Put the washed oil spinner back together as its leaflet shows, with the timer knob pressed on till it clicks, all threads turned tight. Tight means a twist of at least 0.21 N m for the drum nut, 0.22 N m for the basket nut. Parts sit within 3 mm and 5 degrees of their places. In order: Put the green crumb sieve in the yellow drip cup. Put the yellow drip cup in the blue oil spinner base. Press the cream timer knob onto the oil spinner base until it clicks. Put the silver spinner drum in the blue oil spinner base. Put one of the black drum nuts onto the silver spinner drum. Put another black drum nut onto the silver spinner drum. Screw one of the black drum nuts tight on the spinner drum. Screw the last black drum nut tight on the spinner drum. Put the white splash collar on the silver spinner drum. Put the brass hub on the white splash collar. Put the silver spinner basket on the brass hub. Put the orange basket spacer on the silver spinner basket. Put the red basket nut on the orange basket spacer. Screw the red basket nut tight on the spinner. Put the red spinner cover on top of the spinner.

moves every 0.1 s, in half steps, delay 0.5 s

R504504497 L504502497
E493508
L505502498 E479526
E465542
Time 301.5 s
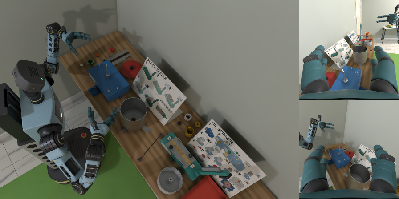C560 R458744374505507600598482496112t519434631i519566631m481566631r481434631e433812297 L411753494586507450450515415112t519566631i519434631m481434631r481566631e345819497

E465543
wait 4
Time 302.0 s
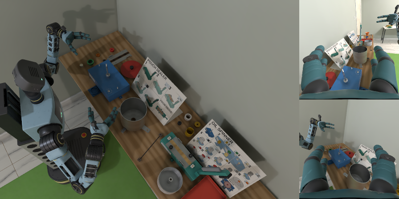C560 R458744374505507600598482496112t519434631i519566631m481566631r481434631e433812297 L411753495586507450450515415112t519566631i519434631m481434631r481566631e345819497

hold
hold
hold
R503500499 L503498499
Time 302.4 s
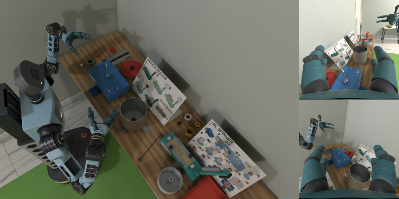C560 R458744374505507600598482496112t519434631i519566631m481566631r481434631e434812297 L411753495586507450450515415112t519566631i519434631m481434631r481566631e345819497

R503488499e506474496 L503488499e499484502
R503472499e506458496 L503470499e500466500
R503452497e507438494 L505450498e499448502
R503440497e510426491 L503436497e500436506
R503436497e512422490 L505434498e501434509
R505440498e509426493 L504440500e500438506
R505444498e507430494 L504444500e501442503
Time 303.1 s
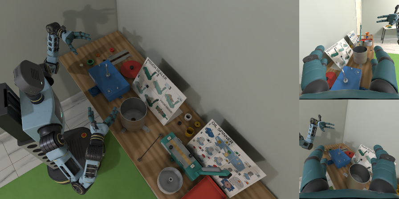C560 R458742374505507600598482496112t519434631i519566631m481566631r481434631e434810297 L411751495586507450450515415112t519566631i519434631m481434631r481566631e345817497

R503450499e503436497 L503450497e499446497
R503462499e497448501 L503460497e499454491
hold
hold
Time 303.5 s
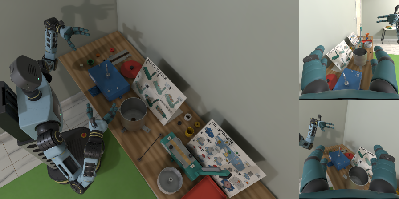C560 R458732374505507600598482496112t519434631i519566631m481566631r481434631e435800297 L411740495586507450450515415112t519566631i519434631m481434631r481566631e345807498

hold
R505502498
hold
hold
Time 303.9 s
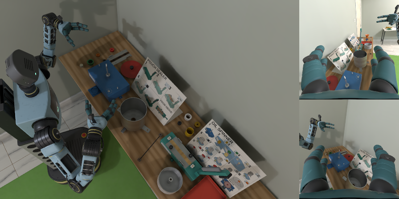C560 R458725374505507600598482496112t519434631i519566631m481566631r481434631e434792297 L410733494586507450450515415112t519566631i519434631m481434631r481566631e345799497

hold
L506500496
L512500490499504502500
L522496483499508504500e517492511
L532494472497512507500e528490515
L541492460496516509500e540486520
L551490447496518511500e545482522
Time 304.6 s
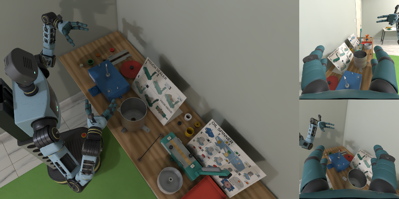C560 R458724374505507600598482496112t519434631i519566631m481566631r481434631e434792297 L410733494586507450450515415112t519566631i519434631m481434631r481566631e345799497

L556488432497522514500e553476525
L561486420497524518500e560468527
L563488409500526522500e565460531
L563492398503524527500e567452532
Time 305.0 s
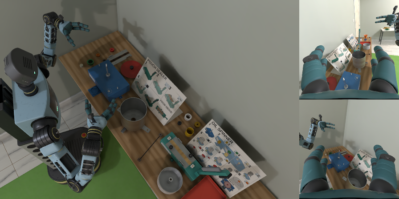C560 R458724374505507600598482496112t519434631i519566631m481566631r481434631e434792297 L413732492584508446446513417112t519566631i519434631m481434631r481566631e348797499

L562496389507524531500e567444532
L558504383510520536500e566434530
L554514382515516540500e564424529
L551528385518508543500e556420526
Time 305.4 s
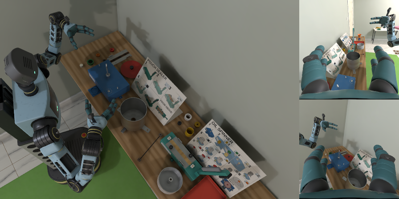C560 R458724374506507600598482496112t519434631i519566631m481566631r481434631e433792297 L422730481576514436435506424112t519566631i519434631m481434631r481566631e357792503

L546540391523502545500e545412528
L543554405525494546500e534408524
L539566425529486548500e521406523
L538578446530476546500e507404520
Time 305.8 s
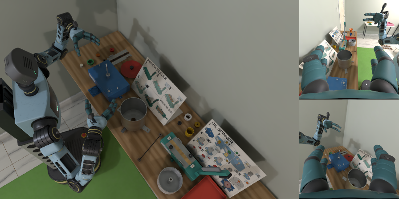C560 R458724374506507600598482496112t519434631i519566631m481566631r481434631e433792297 L431730463563529428426497433112t519566631i519434631m481434631r481566631e369782509

L535584471530466544500e495404518
L532590495531458542500e483404517
Re506490496 L529590520530452539500e471406515
L525588542527446536500e462410511
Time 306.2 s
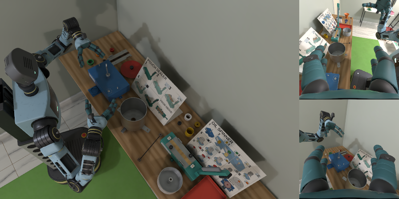C560 R458724374506507600598482496112t519434631i519566631m481566631r481434631e434792297 L437737446552553433427486433112t519566631i519434631m481434631r481566631e377767512

L522582560525442531500e453418510
L516576575522440528500e448428508
L513568584519438522500e447436505
L506560590516438519500e443444504
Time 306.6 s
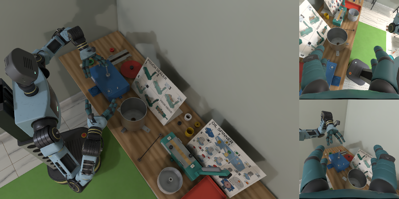C560 R458724374505507600598482496112t519434631i519566631m481566631r481434631e434792297 L442750442546575453444483419112t519566631i519434631m481434631r481566631e378752514

L501554592515440517500e443454504
L495546590512444513500e444464502
L491540584509448510500e444472502
L490534577508452507500e445478503
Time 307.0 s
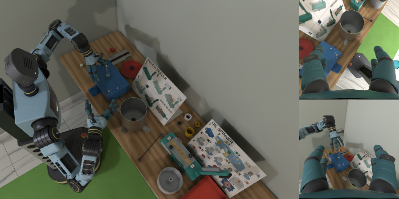C560 R458724374505507600598482496112t519434631i519566631m481566631r481434631e434792297 L445764452543588478475488404112t519566631i519434631m481434631r481566631e373740514

L489530568506458507500e450484502
L489526558504464506500e457488501
L491520546503472503500e461496502
L493516534501478503500e467500502
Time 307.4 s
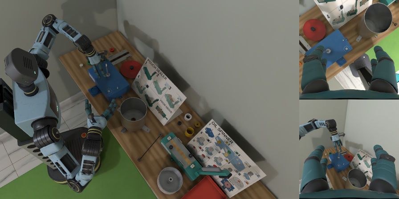C560 R458724374505507600598482496112t519434631i519566631m481566631r481434631e434792297 L445772467539592497508494400112t519566631i519434631m481434631r481566631e367733514

L496512522502486501500e473504503
hold
L503504503502496501500
hold
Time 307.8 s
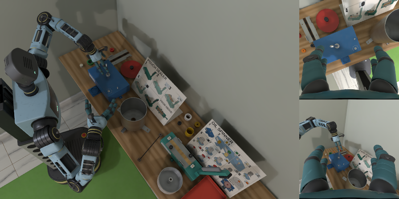C560 R458724374505507600598482496112t519434631i519566631m481566631r481434631e434792297 L443777478535593508531497405112t519566631i519434631m481434631r481566631e362730514

hold
hold
L503502499
hold
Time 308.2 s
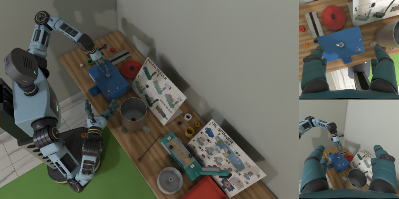C560 R458724374505507600598482496112t519434631i519566631m481566631r481434631e433792297 L441778482534593511538498407112t519566631i519434631m481434631r481566631e360730514

hold
R508500501501502498500
R519496507501506496500
R531490519504512491500
R547484529506518483500e527474502
R558474537507524475500e535472505
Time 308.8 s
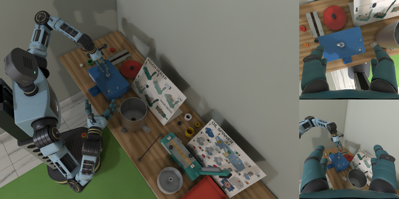C560 R458724374505507600598482496112t519434631i519566631m481566631r481434631e434792297 L441778482534593512538498408112t519566631i519434631m481434631r481566631e360730514

R570464546509530465500e542466508
R577454551511536455500e544456508
R579442556511542444500e547450507
R572430558511544432500e548442508
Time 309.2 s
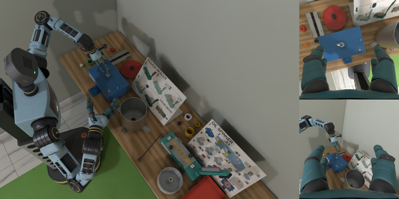C560 R462723377511505599597478491112t519434631i519566631m481566631r481434631e435790297 L441778482534593512539498408112t519566631i519434631m481434631r481566631e360730514

R558420561511544416500e548436508
R538414562510542401500e545430506
R510412564507538387500e543426506
R478418569504534373500e538422506
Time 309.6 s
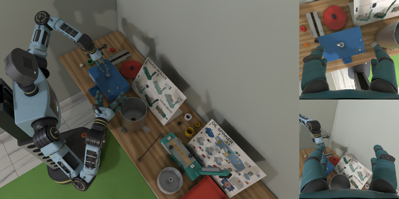C560 R473715386528497596587458473112t519434631i519566631m481566631r481434631e441786299 L442778482534593512539498408112t519566631i519434631m481434631r481566631e360730514

R443436575496526361500e535422505
R412464584488518352500e530422505
R386506589476508345500e525424507
R372552588465502339500e517420500
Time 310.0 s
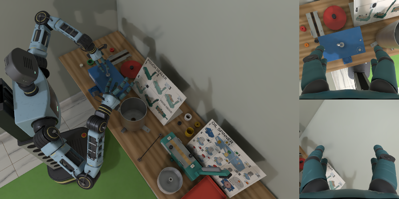C560 R481701396543474587549426454112t519434631i519566631m481566631r481434631e448776299 L442778482534593512539498408112t519566631i519434631m481434631r481566631e360730514

R363598578455496328500
R372644560445490320500
R398686538434486316500e491412479
R440724511423482321500e486416480
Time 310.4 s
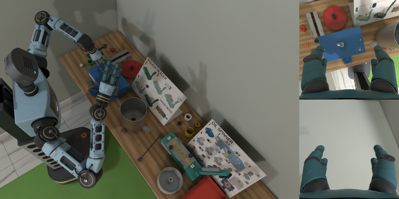C560 R470692409523451584476413456112t519434631i519566631m481566631r481434631e452764299 L441778482534593512539498408112t519566631i519434631m481434631r481566631e360730514

R486752482412476329500e486418486
R535762449398472341500e491422496
R581746413387474358500e492424503
R616712382384480374500e495428509
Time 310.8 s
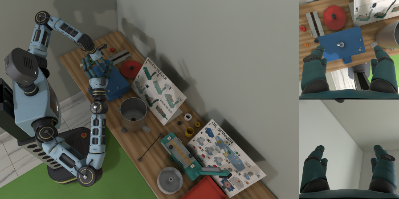C560 R447710421481474595411463473112t519434631i519566631m481566631r481434631e452754297 L441778482534593512539498408112t519566631i519434631m481434631r481566631e360730514

R638666358387488392500e493436508
R644618349394494408500e493440508
R635576350405500425500e494448510
R616544365419506439500e494452510
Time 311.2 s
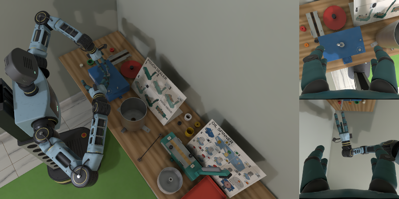C560 R447751416476544586414532460112t519434631i519566631m481566631r481434631e449744294 L441778482534593512538498408112t519566631i519434631m481434631r481566631e360730514

R593520386434508453500e496462509
R567508414451508466500e498468510
R542502446467506479500
hold
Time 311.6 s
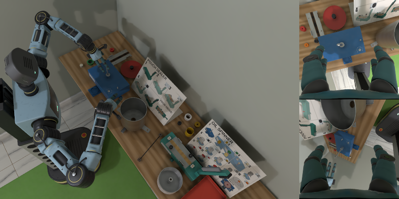C560 R469776392510589545439541433112t519434631i519566631m481566631r481434631e446736292 L442778482534593512538498408112t519566631i519434631m481434631r481566631e360730514

R510502491
hold
hold
hold
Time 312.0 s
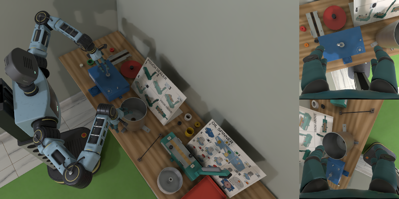C560 R481778376531594517444532423112t519434631i519566631m481566631r481434631e445733292 L441778482534593512538498408112t519566631i519434631m481434631r481566631e360730514

hold
hold
R504506500
R505508498
hold
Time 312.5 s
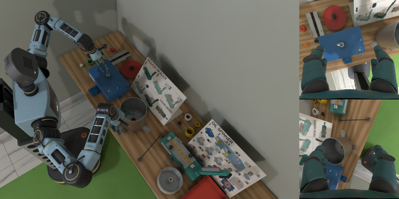C560 R482778374533594513444530423112t519434631i519566631m481566631r481434631e445732293 L441778482534593512538498408112t519566631i519434631m481434631r481566631e360730514

hold
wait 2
B502498503
B507492513
R504504500 B514483528
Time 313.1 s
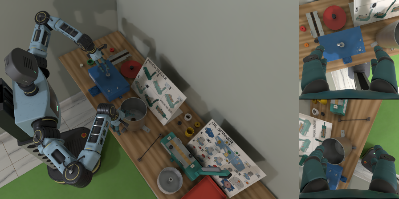C560 R483778374533594513444530423112t519434631i519566631m481566631r481434631e445732293 L442778482534593512538498408112t519566631i519434631m481434631r481566631e360730514

B522474544
B529468556
B534464565
B537461571
B539459575
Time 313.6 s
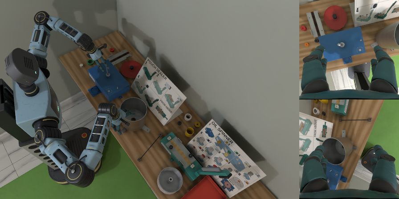C560 R487778377532594514447530421112t519434631i519566631m481566631r481434631e452732294 L442778483533593513542498409112t519566631i519434631m481434631r481566631e359730512

B540459575
B539460573
B535463566
B530467557
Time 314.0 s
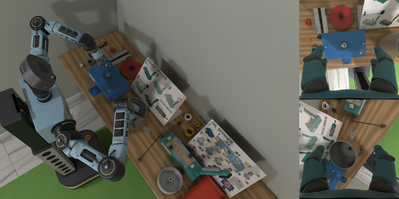C560 R505778391529594520462530412112t519434631i519566631m481566631r481434631e486731304 L441778488530593519558498418112t519566631i519434631m481434631r481566631e353731501

B523474545
B516482531
B508491516
hold
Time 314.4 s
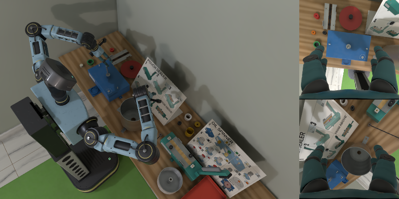C560 R523779412524594525481530407112t519434631i519566631m481566631r481434631e521732323 L441778493525594525573498432112t519566631i519434631m481434631r481566631e350731488

hold
hold
hold
hold
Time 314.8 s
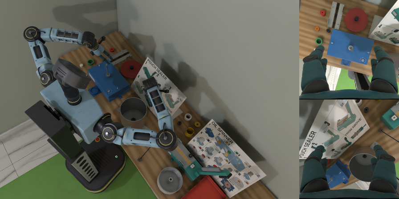C560 R529779423521594528490530405112t519434631i519566631m481566631r481434631e536731334 L440778496523594527580498439112t519566631i519434631m481434631r481566631e350731482

L482502525498500501500t500492500i500508500m500508500r500492500
L459504551t500488500i500512500m500512500r500488500
L434510581498500504500t500489500i500512500m500512500r500488500
L421520600501498507500t500489500i500511500m500511500r500489500
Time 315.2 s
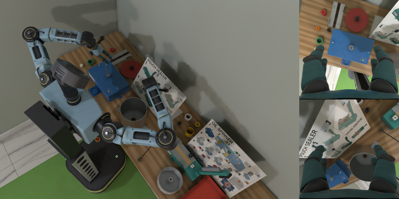C560 R528778423522594528491530405112t519434631i519566631m481566631r481434631e536732334 L439778496523593527580498439112t519566631i519434631m481434631r481566631e350731482

L417536608504498512500t500489500i500511500m500511500r500489500
L417554608511496514500t500489500i500511500m500511500r500489500
L421572600514496514500t500489500i500511500m500511500r500489500
L426588593513498513500t500497500i500504500m500504500r500496500
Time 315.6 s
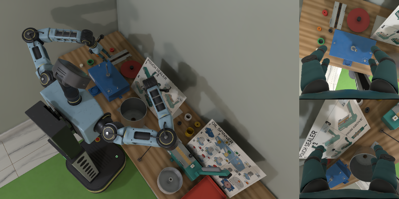C560 R529778423521594528490530405112t519434631i519566631m481566631r481434631e536732334 L434779502522594526579498439095t519555631i519444631m481444631r481556631e346735481

L434602584503498510500t500486499i500522498m500522498r500478498
L441614576493500508500t500498500i500503500m500503500r500497500
L447622568482500507500t500484497i500522496m500522496r500478496
L452628562475502504500t500504500i500495500m500495500r500505500
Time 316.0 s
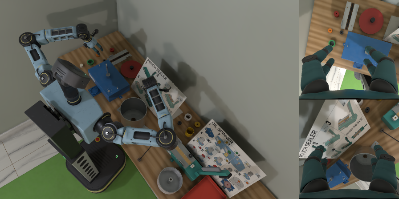C560 R528778423522594528490530405112t519434631i519566631m481566631r481434631e536732334 L422786520516594529580505440069t519542631i519456631m481456631r481544631e340742479

L457630558473500504500i500494500m500494500r500506500
L459626554477500503500i500489501m500489501r500511501
L464610547484500503500
L471588537491500502500
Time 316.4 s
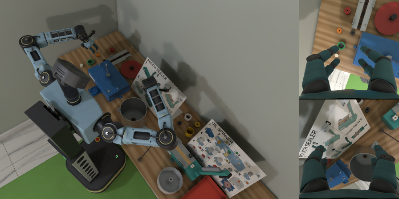C560 R528778423522594528490530405112t519434631i519566631m481566631r481434631e536732334 L412803533511596527580507440048t519533631i519469631m481469631r481531631e340745479

L482556522
L492530509
hold
hold
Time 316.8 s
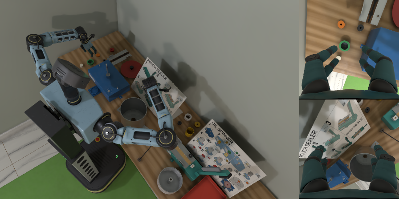C560 R528778423522594528490530405112t519434631i519566631m481566631r481434631e536732334 L405823542509599513580500440058t519537631i519463631m481463631r481537631e347747484

L502502499
hold
hold
hold
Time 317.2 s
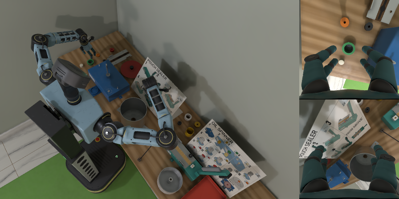C560 R528778423522594528490530405112t519434631i519566631m481566631r481434631e536732334 L402830545509599511580500440059t519538631i519463631m481463631r481537631e350748485

hold
hold
hold
L499500496
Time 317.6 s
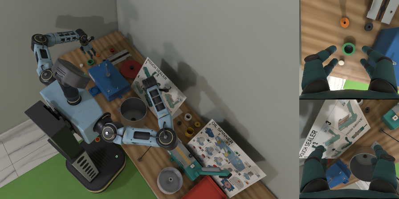C560 R528778423522594528490530405112t519434631i519566631m481566631r481434631e536732334 L403830545509599511580500440059t519538631i519463631m481463631r481537631e350748485

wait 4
L496524495
L494546492
L491566489
L491572489500502500500
L491574489e511528504
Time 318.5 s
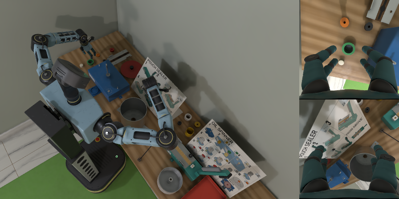C560 R528778423522594528490530405112t519434631i519566631m481566631r481434631e536732334 L403830545509599511580500440059t519538631i519463631m481463631r481537631e350748485

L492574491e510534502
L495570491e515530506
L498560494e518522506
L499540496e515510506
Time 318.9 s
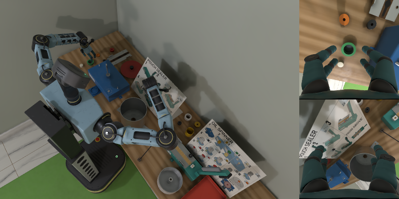C560 R528778423522594528490530405112t519434631i519566631m481566631r481434631e536732334 L402838544508599511580500439059t519538631i519463631m481463631r481537631e351751486

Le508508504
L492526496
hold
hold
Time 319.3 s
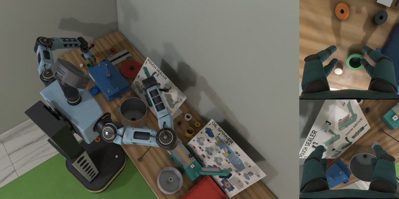C560 R528778423522594528490530405112t519434631i519566631m481566631r481434631e536732334 L401849543509599511579499439059t519538631i519463631m481463631r481538631e354755487

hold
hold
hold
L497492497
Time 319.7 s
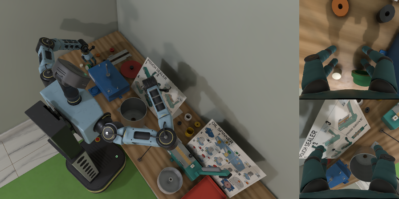C560 R528779424522594527490530405112t519434631i519566631m481566631r481434631e536732334 L400853542509599510579500439059t519538631i519463631m481463631r481538631e355757487

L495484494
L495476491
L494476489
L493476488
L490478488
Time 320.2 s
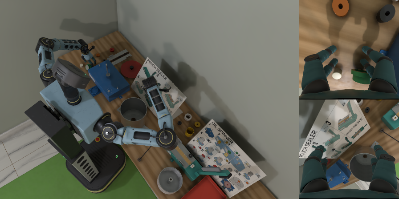C560 R528778423522594528490530405112t519434631i519566631m481566631r481434631e536732334 L400852542508599511579500439059t519538631i519463631m481463631r481538631e355756487

L487480484
L485482484
L483486483
L482488481
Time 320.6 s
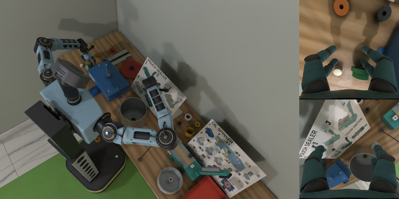C560 R528778423522594528490530405112t519434631i519566631m481566631r481434631e536732334 L400849541509599511579500439059t519538631i519463631m481463631r481538631e351755486

L479492481
L478494482
L479498481
L478500482
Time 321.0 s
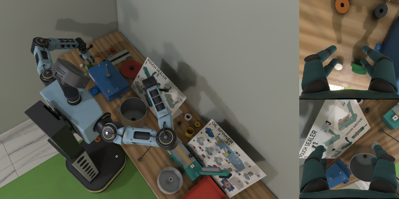C560 R528778423522594528490530405112t519434631i519566631m481566631r481434631e536732334 L398845539508599511579500439059t519538631i519463631m481463631r481538631e347754484

L478500479
L476500480
L478500479
L478502479
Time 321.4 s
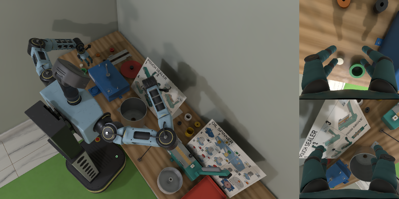C560 R528778423522594528490530405112t519434631i519566631m481566631r481434631e536732334 L394844536509599511579500439059t519538631i519463631m481463631r481538631e343753481

L478502479
L479502481
L484500487
hold
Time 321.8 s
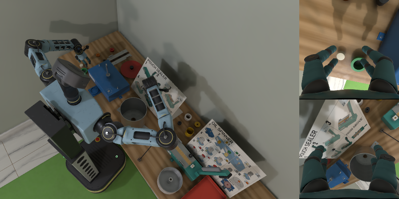C560 R528778423522594528490530405112t519434631i519566631m481566631r481434631e536732334 L391844533509599511579500439059t519538631i519463631m481463631r481538631e339754478

hold
hold
hold
L502496493497474500500
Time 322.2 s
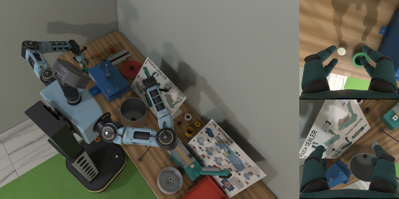C560 R528778423522594528490530405112t519434631i519566631m481566631r481434631e536732334 L387844530509599511579500439059t519538631i519463631m481463631r481538631e336754476

L504492489496450501500
L506490485494428502500
L505490483494422502500
L505492483496420501500
L505492483497420503500
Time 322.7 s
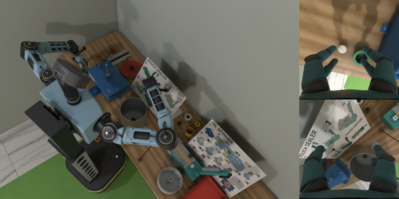C560 R528778423522594528490530405112t519434631i519566631m481566631r481434631e536732334 L387844530508599511579500439059t519538631i519463631m481463631r481538631e335754475

L506494482498418501500
L508494481500418503500
L508496481500418503500
L508496478501420502500
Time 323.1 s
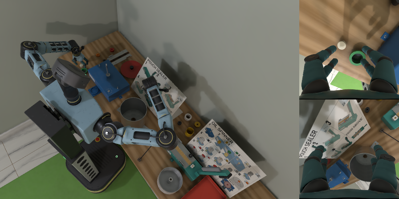C560 R528778423522594528490530405112t519434631i519566631m481566631r481434631e536732334 L387842528504599510596499472059t519538631i519463631m481463631r481538631e336754475

L510498477503420503500
L510498474504420502500
L510498471504420502500
L510500468504424502500
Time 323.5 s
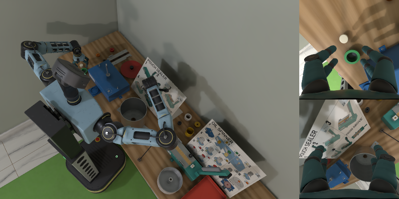C560 R528778423522594528490530405112t519434631i519566631m481566631r481434631e536732334 L388841525498600510598500517059t519538631i519463631m481463631r481538631e336754476

L508500475503444503500
hold
L502502493501488502500
hold
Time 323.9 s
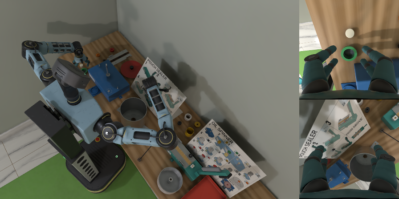C560 R528778423522594528490530405112t519434631i519566631m481566631r481434631e536732334 L390840522493599509581501558059t519538631i519463631m481463631r481538631e337754477

hold
hold
L499500498
hold
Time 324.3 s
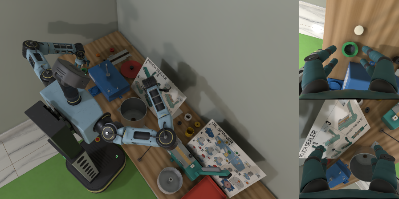C560 R528778423522594528490530405112t519434631i519566631m481566631r481434631e536732334 L391840519489599508561500580059t519538631i519463631m481463631r481538631e338754477

hold
L500518500
L503534500
L504550502500502500500
L503556503
L501554502
L500544500
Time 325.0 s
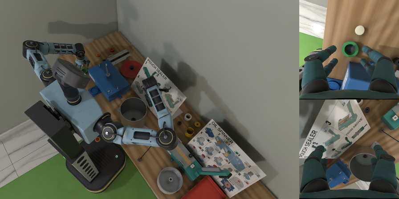C560 R528778423522594528490530405112t519434631i519566631m481566631r481434631e536732334 L391840518489599508560500580059t519538631i519463631m481463631r481538631e338754477

L500528497
hold
L499506498
hold
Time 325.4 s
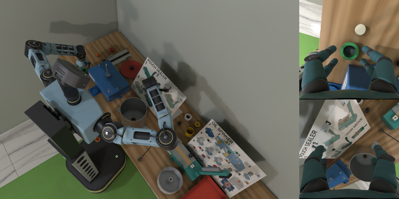C560 R528778423522594528490530405112t519434631i519566631m481566631r481434631e536732334 L391847519489599508561501579059t519538631i519463631m481463631r481538631e342756480

hold
hold
hold
Lt500494500i500506500m500506500r500494500
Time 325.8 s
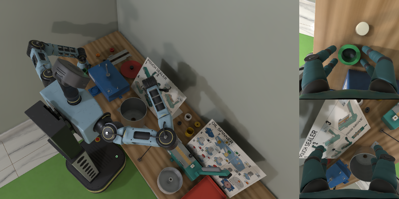C560 R528778423522594528490530405112t519434631i519566631m481566631r481434631e536732334 L391852519489599508561500579059t519538631i519463631m481463631r481538631e343757481

Lt500488500i500512500m500512500r500488500
Lt500488500i500512500m500512500r500488500
Lt500496500i500504500m500504500r500495500
Lt500497499i500505499m500506499r500495499
Lt500494498i500510497m500511497r500491497
R503502495t500506500i500494500m500494500r500506500 L502498499t500491498i500513497m500514497r500488497
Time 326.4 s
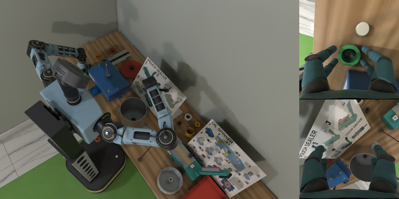C560 R528778423522594528490530405112t519434631i519566631m481566631r481434631e536732334 L391852519489599508561500579049t519532631i519467631m481467631r481533631e343757481

R524502486499500498500t500512500i500488500m500488500r500512500 L502480499t500492498m500513497
R553502473496500498500t500512500i500488500m500488500r500512500 L500456497
R584502458495502497500t500511500i500489500m500489500r500511500 L499426498502506499500
R605504449493502495500t500511500i500489500m500489500r500511500 L497412497500516500500
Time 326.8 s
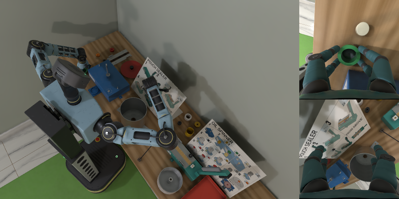C560 R528778423522594528490530405112t519434631i519566631m481566631r481434631e536732334 L391852519489599508561500579039t519528631i519472631m481471631r481528631e343757481

R616512443491502492500t500511500i500489500m500489500r500511500 L500418497503538500500
R620522442490502490500t500511500i500489500m500489500r500511500 L499436496503558503500
R618536443492504486500t500500499i500500499m500499500r500501500 L499456496504574505500
R614548444493504485500t500509499i500486499m500486499r500514499 L499464498505582506500
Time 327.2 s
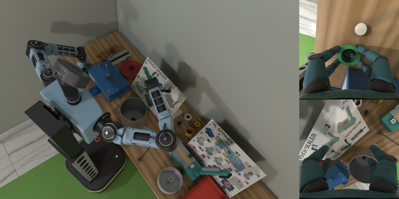C560 R535778420522594526491529405090t519447631i519553631m481553631r481447631e536734330 L391846519489599509561500579038t519527631i519473631m481472631r481527631e340755479

R608562446493504485500t500503500i500496500m500496500r500504500 L499470498505584506500
R602576448494502487500i500496500m500496499r500504499 L497470497508584507500
R595588452492502491500m500501500r500499500 L497470497509582508500
R589598457489502493500e500510500 L497470497509582511500
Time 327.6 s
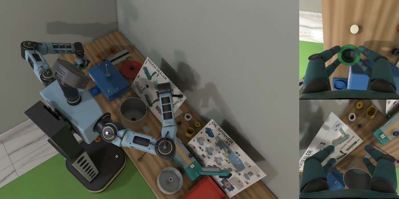C560 R554781411526594522491525404068t519459631i519543631m481543632r481457632e535740324 L391835519491599513580499560038t519527631i519473631m481472631r481527631e335753475

R579606462485504497500 L499472498510582512500
R573612467480504498500 L499474498510582512500
R567616469479504499500 L499476498511580514500e481502474
R564618471477504498500 L499478498513580516500e481504474
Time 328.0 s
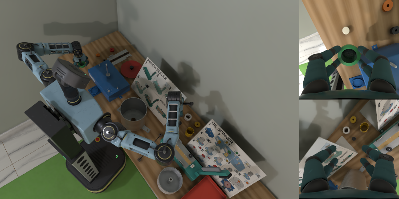C560 R571792403532593518491522403059t519462631i519537631m481537631r481463631e534745319 L391829519495598520598501518038t519527631i519473631m481472631r481527631e331753471

R561616471480502498500 L499482498512580518500e484506477
R560612472482502497500e518522555 L497488497514578520500
R552596476487502497500e515532544 L497500497512570518500
R541578480492502496500e509530534 L497510497511556514500
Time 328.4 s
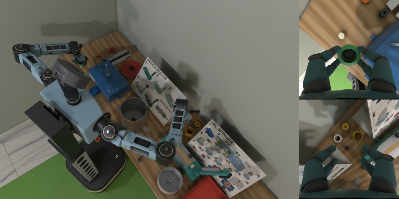C560 R583809397533594508489512401060t519462631i519538631m481538631r481462631e536745323 L391825519499596527596508473038t519527631i519473631m481472631r481527631e328752467

R526550487 L499512498508536509500
L499508498
hold
L499502498500502500500
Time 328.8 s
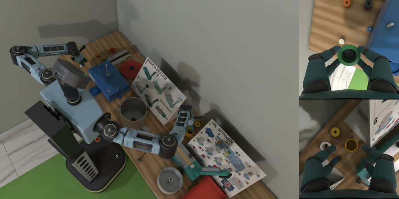C560 R593827393533594498488502401060t519462631i519538631m481538631r481462631e539748332 L391822519502594533574521436038t519527631i519473631m481472631r481527631e325753464

R499502498
R499502498500500500500
hold
hold
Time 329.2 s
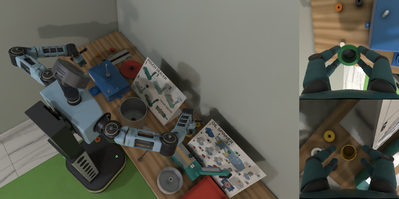C560 R597833391534594496487500401060t519462631i519538631m481538631r481462631e539751335 L391823519504593536562526426038t519527631i519473631m481472631r481527631e324753463

hold
hold
R497500500
R496500498 L497502500
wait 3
R496520501
R494540502
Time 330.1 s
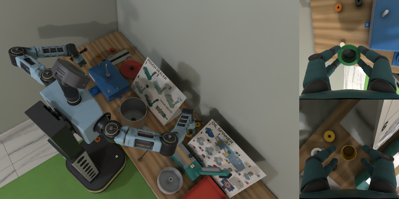C560 R596833391534594496487500401060t519462631i519538631m481538631r481462631e539751335 L391823519504593536562526426038t519527631i519473631m481472631r481527631e324753463

R493560503
R494566502
R496564501
R497554500 L499502498
R497536500
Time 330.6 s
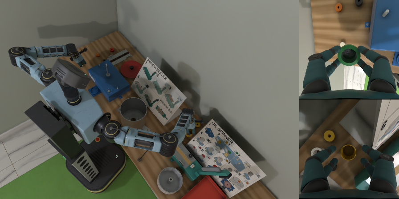C560 R596834391534594496487500401060t519462631i519538631m481538631r481462631e539751335 L391823519504593536562526426038t519527631i519473631m481472631r481527631e324753463

hold
R499508498
hold
hold
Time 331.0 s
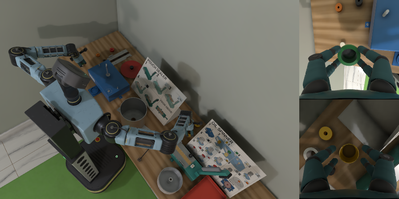C560 R595844392534594496487500401060t519462631i519538631m481538631r481462631e540755339 L391823519504593536562526426038t519527631i519473631m481472631r481527631e324753463

hold
Rt500512500i500488500m500488500r500512500
hold
Rt500512500i500488500m500488500r500512500
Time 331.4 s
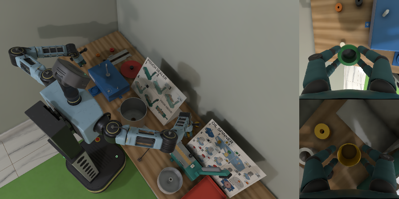C560 R595847392534594496487500401060t519462631i519538631m481538631r481462631e540756340 L391823519504593536562526426038t519527631i519473631m481472631r481527631e324753463

Rt500502499i500497499m500497499r500503499
Rt500504498i500493498m500494498r500505498
Rt500507498i500488497m500489497r500510497
R499488498t500509498i500487497m500487497r500512497 L507492497m501513497r501489498
R499468498 L524474491499500498500
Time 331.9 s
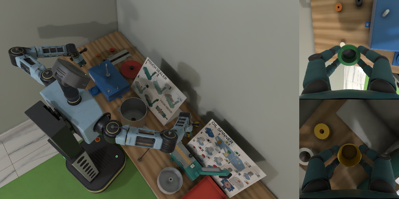C560 R595847392534594496487500401041t519472632i519529632m481528632r481472631e540756340 L391823519504593536562526426038t519527631i519473631m481472631r481527631e324753463

R496436501500496500500 L546448486499502496500
R488408504501488502500t500505499i500492498m500493498r500507499 L566424480498502494500
R473390511504478502500i500491498m500492498 L580406479497502493500
R457382520508472501500t500507499i500490498m500490498r500509498 L588398475495502491500
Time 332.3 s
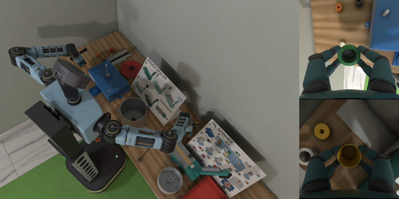C560 R595847392534594496487500401039t519473631i519528631m481527631r481473631e540756340 L391823519504593536562526426038t519527631i519473631m481472631r481527631e324753463

R443382525510466500500i500488497m500489497r500511497 L592394474496502488500
R436382529510462497500t500508498m500488497 L594396473496502488500
R431386532507456497500 L598402472497502487500
R424390536503454495500 L605408471498502488500
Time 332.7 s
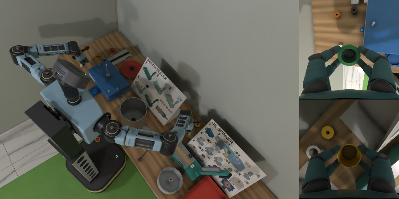C560 R594835392534594498492501400039t519473631i519528631m481527631r481473631e539752334 L400813517507594535562523425038t519527631i519473631m481472631r481527631e327753467

R417400541497452497500 L614418469496502488500e582460560
R408412546494452499500 L620428467496504488500
R398426552494452502500 L626440465494504487500
R390440555494454502500e506474521 L630454464493504485500
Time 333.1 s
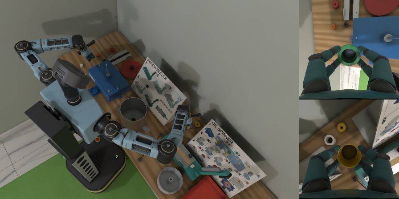C560 R584816397534593510512506401039t519473630i519528631m481527631r481473631e536749323 L416796513513594532563518424038t519527631i519473631m481472631r481527631e335750475

R383454559497458503500e510472531 L632466463493504485500
R380468558498462501500e511472532 L636478462493504485500
R389482554501470502500e510474535 L636488462493502485500
R406492545501476502500e510480535 L636496462494502487500
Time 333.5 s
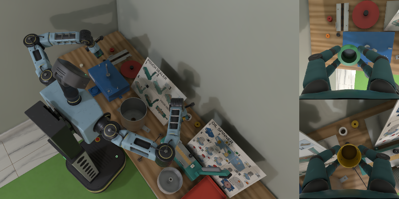C560 R571800405532593518538505407039t519473630i519528631m481527631r481473630e535747321 L435783508519594530562512423038t519527631i519473631m481472631r481527631e349744484

R431498532501484502500 L623500465496502488500
R458500518 L606502469
L575502478499502493500
Rt500505499i500492498m500493498r500506499 L541502487i501511497m501513496r501489497
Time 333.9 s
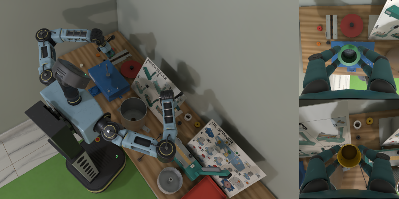C560 R552794414528593523557503418039t519473630i519528631m481527631r481473630e536743325 L457778502526593526562504421038t519527631i519473631m481472631r481527631e367739490

L516502495
hold
Ri500490498m500491498r500508498
Rt499507499i500488498m500489498r500510498
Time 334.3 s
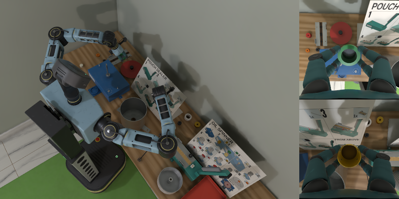C560 R544793419526593525562504422039t519473630i519528631m481527631r481473630e537742329 L475778497530593523561500421038t519527631i519473631m481472631r481527631e383738491

R499502498t499508499i500487497m500488498r500511498 Lt499493499i501511498m501513497r501489498
Li501511498m501513497r501489498
Rt500507499i500490498m500491498r500509498 Li501511498m501513497r501489498
Rt500505499i500492499m500493499r500506499 L496502501i501510497m501512497r501489497e500488497
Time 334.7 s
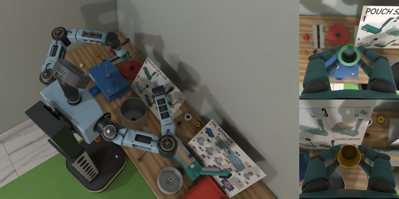C560 R544793419525593525562504422039t519473630i519528631m481527630r481473631e537742329 L478778496531592523561499421038t519527631i519473631m481472630r481527631e385738491

Ri500492498 Li501510497m501512497r501489497e500488497
Li501510497m501512497r501489497
Rm500492498 Li501510498m501513497r501489497
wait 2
B499503500
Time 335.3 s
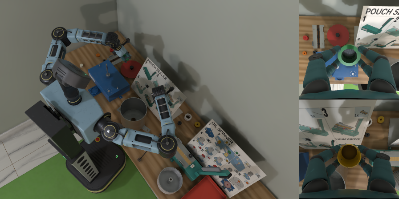C560 R544794419525593525562504422039t519473631i519528631m481527631r481473631e537742329 L478778496531592523561499421038t518528631i519473631m481472630r481528631e384737491

B495511500
B490523500
B485535500
R487496503500500497500 B481545500
B477553500
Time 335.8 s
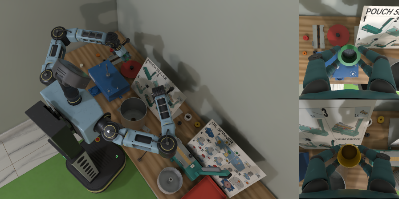C560 R544793419525593525562504422039t519473631i519528631m481527631r481473631e537742329 L477778496531592523561499421038t518528631i519473631m481472630r481527631e384736491

B474558499
B473561499
B474561500
B475558500
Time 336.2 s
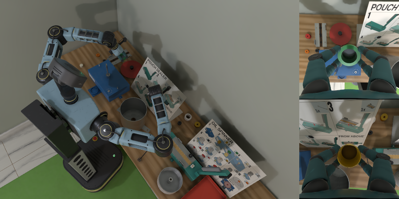C560 R533794422525593525562505422039t519473631i519528631m481527631r481473631e523742333 L467778499531592523561499421038t518528631i519473631m481472630r481527631e369737495

B477553500
B480545500
B485535500
B490523499
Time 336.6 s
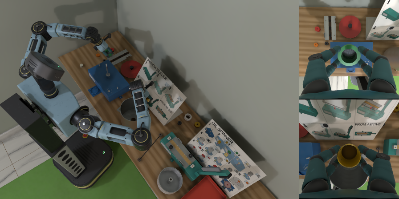C560 R507793429526593525562504422039t519473631i519528631m481527631r481473631e497742340 L441778506532592523561499421038t518528631i519473631m481472630r481527631e344736502

B495511499
hold
hold
hold
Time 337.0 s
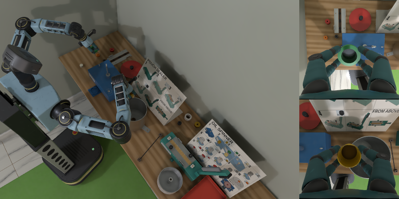C560 R484794438526593525562503422039t519473631i519528631m481527631r481473631e477742344 L418779515532592522561498421038t518528631i519473631m481472630r481527631e325736508

hold
hold
hold
hold
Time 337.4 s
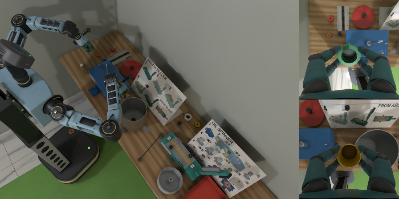C560 R481793435526593526562505422039t519473631i519528631m481527631r481473631e473743342 L415778513532592524561500420038t518528631i519473631m481472630r481527631e323735508

hold
hold
R500502497
hold
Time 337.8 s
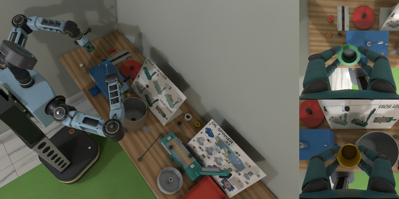C560 R481793438526593525562504422039t519473631i519528631m481527631r481473631e473743343 L414779515532592523561499421038t518528631i519473631m481472630r481527631e322735508

hold
R479510506 L499500496
R457522520
R429536537
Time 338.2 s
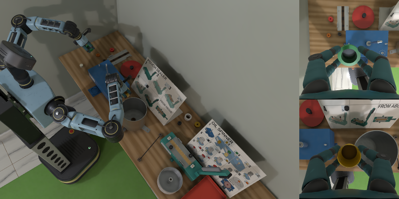C560 R481794437526593525562504422039t519473631i519528631m481527631r481473631e473743342 L415778514532592523561499420038t518528631i519473631m481472630r481527631e322735508

R408544549501500502500
R395550555503498507500
R388552555506498511500t500506499r500508498e513484624
R386554556509496514500t500507499i500490498m500490498r500509498e505488627
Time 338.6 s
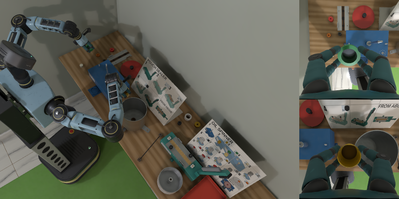C560 R479794437526593525562504422039t519473631i519528631m481527631r481473631e474742344 L415778514532592523561499420038t518528631i519473631m481472630r481527631e322735508

R385556558510496515500t500508498i500488497m500489497r500511497
R385556558m500488497
R383556559502498506500
R381554560496500498500
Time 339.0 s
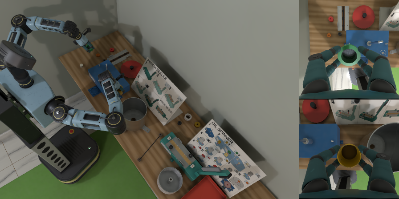C560 R465801446525593526562505422039t519473631i519528631m481527631r481473631e476741358 L414778515532592523561499421038t518528631i519473631m481472630r481527631e322735508

R381554560490502490500
R383554562490504488500e417518686
R387552558490504488500
R401544550494502489500
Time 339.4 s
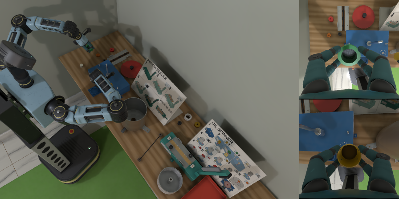C560 R447809456519594529562512423039t519473631i519528631m481527631r481473631e476741376 L415778514532592523561499420038t518528631i519473631m481472630r481527631e322735508

R421536536
R451522522
hold
R493504501
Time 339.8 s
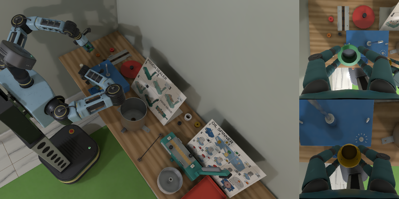C560 R428818466523594524562504421039t519473631i519528631m481527631r481473631e467743403 L414778515532592523561499421038t518528631i519473631m481472630r481527631e322735508

Rt500505499i501492498m501493498r501506498
hold
hold
Rm501492499r501508499
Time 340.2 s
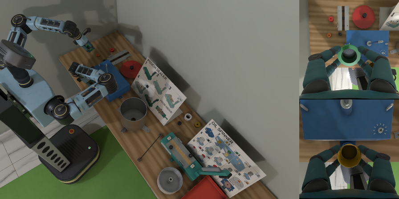C560 R416823473527594521561500421039t519473631i519528631m481527631r481473631e459746414 L414778515532592523561499420038t518528631i519473631m481472630r481527631e322735508

Rt499506499i501490498m501490498r501509498
Rt499507499i501488498m501489498r501510498
Rt500508498i501487497m501488497r501511497
Rt500505499i501492499m501492499r501507499
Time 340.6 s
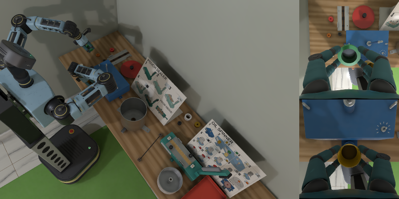C560 R416824473527594521561500421039t519473631i519528631m481527631r481473630e458746414 L415778514532592523561499420038t518528631i519473631m481472630r481527631e322735508

Rr501507499
Rr501507499
Rm501492498
R502502493
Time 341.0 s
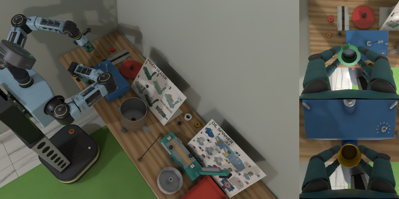C560 R416824473527594522561500421039t518473631i519527631m481527631r481473631e458746414 L414778514532592523561499420038t518528631i519473631m481472630r481527631e322735508

hold
hold
hold
hold
R506528498496500501500
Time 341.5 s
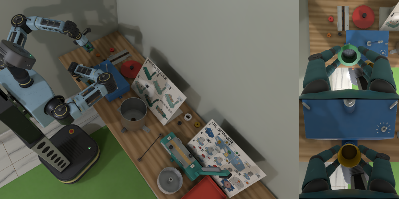C560 R416824473527594522561500421039t519473631i519528631m481527631r481473631e458746414 L414778514532592523561499420038t518528631i519473631m481472630r481527631e322735508

R510554502
R510580502496500501500
R507588499498500501500i501491498
R503586495t500507499i501489498m501490498r501509498
R501576494i501488497m501489497r501510497
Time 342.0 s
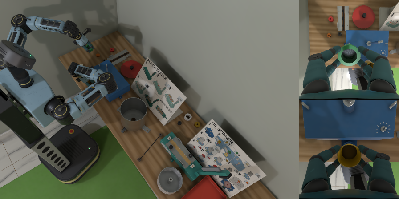C560 R416824473527594521561500421039t519473631i519528631m481527631r481473631e459746414 L414778514532592523561499420038t518528631i519473631m481472630r481527631e322735508

R501552494t500508498i501487497m501488497r501511497
Ri501487497m501488497r501511497
Ri501488497m501488497
Rt500505499i501492498m501493499r501506499
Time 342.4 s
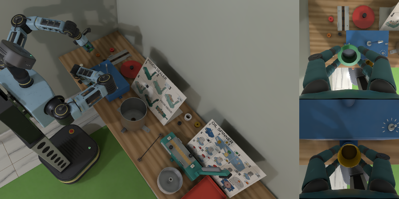C560 R417836474526595519561499421039t519473631i519528631m481527631r481473631e457753416 L415778515532592523561499420038t518528631i519473631m481472630r481527631e322735508

Ri501492498m501493499r501506499
Ri501492498m501493498r501506499
R500502497i501491498m501492498r501507499
R500506497
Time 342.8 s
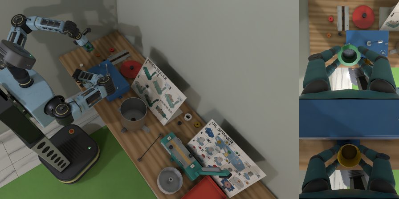C560 R418844473526595519561499421039t519473631i519528631m481527631r481473631e456757416 L414778514532592523561499420038t518528631i519473631m481472630r481527631e322735508

R500510497 Lt500492498m500512498
R499512496
R499512496
R499512496
R500514497
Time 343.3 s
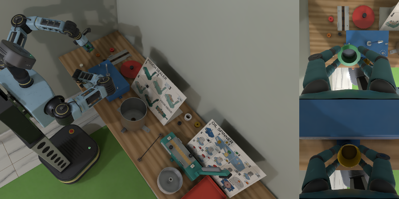C560 R417844473526595519561499421039t519473631i519528631m481527631r481473631e456757416 L414778514532592523561499420038t518528631i519473631m481472630r481527631e322735508

R500514497
R500512497
hold
R499500496t499506499i501489498m501490498r501509498 L499502496
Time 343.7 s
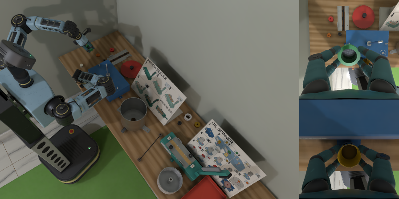C560 R417845473526595519561499421039t519473631i519528631m481527631r481473631e456758416 L414778514532592523561499420038t519527631i519473631m481472631r481527630e322735508

Rt499507499i501489498m501490498r501510498
Ri501489498m501490498r501510498
Ri501489498m501490498r501509498 L500500497
Ri501489497m501489497r501509497
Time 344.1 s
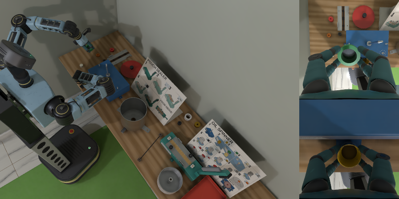C560 R417847474526595519561499421039t519473631i519528631m481527631r481473631e455759417 L414778514532592523561499420038t519527631i519473631m481472631r481527630e322735508

R502502496
Rt500506499i501490498m501491498r501508498
Rt500503499i500496499m500496499r500504499
Rt500499500i500501500m500501500r500500501
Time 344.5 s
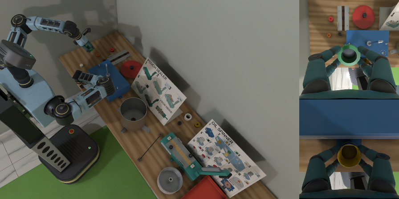C560 R417847474526595519561499421039t518473631i519528631m481527631r481473631e455759417 L414779515532592523561499420038t519527631i519473631m481472631r481527630e322735508

Rt500497500i500503500m500503500r500498500
Rt500496500i500504500m500505500r500496500
Rt500493500i500507500m500507500r500492500
Ri500505500
Rt500497500m500503500r500496500
hold
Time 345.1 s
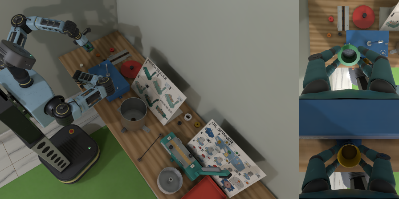C560 R417847474526595519561499421042t519471631i519529631m481529631r481472631e455759417 L414778515532592523561499420038t519527631i519473631m481472631r481527630e322735508

R502480496
R502454496t500502500i500498500m500498500r500502500
R509426492507516505500i500497500m500497500r500503500 L500512484
R520410486514536511500t500501500i500499500m500499500r500501500 L502530470500500503500
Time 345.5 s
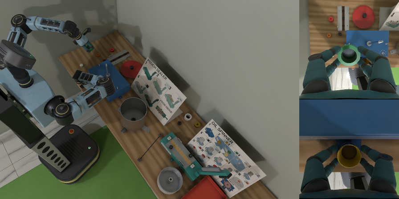C560 R417847474526595519561499421054t519465631i519535631m481535631r481465631e455759417 L414778515532592523561499420038t519527631i519473631m481472631r481527630e322735508

R544418477522558521500t500502500i500497500m500497500r500503500 L504554451497500505500
R563436470527572527500t500501500i500499500m500499500r500501500 L508574434495500507500
R579458464528578531500t500502500i500496500m500496500r500504500 L510590420492500506500
R583470463529582533500i500499500m500499500r500501500 L510598414491502505500
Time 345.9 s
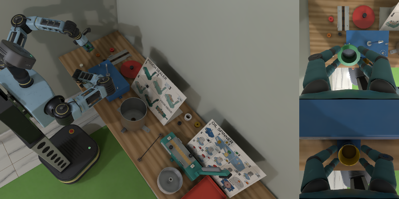C560 R417841473526595520560500420052t519466631i519534631m481534631r481466631e457756416 L414779514532592523561499420038t519527631i519473631m481472631r481527630e322735508

R583476463527582530500t500502500i500497500m500497500r500504500 L506602412490502503500
R581476463524584529500t500501500i500499500m500499500r500501500e535504423 L506602412491502505500
R578478463520584525500t500503500i500496500m500496500r500504500e525500436 L506602412490500510500
R579476464517586525500t500501500i500500501m500500501r500499500 L508602411488500517500
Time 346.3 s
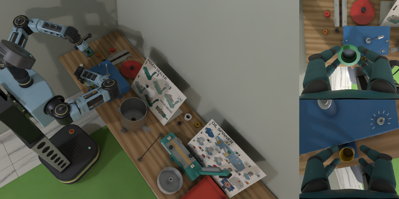C560 R425829470521595524528518406048t519468631i519532631m481532631r481468631e467752404 L415789506529593521561499421038t519527631i519473631m481472631r481527630e325738509

R579478464515584521500i500501500m500501500r500499500 L509602413488500523500
R581476463515584521500i500501500 L509600416489500524500
R584476460516584520500m500501500 L508588424491500520500e556538480
R590474458518584522500 L505572437493500513500m500513496r500490498
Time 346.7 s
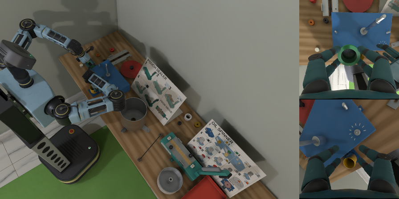C560 R438825465518594529480533408044t519469631i519530631m481529631r481471631e474753387 L416805492526595516560497420038t519527631i519473631m481472631r481527630e332744509

R588474459518576522500 L503548456
R582476462515564519500 L501526473500500503500
R558484470511542514500
R535492482
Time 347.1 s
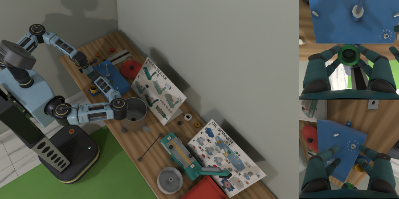C560 R451821459520594529437535431044t519470631i519530631m481530631r481470631e477753375 L417821479514598510561500420038t519527631i519473631m481472631r481527630e344751505

R514498491503510503500
hold
hold
hold
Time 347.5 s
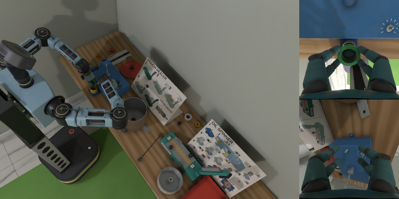C560 R464817454520593530412531463044t519470631i519530631m481530631r481470631e478753362 L418827474511599509561501421038t519527631i519473631m481472630r481527631e348754503

L500500497
hold
hold
L503500495
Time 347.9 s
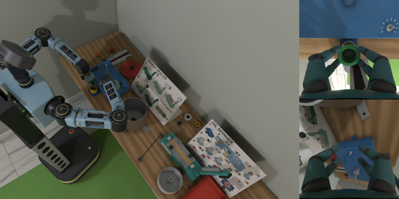C560 R465816453520593530410530467044t519470631i519530631m481530631r481470631e478753361 L418827474511599509561501421038t519527631i519473631m481472630r481527631e348754503

hold
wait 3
L497516497
L495530497500500497500
L495544497
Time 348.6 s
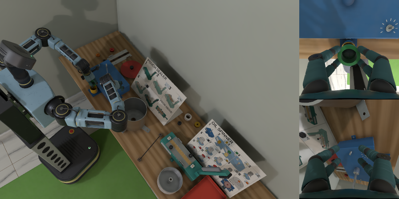C560 R465816453520593530410530467044t519470631i519530631m481530631r481470631e478753361 L418827474511599509561501421038t519527631i519473631m481472630r481527631e349754503

L496548495
L497548497
L499548496
L499546496
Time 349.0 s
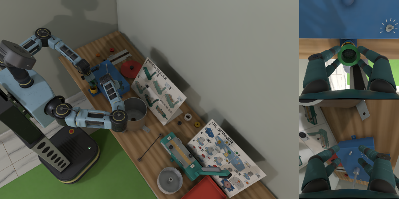C560 R465816453520593530410530467044t519470631i519530631m481530631r481470631e478753361 L418829474511599509561501421038t519527631i519473631m481472630r481527631e348755503

L499542496
L499528496
hold
R502502496
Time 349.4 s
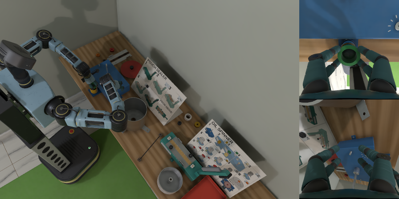C560 R465816453520593530410530467044t519470631i519530631m481530631r481470631e478753361 L418836474512599509561500421038t519527631i519473631m481472630r481527631e348758503

hold
hold
hold
Lt500497499i500506499m500506499r500495499
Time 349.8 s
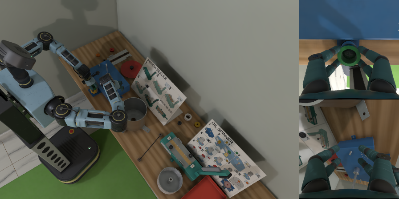C560 R465816453520593530410530467044t519470631i519530631m481530631r481470631e478753361 L417841474512599509561500421038t519527630i519473631m481472630r481527630e349761502

L500502497t500499500i500499500m500499500r500499500
Lt500502500i500498500m500498500r500502500
Lt500504500i500496500m500496500r500504500
Lt500508500i500493500m500493500r500508500
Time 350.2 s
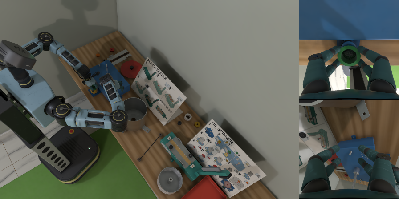C560 R465816453520593530410530467044t519470631i519530631m481530631r481470631e478753361 L417841474512599509561500421038t519527630i519473631m481472630r481527630e349761502

Lt500507500i500493500m500493500r500508500
Li500495500m500496500r500505500
Li500498500
L500486497t500495500i500505500m500505500r500495500
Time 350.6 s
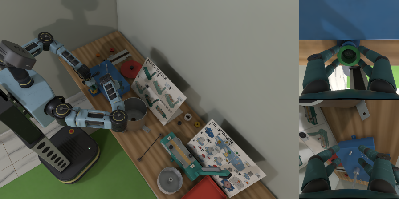C560 R465816453520593530410530467044t519470631i519530631m481530631r481470631e477753361 L417841474512599509561500421043t519529630i519470631m481470630r481529631e349761502

L500460497i500505500
L492438512i500505500
L475430539i500503500m500503500r500497500
L459442570501502502500t500495500i500508499m500508499r500492499
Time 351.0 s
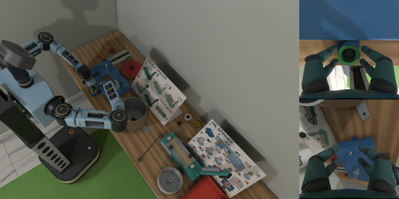C560 R465816453520593530410530467044t519470631i519530631m481530631r481470631e477753361 L417841474512599509561500421055t519536630i519464631m481464630r481536631e349761502

L443464595501506502500t500499500i500503500m500503500r500497500
L440484600507522505500t500495500i500508499m500507499r500492499
L446496593515546506500t500501501i500498501m500498501r500502501
L455504575522566505500m500497501r500503501
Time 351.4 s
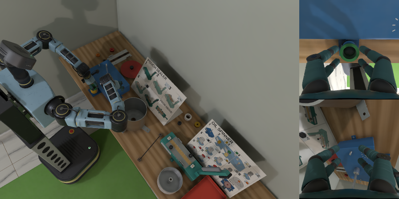C560 R465816453520593530410530467044t519470631i519530631m481530631r481470631e478753361 L416834476512599509561500421045t519531631i519469631m481469631r481531631e346757504

L462506562527578504500e439482511
L466506553528582500500t500501500
L466508551528582500500
L466508551528582503500
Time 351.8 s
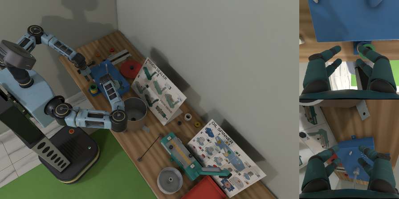C560 R465816453520593530410530467044t519470631i519530631m481530631r481470631e478753361 L407829491512599511552503415036t519527631i519475631m481474630r481525630e332753509

L468510549527582511500
L469510551525582521500
L471512550522580534500
L472514551520576543500
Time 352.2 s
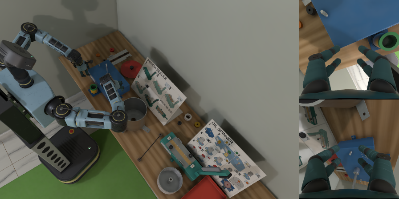C560 R465816453520593530410530467044t519470631i519530631m481530631r481470631e478753361 L402830502518597518511517402041t519529631i519471631m481471631r481529631e323750510

L472514551517574553500
L470516552514572558500e552484497
L469516556511570561500
L463522566510566556500
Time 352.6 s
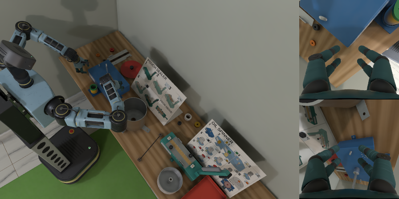C560 R465816453520593530410530467044t519470631i519530631m481530631r481470631e478753361 L397831511519595523465528411042t519529631i519471632m481471631r481529631e317749510

L456526579508560548500
L452530583505546535500
L454528576501528520500
L463520556
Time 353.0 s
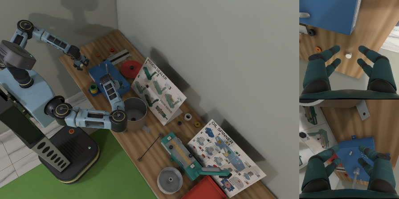C560 R465816453520593530410530467044t519470631i519530631m481530631r481470631e477753361 L392834520500596527426518436042t519529631i519471632m481471631r481529631e324746510

L478512530
L489506512
L497502500503500500500
hold
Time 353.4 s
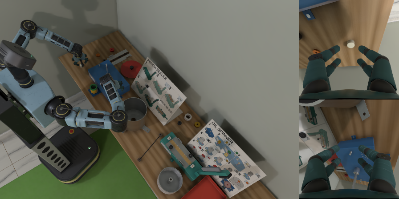C560 R465816453520593530410530467044t519470631i519530631m481530631r481470631e477753361 L385838533488594531409501460042t519529631i519471632m481471631r481529631e326746510

hold
hold
hold
hold
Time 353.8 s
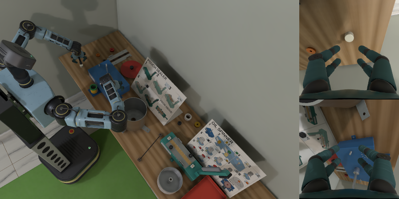C560 R465816453520593530410530467044t519470631i519530631m481530631r481470631e477753361 L382840538487594531408500461042t519529631i519471632m481471631r481529631e324747510

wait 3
L499518496
L497536497498502501500
L497552497
L496556498
L497554497
L496546495
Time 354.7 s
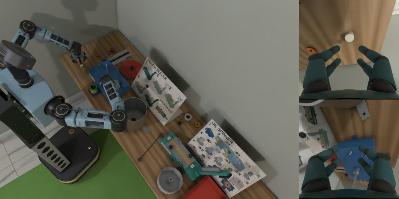C560 R465816453520593530410530467044t519470631i519530631m481530631r481470631e477753361 L382840538487594532408501461042t519529631i519471632m481471631r481529631e324747510

L499530496
L498516494
hold
hold
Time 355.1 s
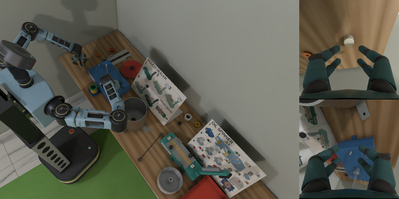C560 R465816453520593530410530467044t519470631i519530631m481530631r481470631e478753361 L382847538487594531408500462042t519529631i519471632m481471631r481529631e327752510

hold
Lt500494500i500507500m500506500r500494500
Lt500488500i500513500m500512500r500488500
Lt500487500i500513500m500512500r500488500
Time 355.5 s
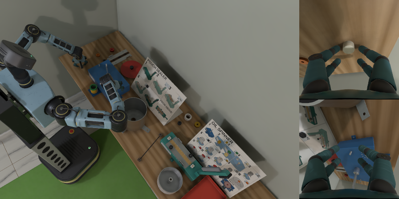C560 R465816453520593530410530467044t519470631i519530631m481530631r481470631e477753361 L381852538487594531408500462042t519529631i519471632m481471631r481529631e328754509

Lt500497499i500504499m500503499r500497499
Lt500496498i500508497m500506498r500494498
Lt500493497i500514494m500510496r500490496
R505500496 L499496496t500491497i500515494m500512496r500488495
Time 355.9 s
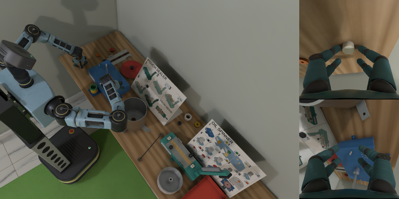C560 R465816453520593530410530467044t519470631i519530631m481530631r481470631e477753361 L381852538487594531408500462031t519524631i519476632m481475631r481524631e328754509

R523490497500500497500 L499476496t500489497i500516495m500510497r500489497
R547476498e502482519 L501448494r500494498
R573462498499500493500 L510416487t500493498i500510497m500499501r500501501
R590450499498500491500 L520392474t500493498i500512496
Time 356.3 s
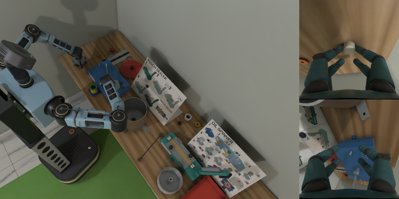C560 R465816453520593530410530467044t519470631i519530631m481530631r481470631e477753361 L381852538487594531408500462023t519520631i519481631m481484629r481516630e328754509

R600446499498500491500 L537382457t500492497i500514495m500499500r500501500
R601444500498500491500 L549380442t500491497i500515495m500502499r500498499
R587454499 L559382434t500490497m500503499r500497499
R568462499498502494500 L563384428i500516494e541450487
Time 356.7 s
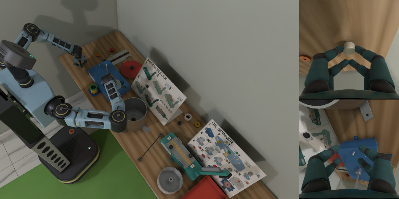C560 R471813453522593530411531467044t519470631i519530631m481530631r481470631e477752359 L382846537487594531407500462021t519519631i519481631m481492627r481507627e326750510

R542478497499502496500 L564384427
L564384427500496500500
R507496497 L561388430500478490500
L558392432499458480500
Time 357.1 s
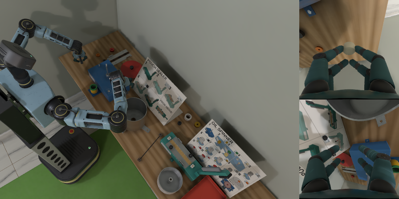C560 R487804454525592528412534466044t519470631i519530631m481530631r481470631e477749358 L388827530488594532407500462021t519519631i519481631m481492627r481507627e326742509

L554400436499438467500
L550410441497428461500
L545424448495422455500
L537436454492420452500
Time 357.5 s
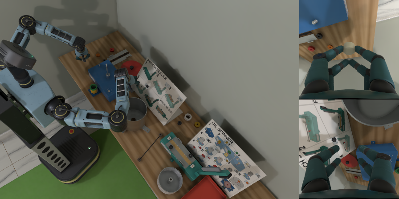C560 R492801454527592528413536467044t519470631i519530631m481530631r481470631e477748358 L398808520488594532409502460021t519519631i519481631m481493627r481507627e333733506

L532448461489420452500e480488501
L528456464487422452500
L525462467485422453500
L522470470482422453500
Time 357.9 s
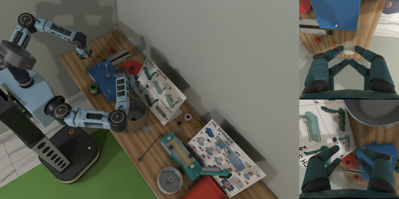C560 R492801454527592528413536467044t519470631i519530631m481530631r481470631e477748358 L407793510496596528431517430021t519519631i519481631m481493627r481507627e335728504

L520476474479420455500
L517480476477420456500
L514486479476420461500
L513492481475420463500e477508506
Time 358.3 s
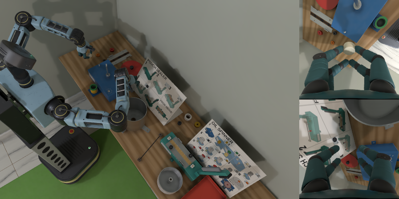C560 R492801454527592528413536467044t519470631i519530631m481530631r481470631e477748358 L412785505511597523474525407021t519519631i519481631m481493627r481507627e332725504

L513496481474418467500e481506505
L513500481470418470500e488506504
L513504481469418474500
L515508480470418478500
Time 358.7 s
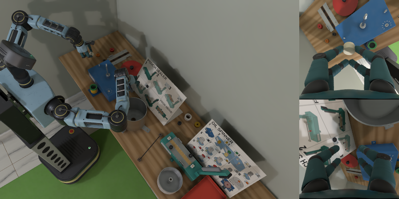C560 R492801454527592528413536467044t519470631i519530631m481530631r481470631e477748358 L415782501525595520522514403021t519519631i519481631m481493627r481507627e328725505

L518514478468418482500
L520516474467418485500
L523520471466416487500
L526522469466416489500
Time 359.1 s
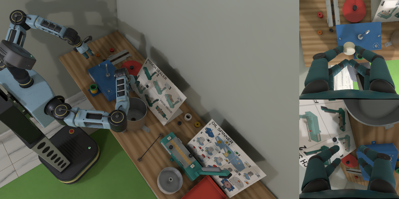C560 R492801454527592528413536467044t519470631i519530631m481530631r481470631e477748358 L418781499533593518563493423021t519519631i519481631m481493627r481507627e326724505

L529528466464416491500e533510496
L532532464465418492500
L535536461464418493500
L537540457462418495500
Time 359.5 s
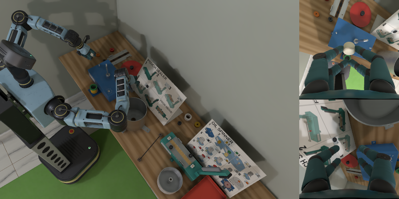C560 R492801454527592528413536467044t519470631i519530631m481530631r481470631e477748358 L420783496533593517589475461021t519518631i519481631m481493627r481507627e329725504

L540546454462416495500
L543552452462416495500
L547556447462416495500
L548560445461416493500
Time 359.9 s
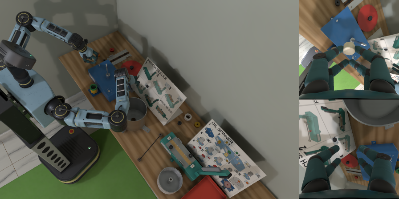C560 R492801454527592528413536467044t519470631i519530631m481530631r481470631e477748358 L425788491530594513594468511021t519518631i519481631m481493627r481507627e336726503

L547558447461416493500
L542556450462416492500
L541556452462418492500e534536491
L544558449464422493500
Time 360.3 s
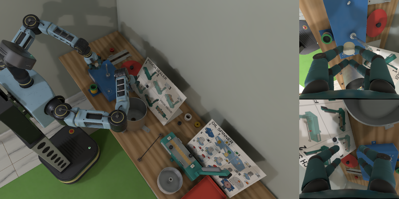C560 R492801454527592528413536467044t519470631i519530631m481530631r481470631e477748358 L432796484528596506577473558021t519518631i519481631m481493627r481507627e345729501

L553566441472440494500
L559576434482460497500
L558574435492480496500
L549562442
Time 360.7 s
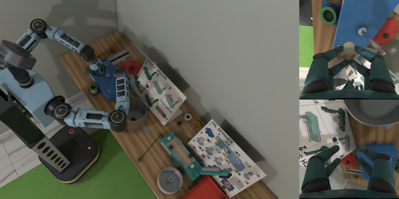C560 R492801454527592528413536467044t519470631i519530631m481530631r481470631e477748358 L439805476530595500541487590021t519518631i519481631m481493627r481507627e353734498

L531540462
R499502496
L505508491
hold
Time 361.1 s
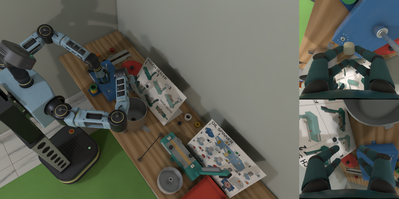C560 R492801454527592528413536467044t519470631i519530631m481530631r481470631e477748358 L448816466532595496514499599021t519518631i519481631m481493627r481507627e363741493

hold
L499502496500500500500
hold
hold
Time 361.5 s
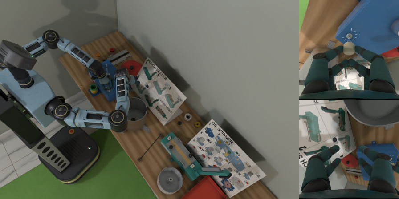C560 R492801454527592528413536467044t519470631i519530631m481530631r481470631e477748358 L452821462533594496513499599021t519518631i519481631m481493627r481507627e367744489

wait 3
L500502497
L499502498
hold
L499502498
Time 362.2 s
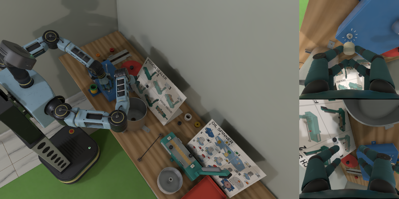C560 R492801454527592528413536467044t519470631i519530631m481530631r481470631e477748358 L452821462534594496513500599021t519518631i519481631m481493627r481507627e367744489

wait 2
L497514497
L494526499
L494534499
L494532499
L497522497
hold
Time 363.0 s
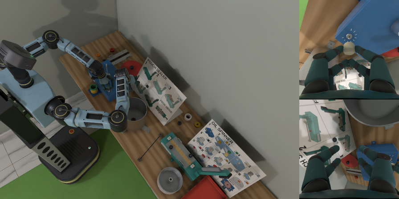C560 R492801454527592528413536467044t519470631i519530631m481530631r481470631e477748358 L452821462534594496513500599021t519518631i519481631m481493627r481507627e367745489

hold
hold
L499502496
hold
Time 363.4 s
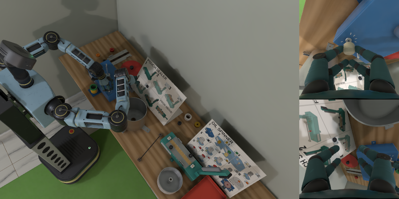C560 R492801454527592528413536467044t519470631i519530631m481530631r481470631e477748358 L452826463534594496513500599021t519518631i519481631m481493627r481507627e367747489

L499504496
L499508496
L497510497
L497512497500500503500
L497514497
L499514496
L499514496
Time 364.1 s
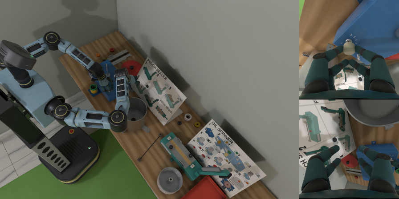C560 R492801454527592528413536467044t519470631i519530631m481530631r481470631e477748358 L451827463534594496513500599021t519518631i519481631m481493627r481507627e367747489

L499516496
hold
L497508497
hold
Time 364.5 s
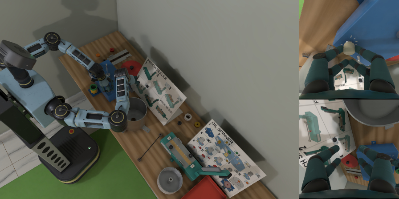C560 R492801454527592528413536467044t519470631i519530631m481530631r481470631e477748358 L451829463533594496513500599021t519518631i519481631m481493627r481507627e368748489

hold
Lt500489496i500520492m500505497r500495497
Lt500482493i500529485m500514492r500486492
Lt500479491i500534482m500518489r500482489
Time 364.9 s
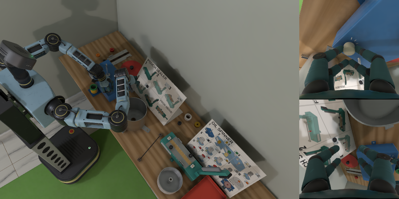C560 R492801454527592528413536467044t519470631i519530631m481530631r481470631e477748358 L451831462532595496513500599021t519518631i519481631m481493627r481507627e368749489

L499506496t500477490i500535481m500519489r500481489
L499510496m500519489
L499514496
L497516497
L497520497t500478491i500534482m500518490r500483490
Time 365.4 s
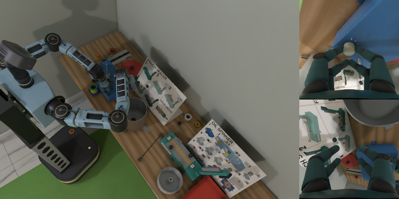C560 R492801454527592528413536467044t519470631i519530631m481530631r481470631e477748358 L451831462532594496513500599019t519518630i519482631m481494626r481505626e368750489

L497522497
L499522498
Li500532483m500517490
L497520497
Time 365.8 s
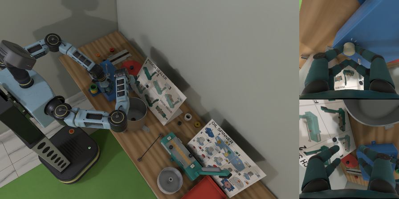C560 R492801454528592528413536467044t519470631i519530631m481530631r481470631e477748358 L451831462533594496513500599019t519518630i519482631m481494626r481505626e368750488

Lt500479491i500532484m500516490r500484491
hold
R500502497 L499502498
hold
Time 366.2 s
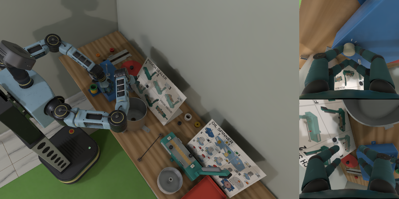C560 R492801454528592528413536467044t519470631i519530631m481530631r481470631e477748358 L451832462532595496513500599019t518518630i519482631m481495627r481505626e368750488

R500502497
hold
hold
hold
L497502497
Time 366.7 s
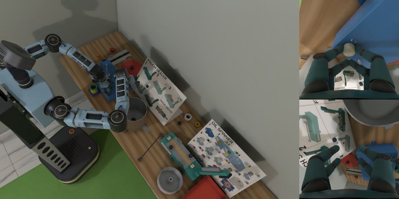C560 R492801454527592528413536467044t519470631i519530631m481530631r481470631e477748358 L451832463532595496513500599019t518517630i519482631m481495627r481505626e368750488

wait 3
Lt500486495i500522491m500510494r500489494
Lt500497499i500505498m500503499r500497499
Lt500502500i500498500m500499500r500502500
Lt500504500i500497500m500496500r500504500
Lt500506500i500494500m500490501r500510501
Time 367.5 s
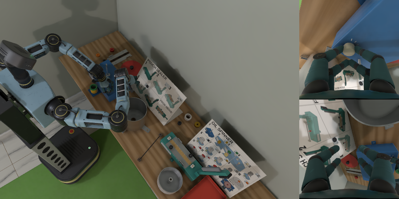C560 R492801454527592528413536467044t519470631i519530631m481530631r481470631e477748358 L451832463532595496513500599020t518518630i519481631m481494627r481505627e368750489

Lt500510501i500490500m500484503r500516503
Lt501506500i500493500m500484503r500516503
L502500496i500497500m500488503r500512503
Lr500507502
Lt500500501m500496501r500504501
R501492494 L499494496
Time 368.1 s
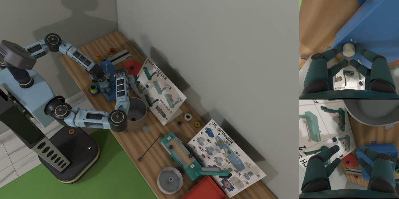C560 R492801454527592528413536467044t519470631i519530631m481530631r481470631e477748358 L451832463532595496513500599033t518525631i519475631m481485628r481515628e368750489

R501462494 L499476496r500502500
R502434493 L495452494502500499500m500499500
R502418493 L484424487503500497500
R502424493 L471408477503498495500
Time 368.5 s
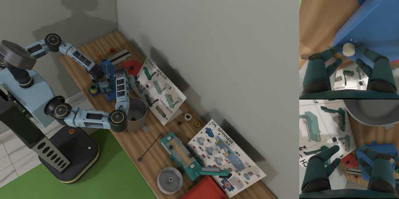C560 R492801454527592528413536467044t519470631i519530631m481530631r481470631e477748358 L451832463532595496513500599040t519528631i519472631m481474631r481526631e368750489

R502448493 L451402462505498493500
R501474494 L436408449505498493500
L425414442505500496500
L421418441
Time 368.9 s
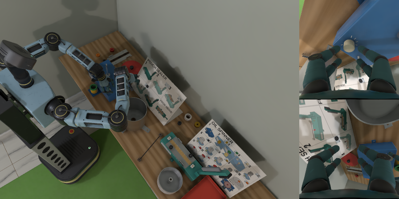C560 R492793454528592528413536467044t519470631i519530631m481530631r481470631e477746358 L451825462533594496513499599040t519528632i519472631m481473631r481528631e367746490

L422422442502500499500
L426426444e452448514
L437438451502500499500
L453454461
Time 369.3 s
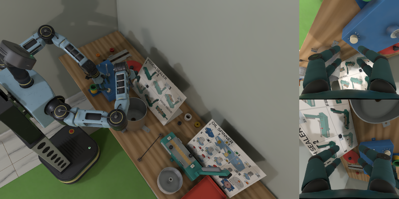C560 R492786453527592528413536467044t519470631i519530631m481530631r481470631e477744358 L442810456537593499512496599040t519528632i519472631m481472631r481528631e361734493

L471474474
hold
hold
L499500496
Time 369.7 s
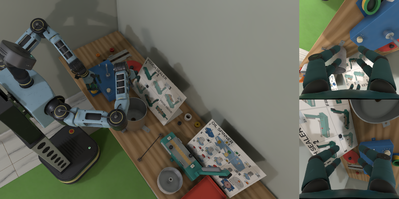C560 R492786453527592528413536467044t519470631i519530631m481530631r481470631e477744358 L430798448539592500512495599040t519528632i519472631m481472631r481528631e355725494

hold
hold
hold
hold
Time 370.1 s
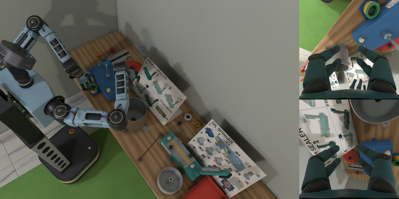C560 R492786453527592528413536467044t519470631i519530631m481530631r481470631e477744358 L426794445539592500512495599040t519528632i519472631m481472631r481528631e353722493

L502502496
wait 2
L501502494 B500499500
B502493500
B505483500
B508472500
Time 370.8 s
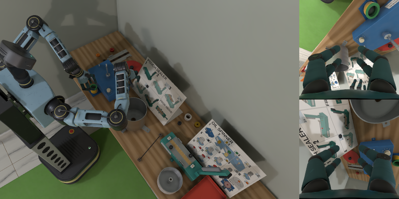C560 R492786453527592528413536467044t519470631i519530631m481530631r481470631e477744358 L426794445538592500512495599040t519528632i519472631m481472631r481528631e353722493

B510463501
B512454500
B514445499
B516440500
B518439502
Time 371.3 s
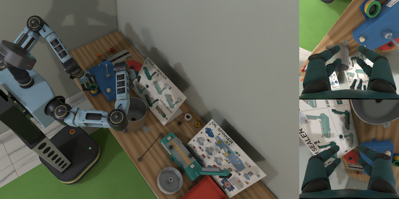C560 R495786452528592527413536467044t519470631i519530631m481530631r481470631e483744355 L430794444539592500512495599040t519528632i519472631m481472631r481528631e360722490

B518439502
B517440501
B516442500
B515446501
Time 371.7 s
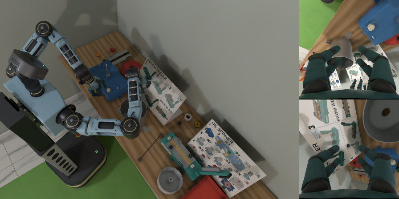C560 R515786441527592528413536467044t519470631i519530631m481530631r481470631e503744350 L449793433538592501512494599040t519528632i519472631m481472631r481528631e378723483

B513453501
B511461501
B508471500
B505481500
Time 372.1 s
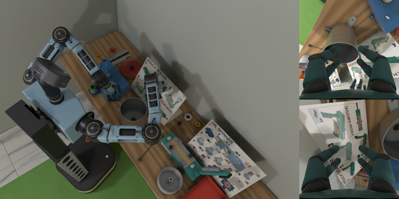C560 R540786433527592528413536466044t519470631i519530631m481530631r481470631e527744340 L474794424538592500511495599040t519528632i519472631m481472631r481528631e401723473

hold
hold
hold
hold
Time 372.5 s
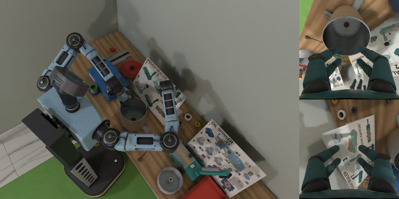C560 R557786425527592528413536466044t519470631i519530631m481530631r481470631e543744333 L492794417538593501511495599040t519528632i519472631m481472631r481528631e417723466

hold
hold
hold
hold
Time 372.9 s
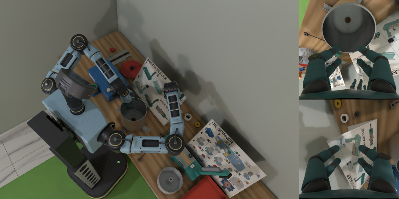C560 R560786424527592528413536466044t519470631i519530631m481530631r481470631e545744332 L494794415538592501511495599040t519528632i519472631m481472631r481528631e419723465

hold
hold
hold
hold
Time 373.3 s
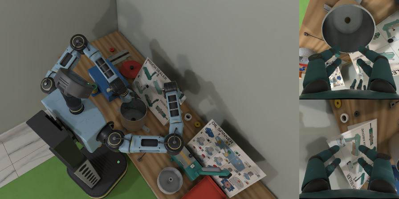C560 R560786424527592528413536466044t519470631i519530631m481530631r481470631e545744332 L494794415538592501511495599040t519528632i519472631m481472631r481528631e419723465

Lt500504500i500496501m500496501r500504501
Lt500521501i500479502m500479502r500521502
Lt500543496i500455496m500455496r500545496
Lt500556484i500445485m500444485r500557484
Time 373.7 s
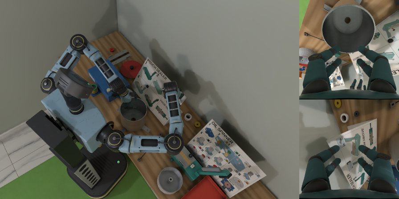C560 R560786424527592528413536466044t519470631i519530631m481530631r481470631e545744332 L494794415538592501511495599040t519528632i519472631m481472631r481528631e419723465

Lt500543482i500452479m500452479r500547480
Lt500525484r500529483
Lt500510492
hold
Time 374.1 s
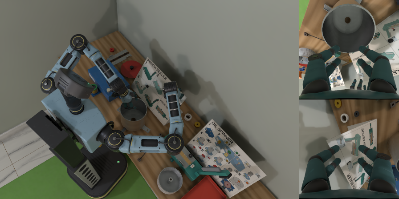C560 R560786424527592528413536466044t519470631i519530631m481530631r481470631e545744332 L494794415538592501511495599063t519541633i519461633m481462633r481539633e419723465

hold
L498516501497490515500t500487508i500513508m500513508r500487508
L501530502493482529500r500486509
L504540502491472543500t500487508i500512507m500513508
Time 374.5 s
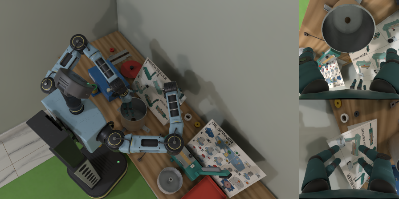C560 R560786424527592528413536466044t519470631i519530631m481530631r481470631e545744332 L494794415538592501511495599112t519591615i519408615m481410616r481592615e419723465

L506544501492470547500t500488508i500512507m500511507r500489506
L503542500495470548500t500488508i500512508m500506504r500489507
L502540499497474541500t500495503i500511507m500505503r500489507
L499528498498482530500t500496503i500504503m500505503r500496503
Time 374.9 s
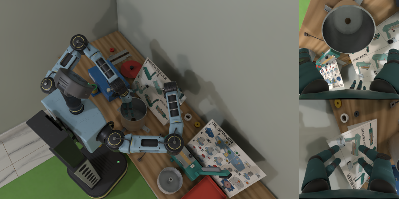C560 R560786424527592528413536466044t519470631i519530631m481530631r481470631e545744332 L494796415532595501507497600112t519584620i519414619m481417621r481586619e421724464

L497516500t500498501i500503502m500505503r500496503
Lt500493503i500508503m500509504r500492503
Lt500499500i500502501m500502501r500497501
hold
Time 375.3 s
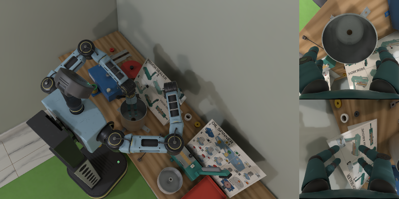C560 R560786424527592528413536466044t519470631i519530631m481530631r481470631e545744332 L495802416507600500491500600112t519571628i519427627m481426626r481574627e430729459

hold
Lt500501500
Lr500501500
hold
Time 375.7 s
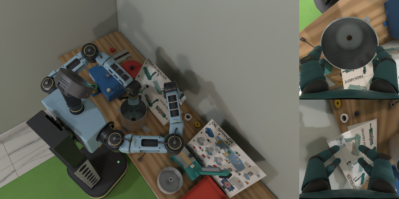C560 R560786424527592528413536466044t519470631i519530631m481530631r481470631e545744332 L494804416499600500487500599112t519567630i519433630m481433630r481567630e433731457

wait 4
L494502502
hold
L495502504
hold
hold
hold
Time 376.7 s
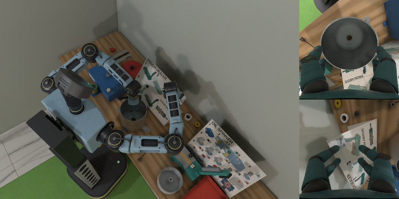C560 R560786424527592528413536466044t519470631i519530631m481530631r481470631e545744332 L494804416500600500487500599112t519569629i519431629m481431629r481569629e433731457

L500524500
L503548500502498499500
L504570502
L503578500
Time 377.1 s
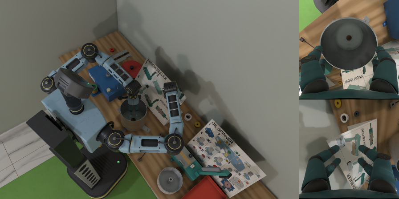C560 R560786424527592528413536466044t519470631i519530631m481530631r481470631e545744332 L494804416500600500487500599112t519569629i519431629m481431629r481569629e433731457

L500576500
L497568500499500498500
L497546500
hold
hold
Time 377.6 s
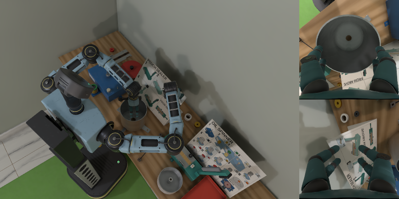C560 R560786424527592528413536466044t519470631i519530631m481530631r481470631e545744332 L495812416500600500486499599112t519569629i519431629m481431629r481569629e435735457

hold
hold
Lt500506496i500494496m500494496r500506496
Lt500518488i500481488m500481488r500518488
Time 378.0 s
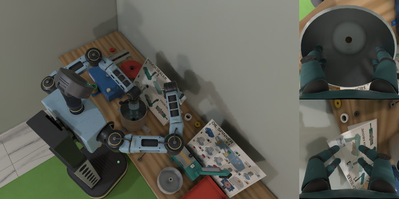C560 R560786424527592528413536466044t519470631i519530631m481530631r481470631e545744332 L495821416500600500486500599112t519569629i519431629m481431629r481569629e436739456

Lt500524484i500476484m500475484r500524484
Lt500521486r500521486
Lt500523483i500478484m500477484r500524483
Lt500525478i500474479m500473478r500526478
Lt501527474i500470475m500469473r500528474
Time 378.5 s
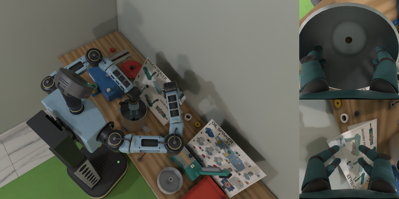C560 R560786424527592528413536466044t519470631i519530631m481530631r481470631e545744332 L495822416500600500486500599112t519573627i519428628m481428628r481572627e436740456

Lt501529471i500466470m500466468r500530471
Lt501531467i500463464m500462463r500532467
Lt501533463i500460458m500460458r500534463
Li500458454m500458453r500535460
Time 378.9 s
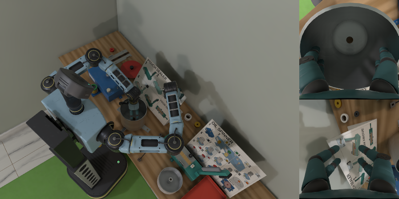C560 R560786424527592528413536466044t519470631i519530631m481530631r481470631e545744332 L495822416501600499487501599112t518577626i519427627m481427628r481577626e436740457

Li500456448m500456448r500537456
Li500455444m500454443r500538452
Lt502533464i500454443m500454443r500539448
Lr500540446
Lt502534463
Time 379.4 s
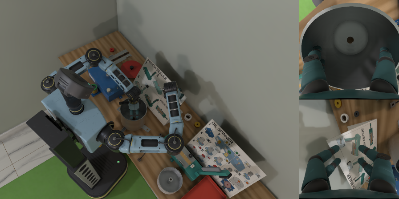C560 R560786424527592528413536466044t519470631i519530631m481530631r481470631e545744332 L495822416500600498486502599112t518578626i519428629m481428629r481578625e436740457

Lt502534463
Lt502535462
Lt502535461
Lt502536459
Lt503536458
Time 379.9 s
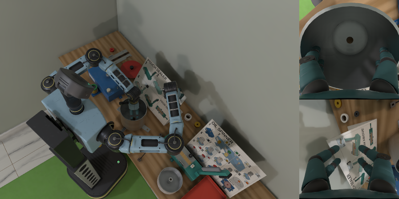C560 R560786424527592528413536466044t519470631i519530631m481530631r481470631e545744332 L495822416500600499486501599112t518578626i519427627m481427627r481577625e436740457

hold
hold
Lt503536458
hold
hold
hold
hold
Lt504536458
hold
hold
hold
hold
hold
hold
hold
Lt505536458
hold
hold
hold
hold
hold
hold
hold
hold
Lt506536458
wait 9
Lt507536458
hold
L497484500
L496460501
L493428503
L488404510502502499500
L480394523502504499500
L473394537502506499500
L466398548500506500500
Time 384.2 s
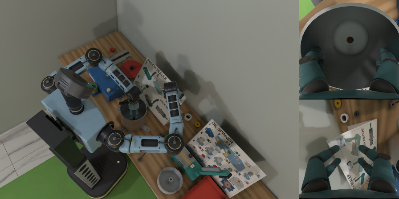C560 R560786424527592528413536466044t519470631i519530631m481530631r481470631e545744332 L495820416500600499486501599112t518578625i519427627m481427627r481578625e436739457

L461402554500506500500
L460402555500506500500t508535458
L460402555500506500500
L460400555500508500500
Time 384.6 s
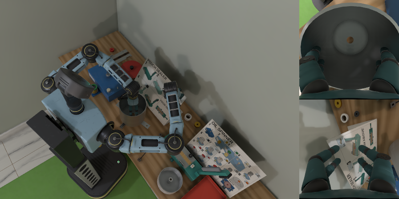C560 R560786424527592528413536466044t519470631i519530631m481530631r481470631e545744332 L493805419501600500488500599112t518578625i519427627m481427627r481578625e430731460

L460400555500508500500
L458402557501508502500
L458402557
L460402558502506499500
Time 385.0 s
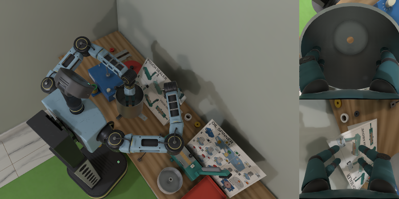C560 R560786424527592528413536466044t519470631i519530631m481530631r481470631e545744332 L487790428501600500492500600112t518579625i519428628m481428628r481579625e420725465

L460402558
L456404561502506499500
L455408562500508500500
L450422569500510500500
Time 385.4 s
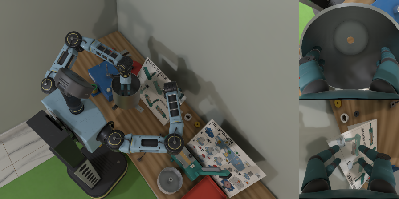C560 R560786424527592528413536466044t519470631i519530631m481530631r481470631e545744332 L481774437500600500496500600112t518579625i519428628m481428628r481579624e411720468

L446438577500512500500
L441462586502512499500
L436484593502512499500
L433502595t509534458e436516516
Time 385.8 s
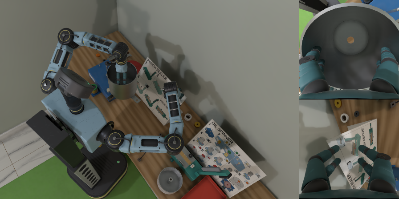C560 R560786424527592528413536466044t519470631i519530631m481530631r481470631e545744332 L475759447500600500500500600112t518579625i519428628m481428628r481579624e402717469

L432510598501506502500
L432512598501506502500
L434512597
L434512597503504500500
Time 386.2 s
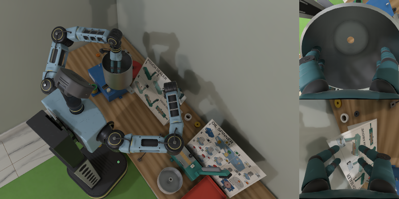C560 R560786424527592528413536466044t519470631i519530631m481530631r481470631e545744332 L467752460501600500507500600112t518579625i519428628m481429628r481579624e393718471

L433512595
L438512589503502500500
L445510575500502500500
L462506551
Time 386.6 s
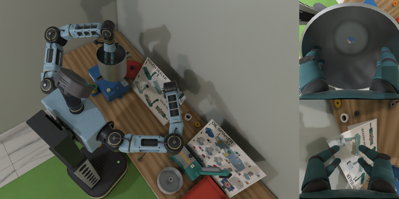C560 R560786424527592528413536466044t519470631i519530631m481530631r481470631e545744332 L457754476500600499511501599112t519579625i519428628m481429628r481579624e383722474

L479502528
L492500509
L497498500503500500500
hold
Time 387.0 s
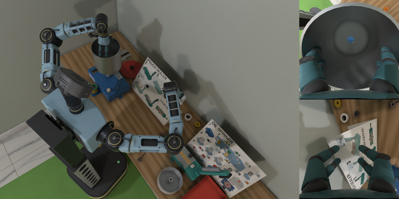C560 R560786424527592528413536466044t519470631i519530631m481530631r481470631e545744332 L447756490500600500513500599112t519579625i519428628m481429628r481579624e375726475

hold
hold
hold
hold
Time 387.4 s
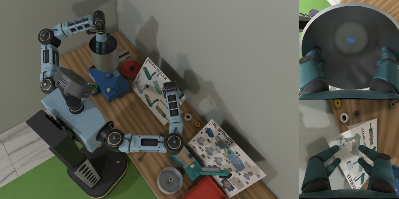C560 R560786424527592528413536466044t519470631i519530631m481530631r481470631e545744332 L444756494500600499513500599112t519579625i519428628m481429628r481579624e374727475

Lt508534458
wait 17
Lt507534458
hold
hold
hold
Lt507534458
hold
hold
L499502498500500500500
L497524497
L497548497497502500500
L496572495
L497582497497502500500
L496588498e488524504
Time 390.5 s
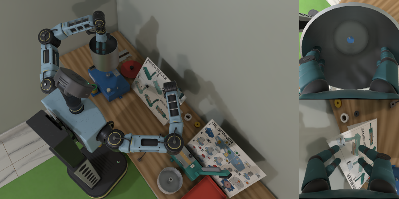C560 R560786424527592528413536466044t519470631i519530631m481530631r481470631e545744332 L444756494500600500513500599112t519579625i519428628m481429628r481579624e374727475

L497588497e490520503
L497588497
L497588497
L497580497
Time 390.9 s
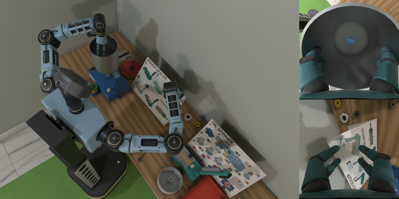C560 R560786424527592528413536466044t519470631i519530631m481530631r481470631e545744332 L444765494500600499514501599112t519579625i519428628m481429628r481579624e372731476

L497568497
L497542497
hold
hold
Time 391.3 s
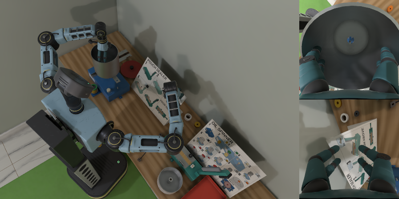C560 R560786424527592528413536466044t519470631i519530631m481530631r481470631e545744332 L444779494500600499514501599112t519579625i519428628m481429628r481579624e370735477

hold
hold
hold
hold
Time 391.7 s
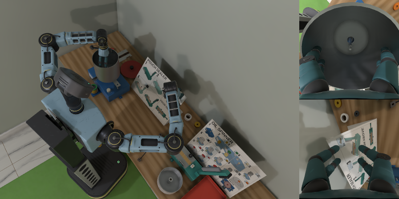C560 R560786424527592528413536466044t519470631i519530631m481530631r481470631e545744332 L444790494500600498514501599112t519579625i519428628m481429628r481579624e369738477

hold
L499498496500500500500
hold
hold
hold
L499496498
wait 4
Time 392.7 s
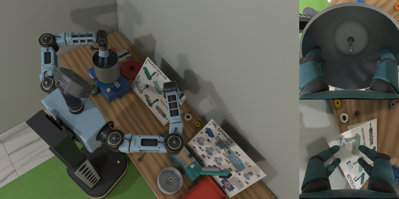C560 R560786424527592528413536466044t519470631i519530631m481530631r481470631e545744332 L444791494500600498514502599112t519579625i519428628m481429628r481579624e369738477

hold
Lt506534458
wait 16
L497502497499500498500
L496506495
L496506495497500500500
hold
hold
hold
hold
L500500497
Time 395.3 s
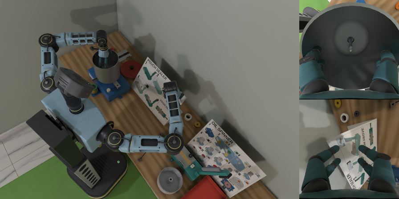C560 R560786424527592528413536466044t519470631i519530631m481530631r481470631e545744332 L444792494501600497514503599112t519579625i519428628m481429628r481579624e369739477

L500504497
L499508498502500499500
L497510497
L497512497
L497512497
L500512497
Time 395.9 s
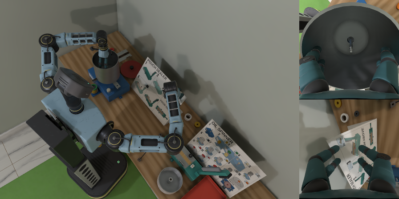C560 R560786424527592528413536466044t519470631i519530631m481530631r481470631e545744332 L444792494501600497514503599112t519579625i519428628m481429628r481579624e369739477

L500512497
L500512497
L497512497
L497512497
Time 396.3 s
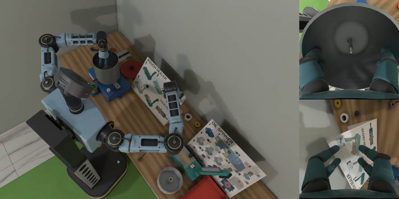C560 R560786424527592528413536466044t519470631i519530631m481530631r481470631e545744332 L444794494501600497514503599112t519579625i519428628m481429628r481579624e369740477

L497512497
L500512497
L500512497
L500512497
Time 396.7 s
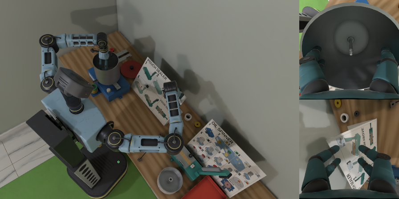C560 R560786424527592528413536466044t519470631i519530631m481530631r481470631e545744332 L444797494501600497514503599112t519580625i519429628m481429628r481579624e369741477

L497512497
L497510497
hold
hold
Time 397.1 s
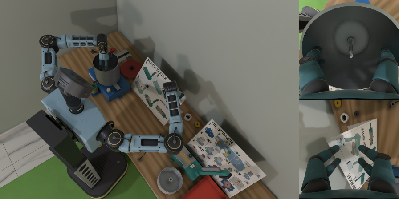C560 R560786424527592528413536466044t519470631i519530631m481530631r481470631e545744332 L444799494501600497514503599112t519580625i519429628m481429628r481579624e369741478

hold
hold
Lt502514488i500486493m500486493r500506497
Lt500502497i500498500m500498500r500494504
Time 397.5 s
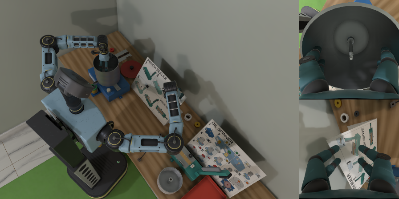C560 R560786424527592528413536466044t519470631i519530631m481530631r481470631e545744332 L444800494501600497514502599112t519580625i519429628m481429628r481579624e369742478

Lt500499499i500502502m500502502r500490506
Lt500492504i500503501m500503501r500489505
Li500503501
L499502498
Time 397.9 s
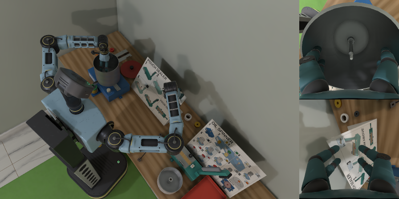C560 R560786424527592528413536466044t519470631i519530631m481530631r481470631e545744332 L444801494500600497514503599112t519580624i519429628m481429628r481579624e369742478

Lt500495503
Lt500495502
Lt500493503i500513504m500512504r500487504
Lt500500501i500501500m500499500r500499500
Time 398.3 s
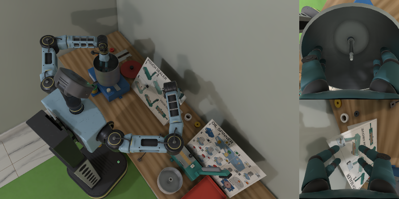C560 R560786424527592528413536466044t519470631i519530631m481530631r481470631e545744332 L444801494501600497514503599112t519574627i519431630m481432630r481569630e369742478

Lt500498501i500500501m500500501r500500501
Lt500501500i500495498m500495498r500506498
L499494498i500497499
L499476498r500502499
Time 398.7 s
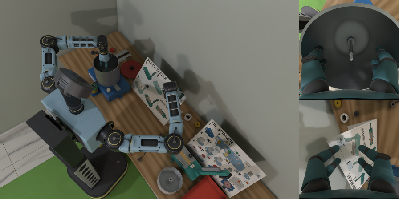C560 R560786424527592528413536466044t519470631i519530631m481530631r481470631e545744332 L444801494501600497514503599112t519568630i519434631m481434631r481566631e369742478

L499454498
L499436498
L497428497
L497432497
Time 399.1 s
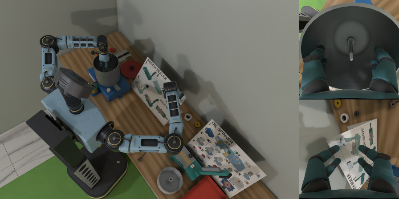C560 R560786424527592528413536466044t519470631i519530631m481530631r481470631e545744332 L444801494501600497514503599112t519567630i519434631m481433631r481567631e369742478

L499444498
L499466498
hold
hold
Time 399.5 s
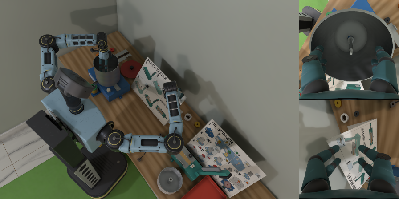C560 R560786424527592528413536466044t519470631i519530631m481530631r481470631e545744332 L444792494501600497514502599112t519568630i519433630m481432630r481568630e368740477

hold
hold
hold
hold
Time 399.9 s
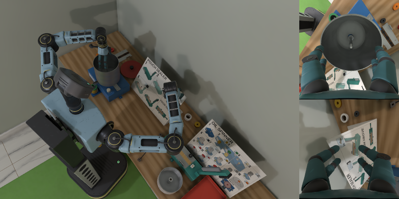C560 R560786424527592528413536466044t519470631i519530631m481530631r481470631e545744332 L444785494501600497514503599112t519568630i519433630m481432630r481568630e369738477

L500502497
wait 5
Lt500499500r500499500
Lt500499501i500500501m500501501r500499501
Lt500499501i500501501r500499501
hold
Lt500499500i500501500
Lm500501500
hold
hold
R513502484503500503500
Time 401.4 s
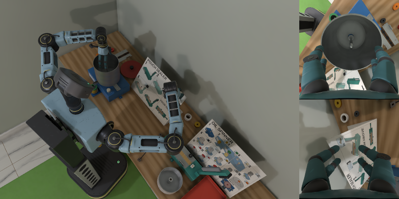C560 R560786424527592528413536466044t519470631i519530631m481530631r481470631e545744332 L444785493501600497514503599112t519566631i519434631m481434631r481567631e369738477

R535502464505498506500
R564504439505498509500
R583510421506498511500 L499500496
R594522412500500503500
R595536414493502495500
R580552428499500506500
R560562447514494527500
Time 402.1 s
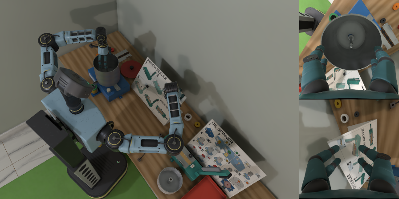C560 R563786421525592529412535466044t519470631i519530631m481530631r481470631e545745327 L444785494501600497514503599112t519566631i519434631m481434631r481566631e369738477

R538568467529490549500
R522568482540488560500
R510578497543488560500
R502596509542490556500
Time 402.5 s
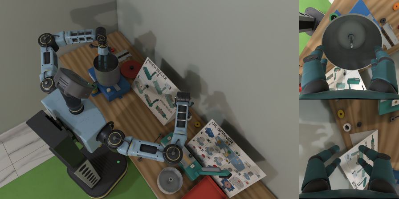C560 R577790408523593529412533466044t519470631i519530631m481530631r481470631e543748318 L444785493501600497514503599112t519566631i519434631m481434631r481566631e369738477

R493614521531492542500
R488626530
R483630537e508540555
R480630539 Le504490499
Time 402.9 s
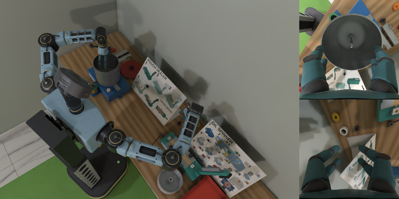C560 R583801403498590543408515465044t519470631i519530631m481530631r481470631e542752315 L444785493501600497514503599112t519566631i519434631m481434631r481566631e369738477

R480616536
R484598531
R486566521
R490538513
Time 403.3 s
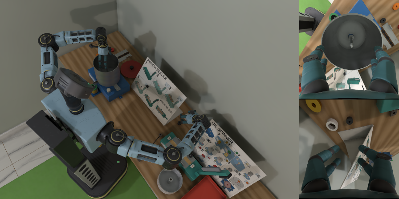C560 R582818406476579556408500462044t519470631i519530631m481530631r481470631e543759323 L444785493501600497514503599112t519566631i519434631m481434631r481566631e369738477

hold
hold
hold
hold
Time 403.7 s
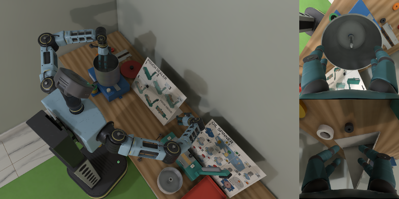C560 R580836412476579557408500461044t519470631i519530631m481530631r481470631e544765330 L444785493501600497514503599112t519566631i519434631m481434631r481566631e369737477

hold
hold
hold
R497500500
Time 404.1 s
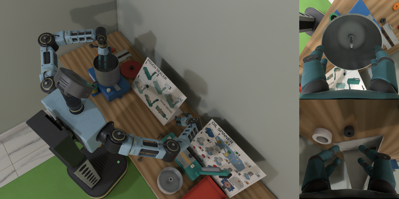C560 R580839413476579557408500462044t519470631i519530631m481530631r481470631e543766331 L444785493501600497514503599112t519566631i519434631m481434631r481566631e369737477

R497498503
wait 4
R497520500
R496538501
R496556501
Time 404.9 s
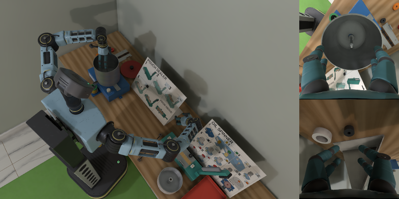C560 R579839414476579557408500462044t519470631i519530631m481530631r481470631e543766331 L444785493501600497514503599112t519566631i519434631m481434631r481566631e369737477

R497560500
R498556501
R499548498
R499534498
hold
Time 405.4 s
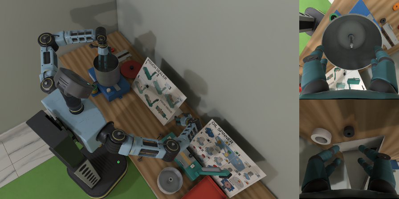C560 R579842414476579557408500462044t519470631i519530631m481530631r481470631e543768333 L444785493501600497514503599112t519566631i519434631m481434631r481566631e369737477

hold
hold
hold
Rt500512500i500488500m500488500r500512500
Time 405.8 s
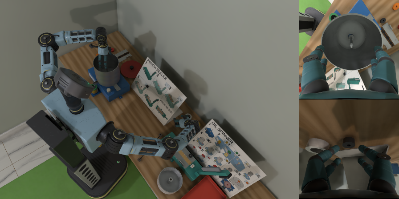C560 R579850414476579557408500461044t519470631i519530631m481530631r481470631e542773337 L444785493501600497514503599112t519566631i519434631m481434631r481566631e369737477

hold
Rt500512500i500488500m500487500r500512500
Rt500503499i500495499m500495499r500505499
Rt500504498i500491497m500493497r500507497
Rt500506497i500488495m500491496r500509496
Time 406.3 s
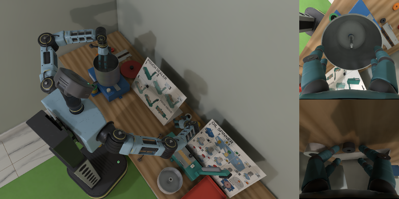C560 R579852414476579557408500462043t519470631i519529631m481530631r481470631e542773337 L444785493501600497514503599112t519566631i519434631m481434631r481566631e369737477

R500488497499500496500 L494496499507490497500t500488500i500512500m500513500r500488500
R504464492493502488500t500509498i500488496m500493498r500506498 L487488503518472488500
R509432482483506475500 L483480504529454479500t500489500i500511500m500512500r500489500
R509404470471508457500 L479476506534444472500t500489499i500511499m500511499r500490499
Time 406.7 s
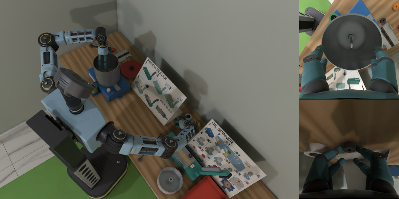C560 R579852414477579557408500462024t519481631i519520632m481517631r481482631e542773337 L444785493501600497514503599112t519566631i519434631m481434631r481566631e369737477

R495386458463510445500t500509497i500486495m500498499r500503499 L479476506533442468500t500488500i500511500m500512500r500490500
R471382449460510440500t500510497i500484495m500497499r500504499 L479476506532442467500t500488500i500511500m500512500r500490500
R443388448462508440500t500510496i500483494m500496498 L484480505525452470500t500488500i500512500m500512500r500489500
R417402454466502445500 L488488502515470480500t500488500i500511500m500512500r500489500
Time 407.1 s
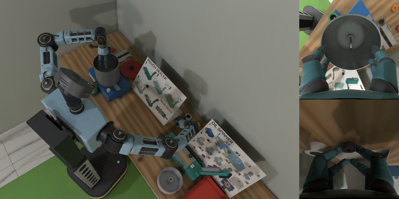C560 R580849414480581555407502462021t519481630i519519631m481509627r481491627e543769333 L444784494504600503506497600095t519555631i519444631m481445631r481556632e365737476

R396428476472492456500r500503499 Lt500494500i500511500m500511500r500489500
R381464506479480471500 Lt500495500i500505500m500505500r500489500
R374498535485470481500 Lt500497500i500505500m500504500r500495500
R375526555490462490500e518498560 Lt500499500i500501500m500501500r500499500
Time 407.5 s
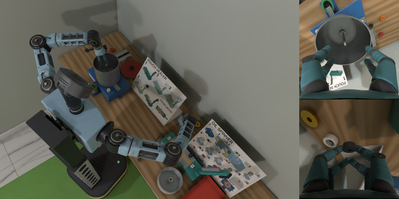C560 R579832406506592538409521464021t519482631i519519631m481507627r481493627e543754319 L441780495517595525473480594069t519541631i519456631m481458631r481546632e355739472

R378540565493458495500e517504576 Lt500494499i500510498m500510498r500492498
R380546568497456500500e515506583 Lt500499500i500501500m500501500r500498500
R389544563498460501500e511508581 Lt500494499i500508499m500508499r500491498
R407538554500466500500 L499500498t500502500i500498500m500497500r500501500
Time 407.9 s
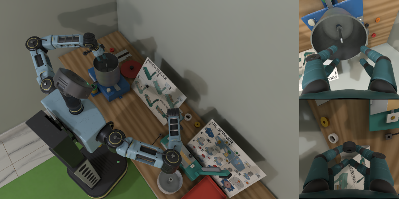C560 R563821403527593525418536456021t519482630i519519631m481506627r481493627e542752316 L440778496520593531463478590050t519532631i519466631m481468631r481533632e354739471

R435526537500476500500 Lm500497500
R462516520
R483508508
hold
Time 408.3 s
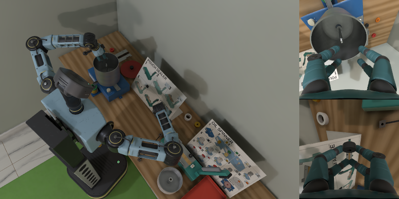C560 R543827414524593528431537437021t519482630i519519631m481506627r481493627e545753329 L440778496520593531463478590041t519529631i519471631m481473631r481529631e354739471

hold
L499502498
hold
hold
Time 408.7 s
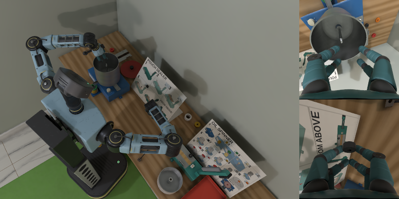C560 R533831420521593530440536429021t519482630i519519631m481506627r481493627e545754335 L440778496520593531463478590043t519530631i519470631m481471631r481529631e354739471

hold
R500502497
hold
R500502497
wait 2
B501503497
B502513489
B505528477
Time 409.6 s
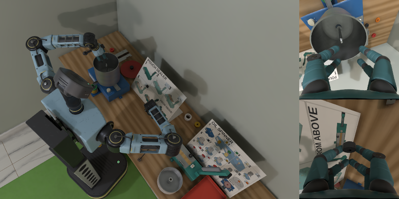C560 R533831420520593530440536429021t519482630i519519631m481506627r481493627e545754335 L440778496520593531463478590044t519530631i519470631m481470631r481529631e354739471

B508542466
B511551458
B512555454
B512555454
B511550458
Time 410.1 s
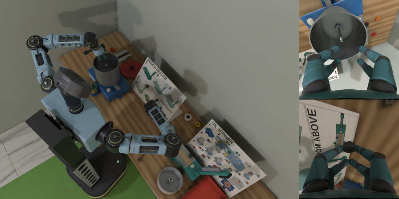C560 R532831419521593530438536431021t519482630i519519631m481506627r481493627e541754336 L442778498520593530466478591044t519530631i519470631m481470631r481529631e354739477

B509540466
B506527477
B503513489
hold
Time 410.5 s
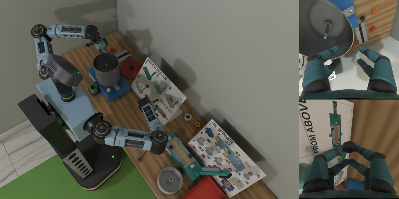C560 R524831424525593527430536439021t519482630i519519631m481506627r481493627e523754338 L444779514525593527477479595044t519530631i519470631m481470631r481529631e355739503

hold
hold
hold
hold
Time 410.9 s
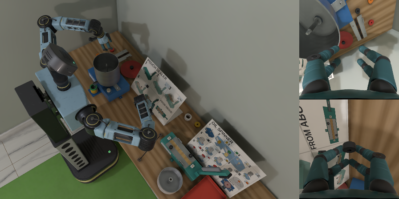C560 R521831426527593525425536444021t519482630i519519631m481506627r481493627e514754340 L447779522526593525484479596044t519530631i519470631m481470631r481529631e358739517

hold
hold
hold
L481504518499500502500
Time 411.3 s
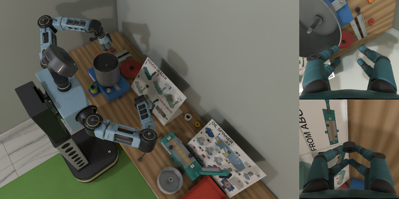C560 R521831425527593525425536444021t519482630i519519631m481506627r481493627e514754341 L448778521526593525484478596044t519530631i519470631m481470631r481529631e358739517

L461512543496500505500
L443530567495500509500
L434552575497498510500
L436578572503498510500
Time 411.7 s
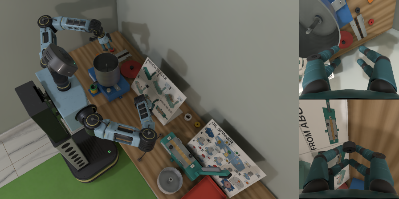C560 R521831426527593525425536444021t519482630i519519631m481506627r481493627e514754341 L448778521526593525484478596044t519530631i519470631m481470631r481529631e358739517

L442598564507498508500
L452614551507498508500
L460622542504498508500
L466628534494498511500
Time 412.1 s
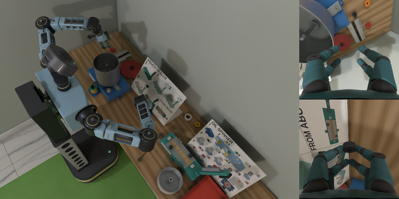C560 R521831426527593525425536444021t519482630i519519631m481506627r481493627e514754341 L441782530523595523485480597044t519530631i519470631m481470631r481529631e352743515

L472630529485500513500
L476632527476500517500
Re501498498 L479632527470500519500e557504522
L480630525470500519500
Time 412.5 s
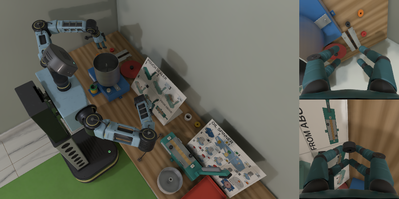C560 R521831426527593525425536444021t519482630i519519631m481506627r481493627e514754341 L433798539519595525485477596044t519530631i519470631m481470631r481529631e347748514

L480624525472500519500
L481606521480500515500
L486586515
L491554508495500503500
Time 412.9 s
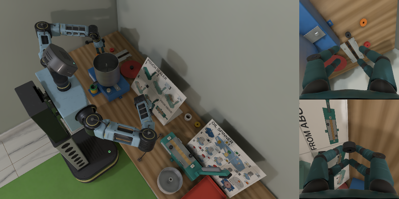C560 R521831426527593525425536444021t519482630i519519631m481506627r481493627e514754341 L428820544510598514487487598044t519530631i519470631m481470631r481529631e351750515

hold
hold
hold
hold
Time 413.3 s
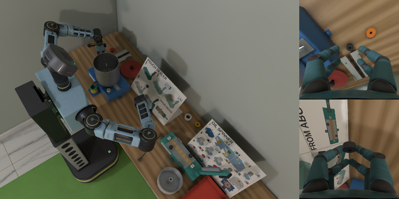C560 R521831426527593525425536444021t519482630i519519631m481506627r481493627e514754341 L425838548501600501487499599044t519530631i519470631m481470631r481529631e361752518

hold
hold
hold
L498520499
L498538499502498501500
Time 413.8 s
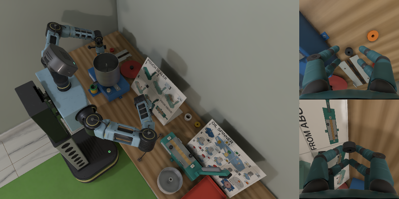C560 R521831426527593525425536444021t519482630i519519631m481506627r481493627e514754341 L425841548500600500487500599044t519530631i519470631m481470631r481529631e362753519

L498556499
L498560499
L498556499500500500500
L497548498
L498532499
hold
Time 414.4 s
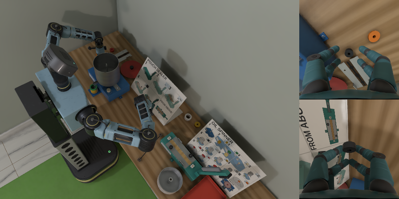C560 R521831426527593525425536444021t519482630i519519631m481506627r481493627e514754341 L425845549500600500487500599044t519530631i519470631m481470631r481529631e364755519

hold
Rt500509498i500482493m500497499
hold
hold
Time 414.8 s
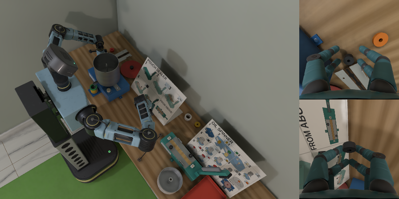C560 R521831426527593525425536444021t519482630i519519631m481506627r481493627e514754341 L424854549500600500487500599044t519530631i519470631m481470631r481529631e367758519

Lt500489500i500511500m500511500r500489500
hold
Lt500489500i500511500m500511500r500488500
Lt500499500i500502500m500502500r500497500
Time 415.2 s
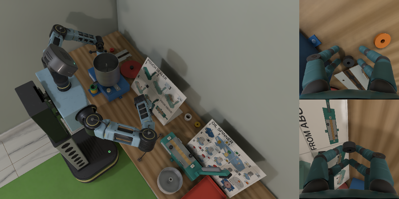C560 R521831426527593525425536444021t519482631i519518631m481506627r481493627e514754341 L424854549500600500487500599044t519530631i519470631m481470631r481529631e367758519

Lt500497499i500506498m500507498r500493498
Lt500494497i500510496m500513495r500487495
Lt500492497i500513495m500516494r500485494
Lm500515495
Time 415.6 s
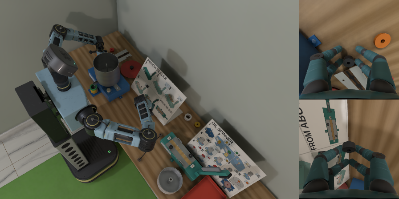C560 R521831426527593525425536444021t519481631i519518631m481506627r481493627e514754341 L424854549500600500487500599024t519520631i519479631m481479631r481521631e367758519

Li500505498
Li500501500
hold
Rt500510496i500484494
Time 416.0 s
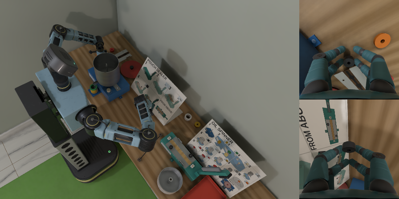C560 R521831426527593525425536444021t519481631i519518631m481506627r481493627e514754341 L424854549500600500487500599009t519514628i519488628m481480630r481519631e367758519

hold
hold
hold
hold
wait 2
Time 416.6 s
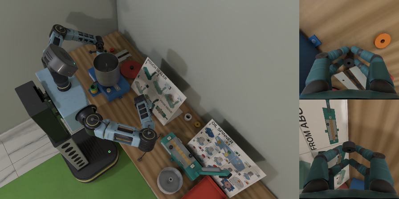C560 R521831426527593525425536444021t519482631i519518631m481506627r481493627e514754341 L424854549500600500487500599003t519511628i519492626m481480630r481519631e367758519

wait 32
R491500505502500501500 L500488497
R472496519502498507500 L500466497
R449492536504498511500 L498436493500512500500
R425486553508496516500 L497408485503534500500
R410484567510496520500 L497396475507558498500
R399480573511496519500e509496566 L496394463510576497500
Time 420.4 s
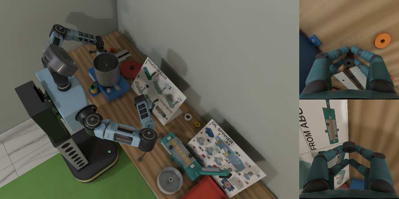C560 R521831426527593525425536444021t519482630i519518631m481506627r481493627e514754341 L424854549500600500487500599003t519511628i519492626m481480630r481519631e367758519

R395480575509496517500 L493406454508584499500
R394480577510496513500 L494418447504586501500
R393480579509496517500 L492432435499588504500
R396480578513494525500 L491446424494588508500
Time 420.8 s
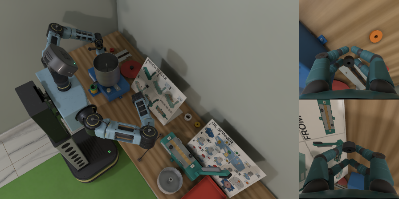C560 R511829434519594528424533444021t519482630i519518631m481506627r481493627e515755347 L424841547501600502501498600003t519511628i519492626m481480630r481519630e361754518

R397480577516492538500 L491460417492580507500
R398480575521490552500e492524539 L491476417492566507500
R401482575522488560500e492530529 L493486431495546503500
R404482574522488560500 L495494455498528503500
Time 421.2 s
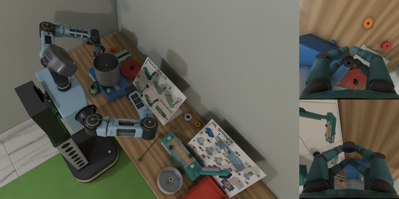C560 R494826447511594533422529444021t519482630i519518631m481506627r481493627e516756360 L423827539503600505545495589003t519511628i519492626m481480630r481519630e351751516

R413484569521490552500
R424486558516494538500
R445490541513496523500
R468494521
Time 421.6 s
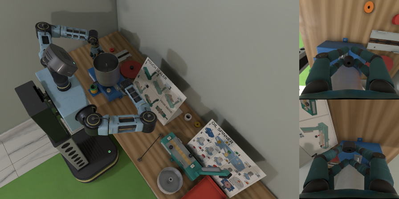C560 R477823460487590541420514442021t519482630i519518631m481506627r481493627e515760368 L422822527501600501576499565003t519511628i519492626m481480630r481519630e348751514

hold
R497500500502500501500
hold
hold
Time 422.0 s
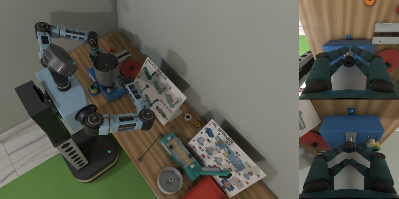C560 R464820470464580547420500439021t519482630i519518631m481506627r481493627e512765374 L421822525500600500579500561003t519511628i519492626m481480630r481519630e347751514

hold
hold
hold
R501500496
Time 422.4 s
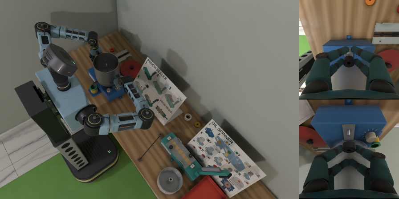C560 R462819472463579549421500439021t519482630i519518631m481506627r481493627e512766375 L421822524500600500579500561003t519511628i519492626m481480630r481519630e348751514

L502500497
hold
R501502496
hold
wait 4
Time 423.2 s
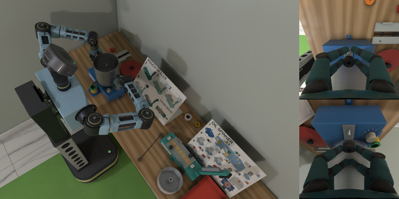C560 R462819471463579549421500439021t519482630i519518631m481506627r481493627e512766375 L422822524500600500579500561003t519511628i519492626m481480630r481519630e348751514

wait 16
R497512500498500499500 L497514498
R495524503497500498500 L497524498502500501500
R495530503 L497532498
R498530503 L498530499
R498520499498500499500 L500520497
Rt500509497i500486494m500499499r500501499
Rt500507498i500489496m500502500r500498500
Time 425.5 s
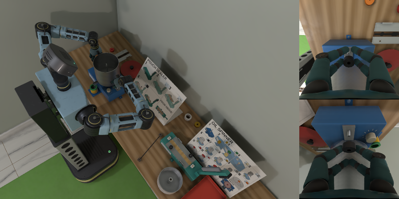C560 R462820471463579548421500439021t519482630i519518631m481506627r481493627e512766375 L422822524500600500579500561003t519511628i519492626m481480630r481519630e348751514

hold
Rm500501501r500499501
hold
hold
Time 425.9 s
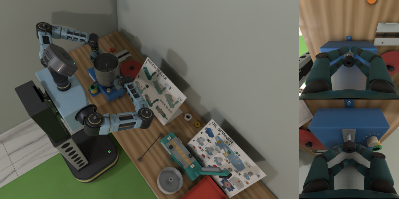C560 R462824472463580547421500439021t519482630i519518631m481506627r481493627e511768377 L421827524499600501579500561003t519511628i519492626m481480630r481519630e349751515

R498506499 L500504497
R498510499 L498510499
R498514499 L498514499
R500516500 L498516499
R500516500 L500516497e506494505
R498516499 L500516497
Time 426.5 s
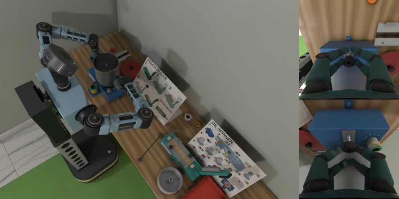C560 R462825472464581547421500439021t519482631i519519631m481508628r481492627e511768377 L421827524499600501579500561003t519511628i519492626m481480630r481519630e349751515

R500500497i500487496m500498499r500501499 L500498497
Rt500508498m500497499r500502499
Rt500507498i500489497m500496499r500504499 L501492498
Rt500505499m500495499r500504499
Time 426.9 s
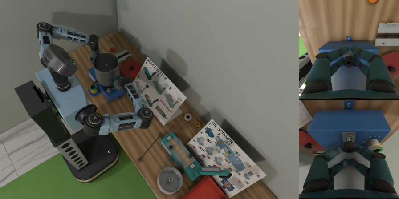C560 R462826472464580547421500439021t518482631i519519631m481508628r481492628e511769377 L421829524499600501579500561003t519511628i519492626m481480630r481519630e349752515

Rt500504499r500505499 L500500497
Rm500495498
Rt500493503i500511504m500509503r500491504
L500502497
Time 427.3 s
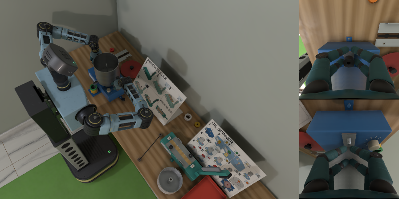C560 R462826472464581547421500439001t518490628i519506627m481507627r481493627e511769377 L421829524499600501579500561003t519511628i519492626m481480630r481519630e349751515

R498502499 L501506498
Rm500505502r500494502 L501508498
Rm500502501 L500510500
Rr500496501 L498512499
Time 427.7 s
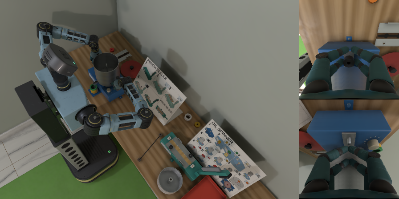C560 R462826472464581547421500439000t518491629i519506628m481507628r481493628e511768377 L421829524499600501579500561003t519511628i519492626m481480630r481519630e349751515

L498512499
L500510497
hold
Rm500501500r500499500
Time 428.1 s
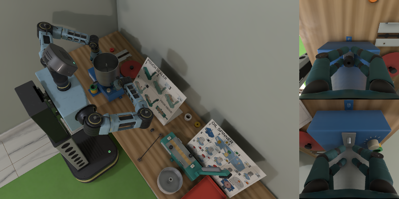C560 R462826472464581547421500439015t518485631i519515631m481515631r481485631e511768377 L421830524499600501579500561003t519511628i519492626m481480630r481519630e350751515

hold
Rr500500499
hold
Rr500501500
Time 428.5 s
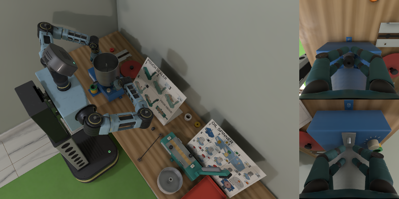C560 R462826472464581547421500439015t518485631i519515631m481515631r481483632e511768377 L421831524499600501579500561003t519511628i519492626m481480630r481519630e350751515

hold
R500506497r500502500
R500510497503500500500
R500514497
R501514498
R500514500
R500512500
hold
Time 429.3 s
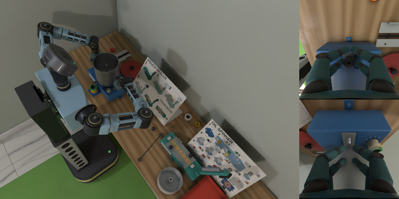C560 R462826472464581547421500439015t518485631i519515631m481515631r481484631e511769377 L421831524499600501579500561003t519511628i519492626m481480630r481519630e350751515

hold
hold
hold
Rt500495500i500505500m500505500r500495500
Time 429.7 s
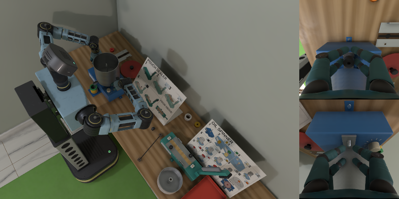C560 R462829472464580548421500439015t518485631i519515631m481516631r481485631e510770377 L421831524499600501579500561003t519511628i519492626m481480630r481519630e350751515

Rt500489500i500511500m500512500r500487500 Lt500503501i500497501m500510496r500490496
Rm500514500r500489500 Lt500509502i500489503m500502499r500499499
R500502497t500494500m500508500r500493500 Lt500513503i500483504m500495500r500506500
Rm500502500r500498500 Lt500511503i500485504m500494501r500507501
Lm500494501r500507501
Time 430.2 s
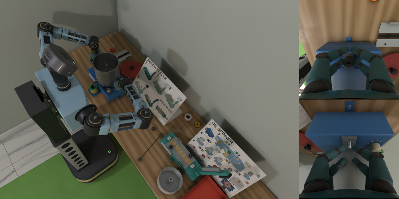C560 R462829472464580548421501439017t518484631i519516631m481516631r481484631e510770377 L421831524499600501579500561003t519511628i519492626m481480630r481519630e350751515

Rm500498500 Li500495501m500497501r500504501
Lt500501500m500499500r500501500
R500502497498500499500 L500502497503498500500
R503502492492494494500 L497500498501488498500
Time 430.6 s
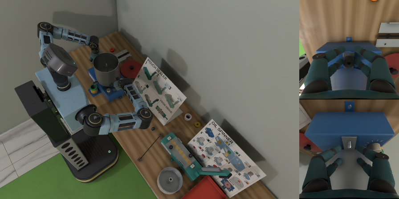C560 R462829472464580548421500439036t518474631i519526631m481528631r481474631e510770377 L421831524499600501579500561028t519523631i519479630m481476631r481523630e350751515

R506502489484486488500 L495500496500476497500
R505504487478480483500 L495500496498464499500
R507504488474476477500 L495500493498460499500
R507506488473476473500 L495502493500458500500
R509504489472474471500t500502500i500498500m500498500r500502500 L496502492500458500500t500499500
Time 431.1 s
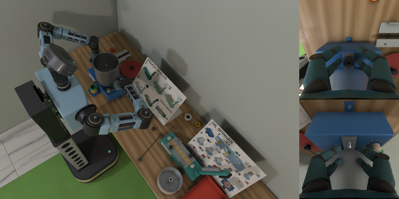C560 R462829472464580547421500439036t518474631i519526631m481526631r481474631e510770377 L421831524499600501579500561035t519526631i519474631m481474631r481526631e350751515

R510506490473462469500t500504499i500495499m500494499r500506499 L496502492500456500500t500495499i500506499m500506499r500494499
R512508491476450469500t500502500i500498500m500498500r500502500 L495500491500452500500t500498500i500502500m500502500r500498500
R514508495479438466500 L495502491500450500500t500495499i500507499m500507499r500493499
R514508495482434465500 L496502489501448498500t500501500i500499500m500500501r500501500
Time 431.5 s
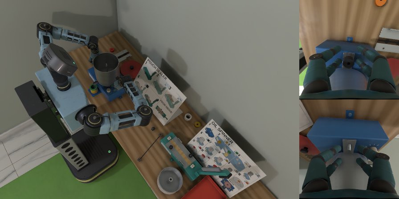C560 R463830470468588534428500431037t518474631i519526631m481526631r481474631e509766383 L421831524500600501566500575035t519526631i519474631m481474631r481526631e349752515

R516504500484432462500 L499502489501448498500
R514504501488434463500t500505500i500496500m500496500r500504500 L499502489500450500500t500496501i500503501r500497501
R512502501492452471500m500495500r500505500 L499502492500466500500t500496501r500496501
Rt500505500i500496500 Lt500495500
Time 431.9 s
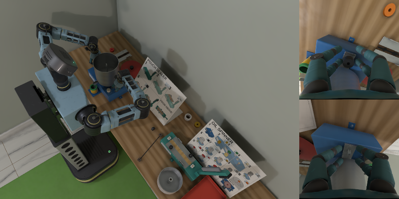C560 R465831469478596515445500417031t518477631i519524630m481523631r481477631e505762393 L420831523500600501546500589030t519523631i519477631m481476631r481523631e348752514

R502500497499494492500t500504500i500496500m500495500r500505500 L500500497500498500500t500499500i500502500m500502500r500498500
R499502494500508497500i500496500 L501500498500508500500t500494498i500508497m500511497r500492497
R497502490501544498500t500502499i500498499m500497499r500503499 L502500504500542500500t500488495i500518493m500521493r500482493
R494502485500584500500t500507497i500490497m500490496r500510496 L505500509500582500500t500482492i500526487m500529487r500473487
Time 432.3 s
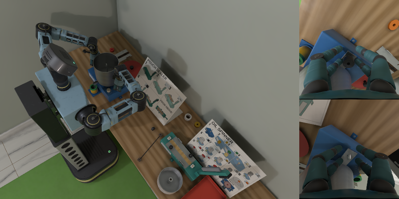C560 R468832469495600501479500402028t518479631i519522631m481522631r481478631e500758401 L420832522500600501519499598026t519521631i519478631m481476632r481521631e348752514

R491500483500616500500t500502500i500498500m500498500r500502500 L509500515500616500500t500488495i500518491m500526489r500475489
R488500480500630500500t500504499i500494498m500493498r500507498 L512500514502632501500t500497498i500506497m500521491r500480491
R485502483500636500500t500497502i500503502m500504502r500496502 L515500514502636501500t500510504i500488505m500505500r500498500
R482502484500638500500t500497501 L517500511502638501500i500487505m500506500
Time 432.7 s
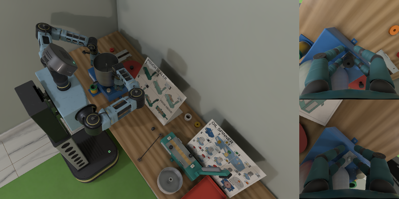C560 R469832468500600499483499401019t518483631i519518631m481517631r481483631e500758402 L420832522500600501517499599014t519515630i519485630m481479631r481519631e348752514

R480502490500638500500m500505502r500495502e500498500 L519500508502638501500m500507500r500496501
R478500493500634500500t500494500i500506501m500507501r500493501 L520500503500634500500t500509501i500488502m500502499r500501500e523496510
R482502496500598500500t500492500i500508500m500509500r500491500 L514502501500598500500i500491501m500500498r500503499
R491502498r500493500 Lt500506500r500504499
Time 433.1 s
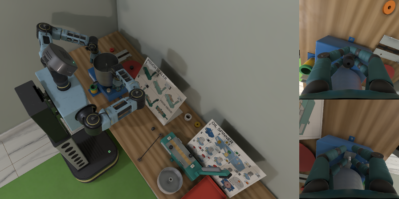C560 R467832466500600500430500429009t518488630i519513629m481511629r481489629e501758400 L421832524500600500570500571000t519508627i519496626m481480631r481518631e350752515

R497502498502518501500 L504500498501518498500m500500498
R502500497502496501500m500502500 L500500497501496498500t500501500m500500499
R507500498502458501500 L494500495501458498500
R514500498500418500500 L485500496500418500500
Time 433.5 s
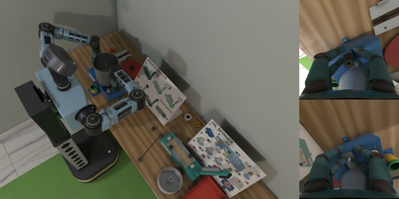C560 R464832465501600499400501496020t518482631i519518631m481517631r481482631e500759401 L424832525500600500600500504022t519520631i519481631m481479632r481520632e353752516

R517502501500384500500 L482500494500384500500
R519502505500368500500 L479502491500368500500m500500501
R518502509500364500500 L483502486500364500500
R516502512500362500500 L484502482500362500500
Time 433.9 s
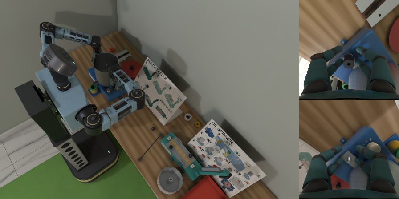C560 R464832465500600500400500509030t518477631i519523631m481523631r481477631e501759400 L425832526500600501600500491031t519524631i519477631m481477630r481524631e353752516

R512502514501362498500 L488500480500362500500
R510502516501366498500t500505500i500496500m500496500r500505500 L489500479501366498500t500496500i500504500m500505500r500495500
R507500511501402498500 L492502484501402498500t500495500i500505500m500506500
R503500505t500505500i500495500m500495500r500505500 Lm500501500r500495500
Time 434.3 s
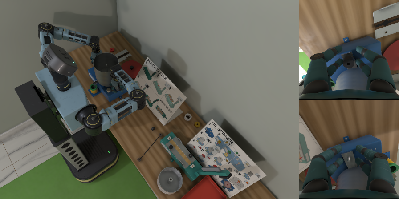C560 R466832465500600500413499450031t518477631i519523631m481523631r481477631e501758400 L422832525500600501587500550031t519524631i519477631m481477631r481524631e350753515

R500500500500482500500t500504500i500496500m500495500r500504500 L500502497498482499500t500495500i500505500r500499500
R500502497502504501500t500505499i500492498m500492498r500509498 L501502498500504500500t500495498i500509497m500512496r500489496
R497502490502542501500t500501500i500498500m500498500r500502500 L502500504499542502500t500487494i500521491m500526489r500476490e505494504
R494502485500584500500t500506498i500491497m500491497r500509497 L504500511499582502500t500481490i500530483m500537481r500466482
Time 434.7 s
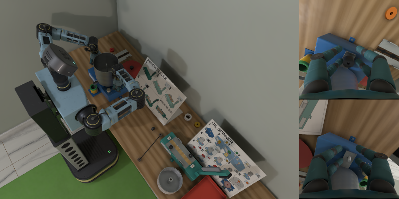C560 R468832468500600499470499404027t518479631i519522631m481522631r481479631e500758402 L420832522500600501529499596027t519522631i519478631m481478632r481522631e347753514

R492500481500616500500t500499501i500501501m500501501r500498501 L509500515500616500500t500486493i500522487m500535482r500468483
R488502480500632500500m500502501 L512500514500632500500t500494497i500510494m500531485r500472486
R485502483500636500500t500497501 L516500512502636501500t500501501i500500499m500522492r500481493
R481502485500638500500 L517498511502638501500t500507503i500491503m500512496r500491497e520494510
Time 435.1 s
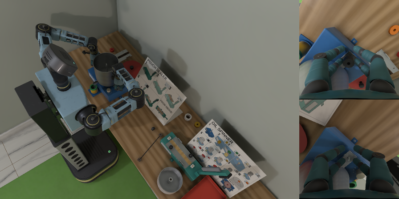C560 R469832468500600499483499401015t518485631i519515630m481515630r481486630e500758401 L420832522500600501517499599013t519515630i519486630m481478631r481520631e347753514

R480500490500638500500e498498503 L519498508502638501500t500510504i500486505m500506499r500497499e520492510
R478500493500634500500t500496500i500505500m500505500r500495500 L520500503500634500500e521492509
R484500495500598500500t500492500i500508500m500508500r500492500 L516500500500598500500t500506501i500491503m500505498r500498499
Rt500493500 Lt500505501i500492502m500501499r500501500
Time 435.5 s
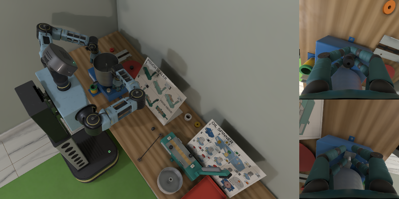C560 R467832466500600500430500429014t518485631i519514631m481514631r481486631e501758400 L421832524500600500570500571000t519508626i519497625m481480631r481518631e350753515

R498502496499518502500 L504500498501518498500t500506501i500492502m500498500r500503500
R501502498500496500500 L500500497501496498500t500504501i500494501m500497500r500503500
R507502498500458500500 L492500497501458498500r500503500
R513502500500416500500 L485502496500418500500
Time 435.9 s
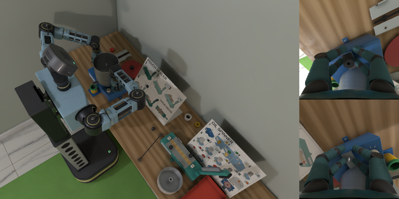C560 R464832465501600500400501496020t518482631i519518631m481518631r481482631e501759401 L424832526499600500600501504016t519518630i519485629m481479632r481520631e353752516

R519502502500384500500 L481502495500384500500r500501500
R519502505500368500500 L479502491500368500500
R518500509500364500500 L481500485501364498500
R516500512500362500500 L484500482501362498500
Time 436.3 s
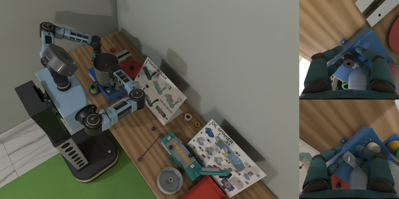C560 R463832465500600499400500509031t518476631i519523631m481523631r481477631e500759401 L425832526500600501600500491030t519523631i519477631m481477631r481522631e353752516

R513500515500362500500 L486502479498362499500
R510502516502366501500 L490502480498366499500
R507502511502400501500 L492502484498400499500
L496500489500442500500
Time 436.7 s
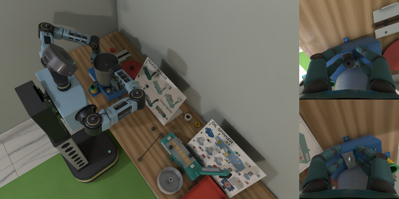C560 R466832465500600499413500450031t518476631i519523631m481523631r481477631e501758400 L422832525500600501587500550031t519524631i519476631m481476631r481524631e350753515

hold
R498500499501494498500 L500500497
hold
hold
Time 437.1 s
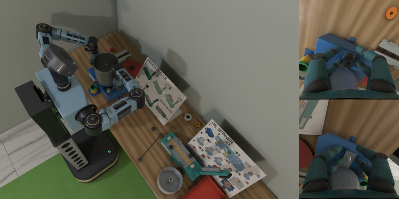C560 R468832468500600499471499404031t518476631i519523631m481523631r481477631e500758402 L420832522500600501529499596031t519524631i519476631m481476631r481524631e347753514

Rt500505500i500495500m500495500r500505500 L500502497500502500500t500495500i500505500m500505500r500495500
R501502496503504500500 L500500497498504499500
Rt500505500i500495500r500505500 L501500498498506499500t500495500i500505500m500505500r500495500
R501500496501514498500t500502500i500498500r500502500 L500500500500514500500t500496500i500505500m500500499r500495500e502492504
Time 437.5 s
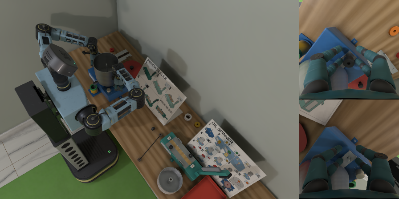C560 R469832469500600499487499401031t518476631i519523631m481523631r481477631e500758402 L420832521500600501513499599031t519524631i519476631m481476631r481524631e347753514

R497500490500548500500t500507498i500490497m500490497r500511497 L503500505500548500500t500494498i500509497m500511497r500490497
R494500485500586500500t500502500i500498500m500497500r500502500 L505500509500586500500t500487494i500519492m500523491r500479491
R490502480502618501500t500507498i500490497m500490497r500510497 L510500513500618500500t500484492i500524487m500530486r500473486
R488502480502632501500t500499501i500502501m500502501r500497501 L512500514502632501500t500490495i500515492m500526488r500476488
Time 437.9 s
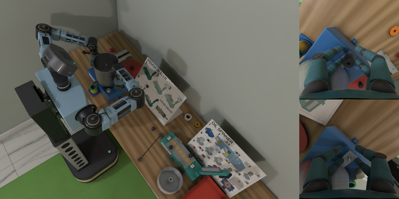C560 R469832469500600500486500401023t518480631i519520631m481520631r481480631e500758401 L420832521500600500514500599023t519519631i519480631m481479631r481520631e347753514

R485502483500636503500r500497501 L516500512502636501500t500499500i500503499m500520492r500481492
R483502486499638502500e499498502 L518500509501638498500t500506503i500493503m500511497r500491497
R480502490499638502500 L521500506501638498500t500509504i500488505m500505499r500497499
R478502493500630500500t500494500i500507501m500507501r500493500 L520500503501632498500i500489504m500505499e518492509
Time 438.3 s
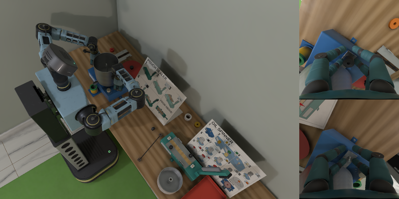C560 R468832467501600500459501409013t518485630i519514630m481514630r481486630e501758400 L420832523500600500542500591000t519509628i519493627m481480631r481518631e348753514

R484502495500594500500t500492500i500508501m500508501r500492500 L514500501501594498500t500506501i500491502m500503498r500498499
Ri500507500 Lt500506501i500492502m500500499r500501500
R497500498502516501500i500504500m500504500 L503500500500516500500t500507500i500492501m500498499r500504500
R501500498502492501500 L500500497500492500500t500505501i500494501m500498500
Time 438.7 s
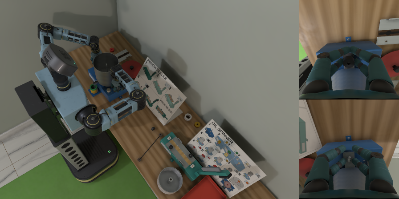C560 R466832465500600500408501462015t518485631i519515631m481515630r481485631e501758400 L423832525500600500593500538001t519510628i519493627m481480631r481519631e351753515

R507500498500454500500 L492500497500454500500t500503500r500503500
R514502498500414500500 L487500495500412500500
R519502502498382499500 L481502492500382500500
R519502505500368500500 L480502490500368500500
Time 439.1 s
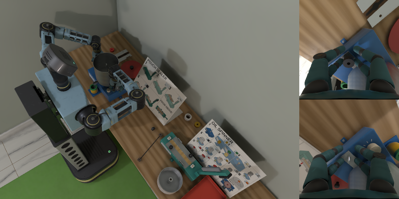C560 R463832465501600500401501511029t518477631i519522631m481522631r481477631e500759401 L425832525500600500599500489021t519519631i519481630m481478631r481520631e353752516

R518500509500364500500 L480500487500364500500
R516500512501362498500 L482500484500362500500
R513500515501362498500 L486502479500362500500
R510502516501368498500t500505500i500495500m500495500r500505500 L490502480500368500500t500496500i500505500m500505500r500495500
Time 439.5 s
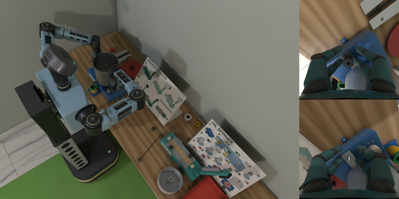C560 R465832465500600500401500483031t518477631i519523631m481523631r481477631e501758400 L424831525500600500599500517030t519523631i519477631m481476631r481524631e351752516

R506502512501406498500 L495502483499406502500
R503502505t500505500i500495500m500495500r500505500 L497500490t500496500m500505500r500495500
R500502500501484498500t500502500i500498500m500498500r500502500 L499500494499484502500t500496500i500504500m500499500r500501500
R500500497500508500500t500507498i500490497m500490497r500510497 L500500500500508500500t500494498i500510497m500512496r500489496
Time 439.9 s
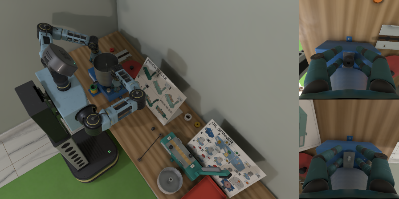C560 R468832467500600500439500420031t518477631i519523631m481523631r481477631e501758401 L421831524500600500561500580030t519523631i519477631m481476631r481524631e348753514

R497500490500546500500t500502500i500498500m500498500r500502500 L502500504500546500500t500485494i500524489m500526489r500474489
R495500483500586500500t500506498i500490497m500490497r500509497 L504500511500586500500t500479489i500533480m500538479r500463479e508492506
R490502480500618500500t500498501i500502501m500502501r500498501 L509500515500618500500t500485492i500523485m500535481r500466481e512490507
R488502480502632501500t500498501 L513500515501632498500t500494497i500510494m500529486r500472486
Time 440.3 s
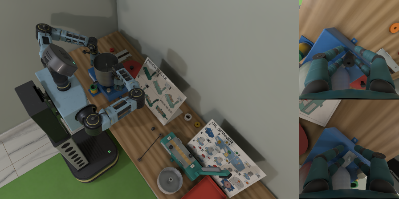C560 R469832469500600500485500401021t518482631i519518631m481519631r481481631e500758401 L420832521500600500515500599021t519519631i519481631m481478632r481521631e348753514

R484502482502638501500 L516500512501638498500t500501500i500501499m500520492r500481492
R481502485500638503500r500498501 L518500509501638498500t500507503i500491504m500510497r500491497
R479502488499638502500e498498503 L521500506501638498500t500510504i500486505m500504499r500497499
R481502492499630502500t500494499i500507500m500507500r500494500 L520500503501630498500
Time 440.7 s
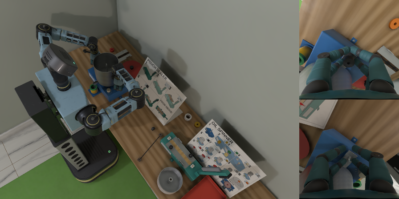C560 R468832468500600500459500409009t518487630i519512630m481512630r481488629e501758401 L420832523500600499541501591000t519508627i519498625m481481631r481519631e349753514

R485500496500594500500t500493500i500508500m500508500r500492500 L514500501501594498500t500506502i500490503m500503499r500498500
Rt500494500 Lt500505501i500491502m500500499r500501500
R497502498500516500500 L503500500500516500500t500505501i500491502m500498500r500504501
R501502498500494500500 L498500499500492500500t500504500r500504500
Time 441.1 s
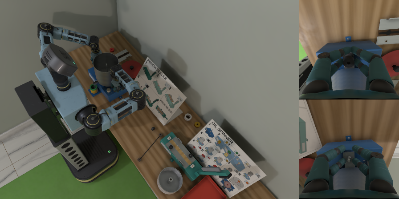C560 R466832465500600501408501462015t518484631i519515631m481515631r481484631e501759400 L423832525500600499593500538002t519512628i519494626m481479631r481519631e351752516

R507502498500454500500 L492500497500454500500
R514500498500414500500 L485502496500414500500i500499500r500501500
R519500502500382500500 L481502492500382500500
R519502505500368500500 L480502490502368501500
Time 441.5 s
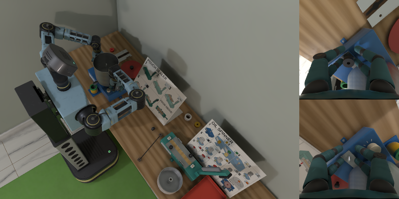C560 R463832465501600500401501511029t518477631i519522631m481523631r481477631e500758401 L425832525500600500599500489024t519521631i519481630m481477631r481521631e353752516

R518502509500362500500 L481500485502362501500
R516502512501362498500 L484500482500362500500e485496496
R512500514501362498500 L488500480500362500500e488494496
R510500516501370498500t500505500i500496500m500496500r500505500 L490500480500370500500t500495500i500505500m500506500r500495500e491496495
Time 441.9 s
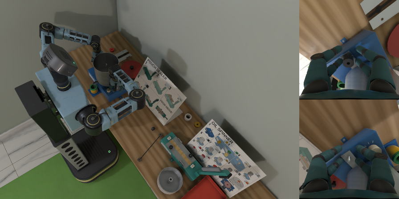C560 R465832465500600500401500484031t518477631i519523631m481523631r481476631e501758400 L424832525500600500599500516031t519524631i519476631m481476631r481524631e351753515

R506500512501406498500 L494502485500406500500e496498499
R503502505t500505500i500496500m500496500 Lt500495500i500505500m500503500r500495500
R500502500501484498500t500504500i500496500m500496500r500504500 L498502496500484500500i500502500m500502499r500499499
R498502496500506500500t500502499i500497499m500497499r500503499 L500502497500508500500t500494498i500510497m500513496r500488496
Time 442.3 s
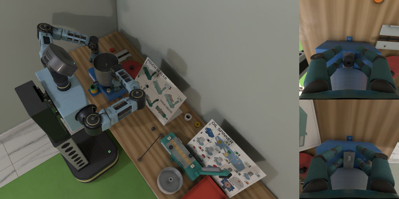C560 R468832467500600500440500420031t518477631i519523631m481523631r481476631e501757401 L421831523500600500560500580031t519524631i519476631m481476631r481523631e348753514

R497500490500546500500t500510496i500486495m500486495r500515495 L502500504500546500500t500486494i500522490m500526489r500476489
R494500485500586500500t500503499i500495499m500496499r500505499 L504500511500586500500t500480490i500530483m500535481r500466482
R490502480500618500500t500508498i500488496m500488496r500512496 L509500515500618500500t500486493i500522487m500533483r500468483
R488502480502632501500t500495503i500505503m500505503r500494503 L512500514500632500500t500495498i500509496m500528487r500473488
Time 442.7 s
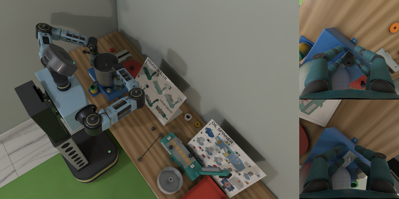C560 R469832469500600500485500401022t518482631i519519631m481520631r481481631e500757402 L420832522500600501515499599021t519519631i519481631m481478632r481521632e348753514

R484502482502638501500t500495502r500493503 L516500512500636500500t500502501i500499501m500519493r500482494
R481502485500638503500m500507503r500492503 L518500509500638500500t500509503i500489504m500509497r500492498
R480502490499638502500m500503501r500496501 L521500506501638498500t500510503i500487504m500505498r500496499e520492510
R481502492499630502500t500494500i500507500m500506500r500494500 L520500503501632498500
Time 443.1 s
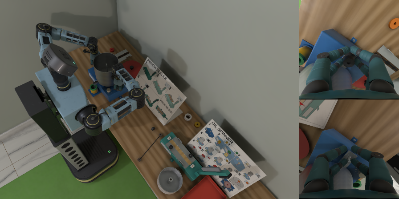C560 R468832468501600500459500409007t518488629i519511629m481512629r481489629e500757401 L420832523500600500541500591000t519508626i519497625m481480631r481519631e348753514

R485502496500594500500t500492500i500508500m500507500r500493500 L514500501501594498500t500505502i500492503m500504499r500497499
Ri500507500 Lt500505501i500492502m500501500r500501500
R497500498500516500500 L503500500501516498500t500505501i500492502m500498500r500503500
R501500498500494500500 L500500500501492498500r500503500
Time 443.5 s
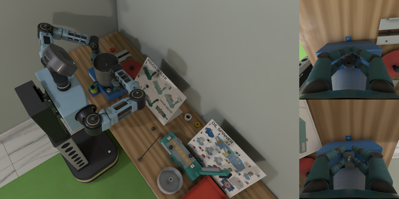C560 R466832465500600501408501462015t518484631i519515631m481516631r481484631e501758400 L423832525500600499592501538005t519513628i519492627m481479631r481520631e351753516

R507500498500454500500 L494500498500454500500r500503500
R514502498500414500500 L487500495500414500500r500501500
R519502502500382500500 L481500492500382500500
R519502505500368500500 L479502488500368500500
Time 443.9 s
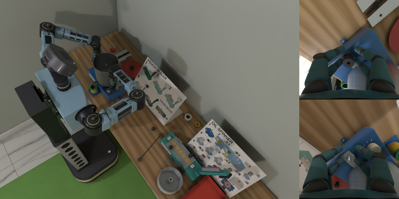C560 R463832465501600500401501511030t518477631i519522631m481522631r481477632e500759400 L425832525500600500599500489023t519521631i519481630m481478631r481521631e353752516

R518500509500364500500 L480502487500362500500
R516500512501362498500 L484502482499362502500
R513502515501362498500 L488500480499362502500
R510502516501368498500 L490500480499370502500
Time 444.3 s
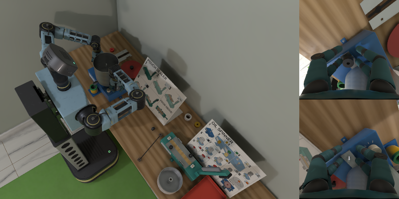C560 R465832465500600500401500483031t518476631i519523631m481523631r481476632e501759400 L424832525500600500599500516030t519523631i519477631m481476631r481524631e351752516

R506502512501404498500 L494500485500404500500
R503500505501446498500
R500500500 L499500494500478500500
R500500497500494500500
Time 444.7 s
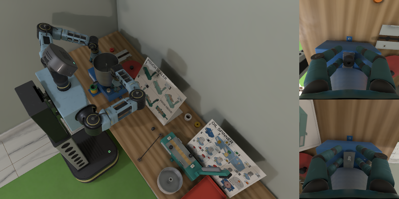C560 R468832467500600500439500420031t518476631i519523631m481523631r481476632e501758401 L421832523500600500560500580030t519523631i519477631m481476631r481524631e348753514

hold
L500502497
hold
R500502497t500505500i500495500m500494500r500506500 L498502499500502500500t500495500i500506500m500505500r500495500
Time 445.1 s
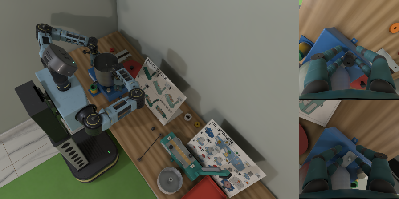C560 R469832469500600500486500401031t518476631i519523631m481523631r481476632e500758402 L420831521500600500514500599030t519523631i519477631m481476631r481524631e347753514

R500504497500502500500 L498502499500504500500
R501504496500504500500t500505500i500495500m500494500r500506500 L498502499500506500500t500495500i500506500m500505500r500495500
R501502496500506500500t500501499i500498499m500498499r500503499 L498502499500506500500t500498499i500505498m500506498r500495498
R498502493500528500500t500507498i500489496m500489496r500511496 L499502502500528500500t500490496i500516493m500518493r500482493
R495502486500568500500t500502500i500498500m500499500r500502500e505490497 L501502508500568500500t500483492i500526486m500530486r500471486e506492502
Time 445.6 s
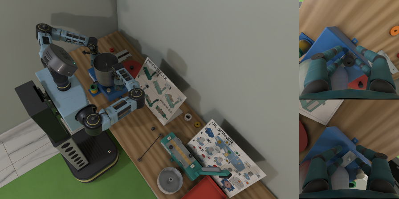C560 R469832469500600500487500401031t518476631i519523631m481523631r481476632e500758402 L420832521500600500513500599030t519523631i519477631m481476631r481523631e347753514

R491502483500604500500t500505499i500491498m500491497r500509497 L506500512500604500500t500482492i500526485m500534483r500467483
R489500481500628500500t500498501i500503501m500503501r500498501 L509500515503628500500t500490495i500515491m500532484r500469484
R486500482500636500500t500499501i500503501m500503501r500497501 L513500515503636500500t500497499i500505498m500524490r500477490
R484500485500638500500r500495502 L516500512501638498500t500504502i500496502m500514495r500486495
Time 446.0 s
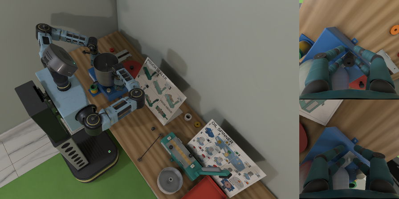C560 R469832469500600500485500401021t518482631i519518631m481517631r481483631e500758401 L420832521500600500516500599017t519517630i519484630m481479631r481521631e347753514

R480502487502638501500i500502501 L518500509500638500500t500510504i500487505m500504499r500496499
R479502491502638501500 L521500506500638500500r500496499
R482502494500614503500t500493500i500508501m500508501r500492500 L519500502501614498500t500507502i500490504m500504499r500496499e519494508
R488502496499572502500i500508500 L511500499501572498500t500505500i500492502m500502499r500499499
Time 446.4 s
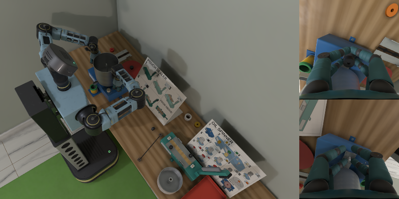C560 R467832466500600500435500424012t518485630i519513630m481512629r481488630e501757400 L421832524500600500565500576000t519508627i519497624m481480631r481519631e349753515

R494502498499530502500t500494500m500507500 L506500499501530498500t500506501i500491502m500499500r500502500
R498502499500506500500i500503500 Lm500498500r500503500
R504500498500474500500 L496500499500474500500m500498500
R511500499500434500500 L488500496500434500500t500501500
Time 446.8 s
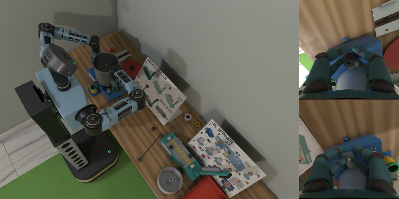C560 R465832465501600500401501490017t518484631i519516631m481516631r481484631e501758400 L424832525500600499600501510014t519517630i519487629m481479631r481521631e352753516

R517500501500396500500 L482500494500396500500
R520502503501374498500 L479500491500372500500
R518502506501364498500 L481502488500364500500
R517502511501362498500 L482502484500362500500
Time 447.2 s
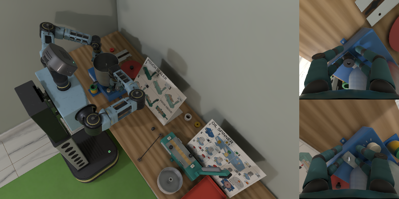C560 R463832465500600500401500510031t518477631i519523631m481523631r481477631e500759400 L425832526500600500599500489028t519523631i519478631m481477631r481523631e353752516

R513502513500362500500 L485502480500362500500
R510502516500362500500 L488500480500362500500
R507500513500386500500t500505500i500495500m500495500r500505500 L492500481499386502500t500495500i500505500m500505500r500495500
R504500508501428498500 L495500486499428502500
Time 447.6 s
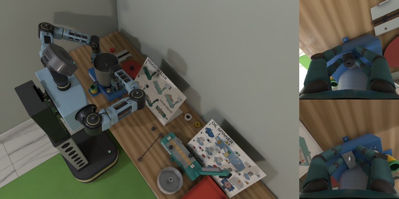C560 R466832465500600500410500457031t518477631i519524631m481524631r481477631e501758400 L422832525500600500591500542030t519523631i519477631m481476631r481524631e350753515

R502500501501468498500t500505500i500495500r500505500 L498502493499470502500t500495500i500505500m500505500
R501502498501494498500t500504500i500495500m500496500r500504500 L500502497500494500500t500497499i500504499m500506498r500495499
R499502494500526500500t500506498i500491497m500491497r500509497 L502502501500526500500t500490496i500516493m500519493r500482493
R497502488502568501500t500502500i500498500m500497500r500502500 L504502508500566500500t500482492i500527486m500531485r500470486
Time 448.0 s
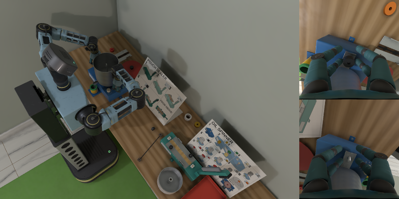C560 R468832468500600500464499407031t518477631i519524631m481524631r481477631e500757401 L420832522501600500536499593030t519523631i519477631m481476631r481524631e347753514

R491502483502604501500t500506498i500491497m500492497r500509497e508500493 L507500513500604500500t500482491i500528484m500534482r500467482e511492506
R488502480500626500500t500498501i500502501m500502501r500498501e509496489 L510500516500626500500t500491495i500515491m500532484r500469484
R486500482500634500500t500498501 L515500514501636498500t500498499i500505498m500524490r500477490
R482500484500638500500m500504502 L517500511501638498500t500504502i500496502m500514495r500487496
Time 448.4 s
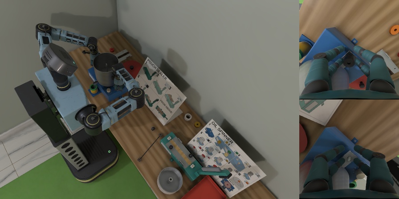C560 R469832469500600500485500401018t518483631i519517631m481518631r481483631e500757402 L420832521500600500516500599018t519517631i519483631m481479631r481521631e347753514

R481500488500638500500 L519500508501638498500t500510504i500486505m500504499r500497499
R479502491499638502500 L520500503503638500500t500509503
R482502494500614503500t500492500i500508500m500508500r500492500 L517500501503614500500t500507502r500497499
R488502496502572501500 L511500499501572498500t500505501i500492502m500502499r500499500
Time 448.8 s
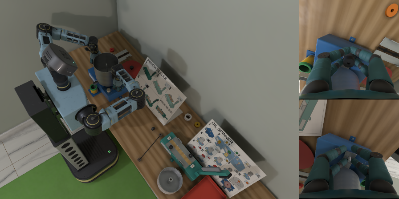C560 R467832466500600500436500423010t518486630i519512630m481513629r481487630e501757400 L421832524500600499565501576000t519508626i519497625m481480631r481519630e349752515

R495502496500532500500 L506500499500532500500t500506501i500492502m500499500r500502500
R500502497500506500500 L501500498500506500500m500498500r500503500
R504500498500474500500 L497500498500474500500
R511500499500434500500 L488500496500432500500
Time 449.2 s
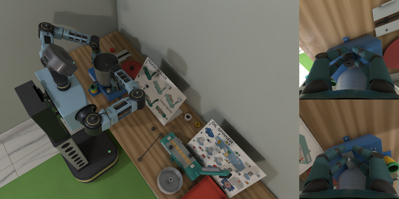C560 R464832465501600500401501489016t518484631i519516631m481516631r481484631e501759400 L424832525500600500599500510015t519517630i519486629m481478631r481521631e352752516

R516500500500396500500 L482500494500396500500
R518502504500374500500 L479502491500374500500i500499500
R519502508500364500500 L479502488500366500500
R517502511501362498500 L481502485500362500500
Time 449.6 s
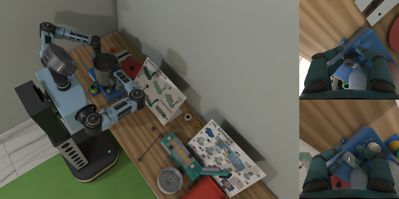C560 R463832465500600500401500510031t518476631i519523631m481523631r481477631e500759400 L425832525500600500599500489028t519523631i519478631m481477631r481523631e353752516

R515500514501362498500 L486500482500362500500
R510500516501362498500 L489500479500362500500
R507500513501386498500t500505500i500496500m500496500r500504500 L492500481500386500500t500495500i500505500m500505500r500495500
R504502508 L495502486500428500500
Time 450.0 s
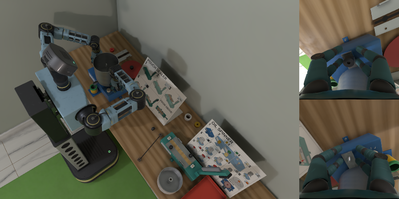C560 R466832465500600500410500457031t518476631i519523631m481524631r481477631e501758400 L422832525500600500591500542030t519524631i519477631m481476631r481524631e350753515

Rt500505500i500496500m500496500r500504500 L498502493499468502500t500495500i500505500m500505500
R501502498500494500500t500504500i500496500m500496500r500504500 L500502497499494502500t500499500i500501500m500502500r500499500
R499502494500524500500t500501500i500499500m500499500r500501500e502498501 L502502501500526500500t500494497i500510496m500512496r500489496e506492502
R497502488500566500500t500507497i500491497m500491497r500509497 L504502508500568500500t500486494i500521491m500524490r500477491
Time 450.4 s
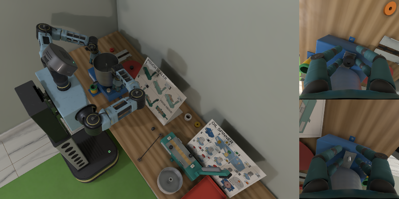C560 R468832468500600500464500407031t518476631i519523631m481524631r481477631e500758401 L420832522500600500536500593030t519523631i519477631m481476631r481524631e347753514

R491502483500604500500t500501500i500498500m500497500r500502500 L507500513500604500500t500481491i500529485m500532484r500469485
R488500480500628500500t500506498i500492498m500492498r500508498 L510500516500626500500m500532483r500469484
R486500482502636501500t500510497i500486495m500486495r500514495 L515500514501634498500t500494498i500510495m500527487r500474488
R484500482502638501500t500498501i500502501m500502501r500498501e504498495 L517500511501638498500t500501501i500499500m500518493r500483494
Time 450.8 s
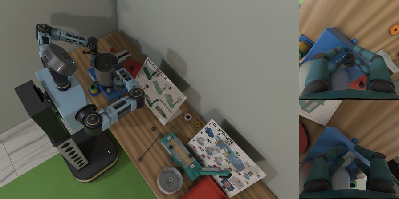C560 R469832469500600500485500401020t518483631i519518631m481519631r481482631e500758402 L419832521500600500516500599020t519518631i519482631m481479632r481521631e347753514

R480502487500638503500e501498498 L519500508501638498500t500508503i500490503m500508497r500493498
R479502491499638502500m500508503r500492503e496498505 L522500504503638500500t500510503i500487504m500504498r500497499
R482502494499614502500t500490501i500512502m500512502r500488502 L519500502501614498500i500488504m500503499r500498499
R490500497500572500500m500509501r500491501 L513500500501572498500t500507501i500490503m500501499r500500499
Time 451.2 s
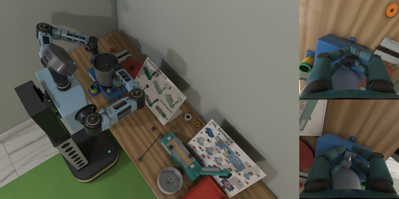C560 R467832467501600500435500424009t518487630i519512629m481512629r481488629e501758400 L421832524500600499565501576000t519508626i519497625m481481631r481519630e349753515

R495500496500532500500m500506500r500494500 L506500499500532500500t500506501i500491502m500498500r500503500
R500502497500506500500 L501500498500506500500t500506501i500492501m500498500
R504502498500474500500 L495500496500474500500t500503501i500495501m500498500r500503501
R511502499500432500500 L488500496500432500500
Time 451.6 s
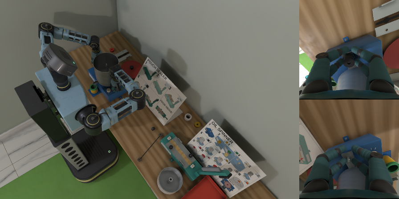C560 R464832465500600500401500489015t518484631i519515630m481516631r481484631e501758400 L424832525500600500599500510012t519516630i519488628m481479631r481520631e352753516

R516502500500396500500 L482500494500396500500e482494496
R519500502500374500500 L479502491500374500500e482494494
R518502506500366500500 L481502488500364500500
R517500511501362498500 L482502484500362500500
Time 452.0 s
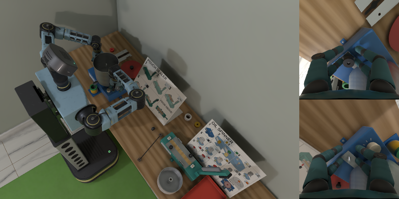C560 R463832465500600500401500510030t518477631i519523631m481523631r481477631e500758401 L425832525500600500599500489029t519523631i519478630m481477631r481522631e353753516

R515502514501362498500 L485500480500362500500
R512500517501362498500 L488500480499362502500
R509502515501384498500 L492500481499384502500
R504500508500426500500 L495502486499426502500
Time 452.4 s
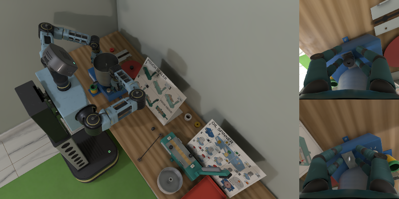C560 R466832465500600500410500457030t518477631i519523631m481524631r481476631e501758400 L422832525500600500591500542031t519523631i519476631m481476631r481523631e350752515

R500502503500464500500
L498502496500488500500
L500500497
hold
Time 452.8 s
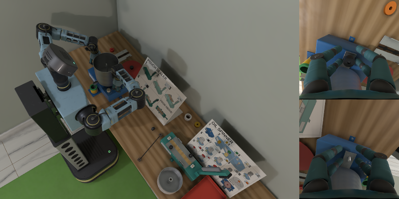C560 R468832468500600500464500407030t518477631i519523631m481524631r481476631e500757401 L420832522500600500536500593031t519523631i519476631m481476631r481523631e348753514

hold
R501500496503502500500t500506500i500494500m500494500r500506500 L500500500502502501500t500495500i500505500m500505500r500494500
R501500496503504500500 L500500500502504501500
R501500496502506501500t500506500 L500500500502506501500t500495500i500505500m500505500r500494500
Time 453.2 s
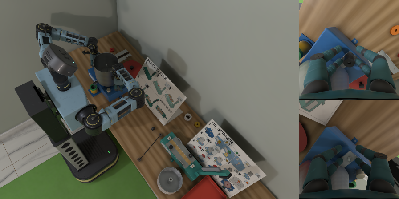C560 R469832469500600500487500401030t518477631i519523631m481524631r481476631e500757402 L420832521500600500513500599031t519523631i519476631m481476631r481523631e347753514

R501502496500514500500t500503499i500495499m500496499r500505499 L500500500500514500500t500496500i500505500m500499500r500499500
R497502490500548500500t500509497i500487496m500487496r500513496 L503502505500548500500t500494498i500509497m500510497r500489496
R495502483500586500500t500501500i500499500m500498500r500502500 L504502511500586500500t500488495i500518492m500521492r500478491
R490500480500618500500 L509502515500618500500t500485492i500523488m500528487r500472486
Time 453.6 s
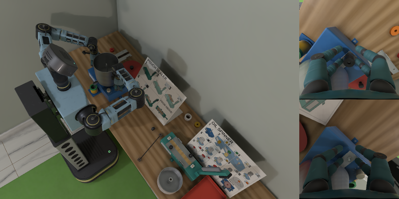C560 R469832469500600500486500401023t518481631i519519631m481520631r481480631e500757401 L420832521500600500514500599024t519520631i519479631m481479631r481520631e348753514

R488500480500632503500 L512500514500632500500t500491495i500515492m500525489r500475488e514494508
R484502482500636503500 L516500512500636500500t500498499i500505498m500522491r500479491e519494508
R481502485500638503500t500499500 L518500509501638498500t500504502i500496503m500513496r500487496e518490509
R480502490499638502500 L521500506501638498500t500509504i500487505m500504499r500496499
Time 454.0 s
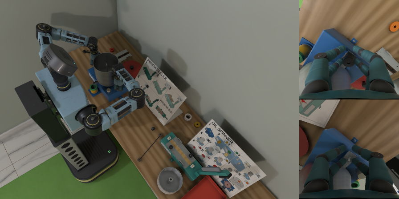C560 R468832468500600500466501406007t518488630i519511629m481512630r481489629e500757401 L420832522500600500534500594007t519512629i519489628m481479631r481518631e348753514

R479500494499632502500t500494500i500506500m500506500r500494500 L520500503501632498500i500488504
R485502496499594502500t500492500i500508500m500508500r500492500 L514500501500594500500t500507502i500490503m500503499r500498499
R491502498500550500500 L508500499500550500500t500506501i500492502m500500499r500501500
R497502498500516500500 Lt500507501i500492502m500498500r500504500
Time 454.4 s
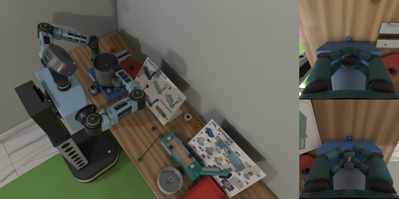C560 R466832465500600501412500453015t518485631i519516631m481515631r481485631e501758399 L422832525499600500589501546000t519509627i519495626m481480631r481518631e351752515

R500500497500492500500 L498500499501492498500r500504500
R507500498500454500500e502484501 L492500497501454498500m500499500
R514500498500414500500 L485500496500412500500i500498500
R519502502501382498500 L481502492500382500500
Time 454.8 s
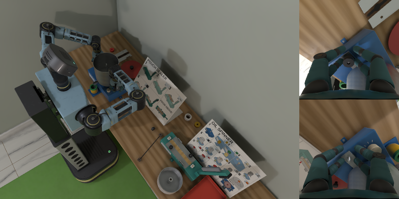C560 R464832465500600500400500510029t518477631i519522631m481522631r481478631e501759400 L425832525500600500599500490019t519518631i519483630m481478631r481520631e353752516

R519502505501368498500 L480502490500368500500
R518502509501364498500 L481502485500364500500
R516500512501362498500 L484500482500362500500
R513500515501362498500 L486500479500362500500
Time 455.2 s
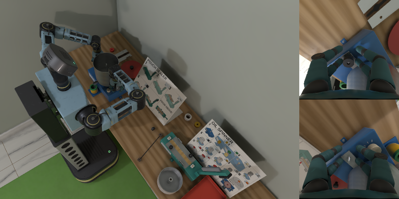C560 R464832465500600500400500492031t518476631i519524631m481523631r481477631e501758400 L424831526500600500600500508030t519523631i519477631m481476631r481524631e352752516

R510502516501368498500t500505500i500495500m500495500r500505500 L490500480500370500500t500495500i500505500m500505500r500494500
R507502511501406498500 L494502485500406500500
Rt500505500i500495500m500495500r500505500 L497502490499450502500t500494500i500505500m500505500r500494500
R500500500500484500500t500501500i500499500m500499500r500501500 L498502496499484502500t500497499i500504499m500505499r500495498
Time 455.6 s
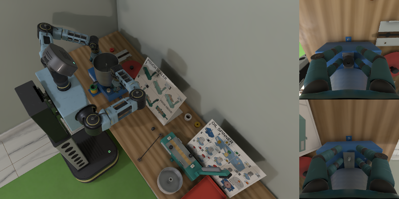C560 R467832466500600500432500427032t518476631i519524631m481523631r481477631e501757400 L421832524500600500568500573030t519523631i519477631m481476631r481524631e349753515

R498500496500508500500t500507498i500489497m500489497r500511497 L498500499500506500500t500491496i500515494m500517494r500483493
R497500490500546500500t500502500i500497500m500498500r500502500 L502502504500546500500t500485493i500525488m500527488r500472487
R494502485500586500500t500507498i500490497m500490497r500510497 L504500511500586500500t500485493i500524488m500529486r500471486e508494506
R490502480500618500500t500499501i500502501m500502501r500498501 L509500515500618500500t500492496i500513493m500527487r500473487e515492507
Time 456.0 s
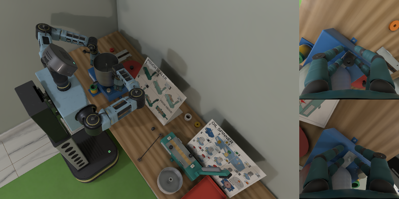C560 R469832469500600500484500401023t518481631i519519631m481519631r481481631e500757401 L420832522500600500517500599021t519518631i519481631m481478632r481521632e347753514

R488502480500632500500 L512500514500632500500t500499500i500501500m500519493r500481493
R484502482500638500500 L516500512500636500500t500506502i500491503m500509497r500491497
R481502485500638503500 L518500509501638498500t500509504i500487505m500504499r500496499
R477502490500638503500 L521500506501638498500t500508503i500489504
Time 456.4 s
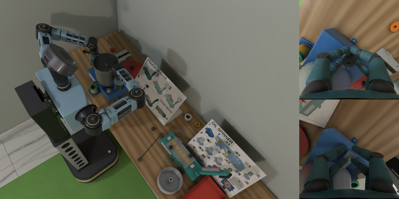C560 R468832468500600500466500406012t518485630i519513630m481513630r481487630e500757401 L420832522500600500534500594000t519508627i519497625m481480631r481519631e348753514

R479502494500630503500t500494500i500507500m500507500r500493500 L520500503501632498500t500503501i500496502m500508498r500493498
R485500496500594500500t500492500i500508500m500508500r500492500 L514500501503594500500t500502500i500498500m500506498r500495498
Lt500504500i500495501m500502499r500500499
R497500498500516500500 L503500500501516498500t500507501i500491502m500499500r500504500
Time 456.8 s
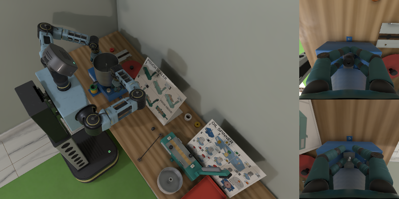C560 R466832465501600501411501454015t518484631i519515631m481515631r481485631e501758400 L422832525500600499588501547006t519513629i519491628m481479631r481519631e351752515

R500502497500494500500 L498500499500494500500m500498500r500504500
R507502498500454500500 L492500497500454500500i500495501r500504500
R514502498500414500500 L485500496500412500500r500502500
R519500502500382500500 L481500492500382500500e484496495
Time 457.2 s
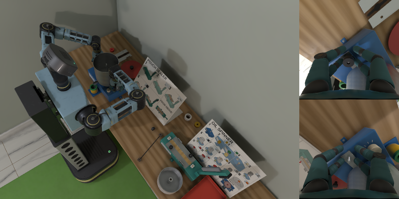C560 R464832465501600501400501510029t518477631i519522631m481522631r481478631e501759400 L425832525500600500600500490017t519518630i519484630m481478631r481520631e353753516

R519500505500368500500 L479502488500368500500e484496495
R518502509501362498500 L481502485500364500500e484494495
R516502512501362498500 L484502482500362500500
R513502515501362498500 L488500480500362500500
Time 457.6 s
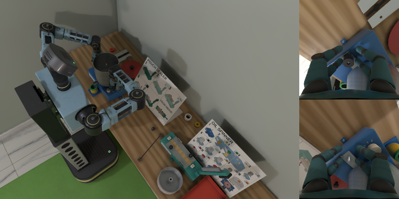C560 R464832465500600500400500492031t518476631i519523631m481523631r481477631e501759400 L424832526500600500600500508030t519523631i519477631m481476631r481524631e352753516

R510500516501370498500t500505500i500496500m500496500r500505500 L490500480500368500500t500495500i500506500m500505500r500495500
R506500512501406498500 L494500485500406500500
Rt500505500i500496500m500496500 Lt500495500i500506500m500505500
R500502500501484498500t500504500i500496500m500496500r500504500 L498502496500484500500t500498499i500504498m500505498r500496499
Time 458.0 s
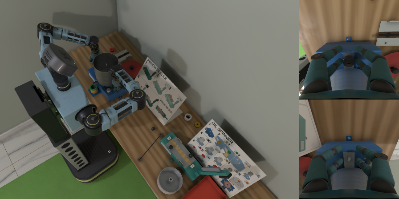C560 R467832466500600500432500427031t518476631i519523631m481523631r481477631e501758400 L421832524500600500568500573030t519523631i519477631m481476631r481524631e349752515

R501502496500506500500t500503499i500496499m500496499r500504499 L498502499500506500500t500490496i500516493m500518493r500483494
R497502490500546500500t500510496i500485494m500485494r500516494 L502502504500546500500t500483492i500527486m500530486r500471486
R495502483500586500500t500503499i500496499m500495499r500505499 L504500511500588500500t500481490i500529483m500535481r500466481
R490502480500618500500t500508498i500489496m500489496r500511496 L509500515500618500500t500489495i500517490m500533483r500468483
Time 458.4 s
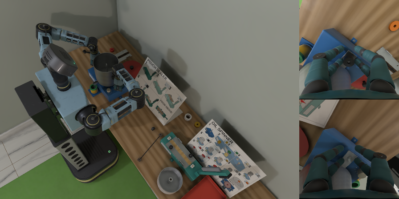C560 R469832469500600500484500401023t518481631i519520631m481520631r481481631e500758401 L420832522500600500517500599020t519519631i519482631m481478632r481521631e348753514

R488500480500632500500t500495502i500506503m500505503r500493503e506496492 L513500515500632500500t500496498i500507496m500525489r500476489
R484502482500638503500t500495502i500506503m500507503r500492503e504496495 L516500512500636500500t500503501i500498501m500516494r500485495
R481502485500638503500m500508503r500491503 L520500510500638500500t500509503i500489504m500506498r500495498
R479502488500638503500m500503501r500496501 L521500506501638498500t500509503i500487505m500504499r500497499
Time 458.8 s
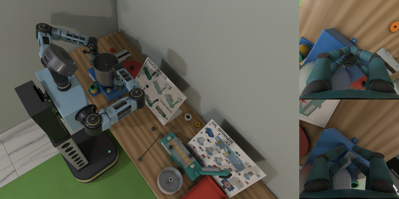C560 R468832468500600500466500406006t518488629i519510628m481511628r481490628e500758401 L420832522500600500534500594000t519508626i519498625m481480631r481519630e348753514

R479502494499630502500t500494500i500507500m500506500r500494500 L520500503501632498500r500497499
R485500496500594500500t500492500i500508500m500506500r500494500 L514500501501594498500t500504501i500492502m500504499r500499499
Lt500505501i500492501m500501499r500501500
R497500498500516500500t500497500 L503500500503516500500t500506501i500491501m500499500r500503500
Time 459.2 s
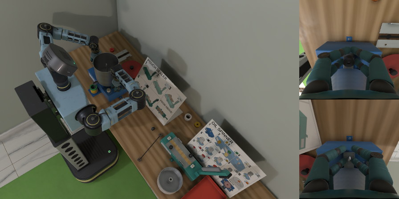C560 R466832465500600501411500453014t518484631i519515631m481516631r481484631e501758400 L422832525500600499588501547001t519512628i519495626m481479631r481519630e351752515

R501502498500494500500 L498500499502494501500t500504501i500494501m500498500r500503501
R507502498500454500500 L492500497500454500500
R514502498500414500500 L487500495500412500500
R519500502500382500500 L481500492500382500500
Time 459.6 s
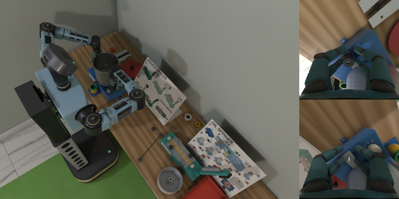C560 R464832465501600501400501510029t518477631i519522631m481522631r481478631e501758400 L425832525500600500600500490021t519520630i519483630m481478631r481521630e353753516

R519500505500368500500 L480500490500368500500
R518502509501364498500e502494501 L480502487500364500500e482494494
R516502512501362498500e497490508 L482502484500362500500e485494493
R512502514501362498500 L488502480500362500500e488494496
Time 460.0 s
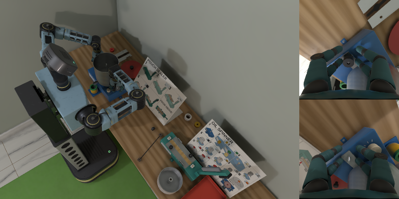C560 R464832465500600500400500492031t518477631i519523631m481523631r481477631e501758400 L424832525500600500600500508030t519524631i519477631m481476631r481523631e352753516

R510500516501368498500 L489500479500368500500
R506500512501404498500 L494500482500404500500
R503502505501446498500 L496500489500446500500
L499502494
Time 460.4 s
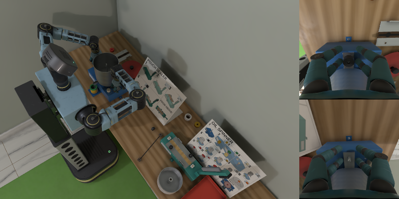C560 R467832466500600500432500427031t518477631i519523631m481523631r481476631e501758400 L421832524500600500568500573030t519524631i519477631m481476631r481524631e349753515

hold
hold
R500500497500500500500
hold
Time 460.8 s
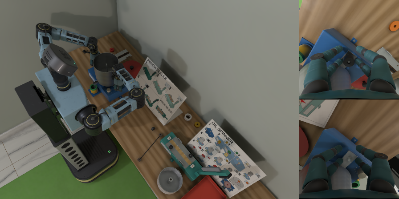C560 R469832469500600500484500401031t518477631i519523631m481523631r481476631e500757402 L420832521500600500516500599030t519524631i519477631m481476631r481524631e348752514

hold
R500502497500502500500t500505500i500495500m500494500r500506500 Lt500495500i500504500m500505500r500495500
L500500497500504500500
R500502497500504500500t500505500m500494500r500506500 Lt500495500i500504500m500505500r500494500
R498500496500512500500t500502500m500499499r500502499 L500500500500512500500t500496500i500504500m500499500r500499500
R497500490500548500500t500506498i500491497m500490496r500510496 L501502506500546500500t500497499i500504499m500506498r500493498
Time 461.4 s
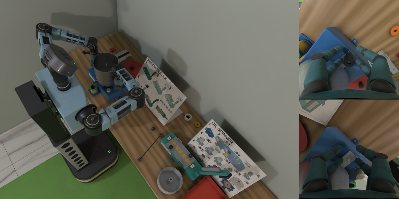C560 R469832469500600500487500401031t518477631i519523631m481523631r481476631e500757402 L420832521500600500513500599030t519524631i519477631m481476631r481524631e348752514

R494500485500586500500t500502500i500497500m500499500r500502500 L504502511500588500500t500491496i500514495m500518494r500482493
R490502480500618500500t500505498i500492497m500491497r500509497 L509502515502618501500t500485493i500524489m500529488r500471487
R488502480499632502500t500509496i500486494m500485494r500515494 L512500514502632501500t500485493i500523488m500531486r500470485
R484502482499638502500t500499501i500502501m500503501r500497501 L516500512500636500500t500492496i500513492m500529486r500471486
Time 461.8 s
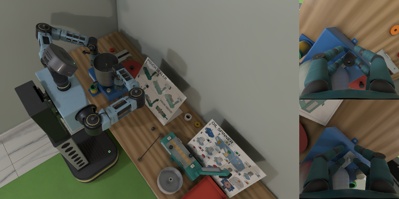C560 R469832469500600500484500401021t518482631i519519631m481517631r481482631e500757402 L420832521500600500516500599020t519518631i519481631m481478632r481521632e348752514

R483502486499638502500r500493502 L518500509500638500500t500499500i500502499m500520492r500480492
R480502490500638500500i500509504m500508503r500492503 L521500506501638498500t500506502i500492503m500510496r500490496e523494510
R481502492500630500500t500492501i500510502m500510501r500490501 L520500503501632498500t500510504i500487505m500505499r500495499
R484500495500594500500t500491500i500509501m500509500r500492500 L514500501501594498500t500510503i500487504m500504499r500497499
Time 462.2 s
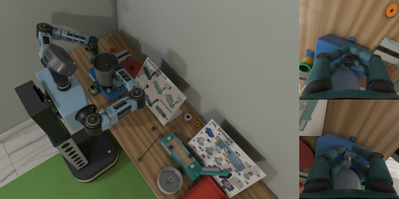C560 R467832466500600500436500424006t518488629i519510628m481510629r481490629e501757400 L421832524499600500565500576000t519507627i519496625m481480631r481519631e349753515

Rt500493500m500506500r500494500 Lt500509502i500488503m500501499r500501499
R497502498502516501500i500504500 L503500500500516500500t500508501i500490502m500499500r500503500
R501502498502492501500 L498500499500492500500t500505501m500499500r500503500
R508502499500454500500 L492500497500454500500m500499500
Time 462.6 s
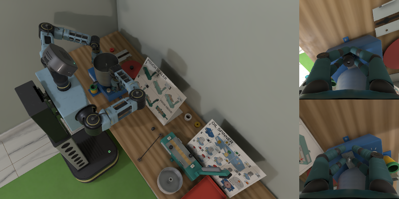C560 R465832465500600500401500489017t518483631i519516631m481517631r481482631e501758400 L424832525499600500599501511006t519513629i519491628m481478631r481520631e352752516

R514500498500414500500 L487502495501414498500
R517500501500382500500 L481502492501382498500
R519502505500368500500 L479502491500368500500
R518502509501364498500 L480500487500362500500
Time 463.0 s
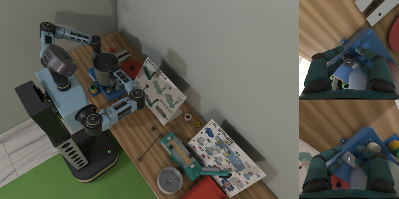C560 R463832465500600500401500510030t518477631i519523631m481523631r481477631e501758400 L425832526500600500599500490029t519523631i519478631m481477631r481522631e353752516

R516502512501362498500 L484500482500362500500
R513500515501362498500 L488500480500362500500
R510500516501368498500t500505500i500495500m500495500r500505500 L490500480500370500500t500495500i500505500m500505500r500495500
R506500512501406498500 L492502484500406500500
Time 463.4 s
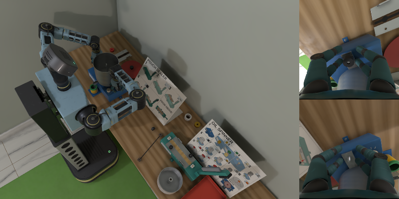C560 R466832465500600500410500457031t518476631i519523631m481523631r481477631e501758400 L422832525500600500590500543031t519524631i519476631m481476631r481523631e350753515

R502502504t500505500i500495500m500495500r500505500 Lt500495500i500505500m500505500r500495500
R500502500500484500500t500501500i500498500m500498500 L499502494500484500500t500498500i500502500m500502500r500499500
R500502497500508500500t500507497i500489496m500489496r500512496 L501502498499506502500t500494498i500509497m500511496r500489496
R497502490500546500500t500501500i500499500m500499500r500501500 L503502505499546502500t500487495i500520492m500523491r500477491e506494505
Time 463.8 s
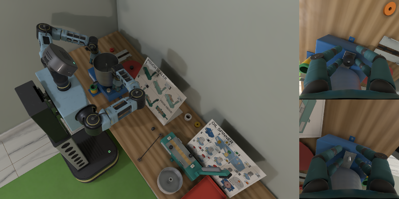C560 R468832468500600500464500407029t518477631i519522631m481522631r481477631e500758401 L420832522500600501536499593029t519522631i519477631m481477631r481523631e348753514

R494502485500586500500t500507498i500490496m500490496r500510496 L504502511500586500500t500482491i500527486m500531485r500469485
R490502480502618501500t500497501i500503501m500503501r500498501 L509500515500618500500t500488494i500519490m500529486r500472486
R488500480502632501500t500504499i500493498m500493498r500507498 L512500514500632500500t500497498i500506497m500523490r500478490
R485500483500638500500t500498501i500505502m500505502r500495502e504494495 L516500512500638500500t500504502i500495502m500514496r500487496e520494510
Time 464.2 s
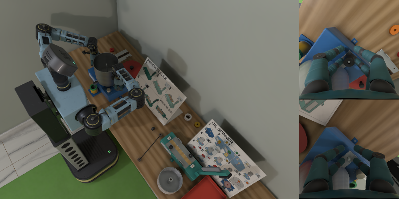C560 R469832469500600500484500401018t518483630i519516630m481516630r481484631e500758402 L420832521500600501516499599018t519517631i519483631m481479632r481521631e347753514

R481500485499638502500i500504502m500504502 L518500509500638500500t500510504i500487505m500505499r500496499e517492508
R479502488499638502500m500506502r500494502 L521500506501638498500t500509503r500496499e521492509
R479502491499630502500t500492501i500509501m500509501r500491501 L520500503501630498500t500504501i500494502m500508497r500493498
R485502496500594500500t500492500i500509500m500508500r500491500 L514500501501594498500t500502500i500496501m500506498r500496498
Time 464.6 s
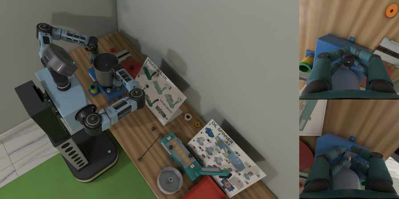C560 R467832466500600500436500424011t518485630i519512629m481512629r481488629e501758400 L421832524500600500564500576000t519508627i519496625m481480631r481519631e349753515

Rt500493500i500507500 L508500499t500505501i500494501m500501499r500501500
R497502498500516500500t500497500r500497500 L503500500500516500500t500507501i500491502m500498500r500504500
R500502497500494500500 L500500497500494500500m500498500r500504500
R507502498500454500500 L492500497500454500500m500498500
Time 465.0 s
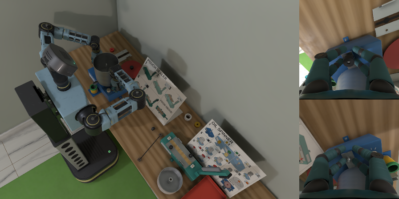C560 R464832465500600500401500489018t518483631i519517631m481517631r481483631e501758400 L424832525500600500599500511015t519516630i519485629m481479631r481519631e352752516

R514500498500414500500 L487500495500414500500i500498500
R519500502500382500500 L481502492500382500500
R519500505500368500500 L480502490502368501500
R518502509500364500500 L480502487502362501500
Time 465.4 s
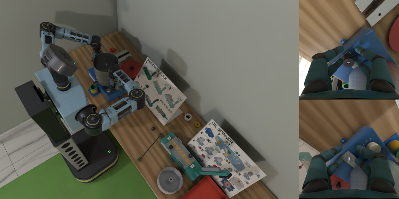C560 R463832465500600500401500510031t518477631i519523631m481523631r481477631e500758401 L425832526500600500599500490027t519522631i519478631m481477631r481522631e353752516

R516502512501362498500 L482500484500362500500
R513502515501362498500 L486500479500362500500
R510500516501368498500t500505500i500494500m500495500r500505500 L490500480500370500500t500495500i500505500m500506500r500495500
R507500511501404498500t500510500i500490500m500490500 L495502483500406500500t500490500i500510500m500510500r500490500
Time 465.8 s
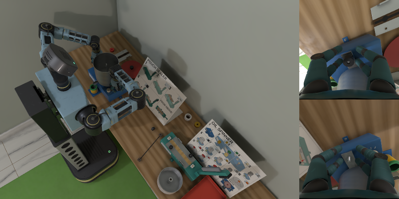C560 R466832465500600500410500457031t518476631i519523631m481523631r481477631e501758400 L422832525500600500591500542030t519523631i519477631m481476631r481524631e351753515

Rt500505500i500495500m500496500r500505500 L497502490t500496499i500507498m500507498r500494498
R500502500502482501500t500505500i500495500m500496500r500505500 L499502494500482500500t500489495i500519492m500520491r500480492
R498502499502498501500t500503500i500497500m500497500r500505500 Lt500481490i500531482m500535480r500466481
R500502497500504500500t500502499i500496499m500496499r500504499 L500500497500502500500t500476486i500535475m500543471r500458472
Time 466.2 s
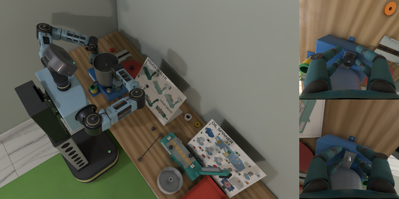C560 R468832468500600500464500407029t518477631i519523631m481522631r481477631e500757401 L420832522500600500536500593029t519522631i519477631m481477631r481523631e348753514

R498500496500512500500t500509496i500485494m500485494r500514494 L500500500500510500500t500484490i500524482
R497500490500546500500t500503499i500496499m500496499r500505499 L502500504500546500500t500490494i500515489m500536478r500465479e505494504
R494500485500586500500t500507498i500490496m500490496r500511496 L504500511500586500500t500496498i500507495m500528486r500472486
R491500483500618500500t500509497i500487494m500484493r500515493 L509500515500618500500t500502501i500499500m500519492r500481492
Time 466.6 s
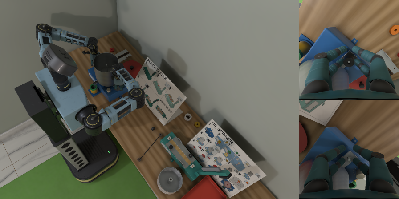C560 R469832469500600500486500401014t518485631i519515631m481516631r481484631e500757402 L420832521500600500515500599000t519508626i519496625m481481631r481519630e348753514

R488502480500632500500t500495502i500507503m500503502r500495502 L513500515500632500500t500508503i500490504m500510497r500490497
R485502483500636500500m500505503r500494503 L516500512500638500500t500513504i500483506m500502499r500498499
R482502484500638500500m500506502r500493503e501496498 L518500509501638498500t500505502i500493503m500511497r500490497e520492510
R480502490500638503500t500498501m500503501r500497501 L521500506501638498500t500488495i500515492m500529486r500473487
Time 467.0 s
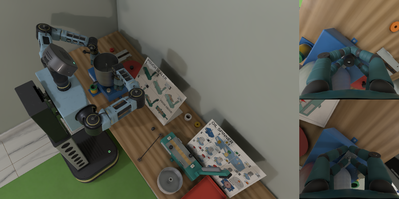C560 R468832468500600500466500406000t518491629i519507628m481511629r481490629e500757401 L420832522500600500534500594000t519508626i519498624m481481630r481519630e348753514

R479502491500632503500t500494501i500508501m500506500r500494500 L520500503501630498500t500480490i500527484m500536480r500466481
R484502495499594502500t500490500i500511500m500509499r500491499 L514500501503594500500t500489495i500516492m500528487r500474488
R491502495500552500500 Lt500507503i500491504m500511496r500491497
R497500498500518500500m500505500 Lt500516506i500478508m500498500r500504501
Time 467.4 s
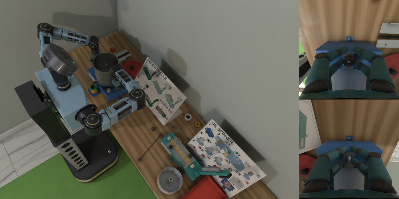C560 R466832465501600500412501453009t518487631i519512631m481513631r481486631e501758400 L422832525499600499588501547016t519518630i519486628m481479631r481519630e351753515

R501500498500502500500r500498500 L500500500500502500500t500516505i500478507m500496500r500506501
L500500500
R501502498500490500500 L498500499500488500500t500503500i500493501m500498500
R507502498500454500500 L492500497500454500500
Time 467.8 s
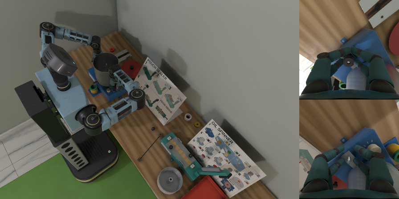C560 R463832465500600500400500510027t518478631i519521631m481521631r481479631e500758401 L425832525500600500600500490000t519510626i519497624m481480631r481518630e353752516

R514502498500414500500 L487500495500414500500m500500501
R519502502500382500500 L481500492500382500500i500500501
R519502505501368498500 L480500490500368500500i500501500m500501500
R518502509501364498500 L480502487500364500500t500499500
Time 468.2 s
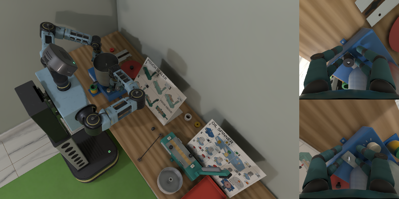C560 R464832465500600500400500510031t518476631i519524631m481523631r481476631e500758401 L425832526500600500600500490032t519525631i519476631m481476631r481523631e353752516

R516500512501362498500 L482502484500362500500i500501500
R512500514500362500500 L486502479500362500500
R509500517500368500500 L489502479500368500500
R506502512500404500500 L494500482500404500500
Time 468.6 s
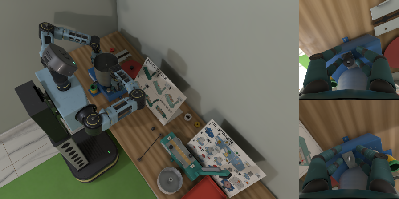C560 R466832465500600500410500457031t518476631i519524631m481523631r481476631e501758400 L422832525500600500590500543033t519524631i519475631m481476632r481524631e351753515

hold
R500502500503478500500 L499500494
hold
R500500497
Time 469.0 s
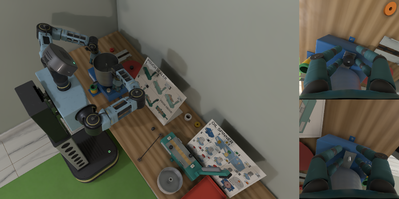C560 R468832468500600499464499407031t518476631i519524631m481523631r481476631e500757401 L420832522500600500536500593031t519523631i519476631m481477631r481524631e348753514

hold
R500500497500502500500t500510500i500490500m500494500r500510500 Lt500490500i500510500m500505500r500490500
R501502496500504500500 L498502499
Rt500505500i500495500m500494500r500505500 L500502500500502500500t500496500i500505500m500505500r500495500
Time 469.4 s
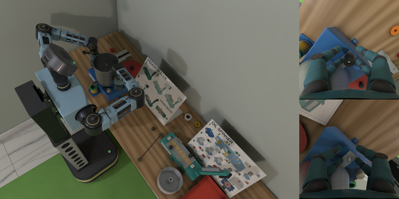C560 R469832469500600500487500401031t518476631i519524631m481523631r481476631e500757402 L420832521500600500513500599031t519523631i519476631m481477631r481524631e347753514

R501502496500506500500t500503500i500496500m500494500r500504500 L498502499500504500500m500502500r500497499
Rt500503499i500495498m500495498r500504498 Lt500495498i500509496m500512496r500488495
R500502497500506500500t500508497i500487495m500488495r500513495 L500502497500504500500t500486494i500521490m500524490r500475489
R498502493500526500500t500503499i500495498m500495498r500505498 L502502501500526500500t500478489i500532481m500536480r500463479
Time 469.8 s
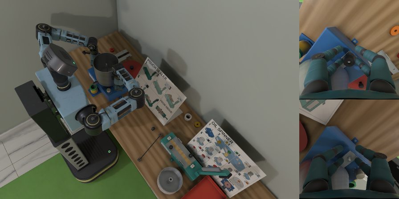C560 R469832469500600500487500401018t518483631i519518631m481520631r481483631e500757402 L420832521500600500513500599018t519516631i519482631m481479631r481520632e347753514

R495502486500566500500t500505498i500491497m500490497r500509497 L504502508500566500500t500481489i500529481m500540476r500460475e506494505
R492500481500604500500t500496502i500506503m500503502r500496502 L507502513501604498500t500487493i500519487m500536480r500464479e511494506
R490500480500626500500r500495503 L510500516503628500500t500494497i500510494m500527488r500472487e515494507
R486502482500634500500m500505502r500495502 L515500514503636500500t500501500i500501499m500518493r500481493e517494508
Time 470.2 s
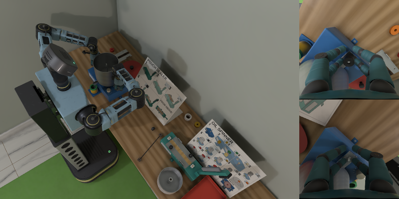C560 R469832469500600500484500401007t518488630i519511629m481512630r481489629e500757402 L420832522500600500515500599002t519510629i519492628m481480631r481519631e347753514

R484502485500636500500m500502501 L517500511502638501500t500507502i500492503m500509497r500491497
R480502490499638502500r500499500e499496502 L519502508500640500500t500509503i500488504m500505499r500494498
R478502493499638502500r500501500 L519502508502640501500t500507502i500490503r500494498
R480502497499616502500t500490500i500510500m500509500r500491500 L515502507501616498500i500493502r500496498
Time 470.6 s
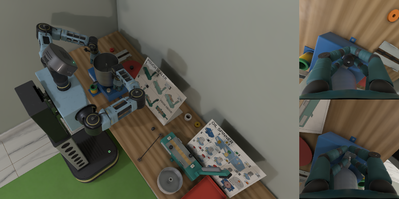C560 R468832467500600500442500418006t518488630i519510630m481512630r481488630e501757400 L420832523500600500557500582000t519507627i519497626m481480631r481518631e349753514

L510500500501574498500t500504501i500493501m500503499r500499499
Rm500508500 L505500497501532498500t500507502i500491502m500500499r500503500
R499500494i500504500 Lt500507501i500491501m500498499r500504500
R501500496500500500500 L501500496500498500500i500494501
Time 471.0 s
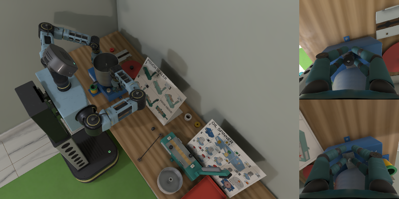C560 R465832465500600500402500480011t518487631i519513631m481514631r481485631e501758400 L424832525500600500598500520012t519516630i519487629m481478631r481518631e352752516

R500500497500496500500 Lm500499500
R503500500510484500500t500498500i500502500m500502500r500498500 L498500496490486500500t500502500i500498500m500498500r500503500
R505500504528468499500 L493500492474468500500t500501500m500499500r500502500
R508500506544450502500 L491500488457450499500i500499500
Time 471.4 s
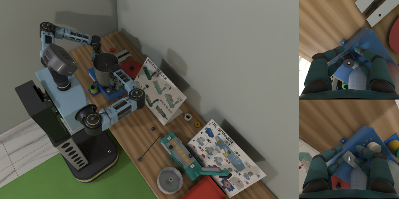C560 R463832465500600500401500512030t518477631i519523631m481523631r481477631e500758401 L425832526500600500599500489027t519522631i519479630m481477631r481522631e353752516

R507498508555440505500 L494496485448440495500
R505494509558436510500 L495494483445436490500
R501492511557436514500 L497492485444436484500
R500492510555438518500t500499500i500501500m500501500 L497492488446438481500t500501500i500499500m500499500r500501500
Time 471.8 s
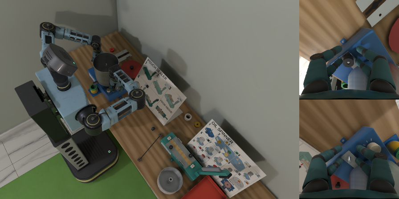C560 R464832465500600504400500505033t518475631i519524631m481524631r481475632e502758399 L425832525500600495600500495033t519525631i519476631m481475631r481525631e353752516

R499494507548442520500 L499494492452442477500
R499498504543446523500 L499498492457446477500
R499500504539448525500 L502500491461448475500
R500500503537450527500 L501500493465448473500
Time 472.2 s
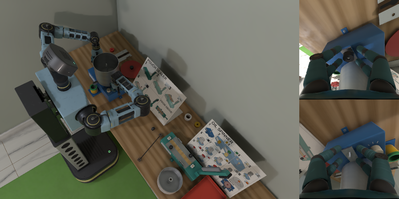C560 R465831468489594532404499471034t518475631i519525631m481525631r481475632e509759387 L424831522510594468596499529033t519525631i519475631m481475631r481525631e351753515

R500498503535450530500 L502498494467448471500
R502498501534450532500 L501498496469450468500
R502498501531450535500 L500496497472450465500
R502498501527458531500 L498498499478458470500
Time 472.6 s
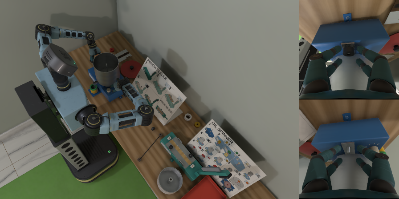C560 R464830469466582547418499442036t518474631i519526631m481526631r481475632e512764376 L425830520534581452582500557035t519526631i519475631m481474631r481526631e345754513

R501498498517472521500 L498500499486472482500
L497502498495486491500
R500500497
L500500497
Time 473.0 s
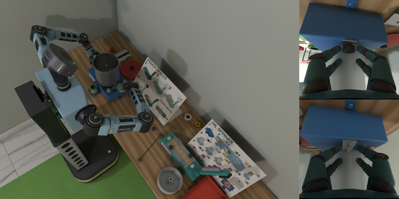C560 R463829470440565547438499422036t518474631i519526631m481526631r481475632e510775371 L426829520560564452562500578035t519526631i519474631m481474631r481526631e339754509

hold
Rt500506500i500494500m500493500r500507500 Lt500494500i500505500m500505500r500494500
Rt500512500i500488500m500487500r500513500 Lt500488500i500511500m500512500r500488500
Rt500512500i500488500 Lt500488500i500511500r500488500
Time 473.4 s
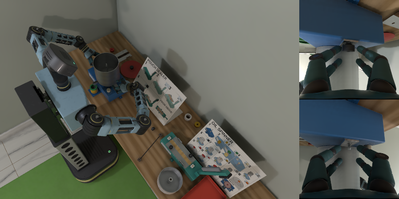C560 R463829470429556543448500415036t518474631i519526631m481526631r481475632e507780372 L426829520571556457552500585035t519526631i519474631m481474631r481526631e336754508

Rt500504499i500493498m500492498r500508498 Lt500499499i500503499m500503499r500497499
Rt500514494i500478490m500478490r500522490 Lt500489494i500521491m500516492r500483492
Rt500505498i500493497m500492497r500508497 Lt500477487i500537479m500530481r500469480
Rt500511496i500485493m500485493r500516493 Lt500472484i500543471m500535475r500465474
Rt500512495i500480490m500483491r500518491 Li500542472m500525482r500475481
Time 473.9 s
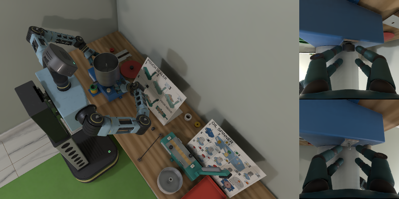C560 R463829470429556543448500415021t518482631i519519631m481518632r481482632e507780372 L426829520571556457552500585024t519519631i519478631m481481631r481519631e336754508

R500502497500504500500t500510496i500481491m500484492r500516492 L498500499500502500500t500471484i500544470m500527481r500473480
R500502497501516498500i500484492m500486493r500513493 L498500499500514500500
R500502497501530498500t500506498i500487494m500489495r500510495 L498500499500530500500
R500502497500542500500t500505499i500490496m500492497r500508497 L498500499500542500500
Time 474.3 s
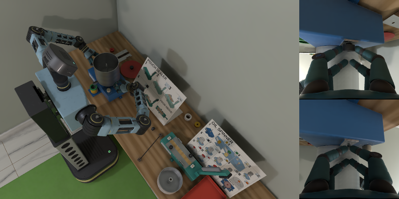C560 R463829470429556543448500415004t518490629i519510629m481507628r481494628e507780372 L426829520571556457552500585021t519517630i519480631m481494625r481505625e336754508

R500502497502548501500t500503499i500492497m500494498r500505498 L498500499502548501500
R498502499502550501500t500502499i500493498m500495498r500504498 L500500497502550501500
R498502499500550500500t500501500i500496499m500498499r500502499 L497500498502552501500t499473486i500546468m500527480e565506531
R497500498502550501500t500499501i500497500m500500499r500499500 L497500498500552500500
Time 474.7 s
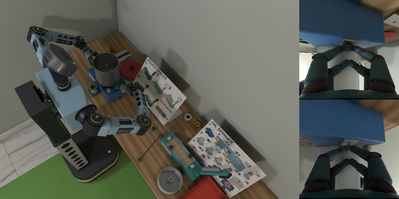C560 R463829470433557548442500419002t518491629i519509629m481506628r481495628e508780370 L426829520568556452557500582020t519517629i519480631m481495625r481504625e338754509

R494498498502548501500t500498501i500498499m500501500r500499500e509480492 L497500498500552500500
R491496498503546502500i500499500m500502501r500498501 L498500496500552500500
R494496501503546502500t500498501r500498501 L497500498502550501500
R500496500504536501500 L498500496502538501500
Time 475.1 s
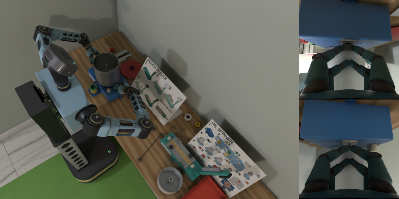C560 R463829470448557564422500437003t518491629i519510630m481507629r481494629e511775365 L426829520553556437577500564020t520516629i519479631m481495625r481504625e347757513

R504498498503524500500i500502501m500504501r500495501 L498500496502524501500
Rm500504501r500496501 Lt499474487i501547466
Rt500499500i500502501m500503501
hold
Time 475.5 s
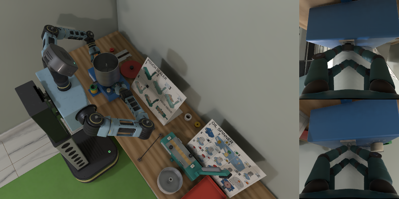C560 R463829471466557575409499459007t518488631i519510630m481509629r481492630e510778361 L425829520535555424591500542021t520515628i519478632m481495625r481504625e358758517

R500502497
L500500497500500500500t498475488i501548466
hold
hold
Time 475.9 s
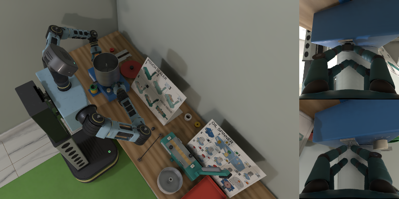C560 R464829471474556579405500468009t518488631i519512631m481512630r481488631e507784358 L425828520528556422594500534021t520515628i519478632m481495625r481504625e361759518

hold
R500500497
Rt500492500i500508500m500509500r500491500 Lt500483493i501535481m500519488r500481488
Rt500487500i500513500m500514500r500486500 Lt500496499i500509498m500505498r500495498
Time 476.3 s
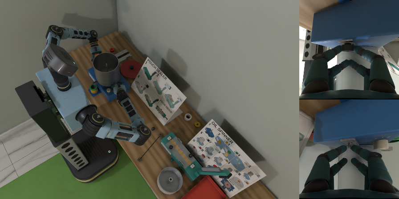C560 R464829471474556579405500469010t518487631i519513631m481512631r481488631e507784358 L425829520529556422594500535021t519515628i519478632m481495625r481504625e361759518

Lt500502500i500498500m500499500r500501500
Lt499504500i500497500m500497500r500503500
Rm500503500 Lt499506500i500495499m500491501r500509501
Lt499509502m500487503r500513503
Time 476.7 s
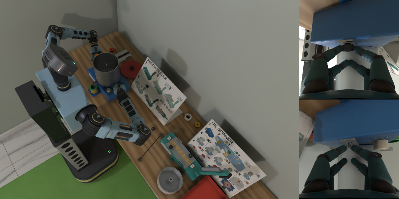C560 R464829471474556579405500468013t518485631i519514631m481514631r481486631e507784358 L425829520529556422594500535021t519515628i519478632m481495625r481505626e361759518

Li500499499m500486504r500514504
Lt500503501m500489503r500512503
Lt500500501m500493502r500508502
Lm500496501
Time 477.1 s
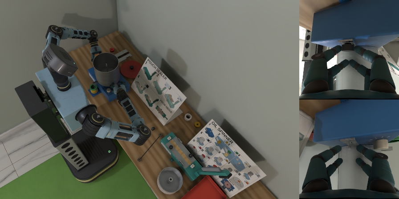C560 R464828471474556579405500468035t518474631i519525631m481526631r481474631e507784358 L425828519528556422594500534029t519520629i519474632m481491626r481509626e361759518

Li500501500m500497501r500503501
hold
hold
R495504496500478500500
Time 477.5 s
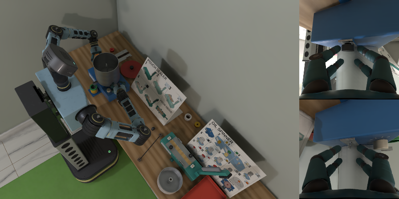C560 R464829471474556579405500468036t518474631i519526631m481526631r481474631e507784358 L425828520528556422594500534037t518526630i519473631m481477630r481523630e362759518

R491506495499458502500
R497504498500452500500e547360573
R510502500498458499500e532386563
R516500502500466497500e511452531
R510498500501460498500e493518505
R503498500502450501500e483556499
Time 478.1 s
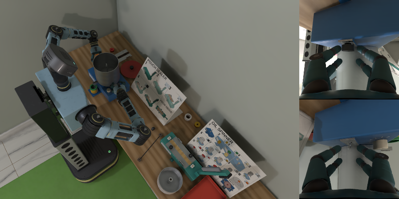C560 R463829470469556577407500463036t518474631i519526631m481526631r481474631e510779361 L425828519528556422594500534035t518526631i519474631m481474631r481526631e362759518

R501500496502442501500
R500500497502438501500t500501500i500498500m500499500r500501500
R498498499502450501500t500512500i500487500m500488500r500512500
R498498499502468501500
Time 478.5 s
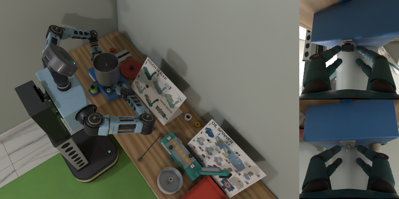C560 R463830471453557567418500443036t518474631i519526631m481526631r481474631e513768368 L425829520528556422594500534035t518526631i519474631m481474631r481526631e361759518

Rt500511500i500494500m500489500r500511500
Rt500505500i500495499m500495500r500505500
Rt500503499i500494498m500496499r500504499
Rt500508496i500485494m500488495r500512495
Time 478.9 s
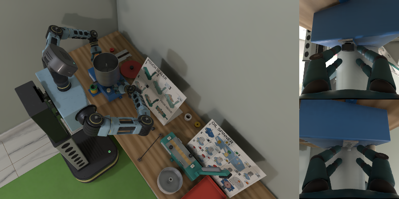C560 R463829470434557550440500420034t518475631i519525631m481525631r481474631e510776371 L425828519528556422594500534035t518526631i519474631m481474631r481526631e361759518

R501502498500508500500t501500500i500499500m500499500r500501500
R500502497500520500500t500498501
R500502497500530500500i500503502
R500502497500536500500i500502501
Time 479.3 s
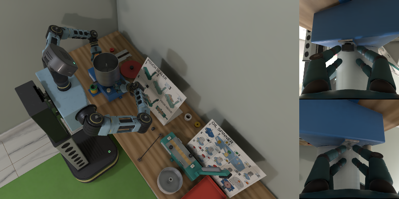C560 R463829470429556543448500415011t518487631i519515631m481514631r481486631e509777373 L425828519528556422594500534035t518526631i519474631m481474631r481526631e361759518

R500500497500538500500
R498500496500538500500i500500499
R498500496500538500500i500499500
R497500498502538501500
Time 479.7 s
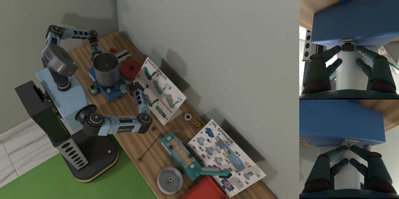C560 R463829470432556547443500418008t519488631i519512631m481511630r481489630e510776371 L425828520528556422594500534035t518526631i519474631m481474631r481526631e361759518

R486498502503536502500
R484498498502532504500
R495500493500528503500
R513504490498522499500e468362589
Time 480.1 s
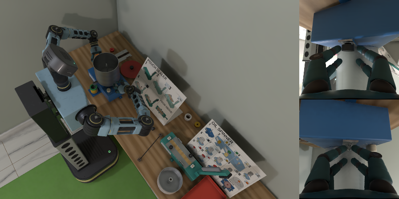C560 R463829470443557560427500432010t518487631i519513631m481512631r481488631e512772367 L425828519528556422594500534035t518526631i519474631m481474631r481526631e361759518

Rt500502500e477428546
Ri500501500
hold
hold
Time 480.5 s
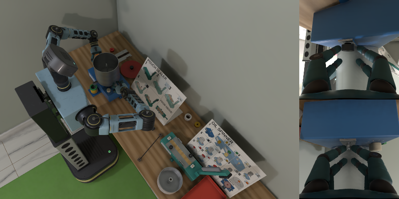C560 R460828471455555571415499447010t518486631i519512631m481512631r481488631e512751380 L425828519528556422594500534035t518526631i519474631m481474631r481526631e361759518

Rt501499499i500503500m500504500r500496500 L498502499
Rt501486499i500513500m500514500r500486500
Rt501484499
Rt500489500
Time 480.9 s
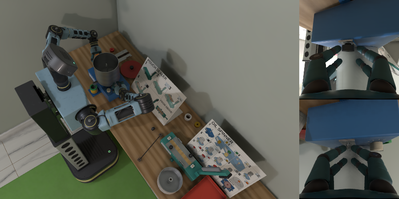C560 R463829470461555574411500454010t518487632i519512631m481512631r481488631e510742386 L425828519528556422594500534035t518526631i519474631m481474631r481526631e361759518

Rt499497500r500496500
hold
Rt500501500
hold
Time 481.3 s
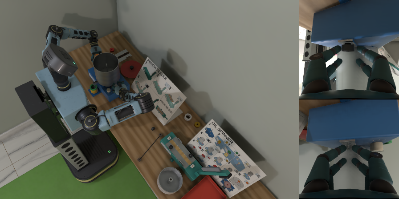C560 R463829470462556574411500454024t519480631i519519631m481519631r481481631e509742386 L425828520528556422594500534035t518526631i519474631m481474631r481526631e361759518

hold
R487498500500488503500e523550454
R482496506502480501500e533616412 Le502500501
R495498506501474498500e526692366
R524504496499472494500e502692374
R533508487499466494500e484650414
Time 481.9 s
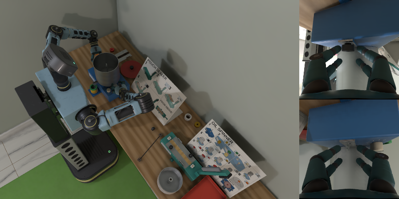C560 R463829470462556574411500454036t519474631i519526631m481526631r481474631e509742386 L425828520528556422594500534035t518526631i519474631m481474631r481526631e361759518

R523506487500458497500
R507502495502454501500
R500500500502452501500
R498500499502452501500
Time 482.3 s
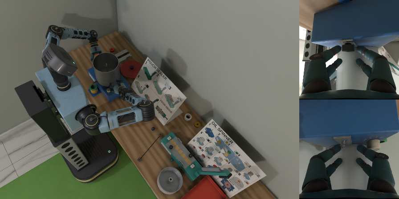C560 R460828472453555569417499444036t519474631i519526631m481526631r481474631e513765371 L425828520528556422594500534035t518526631i519474631m481474631r481526631e361759518

R500500497502462501500
R498500496502476501500
hold
Rt500502500i500497500m500498500r500502500
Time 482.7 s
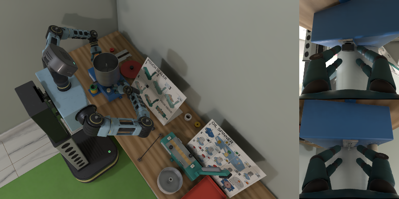C560 R463829470440557556432500427036t519474631i519526631m481526631r481474631e510777368 L425828520528556422594500534035t518526631i519474631m481474631r481526631e361759518

Rt500511500i500487500m500489500r500512500
Rt500511500m500488500
Rt500510500i500494500m500489500r500510500
Ri500495499m500495500
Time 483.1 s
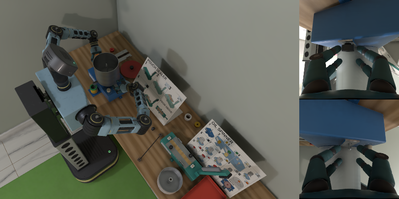C560 R463829470430556543447500415036t519474631i519526631m481526631r481474631e508779372 L425828520528556422594500534035t518526631i519474631m481474631r481526631e361759518

Rt500501499i500496498m500498499r500503499
Rt500506497i500487495m500490496r500511496
R501502498500510500500t500501500i500498500m500498500r500502500
R501502498500524500500t500506499i500492497m500491497r500508497
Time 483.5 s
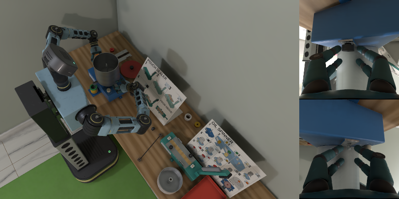C560 R463829470429556543448500415016t519483631i519516632m481517631r481483631e508779372 L425828519528556422594500534035t518526631i519474631m481474631r481526631e361759518

R501502498500536500500t500509497i500485493m500486494r500513494
R500500497500542500500t500509496i500484492m500486493r500514493
R500500497500544500500t500506498i500487495m500492497r500509497
R500500497502544501500t500503499i500492497m500496498r500504498
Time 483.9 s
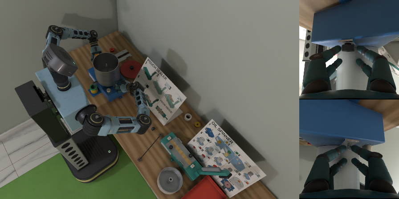C560 R463829470429556543448500415005t519489629i519510630m481510629r481491629e508779372 L425828519528556422594500534035t518526631i519474631m481474631r481526631e361759518

R498500499502544501500t500502500i500495499m500499500r500501500
R498502499502544501500t500501500i500497499m500501500r500499500e519442505
R494500498502540501500t499500500i500498500m500502501r500499501
R491498498502540501500t500499500i500498499m500502501r500498501
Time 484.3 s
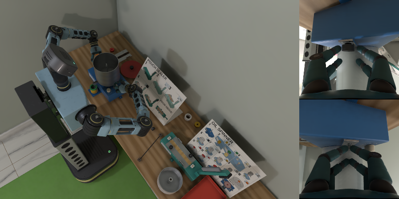C560 R463829470439557555433500426003t519491629i519509629m481506628r481494628e510777367 L425828519528556422594500534035t518526631i519474631m481474631r481526631e361759518

R497498498502536501500i500498500m500502501r500498501
R503498500i500499500m500502501r500498501
Rt500500501i500503501m500504501r500496501
Rr500496501
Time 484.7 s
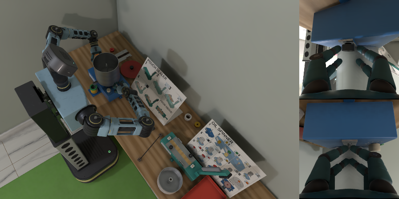C560 R464829471455557569416500445005t519491630i519511630m481507629r481493629e513770366 L425828519528556422594500534035t518526631i519474631m481474631r481526631e361759518

Ri500503501
R501504498500502500500
R501502496i500501500
Rt500500499
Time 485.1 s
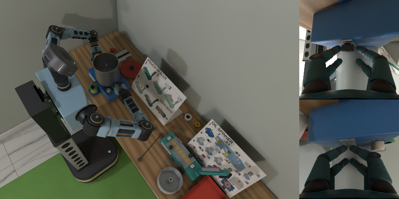C560 R463829471467556576408500460006t519488631i519510630m481509630r481491630e510779361 L425828519528556422594500534035t518526631i519474631m481474631r481526631e361759518

hold
hold
Rt500492500i500508500m500509500r500492500
Rt500486500i500513500m500514500r500486500
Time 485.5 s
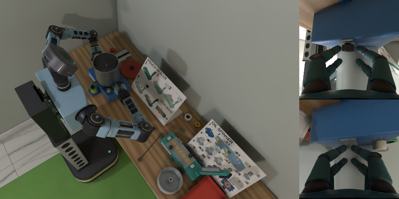C560 R463829471468556576408500461009t519487632i519513631m481512631r481488631e510780360 L425829520528556422594500534035t518526631i519474631m481474631r481526631e361759518

hold
Rm500507500
Rt500498500r500497500
hold
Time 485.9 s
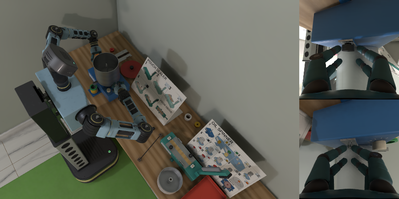C560 R464829471468556576408500462012t519486631i519514631m481514631r481486631e510780360 L425828520528556422594500534035t518526631i519474631m481474631r481526631e361759518

hold
hold
R497502498500486500500
R494504495502474501500
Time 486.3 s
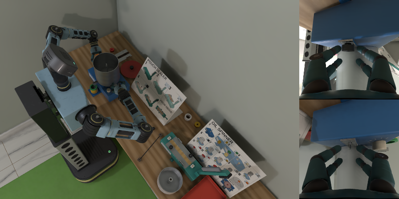C560 R464829471468556576408500462036t519474631i519526631m481525631r481474631e510780360 L425828519528556422594500534035t518526631i519474631m481474631r481526631e361759518

R500504497502466501500e530396556
R506504499500466500500
R509500502501468498500e504478521
R504498501501466498500e493524499
R500498497500458500500
R500498497500450500500
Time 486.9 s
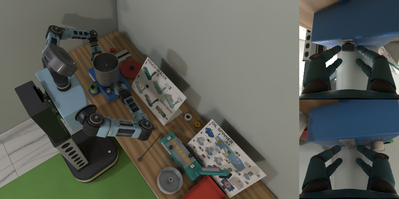C560 R462829470459556572413499452036t519474631i519526631m481526631r481474631e512772364 L425828519528556422594500534035t518526631i519474631m481474631r481526631e361759518

R500500497502446501500
R501500498502446501500t500504500i500495500m500496500r500505500
R500500497502460501500t500512500i500488500m500489500r500512500
R500498497502476501500i500488500m500489500r500512500
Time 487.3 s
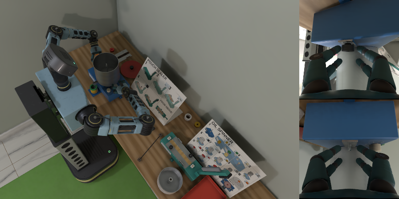C560 R463829471447557564423500436036t519474631i519526631m481526631r481474631e512772367 L425828519528556422594500534035t518526631i519474631m481474631r481526631e361759518

Rt500502499i500496499m500496499r500504499
Rt500511496i500481493m500482493r500519493
R500502497t500503499i500495498m500496499r500505498
Rt500513495i500481491m500482492r500519491
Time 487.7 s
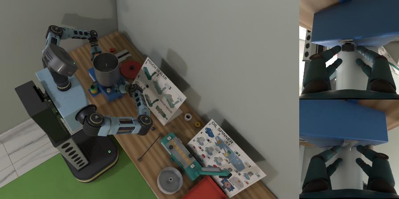C560 R463829470431556546444500417027t519478631i519522631m481522631r481478631e509777372 L425829520528556422594500534035t518526631i519474631m481474631r481526631e361759518

Rt500516492i500475485m500478487r500522486
R500502500500502500500t500515493i500476486m500479488r500520488
R501502498500514500500i500477487r500518490
R501502498501530498500t500513494m500482490
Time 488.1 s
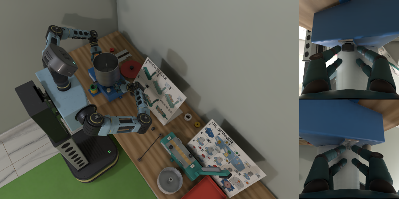C560 R463829470429555543448500414005t519489629i519509629m481508628r481493628e509778373 L425828519528556422594500534035t518526631i519474631m481474631r481526631e361759518

R500502497501542498500t500511495i500479489m500484491r500516491
R498502499501548498500i500480490m500485492r500515492
R498502499500550500500t500510496i500482491m500486493r500514493
R500502500500550500500t500509496m500487493r500513493
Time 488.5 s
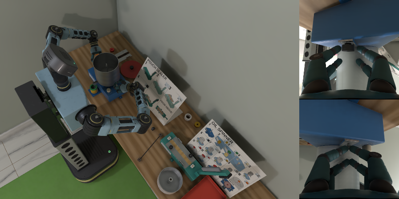C560 R463829470430556544447500415001t519491628i519508628m481506627r481495627e509778372 L425828519528556422594500534035t518526631i519474631m481474631r481526631e361759518

R501502498500546500500t500508497i500483492m500488494r500512494e519428512
R492500497502538504500t500507498i500485493m500489495r500511495
R491498498502534504500t500506498i500486493m500490495r500509495
R493500499502538504500t500505498i500487494m500491496r500508496
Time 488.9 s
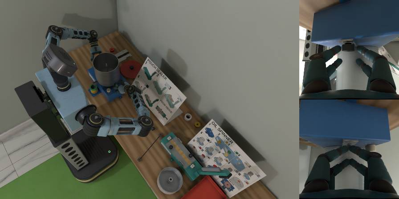C560 R463829470443557560428500431001t519491628i519508629m481506627r481495627e511774367 L425828519528556422594500534035t518526631i519474631m481474631r481526631e361759518

R499500502502542501500t500506498i500491496m500493497r500506497
R503498502503536500500t500506498i500494498m500494498r500505498
Ri500495498
Rm500495498r500505498
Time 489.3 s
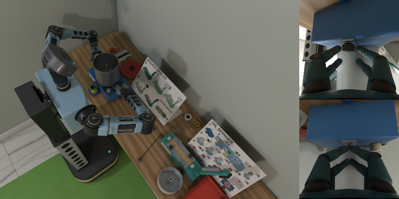C560 R463829470458557571414500450001t519490629i519507628m481507628r481495628e513768366 L425828519528556422594500534035t518526631i519474631m481474631r481526631e362759518

Rt500505498i500495498m500496498r500503498
Rt500503499i500496499m500497499r500502499
R498502499500500500500t500502499i500497499m500499499r500501499
Ri500496499
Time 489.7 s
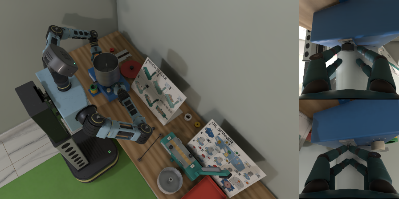C560 R463829470472556578406499466002t519489630i519507628m481507628r481495628e508783359 L425828519528556422594500534036t518526631i519474631m481474631r481526631e361759518

hold
Rt500504498i500495498m500497499r500503499
hold
R500502497
Rt500504499i500495499
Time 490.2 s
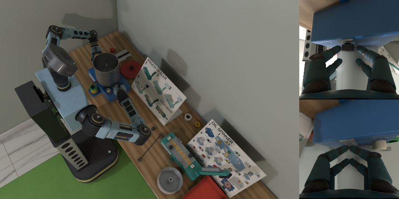C560 R463829470473556578405499468003t519489630i519509629m481507628r481494628e507784358 L425828519528556422594500534036t518526631i519474631m481474631r481526631e361759518

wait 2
Rt500503499i500497498m500498499r500502499
Rt500501500i500499500m500499500r500501500
Rt500498500i500502500m500502500r500498500
Rt500496500i500504500m500504500r500496500
Rt500493500i500508500m500507501r500491501
Rt500487501i500515501m500514502r500485502
Rm500513502r500485502
Rm500511502
Ri500505501m500506501r500494501
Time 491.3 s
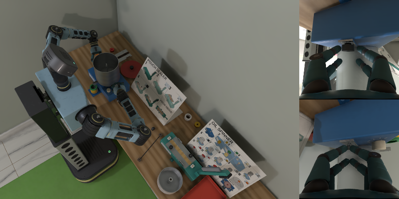C560 R463829470473556578405499468006t519488630i519510630m481509629r481492628e507784358 L425828519528556422594500534036t518526631i519474631m481474631r481526631e361759518

Rr500497501
Rm500502500r500498501
Rt500499500
Rr500499500
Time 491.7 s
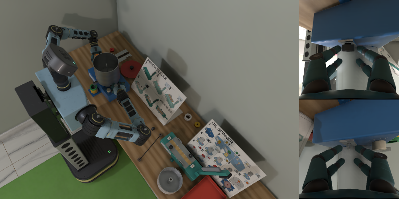C560 R463829470473556578405499468032t519476631i519523630m481522631r481478630e507784358 L425828519528556422594500534036t518526631i519474631m481474631r481526631e361759518

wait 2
R498500503501482498500
R495500506503462500500
R498500506503454500500e544366580
R509502505501460498500
R515500504501468496500e514436541
R512498501500468497500e498502509
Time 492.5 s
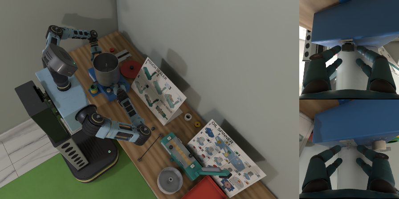C560 R463829470473556578405499467036t519474631i519526631m481526631r481474631e508783358 L425828519528556422594500534036t518526631i519474631m481474631r481526631e361759518

R503498500500458497500
R501500498500448500500
R501500498502440501500
R500500497502442501500t500508500i500491500m500492500r500508500
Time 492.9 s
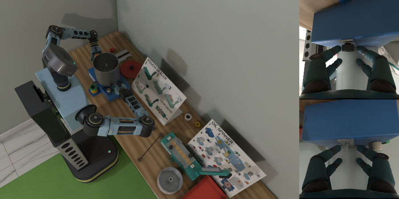C560 R463829471456556570415500447036t519474631i519526631m481526631r481474631e513766368 L425829520528556422594500534036t518526631i519474631m481474631r481526631e361759518

R500498497502460501500t500511500i500488500m500488500r500512500
Rt500511500i500488500m500488500r500512500
Rt500505499i500491498m500492498r500508498
R500502497500498500500t500501500i500498500m500498500r500501500
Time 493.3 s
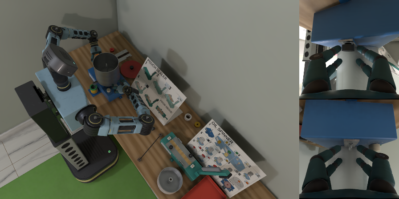C560 R463829471442557558430501429036t519474631i519526631m481526631r481474631e511774369 L425828519528556422594500534036t518526631i519474631m481474631r481526631e361759518

Rt500505498i500490496m500491496r500509496
Rt500514494i500477489m500478490r500522490
Rt500522489i500466479m500468480r500532480
Rt500515492i500470481m500477485r500523485
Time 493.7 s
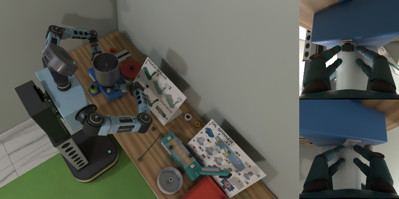C560 R463829471430556544447501415014t519485631i519515631m481515631r481485631e509777373 L425829520528556422594500534036t518526631i519474631m481474631r481526631e361759518

Rt500509496i500478488m500485492r500515492
R503500500501504498500t500503500i500486494m500492497r500508497
R503500500501514498500m500493497r500507497
R503500500501526498500t500503500i500488495m500494498r500506498
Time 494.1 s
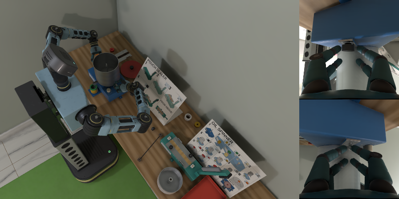C560 R463829470430556544448500415002t519492628i519510630m481505627r481494627e509777373 L425828519528556422594500534036t518526631i519474631m481474631r481526631e361759518

R501502498500534500500t500501499i500489495m500496498r500505498
R500502500502538501500t500499500i500492497m500499500r500502500
R500502500502540501500t500498501i500495498m500501501r500499501
R500500500503540500500m500501501
R500500500503540500500i500496498m500501500r500499500
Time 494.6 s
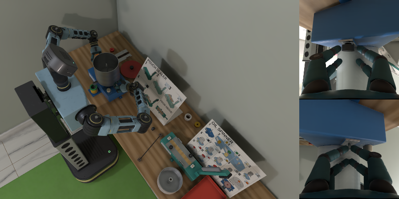C560 R463829471431556546444500417003t519492629i519511630m481506628r481494628e509776372 L425828519528556422594500534036t518526631i519474631m481474631r481526631e361759518

R490498503502538501500t500498502i500501501m500505502r500495502e518396539
R487498500502534504500t500498501e500332597 Le502498501
R492498497502530504500i500501501
R505502491499522502500
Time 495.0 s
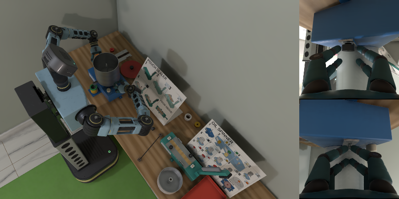C560 R463829471442556559428500430005t519490630i519511631m481507629r481493629e512773368 L425828519528556422594500534036t518526631i519474631m481474631r481526631e361759518

Rm500503501
hold
Rm500501500
hold
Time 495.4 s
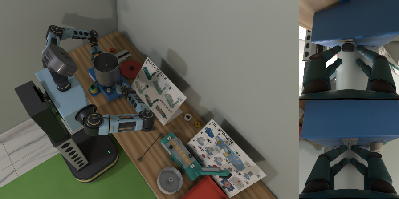C560 R461829472455555570416500446008t519488631i519512631m481510630r481489631e513752379 L425828519528556422594500534036t518526631i519474631m481474631r481526631e362759518

hold
Rt500495500i500504499m500504500r500495500
Rt500486500i500513499m500513500r500486500
Ri500513500
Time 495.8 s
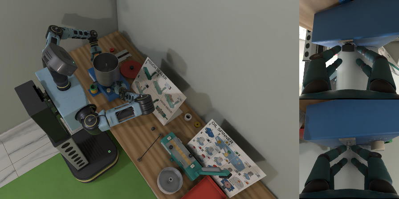C560 R463829471461555574412500453009t519488631i519513632m481513631r481488631e510744385 L425828520528556422594500534036t518526631i519474631m481474631r481526631e361759518

hold
hold
hold
hold
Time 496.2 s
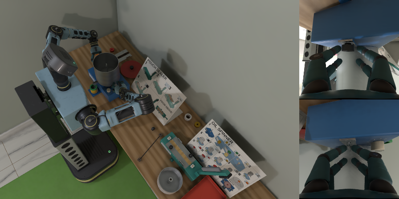C560 R463829471461556573412500453014t519485631i519514631m481515631r481486631e510744385 L425828520528556422594500534036t518526631i519474631m481474631r481526631e361759518

hold
R490498497500490503500e522550456
R484498500502480501500e528618413
R496498499503476500500e517694368
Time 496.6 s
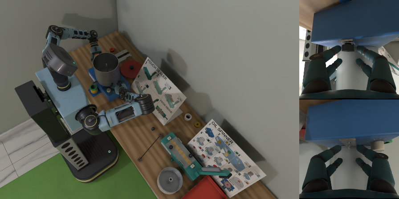C560 R463829471461556573412500453036t519474631i519526631m481526631r481474631e510744385 L425828520528556422594500534036t518526631i519474631m481474631r481526631e361759518

R523506490501474496500e495692374
R534508489499470494500e477648416
R524508489500460497500e475586467
R508504493500454500500
R500502497502452501500
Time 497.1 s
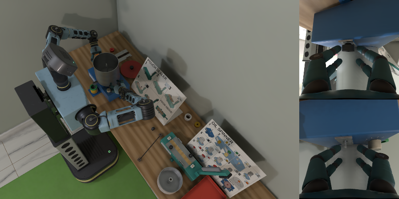C560 R459828472453555569416498445036t519474631i519526631m481526631r481474631e513758375 L425828520528556422594500534036t518526631i519474631m481474631r481526631e361759518

R500500500502452501500
R498498499502460501500
hold
hold
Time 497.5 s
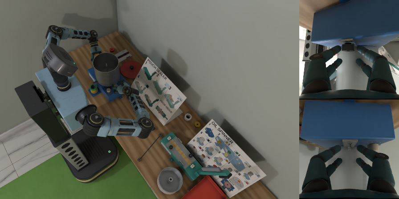C560 R463829470442557559429500430036t519474631i519526631m481526631r481474631e510777366 L425828519528556422594500534036t518526631i519474631m481474631r481526631e361759518

Rt500501500i500498500m500499500r500501500
Rt500512500i500487500m500488500r500512500
hold
Ri500492500m500491500r500509500
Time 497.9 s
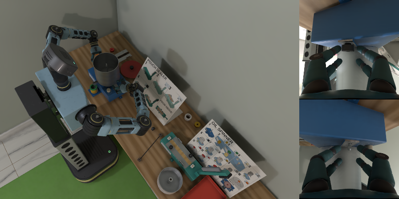C560 R463829470430556544447500415036t519474631i519526631m481526631r481474631e508780372 L425829520528556422594500534036t518526631i519474631m481474631r481526631e361759518

Rt500509497i500485495m500486495r500514495
Rt500501500i500497499m500498499r500502499
Rt500509496i500484493m500485494r500515494
Rt500511496i500482492m500484493r500516493
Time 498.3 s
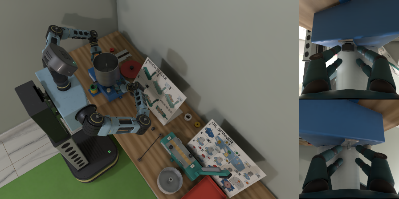C560 R463829470429556543448500415019t519483631i519518632m481518631r481481631e507780372 L425828519528556422594500534036t518526631i519474631m481474631r481526631e361759518

R501502498
R501502498500508500500t500508497i500485493m500490495r500510495
R501502498500522500500t500506498i500488495m500493497r500507497
R500502497501534498500t500504499i500491496m500496499r500504499
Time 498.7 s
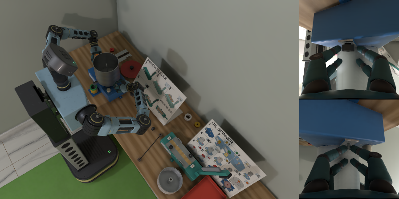C560 R463829470429556543448500415005t519489630i519510630m481509629r481491629e507780372 L425828519528556422594500534036t518526631i519474631m481474631r481526631e361759518

R500502497503542500500t500502499i500493497m500498499r500502499
R500502497502544501500t500501500i500495498m500500501r500500501
R501502498502544501500t500499500i500497499m500502501r500499501
R501502498500546500500i500498499m500502501r500498501
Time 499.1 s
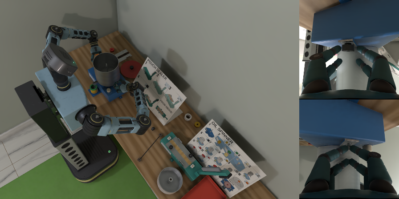C560 R463829470431556546444499417003t519491629i519509630m481506628r481494628e508780371 L425828519528556422594500534036t518526631i519474631m481474631r481526631e361759518

R498502499500546500500i500498500m500503501r500497501
R495500496502544501500t500499501i500499500r500497501
R492496497502542504500t500498501i500501500m500504501r500496501
R497496498503534502500i500501500m500503501r500497501
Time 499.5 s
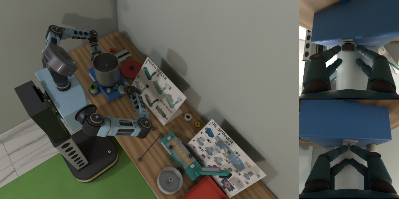C560 R463829470444556561426500432005t519490630i519510630m481507629r481493629e510777365 L425828519528556422594500534036t518526631i519474631m481474631r481526631e362759518

R503498500502524501500e484546472
hold
hold
R501502498
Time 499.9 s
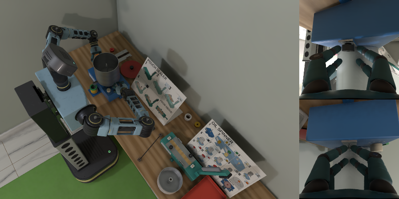C560 R463829470460556572412500452007t519488631i519511631m481510630r481490630e512773364 L425829520528556422594500534036t518526631i519474631m481474631r481526631e362759518

hold
Rt500496500i500504500m500505500r500495500
Rt500487500i500514500m500514500r500486500
hold
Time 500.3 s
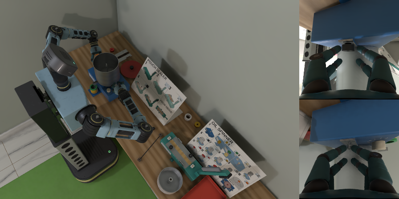C560 R463829471468556576408499461009t519487631i519512631m481512631r481488631e509779360 L425828519528556422594500534036t518526631i519474631m481474631r481526631e361759518

R498502499
Ri500504500r500496500
hold
hold
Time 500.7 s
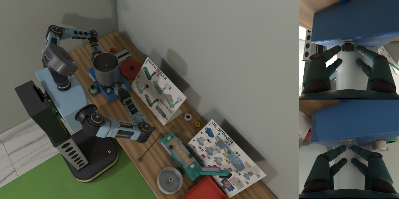C560 R464829471468556577408499462018t519482631i519517631m481517631r481483631e509779360 L425828519528556422594500534036t518526631i519474631m481474631r481526631e361759518

hold
R495502496500486500500
R494502495500472500500
R500502497500466500500e530392562
R508502499500466497500e520420546
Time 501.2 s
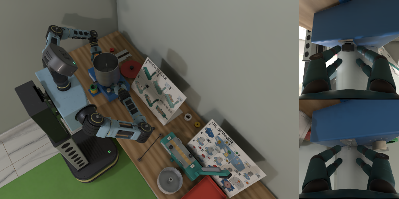C560 R463829471468556577408499462036t519474631i519526631m481526631r481474631e509780360 L425828519528556422594500534036t518526631i519474631m481474631r481526631e361759518

R510500500500468497500
R504498498501466498500
R500498497502458501500
R500500497502452501500
R498500499502446501500
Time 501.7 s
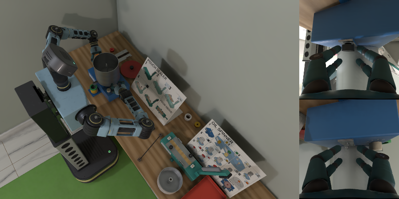C560 R462829470457556571414499449036t519474631i519526631m481526631r481474631e513768367 L425828520528556422594500534036t518526631i519474631m481474631r481526631e361759518

R498500499502446501500t500504500i500496500m500496500r500504500
R498498499502460501500t500512500i500488500m500489500r500512500
Rm500489500
R500500497t500504499i500496499m500496499r500504499
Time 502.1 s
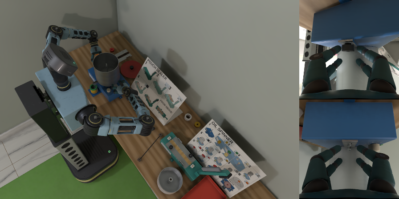C560 R463829470445557561425500433036t519474631i519526631m481526631r481474631e511774367 L425828519528556422594500534036t518526631i519474631m481474631r481526631e361759518

Rt500511495i500482493m500482493r500518493
Rt500502499i500497499m500497499r500503499
Rt500511496i500482493m500483493r500518493
Rt500518491i500473483m500475485r500525484
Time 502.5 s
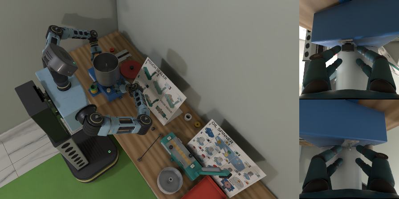C560 R463829470430556545446500416022t519481631i519520631m481520631r481481631e509778372 L425829520528556422594500534036t518526631i519474631m481474631r481526631e361759518

Rt500519490i500471481m500474483r500527482
R501502498500512500500t500517491i500473483m500477486r500523485
R501502498500528500500t500515493i500476486m500480489r500520488
R500502497500542500500t500513494i500478487m500482490r500518489
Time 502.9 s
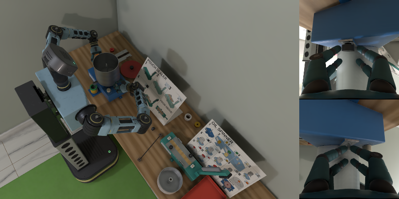C560 R463829470429556544447500415006t519489629i519510629m481509628r481492628e508778373 L425828519528556422594500534036t518526631i519474631m481474631r481526631e361759518

R500500497500548500500t500512495i500479489m500484491r500516491
R500500497500550500500t500510495i500481490m500486492r500515492e522452479
R500502497500550500500t500510496i500483491m500488493r500513493
R501502498500546500500t500508497i500485493m500489495r500511495e521422512
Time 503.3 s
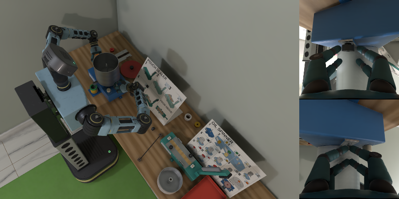C560 R463829470431556546445500416001t519491628i519509628m481505627r481495627e509777371 L425828520528556422594500534036t518526631i519474631m481474631r481526631e361759518

R492500497500538503500t500507497i500486493m500491495r500510495
R491498498502532504500t500506498i500487494m500492496r500509496
R493498499503536502500t500505498i500489495m500493497r500508496
R498500499503542500500i500491497m500494498r500507497
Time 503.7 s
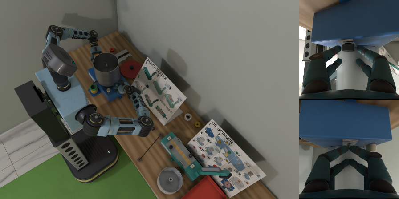C560 R463829470445557562425500434002t519491628i519509629m481506627r481495627e512771367 L425828519528556422594500534036t518526631i519474631m481474631r481526631e362759518

R503500500501538498500i500494498r500506497
R504500501m500494497
hold
Ri500495498m500496498r500505498
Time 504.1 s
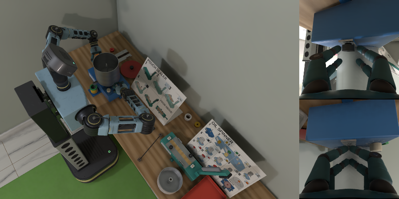C560 R463829470459556572413499451002t519489629i519507628m481506627r481494628e512771364 L425829520528556422594500534036t518526631i519474631m481474631r481526631e362759518

Rt500506497i500495498r500504498
Rt500505498i500495498m500497499
Rt500502499i500497499m500498499r500502499
Rt500499500i500499500m500499500r500501500
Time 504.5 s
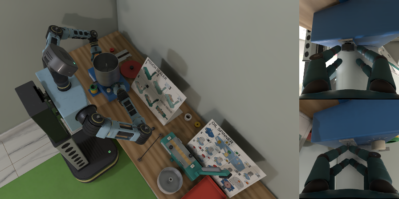C560 R463829470473556578406500467003t519489630i519507629m481506628r481494628e507783358 L425828519528556422594500534036t518526631i519474631m481474631r481526631e361759518

Rt500498500i500502500m500502500r500498500
Rt500496500i500504500m500504500r500496500
Rt500489501i500511500m500512501r500488501
Rt500488501i500515501m500515502r500485502
Rt500490501i500512501m500513502r500486502
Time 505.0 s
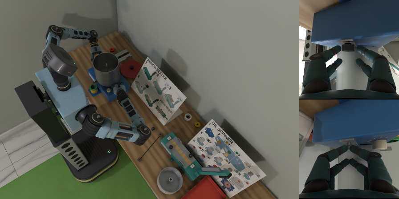C560 R463829470473556578405499468004t519489629i519509629m481507628r481494628e507784358 L425828519528556422594500534036t518526631i519474631m481474631r481526631e361759518

Rm500509502
Ri500503501m500505501r500495501
Rr500497501
hold
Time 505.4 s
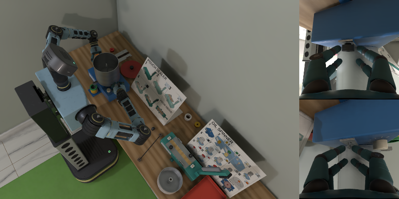C560 R463829471473556578405500468023t519479630i519518630m481516629r481484629e507784358 L425828520528556422594500534036t518526631i519474631m481474631r481526631e361759518

Rm500501500
Rr500499500
hold
hold
R497502498501478498500
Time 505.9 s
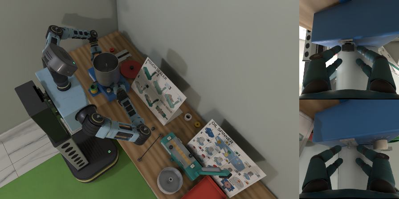C560 R464829471474556578405500468035t519474631i519526631m481526631r481474631e507784358 L425828519528556422594500534036t518526631i519474631m481474631r481526631e361759518

R491502495502460501500
R495502496502452501500
R511502499501462498500e533368574
R519502502501470496500e515426542
R516500502501470496500e499498507
R503498500501460498500e487552490
R502498497500448500500
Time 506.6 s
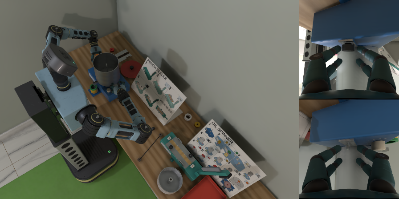C560 R461829470463556574410499456035t519474631i519526631m481526631r481474631e512773364 L425828519528556422594500534036t518526631i519474631m481474631r481526631e361759518

R502500497500442500500
R501500498502442501500t500505500i500494500m500494500r500506500
R498500499502456501500t500511500i500488500m500488500r500512500
Rt500511500i500488500r500512500
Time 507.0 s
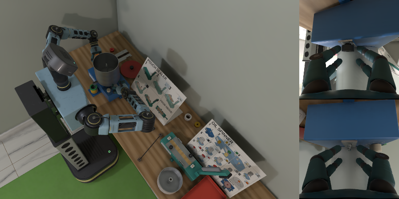C560 R463829471451556566420501440035t519474631i519526631m481526631r481474631e513767369 L425829520528556422594500534036t518526631i519474631m481474631r481526631e361759518

R498500496t500503500i500495499m500495499r500506499
Rt500513495i500480491m500480491r500520491
Rt500504499i500494498m500494498r500507498
Rt500512495i500482492m500482492r500518492
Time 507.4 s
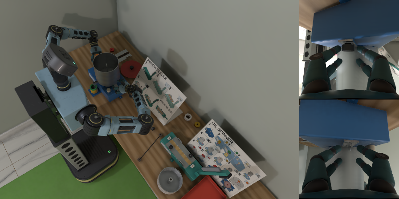C560 R463829470433556548442500419030t519477631i519523631m481523631r481477631e510775372 L425828520528556422594500534036t518526631i519474631m481474631r481526631e361759518

Rt500514494i500477488m500481490r500519490
R501502498500502500500t500513494i500478488m500482490r500518490
R501502498500512500500i500480490m500484492r500516492
R500502500500524500500t500510496i500482491m500486493r500514493
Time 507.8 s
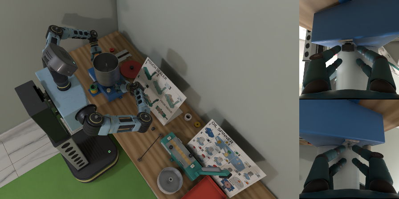C560 R463829470429556543448501414004t519489629i519509628m481508628r481492628e509775373 L425828519528556422594500534036t518526631i519474631m481474631r481526631e361759518

R498500499500534500500t500508497i500484492m500488494r500512494
R498500499500538500500t500507498i500486494m500490496r500510495
R498500499502538501500t500505498i500488495m500492497r500508496
R498502499502538501500t500504498i500490495m500494497r500506497
R498502499502538501500t500503499i500492497m500496498r500504498
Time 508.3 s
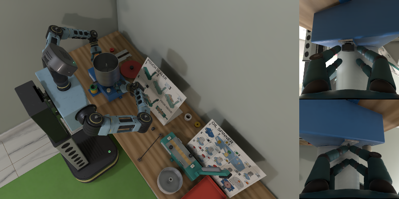C560 R463829470431556545445500416002t519491628i519509629m481506627r481495628e510775372 L425828519528556422594500534036t518526631i519474631m481474631r481526631e362759518

R494500501502538501500t500502500i500494498m500498499r500502499
R489498501500536503500e506360576
R491500498500534503500t500502499i500495498m500498499r500502499e487334607 Le496500499
R500502497500526500500t500502499i500496499m500499500r500501500e480364591
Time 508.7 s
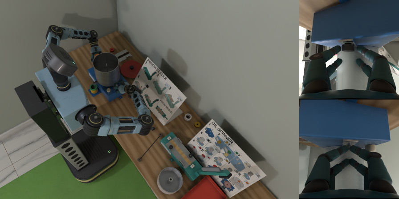C560 R463829470442556559429500429003t519491629i519509629m481506628r481495628e512771368 L425828519528556422594500534036t518526631i519474631m481474631r481526631e362759518

R509504492t500501499i500500501m500501500r500499500
Ri500502501m500502501r500499501
Rt500501500i500499500m500501501
hold
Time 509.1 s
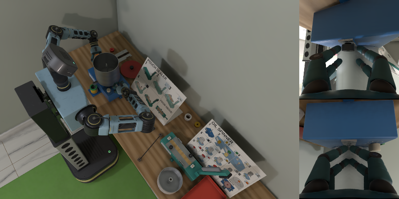C560 R462829471455555570416500446003t519489630i519508629m481507628r481494628e513755376 L425828519528556422594500534036t518526631i519474631m481474631r481526631e361759518

hold
Rt500501500i500498499
Rt500499500i500499500
R500502497t500497500i500502500m500502500r500498500
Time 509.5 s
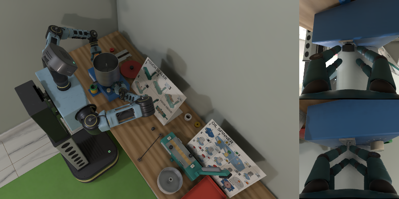C560 R463829471462555574411500454005t519488630i519509630m481508629r481492629e511746382 L425828520528556422594500534036t518526631i519474631m481474631r481526631e361759518

Rt500495500i500504500m500505500r500495500
Rt500489500i500513500m500512501r500487501
Rt500489500i500515500m500514501r500485501
Ri500512501m500512501r500488501
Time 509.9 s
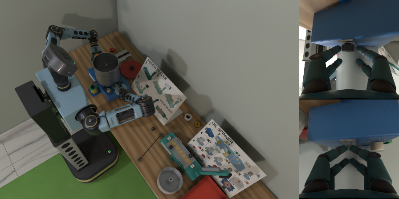C560 R463829471462556574411500454005t519488631i519509630m481508630r481492629e511745383 L425828520528556422594500534036t518526631i519474631m481474631r481526631e361759518

Rr500492501
Rm500504500
hold
hold
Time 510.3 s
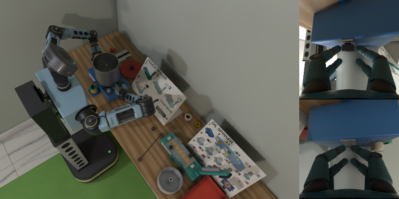C560 R463829471462556574411500454021t519480631i519516630m481515630r481485630e511745383 L425828519528556422594500534036t518526631i519474631m481474631r481526631e361759518

hold
R500476497e497470500 L500478497
R500452497e500456487 L500458497
R500452497e506472477 L500456497
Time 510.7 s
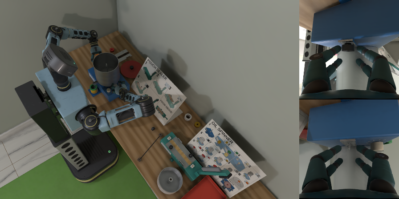C560 R463829471462556574411500454035t519474631i519525631m481525631r481475631e511745383 L425828520528556422594500534036t518526631i519474631m481474631r481526631e361759518

R497470498e514508463
Re516530464
Re516536464
Re510532475
R500500497e509526476
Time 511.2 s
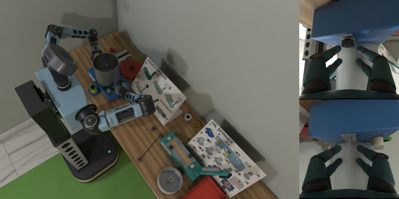C560 R464823471462556574411501454035t519474631i519525631m481525631r481475631e511741382 L425824520528556422594500534036t518526631i519474631m481474631r481526631e359757518

Re506522479 Le500498500
Re506522482
Re505520484
Re504520485 Le498502499
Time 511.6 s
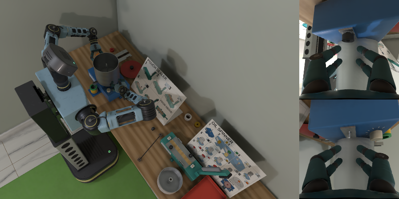C560 R463822471462556574411500454035t519474631i519525631m481525631r481475631e513746376 L425822519528556422594500534036t518526631i519474631m481474631r481526631e359757517

Re502522484
Re503524480
R500502497e503530477
Rt500497500i500503500m500503500r500497500e501536476 L500500497
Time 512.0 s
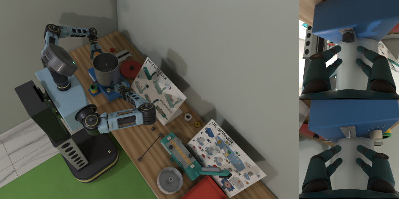C560 R463822471462556574411500454035t519474631i519525631m481525631r481475631e514750373 L425822519528556422594500534036t518526631i519474631m481474631r481526631e359757518

R514486483492500494500i500504500e503494480 L500480500514498501500
R531466463481500482500m500503500r500497500 L503454502535496504500
R555464436466500468500 L508438509555494508500
R571484416455502457500e493358489 L512436514569492509500
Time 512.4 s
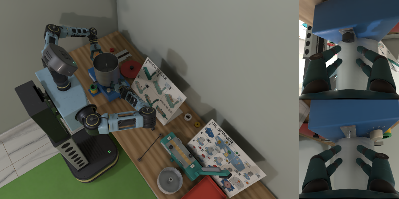C560 R463822471462556574411500454035t519474631i519525631m481525631r481475631e515755370 L425822519528556422594500534036t518526631i519474631m481474631r481526631e359757517

R582506405445506447500e490390487 L517446524575490508500
R586520403443508440500 L521454529578490508500
R589524402445508434500e491450495 L525460533578490508500
R592526399451508433500e492466497 L525464533579490509500
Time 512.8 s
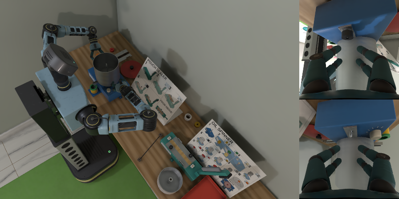C560 R468818466466564569411503454041t519472631i519529631m481528631r481472631e516750367 L426817520528567431594497535036t518526631i519474631m481474631r481526631e352754516

R595524399462506442500e501494470 L526464535581490507500
R599524397472502455500e506524434 L526464535581490507500
R600526395480498474500e507552391 L527462537575492505500
R601528394483496492500e498566366 L527464537568492505500
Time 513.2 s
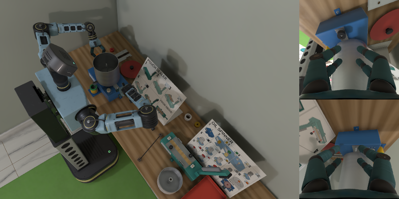C560 R481820451491588547413516454042t519472631i519529631m481529631r481471631e514735364 L428810525526590466592487536036t518526631i519474631m481474631r481526631e345750513

R602528392484494508500e485556364 L522472527549494503500
R605530392481494518500 L512484517529496502500
R601530394477492523500
R600528395471492523500e482520442
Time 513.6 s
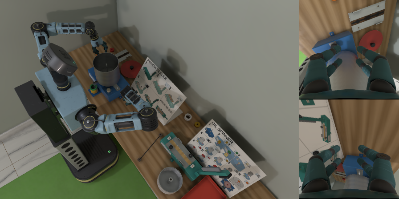C560 R497824435515594531418530451042t519472631i519529631m481529631r481471631e515738355 L432804533523597509591475533036t518526631i519474631m481474631r481526631e345749513

R597526398469494517500
R596526400469494511500
R585524411472496503500
R569520425478496498500
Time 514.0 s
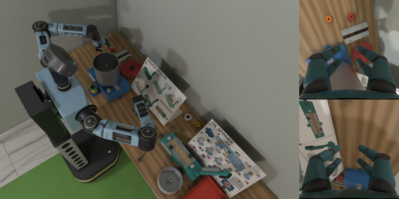C560 R513828417507597522418518445042t519472631i519529631m481529631r481471631e512745335 L435800537522593530591470529036t518526631i519474631m481474631r481526631e347748514

R548514449485498496500
hold
R510504487
hold
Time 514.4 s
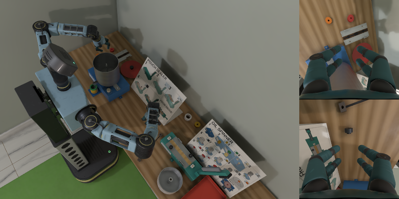C560 R528832401498600506419502441042t519472631i519529631m481529631r481471631e510748330 L435801537521593530591470529036t518526631i519474631m481474631r481526631e347748514

hold
hold
hold
hold
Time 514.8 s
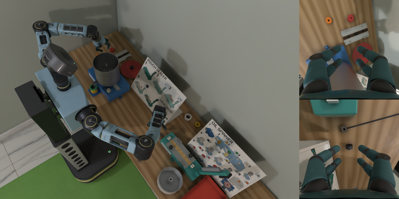C560 R534834395499600500420499440042t519472631i519529631m481529631r481471631e510748329 L435801537521593530591470529036t518526631i519474631m481474631r481526631e347748514

hold
R499502502 L497502500
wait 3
R498520499500498500500 L498502499
R500540497
R500558497501496498500
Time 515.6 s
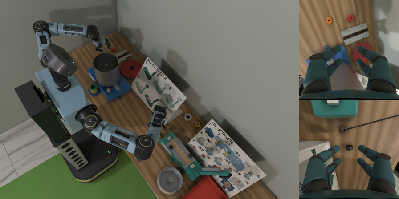C560 R534834395500600500420500440042t519472631i519529631m481529631r481471631e510748329 L435801537521593530591470529036t518526631i519474631m481474631r481526631e347748514

R501564498501496498500
R500566497
R500566497
R500562497
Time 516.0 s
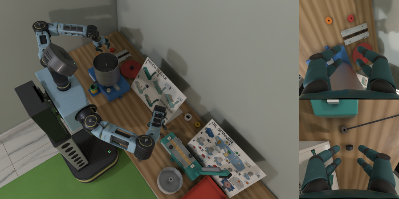C560 R534836395499600500420499440042t519472631i519529631m481529631r481471631e510749330 L435801537521593530591470529036t518526631i519474631m481474631r481526631e347748514

R500556497
R498538499
hold
hold
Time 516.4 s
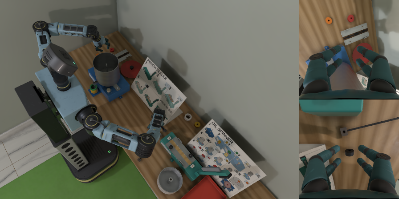C560 R534846395500600500421500438042t519472631i519529631m481529631r481471631e512752333 L435801537521593530591470529036t518526631i519474631m481474631r481526631e347748514

hold
hold
Rt500511500i500488500m500489500r500512500
hold
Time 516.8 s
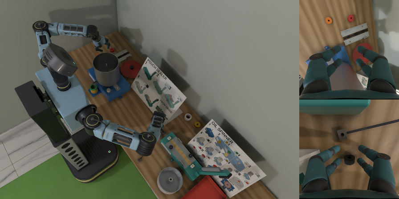C560 R534854394500600500421500438042t519472631i519529631m481529631r481471631e512755336 L435801537521593530591470529036t518526631i519474631m481474631r481526631e347748514

Rt500511500i500488500m500489500r500511500
Rt500502499i500495498m500496499r500505498
Rt500503498i500493497m500491497r500509496
Rt500506497i500488495m500485494r500515494
Rr500515494
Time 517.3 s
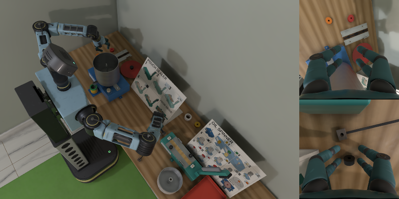C560 R534854394500600500421500438032t519477631i519524631m481524631r481476631e512755336 L435801537521593530591470529036t518526631i519474631m481474631r481526631e347748514

hold
hold
hold
hold
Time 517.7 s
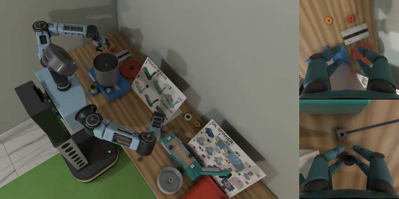C560 R534854394500600500421500438015t519484629i519514629m481520631r481481631e512755336 L435801537521593530591470529036t518526631i519474631m481474631r481526631e347748514

hold
hold
hold
hold
hold
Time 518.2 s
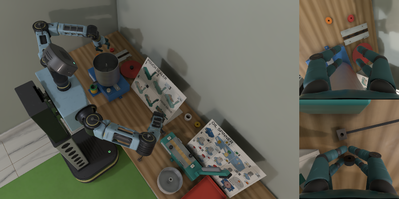C560 R534854394500600500421500438000t519489628i519505626m481520631r481481630e512755336 L435801537521593530591470529036t518526631i519474631m481474631r481526631e347748514

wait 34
R500488500
R498464499
R498444499504512501500
R497438498512536504500
R494442501521558509500i500501500
R490454503526574513500
R485464506527582514500
R483472509525586514500
R479478511523588513500
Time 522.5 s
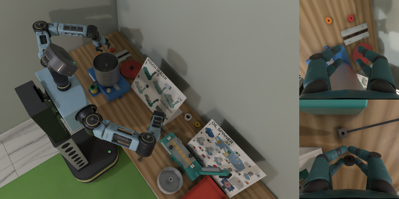C560 R534848395500600501420501441000t519489628i519505626m481520631r481481630e511753332 L435801537521593530591470529036t518526631i519474631m481474631r481526631e347748514

R477480513522588514500
R477484513519588515500
R479488511518588516500
R479492511516586518500
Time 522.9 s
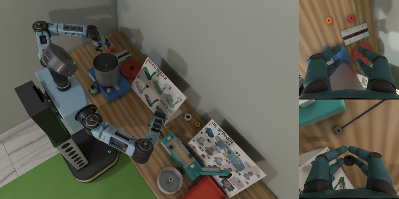C560 R533840395498599515403501477001t519489628i519506626m481520631r481481630e507752323 L435801537521593530591470529036t518526631i519474631m481474631r481526631e347748514

R480494512517586521500
R479494514516586525500
R479494514516586528500
R476496514518584535500
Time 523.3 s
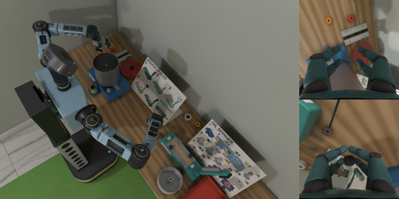C560 R530837398501596527404494526001t519489628i519506626m481520631r481481630e503753318 L435801537521593530591470529036t518526631i519474631m481474631r481526631e347748514

R476496514519582540500
R473498515521578547500
R475498516525574553500
R475500516528570558500
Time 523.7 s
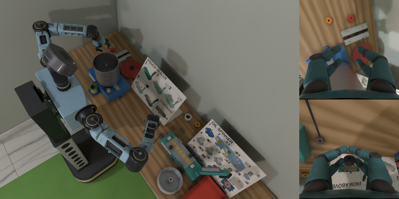C560 R527835400505594534428480566001t519489628i519506626m481520631r481481630e501753315 L435801537521593530591470529036t518526631i519474631m481474631r481526631e347748514

R475500516529566563500
R473500515531560567500
R472502516532556573500
R471502518532550576500
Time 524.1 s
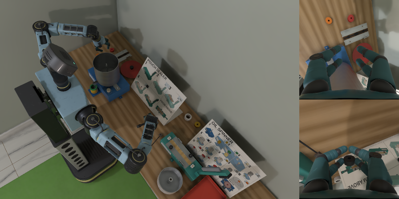C560 R523834403502591542470460587001t519489628i519506626m481520631r481481630e500754313 L435801537521593530591470529036t518526631i519474631m481474631r481526631e347748514

R472504519532548579500
R475502519529540571500
R482504514523530558500
R487502510517522546500
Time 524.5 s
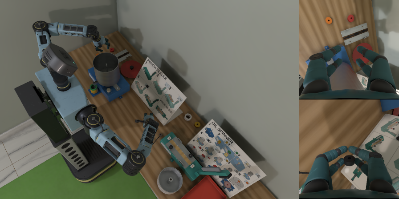C560 R518834406489581558519445581001t519489628i519506626m481520631r481481630e498755312 L435801537521593530591470529036t518526631i519474631m481474631r481526631e347748514

R488504509515516540500
R488504509513514535500
R487504507512514537500
R485504509510516539500
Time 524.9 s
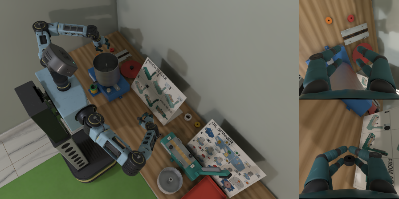C560 R514834410476563574561450562001t519489628i519506626m481520631r481481630e499757313 L435801537521593530591470529036t518526631i519474631m481474631r481526631e347748514

R484506508509516543500
R484506508509516543500e471562488
R476510514509518550500e471566492
R462516526508518557500e468572498
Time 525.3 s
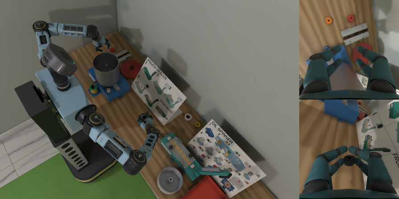C560 R512834411471550581576461551001t519489628i519506626m481520631r481481630e500759314 L435801537521593530591470529036t518526631i519474631m481474631r481526631e347748514

R440530542506516548500e467580507
R420546557504510531500e462586513
R419556558e459584516
R431556550e460576519
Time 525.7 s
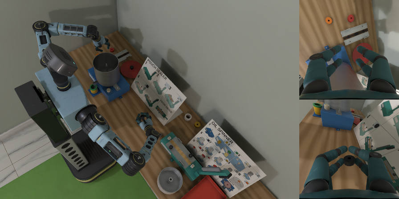C560 R509834414467539586587478543001t519489628i519506626m481520631r481481630e496769313 L435801537521593530591470529036t518526631i519474631m481474631r481526631e347748514

R455542531e469552514
hold
R491510505
hold
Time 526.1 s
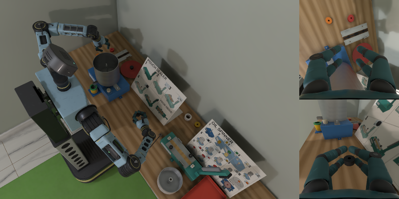C560 R500839421466528590593499536001t519489628i519506626m481520631r481481630e491782315 L435801537521593530591470529036t518526631i519474631m481474631r481526631e347748514

hold
hold
hold
R500506497
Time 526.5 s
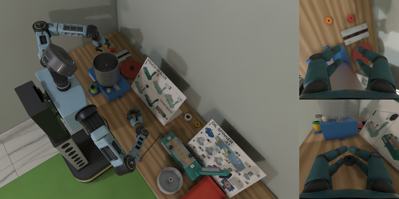C560 R492845426466527590594500535001t519489628i519506626m481520631r481481630e486789317 L435801537521593530591470529036t518526631i519474631m481474631r481526631e347748514

R500510497
R500514497e492510501
R500516500e488514503
R500518500e486516502
R498518499e488514503
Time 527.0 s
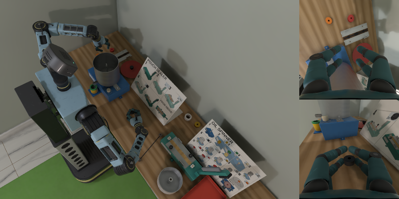C560 R492845426466527590594500535001t519489628i519506626m481520631r481481630e486790317 L435801537521593530591470529036t518526631i519474631m481474631r481526631e347748514

R498518499e488512503
R500516497e488512503
R500518497
R498518499
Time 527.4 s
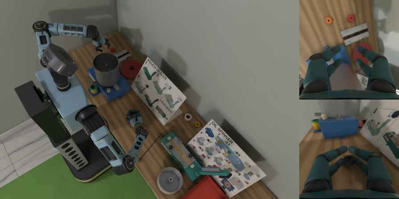C560 R492847426466527590593500535001t519489628i519506626m481520631r481481630e485792318 L435801537521593530591470529036t518526631i519474631m481474631r481526631e347748514

R500514500
hold
hold
hold
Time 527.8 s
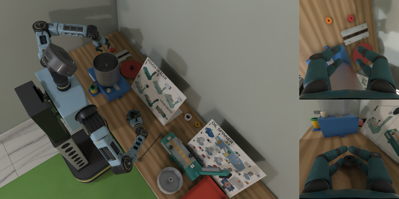C560 R492850426466527590593500536001t519489628i519506626m481520631r481481630e482795319 L435801537521593530591470529036t518526631i519474631m481474631r481526631e347748514

hold
Rt500498501i500502501m500488496r500512496
Rt500491502i500511503m500497498r500503498
Rt500484503i500520504m500506500r500493500
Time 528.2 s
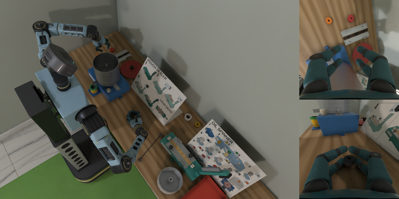C560 R492851426466527590594500535001t519489628i519506626m481520631r481481630e482796320 L435801537521593530591470529036t518526631i519474631m481474631r481526631e347748514

Rt500485503i500520504m500509501r500490501
Rm500509501r500490501
Rm500506501r500494501
Rm500502500
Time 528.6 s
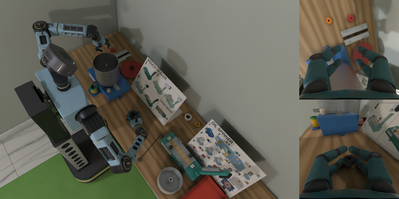C560 R492851426466527590594500535007t519486629i519509627m481520630r481481630e482796319 L435801537521593530591470529036t518526631i519474631m481474631r481526631e347748514

R500502497
R504492488
R509474472
R512454461
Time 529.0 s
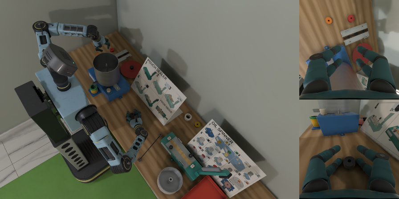C560 R492851426466527590594500535040t519472631i519527631m481529631r481471631e482796320 L435801537521593530591470529036t518526631i519474631m481474631r481526631e347748514

R512440459e503452454
R511436463e499452456
R512436469e495458461
R507450478e497466472
R503470487e498480483
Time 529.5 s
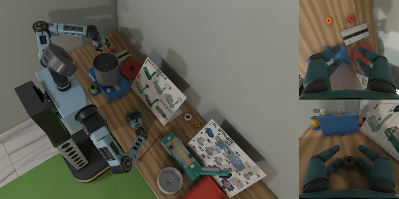C560 R493849424466528590594500535041t519471631i519528631m481529631r481471631e482792316 L435801537521593530591470529036t518526631i519474631m481474631r481526631e347748514

Re499490492
R500498497
hold
hold
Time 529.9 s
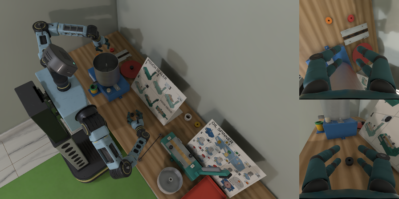C560 R495839418466528590594500535041t519471631i519528631m481529631r481471631e482786310 L435801537521593530591470529036t518526631i519474631m481474631r481526631e347748514

R498502522497500490500t500498500i500502500m500501500
R498504542493500479500
R495502545485498455500
R497500533475494435500
R496498518471492424500
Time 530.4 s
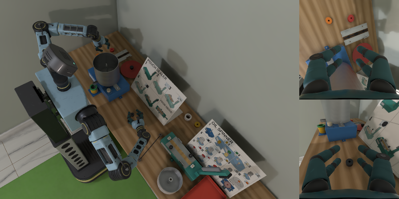C560 R496836417466527590594500535041t519471631i519528631m481529631r481471631e481785309 L435801537521593530591470529036t518526631i519474631m481474631r481526631e347748514

R497496508471490424500
R496496505471488427500
R496496505470484425500
R498496506464482423500
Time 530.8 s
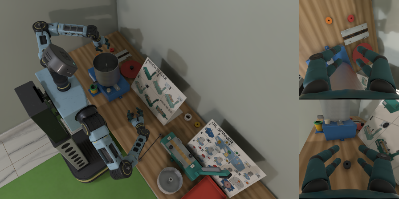C560 R495837423470537588592489536044t519470631i519530631m481530631r481471631e485783311 L435801537521593530591470529036t518526631i519474631m481474631r481526631e347748514

R502498507457480418500
R507498508454478416500
R505498509449476417500
R504498508445474418500
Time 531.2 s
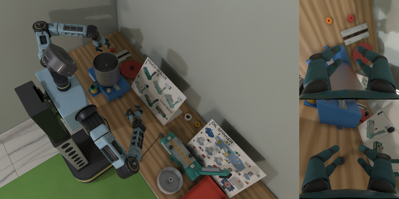C560 R495837424485561578579460547045t519470631i519530631m481530631r481471631e493774312 L435801537521593530591470529036t518526631i519474631m481474631r481526631e347748514

R499498507439472422500e512576601
R497500508436470427500
R495502506430468430500
R492506507428468433500e515546634
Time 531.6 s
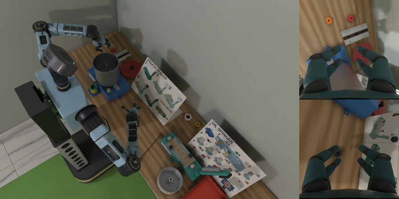C560 R494838425506579561549444567045t519470631i519530631m481530631r481471631e493782318 L435801537521593530591470529036t518526631i519474631m481474631r481526631e347748514

R493510505427470440500e512534634
R493510505434474448500
R496508502452482465500
R497506500
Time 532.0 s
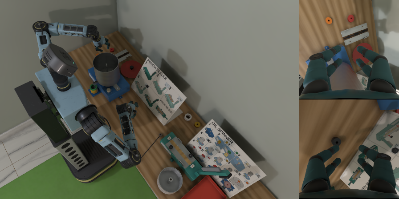C560 R495838426534586537514456589045t519470631i519530631m481530631r481471631e495794334 L435801537521593530591470529036t518526631i519474631m481474631r481526631e347748514

hold
R500504497496500499500
hold
hold
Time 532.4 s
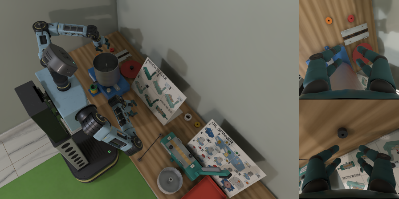C560 R495838427558581513490491599045t519470631i519530631m481530631r481471631e496798352 L435801537521593530591470529036t518526631i519474631m481474631r481526631e347749514

hold
hold
hold
R500502497
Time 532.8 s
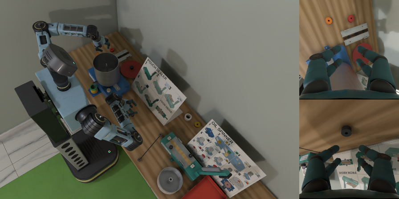C560 R495839427562578508487500599045t519470631i519530631m481530631r481471631e496799354 L435801537521593530591470529036t518526631i519474631m481474631r481526631e347749514

R501502496
hold
hold
R500502497
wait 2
R498502499493478509500
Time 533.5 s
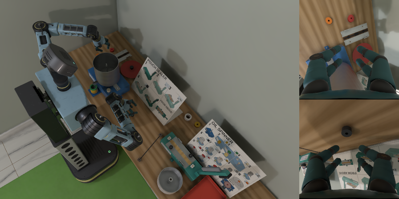C560 R495839427561579508487500599045t519470631i519530631m481530631r481471631e496799354 L435801537521593530591470529036t518526631i519474631m481474631r481526631e347749514

R496502499482458519500
R496500499477440526500
R496500499476432527500
R496498499480428525500
R496500499483426525500
R497500500488424521500
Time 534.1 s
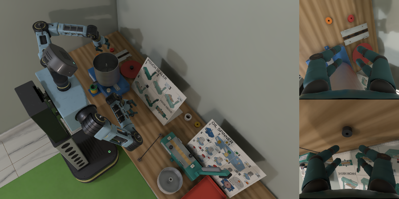C560 R495839427558581510478503598045t519470631i519530631m481530631r481471631e497797352 L435801537521593530591470529036t518526631i519474631m481474631r481526631e347749514

R498500499491424521500
R498500499495424519500
R497500498499424517500
R498502499505422517500
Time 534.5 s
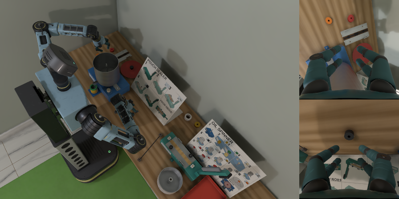C560 R494839427540590518442509581045t519470631i519530631m481530631r481471631e502791346 L435801537521593530591470529036t518526631i519474631m481474631r481526631e347749514

R498502499509422515500
R498502499513422513500
R498502499514424511500
R498502499518424509500
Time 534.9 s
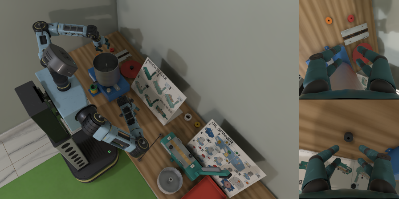C560 R493839427519594527413503550045t519470631i519530631m481530631r481471631e505783339 L435801537521593530591470529036t518526631i519474631m481474631r481526631e347749514

R498502499524424509500
R497502500528426507500
R497502500532428505500
R497502500536430503500
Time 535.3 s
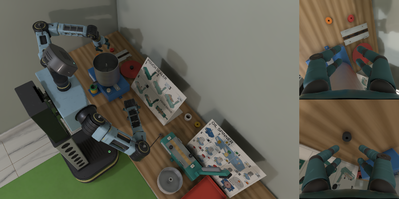C560 R492839428498593536401495509045t519470631i519530631m481530631r481471631e505778333 L435801537521593530591470529036t518526631i519474631m481474631r481526631e347749514

R497502500539434502500
R497502500530452501500
hold
hold
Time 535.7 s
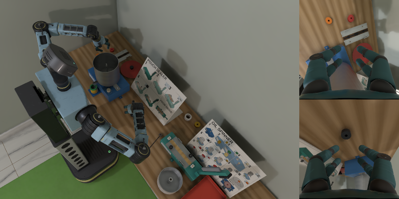C560 R491839428477587543406492467045t519470631i519530631m481530631r481471631e505775330 L435801537521593530591470529036t518526631i519474631m481474631r481526631e347749514

hold
hold
hold
hold
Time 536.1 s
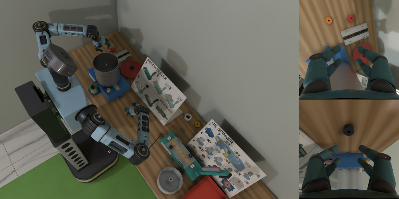C560 R491839428463579549420499440045t519470631i519530631m481530631r481471631e504775328 L435801537521593530591470529036t518526631i519474631m481474631r481526631e347749514

R501520496
R501538493500498500500
R502554491
R501560493e498512509
R502556494
R501548496
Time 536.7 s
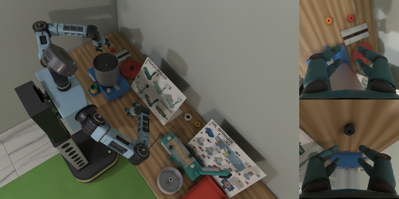C560 R491839428463579549420500439045t519470631i519530631m481530631r481471631e504775328 L435801537521593530591470529036t518526631i519474631m481474631r481526631e347749514

R500532497
hold
hold
hold
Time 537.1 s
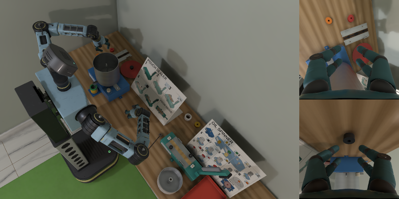C560 R491848427462579549421500439045t519470631i519530631m481530631r481471631e504778330 L435801537521593530591470529036t518526631i519474631m481474631r481526631e347748514

R498502499
hold
hold
hold
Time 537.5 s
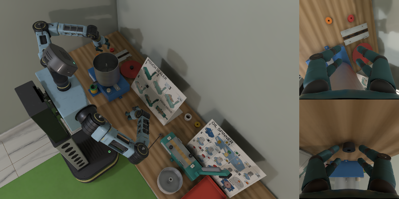C560 R491852427462579549421500439045t519470631i519530631m481530631r481471631e503779331 L435801537521593530591470529036t518526631i519474631m481474631r481526631e347748514

hold
R500500500
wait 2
Rt500513500i500488500m500488500r500512500
R498502499
Rt500512500i500488500m500488500r500512500
Rt500503499i500495499m500495499r500505499
Rt500506497i500490497m500492497r500508497
Rt500510495i500484494m500488495r500513494
R498492499t500511496i500484494m500488495
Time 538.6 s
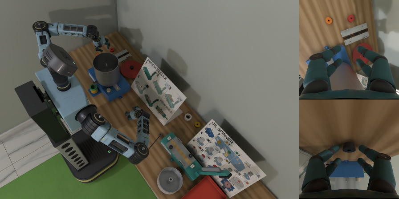C560 R491852427462579549421500439034t519476632i519525631m481525631r481475632e503779331 L435801537521593530591470529036t518526631i519474631m481474631r481526631e347748514

R498470499t500512496i500482493m500491496r500510496
R498442499t500511497
R498416499t500509498i500485495m500499500r500501500
R498408499t500508498i500487496m500501501r500499501
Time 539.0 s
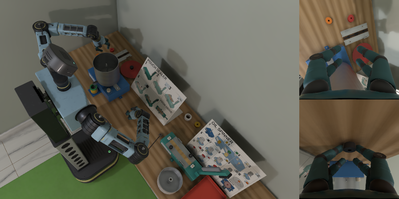C560 R491852427462579549421500439025t519481631i519521631m481515630r481486630e503779331 L435801537521593530591470529036t518526631i519474631m481474631r481526631e347748514

R498414499t500509497i500485495m500499500r500501500
R498436499t500511496i500483494m500497499r500503499
R498464499m500496498r500504498
hold
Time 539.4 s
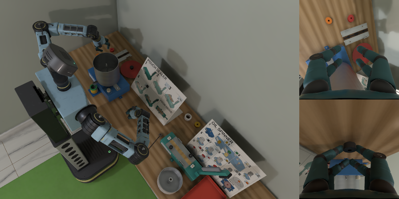C560 R491846427462579549421500439023t519482631i519520631m481507627r481494626e504776329 L435801537521593530591470529036t518526631i519474631m481474631r481526631e347748514

Rt500507498i500487496m500501500r500499500
R498500499t500504499i500492497m500505502r500494502
hold
R496500502
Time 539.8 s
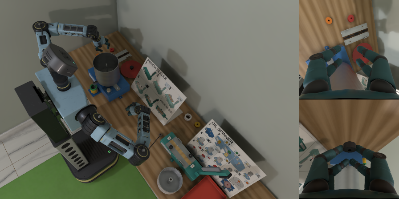C560 R491833427462579549421500439023t519482631i519520631m481507627r481494627e505772326 L435801537521593530591470529036t518526631i519474631m481474631r481526631e347748514

R486496517500500497500
R473490537499502494500
R455482564495504486500
R441474586492504478500
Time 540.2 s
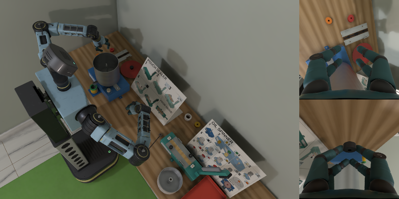C560 R491832427462579549421500439024t519481631i519521631m481510628r481491628e505772326 L435801537521593530591470529036t518526631i519474631m481474631r481526631e347748514

R431470601489506471500e529526622
R426466607491506473500t500506498i500489497m500499499r500502499
R425468609499504489500t500507498i500489497m500497499r500504499
R426468607505500509500t500507498i500489497m500496498r500505498
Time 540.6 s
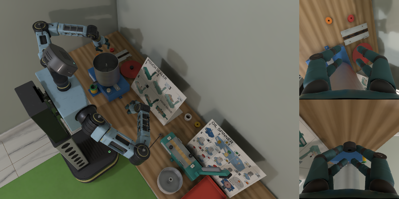C560 R489831431463580548421501439024t519481631i519521631m481512629r481488629e506773330 L435801537521593530591470529036t518526631i519474631m481474631r481526631e347748514

R430470605511496524500t500508497i500488496m500495498r500505498
R434470601513496528500t500509497i500486495m500495498r500505498
R443474585510496523500m500495498r500505498
R453480567t500510497i500484494m500495498
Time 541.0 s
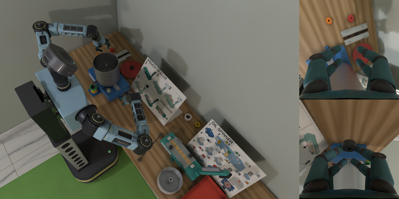C560 R478826447476586544420508441020t519483630i519518630m481511628r481489628e510778351 L435801537521593530591470529036t518526631i519474631m481474631r481526631e347749514

R470488542504498508500
hold
Rt500508498i500487496m500498500r500502500
Rt500505499i500492498m500503502r500497502
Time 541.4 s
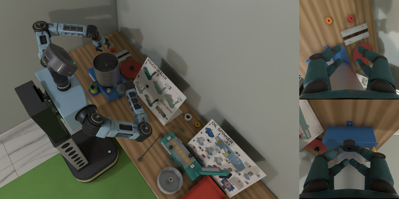C560 R467821464466581547420502440018t519483630i519518630m481507627r481494627e508782366 L435801537521593530591470529036t518526631i519474631m481474631r481526631e347749514

R500500497t500504499i500493498m500504502r500496502
hold
Rt500504499i500493498m500503501
hold
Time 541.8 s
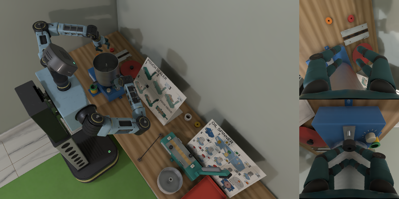C560 R462819471462579548421499439018t519484630i519518630m481507627r481494627e506783372 L435801537521593530591470529036t518526631i519474631m481474631r481526631e347749514

hold
hold
hold
R501502496
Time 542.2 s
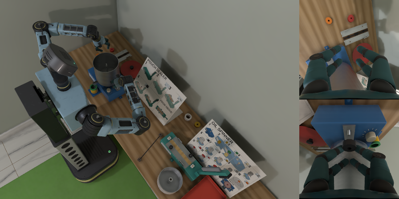C560 R462819472462579549421500439019t519483631i519518631m481511629r481490629e506783372 L435801537521593530591470529036t518526631i519474631m481474631r481526631e347749514

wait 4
R496512505
R493522509498500499500
R491530511
R492530507
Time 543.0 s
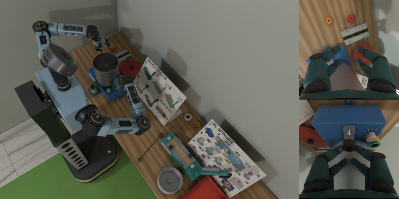C560 R462819471462579549421500439019t519483631i519518631m481511629r481490629e506783371 L435801537521593530591470529036t518526631i519474631m481474631r481526631e347749514

R495522503t500505499i500492498m500499500r500501500
Rt500506498i500490497m500498499r500502499
R495508503t500507497i500488496m500496499r500504498
Rt500508497i500487495m500495498r500504498
Rt500509497i500485495m500494498r500505498
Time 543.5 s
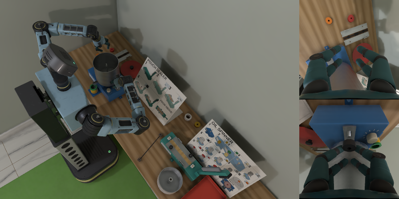C560 R462822472462579548421499439019t519483631i519518631m481511629r481490629e505784373 L435801537521593530591470529036t518526631i519474631m481474631r481526631e347749514

Rt500510497i500483494m500493498r500505498
R495504503
R493508505m500495498r500503499
R492512507i500484494m500496499r500502500
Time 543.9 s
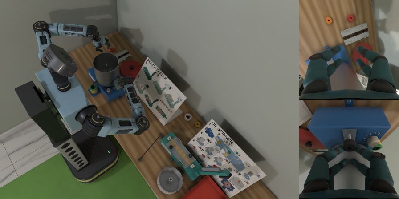C560 R462824472462579548421499439019t519484631i519518631m481510628r481492628e505785373 L435801537521593530591470529036t518526631i519474631m481474631r481526631e347749514

R492516507
R497500500t500509497i500486495m500499501r500500501
Rr500499501
hold
Rm500499500r500503499
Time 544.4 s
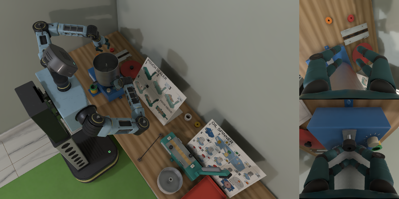C560 R461825472462579548421500439018t519484631i519517631m481508627r481494627e505785373 L435801537521593530591470529036t518526631i519474631m481474631r481526631e347749514

hold
hold
R496500502t500507497i500488495m500501500r500501499
R496504502t500507498i500489496m500502501r500499500
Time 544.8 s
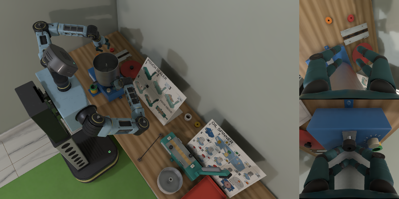C560 R462825472462579548421499439018t519484631i519517631m481508628r481493628e505785373 L435801537521593530591470529036t518526631i519474631m481474631r481526631e347749514

R495508503t500506498m500503501
R493510505t500508497i500487495m500501500r500501499
R498500499r500502499
R497498500m500500501
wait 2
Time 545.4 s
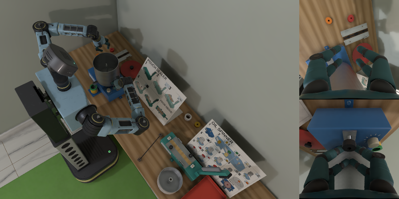C560 R462825472462579548421500439018t519483631i519518631m481508628r481493627e505785373 L435801537521593530591470529036t518526631i519474631m481474631r481526631e347749514

hold
hold
Rt500509497i500485494m500498499r500503499
R499500502
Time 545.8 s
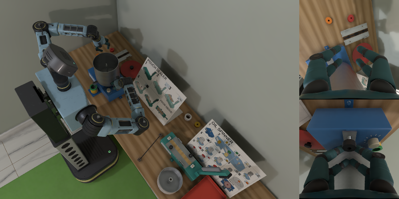C560 R462825472462579548421499439018t519484631i519518631m481509628r481494627e505785373 L435801537521593530591470529036t518526631i519474631m481474631r481526631e347749514

R502502504
R501504506
R498504506
R493506505t500510497m500496499
R491506505i500484494r500502499
R489506504r500503499
R489506501r500502499
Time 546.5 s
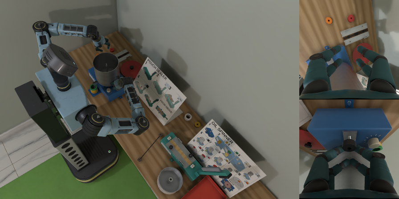C560 R462825473462579548421499439018t519484631i519517630m481509628r481495627e505785373 L435801537521593530591470529036t518526631i519474631m481474631r481526631e347749514

R490506500t500509497i500485494m500499500
R491506498
R492504497t500508497i500486494m500501501r500501499
R495504496i500487495
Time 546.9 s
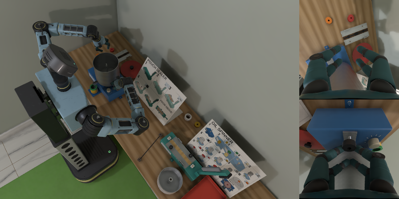C560 R462826473462579548421499439018t519484631i519517630m481508627r481495627e504785373 L435801537521593530591470529036t518526631i519474631m481474631r481526631e347748514

R498502496r500502499
R502504497t500510496i500485494m500499500r500504498
R503504500t500511496m500498499r500505498
R506504502m500494497r500504499
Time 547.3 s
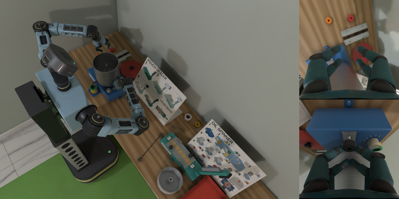C560 R461826472462579548421500439018t518483631i519517630m481508627r481494627e504785373 L435801537521593530591470529036t518526631i519474631m481474631r481526631e347749514

R505504504t500510497i500484494
R503502505
R499502502
R494502501
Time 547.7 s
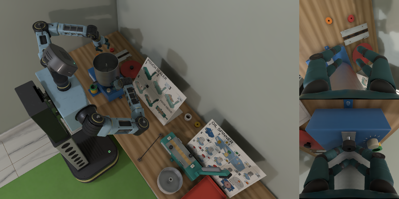C560 R461826472462579548421500439018t518484630i519517630m481509628r481495626e505785372 L435801537521593530591470529036t518526631i519474631m481474631r481526631e347749514

hold
hold
hold
R494506501
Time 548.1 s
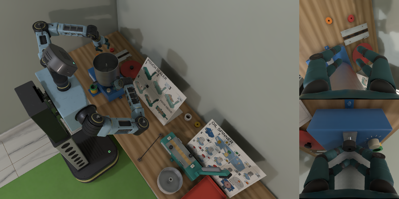C560 R462826473462579548421499439018t518484631i519517630m481508627r481495627e504785373 L435801537521593530591470529036t518526631i519474631m481474631r481526631e347749514

R493508502
R492512504502500501500
R498502499500500500500t501509497i500485495m500496499r500502499
R497500500
hold
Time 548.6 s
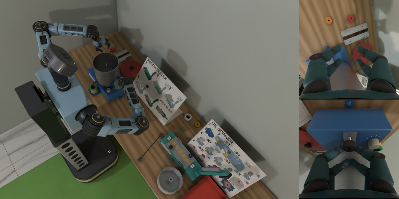C560 R462826472462579548421500439018t518484631i519517630m481508627r481495627e504785373 L435801537521593530591470529036t518526631i519474631m481474631r481526631e347749514

hold
hold
hold
hold
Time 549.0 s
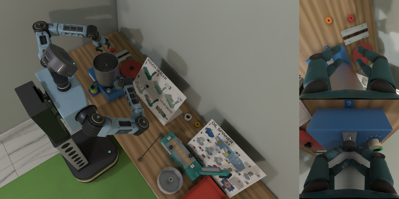C560 R462826472462579548421500439017t518484631i519517630m481507627r481495627e504785373 L435801537521593530591470529036t518526631i519474631m481474631r481526631e347749514

R493504502502500501500t500508497i500487494r500502499
R492508504
R491512505i500487495
R497500500500500500500t500510497i500486495m500496498r500503499
hold
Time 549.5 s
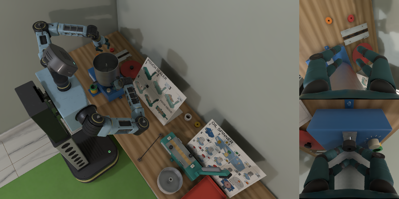C560 R462826472462579548421500439017t519484631i519517630m481507627r481495627e504785373 L435801537521593530591470529036t518526631i519474631m481474631r481526631e347749514

hold
Rt500509497m500496499
hold
hold
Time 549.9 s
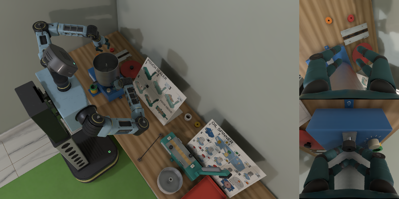C560 R461826472462579548421500439017t519483630i519517630m481507627r481494627e504786373 L435801537521593530591470529036t518526631i519474631m481474631r481526631e347748514

R495488503502500501500
R495476503
R495468503
R494468501
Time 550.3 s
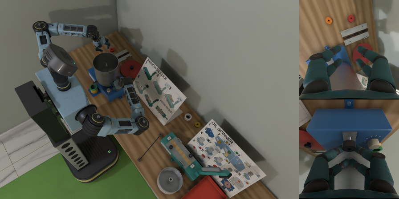C560 R462826472462579548421500438017t519484631i519517630m481507627r481494627e504785373 L435801537521593530591470529036t518526631i519474631m481474631r481526631e347749514

R494478501i500487496
hold
R496494502
Rt500508497m500497498r500502499
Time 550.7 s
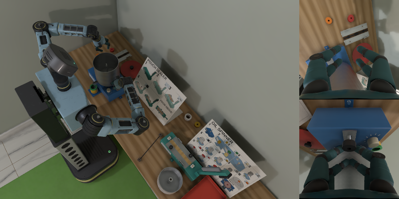C560 R462823472462579548421500438017t519484631i519517630m481507627r481494627e505785373 L435801537521593530591470529036t518526631i519474631m481474631r481526631e347749514

Rt500507498i500488496
hold
hold
R492512507501500498500
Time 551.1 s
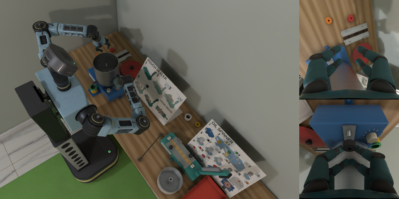C560 R461821472462579548421499438018t519484631i519517630m481507627r481494627e505784373 L435801537521593530591470529036t518526631i519474631m481474631r481526631e347749514

R489524511500500497500
R489526511
R489520511t500509497i500486495m500495499r500503500
Rt500510496i500485494m500494498r500504499
Rt500511496i500484494m500495499
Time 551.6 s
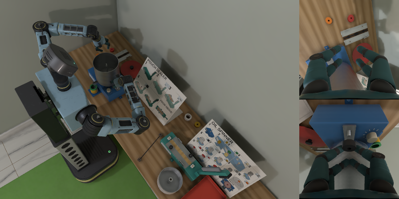C560 R461820472462579548421499439018t519483631i519517631m481507627r481494627e505784373 L435801537521593530591470529036t518526631i519474631m481474631r481526631e347749514

hold
R487506510t500511496
R487508510
R486512512
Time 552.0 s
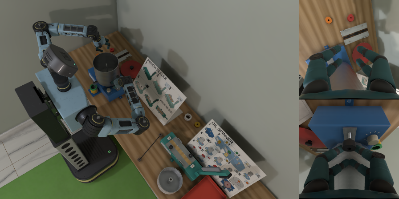C560 R461823473463579548421500439018t519484631i519517630m481507626r481495626e505785374 L436800537521593530591470529036t518526631i519474631m481474631r481526631e347748514

R485514513498500499500
R483518515
R495500503500500500500
hold
hold
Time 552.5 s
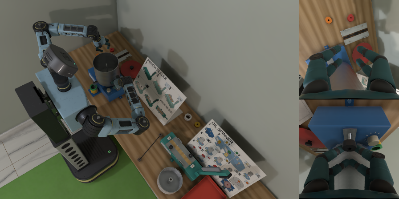C560 R461823473463579548421500439017t519484630i519517630m481507626r481495626e505785374 L436801537521593530591470529036t518526631i519474631m481474631r481526631e347749514

R495498503
hold
hold
R493500505
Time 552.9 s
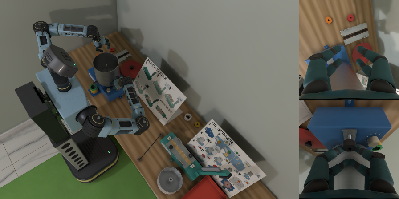C560 R462824473462579549421500439017t519484630i519517630m481506626r481494626e505785373 L435801537521593530591470529036t518526631i519474631m481474631r481526631e347749514

R492504507t500510497i500485495m500496499r500504499
R489508507498500499500
R497502500500500500500t500509497i500486495m500497499r500503499
Ri500486495
hold
Rm500498500
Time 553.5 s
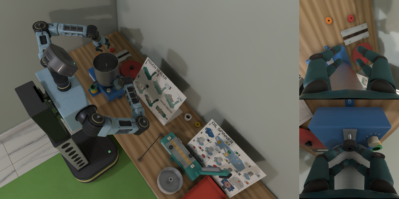C560 R462824473462579548421500438017t519484631i519517631m481507627r481494627e505785373 L435801537521593530591470529036t518526631i519474631m481474631r481526631e347749514

hold
hold
Rt500508498i500488496m500499500r500501500
Rt500507498i500489496m500500501r500500501
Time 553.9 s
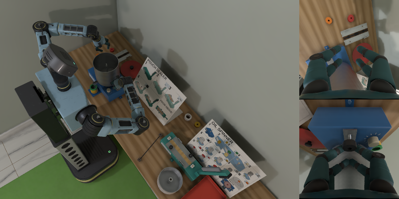C560 R462824473462579548421500438017t519484631i519518631m481507627r481494627e505785373 L435801537521593530591470529036t518526631i519474631m481474631r481526631e347749514

Rt500506498i500490497m500501501r500499501
R498502499t500505498i500492497m500502501r500498500
Rt500504499i500493498m500504502r500497501
Ri500494498m500505502r500497501
Ri500493498m500503502r500499501
R500502497m500503501
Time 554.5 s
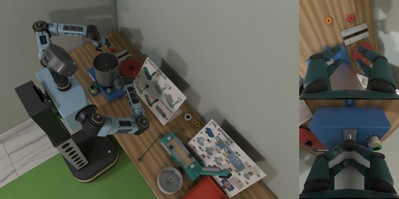C560 R462824472462579548421500438018t519484631i519518631m481507627r481493628e505785373 L435801537521593530591470529036t518526631i519474631m481474631r481526631e347749514

Ri500494498r500499500
Ri500495498m500503501r500498500
R501502496t500504499i500495499
Rm500501501
Rt500505499i500492498r500501500
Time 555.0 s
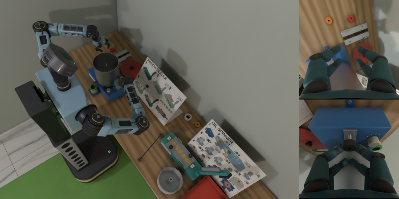C560 R462824472462579548421500438019t519483631i519518631m481509628r481490629e505785373 L435801537521593530591470529036t518526631i519474631m481474631r481526631e347749514

Rt500503499i500494498m500502501r500500501
R500504497
Rr500499500
hold
Ri500495499
R500504497
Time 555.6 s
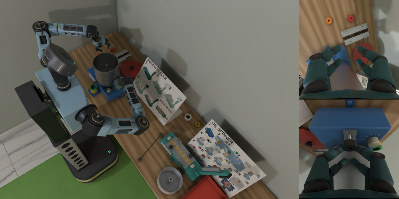C560 R462824472462579548421500438019t519484631i519519631m481511629r481489629e505785372 L435801537521593530591470529036t518526631i519474631m481474631r481526631e347749514

hold
R500506497
hold
R500504497
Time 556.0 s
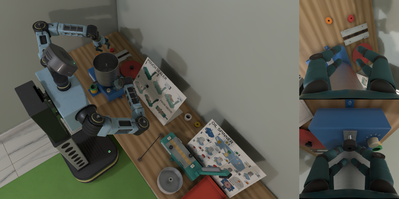C560 R462824472462579548421500438019t519483631i519518631m481512630r481488629e505785372 L435801537521593530591470529036t518526631i519474631m481474631r481526631e347749514

R500504497498502499500
R500504497
R500506497
hold
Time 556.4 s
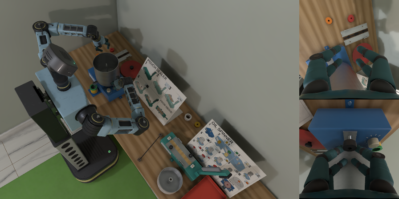C560 R462825472462579548421500438019t519484631i519519631m481512630r481488629e505785372 L435801537521593530591470529036t518526631i519474631m481474631r481526631e347749514

R500506497
R500504497498502499500
hold
hold
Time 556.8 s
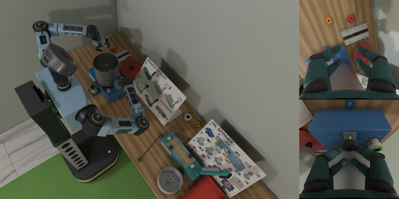C560 R462825472463580548421500439019t519484631i519519631m481512630r481488629e505785372 L435801537521593530591470529036t518526631i519474631m481474631r481526631e347749514

R500502497500502497500i500494498r500501500
Rt500504499i500493498m500499500
R498502499497502498500t500505498i500492497m500498499r500502499
R500502497500500500500t500504499i500494498m500499500r500501500
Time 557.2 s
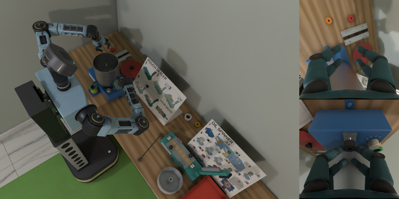C560 R462826472464580548420500440019t519484631i519519631m481512630r481488629e505785373 L435801537521593530591470529036t518526631i519474631m481474631r481526631e347749514

hold
hold
hold
hold
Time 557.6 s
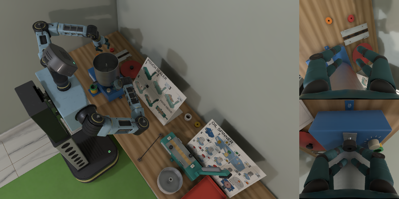C560 R462826472465581548420501440019t519484631i519518631m481512630r481489629e505785373 L435801537521593530591470529036t518526631i519474631m481474631r481526631e347749514

Rt500503499i500495499m500501500r500499500
R500504497502500501500
R500510497503500502500
R500514497i500494498
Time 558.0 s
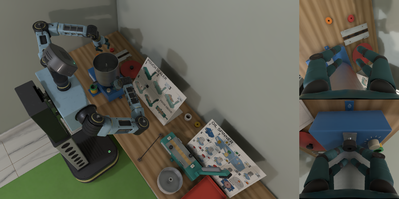C560 R462826472465581547420501440019t519484631i519518631m481511630r481490629e505785373 L435801537521593530591470529036t518526631i519474631m481474631r481526631e347749514

R501516498
R501514498502500501500t500499501i500499501m500503502r500496502
R500514497t500498501
Ri500502501m500503501
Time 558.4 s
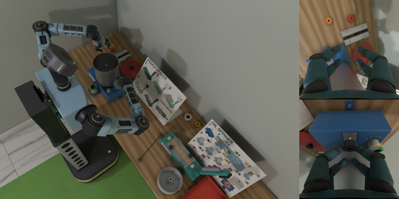C560 R462826472465581548420501440019t519484631i519518631m481512630r481489629e505785372 L435801537521593530591470529036t518526631i519474631m481474631r481526631e347749514

hold
hold
hold
hold
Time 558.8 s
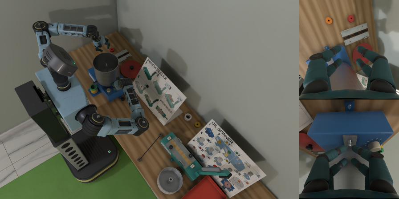C560 R462828472464580548420500440013t519485631i519514630m481513630r481487630e504786372 L435801537521593530591470529036t518526631i519474631m481474631r481526631e347749514

hold
R500476497
R501450496499502502500t500494500i500506500m500506500r500494500
R507428488488516503500t500483500i500517500m500518500r500482500
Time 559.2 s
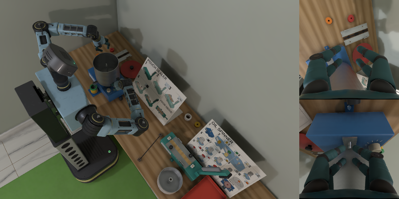C560 R462829472464580549420500440015t519484631i519515631m481515631r481485631e504787372 L435801537521593530591470529036t518526631i519474631m481474631r481526631e347749514

R514422475475532506500t500472500i500528500m500528500r500471500
R525440459465548506500t500465500i500536500m500536500r500464500
R533464445461560505500t500466500i500536500m500535500r500464500
R539484434460566502500t500477499i500526499m500526499r500474499
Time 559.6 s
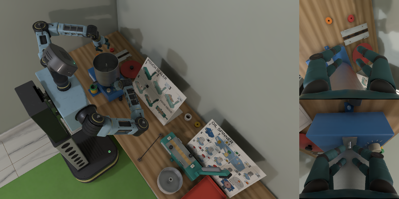C560 R462827472464580549420500440016t519484631i519516631m481516631r481485631e505786372 L435801537521593530591470529036t518526631i519474631m481474631r481526631e347749514

R541496431462572500500
R541502435466574501500
R536506442470576502500
R532512449472578506500
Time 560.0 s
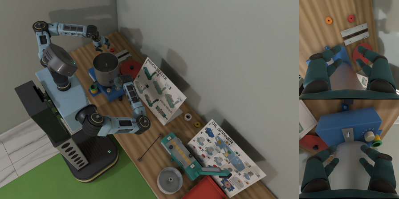C560 R465816468470585544411491456080t519451632i519546632m481546632r481454632e507780372 L435801537521593530591470529036t518526631i519474631m481474631r481526631e347749514

R530520452473578509500
R526528457473580512500
R524536460472578513500
R522546466470578512500
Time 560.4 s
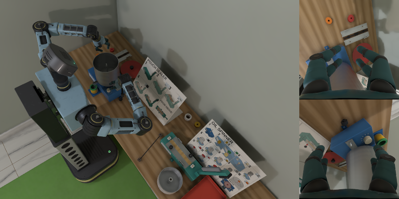C560 R472815457485592535401485496112t519434631i519566631m481566631r481434631e509778368 L435801537521593530591470529036t518526631i519474631m481474631r481526631e347749514

R518554471469578511500
R514568478468578505500
R509578482469576501500
R505580487472564496500
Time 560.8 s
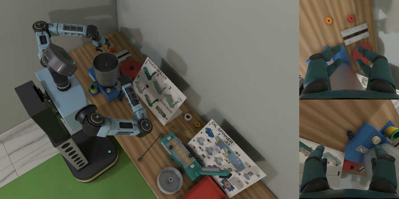C560 R476818450493596526410483540112t519434631i519566631m481567631r481434631e509780366 L435801537521593530591470529036t518526631i519474631m481474631r481526631e347749514

R503574492479552494500
R501552496489532494500
R501528496495516496500
hold
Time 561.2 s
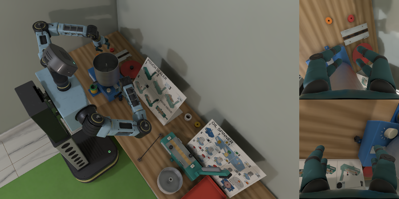C560 R479827445496599511437489577112t519434631i519566631m481567631r481433631e506784368 L435801537521593530591470529036t518526631i519474631m481474631r481526631e347749514

R500504497
hold
hold
hold
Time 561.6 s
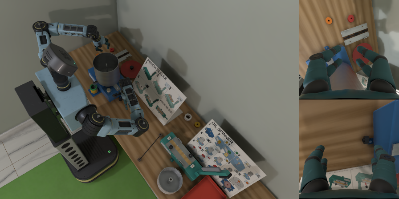C560 R480838444500600500461500592112t519434631i519566631m481567631r481433631e504787371 L435801537521593530591470529036t518526631i519474631m481474631r481526631e347749514

hold
R496508502
R493518505
R491524508
R490526510
R488528509
R489528507
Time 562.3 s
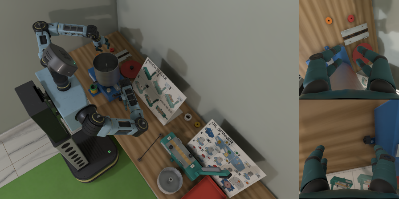C560 R480839444500600500461500592112t519434631i519566631m481567631r481433631e503788371 L435801537521593530591470529036t518526631i519474631m481474631r481526631e347749514

R493530505e497502508
R496530502
R500532500
R500532497
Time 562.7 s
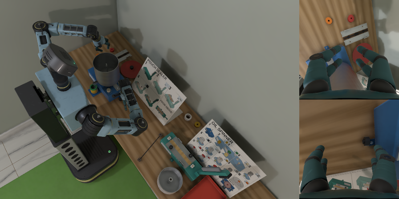C560 R479842446500600500461500592112t519434631i519566631m481567631r481433631e502789373 L435801537521593530591470529036t518526631i519474631m481474631r481526631e347749514

R503526492
R505518487
R510508480
R511500476
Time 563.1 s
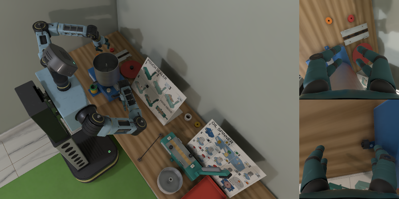C560 R478847447500600500461500592112t519434631i519566631m481567631r481433631e501790374 L435801537521593530591470529036t518526631i519474631m481474631r481526631e347749514

R513494474
R513494474
R510496480
hold
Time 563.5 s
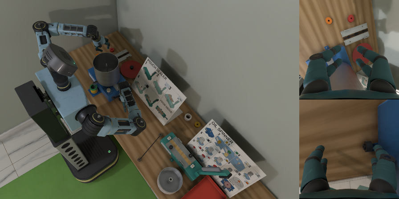C560 R478850446500600500461500592112t519434631i519566631m481567631r481433631e501791372 L435801537521593530591470529036t518526631i519474631m481474631r481526631e347749514

hold
hold
hold
R498476499500496500500t500512500i500488500m500488500r500512500
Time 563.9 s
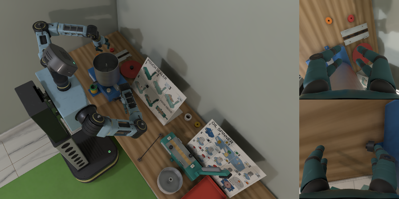C560 R480850442500600500461500592112t519434631i519566631m481567631r481433631e502790369 L435801537521593530591470529036t518526631i519474631m481474631r481526631e347749514

R498454499500490500500
R496448499500466500500t500510500i500489500m500489500r500511500
R494458501500440500500t500510499i500489499m500489499r500510499
R490474503500420500500t500510500i500489500m500489500r500510500
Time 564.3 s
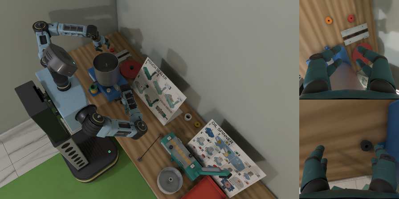C560 R481849441500600500461500592112t519434631i519566631m481567631r481433631e502790368 L435801537521593530591470529036t518526631i519474631m481474631r481526631e347749514

R491484505500412500500t500511500i500489500m500489500r500510500
R486492505500410500500t500511500i500488500m500488500r500511500
R485496506500408500500t500511500i500489500m500489500r500511500
R482500506500408500500t500511500i500488500m500489500r500511500
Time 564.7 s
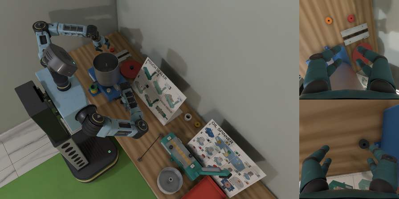C560 R480842442500600500448500585089t519448632i519553631m481553631r481447632e504787369 L435801537521593530591470529036t518526631i519474631m481474631r481526631e347749514

R480504510500408500500t500505500i500495500m500495500r500511500
R476508511500410500500t500504500i500495500m500495500r500505500
R473512512500414500500i500498500m500499500r500501500
R478510508500438500500t500505499i500493499m500493499r500505499
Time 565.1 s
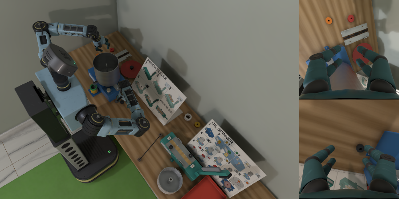C560 R478840443500600500414500550061t519462631i519539631m481539631r481459631e506784371 L435801537521593530591470529036t518526631i519474631m481474631r481526631e347749514

Rt500501500i500498500m500497500r500502500
Rt500504499i500494499m500493499r500507499
Rt500499500i500501500m500500501r500500499
Ri500501500m500501500r500499500
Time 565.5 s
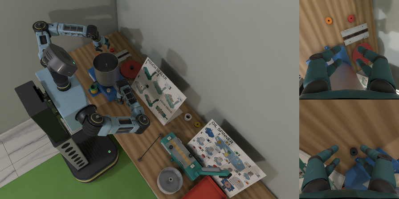C560 R475841445500600500400500502048t519469632i519532631m481533631r481468632e506782375 L435801537521593530591470529036t518526631i519474631m481474631r481526631e347749514

hold
hold
hold
R498520499
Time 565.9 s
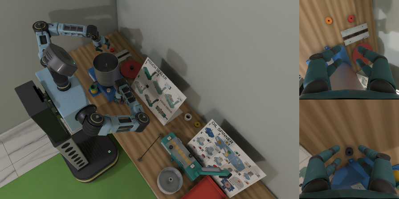C560 R473841446500600500401500487042t519471631i519529631m481529631r481471631e506782376 L435801537521593530591470529036t518526631i519474631m481474631r481526631e347749514

R498538499501500498500e496504505
R498556499
R498560499
R500556500
R498548499
R500532497
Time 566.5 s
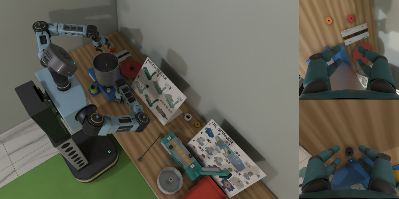C560 R473844446500600500401500487044t519470631i519530631m481530631r481470631e505782376 L435801537521593530591470529036t518526631i519474631m481474631r481526631e347749514

R500518497
hold
hold
hold
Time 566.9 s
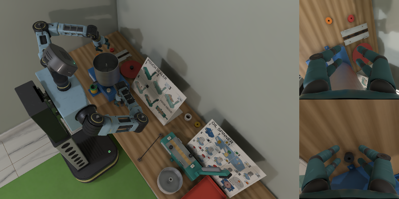C560 R473852446500600500401500487044t519470631i519530631m481530631r481470631e503785377 L435801537521593530591470529036t518526631i519474631m481474631r481526631e347749514

Rt500506500i500494500m500494500r500506500
Rt500512500i500488500m500488500r500512500
Rt500512500i500488500m500488500r500512500
Rt500501500i500498500m500498500r500503500
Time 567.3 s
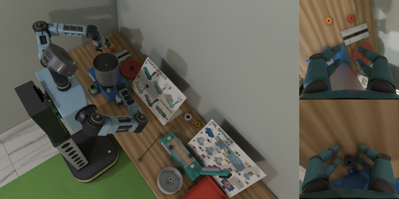C560 R473855446500600500401500487044t519470631i519530631m481530631r481470631e503786377 L435801537521593530591470529036t518526631i519474631m481474631r481526631e347749514

Rt500503499i500494498m500493498r500507498
Rt500506497i500490496m500487495r500513495
Rt500510497i500485495m500483494r500517494
Ri500489496
Rt500503499i500494498m500485495
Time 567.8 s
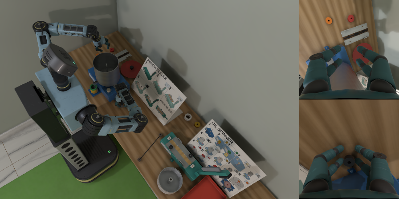C560 R473855446500600500401500487023t519481631i519519631m481522632r481478632e503786377 L435801537521593530591470529036t518526631i519474631m481474631r481526631e347749514

hold
Ri500501500
Ri500501500
hold
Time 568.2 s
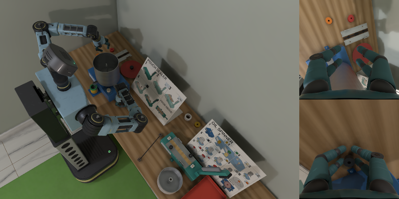C560 R473855446500600500401500487004t519488628i519508627m481520631r481480631e503786377 L435801537521593530591470529036t518526631i519474631m481474631r481526631e347749514

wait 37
R500498497
R500480497
R500456500500498500500
R499424504501488498500
R496398512503474500500
R490384525504458498500
R485380542505446497500
R478392561501440498500
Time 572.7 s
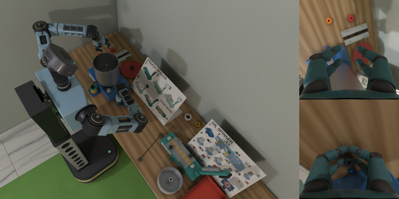C560 R473853446500600500401500487002t519489628i519507626m481520631r481480631e504785377 L435801537521593530591470529036t518526631i519474631m481474631r481526631e347749514

R472410577497438500500
R471442579494450501500
R473466570494462501500
R481486546497478500500
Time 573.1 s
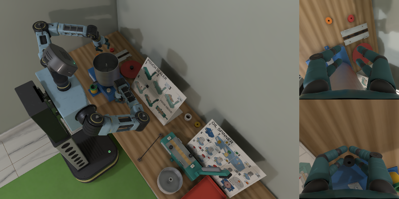C560 R472837449501600502404501473002t519489628i519507626m481520631r481480631e506778380 L435801537521593530591470529036t518526631i519474631m481474631r481526631e347749514

hold
hold
hold
hold
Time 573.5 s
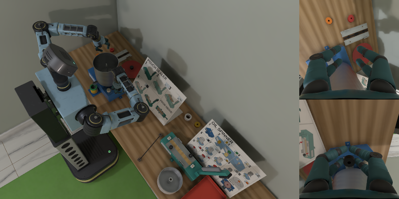C560 R468823461500600501417501444002t519489628i519507626m481520631r481480631e502771393 L435801537521593530591470529036t518526631i519474631m481474631r481526631e347749514

hold
hold
hold
hold
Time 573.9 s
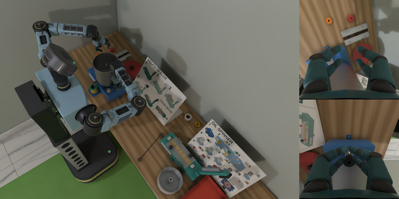C560 R467822465500600500421500438002t519489628i519507626m481520631r481480631e500770396 L435801537521593530591470529036t518526631i519474631m481474631r481526631e347749514

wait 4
R500504497
R498514499
R498524499
R498530499
R500530500
hold
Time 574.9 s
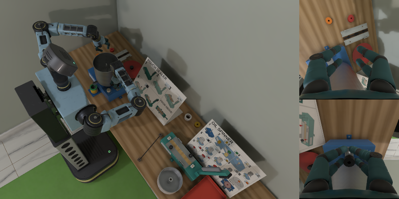C560 R467822465500600500421500439002t519489628i519507626m481520631r481480631e500771396 L435801537521593530591470529036t518526631i519474631m481474631r481526631e347749514

hold
R500504497
hold
hold
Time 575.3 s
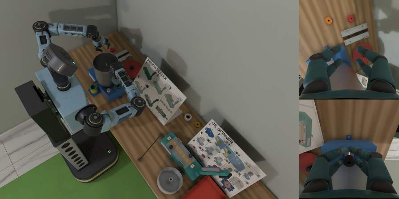C560 R467826465500600500421500439002t519489628i519507626m481520631r481480631e500772396 L435801537521593530591470529036t518526631i519474631m481474631r481526631e347749514

hold
R500504497
R500510497498500499500
R500514497
R500516497
R500516497
R500514497
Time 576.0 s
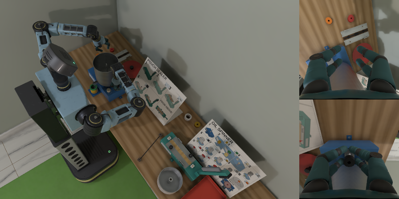C560 R467827466500600500421500439002t519489628i519507626m481520631r481480631e500773396 L435801537521593530591470529036t518526631i519474631m481474631r481526631e347749514

R500514497
R500514497
R500512497
hold
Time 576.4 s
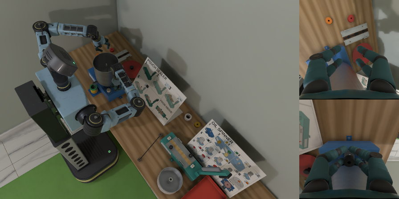C560 R467829466501600499421500439002t519489628i519507626m481520631r481480631e499774397 L435801537521593530591470529036t518526631i519474631m481474631r481526631e347749514

hold
hold
hold
Rr500515495
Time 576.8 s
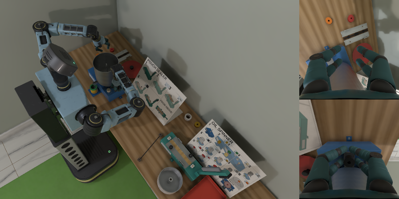C560 R467831466501600499421500439002t519489628i519507626m481520631r481480631e499774396 L435801537521593530591470529036t518526631i519474631m481474631r481526631e347749514

Rt500496501i500504502m500490497r500510497
Rt500490502i500513504m500499499r500501499
Rt500486503i500518504m500505500r500495500
Ri500515503m500506500r500494500
Rm500506501r500495501
R500502497m500503501
Rt500499500r500499500
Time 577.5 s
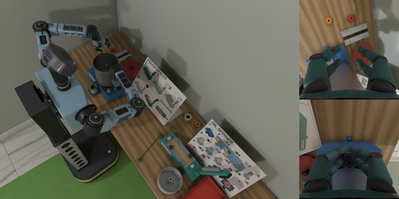C560 R467832466501600499421500439010t519485629i519511628m481520631r481479631e499774396 L435801537521593530591470529036t518526631i519474631m481474631r481526631e347749514

R500502497500498500500
R501500498502488501500
R503498500502476501500
R504498501502466501500
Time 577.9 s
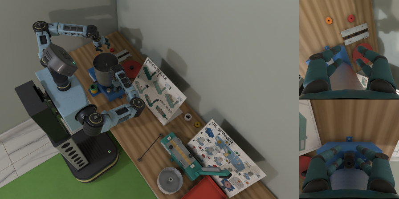C560 R467832465501600499421500439035t519475631i519525631m481527631r481474631e499775396 L435801537521593530591470529036t518526631i519474631m481474631r481526631e347749514

R504500501502460501500
R506502502500460500500
R505502504500458500500m500498499r500501500
R505502504501456498500t500505499i500493499m500492498r500507499
R502502504501452498500t500501500i500500501m500499500r500501500
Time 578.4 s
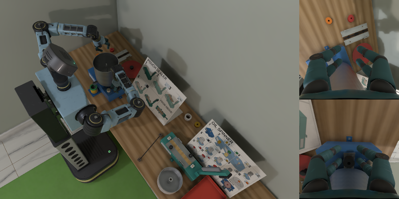C560 R467832466500600500426500433035t519474631i519525631m481527631r481474631e499774396 L435801537521593530591470529036t518526631i519474631m481474631r481526631e347749514

R502502504500450500500t500506499i500491498m500491498r500509498
R502502504500448500500t500499501i500502501m500502501r500499501
R503502505500448500500
R503502505500452500500t500503501i500497501m500502501
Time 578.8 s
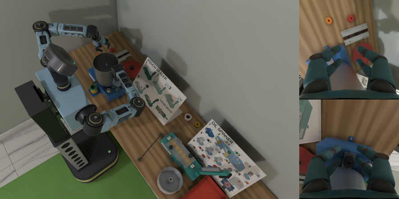C560 R468832466500600500443500418035t519474631i519525631m481526631r481474631e499773397 L435801537521593530591470529036t518526631i519474631m481474631r481526631e347749514

R500502503500466500500t500505500
R500502500500484500500t500506500e501486506
R498502499503498500500t500504498i500495498m500494498r500507498
R500502497503512500500t500512495i500481492m500478493r500523492
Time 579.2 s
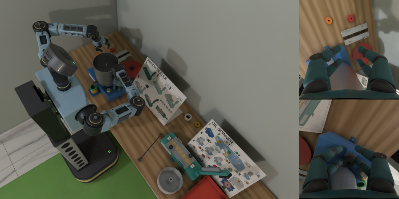C560 R468832467500600500468500405028t519478631i519521631m481522631r481477631e499772398 L435801537521593530591470529036t518526631i519474631m481474631r481526631e347749514

R497500490500546500500t500501500i500499500m500495500r500502500
R495500483500586500500t500504499i500493498m500490497r500511497
R490500480500618500500t500510496i500485493m500476490r500525490
R488502480502632501500t500516492i500476486m500469484r500532484
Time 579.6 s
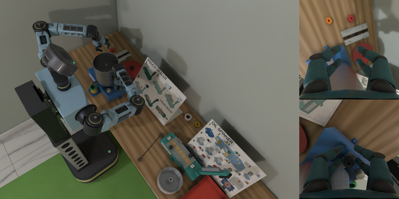C560 R469832468500600499485499401020t519482631i519518631m481523631r481476631e499771398 L435801537521593530591470529036t518526631i519474631m481474631r481526631e347748514

R485500483502636501500t500510495i500485491m500474488r500528487
R481500485500638503500t500492504i500513505m500496501r500505500
R480500490499638502500t500491504i500514505r500505500
R481500492499632502500t500484503i500519504m500502500r500499500
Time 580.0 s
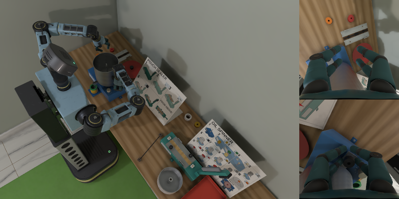C560 R468832467500600500459500409005t519488629i519509628m481520631r481479631e499772397 L435801537521593530591470529036t518526631i519474631m481474631r481526631e347748514

R484502495500594500500i500514502m500502499r500499499
Rm500502499r500499499
R497502498500516500500t500498500m500501499r500499499
R501502498500494500500i500501500
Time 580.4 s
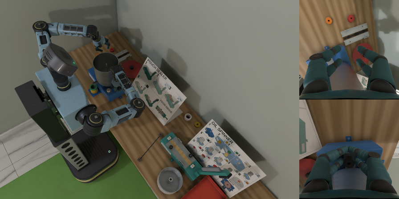C560 R466832465500600501408500462002t519490629i519507628m481520632r481479632e498777395 L435801537521593530591470529036t518526631i519474631m481474631r481526631e347748514

R508502499500454500500
R514502498500414500500
R519500502500382500500e515466504
R519502505500368500500e512466507
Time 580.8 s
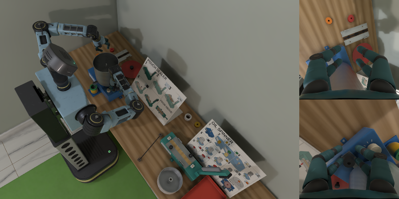C560 R463832464500600500401500511031t519476631i519523631m481523631r481477631e497779395 L435801537521593530591470529036t518526631i519474631m481474631r481526631e347748514

R518500509500364500500e510464510
R516502512501362498500
R512500514501362498500
R509500515501368498500t500504500i500496500m500496500r500504500
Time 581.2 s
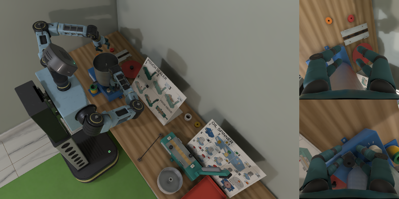C560 R465832464500600500401500484031t519476631i519524631m481523631r481477631e498777395 L435801537521593530591470529036t518526631i519474631m481474631r481526631e347748514

R506500512500406500500
Rt500504500i500496500m500496500r500504500
R500502500500484500500t500504500i500496500m500501500r500499500
R498500496501506498500t500501500i500499500m500499500r500502500
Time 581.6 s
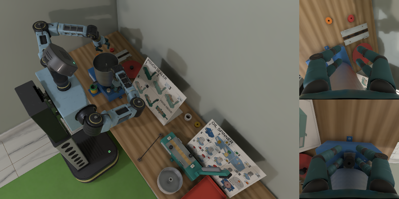C560 R468832466500600500439500421031t519476631i519524631m481523631r481477631e499772397 L435801537521593530591470529036t518526631i519474631m481474631r481526631e347749514

R497500490501546498500t500507498i500489496m500486496r500514496
R495500483500586500500t500516493i500475488m500472488r500528488
R490502480502618501500t500523487i500465478m500461477r500539477
R488502480502632501500t500515492i500476486m500465480r500535480
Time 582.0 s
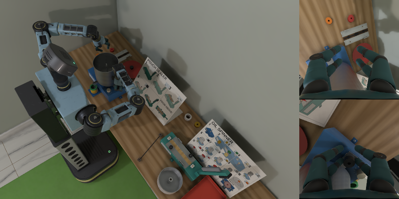C560 R469832468500600500485500401023t519480631i519520631m481521631r481479631e499771398 L435801537521593530591470529036t518526631i519474631m481474631r481526631e347749514

R484500482500638500500t500506497i500490494m500471485r500530485e498516493
R481500485499638502500t500499500i500499499m500480491r500521491
R480500490499638502500t500493502i500508503m500490496r500511496
R481500492500630503500t500491503i500513505m500495498r500506498
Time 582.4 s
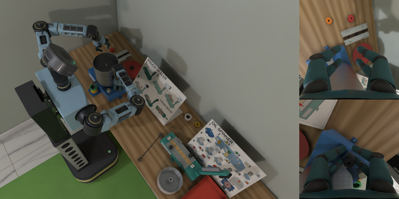C560 R468832467500600500459500409000t519492627i519504625m481519631r481481631e499772397 L435801537521593530591470529036t518526631i519474631m481474631r481526631e347749514

R484500495502594501500t500491504i500513505m500497499r500504499
Rt500491503i500513504m500501500r500500499
R497502498500516500500t500492502i500511503m500503500r500497500
R500502497500494500500i500508502m500504500r500497500
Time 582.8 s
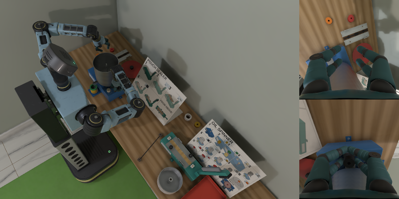C560 R466832465500600500407500462000t519491627i519504624m481519631r481480631e498776396 L435801537521593530591470529036t518526631i519474631m481474631r481526631e347749514

R507502498500454500500
R514502498500414500500m500501500
R519502502500382500500t500501500
R521500506501368498500t500501500
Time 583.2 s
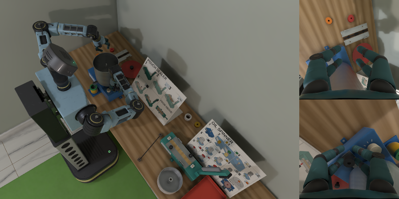C560 R463832464500600500401500511022t519480631i519518630m481521631r481479631e497779395 L435801537521593530591470529036t518526631i519474631m481474631r481526631e347748514

R518500509501364498500
R516500512501362498500
R512500514500362500500
R510500516501368498500
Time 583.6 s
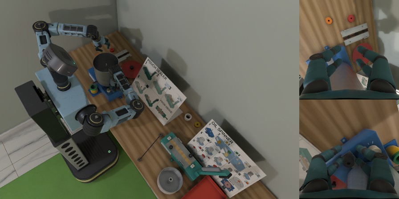C560 R465832464500600500401500484032t519476631i519524631m481524631r481476631e498777395 L435801537521593530591470529036t518526631i519474631m481474631r481526631e347748514

R506502512501404498500
R503502505501446498500
R500502500
R500500497500494500500
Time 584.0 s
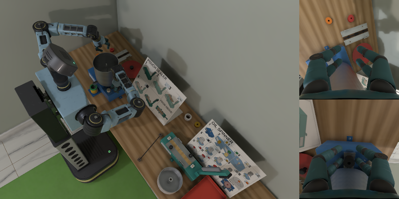C560 R468832466500600500439500421031t519477631i519524631m481524631r481476631e499773397 L435801537521593530591470529036t518526631i519474631m481474631r481526631e347749514

hold
hold
hold
R498500499500502500500t500505500i500495500m500496500r500505500
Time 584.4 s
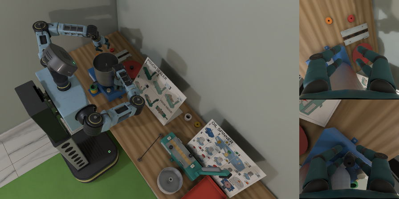C560 R469832468500600500486500401031t519477631i519524631m481524631r481476631e499771398 L435801537521593530591470529036t518526631i519474631m481474631r481526631e347749514

R498500499500504500500
R500500497500506500500t500505500i500495500m500496500r500505500
R500500497500514500500t500502500m500500501r500501500
R497502490500548500500t500506498i500490497m500490497r500510497e504498495
R494502485500586500500t500513494i500480491m500478491r500522491e505504491
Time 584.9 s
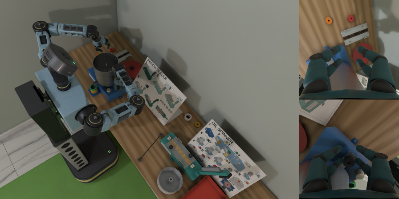C560 R469832468500600500487500401030t519478631i519523631m481523631r481477631e499771398 L435801537521593530591470529036t518526631i519474631m481474631r481526631e347748514

R490502480502618501500t500518491i500473486m500470485r500530485e505512487
R488500480502632501500t500512494i500482490m500473487r500527487e501518488
R484500482500636500500t500503499i500495498m500479491r500521491e497522490
R481500485499638502500t500496502i500505502m500488496r500512496e492522497
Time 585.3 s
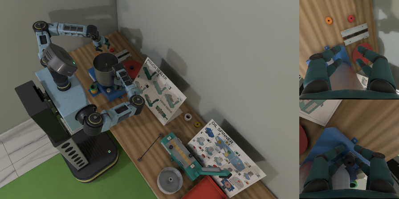C560 R468832468500600500478500402018t519483631i519517631m481521631r481480631e499771398 L435801537521593530591470529036t518526631i519474631m481474631r481526631e347748514

R479500491499638502500t500490504i500513505m500497499r500503499e490522500
R479500494499630502500i500512504e489520501
R485500496500594500500t500493502i500510503m500498499r500502499
R491500495500550500500t500494501i500509502m500501500r500499500
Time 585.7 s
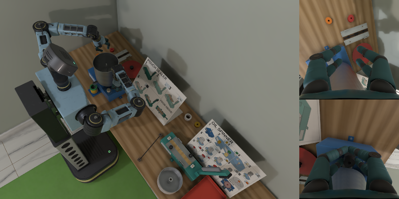C560 R467832466500600500422500438000t519492627i519504625m481519630r481481631e499774396 L435801537521593530591470529036t518526631i519474631m481474631r481526631e347749514

Rt500493501i500508502m500503501r500497500
R500502497500494500500i500506501
R507502498500454500500t500497500m500503500
R516502500500412500500
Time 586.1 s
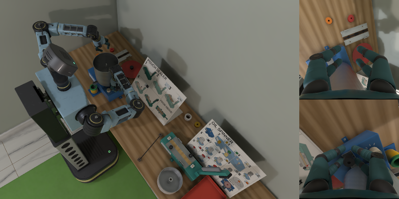C560 R464832465500600500400500503016t519483630i519515630m481520631r481479631e498778396 L435801537521593530591470529036t518526631i519474631m481474631r481526631e347749514

R520502503500382500500m500501500
R521502506500368500500
R518500509501364498500
R514500511500362500500
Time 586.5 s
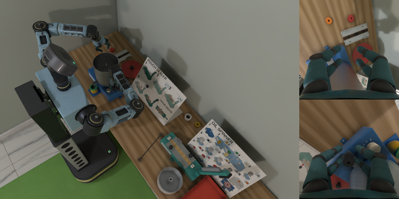C560 R463832465500600500400500505030t519477631i519523631m481523631r481477631e497778396 L435801537521593530591470529036t518526631i519474631m481474631r481526631e347749514

R512500514501362498500
R509502515500368500500t500505500i500495500m500494500r500505500
R506500512503406500500
Ri500495500m500494500r500505500
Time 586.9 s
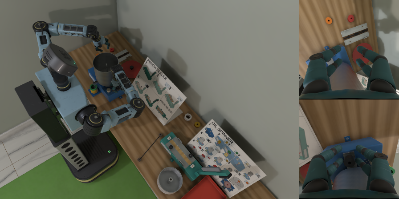C560 R467832466500600500419500441031t519476631i519523631m481524631r481476631e499774396 L435801537521593530591470529036t518526631i519474631m481474631r481526631e347749514

R500500500502484501500t500501500i500499500m500497499r500501500
R501502496500508500500t500506498i500490496m500487495r500512496
R497502490500546500500t500514494i500478490m500474488r500524489
R495502486500588500500t500521490i500468482m500464480r500535481e503504492
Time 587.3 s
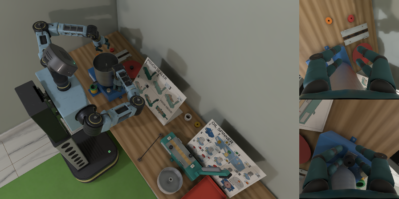C560 R468832468500600500478500403025t519480631i519520631m481522632r481479631e499771398 L435801537521593530591470529036t518526631i519474631m481474631r481526631e347749514

R492500481500618500500t500515492i500477486m500466481r500533482
R488500480500632500500t500506497i500490494m500470485r500528486
R484500482500636500500t500499500i500499500m500479492r500519492
R481500485500638500500t500493503i500509504m500489497r500510497
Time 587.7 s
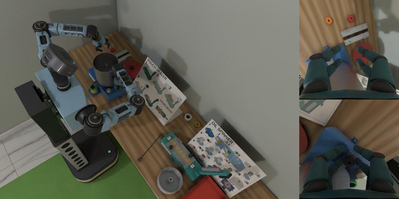C560 R468832468500600500479500402007t519487629i519510628m481520631r481481631e499771398 L435801537521593530591470529036t518526631i519474631m481474631r481526631e347749514

R479500488500638503500t500490504i500515505m500496499r500503499
R478500493500632503500
R485500496499594502500t500494502i500510503m500497499r500503499
Rt500495501i500508502m500500499r500500499
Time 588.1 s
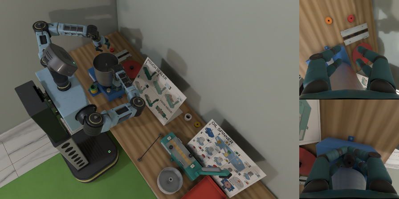C560 R467832466500600500422500437000t519491627i519503624m481519631r481481631e499774396 L435801537521593530591470529036t518526631i519474631m481474631r481526631e347748514

R497500498500516500500t500495501i500508502m500503500r500498500
R500502497500494500500m500503500r500498500
R507502498501454498500t500498500i500503501m500503500r500498500
R514502498500414500500i500501500m500501500
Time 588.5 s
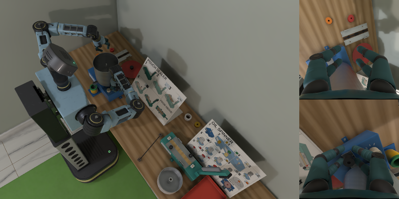C560 R464832465500600500400500504019t519481630i519516629m481520631r481479631e497778396 L435801537521593530591470529036t518526631i519474631m481474631r481526631e347748514

R519502502500382500500
R521500506500368500500e513464505
R518500509500364500500
R516500512501362498500r500501500
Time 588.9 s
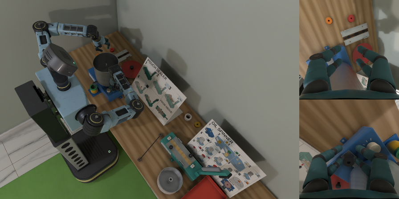C560 R463832465500600500400500505031t519477631i519523631m481523631r481477631e497778396 L435801537521593530591470529036t518526631i519474631m481474631r481526631e347748514

R512500514501362498500
R509502515503368500500t500505500i500495500m500495500r500505500
R507500511502406501500
Rt500505500i500495500m500495500r500505500
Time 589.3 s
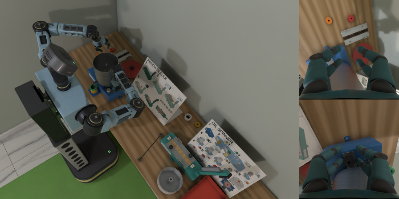C560 R467832466500600499419500441031t519476631i519523631m481524631r481476631e499774396 L435801537521593530591470529036t518526631i519474631m481474631r481526631e347748514

R502500501500484500500t500501500i500499500m500498500r500501500
R500502497501506498500t500506497i500490496m500487495r500512496
R497502490501546498500t500515494i500477490m500474489r500525490
R494502485500588500500t500521490i500469483m500464481r500534482
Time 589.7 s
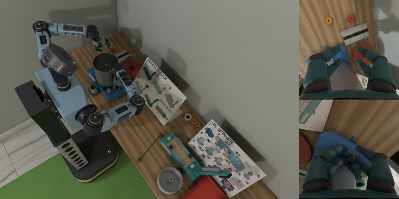C560 R468832468500600500478500403025t519480631i519520631m481522631r481479631e499771398 L435801537521593530591470529036t518526631i519474631m481474631r481526631e347749514

R489500481500620500500m500465481r500534481
R486500482500632500500t500507497i500489494m500470485r500529486e500516490
R484500482500636500500t500500499i500498499m500479491r500520491e499516492
R481500485500638503500t500494502i500508503m500488496r500510496e497516495
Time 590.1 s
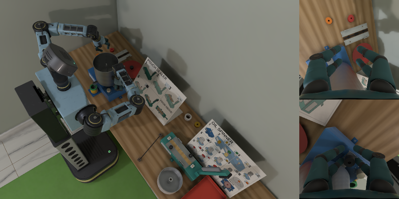C560 R468832468500600500479500402007t519488628i519510628m481521631r481481631e499771398 L435801537521593530591470529036t518526631i519474631m481474631r481526631e347749514

R477500490500638503500t500489504i500514505m500496499r500503499
R479500494500632503500
R485500496500594500500t500493502i500510503m500497499r500503499
Rt500495501i500508502m500501500r500500499
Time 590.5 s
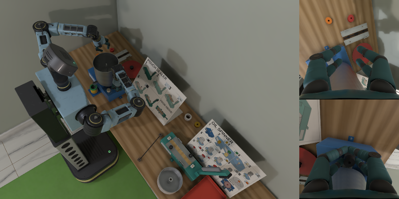C560 R467832466501600500422500437000t519492627i519503625m481520631r481481631e499774396 L435801537521593530591470529036t518526631i519474631m481474631r481526631e347749514

R497500498500516500500t500495501i500508502m500503500r500498500
R500502497500494500500i500506501r500498500
R507502498500454500500t500498500m500502500
R514502498500414500500
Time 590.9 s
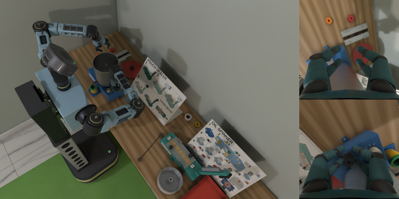C560 R464832465500600500400500504019t519481630i519516630m481521631r481479631e498777396 L435801537521593530591470529036t518526631i519474631m481474631r481526631e347748514

R519500502500382500500
R519502505500368500500
R518502509501364498500
R516502512501362498500
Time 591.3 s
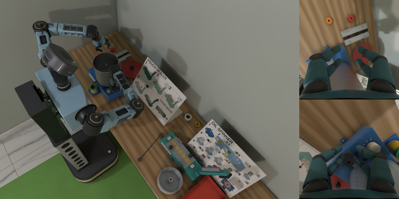C560 R463832465500600500400500505031t519477631i519523631m481523631r481476631e497777396 L435801537521593530591470529036t518526631i519474631m481474631r481526631e347748514

R513500515501362498500
R509500515500368500500
R506500512500404500500
hold
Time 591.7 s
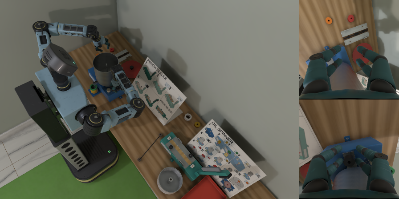C560 R467832466500600500419500441032t519476631i519524631m481524631r481476631e499774396 L435801537521593530591470529036t518526631i519474631m481474631r481526631e347748514

hold
R500500497501494498500
hold
hold
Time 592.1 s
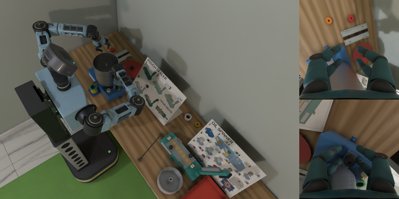C560 R468832468500600500478499403032t519476631i519524631m481524631r481476631e499771398 L435801537521593530591470529036t518526631i519474631m481474631r481526631e347748514

hold
R501502498502502501500t500505500i500495500m500495500r500505500
R502502497502504501500
R501502496502506501500t500505500i500495500m500494500r500505500
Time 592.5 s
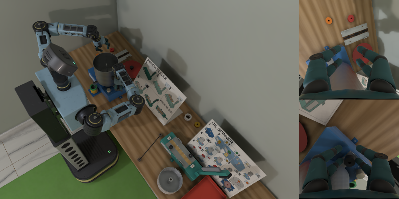C560 R468832469500600500487500401032t519476631i519524631m481524631r481476631e499770399 L435801537521593530591470529036t518526631i519474631m481474631r481526631e347748514

R499502494500512500500t500504500i500495500m500500499r500500499
R497502490500546500500t500506498i500490497m500488496r500511496
R495502483500586500500t500513494i500479490m500475489r500524490e505506491
R492502481499618502500t500518491i500472484m500466483r500534484e505508491
R488500480499632502500t500513494i500480489m500468485r500531485
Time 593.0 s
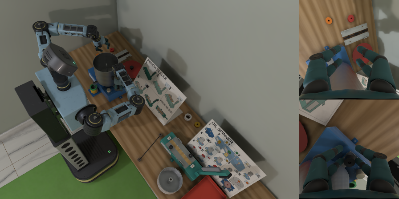C560 R469832469500600500486500401024t519481631i519520631m481522632r481479631e499771398 L435801537521593530591470529036t518526631i519474631m481474631r481526631e347748514

R485500483499636502500t500505498i500492496m500473488r500527488
R481500485500638500500t500498501i500502501m500482494r500517494
R479500488500638500500t500492503i500511504m500492498r500507498
R479500491500632500500t500490503i500514505m500495499r500504499
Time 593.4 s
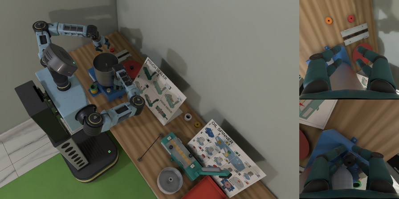C560 R468832467500600500459500409000t519491627i519506626m481520631r481480631e499772397 L435801537521593530591470529036t518526631i519474631m481474631r481526631e347748514

R484502495500594503500t500491503i500513504m500497499r500503499
Rt500492502i500511503m500500499r500500499
R497502498502516501500t500493501i500509502m500503500r500497500
R501502498500494500500
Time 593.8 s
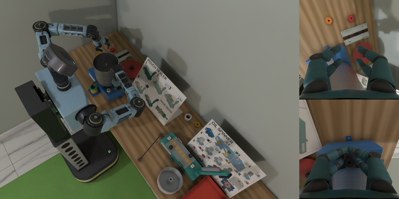C560 R466832465500600500408500462000t519491627i519505626m481520631r481480631e499775396 L435801537521593530591470529036t518526631i519474631m481474631r481526631e347749514

R508502499500454500500t500498500
R513500500500414500500i500501500
R519500502501382498500
R519500505501368498500
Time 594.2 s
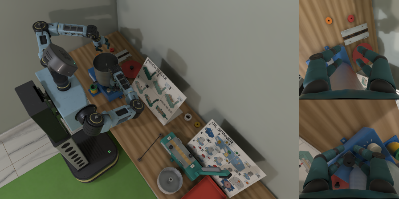C560 R463832465500600500401500511024t519480631i519519630m481521631r481478631e498778396 L435801537521593530591470529036t518526631i519474631m481474631r481526631e347749514

R518502509501362498500
R516502512501362498500
R512500514501362498500
R509500515501370498500t500505500i500495500m500495500r500505500e499470517
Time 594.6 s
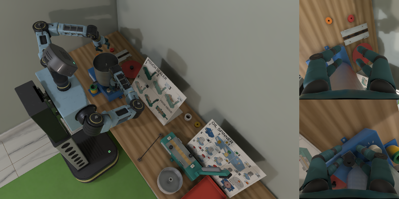C560 R465832465499600500401500484031t519476631i519523631m481523631r481477631e499776396 L435801537521593530591470529036t518526631i519474631m481474631r481526631e347749514

R507500511501406498500
Rt500505500i500495500m500495500r500505500
R502500501500484500500t500502500i500498500m500499500r500501500
R500502497500506500500t500506498i500490497m500488496r500511497
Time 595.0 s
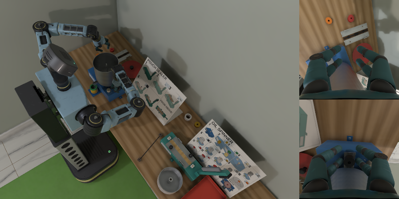C560 R468832467500600500440500420031t519476631i519523631m481523631r481477631e499772397 L435801537521593530591470529036t518526631i519474631m481474631r481526631e347749514

R497502490500546500500t500514494i500478490m500476489r500523490
R494502485500586500500t500519491i500471484m500466483r500532483
R490500480500618500500t500513494i500480489m500469485r500529485
R488500480500634500500t500504498i500493496m500475489r500524489
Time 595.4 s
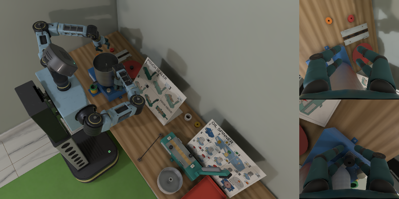C560 R469832469500600500485500401021t519481631i519519631m481521632r481480631e499770398 L435801537521593530591470529036t518526631i519474631m481474631r481526631e347749514

R484500482500638503500t500497501i500503501m500484494r500515494
R480500487500638503500t500491503i500512504m500494498r500505498
R477500490500638503500t500490503i500513505m500496499r500503499e491518498
R479500494499632502500
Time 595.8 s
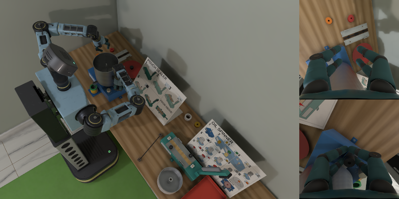C560 R468832467500600500459500409000t519492627i519503625m481519631r481482631e499772397 L435801537521593530591470529036t518526631i519474631m481474631r481526631e347749514

R485500496500594500500t500496501i500507502m500497499r500503499
Rt500495502i500507502m500501500r500499500
R497500498500516500500t500495501i500508501m500503500r500497500
R500502497500494500500i500506501m500503500
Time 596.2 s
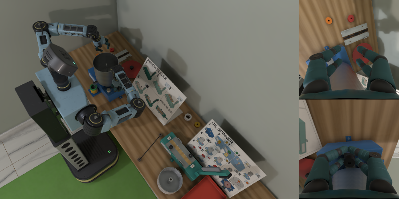C560 R466832465500600500408500462006t519487629i519509627m481520631r481480631e499776395 L435801537521593530591470529036t518526631i519474631m481474631r481526631e347749514

R507502498500454500500m500503500r500498500
R514502498500412500500m500501500
R519500502500382500500
R519502505500368500500
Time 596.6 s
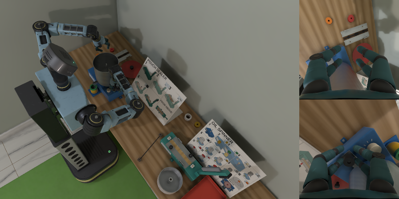C560 R463832465500600500401500511024t519479631i519519630m481521631r481479631e498777396 L435801537521593530591470529036t518526631i519474631m481474631r481526631e347748514

R518502509501364498500
R516502512501362498500
R513500515501362498500
R510500516501368498500t500504500i500495500m500495500r500505500
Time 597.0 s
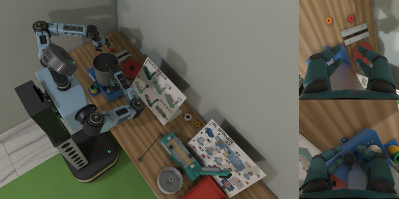C560 R465832465500600500401500483031t519477631i519523631m481524631r481476631e499775396 L435801537521593530591470529036t518526631i519474631m481474631r481526631e347748514

R506500512501406498500
Rt500504500i500495500m500499500r500505500
R500500500500484500500t500504500i500496500m500501500r500502500
R500500497502508501500t500506498i500490496m500487496r500512496
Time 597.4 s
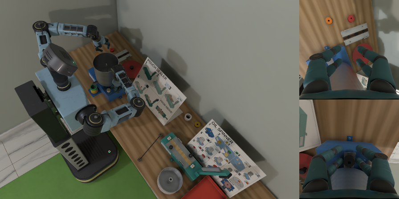C560 R468832467500600500439500420031t519477631i519523631m481524631r481476631e499772397 L435801537521593530591470529036t518526631i519474631m481474631r481526631e347748514

R497500490502546501500t500515493i500477489m500472488r500526488
R495502483500588500500t500521489i500468481m500462479r500536479e506502492
R490500480500618500500t500514493i500478487m500465482r500532482e505510491
R488500480499632502500t500506498i500490495m500471486r500528486e502514491
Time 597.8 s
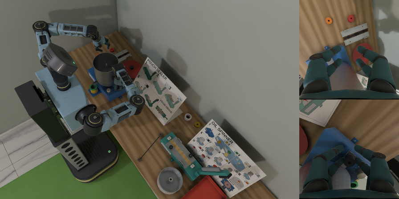C560 R469832469500600500485500401022t519481631i519519631m481522632r481480631e499770399 L435801537521593530591470529036t518526631i519474631m481474631r481526631e347748514

R484500482499636502500t500499501i500499500m500480492r500519492e497522490
R481500485499638502500t500493503i500509504m500490497r500509497e494520495
R477500490500638500500t500489503i500514505m500496499r500503499
R478500493500632500500t500491503
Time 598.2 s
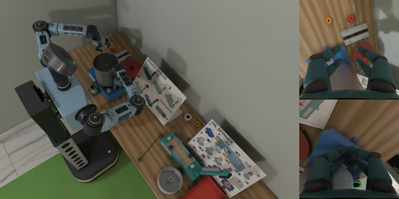C560 R468832467500600500459500409000t519492626i519503624m481520631r481482631e499771397 L435801537521593530591470529036t518526631i519474631m481474631r481526631e347749514

R482500496502594501500t500494502i500510503m500497499r500502499
R491502498t500495501i500508502m500501500r500500499
R497502498500516500500t500495501i500508502m500503500r500498500
R502502497500494500500i500506501r500498500
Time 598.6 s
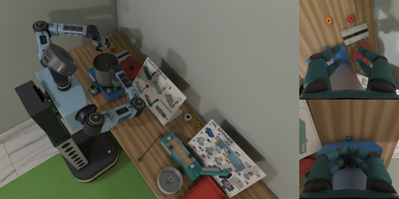C560 R466832465500600500408500462003t519488628i519506627m481520631r481481631e499775396 L435801537521593530591470529036t518526631i519474631m481474631r481526631e347748514

R507500498500454500500t500499500i500503500r500498500
R514500498500414500500
R519500502500382500500
R519502505500368500500
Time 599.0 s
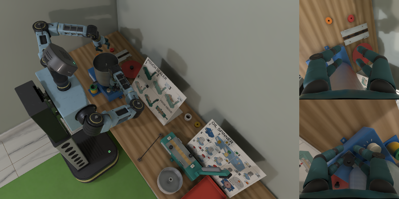C560 R463832465500600500401500511025t519479631i519519631m481521631r481478631e498777396 L435801537521593530591470529036t518526631i519474631m481474631r481526631e347748514

R518502509501362498500
R516502512501362498500
R513500515501362498500r500501500
R510500516501370498500
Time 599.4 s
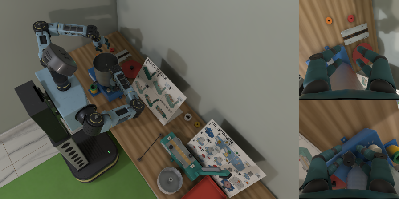C560 R465832465500600500401500484030t519477631i519523631m481523631r481476631e499776396 L435801537521593530591470529036t518526631i519474631m481474631r481526631e347748514

R506500512501404498500
hold
R500502500500478500500
hold
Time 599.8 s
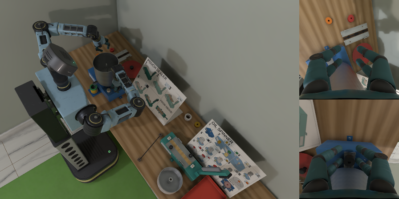C560 R468832467500600500440500420030t519477631i519523631m481523631r481476631e499772397 L435801537521593530591470529036t518526631i519474631m481474631r481526631e347748514

hold
hold
hold
R500500497503504500500t500505500i500495500m500495500r500505500
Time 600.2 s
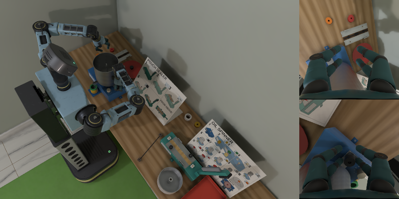C560 R469832469500600500486500401030t519477631i519523631m481524631r481477631e499770399 L435801537521593530591470529036t518526631i519474631m481474631r481526631e347748514

R500500497503506500500
Rt500505500m500495500r500505500
R499502494500514500500t500501500i500499500m500498499r500501500
R497502490500548500500t500506498i500491497m500488496r500511496e504496498
R495502483499586502500t500513494i500479491m500476490r500523490
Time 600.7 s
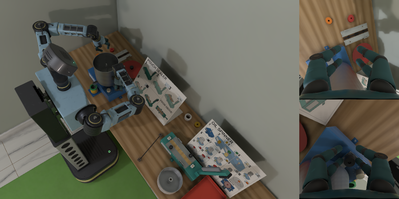C560 R469832469500600500487500401029t519478631i519522631m481523631r481478631e499770399 L435801537521593530591470529036t518526631i519474631m481474631r481526631e347748514

R490500480499618502500t500519491i500471485m500467484r500532484
R488500480499632502500t500513494i500479489r500530485
R484500482500636500500t500505498i500492496m500474488r500525488
R481500485500638500500t500498501i500502501m500483494r500516494
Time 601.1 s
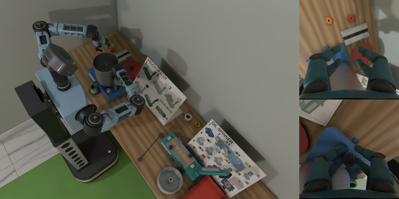C560 R468832468500600501478501402019t519483631i519517630m481521631r481480631e499771398 L435801537521593530591470529036t518526631i519474631m481474631r481526631e347748514

R479500488500638503500t500491503i500511504m500493498r500506498
R479500494500632503500t500490503i500513504m500496499r500504499
R485500496500594503500t500491503i500513504m500497499r500503499
Rt500493502i500511503m500501500r500500499
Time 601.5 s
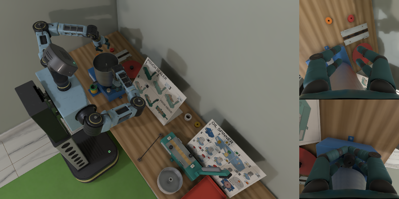C560 R467832466500600500422500438000t519492627i519503625m481520631r481481631e500773396 L435801537521593530591470529036t518526631i519474631m481474631r481526631e347749514

R497500498500516500500t500493501i500509502m500503500r500498500
R500502497500494500500r500498500
R507502498500454500500t500498500r500498500
R514502498501412498500
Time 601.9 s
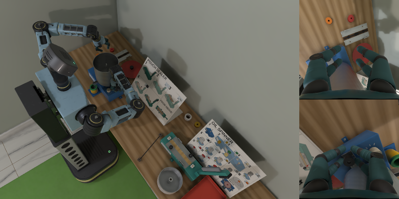C560 R464832465500600500400500504016t519483630i519515629m481521631r481479631e498778396 L435801537521593530591470529036t518526631i519474631m481474631r481526631e347749514

R519500502501382498500
R519500505501368498500e512462507
R518502509501364498500e508466509
R516502512501362498500e505466514
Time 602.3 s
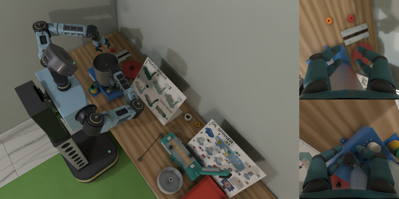C560 R464832465500600500400500505031t519476631i519523631m481523631r481477631e498778396 L435801537521593530591470529036t518526631i519474631m481474631r481526631e347749514

R512502514501362498500
R510500516501368498500t500505500i500495500m500494500r500505500
R504500511500406500500
R503500505501450498500t500505500i500495500m500494500
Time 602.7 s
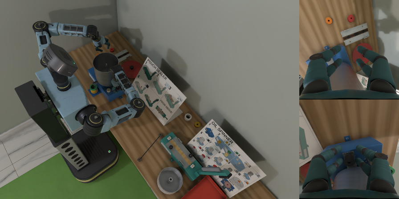C560 R467832466500600501419500441031t519476631i519523631m481524631r481476631e500773396 L435801537521593530591470529036t518526631i519474631m481474631r481526631e347749514

R500500500501484498500t500501500i500499500m500497499r500501500
R501502496501508498500t500506498i500490496m500486495r500511496
R499502492500546500500t500514494i500478490m500474488r500524490
R495502486499586502500t500520490i500469483m500464481r500534482
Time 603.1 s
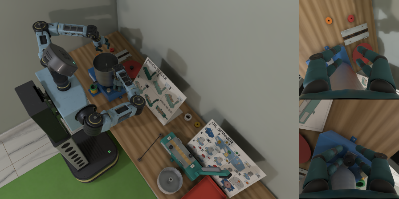C560 R468832468500600500478500403025t519480631i519521631m481522632r481478631e499770398 L435801537521593530591470529036t518526631i519474631m481474631r481526631e347749514

R492500481499618502500t500514493i500478488m500466482r500532484
R489500481500634500500t500506497i500491495m500471486r500527487
R485500483500638500500t500499501i500501500m500480492r500518493
R481500485502638501500t500492503i500510504m500490497r500508498
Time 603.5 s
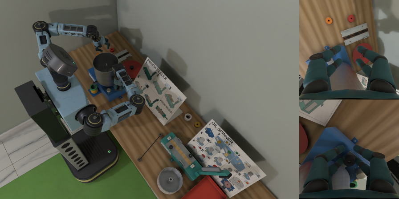C560 R468832468500600501479501402007t519488629i519511628m481520631r481480631e499770398 L435801537521593530591470529036t518526631i519474631m481474631r481526631e347749514

R479500488500638503500t500489503i500514505m500494498r500503499e492520497
R479500491500632503500e492516501
R485500496499594502500t500495502i500509503m500496499r500503499
Rt500495502i500507502m500500499r500500499
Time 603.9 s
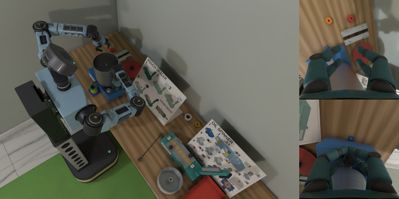C560 R467832466500600500422500438000t519492627i519504625m481520631r481481631e499773396 L435801537521593530591470529036t518526631i519474631m481474631r481526631e347749514

R498500496500516500500t500495501i500507501m500503500r500498500
R501502496500494500500i500506501
R508502496500454500500i500503500m500502500r500499500
R513502500500412500500
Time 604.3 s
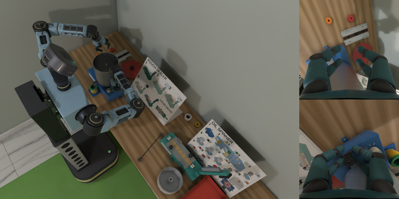C560 R464832465500600501400500504019t519481630i519517630m481521631r481478631e498777396 L435801537521593530591470529036t518526631i519474631m481474631r481526631e347749514

R519502502500382500500
R519500505501368498500
R518500509501364498500
R516500512501362498500
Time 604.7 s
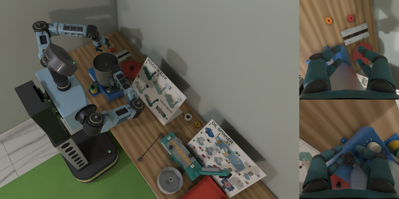C560 R464832465500600500400500505031t519477631i519523631m481523631r481477631e498777396 L435801537521593530591470529036t518526631i519474631m481474631r481526631e347749514

R510500516501362498500
R509500517501368498500t500505500i500496500m500495500r500505500
R504502511501406498500
Rt500505500m500495500
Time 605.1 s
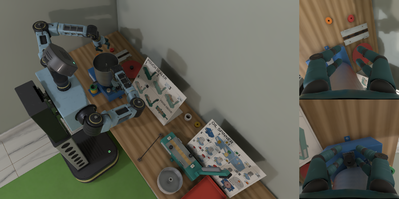C560 R467832466500600500419500441031t519476631i519523631m481524631r481476631e499773396 L435801537521593530591470529036t518526631i519474631m481474631r481526631e347749514

R501500498500484500500t500504500i500496501m500500499r500499500
R501500496500508500500t500501500i500499500m500498499r500501500
R499502492500546500500t500505498i500491497m500488496r500511496
R495502486502586501500t500513494i500480491m500476490r500524490e505504491
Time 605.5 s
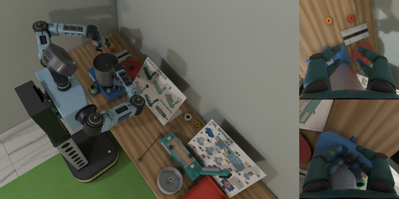C560 R468832468500600500477500403025t519480631i519521631m481522631r481479631e499770398 L435801537521593530591470529036t518526631i519474631m481474631r481526631e347749514

R492502481502618501500t500519490i500471484m500466483r500533483
R488500480502632501500t500514493i500478488
R484500482499638502500t500506498i500491495m500472487r500527488
R481500485499638502500t500499501i500501500m500482493r500518493
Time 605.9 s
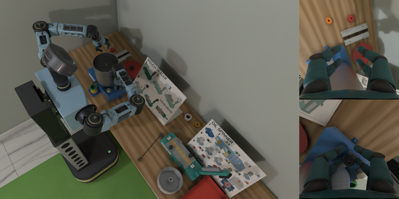C560 R468832468500600500478500402018t519483631i519517630m481521631r481479631e499770398 L435801537521593530591470529036t518526631i519474631m481474631r481526631e347749514

R477500490499638502500t500492503i500510504m500491498r500508498
R478500493500630503500t500490503i500513505m500496499r500504499
R484500495502594501500t500490503i500513504m500497499r500502499
Rt500492502i500511503m500501500r500500499
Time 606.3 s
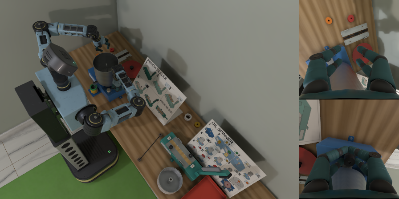C560 R467832466500600501422501437000t519493626i519504625m481519631r481481630e499773396 L435801537521593530591470529036t518526631i519474631m481474631r481526631e347748514

R497502498500516500500t500493501i500509502m500504500r500498500
R501502498500494500500t500495501r500498500
R507502498500454500500m500503500r500498500
R514502498500414500500
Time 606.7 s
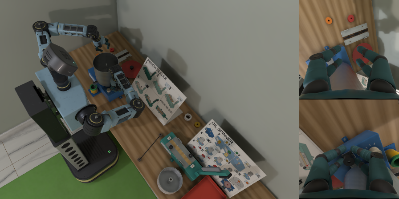C560 R464832465500600501400500504016t519483630i519515629m481520631r481479631e498777396 L435801537521593530591470529036t518526631i519474631m481474631r481526631e347748514

R519500502500382500500e513468505
R519500505500368500500e512464507
R518500509501364498500
R516500512501362498500
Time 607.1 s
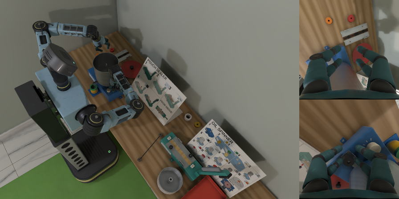C560 R463832465500600501400500505031t519477631i519523631m481523631r481477631e498777396 L435801537521593530591470529036t518526631i519474631m481474631r481526631e347748514

R512502514501362498500
R510502516501368498500
R506502512501404498500
R503500505501446498500
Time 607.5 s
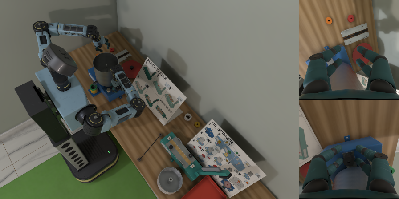C560 R467832466499600500419500441031t519476631i519523631m481524631r481476631e499773396 L435801537521593530591470529036t518526631i519474631m481474631r481526631e347748514

hold
hold
hold
hold
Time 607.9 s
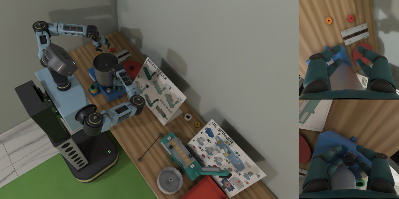C560 R468832468500600500478500403031t519476631i519524631m481524631r481476631e499770398 L435801537521593530591470529036t518526631i519474631m481474631r481526631e347748514

Rt500505500i500495500m500495500r500505500
R500504497500502500500
R501504496500504500500t500506500i500495500r500505500
R501502496500512500500t500504500i500496500m500501500r500505500
R497502490500548500500t500503499i500495499m500495499r500505499
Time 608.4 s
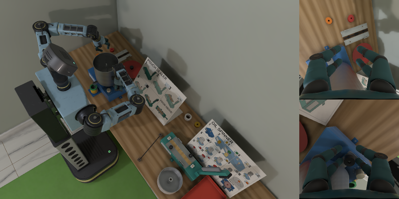C560 R468832469500600500487500401031t519476631i519523631m481524631r481476631e499770399 L435801537521593530591470529036t518526631i519474631m481474631r481526631e347748514

R494502485500588500500t500508496i500486494m500484494r500515494
R492502481500618500500t500514493i500478489m500475489r500524489
R488502480500632500500i500482491m500475490e502514491
R484500482499636502500t500506497i500490495m500476490e499514494
R481500485499638502500t500498501i500501501m500485495r500514495
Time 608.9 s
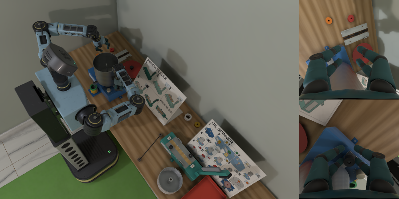C560 R469832469500600500483500402019t519483631i519518631m481522631r481480631e499770398 L435801537521593530591470529036t518526631i519474631m481474631r481526631e347748514

R480500490499638502500t500492504i500511505m500496499r500504499
R479500491500632500500t500492503i500512504r500503499
R484500495500594500500t500492502i500511503m500498499r500502499
Rt500493501i500510502m500501500r500499500
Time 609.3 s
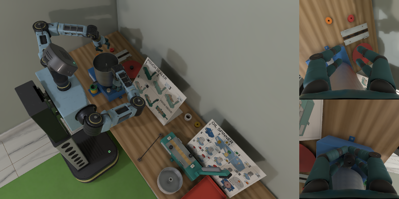C560 R467832466500600500428501430000t519492627i519504625m481520631r481481631e499773396 L435801537521593530591470529036t518526631i519474631m481474631r481526631e347749514

R497502498502516501500t500493501i500509502m500503500r500497500
R501502496502494501500m500503500
R508502496500454500500r500498500
R514502498500412500500i500502500r500499500
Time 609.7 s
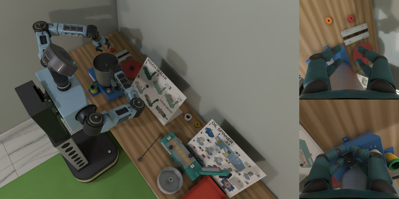C560 R464832465500600500400500497012t519485630i519513629m481520631r481480631e498777396 L435801537521593530591470529036t518526631i519474631m481474631r481526631e347749514

R519502502500382500500t500499500
R519500508500368500500
R518500509500364500500
R516500512501362498500
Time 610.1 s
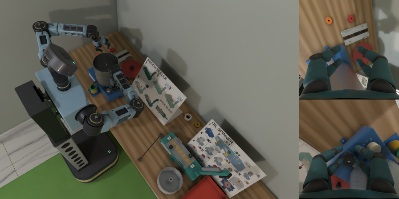C560 R463832465500600500400500509029t519478631i519522631m481523631r481477631e498777396 L435801537521593530591470529036t518526631i519474631m481474631r481526631e347749514

R512502514501362498500e500470516
R510500516501368498500t500505500i500495500m500496500r500505500e499472514
R506500512501406498500e497478513
Rm500496500r500505500
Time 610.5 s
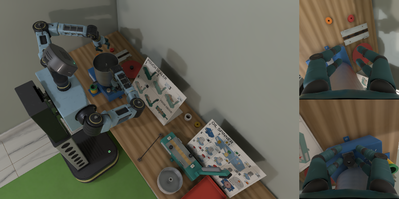C560 R466832465500600500414500449031t519477631i519523631m481524631r481476631e499773396 L435801537521593530591470529036t518526631i519474631m481474631r481526631e347749514

R500502500502484501500t500502500m500499500r500501500
R500502497502508501500t500506498i500490497m500488497r500512496
R497502490500546500500t500515494i500476489m500474489r500526488
R494502485500586500500t500523488i500466480m500462479r500537478
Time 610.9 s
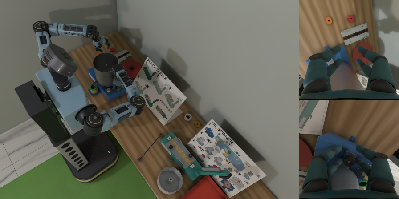C560 R468832468500600500472500404027t519479631i519521631m481522631r481478631e499770399 L435801537521593530591470529036t518526631i519474631m481474631r481526631e347749514

R490500480500618500500t500516492i500476486m500465481r500534481
R488500480500632500500t500507497i500490494m500471486r500529486
R484500482500638500500t500499500i500499499m500480492r500520492e499516492
R481500485500638500500t500493502i500508503m500490496r500510496e495516496
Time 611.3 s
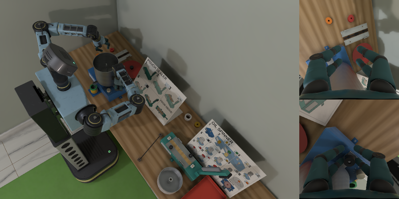C560 R469832469500600500483500402014t519485630i519514630m481521631r481481631e499770398 L435801537521593530591470529036t518526631i519474631m481474631r481526631e347748514

R477500490500638503500t500489503i500515505m500497499r500503499e493518499
R478500493500632503500t500491503i500513505
R484500495500594503500t500494502i500510503m500498499r500503499
Rt500495502i500508502m500501500r500500499
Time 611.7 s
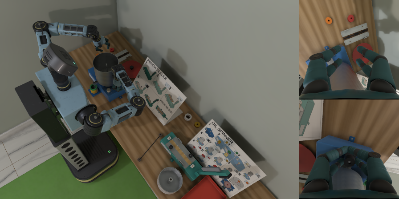C560 R467832466500600500429500430000t519492627i519503625m481520631r481482631e499773396 L435801537521593530591470529036t518526631i519474631m481474631r481526631e347748514

R497502498500516500500t500495501i500508501m500503500r500498500
R500502497500494500500i500506501r500498500
R507502498500454500500r500498500
R514502498500412500500
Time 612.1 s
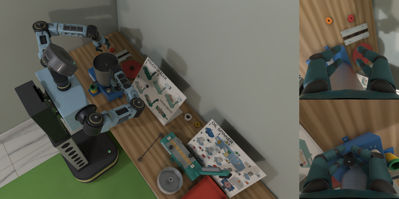C560 R464832465500600500400500497018t519482630i519515629m481521631r481479631e498776396 L435801537521593530591470529036t518526631i519474631m481474631r481526631e347749514

R519502502501382498500
R521500506501368498500
R518500509501364498500r500501500
R516500512501362498500
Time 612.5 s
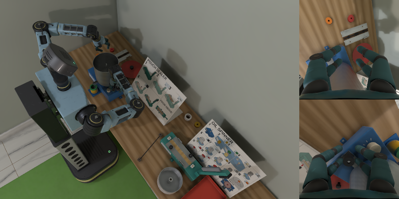C560 R463832465500600500400500509031t519477631i519523631m481523631r481477631e498776396 L435801537521593530591470529036t518526631i519474631m481474631r481526631e347749514

R512500514501362498500
R510500516501368498500t500506500i500495500m500495500r500506500
R506502512500406500500t500503499i500495499m500496499r500505499
Rt500513495i500480493m500480493r500520493
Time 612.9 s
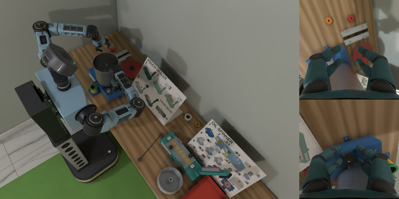C560 R466832465500600500414500449032t519476631i519524631m481524631r481476631e499773396 L435801537521593530591470529036t518526631i519474631m481474631r481526631e347749514

Rt500522490i500467483m500465482r500534482
R501500498501498498500t500527486i500462474m500456472r500542472
Rt500517490i500474482
R501500496501512498500t500509495i500485491m500463479r500535480
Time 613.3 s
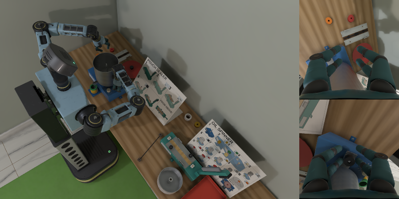C560 R468832468500600500472500404027t519479631i519522631m481522631r481478631e499770398 L435801537521593530591470529036t518526631i519474631m481474631r481526631e347749514

R499500492500548500500t500503498i500494496m500471486r500527486e504496495
R497500485502588501500t500497501i500502501m500480492r500518492
R492500481502618501500t500491503i500511504m500489497r500509497
R488500480502634501500t500487504i500518506m500497499r500501499
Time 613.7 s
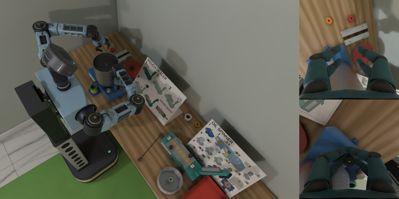C560 R468832469500600500486500401000t519492625i519502623m481520630r481482630e499770399 L435801537521593530591470529036t518526631i519474631m481474631r481526631e347749514

R484500482499638502500t500495502i500508503m500489497r500510497
R481500485499638502500t500512495i500485492m500471487r500528487
R480500490499638502500t500525487i500466478m500458473r500542474e493518499
R481500492500632500500t500522487i500469478m500458472r500542472
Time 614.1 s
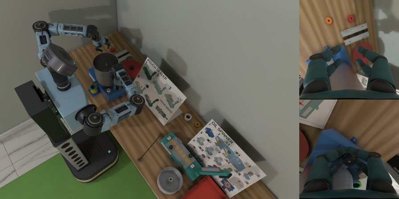C560 R468832468500600500459500409000t519490626i519504624m481521631r481481630e499771397 L435801537521593530591470529036t518526631i519474631m481474631r481526631e347748514

R485500493500596500500t500508496i500486491m500467482r500533482
R491500493500552500500t500494503i500507503m500487495r500513495
Rt500483506i500523508m500503500r500497500
R498500493500502500500t500483506i500524508m500505501r500496501
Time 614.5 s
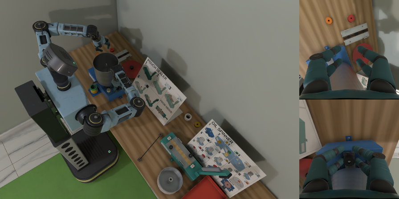C560 R466832465500600500408500462000t519490626i519506625m481520631r481480630e499775396 L435801537521593530591470529036t518526631i519474631m481474631r481526631e347748514

R499500494500496500500i500518506m500505501r500496501
R501502496500488500500t500496501m500504501
R507502498500454500500i500502501m500501500
R514502501500414500500t500501500r500500499
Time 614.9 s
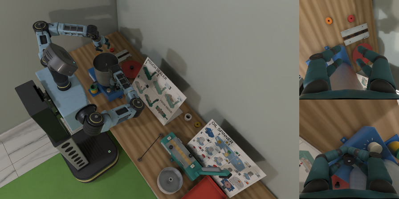C560 R463832465500600500401500511000t519489626i519504624m481519630r481480630e498777396 L435801538521593530591470529036t518526631i519474631m481474631r481526631e347749514

R519502502500382500500r500501500
R521500506500368500500
R518502509500364500500t500501500i500499500
R516500512500362500500
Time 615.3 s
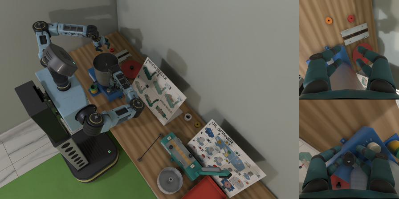C560 R463832465500600500400500508035t519474631i519525631m481524631r481476631e498776396 L435801537521593530591470529036t518526631i519474631m481474631r481526631e347749514

R512500514500362500500t500501500i500499500
R509500515501368498500
R506502512503404500500
hold
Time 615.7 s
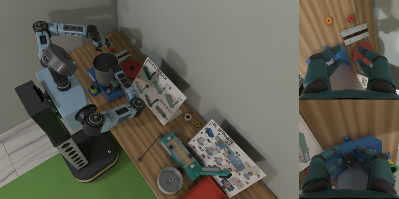C560 R466832465500600500414500449034t519475631i519525631m481524631r481476631e499773397 L435801537521593530591470529036t518526631i519474631m481474631r481526631e347749514

hold
R500500497500494500500
hold
hold
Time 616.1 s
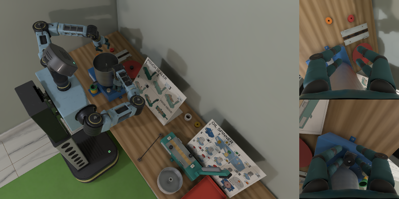C560 R468832468500600499472499404032t519476631i519524631m481524631r481477631e499770399 L435801537521593530591470529036t518526631i519474631m481474631r481526631e347749514

hold
R500502497501502498500t500506500i500490500m500490500r500506500
R500502497501504498500
Rt500506500i500495500m500501500r500506500
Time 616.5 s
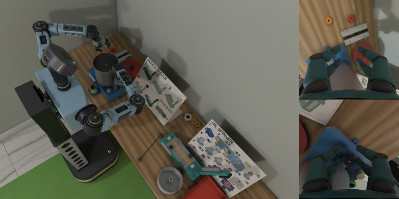C560 R469832469500600500487500401032t519476631i519524631m481524631r481477631e499770399 L435801537521593530591470529036t518526631i519474631m481474631r481526631e347749514

R500502497500504500500t500506500i500496500m500502499r500501499
R500504497500504500500t500507497i500490496m500486495r500513495
R501502496500512500500t500515493i500476488m500470488r500527488e503492500
R499502489500546500500t500521488i500467479m500460478r500538478
R495500483502586501500t500516491i500475483m500461478r500538478
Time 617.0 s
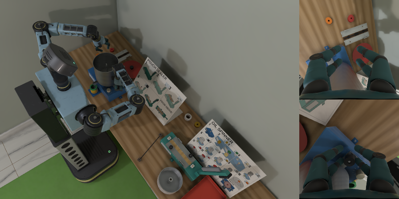C560 R468832469500600500486500401019t519481631i519516631m481521632r481479632e499770399 L435801537521593530591470529036t518526631i519474631m481474631r481526631e347749514

R492502481502618501500t500508496i500486492m500469485r500531485
R488500480502632501500t500501499i500496497m500478491r500522491
R485500483499636502500t500495502i500505502m500488496r500512496
R481500485499638502500t500491503i500511504m500495499r500505499e494516498
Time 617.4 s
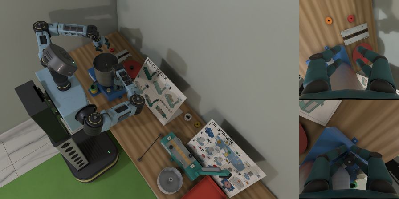C560 R468832469500600500482500402000t519492627i519504626m481520631r481481631e499770398 L435801537521593530591470529036t518526631i519474631m481474631r481526631e347749514

R479502491499640502500
R479502494500632500500t500499500i500502500m500487496r500512496
R485502493500596500500t500500499i500501500m500491497r500510497
Rt500495501i500507502m500499499r500502499
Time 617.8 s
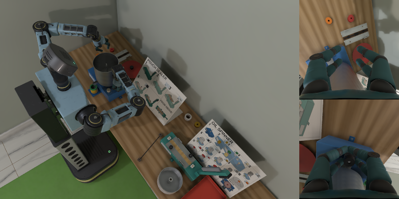C560 R467832466500600501429501430000t519491627i519503626m481519631r481481631e500773396 L435801537521593530591470529036t518526631i519474631m481474631r481526631e347749514

Rt500491502i500513503m500504500r500497500
R500502497500502500500i500512502m500504500
Rm500504500r500497500
R501502498504492501500t500497500i500505500m500503500r500497499
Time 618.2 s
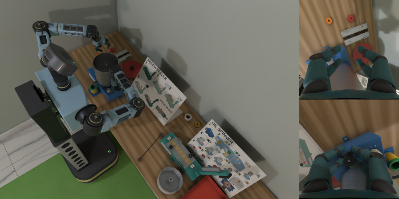C560 R464832465500600500400500497010t519485630i519511629m481519631r481480631e498776396 L435801538521593530591470529036t518526631i519474631m481474631r481526631e347748514

R503500502517476501500
R506500505536458500500t500499500r500499500
R507498508549444503500
R505496509556438506500
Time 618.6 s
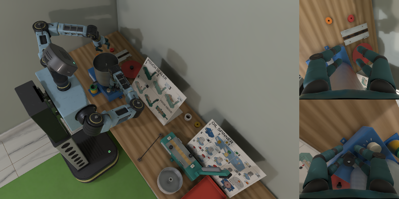C560 R463832465501600500401501511029t519477631i519522631m481523631r481477632e498777396 L435801537521593530591470529036t518526631i519474631m481474631r481526631e347748514

R503492510559436513500
R503490510558438517500t500499500i500501500m500501500r500499500
R501494508552446518500
R501496506546456519500
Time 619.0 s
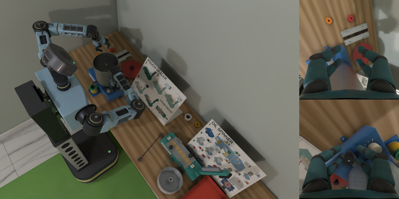C560 R464832466500599511400500497034t519475631i519525631m481525631r481475631e501777390 L435801537521593530591470529036t518526631i519474631m481474631r481526631e347748514

R499500504541462522500
R499500504540466524500
R500500503537466527500
R500500503537468527500
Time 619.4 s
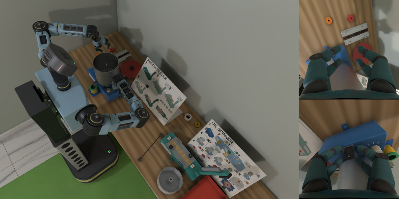C560 R464831468484591538407499463035t519475631i519526631m481525631r481475631e506779377 L435801537521593530591470529036t518526631i519474631m481474631r481526631e347748514

R502498501535468530500
R500498500533470529500
R501496498524478521500
hold
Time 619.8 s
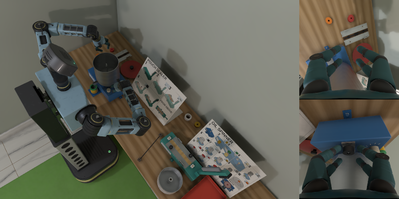C560 R463830470464578552418500443036t519474631i519526631m481526631r481474631e507783368 L435801537521593530591470529036t518526631i519474631m481474631r481526631e347748514

hold
hold
hold
hold
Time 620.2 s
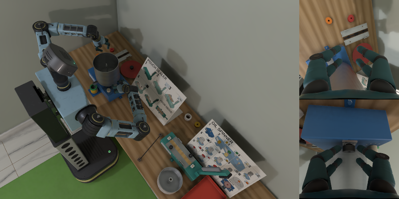C560 R463829470444560557429499430036t519474631i519526631m481526631r481474631e505788364 L435801537521593530591470529036t518526631i519474631m481474631r481526631e347748514

Rt500512500i500488500m500488500r500512500
hold
Rt500511500i500488500m500489500r500512500
Rt500507497i500489496m500490496r500510496
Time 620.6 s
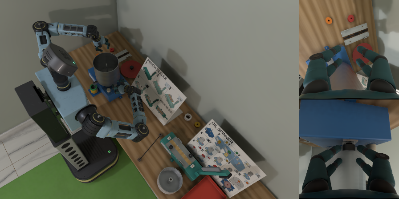C560 R463829470440556557431500427036t519474631i519526631m481526631r481474631e504788363 L435801537521593530591470529036t518526631i519474631m481474631r481526631e347748514

R498502499t500518490i500472485m500476486r500524486
Rt500526484i500461474m500468477r500532477
R500502497500506500500m500475482r500525482
R501500496500516500500t500528485i500460473m500475481r500525481
R501500496500528500500i500459472
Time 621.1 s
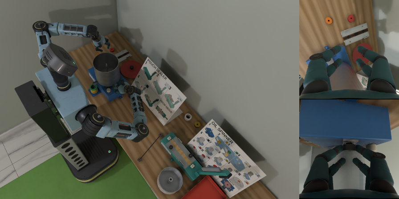C560 R463829470440556557431500427024t519481632i519520632m481515631r481486631e504788363 L435801537521593530591470529036t518526631i519474631m481474631r481526631e347748514

R501500496501534498500t500528485m500474480r500526480
R502500497503536500500
R502500497502536501500e508490481
R502500497502536501500
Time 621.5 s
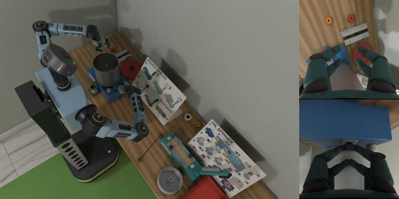C560 R463829471440556558430500428021t519482630i519519630m481505626r481495626e504788363 L435801537521593530591470529036t518526631i519474631m481474631r481526631e347748514

R500500497500536500500
R500500497500536500500
R501500498500536500500
R502498497502532501500
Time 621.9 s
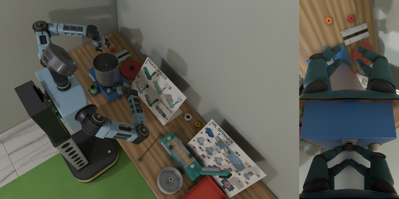C560 R463829471452556567419500441021t518482630i519518630m481505626r481495626e505788359 L435801537521593530591470529036t518526631i519474631m481474631r481526631e347748514

Ri500461474
hold
hold
hold
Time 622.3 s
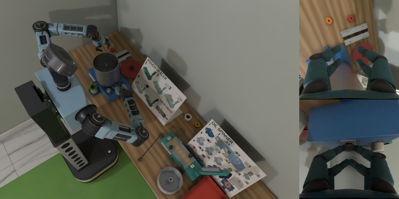C560 R463829471465556575410500457021t518481630i519518630m481505626r481495626e503790356 L435801537521593530591470529036t518526631i519474631m481474631r481526631e347749514

hold
Rt500516494i500478490m500486492r500514492
Rt500501500i500500501m500501500r500501500
Rt500498500i500502500m500502500r500498500
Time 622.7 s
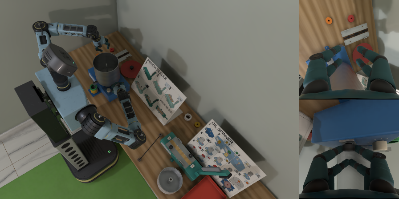C560 R463829471473556578406500467021t518481630i519518630m481505626r481495626e501793355 L435801537521593530591470529036t518526631i519474631m481474631r481526631e347749514

R501500498t500496500i500503500m500504500r500496500
Rt500494500i500505500m500511502r500488502
Rt501494500i500506500m500514503r500486503
Rt501498501m500513504r500486504
Ri500501501m500510503r500490503
hold
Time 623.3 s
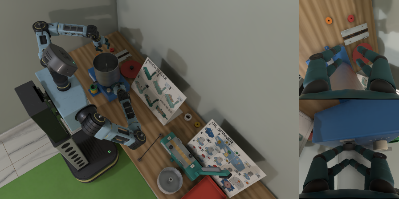C560 R463829471473556579405500468026t518479631i519521631m481508626r481493627e501793354 L435801537521593530591470529036t518526631i519474631m481474631r481526631e347748514

Rm500504501r500496501
hold
hold
R512482481
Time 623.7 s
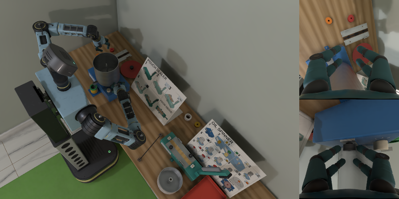C560 R463829471473556579405500468037t519474631i519527630m481521630r481479630e500794354 L435801537521593530591470529036t518526631i519474631m481474631r481526631e347749514

R524464466
R539454447
R545456436
R550462430
R551466428
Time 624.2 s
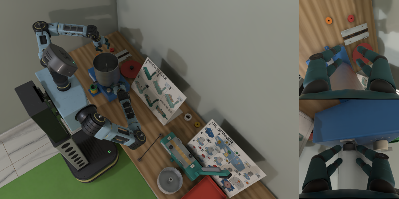C560 R463829471473556579405500468035t519474632i519526631m481525631r481475631e501793354 L435801537521593530591470529036t518526631i519474631m481474631r481526631e347749514

R550470433
R544476441
R529484459
hold
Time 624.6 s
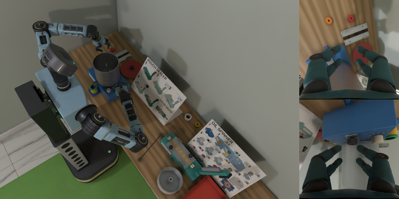C560 R469822463474556579405500468035t519475632i519526631m481526631r481474631e505786344 L435801537521593530591470529036t518526631i519474631m481474631r481526631e347749514

R505498491
hold
hold
hold
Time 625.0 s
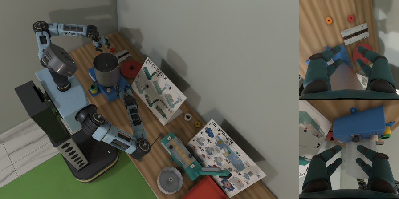C560 R477817453474556579405500469035t519475632i519526631m481526631r481474631e506777334 L435801537521593530591470529036t518526631i519474631m481474631r481526631e347749514

R501500498501500498500
R506494502505500494500
R516482512513500487500
R527466521524500476500e504490501
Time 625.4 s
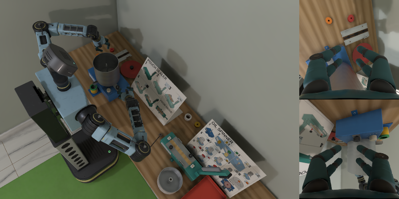C560 R479816451473556579405500468035t519475632i519526631m481526631r481474631e506776333 L435801537521593530591470529036t518526631i519474631m481474631r481526631e347749514

R537444531536500464500e507484501
R543420536549496454500e508478499
R539396538559490444500t500499500e508476499
R527374534569482435500e510472497
R506358525575474424500e510468497
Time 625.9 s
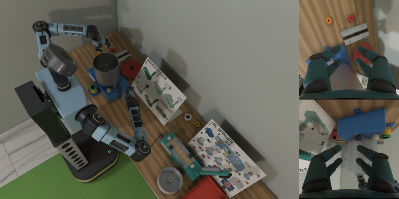C560 R481814453477553582405507468035t519475632i519526631m481526631r481474631e506776333 L435801537521593530591470529036t518526631i519474631m481474631r481526631e347749514

R480354510579462415500
R447362489578450406500e508464496
R422386467572436399500e508462493
R402424446561426390500e508458493
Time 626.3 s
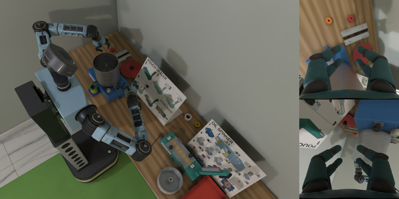C560 R488798459485532593414542472036t519474632i519526631m481526631r481474631e508772333 L435801537521593530591470529036t518526631i519474631m481474631r481526631e347749514

R397476427546418383500e506460492
R411530413528416377500e505460491
R441578403510420371500e502460491
R488612402494426365500e503458490
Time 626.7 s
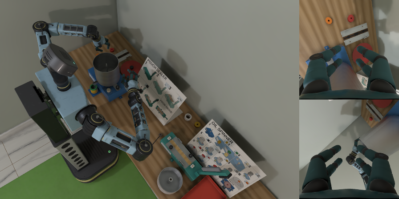C560 R482775460470502595453586483036t519474632i519526631m481526631r481474631e509766332 L435801537521593530591470529036t518526631i519474631m481474631r481526631e347749514

R541630402479438364500e501462493
R593628408468452366500
R635612412462468371500
R663584419458482378500i500501500
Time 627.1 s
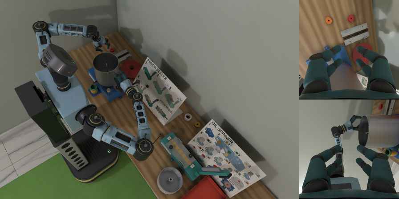C560 R466774447436517575522598497036t519474632i519525631m481526631r481474631e509760330 L435801537521593530591470529036t518526631i519474631m481474631r481526631e347749514

R676554425458494385500
R673524432462504396500
R659500439468510408500
R638484448474514423500
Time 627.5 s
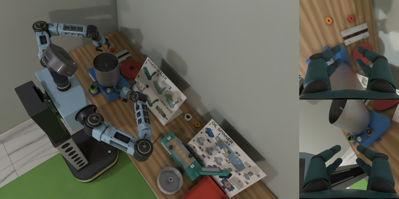C560 R476795432449569550581558503036t519473632i519525631m481526631r481474631e509755327 L435801537521593530591470529036t518526631i519474631m481474631r481526631e347748514

R610476457480514438500
R579478468485512455500
R547484479491508473500
hold
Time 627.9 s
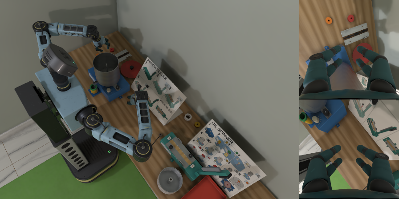C560 R504802420497595532600504498037t519473632i519526631m481526631r481474631e508751326 L435801537521593530591470529036t518526631i519474631m481474631r481526631e347748514

R507498495498502493500
hold
hold
hold
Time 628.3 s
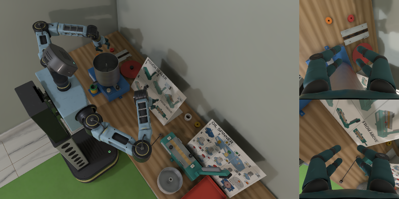C560 R520799414525594522597476492037t519473632i519526631m481526631r481474631e508750325 L435801537521593530591470529036t518526631i519474631m481474631r481526631e347748514

hold
hold
hold
R497502500
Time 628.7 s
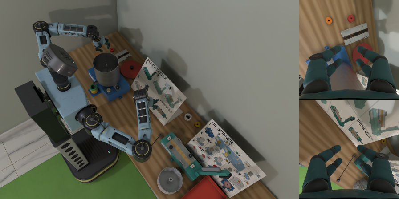C560 R521798413528594521596473492037t519473632i519526631m481526631r481474631e508750325 L435801537521593530591470529036t518526631i519474631m481474631r481526631e347748514

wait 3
L481516511497478495500t500504500i500497500m500496500r500503500
L466532524491456488500t500506500i500495500m500495500r500505500
L453544534488436483500t500505500m500495500r500505500
L450546537488426480500
L453544534489422479500
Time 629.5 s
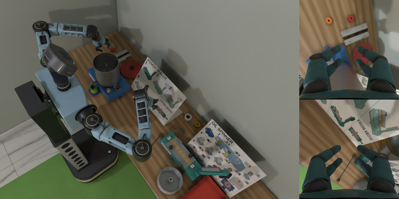C560 R521798414528594521596473492037t519473632i519526631m481526631r481474631e508750326 L435801537521593530591470529036t518526631i519474631m481474631r481526631e347748514

L455542531489420479500
R500502497 L458540531489418479500
L459540529489418476500
L461538530489418476500
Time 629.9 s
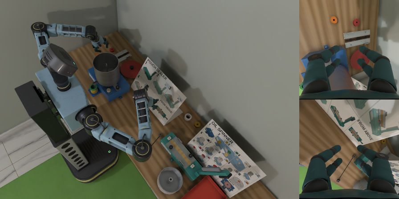C560 R521798414528594521596473492037t519473632i519526631m481526631r481474631e508750325 L429806542520593531576466555045t518531631i519470631m481470631r481530631e343750512

L461538528490420474500
L459536529491420475500
L459538529491420475500
L459538529491420475500
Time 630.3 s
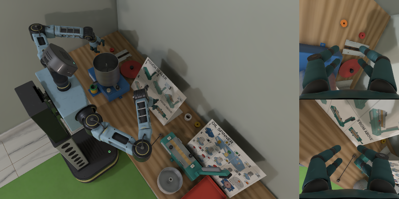C560 R521798414528594521596473492037t519473632i519526631m481526631r481474631e508750325 L422813547517593533539463584046t518531631i519469631m481469631r481531631e340751510

L458540531491418475500
L456542534493418474500
L453544534494420475500
L453544534496428476500
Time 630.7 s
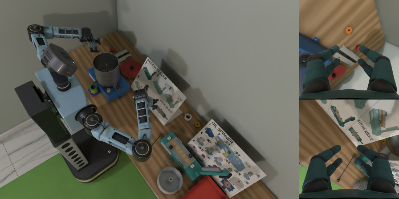C560 R521798414528594521596473492037t519473632i519526631m481526631r481474631e508750325 L416819552514593535493466594046t518531631i519469631m481469631r481531631e338752509

L455542531496438479500
L467530523498458486500
hold
hold
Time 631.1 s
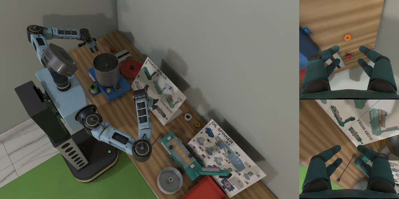C560 R521798414528594521596473492037t519473632i519526631m481526631r481474631e508750325 L409825558511593536448474582046t518531631i519469631m481469631r481531631e337752508

L498502499500498500500
hold
hold
B500497503
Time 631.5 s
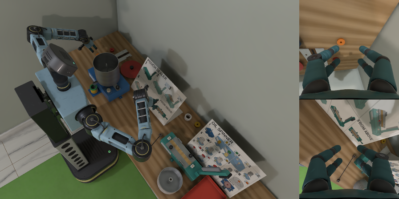C560 R521798414528594521596473492037t519473632i519526631m481526631r481474631e508750325 L404831562510592537426482564046t518531631i519469631m481469631r481531631e336752508

B500488512
B501476524
B502463537
B503452547
B503443556
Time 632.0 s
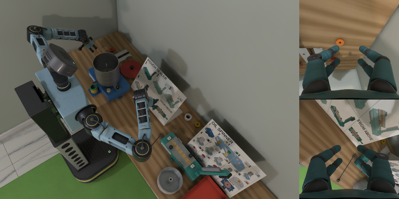C560 R521798414528594521596473492037t519473632i519526631m481526631r481474631e508750325 L403831562509592537425482564046t518531631i519469631m481469631r481531631e336752507

B504438562
B504435566
B505435566
B504437563
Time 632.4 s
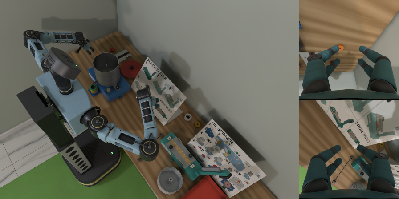C560 R527798415526594524596473501037t519473632i519526631m481526631r481474631e523750326 L396831552506592538419482556046t518531631i519469631m481469631r481531631e335752490

B504443557
B503451549
B502462539
B501473527
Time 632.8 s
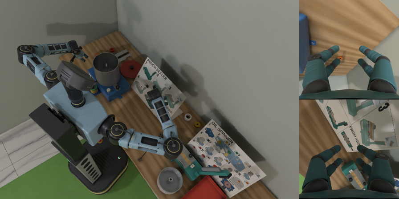C560 R539798419521594528595473519037t519473632i519526631m481526631r481474631e552750331 L385831529499592538410482540046t518531631i519469631m481469631r481531631e336752458

L494504501 B500486514
hold
hold
hold
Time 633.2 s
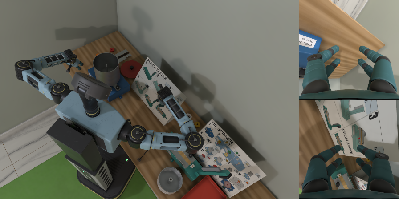C560 R549799424516594531591474532037t519473632i519526631m481526631r481474631e574750339 L381830511493592538406481527046t518531631i519469631m481469631r481531631e341752433

hold
hold
hold
hold
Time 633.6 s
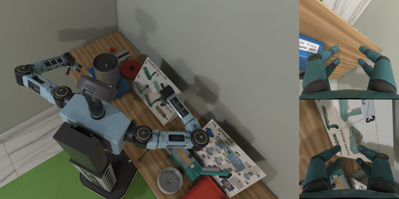C560 R550798425516594531590473534037t519473632i519526631m481526631r481474631e577750341 L379831508492592538405482525046t518531631i519469631m481469631r481531631e343752429

hold
R503468496498500501500t500493500i500508500m500508500r500492500
R511436495497500504500t500491500i500509500m500510500r500490500
R535404490495500503500
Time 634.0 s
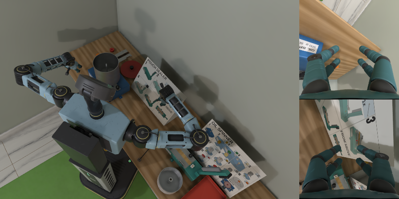C560 R550798425516594531590473534037t519473632i519526631m481526631r481474631e577750340 L379831508492592538405482525046t518531631i519469631m481469631r481531631e343752429

R560396482
R592408473496502493500r500498500
R615430466497502486500
R633458462496504482500
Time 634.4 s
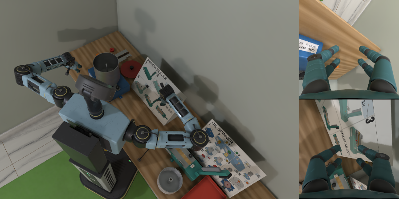C560 R550794425515594531590474535047t519468632i519531631m481531631r481469631e577749340 L379831508492592538405482525046t518531631i519469631m481469631r481531631e343752429

R643478459494504483500
R647500459490504494500
R648520461487502506500
R639548466482498527500
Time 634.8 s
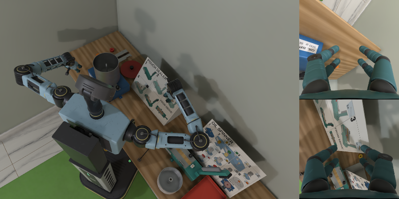C560 R562779422517594529590473535054t519465632i519535631m481535631r481465631e576746335 L379831508492592538405482525046t518531631i519469631m481469631r481531631e343752429

R623578474478498542500
R586610485479498544500
R550634498484498535500e508514543
R518648509490498520500e505520533
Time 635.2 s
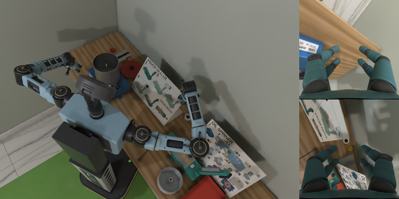C560 R585777416521595524589471535054t519465632i519535631m481535631r481465631e575747329 L379831508492592538405482525046t518531631i519469631m481469631r481531631e343752429

R499650516e503524530
R491652522e502530532
R486652527e501530535
R486652531
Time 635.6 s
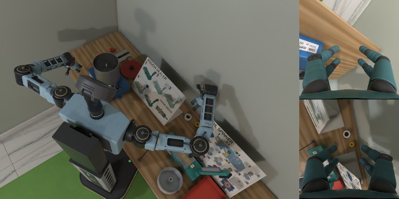C560 R601792413499599514592496538054t519465632i519535631m481535631r481465631e576749334 L379831508492592538405482525046t518531631i519469631m481469631r481531631e343752429

R484646532
R486628531
R487604524
R492568515
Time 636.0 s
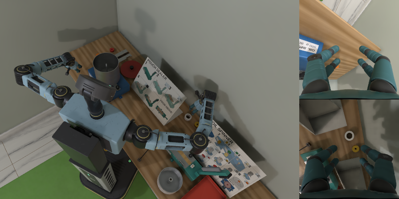C560 R600815417495599511592501539055t519465632i519535631m481535631r481464631e577753339 L379831508492592538405482525046t518531631i519469631m481469631r481531631e343752429

hold
hold
hold
hold
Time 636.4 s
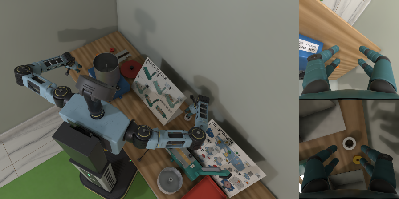C560 R598836422495599511592501539055t519465632i519535631m481535631r481464631e576759347 L379831508492592538405482525046t518531631i519469631m481469631r481531631e342753429

hold
hold
R499520498
R499538498
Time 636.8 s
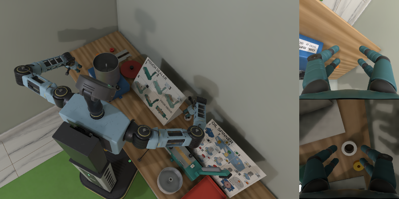C560 R598840423495599511592500539055t519465632i519535631m481535631r481464631e576761349 L379831508492592538405482525046t518531631i519469631m481469631r481531631e342753429

R499554498
R500560500
R500556500500500500500
R500548500
R499532498
R499518498
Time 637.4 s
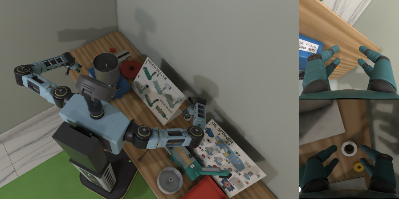C560 R598844423495599511592500538055t519465632i519535631m481535631r481464631e576762350 L379831508492592538405482525046t518531631i519469631m481469631r481531631e342753429

hold
hold
hold
Rt500506500i500494500m500494500r500506500
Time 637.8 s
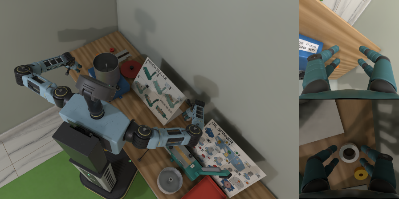C560 R598852423495599511592500538055t519465632i519535631m481535631r481464631e574766353 L379831508492592538405482525046t518531631i519469631m481469631r481531631e342753429

Rt500512500i500488500m500488500r500512500
Rt500512500i500488500m500488500r500512500
Rt500505500i500495500m500495500r500505500
Rt500504498i500494498m500495498r500505498
Rt500507497i500490497m500490497r500509497
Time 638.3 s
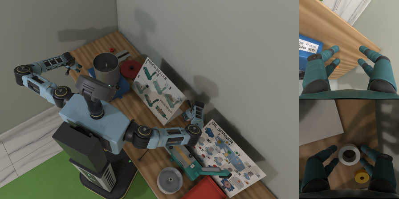C560 R598854423495599511592500539054t519465632i519535631m481535631r481465631e574766353 L379831508492592538405482525046t518531631i519469631m481469631r481531631e342753429

R499498498 L502498499501504502500
R499476498 L512484503498524510500
R501448497t500505499 L525466506497548517500
R503412492 L535454508494568525500
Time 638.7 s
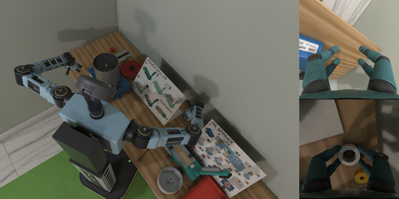C560 R598853423495599511592500539036t519474632i519526632m481527631r481474631e574766353 L379831508492592538405482525046t518531631i519469631m481469631r481531631e342753429

R506384486 L537452508494578529500
R508368476 L536454509494582529500
R510360466 L533458508495582531500
R513358463 L530460507497582530500
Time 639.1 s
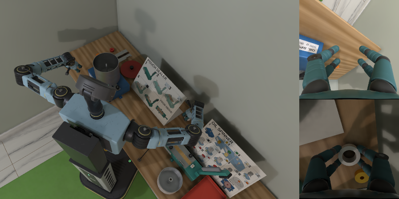C560 R597852423495599511592500539034t519475630i519525631m481526631r481475630e575765352 L380829508492592538407479531046t518531631i519469631m481469631r481531631e343753429

R514358460 L529462506497582530500
R512356465 L528462507497582530500
R509354469498500501500e499460476 L528464507497582530500e506496508
R507354477 L528464507497582530500e509494514
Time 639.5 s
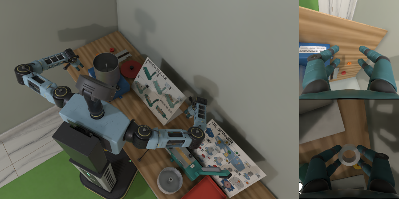C560 R598834421496599512592499539034t519475631i519525631m481526631r481475631e577758344 L386822510494592538432468566046t518531631i519469631m481469631r481531631e344752431

R498356483499496498500 L526466507497582530500
R472364498506486486500 L526466507498582532500
R444378512514474473500 L526466507498582532500
R408406527517466461500 L525466506500582531500
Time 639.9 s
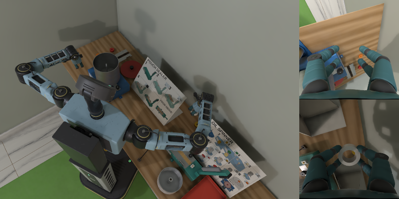C560 R601811415496599512592499538034t519475631i519525631m481526631r481475631e577752336 L391815511496592538474462589046t518531631i519469631m481469631r481531631e345752432

R384434541518464455500 L523466507500582531500
R368460549516466459500 L525468506500582531500
R363480556513466467500 L525468506500582531500
R362492558508464480500 L525468506500582531500
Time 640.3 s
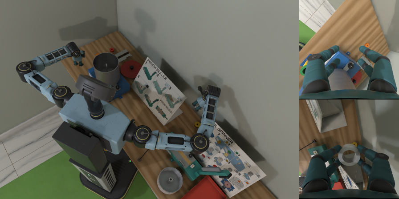C560 R599788414499599514591495542034t519475631i519525631m481526631r481475630e576747333 L395809513497592538523463590046t518531631i519469631m481469631r481531631e346751435

R362498558505462493500 L525466506500582531500
R363500558502462504500 L526466507500582531500
R363504558499460512500e496486582 L525466506502582532500e515488517
R363510558499460512500e492484588 L527466505502582532500e517486516
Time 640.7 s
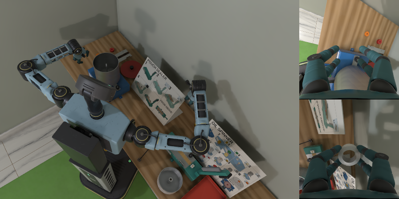C560 R582777420518595524577471556034t519475631i519525631m481526631r481475631e576746334 L399804514499592539566472569046t518531631i519469631m481469631r481531631e348750437

R365520557500460509500e487488588 L528464507502582532500e515484517
R371540554504462503500e483498588 L528462507502582532500
R380562550505464497500 L528462507501582530500
R399590540506472495500 L530460507501582530500
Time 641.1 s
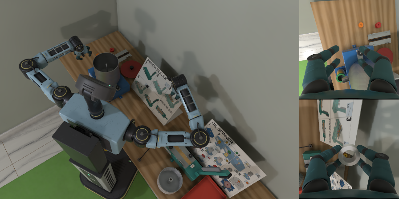C560 R561776430518594530563465570034t519475631i519525631m481526631r481475631e577744346 L404798515500592539594486532046t518531631i519469631m481469631r481531631e350750439

R423608529505480496500 L532458507502582532500
R452608517 L535456508504582531500
R475594508 L537454507504582531500
R489564501 L537452507506578530500
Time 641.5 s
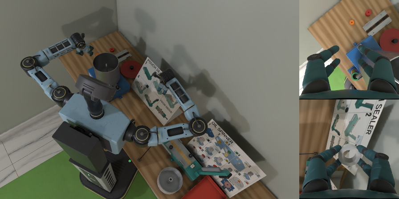C560 R539780440508594533548467582034t519475631i519525631m481526631r481475631e575743360 L408792516502592539599504487046t518531631i519469631m481469631r481531631e352748442

L537454507504570527500
L526466503502550519500
hold
L504494500502510504500
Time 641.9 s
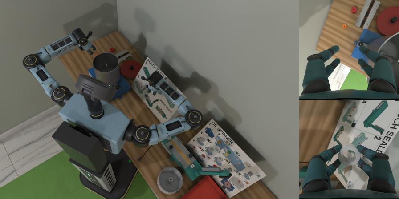C560 R527795445507593535538465586034t519475631i519525631m481526631r481475631e573749367 L413786518504592539581520445046t518531631i519469631m481469631r481531631e355746445

hold
hold
hold
B500503500
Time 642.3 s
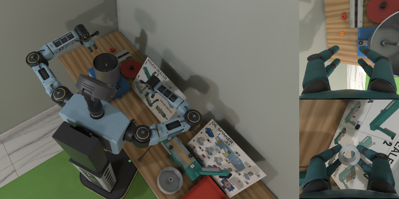C560 R527801445507593536537464586034t519475631i519525631m481526631r481475631e572751367 L418779519505592539552531421046t518531631i519469631m481469631r481531631e359744448

L500500496 B502512500
B504524500
B506536500
B508546500
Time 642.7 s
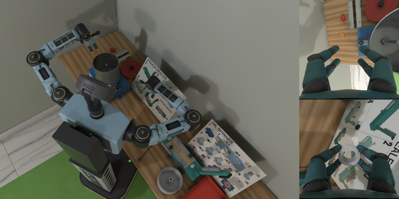C560 R527801445507593536537464586034t519475631i519525631m481526631r481475631e572751367 L419778520506592540550532420046t518531631i519469631m481469631r481531631e359744448

B509554500
B509559500
B509559500
B509557500
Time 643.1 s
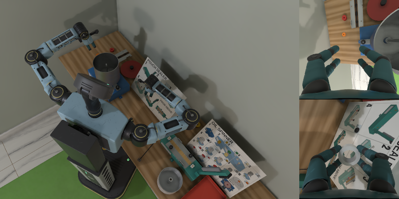C560 R520801450506593536538464585034t519475631i519525631m481526631r481475631e565751373 L413778524505592540550532420046t518531631i519469631m481469631r481531631e352744453

B509551500
B507543500
B506533500
B503520500
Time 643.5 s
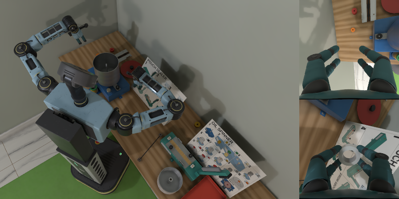C560 R500801464507593536537464586034t519475631i519525631m481526631r481475630e546751386 L392778538506592540550532420046t518531631i519469631m481469631r481531631e333744467

B501508500
hold
hold
hold
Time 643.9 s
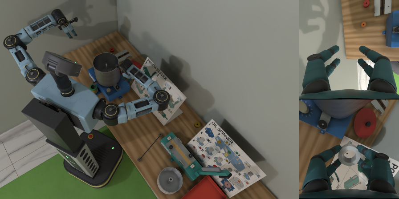C560 R484801476507593536537464586034t519475631i519525631m481526631r481475631e531751397 L377779550506592539551531420046t518531631i519469631m481469631r481531631e317744478

hold
hold
hold
hold
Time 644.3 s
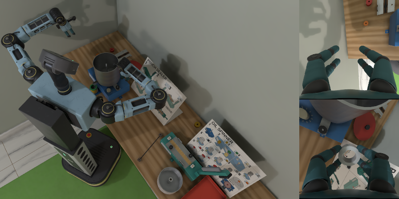C560 R484801476507593536538464586034t519475631i519525631m481526631r481475631e529751398 L376778550505592540550532420046t518531631i519469631m481469631r481531631e316744479

hold
hold
hold
R488480503498502501500t499505499i501490497m501491498r501507499
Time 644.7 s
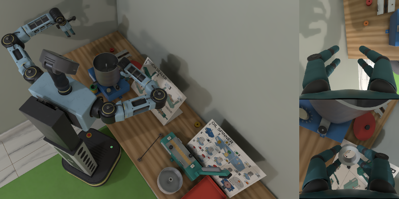C560 R483801477507593536537464586034t519475631i519525631m481526631r481475631e529751398 L375778550506592540551532420046t518531631i519469631m481469631r481531631e316744479

R475458508497502504500
R457426517495506507500
R443408521493508508500i501491498m501491498r501508498
R435392527492510511500
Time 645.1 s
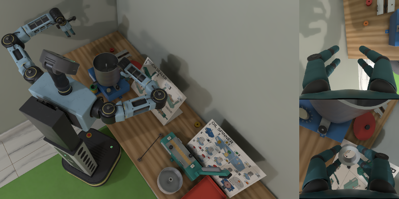C560 R483801476507593536537464586034t519475631i519525631m481526631r481475631e529751398 L375778550505592540550532420046t518531631i519469631m481469631r481531631e316744479

R429392528490514516500
R425414532479520521500
R419444535468526527500
R408488540463524525500
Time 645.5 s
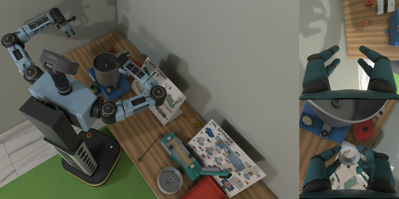C560 R478792479505594533541468585034t518475631i519524631m481525631r481474631e527747404 L376778550505592540550532420046t518531631i519469631m481469631r481531631e316744479

R400522542468520520500
R407540538478512513500
R425540530486508507500
R452528517
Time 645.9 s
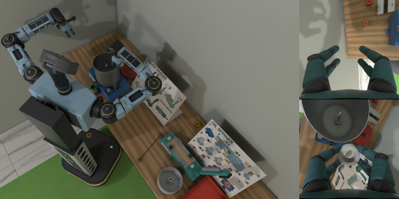C560 R466777484498597523552481583034t518475631i519525631m481525631r481475631e518741416 L375778550505592540550532420046t518531631i519469631m481469631r481531631e316744479

hold
hold
hold
R501502497503500501500
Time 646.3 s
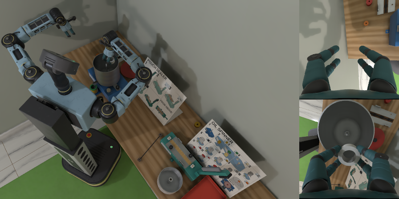C560 R451780491491599508560499580034t518475631i519525631m481525631r481475631e505742429 L375778550505592540551532420046t518531631i519469631m481469631r481531631e316744479

hold
hold
hold
hold
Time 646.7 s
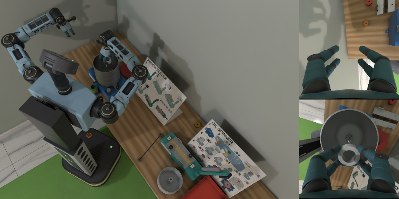C560 R448782492491599507561500579034t518475631i519525631m481525631r481475631e503742431 L375778550505592540550532420046t518531631i519469631m481469631r481531631e316744479

hold
R503500496
R505500496
hold
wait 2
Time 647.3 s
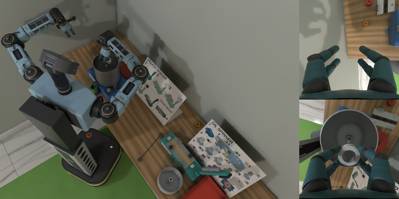C560 R448782492490599508561500579034t518475631i519525631m481525631r481475631e503742430 L375778550506592540550532420046t518531631i519469631m481469631r481531631e316744479

hold
R486518507
R475536517
R473558518
R481570511500500500500
R493578504
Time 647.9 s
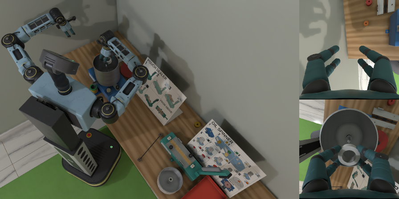C560 R448782492490599508561500579034t518475631i519525631m481525631r481475631e503742430 L375778550506592540550532420046t518531631i519469631m481469631r481531631e316744479

R499582498500500500500
R501582497
R500584496
R500584496
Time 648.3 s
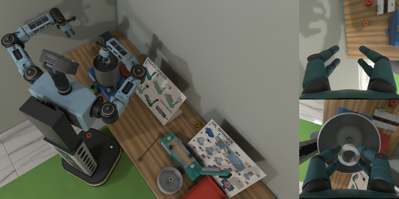C560 R445789495490599507561500579034t518475631i519525631m481525631r481475631e500745433 L375778550506592540551532420046t518531631i519469631m481469631r481531631e316744479

R500584496
R503576496
R503568496
R501546497
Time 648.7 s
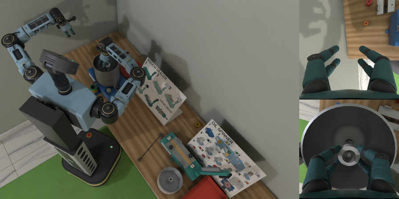C560 R445803495490599507561501579034t518475631i519525631m481525631r481475631e500751433 L375778550506592540550532420046t518531631i519469631m481469631r481531631e316744479

hold
hold
hold
hold
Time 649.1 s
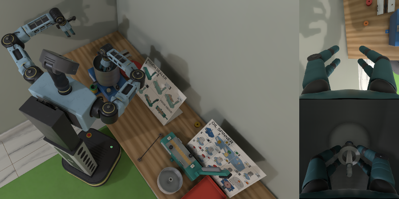C560 R445815495490599507561501579034t518475631i519525631m481525631r481475631e500757433 L375778550506592540550532420046t518531631i519469631m481469631r481531631e316744479

hold
hold
Rt500503500i500496499m500495499r500504499
Rt500501500i500501500m500501500r500501500
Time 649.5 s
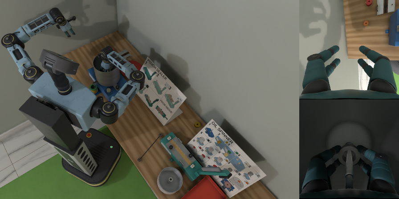C560 R444818495490599507561500579034t518475631i519525631m481525631r481475631e500758433 L375778550506592540550532420046t518531631i519469631m481469631r481531631e316744479

Rt500498500i500502500m500502500r500498500
Rt500496500i500504500m500504500r500496500
Rt500492500i500508500m500507500r500492500
Rr500493500
Ri500505500
Rr500498500
R501486497 L509492491
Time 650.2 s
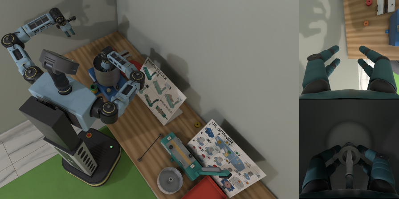C560 R444818495490599507561500579038t519473631i519527631m481527631r481473631e500758433 L375778550506592540550532420046t518531631i519469631m481469631r481531631e316744479

R501460497 L527476482499500498500
R501424497 L542462473498502496500
R501392497 L548456470
R502372495t500505500i500495500m500495500r500505500 L541464474498502496500
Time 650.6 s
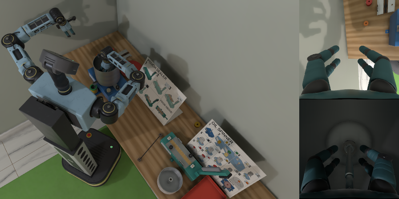C560 R445818495490599507561500579051t519466631i519533631m481533631r481466631e500758433 L375778550506592540550532420046t518531631i519469631m481469631r481531631e316744479

R500360496 L524478481
R503372496498516501500t500505500i500495500r500505500
R505398496499542503500t500502500
R509428496499568503500t500505499i500492499m500492499r500508499 L501500497
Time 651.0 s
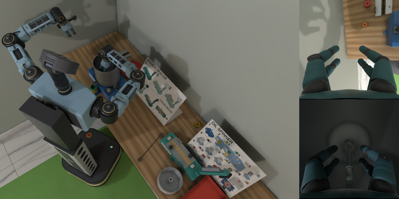C560 R445811495490599507561500579052t519466631i519534631m481534631r481466631e500754433 L379775548507592539550531419046t518531631i519469631m481469631r481531631e318743480

R515448495500582504500t500502500i500497500m500497500r500503500
R522460496503588505500t500506499i500492499m500492499r500508499
R529468495504588507500t500499501i500502501m500502501r500498501e517472485
R530472494506588508500e523476480
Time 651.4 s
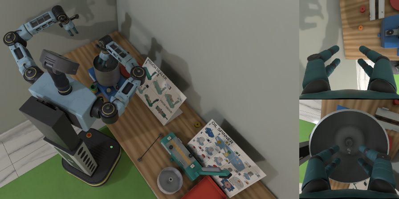C560 R445790495490599507564500577043t519471631i519529631m481530631r481471631e500745433 L383771545508592538550530419046t518531631i519469631m481469631r481531631e319742481

R532474493505588511500e523478480
R532476493506588513500m500502500e522480481
R533478495507588514500
R531480496507588514500
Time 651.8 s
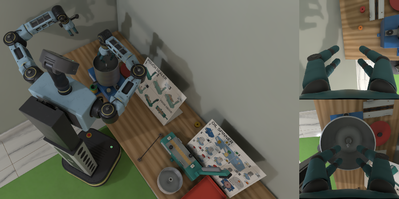C560 R447781494492599512591502542032t519475631i519523630m481524630r481477631e502740431 L383771545508592538550529419046t518531631i519469631m481469631r481531631e319742481

R531480496508588516500
R530480494506586517500
R530480494507586519500
R530480494507586519500
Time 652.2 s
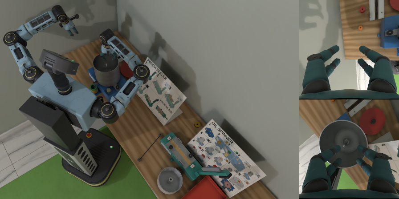C560 R452776494494598519600507494038t519473632i519527631m481527631r481473632e506737427 L383771545508592538550529419046t518531631i519469631m481469631r481531631e319742481

R529480495506586522500
R529482495504586522500
R529482495504586522500
R529482495502586523500
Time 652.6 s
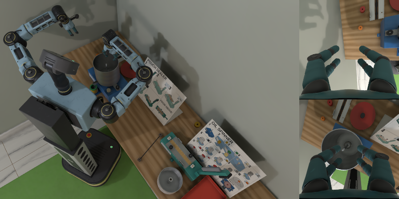C560 R457773494496597525584516449038t519473632i519527631m481527631r481473632e510736424 L383771545508592538550529419046t518531631i519469631m481469631r481531631e319742481

R529482495503586525500
R529480495503586525500
R529482495503584525500
R530480494502584526500
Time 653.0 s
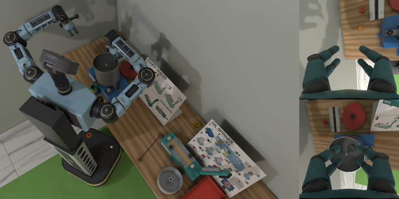C560 R462769494498595530549527417038t519473632i519527631m481527631r481473632e513735421 L383771545508592538550529419046t518531631i519469631m481469631r481531631e319742481

R529482495502584526500
R529482495502586526500
R529482495502586526500
R531480496502586526500
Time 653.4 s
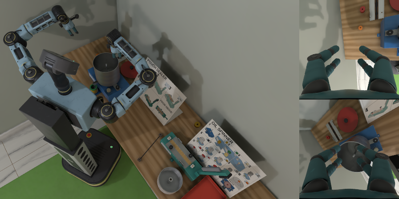C560 R466766493500595532501532405038t519473632i519527631m481527631r481473632e514733419 L383771545508592538550529419046t518531631i519469631m481469631r481531631e319742481

R531480496503584525500e502482490
R531478496504584527500
R530480494506584526500
R530480494506586526500
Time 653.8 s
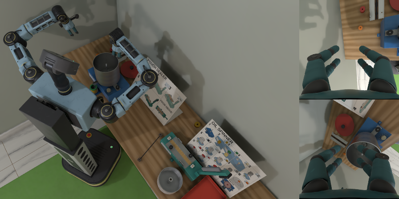C560 R471763493502595532454530417038t519473632i519527631m481527631r481473632e516732417 L383771545508592538550529419046t518531631i519469631m481469631r481531631e319742481

R533478495506586526500
R533478495507584528500
R535478494510584529500
R538476495511584528500
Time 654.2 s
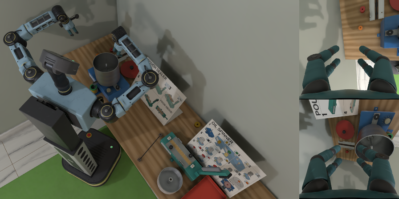C560 R476759493504594533417521448038t519473632i519527631m481527631r481473632e517730415 L383771545508592538550529419046t518531631i519469631m481469631r481531631e319742481

R539474494511584528500
R541472493511582528500
R544470494511580528500
R538476495510564524500
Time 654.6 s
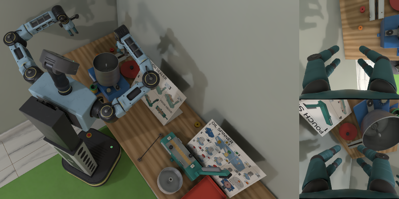C560 R481756492506594534401508493038t519473632i519527631m481527631r481473632e518729412 L383771545508592538550529419046t518531631i519469631m481469631r481531631e319742481

R524484495507540514500
R512494497504518507500
hold
hold
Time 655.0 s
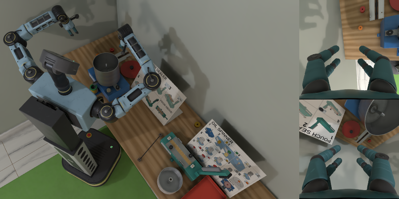C560 R487751492508593537408492539038t519473632i519527631m481527631r481473632e520728409 L383771545508592538550529419046t518531631i519469631m481469631r481531631e319742481

hold
hold
hold
L503500496
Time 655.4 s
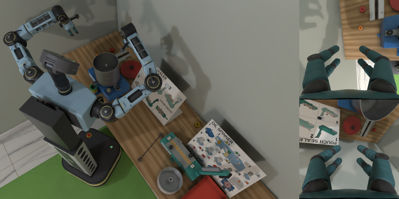C560 R491748492508592538421483558038t519473632i519527631m481527631r481473632e520728408 L384771545508592538550529419046t518531631i519469631m481469631r481531631e319742481

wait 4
B499494494
B498483484
L504498494 B496470472
B494459462
B492449453
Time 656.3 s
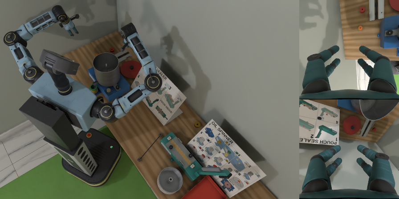C560 R491748492508592538421483558038t519473632i519527631m481527631r481473632e520728408 L384771545508592538550529419046t518531631i519469631m481469631r481531631e319742481

B490442446
R497500495 B489437441
B488434438
L498500497 B488434438
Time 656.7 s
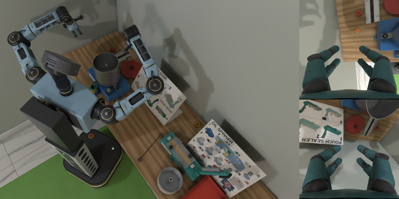C560 R503748483511592538424484563038t519473632i519527631m481527631r481473632e531728393 L399771542511592538546529416046t518531631i519469631m481469631r481531631e335742481

B489437440
B490442445
B492449452
B494459461
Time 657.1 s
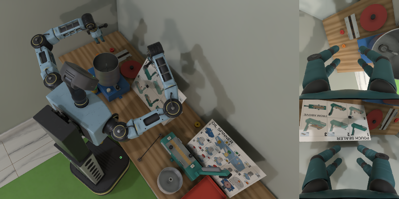C560 R538748450516592536435483574038t519473632i519527631m481527631r481473632e551728357 L444771525516592536532529410046t518531631i519469631m481469631r481531631e372742475

B496470472
B497482483
B499491492
B503491491
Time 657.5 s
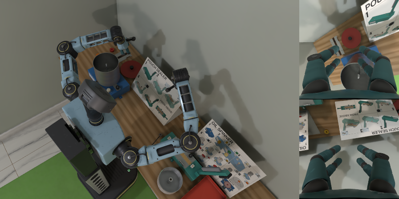C560 R568749411522592533448483584038t519473632i519527631m481527631r481473632e564728319 L488770500521592533517530406046t518531631i519469631m481469631r481531631e407742464

B507481482
B511468469
B513457458
B516448449
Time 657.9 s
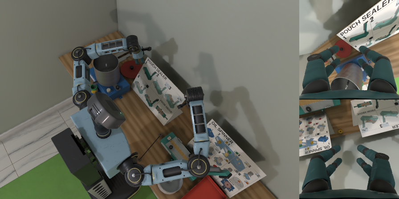C560 R578749392524592531454483587038t519473632i519527631m481527631r481473632e567728305 L505770487524592531510530405046t518531631i519469631m481469631r481531631e419742459

B517441443
B518436439
B518435437
B518436438
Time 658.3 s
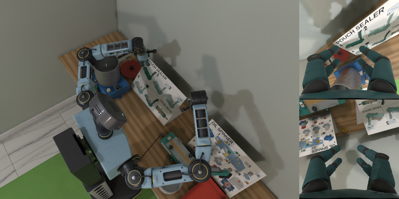C560 R588748381527592529460484590038t519473632i519527631m481527631r481473632e575728288 L521771480526592529504529404046t518531631i519469631m481469631r481531631e440742454

B518440441
B516445447
B514453454
B511463464
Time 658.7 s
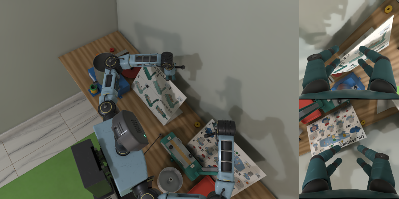C560 R615748340531592524475483595038t519473632i519527631m481527631r481473632e586728252 L566771450530592525488529405046t518531631i519469631m481469631r481531631e481742438

B508475476
B504488488
hold
hold
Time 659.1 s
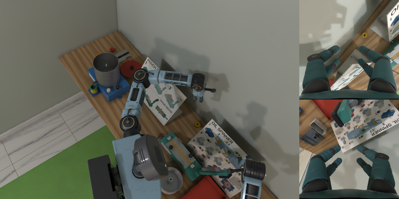C560 R634749297534592519491483598038t519473632i519527631m481527631r481473632e591728217 L604770413534592520472530409046t518531631i519469631m481469631r481531631e515742418

hold
hold
hold
hold
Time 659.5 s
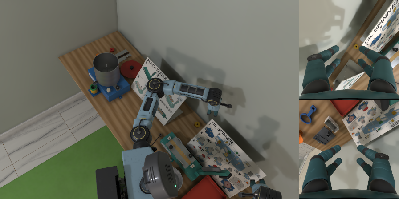C560 R639749281535592517497482598038t519473632i519527631m481527631r481473632e591728207 L616770398535592518467530410046t518531631i519469631m481469631r481531631e525742411

hold
hold
L477504524500500502500
L457510546497500503500
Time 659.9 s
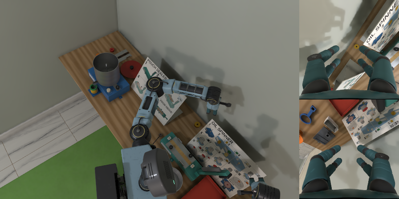C560 R639748282535592517497483599038t519473632i519527631m481527631r481473632e591728208 L615771400535592517467529410046t518531631i519469631m481469631r481531631e525742411

L438532569498500508500
L433560576498500508500
L446596562505498507500
L467622542507498504500
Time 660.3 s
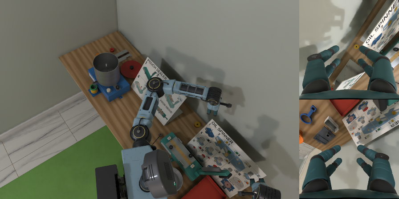C560 R639748282535592517497483599038t519473632i519527631m481527631r481473632e591728208 L615771400535592517467529410046t518531631i519469631m481469631r481531631e524742411

L488638516507498504500
L504644501501500504500
L514646491490500510500
L521646490480502516500
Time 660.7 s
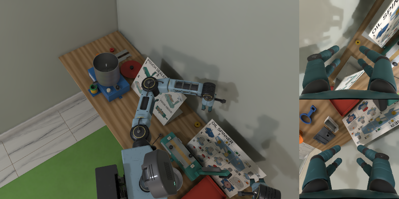C560 R639748282535592517497483598038t519473632i519527631m481527631r481473632e591728208 L606776410532593516466527410046t518531631i519469631m481469631r481531631e514746414

L527644489475502521500e572520489
L530644486472502525500
L534642485475502523500
L532636482479500520500
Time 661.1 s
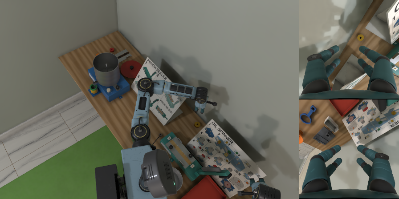C560 R639748282535592517497483599038t519473632i519527631m481527631r481473632e591728208 L604798414529594519466529410046t518531631i519469631m481469631r481531631e513750414

L530618484485500515500
L523594487
L514560491
hold
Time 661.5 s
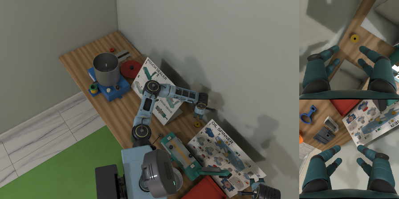C560 R639748282535592517497483599038t519473632i519527631m481527631r481473632e591728208 L608821412517598505463512408046t518531631i519469631m481469631r481531631e525754411

L503510497500500500500
hold
hold
hold
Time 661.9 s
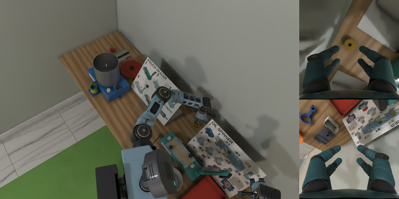C560 R639748282535592517497483599038t519473632i519527631m481527631r481473632e591728208 L613840410508600497462500407046t518531631i519469631m481469631r481531631e536761406

hold
L499518496
L499534494
L499552494500502500500
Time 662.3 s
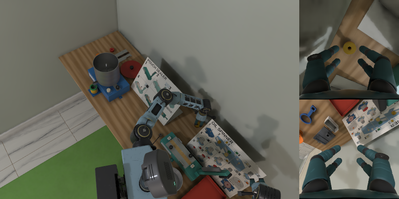C560 R639748282535592517497483598038t519473632i519527631m481527631r481473632e591728208 L613842410508600497462500407046t518531631i519469631m481469631r481531631e537762406

L499556494
L499552496
L499544496
L498530498
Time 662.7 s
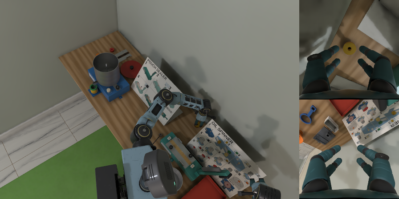C560 R639748282535592517497483599038t519473632i519527631m481527631r481473632e591728208 L613844409508600497462500407046t518531631i519469631m481469631r481531631e538763405

hold
hold
hold
hold
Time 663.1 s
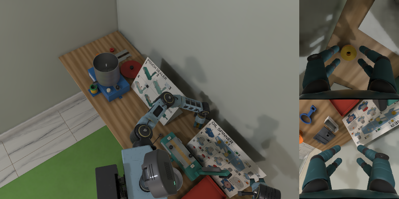C560 R639748282535592517497483599038t519473632i519527631m481527631r481473632e591728208 L614853409508600496461499408046t518531631i519469631m481469631r481531631e540766403

Lt500488500i500512500m500512500r500488500
hold
L498502500t500488500i500513500m500512500r500488500
Li500506500m500499500r500495500
Lt500499500i500502500m500501500r500499500
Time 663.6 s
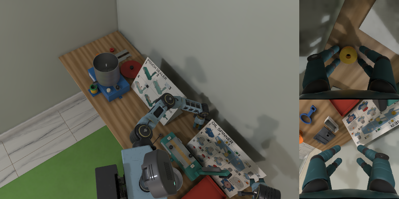C560 R639748282535592517497483598038t519473632i519527631m481527631r481473632e591728208 L614854409508600496461500408046t518531631i519469631m481469631r481531631e540767402

Lt500496498i500506497m500506498r500494498
Lt500493497i500512495m500512496r500489496
Li500511496m500512497
R498492498500502500500 L498490500r500490497
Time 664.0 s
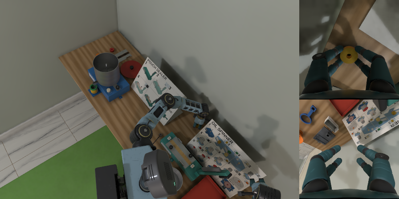C560 R639748282535592517497483598038t519473632i519527631m481527631r481473632e591728208 L614854409508600497461500408024t519520632i519480632m481477631r481521631e541767402

R498478498502504500500 L498466500
R498464498504506501500 L496432499t500497499i500506498m500506498r500494498
R497460497504508501500 L493398496
R497466495 L485374495r500493498
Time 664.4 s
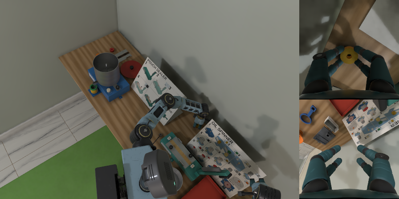C560 R639748282535592517497483598038t519473632i519527631m481527631r481473632e591728208 L614854409508600496461500408020t519518630i519482631m481479630r481520631e541767402

L477362495t499496499i500508498m500507498r500491498
L470358496t499495499m500508498r500490497e453444527
L466356495i500509497m500509498e454444523
L464356494502500500500
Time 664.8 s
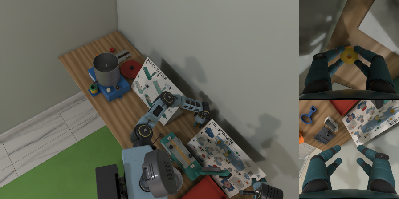C560 R639744282535592517500482598038t519473632i519527631m481527631r481473632e591726209 L613846409508600497461500408020t519518630i519482631m481479631r481520631e538763405

L465356493505502497500
L463356492512504490500
L463358492525506481500
L461358492532508474500
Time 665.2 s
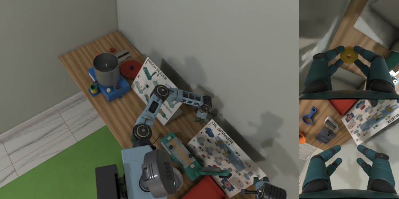C560 R639741282535592517501481598038t519473632i519527631m481527631r481473632e590725210 L609824409509600497461501408020t519518631i519482631m481479631r481520631e529755410

L461358490535508471500
L461358490530510476500
L461358492524510483500
L459360493518512494500
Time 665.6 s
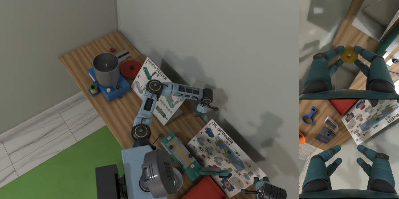C560 R639741282535592517501481598038t519473632i519527631m481527631r481473632e590725210 L604801408514599503460508409020t519518631i519482631m481479631r481520631e520749413

L454364494510516508500
L439404491507516516500
L419474489509516514500
L402540487510512508500
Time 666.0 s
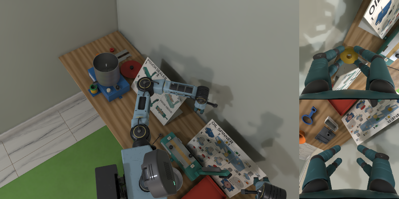C560 R639741282535592517501481598038t519473632i519527631m481527631r481473632e590725210 L599778407529594518458529414020t519518631i519482631m481479631r481520631e510746414

L396578488
L404586490
L419578489e413532486
Re503502507 L442558492e439526487
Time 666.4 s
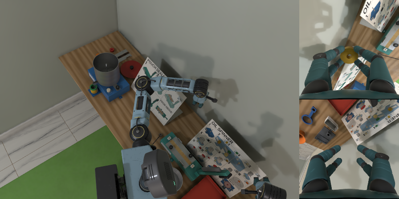C560 R639741282535592517501481598038t519473632i519527631m481527631r481473632e590725210 L590762406526594521450532420020t519518631i519482631m481479631r481520631e508744414

L467534493
hold
R498502498
hold
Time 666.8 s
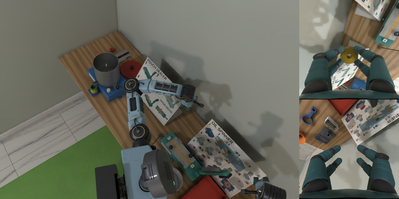C560 R639741282536592517501481598038t519473632i519527631m481527631r481473632e590725210 L575774405527593524447535423020t519518631i519482631m481479631r481520631e491750413

hold
hold
B498503501
B493509503
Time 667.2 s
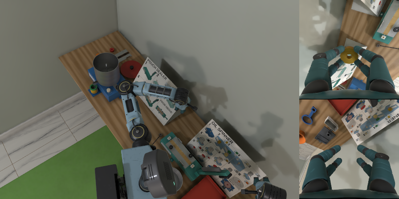C560 R639741282535592517501481598038t519473632i519527631m481527631r481473632e591726210 L571779405526594523447534423020t519518631i519482631m481479631r481520631e486752411

B488517505
B483524507
B479531509
B475537511
B471542512
B467547514
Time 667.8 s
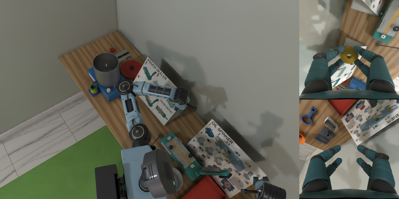C560 R638742284535592518501481598038t519473632i519527631m481527631r481473632e588726213 L569778406525594524447534422020t519518631i519482631m481479631r481520631e482752414

B464551515
B461554517
B459557517
B458560518
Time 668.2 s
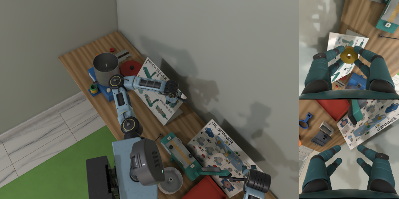C560 R625741299535592518498481598038t519473632i519527631m481527631r481473632e577726228 L553778420525594524449534421020t519518631i519482631m481479631r481520631e465752426

B457561518
B456561519
B457560518
B458558518
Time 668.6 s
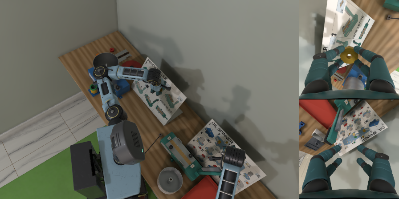C560 R605741323534592520494481598038t519473632i519527631m481527631r481473632e560726250 L527779440524594525453534419020t519518631i519482631m481479631r481520631e439752442

B460556517
B462553516
B465550515
B468545514
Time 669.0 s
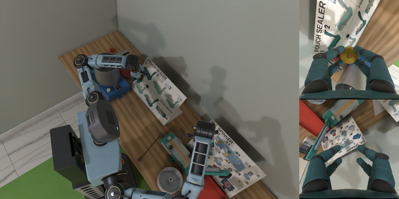C560 R580741349533592521488481598038t519473632i519527631m481527631r481473632e539726274 L496779462522594526457534416020t519518631i519482631m481479631r481520631e408752460

B472540512
B476534510
B481528508
B486521506
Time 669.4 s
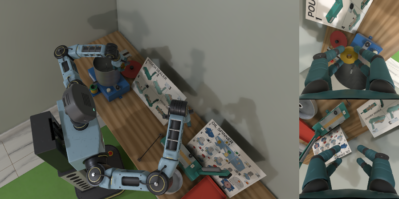C560 R556741372532592523484481597038t519473632i519527631m481527631r481473632e519726294 L467779480521594527461534414020t519518631i519482631m481479631r481520631e380752474

Li500508498m500509497 B490514504
B495507502
hold
hold
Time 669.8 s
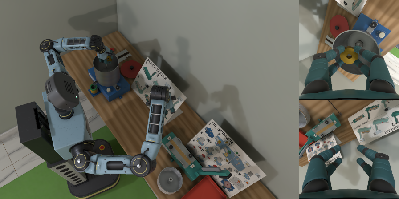C560 R538741387531592524481481596038t519473632i519527631m481527631r481473632e506726307 L446779493520594528464534413020t519518631i519482631m481479631r481520631e361752482

hold
hold
hold
hold
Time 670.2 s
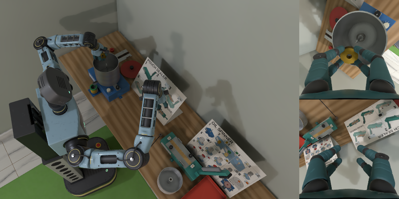C560 R533741392531592524480481596038t519473632i519527631m481527631r481473632e502726310 L439779496520594528465534413020t519518631i519482631m481479631r481520631e356752484

hold
hold
R505522474499502502500
R511544452499506502500
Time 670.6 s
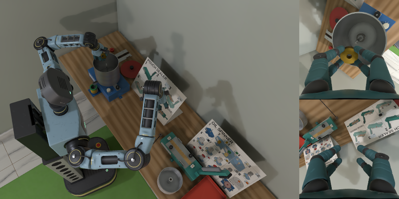C560 R534741391531592524480481596038t519473632i519527631m481527631r481473632e502726311 L440779496520594528465534413020t519518631i519482631m481479631r481520631e356752484

R519570425497510503500
R525588408496514505500
R529596399496518505500
R530600397495520502500
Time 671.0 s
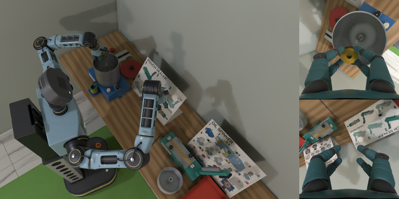C560 R533741391531592524480481596038t519473632i519527631m481527631r481473632e502726310 L440779496520594528465534413020t519518631i519482631m481479631r481520631e356752484

R528600396496522500500
R526600395496522498500
R526598395497522497500
R528600396499524497500
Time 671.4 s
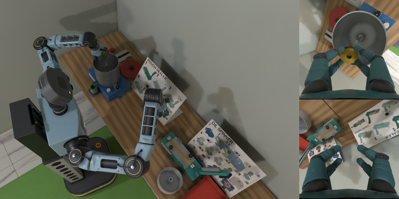C560 R537752380531593521485482597038t519473632i519527631m481527631r481473632e502733298 L440779496520594528465534413020t519518631i519482631m481479631r481520631e356752484

R528600396499524497500
R528600396498524499500
R528600396497524503500
R528600396492524507500
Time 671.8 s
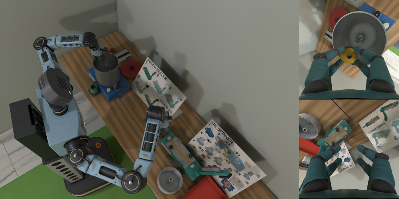C560 R541768364533593516497484599038t519473632i519527631m481527631r481473632e498741284 L440779496520594528465534413020t519518631i519482631m481479631r481520631e356752484

R530600397491524511500
R530600397490524513500
R530598397487524514500
R529598399487522514500e492512490
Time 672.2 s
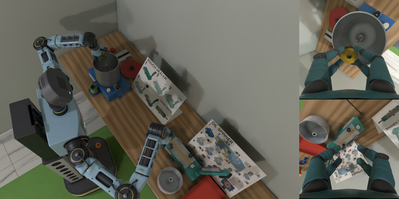C560 R546784347536593511510485598038t519473632i519527631m481527631r481473632e491747273 L440779496520594528465534413020t519518631i519482631m481479631r481520631e356752484

R529598399488520512500e493508492
R527594402490518508500
R524582414491514505500
R518566431495512502500
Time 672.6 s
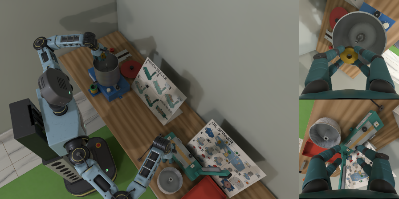C560 R551800331531595502523490597038t519473632i519527631m481527631r481473632e487751268 L440779496520594528465534413020t519518631i519482631m481479631r481520631e356752484

R511542457
R504522478
hold
hold
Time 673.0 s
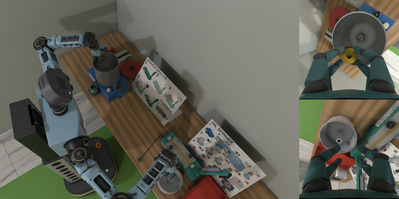C560 R556815315524597493534498594038t519473632i519527631m481527631r481473632e486753267 L440779496520594528465534413020t519518631i519482631m481479631r481520631e356752484

hold
hold
hold
hold
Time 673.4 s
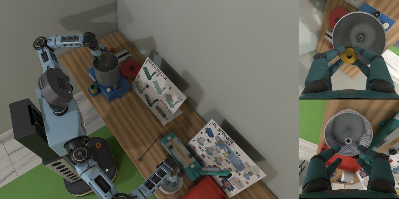C560 R558822308523597491538500592038t519473632i519527631m481527631r481473632e486754267 L440779496520594529465534413020t519518631i519482631m481479631r481520631e356752484

hold
R499500502
hold
hold
R497502501
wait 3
R502520496
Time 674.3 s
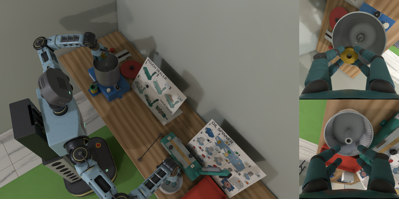C560 R558822308524597490538500592038t519473632i519527631m481527631r481473632e486754267 L440779496520594528465534413020t519518631i519482631m481479631r481520631e356752484

R505538494498500499500
R507556494
R507562494
R502558496
R501550498
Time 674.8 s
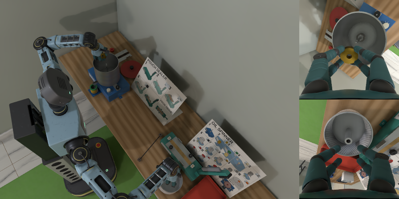C560 R558822308524597490538500592038t519473632i519527631m481527631r481473632e486754267 L440779496520594528465534413020t519518631i519482631m481479631r481520631e356752484

R498534499
hold
hold
hold
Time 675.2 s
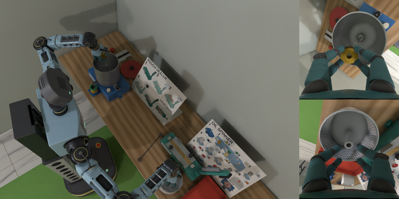C560 R559831307523597489538501592038t519473632i519527631m481527631r481473632e488756269 L440779496520594528465534413020t519518631i519482631m481479631r481520631e356752484

hold
Rt500507499i500493499m500494500r500507499
Rt500513499i500487499m500488500r500513499
Rt500513500i500487500m500488500r500513500
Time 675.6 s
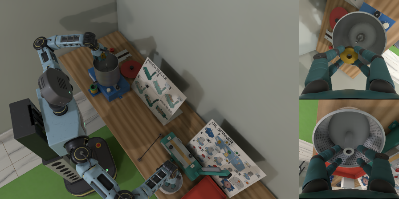C560 R559836307524597490538501592038t519473632i519527631m481527631r481473632e488757270 L440779496520594528465534413020t519518631i519482631m481479631r481520631e356752484

Rt500501500i500498500m500497500r500502500
Rt500508497i500487495m500488495r500512495
Rt500519490i500470483m500473485r500527484
Rt500529483i500459471m500462473r500538472
Ri500459471m500471478r500529478
R498496499t500529484i500458470m500471479r500529479 L496502498497500501500
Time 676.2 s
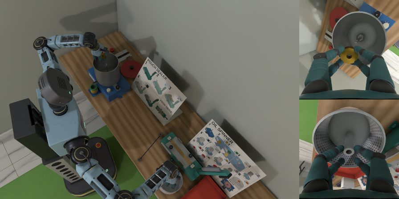C560 R559836307524597490538501592020t519483632i519518632m481517631r481484631e488757270 L440779496520594528465534413020t519518631i519482631m481479631r481520631e356752484

R499474497t500521488i500467476r500529479 L497510503481500507500
R498454499500498500500t500515493i500477485m500475483r500525483 L499520506463502514500
R497444501499484502500t500492506i500511507m500508506r500490506 L499528511450502519500
R496448505500470504500t500494504i500506504m500503503r500496503 L501528512448502518500
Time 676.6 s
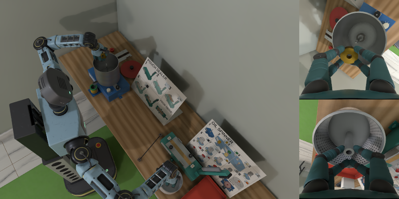C560 R559836307524597490538501592015t519485630i519516630m481505626r481496625e488757270 L440779496520594528465534413020t519518631i519482631m481479631r481520631e356752484

R492458507499458506500t500493504i500509505m500507504r500492505 L498520508461502513500
R490470507499460506500t500497502m500504502
Rr500495502
hold
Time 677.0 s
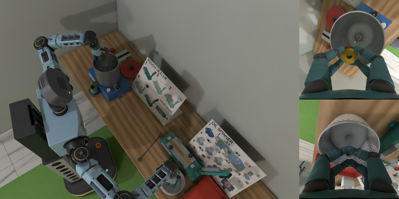C560 R559831307524597490538500593000t519494626i519502625m481505626r481497626e487756268 L440780496516597517463522410020t519518631i519482631m481479631r481520631e359751485

hold
hold
hold
hold
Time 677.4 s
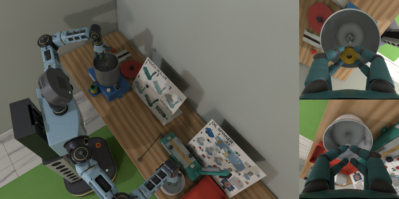C560 R558824308523597494518502598008t519487631i519511631m481511631r481489631e485754267 L440784497508600496462500408020t519518631i519482631m481479631r481520631e362750487

hold
hold
hold
R502500496500502500500i500501500m500501500
R516496490501516498500t500488500i500513500m500513500r500488500
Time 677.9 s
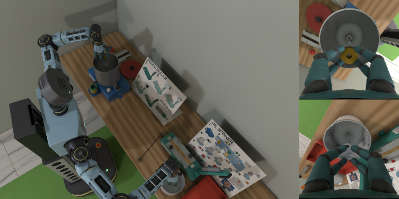C560 R558824308522597495515502599009t519487632i519512631m481512631r481487631e485754267 L440783497508600496462500408020t519518631i519482631m481479631r481520631e362750487

R531492481502530496500t500485500i500515500m500515500r500485500
R542490475501538494500i500513500m500513500
R541490477501538494500
R528492482501526494500
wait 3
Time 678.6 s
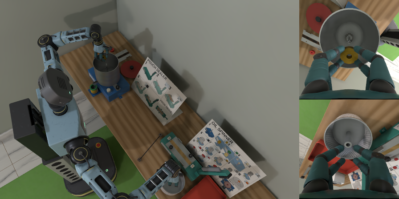C560 R561823307523597493524501597031t519476632i519523631m481523631r481477631e487755268 L440783497508600496462500408020t519518631i519482631m481479631r481520631e362750487

hold
hold
hold
R493520501
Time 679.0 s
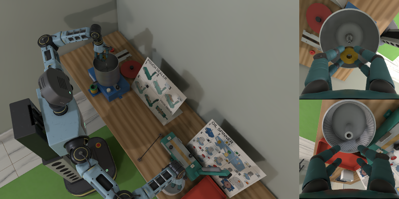C560 R566822304524597490538500593039t519472632i519527631m481527631r481472631e488755270 L440784497508600496462500408020t519518631i519482631m481479631r481520631e362750487

R487540505500502500500
R482558505
R484562506
R488560503
R493552501
R496536500
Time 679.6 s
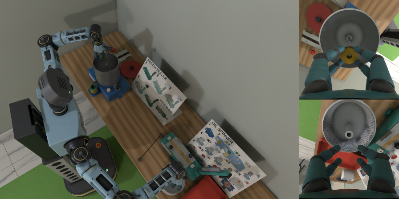C560 R565823304524596490538500593039t519472632i519527631m481528631r481472631e488755270 L440783497508600496462500408020t519518631i519482631m481479631r481520631e362750487

hold
R498508499
hold
hold
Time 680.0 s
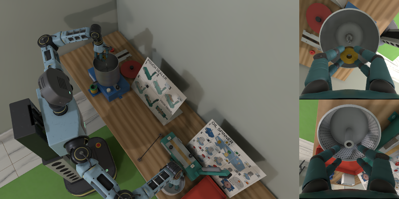C560 R563832305524597490539500592039t519472632i519527631m481528631r481472631e489758271 L440783497508600496462500408020t519518631i519482631m481479631r481520631e362750487

hold
Rt500513500i500488500m500488500r500512500
hold
Rt500512500i500487500m500487500r500513500
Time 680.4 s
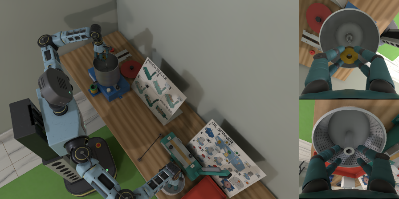C560 R563836305524597490539500592039t519472632i519527631m481528631r481472631e489758271 L440783497508600496462500408020t519518631i519482631m481479631r481520631e362750487

Rt500505498i500494498m500494498r500506498
Rt500515492i500477489m500480490r500520490
Rt500525486i500464478m500469480r500531480
R498488499i500464478
R498462499t500526486i500462475m500476483r500524483
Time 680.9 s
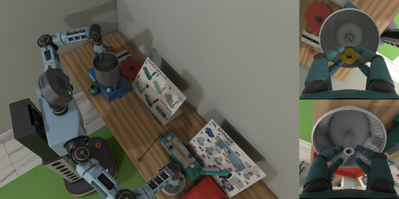C560 R563836305524597490539500592021t519482632i519519632m481518631r481482631e489758271 L440783497508600496462500408020t519518631i519482631m481479631r481520631e362750487

R497444501501492503500t500520490i500468481m500483489r500517489 L498502499
R495440502500478504500t500514494i500476488m500491495r500509495
R490448507499464506500t500514494i500474487m500489494r500511494
R490458508498456508500t500518492i500470483m500485491r500515491
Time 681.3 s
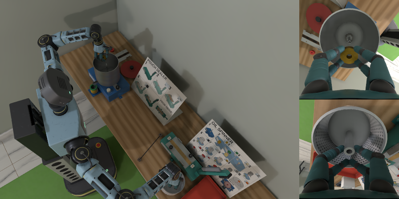C560 R563836305524597490539500592017t519484630i519517631m481505626r481495626e489758271 L440784497508600496462500408020t519518631i519482631m481479631r481520631e362750487

R484468515498452508500t500521490i500466480m500481488r500519488
R484476517501452507500t500523488i500462476m500477485r500523485
R480482519501450507500t499526486i500459472m500474481r500526481
R479486521501450507500t499527484i500458469m500473479r500527479
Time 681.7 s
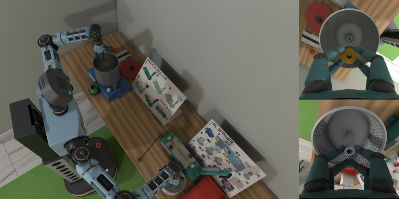C560 R563828305524597492533500595017t519485630i519518631m481505626r481494626e487756269 L440784497508600496462500408020t519518631i519482631m481479631r481520631e362750487

R476490524500450504500t499527485
R476490524500452504500
R476492524501452503500
R477492522503452503500
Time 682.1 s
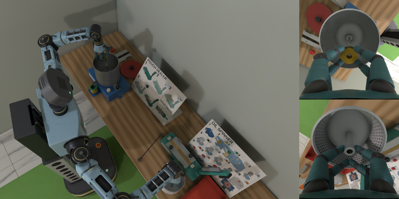C560 R561823308521598497507502600017t519485630i519517631m481505626r481495626e486755267 L440784497508600496462500408020t519518631i519482631m481479631r481520631e362750487

R477492522504450502500
R478492523504450502500
R478492525502450501500
R476492524503452499500
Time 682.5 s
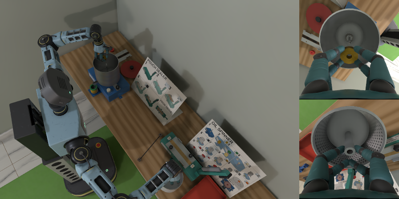C560 R557821312518598503479501598016t518485629i519517631m481505626r481495626e485754266 L440784497508600496462500408020t519518631i519482631m481479631r481520631e362750487

R476492524503452499500
R476492524505452498500t501526486
R476492524505450498500
R475492526505450498500
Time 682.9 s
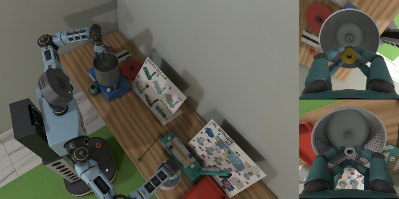C560 R554820316516598509453499588016t518485629i519517631m481505626r481495626e484754265 L440784497508600496462500408020t519518631i519482631m481479631r481520631e362750487

R473492525503450497500
R471490529504452495500
R471490530505452494500
R467488533507454494500
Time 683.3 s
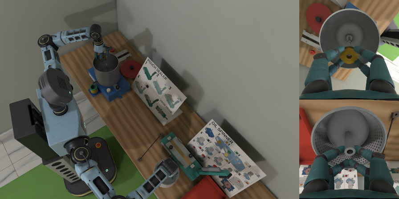C560 R550819320513598515431498573016t519485629i519517631m481505626r481495626e483754265 L440784497508600496462500408020t519518631i519482631m481479631r481520631e362750487

R471490529504462495500e499492497
R481494518503476497500e501490498
hold
hold
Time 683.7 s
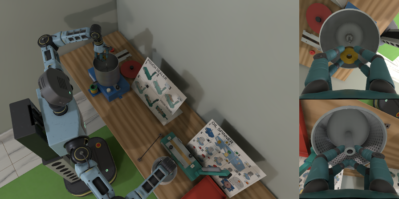C560 R546817325511597521414499551016t519485629i519517631m481505626r481495626e482754264 L440784497508600496462500408020t519518631i519482631m481479631r481520631e362750487

Rt499525487i500457468
hold
L499502497
L512516492499500502500
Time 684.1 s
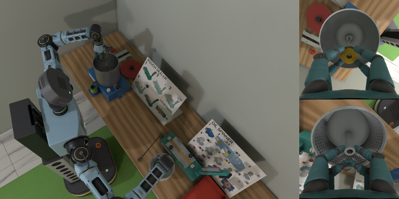C560 R542816329509596525406500533016t519485629i519517631m481505626r481495626e482753263 L440784497508600496462500408020t519518631i519482631m481479631r481520631e362750487

L525534485
L526548486
L516552490
L505538494
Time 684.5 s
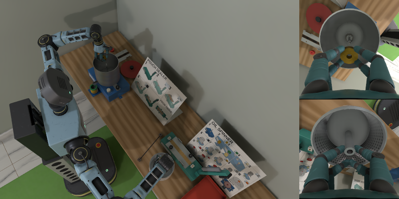C560 R542816329508596525405500532016t519485629i519517631m481505626r481495626e482753263 L440784497508600496462500408020t519518631i519482631m481479631r481520631e362750487

L499522497
hold
hold
hold
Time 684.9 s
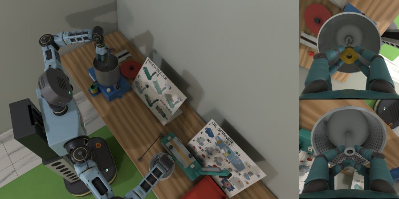C560 R542816329508596525405500532016t519485629i519517631m481505626r481495626e482753263 L443789495507600496462499408020t519518631i519482631m481479631r481520631e365750488

hold
hold
hold
L497500501
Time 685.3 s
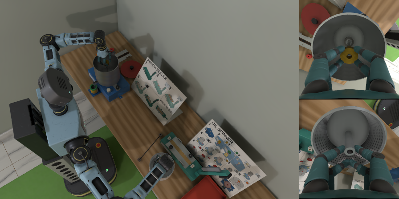C560 R542816329508596525405500533016t519485629i519517631m481505626r481495626e482753263 L444793495507600496462499408020t519518631i519482631m481479631r481520631e364750488

hold
Ri500457467
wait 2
L496504498
L496508498
L496512498
L499514497
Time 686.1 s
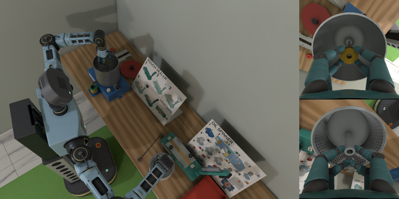C560 R542816329508596525405500533016t519485629i519517631m481505626r481495626e482753263 L444793495507600496462499408020t519518631i519482631m481479631r481520631e364750488

L499514497
L499514497501500498500
L498514499
L498516499
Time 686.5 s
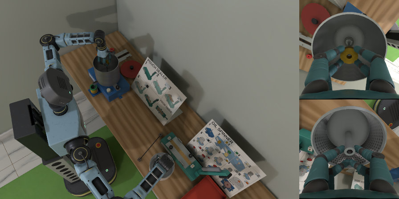C560 R542816329508596525405500532016t519485629i519517631m481505626r481495626e482753263 L444793495507600496462499408020t519518631i519482631m481479631r481520631e364750488

L498516499
L498514499
L498514499
L498514499
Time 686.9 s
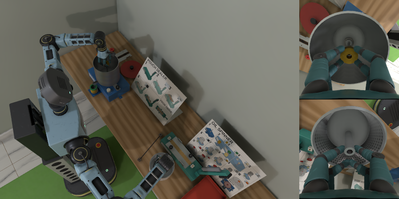C560 R542816329508596525405500533016t519485629i519517631m481505626r481495626e482753263 L444796495508600496462499408020t519518631i519482631m481479631r481520631e364750488

L498516499
L498516499
L496512498
L496508498
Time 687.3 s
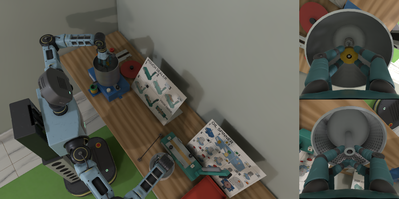C560 R542816329508596525405500533016t519485629i519517631m481505626r481495626e482753263 L444798495508600496462500408020t519518631i519482631m481479631r481520631e364750488

Rt500525488i500457466
hold
hold
L498522499
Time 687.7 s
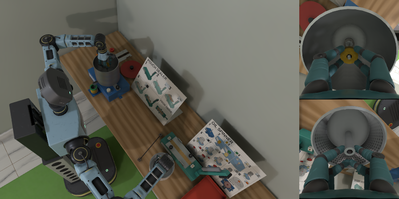C560 R542816329508596525405500532016t519485629i519517631m481505626r481495626e482753263 L444800495508600496462500408020t519518631i519482631m481479631r481520631e363750488

L500544500
Rt500527486i500459468 L499564502
L497570501
L497566501
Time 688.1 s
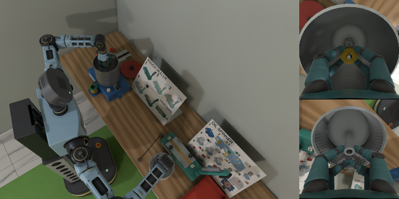C560 R542816329508596525405500532016t519484630i519516630m481505626r481495626e482753263 L444801495508600496462500408020t519518631i519482631m481479631r481520631e363750488

L498558499
L498540499
hold
hold
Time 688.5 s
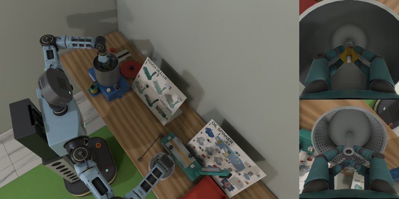C560 R542816329508596525405500533016t519484630i519516630m481505626r481495626e482753263 L444808495508600496462499408020t519518631i519482631m481479631r481520631e364751488

hold
hold
Lt500498500i500504499m500504499r500495499
Lt500501500i500501500m500501500r500501500
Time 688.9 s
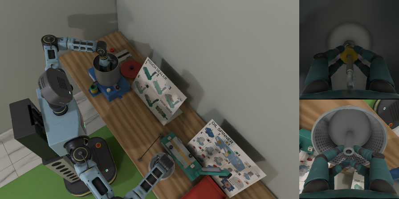C560 R542816329508596525405500532016t519484630i519516630m481505626r481495626e482753263 L444816495508600496462499408020t519518631i519482631m481479631r481520631e364751488

Lt500502500i500498500m500498500r500502500
Lt500504500i500496500m500496500r500504500
Lt500510500i500488500m500490500r500509500
L496502498i500490500m500493500r500508500
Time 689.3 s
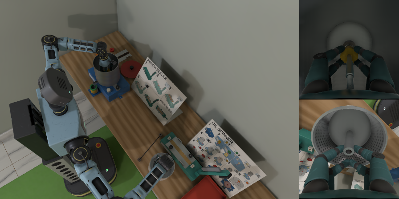C560 R542816329508596525405500533016t519484630i519516630m481505626r481495626e482753263 L444817495508600496462500408020t519518631i519482631m481479631r481520631e364751488

Lr500505500
hold
L498502499
hold
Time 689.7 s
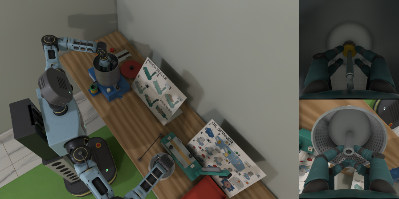C560 R542816329508596526405500532016t519484630i519516630m481505626r481495626e482753263 L444817495508600496462500408030t519523631i519477631m481475631r481524631e364751488

R493494510500498500500 L498486499
R486484526498496499500 L498460499
R476470548498492499500t499527486i501459468 L498424499
R466458564498488499500i501459468 L498392499
R460452576500482500500i501459468 L498370499503496499500r500501500
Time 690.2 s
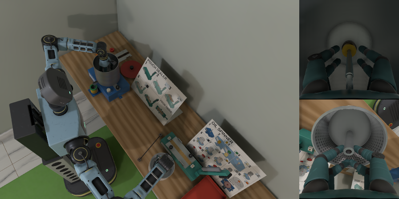C560 R542816329508596526405500533016t519484630i519516630m481505626r481495626e482753263 L444817495508600496462500408043t519530631i519470631m481471631r481529631e364751488

R460450583500480500500i501459468 L498358499507492499500
R459448585500480500500i501459468 L497362497519478493500
R459448585500478500500i501459468 L498372495532462484500
R457448584500480500500i501459468 L496390494539452478500
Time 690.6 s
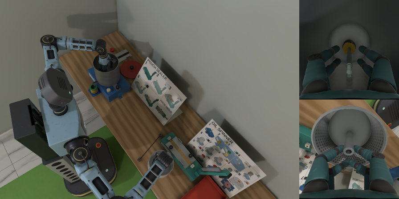C560 R540812335508596525404500529016t519484630i519516630m481505626r481495626e484752265 L444807495508600496462500408043t519530631i519470631m481471631r481529631e363751488

R457448584500480500500i501459468 L496404494538452476500
R459450580500482500500i501459468 L495428496528462478500
R466458570500486500500i501459469e533482548 L497458497517476486500
R474468552i501459469e524482538 Le505500504
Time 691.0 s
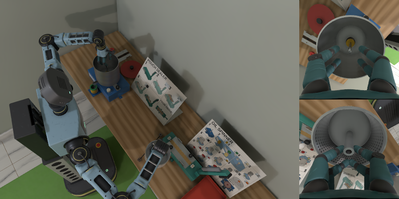C560 R533804349505597525402500518016t519484630i519516630m481505626r481495626e489752270 L444785495512599506471509405043t519530631i519470631m481471631r481530631e363749487

Ri501459469
R492492512502498501500i501459469
Ri501459469
Ri501459469
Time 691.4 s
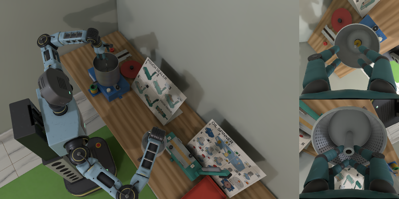C560 R527796362503597525400500508016t519484630i519516630m481505626r481495626e495750278 L444772495520594526495528404043t519530631i519470631m481471631r481530631e362748487

Ri501459469
Ri501459469 B500501501
Ri501459469 B502505508
Ri501459469 B506513522
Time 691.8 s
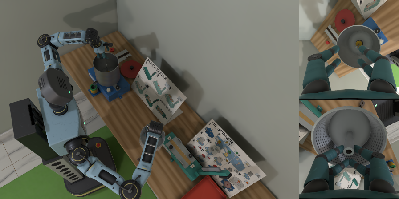C560 R525794366502597526400500506016t519484630i519516630m481505626r481495626e497749280 L444771495521594528497529404043t519530631i519470631m481471631r481530631e362749487

Ri501459469 B510522538
Ri501459469 B513530552
Ri501459469 B516537563
R495498501498500499500i501459469 B518542571
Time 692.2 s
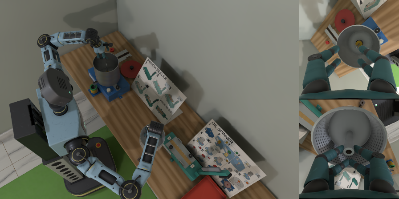C560 R525794367501596527400500505016t519484630i519516630m481505626r481495626e497749282 L443771495520594528498529404043t519530631i519470631m481471631r481530631e361749487

Ri501459469 B518544575
Ri501459469 B517544574
Ri501459469 B516541569
Ri501459469 B515535560
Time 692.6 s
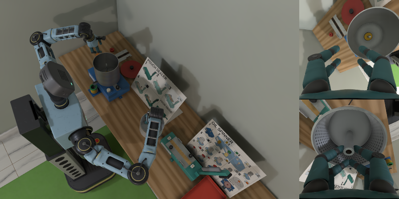C560 R523794397498596526400500492016t519484630i519516630m481505626r481495626e507749309 L425771513516594531511529405043t519530631i519470631m481471631r481530631e344749494

Ri501459469 B512528548
R503500494i501459469 B508520533
Ri501459469 B504510517
R502500493i501459469
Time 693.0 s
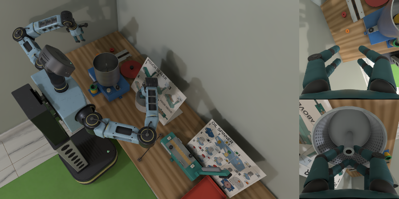C560 R511794442493597525404500471016t519484630i519516630m481505626r481495626e514749352 L390771535510594533530529409043t519530631i519470631m481471631r481530631e316749499

Ri501459469
Ri501459469
Ri501459469
Ri501459469
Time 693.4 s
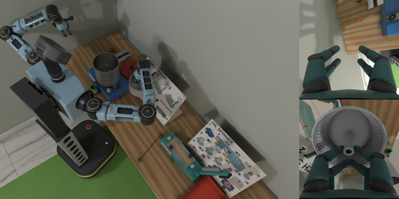C560 R502794464490597524408500461016t518484630i519516630m481505626r481495626e515749373 L372771543506594534540529413043t519530631i519470631m481471631r481530631e302749499

Ri501459469
Ri501459469
Ri501459469
hold
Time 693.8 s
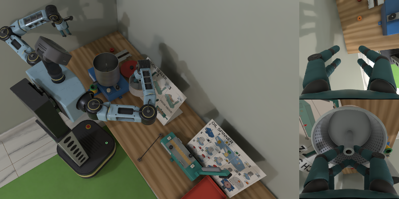C560 R503794462490597524408500461016t518484630i519516630m481505626r481495626e515749373 L373771542506594534540529413043t519530631i519470631m481471631r481530631e302749499

hold
hold
R490476503
R481452508
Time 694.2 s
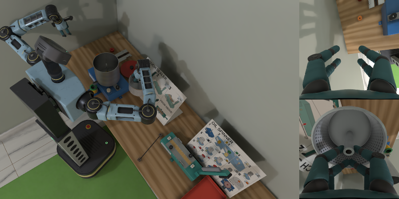C560 R502794463490597524408500461016t518484630i519516630m481505626r481495626e515749373 L372771542506594534540529413043t519530631i519470631m481471631r481530631e302749499

R469422515
R459408520
R453400525
R446400528
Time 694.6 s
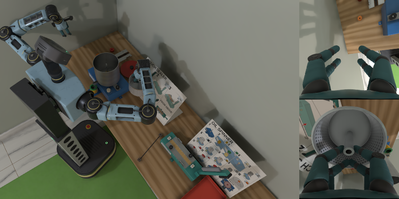C560 R502793463490597524408500461016t518484630i519516630m481505626r481495626e515749374 L373771542506594534540529413043t519530631i519470631m481471631r481530631e302749499

R440404533
R432410537
R423424542
R416436545e476452576
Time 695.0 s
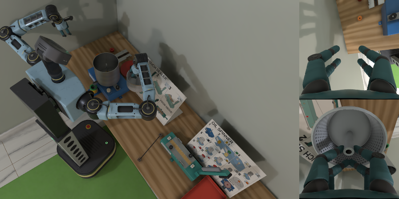C560 R497780466490597524408500461016t518484630i519516630m481505626r481495626e515744379 L373771542506594534540529413043t519530631i519470631m481471631r481530631e302749499

R407454550e472456577
R403470552
R400488555
R398500555501500502500
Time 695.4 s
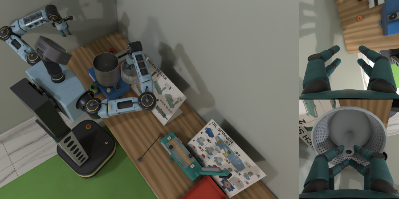C560 R487765472490597524408500461016t518484630i519516630m481505626r481495626e513738390 L373771542506594534540529413043t519530631i519470631m481471631r481530631e302749499

R397510557
R399518556
R400528555
R403534552
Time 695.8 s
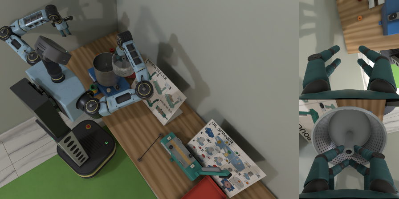C560 R472759481491597523408500461016t518484630i519516630m481505626r481495626e508731403 L372771542506594534540529413043t519530631i519470631m481471631r481530631e302749499

R414538544
R429536537
R456526522
hold
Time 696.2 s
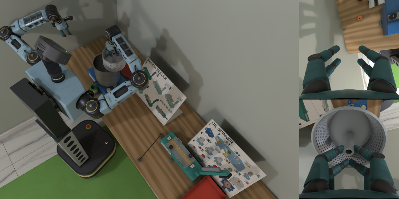C560 R455761491490597523408500461016t518484630i519516630m481505626r481495626e501729416 L372771543506594534540529413043t519530631i519470631m481471631r481530631e302749499

hold
R499502496
hold
hold
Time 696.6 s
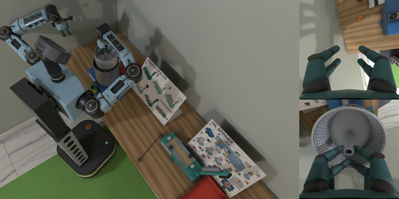C560 R443767498490597523408500461016t518484630i519516630m481505626r481495626e494730425 L372771543506594534540529413043t519530631i519470631m481471631r481530631e302749499

hold
hold
hold
R502500496
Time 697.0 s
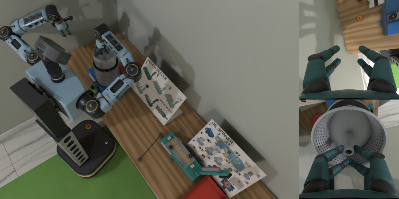C560 R442767499490597524408500462016t518484630i519516630m481505626r481495626e494730426 L372771542506594534540529413043t519530631i519470631m481471631r481530631e302749499

R503500495
hold
hold
hold
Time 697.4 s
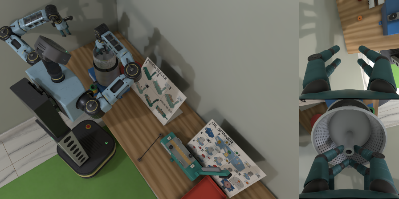C560 R442768499490597524408500461016t518484630i519516630m481505626r481495626e494730426 L372771543506594534540529413043t519530631i519470631m481471631r481530631e302749499

R501514494503500497500
R499528493505500496500
R499536493505500496500
R501534494
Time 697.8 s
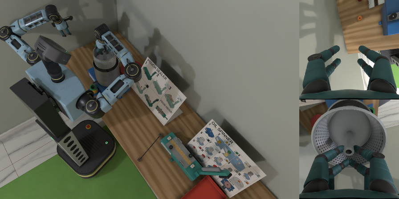C560 R443768498490597524408500461016t518484630i519516630m481505626r481495626e494730425 L372771543506594534540529413043t519530631i519470631m481471631r481530631e302749499

R501522494
hold
hold
hold
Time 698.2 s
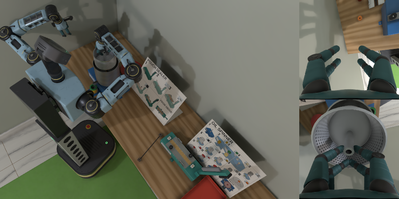C560 R442771498491596526408502461016t518484630i519516630m481505626r481495626e495732425 L372771543506594534540529413043t519530631i519470631m481471631r481530631e302749499

hold
R502502496
R500508497
R500512497
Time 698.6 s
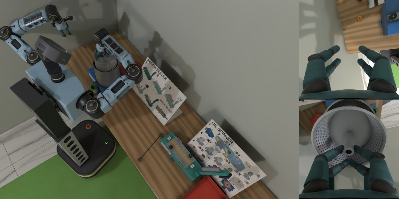C560 R442774498492596526408503461016t518484630i519516630m481505626r481495626e495733425 L372771543506594534540529413043t519530631i519470631m481471631r481530631e302749499

R500514497
R500514497
R502514496
R502516496
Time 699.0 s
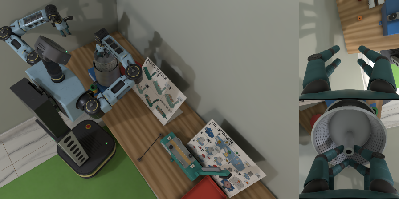C560 R443774498492596526408503461016t518484630i519516630m481505626r481495626e495733425 L372771543506594534540529413043t519530631i519470631m481471631r481530631e302749499

R500516497
R500516497
R500514497
R499514496
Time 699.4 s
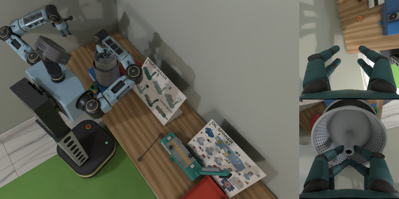C560 R443776498492596526408503461016t518484630i519516630m481505626r481495626e496734425 L372771543506594534540529413043t519530631i519470631m481471631r481530631e302749499

R499514496
R499516496
R500516497
R500512497
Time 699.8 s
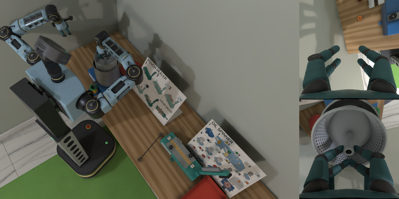C560 R443779498492596526408503461016t518484630i519516630m481505626r481495626e496735425 L372771543506594534540529413043t519530631i519470631m481471631r481530631e302749499

hold
R502500499
hold
hold
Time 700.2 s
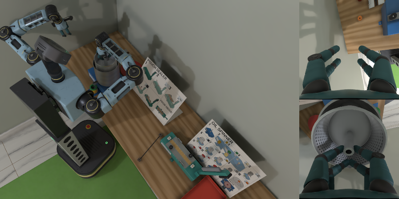C560 R442781498492596526408503462016t518484630i519516630m481505626r481495626e496736425 L372771542506594534540529413043t519530631i519470631m481471631r481530631e302749499

R500498497
hold
hold
R501500494
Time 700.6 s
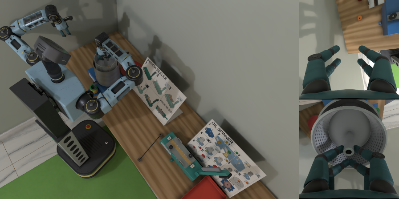C560 R443781498492596526408503461016t518484630i519515630m481505626r481495626e496736425 L372771543506594534540529413043t519530631i519470631m481471631r481530631e302749499

R501506494
hold
R499506496
R499502496
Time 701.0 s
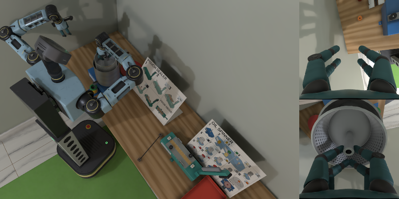C560 R443781498492596526408503461016t518484630i519515630m481505626r481495626e496736425 L372771542506594534540529413043t519530631i519470631m481471631r481530631e302749499

hold
hold
R500526497
R500552497
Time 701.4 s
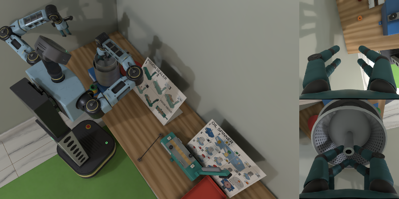C560 R443782498492596526408503462016t518484630i519515630m481505626r481495626e496736425 L372771543506594534540529413043t519530631i519470631m481471631r481530631e302749499

R500578497
R500586497t500528485i500460470
R500582497
R501572494
R499548493
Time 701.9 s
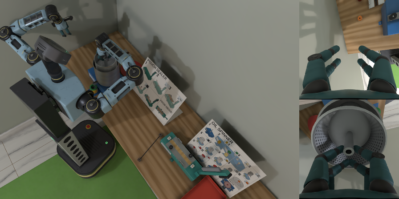C560 R443784498492596526408503461016t518484630i519515630m481505626r481495626e497738425 L372771543506594534540529413043t519530631i519470631m481471631r481530631e302749499

hold
hold
hold
hold
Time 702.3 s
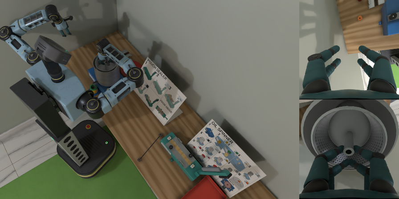C560 R443797498492596526408503461016t518484630i519515630m481505626r481495626e497743426 L372771543506594534540529413043t519530631i519470631m481471631r481530631e302749499

hold
R501504492
R501508492497500500500
R501510492
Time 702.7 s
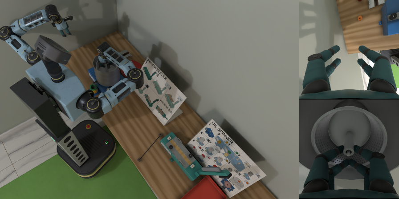C560 R443801498492596526408503461016t518484630i519515630m481505626r481495626e497745426 L372771543506594534540529413043t519530631i519470631m481471631r481530631e302749499

R501510492
R501510492
R501510492
R501508492
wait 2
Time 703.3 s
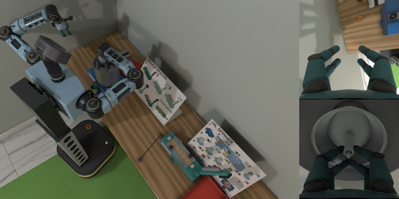C560 R443802498492596526408503461016t518484630i519515629m481505626r481495626e497745426 L372771543506594534540529413043t519530631i519470631m481471631r481530631e302749499

hold
Lt500502500i500498500m500498500r500502500
Lt500511502i500489502m500489502r500511502
Lt500523502i500477502m500476502r500523502
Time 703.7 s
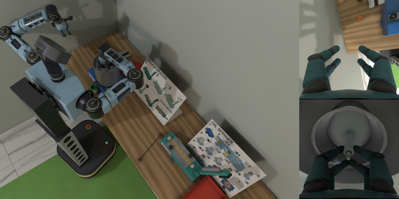C560 R443804498492596525408503461016t518484630i519515629m481505626r481495626e497746426 L372771543506594534540529413043t519530631i519470631m481471631r481530631e302749499

Lt500528500i500469500m500469500r500531500
Lt500525498i500473498m500473498r500527498
hold
Rm500474479r500526479
Rm500475479r500525479
Rm500475480r500525480
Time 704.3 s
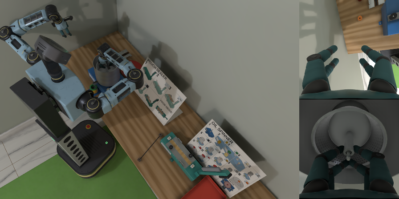C560 R443804498492596525408503461016t518484630i519515629m481505626r481495626e497746426 L372771543506594534540529413074t519546634i519456634m481456633r481544633e302749499

R501500494500500500500m500476480r500524480
Rm500477480r500523480
hold
R501500494i500460471m500478481r500522481
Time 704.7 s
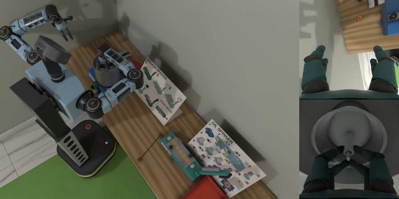C560 R443804498492596526408503461016t518484630i519515629m481505625r481495625e497746426 L372771543506594534540529413112t519566631i519434631m481434631r481566631e302749499

R500500497m500479482r500521482
Rm500480483r500520483
Rm500481483r500519483
Rm500482484r500518484
hold
Rm500483486r500517486
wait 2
Rt501523488i500466478m500488490r500513490
Rt500509497i500486494m500500497r500500497
Rt500499500i500501500m500509500r500491500
Rt499497500i500503500m500510501r500489501
R500502497t500496500i500504500m500510502r500489502
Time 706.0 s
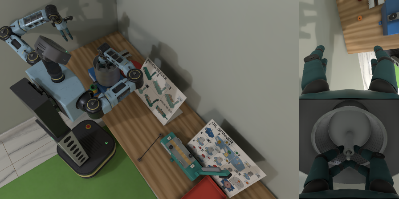C560 R443804498492596525408502461016t518484630i519515629m481505621r481495621e497746426 L372771543506594534540529413112t519566631i519434631m481434631r481566631e302749499

Rt500493500i500507500m500511506r500489506
Rt500493500i500507501m500511508r500489508
Rt500496500m500510507r500490507
R500498497m500507505r500493505 L502504499t500496500i500505500m500505500r500495500
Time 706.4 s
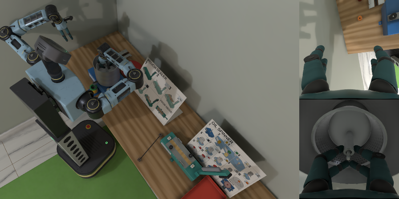C560 R443803498492596525408502461021t518481631i519518630m481511620r481489620e497746426 L372771543506594534540529413112t519566631i519434631m481434631r481566631e302749499

R501478494m500504503 L513526503497498500500t500488500i500512500m500512500r500488500
R501450492500502500500t500495500i500506500m500507502r500494502 L527556511494496499500m500512500r500488500
R501420492501508502500 L543590522493494498500t500489500i500510500m500511500r500489500
R499400493503518503500 L554612528493492495500t500489500i500510500m500511500r500489500
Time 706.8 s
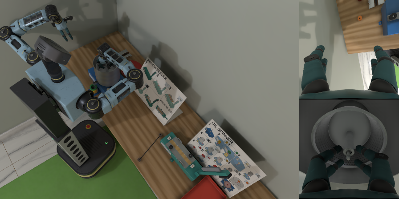C560 R443804498492596525408502461034t518474631i519524630m481524628r481476628e497746426 L372771543506594534540529413112t519566631i519434631m481434631r481566631e302749499

R501404494508536507500m500501500 L559626532497490493500t500489497i500510499m500511496r500489498
R499420496513556510500 L561632531500490487500t500489491i500510495m500511491r500489493
R499440496516570513500 L562636532506488485500t500485484i500510489m500515485r500487486
R499452496517574517500r500501500 L564636531507488484500t500486484i500517482m500515484r500485483
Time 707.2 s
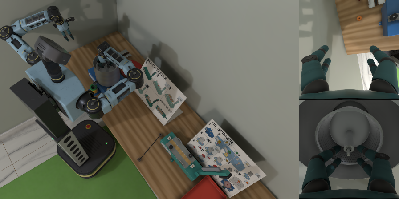C560 R443797498492596526407502463042t518471631i519529631m481531631r481469631e497743426 L376778544505595532541527413091t519554631i519446632m481446631r481554631e304749501

R499468496513556513500m500499500 L564636531500488487500t499493491i500514484m500512488r500488486
R499484496508532509500 L565634532489488493500t500496495i500505493m500505494r500495494
L565634535474486503500t500498498i500504495m500502497r500497496e600528560
L566634537464486509500t500497498i500502500m500502499r500498499e622528561
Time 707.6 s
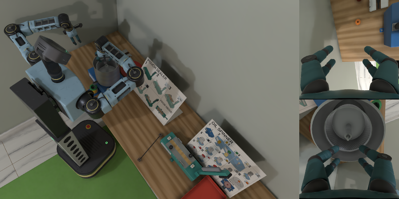C560 R443783498496594533401500487045t518469631i519531631m481532631r481468631e497736424 L385798550508595530548523415063t519537623i519458628m481461624r481540626e309750506

L566632537459486513500t500499499i500502497m500501499r500499498e639538555
L565628535460488511500i500501499e646548541
L557612529471490508500
L546592522481494505500
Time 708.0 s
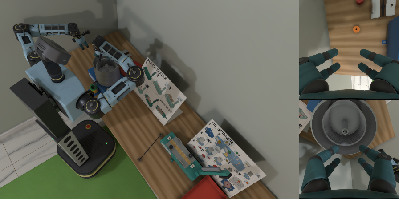C560 R442779498499592539401494512046t518469631i519531631m481531631r481469631e498734423 L396820556509596526555517418042t519528612i519470614m481472613r481529613e320754514

L530560512491496502500
hold
L506512501
R500500497
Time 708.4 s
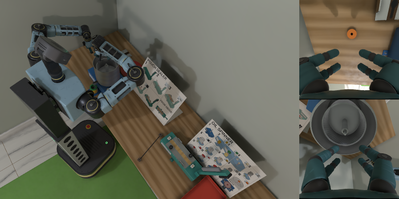C560 R443779498499592539401494512046t518469631i519531631m481531631r481469631e498734423 L405841561501600504560503420039t519527611i519472612m481473612r481527612e343761521

hold
hold
hold
hold
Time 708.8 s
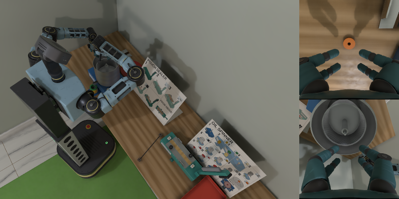C560 R443779498499592539401494512046t518469631i519531631m481531631r481469631e498734423 L409848563500600500561500421039t519527611i519472612m481473612r481527611e351766522

hold
hold
L502500499
hold
L503500497
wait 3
L500522497
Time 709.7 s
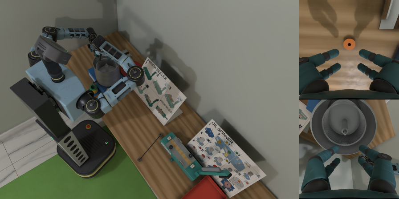C560 R443779498499592539401494512046t518469631i519531631m481531631r481469631e498734423 L409848563500600500561500421039t519527611i519472612m481473612r481527611e351766522

L501544494
L501558494
L499558496
L500540497
hold
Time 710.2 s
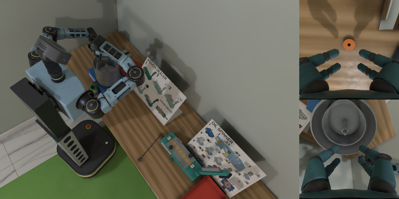C560 R443779498499592539401494512046t518469631i519531631m481531631r481469631e498734423 L409849563500600500561500421039t519527611i519472612m481473612r481527611e351766522

hold
hold
hold
L500506497
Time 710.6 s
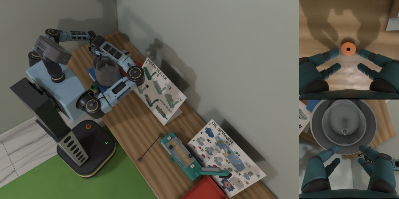C560 R443779498499592539401494512046t518469631i519531631m481531631r481469631e498734423 L409858563500600500561500421039t519527611i519472612m481473612r481527611e355770521

L500512497
L500514497
L500508497
L500504497
Lm500499500
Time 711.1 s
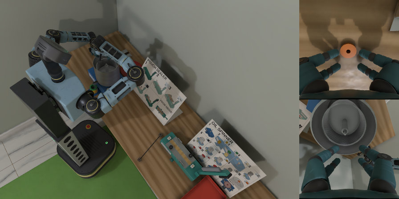C560 R443779498499592539401494512046t518469631i519531631m481531631r481469631e498734423 L410859563500600500561500421039t519527611i519472612m481473612r481527611e355771520

L500506497r500501501
R500502497 Lt500501501
Lm500499501
hold
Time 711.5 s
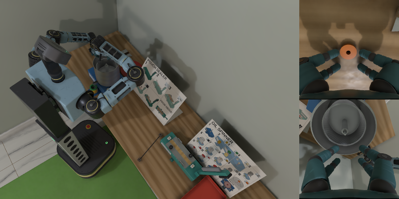C560 R443779498499592539401494512046t518469631i519531631m481531631r481469631e498734423 L410860563500600500561500421038t519527611i519473612m481473611r481527611e355771520

hold
Lt500498498i500503498m500503498r500497498
hold
Lt500497498i500503498
L499506498t500496499i500503499m500504499r500497499
Lt500496499i500504499m500504499r500496499
L497506497i500504500m500505500r500495500
Lt500501500i500499500m500505500r500495500
Lt500501500i500499500m500505500r500495500
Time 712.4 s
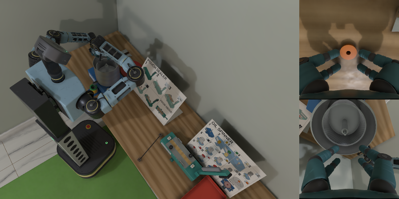C560 R443779498499592539401494512046t518469631i519531631m481531631r481469631e498734423 L410860563500600500561500421034t519525610i519475610m481475610r481525610e356771520

L500508497m500505500r500495500
Lm500505500r500495500
Lm500505500r500495500
Lm500505500r500495500
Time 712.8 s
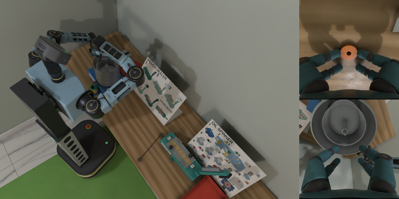C560 R443779497499592539401494512046t518469631i519531631m481531631r481469631e498734423 L410860563500600500561500421030t519523609i519476609m481479609r481521609e356771520

L499508498m500505501r500496501
Lm500504501r500496501
Lm500505501r500496501
Lm500505501r500495501
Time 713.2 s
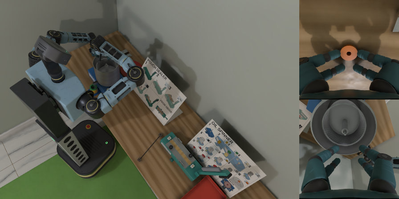C560 R443779497499592539401494512046t518469631i519531631m481531631r481469631e498734423 L410860563500600500561500421031t519523609i519476609m481485609r481515609e356772520

Lr500495501
Lt500499500i500502500m500500499r500500499
Lt500497499i500505498m500502498r500499498
Li500506498m500503497r500498497
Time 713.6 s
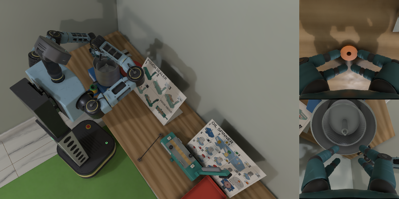C560 R443779497499592539401494512046t518469631i519531631m481531631r481469631e498734423 L410860563500600500561500421031t519523608i519476609m481491609r481510609e356772520

Lr500497498
hold
hold
hold
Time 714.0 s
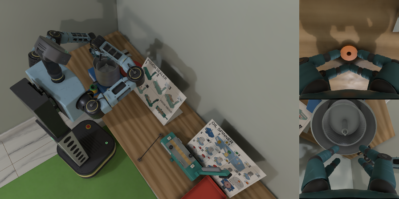C560 R443779497499592539401494512046t518469631i519531631m481531631r481469631e498734423 L410860563500600500561500421030t519523608i519476608m481493608r481507608e356772520

R531496493 L497482497
R565488488500502497500 L499456496500502500500
R601480482501502494500 L502416490502508499500
R625478476498502491500 L508386478504516499500i500504499
R634486474499502486500 L514370463510524497500
R635502476498504481500 L518366452515530493500
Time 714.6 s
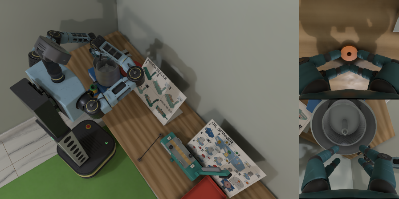C560 R443779497499592539401494512046t518469631i519531631m481531631r481469631e498734422 L410861563501600500561500421029t519522608i519477608m481494608r481507608e356772520

R622538479498504481500e528510446 L522366444522534490500t500497499r500497498
R610574480497504484500e525522454 L521366440530536486500
R599600482497502487500 L521366437534538485500
R593614484497502490500 L521368437536540484500t500498499i500503498m500504498r500496498
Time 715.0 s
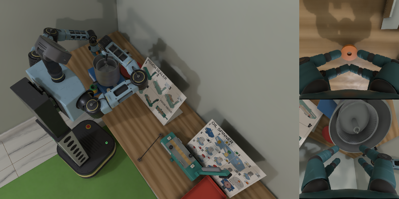C560 R458776495501592539401496513046t518469631i519531631m481531631r481469631e505735412 L410848561501600502557501418029t519523608i519477609m481494608r481507608e348764522

R586616485498502491500 L522370438531536488500t500497501i500503501m500502501r500497501
R561588487 L518406455519526492500t500497502i500503502
R534552491 Lt500497502i500503502
L504482489t500496500i500504501
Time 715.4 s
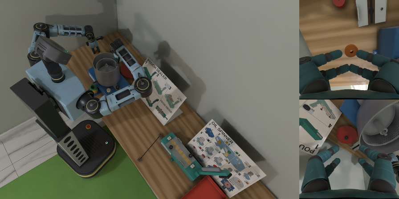C560 R478782492510592537401505514046t518469631i519531631m481531631r481469631e510738404 L414826553509599515541510409023t519520608i519480608m481494608r481507608e336756521

Lt500495500i500505500r500498499
Lt500495500i500505500
Lt500495500i500505500
Lt500495500i500505500
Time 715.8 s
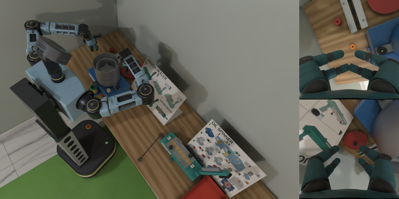C560 R491798490514592536402509515046t518469631i519531631m481531631r481469631e512745399 L417807545519594528525522406017t519517609i519483608m481494610r481506610e331752519

Lt500495500i500505500
Lt500495500i500505500
Lt500499500i500501500m500503498r500497498
Lt500498498i500503497m500506496r500495496
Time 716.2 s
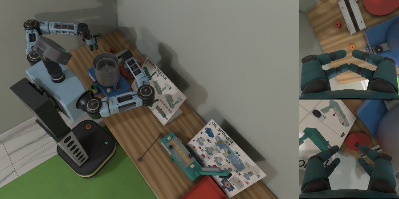C560 R492799490515592536402510515046t518469631i519531631m481531631r481469631e512745399 L417806544520594527524522406007t519512609i519489609m481494610r481506610e331752519

Lt500499498i500502498m500504497r500496497
L497518500497496500500t500501499i500500499m500501498r500499498
L493544501493490501500t500509502i500491502m500490501r500509501
L487576503487482503500t500517503i500482503m500480502r500520502
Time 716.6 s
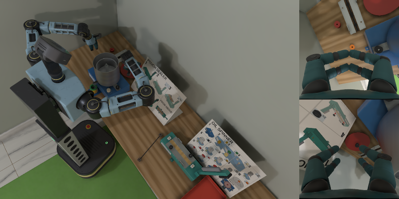C560 R492799490515592536402510515046t518469631i519531631m481531631r481469631e512745399 L417806544520594527524522406000t519507609i519493609m481494610r481506610e331752519

L484602505483474504500t500519503i500481503m500479502r500521502
L481618508478466505500r500515501
L481626508475460507500m500493500
L478628508470458511500
L479626506469460515500m500500499r500501500
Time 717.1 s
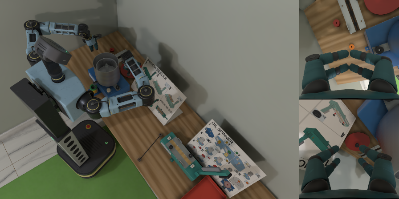C560 R492799490515592536402510515046t518469631i519531631m481531631r481469631e512745399 L417811545518595525528519406012t519515610i519486610m481486611r481513611e331753519

L482612507471466515500m500501500r500499500
L485594504477474513500m500500501r500499500
L491564502486484509500m500499500r500499500
L494536499r500501500
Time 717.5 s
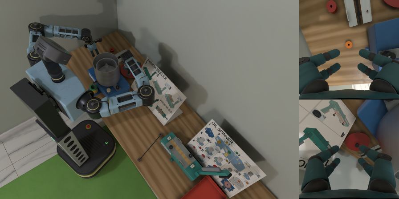C560 R491799490515592536402510515046t518469631i519531631m481531631r481469631e512745399 L413831546510598514546508412038t519528612i519473612m481472612r481528612e336759520

Lr500501500
hold
hold
hold
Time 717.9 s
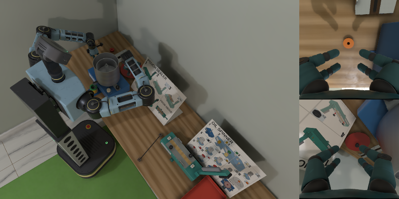C560 R492799490515592536402510515046t518469631i519531631m481531631r481469631e512745399 L411847547501600501560500420038t519528612i519473612m481473612r481527612e343765521

hold
L500522500
L502544499
L502558499e523516500
L500556497
L500538497
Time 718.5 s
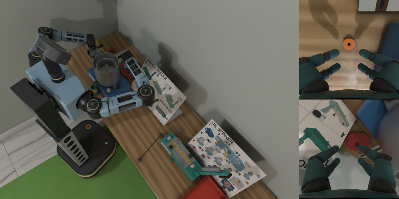C560 R492799490515592536402510515046t518469631i519531631m481531631r481469631e512745399 L410849547500600500561500421038t519528612i519473612m481473612r481528612e344766521

hold
hold
hold
hold
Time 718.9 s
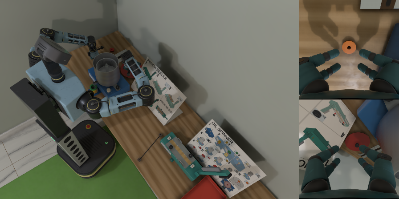C560 R492799490515592536402510515046t518469631i519531631m481531631r481469631e512745399 L411856547500600500561500421038t519528612i519473612m481473612r481528612e347769521

L500506500
L500512500
L499514498
hold
L499506498
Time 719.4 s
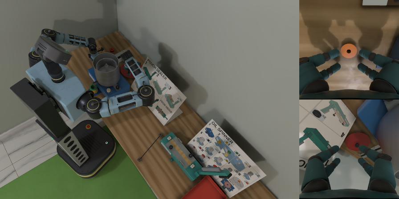C560 R492799490515592536402510515046t518469631i519531631m481531631r481469631e512745399 L411859547500600500561500420038t519528612i519473612m481473612r481528612e348769520

hold
hold
hold
Lt499497498i500503498m500503498r500497498
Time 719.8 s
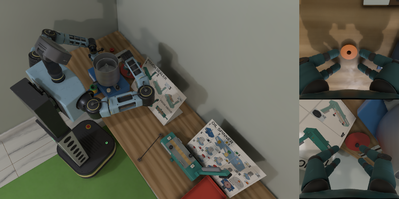C560 R492799490515592536402510515046t518469631i519531631m481531631r481469631e512745399 L411860547501600500561500421038t519527612i519473612m481473611r481527612e348770520

L499508498
Lt500497498i500503498m500503498r500497498
Lt500497499i500503499m500504499r500496499
Lt500496500i500504500m500505500r500496500
L500506497t500495500i500505500m500505500r500495500
Lt500499500i500501500m500505500r500495500
L499508498t500501500m500505500r500495500
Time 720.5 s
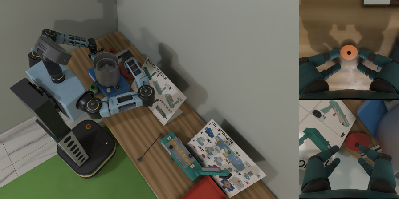C560 R492799490515592536402510515046t518469631i519531631m481531631r481469631e512745399 L411860547500600500561500421034t518525610i519475610m481475610r481525610e348770520

Lm500505500r500495500
L499508498m500505500r500495500
Lm500505500r500495500
Lm500505500r500495500
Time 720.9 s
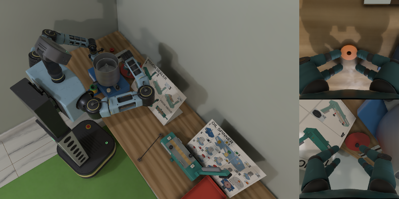C560 R492799490515592536402510515046t518469631i519531631m481531631r481469631e512745399 L411860547500600500561500421028t518521610i519477609m481480609r481521609e348770520

L499508498m500505500r500495500
Lm500505500r500495500
L499510498m500505500r500495500
Lm500505500r500495500
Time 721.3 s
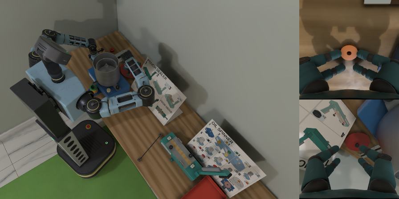C560 R492799490515592536402510515046t518469631i519531631m481531631r481469631e512745399 L411860547500600500561500421028t518522609i519478609m481486609r481515609e348770520

L499508498m500502500r500498500
Lt500498500i500503500m500501499r500499499
Lt500497499i500505498m500502497r500498497
hold
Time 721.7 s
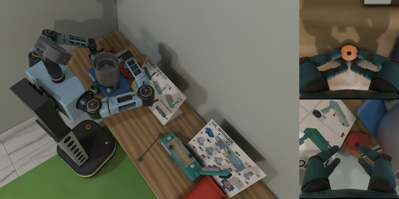C560 R492799490515592536402510515046t518469631i519531631m481531631r481469631e512745399 L411860547501600500561500421028t518522609i519478609m481491609r481509609e348770520

L499508498t500497499m500503498r500497498
L499508498
hold
hold
L499498498
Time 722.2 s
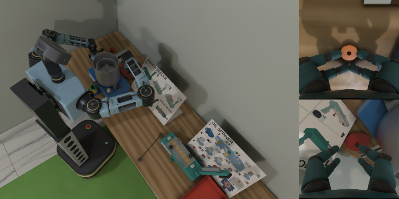C560 R492799490515592536402510515046t518469631i519531631m481531631r481469631e512745399 L411861547501600500561500421027t518521608i519478608m481494608r481507608e348771520

L499494498
L499486498
L500480497
L500476497
L500478497
L500478500
L500480500
L500484500
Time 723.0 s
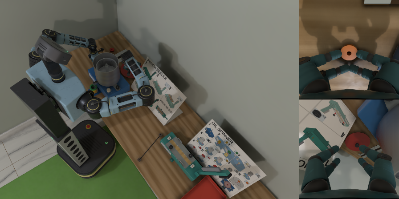C560 R492799490515592536402510515046t518469631i519531631m481531631r481469631e512745399 L411859547500600500561500421027t518521608i519478608m481494608r481507608e348770520

L500492497
hold
hold
hold
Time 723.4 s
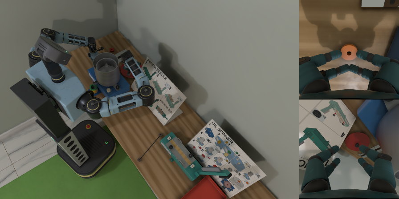C560 R492799490515592536402510515046t518469631i519531631m481531631r481469631e512745399 L411856547500600500561500421027t518521608i519478608m481494608r481507608e346768521

hold
L501476494500502500500
L502450490503506500500
L506414485506510498500
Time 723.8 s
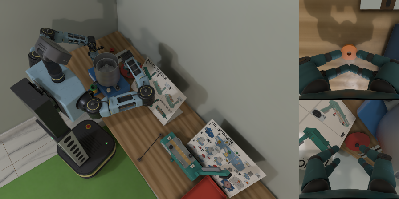C560 R492799490515592536402510515046t518469631i519531631m481531631r481469631e512745399 L411854547500600500561500421027t518521608i519478608m481494608r481507608e346768521

L508388481509516495500
L510372477514520491500
L510364474520524489500
L509362472527526486500
L509360472531526485500
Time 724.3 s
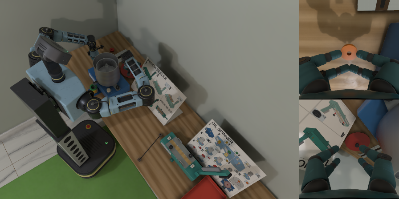C560 R492799490515592536402510515046t518469631i519531631m481531631r481469631e512745399 L411848546501600501559501419027t518521608i519478608m481494608r481507608e344765521

L509362472533526486500
L510362471531526488500
Re500498500 L514364466525528490500e479458494
L519366459519530495500
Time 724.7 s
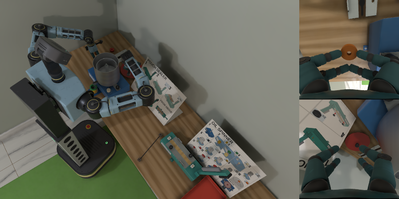C560 R492799490515592536402510515046t518469631i519531631m481531631r481469631e512745399 L413826543507599511549506413027t518521608i519478608m481494608r481507608e336758520

L526374446505534503500
L534386431493536513500
L548412413478538523500
L558440397468540531500
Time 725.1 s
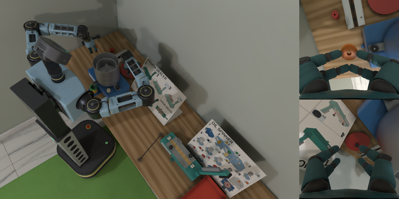C560 R491799490515592536402510515046t518469631i519531631m481531631r481469631e512745399 L415804539518595526537518409027t518521608i519478608m481494608r481507608e329752518

L563476384467538532500e623470522
L564504376470534530500
L561530378478528523500
L556544385484524515500
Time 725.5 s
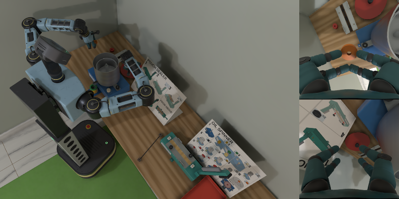C560 R491799490515592536402510515046t518469631i519531631m481531631r481469631e512745399 L420785529519596523518519404027t518521608i519478608m481494608r481507608e334746520

L546552404492518509500
L535550425495514504500
L521536452
hold
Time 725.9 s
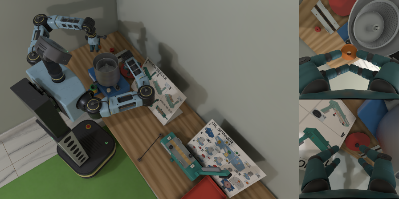C560 R492799490515592536402510515046t518469631i519531631m481531631r481469631e512745399 L430784510505600504497504400027t518521608i519478608m481494608r481507608e353742523

hold
hold
hold
hold
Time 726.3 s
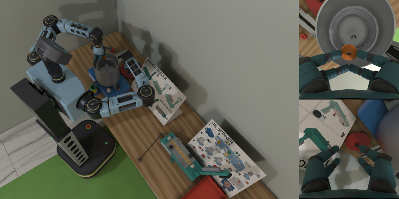C560 R492799490515592536402510515046t518469631i519531631m481531631r481469631e512745399 L436791497500600501488501401027t518521608i519478608m481494608r481507608e364745523

hold
hold
hold
L497502500
hold
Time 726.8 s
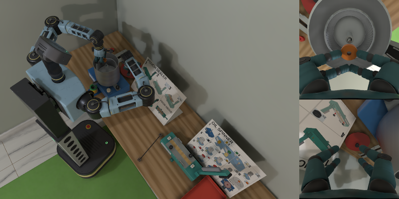C560 R492799490515592536402510515046t518469631i519531631m481531631r481469631e512745399 L436792496501600500488500401027t518521608i519478608m481494608r481507608e365745523

hold
L499502498
hold
hold
L507516497
L516530495
L518542493497500500500
L513542494
L505530496
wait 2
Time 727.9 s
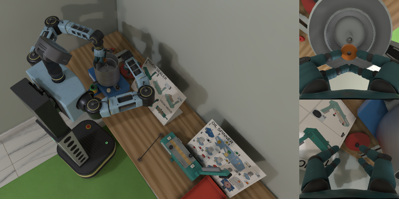C560 R492799490515592536402510515046t518469631i519531631m481531631r481469631e512745399 L437793496501600500487500401027t518521608i519478608m481494608r481507608e366746522

hold
hold
L499502498
L499506498
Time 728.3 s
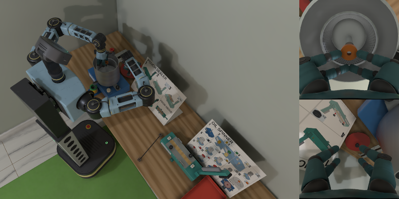C560 R492799490515592536402510515046t518469631i519531631m481531631r481469631e512745399 L439799496501600499488499401027t518521608i519478608m481494608r481507608e367748522

L499512498503500500500
L499516498
L499516498
L499516498
L499516498
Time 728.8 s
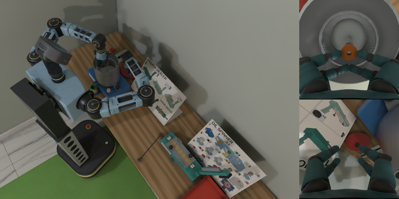C560 R492799490515592536402510515046t518469631i519531631m481531631r481469631e512745399 L439799495501600499488499401027t518521608i519478608m481494608r481507608e367748522

L499516498
L499516498
L499516498
L499516498
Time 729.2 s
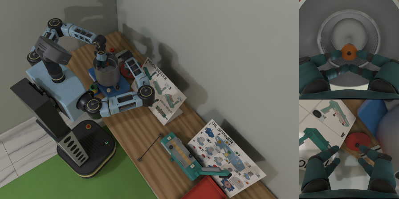C560 R492799490515592536402510515046t518469631i519531631m481531631r481469631e512745399 L439801496500600500487500401027t518521608i519478608m481494608r481507608e367749522

hold
hold
hold
Lt500498499i500503499m500502499r500498499
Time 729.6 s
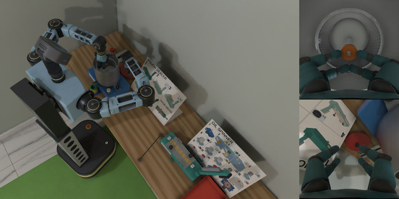C560 R492799490515592536402510515046t518469631i519531631m481531631r481469631e512745399 L439804496501600500487500401027t518521608i519478608m481494608r481507608e367750522

Lt500499500i500501500m500501500r500499500
Lt500501500i500499500m500499500r500501500
Lt500503501i500497501m500497500r500503500
Lt500504502i500497502m500495500r500505500
Lt500511508i500488509m500481503r500519503
Lt500507505i500492506m500482503
L499502498t500501500i500499500
Lm500493501
Lr500503501
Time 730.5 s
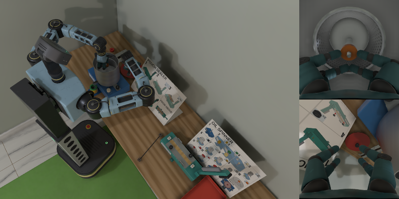C560 R492799490515592536402510515046t518469631i519531631m481531631r481469631e512745399 L439805496501600500487500401031t518523609i519476609m481492608r481508608e367751522

L497498500t500499499
L497480500
L499458498
L499436498
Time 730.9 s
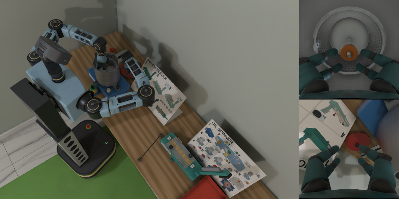C560 R492799490515592536402510515046t518469631i519531631m481531631r481469631e512745399 L439805496501600500487500401043t519529613i519470614m481475611r481525611e367751522

L499422498e503458497
L499426498
L499438498
L499462498
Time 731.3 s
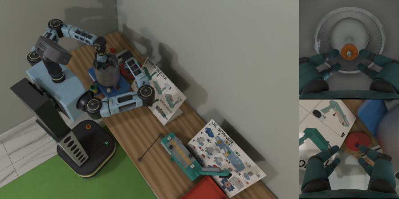C560 R492799490515592536402510515046t518469631i519531631m481531631r481469631e512745399 L439802496501600500487500401038t519527612i519473612m481473612r481527612e367750522

hold
hold
hold
hold
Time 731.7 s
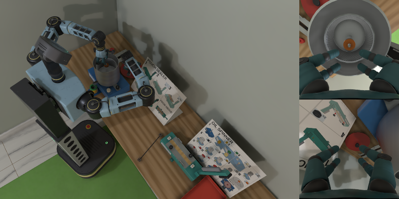C560 R492799490515592536402510515046t518469631i519531631m481531631r481469631e512745399 L439791496501600500487500401038t519527612i519473612m481473612r481527612e367744522

Lt500502502i500498502m500498502r500502502
Lt500510511i500490511m500489511r500510511
Lt500523518i500476518m500475518r500524518
Lt500531516i500468517m500467517r500533516
Lt500525509i500473510m500473510r500528510
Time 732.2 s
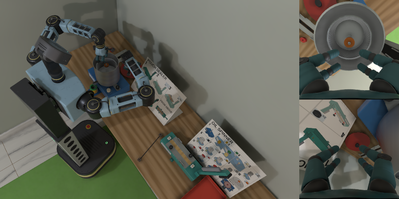C560 R492799490515592536402510515046t518469631i519531631m481531631r481469631e512745399 L439788496501600500488500401038t519527612i519473612m481473612r481527612e368743522

Li500482502m500483502r500518502
Lt500507500i500492500m500492500r500508500
hold
hold
R499478498 L497490515502474496500t500488500i500512500m500512500r500488500
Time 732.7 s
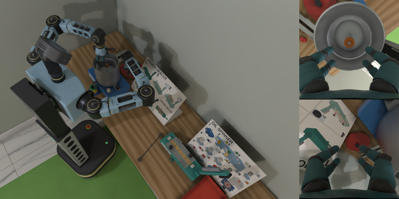C560 R492799490515592536402510515046t518469631i519531631m481531631r481469631e512745399 L439788496501600500488500401093t519555631i519446630m481446630r481554630e368743522

R499460498 L495480532507450492500i500512500
R499460498 L494472546507428487500t500490499i500511499m500511499r500489499
L492474548507420484500t500491499i500510499m500510499r500490499
L492478548506416482500t500489500i500511500m500511500r500489500
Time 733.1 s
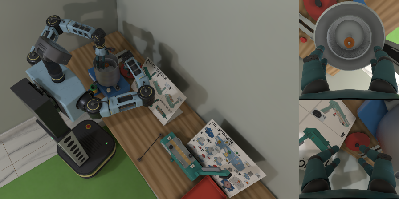C560 R492799490515592536402510515046t518469631i519531631m481531631r481469631e512745399 L439788496501600500488500401112t518566631i519434631m481434631r481566631e368743522

L494484546505416481500t500488500i500512500m500512500r500488500
L495486545505416481500t500488500i500512500m500512500r500488500
L494490543502416480500t500489500i500512500m500512500r500488500
L494492543501416479500t500488500i500512500m500512500r500488500e472494500
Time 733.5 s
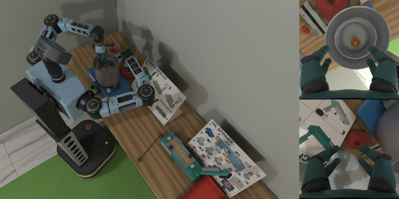C560 R492794490515592536402510515046t518469631i519531631m481531631r481469631e512743399 L439784502506600504520503402088t519552631i519448631m481447631r481553631e363741522

L494496543498416478500t500499500i500502500m500502500r500498500e473492499
L494498543496418480500t500495499i500508499m500508499r500492499
L495500545494418479500t500499500i500501500m500501500r500499500
L495500545494418479500t500494499i500507499m500507499r500493499
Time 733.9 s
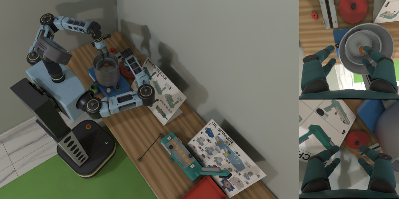C560 R492794490515592536402510515046t518469631i519531631m481531631r481469631e512743399 L438782510513599511562500422059t519537631i519461631m481461631r481539631e358741523

L496502547491416479500t500498500i500503500m500503500r500497500
L495504545491416479500t500497499i500505499m500505499r500495499
L496506547491418479500t500500501i500500501m500500501r500500501
L495508548490418478500
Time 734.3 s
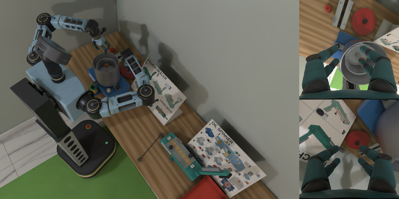C560 R492794490515592536402510515046t518469631i519531631m481531631r481469631e512743399 L438781517518597516590490458046t519531631i519469631m481469631r481531631e354740523

L495512548490418475500m500499501
L495514548490418475500
L493516549490420472500
L495520551490424472500
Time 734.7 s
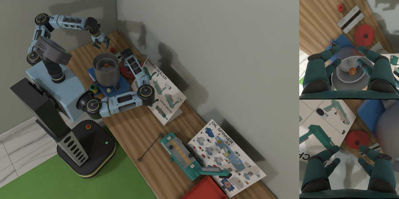C560 R492794490515592536402510515046t518469631i519531631m481531631r481469631e512743399 L437781525521596520597478504039t519528631i519473631m481472630r481528630e351742523

L493522549490432475500e483506498
L495516535493452482500e489500499
L497510518497474490500e494498499
hold
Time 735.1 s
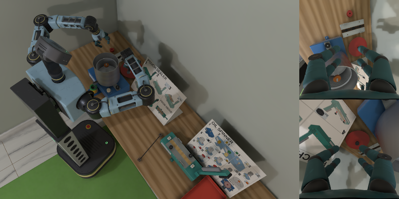C560 R492794490515592536402510515046t518469631i519531631m481531631r481469631e512743399 L437783533524594524582467547041t519528632i519471632m481471631r481529632e348744523

hold
hold
hold
hold
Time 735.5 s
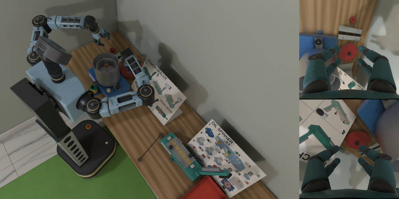C560 R492794490515592536402510515046t518469631i519531631m481531631r481469631e512743399 L436786540527592528559462571041t519528632i519471632m481471631r481529632e346745523

hold
R497500500
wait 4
B502502495
B509506481
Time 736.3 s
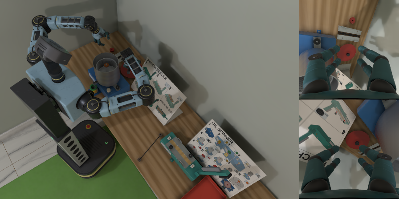C560 R491794490515592536402510515046t518469631i519531631m481531631r481469631e512743399 L436786540527592528558461571041t519528632i519471632m481471631r481529632e345745523

B519511463
B527516448
B531518441
B530517443
B524514454
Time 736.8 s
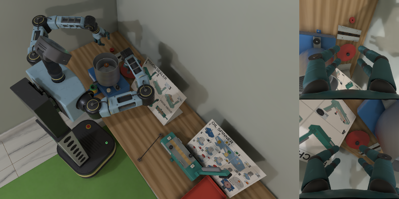C560 R493793489516592536402510517046t518469631i519531631m481531631r481469631e512743398 L439785540528592528560461570041t519528632i519471632m481471631r481529632e348745525

B514508471
hold
hold
hold
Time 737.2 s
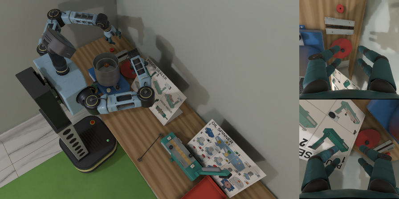C560 R508794489521592532406510532046t518469631i519531631m481531631r481469631e512743392 L462788548531592522570462561041t519528632i519471632m481471631r481529632e370745544

hold
hold
hold
hold
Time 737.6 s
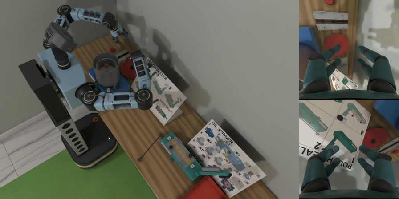C560 R511793484523592532408510537046t518469631i519531631m481531631r481469631e512743387 L469785545533592522573461556041t519528632i519471632m481471631r481529632e380744548

hold
hold
L489524511498500503500
R498500496 L475548529496500505500
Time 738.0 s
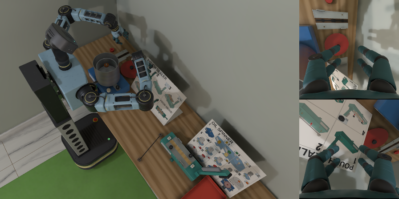C560 R512793484522592532407510537046t518469631i519531631m481531631r481469631e512743387 L470786545533592522573461556041t519528632i519471632m481471631r481529632e380744548

L461578550495500509500
L452596561497500510500
L447606568500498510500
L444610568503498510500
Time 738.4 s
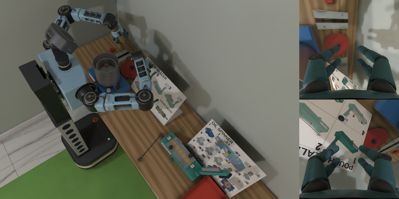C560 R512793484522592532407510537046t518469631i519531631m481531631r481469631e512743387 L469786546532592521573461556041t519528632i519471632m481471631r481529632e380744548

L444610568503498510500
L444610568497500513500
L446610569490500520500
L446610572479500527500
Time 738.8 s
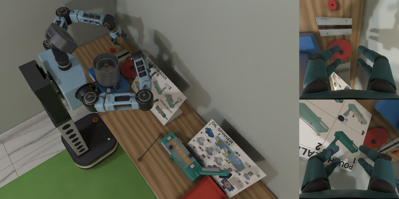C560 R512793484522592532407510537046t518469631i519531631m481531631r481469631e512743387 L463800555528594519575466557041t519528632i519471632m481471631r481529632e373750549

L447610571473500532500
L450604567473500532500
L456590557477500526500
L464570543486500517500
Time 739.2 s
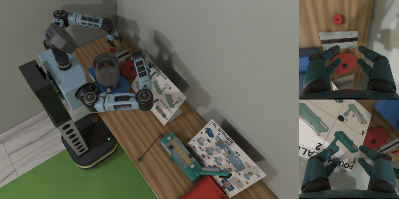C560 R512793484522592532407510537046t518469631i519531631m481531631r481469631e512743387 L454818567521596518577473558041t519528632i519471632m481471631r481529632e368755549

L475544526
hold
hold
hold
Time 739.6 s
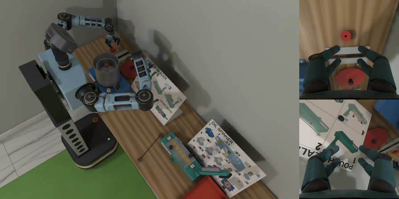C560 R512793484522592532407510537046t518469631i519531631m481531631r481469631e512743387 L445835578504600503580495560041t519528632i519471632m481471631r481529632e375760548

hold
hold
hold
hold
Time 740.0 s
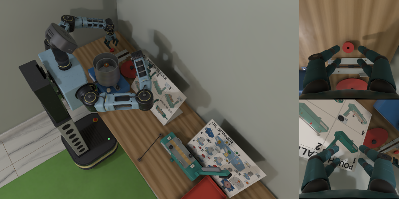C560 R512793484522592532407510537046t518469631i519531631m481531631r481469631e512743387 L442841582500600500580500561041t519528632i519471632m481471631r481529632e377762548

hold
L501498493
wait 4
L499518494500498500500e510506497
L498536493
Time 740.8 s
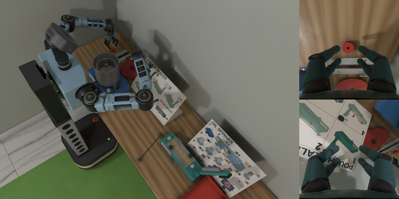C560 R512793484522592532407510537046t518469631i519531631m481531631r481469631e512743387 L442841582500600500580500561041t519528632i519471632m481471631r481529632e377762548

L499554492
L496560492
L498556493500500500500
L498546493
L498530493500500500500
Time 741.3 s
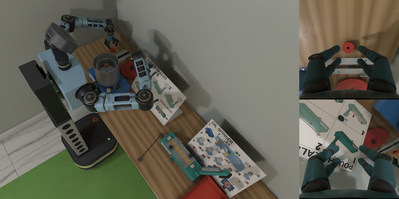C560 R512793484522592532407510537046t518469631i519531631m481531631r481469631e512743387 L443843581500600500579500561041t519528632i519471632m481471631r481529632e378762548

L499516494
hold
hold
hold
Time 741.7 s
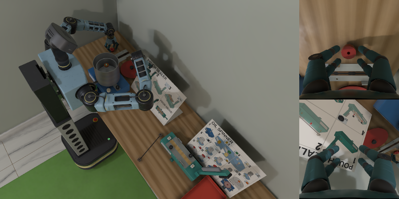C560 R512793484522592532407510537046t518469631i519531631m481531631r481469631e512743387 L442852581500600500579500561041t519528632i519471632m481471631r481529632e380766546

Lt500493500i500507500m500507500r500493500
Lt500487500i500513500m500513500r500487500
Lt500487499i500513499m500513499r500487499
Lt500496499i500507499m500507499r500493499
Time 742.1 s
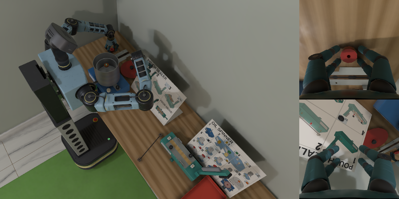C560 R512793484522592532407510537046t518469631i519531631m481531631r481469631e512743387 L442854581500600500579500561041t519528632i519471632m481471631r481529632e381767546

Lt500495498i500507498m500507498r500493498
Lt500493497i500511496m500511496r500490496
L498494496t500490497i500513495m500513495r500487495
L498474496t500492498
L499448494m500510496
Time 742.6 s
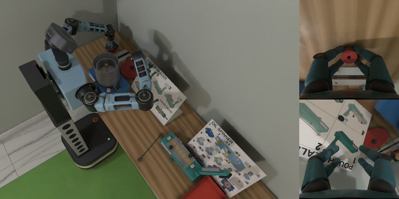C560 R512793484522592532407510537046t518469631i519531631m481531631r481469631e512743387 L442854581500600500579500561019t519517631i519482631m481482631r481518631e381767546

L500414487
L500388477
L502372466t499495498
L502366456
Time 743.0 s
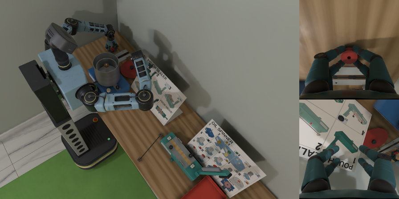C560 R512793484522592532407510537046t518469631i519531631m481531631r481469631e512743387 L442853581500600500579500561013t519514630i519484630m481485630r481516630e381767546

R501502496 L502366448
L502364443
L502364443e478456503
L502364443
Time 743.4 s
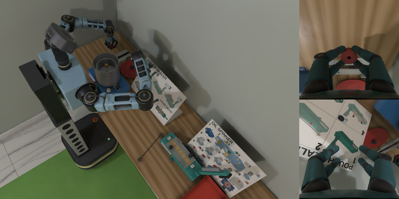C560 R512793484522592532407510537046t518469631i519531631m481531631r481469631e512743387 L442837579501600500579499561013t519513630i519484630m481485630r481516630e375760548

L502364443
L503366441499496502500
L503364441500486500500
L503364441504472495500m500507498
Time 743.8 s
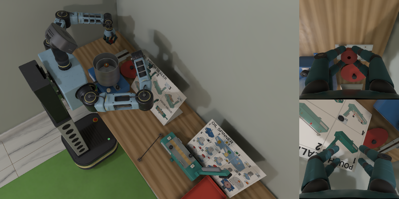C560 R512793484522592532407510537046t518469631i519531631m481531631r481469631e512743387 L443816571501600501579499561012t519513630i519485630m481486630r481516630e370753549

L503364441508460486500
L501364440514454478500
L501366440517454472500e471462492
L501366437515456471500
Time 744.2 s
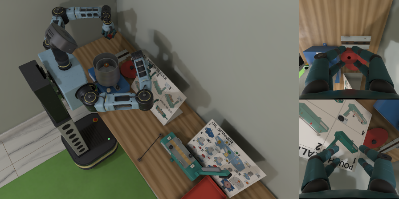C560 R512793484522592532407510537046t518469631i519531631m481531631r481469631e512743387 L443794562501600501578499563012t519513630i519485630m481487629r481516630e369746549

L502366436513456467500
L502370433509452466500
L503384431499442469500
L504404430487432477500
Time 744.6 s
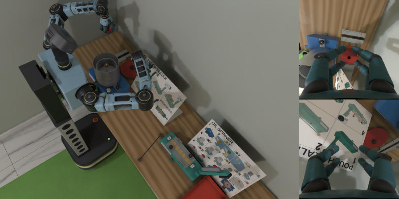C560 R512793484522592532407510537046t518469631i519531631m481531631r481469631e512743387 L443772554510599509561487578012t518513630i519485630m481487630r481516630e367740548

L507444429471428495500m500505498e519460489
L509486431463428512500e526466490
L510532419459432524500t500497499e528480494
L509562408463438527500
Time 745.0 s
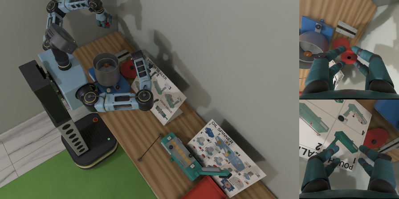C560 R512793484522592532407510537046t518469631i519531631m481531631r481469631e512743387 L444751545524595520534473590011t518512630i519485630m481488630r481516630e367733546

L509584398472448526500
L508594392480458520500
L507600391487466513500
L507602391491470508500
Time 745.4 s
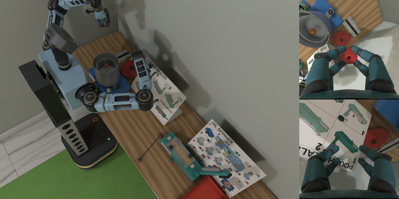C560 R512793484522592532407510537046t518469631i519531631m481531631r481469631e512743387 L445746534516598512496489599011t518512630i519485630m481488629r481516630e373726544

L505602392
L505600397
L505586410
L504570427498500499500
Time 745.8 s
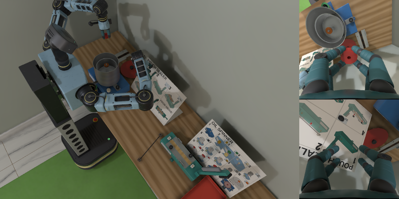C560 R512793484522592532407510537046t518469631i519531631m481531631r481469631e512743387 L446760517502600502471499596012t519513630i519485630m481486630r481516630e380727544

L503544451m500509497
L501524473
hold
hold
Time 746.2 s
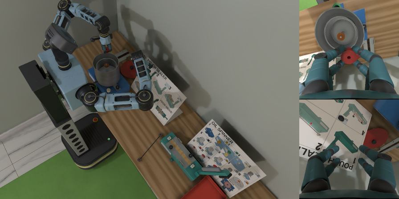C560 R512793484522592532407510537046t518469631i519531631m481531631r481469631e512743387 L446776502500600500462500593013t519514630i519485630m481485630r481515630e388729543

hold
hold
hold
hold
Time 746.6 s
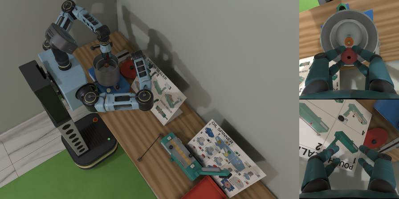C560 R512793484522592532407510537046t518469631i519531631m481531631r481469631e512743387 L446781496500600500462500593013t519514630i519485630m481485630r481515630e391731543

hold
L502502497
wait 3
L492522494500500503500
L483544489e469520514
L482560491499500504500e468524515
L489560491
L497544495
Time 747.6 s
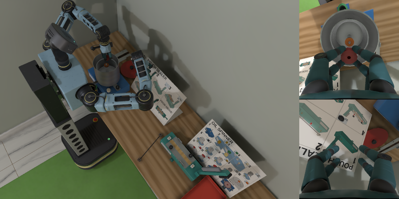C560 R512793484522592532407510537046t518469631i519531631m481531631r481469631e512743387 L447782496501600500462501593013t519514630i519485630m481485630r481515630e391731543

L499524494500500500500
hold
hold
hold
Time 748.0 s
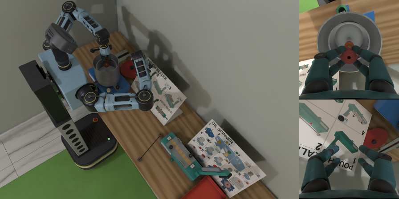C560 R512793484522592532407510537046t518469631i519531631m481531631r481469631e512743387 L444789495499600499462500593013t519514630i519485630m481485630r481515630e391733544

Li501511496m501509497r501489496
L501504498i501511496m501509497r501489496
L501506498i501511496m501509497r501489496
L500510497i501511496m501509497r501489496
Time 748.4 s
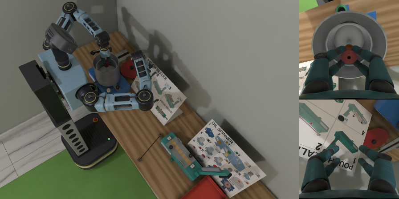C560 R512793484522592532407510537046t518469631i519531631m481531631r481469631e512743387 L444792495499600499462500593013t519514630i519485630m481485630r481515630e391734544

L500512497i501511496m501509497r501489496
L501514496i501511496m501509497r501489496
L501514496i501511496m502509497r501489496
L501514496i502511496m502509497r502489496
L500512497i502511496m502509497r502489496
L500510497i502511496m502509497r502489496
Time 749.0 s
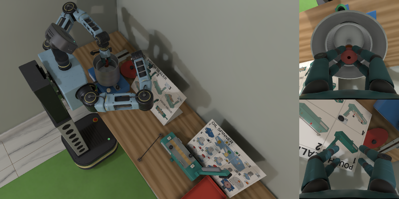C560 R512793484522592532407510537046t518469631i519531631m481531631r481469631e512743387 L444793495499600499462500593013t519514630i519485630m481485630r481515630e391735544

Li502511496m502509497r502489496
Li502511495m502509497r502490496
R498502496 L500502497i502511495m502509497r502490496
Li502511496m502509497r502490496
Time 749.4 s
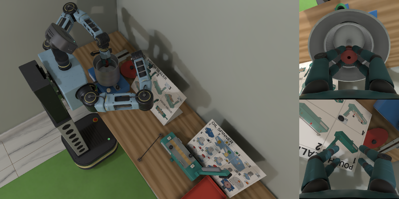C560 R512793484522592532407510537046t518469631i519531631m481531631r481469631e512743387 L444795495499600499462500593013t519514630i519485630m481485630r481515630e391736544

Li502511496m502509497r502490496
Li502511496m502509497r502490496
Li502511496m502509497r502490496
Li502512496m502509497r502490496
Li502512496m502509497r502490496
L500502497500528500500t498490496i502518492m502516494r502483492
L500502497500570500500t498488495i502520490m502518492r502481491
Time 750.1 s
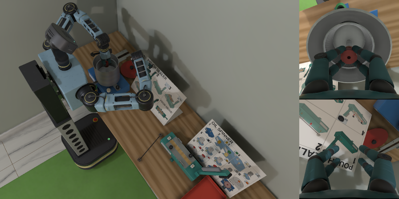C560 R512793484522592532407510537046t518469631i519531631m481531631r481469631e512743387 L444796495499600499462500593013t519514630i519485630m481485630r481515630e391736544

L500502497500610500500i502521490m502518492r502481491
L500502497500634500500i502521490m502518492r502481491
L500502497498642499500i502520490m502518492r502481491
L500500497498644499500i502520490m502518492r502481491e473514509
L500500497498644499500i502520490m502518492r502481491
L500500497500644500500i502520490m502518492r502481491
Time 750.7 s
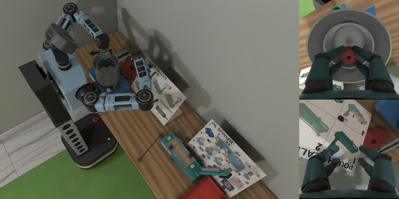C560 R512793484522592532407510537046t518469631i519531631m481531631r481469631e512743387 L444796495499600500490500600012t519514630i519485630m481485630r481514630e391737545

L500500497500644500500i502520490m502518492r502481491
L500500497500646500500i502520490m502518492r502481491
R500500497 L500500497498646499500i502520490m502518492r502481491e473512509
L500500497498646499500i502520490m502518492r502481491
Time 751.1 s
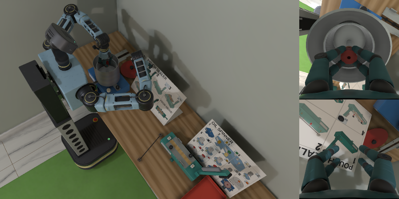C560 R512793484522592532407510537046t518469631i519531631m481531631r481469631e512743387 L444796495499600499564501577012t519514630i519485630m481485630r481515630e391739545

L500500497498644499500i502520490m502518492r502481491
L500500497498644499500i502520490m502518492r502481491
L500500497498644499500i502520490m502518492r502481490
L500500497498644499500i502520490m502518492r502481490
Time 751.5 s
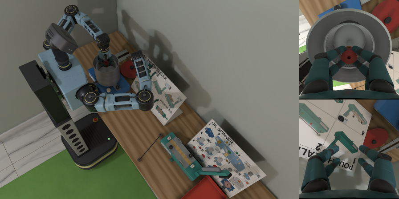C560 R512793484522592532407510537046t518469631i519531631m481531631r481469631e512743387 L444796495499600500600501507012t519514630i519485630m481485630r481515630e392741545

L500500497498644499500i502520490m502518492r502481490e470508509
L500500497498644499500i502520490m502518492r502480490
L500500497498644499500i502520491m502518493r502480491
L500500497498644499500i502520491m502518493r502480491
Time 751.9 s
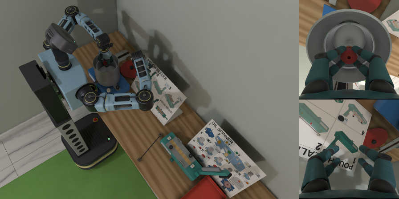C560 R512793484522592532407510537046t518469631i519531631m481531631r481469631e512743387 L444796495499600499575501433012t519514630i519485630m481485630r481515630e392742545

L500500497500646500500i502520491m502518493r502480491
L500500497500646500500i502520490m502517492r502480490
L500500497498646499500i502520490m502517492r502480490e470512509
L500500497498644499500i502520490m502518492r502480490
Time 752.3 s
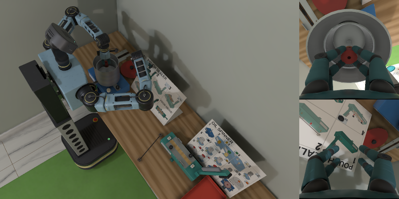C560 R512793484522592532407510537046t518469631i519531631m481531631r481469631e512743387 L444796495499600499504499400012t519514630i519485630m481485630r481515630e392744545

L500500497498644499500i502520490m502518492r502480490
L500500497500644500500i502520490m502518492r502480490
L500500497500644500500i502520490m502518492r502480490e470504509
L501500498500644500500i502520490m502518492r502481491
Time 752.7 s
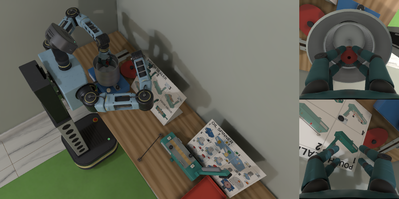C560 R512793484522592532407510537046t518469631i519531631m481531631r481469631e512743387 L444796495499600500431499428012t519514630i519485630m481486630r481515630e392746545

L501500498500616500500i502520490m502518492r502481491
L501500498500574500500i502520490m503518492r502481491
Li502520490m503518492r502481491
Li502520490m503518492r502481491
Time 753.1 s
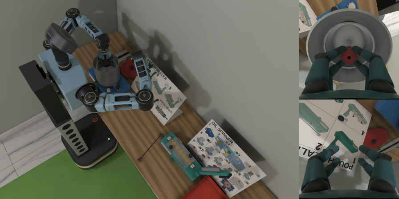C560 R512793484522592532407510537046t518469631i519531631m481531631r481469631e512743387 L444796495499600500400499500012t519514630i519485630m481485630r481515630e392747545

Li503520490m503518492r503481491
Li503520490m503518492r503481491
Lt499492497i502514494m502513495r502486494
L500500497500496500500t500498499i501504499m501504499r501496499
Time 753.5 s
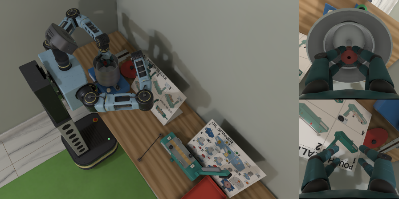C560 R512793484522592532407510537046t518469631i519531631m481531631r481469631e512743387 L444796495499600500413500549012t519514630i519485630m481485630r481515630e392747545

Lt500501500i500499500m500499500r500501500
L500502497500494500500t500503500i500497500m500497500r500503500
L500502497500484500500t499506500i500495500m500495500r500506500
L500502497500446500500t499511500i500491500m500491500r500510500
L502502497500406500500i500491500m500490500
L502502497500376500500t500505500i500494500m500494500r500505500
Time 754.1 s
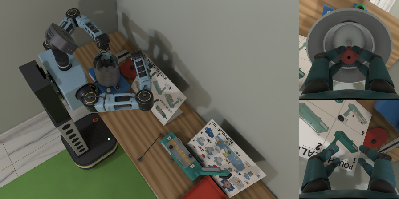C560 R512793484522592532407510537046t518469631i519531631m481531631r481469631e512743387 L444796495500600500413500550014t519514630i519484631m481484630r481515630e392747546

L502502497500362500500i500498500m500498500
L501500496502358501500t500500501r500500501e470494509
L501500496502358501500
L501500496500358500500i500501500
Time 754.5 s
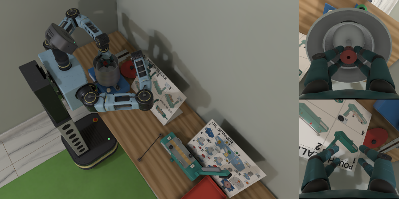C560 R512793484522592532407510537046t518469631i519531631m481531631r481469631e512743387 L444796495500600500407500536029t519523630i519477631m481478631r481522630e392747546

L501502496500358500500
L501502496500356500500e468494508
L501502496502356501500
L501500496502356501500
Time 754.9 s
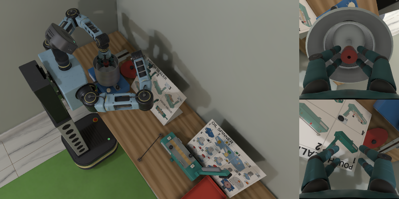C560 R512793484522592532407510537046t518469631i519531631m481531631r481469631e512743387 L444796495499600500407499462036t519526631i519473631m481474631r481526631e392746545

L501500496500356500500
L500500497500356500500
L500502497500358500500e469496507
L500500497502358501500
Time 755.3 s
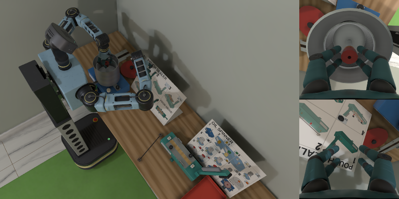C560 R512793484522592532407510537046t518469631i519531631m481531631r481469631e512743387 L444796495499600500462499408035t519526631i519474631m481474631r481525631e392745545

L501500496502358501500
L501500496502356501500
L501502496502356501500e472492506
L501502496502356501500
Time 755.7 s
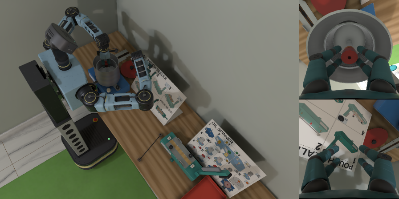C560 R512793484522592532407510537046t518469631i519531631m481531631r481469631e512743387 L444796495500600499540500408035t519526631i519474631m481474631r481525631e392744545

L501502496500358500500
L501500496500358500500
L501500496500356500500
L501500496502356501500e471492508
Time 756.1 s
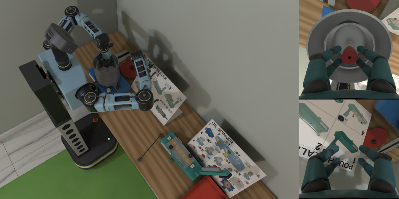C560 R512793484522592532407510537046t518469631i519531631m481531631r481469631e512743387 L444796495499600500593500464035t519526631i519474631m481474631r481525631e392742545

L501502496502356501500
L502502497502358501500
L502502497500358500500
L501500498500358500500e471494505
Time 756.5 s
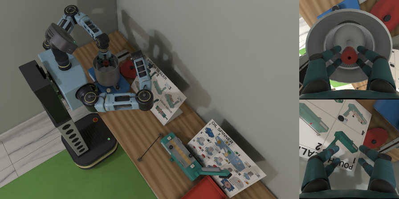C560 R512793484522592532407510537046t518469631i519531631m481531631r481469631e512743387 L444796495500600499591500541035t519526631i519474631m481474631r481525631e391741545

L500500497500366500500t500492500i500507501m500506501r500492500
L501500496500406500500t500487500i500511501m500511501r500487500
Lt500488500i500512500m500511500
L501502496500486500500t500494500i500506500m500506500r500494500
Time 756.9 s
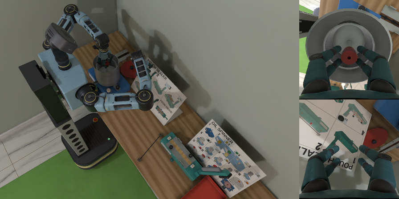C560 R512793484522592532407510537046t518469631i519531631m481531631r481469631e512743387 L444796495500600500534500594035t519526631i519474631m481474631r481525631e391739545

L501502496500510500500t500498499i500503499m500502499r500497499
L501502496500552500500t500490496i500514494m500514495r500486494
L501502496500594500500t500484492i500525488m500524489r500476488
L501500496500624500500t500484492i500525487m500524488r500475487e471512511
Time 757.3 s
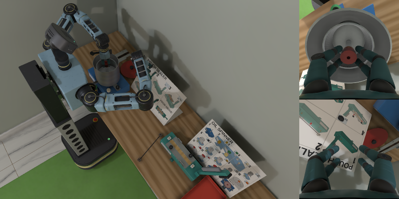C560 R512793484522592532407510537046t518469631i519531631m481531631r481469631e512743387 L444796495500600500468500595019t519517631i519481632m481480631r481517632e391737545

L501500496500638500500t500482491i500528485m500527486r500472485
L500500497500642500500t499482491i500529484m500528485r500471484
L500498497500644500500
L500498497500644500500
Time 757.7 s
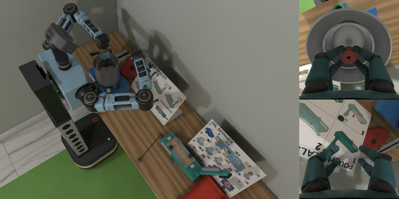C560 R512793484522592532407510537046t518469631i519531631m481531631r481469631e512743387 L444796495500600500478500598014t519514631i519484631m481483631r481515631e391738545

L500498497500644500500e473512509
L500498497500644500500
L498498496501644498500
L498498496501644498500
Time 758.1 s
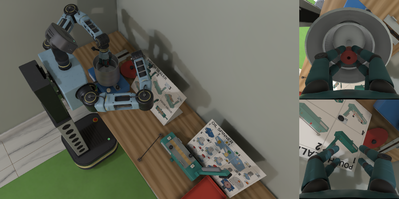C560 R512793484522592532407510537046t518469631i519531631m481531631r481469631e512743387 L444796495500600499551501586012t519513630i519485631m481485630r481514631e391740545

L500498497500644500500
L500498497500644500500e473510509
L498498499500644500500
L498498499498644499500
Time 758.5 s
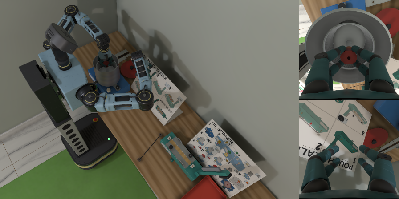C560 R512793484522592532407510537046t518469631i519531631m481531631r481469631e512743387 L444796495499600499597501524012t519513630i519485631m481485630r481514631e392741545

L498498499498644499500
L498498499498644499500
L498498499501644498500e470510509
L498498499501644498500
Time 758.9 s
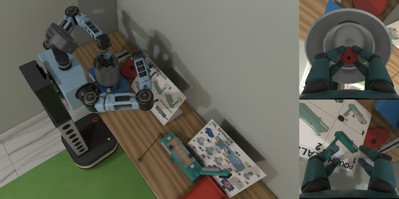C560 R512793484522592532407510537046t518469631i519531631m481531631r481469631e512743387 L444796495499600500585501447012t519513630i519485631m481485630r481514631e392743545

L498498499500644500500
L500498500500644500500e470506509
L500498500500644500500
L501498498498644499500
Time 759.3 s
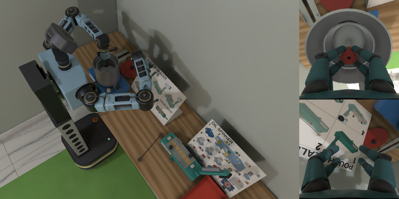C560 R512793484522592532407510537046t518469631i519531631m481531631r481469631e512743387 L444796495499600499521499402012t519513630i519485631m481485630r481514631e392745545

L501498498498644499500i501529485m501527486r501471483
L501498498500644500500
L501498498500644500500
L501498498500644500500e470504509
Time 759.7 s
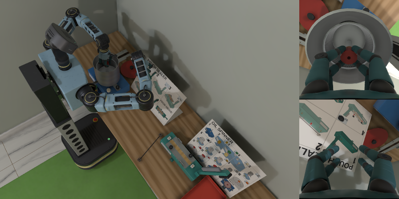C560 R512793484522592532407510537046t518469631i519531631m481531631r481469631e512743387 L444796495499600500444499417012t519513630i519485631m481485630r481514631e392745545

L501498498500634500500
L501498498500596500500
hold
L501496498500520500500
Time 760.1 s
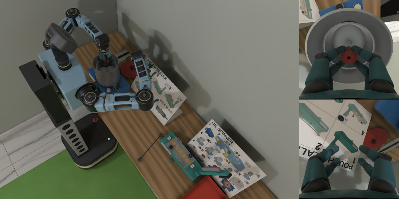C560 R512793484522592532407510537046t518469631i519531631m481531631r481469631e512743387 L444796495500600500402500482012t519513630i519485631m481485630r481514631e392747546

hold
hold
Lt499483492i501528485m501526486r501472484
L501498498500498500500t499492497i501514494m501513495r501486494
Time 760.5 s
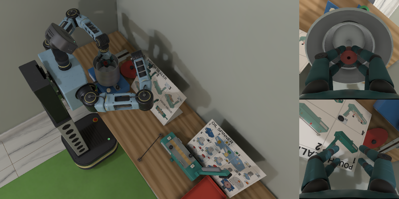C560 R512793484522592532407510537046t518469631i519531631m481531631r481469631e512743387 L444797495500600500412500548012t519513630i519485631m481485630r481514631e392747546

L501498498500496500500t500501500i500499500m500499500r500501500
L501498498500494500500t500502500i500498500m500498500r500502500
L502500497500486500500t500504500i500496500m500496500r500504500
L502500497500450500500t500510500i500491500m500491500r500510500
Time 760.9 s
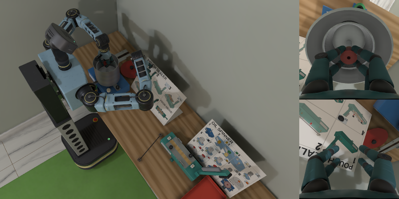C560 R512793484522592532407510537046t518469631i519531631m481531631r481469631e512743387 L444796495500600500415500552012t519513630i519485631m481484631r481514631e392747546

L501502496500410500500t499511500i500491500m500490500r500511500
L501502496502376501500m500495500r500507500
L501502496502362501500t499503500i500498500
L501500496500358500500e468490508
L501500496500356500500i500501500
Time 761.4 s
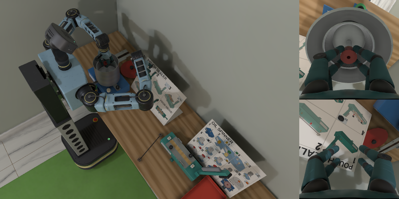C560 R512793484522592532407510537046t518469631i519531631m481531631r481469631e512743387 L444796495500600500411500545023t519519631i519479631m481479631r481519631e392747546

L500500497500356500500
L500502497500356500500
L500502497500356500500
L501500496500356500500
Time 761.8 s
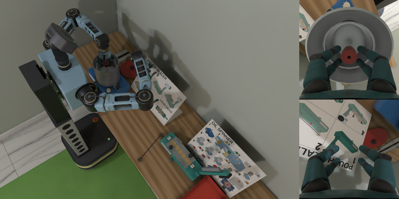C560 R512793484522592532407510537046t518469631i519531631m481531631r481469631e512743387 L444796495500600500403500476037t518526631i519473631m481474631r481526631e392747545

L501500496500356500500
L501500496500356500500e469490507
L501502496502356501500
L501500496502358501500
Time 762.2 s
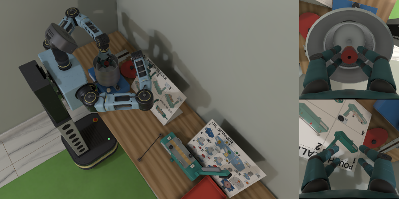C560 R512793484522592532407510537046t518469631i519531631m481531631r481469631e512743387 L444796495500600500450500414036t518526631i519474631m481474631r481526631e392745546

L501500496502358501500
L501500496500356500500
L501502496500356500500
L500502497500356500500
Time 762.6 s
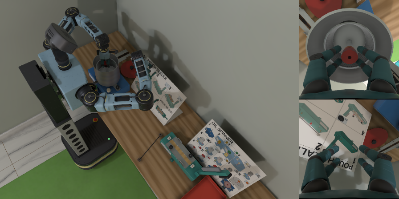C560 R512793484522592532407510537046t518469631i519531631m481531631r481469631e512743387 L444796495500600500527500404036t518526631i519474631m481474631r481526631e392744545

L501502496500356500500e468492508
L501500496502356501500
L501500496502356501500
L502500497502356501500
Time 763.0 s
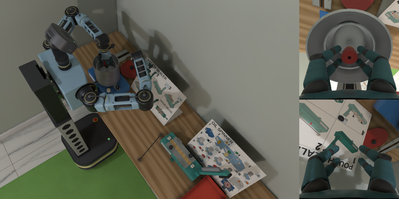C560 R512793484522592532407510537046t518469631i519531631m481531631r481469631e512743387 L444796495500600500588500452036t518526631i519474631m481474631r481526631e392743545

L502502497500356500500
L502502497500356500500e468494508
L500502497500356500500
L501500496500358500500
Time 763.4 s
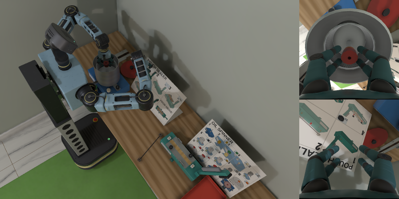C560 R512793484522592532407510537046t518469631i519531631m481531631r481469631e512743387 L444796495500600500595500530036t518526631i519474631m481474631r481526631e391741545

L501500496500358500500
L501500496500364500500t500495501i500507500m500506500r500494500
L500502497500402500500t500489501i500513500m500512500r500488500
Lt500489500i500513500m500512500r500488500
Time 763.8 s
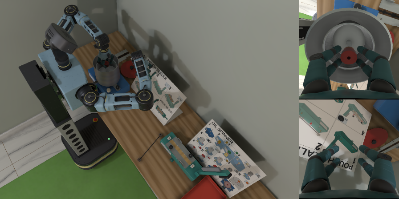C560 R512793484522592532407510537046t518469631i519531631m481531631r481469631e512743387 L444796495500600500545500589036t518526631i519474631m481474631r481526631e391740545

L501502496500482500500t500497499i500504499m500504499r500496499
L502500497500506500500t500494497i500512495m500512496r500489496
L501500498500548500500t500487494i500522489m500522490r500479490e471504508
L501500498500590500500t500482492i500528485m500529485r500472485
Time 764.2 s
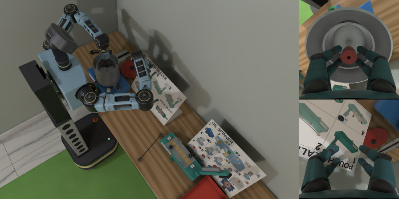C560 R512793484522592532407510537046t518469631i519531631m481531631r481469631e512743387 L444796495500600500473500596026t518522631i519479631m481479631r481521631e391738545

L500500497500622500500m500527486r500474486
L500498497500638500500t500485493
L500498497500642500500
L500498497502644501500e471508511
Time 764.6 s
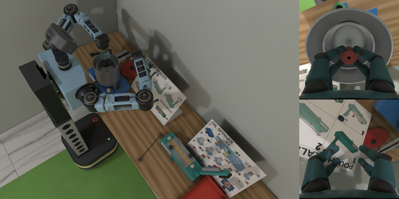C560 R512793484522592532407510537046t518469631i519531631m481531631r481469631e512743387 L444796495500600500472500596015t519515630i519485631m481484631r481515630e391739545

L500498497501644498500t499486494
L500498497501644498500
L500498497501644498500
L500498497500644500500
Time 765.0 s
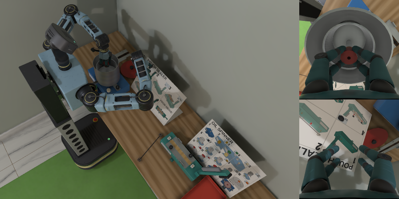C560 R512793484522592532407510537046t518469631i519531631m481531631r481469631e512743387 L444797495500600499541501591013t519514629i519485630m481485630r481514630e391740545

L500498497500644500500
L500498497500644500500e474508507
L500498497501644498500
L500498497501644498500
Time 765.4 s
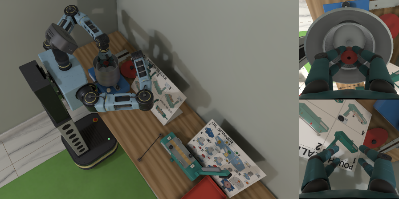C560 R512793484522592532407510537046t518469631i519531631m481531631r481469631e512743387 L444797495500600500594500535013t519514629i519485630m481485630r481514630e391741545

L500498497501644498500
L500498497500644500500
L500498497500644500500
L500498497500644500500e470508509
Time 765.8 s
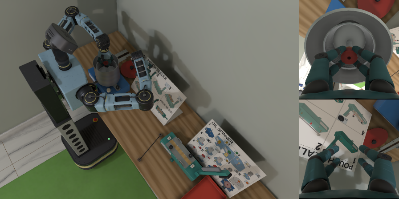C560 R512793484522592532407510537046t518469631i519531631m481531631r481469631e512743387 L444797495499600500590500457013t519514629i519486630m481485630r481514630e392743545

L500498497500644500500
L500498497500644500500
L500498497500646500500
L500498497500646500500
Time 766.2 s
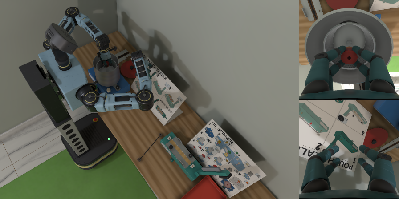C560 R512793484522592532407510537046t518469631i519531631m481531631r481469631e512743387 L444797495500600500532500405013t519515630i519486630m481485630r481515630e392745545

L500498497500644500500e470506509
L500498497500644500500
L500498497500644500500
L500498497500644500500
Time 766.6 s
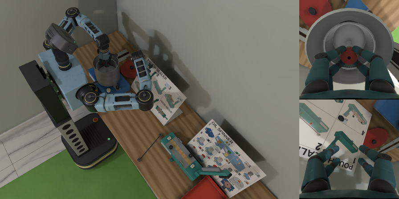C560 R512793484522592532407510537046t518469631i519531631m481531631r481469631e512743387 L444797495500600500454500411013t519514630i519485630m481485630r481514630e392746545

L500498497500644500500
L500496497500636500500
L500496497500600500500e471502508
hold
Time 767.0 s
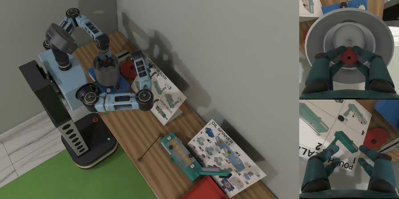C560 R512793484522592532407510537046t518469631i519531631m481531631r481469631e512743387 L444797495500600500404500471013t519514629i519485630m481485630r481514630e392747545

hold
hold
L500496497500502500500
Lt499486494i501527485m501526485r501475486
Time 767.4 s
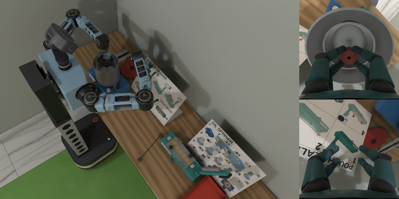C560 R512793484522592532407510537046t518469631i519531631m481531631r481469631e512743387 L444797495500600500410500544013t519514629i519485630m481485630r481514630e392748546

hold
hold
L498500496i501527485m501526485r501475486
Li501527485m501526485r501475486
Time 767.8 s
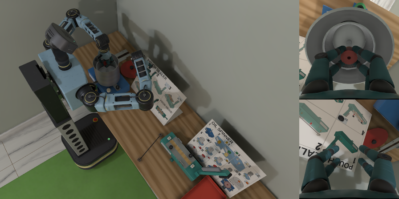C560 R512793484522592532407510537046t518469631i519531631m481531631r481469631e512743387 L444797495500600500415500552013t519514629i519485630m481485630r481514630e392748546

Li501526485m501526485r501475486
Li501527485m501526485r501475486
Lt499492497i501517493m501516493r501484493
L500498497500496500500t500499499i500503499m500503499r500497499
Lt500502500i500498500m500498500r500502500
L501498498502494501500t500504500i500497500m500497500r500504500
L501500498502478501500t500507501i500492500m500493500r500508500
L502500497502436501500t500509501i500491500m500492500r500509501
L501502496500396500500t500506501i500491500
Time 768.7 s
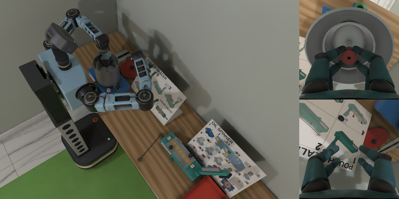C560 R512793484522592532407510537046t518469631i519531631m481531631r481469631e512743387 L444797495500600500415500553014t519515630i519484631m481484630r481515630e392748546

R501502496 L501502496500368500500i500496500m500497500
L501502496500358500500i500499500e467494510
L501502496500354500500i500501500
L501500496500352500500
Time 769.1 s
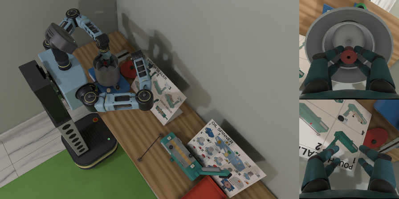C560 R512793484522592532407510537046t518469631i519531631m481531631r481469631e512743387 L444797495500600500409500542028t519522630i519477631m481478631r481522630e392747546

L501500496500352500500
L500500497500352500500
L500500497500352500500
L501500496500352500500
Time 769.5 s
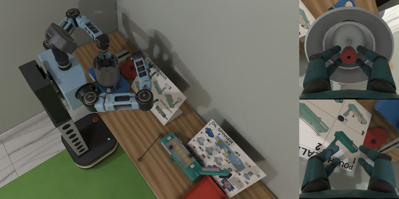C560 R512793484522592532407510537046t518469631i519531631m481531631r481469631e512743387 L444797495500600500405500469035t519525631i519473631m481475631r481525631e392746545

L501502496501352498500e467492510
L501502496503354500500
L501502496502354501500
L501500496500352500500
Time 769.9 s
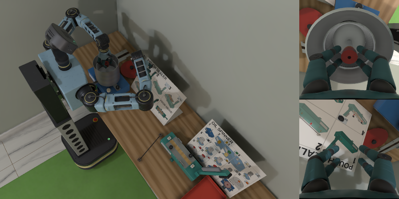C560 R512793484522592532407510537046t518469631i519531631m481531631r481469631e512743387 L444797495499600500458500409035t519525631i519474631m481475631r481525631e392746546

L501500496500352500500
L501500496500352500500e468494508
L501502496500352500500
L502502497500352500500
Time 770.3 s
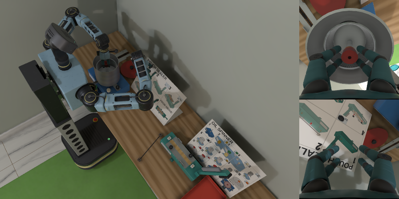C560 R512793484522592532407510537046t518469631i519531631m481531631r481469631e512743387 L444797495500600500538500407035t519525631i519474631m481475631r481525631e392744545

L501500496502352501500
L500500497502354501500
L500500497502354501500e472492506
L501502496500370500500t499491500i500509500m500509500r500491500
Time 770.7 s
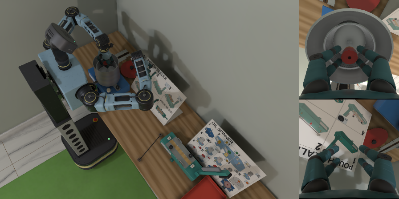C560 R512793484522592532407510537046t518469631i519531631m481531631r481469631e512743387 L444797495500600500594500465035t519525631i519474631m481475631r481525631e392743545

L501502496500414500500t499489500i500512500m500511500r500488500
L501502496t500489500i500512500m500511500r500488500
L502500497500488500500t500497499i500506498m500506498r500494498
L501500496500518500500t500492496i500514494m500515494r500484493
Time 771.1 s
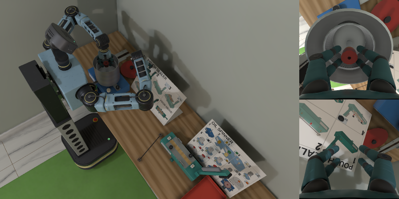C560 R512793484522592532407510537046t518469631i519531631m481531631r481469631e512743387 L444797495500600500590500544035t519525631i519474631m481475631r481525631e392742545

L500502497500562500500t500489494i500519490m500520490r500480490
L500500497500604500500i500518491m500519491
L500500497500632500500i500519491m500519491r500480490
L500498497500644500500t499489495i500521490m500521490r500477489e474510507
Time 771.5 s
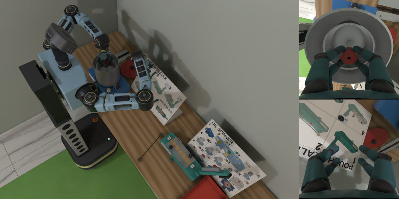C560 R512793484522592532407510537046t518469631i519531631m481531631r481469631e512743387 L444797495500600500567500574016t519516631i519483632m481482631r481517632e392741545

L500498497500646500500t499487494i500523488m500524488r500474486
L500498497500648500500t499486494i500525487m500525487r500473486
L500498497500648500500
L500498497500648500500i500524487
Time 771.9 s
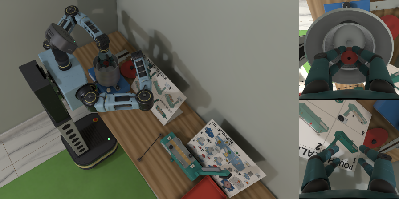C560 R512793484522592532407510537046t518469631i519531631m481531631r481469631e512743387 L444797495500600500593500538012t519514629i519485630m481484630r481516630e392742545

L500498497501648498500e471506508
L500498497500648500500
L500498497500648500500
L500498497500648500500
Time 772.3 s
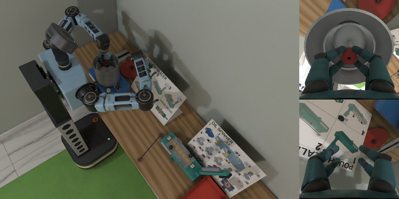C560 R512793484522592532407510537046t518469631i519531631m481531631r481469631e512743387 L444797495499600500591501458012t519513629i519486630m481485630r481516630e392744545

L500498497500648500500
L500498497500648500500e469508511
L500498497500646500500
L500498497500646500500
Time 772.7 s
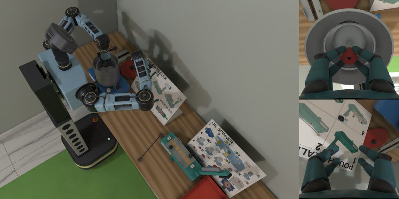C560 R512793484522592532407510537046t518469631i519531631m481531631r481469631e512743387 L444797495499600500531500405012t519513629i519486630m481485630r481516630e392745545

L498498499500648500500
L498498499500648500500
L498498499500648500500e467504510
L498498499500648500500t499487494r500472485
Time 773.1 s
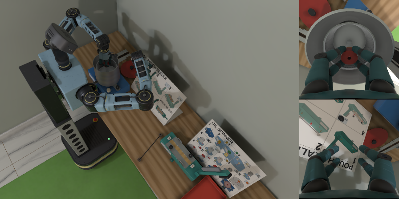C560 R512793484522592532407510537046t518469631i519531631m481531631r481469631e512743387 L444797495500600500452500412012t519513629i519485630m481485630r481516630e392746545

L498498499500650500500
L500496497500634500500
R498502496 L500500497500496500500t498489495i501527486r501472485
hold
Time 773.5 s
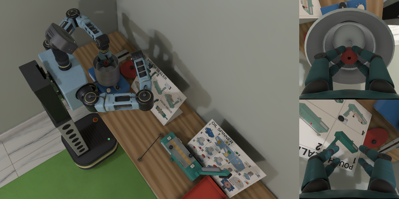C560 R512793484522592532407510537046t518469631i519531631m481531631r481469631e512743387 L444797495500600500403500474012t519513629i519485630m481485630r481516630e392747546

Lt498488494i500527487r500474486
Lt499486493i500524487r500476487
hold
hold
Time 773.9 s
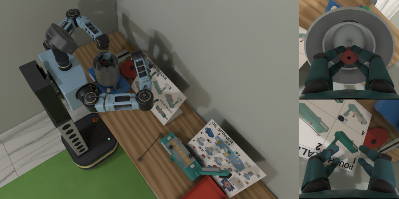C560 R512793484522592532407510537046t518469631i519531631m481531631r481469631e512743387 L444797495500600500407500537012t520512629i519483630m481486629r481516630e392748546

L498500496500508500500i500523488r500478488
L498500496500524500500
L500500497500526500500
hold
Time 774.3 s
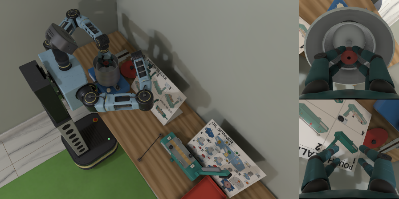C560 R512793484522592532407510537046t518469631i519531631m481531631r481469631e512743387 L444797495500600500401500514012t519514629i519485630m481486630r481514630e392748546

L499500494502508501500
hold
hold
hold
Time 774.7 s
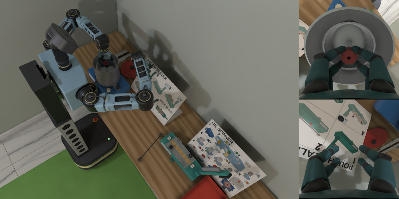C560 R512793484522592532407510537046t518469631i519531631m481531631r481469631e512743387 L444797495500600500403500524012t520513629i519484630m481486629r481514630e392748546

L498500496500518500500
L498500496500532500500
L498500496500532500500
Li500526487r500475487
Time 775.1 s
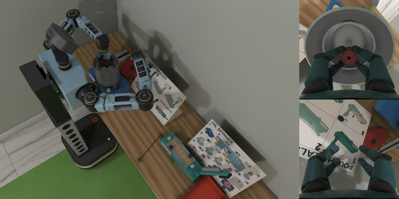C560 R512793484522592532407510537046t518469631i519531631m481531631r481469631e512743387 L444797495500600500404500527012t520513628i519484630m481486629r481515630e392748546

L499500494
hold
hold
L498500496500500500500
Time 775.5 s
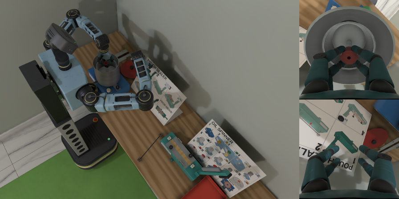C560 R512794484522592532407510537046t518469631i519531631m481531631r481469631e512743387 L444797495500600500407500537012t521511628i519483630m481487629r481515630e392749546

hold
hold
hold
Lt498488495
Lt498492496i500521490m500515492r500480490
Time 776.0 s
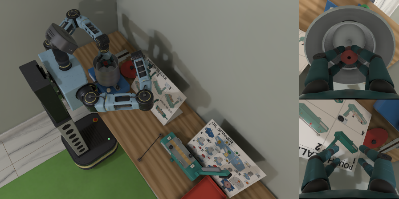C560 R512793484522592532407510537046t518469631i519531631m481531631r481469631e512743387 L444797495500600500408500539012t521511628i519483630m481488629r481515630e392749546

Lt498503501i500506498m500501499r500495498
Lt498513503i500493501m500488502r500509501
Lt498516503i500490501m500485502r500512501
Lt498515502i500490501m500484502r500513501
R501500496 Lt498507501m500488501r500507501
Lt499501500i500498500m500496500r500502500
Lm500501500
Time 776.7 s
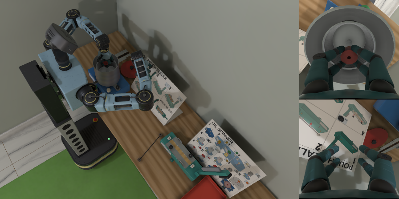C560 R512793484522592532407510537046t518469631i519531631m481531631r481469631e512743387 L444797495500600500408500538015t521513629i519482630m481487629r481516630e392749546

L501478496500504500500
L501450496500502500500t500503500i500497500m500498500r500504500
L507422498501484498500r500504500
L513412503500460497500
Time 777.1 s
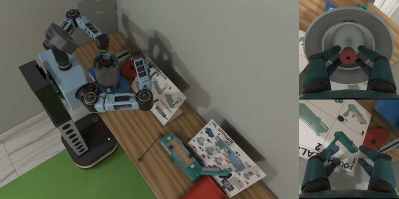C560 R512793484522592532407510537046t518469631i519531631m481531631r481469631e512743387 L444797495500600500408500539041t518529632i519472631m481471631r481528631e392749546

L526422513498436493500
L540440524496420489500
L551458532495412486500
L557468537494410485500e469486507
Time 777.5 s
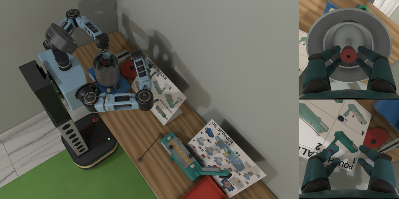C560 R512793484522592532407510537046t518469631i519531631m481531631r481469631e512743387 L444793495500600500408500540042t518529631i519471631m481471631r481529631e392746545

L562474541494410482500
L567474545493412479500
L568478543494412478500
L560480540493412477500
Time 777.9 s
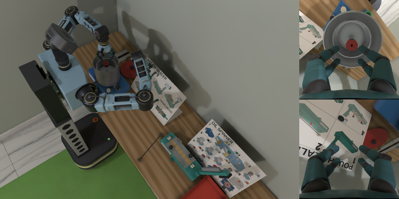C560 R512793484522592532407510537046t518469631i519531631m481531631r481469631e512743387 L448781498504600499400504507045t518531631i519470631m481469631r481531631e392741545

L549486531490412477500
L539490525489412476500
L528498517486412476500
L520502510484412478500
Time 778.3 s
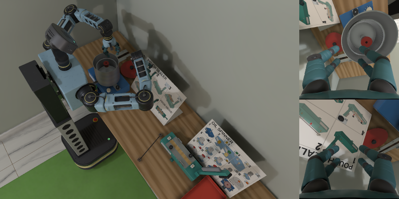C560 R512793484522592532407510537046t518469631i519531631m481531631r481469631e512743387 L458776505514599500410512458045t518531631i519469631m481469631r481531631e392738544

L515510507480412480500
L513514505479414481500e466510511
L515522507476414481500e470512509
L517528508475414483500
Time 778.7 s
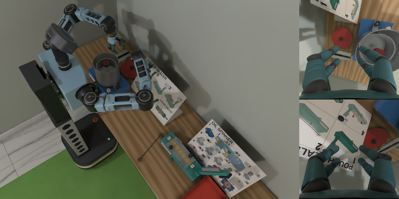C560 R512793484522592532407510537046t518469631i519531631m481531631r481469631e512743387 L466773511525597504443518420045t518531631i519469631m481469631r481531631e392738544

L519538508473414486500
L521544509471414488500
L523552510469414488500
L523558513466414491500
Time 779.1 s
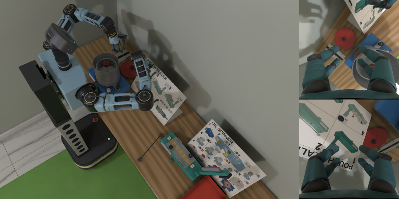C560 R512793484522592532407510537046t518469631i519531631m481531631r481469631e512743387 L469775513532594508489512401045t518531631i519469631m481469631r481531631e391739545

L526566515465414493500
L529572518464414494500
L531582519462416496500
L531586519461416498500
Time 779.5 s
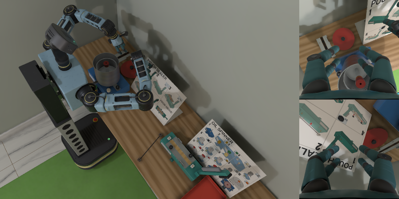C560 R512793484522592532407510537046t518469631i519531631m481531631r481469631e512743387 L472780515535593510537496407045t518531631i519469631m481469631r481531631e391742545

L529582518462416500500
L526574515460416502500e494538501
L525566514460414502500e494530501
L522562514459414504500e496532499
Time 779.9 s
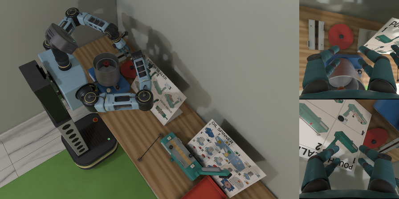C560 R512793484522592532407510537046t518469631i519531631m481531631r481469631e512743387 L477791518534594508575479437045t518531631i519469631m481469631r481531631e393748545

L522562514459414504500
L522564514459416504500
L523568516461416505500
L525570514461416505500
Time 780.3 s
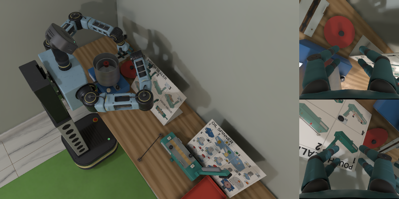C560 R512793484522592532407510537046t518469631i519531631m481531631r481469631e512743387 L481804521531595503594470483045t518531631i519469631m481469631r481531631e395754544

L526574515462414506500
L525576517463414504500
L525578517468420505500
L525574517472428503500
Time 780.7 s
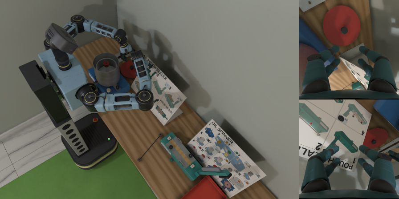C560 R512793484522592532407510537046t518469631i519531631m481531631r481469631e512743387 L485814524529596495590475535045t518531631i519469631m481469631r481531631e397760543

L520556510482450504500
hold
L504512498497490500500
L500504497
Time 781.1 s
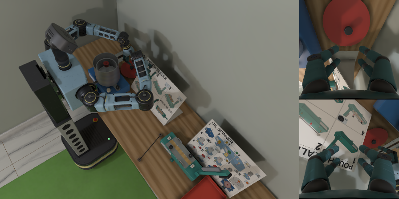C560 R512793484522592532407510537046t518469631i519531631m481531631r481469631e512743387 L489825527529595488564490577045t518531631i519469631m481469631r481531631e399767541

hold
hold
hold
L496518499501498498500
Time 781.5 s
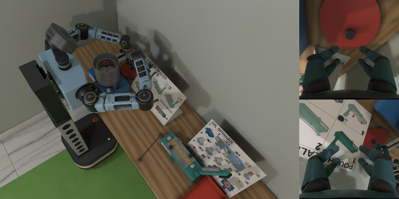C560 R512793484522592532407510537046t518469631i519531631m481531631r481469631e512743387 L492834529531594486541500591045t518531631i519469631m481469631r481531631e401771539

L493536502501496498500
L492554504
L492560504500496500500
L494558501
L496548499
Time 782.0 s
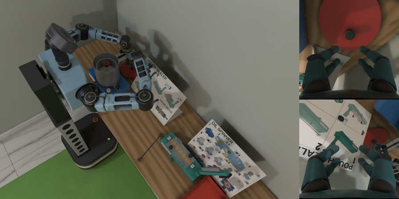C560 R512793484522592532407510537046t518469631i519531631m481531631r481469631e512743387 L492834529531594486540500592045t518531631i519469631m481469631r481531631e401771539

L498532499
hold
hold
hold
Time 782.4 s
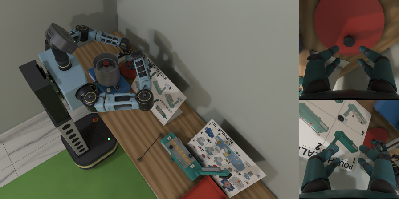C560 R512793484522592532407510537046t518469631i519531631m481531631r481469631e512743387 L491843530532594487538500592045t518531631i519469631m481469631r481531631e400774538

hold
Lt500488500i500512500m500512500r500488500
hold
Lt500488500i500512500m500512500r500488500
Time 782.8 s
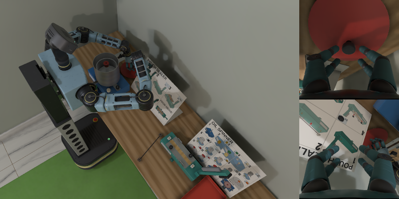C560 R512793484522592532407510537046t518469631i519531631m481531631r481469631e512743387 L491847530532594487538500593045t518531631i519469631m481469631r481531631e401776537

Lt500497499i500504499m500504499r500497499
Lt500493497i500512496m500509497r500491497
Lt500487494i500521491m500517492r500483492
Lt500484494i500524490m500519492r500481492
Lt500483494i500526490m500516493r500484493
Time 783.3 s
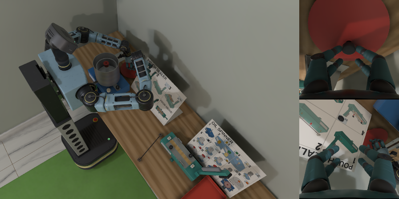C560 R512793484522592532407510537046t518469631i519531631m481531631r481469631e512743387 L491847530532594487538500593027t518521632i519478632m481480631r481520631e401776537

L498488496m500509497r500491497
L498464496r500492497
L497434495507514498500m500508496
L493406492519540495500
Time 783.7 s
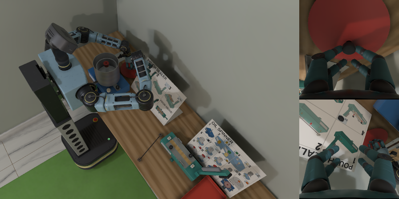C560 R512793484522592532407510537046t518469631i519531631m481531631r481469631e512743387 L491847530532594487538500593025t518520631i519479631m481494626r481507626e401776537

L489394489532564495500
L482394484539580495500
L478400480542584498500e477442526
L476408479544586496500
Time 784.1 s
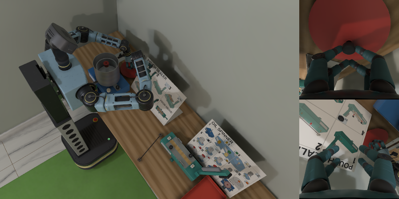C560 R512793484522592532407510537046t518469631i519531631m481531631r481469631e512743387 L491843530532594487539499592024t518519631i519479631m481494626r481506626e400774538

L477414477545586497500
L478418480544586499500
L479422478546586500500
L479424481544586502500
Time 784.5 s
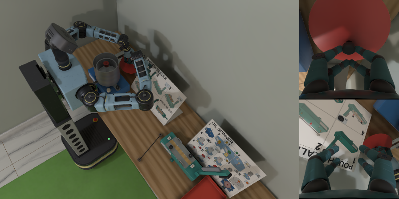C560 R512793484522592532407510537046t518469631i519531631m481531631r481469631e512743387 L488826529532595493570482569024t518519631i519479631m481495626r481506626e397766542

L479426481544586502500
L479428481543586503500
L481430482542586505500
L481430482541586506500
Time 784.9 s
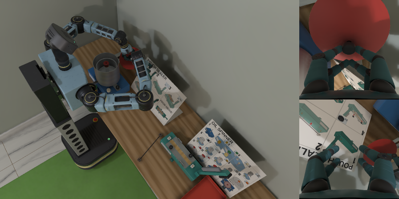C560 R512793484522592532407510537046t518469631i519531631m481531631r481469631e512744387 L485813526532595502592468524024t518519631i519479631m481495626r481506626e396758544

L481432482539586508500i500526489
L481432482538586507500e468464508
L479426481537586508500e467460507
L478414480535586510500
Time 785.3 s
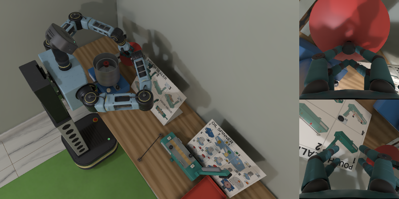C560 R512793484522592532407510537046t518469631i519531631m481531631r481469631e512744387 L482801524534594509591469472024t518519631i519479631m481495626r481506626e394752545

L474406477534586512500
L474402477533584513500
L474406477532586515500
L474414477530586516500
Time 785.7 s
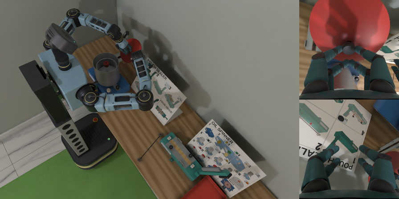C560 R512793484522592532407510537046t518469631i519531631m481531631r481469631e512743387 L478789522536592512567483428024t518519631i519479631m481495626r481506626e392745545

L476424479530586516500
L479436481532586517500
L481446482532586520500
L485456483534586522500
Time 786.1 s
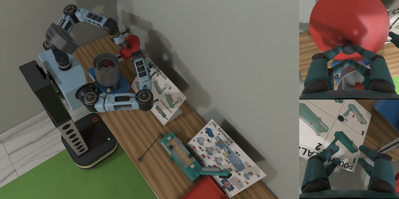C560 R512793484522592532407510537046t518469631i519531631m481531631r481469631e512743387 L474774519536592513526503404024t518519631i519479631m481495626r481506626e391738545

L485468483534584524500
L488480486534584524500e494486498
L487492485535584527500
L485502483533584529500
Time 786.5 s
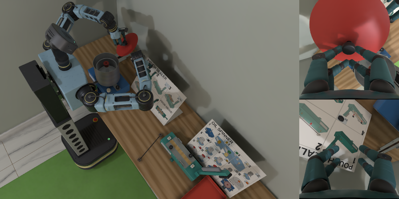C560 R512793484522592532407510537046t518469631i519531631m481531631r481469631e512743387 L470763516533593512478520405024t518519631i519479631m481495626r481506626e391733543

L479512478532584530500i500527488
L471522472532584530500
L460534466533584533500e475490506
L449546458533584533500e472490506
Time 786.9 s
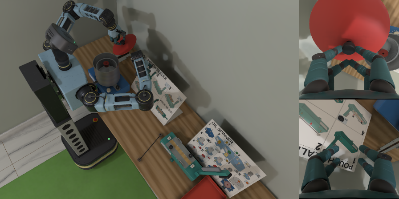C560 R512793484522592532407510537046t518469631i519531631m481531631r481469631e512743387 L468759514527595516434530431024t518519631i519479631m481495626r481506626e394730541

L435560449530582533500e470498509
L423574440525578533500e472516516
L422578441521570529500e474522517
L429572444516558525500
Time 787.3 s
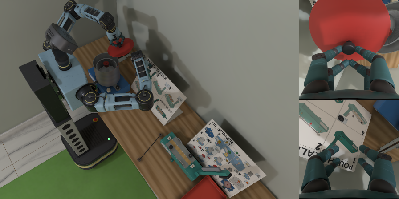C560 R512793484522592532407510537046t518469631i519531631m481531631r481469631e512743387 L463762511520595523407526475024t518519631i519479631m481495626r481506626e396728540

L448552459511540519500
L470530474
hold
L496504492
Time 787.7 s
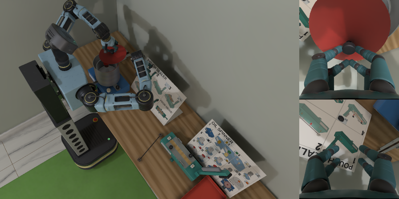C560 R512793484522592532407510537046t518469631i519531631m481531631r481469631e512743387 L452772504515594530403509521024t518519631i519479631m481495626r481506626e395728540

hold
hold
hold
hold
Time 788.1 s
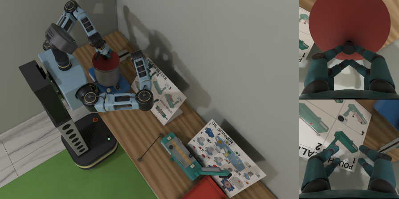C560 R512793484522592532407510537046t518469631i519531631m481531631r481469631e512743387 L445779499514594532407500538024t518519631i519479631m481495626r481506626e397729540

L501502496
L501508496498500499500
L501512496
L501514496497500498500t500485495
L502514494
L502514494
L502514494
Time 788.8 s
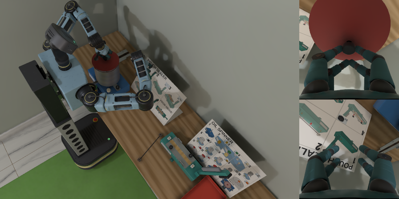C560 R512793484522592532407510537046t518469631i519531631m481531631r481469631e512743387 L445779499513594532407500538024t518519631i519479631m481495626r481506626e397729540

L501514496
L501514496
L501514496
L501512496
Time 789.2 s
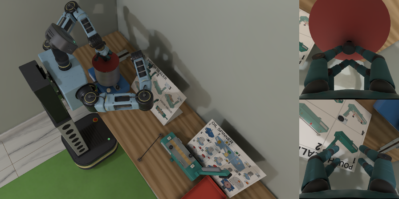C560 R512793484522592532407510537046t518469631i519531631m481531631r481469631e512743387 L445782499514594531407502538024t518520631i519479631m481495626r481506626e396730541

L501500496
hold
hold
R498500496
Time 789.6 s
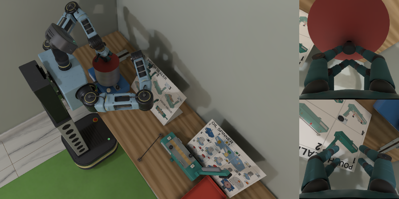C560 R512793484522592532407510537046t518469631i519531631m481531631r481469631e512743387 L445783499515594531407502538024t518520631i519480631m481495626r481506626e397731541

hold
hold
hold
L497500498
R501502496 L494500498
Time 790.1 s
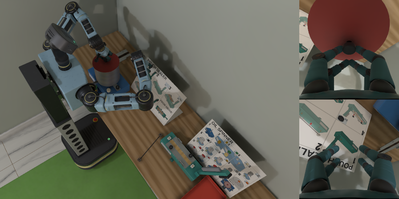C560 R512793484522592532407510537046t518469631i519531631m481531631r481469631e512743387 L445783499514594530407502538024t518520631i519480631m481495626r481506626e397731541

L494502498
L497506498
L500510497
L500510497
hold
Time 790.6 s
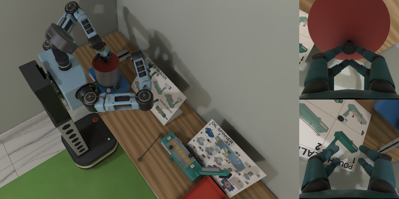C560 R511793484522592532407510537046t518469631i519531631m481531631r481469631e512743387 L445783499514594530407502538024t518520631i519480631m481495626r481506626e396731541

hold
L498500496
hold
R498500496
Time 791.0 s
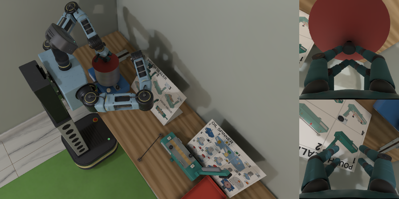C560 R512793484522592532407510537046t518469631i519531631m481531631r481469631e512743387 L445784499514594531407502538024t518520631i519479631m481495626r481506626e396732541

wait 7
Lt500486495i500525489m500507496
Lt500494498i500512496m500503498r500497498
Lt500501500i500499500m500499500r500501500
Lt500503500i500498500m500498500r500503500
Lt500505500i500496500m500496500r500504500
Lt500511500i500491500m500484503r500515503
Lt500508501i500490500m500482504r500518504
Lt500504500i500495499m500483503r500516503
Li500500499m500489502r500511502
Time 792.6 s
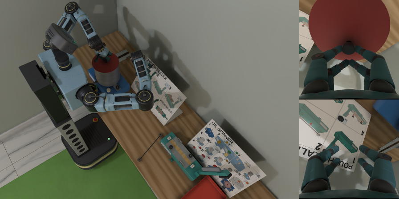C560 R511793484522592532407510537046t518469631i519531631m481531631r481469631e512743387 L444784499514594531407502538027t518520631i519477631m481493627r481507626e396732542

Li500502500
hold
L501482496500498497500m500498500
L502458497500496497500
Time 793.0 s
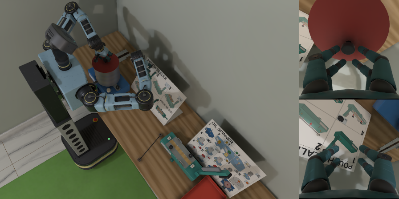C560 R511793484522592532407510537046t518469631i519531631m481531631r481469631e512743387 L444784499514594531407502538045t518530631i519468631m481479629r481521629e396732542

L503442500496478492500m500499500r500501500
L502442504492454484500
L503452510487432475500
L503460515485420470500
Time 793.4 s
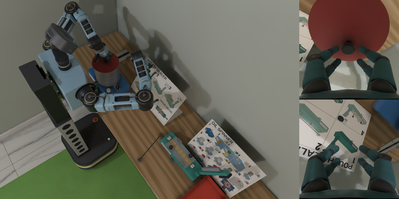C560 R511793484522592532407510537046t518469631i519531631m481531631r481469631e512743387 L444784499514594530407502538044t518529631i519469631m481471631r481529631e396732542

L505470519482416471500
L506476525481416470500e434504519
L506482528481418470500
L505484532481418470500
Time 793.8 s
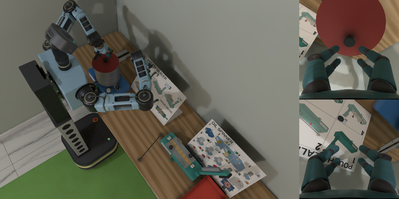C560 R511793484522592532407510537046t518469631i519531631m481531631r481469631e512743387 L444776500515594530403508524044t518530631i519470631m481470631r481530631e393728541

L505486532478418470500
L507488531477418471500
L507488531477416471500
R501502496 L507488531475416473500
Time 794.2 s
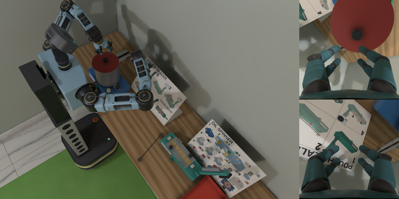C560 R511793484522592532407510537046t518469631i519531631m481531631r481469631e512743387 L445771503518594528406524477044t518530631i519470631m481470631r481530631e388727542

L507488531475416473500
L506490528475418473500e439518510
L506490528477418474500e440514509
L506490528476416476500
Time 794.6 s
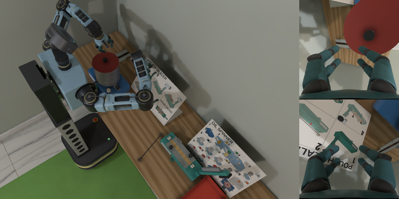C560 R511793484522592532407510537046t518469631i519531631m481531631r481469631e512743387 L446768509521595525431532435044t518530631i519470631m481470631r481530631e382728544

L506488528476416476500
L506488528474416477500
L506490528474416477500
L506490525474416477500
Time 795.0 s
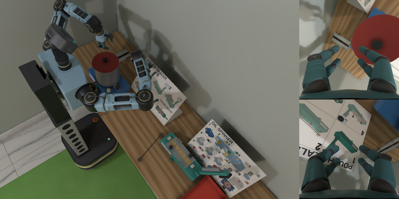C560 R511793484522592532407510537046t518469631i519531631m481531631r481469631e512743387 L447766515524595522474528408044t518530631i519470631m481470631r481530631e377730545

L506490525474416477500
L506490525476416479500
L506490525475416480500e463508502
L506490525476416481500
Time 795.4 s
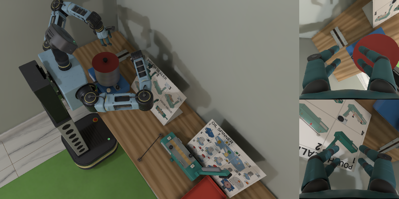C560 R511793484522592532407510537046t518469631i519531631m481531631r481469631e512743387 L448765520526594521522515404044t518530631i519470631m481470631r481530631e374730546

L506490525476416481500
L506490525476416481500
L506490525476416481500
L506490525476416481500
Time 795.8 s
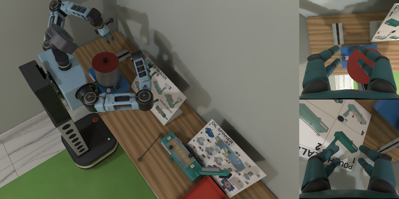C560 R511793484522592532407510537046t518469631i519531631m481531631r481469631e512743387 L449763524528594520564497423044t518530631i519470631m481470631r481530631e371731546

L506490525478416480500
L506490525479416481500
L506490525479416481500e477504500
L506490525479416481500e478502498
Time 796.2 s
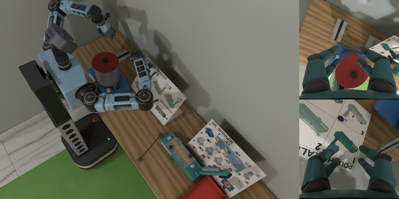C560 R511793484522592532407510537046t518469631i519531631m481531631r481469631e512743387 L450761529528594520591481462044t518530631i519470631m481470631r481530631e370731546

L507488526479416481500
L506488525478416480500
L506488528478416480500
L505490527479416478500
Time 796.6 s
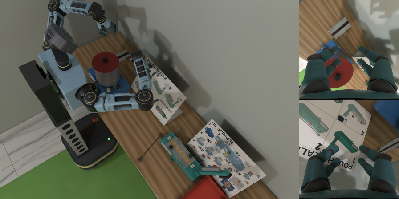C560 R511793484522592532407510537046t518469631i519531631m481531631r481469631e512743387 L450760534529593521595469510044t518530631i519470631m481470631r481530631e370731546

L506490528479416478500
L506490528479416478500
L506488528479416478500
L506488528479416478500e484502500
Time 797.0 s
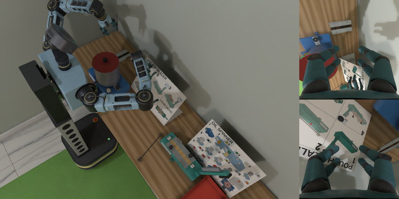C560 R511793484522592532407510537046t518469631i519531631m481531631r481469631e512743387 L451758539528593523575464555044t518530631i519470631m481470631r481530631e369730546

L506488528479416478500
L508488529477416477500
L507488531479416476500
L507488533477418474500
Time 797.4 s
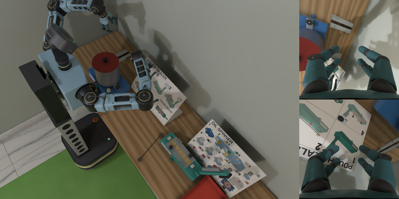C560 R511793484522592532407510537046t518469631i519531631m481531631r481469631e512743387 L452756544528593525537466586044t518530631i519470631m481470631r481530631e370730546

L507488533477418474500
L506486535477418474500
L507486536477418474500
L508484539474418475500
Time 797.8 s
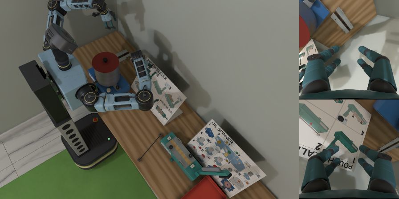C560 R511793484522592532407510537046t518469631i519531631m481531631r481469631e512743387 L453754549527593526489476596044t518530631i519470631m481470631r481530631e370729545

L509484540474418475500e493500499
L508484542476420476500
L507486533482438481500
hold
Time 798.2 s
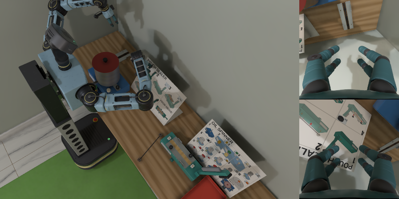C560 R511793484522592532407510537046t518469631i519531631m481531631r481469631e512743387 L454752555528592526445493583044t518530631i519470631m481470631r481530631e371729545

hold
L501500498500496497500
hold
hold
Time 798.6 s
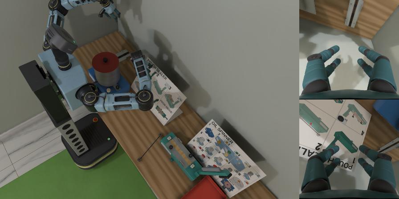C560 R511793484522592532407510537046t518469631i519531631m481531631r481469631e512743387 L456749562528592526414512550044t518530631i519470631m481470631r481530631e372728545

hold
hold
hold
hold
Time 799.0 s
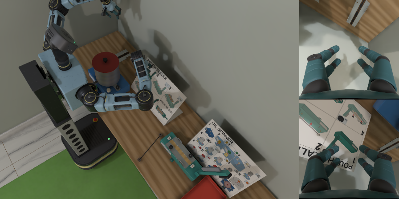C560 R511793484522592532407510537046t518469631i519531631m481531631r481469631e512743387 L456748564529592526410517540044t518530631i519470631m481470631r481530631e372728545

hold
hold
hold
hold
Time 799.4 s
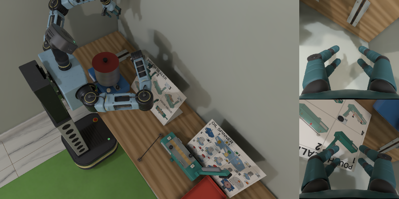C560 R511793484522592532407510537046t518469631i519531631m481531631r481469631e512743387 L456749564529592526410517540044t518530631i519470631m481470631r481530631e372728545

hold
hold
hold
hold
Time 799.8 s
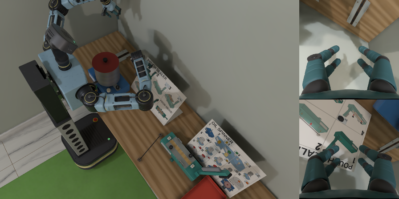C560 R511793484522592532407510537046t518469631i519531631m481531631r481469631e512743387 L456749564529592526410517540044t518530631i519470631m481470631r481530631e372728545

done
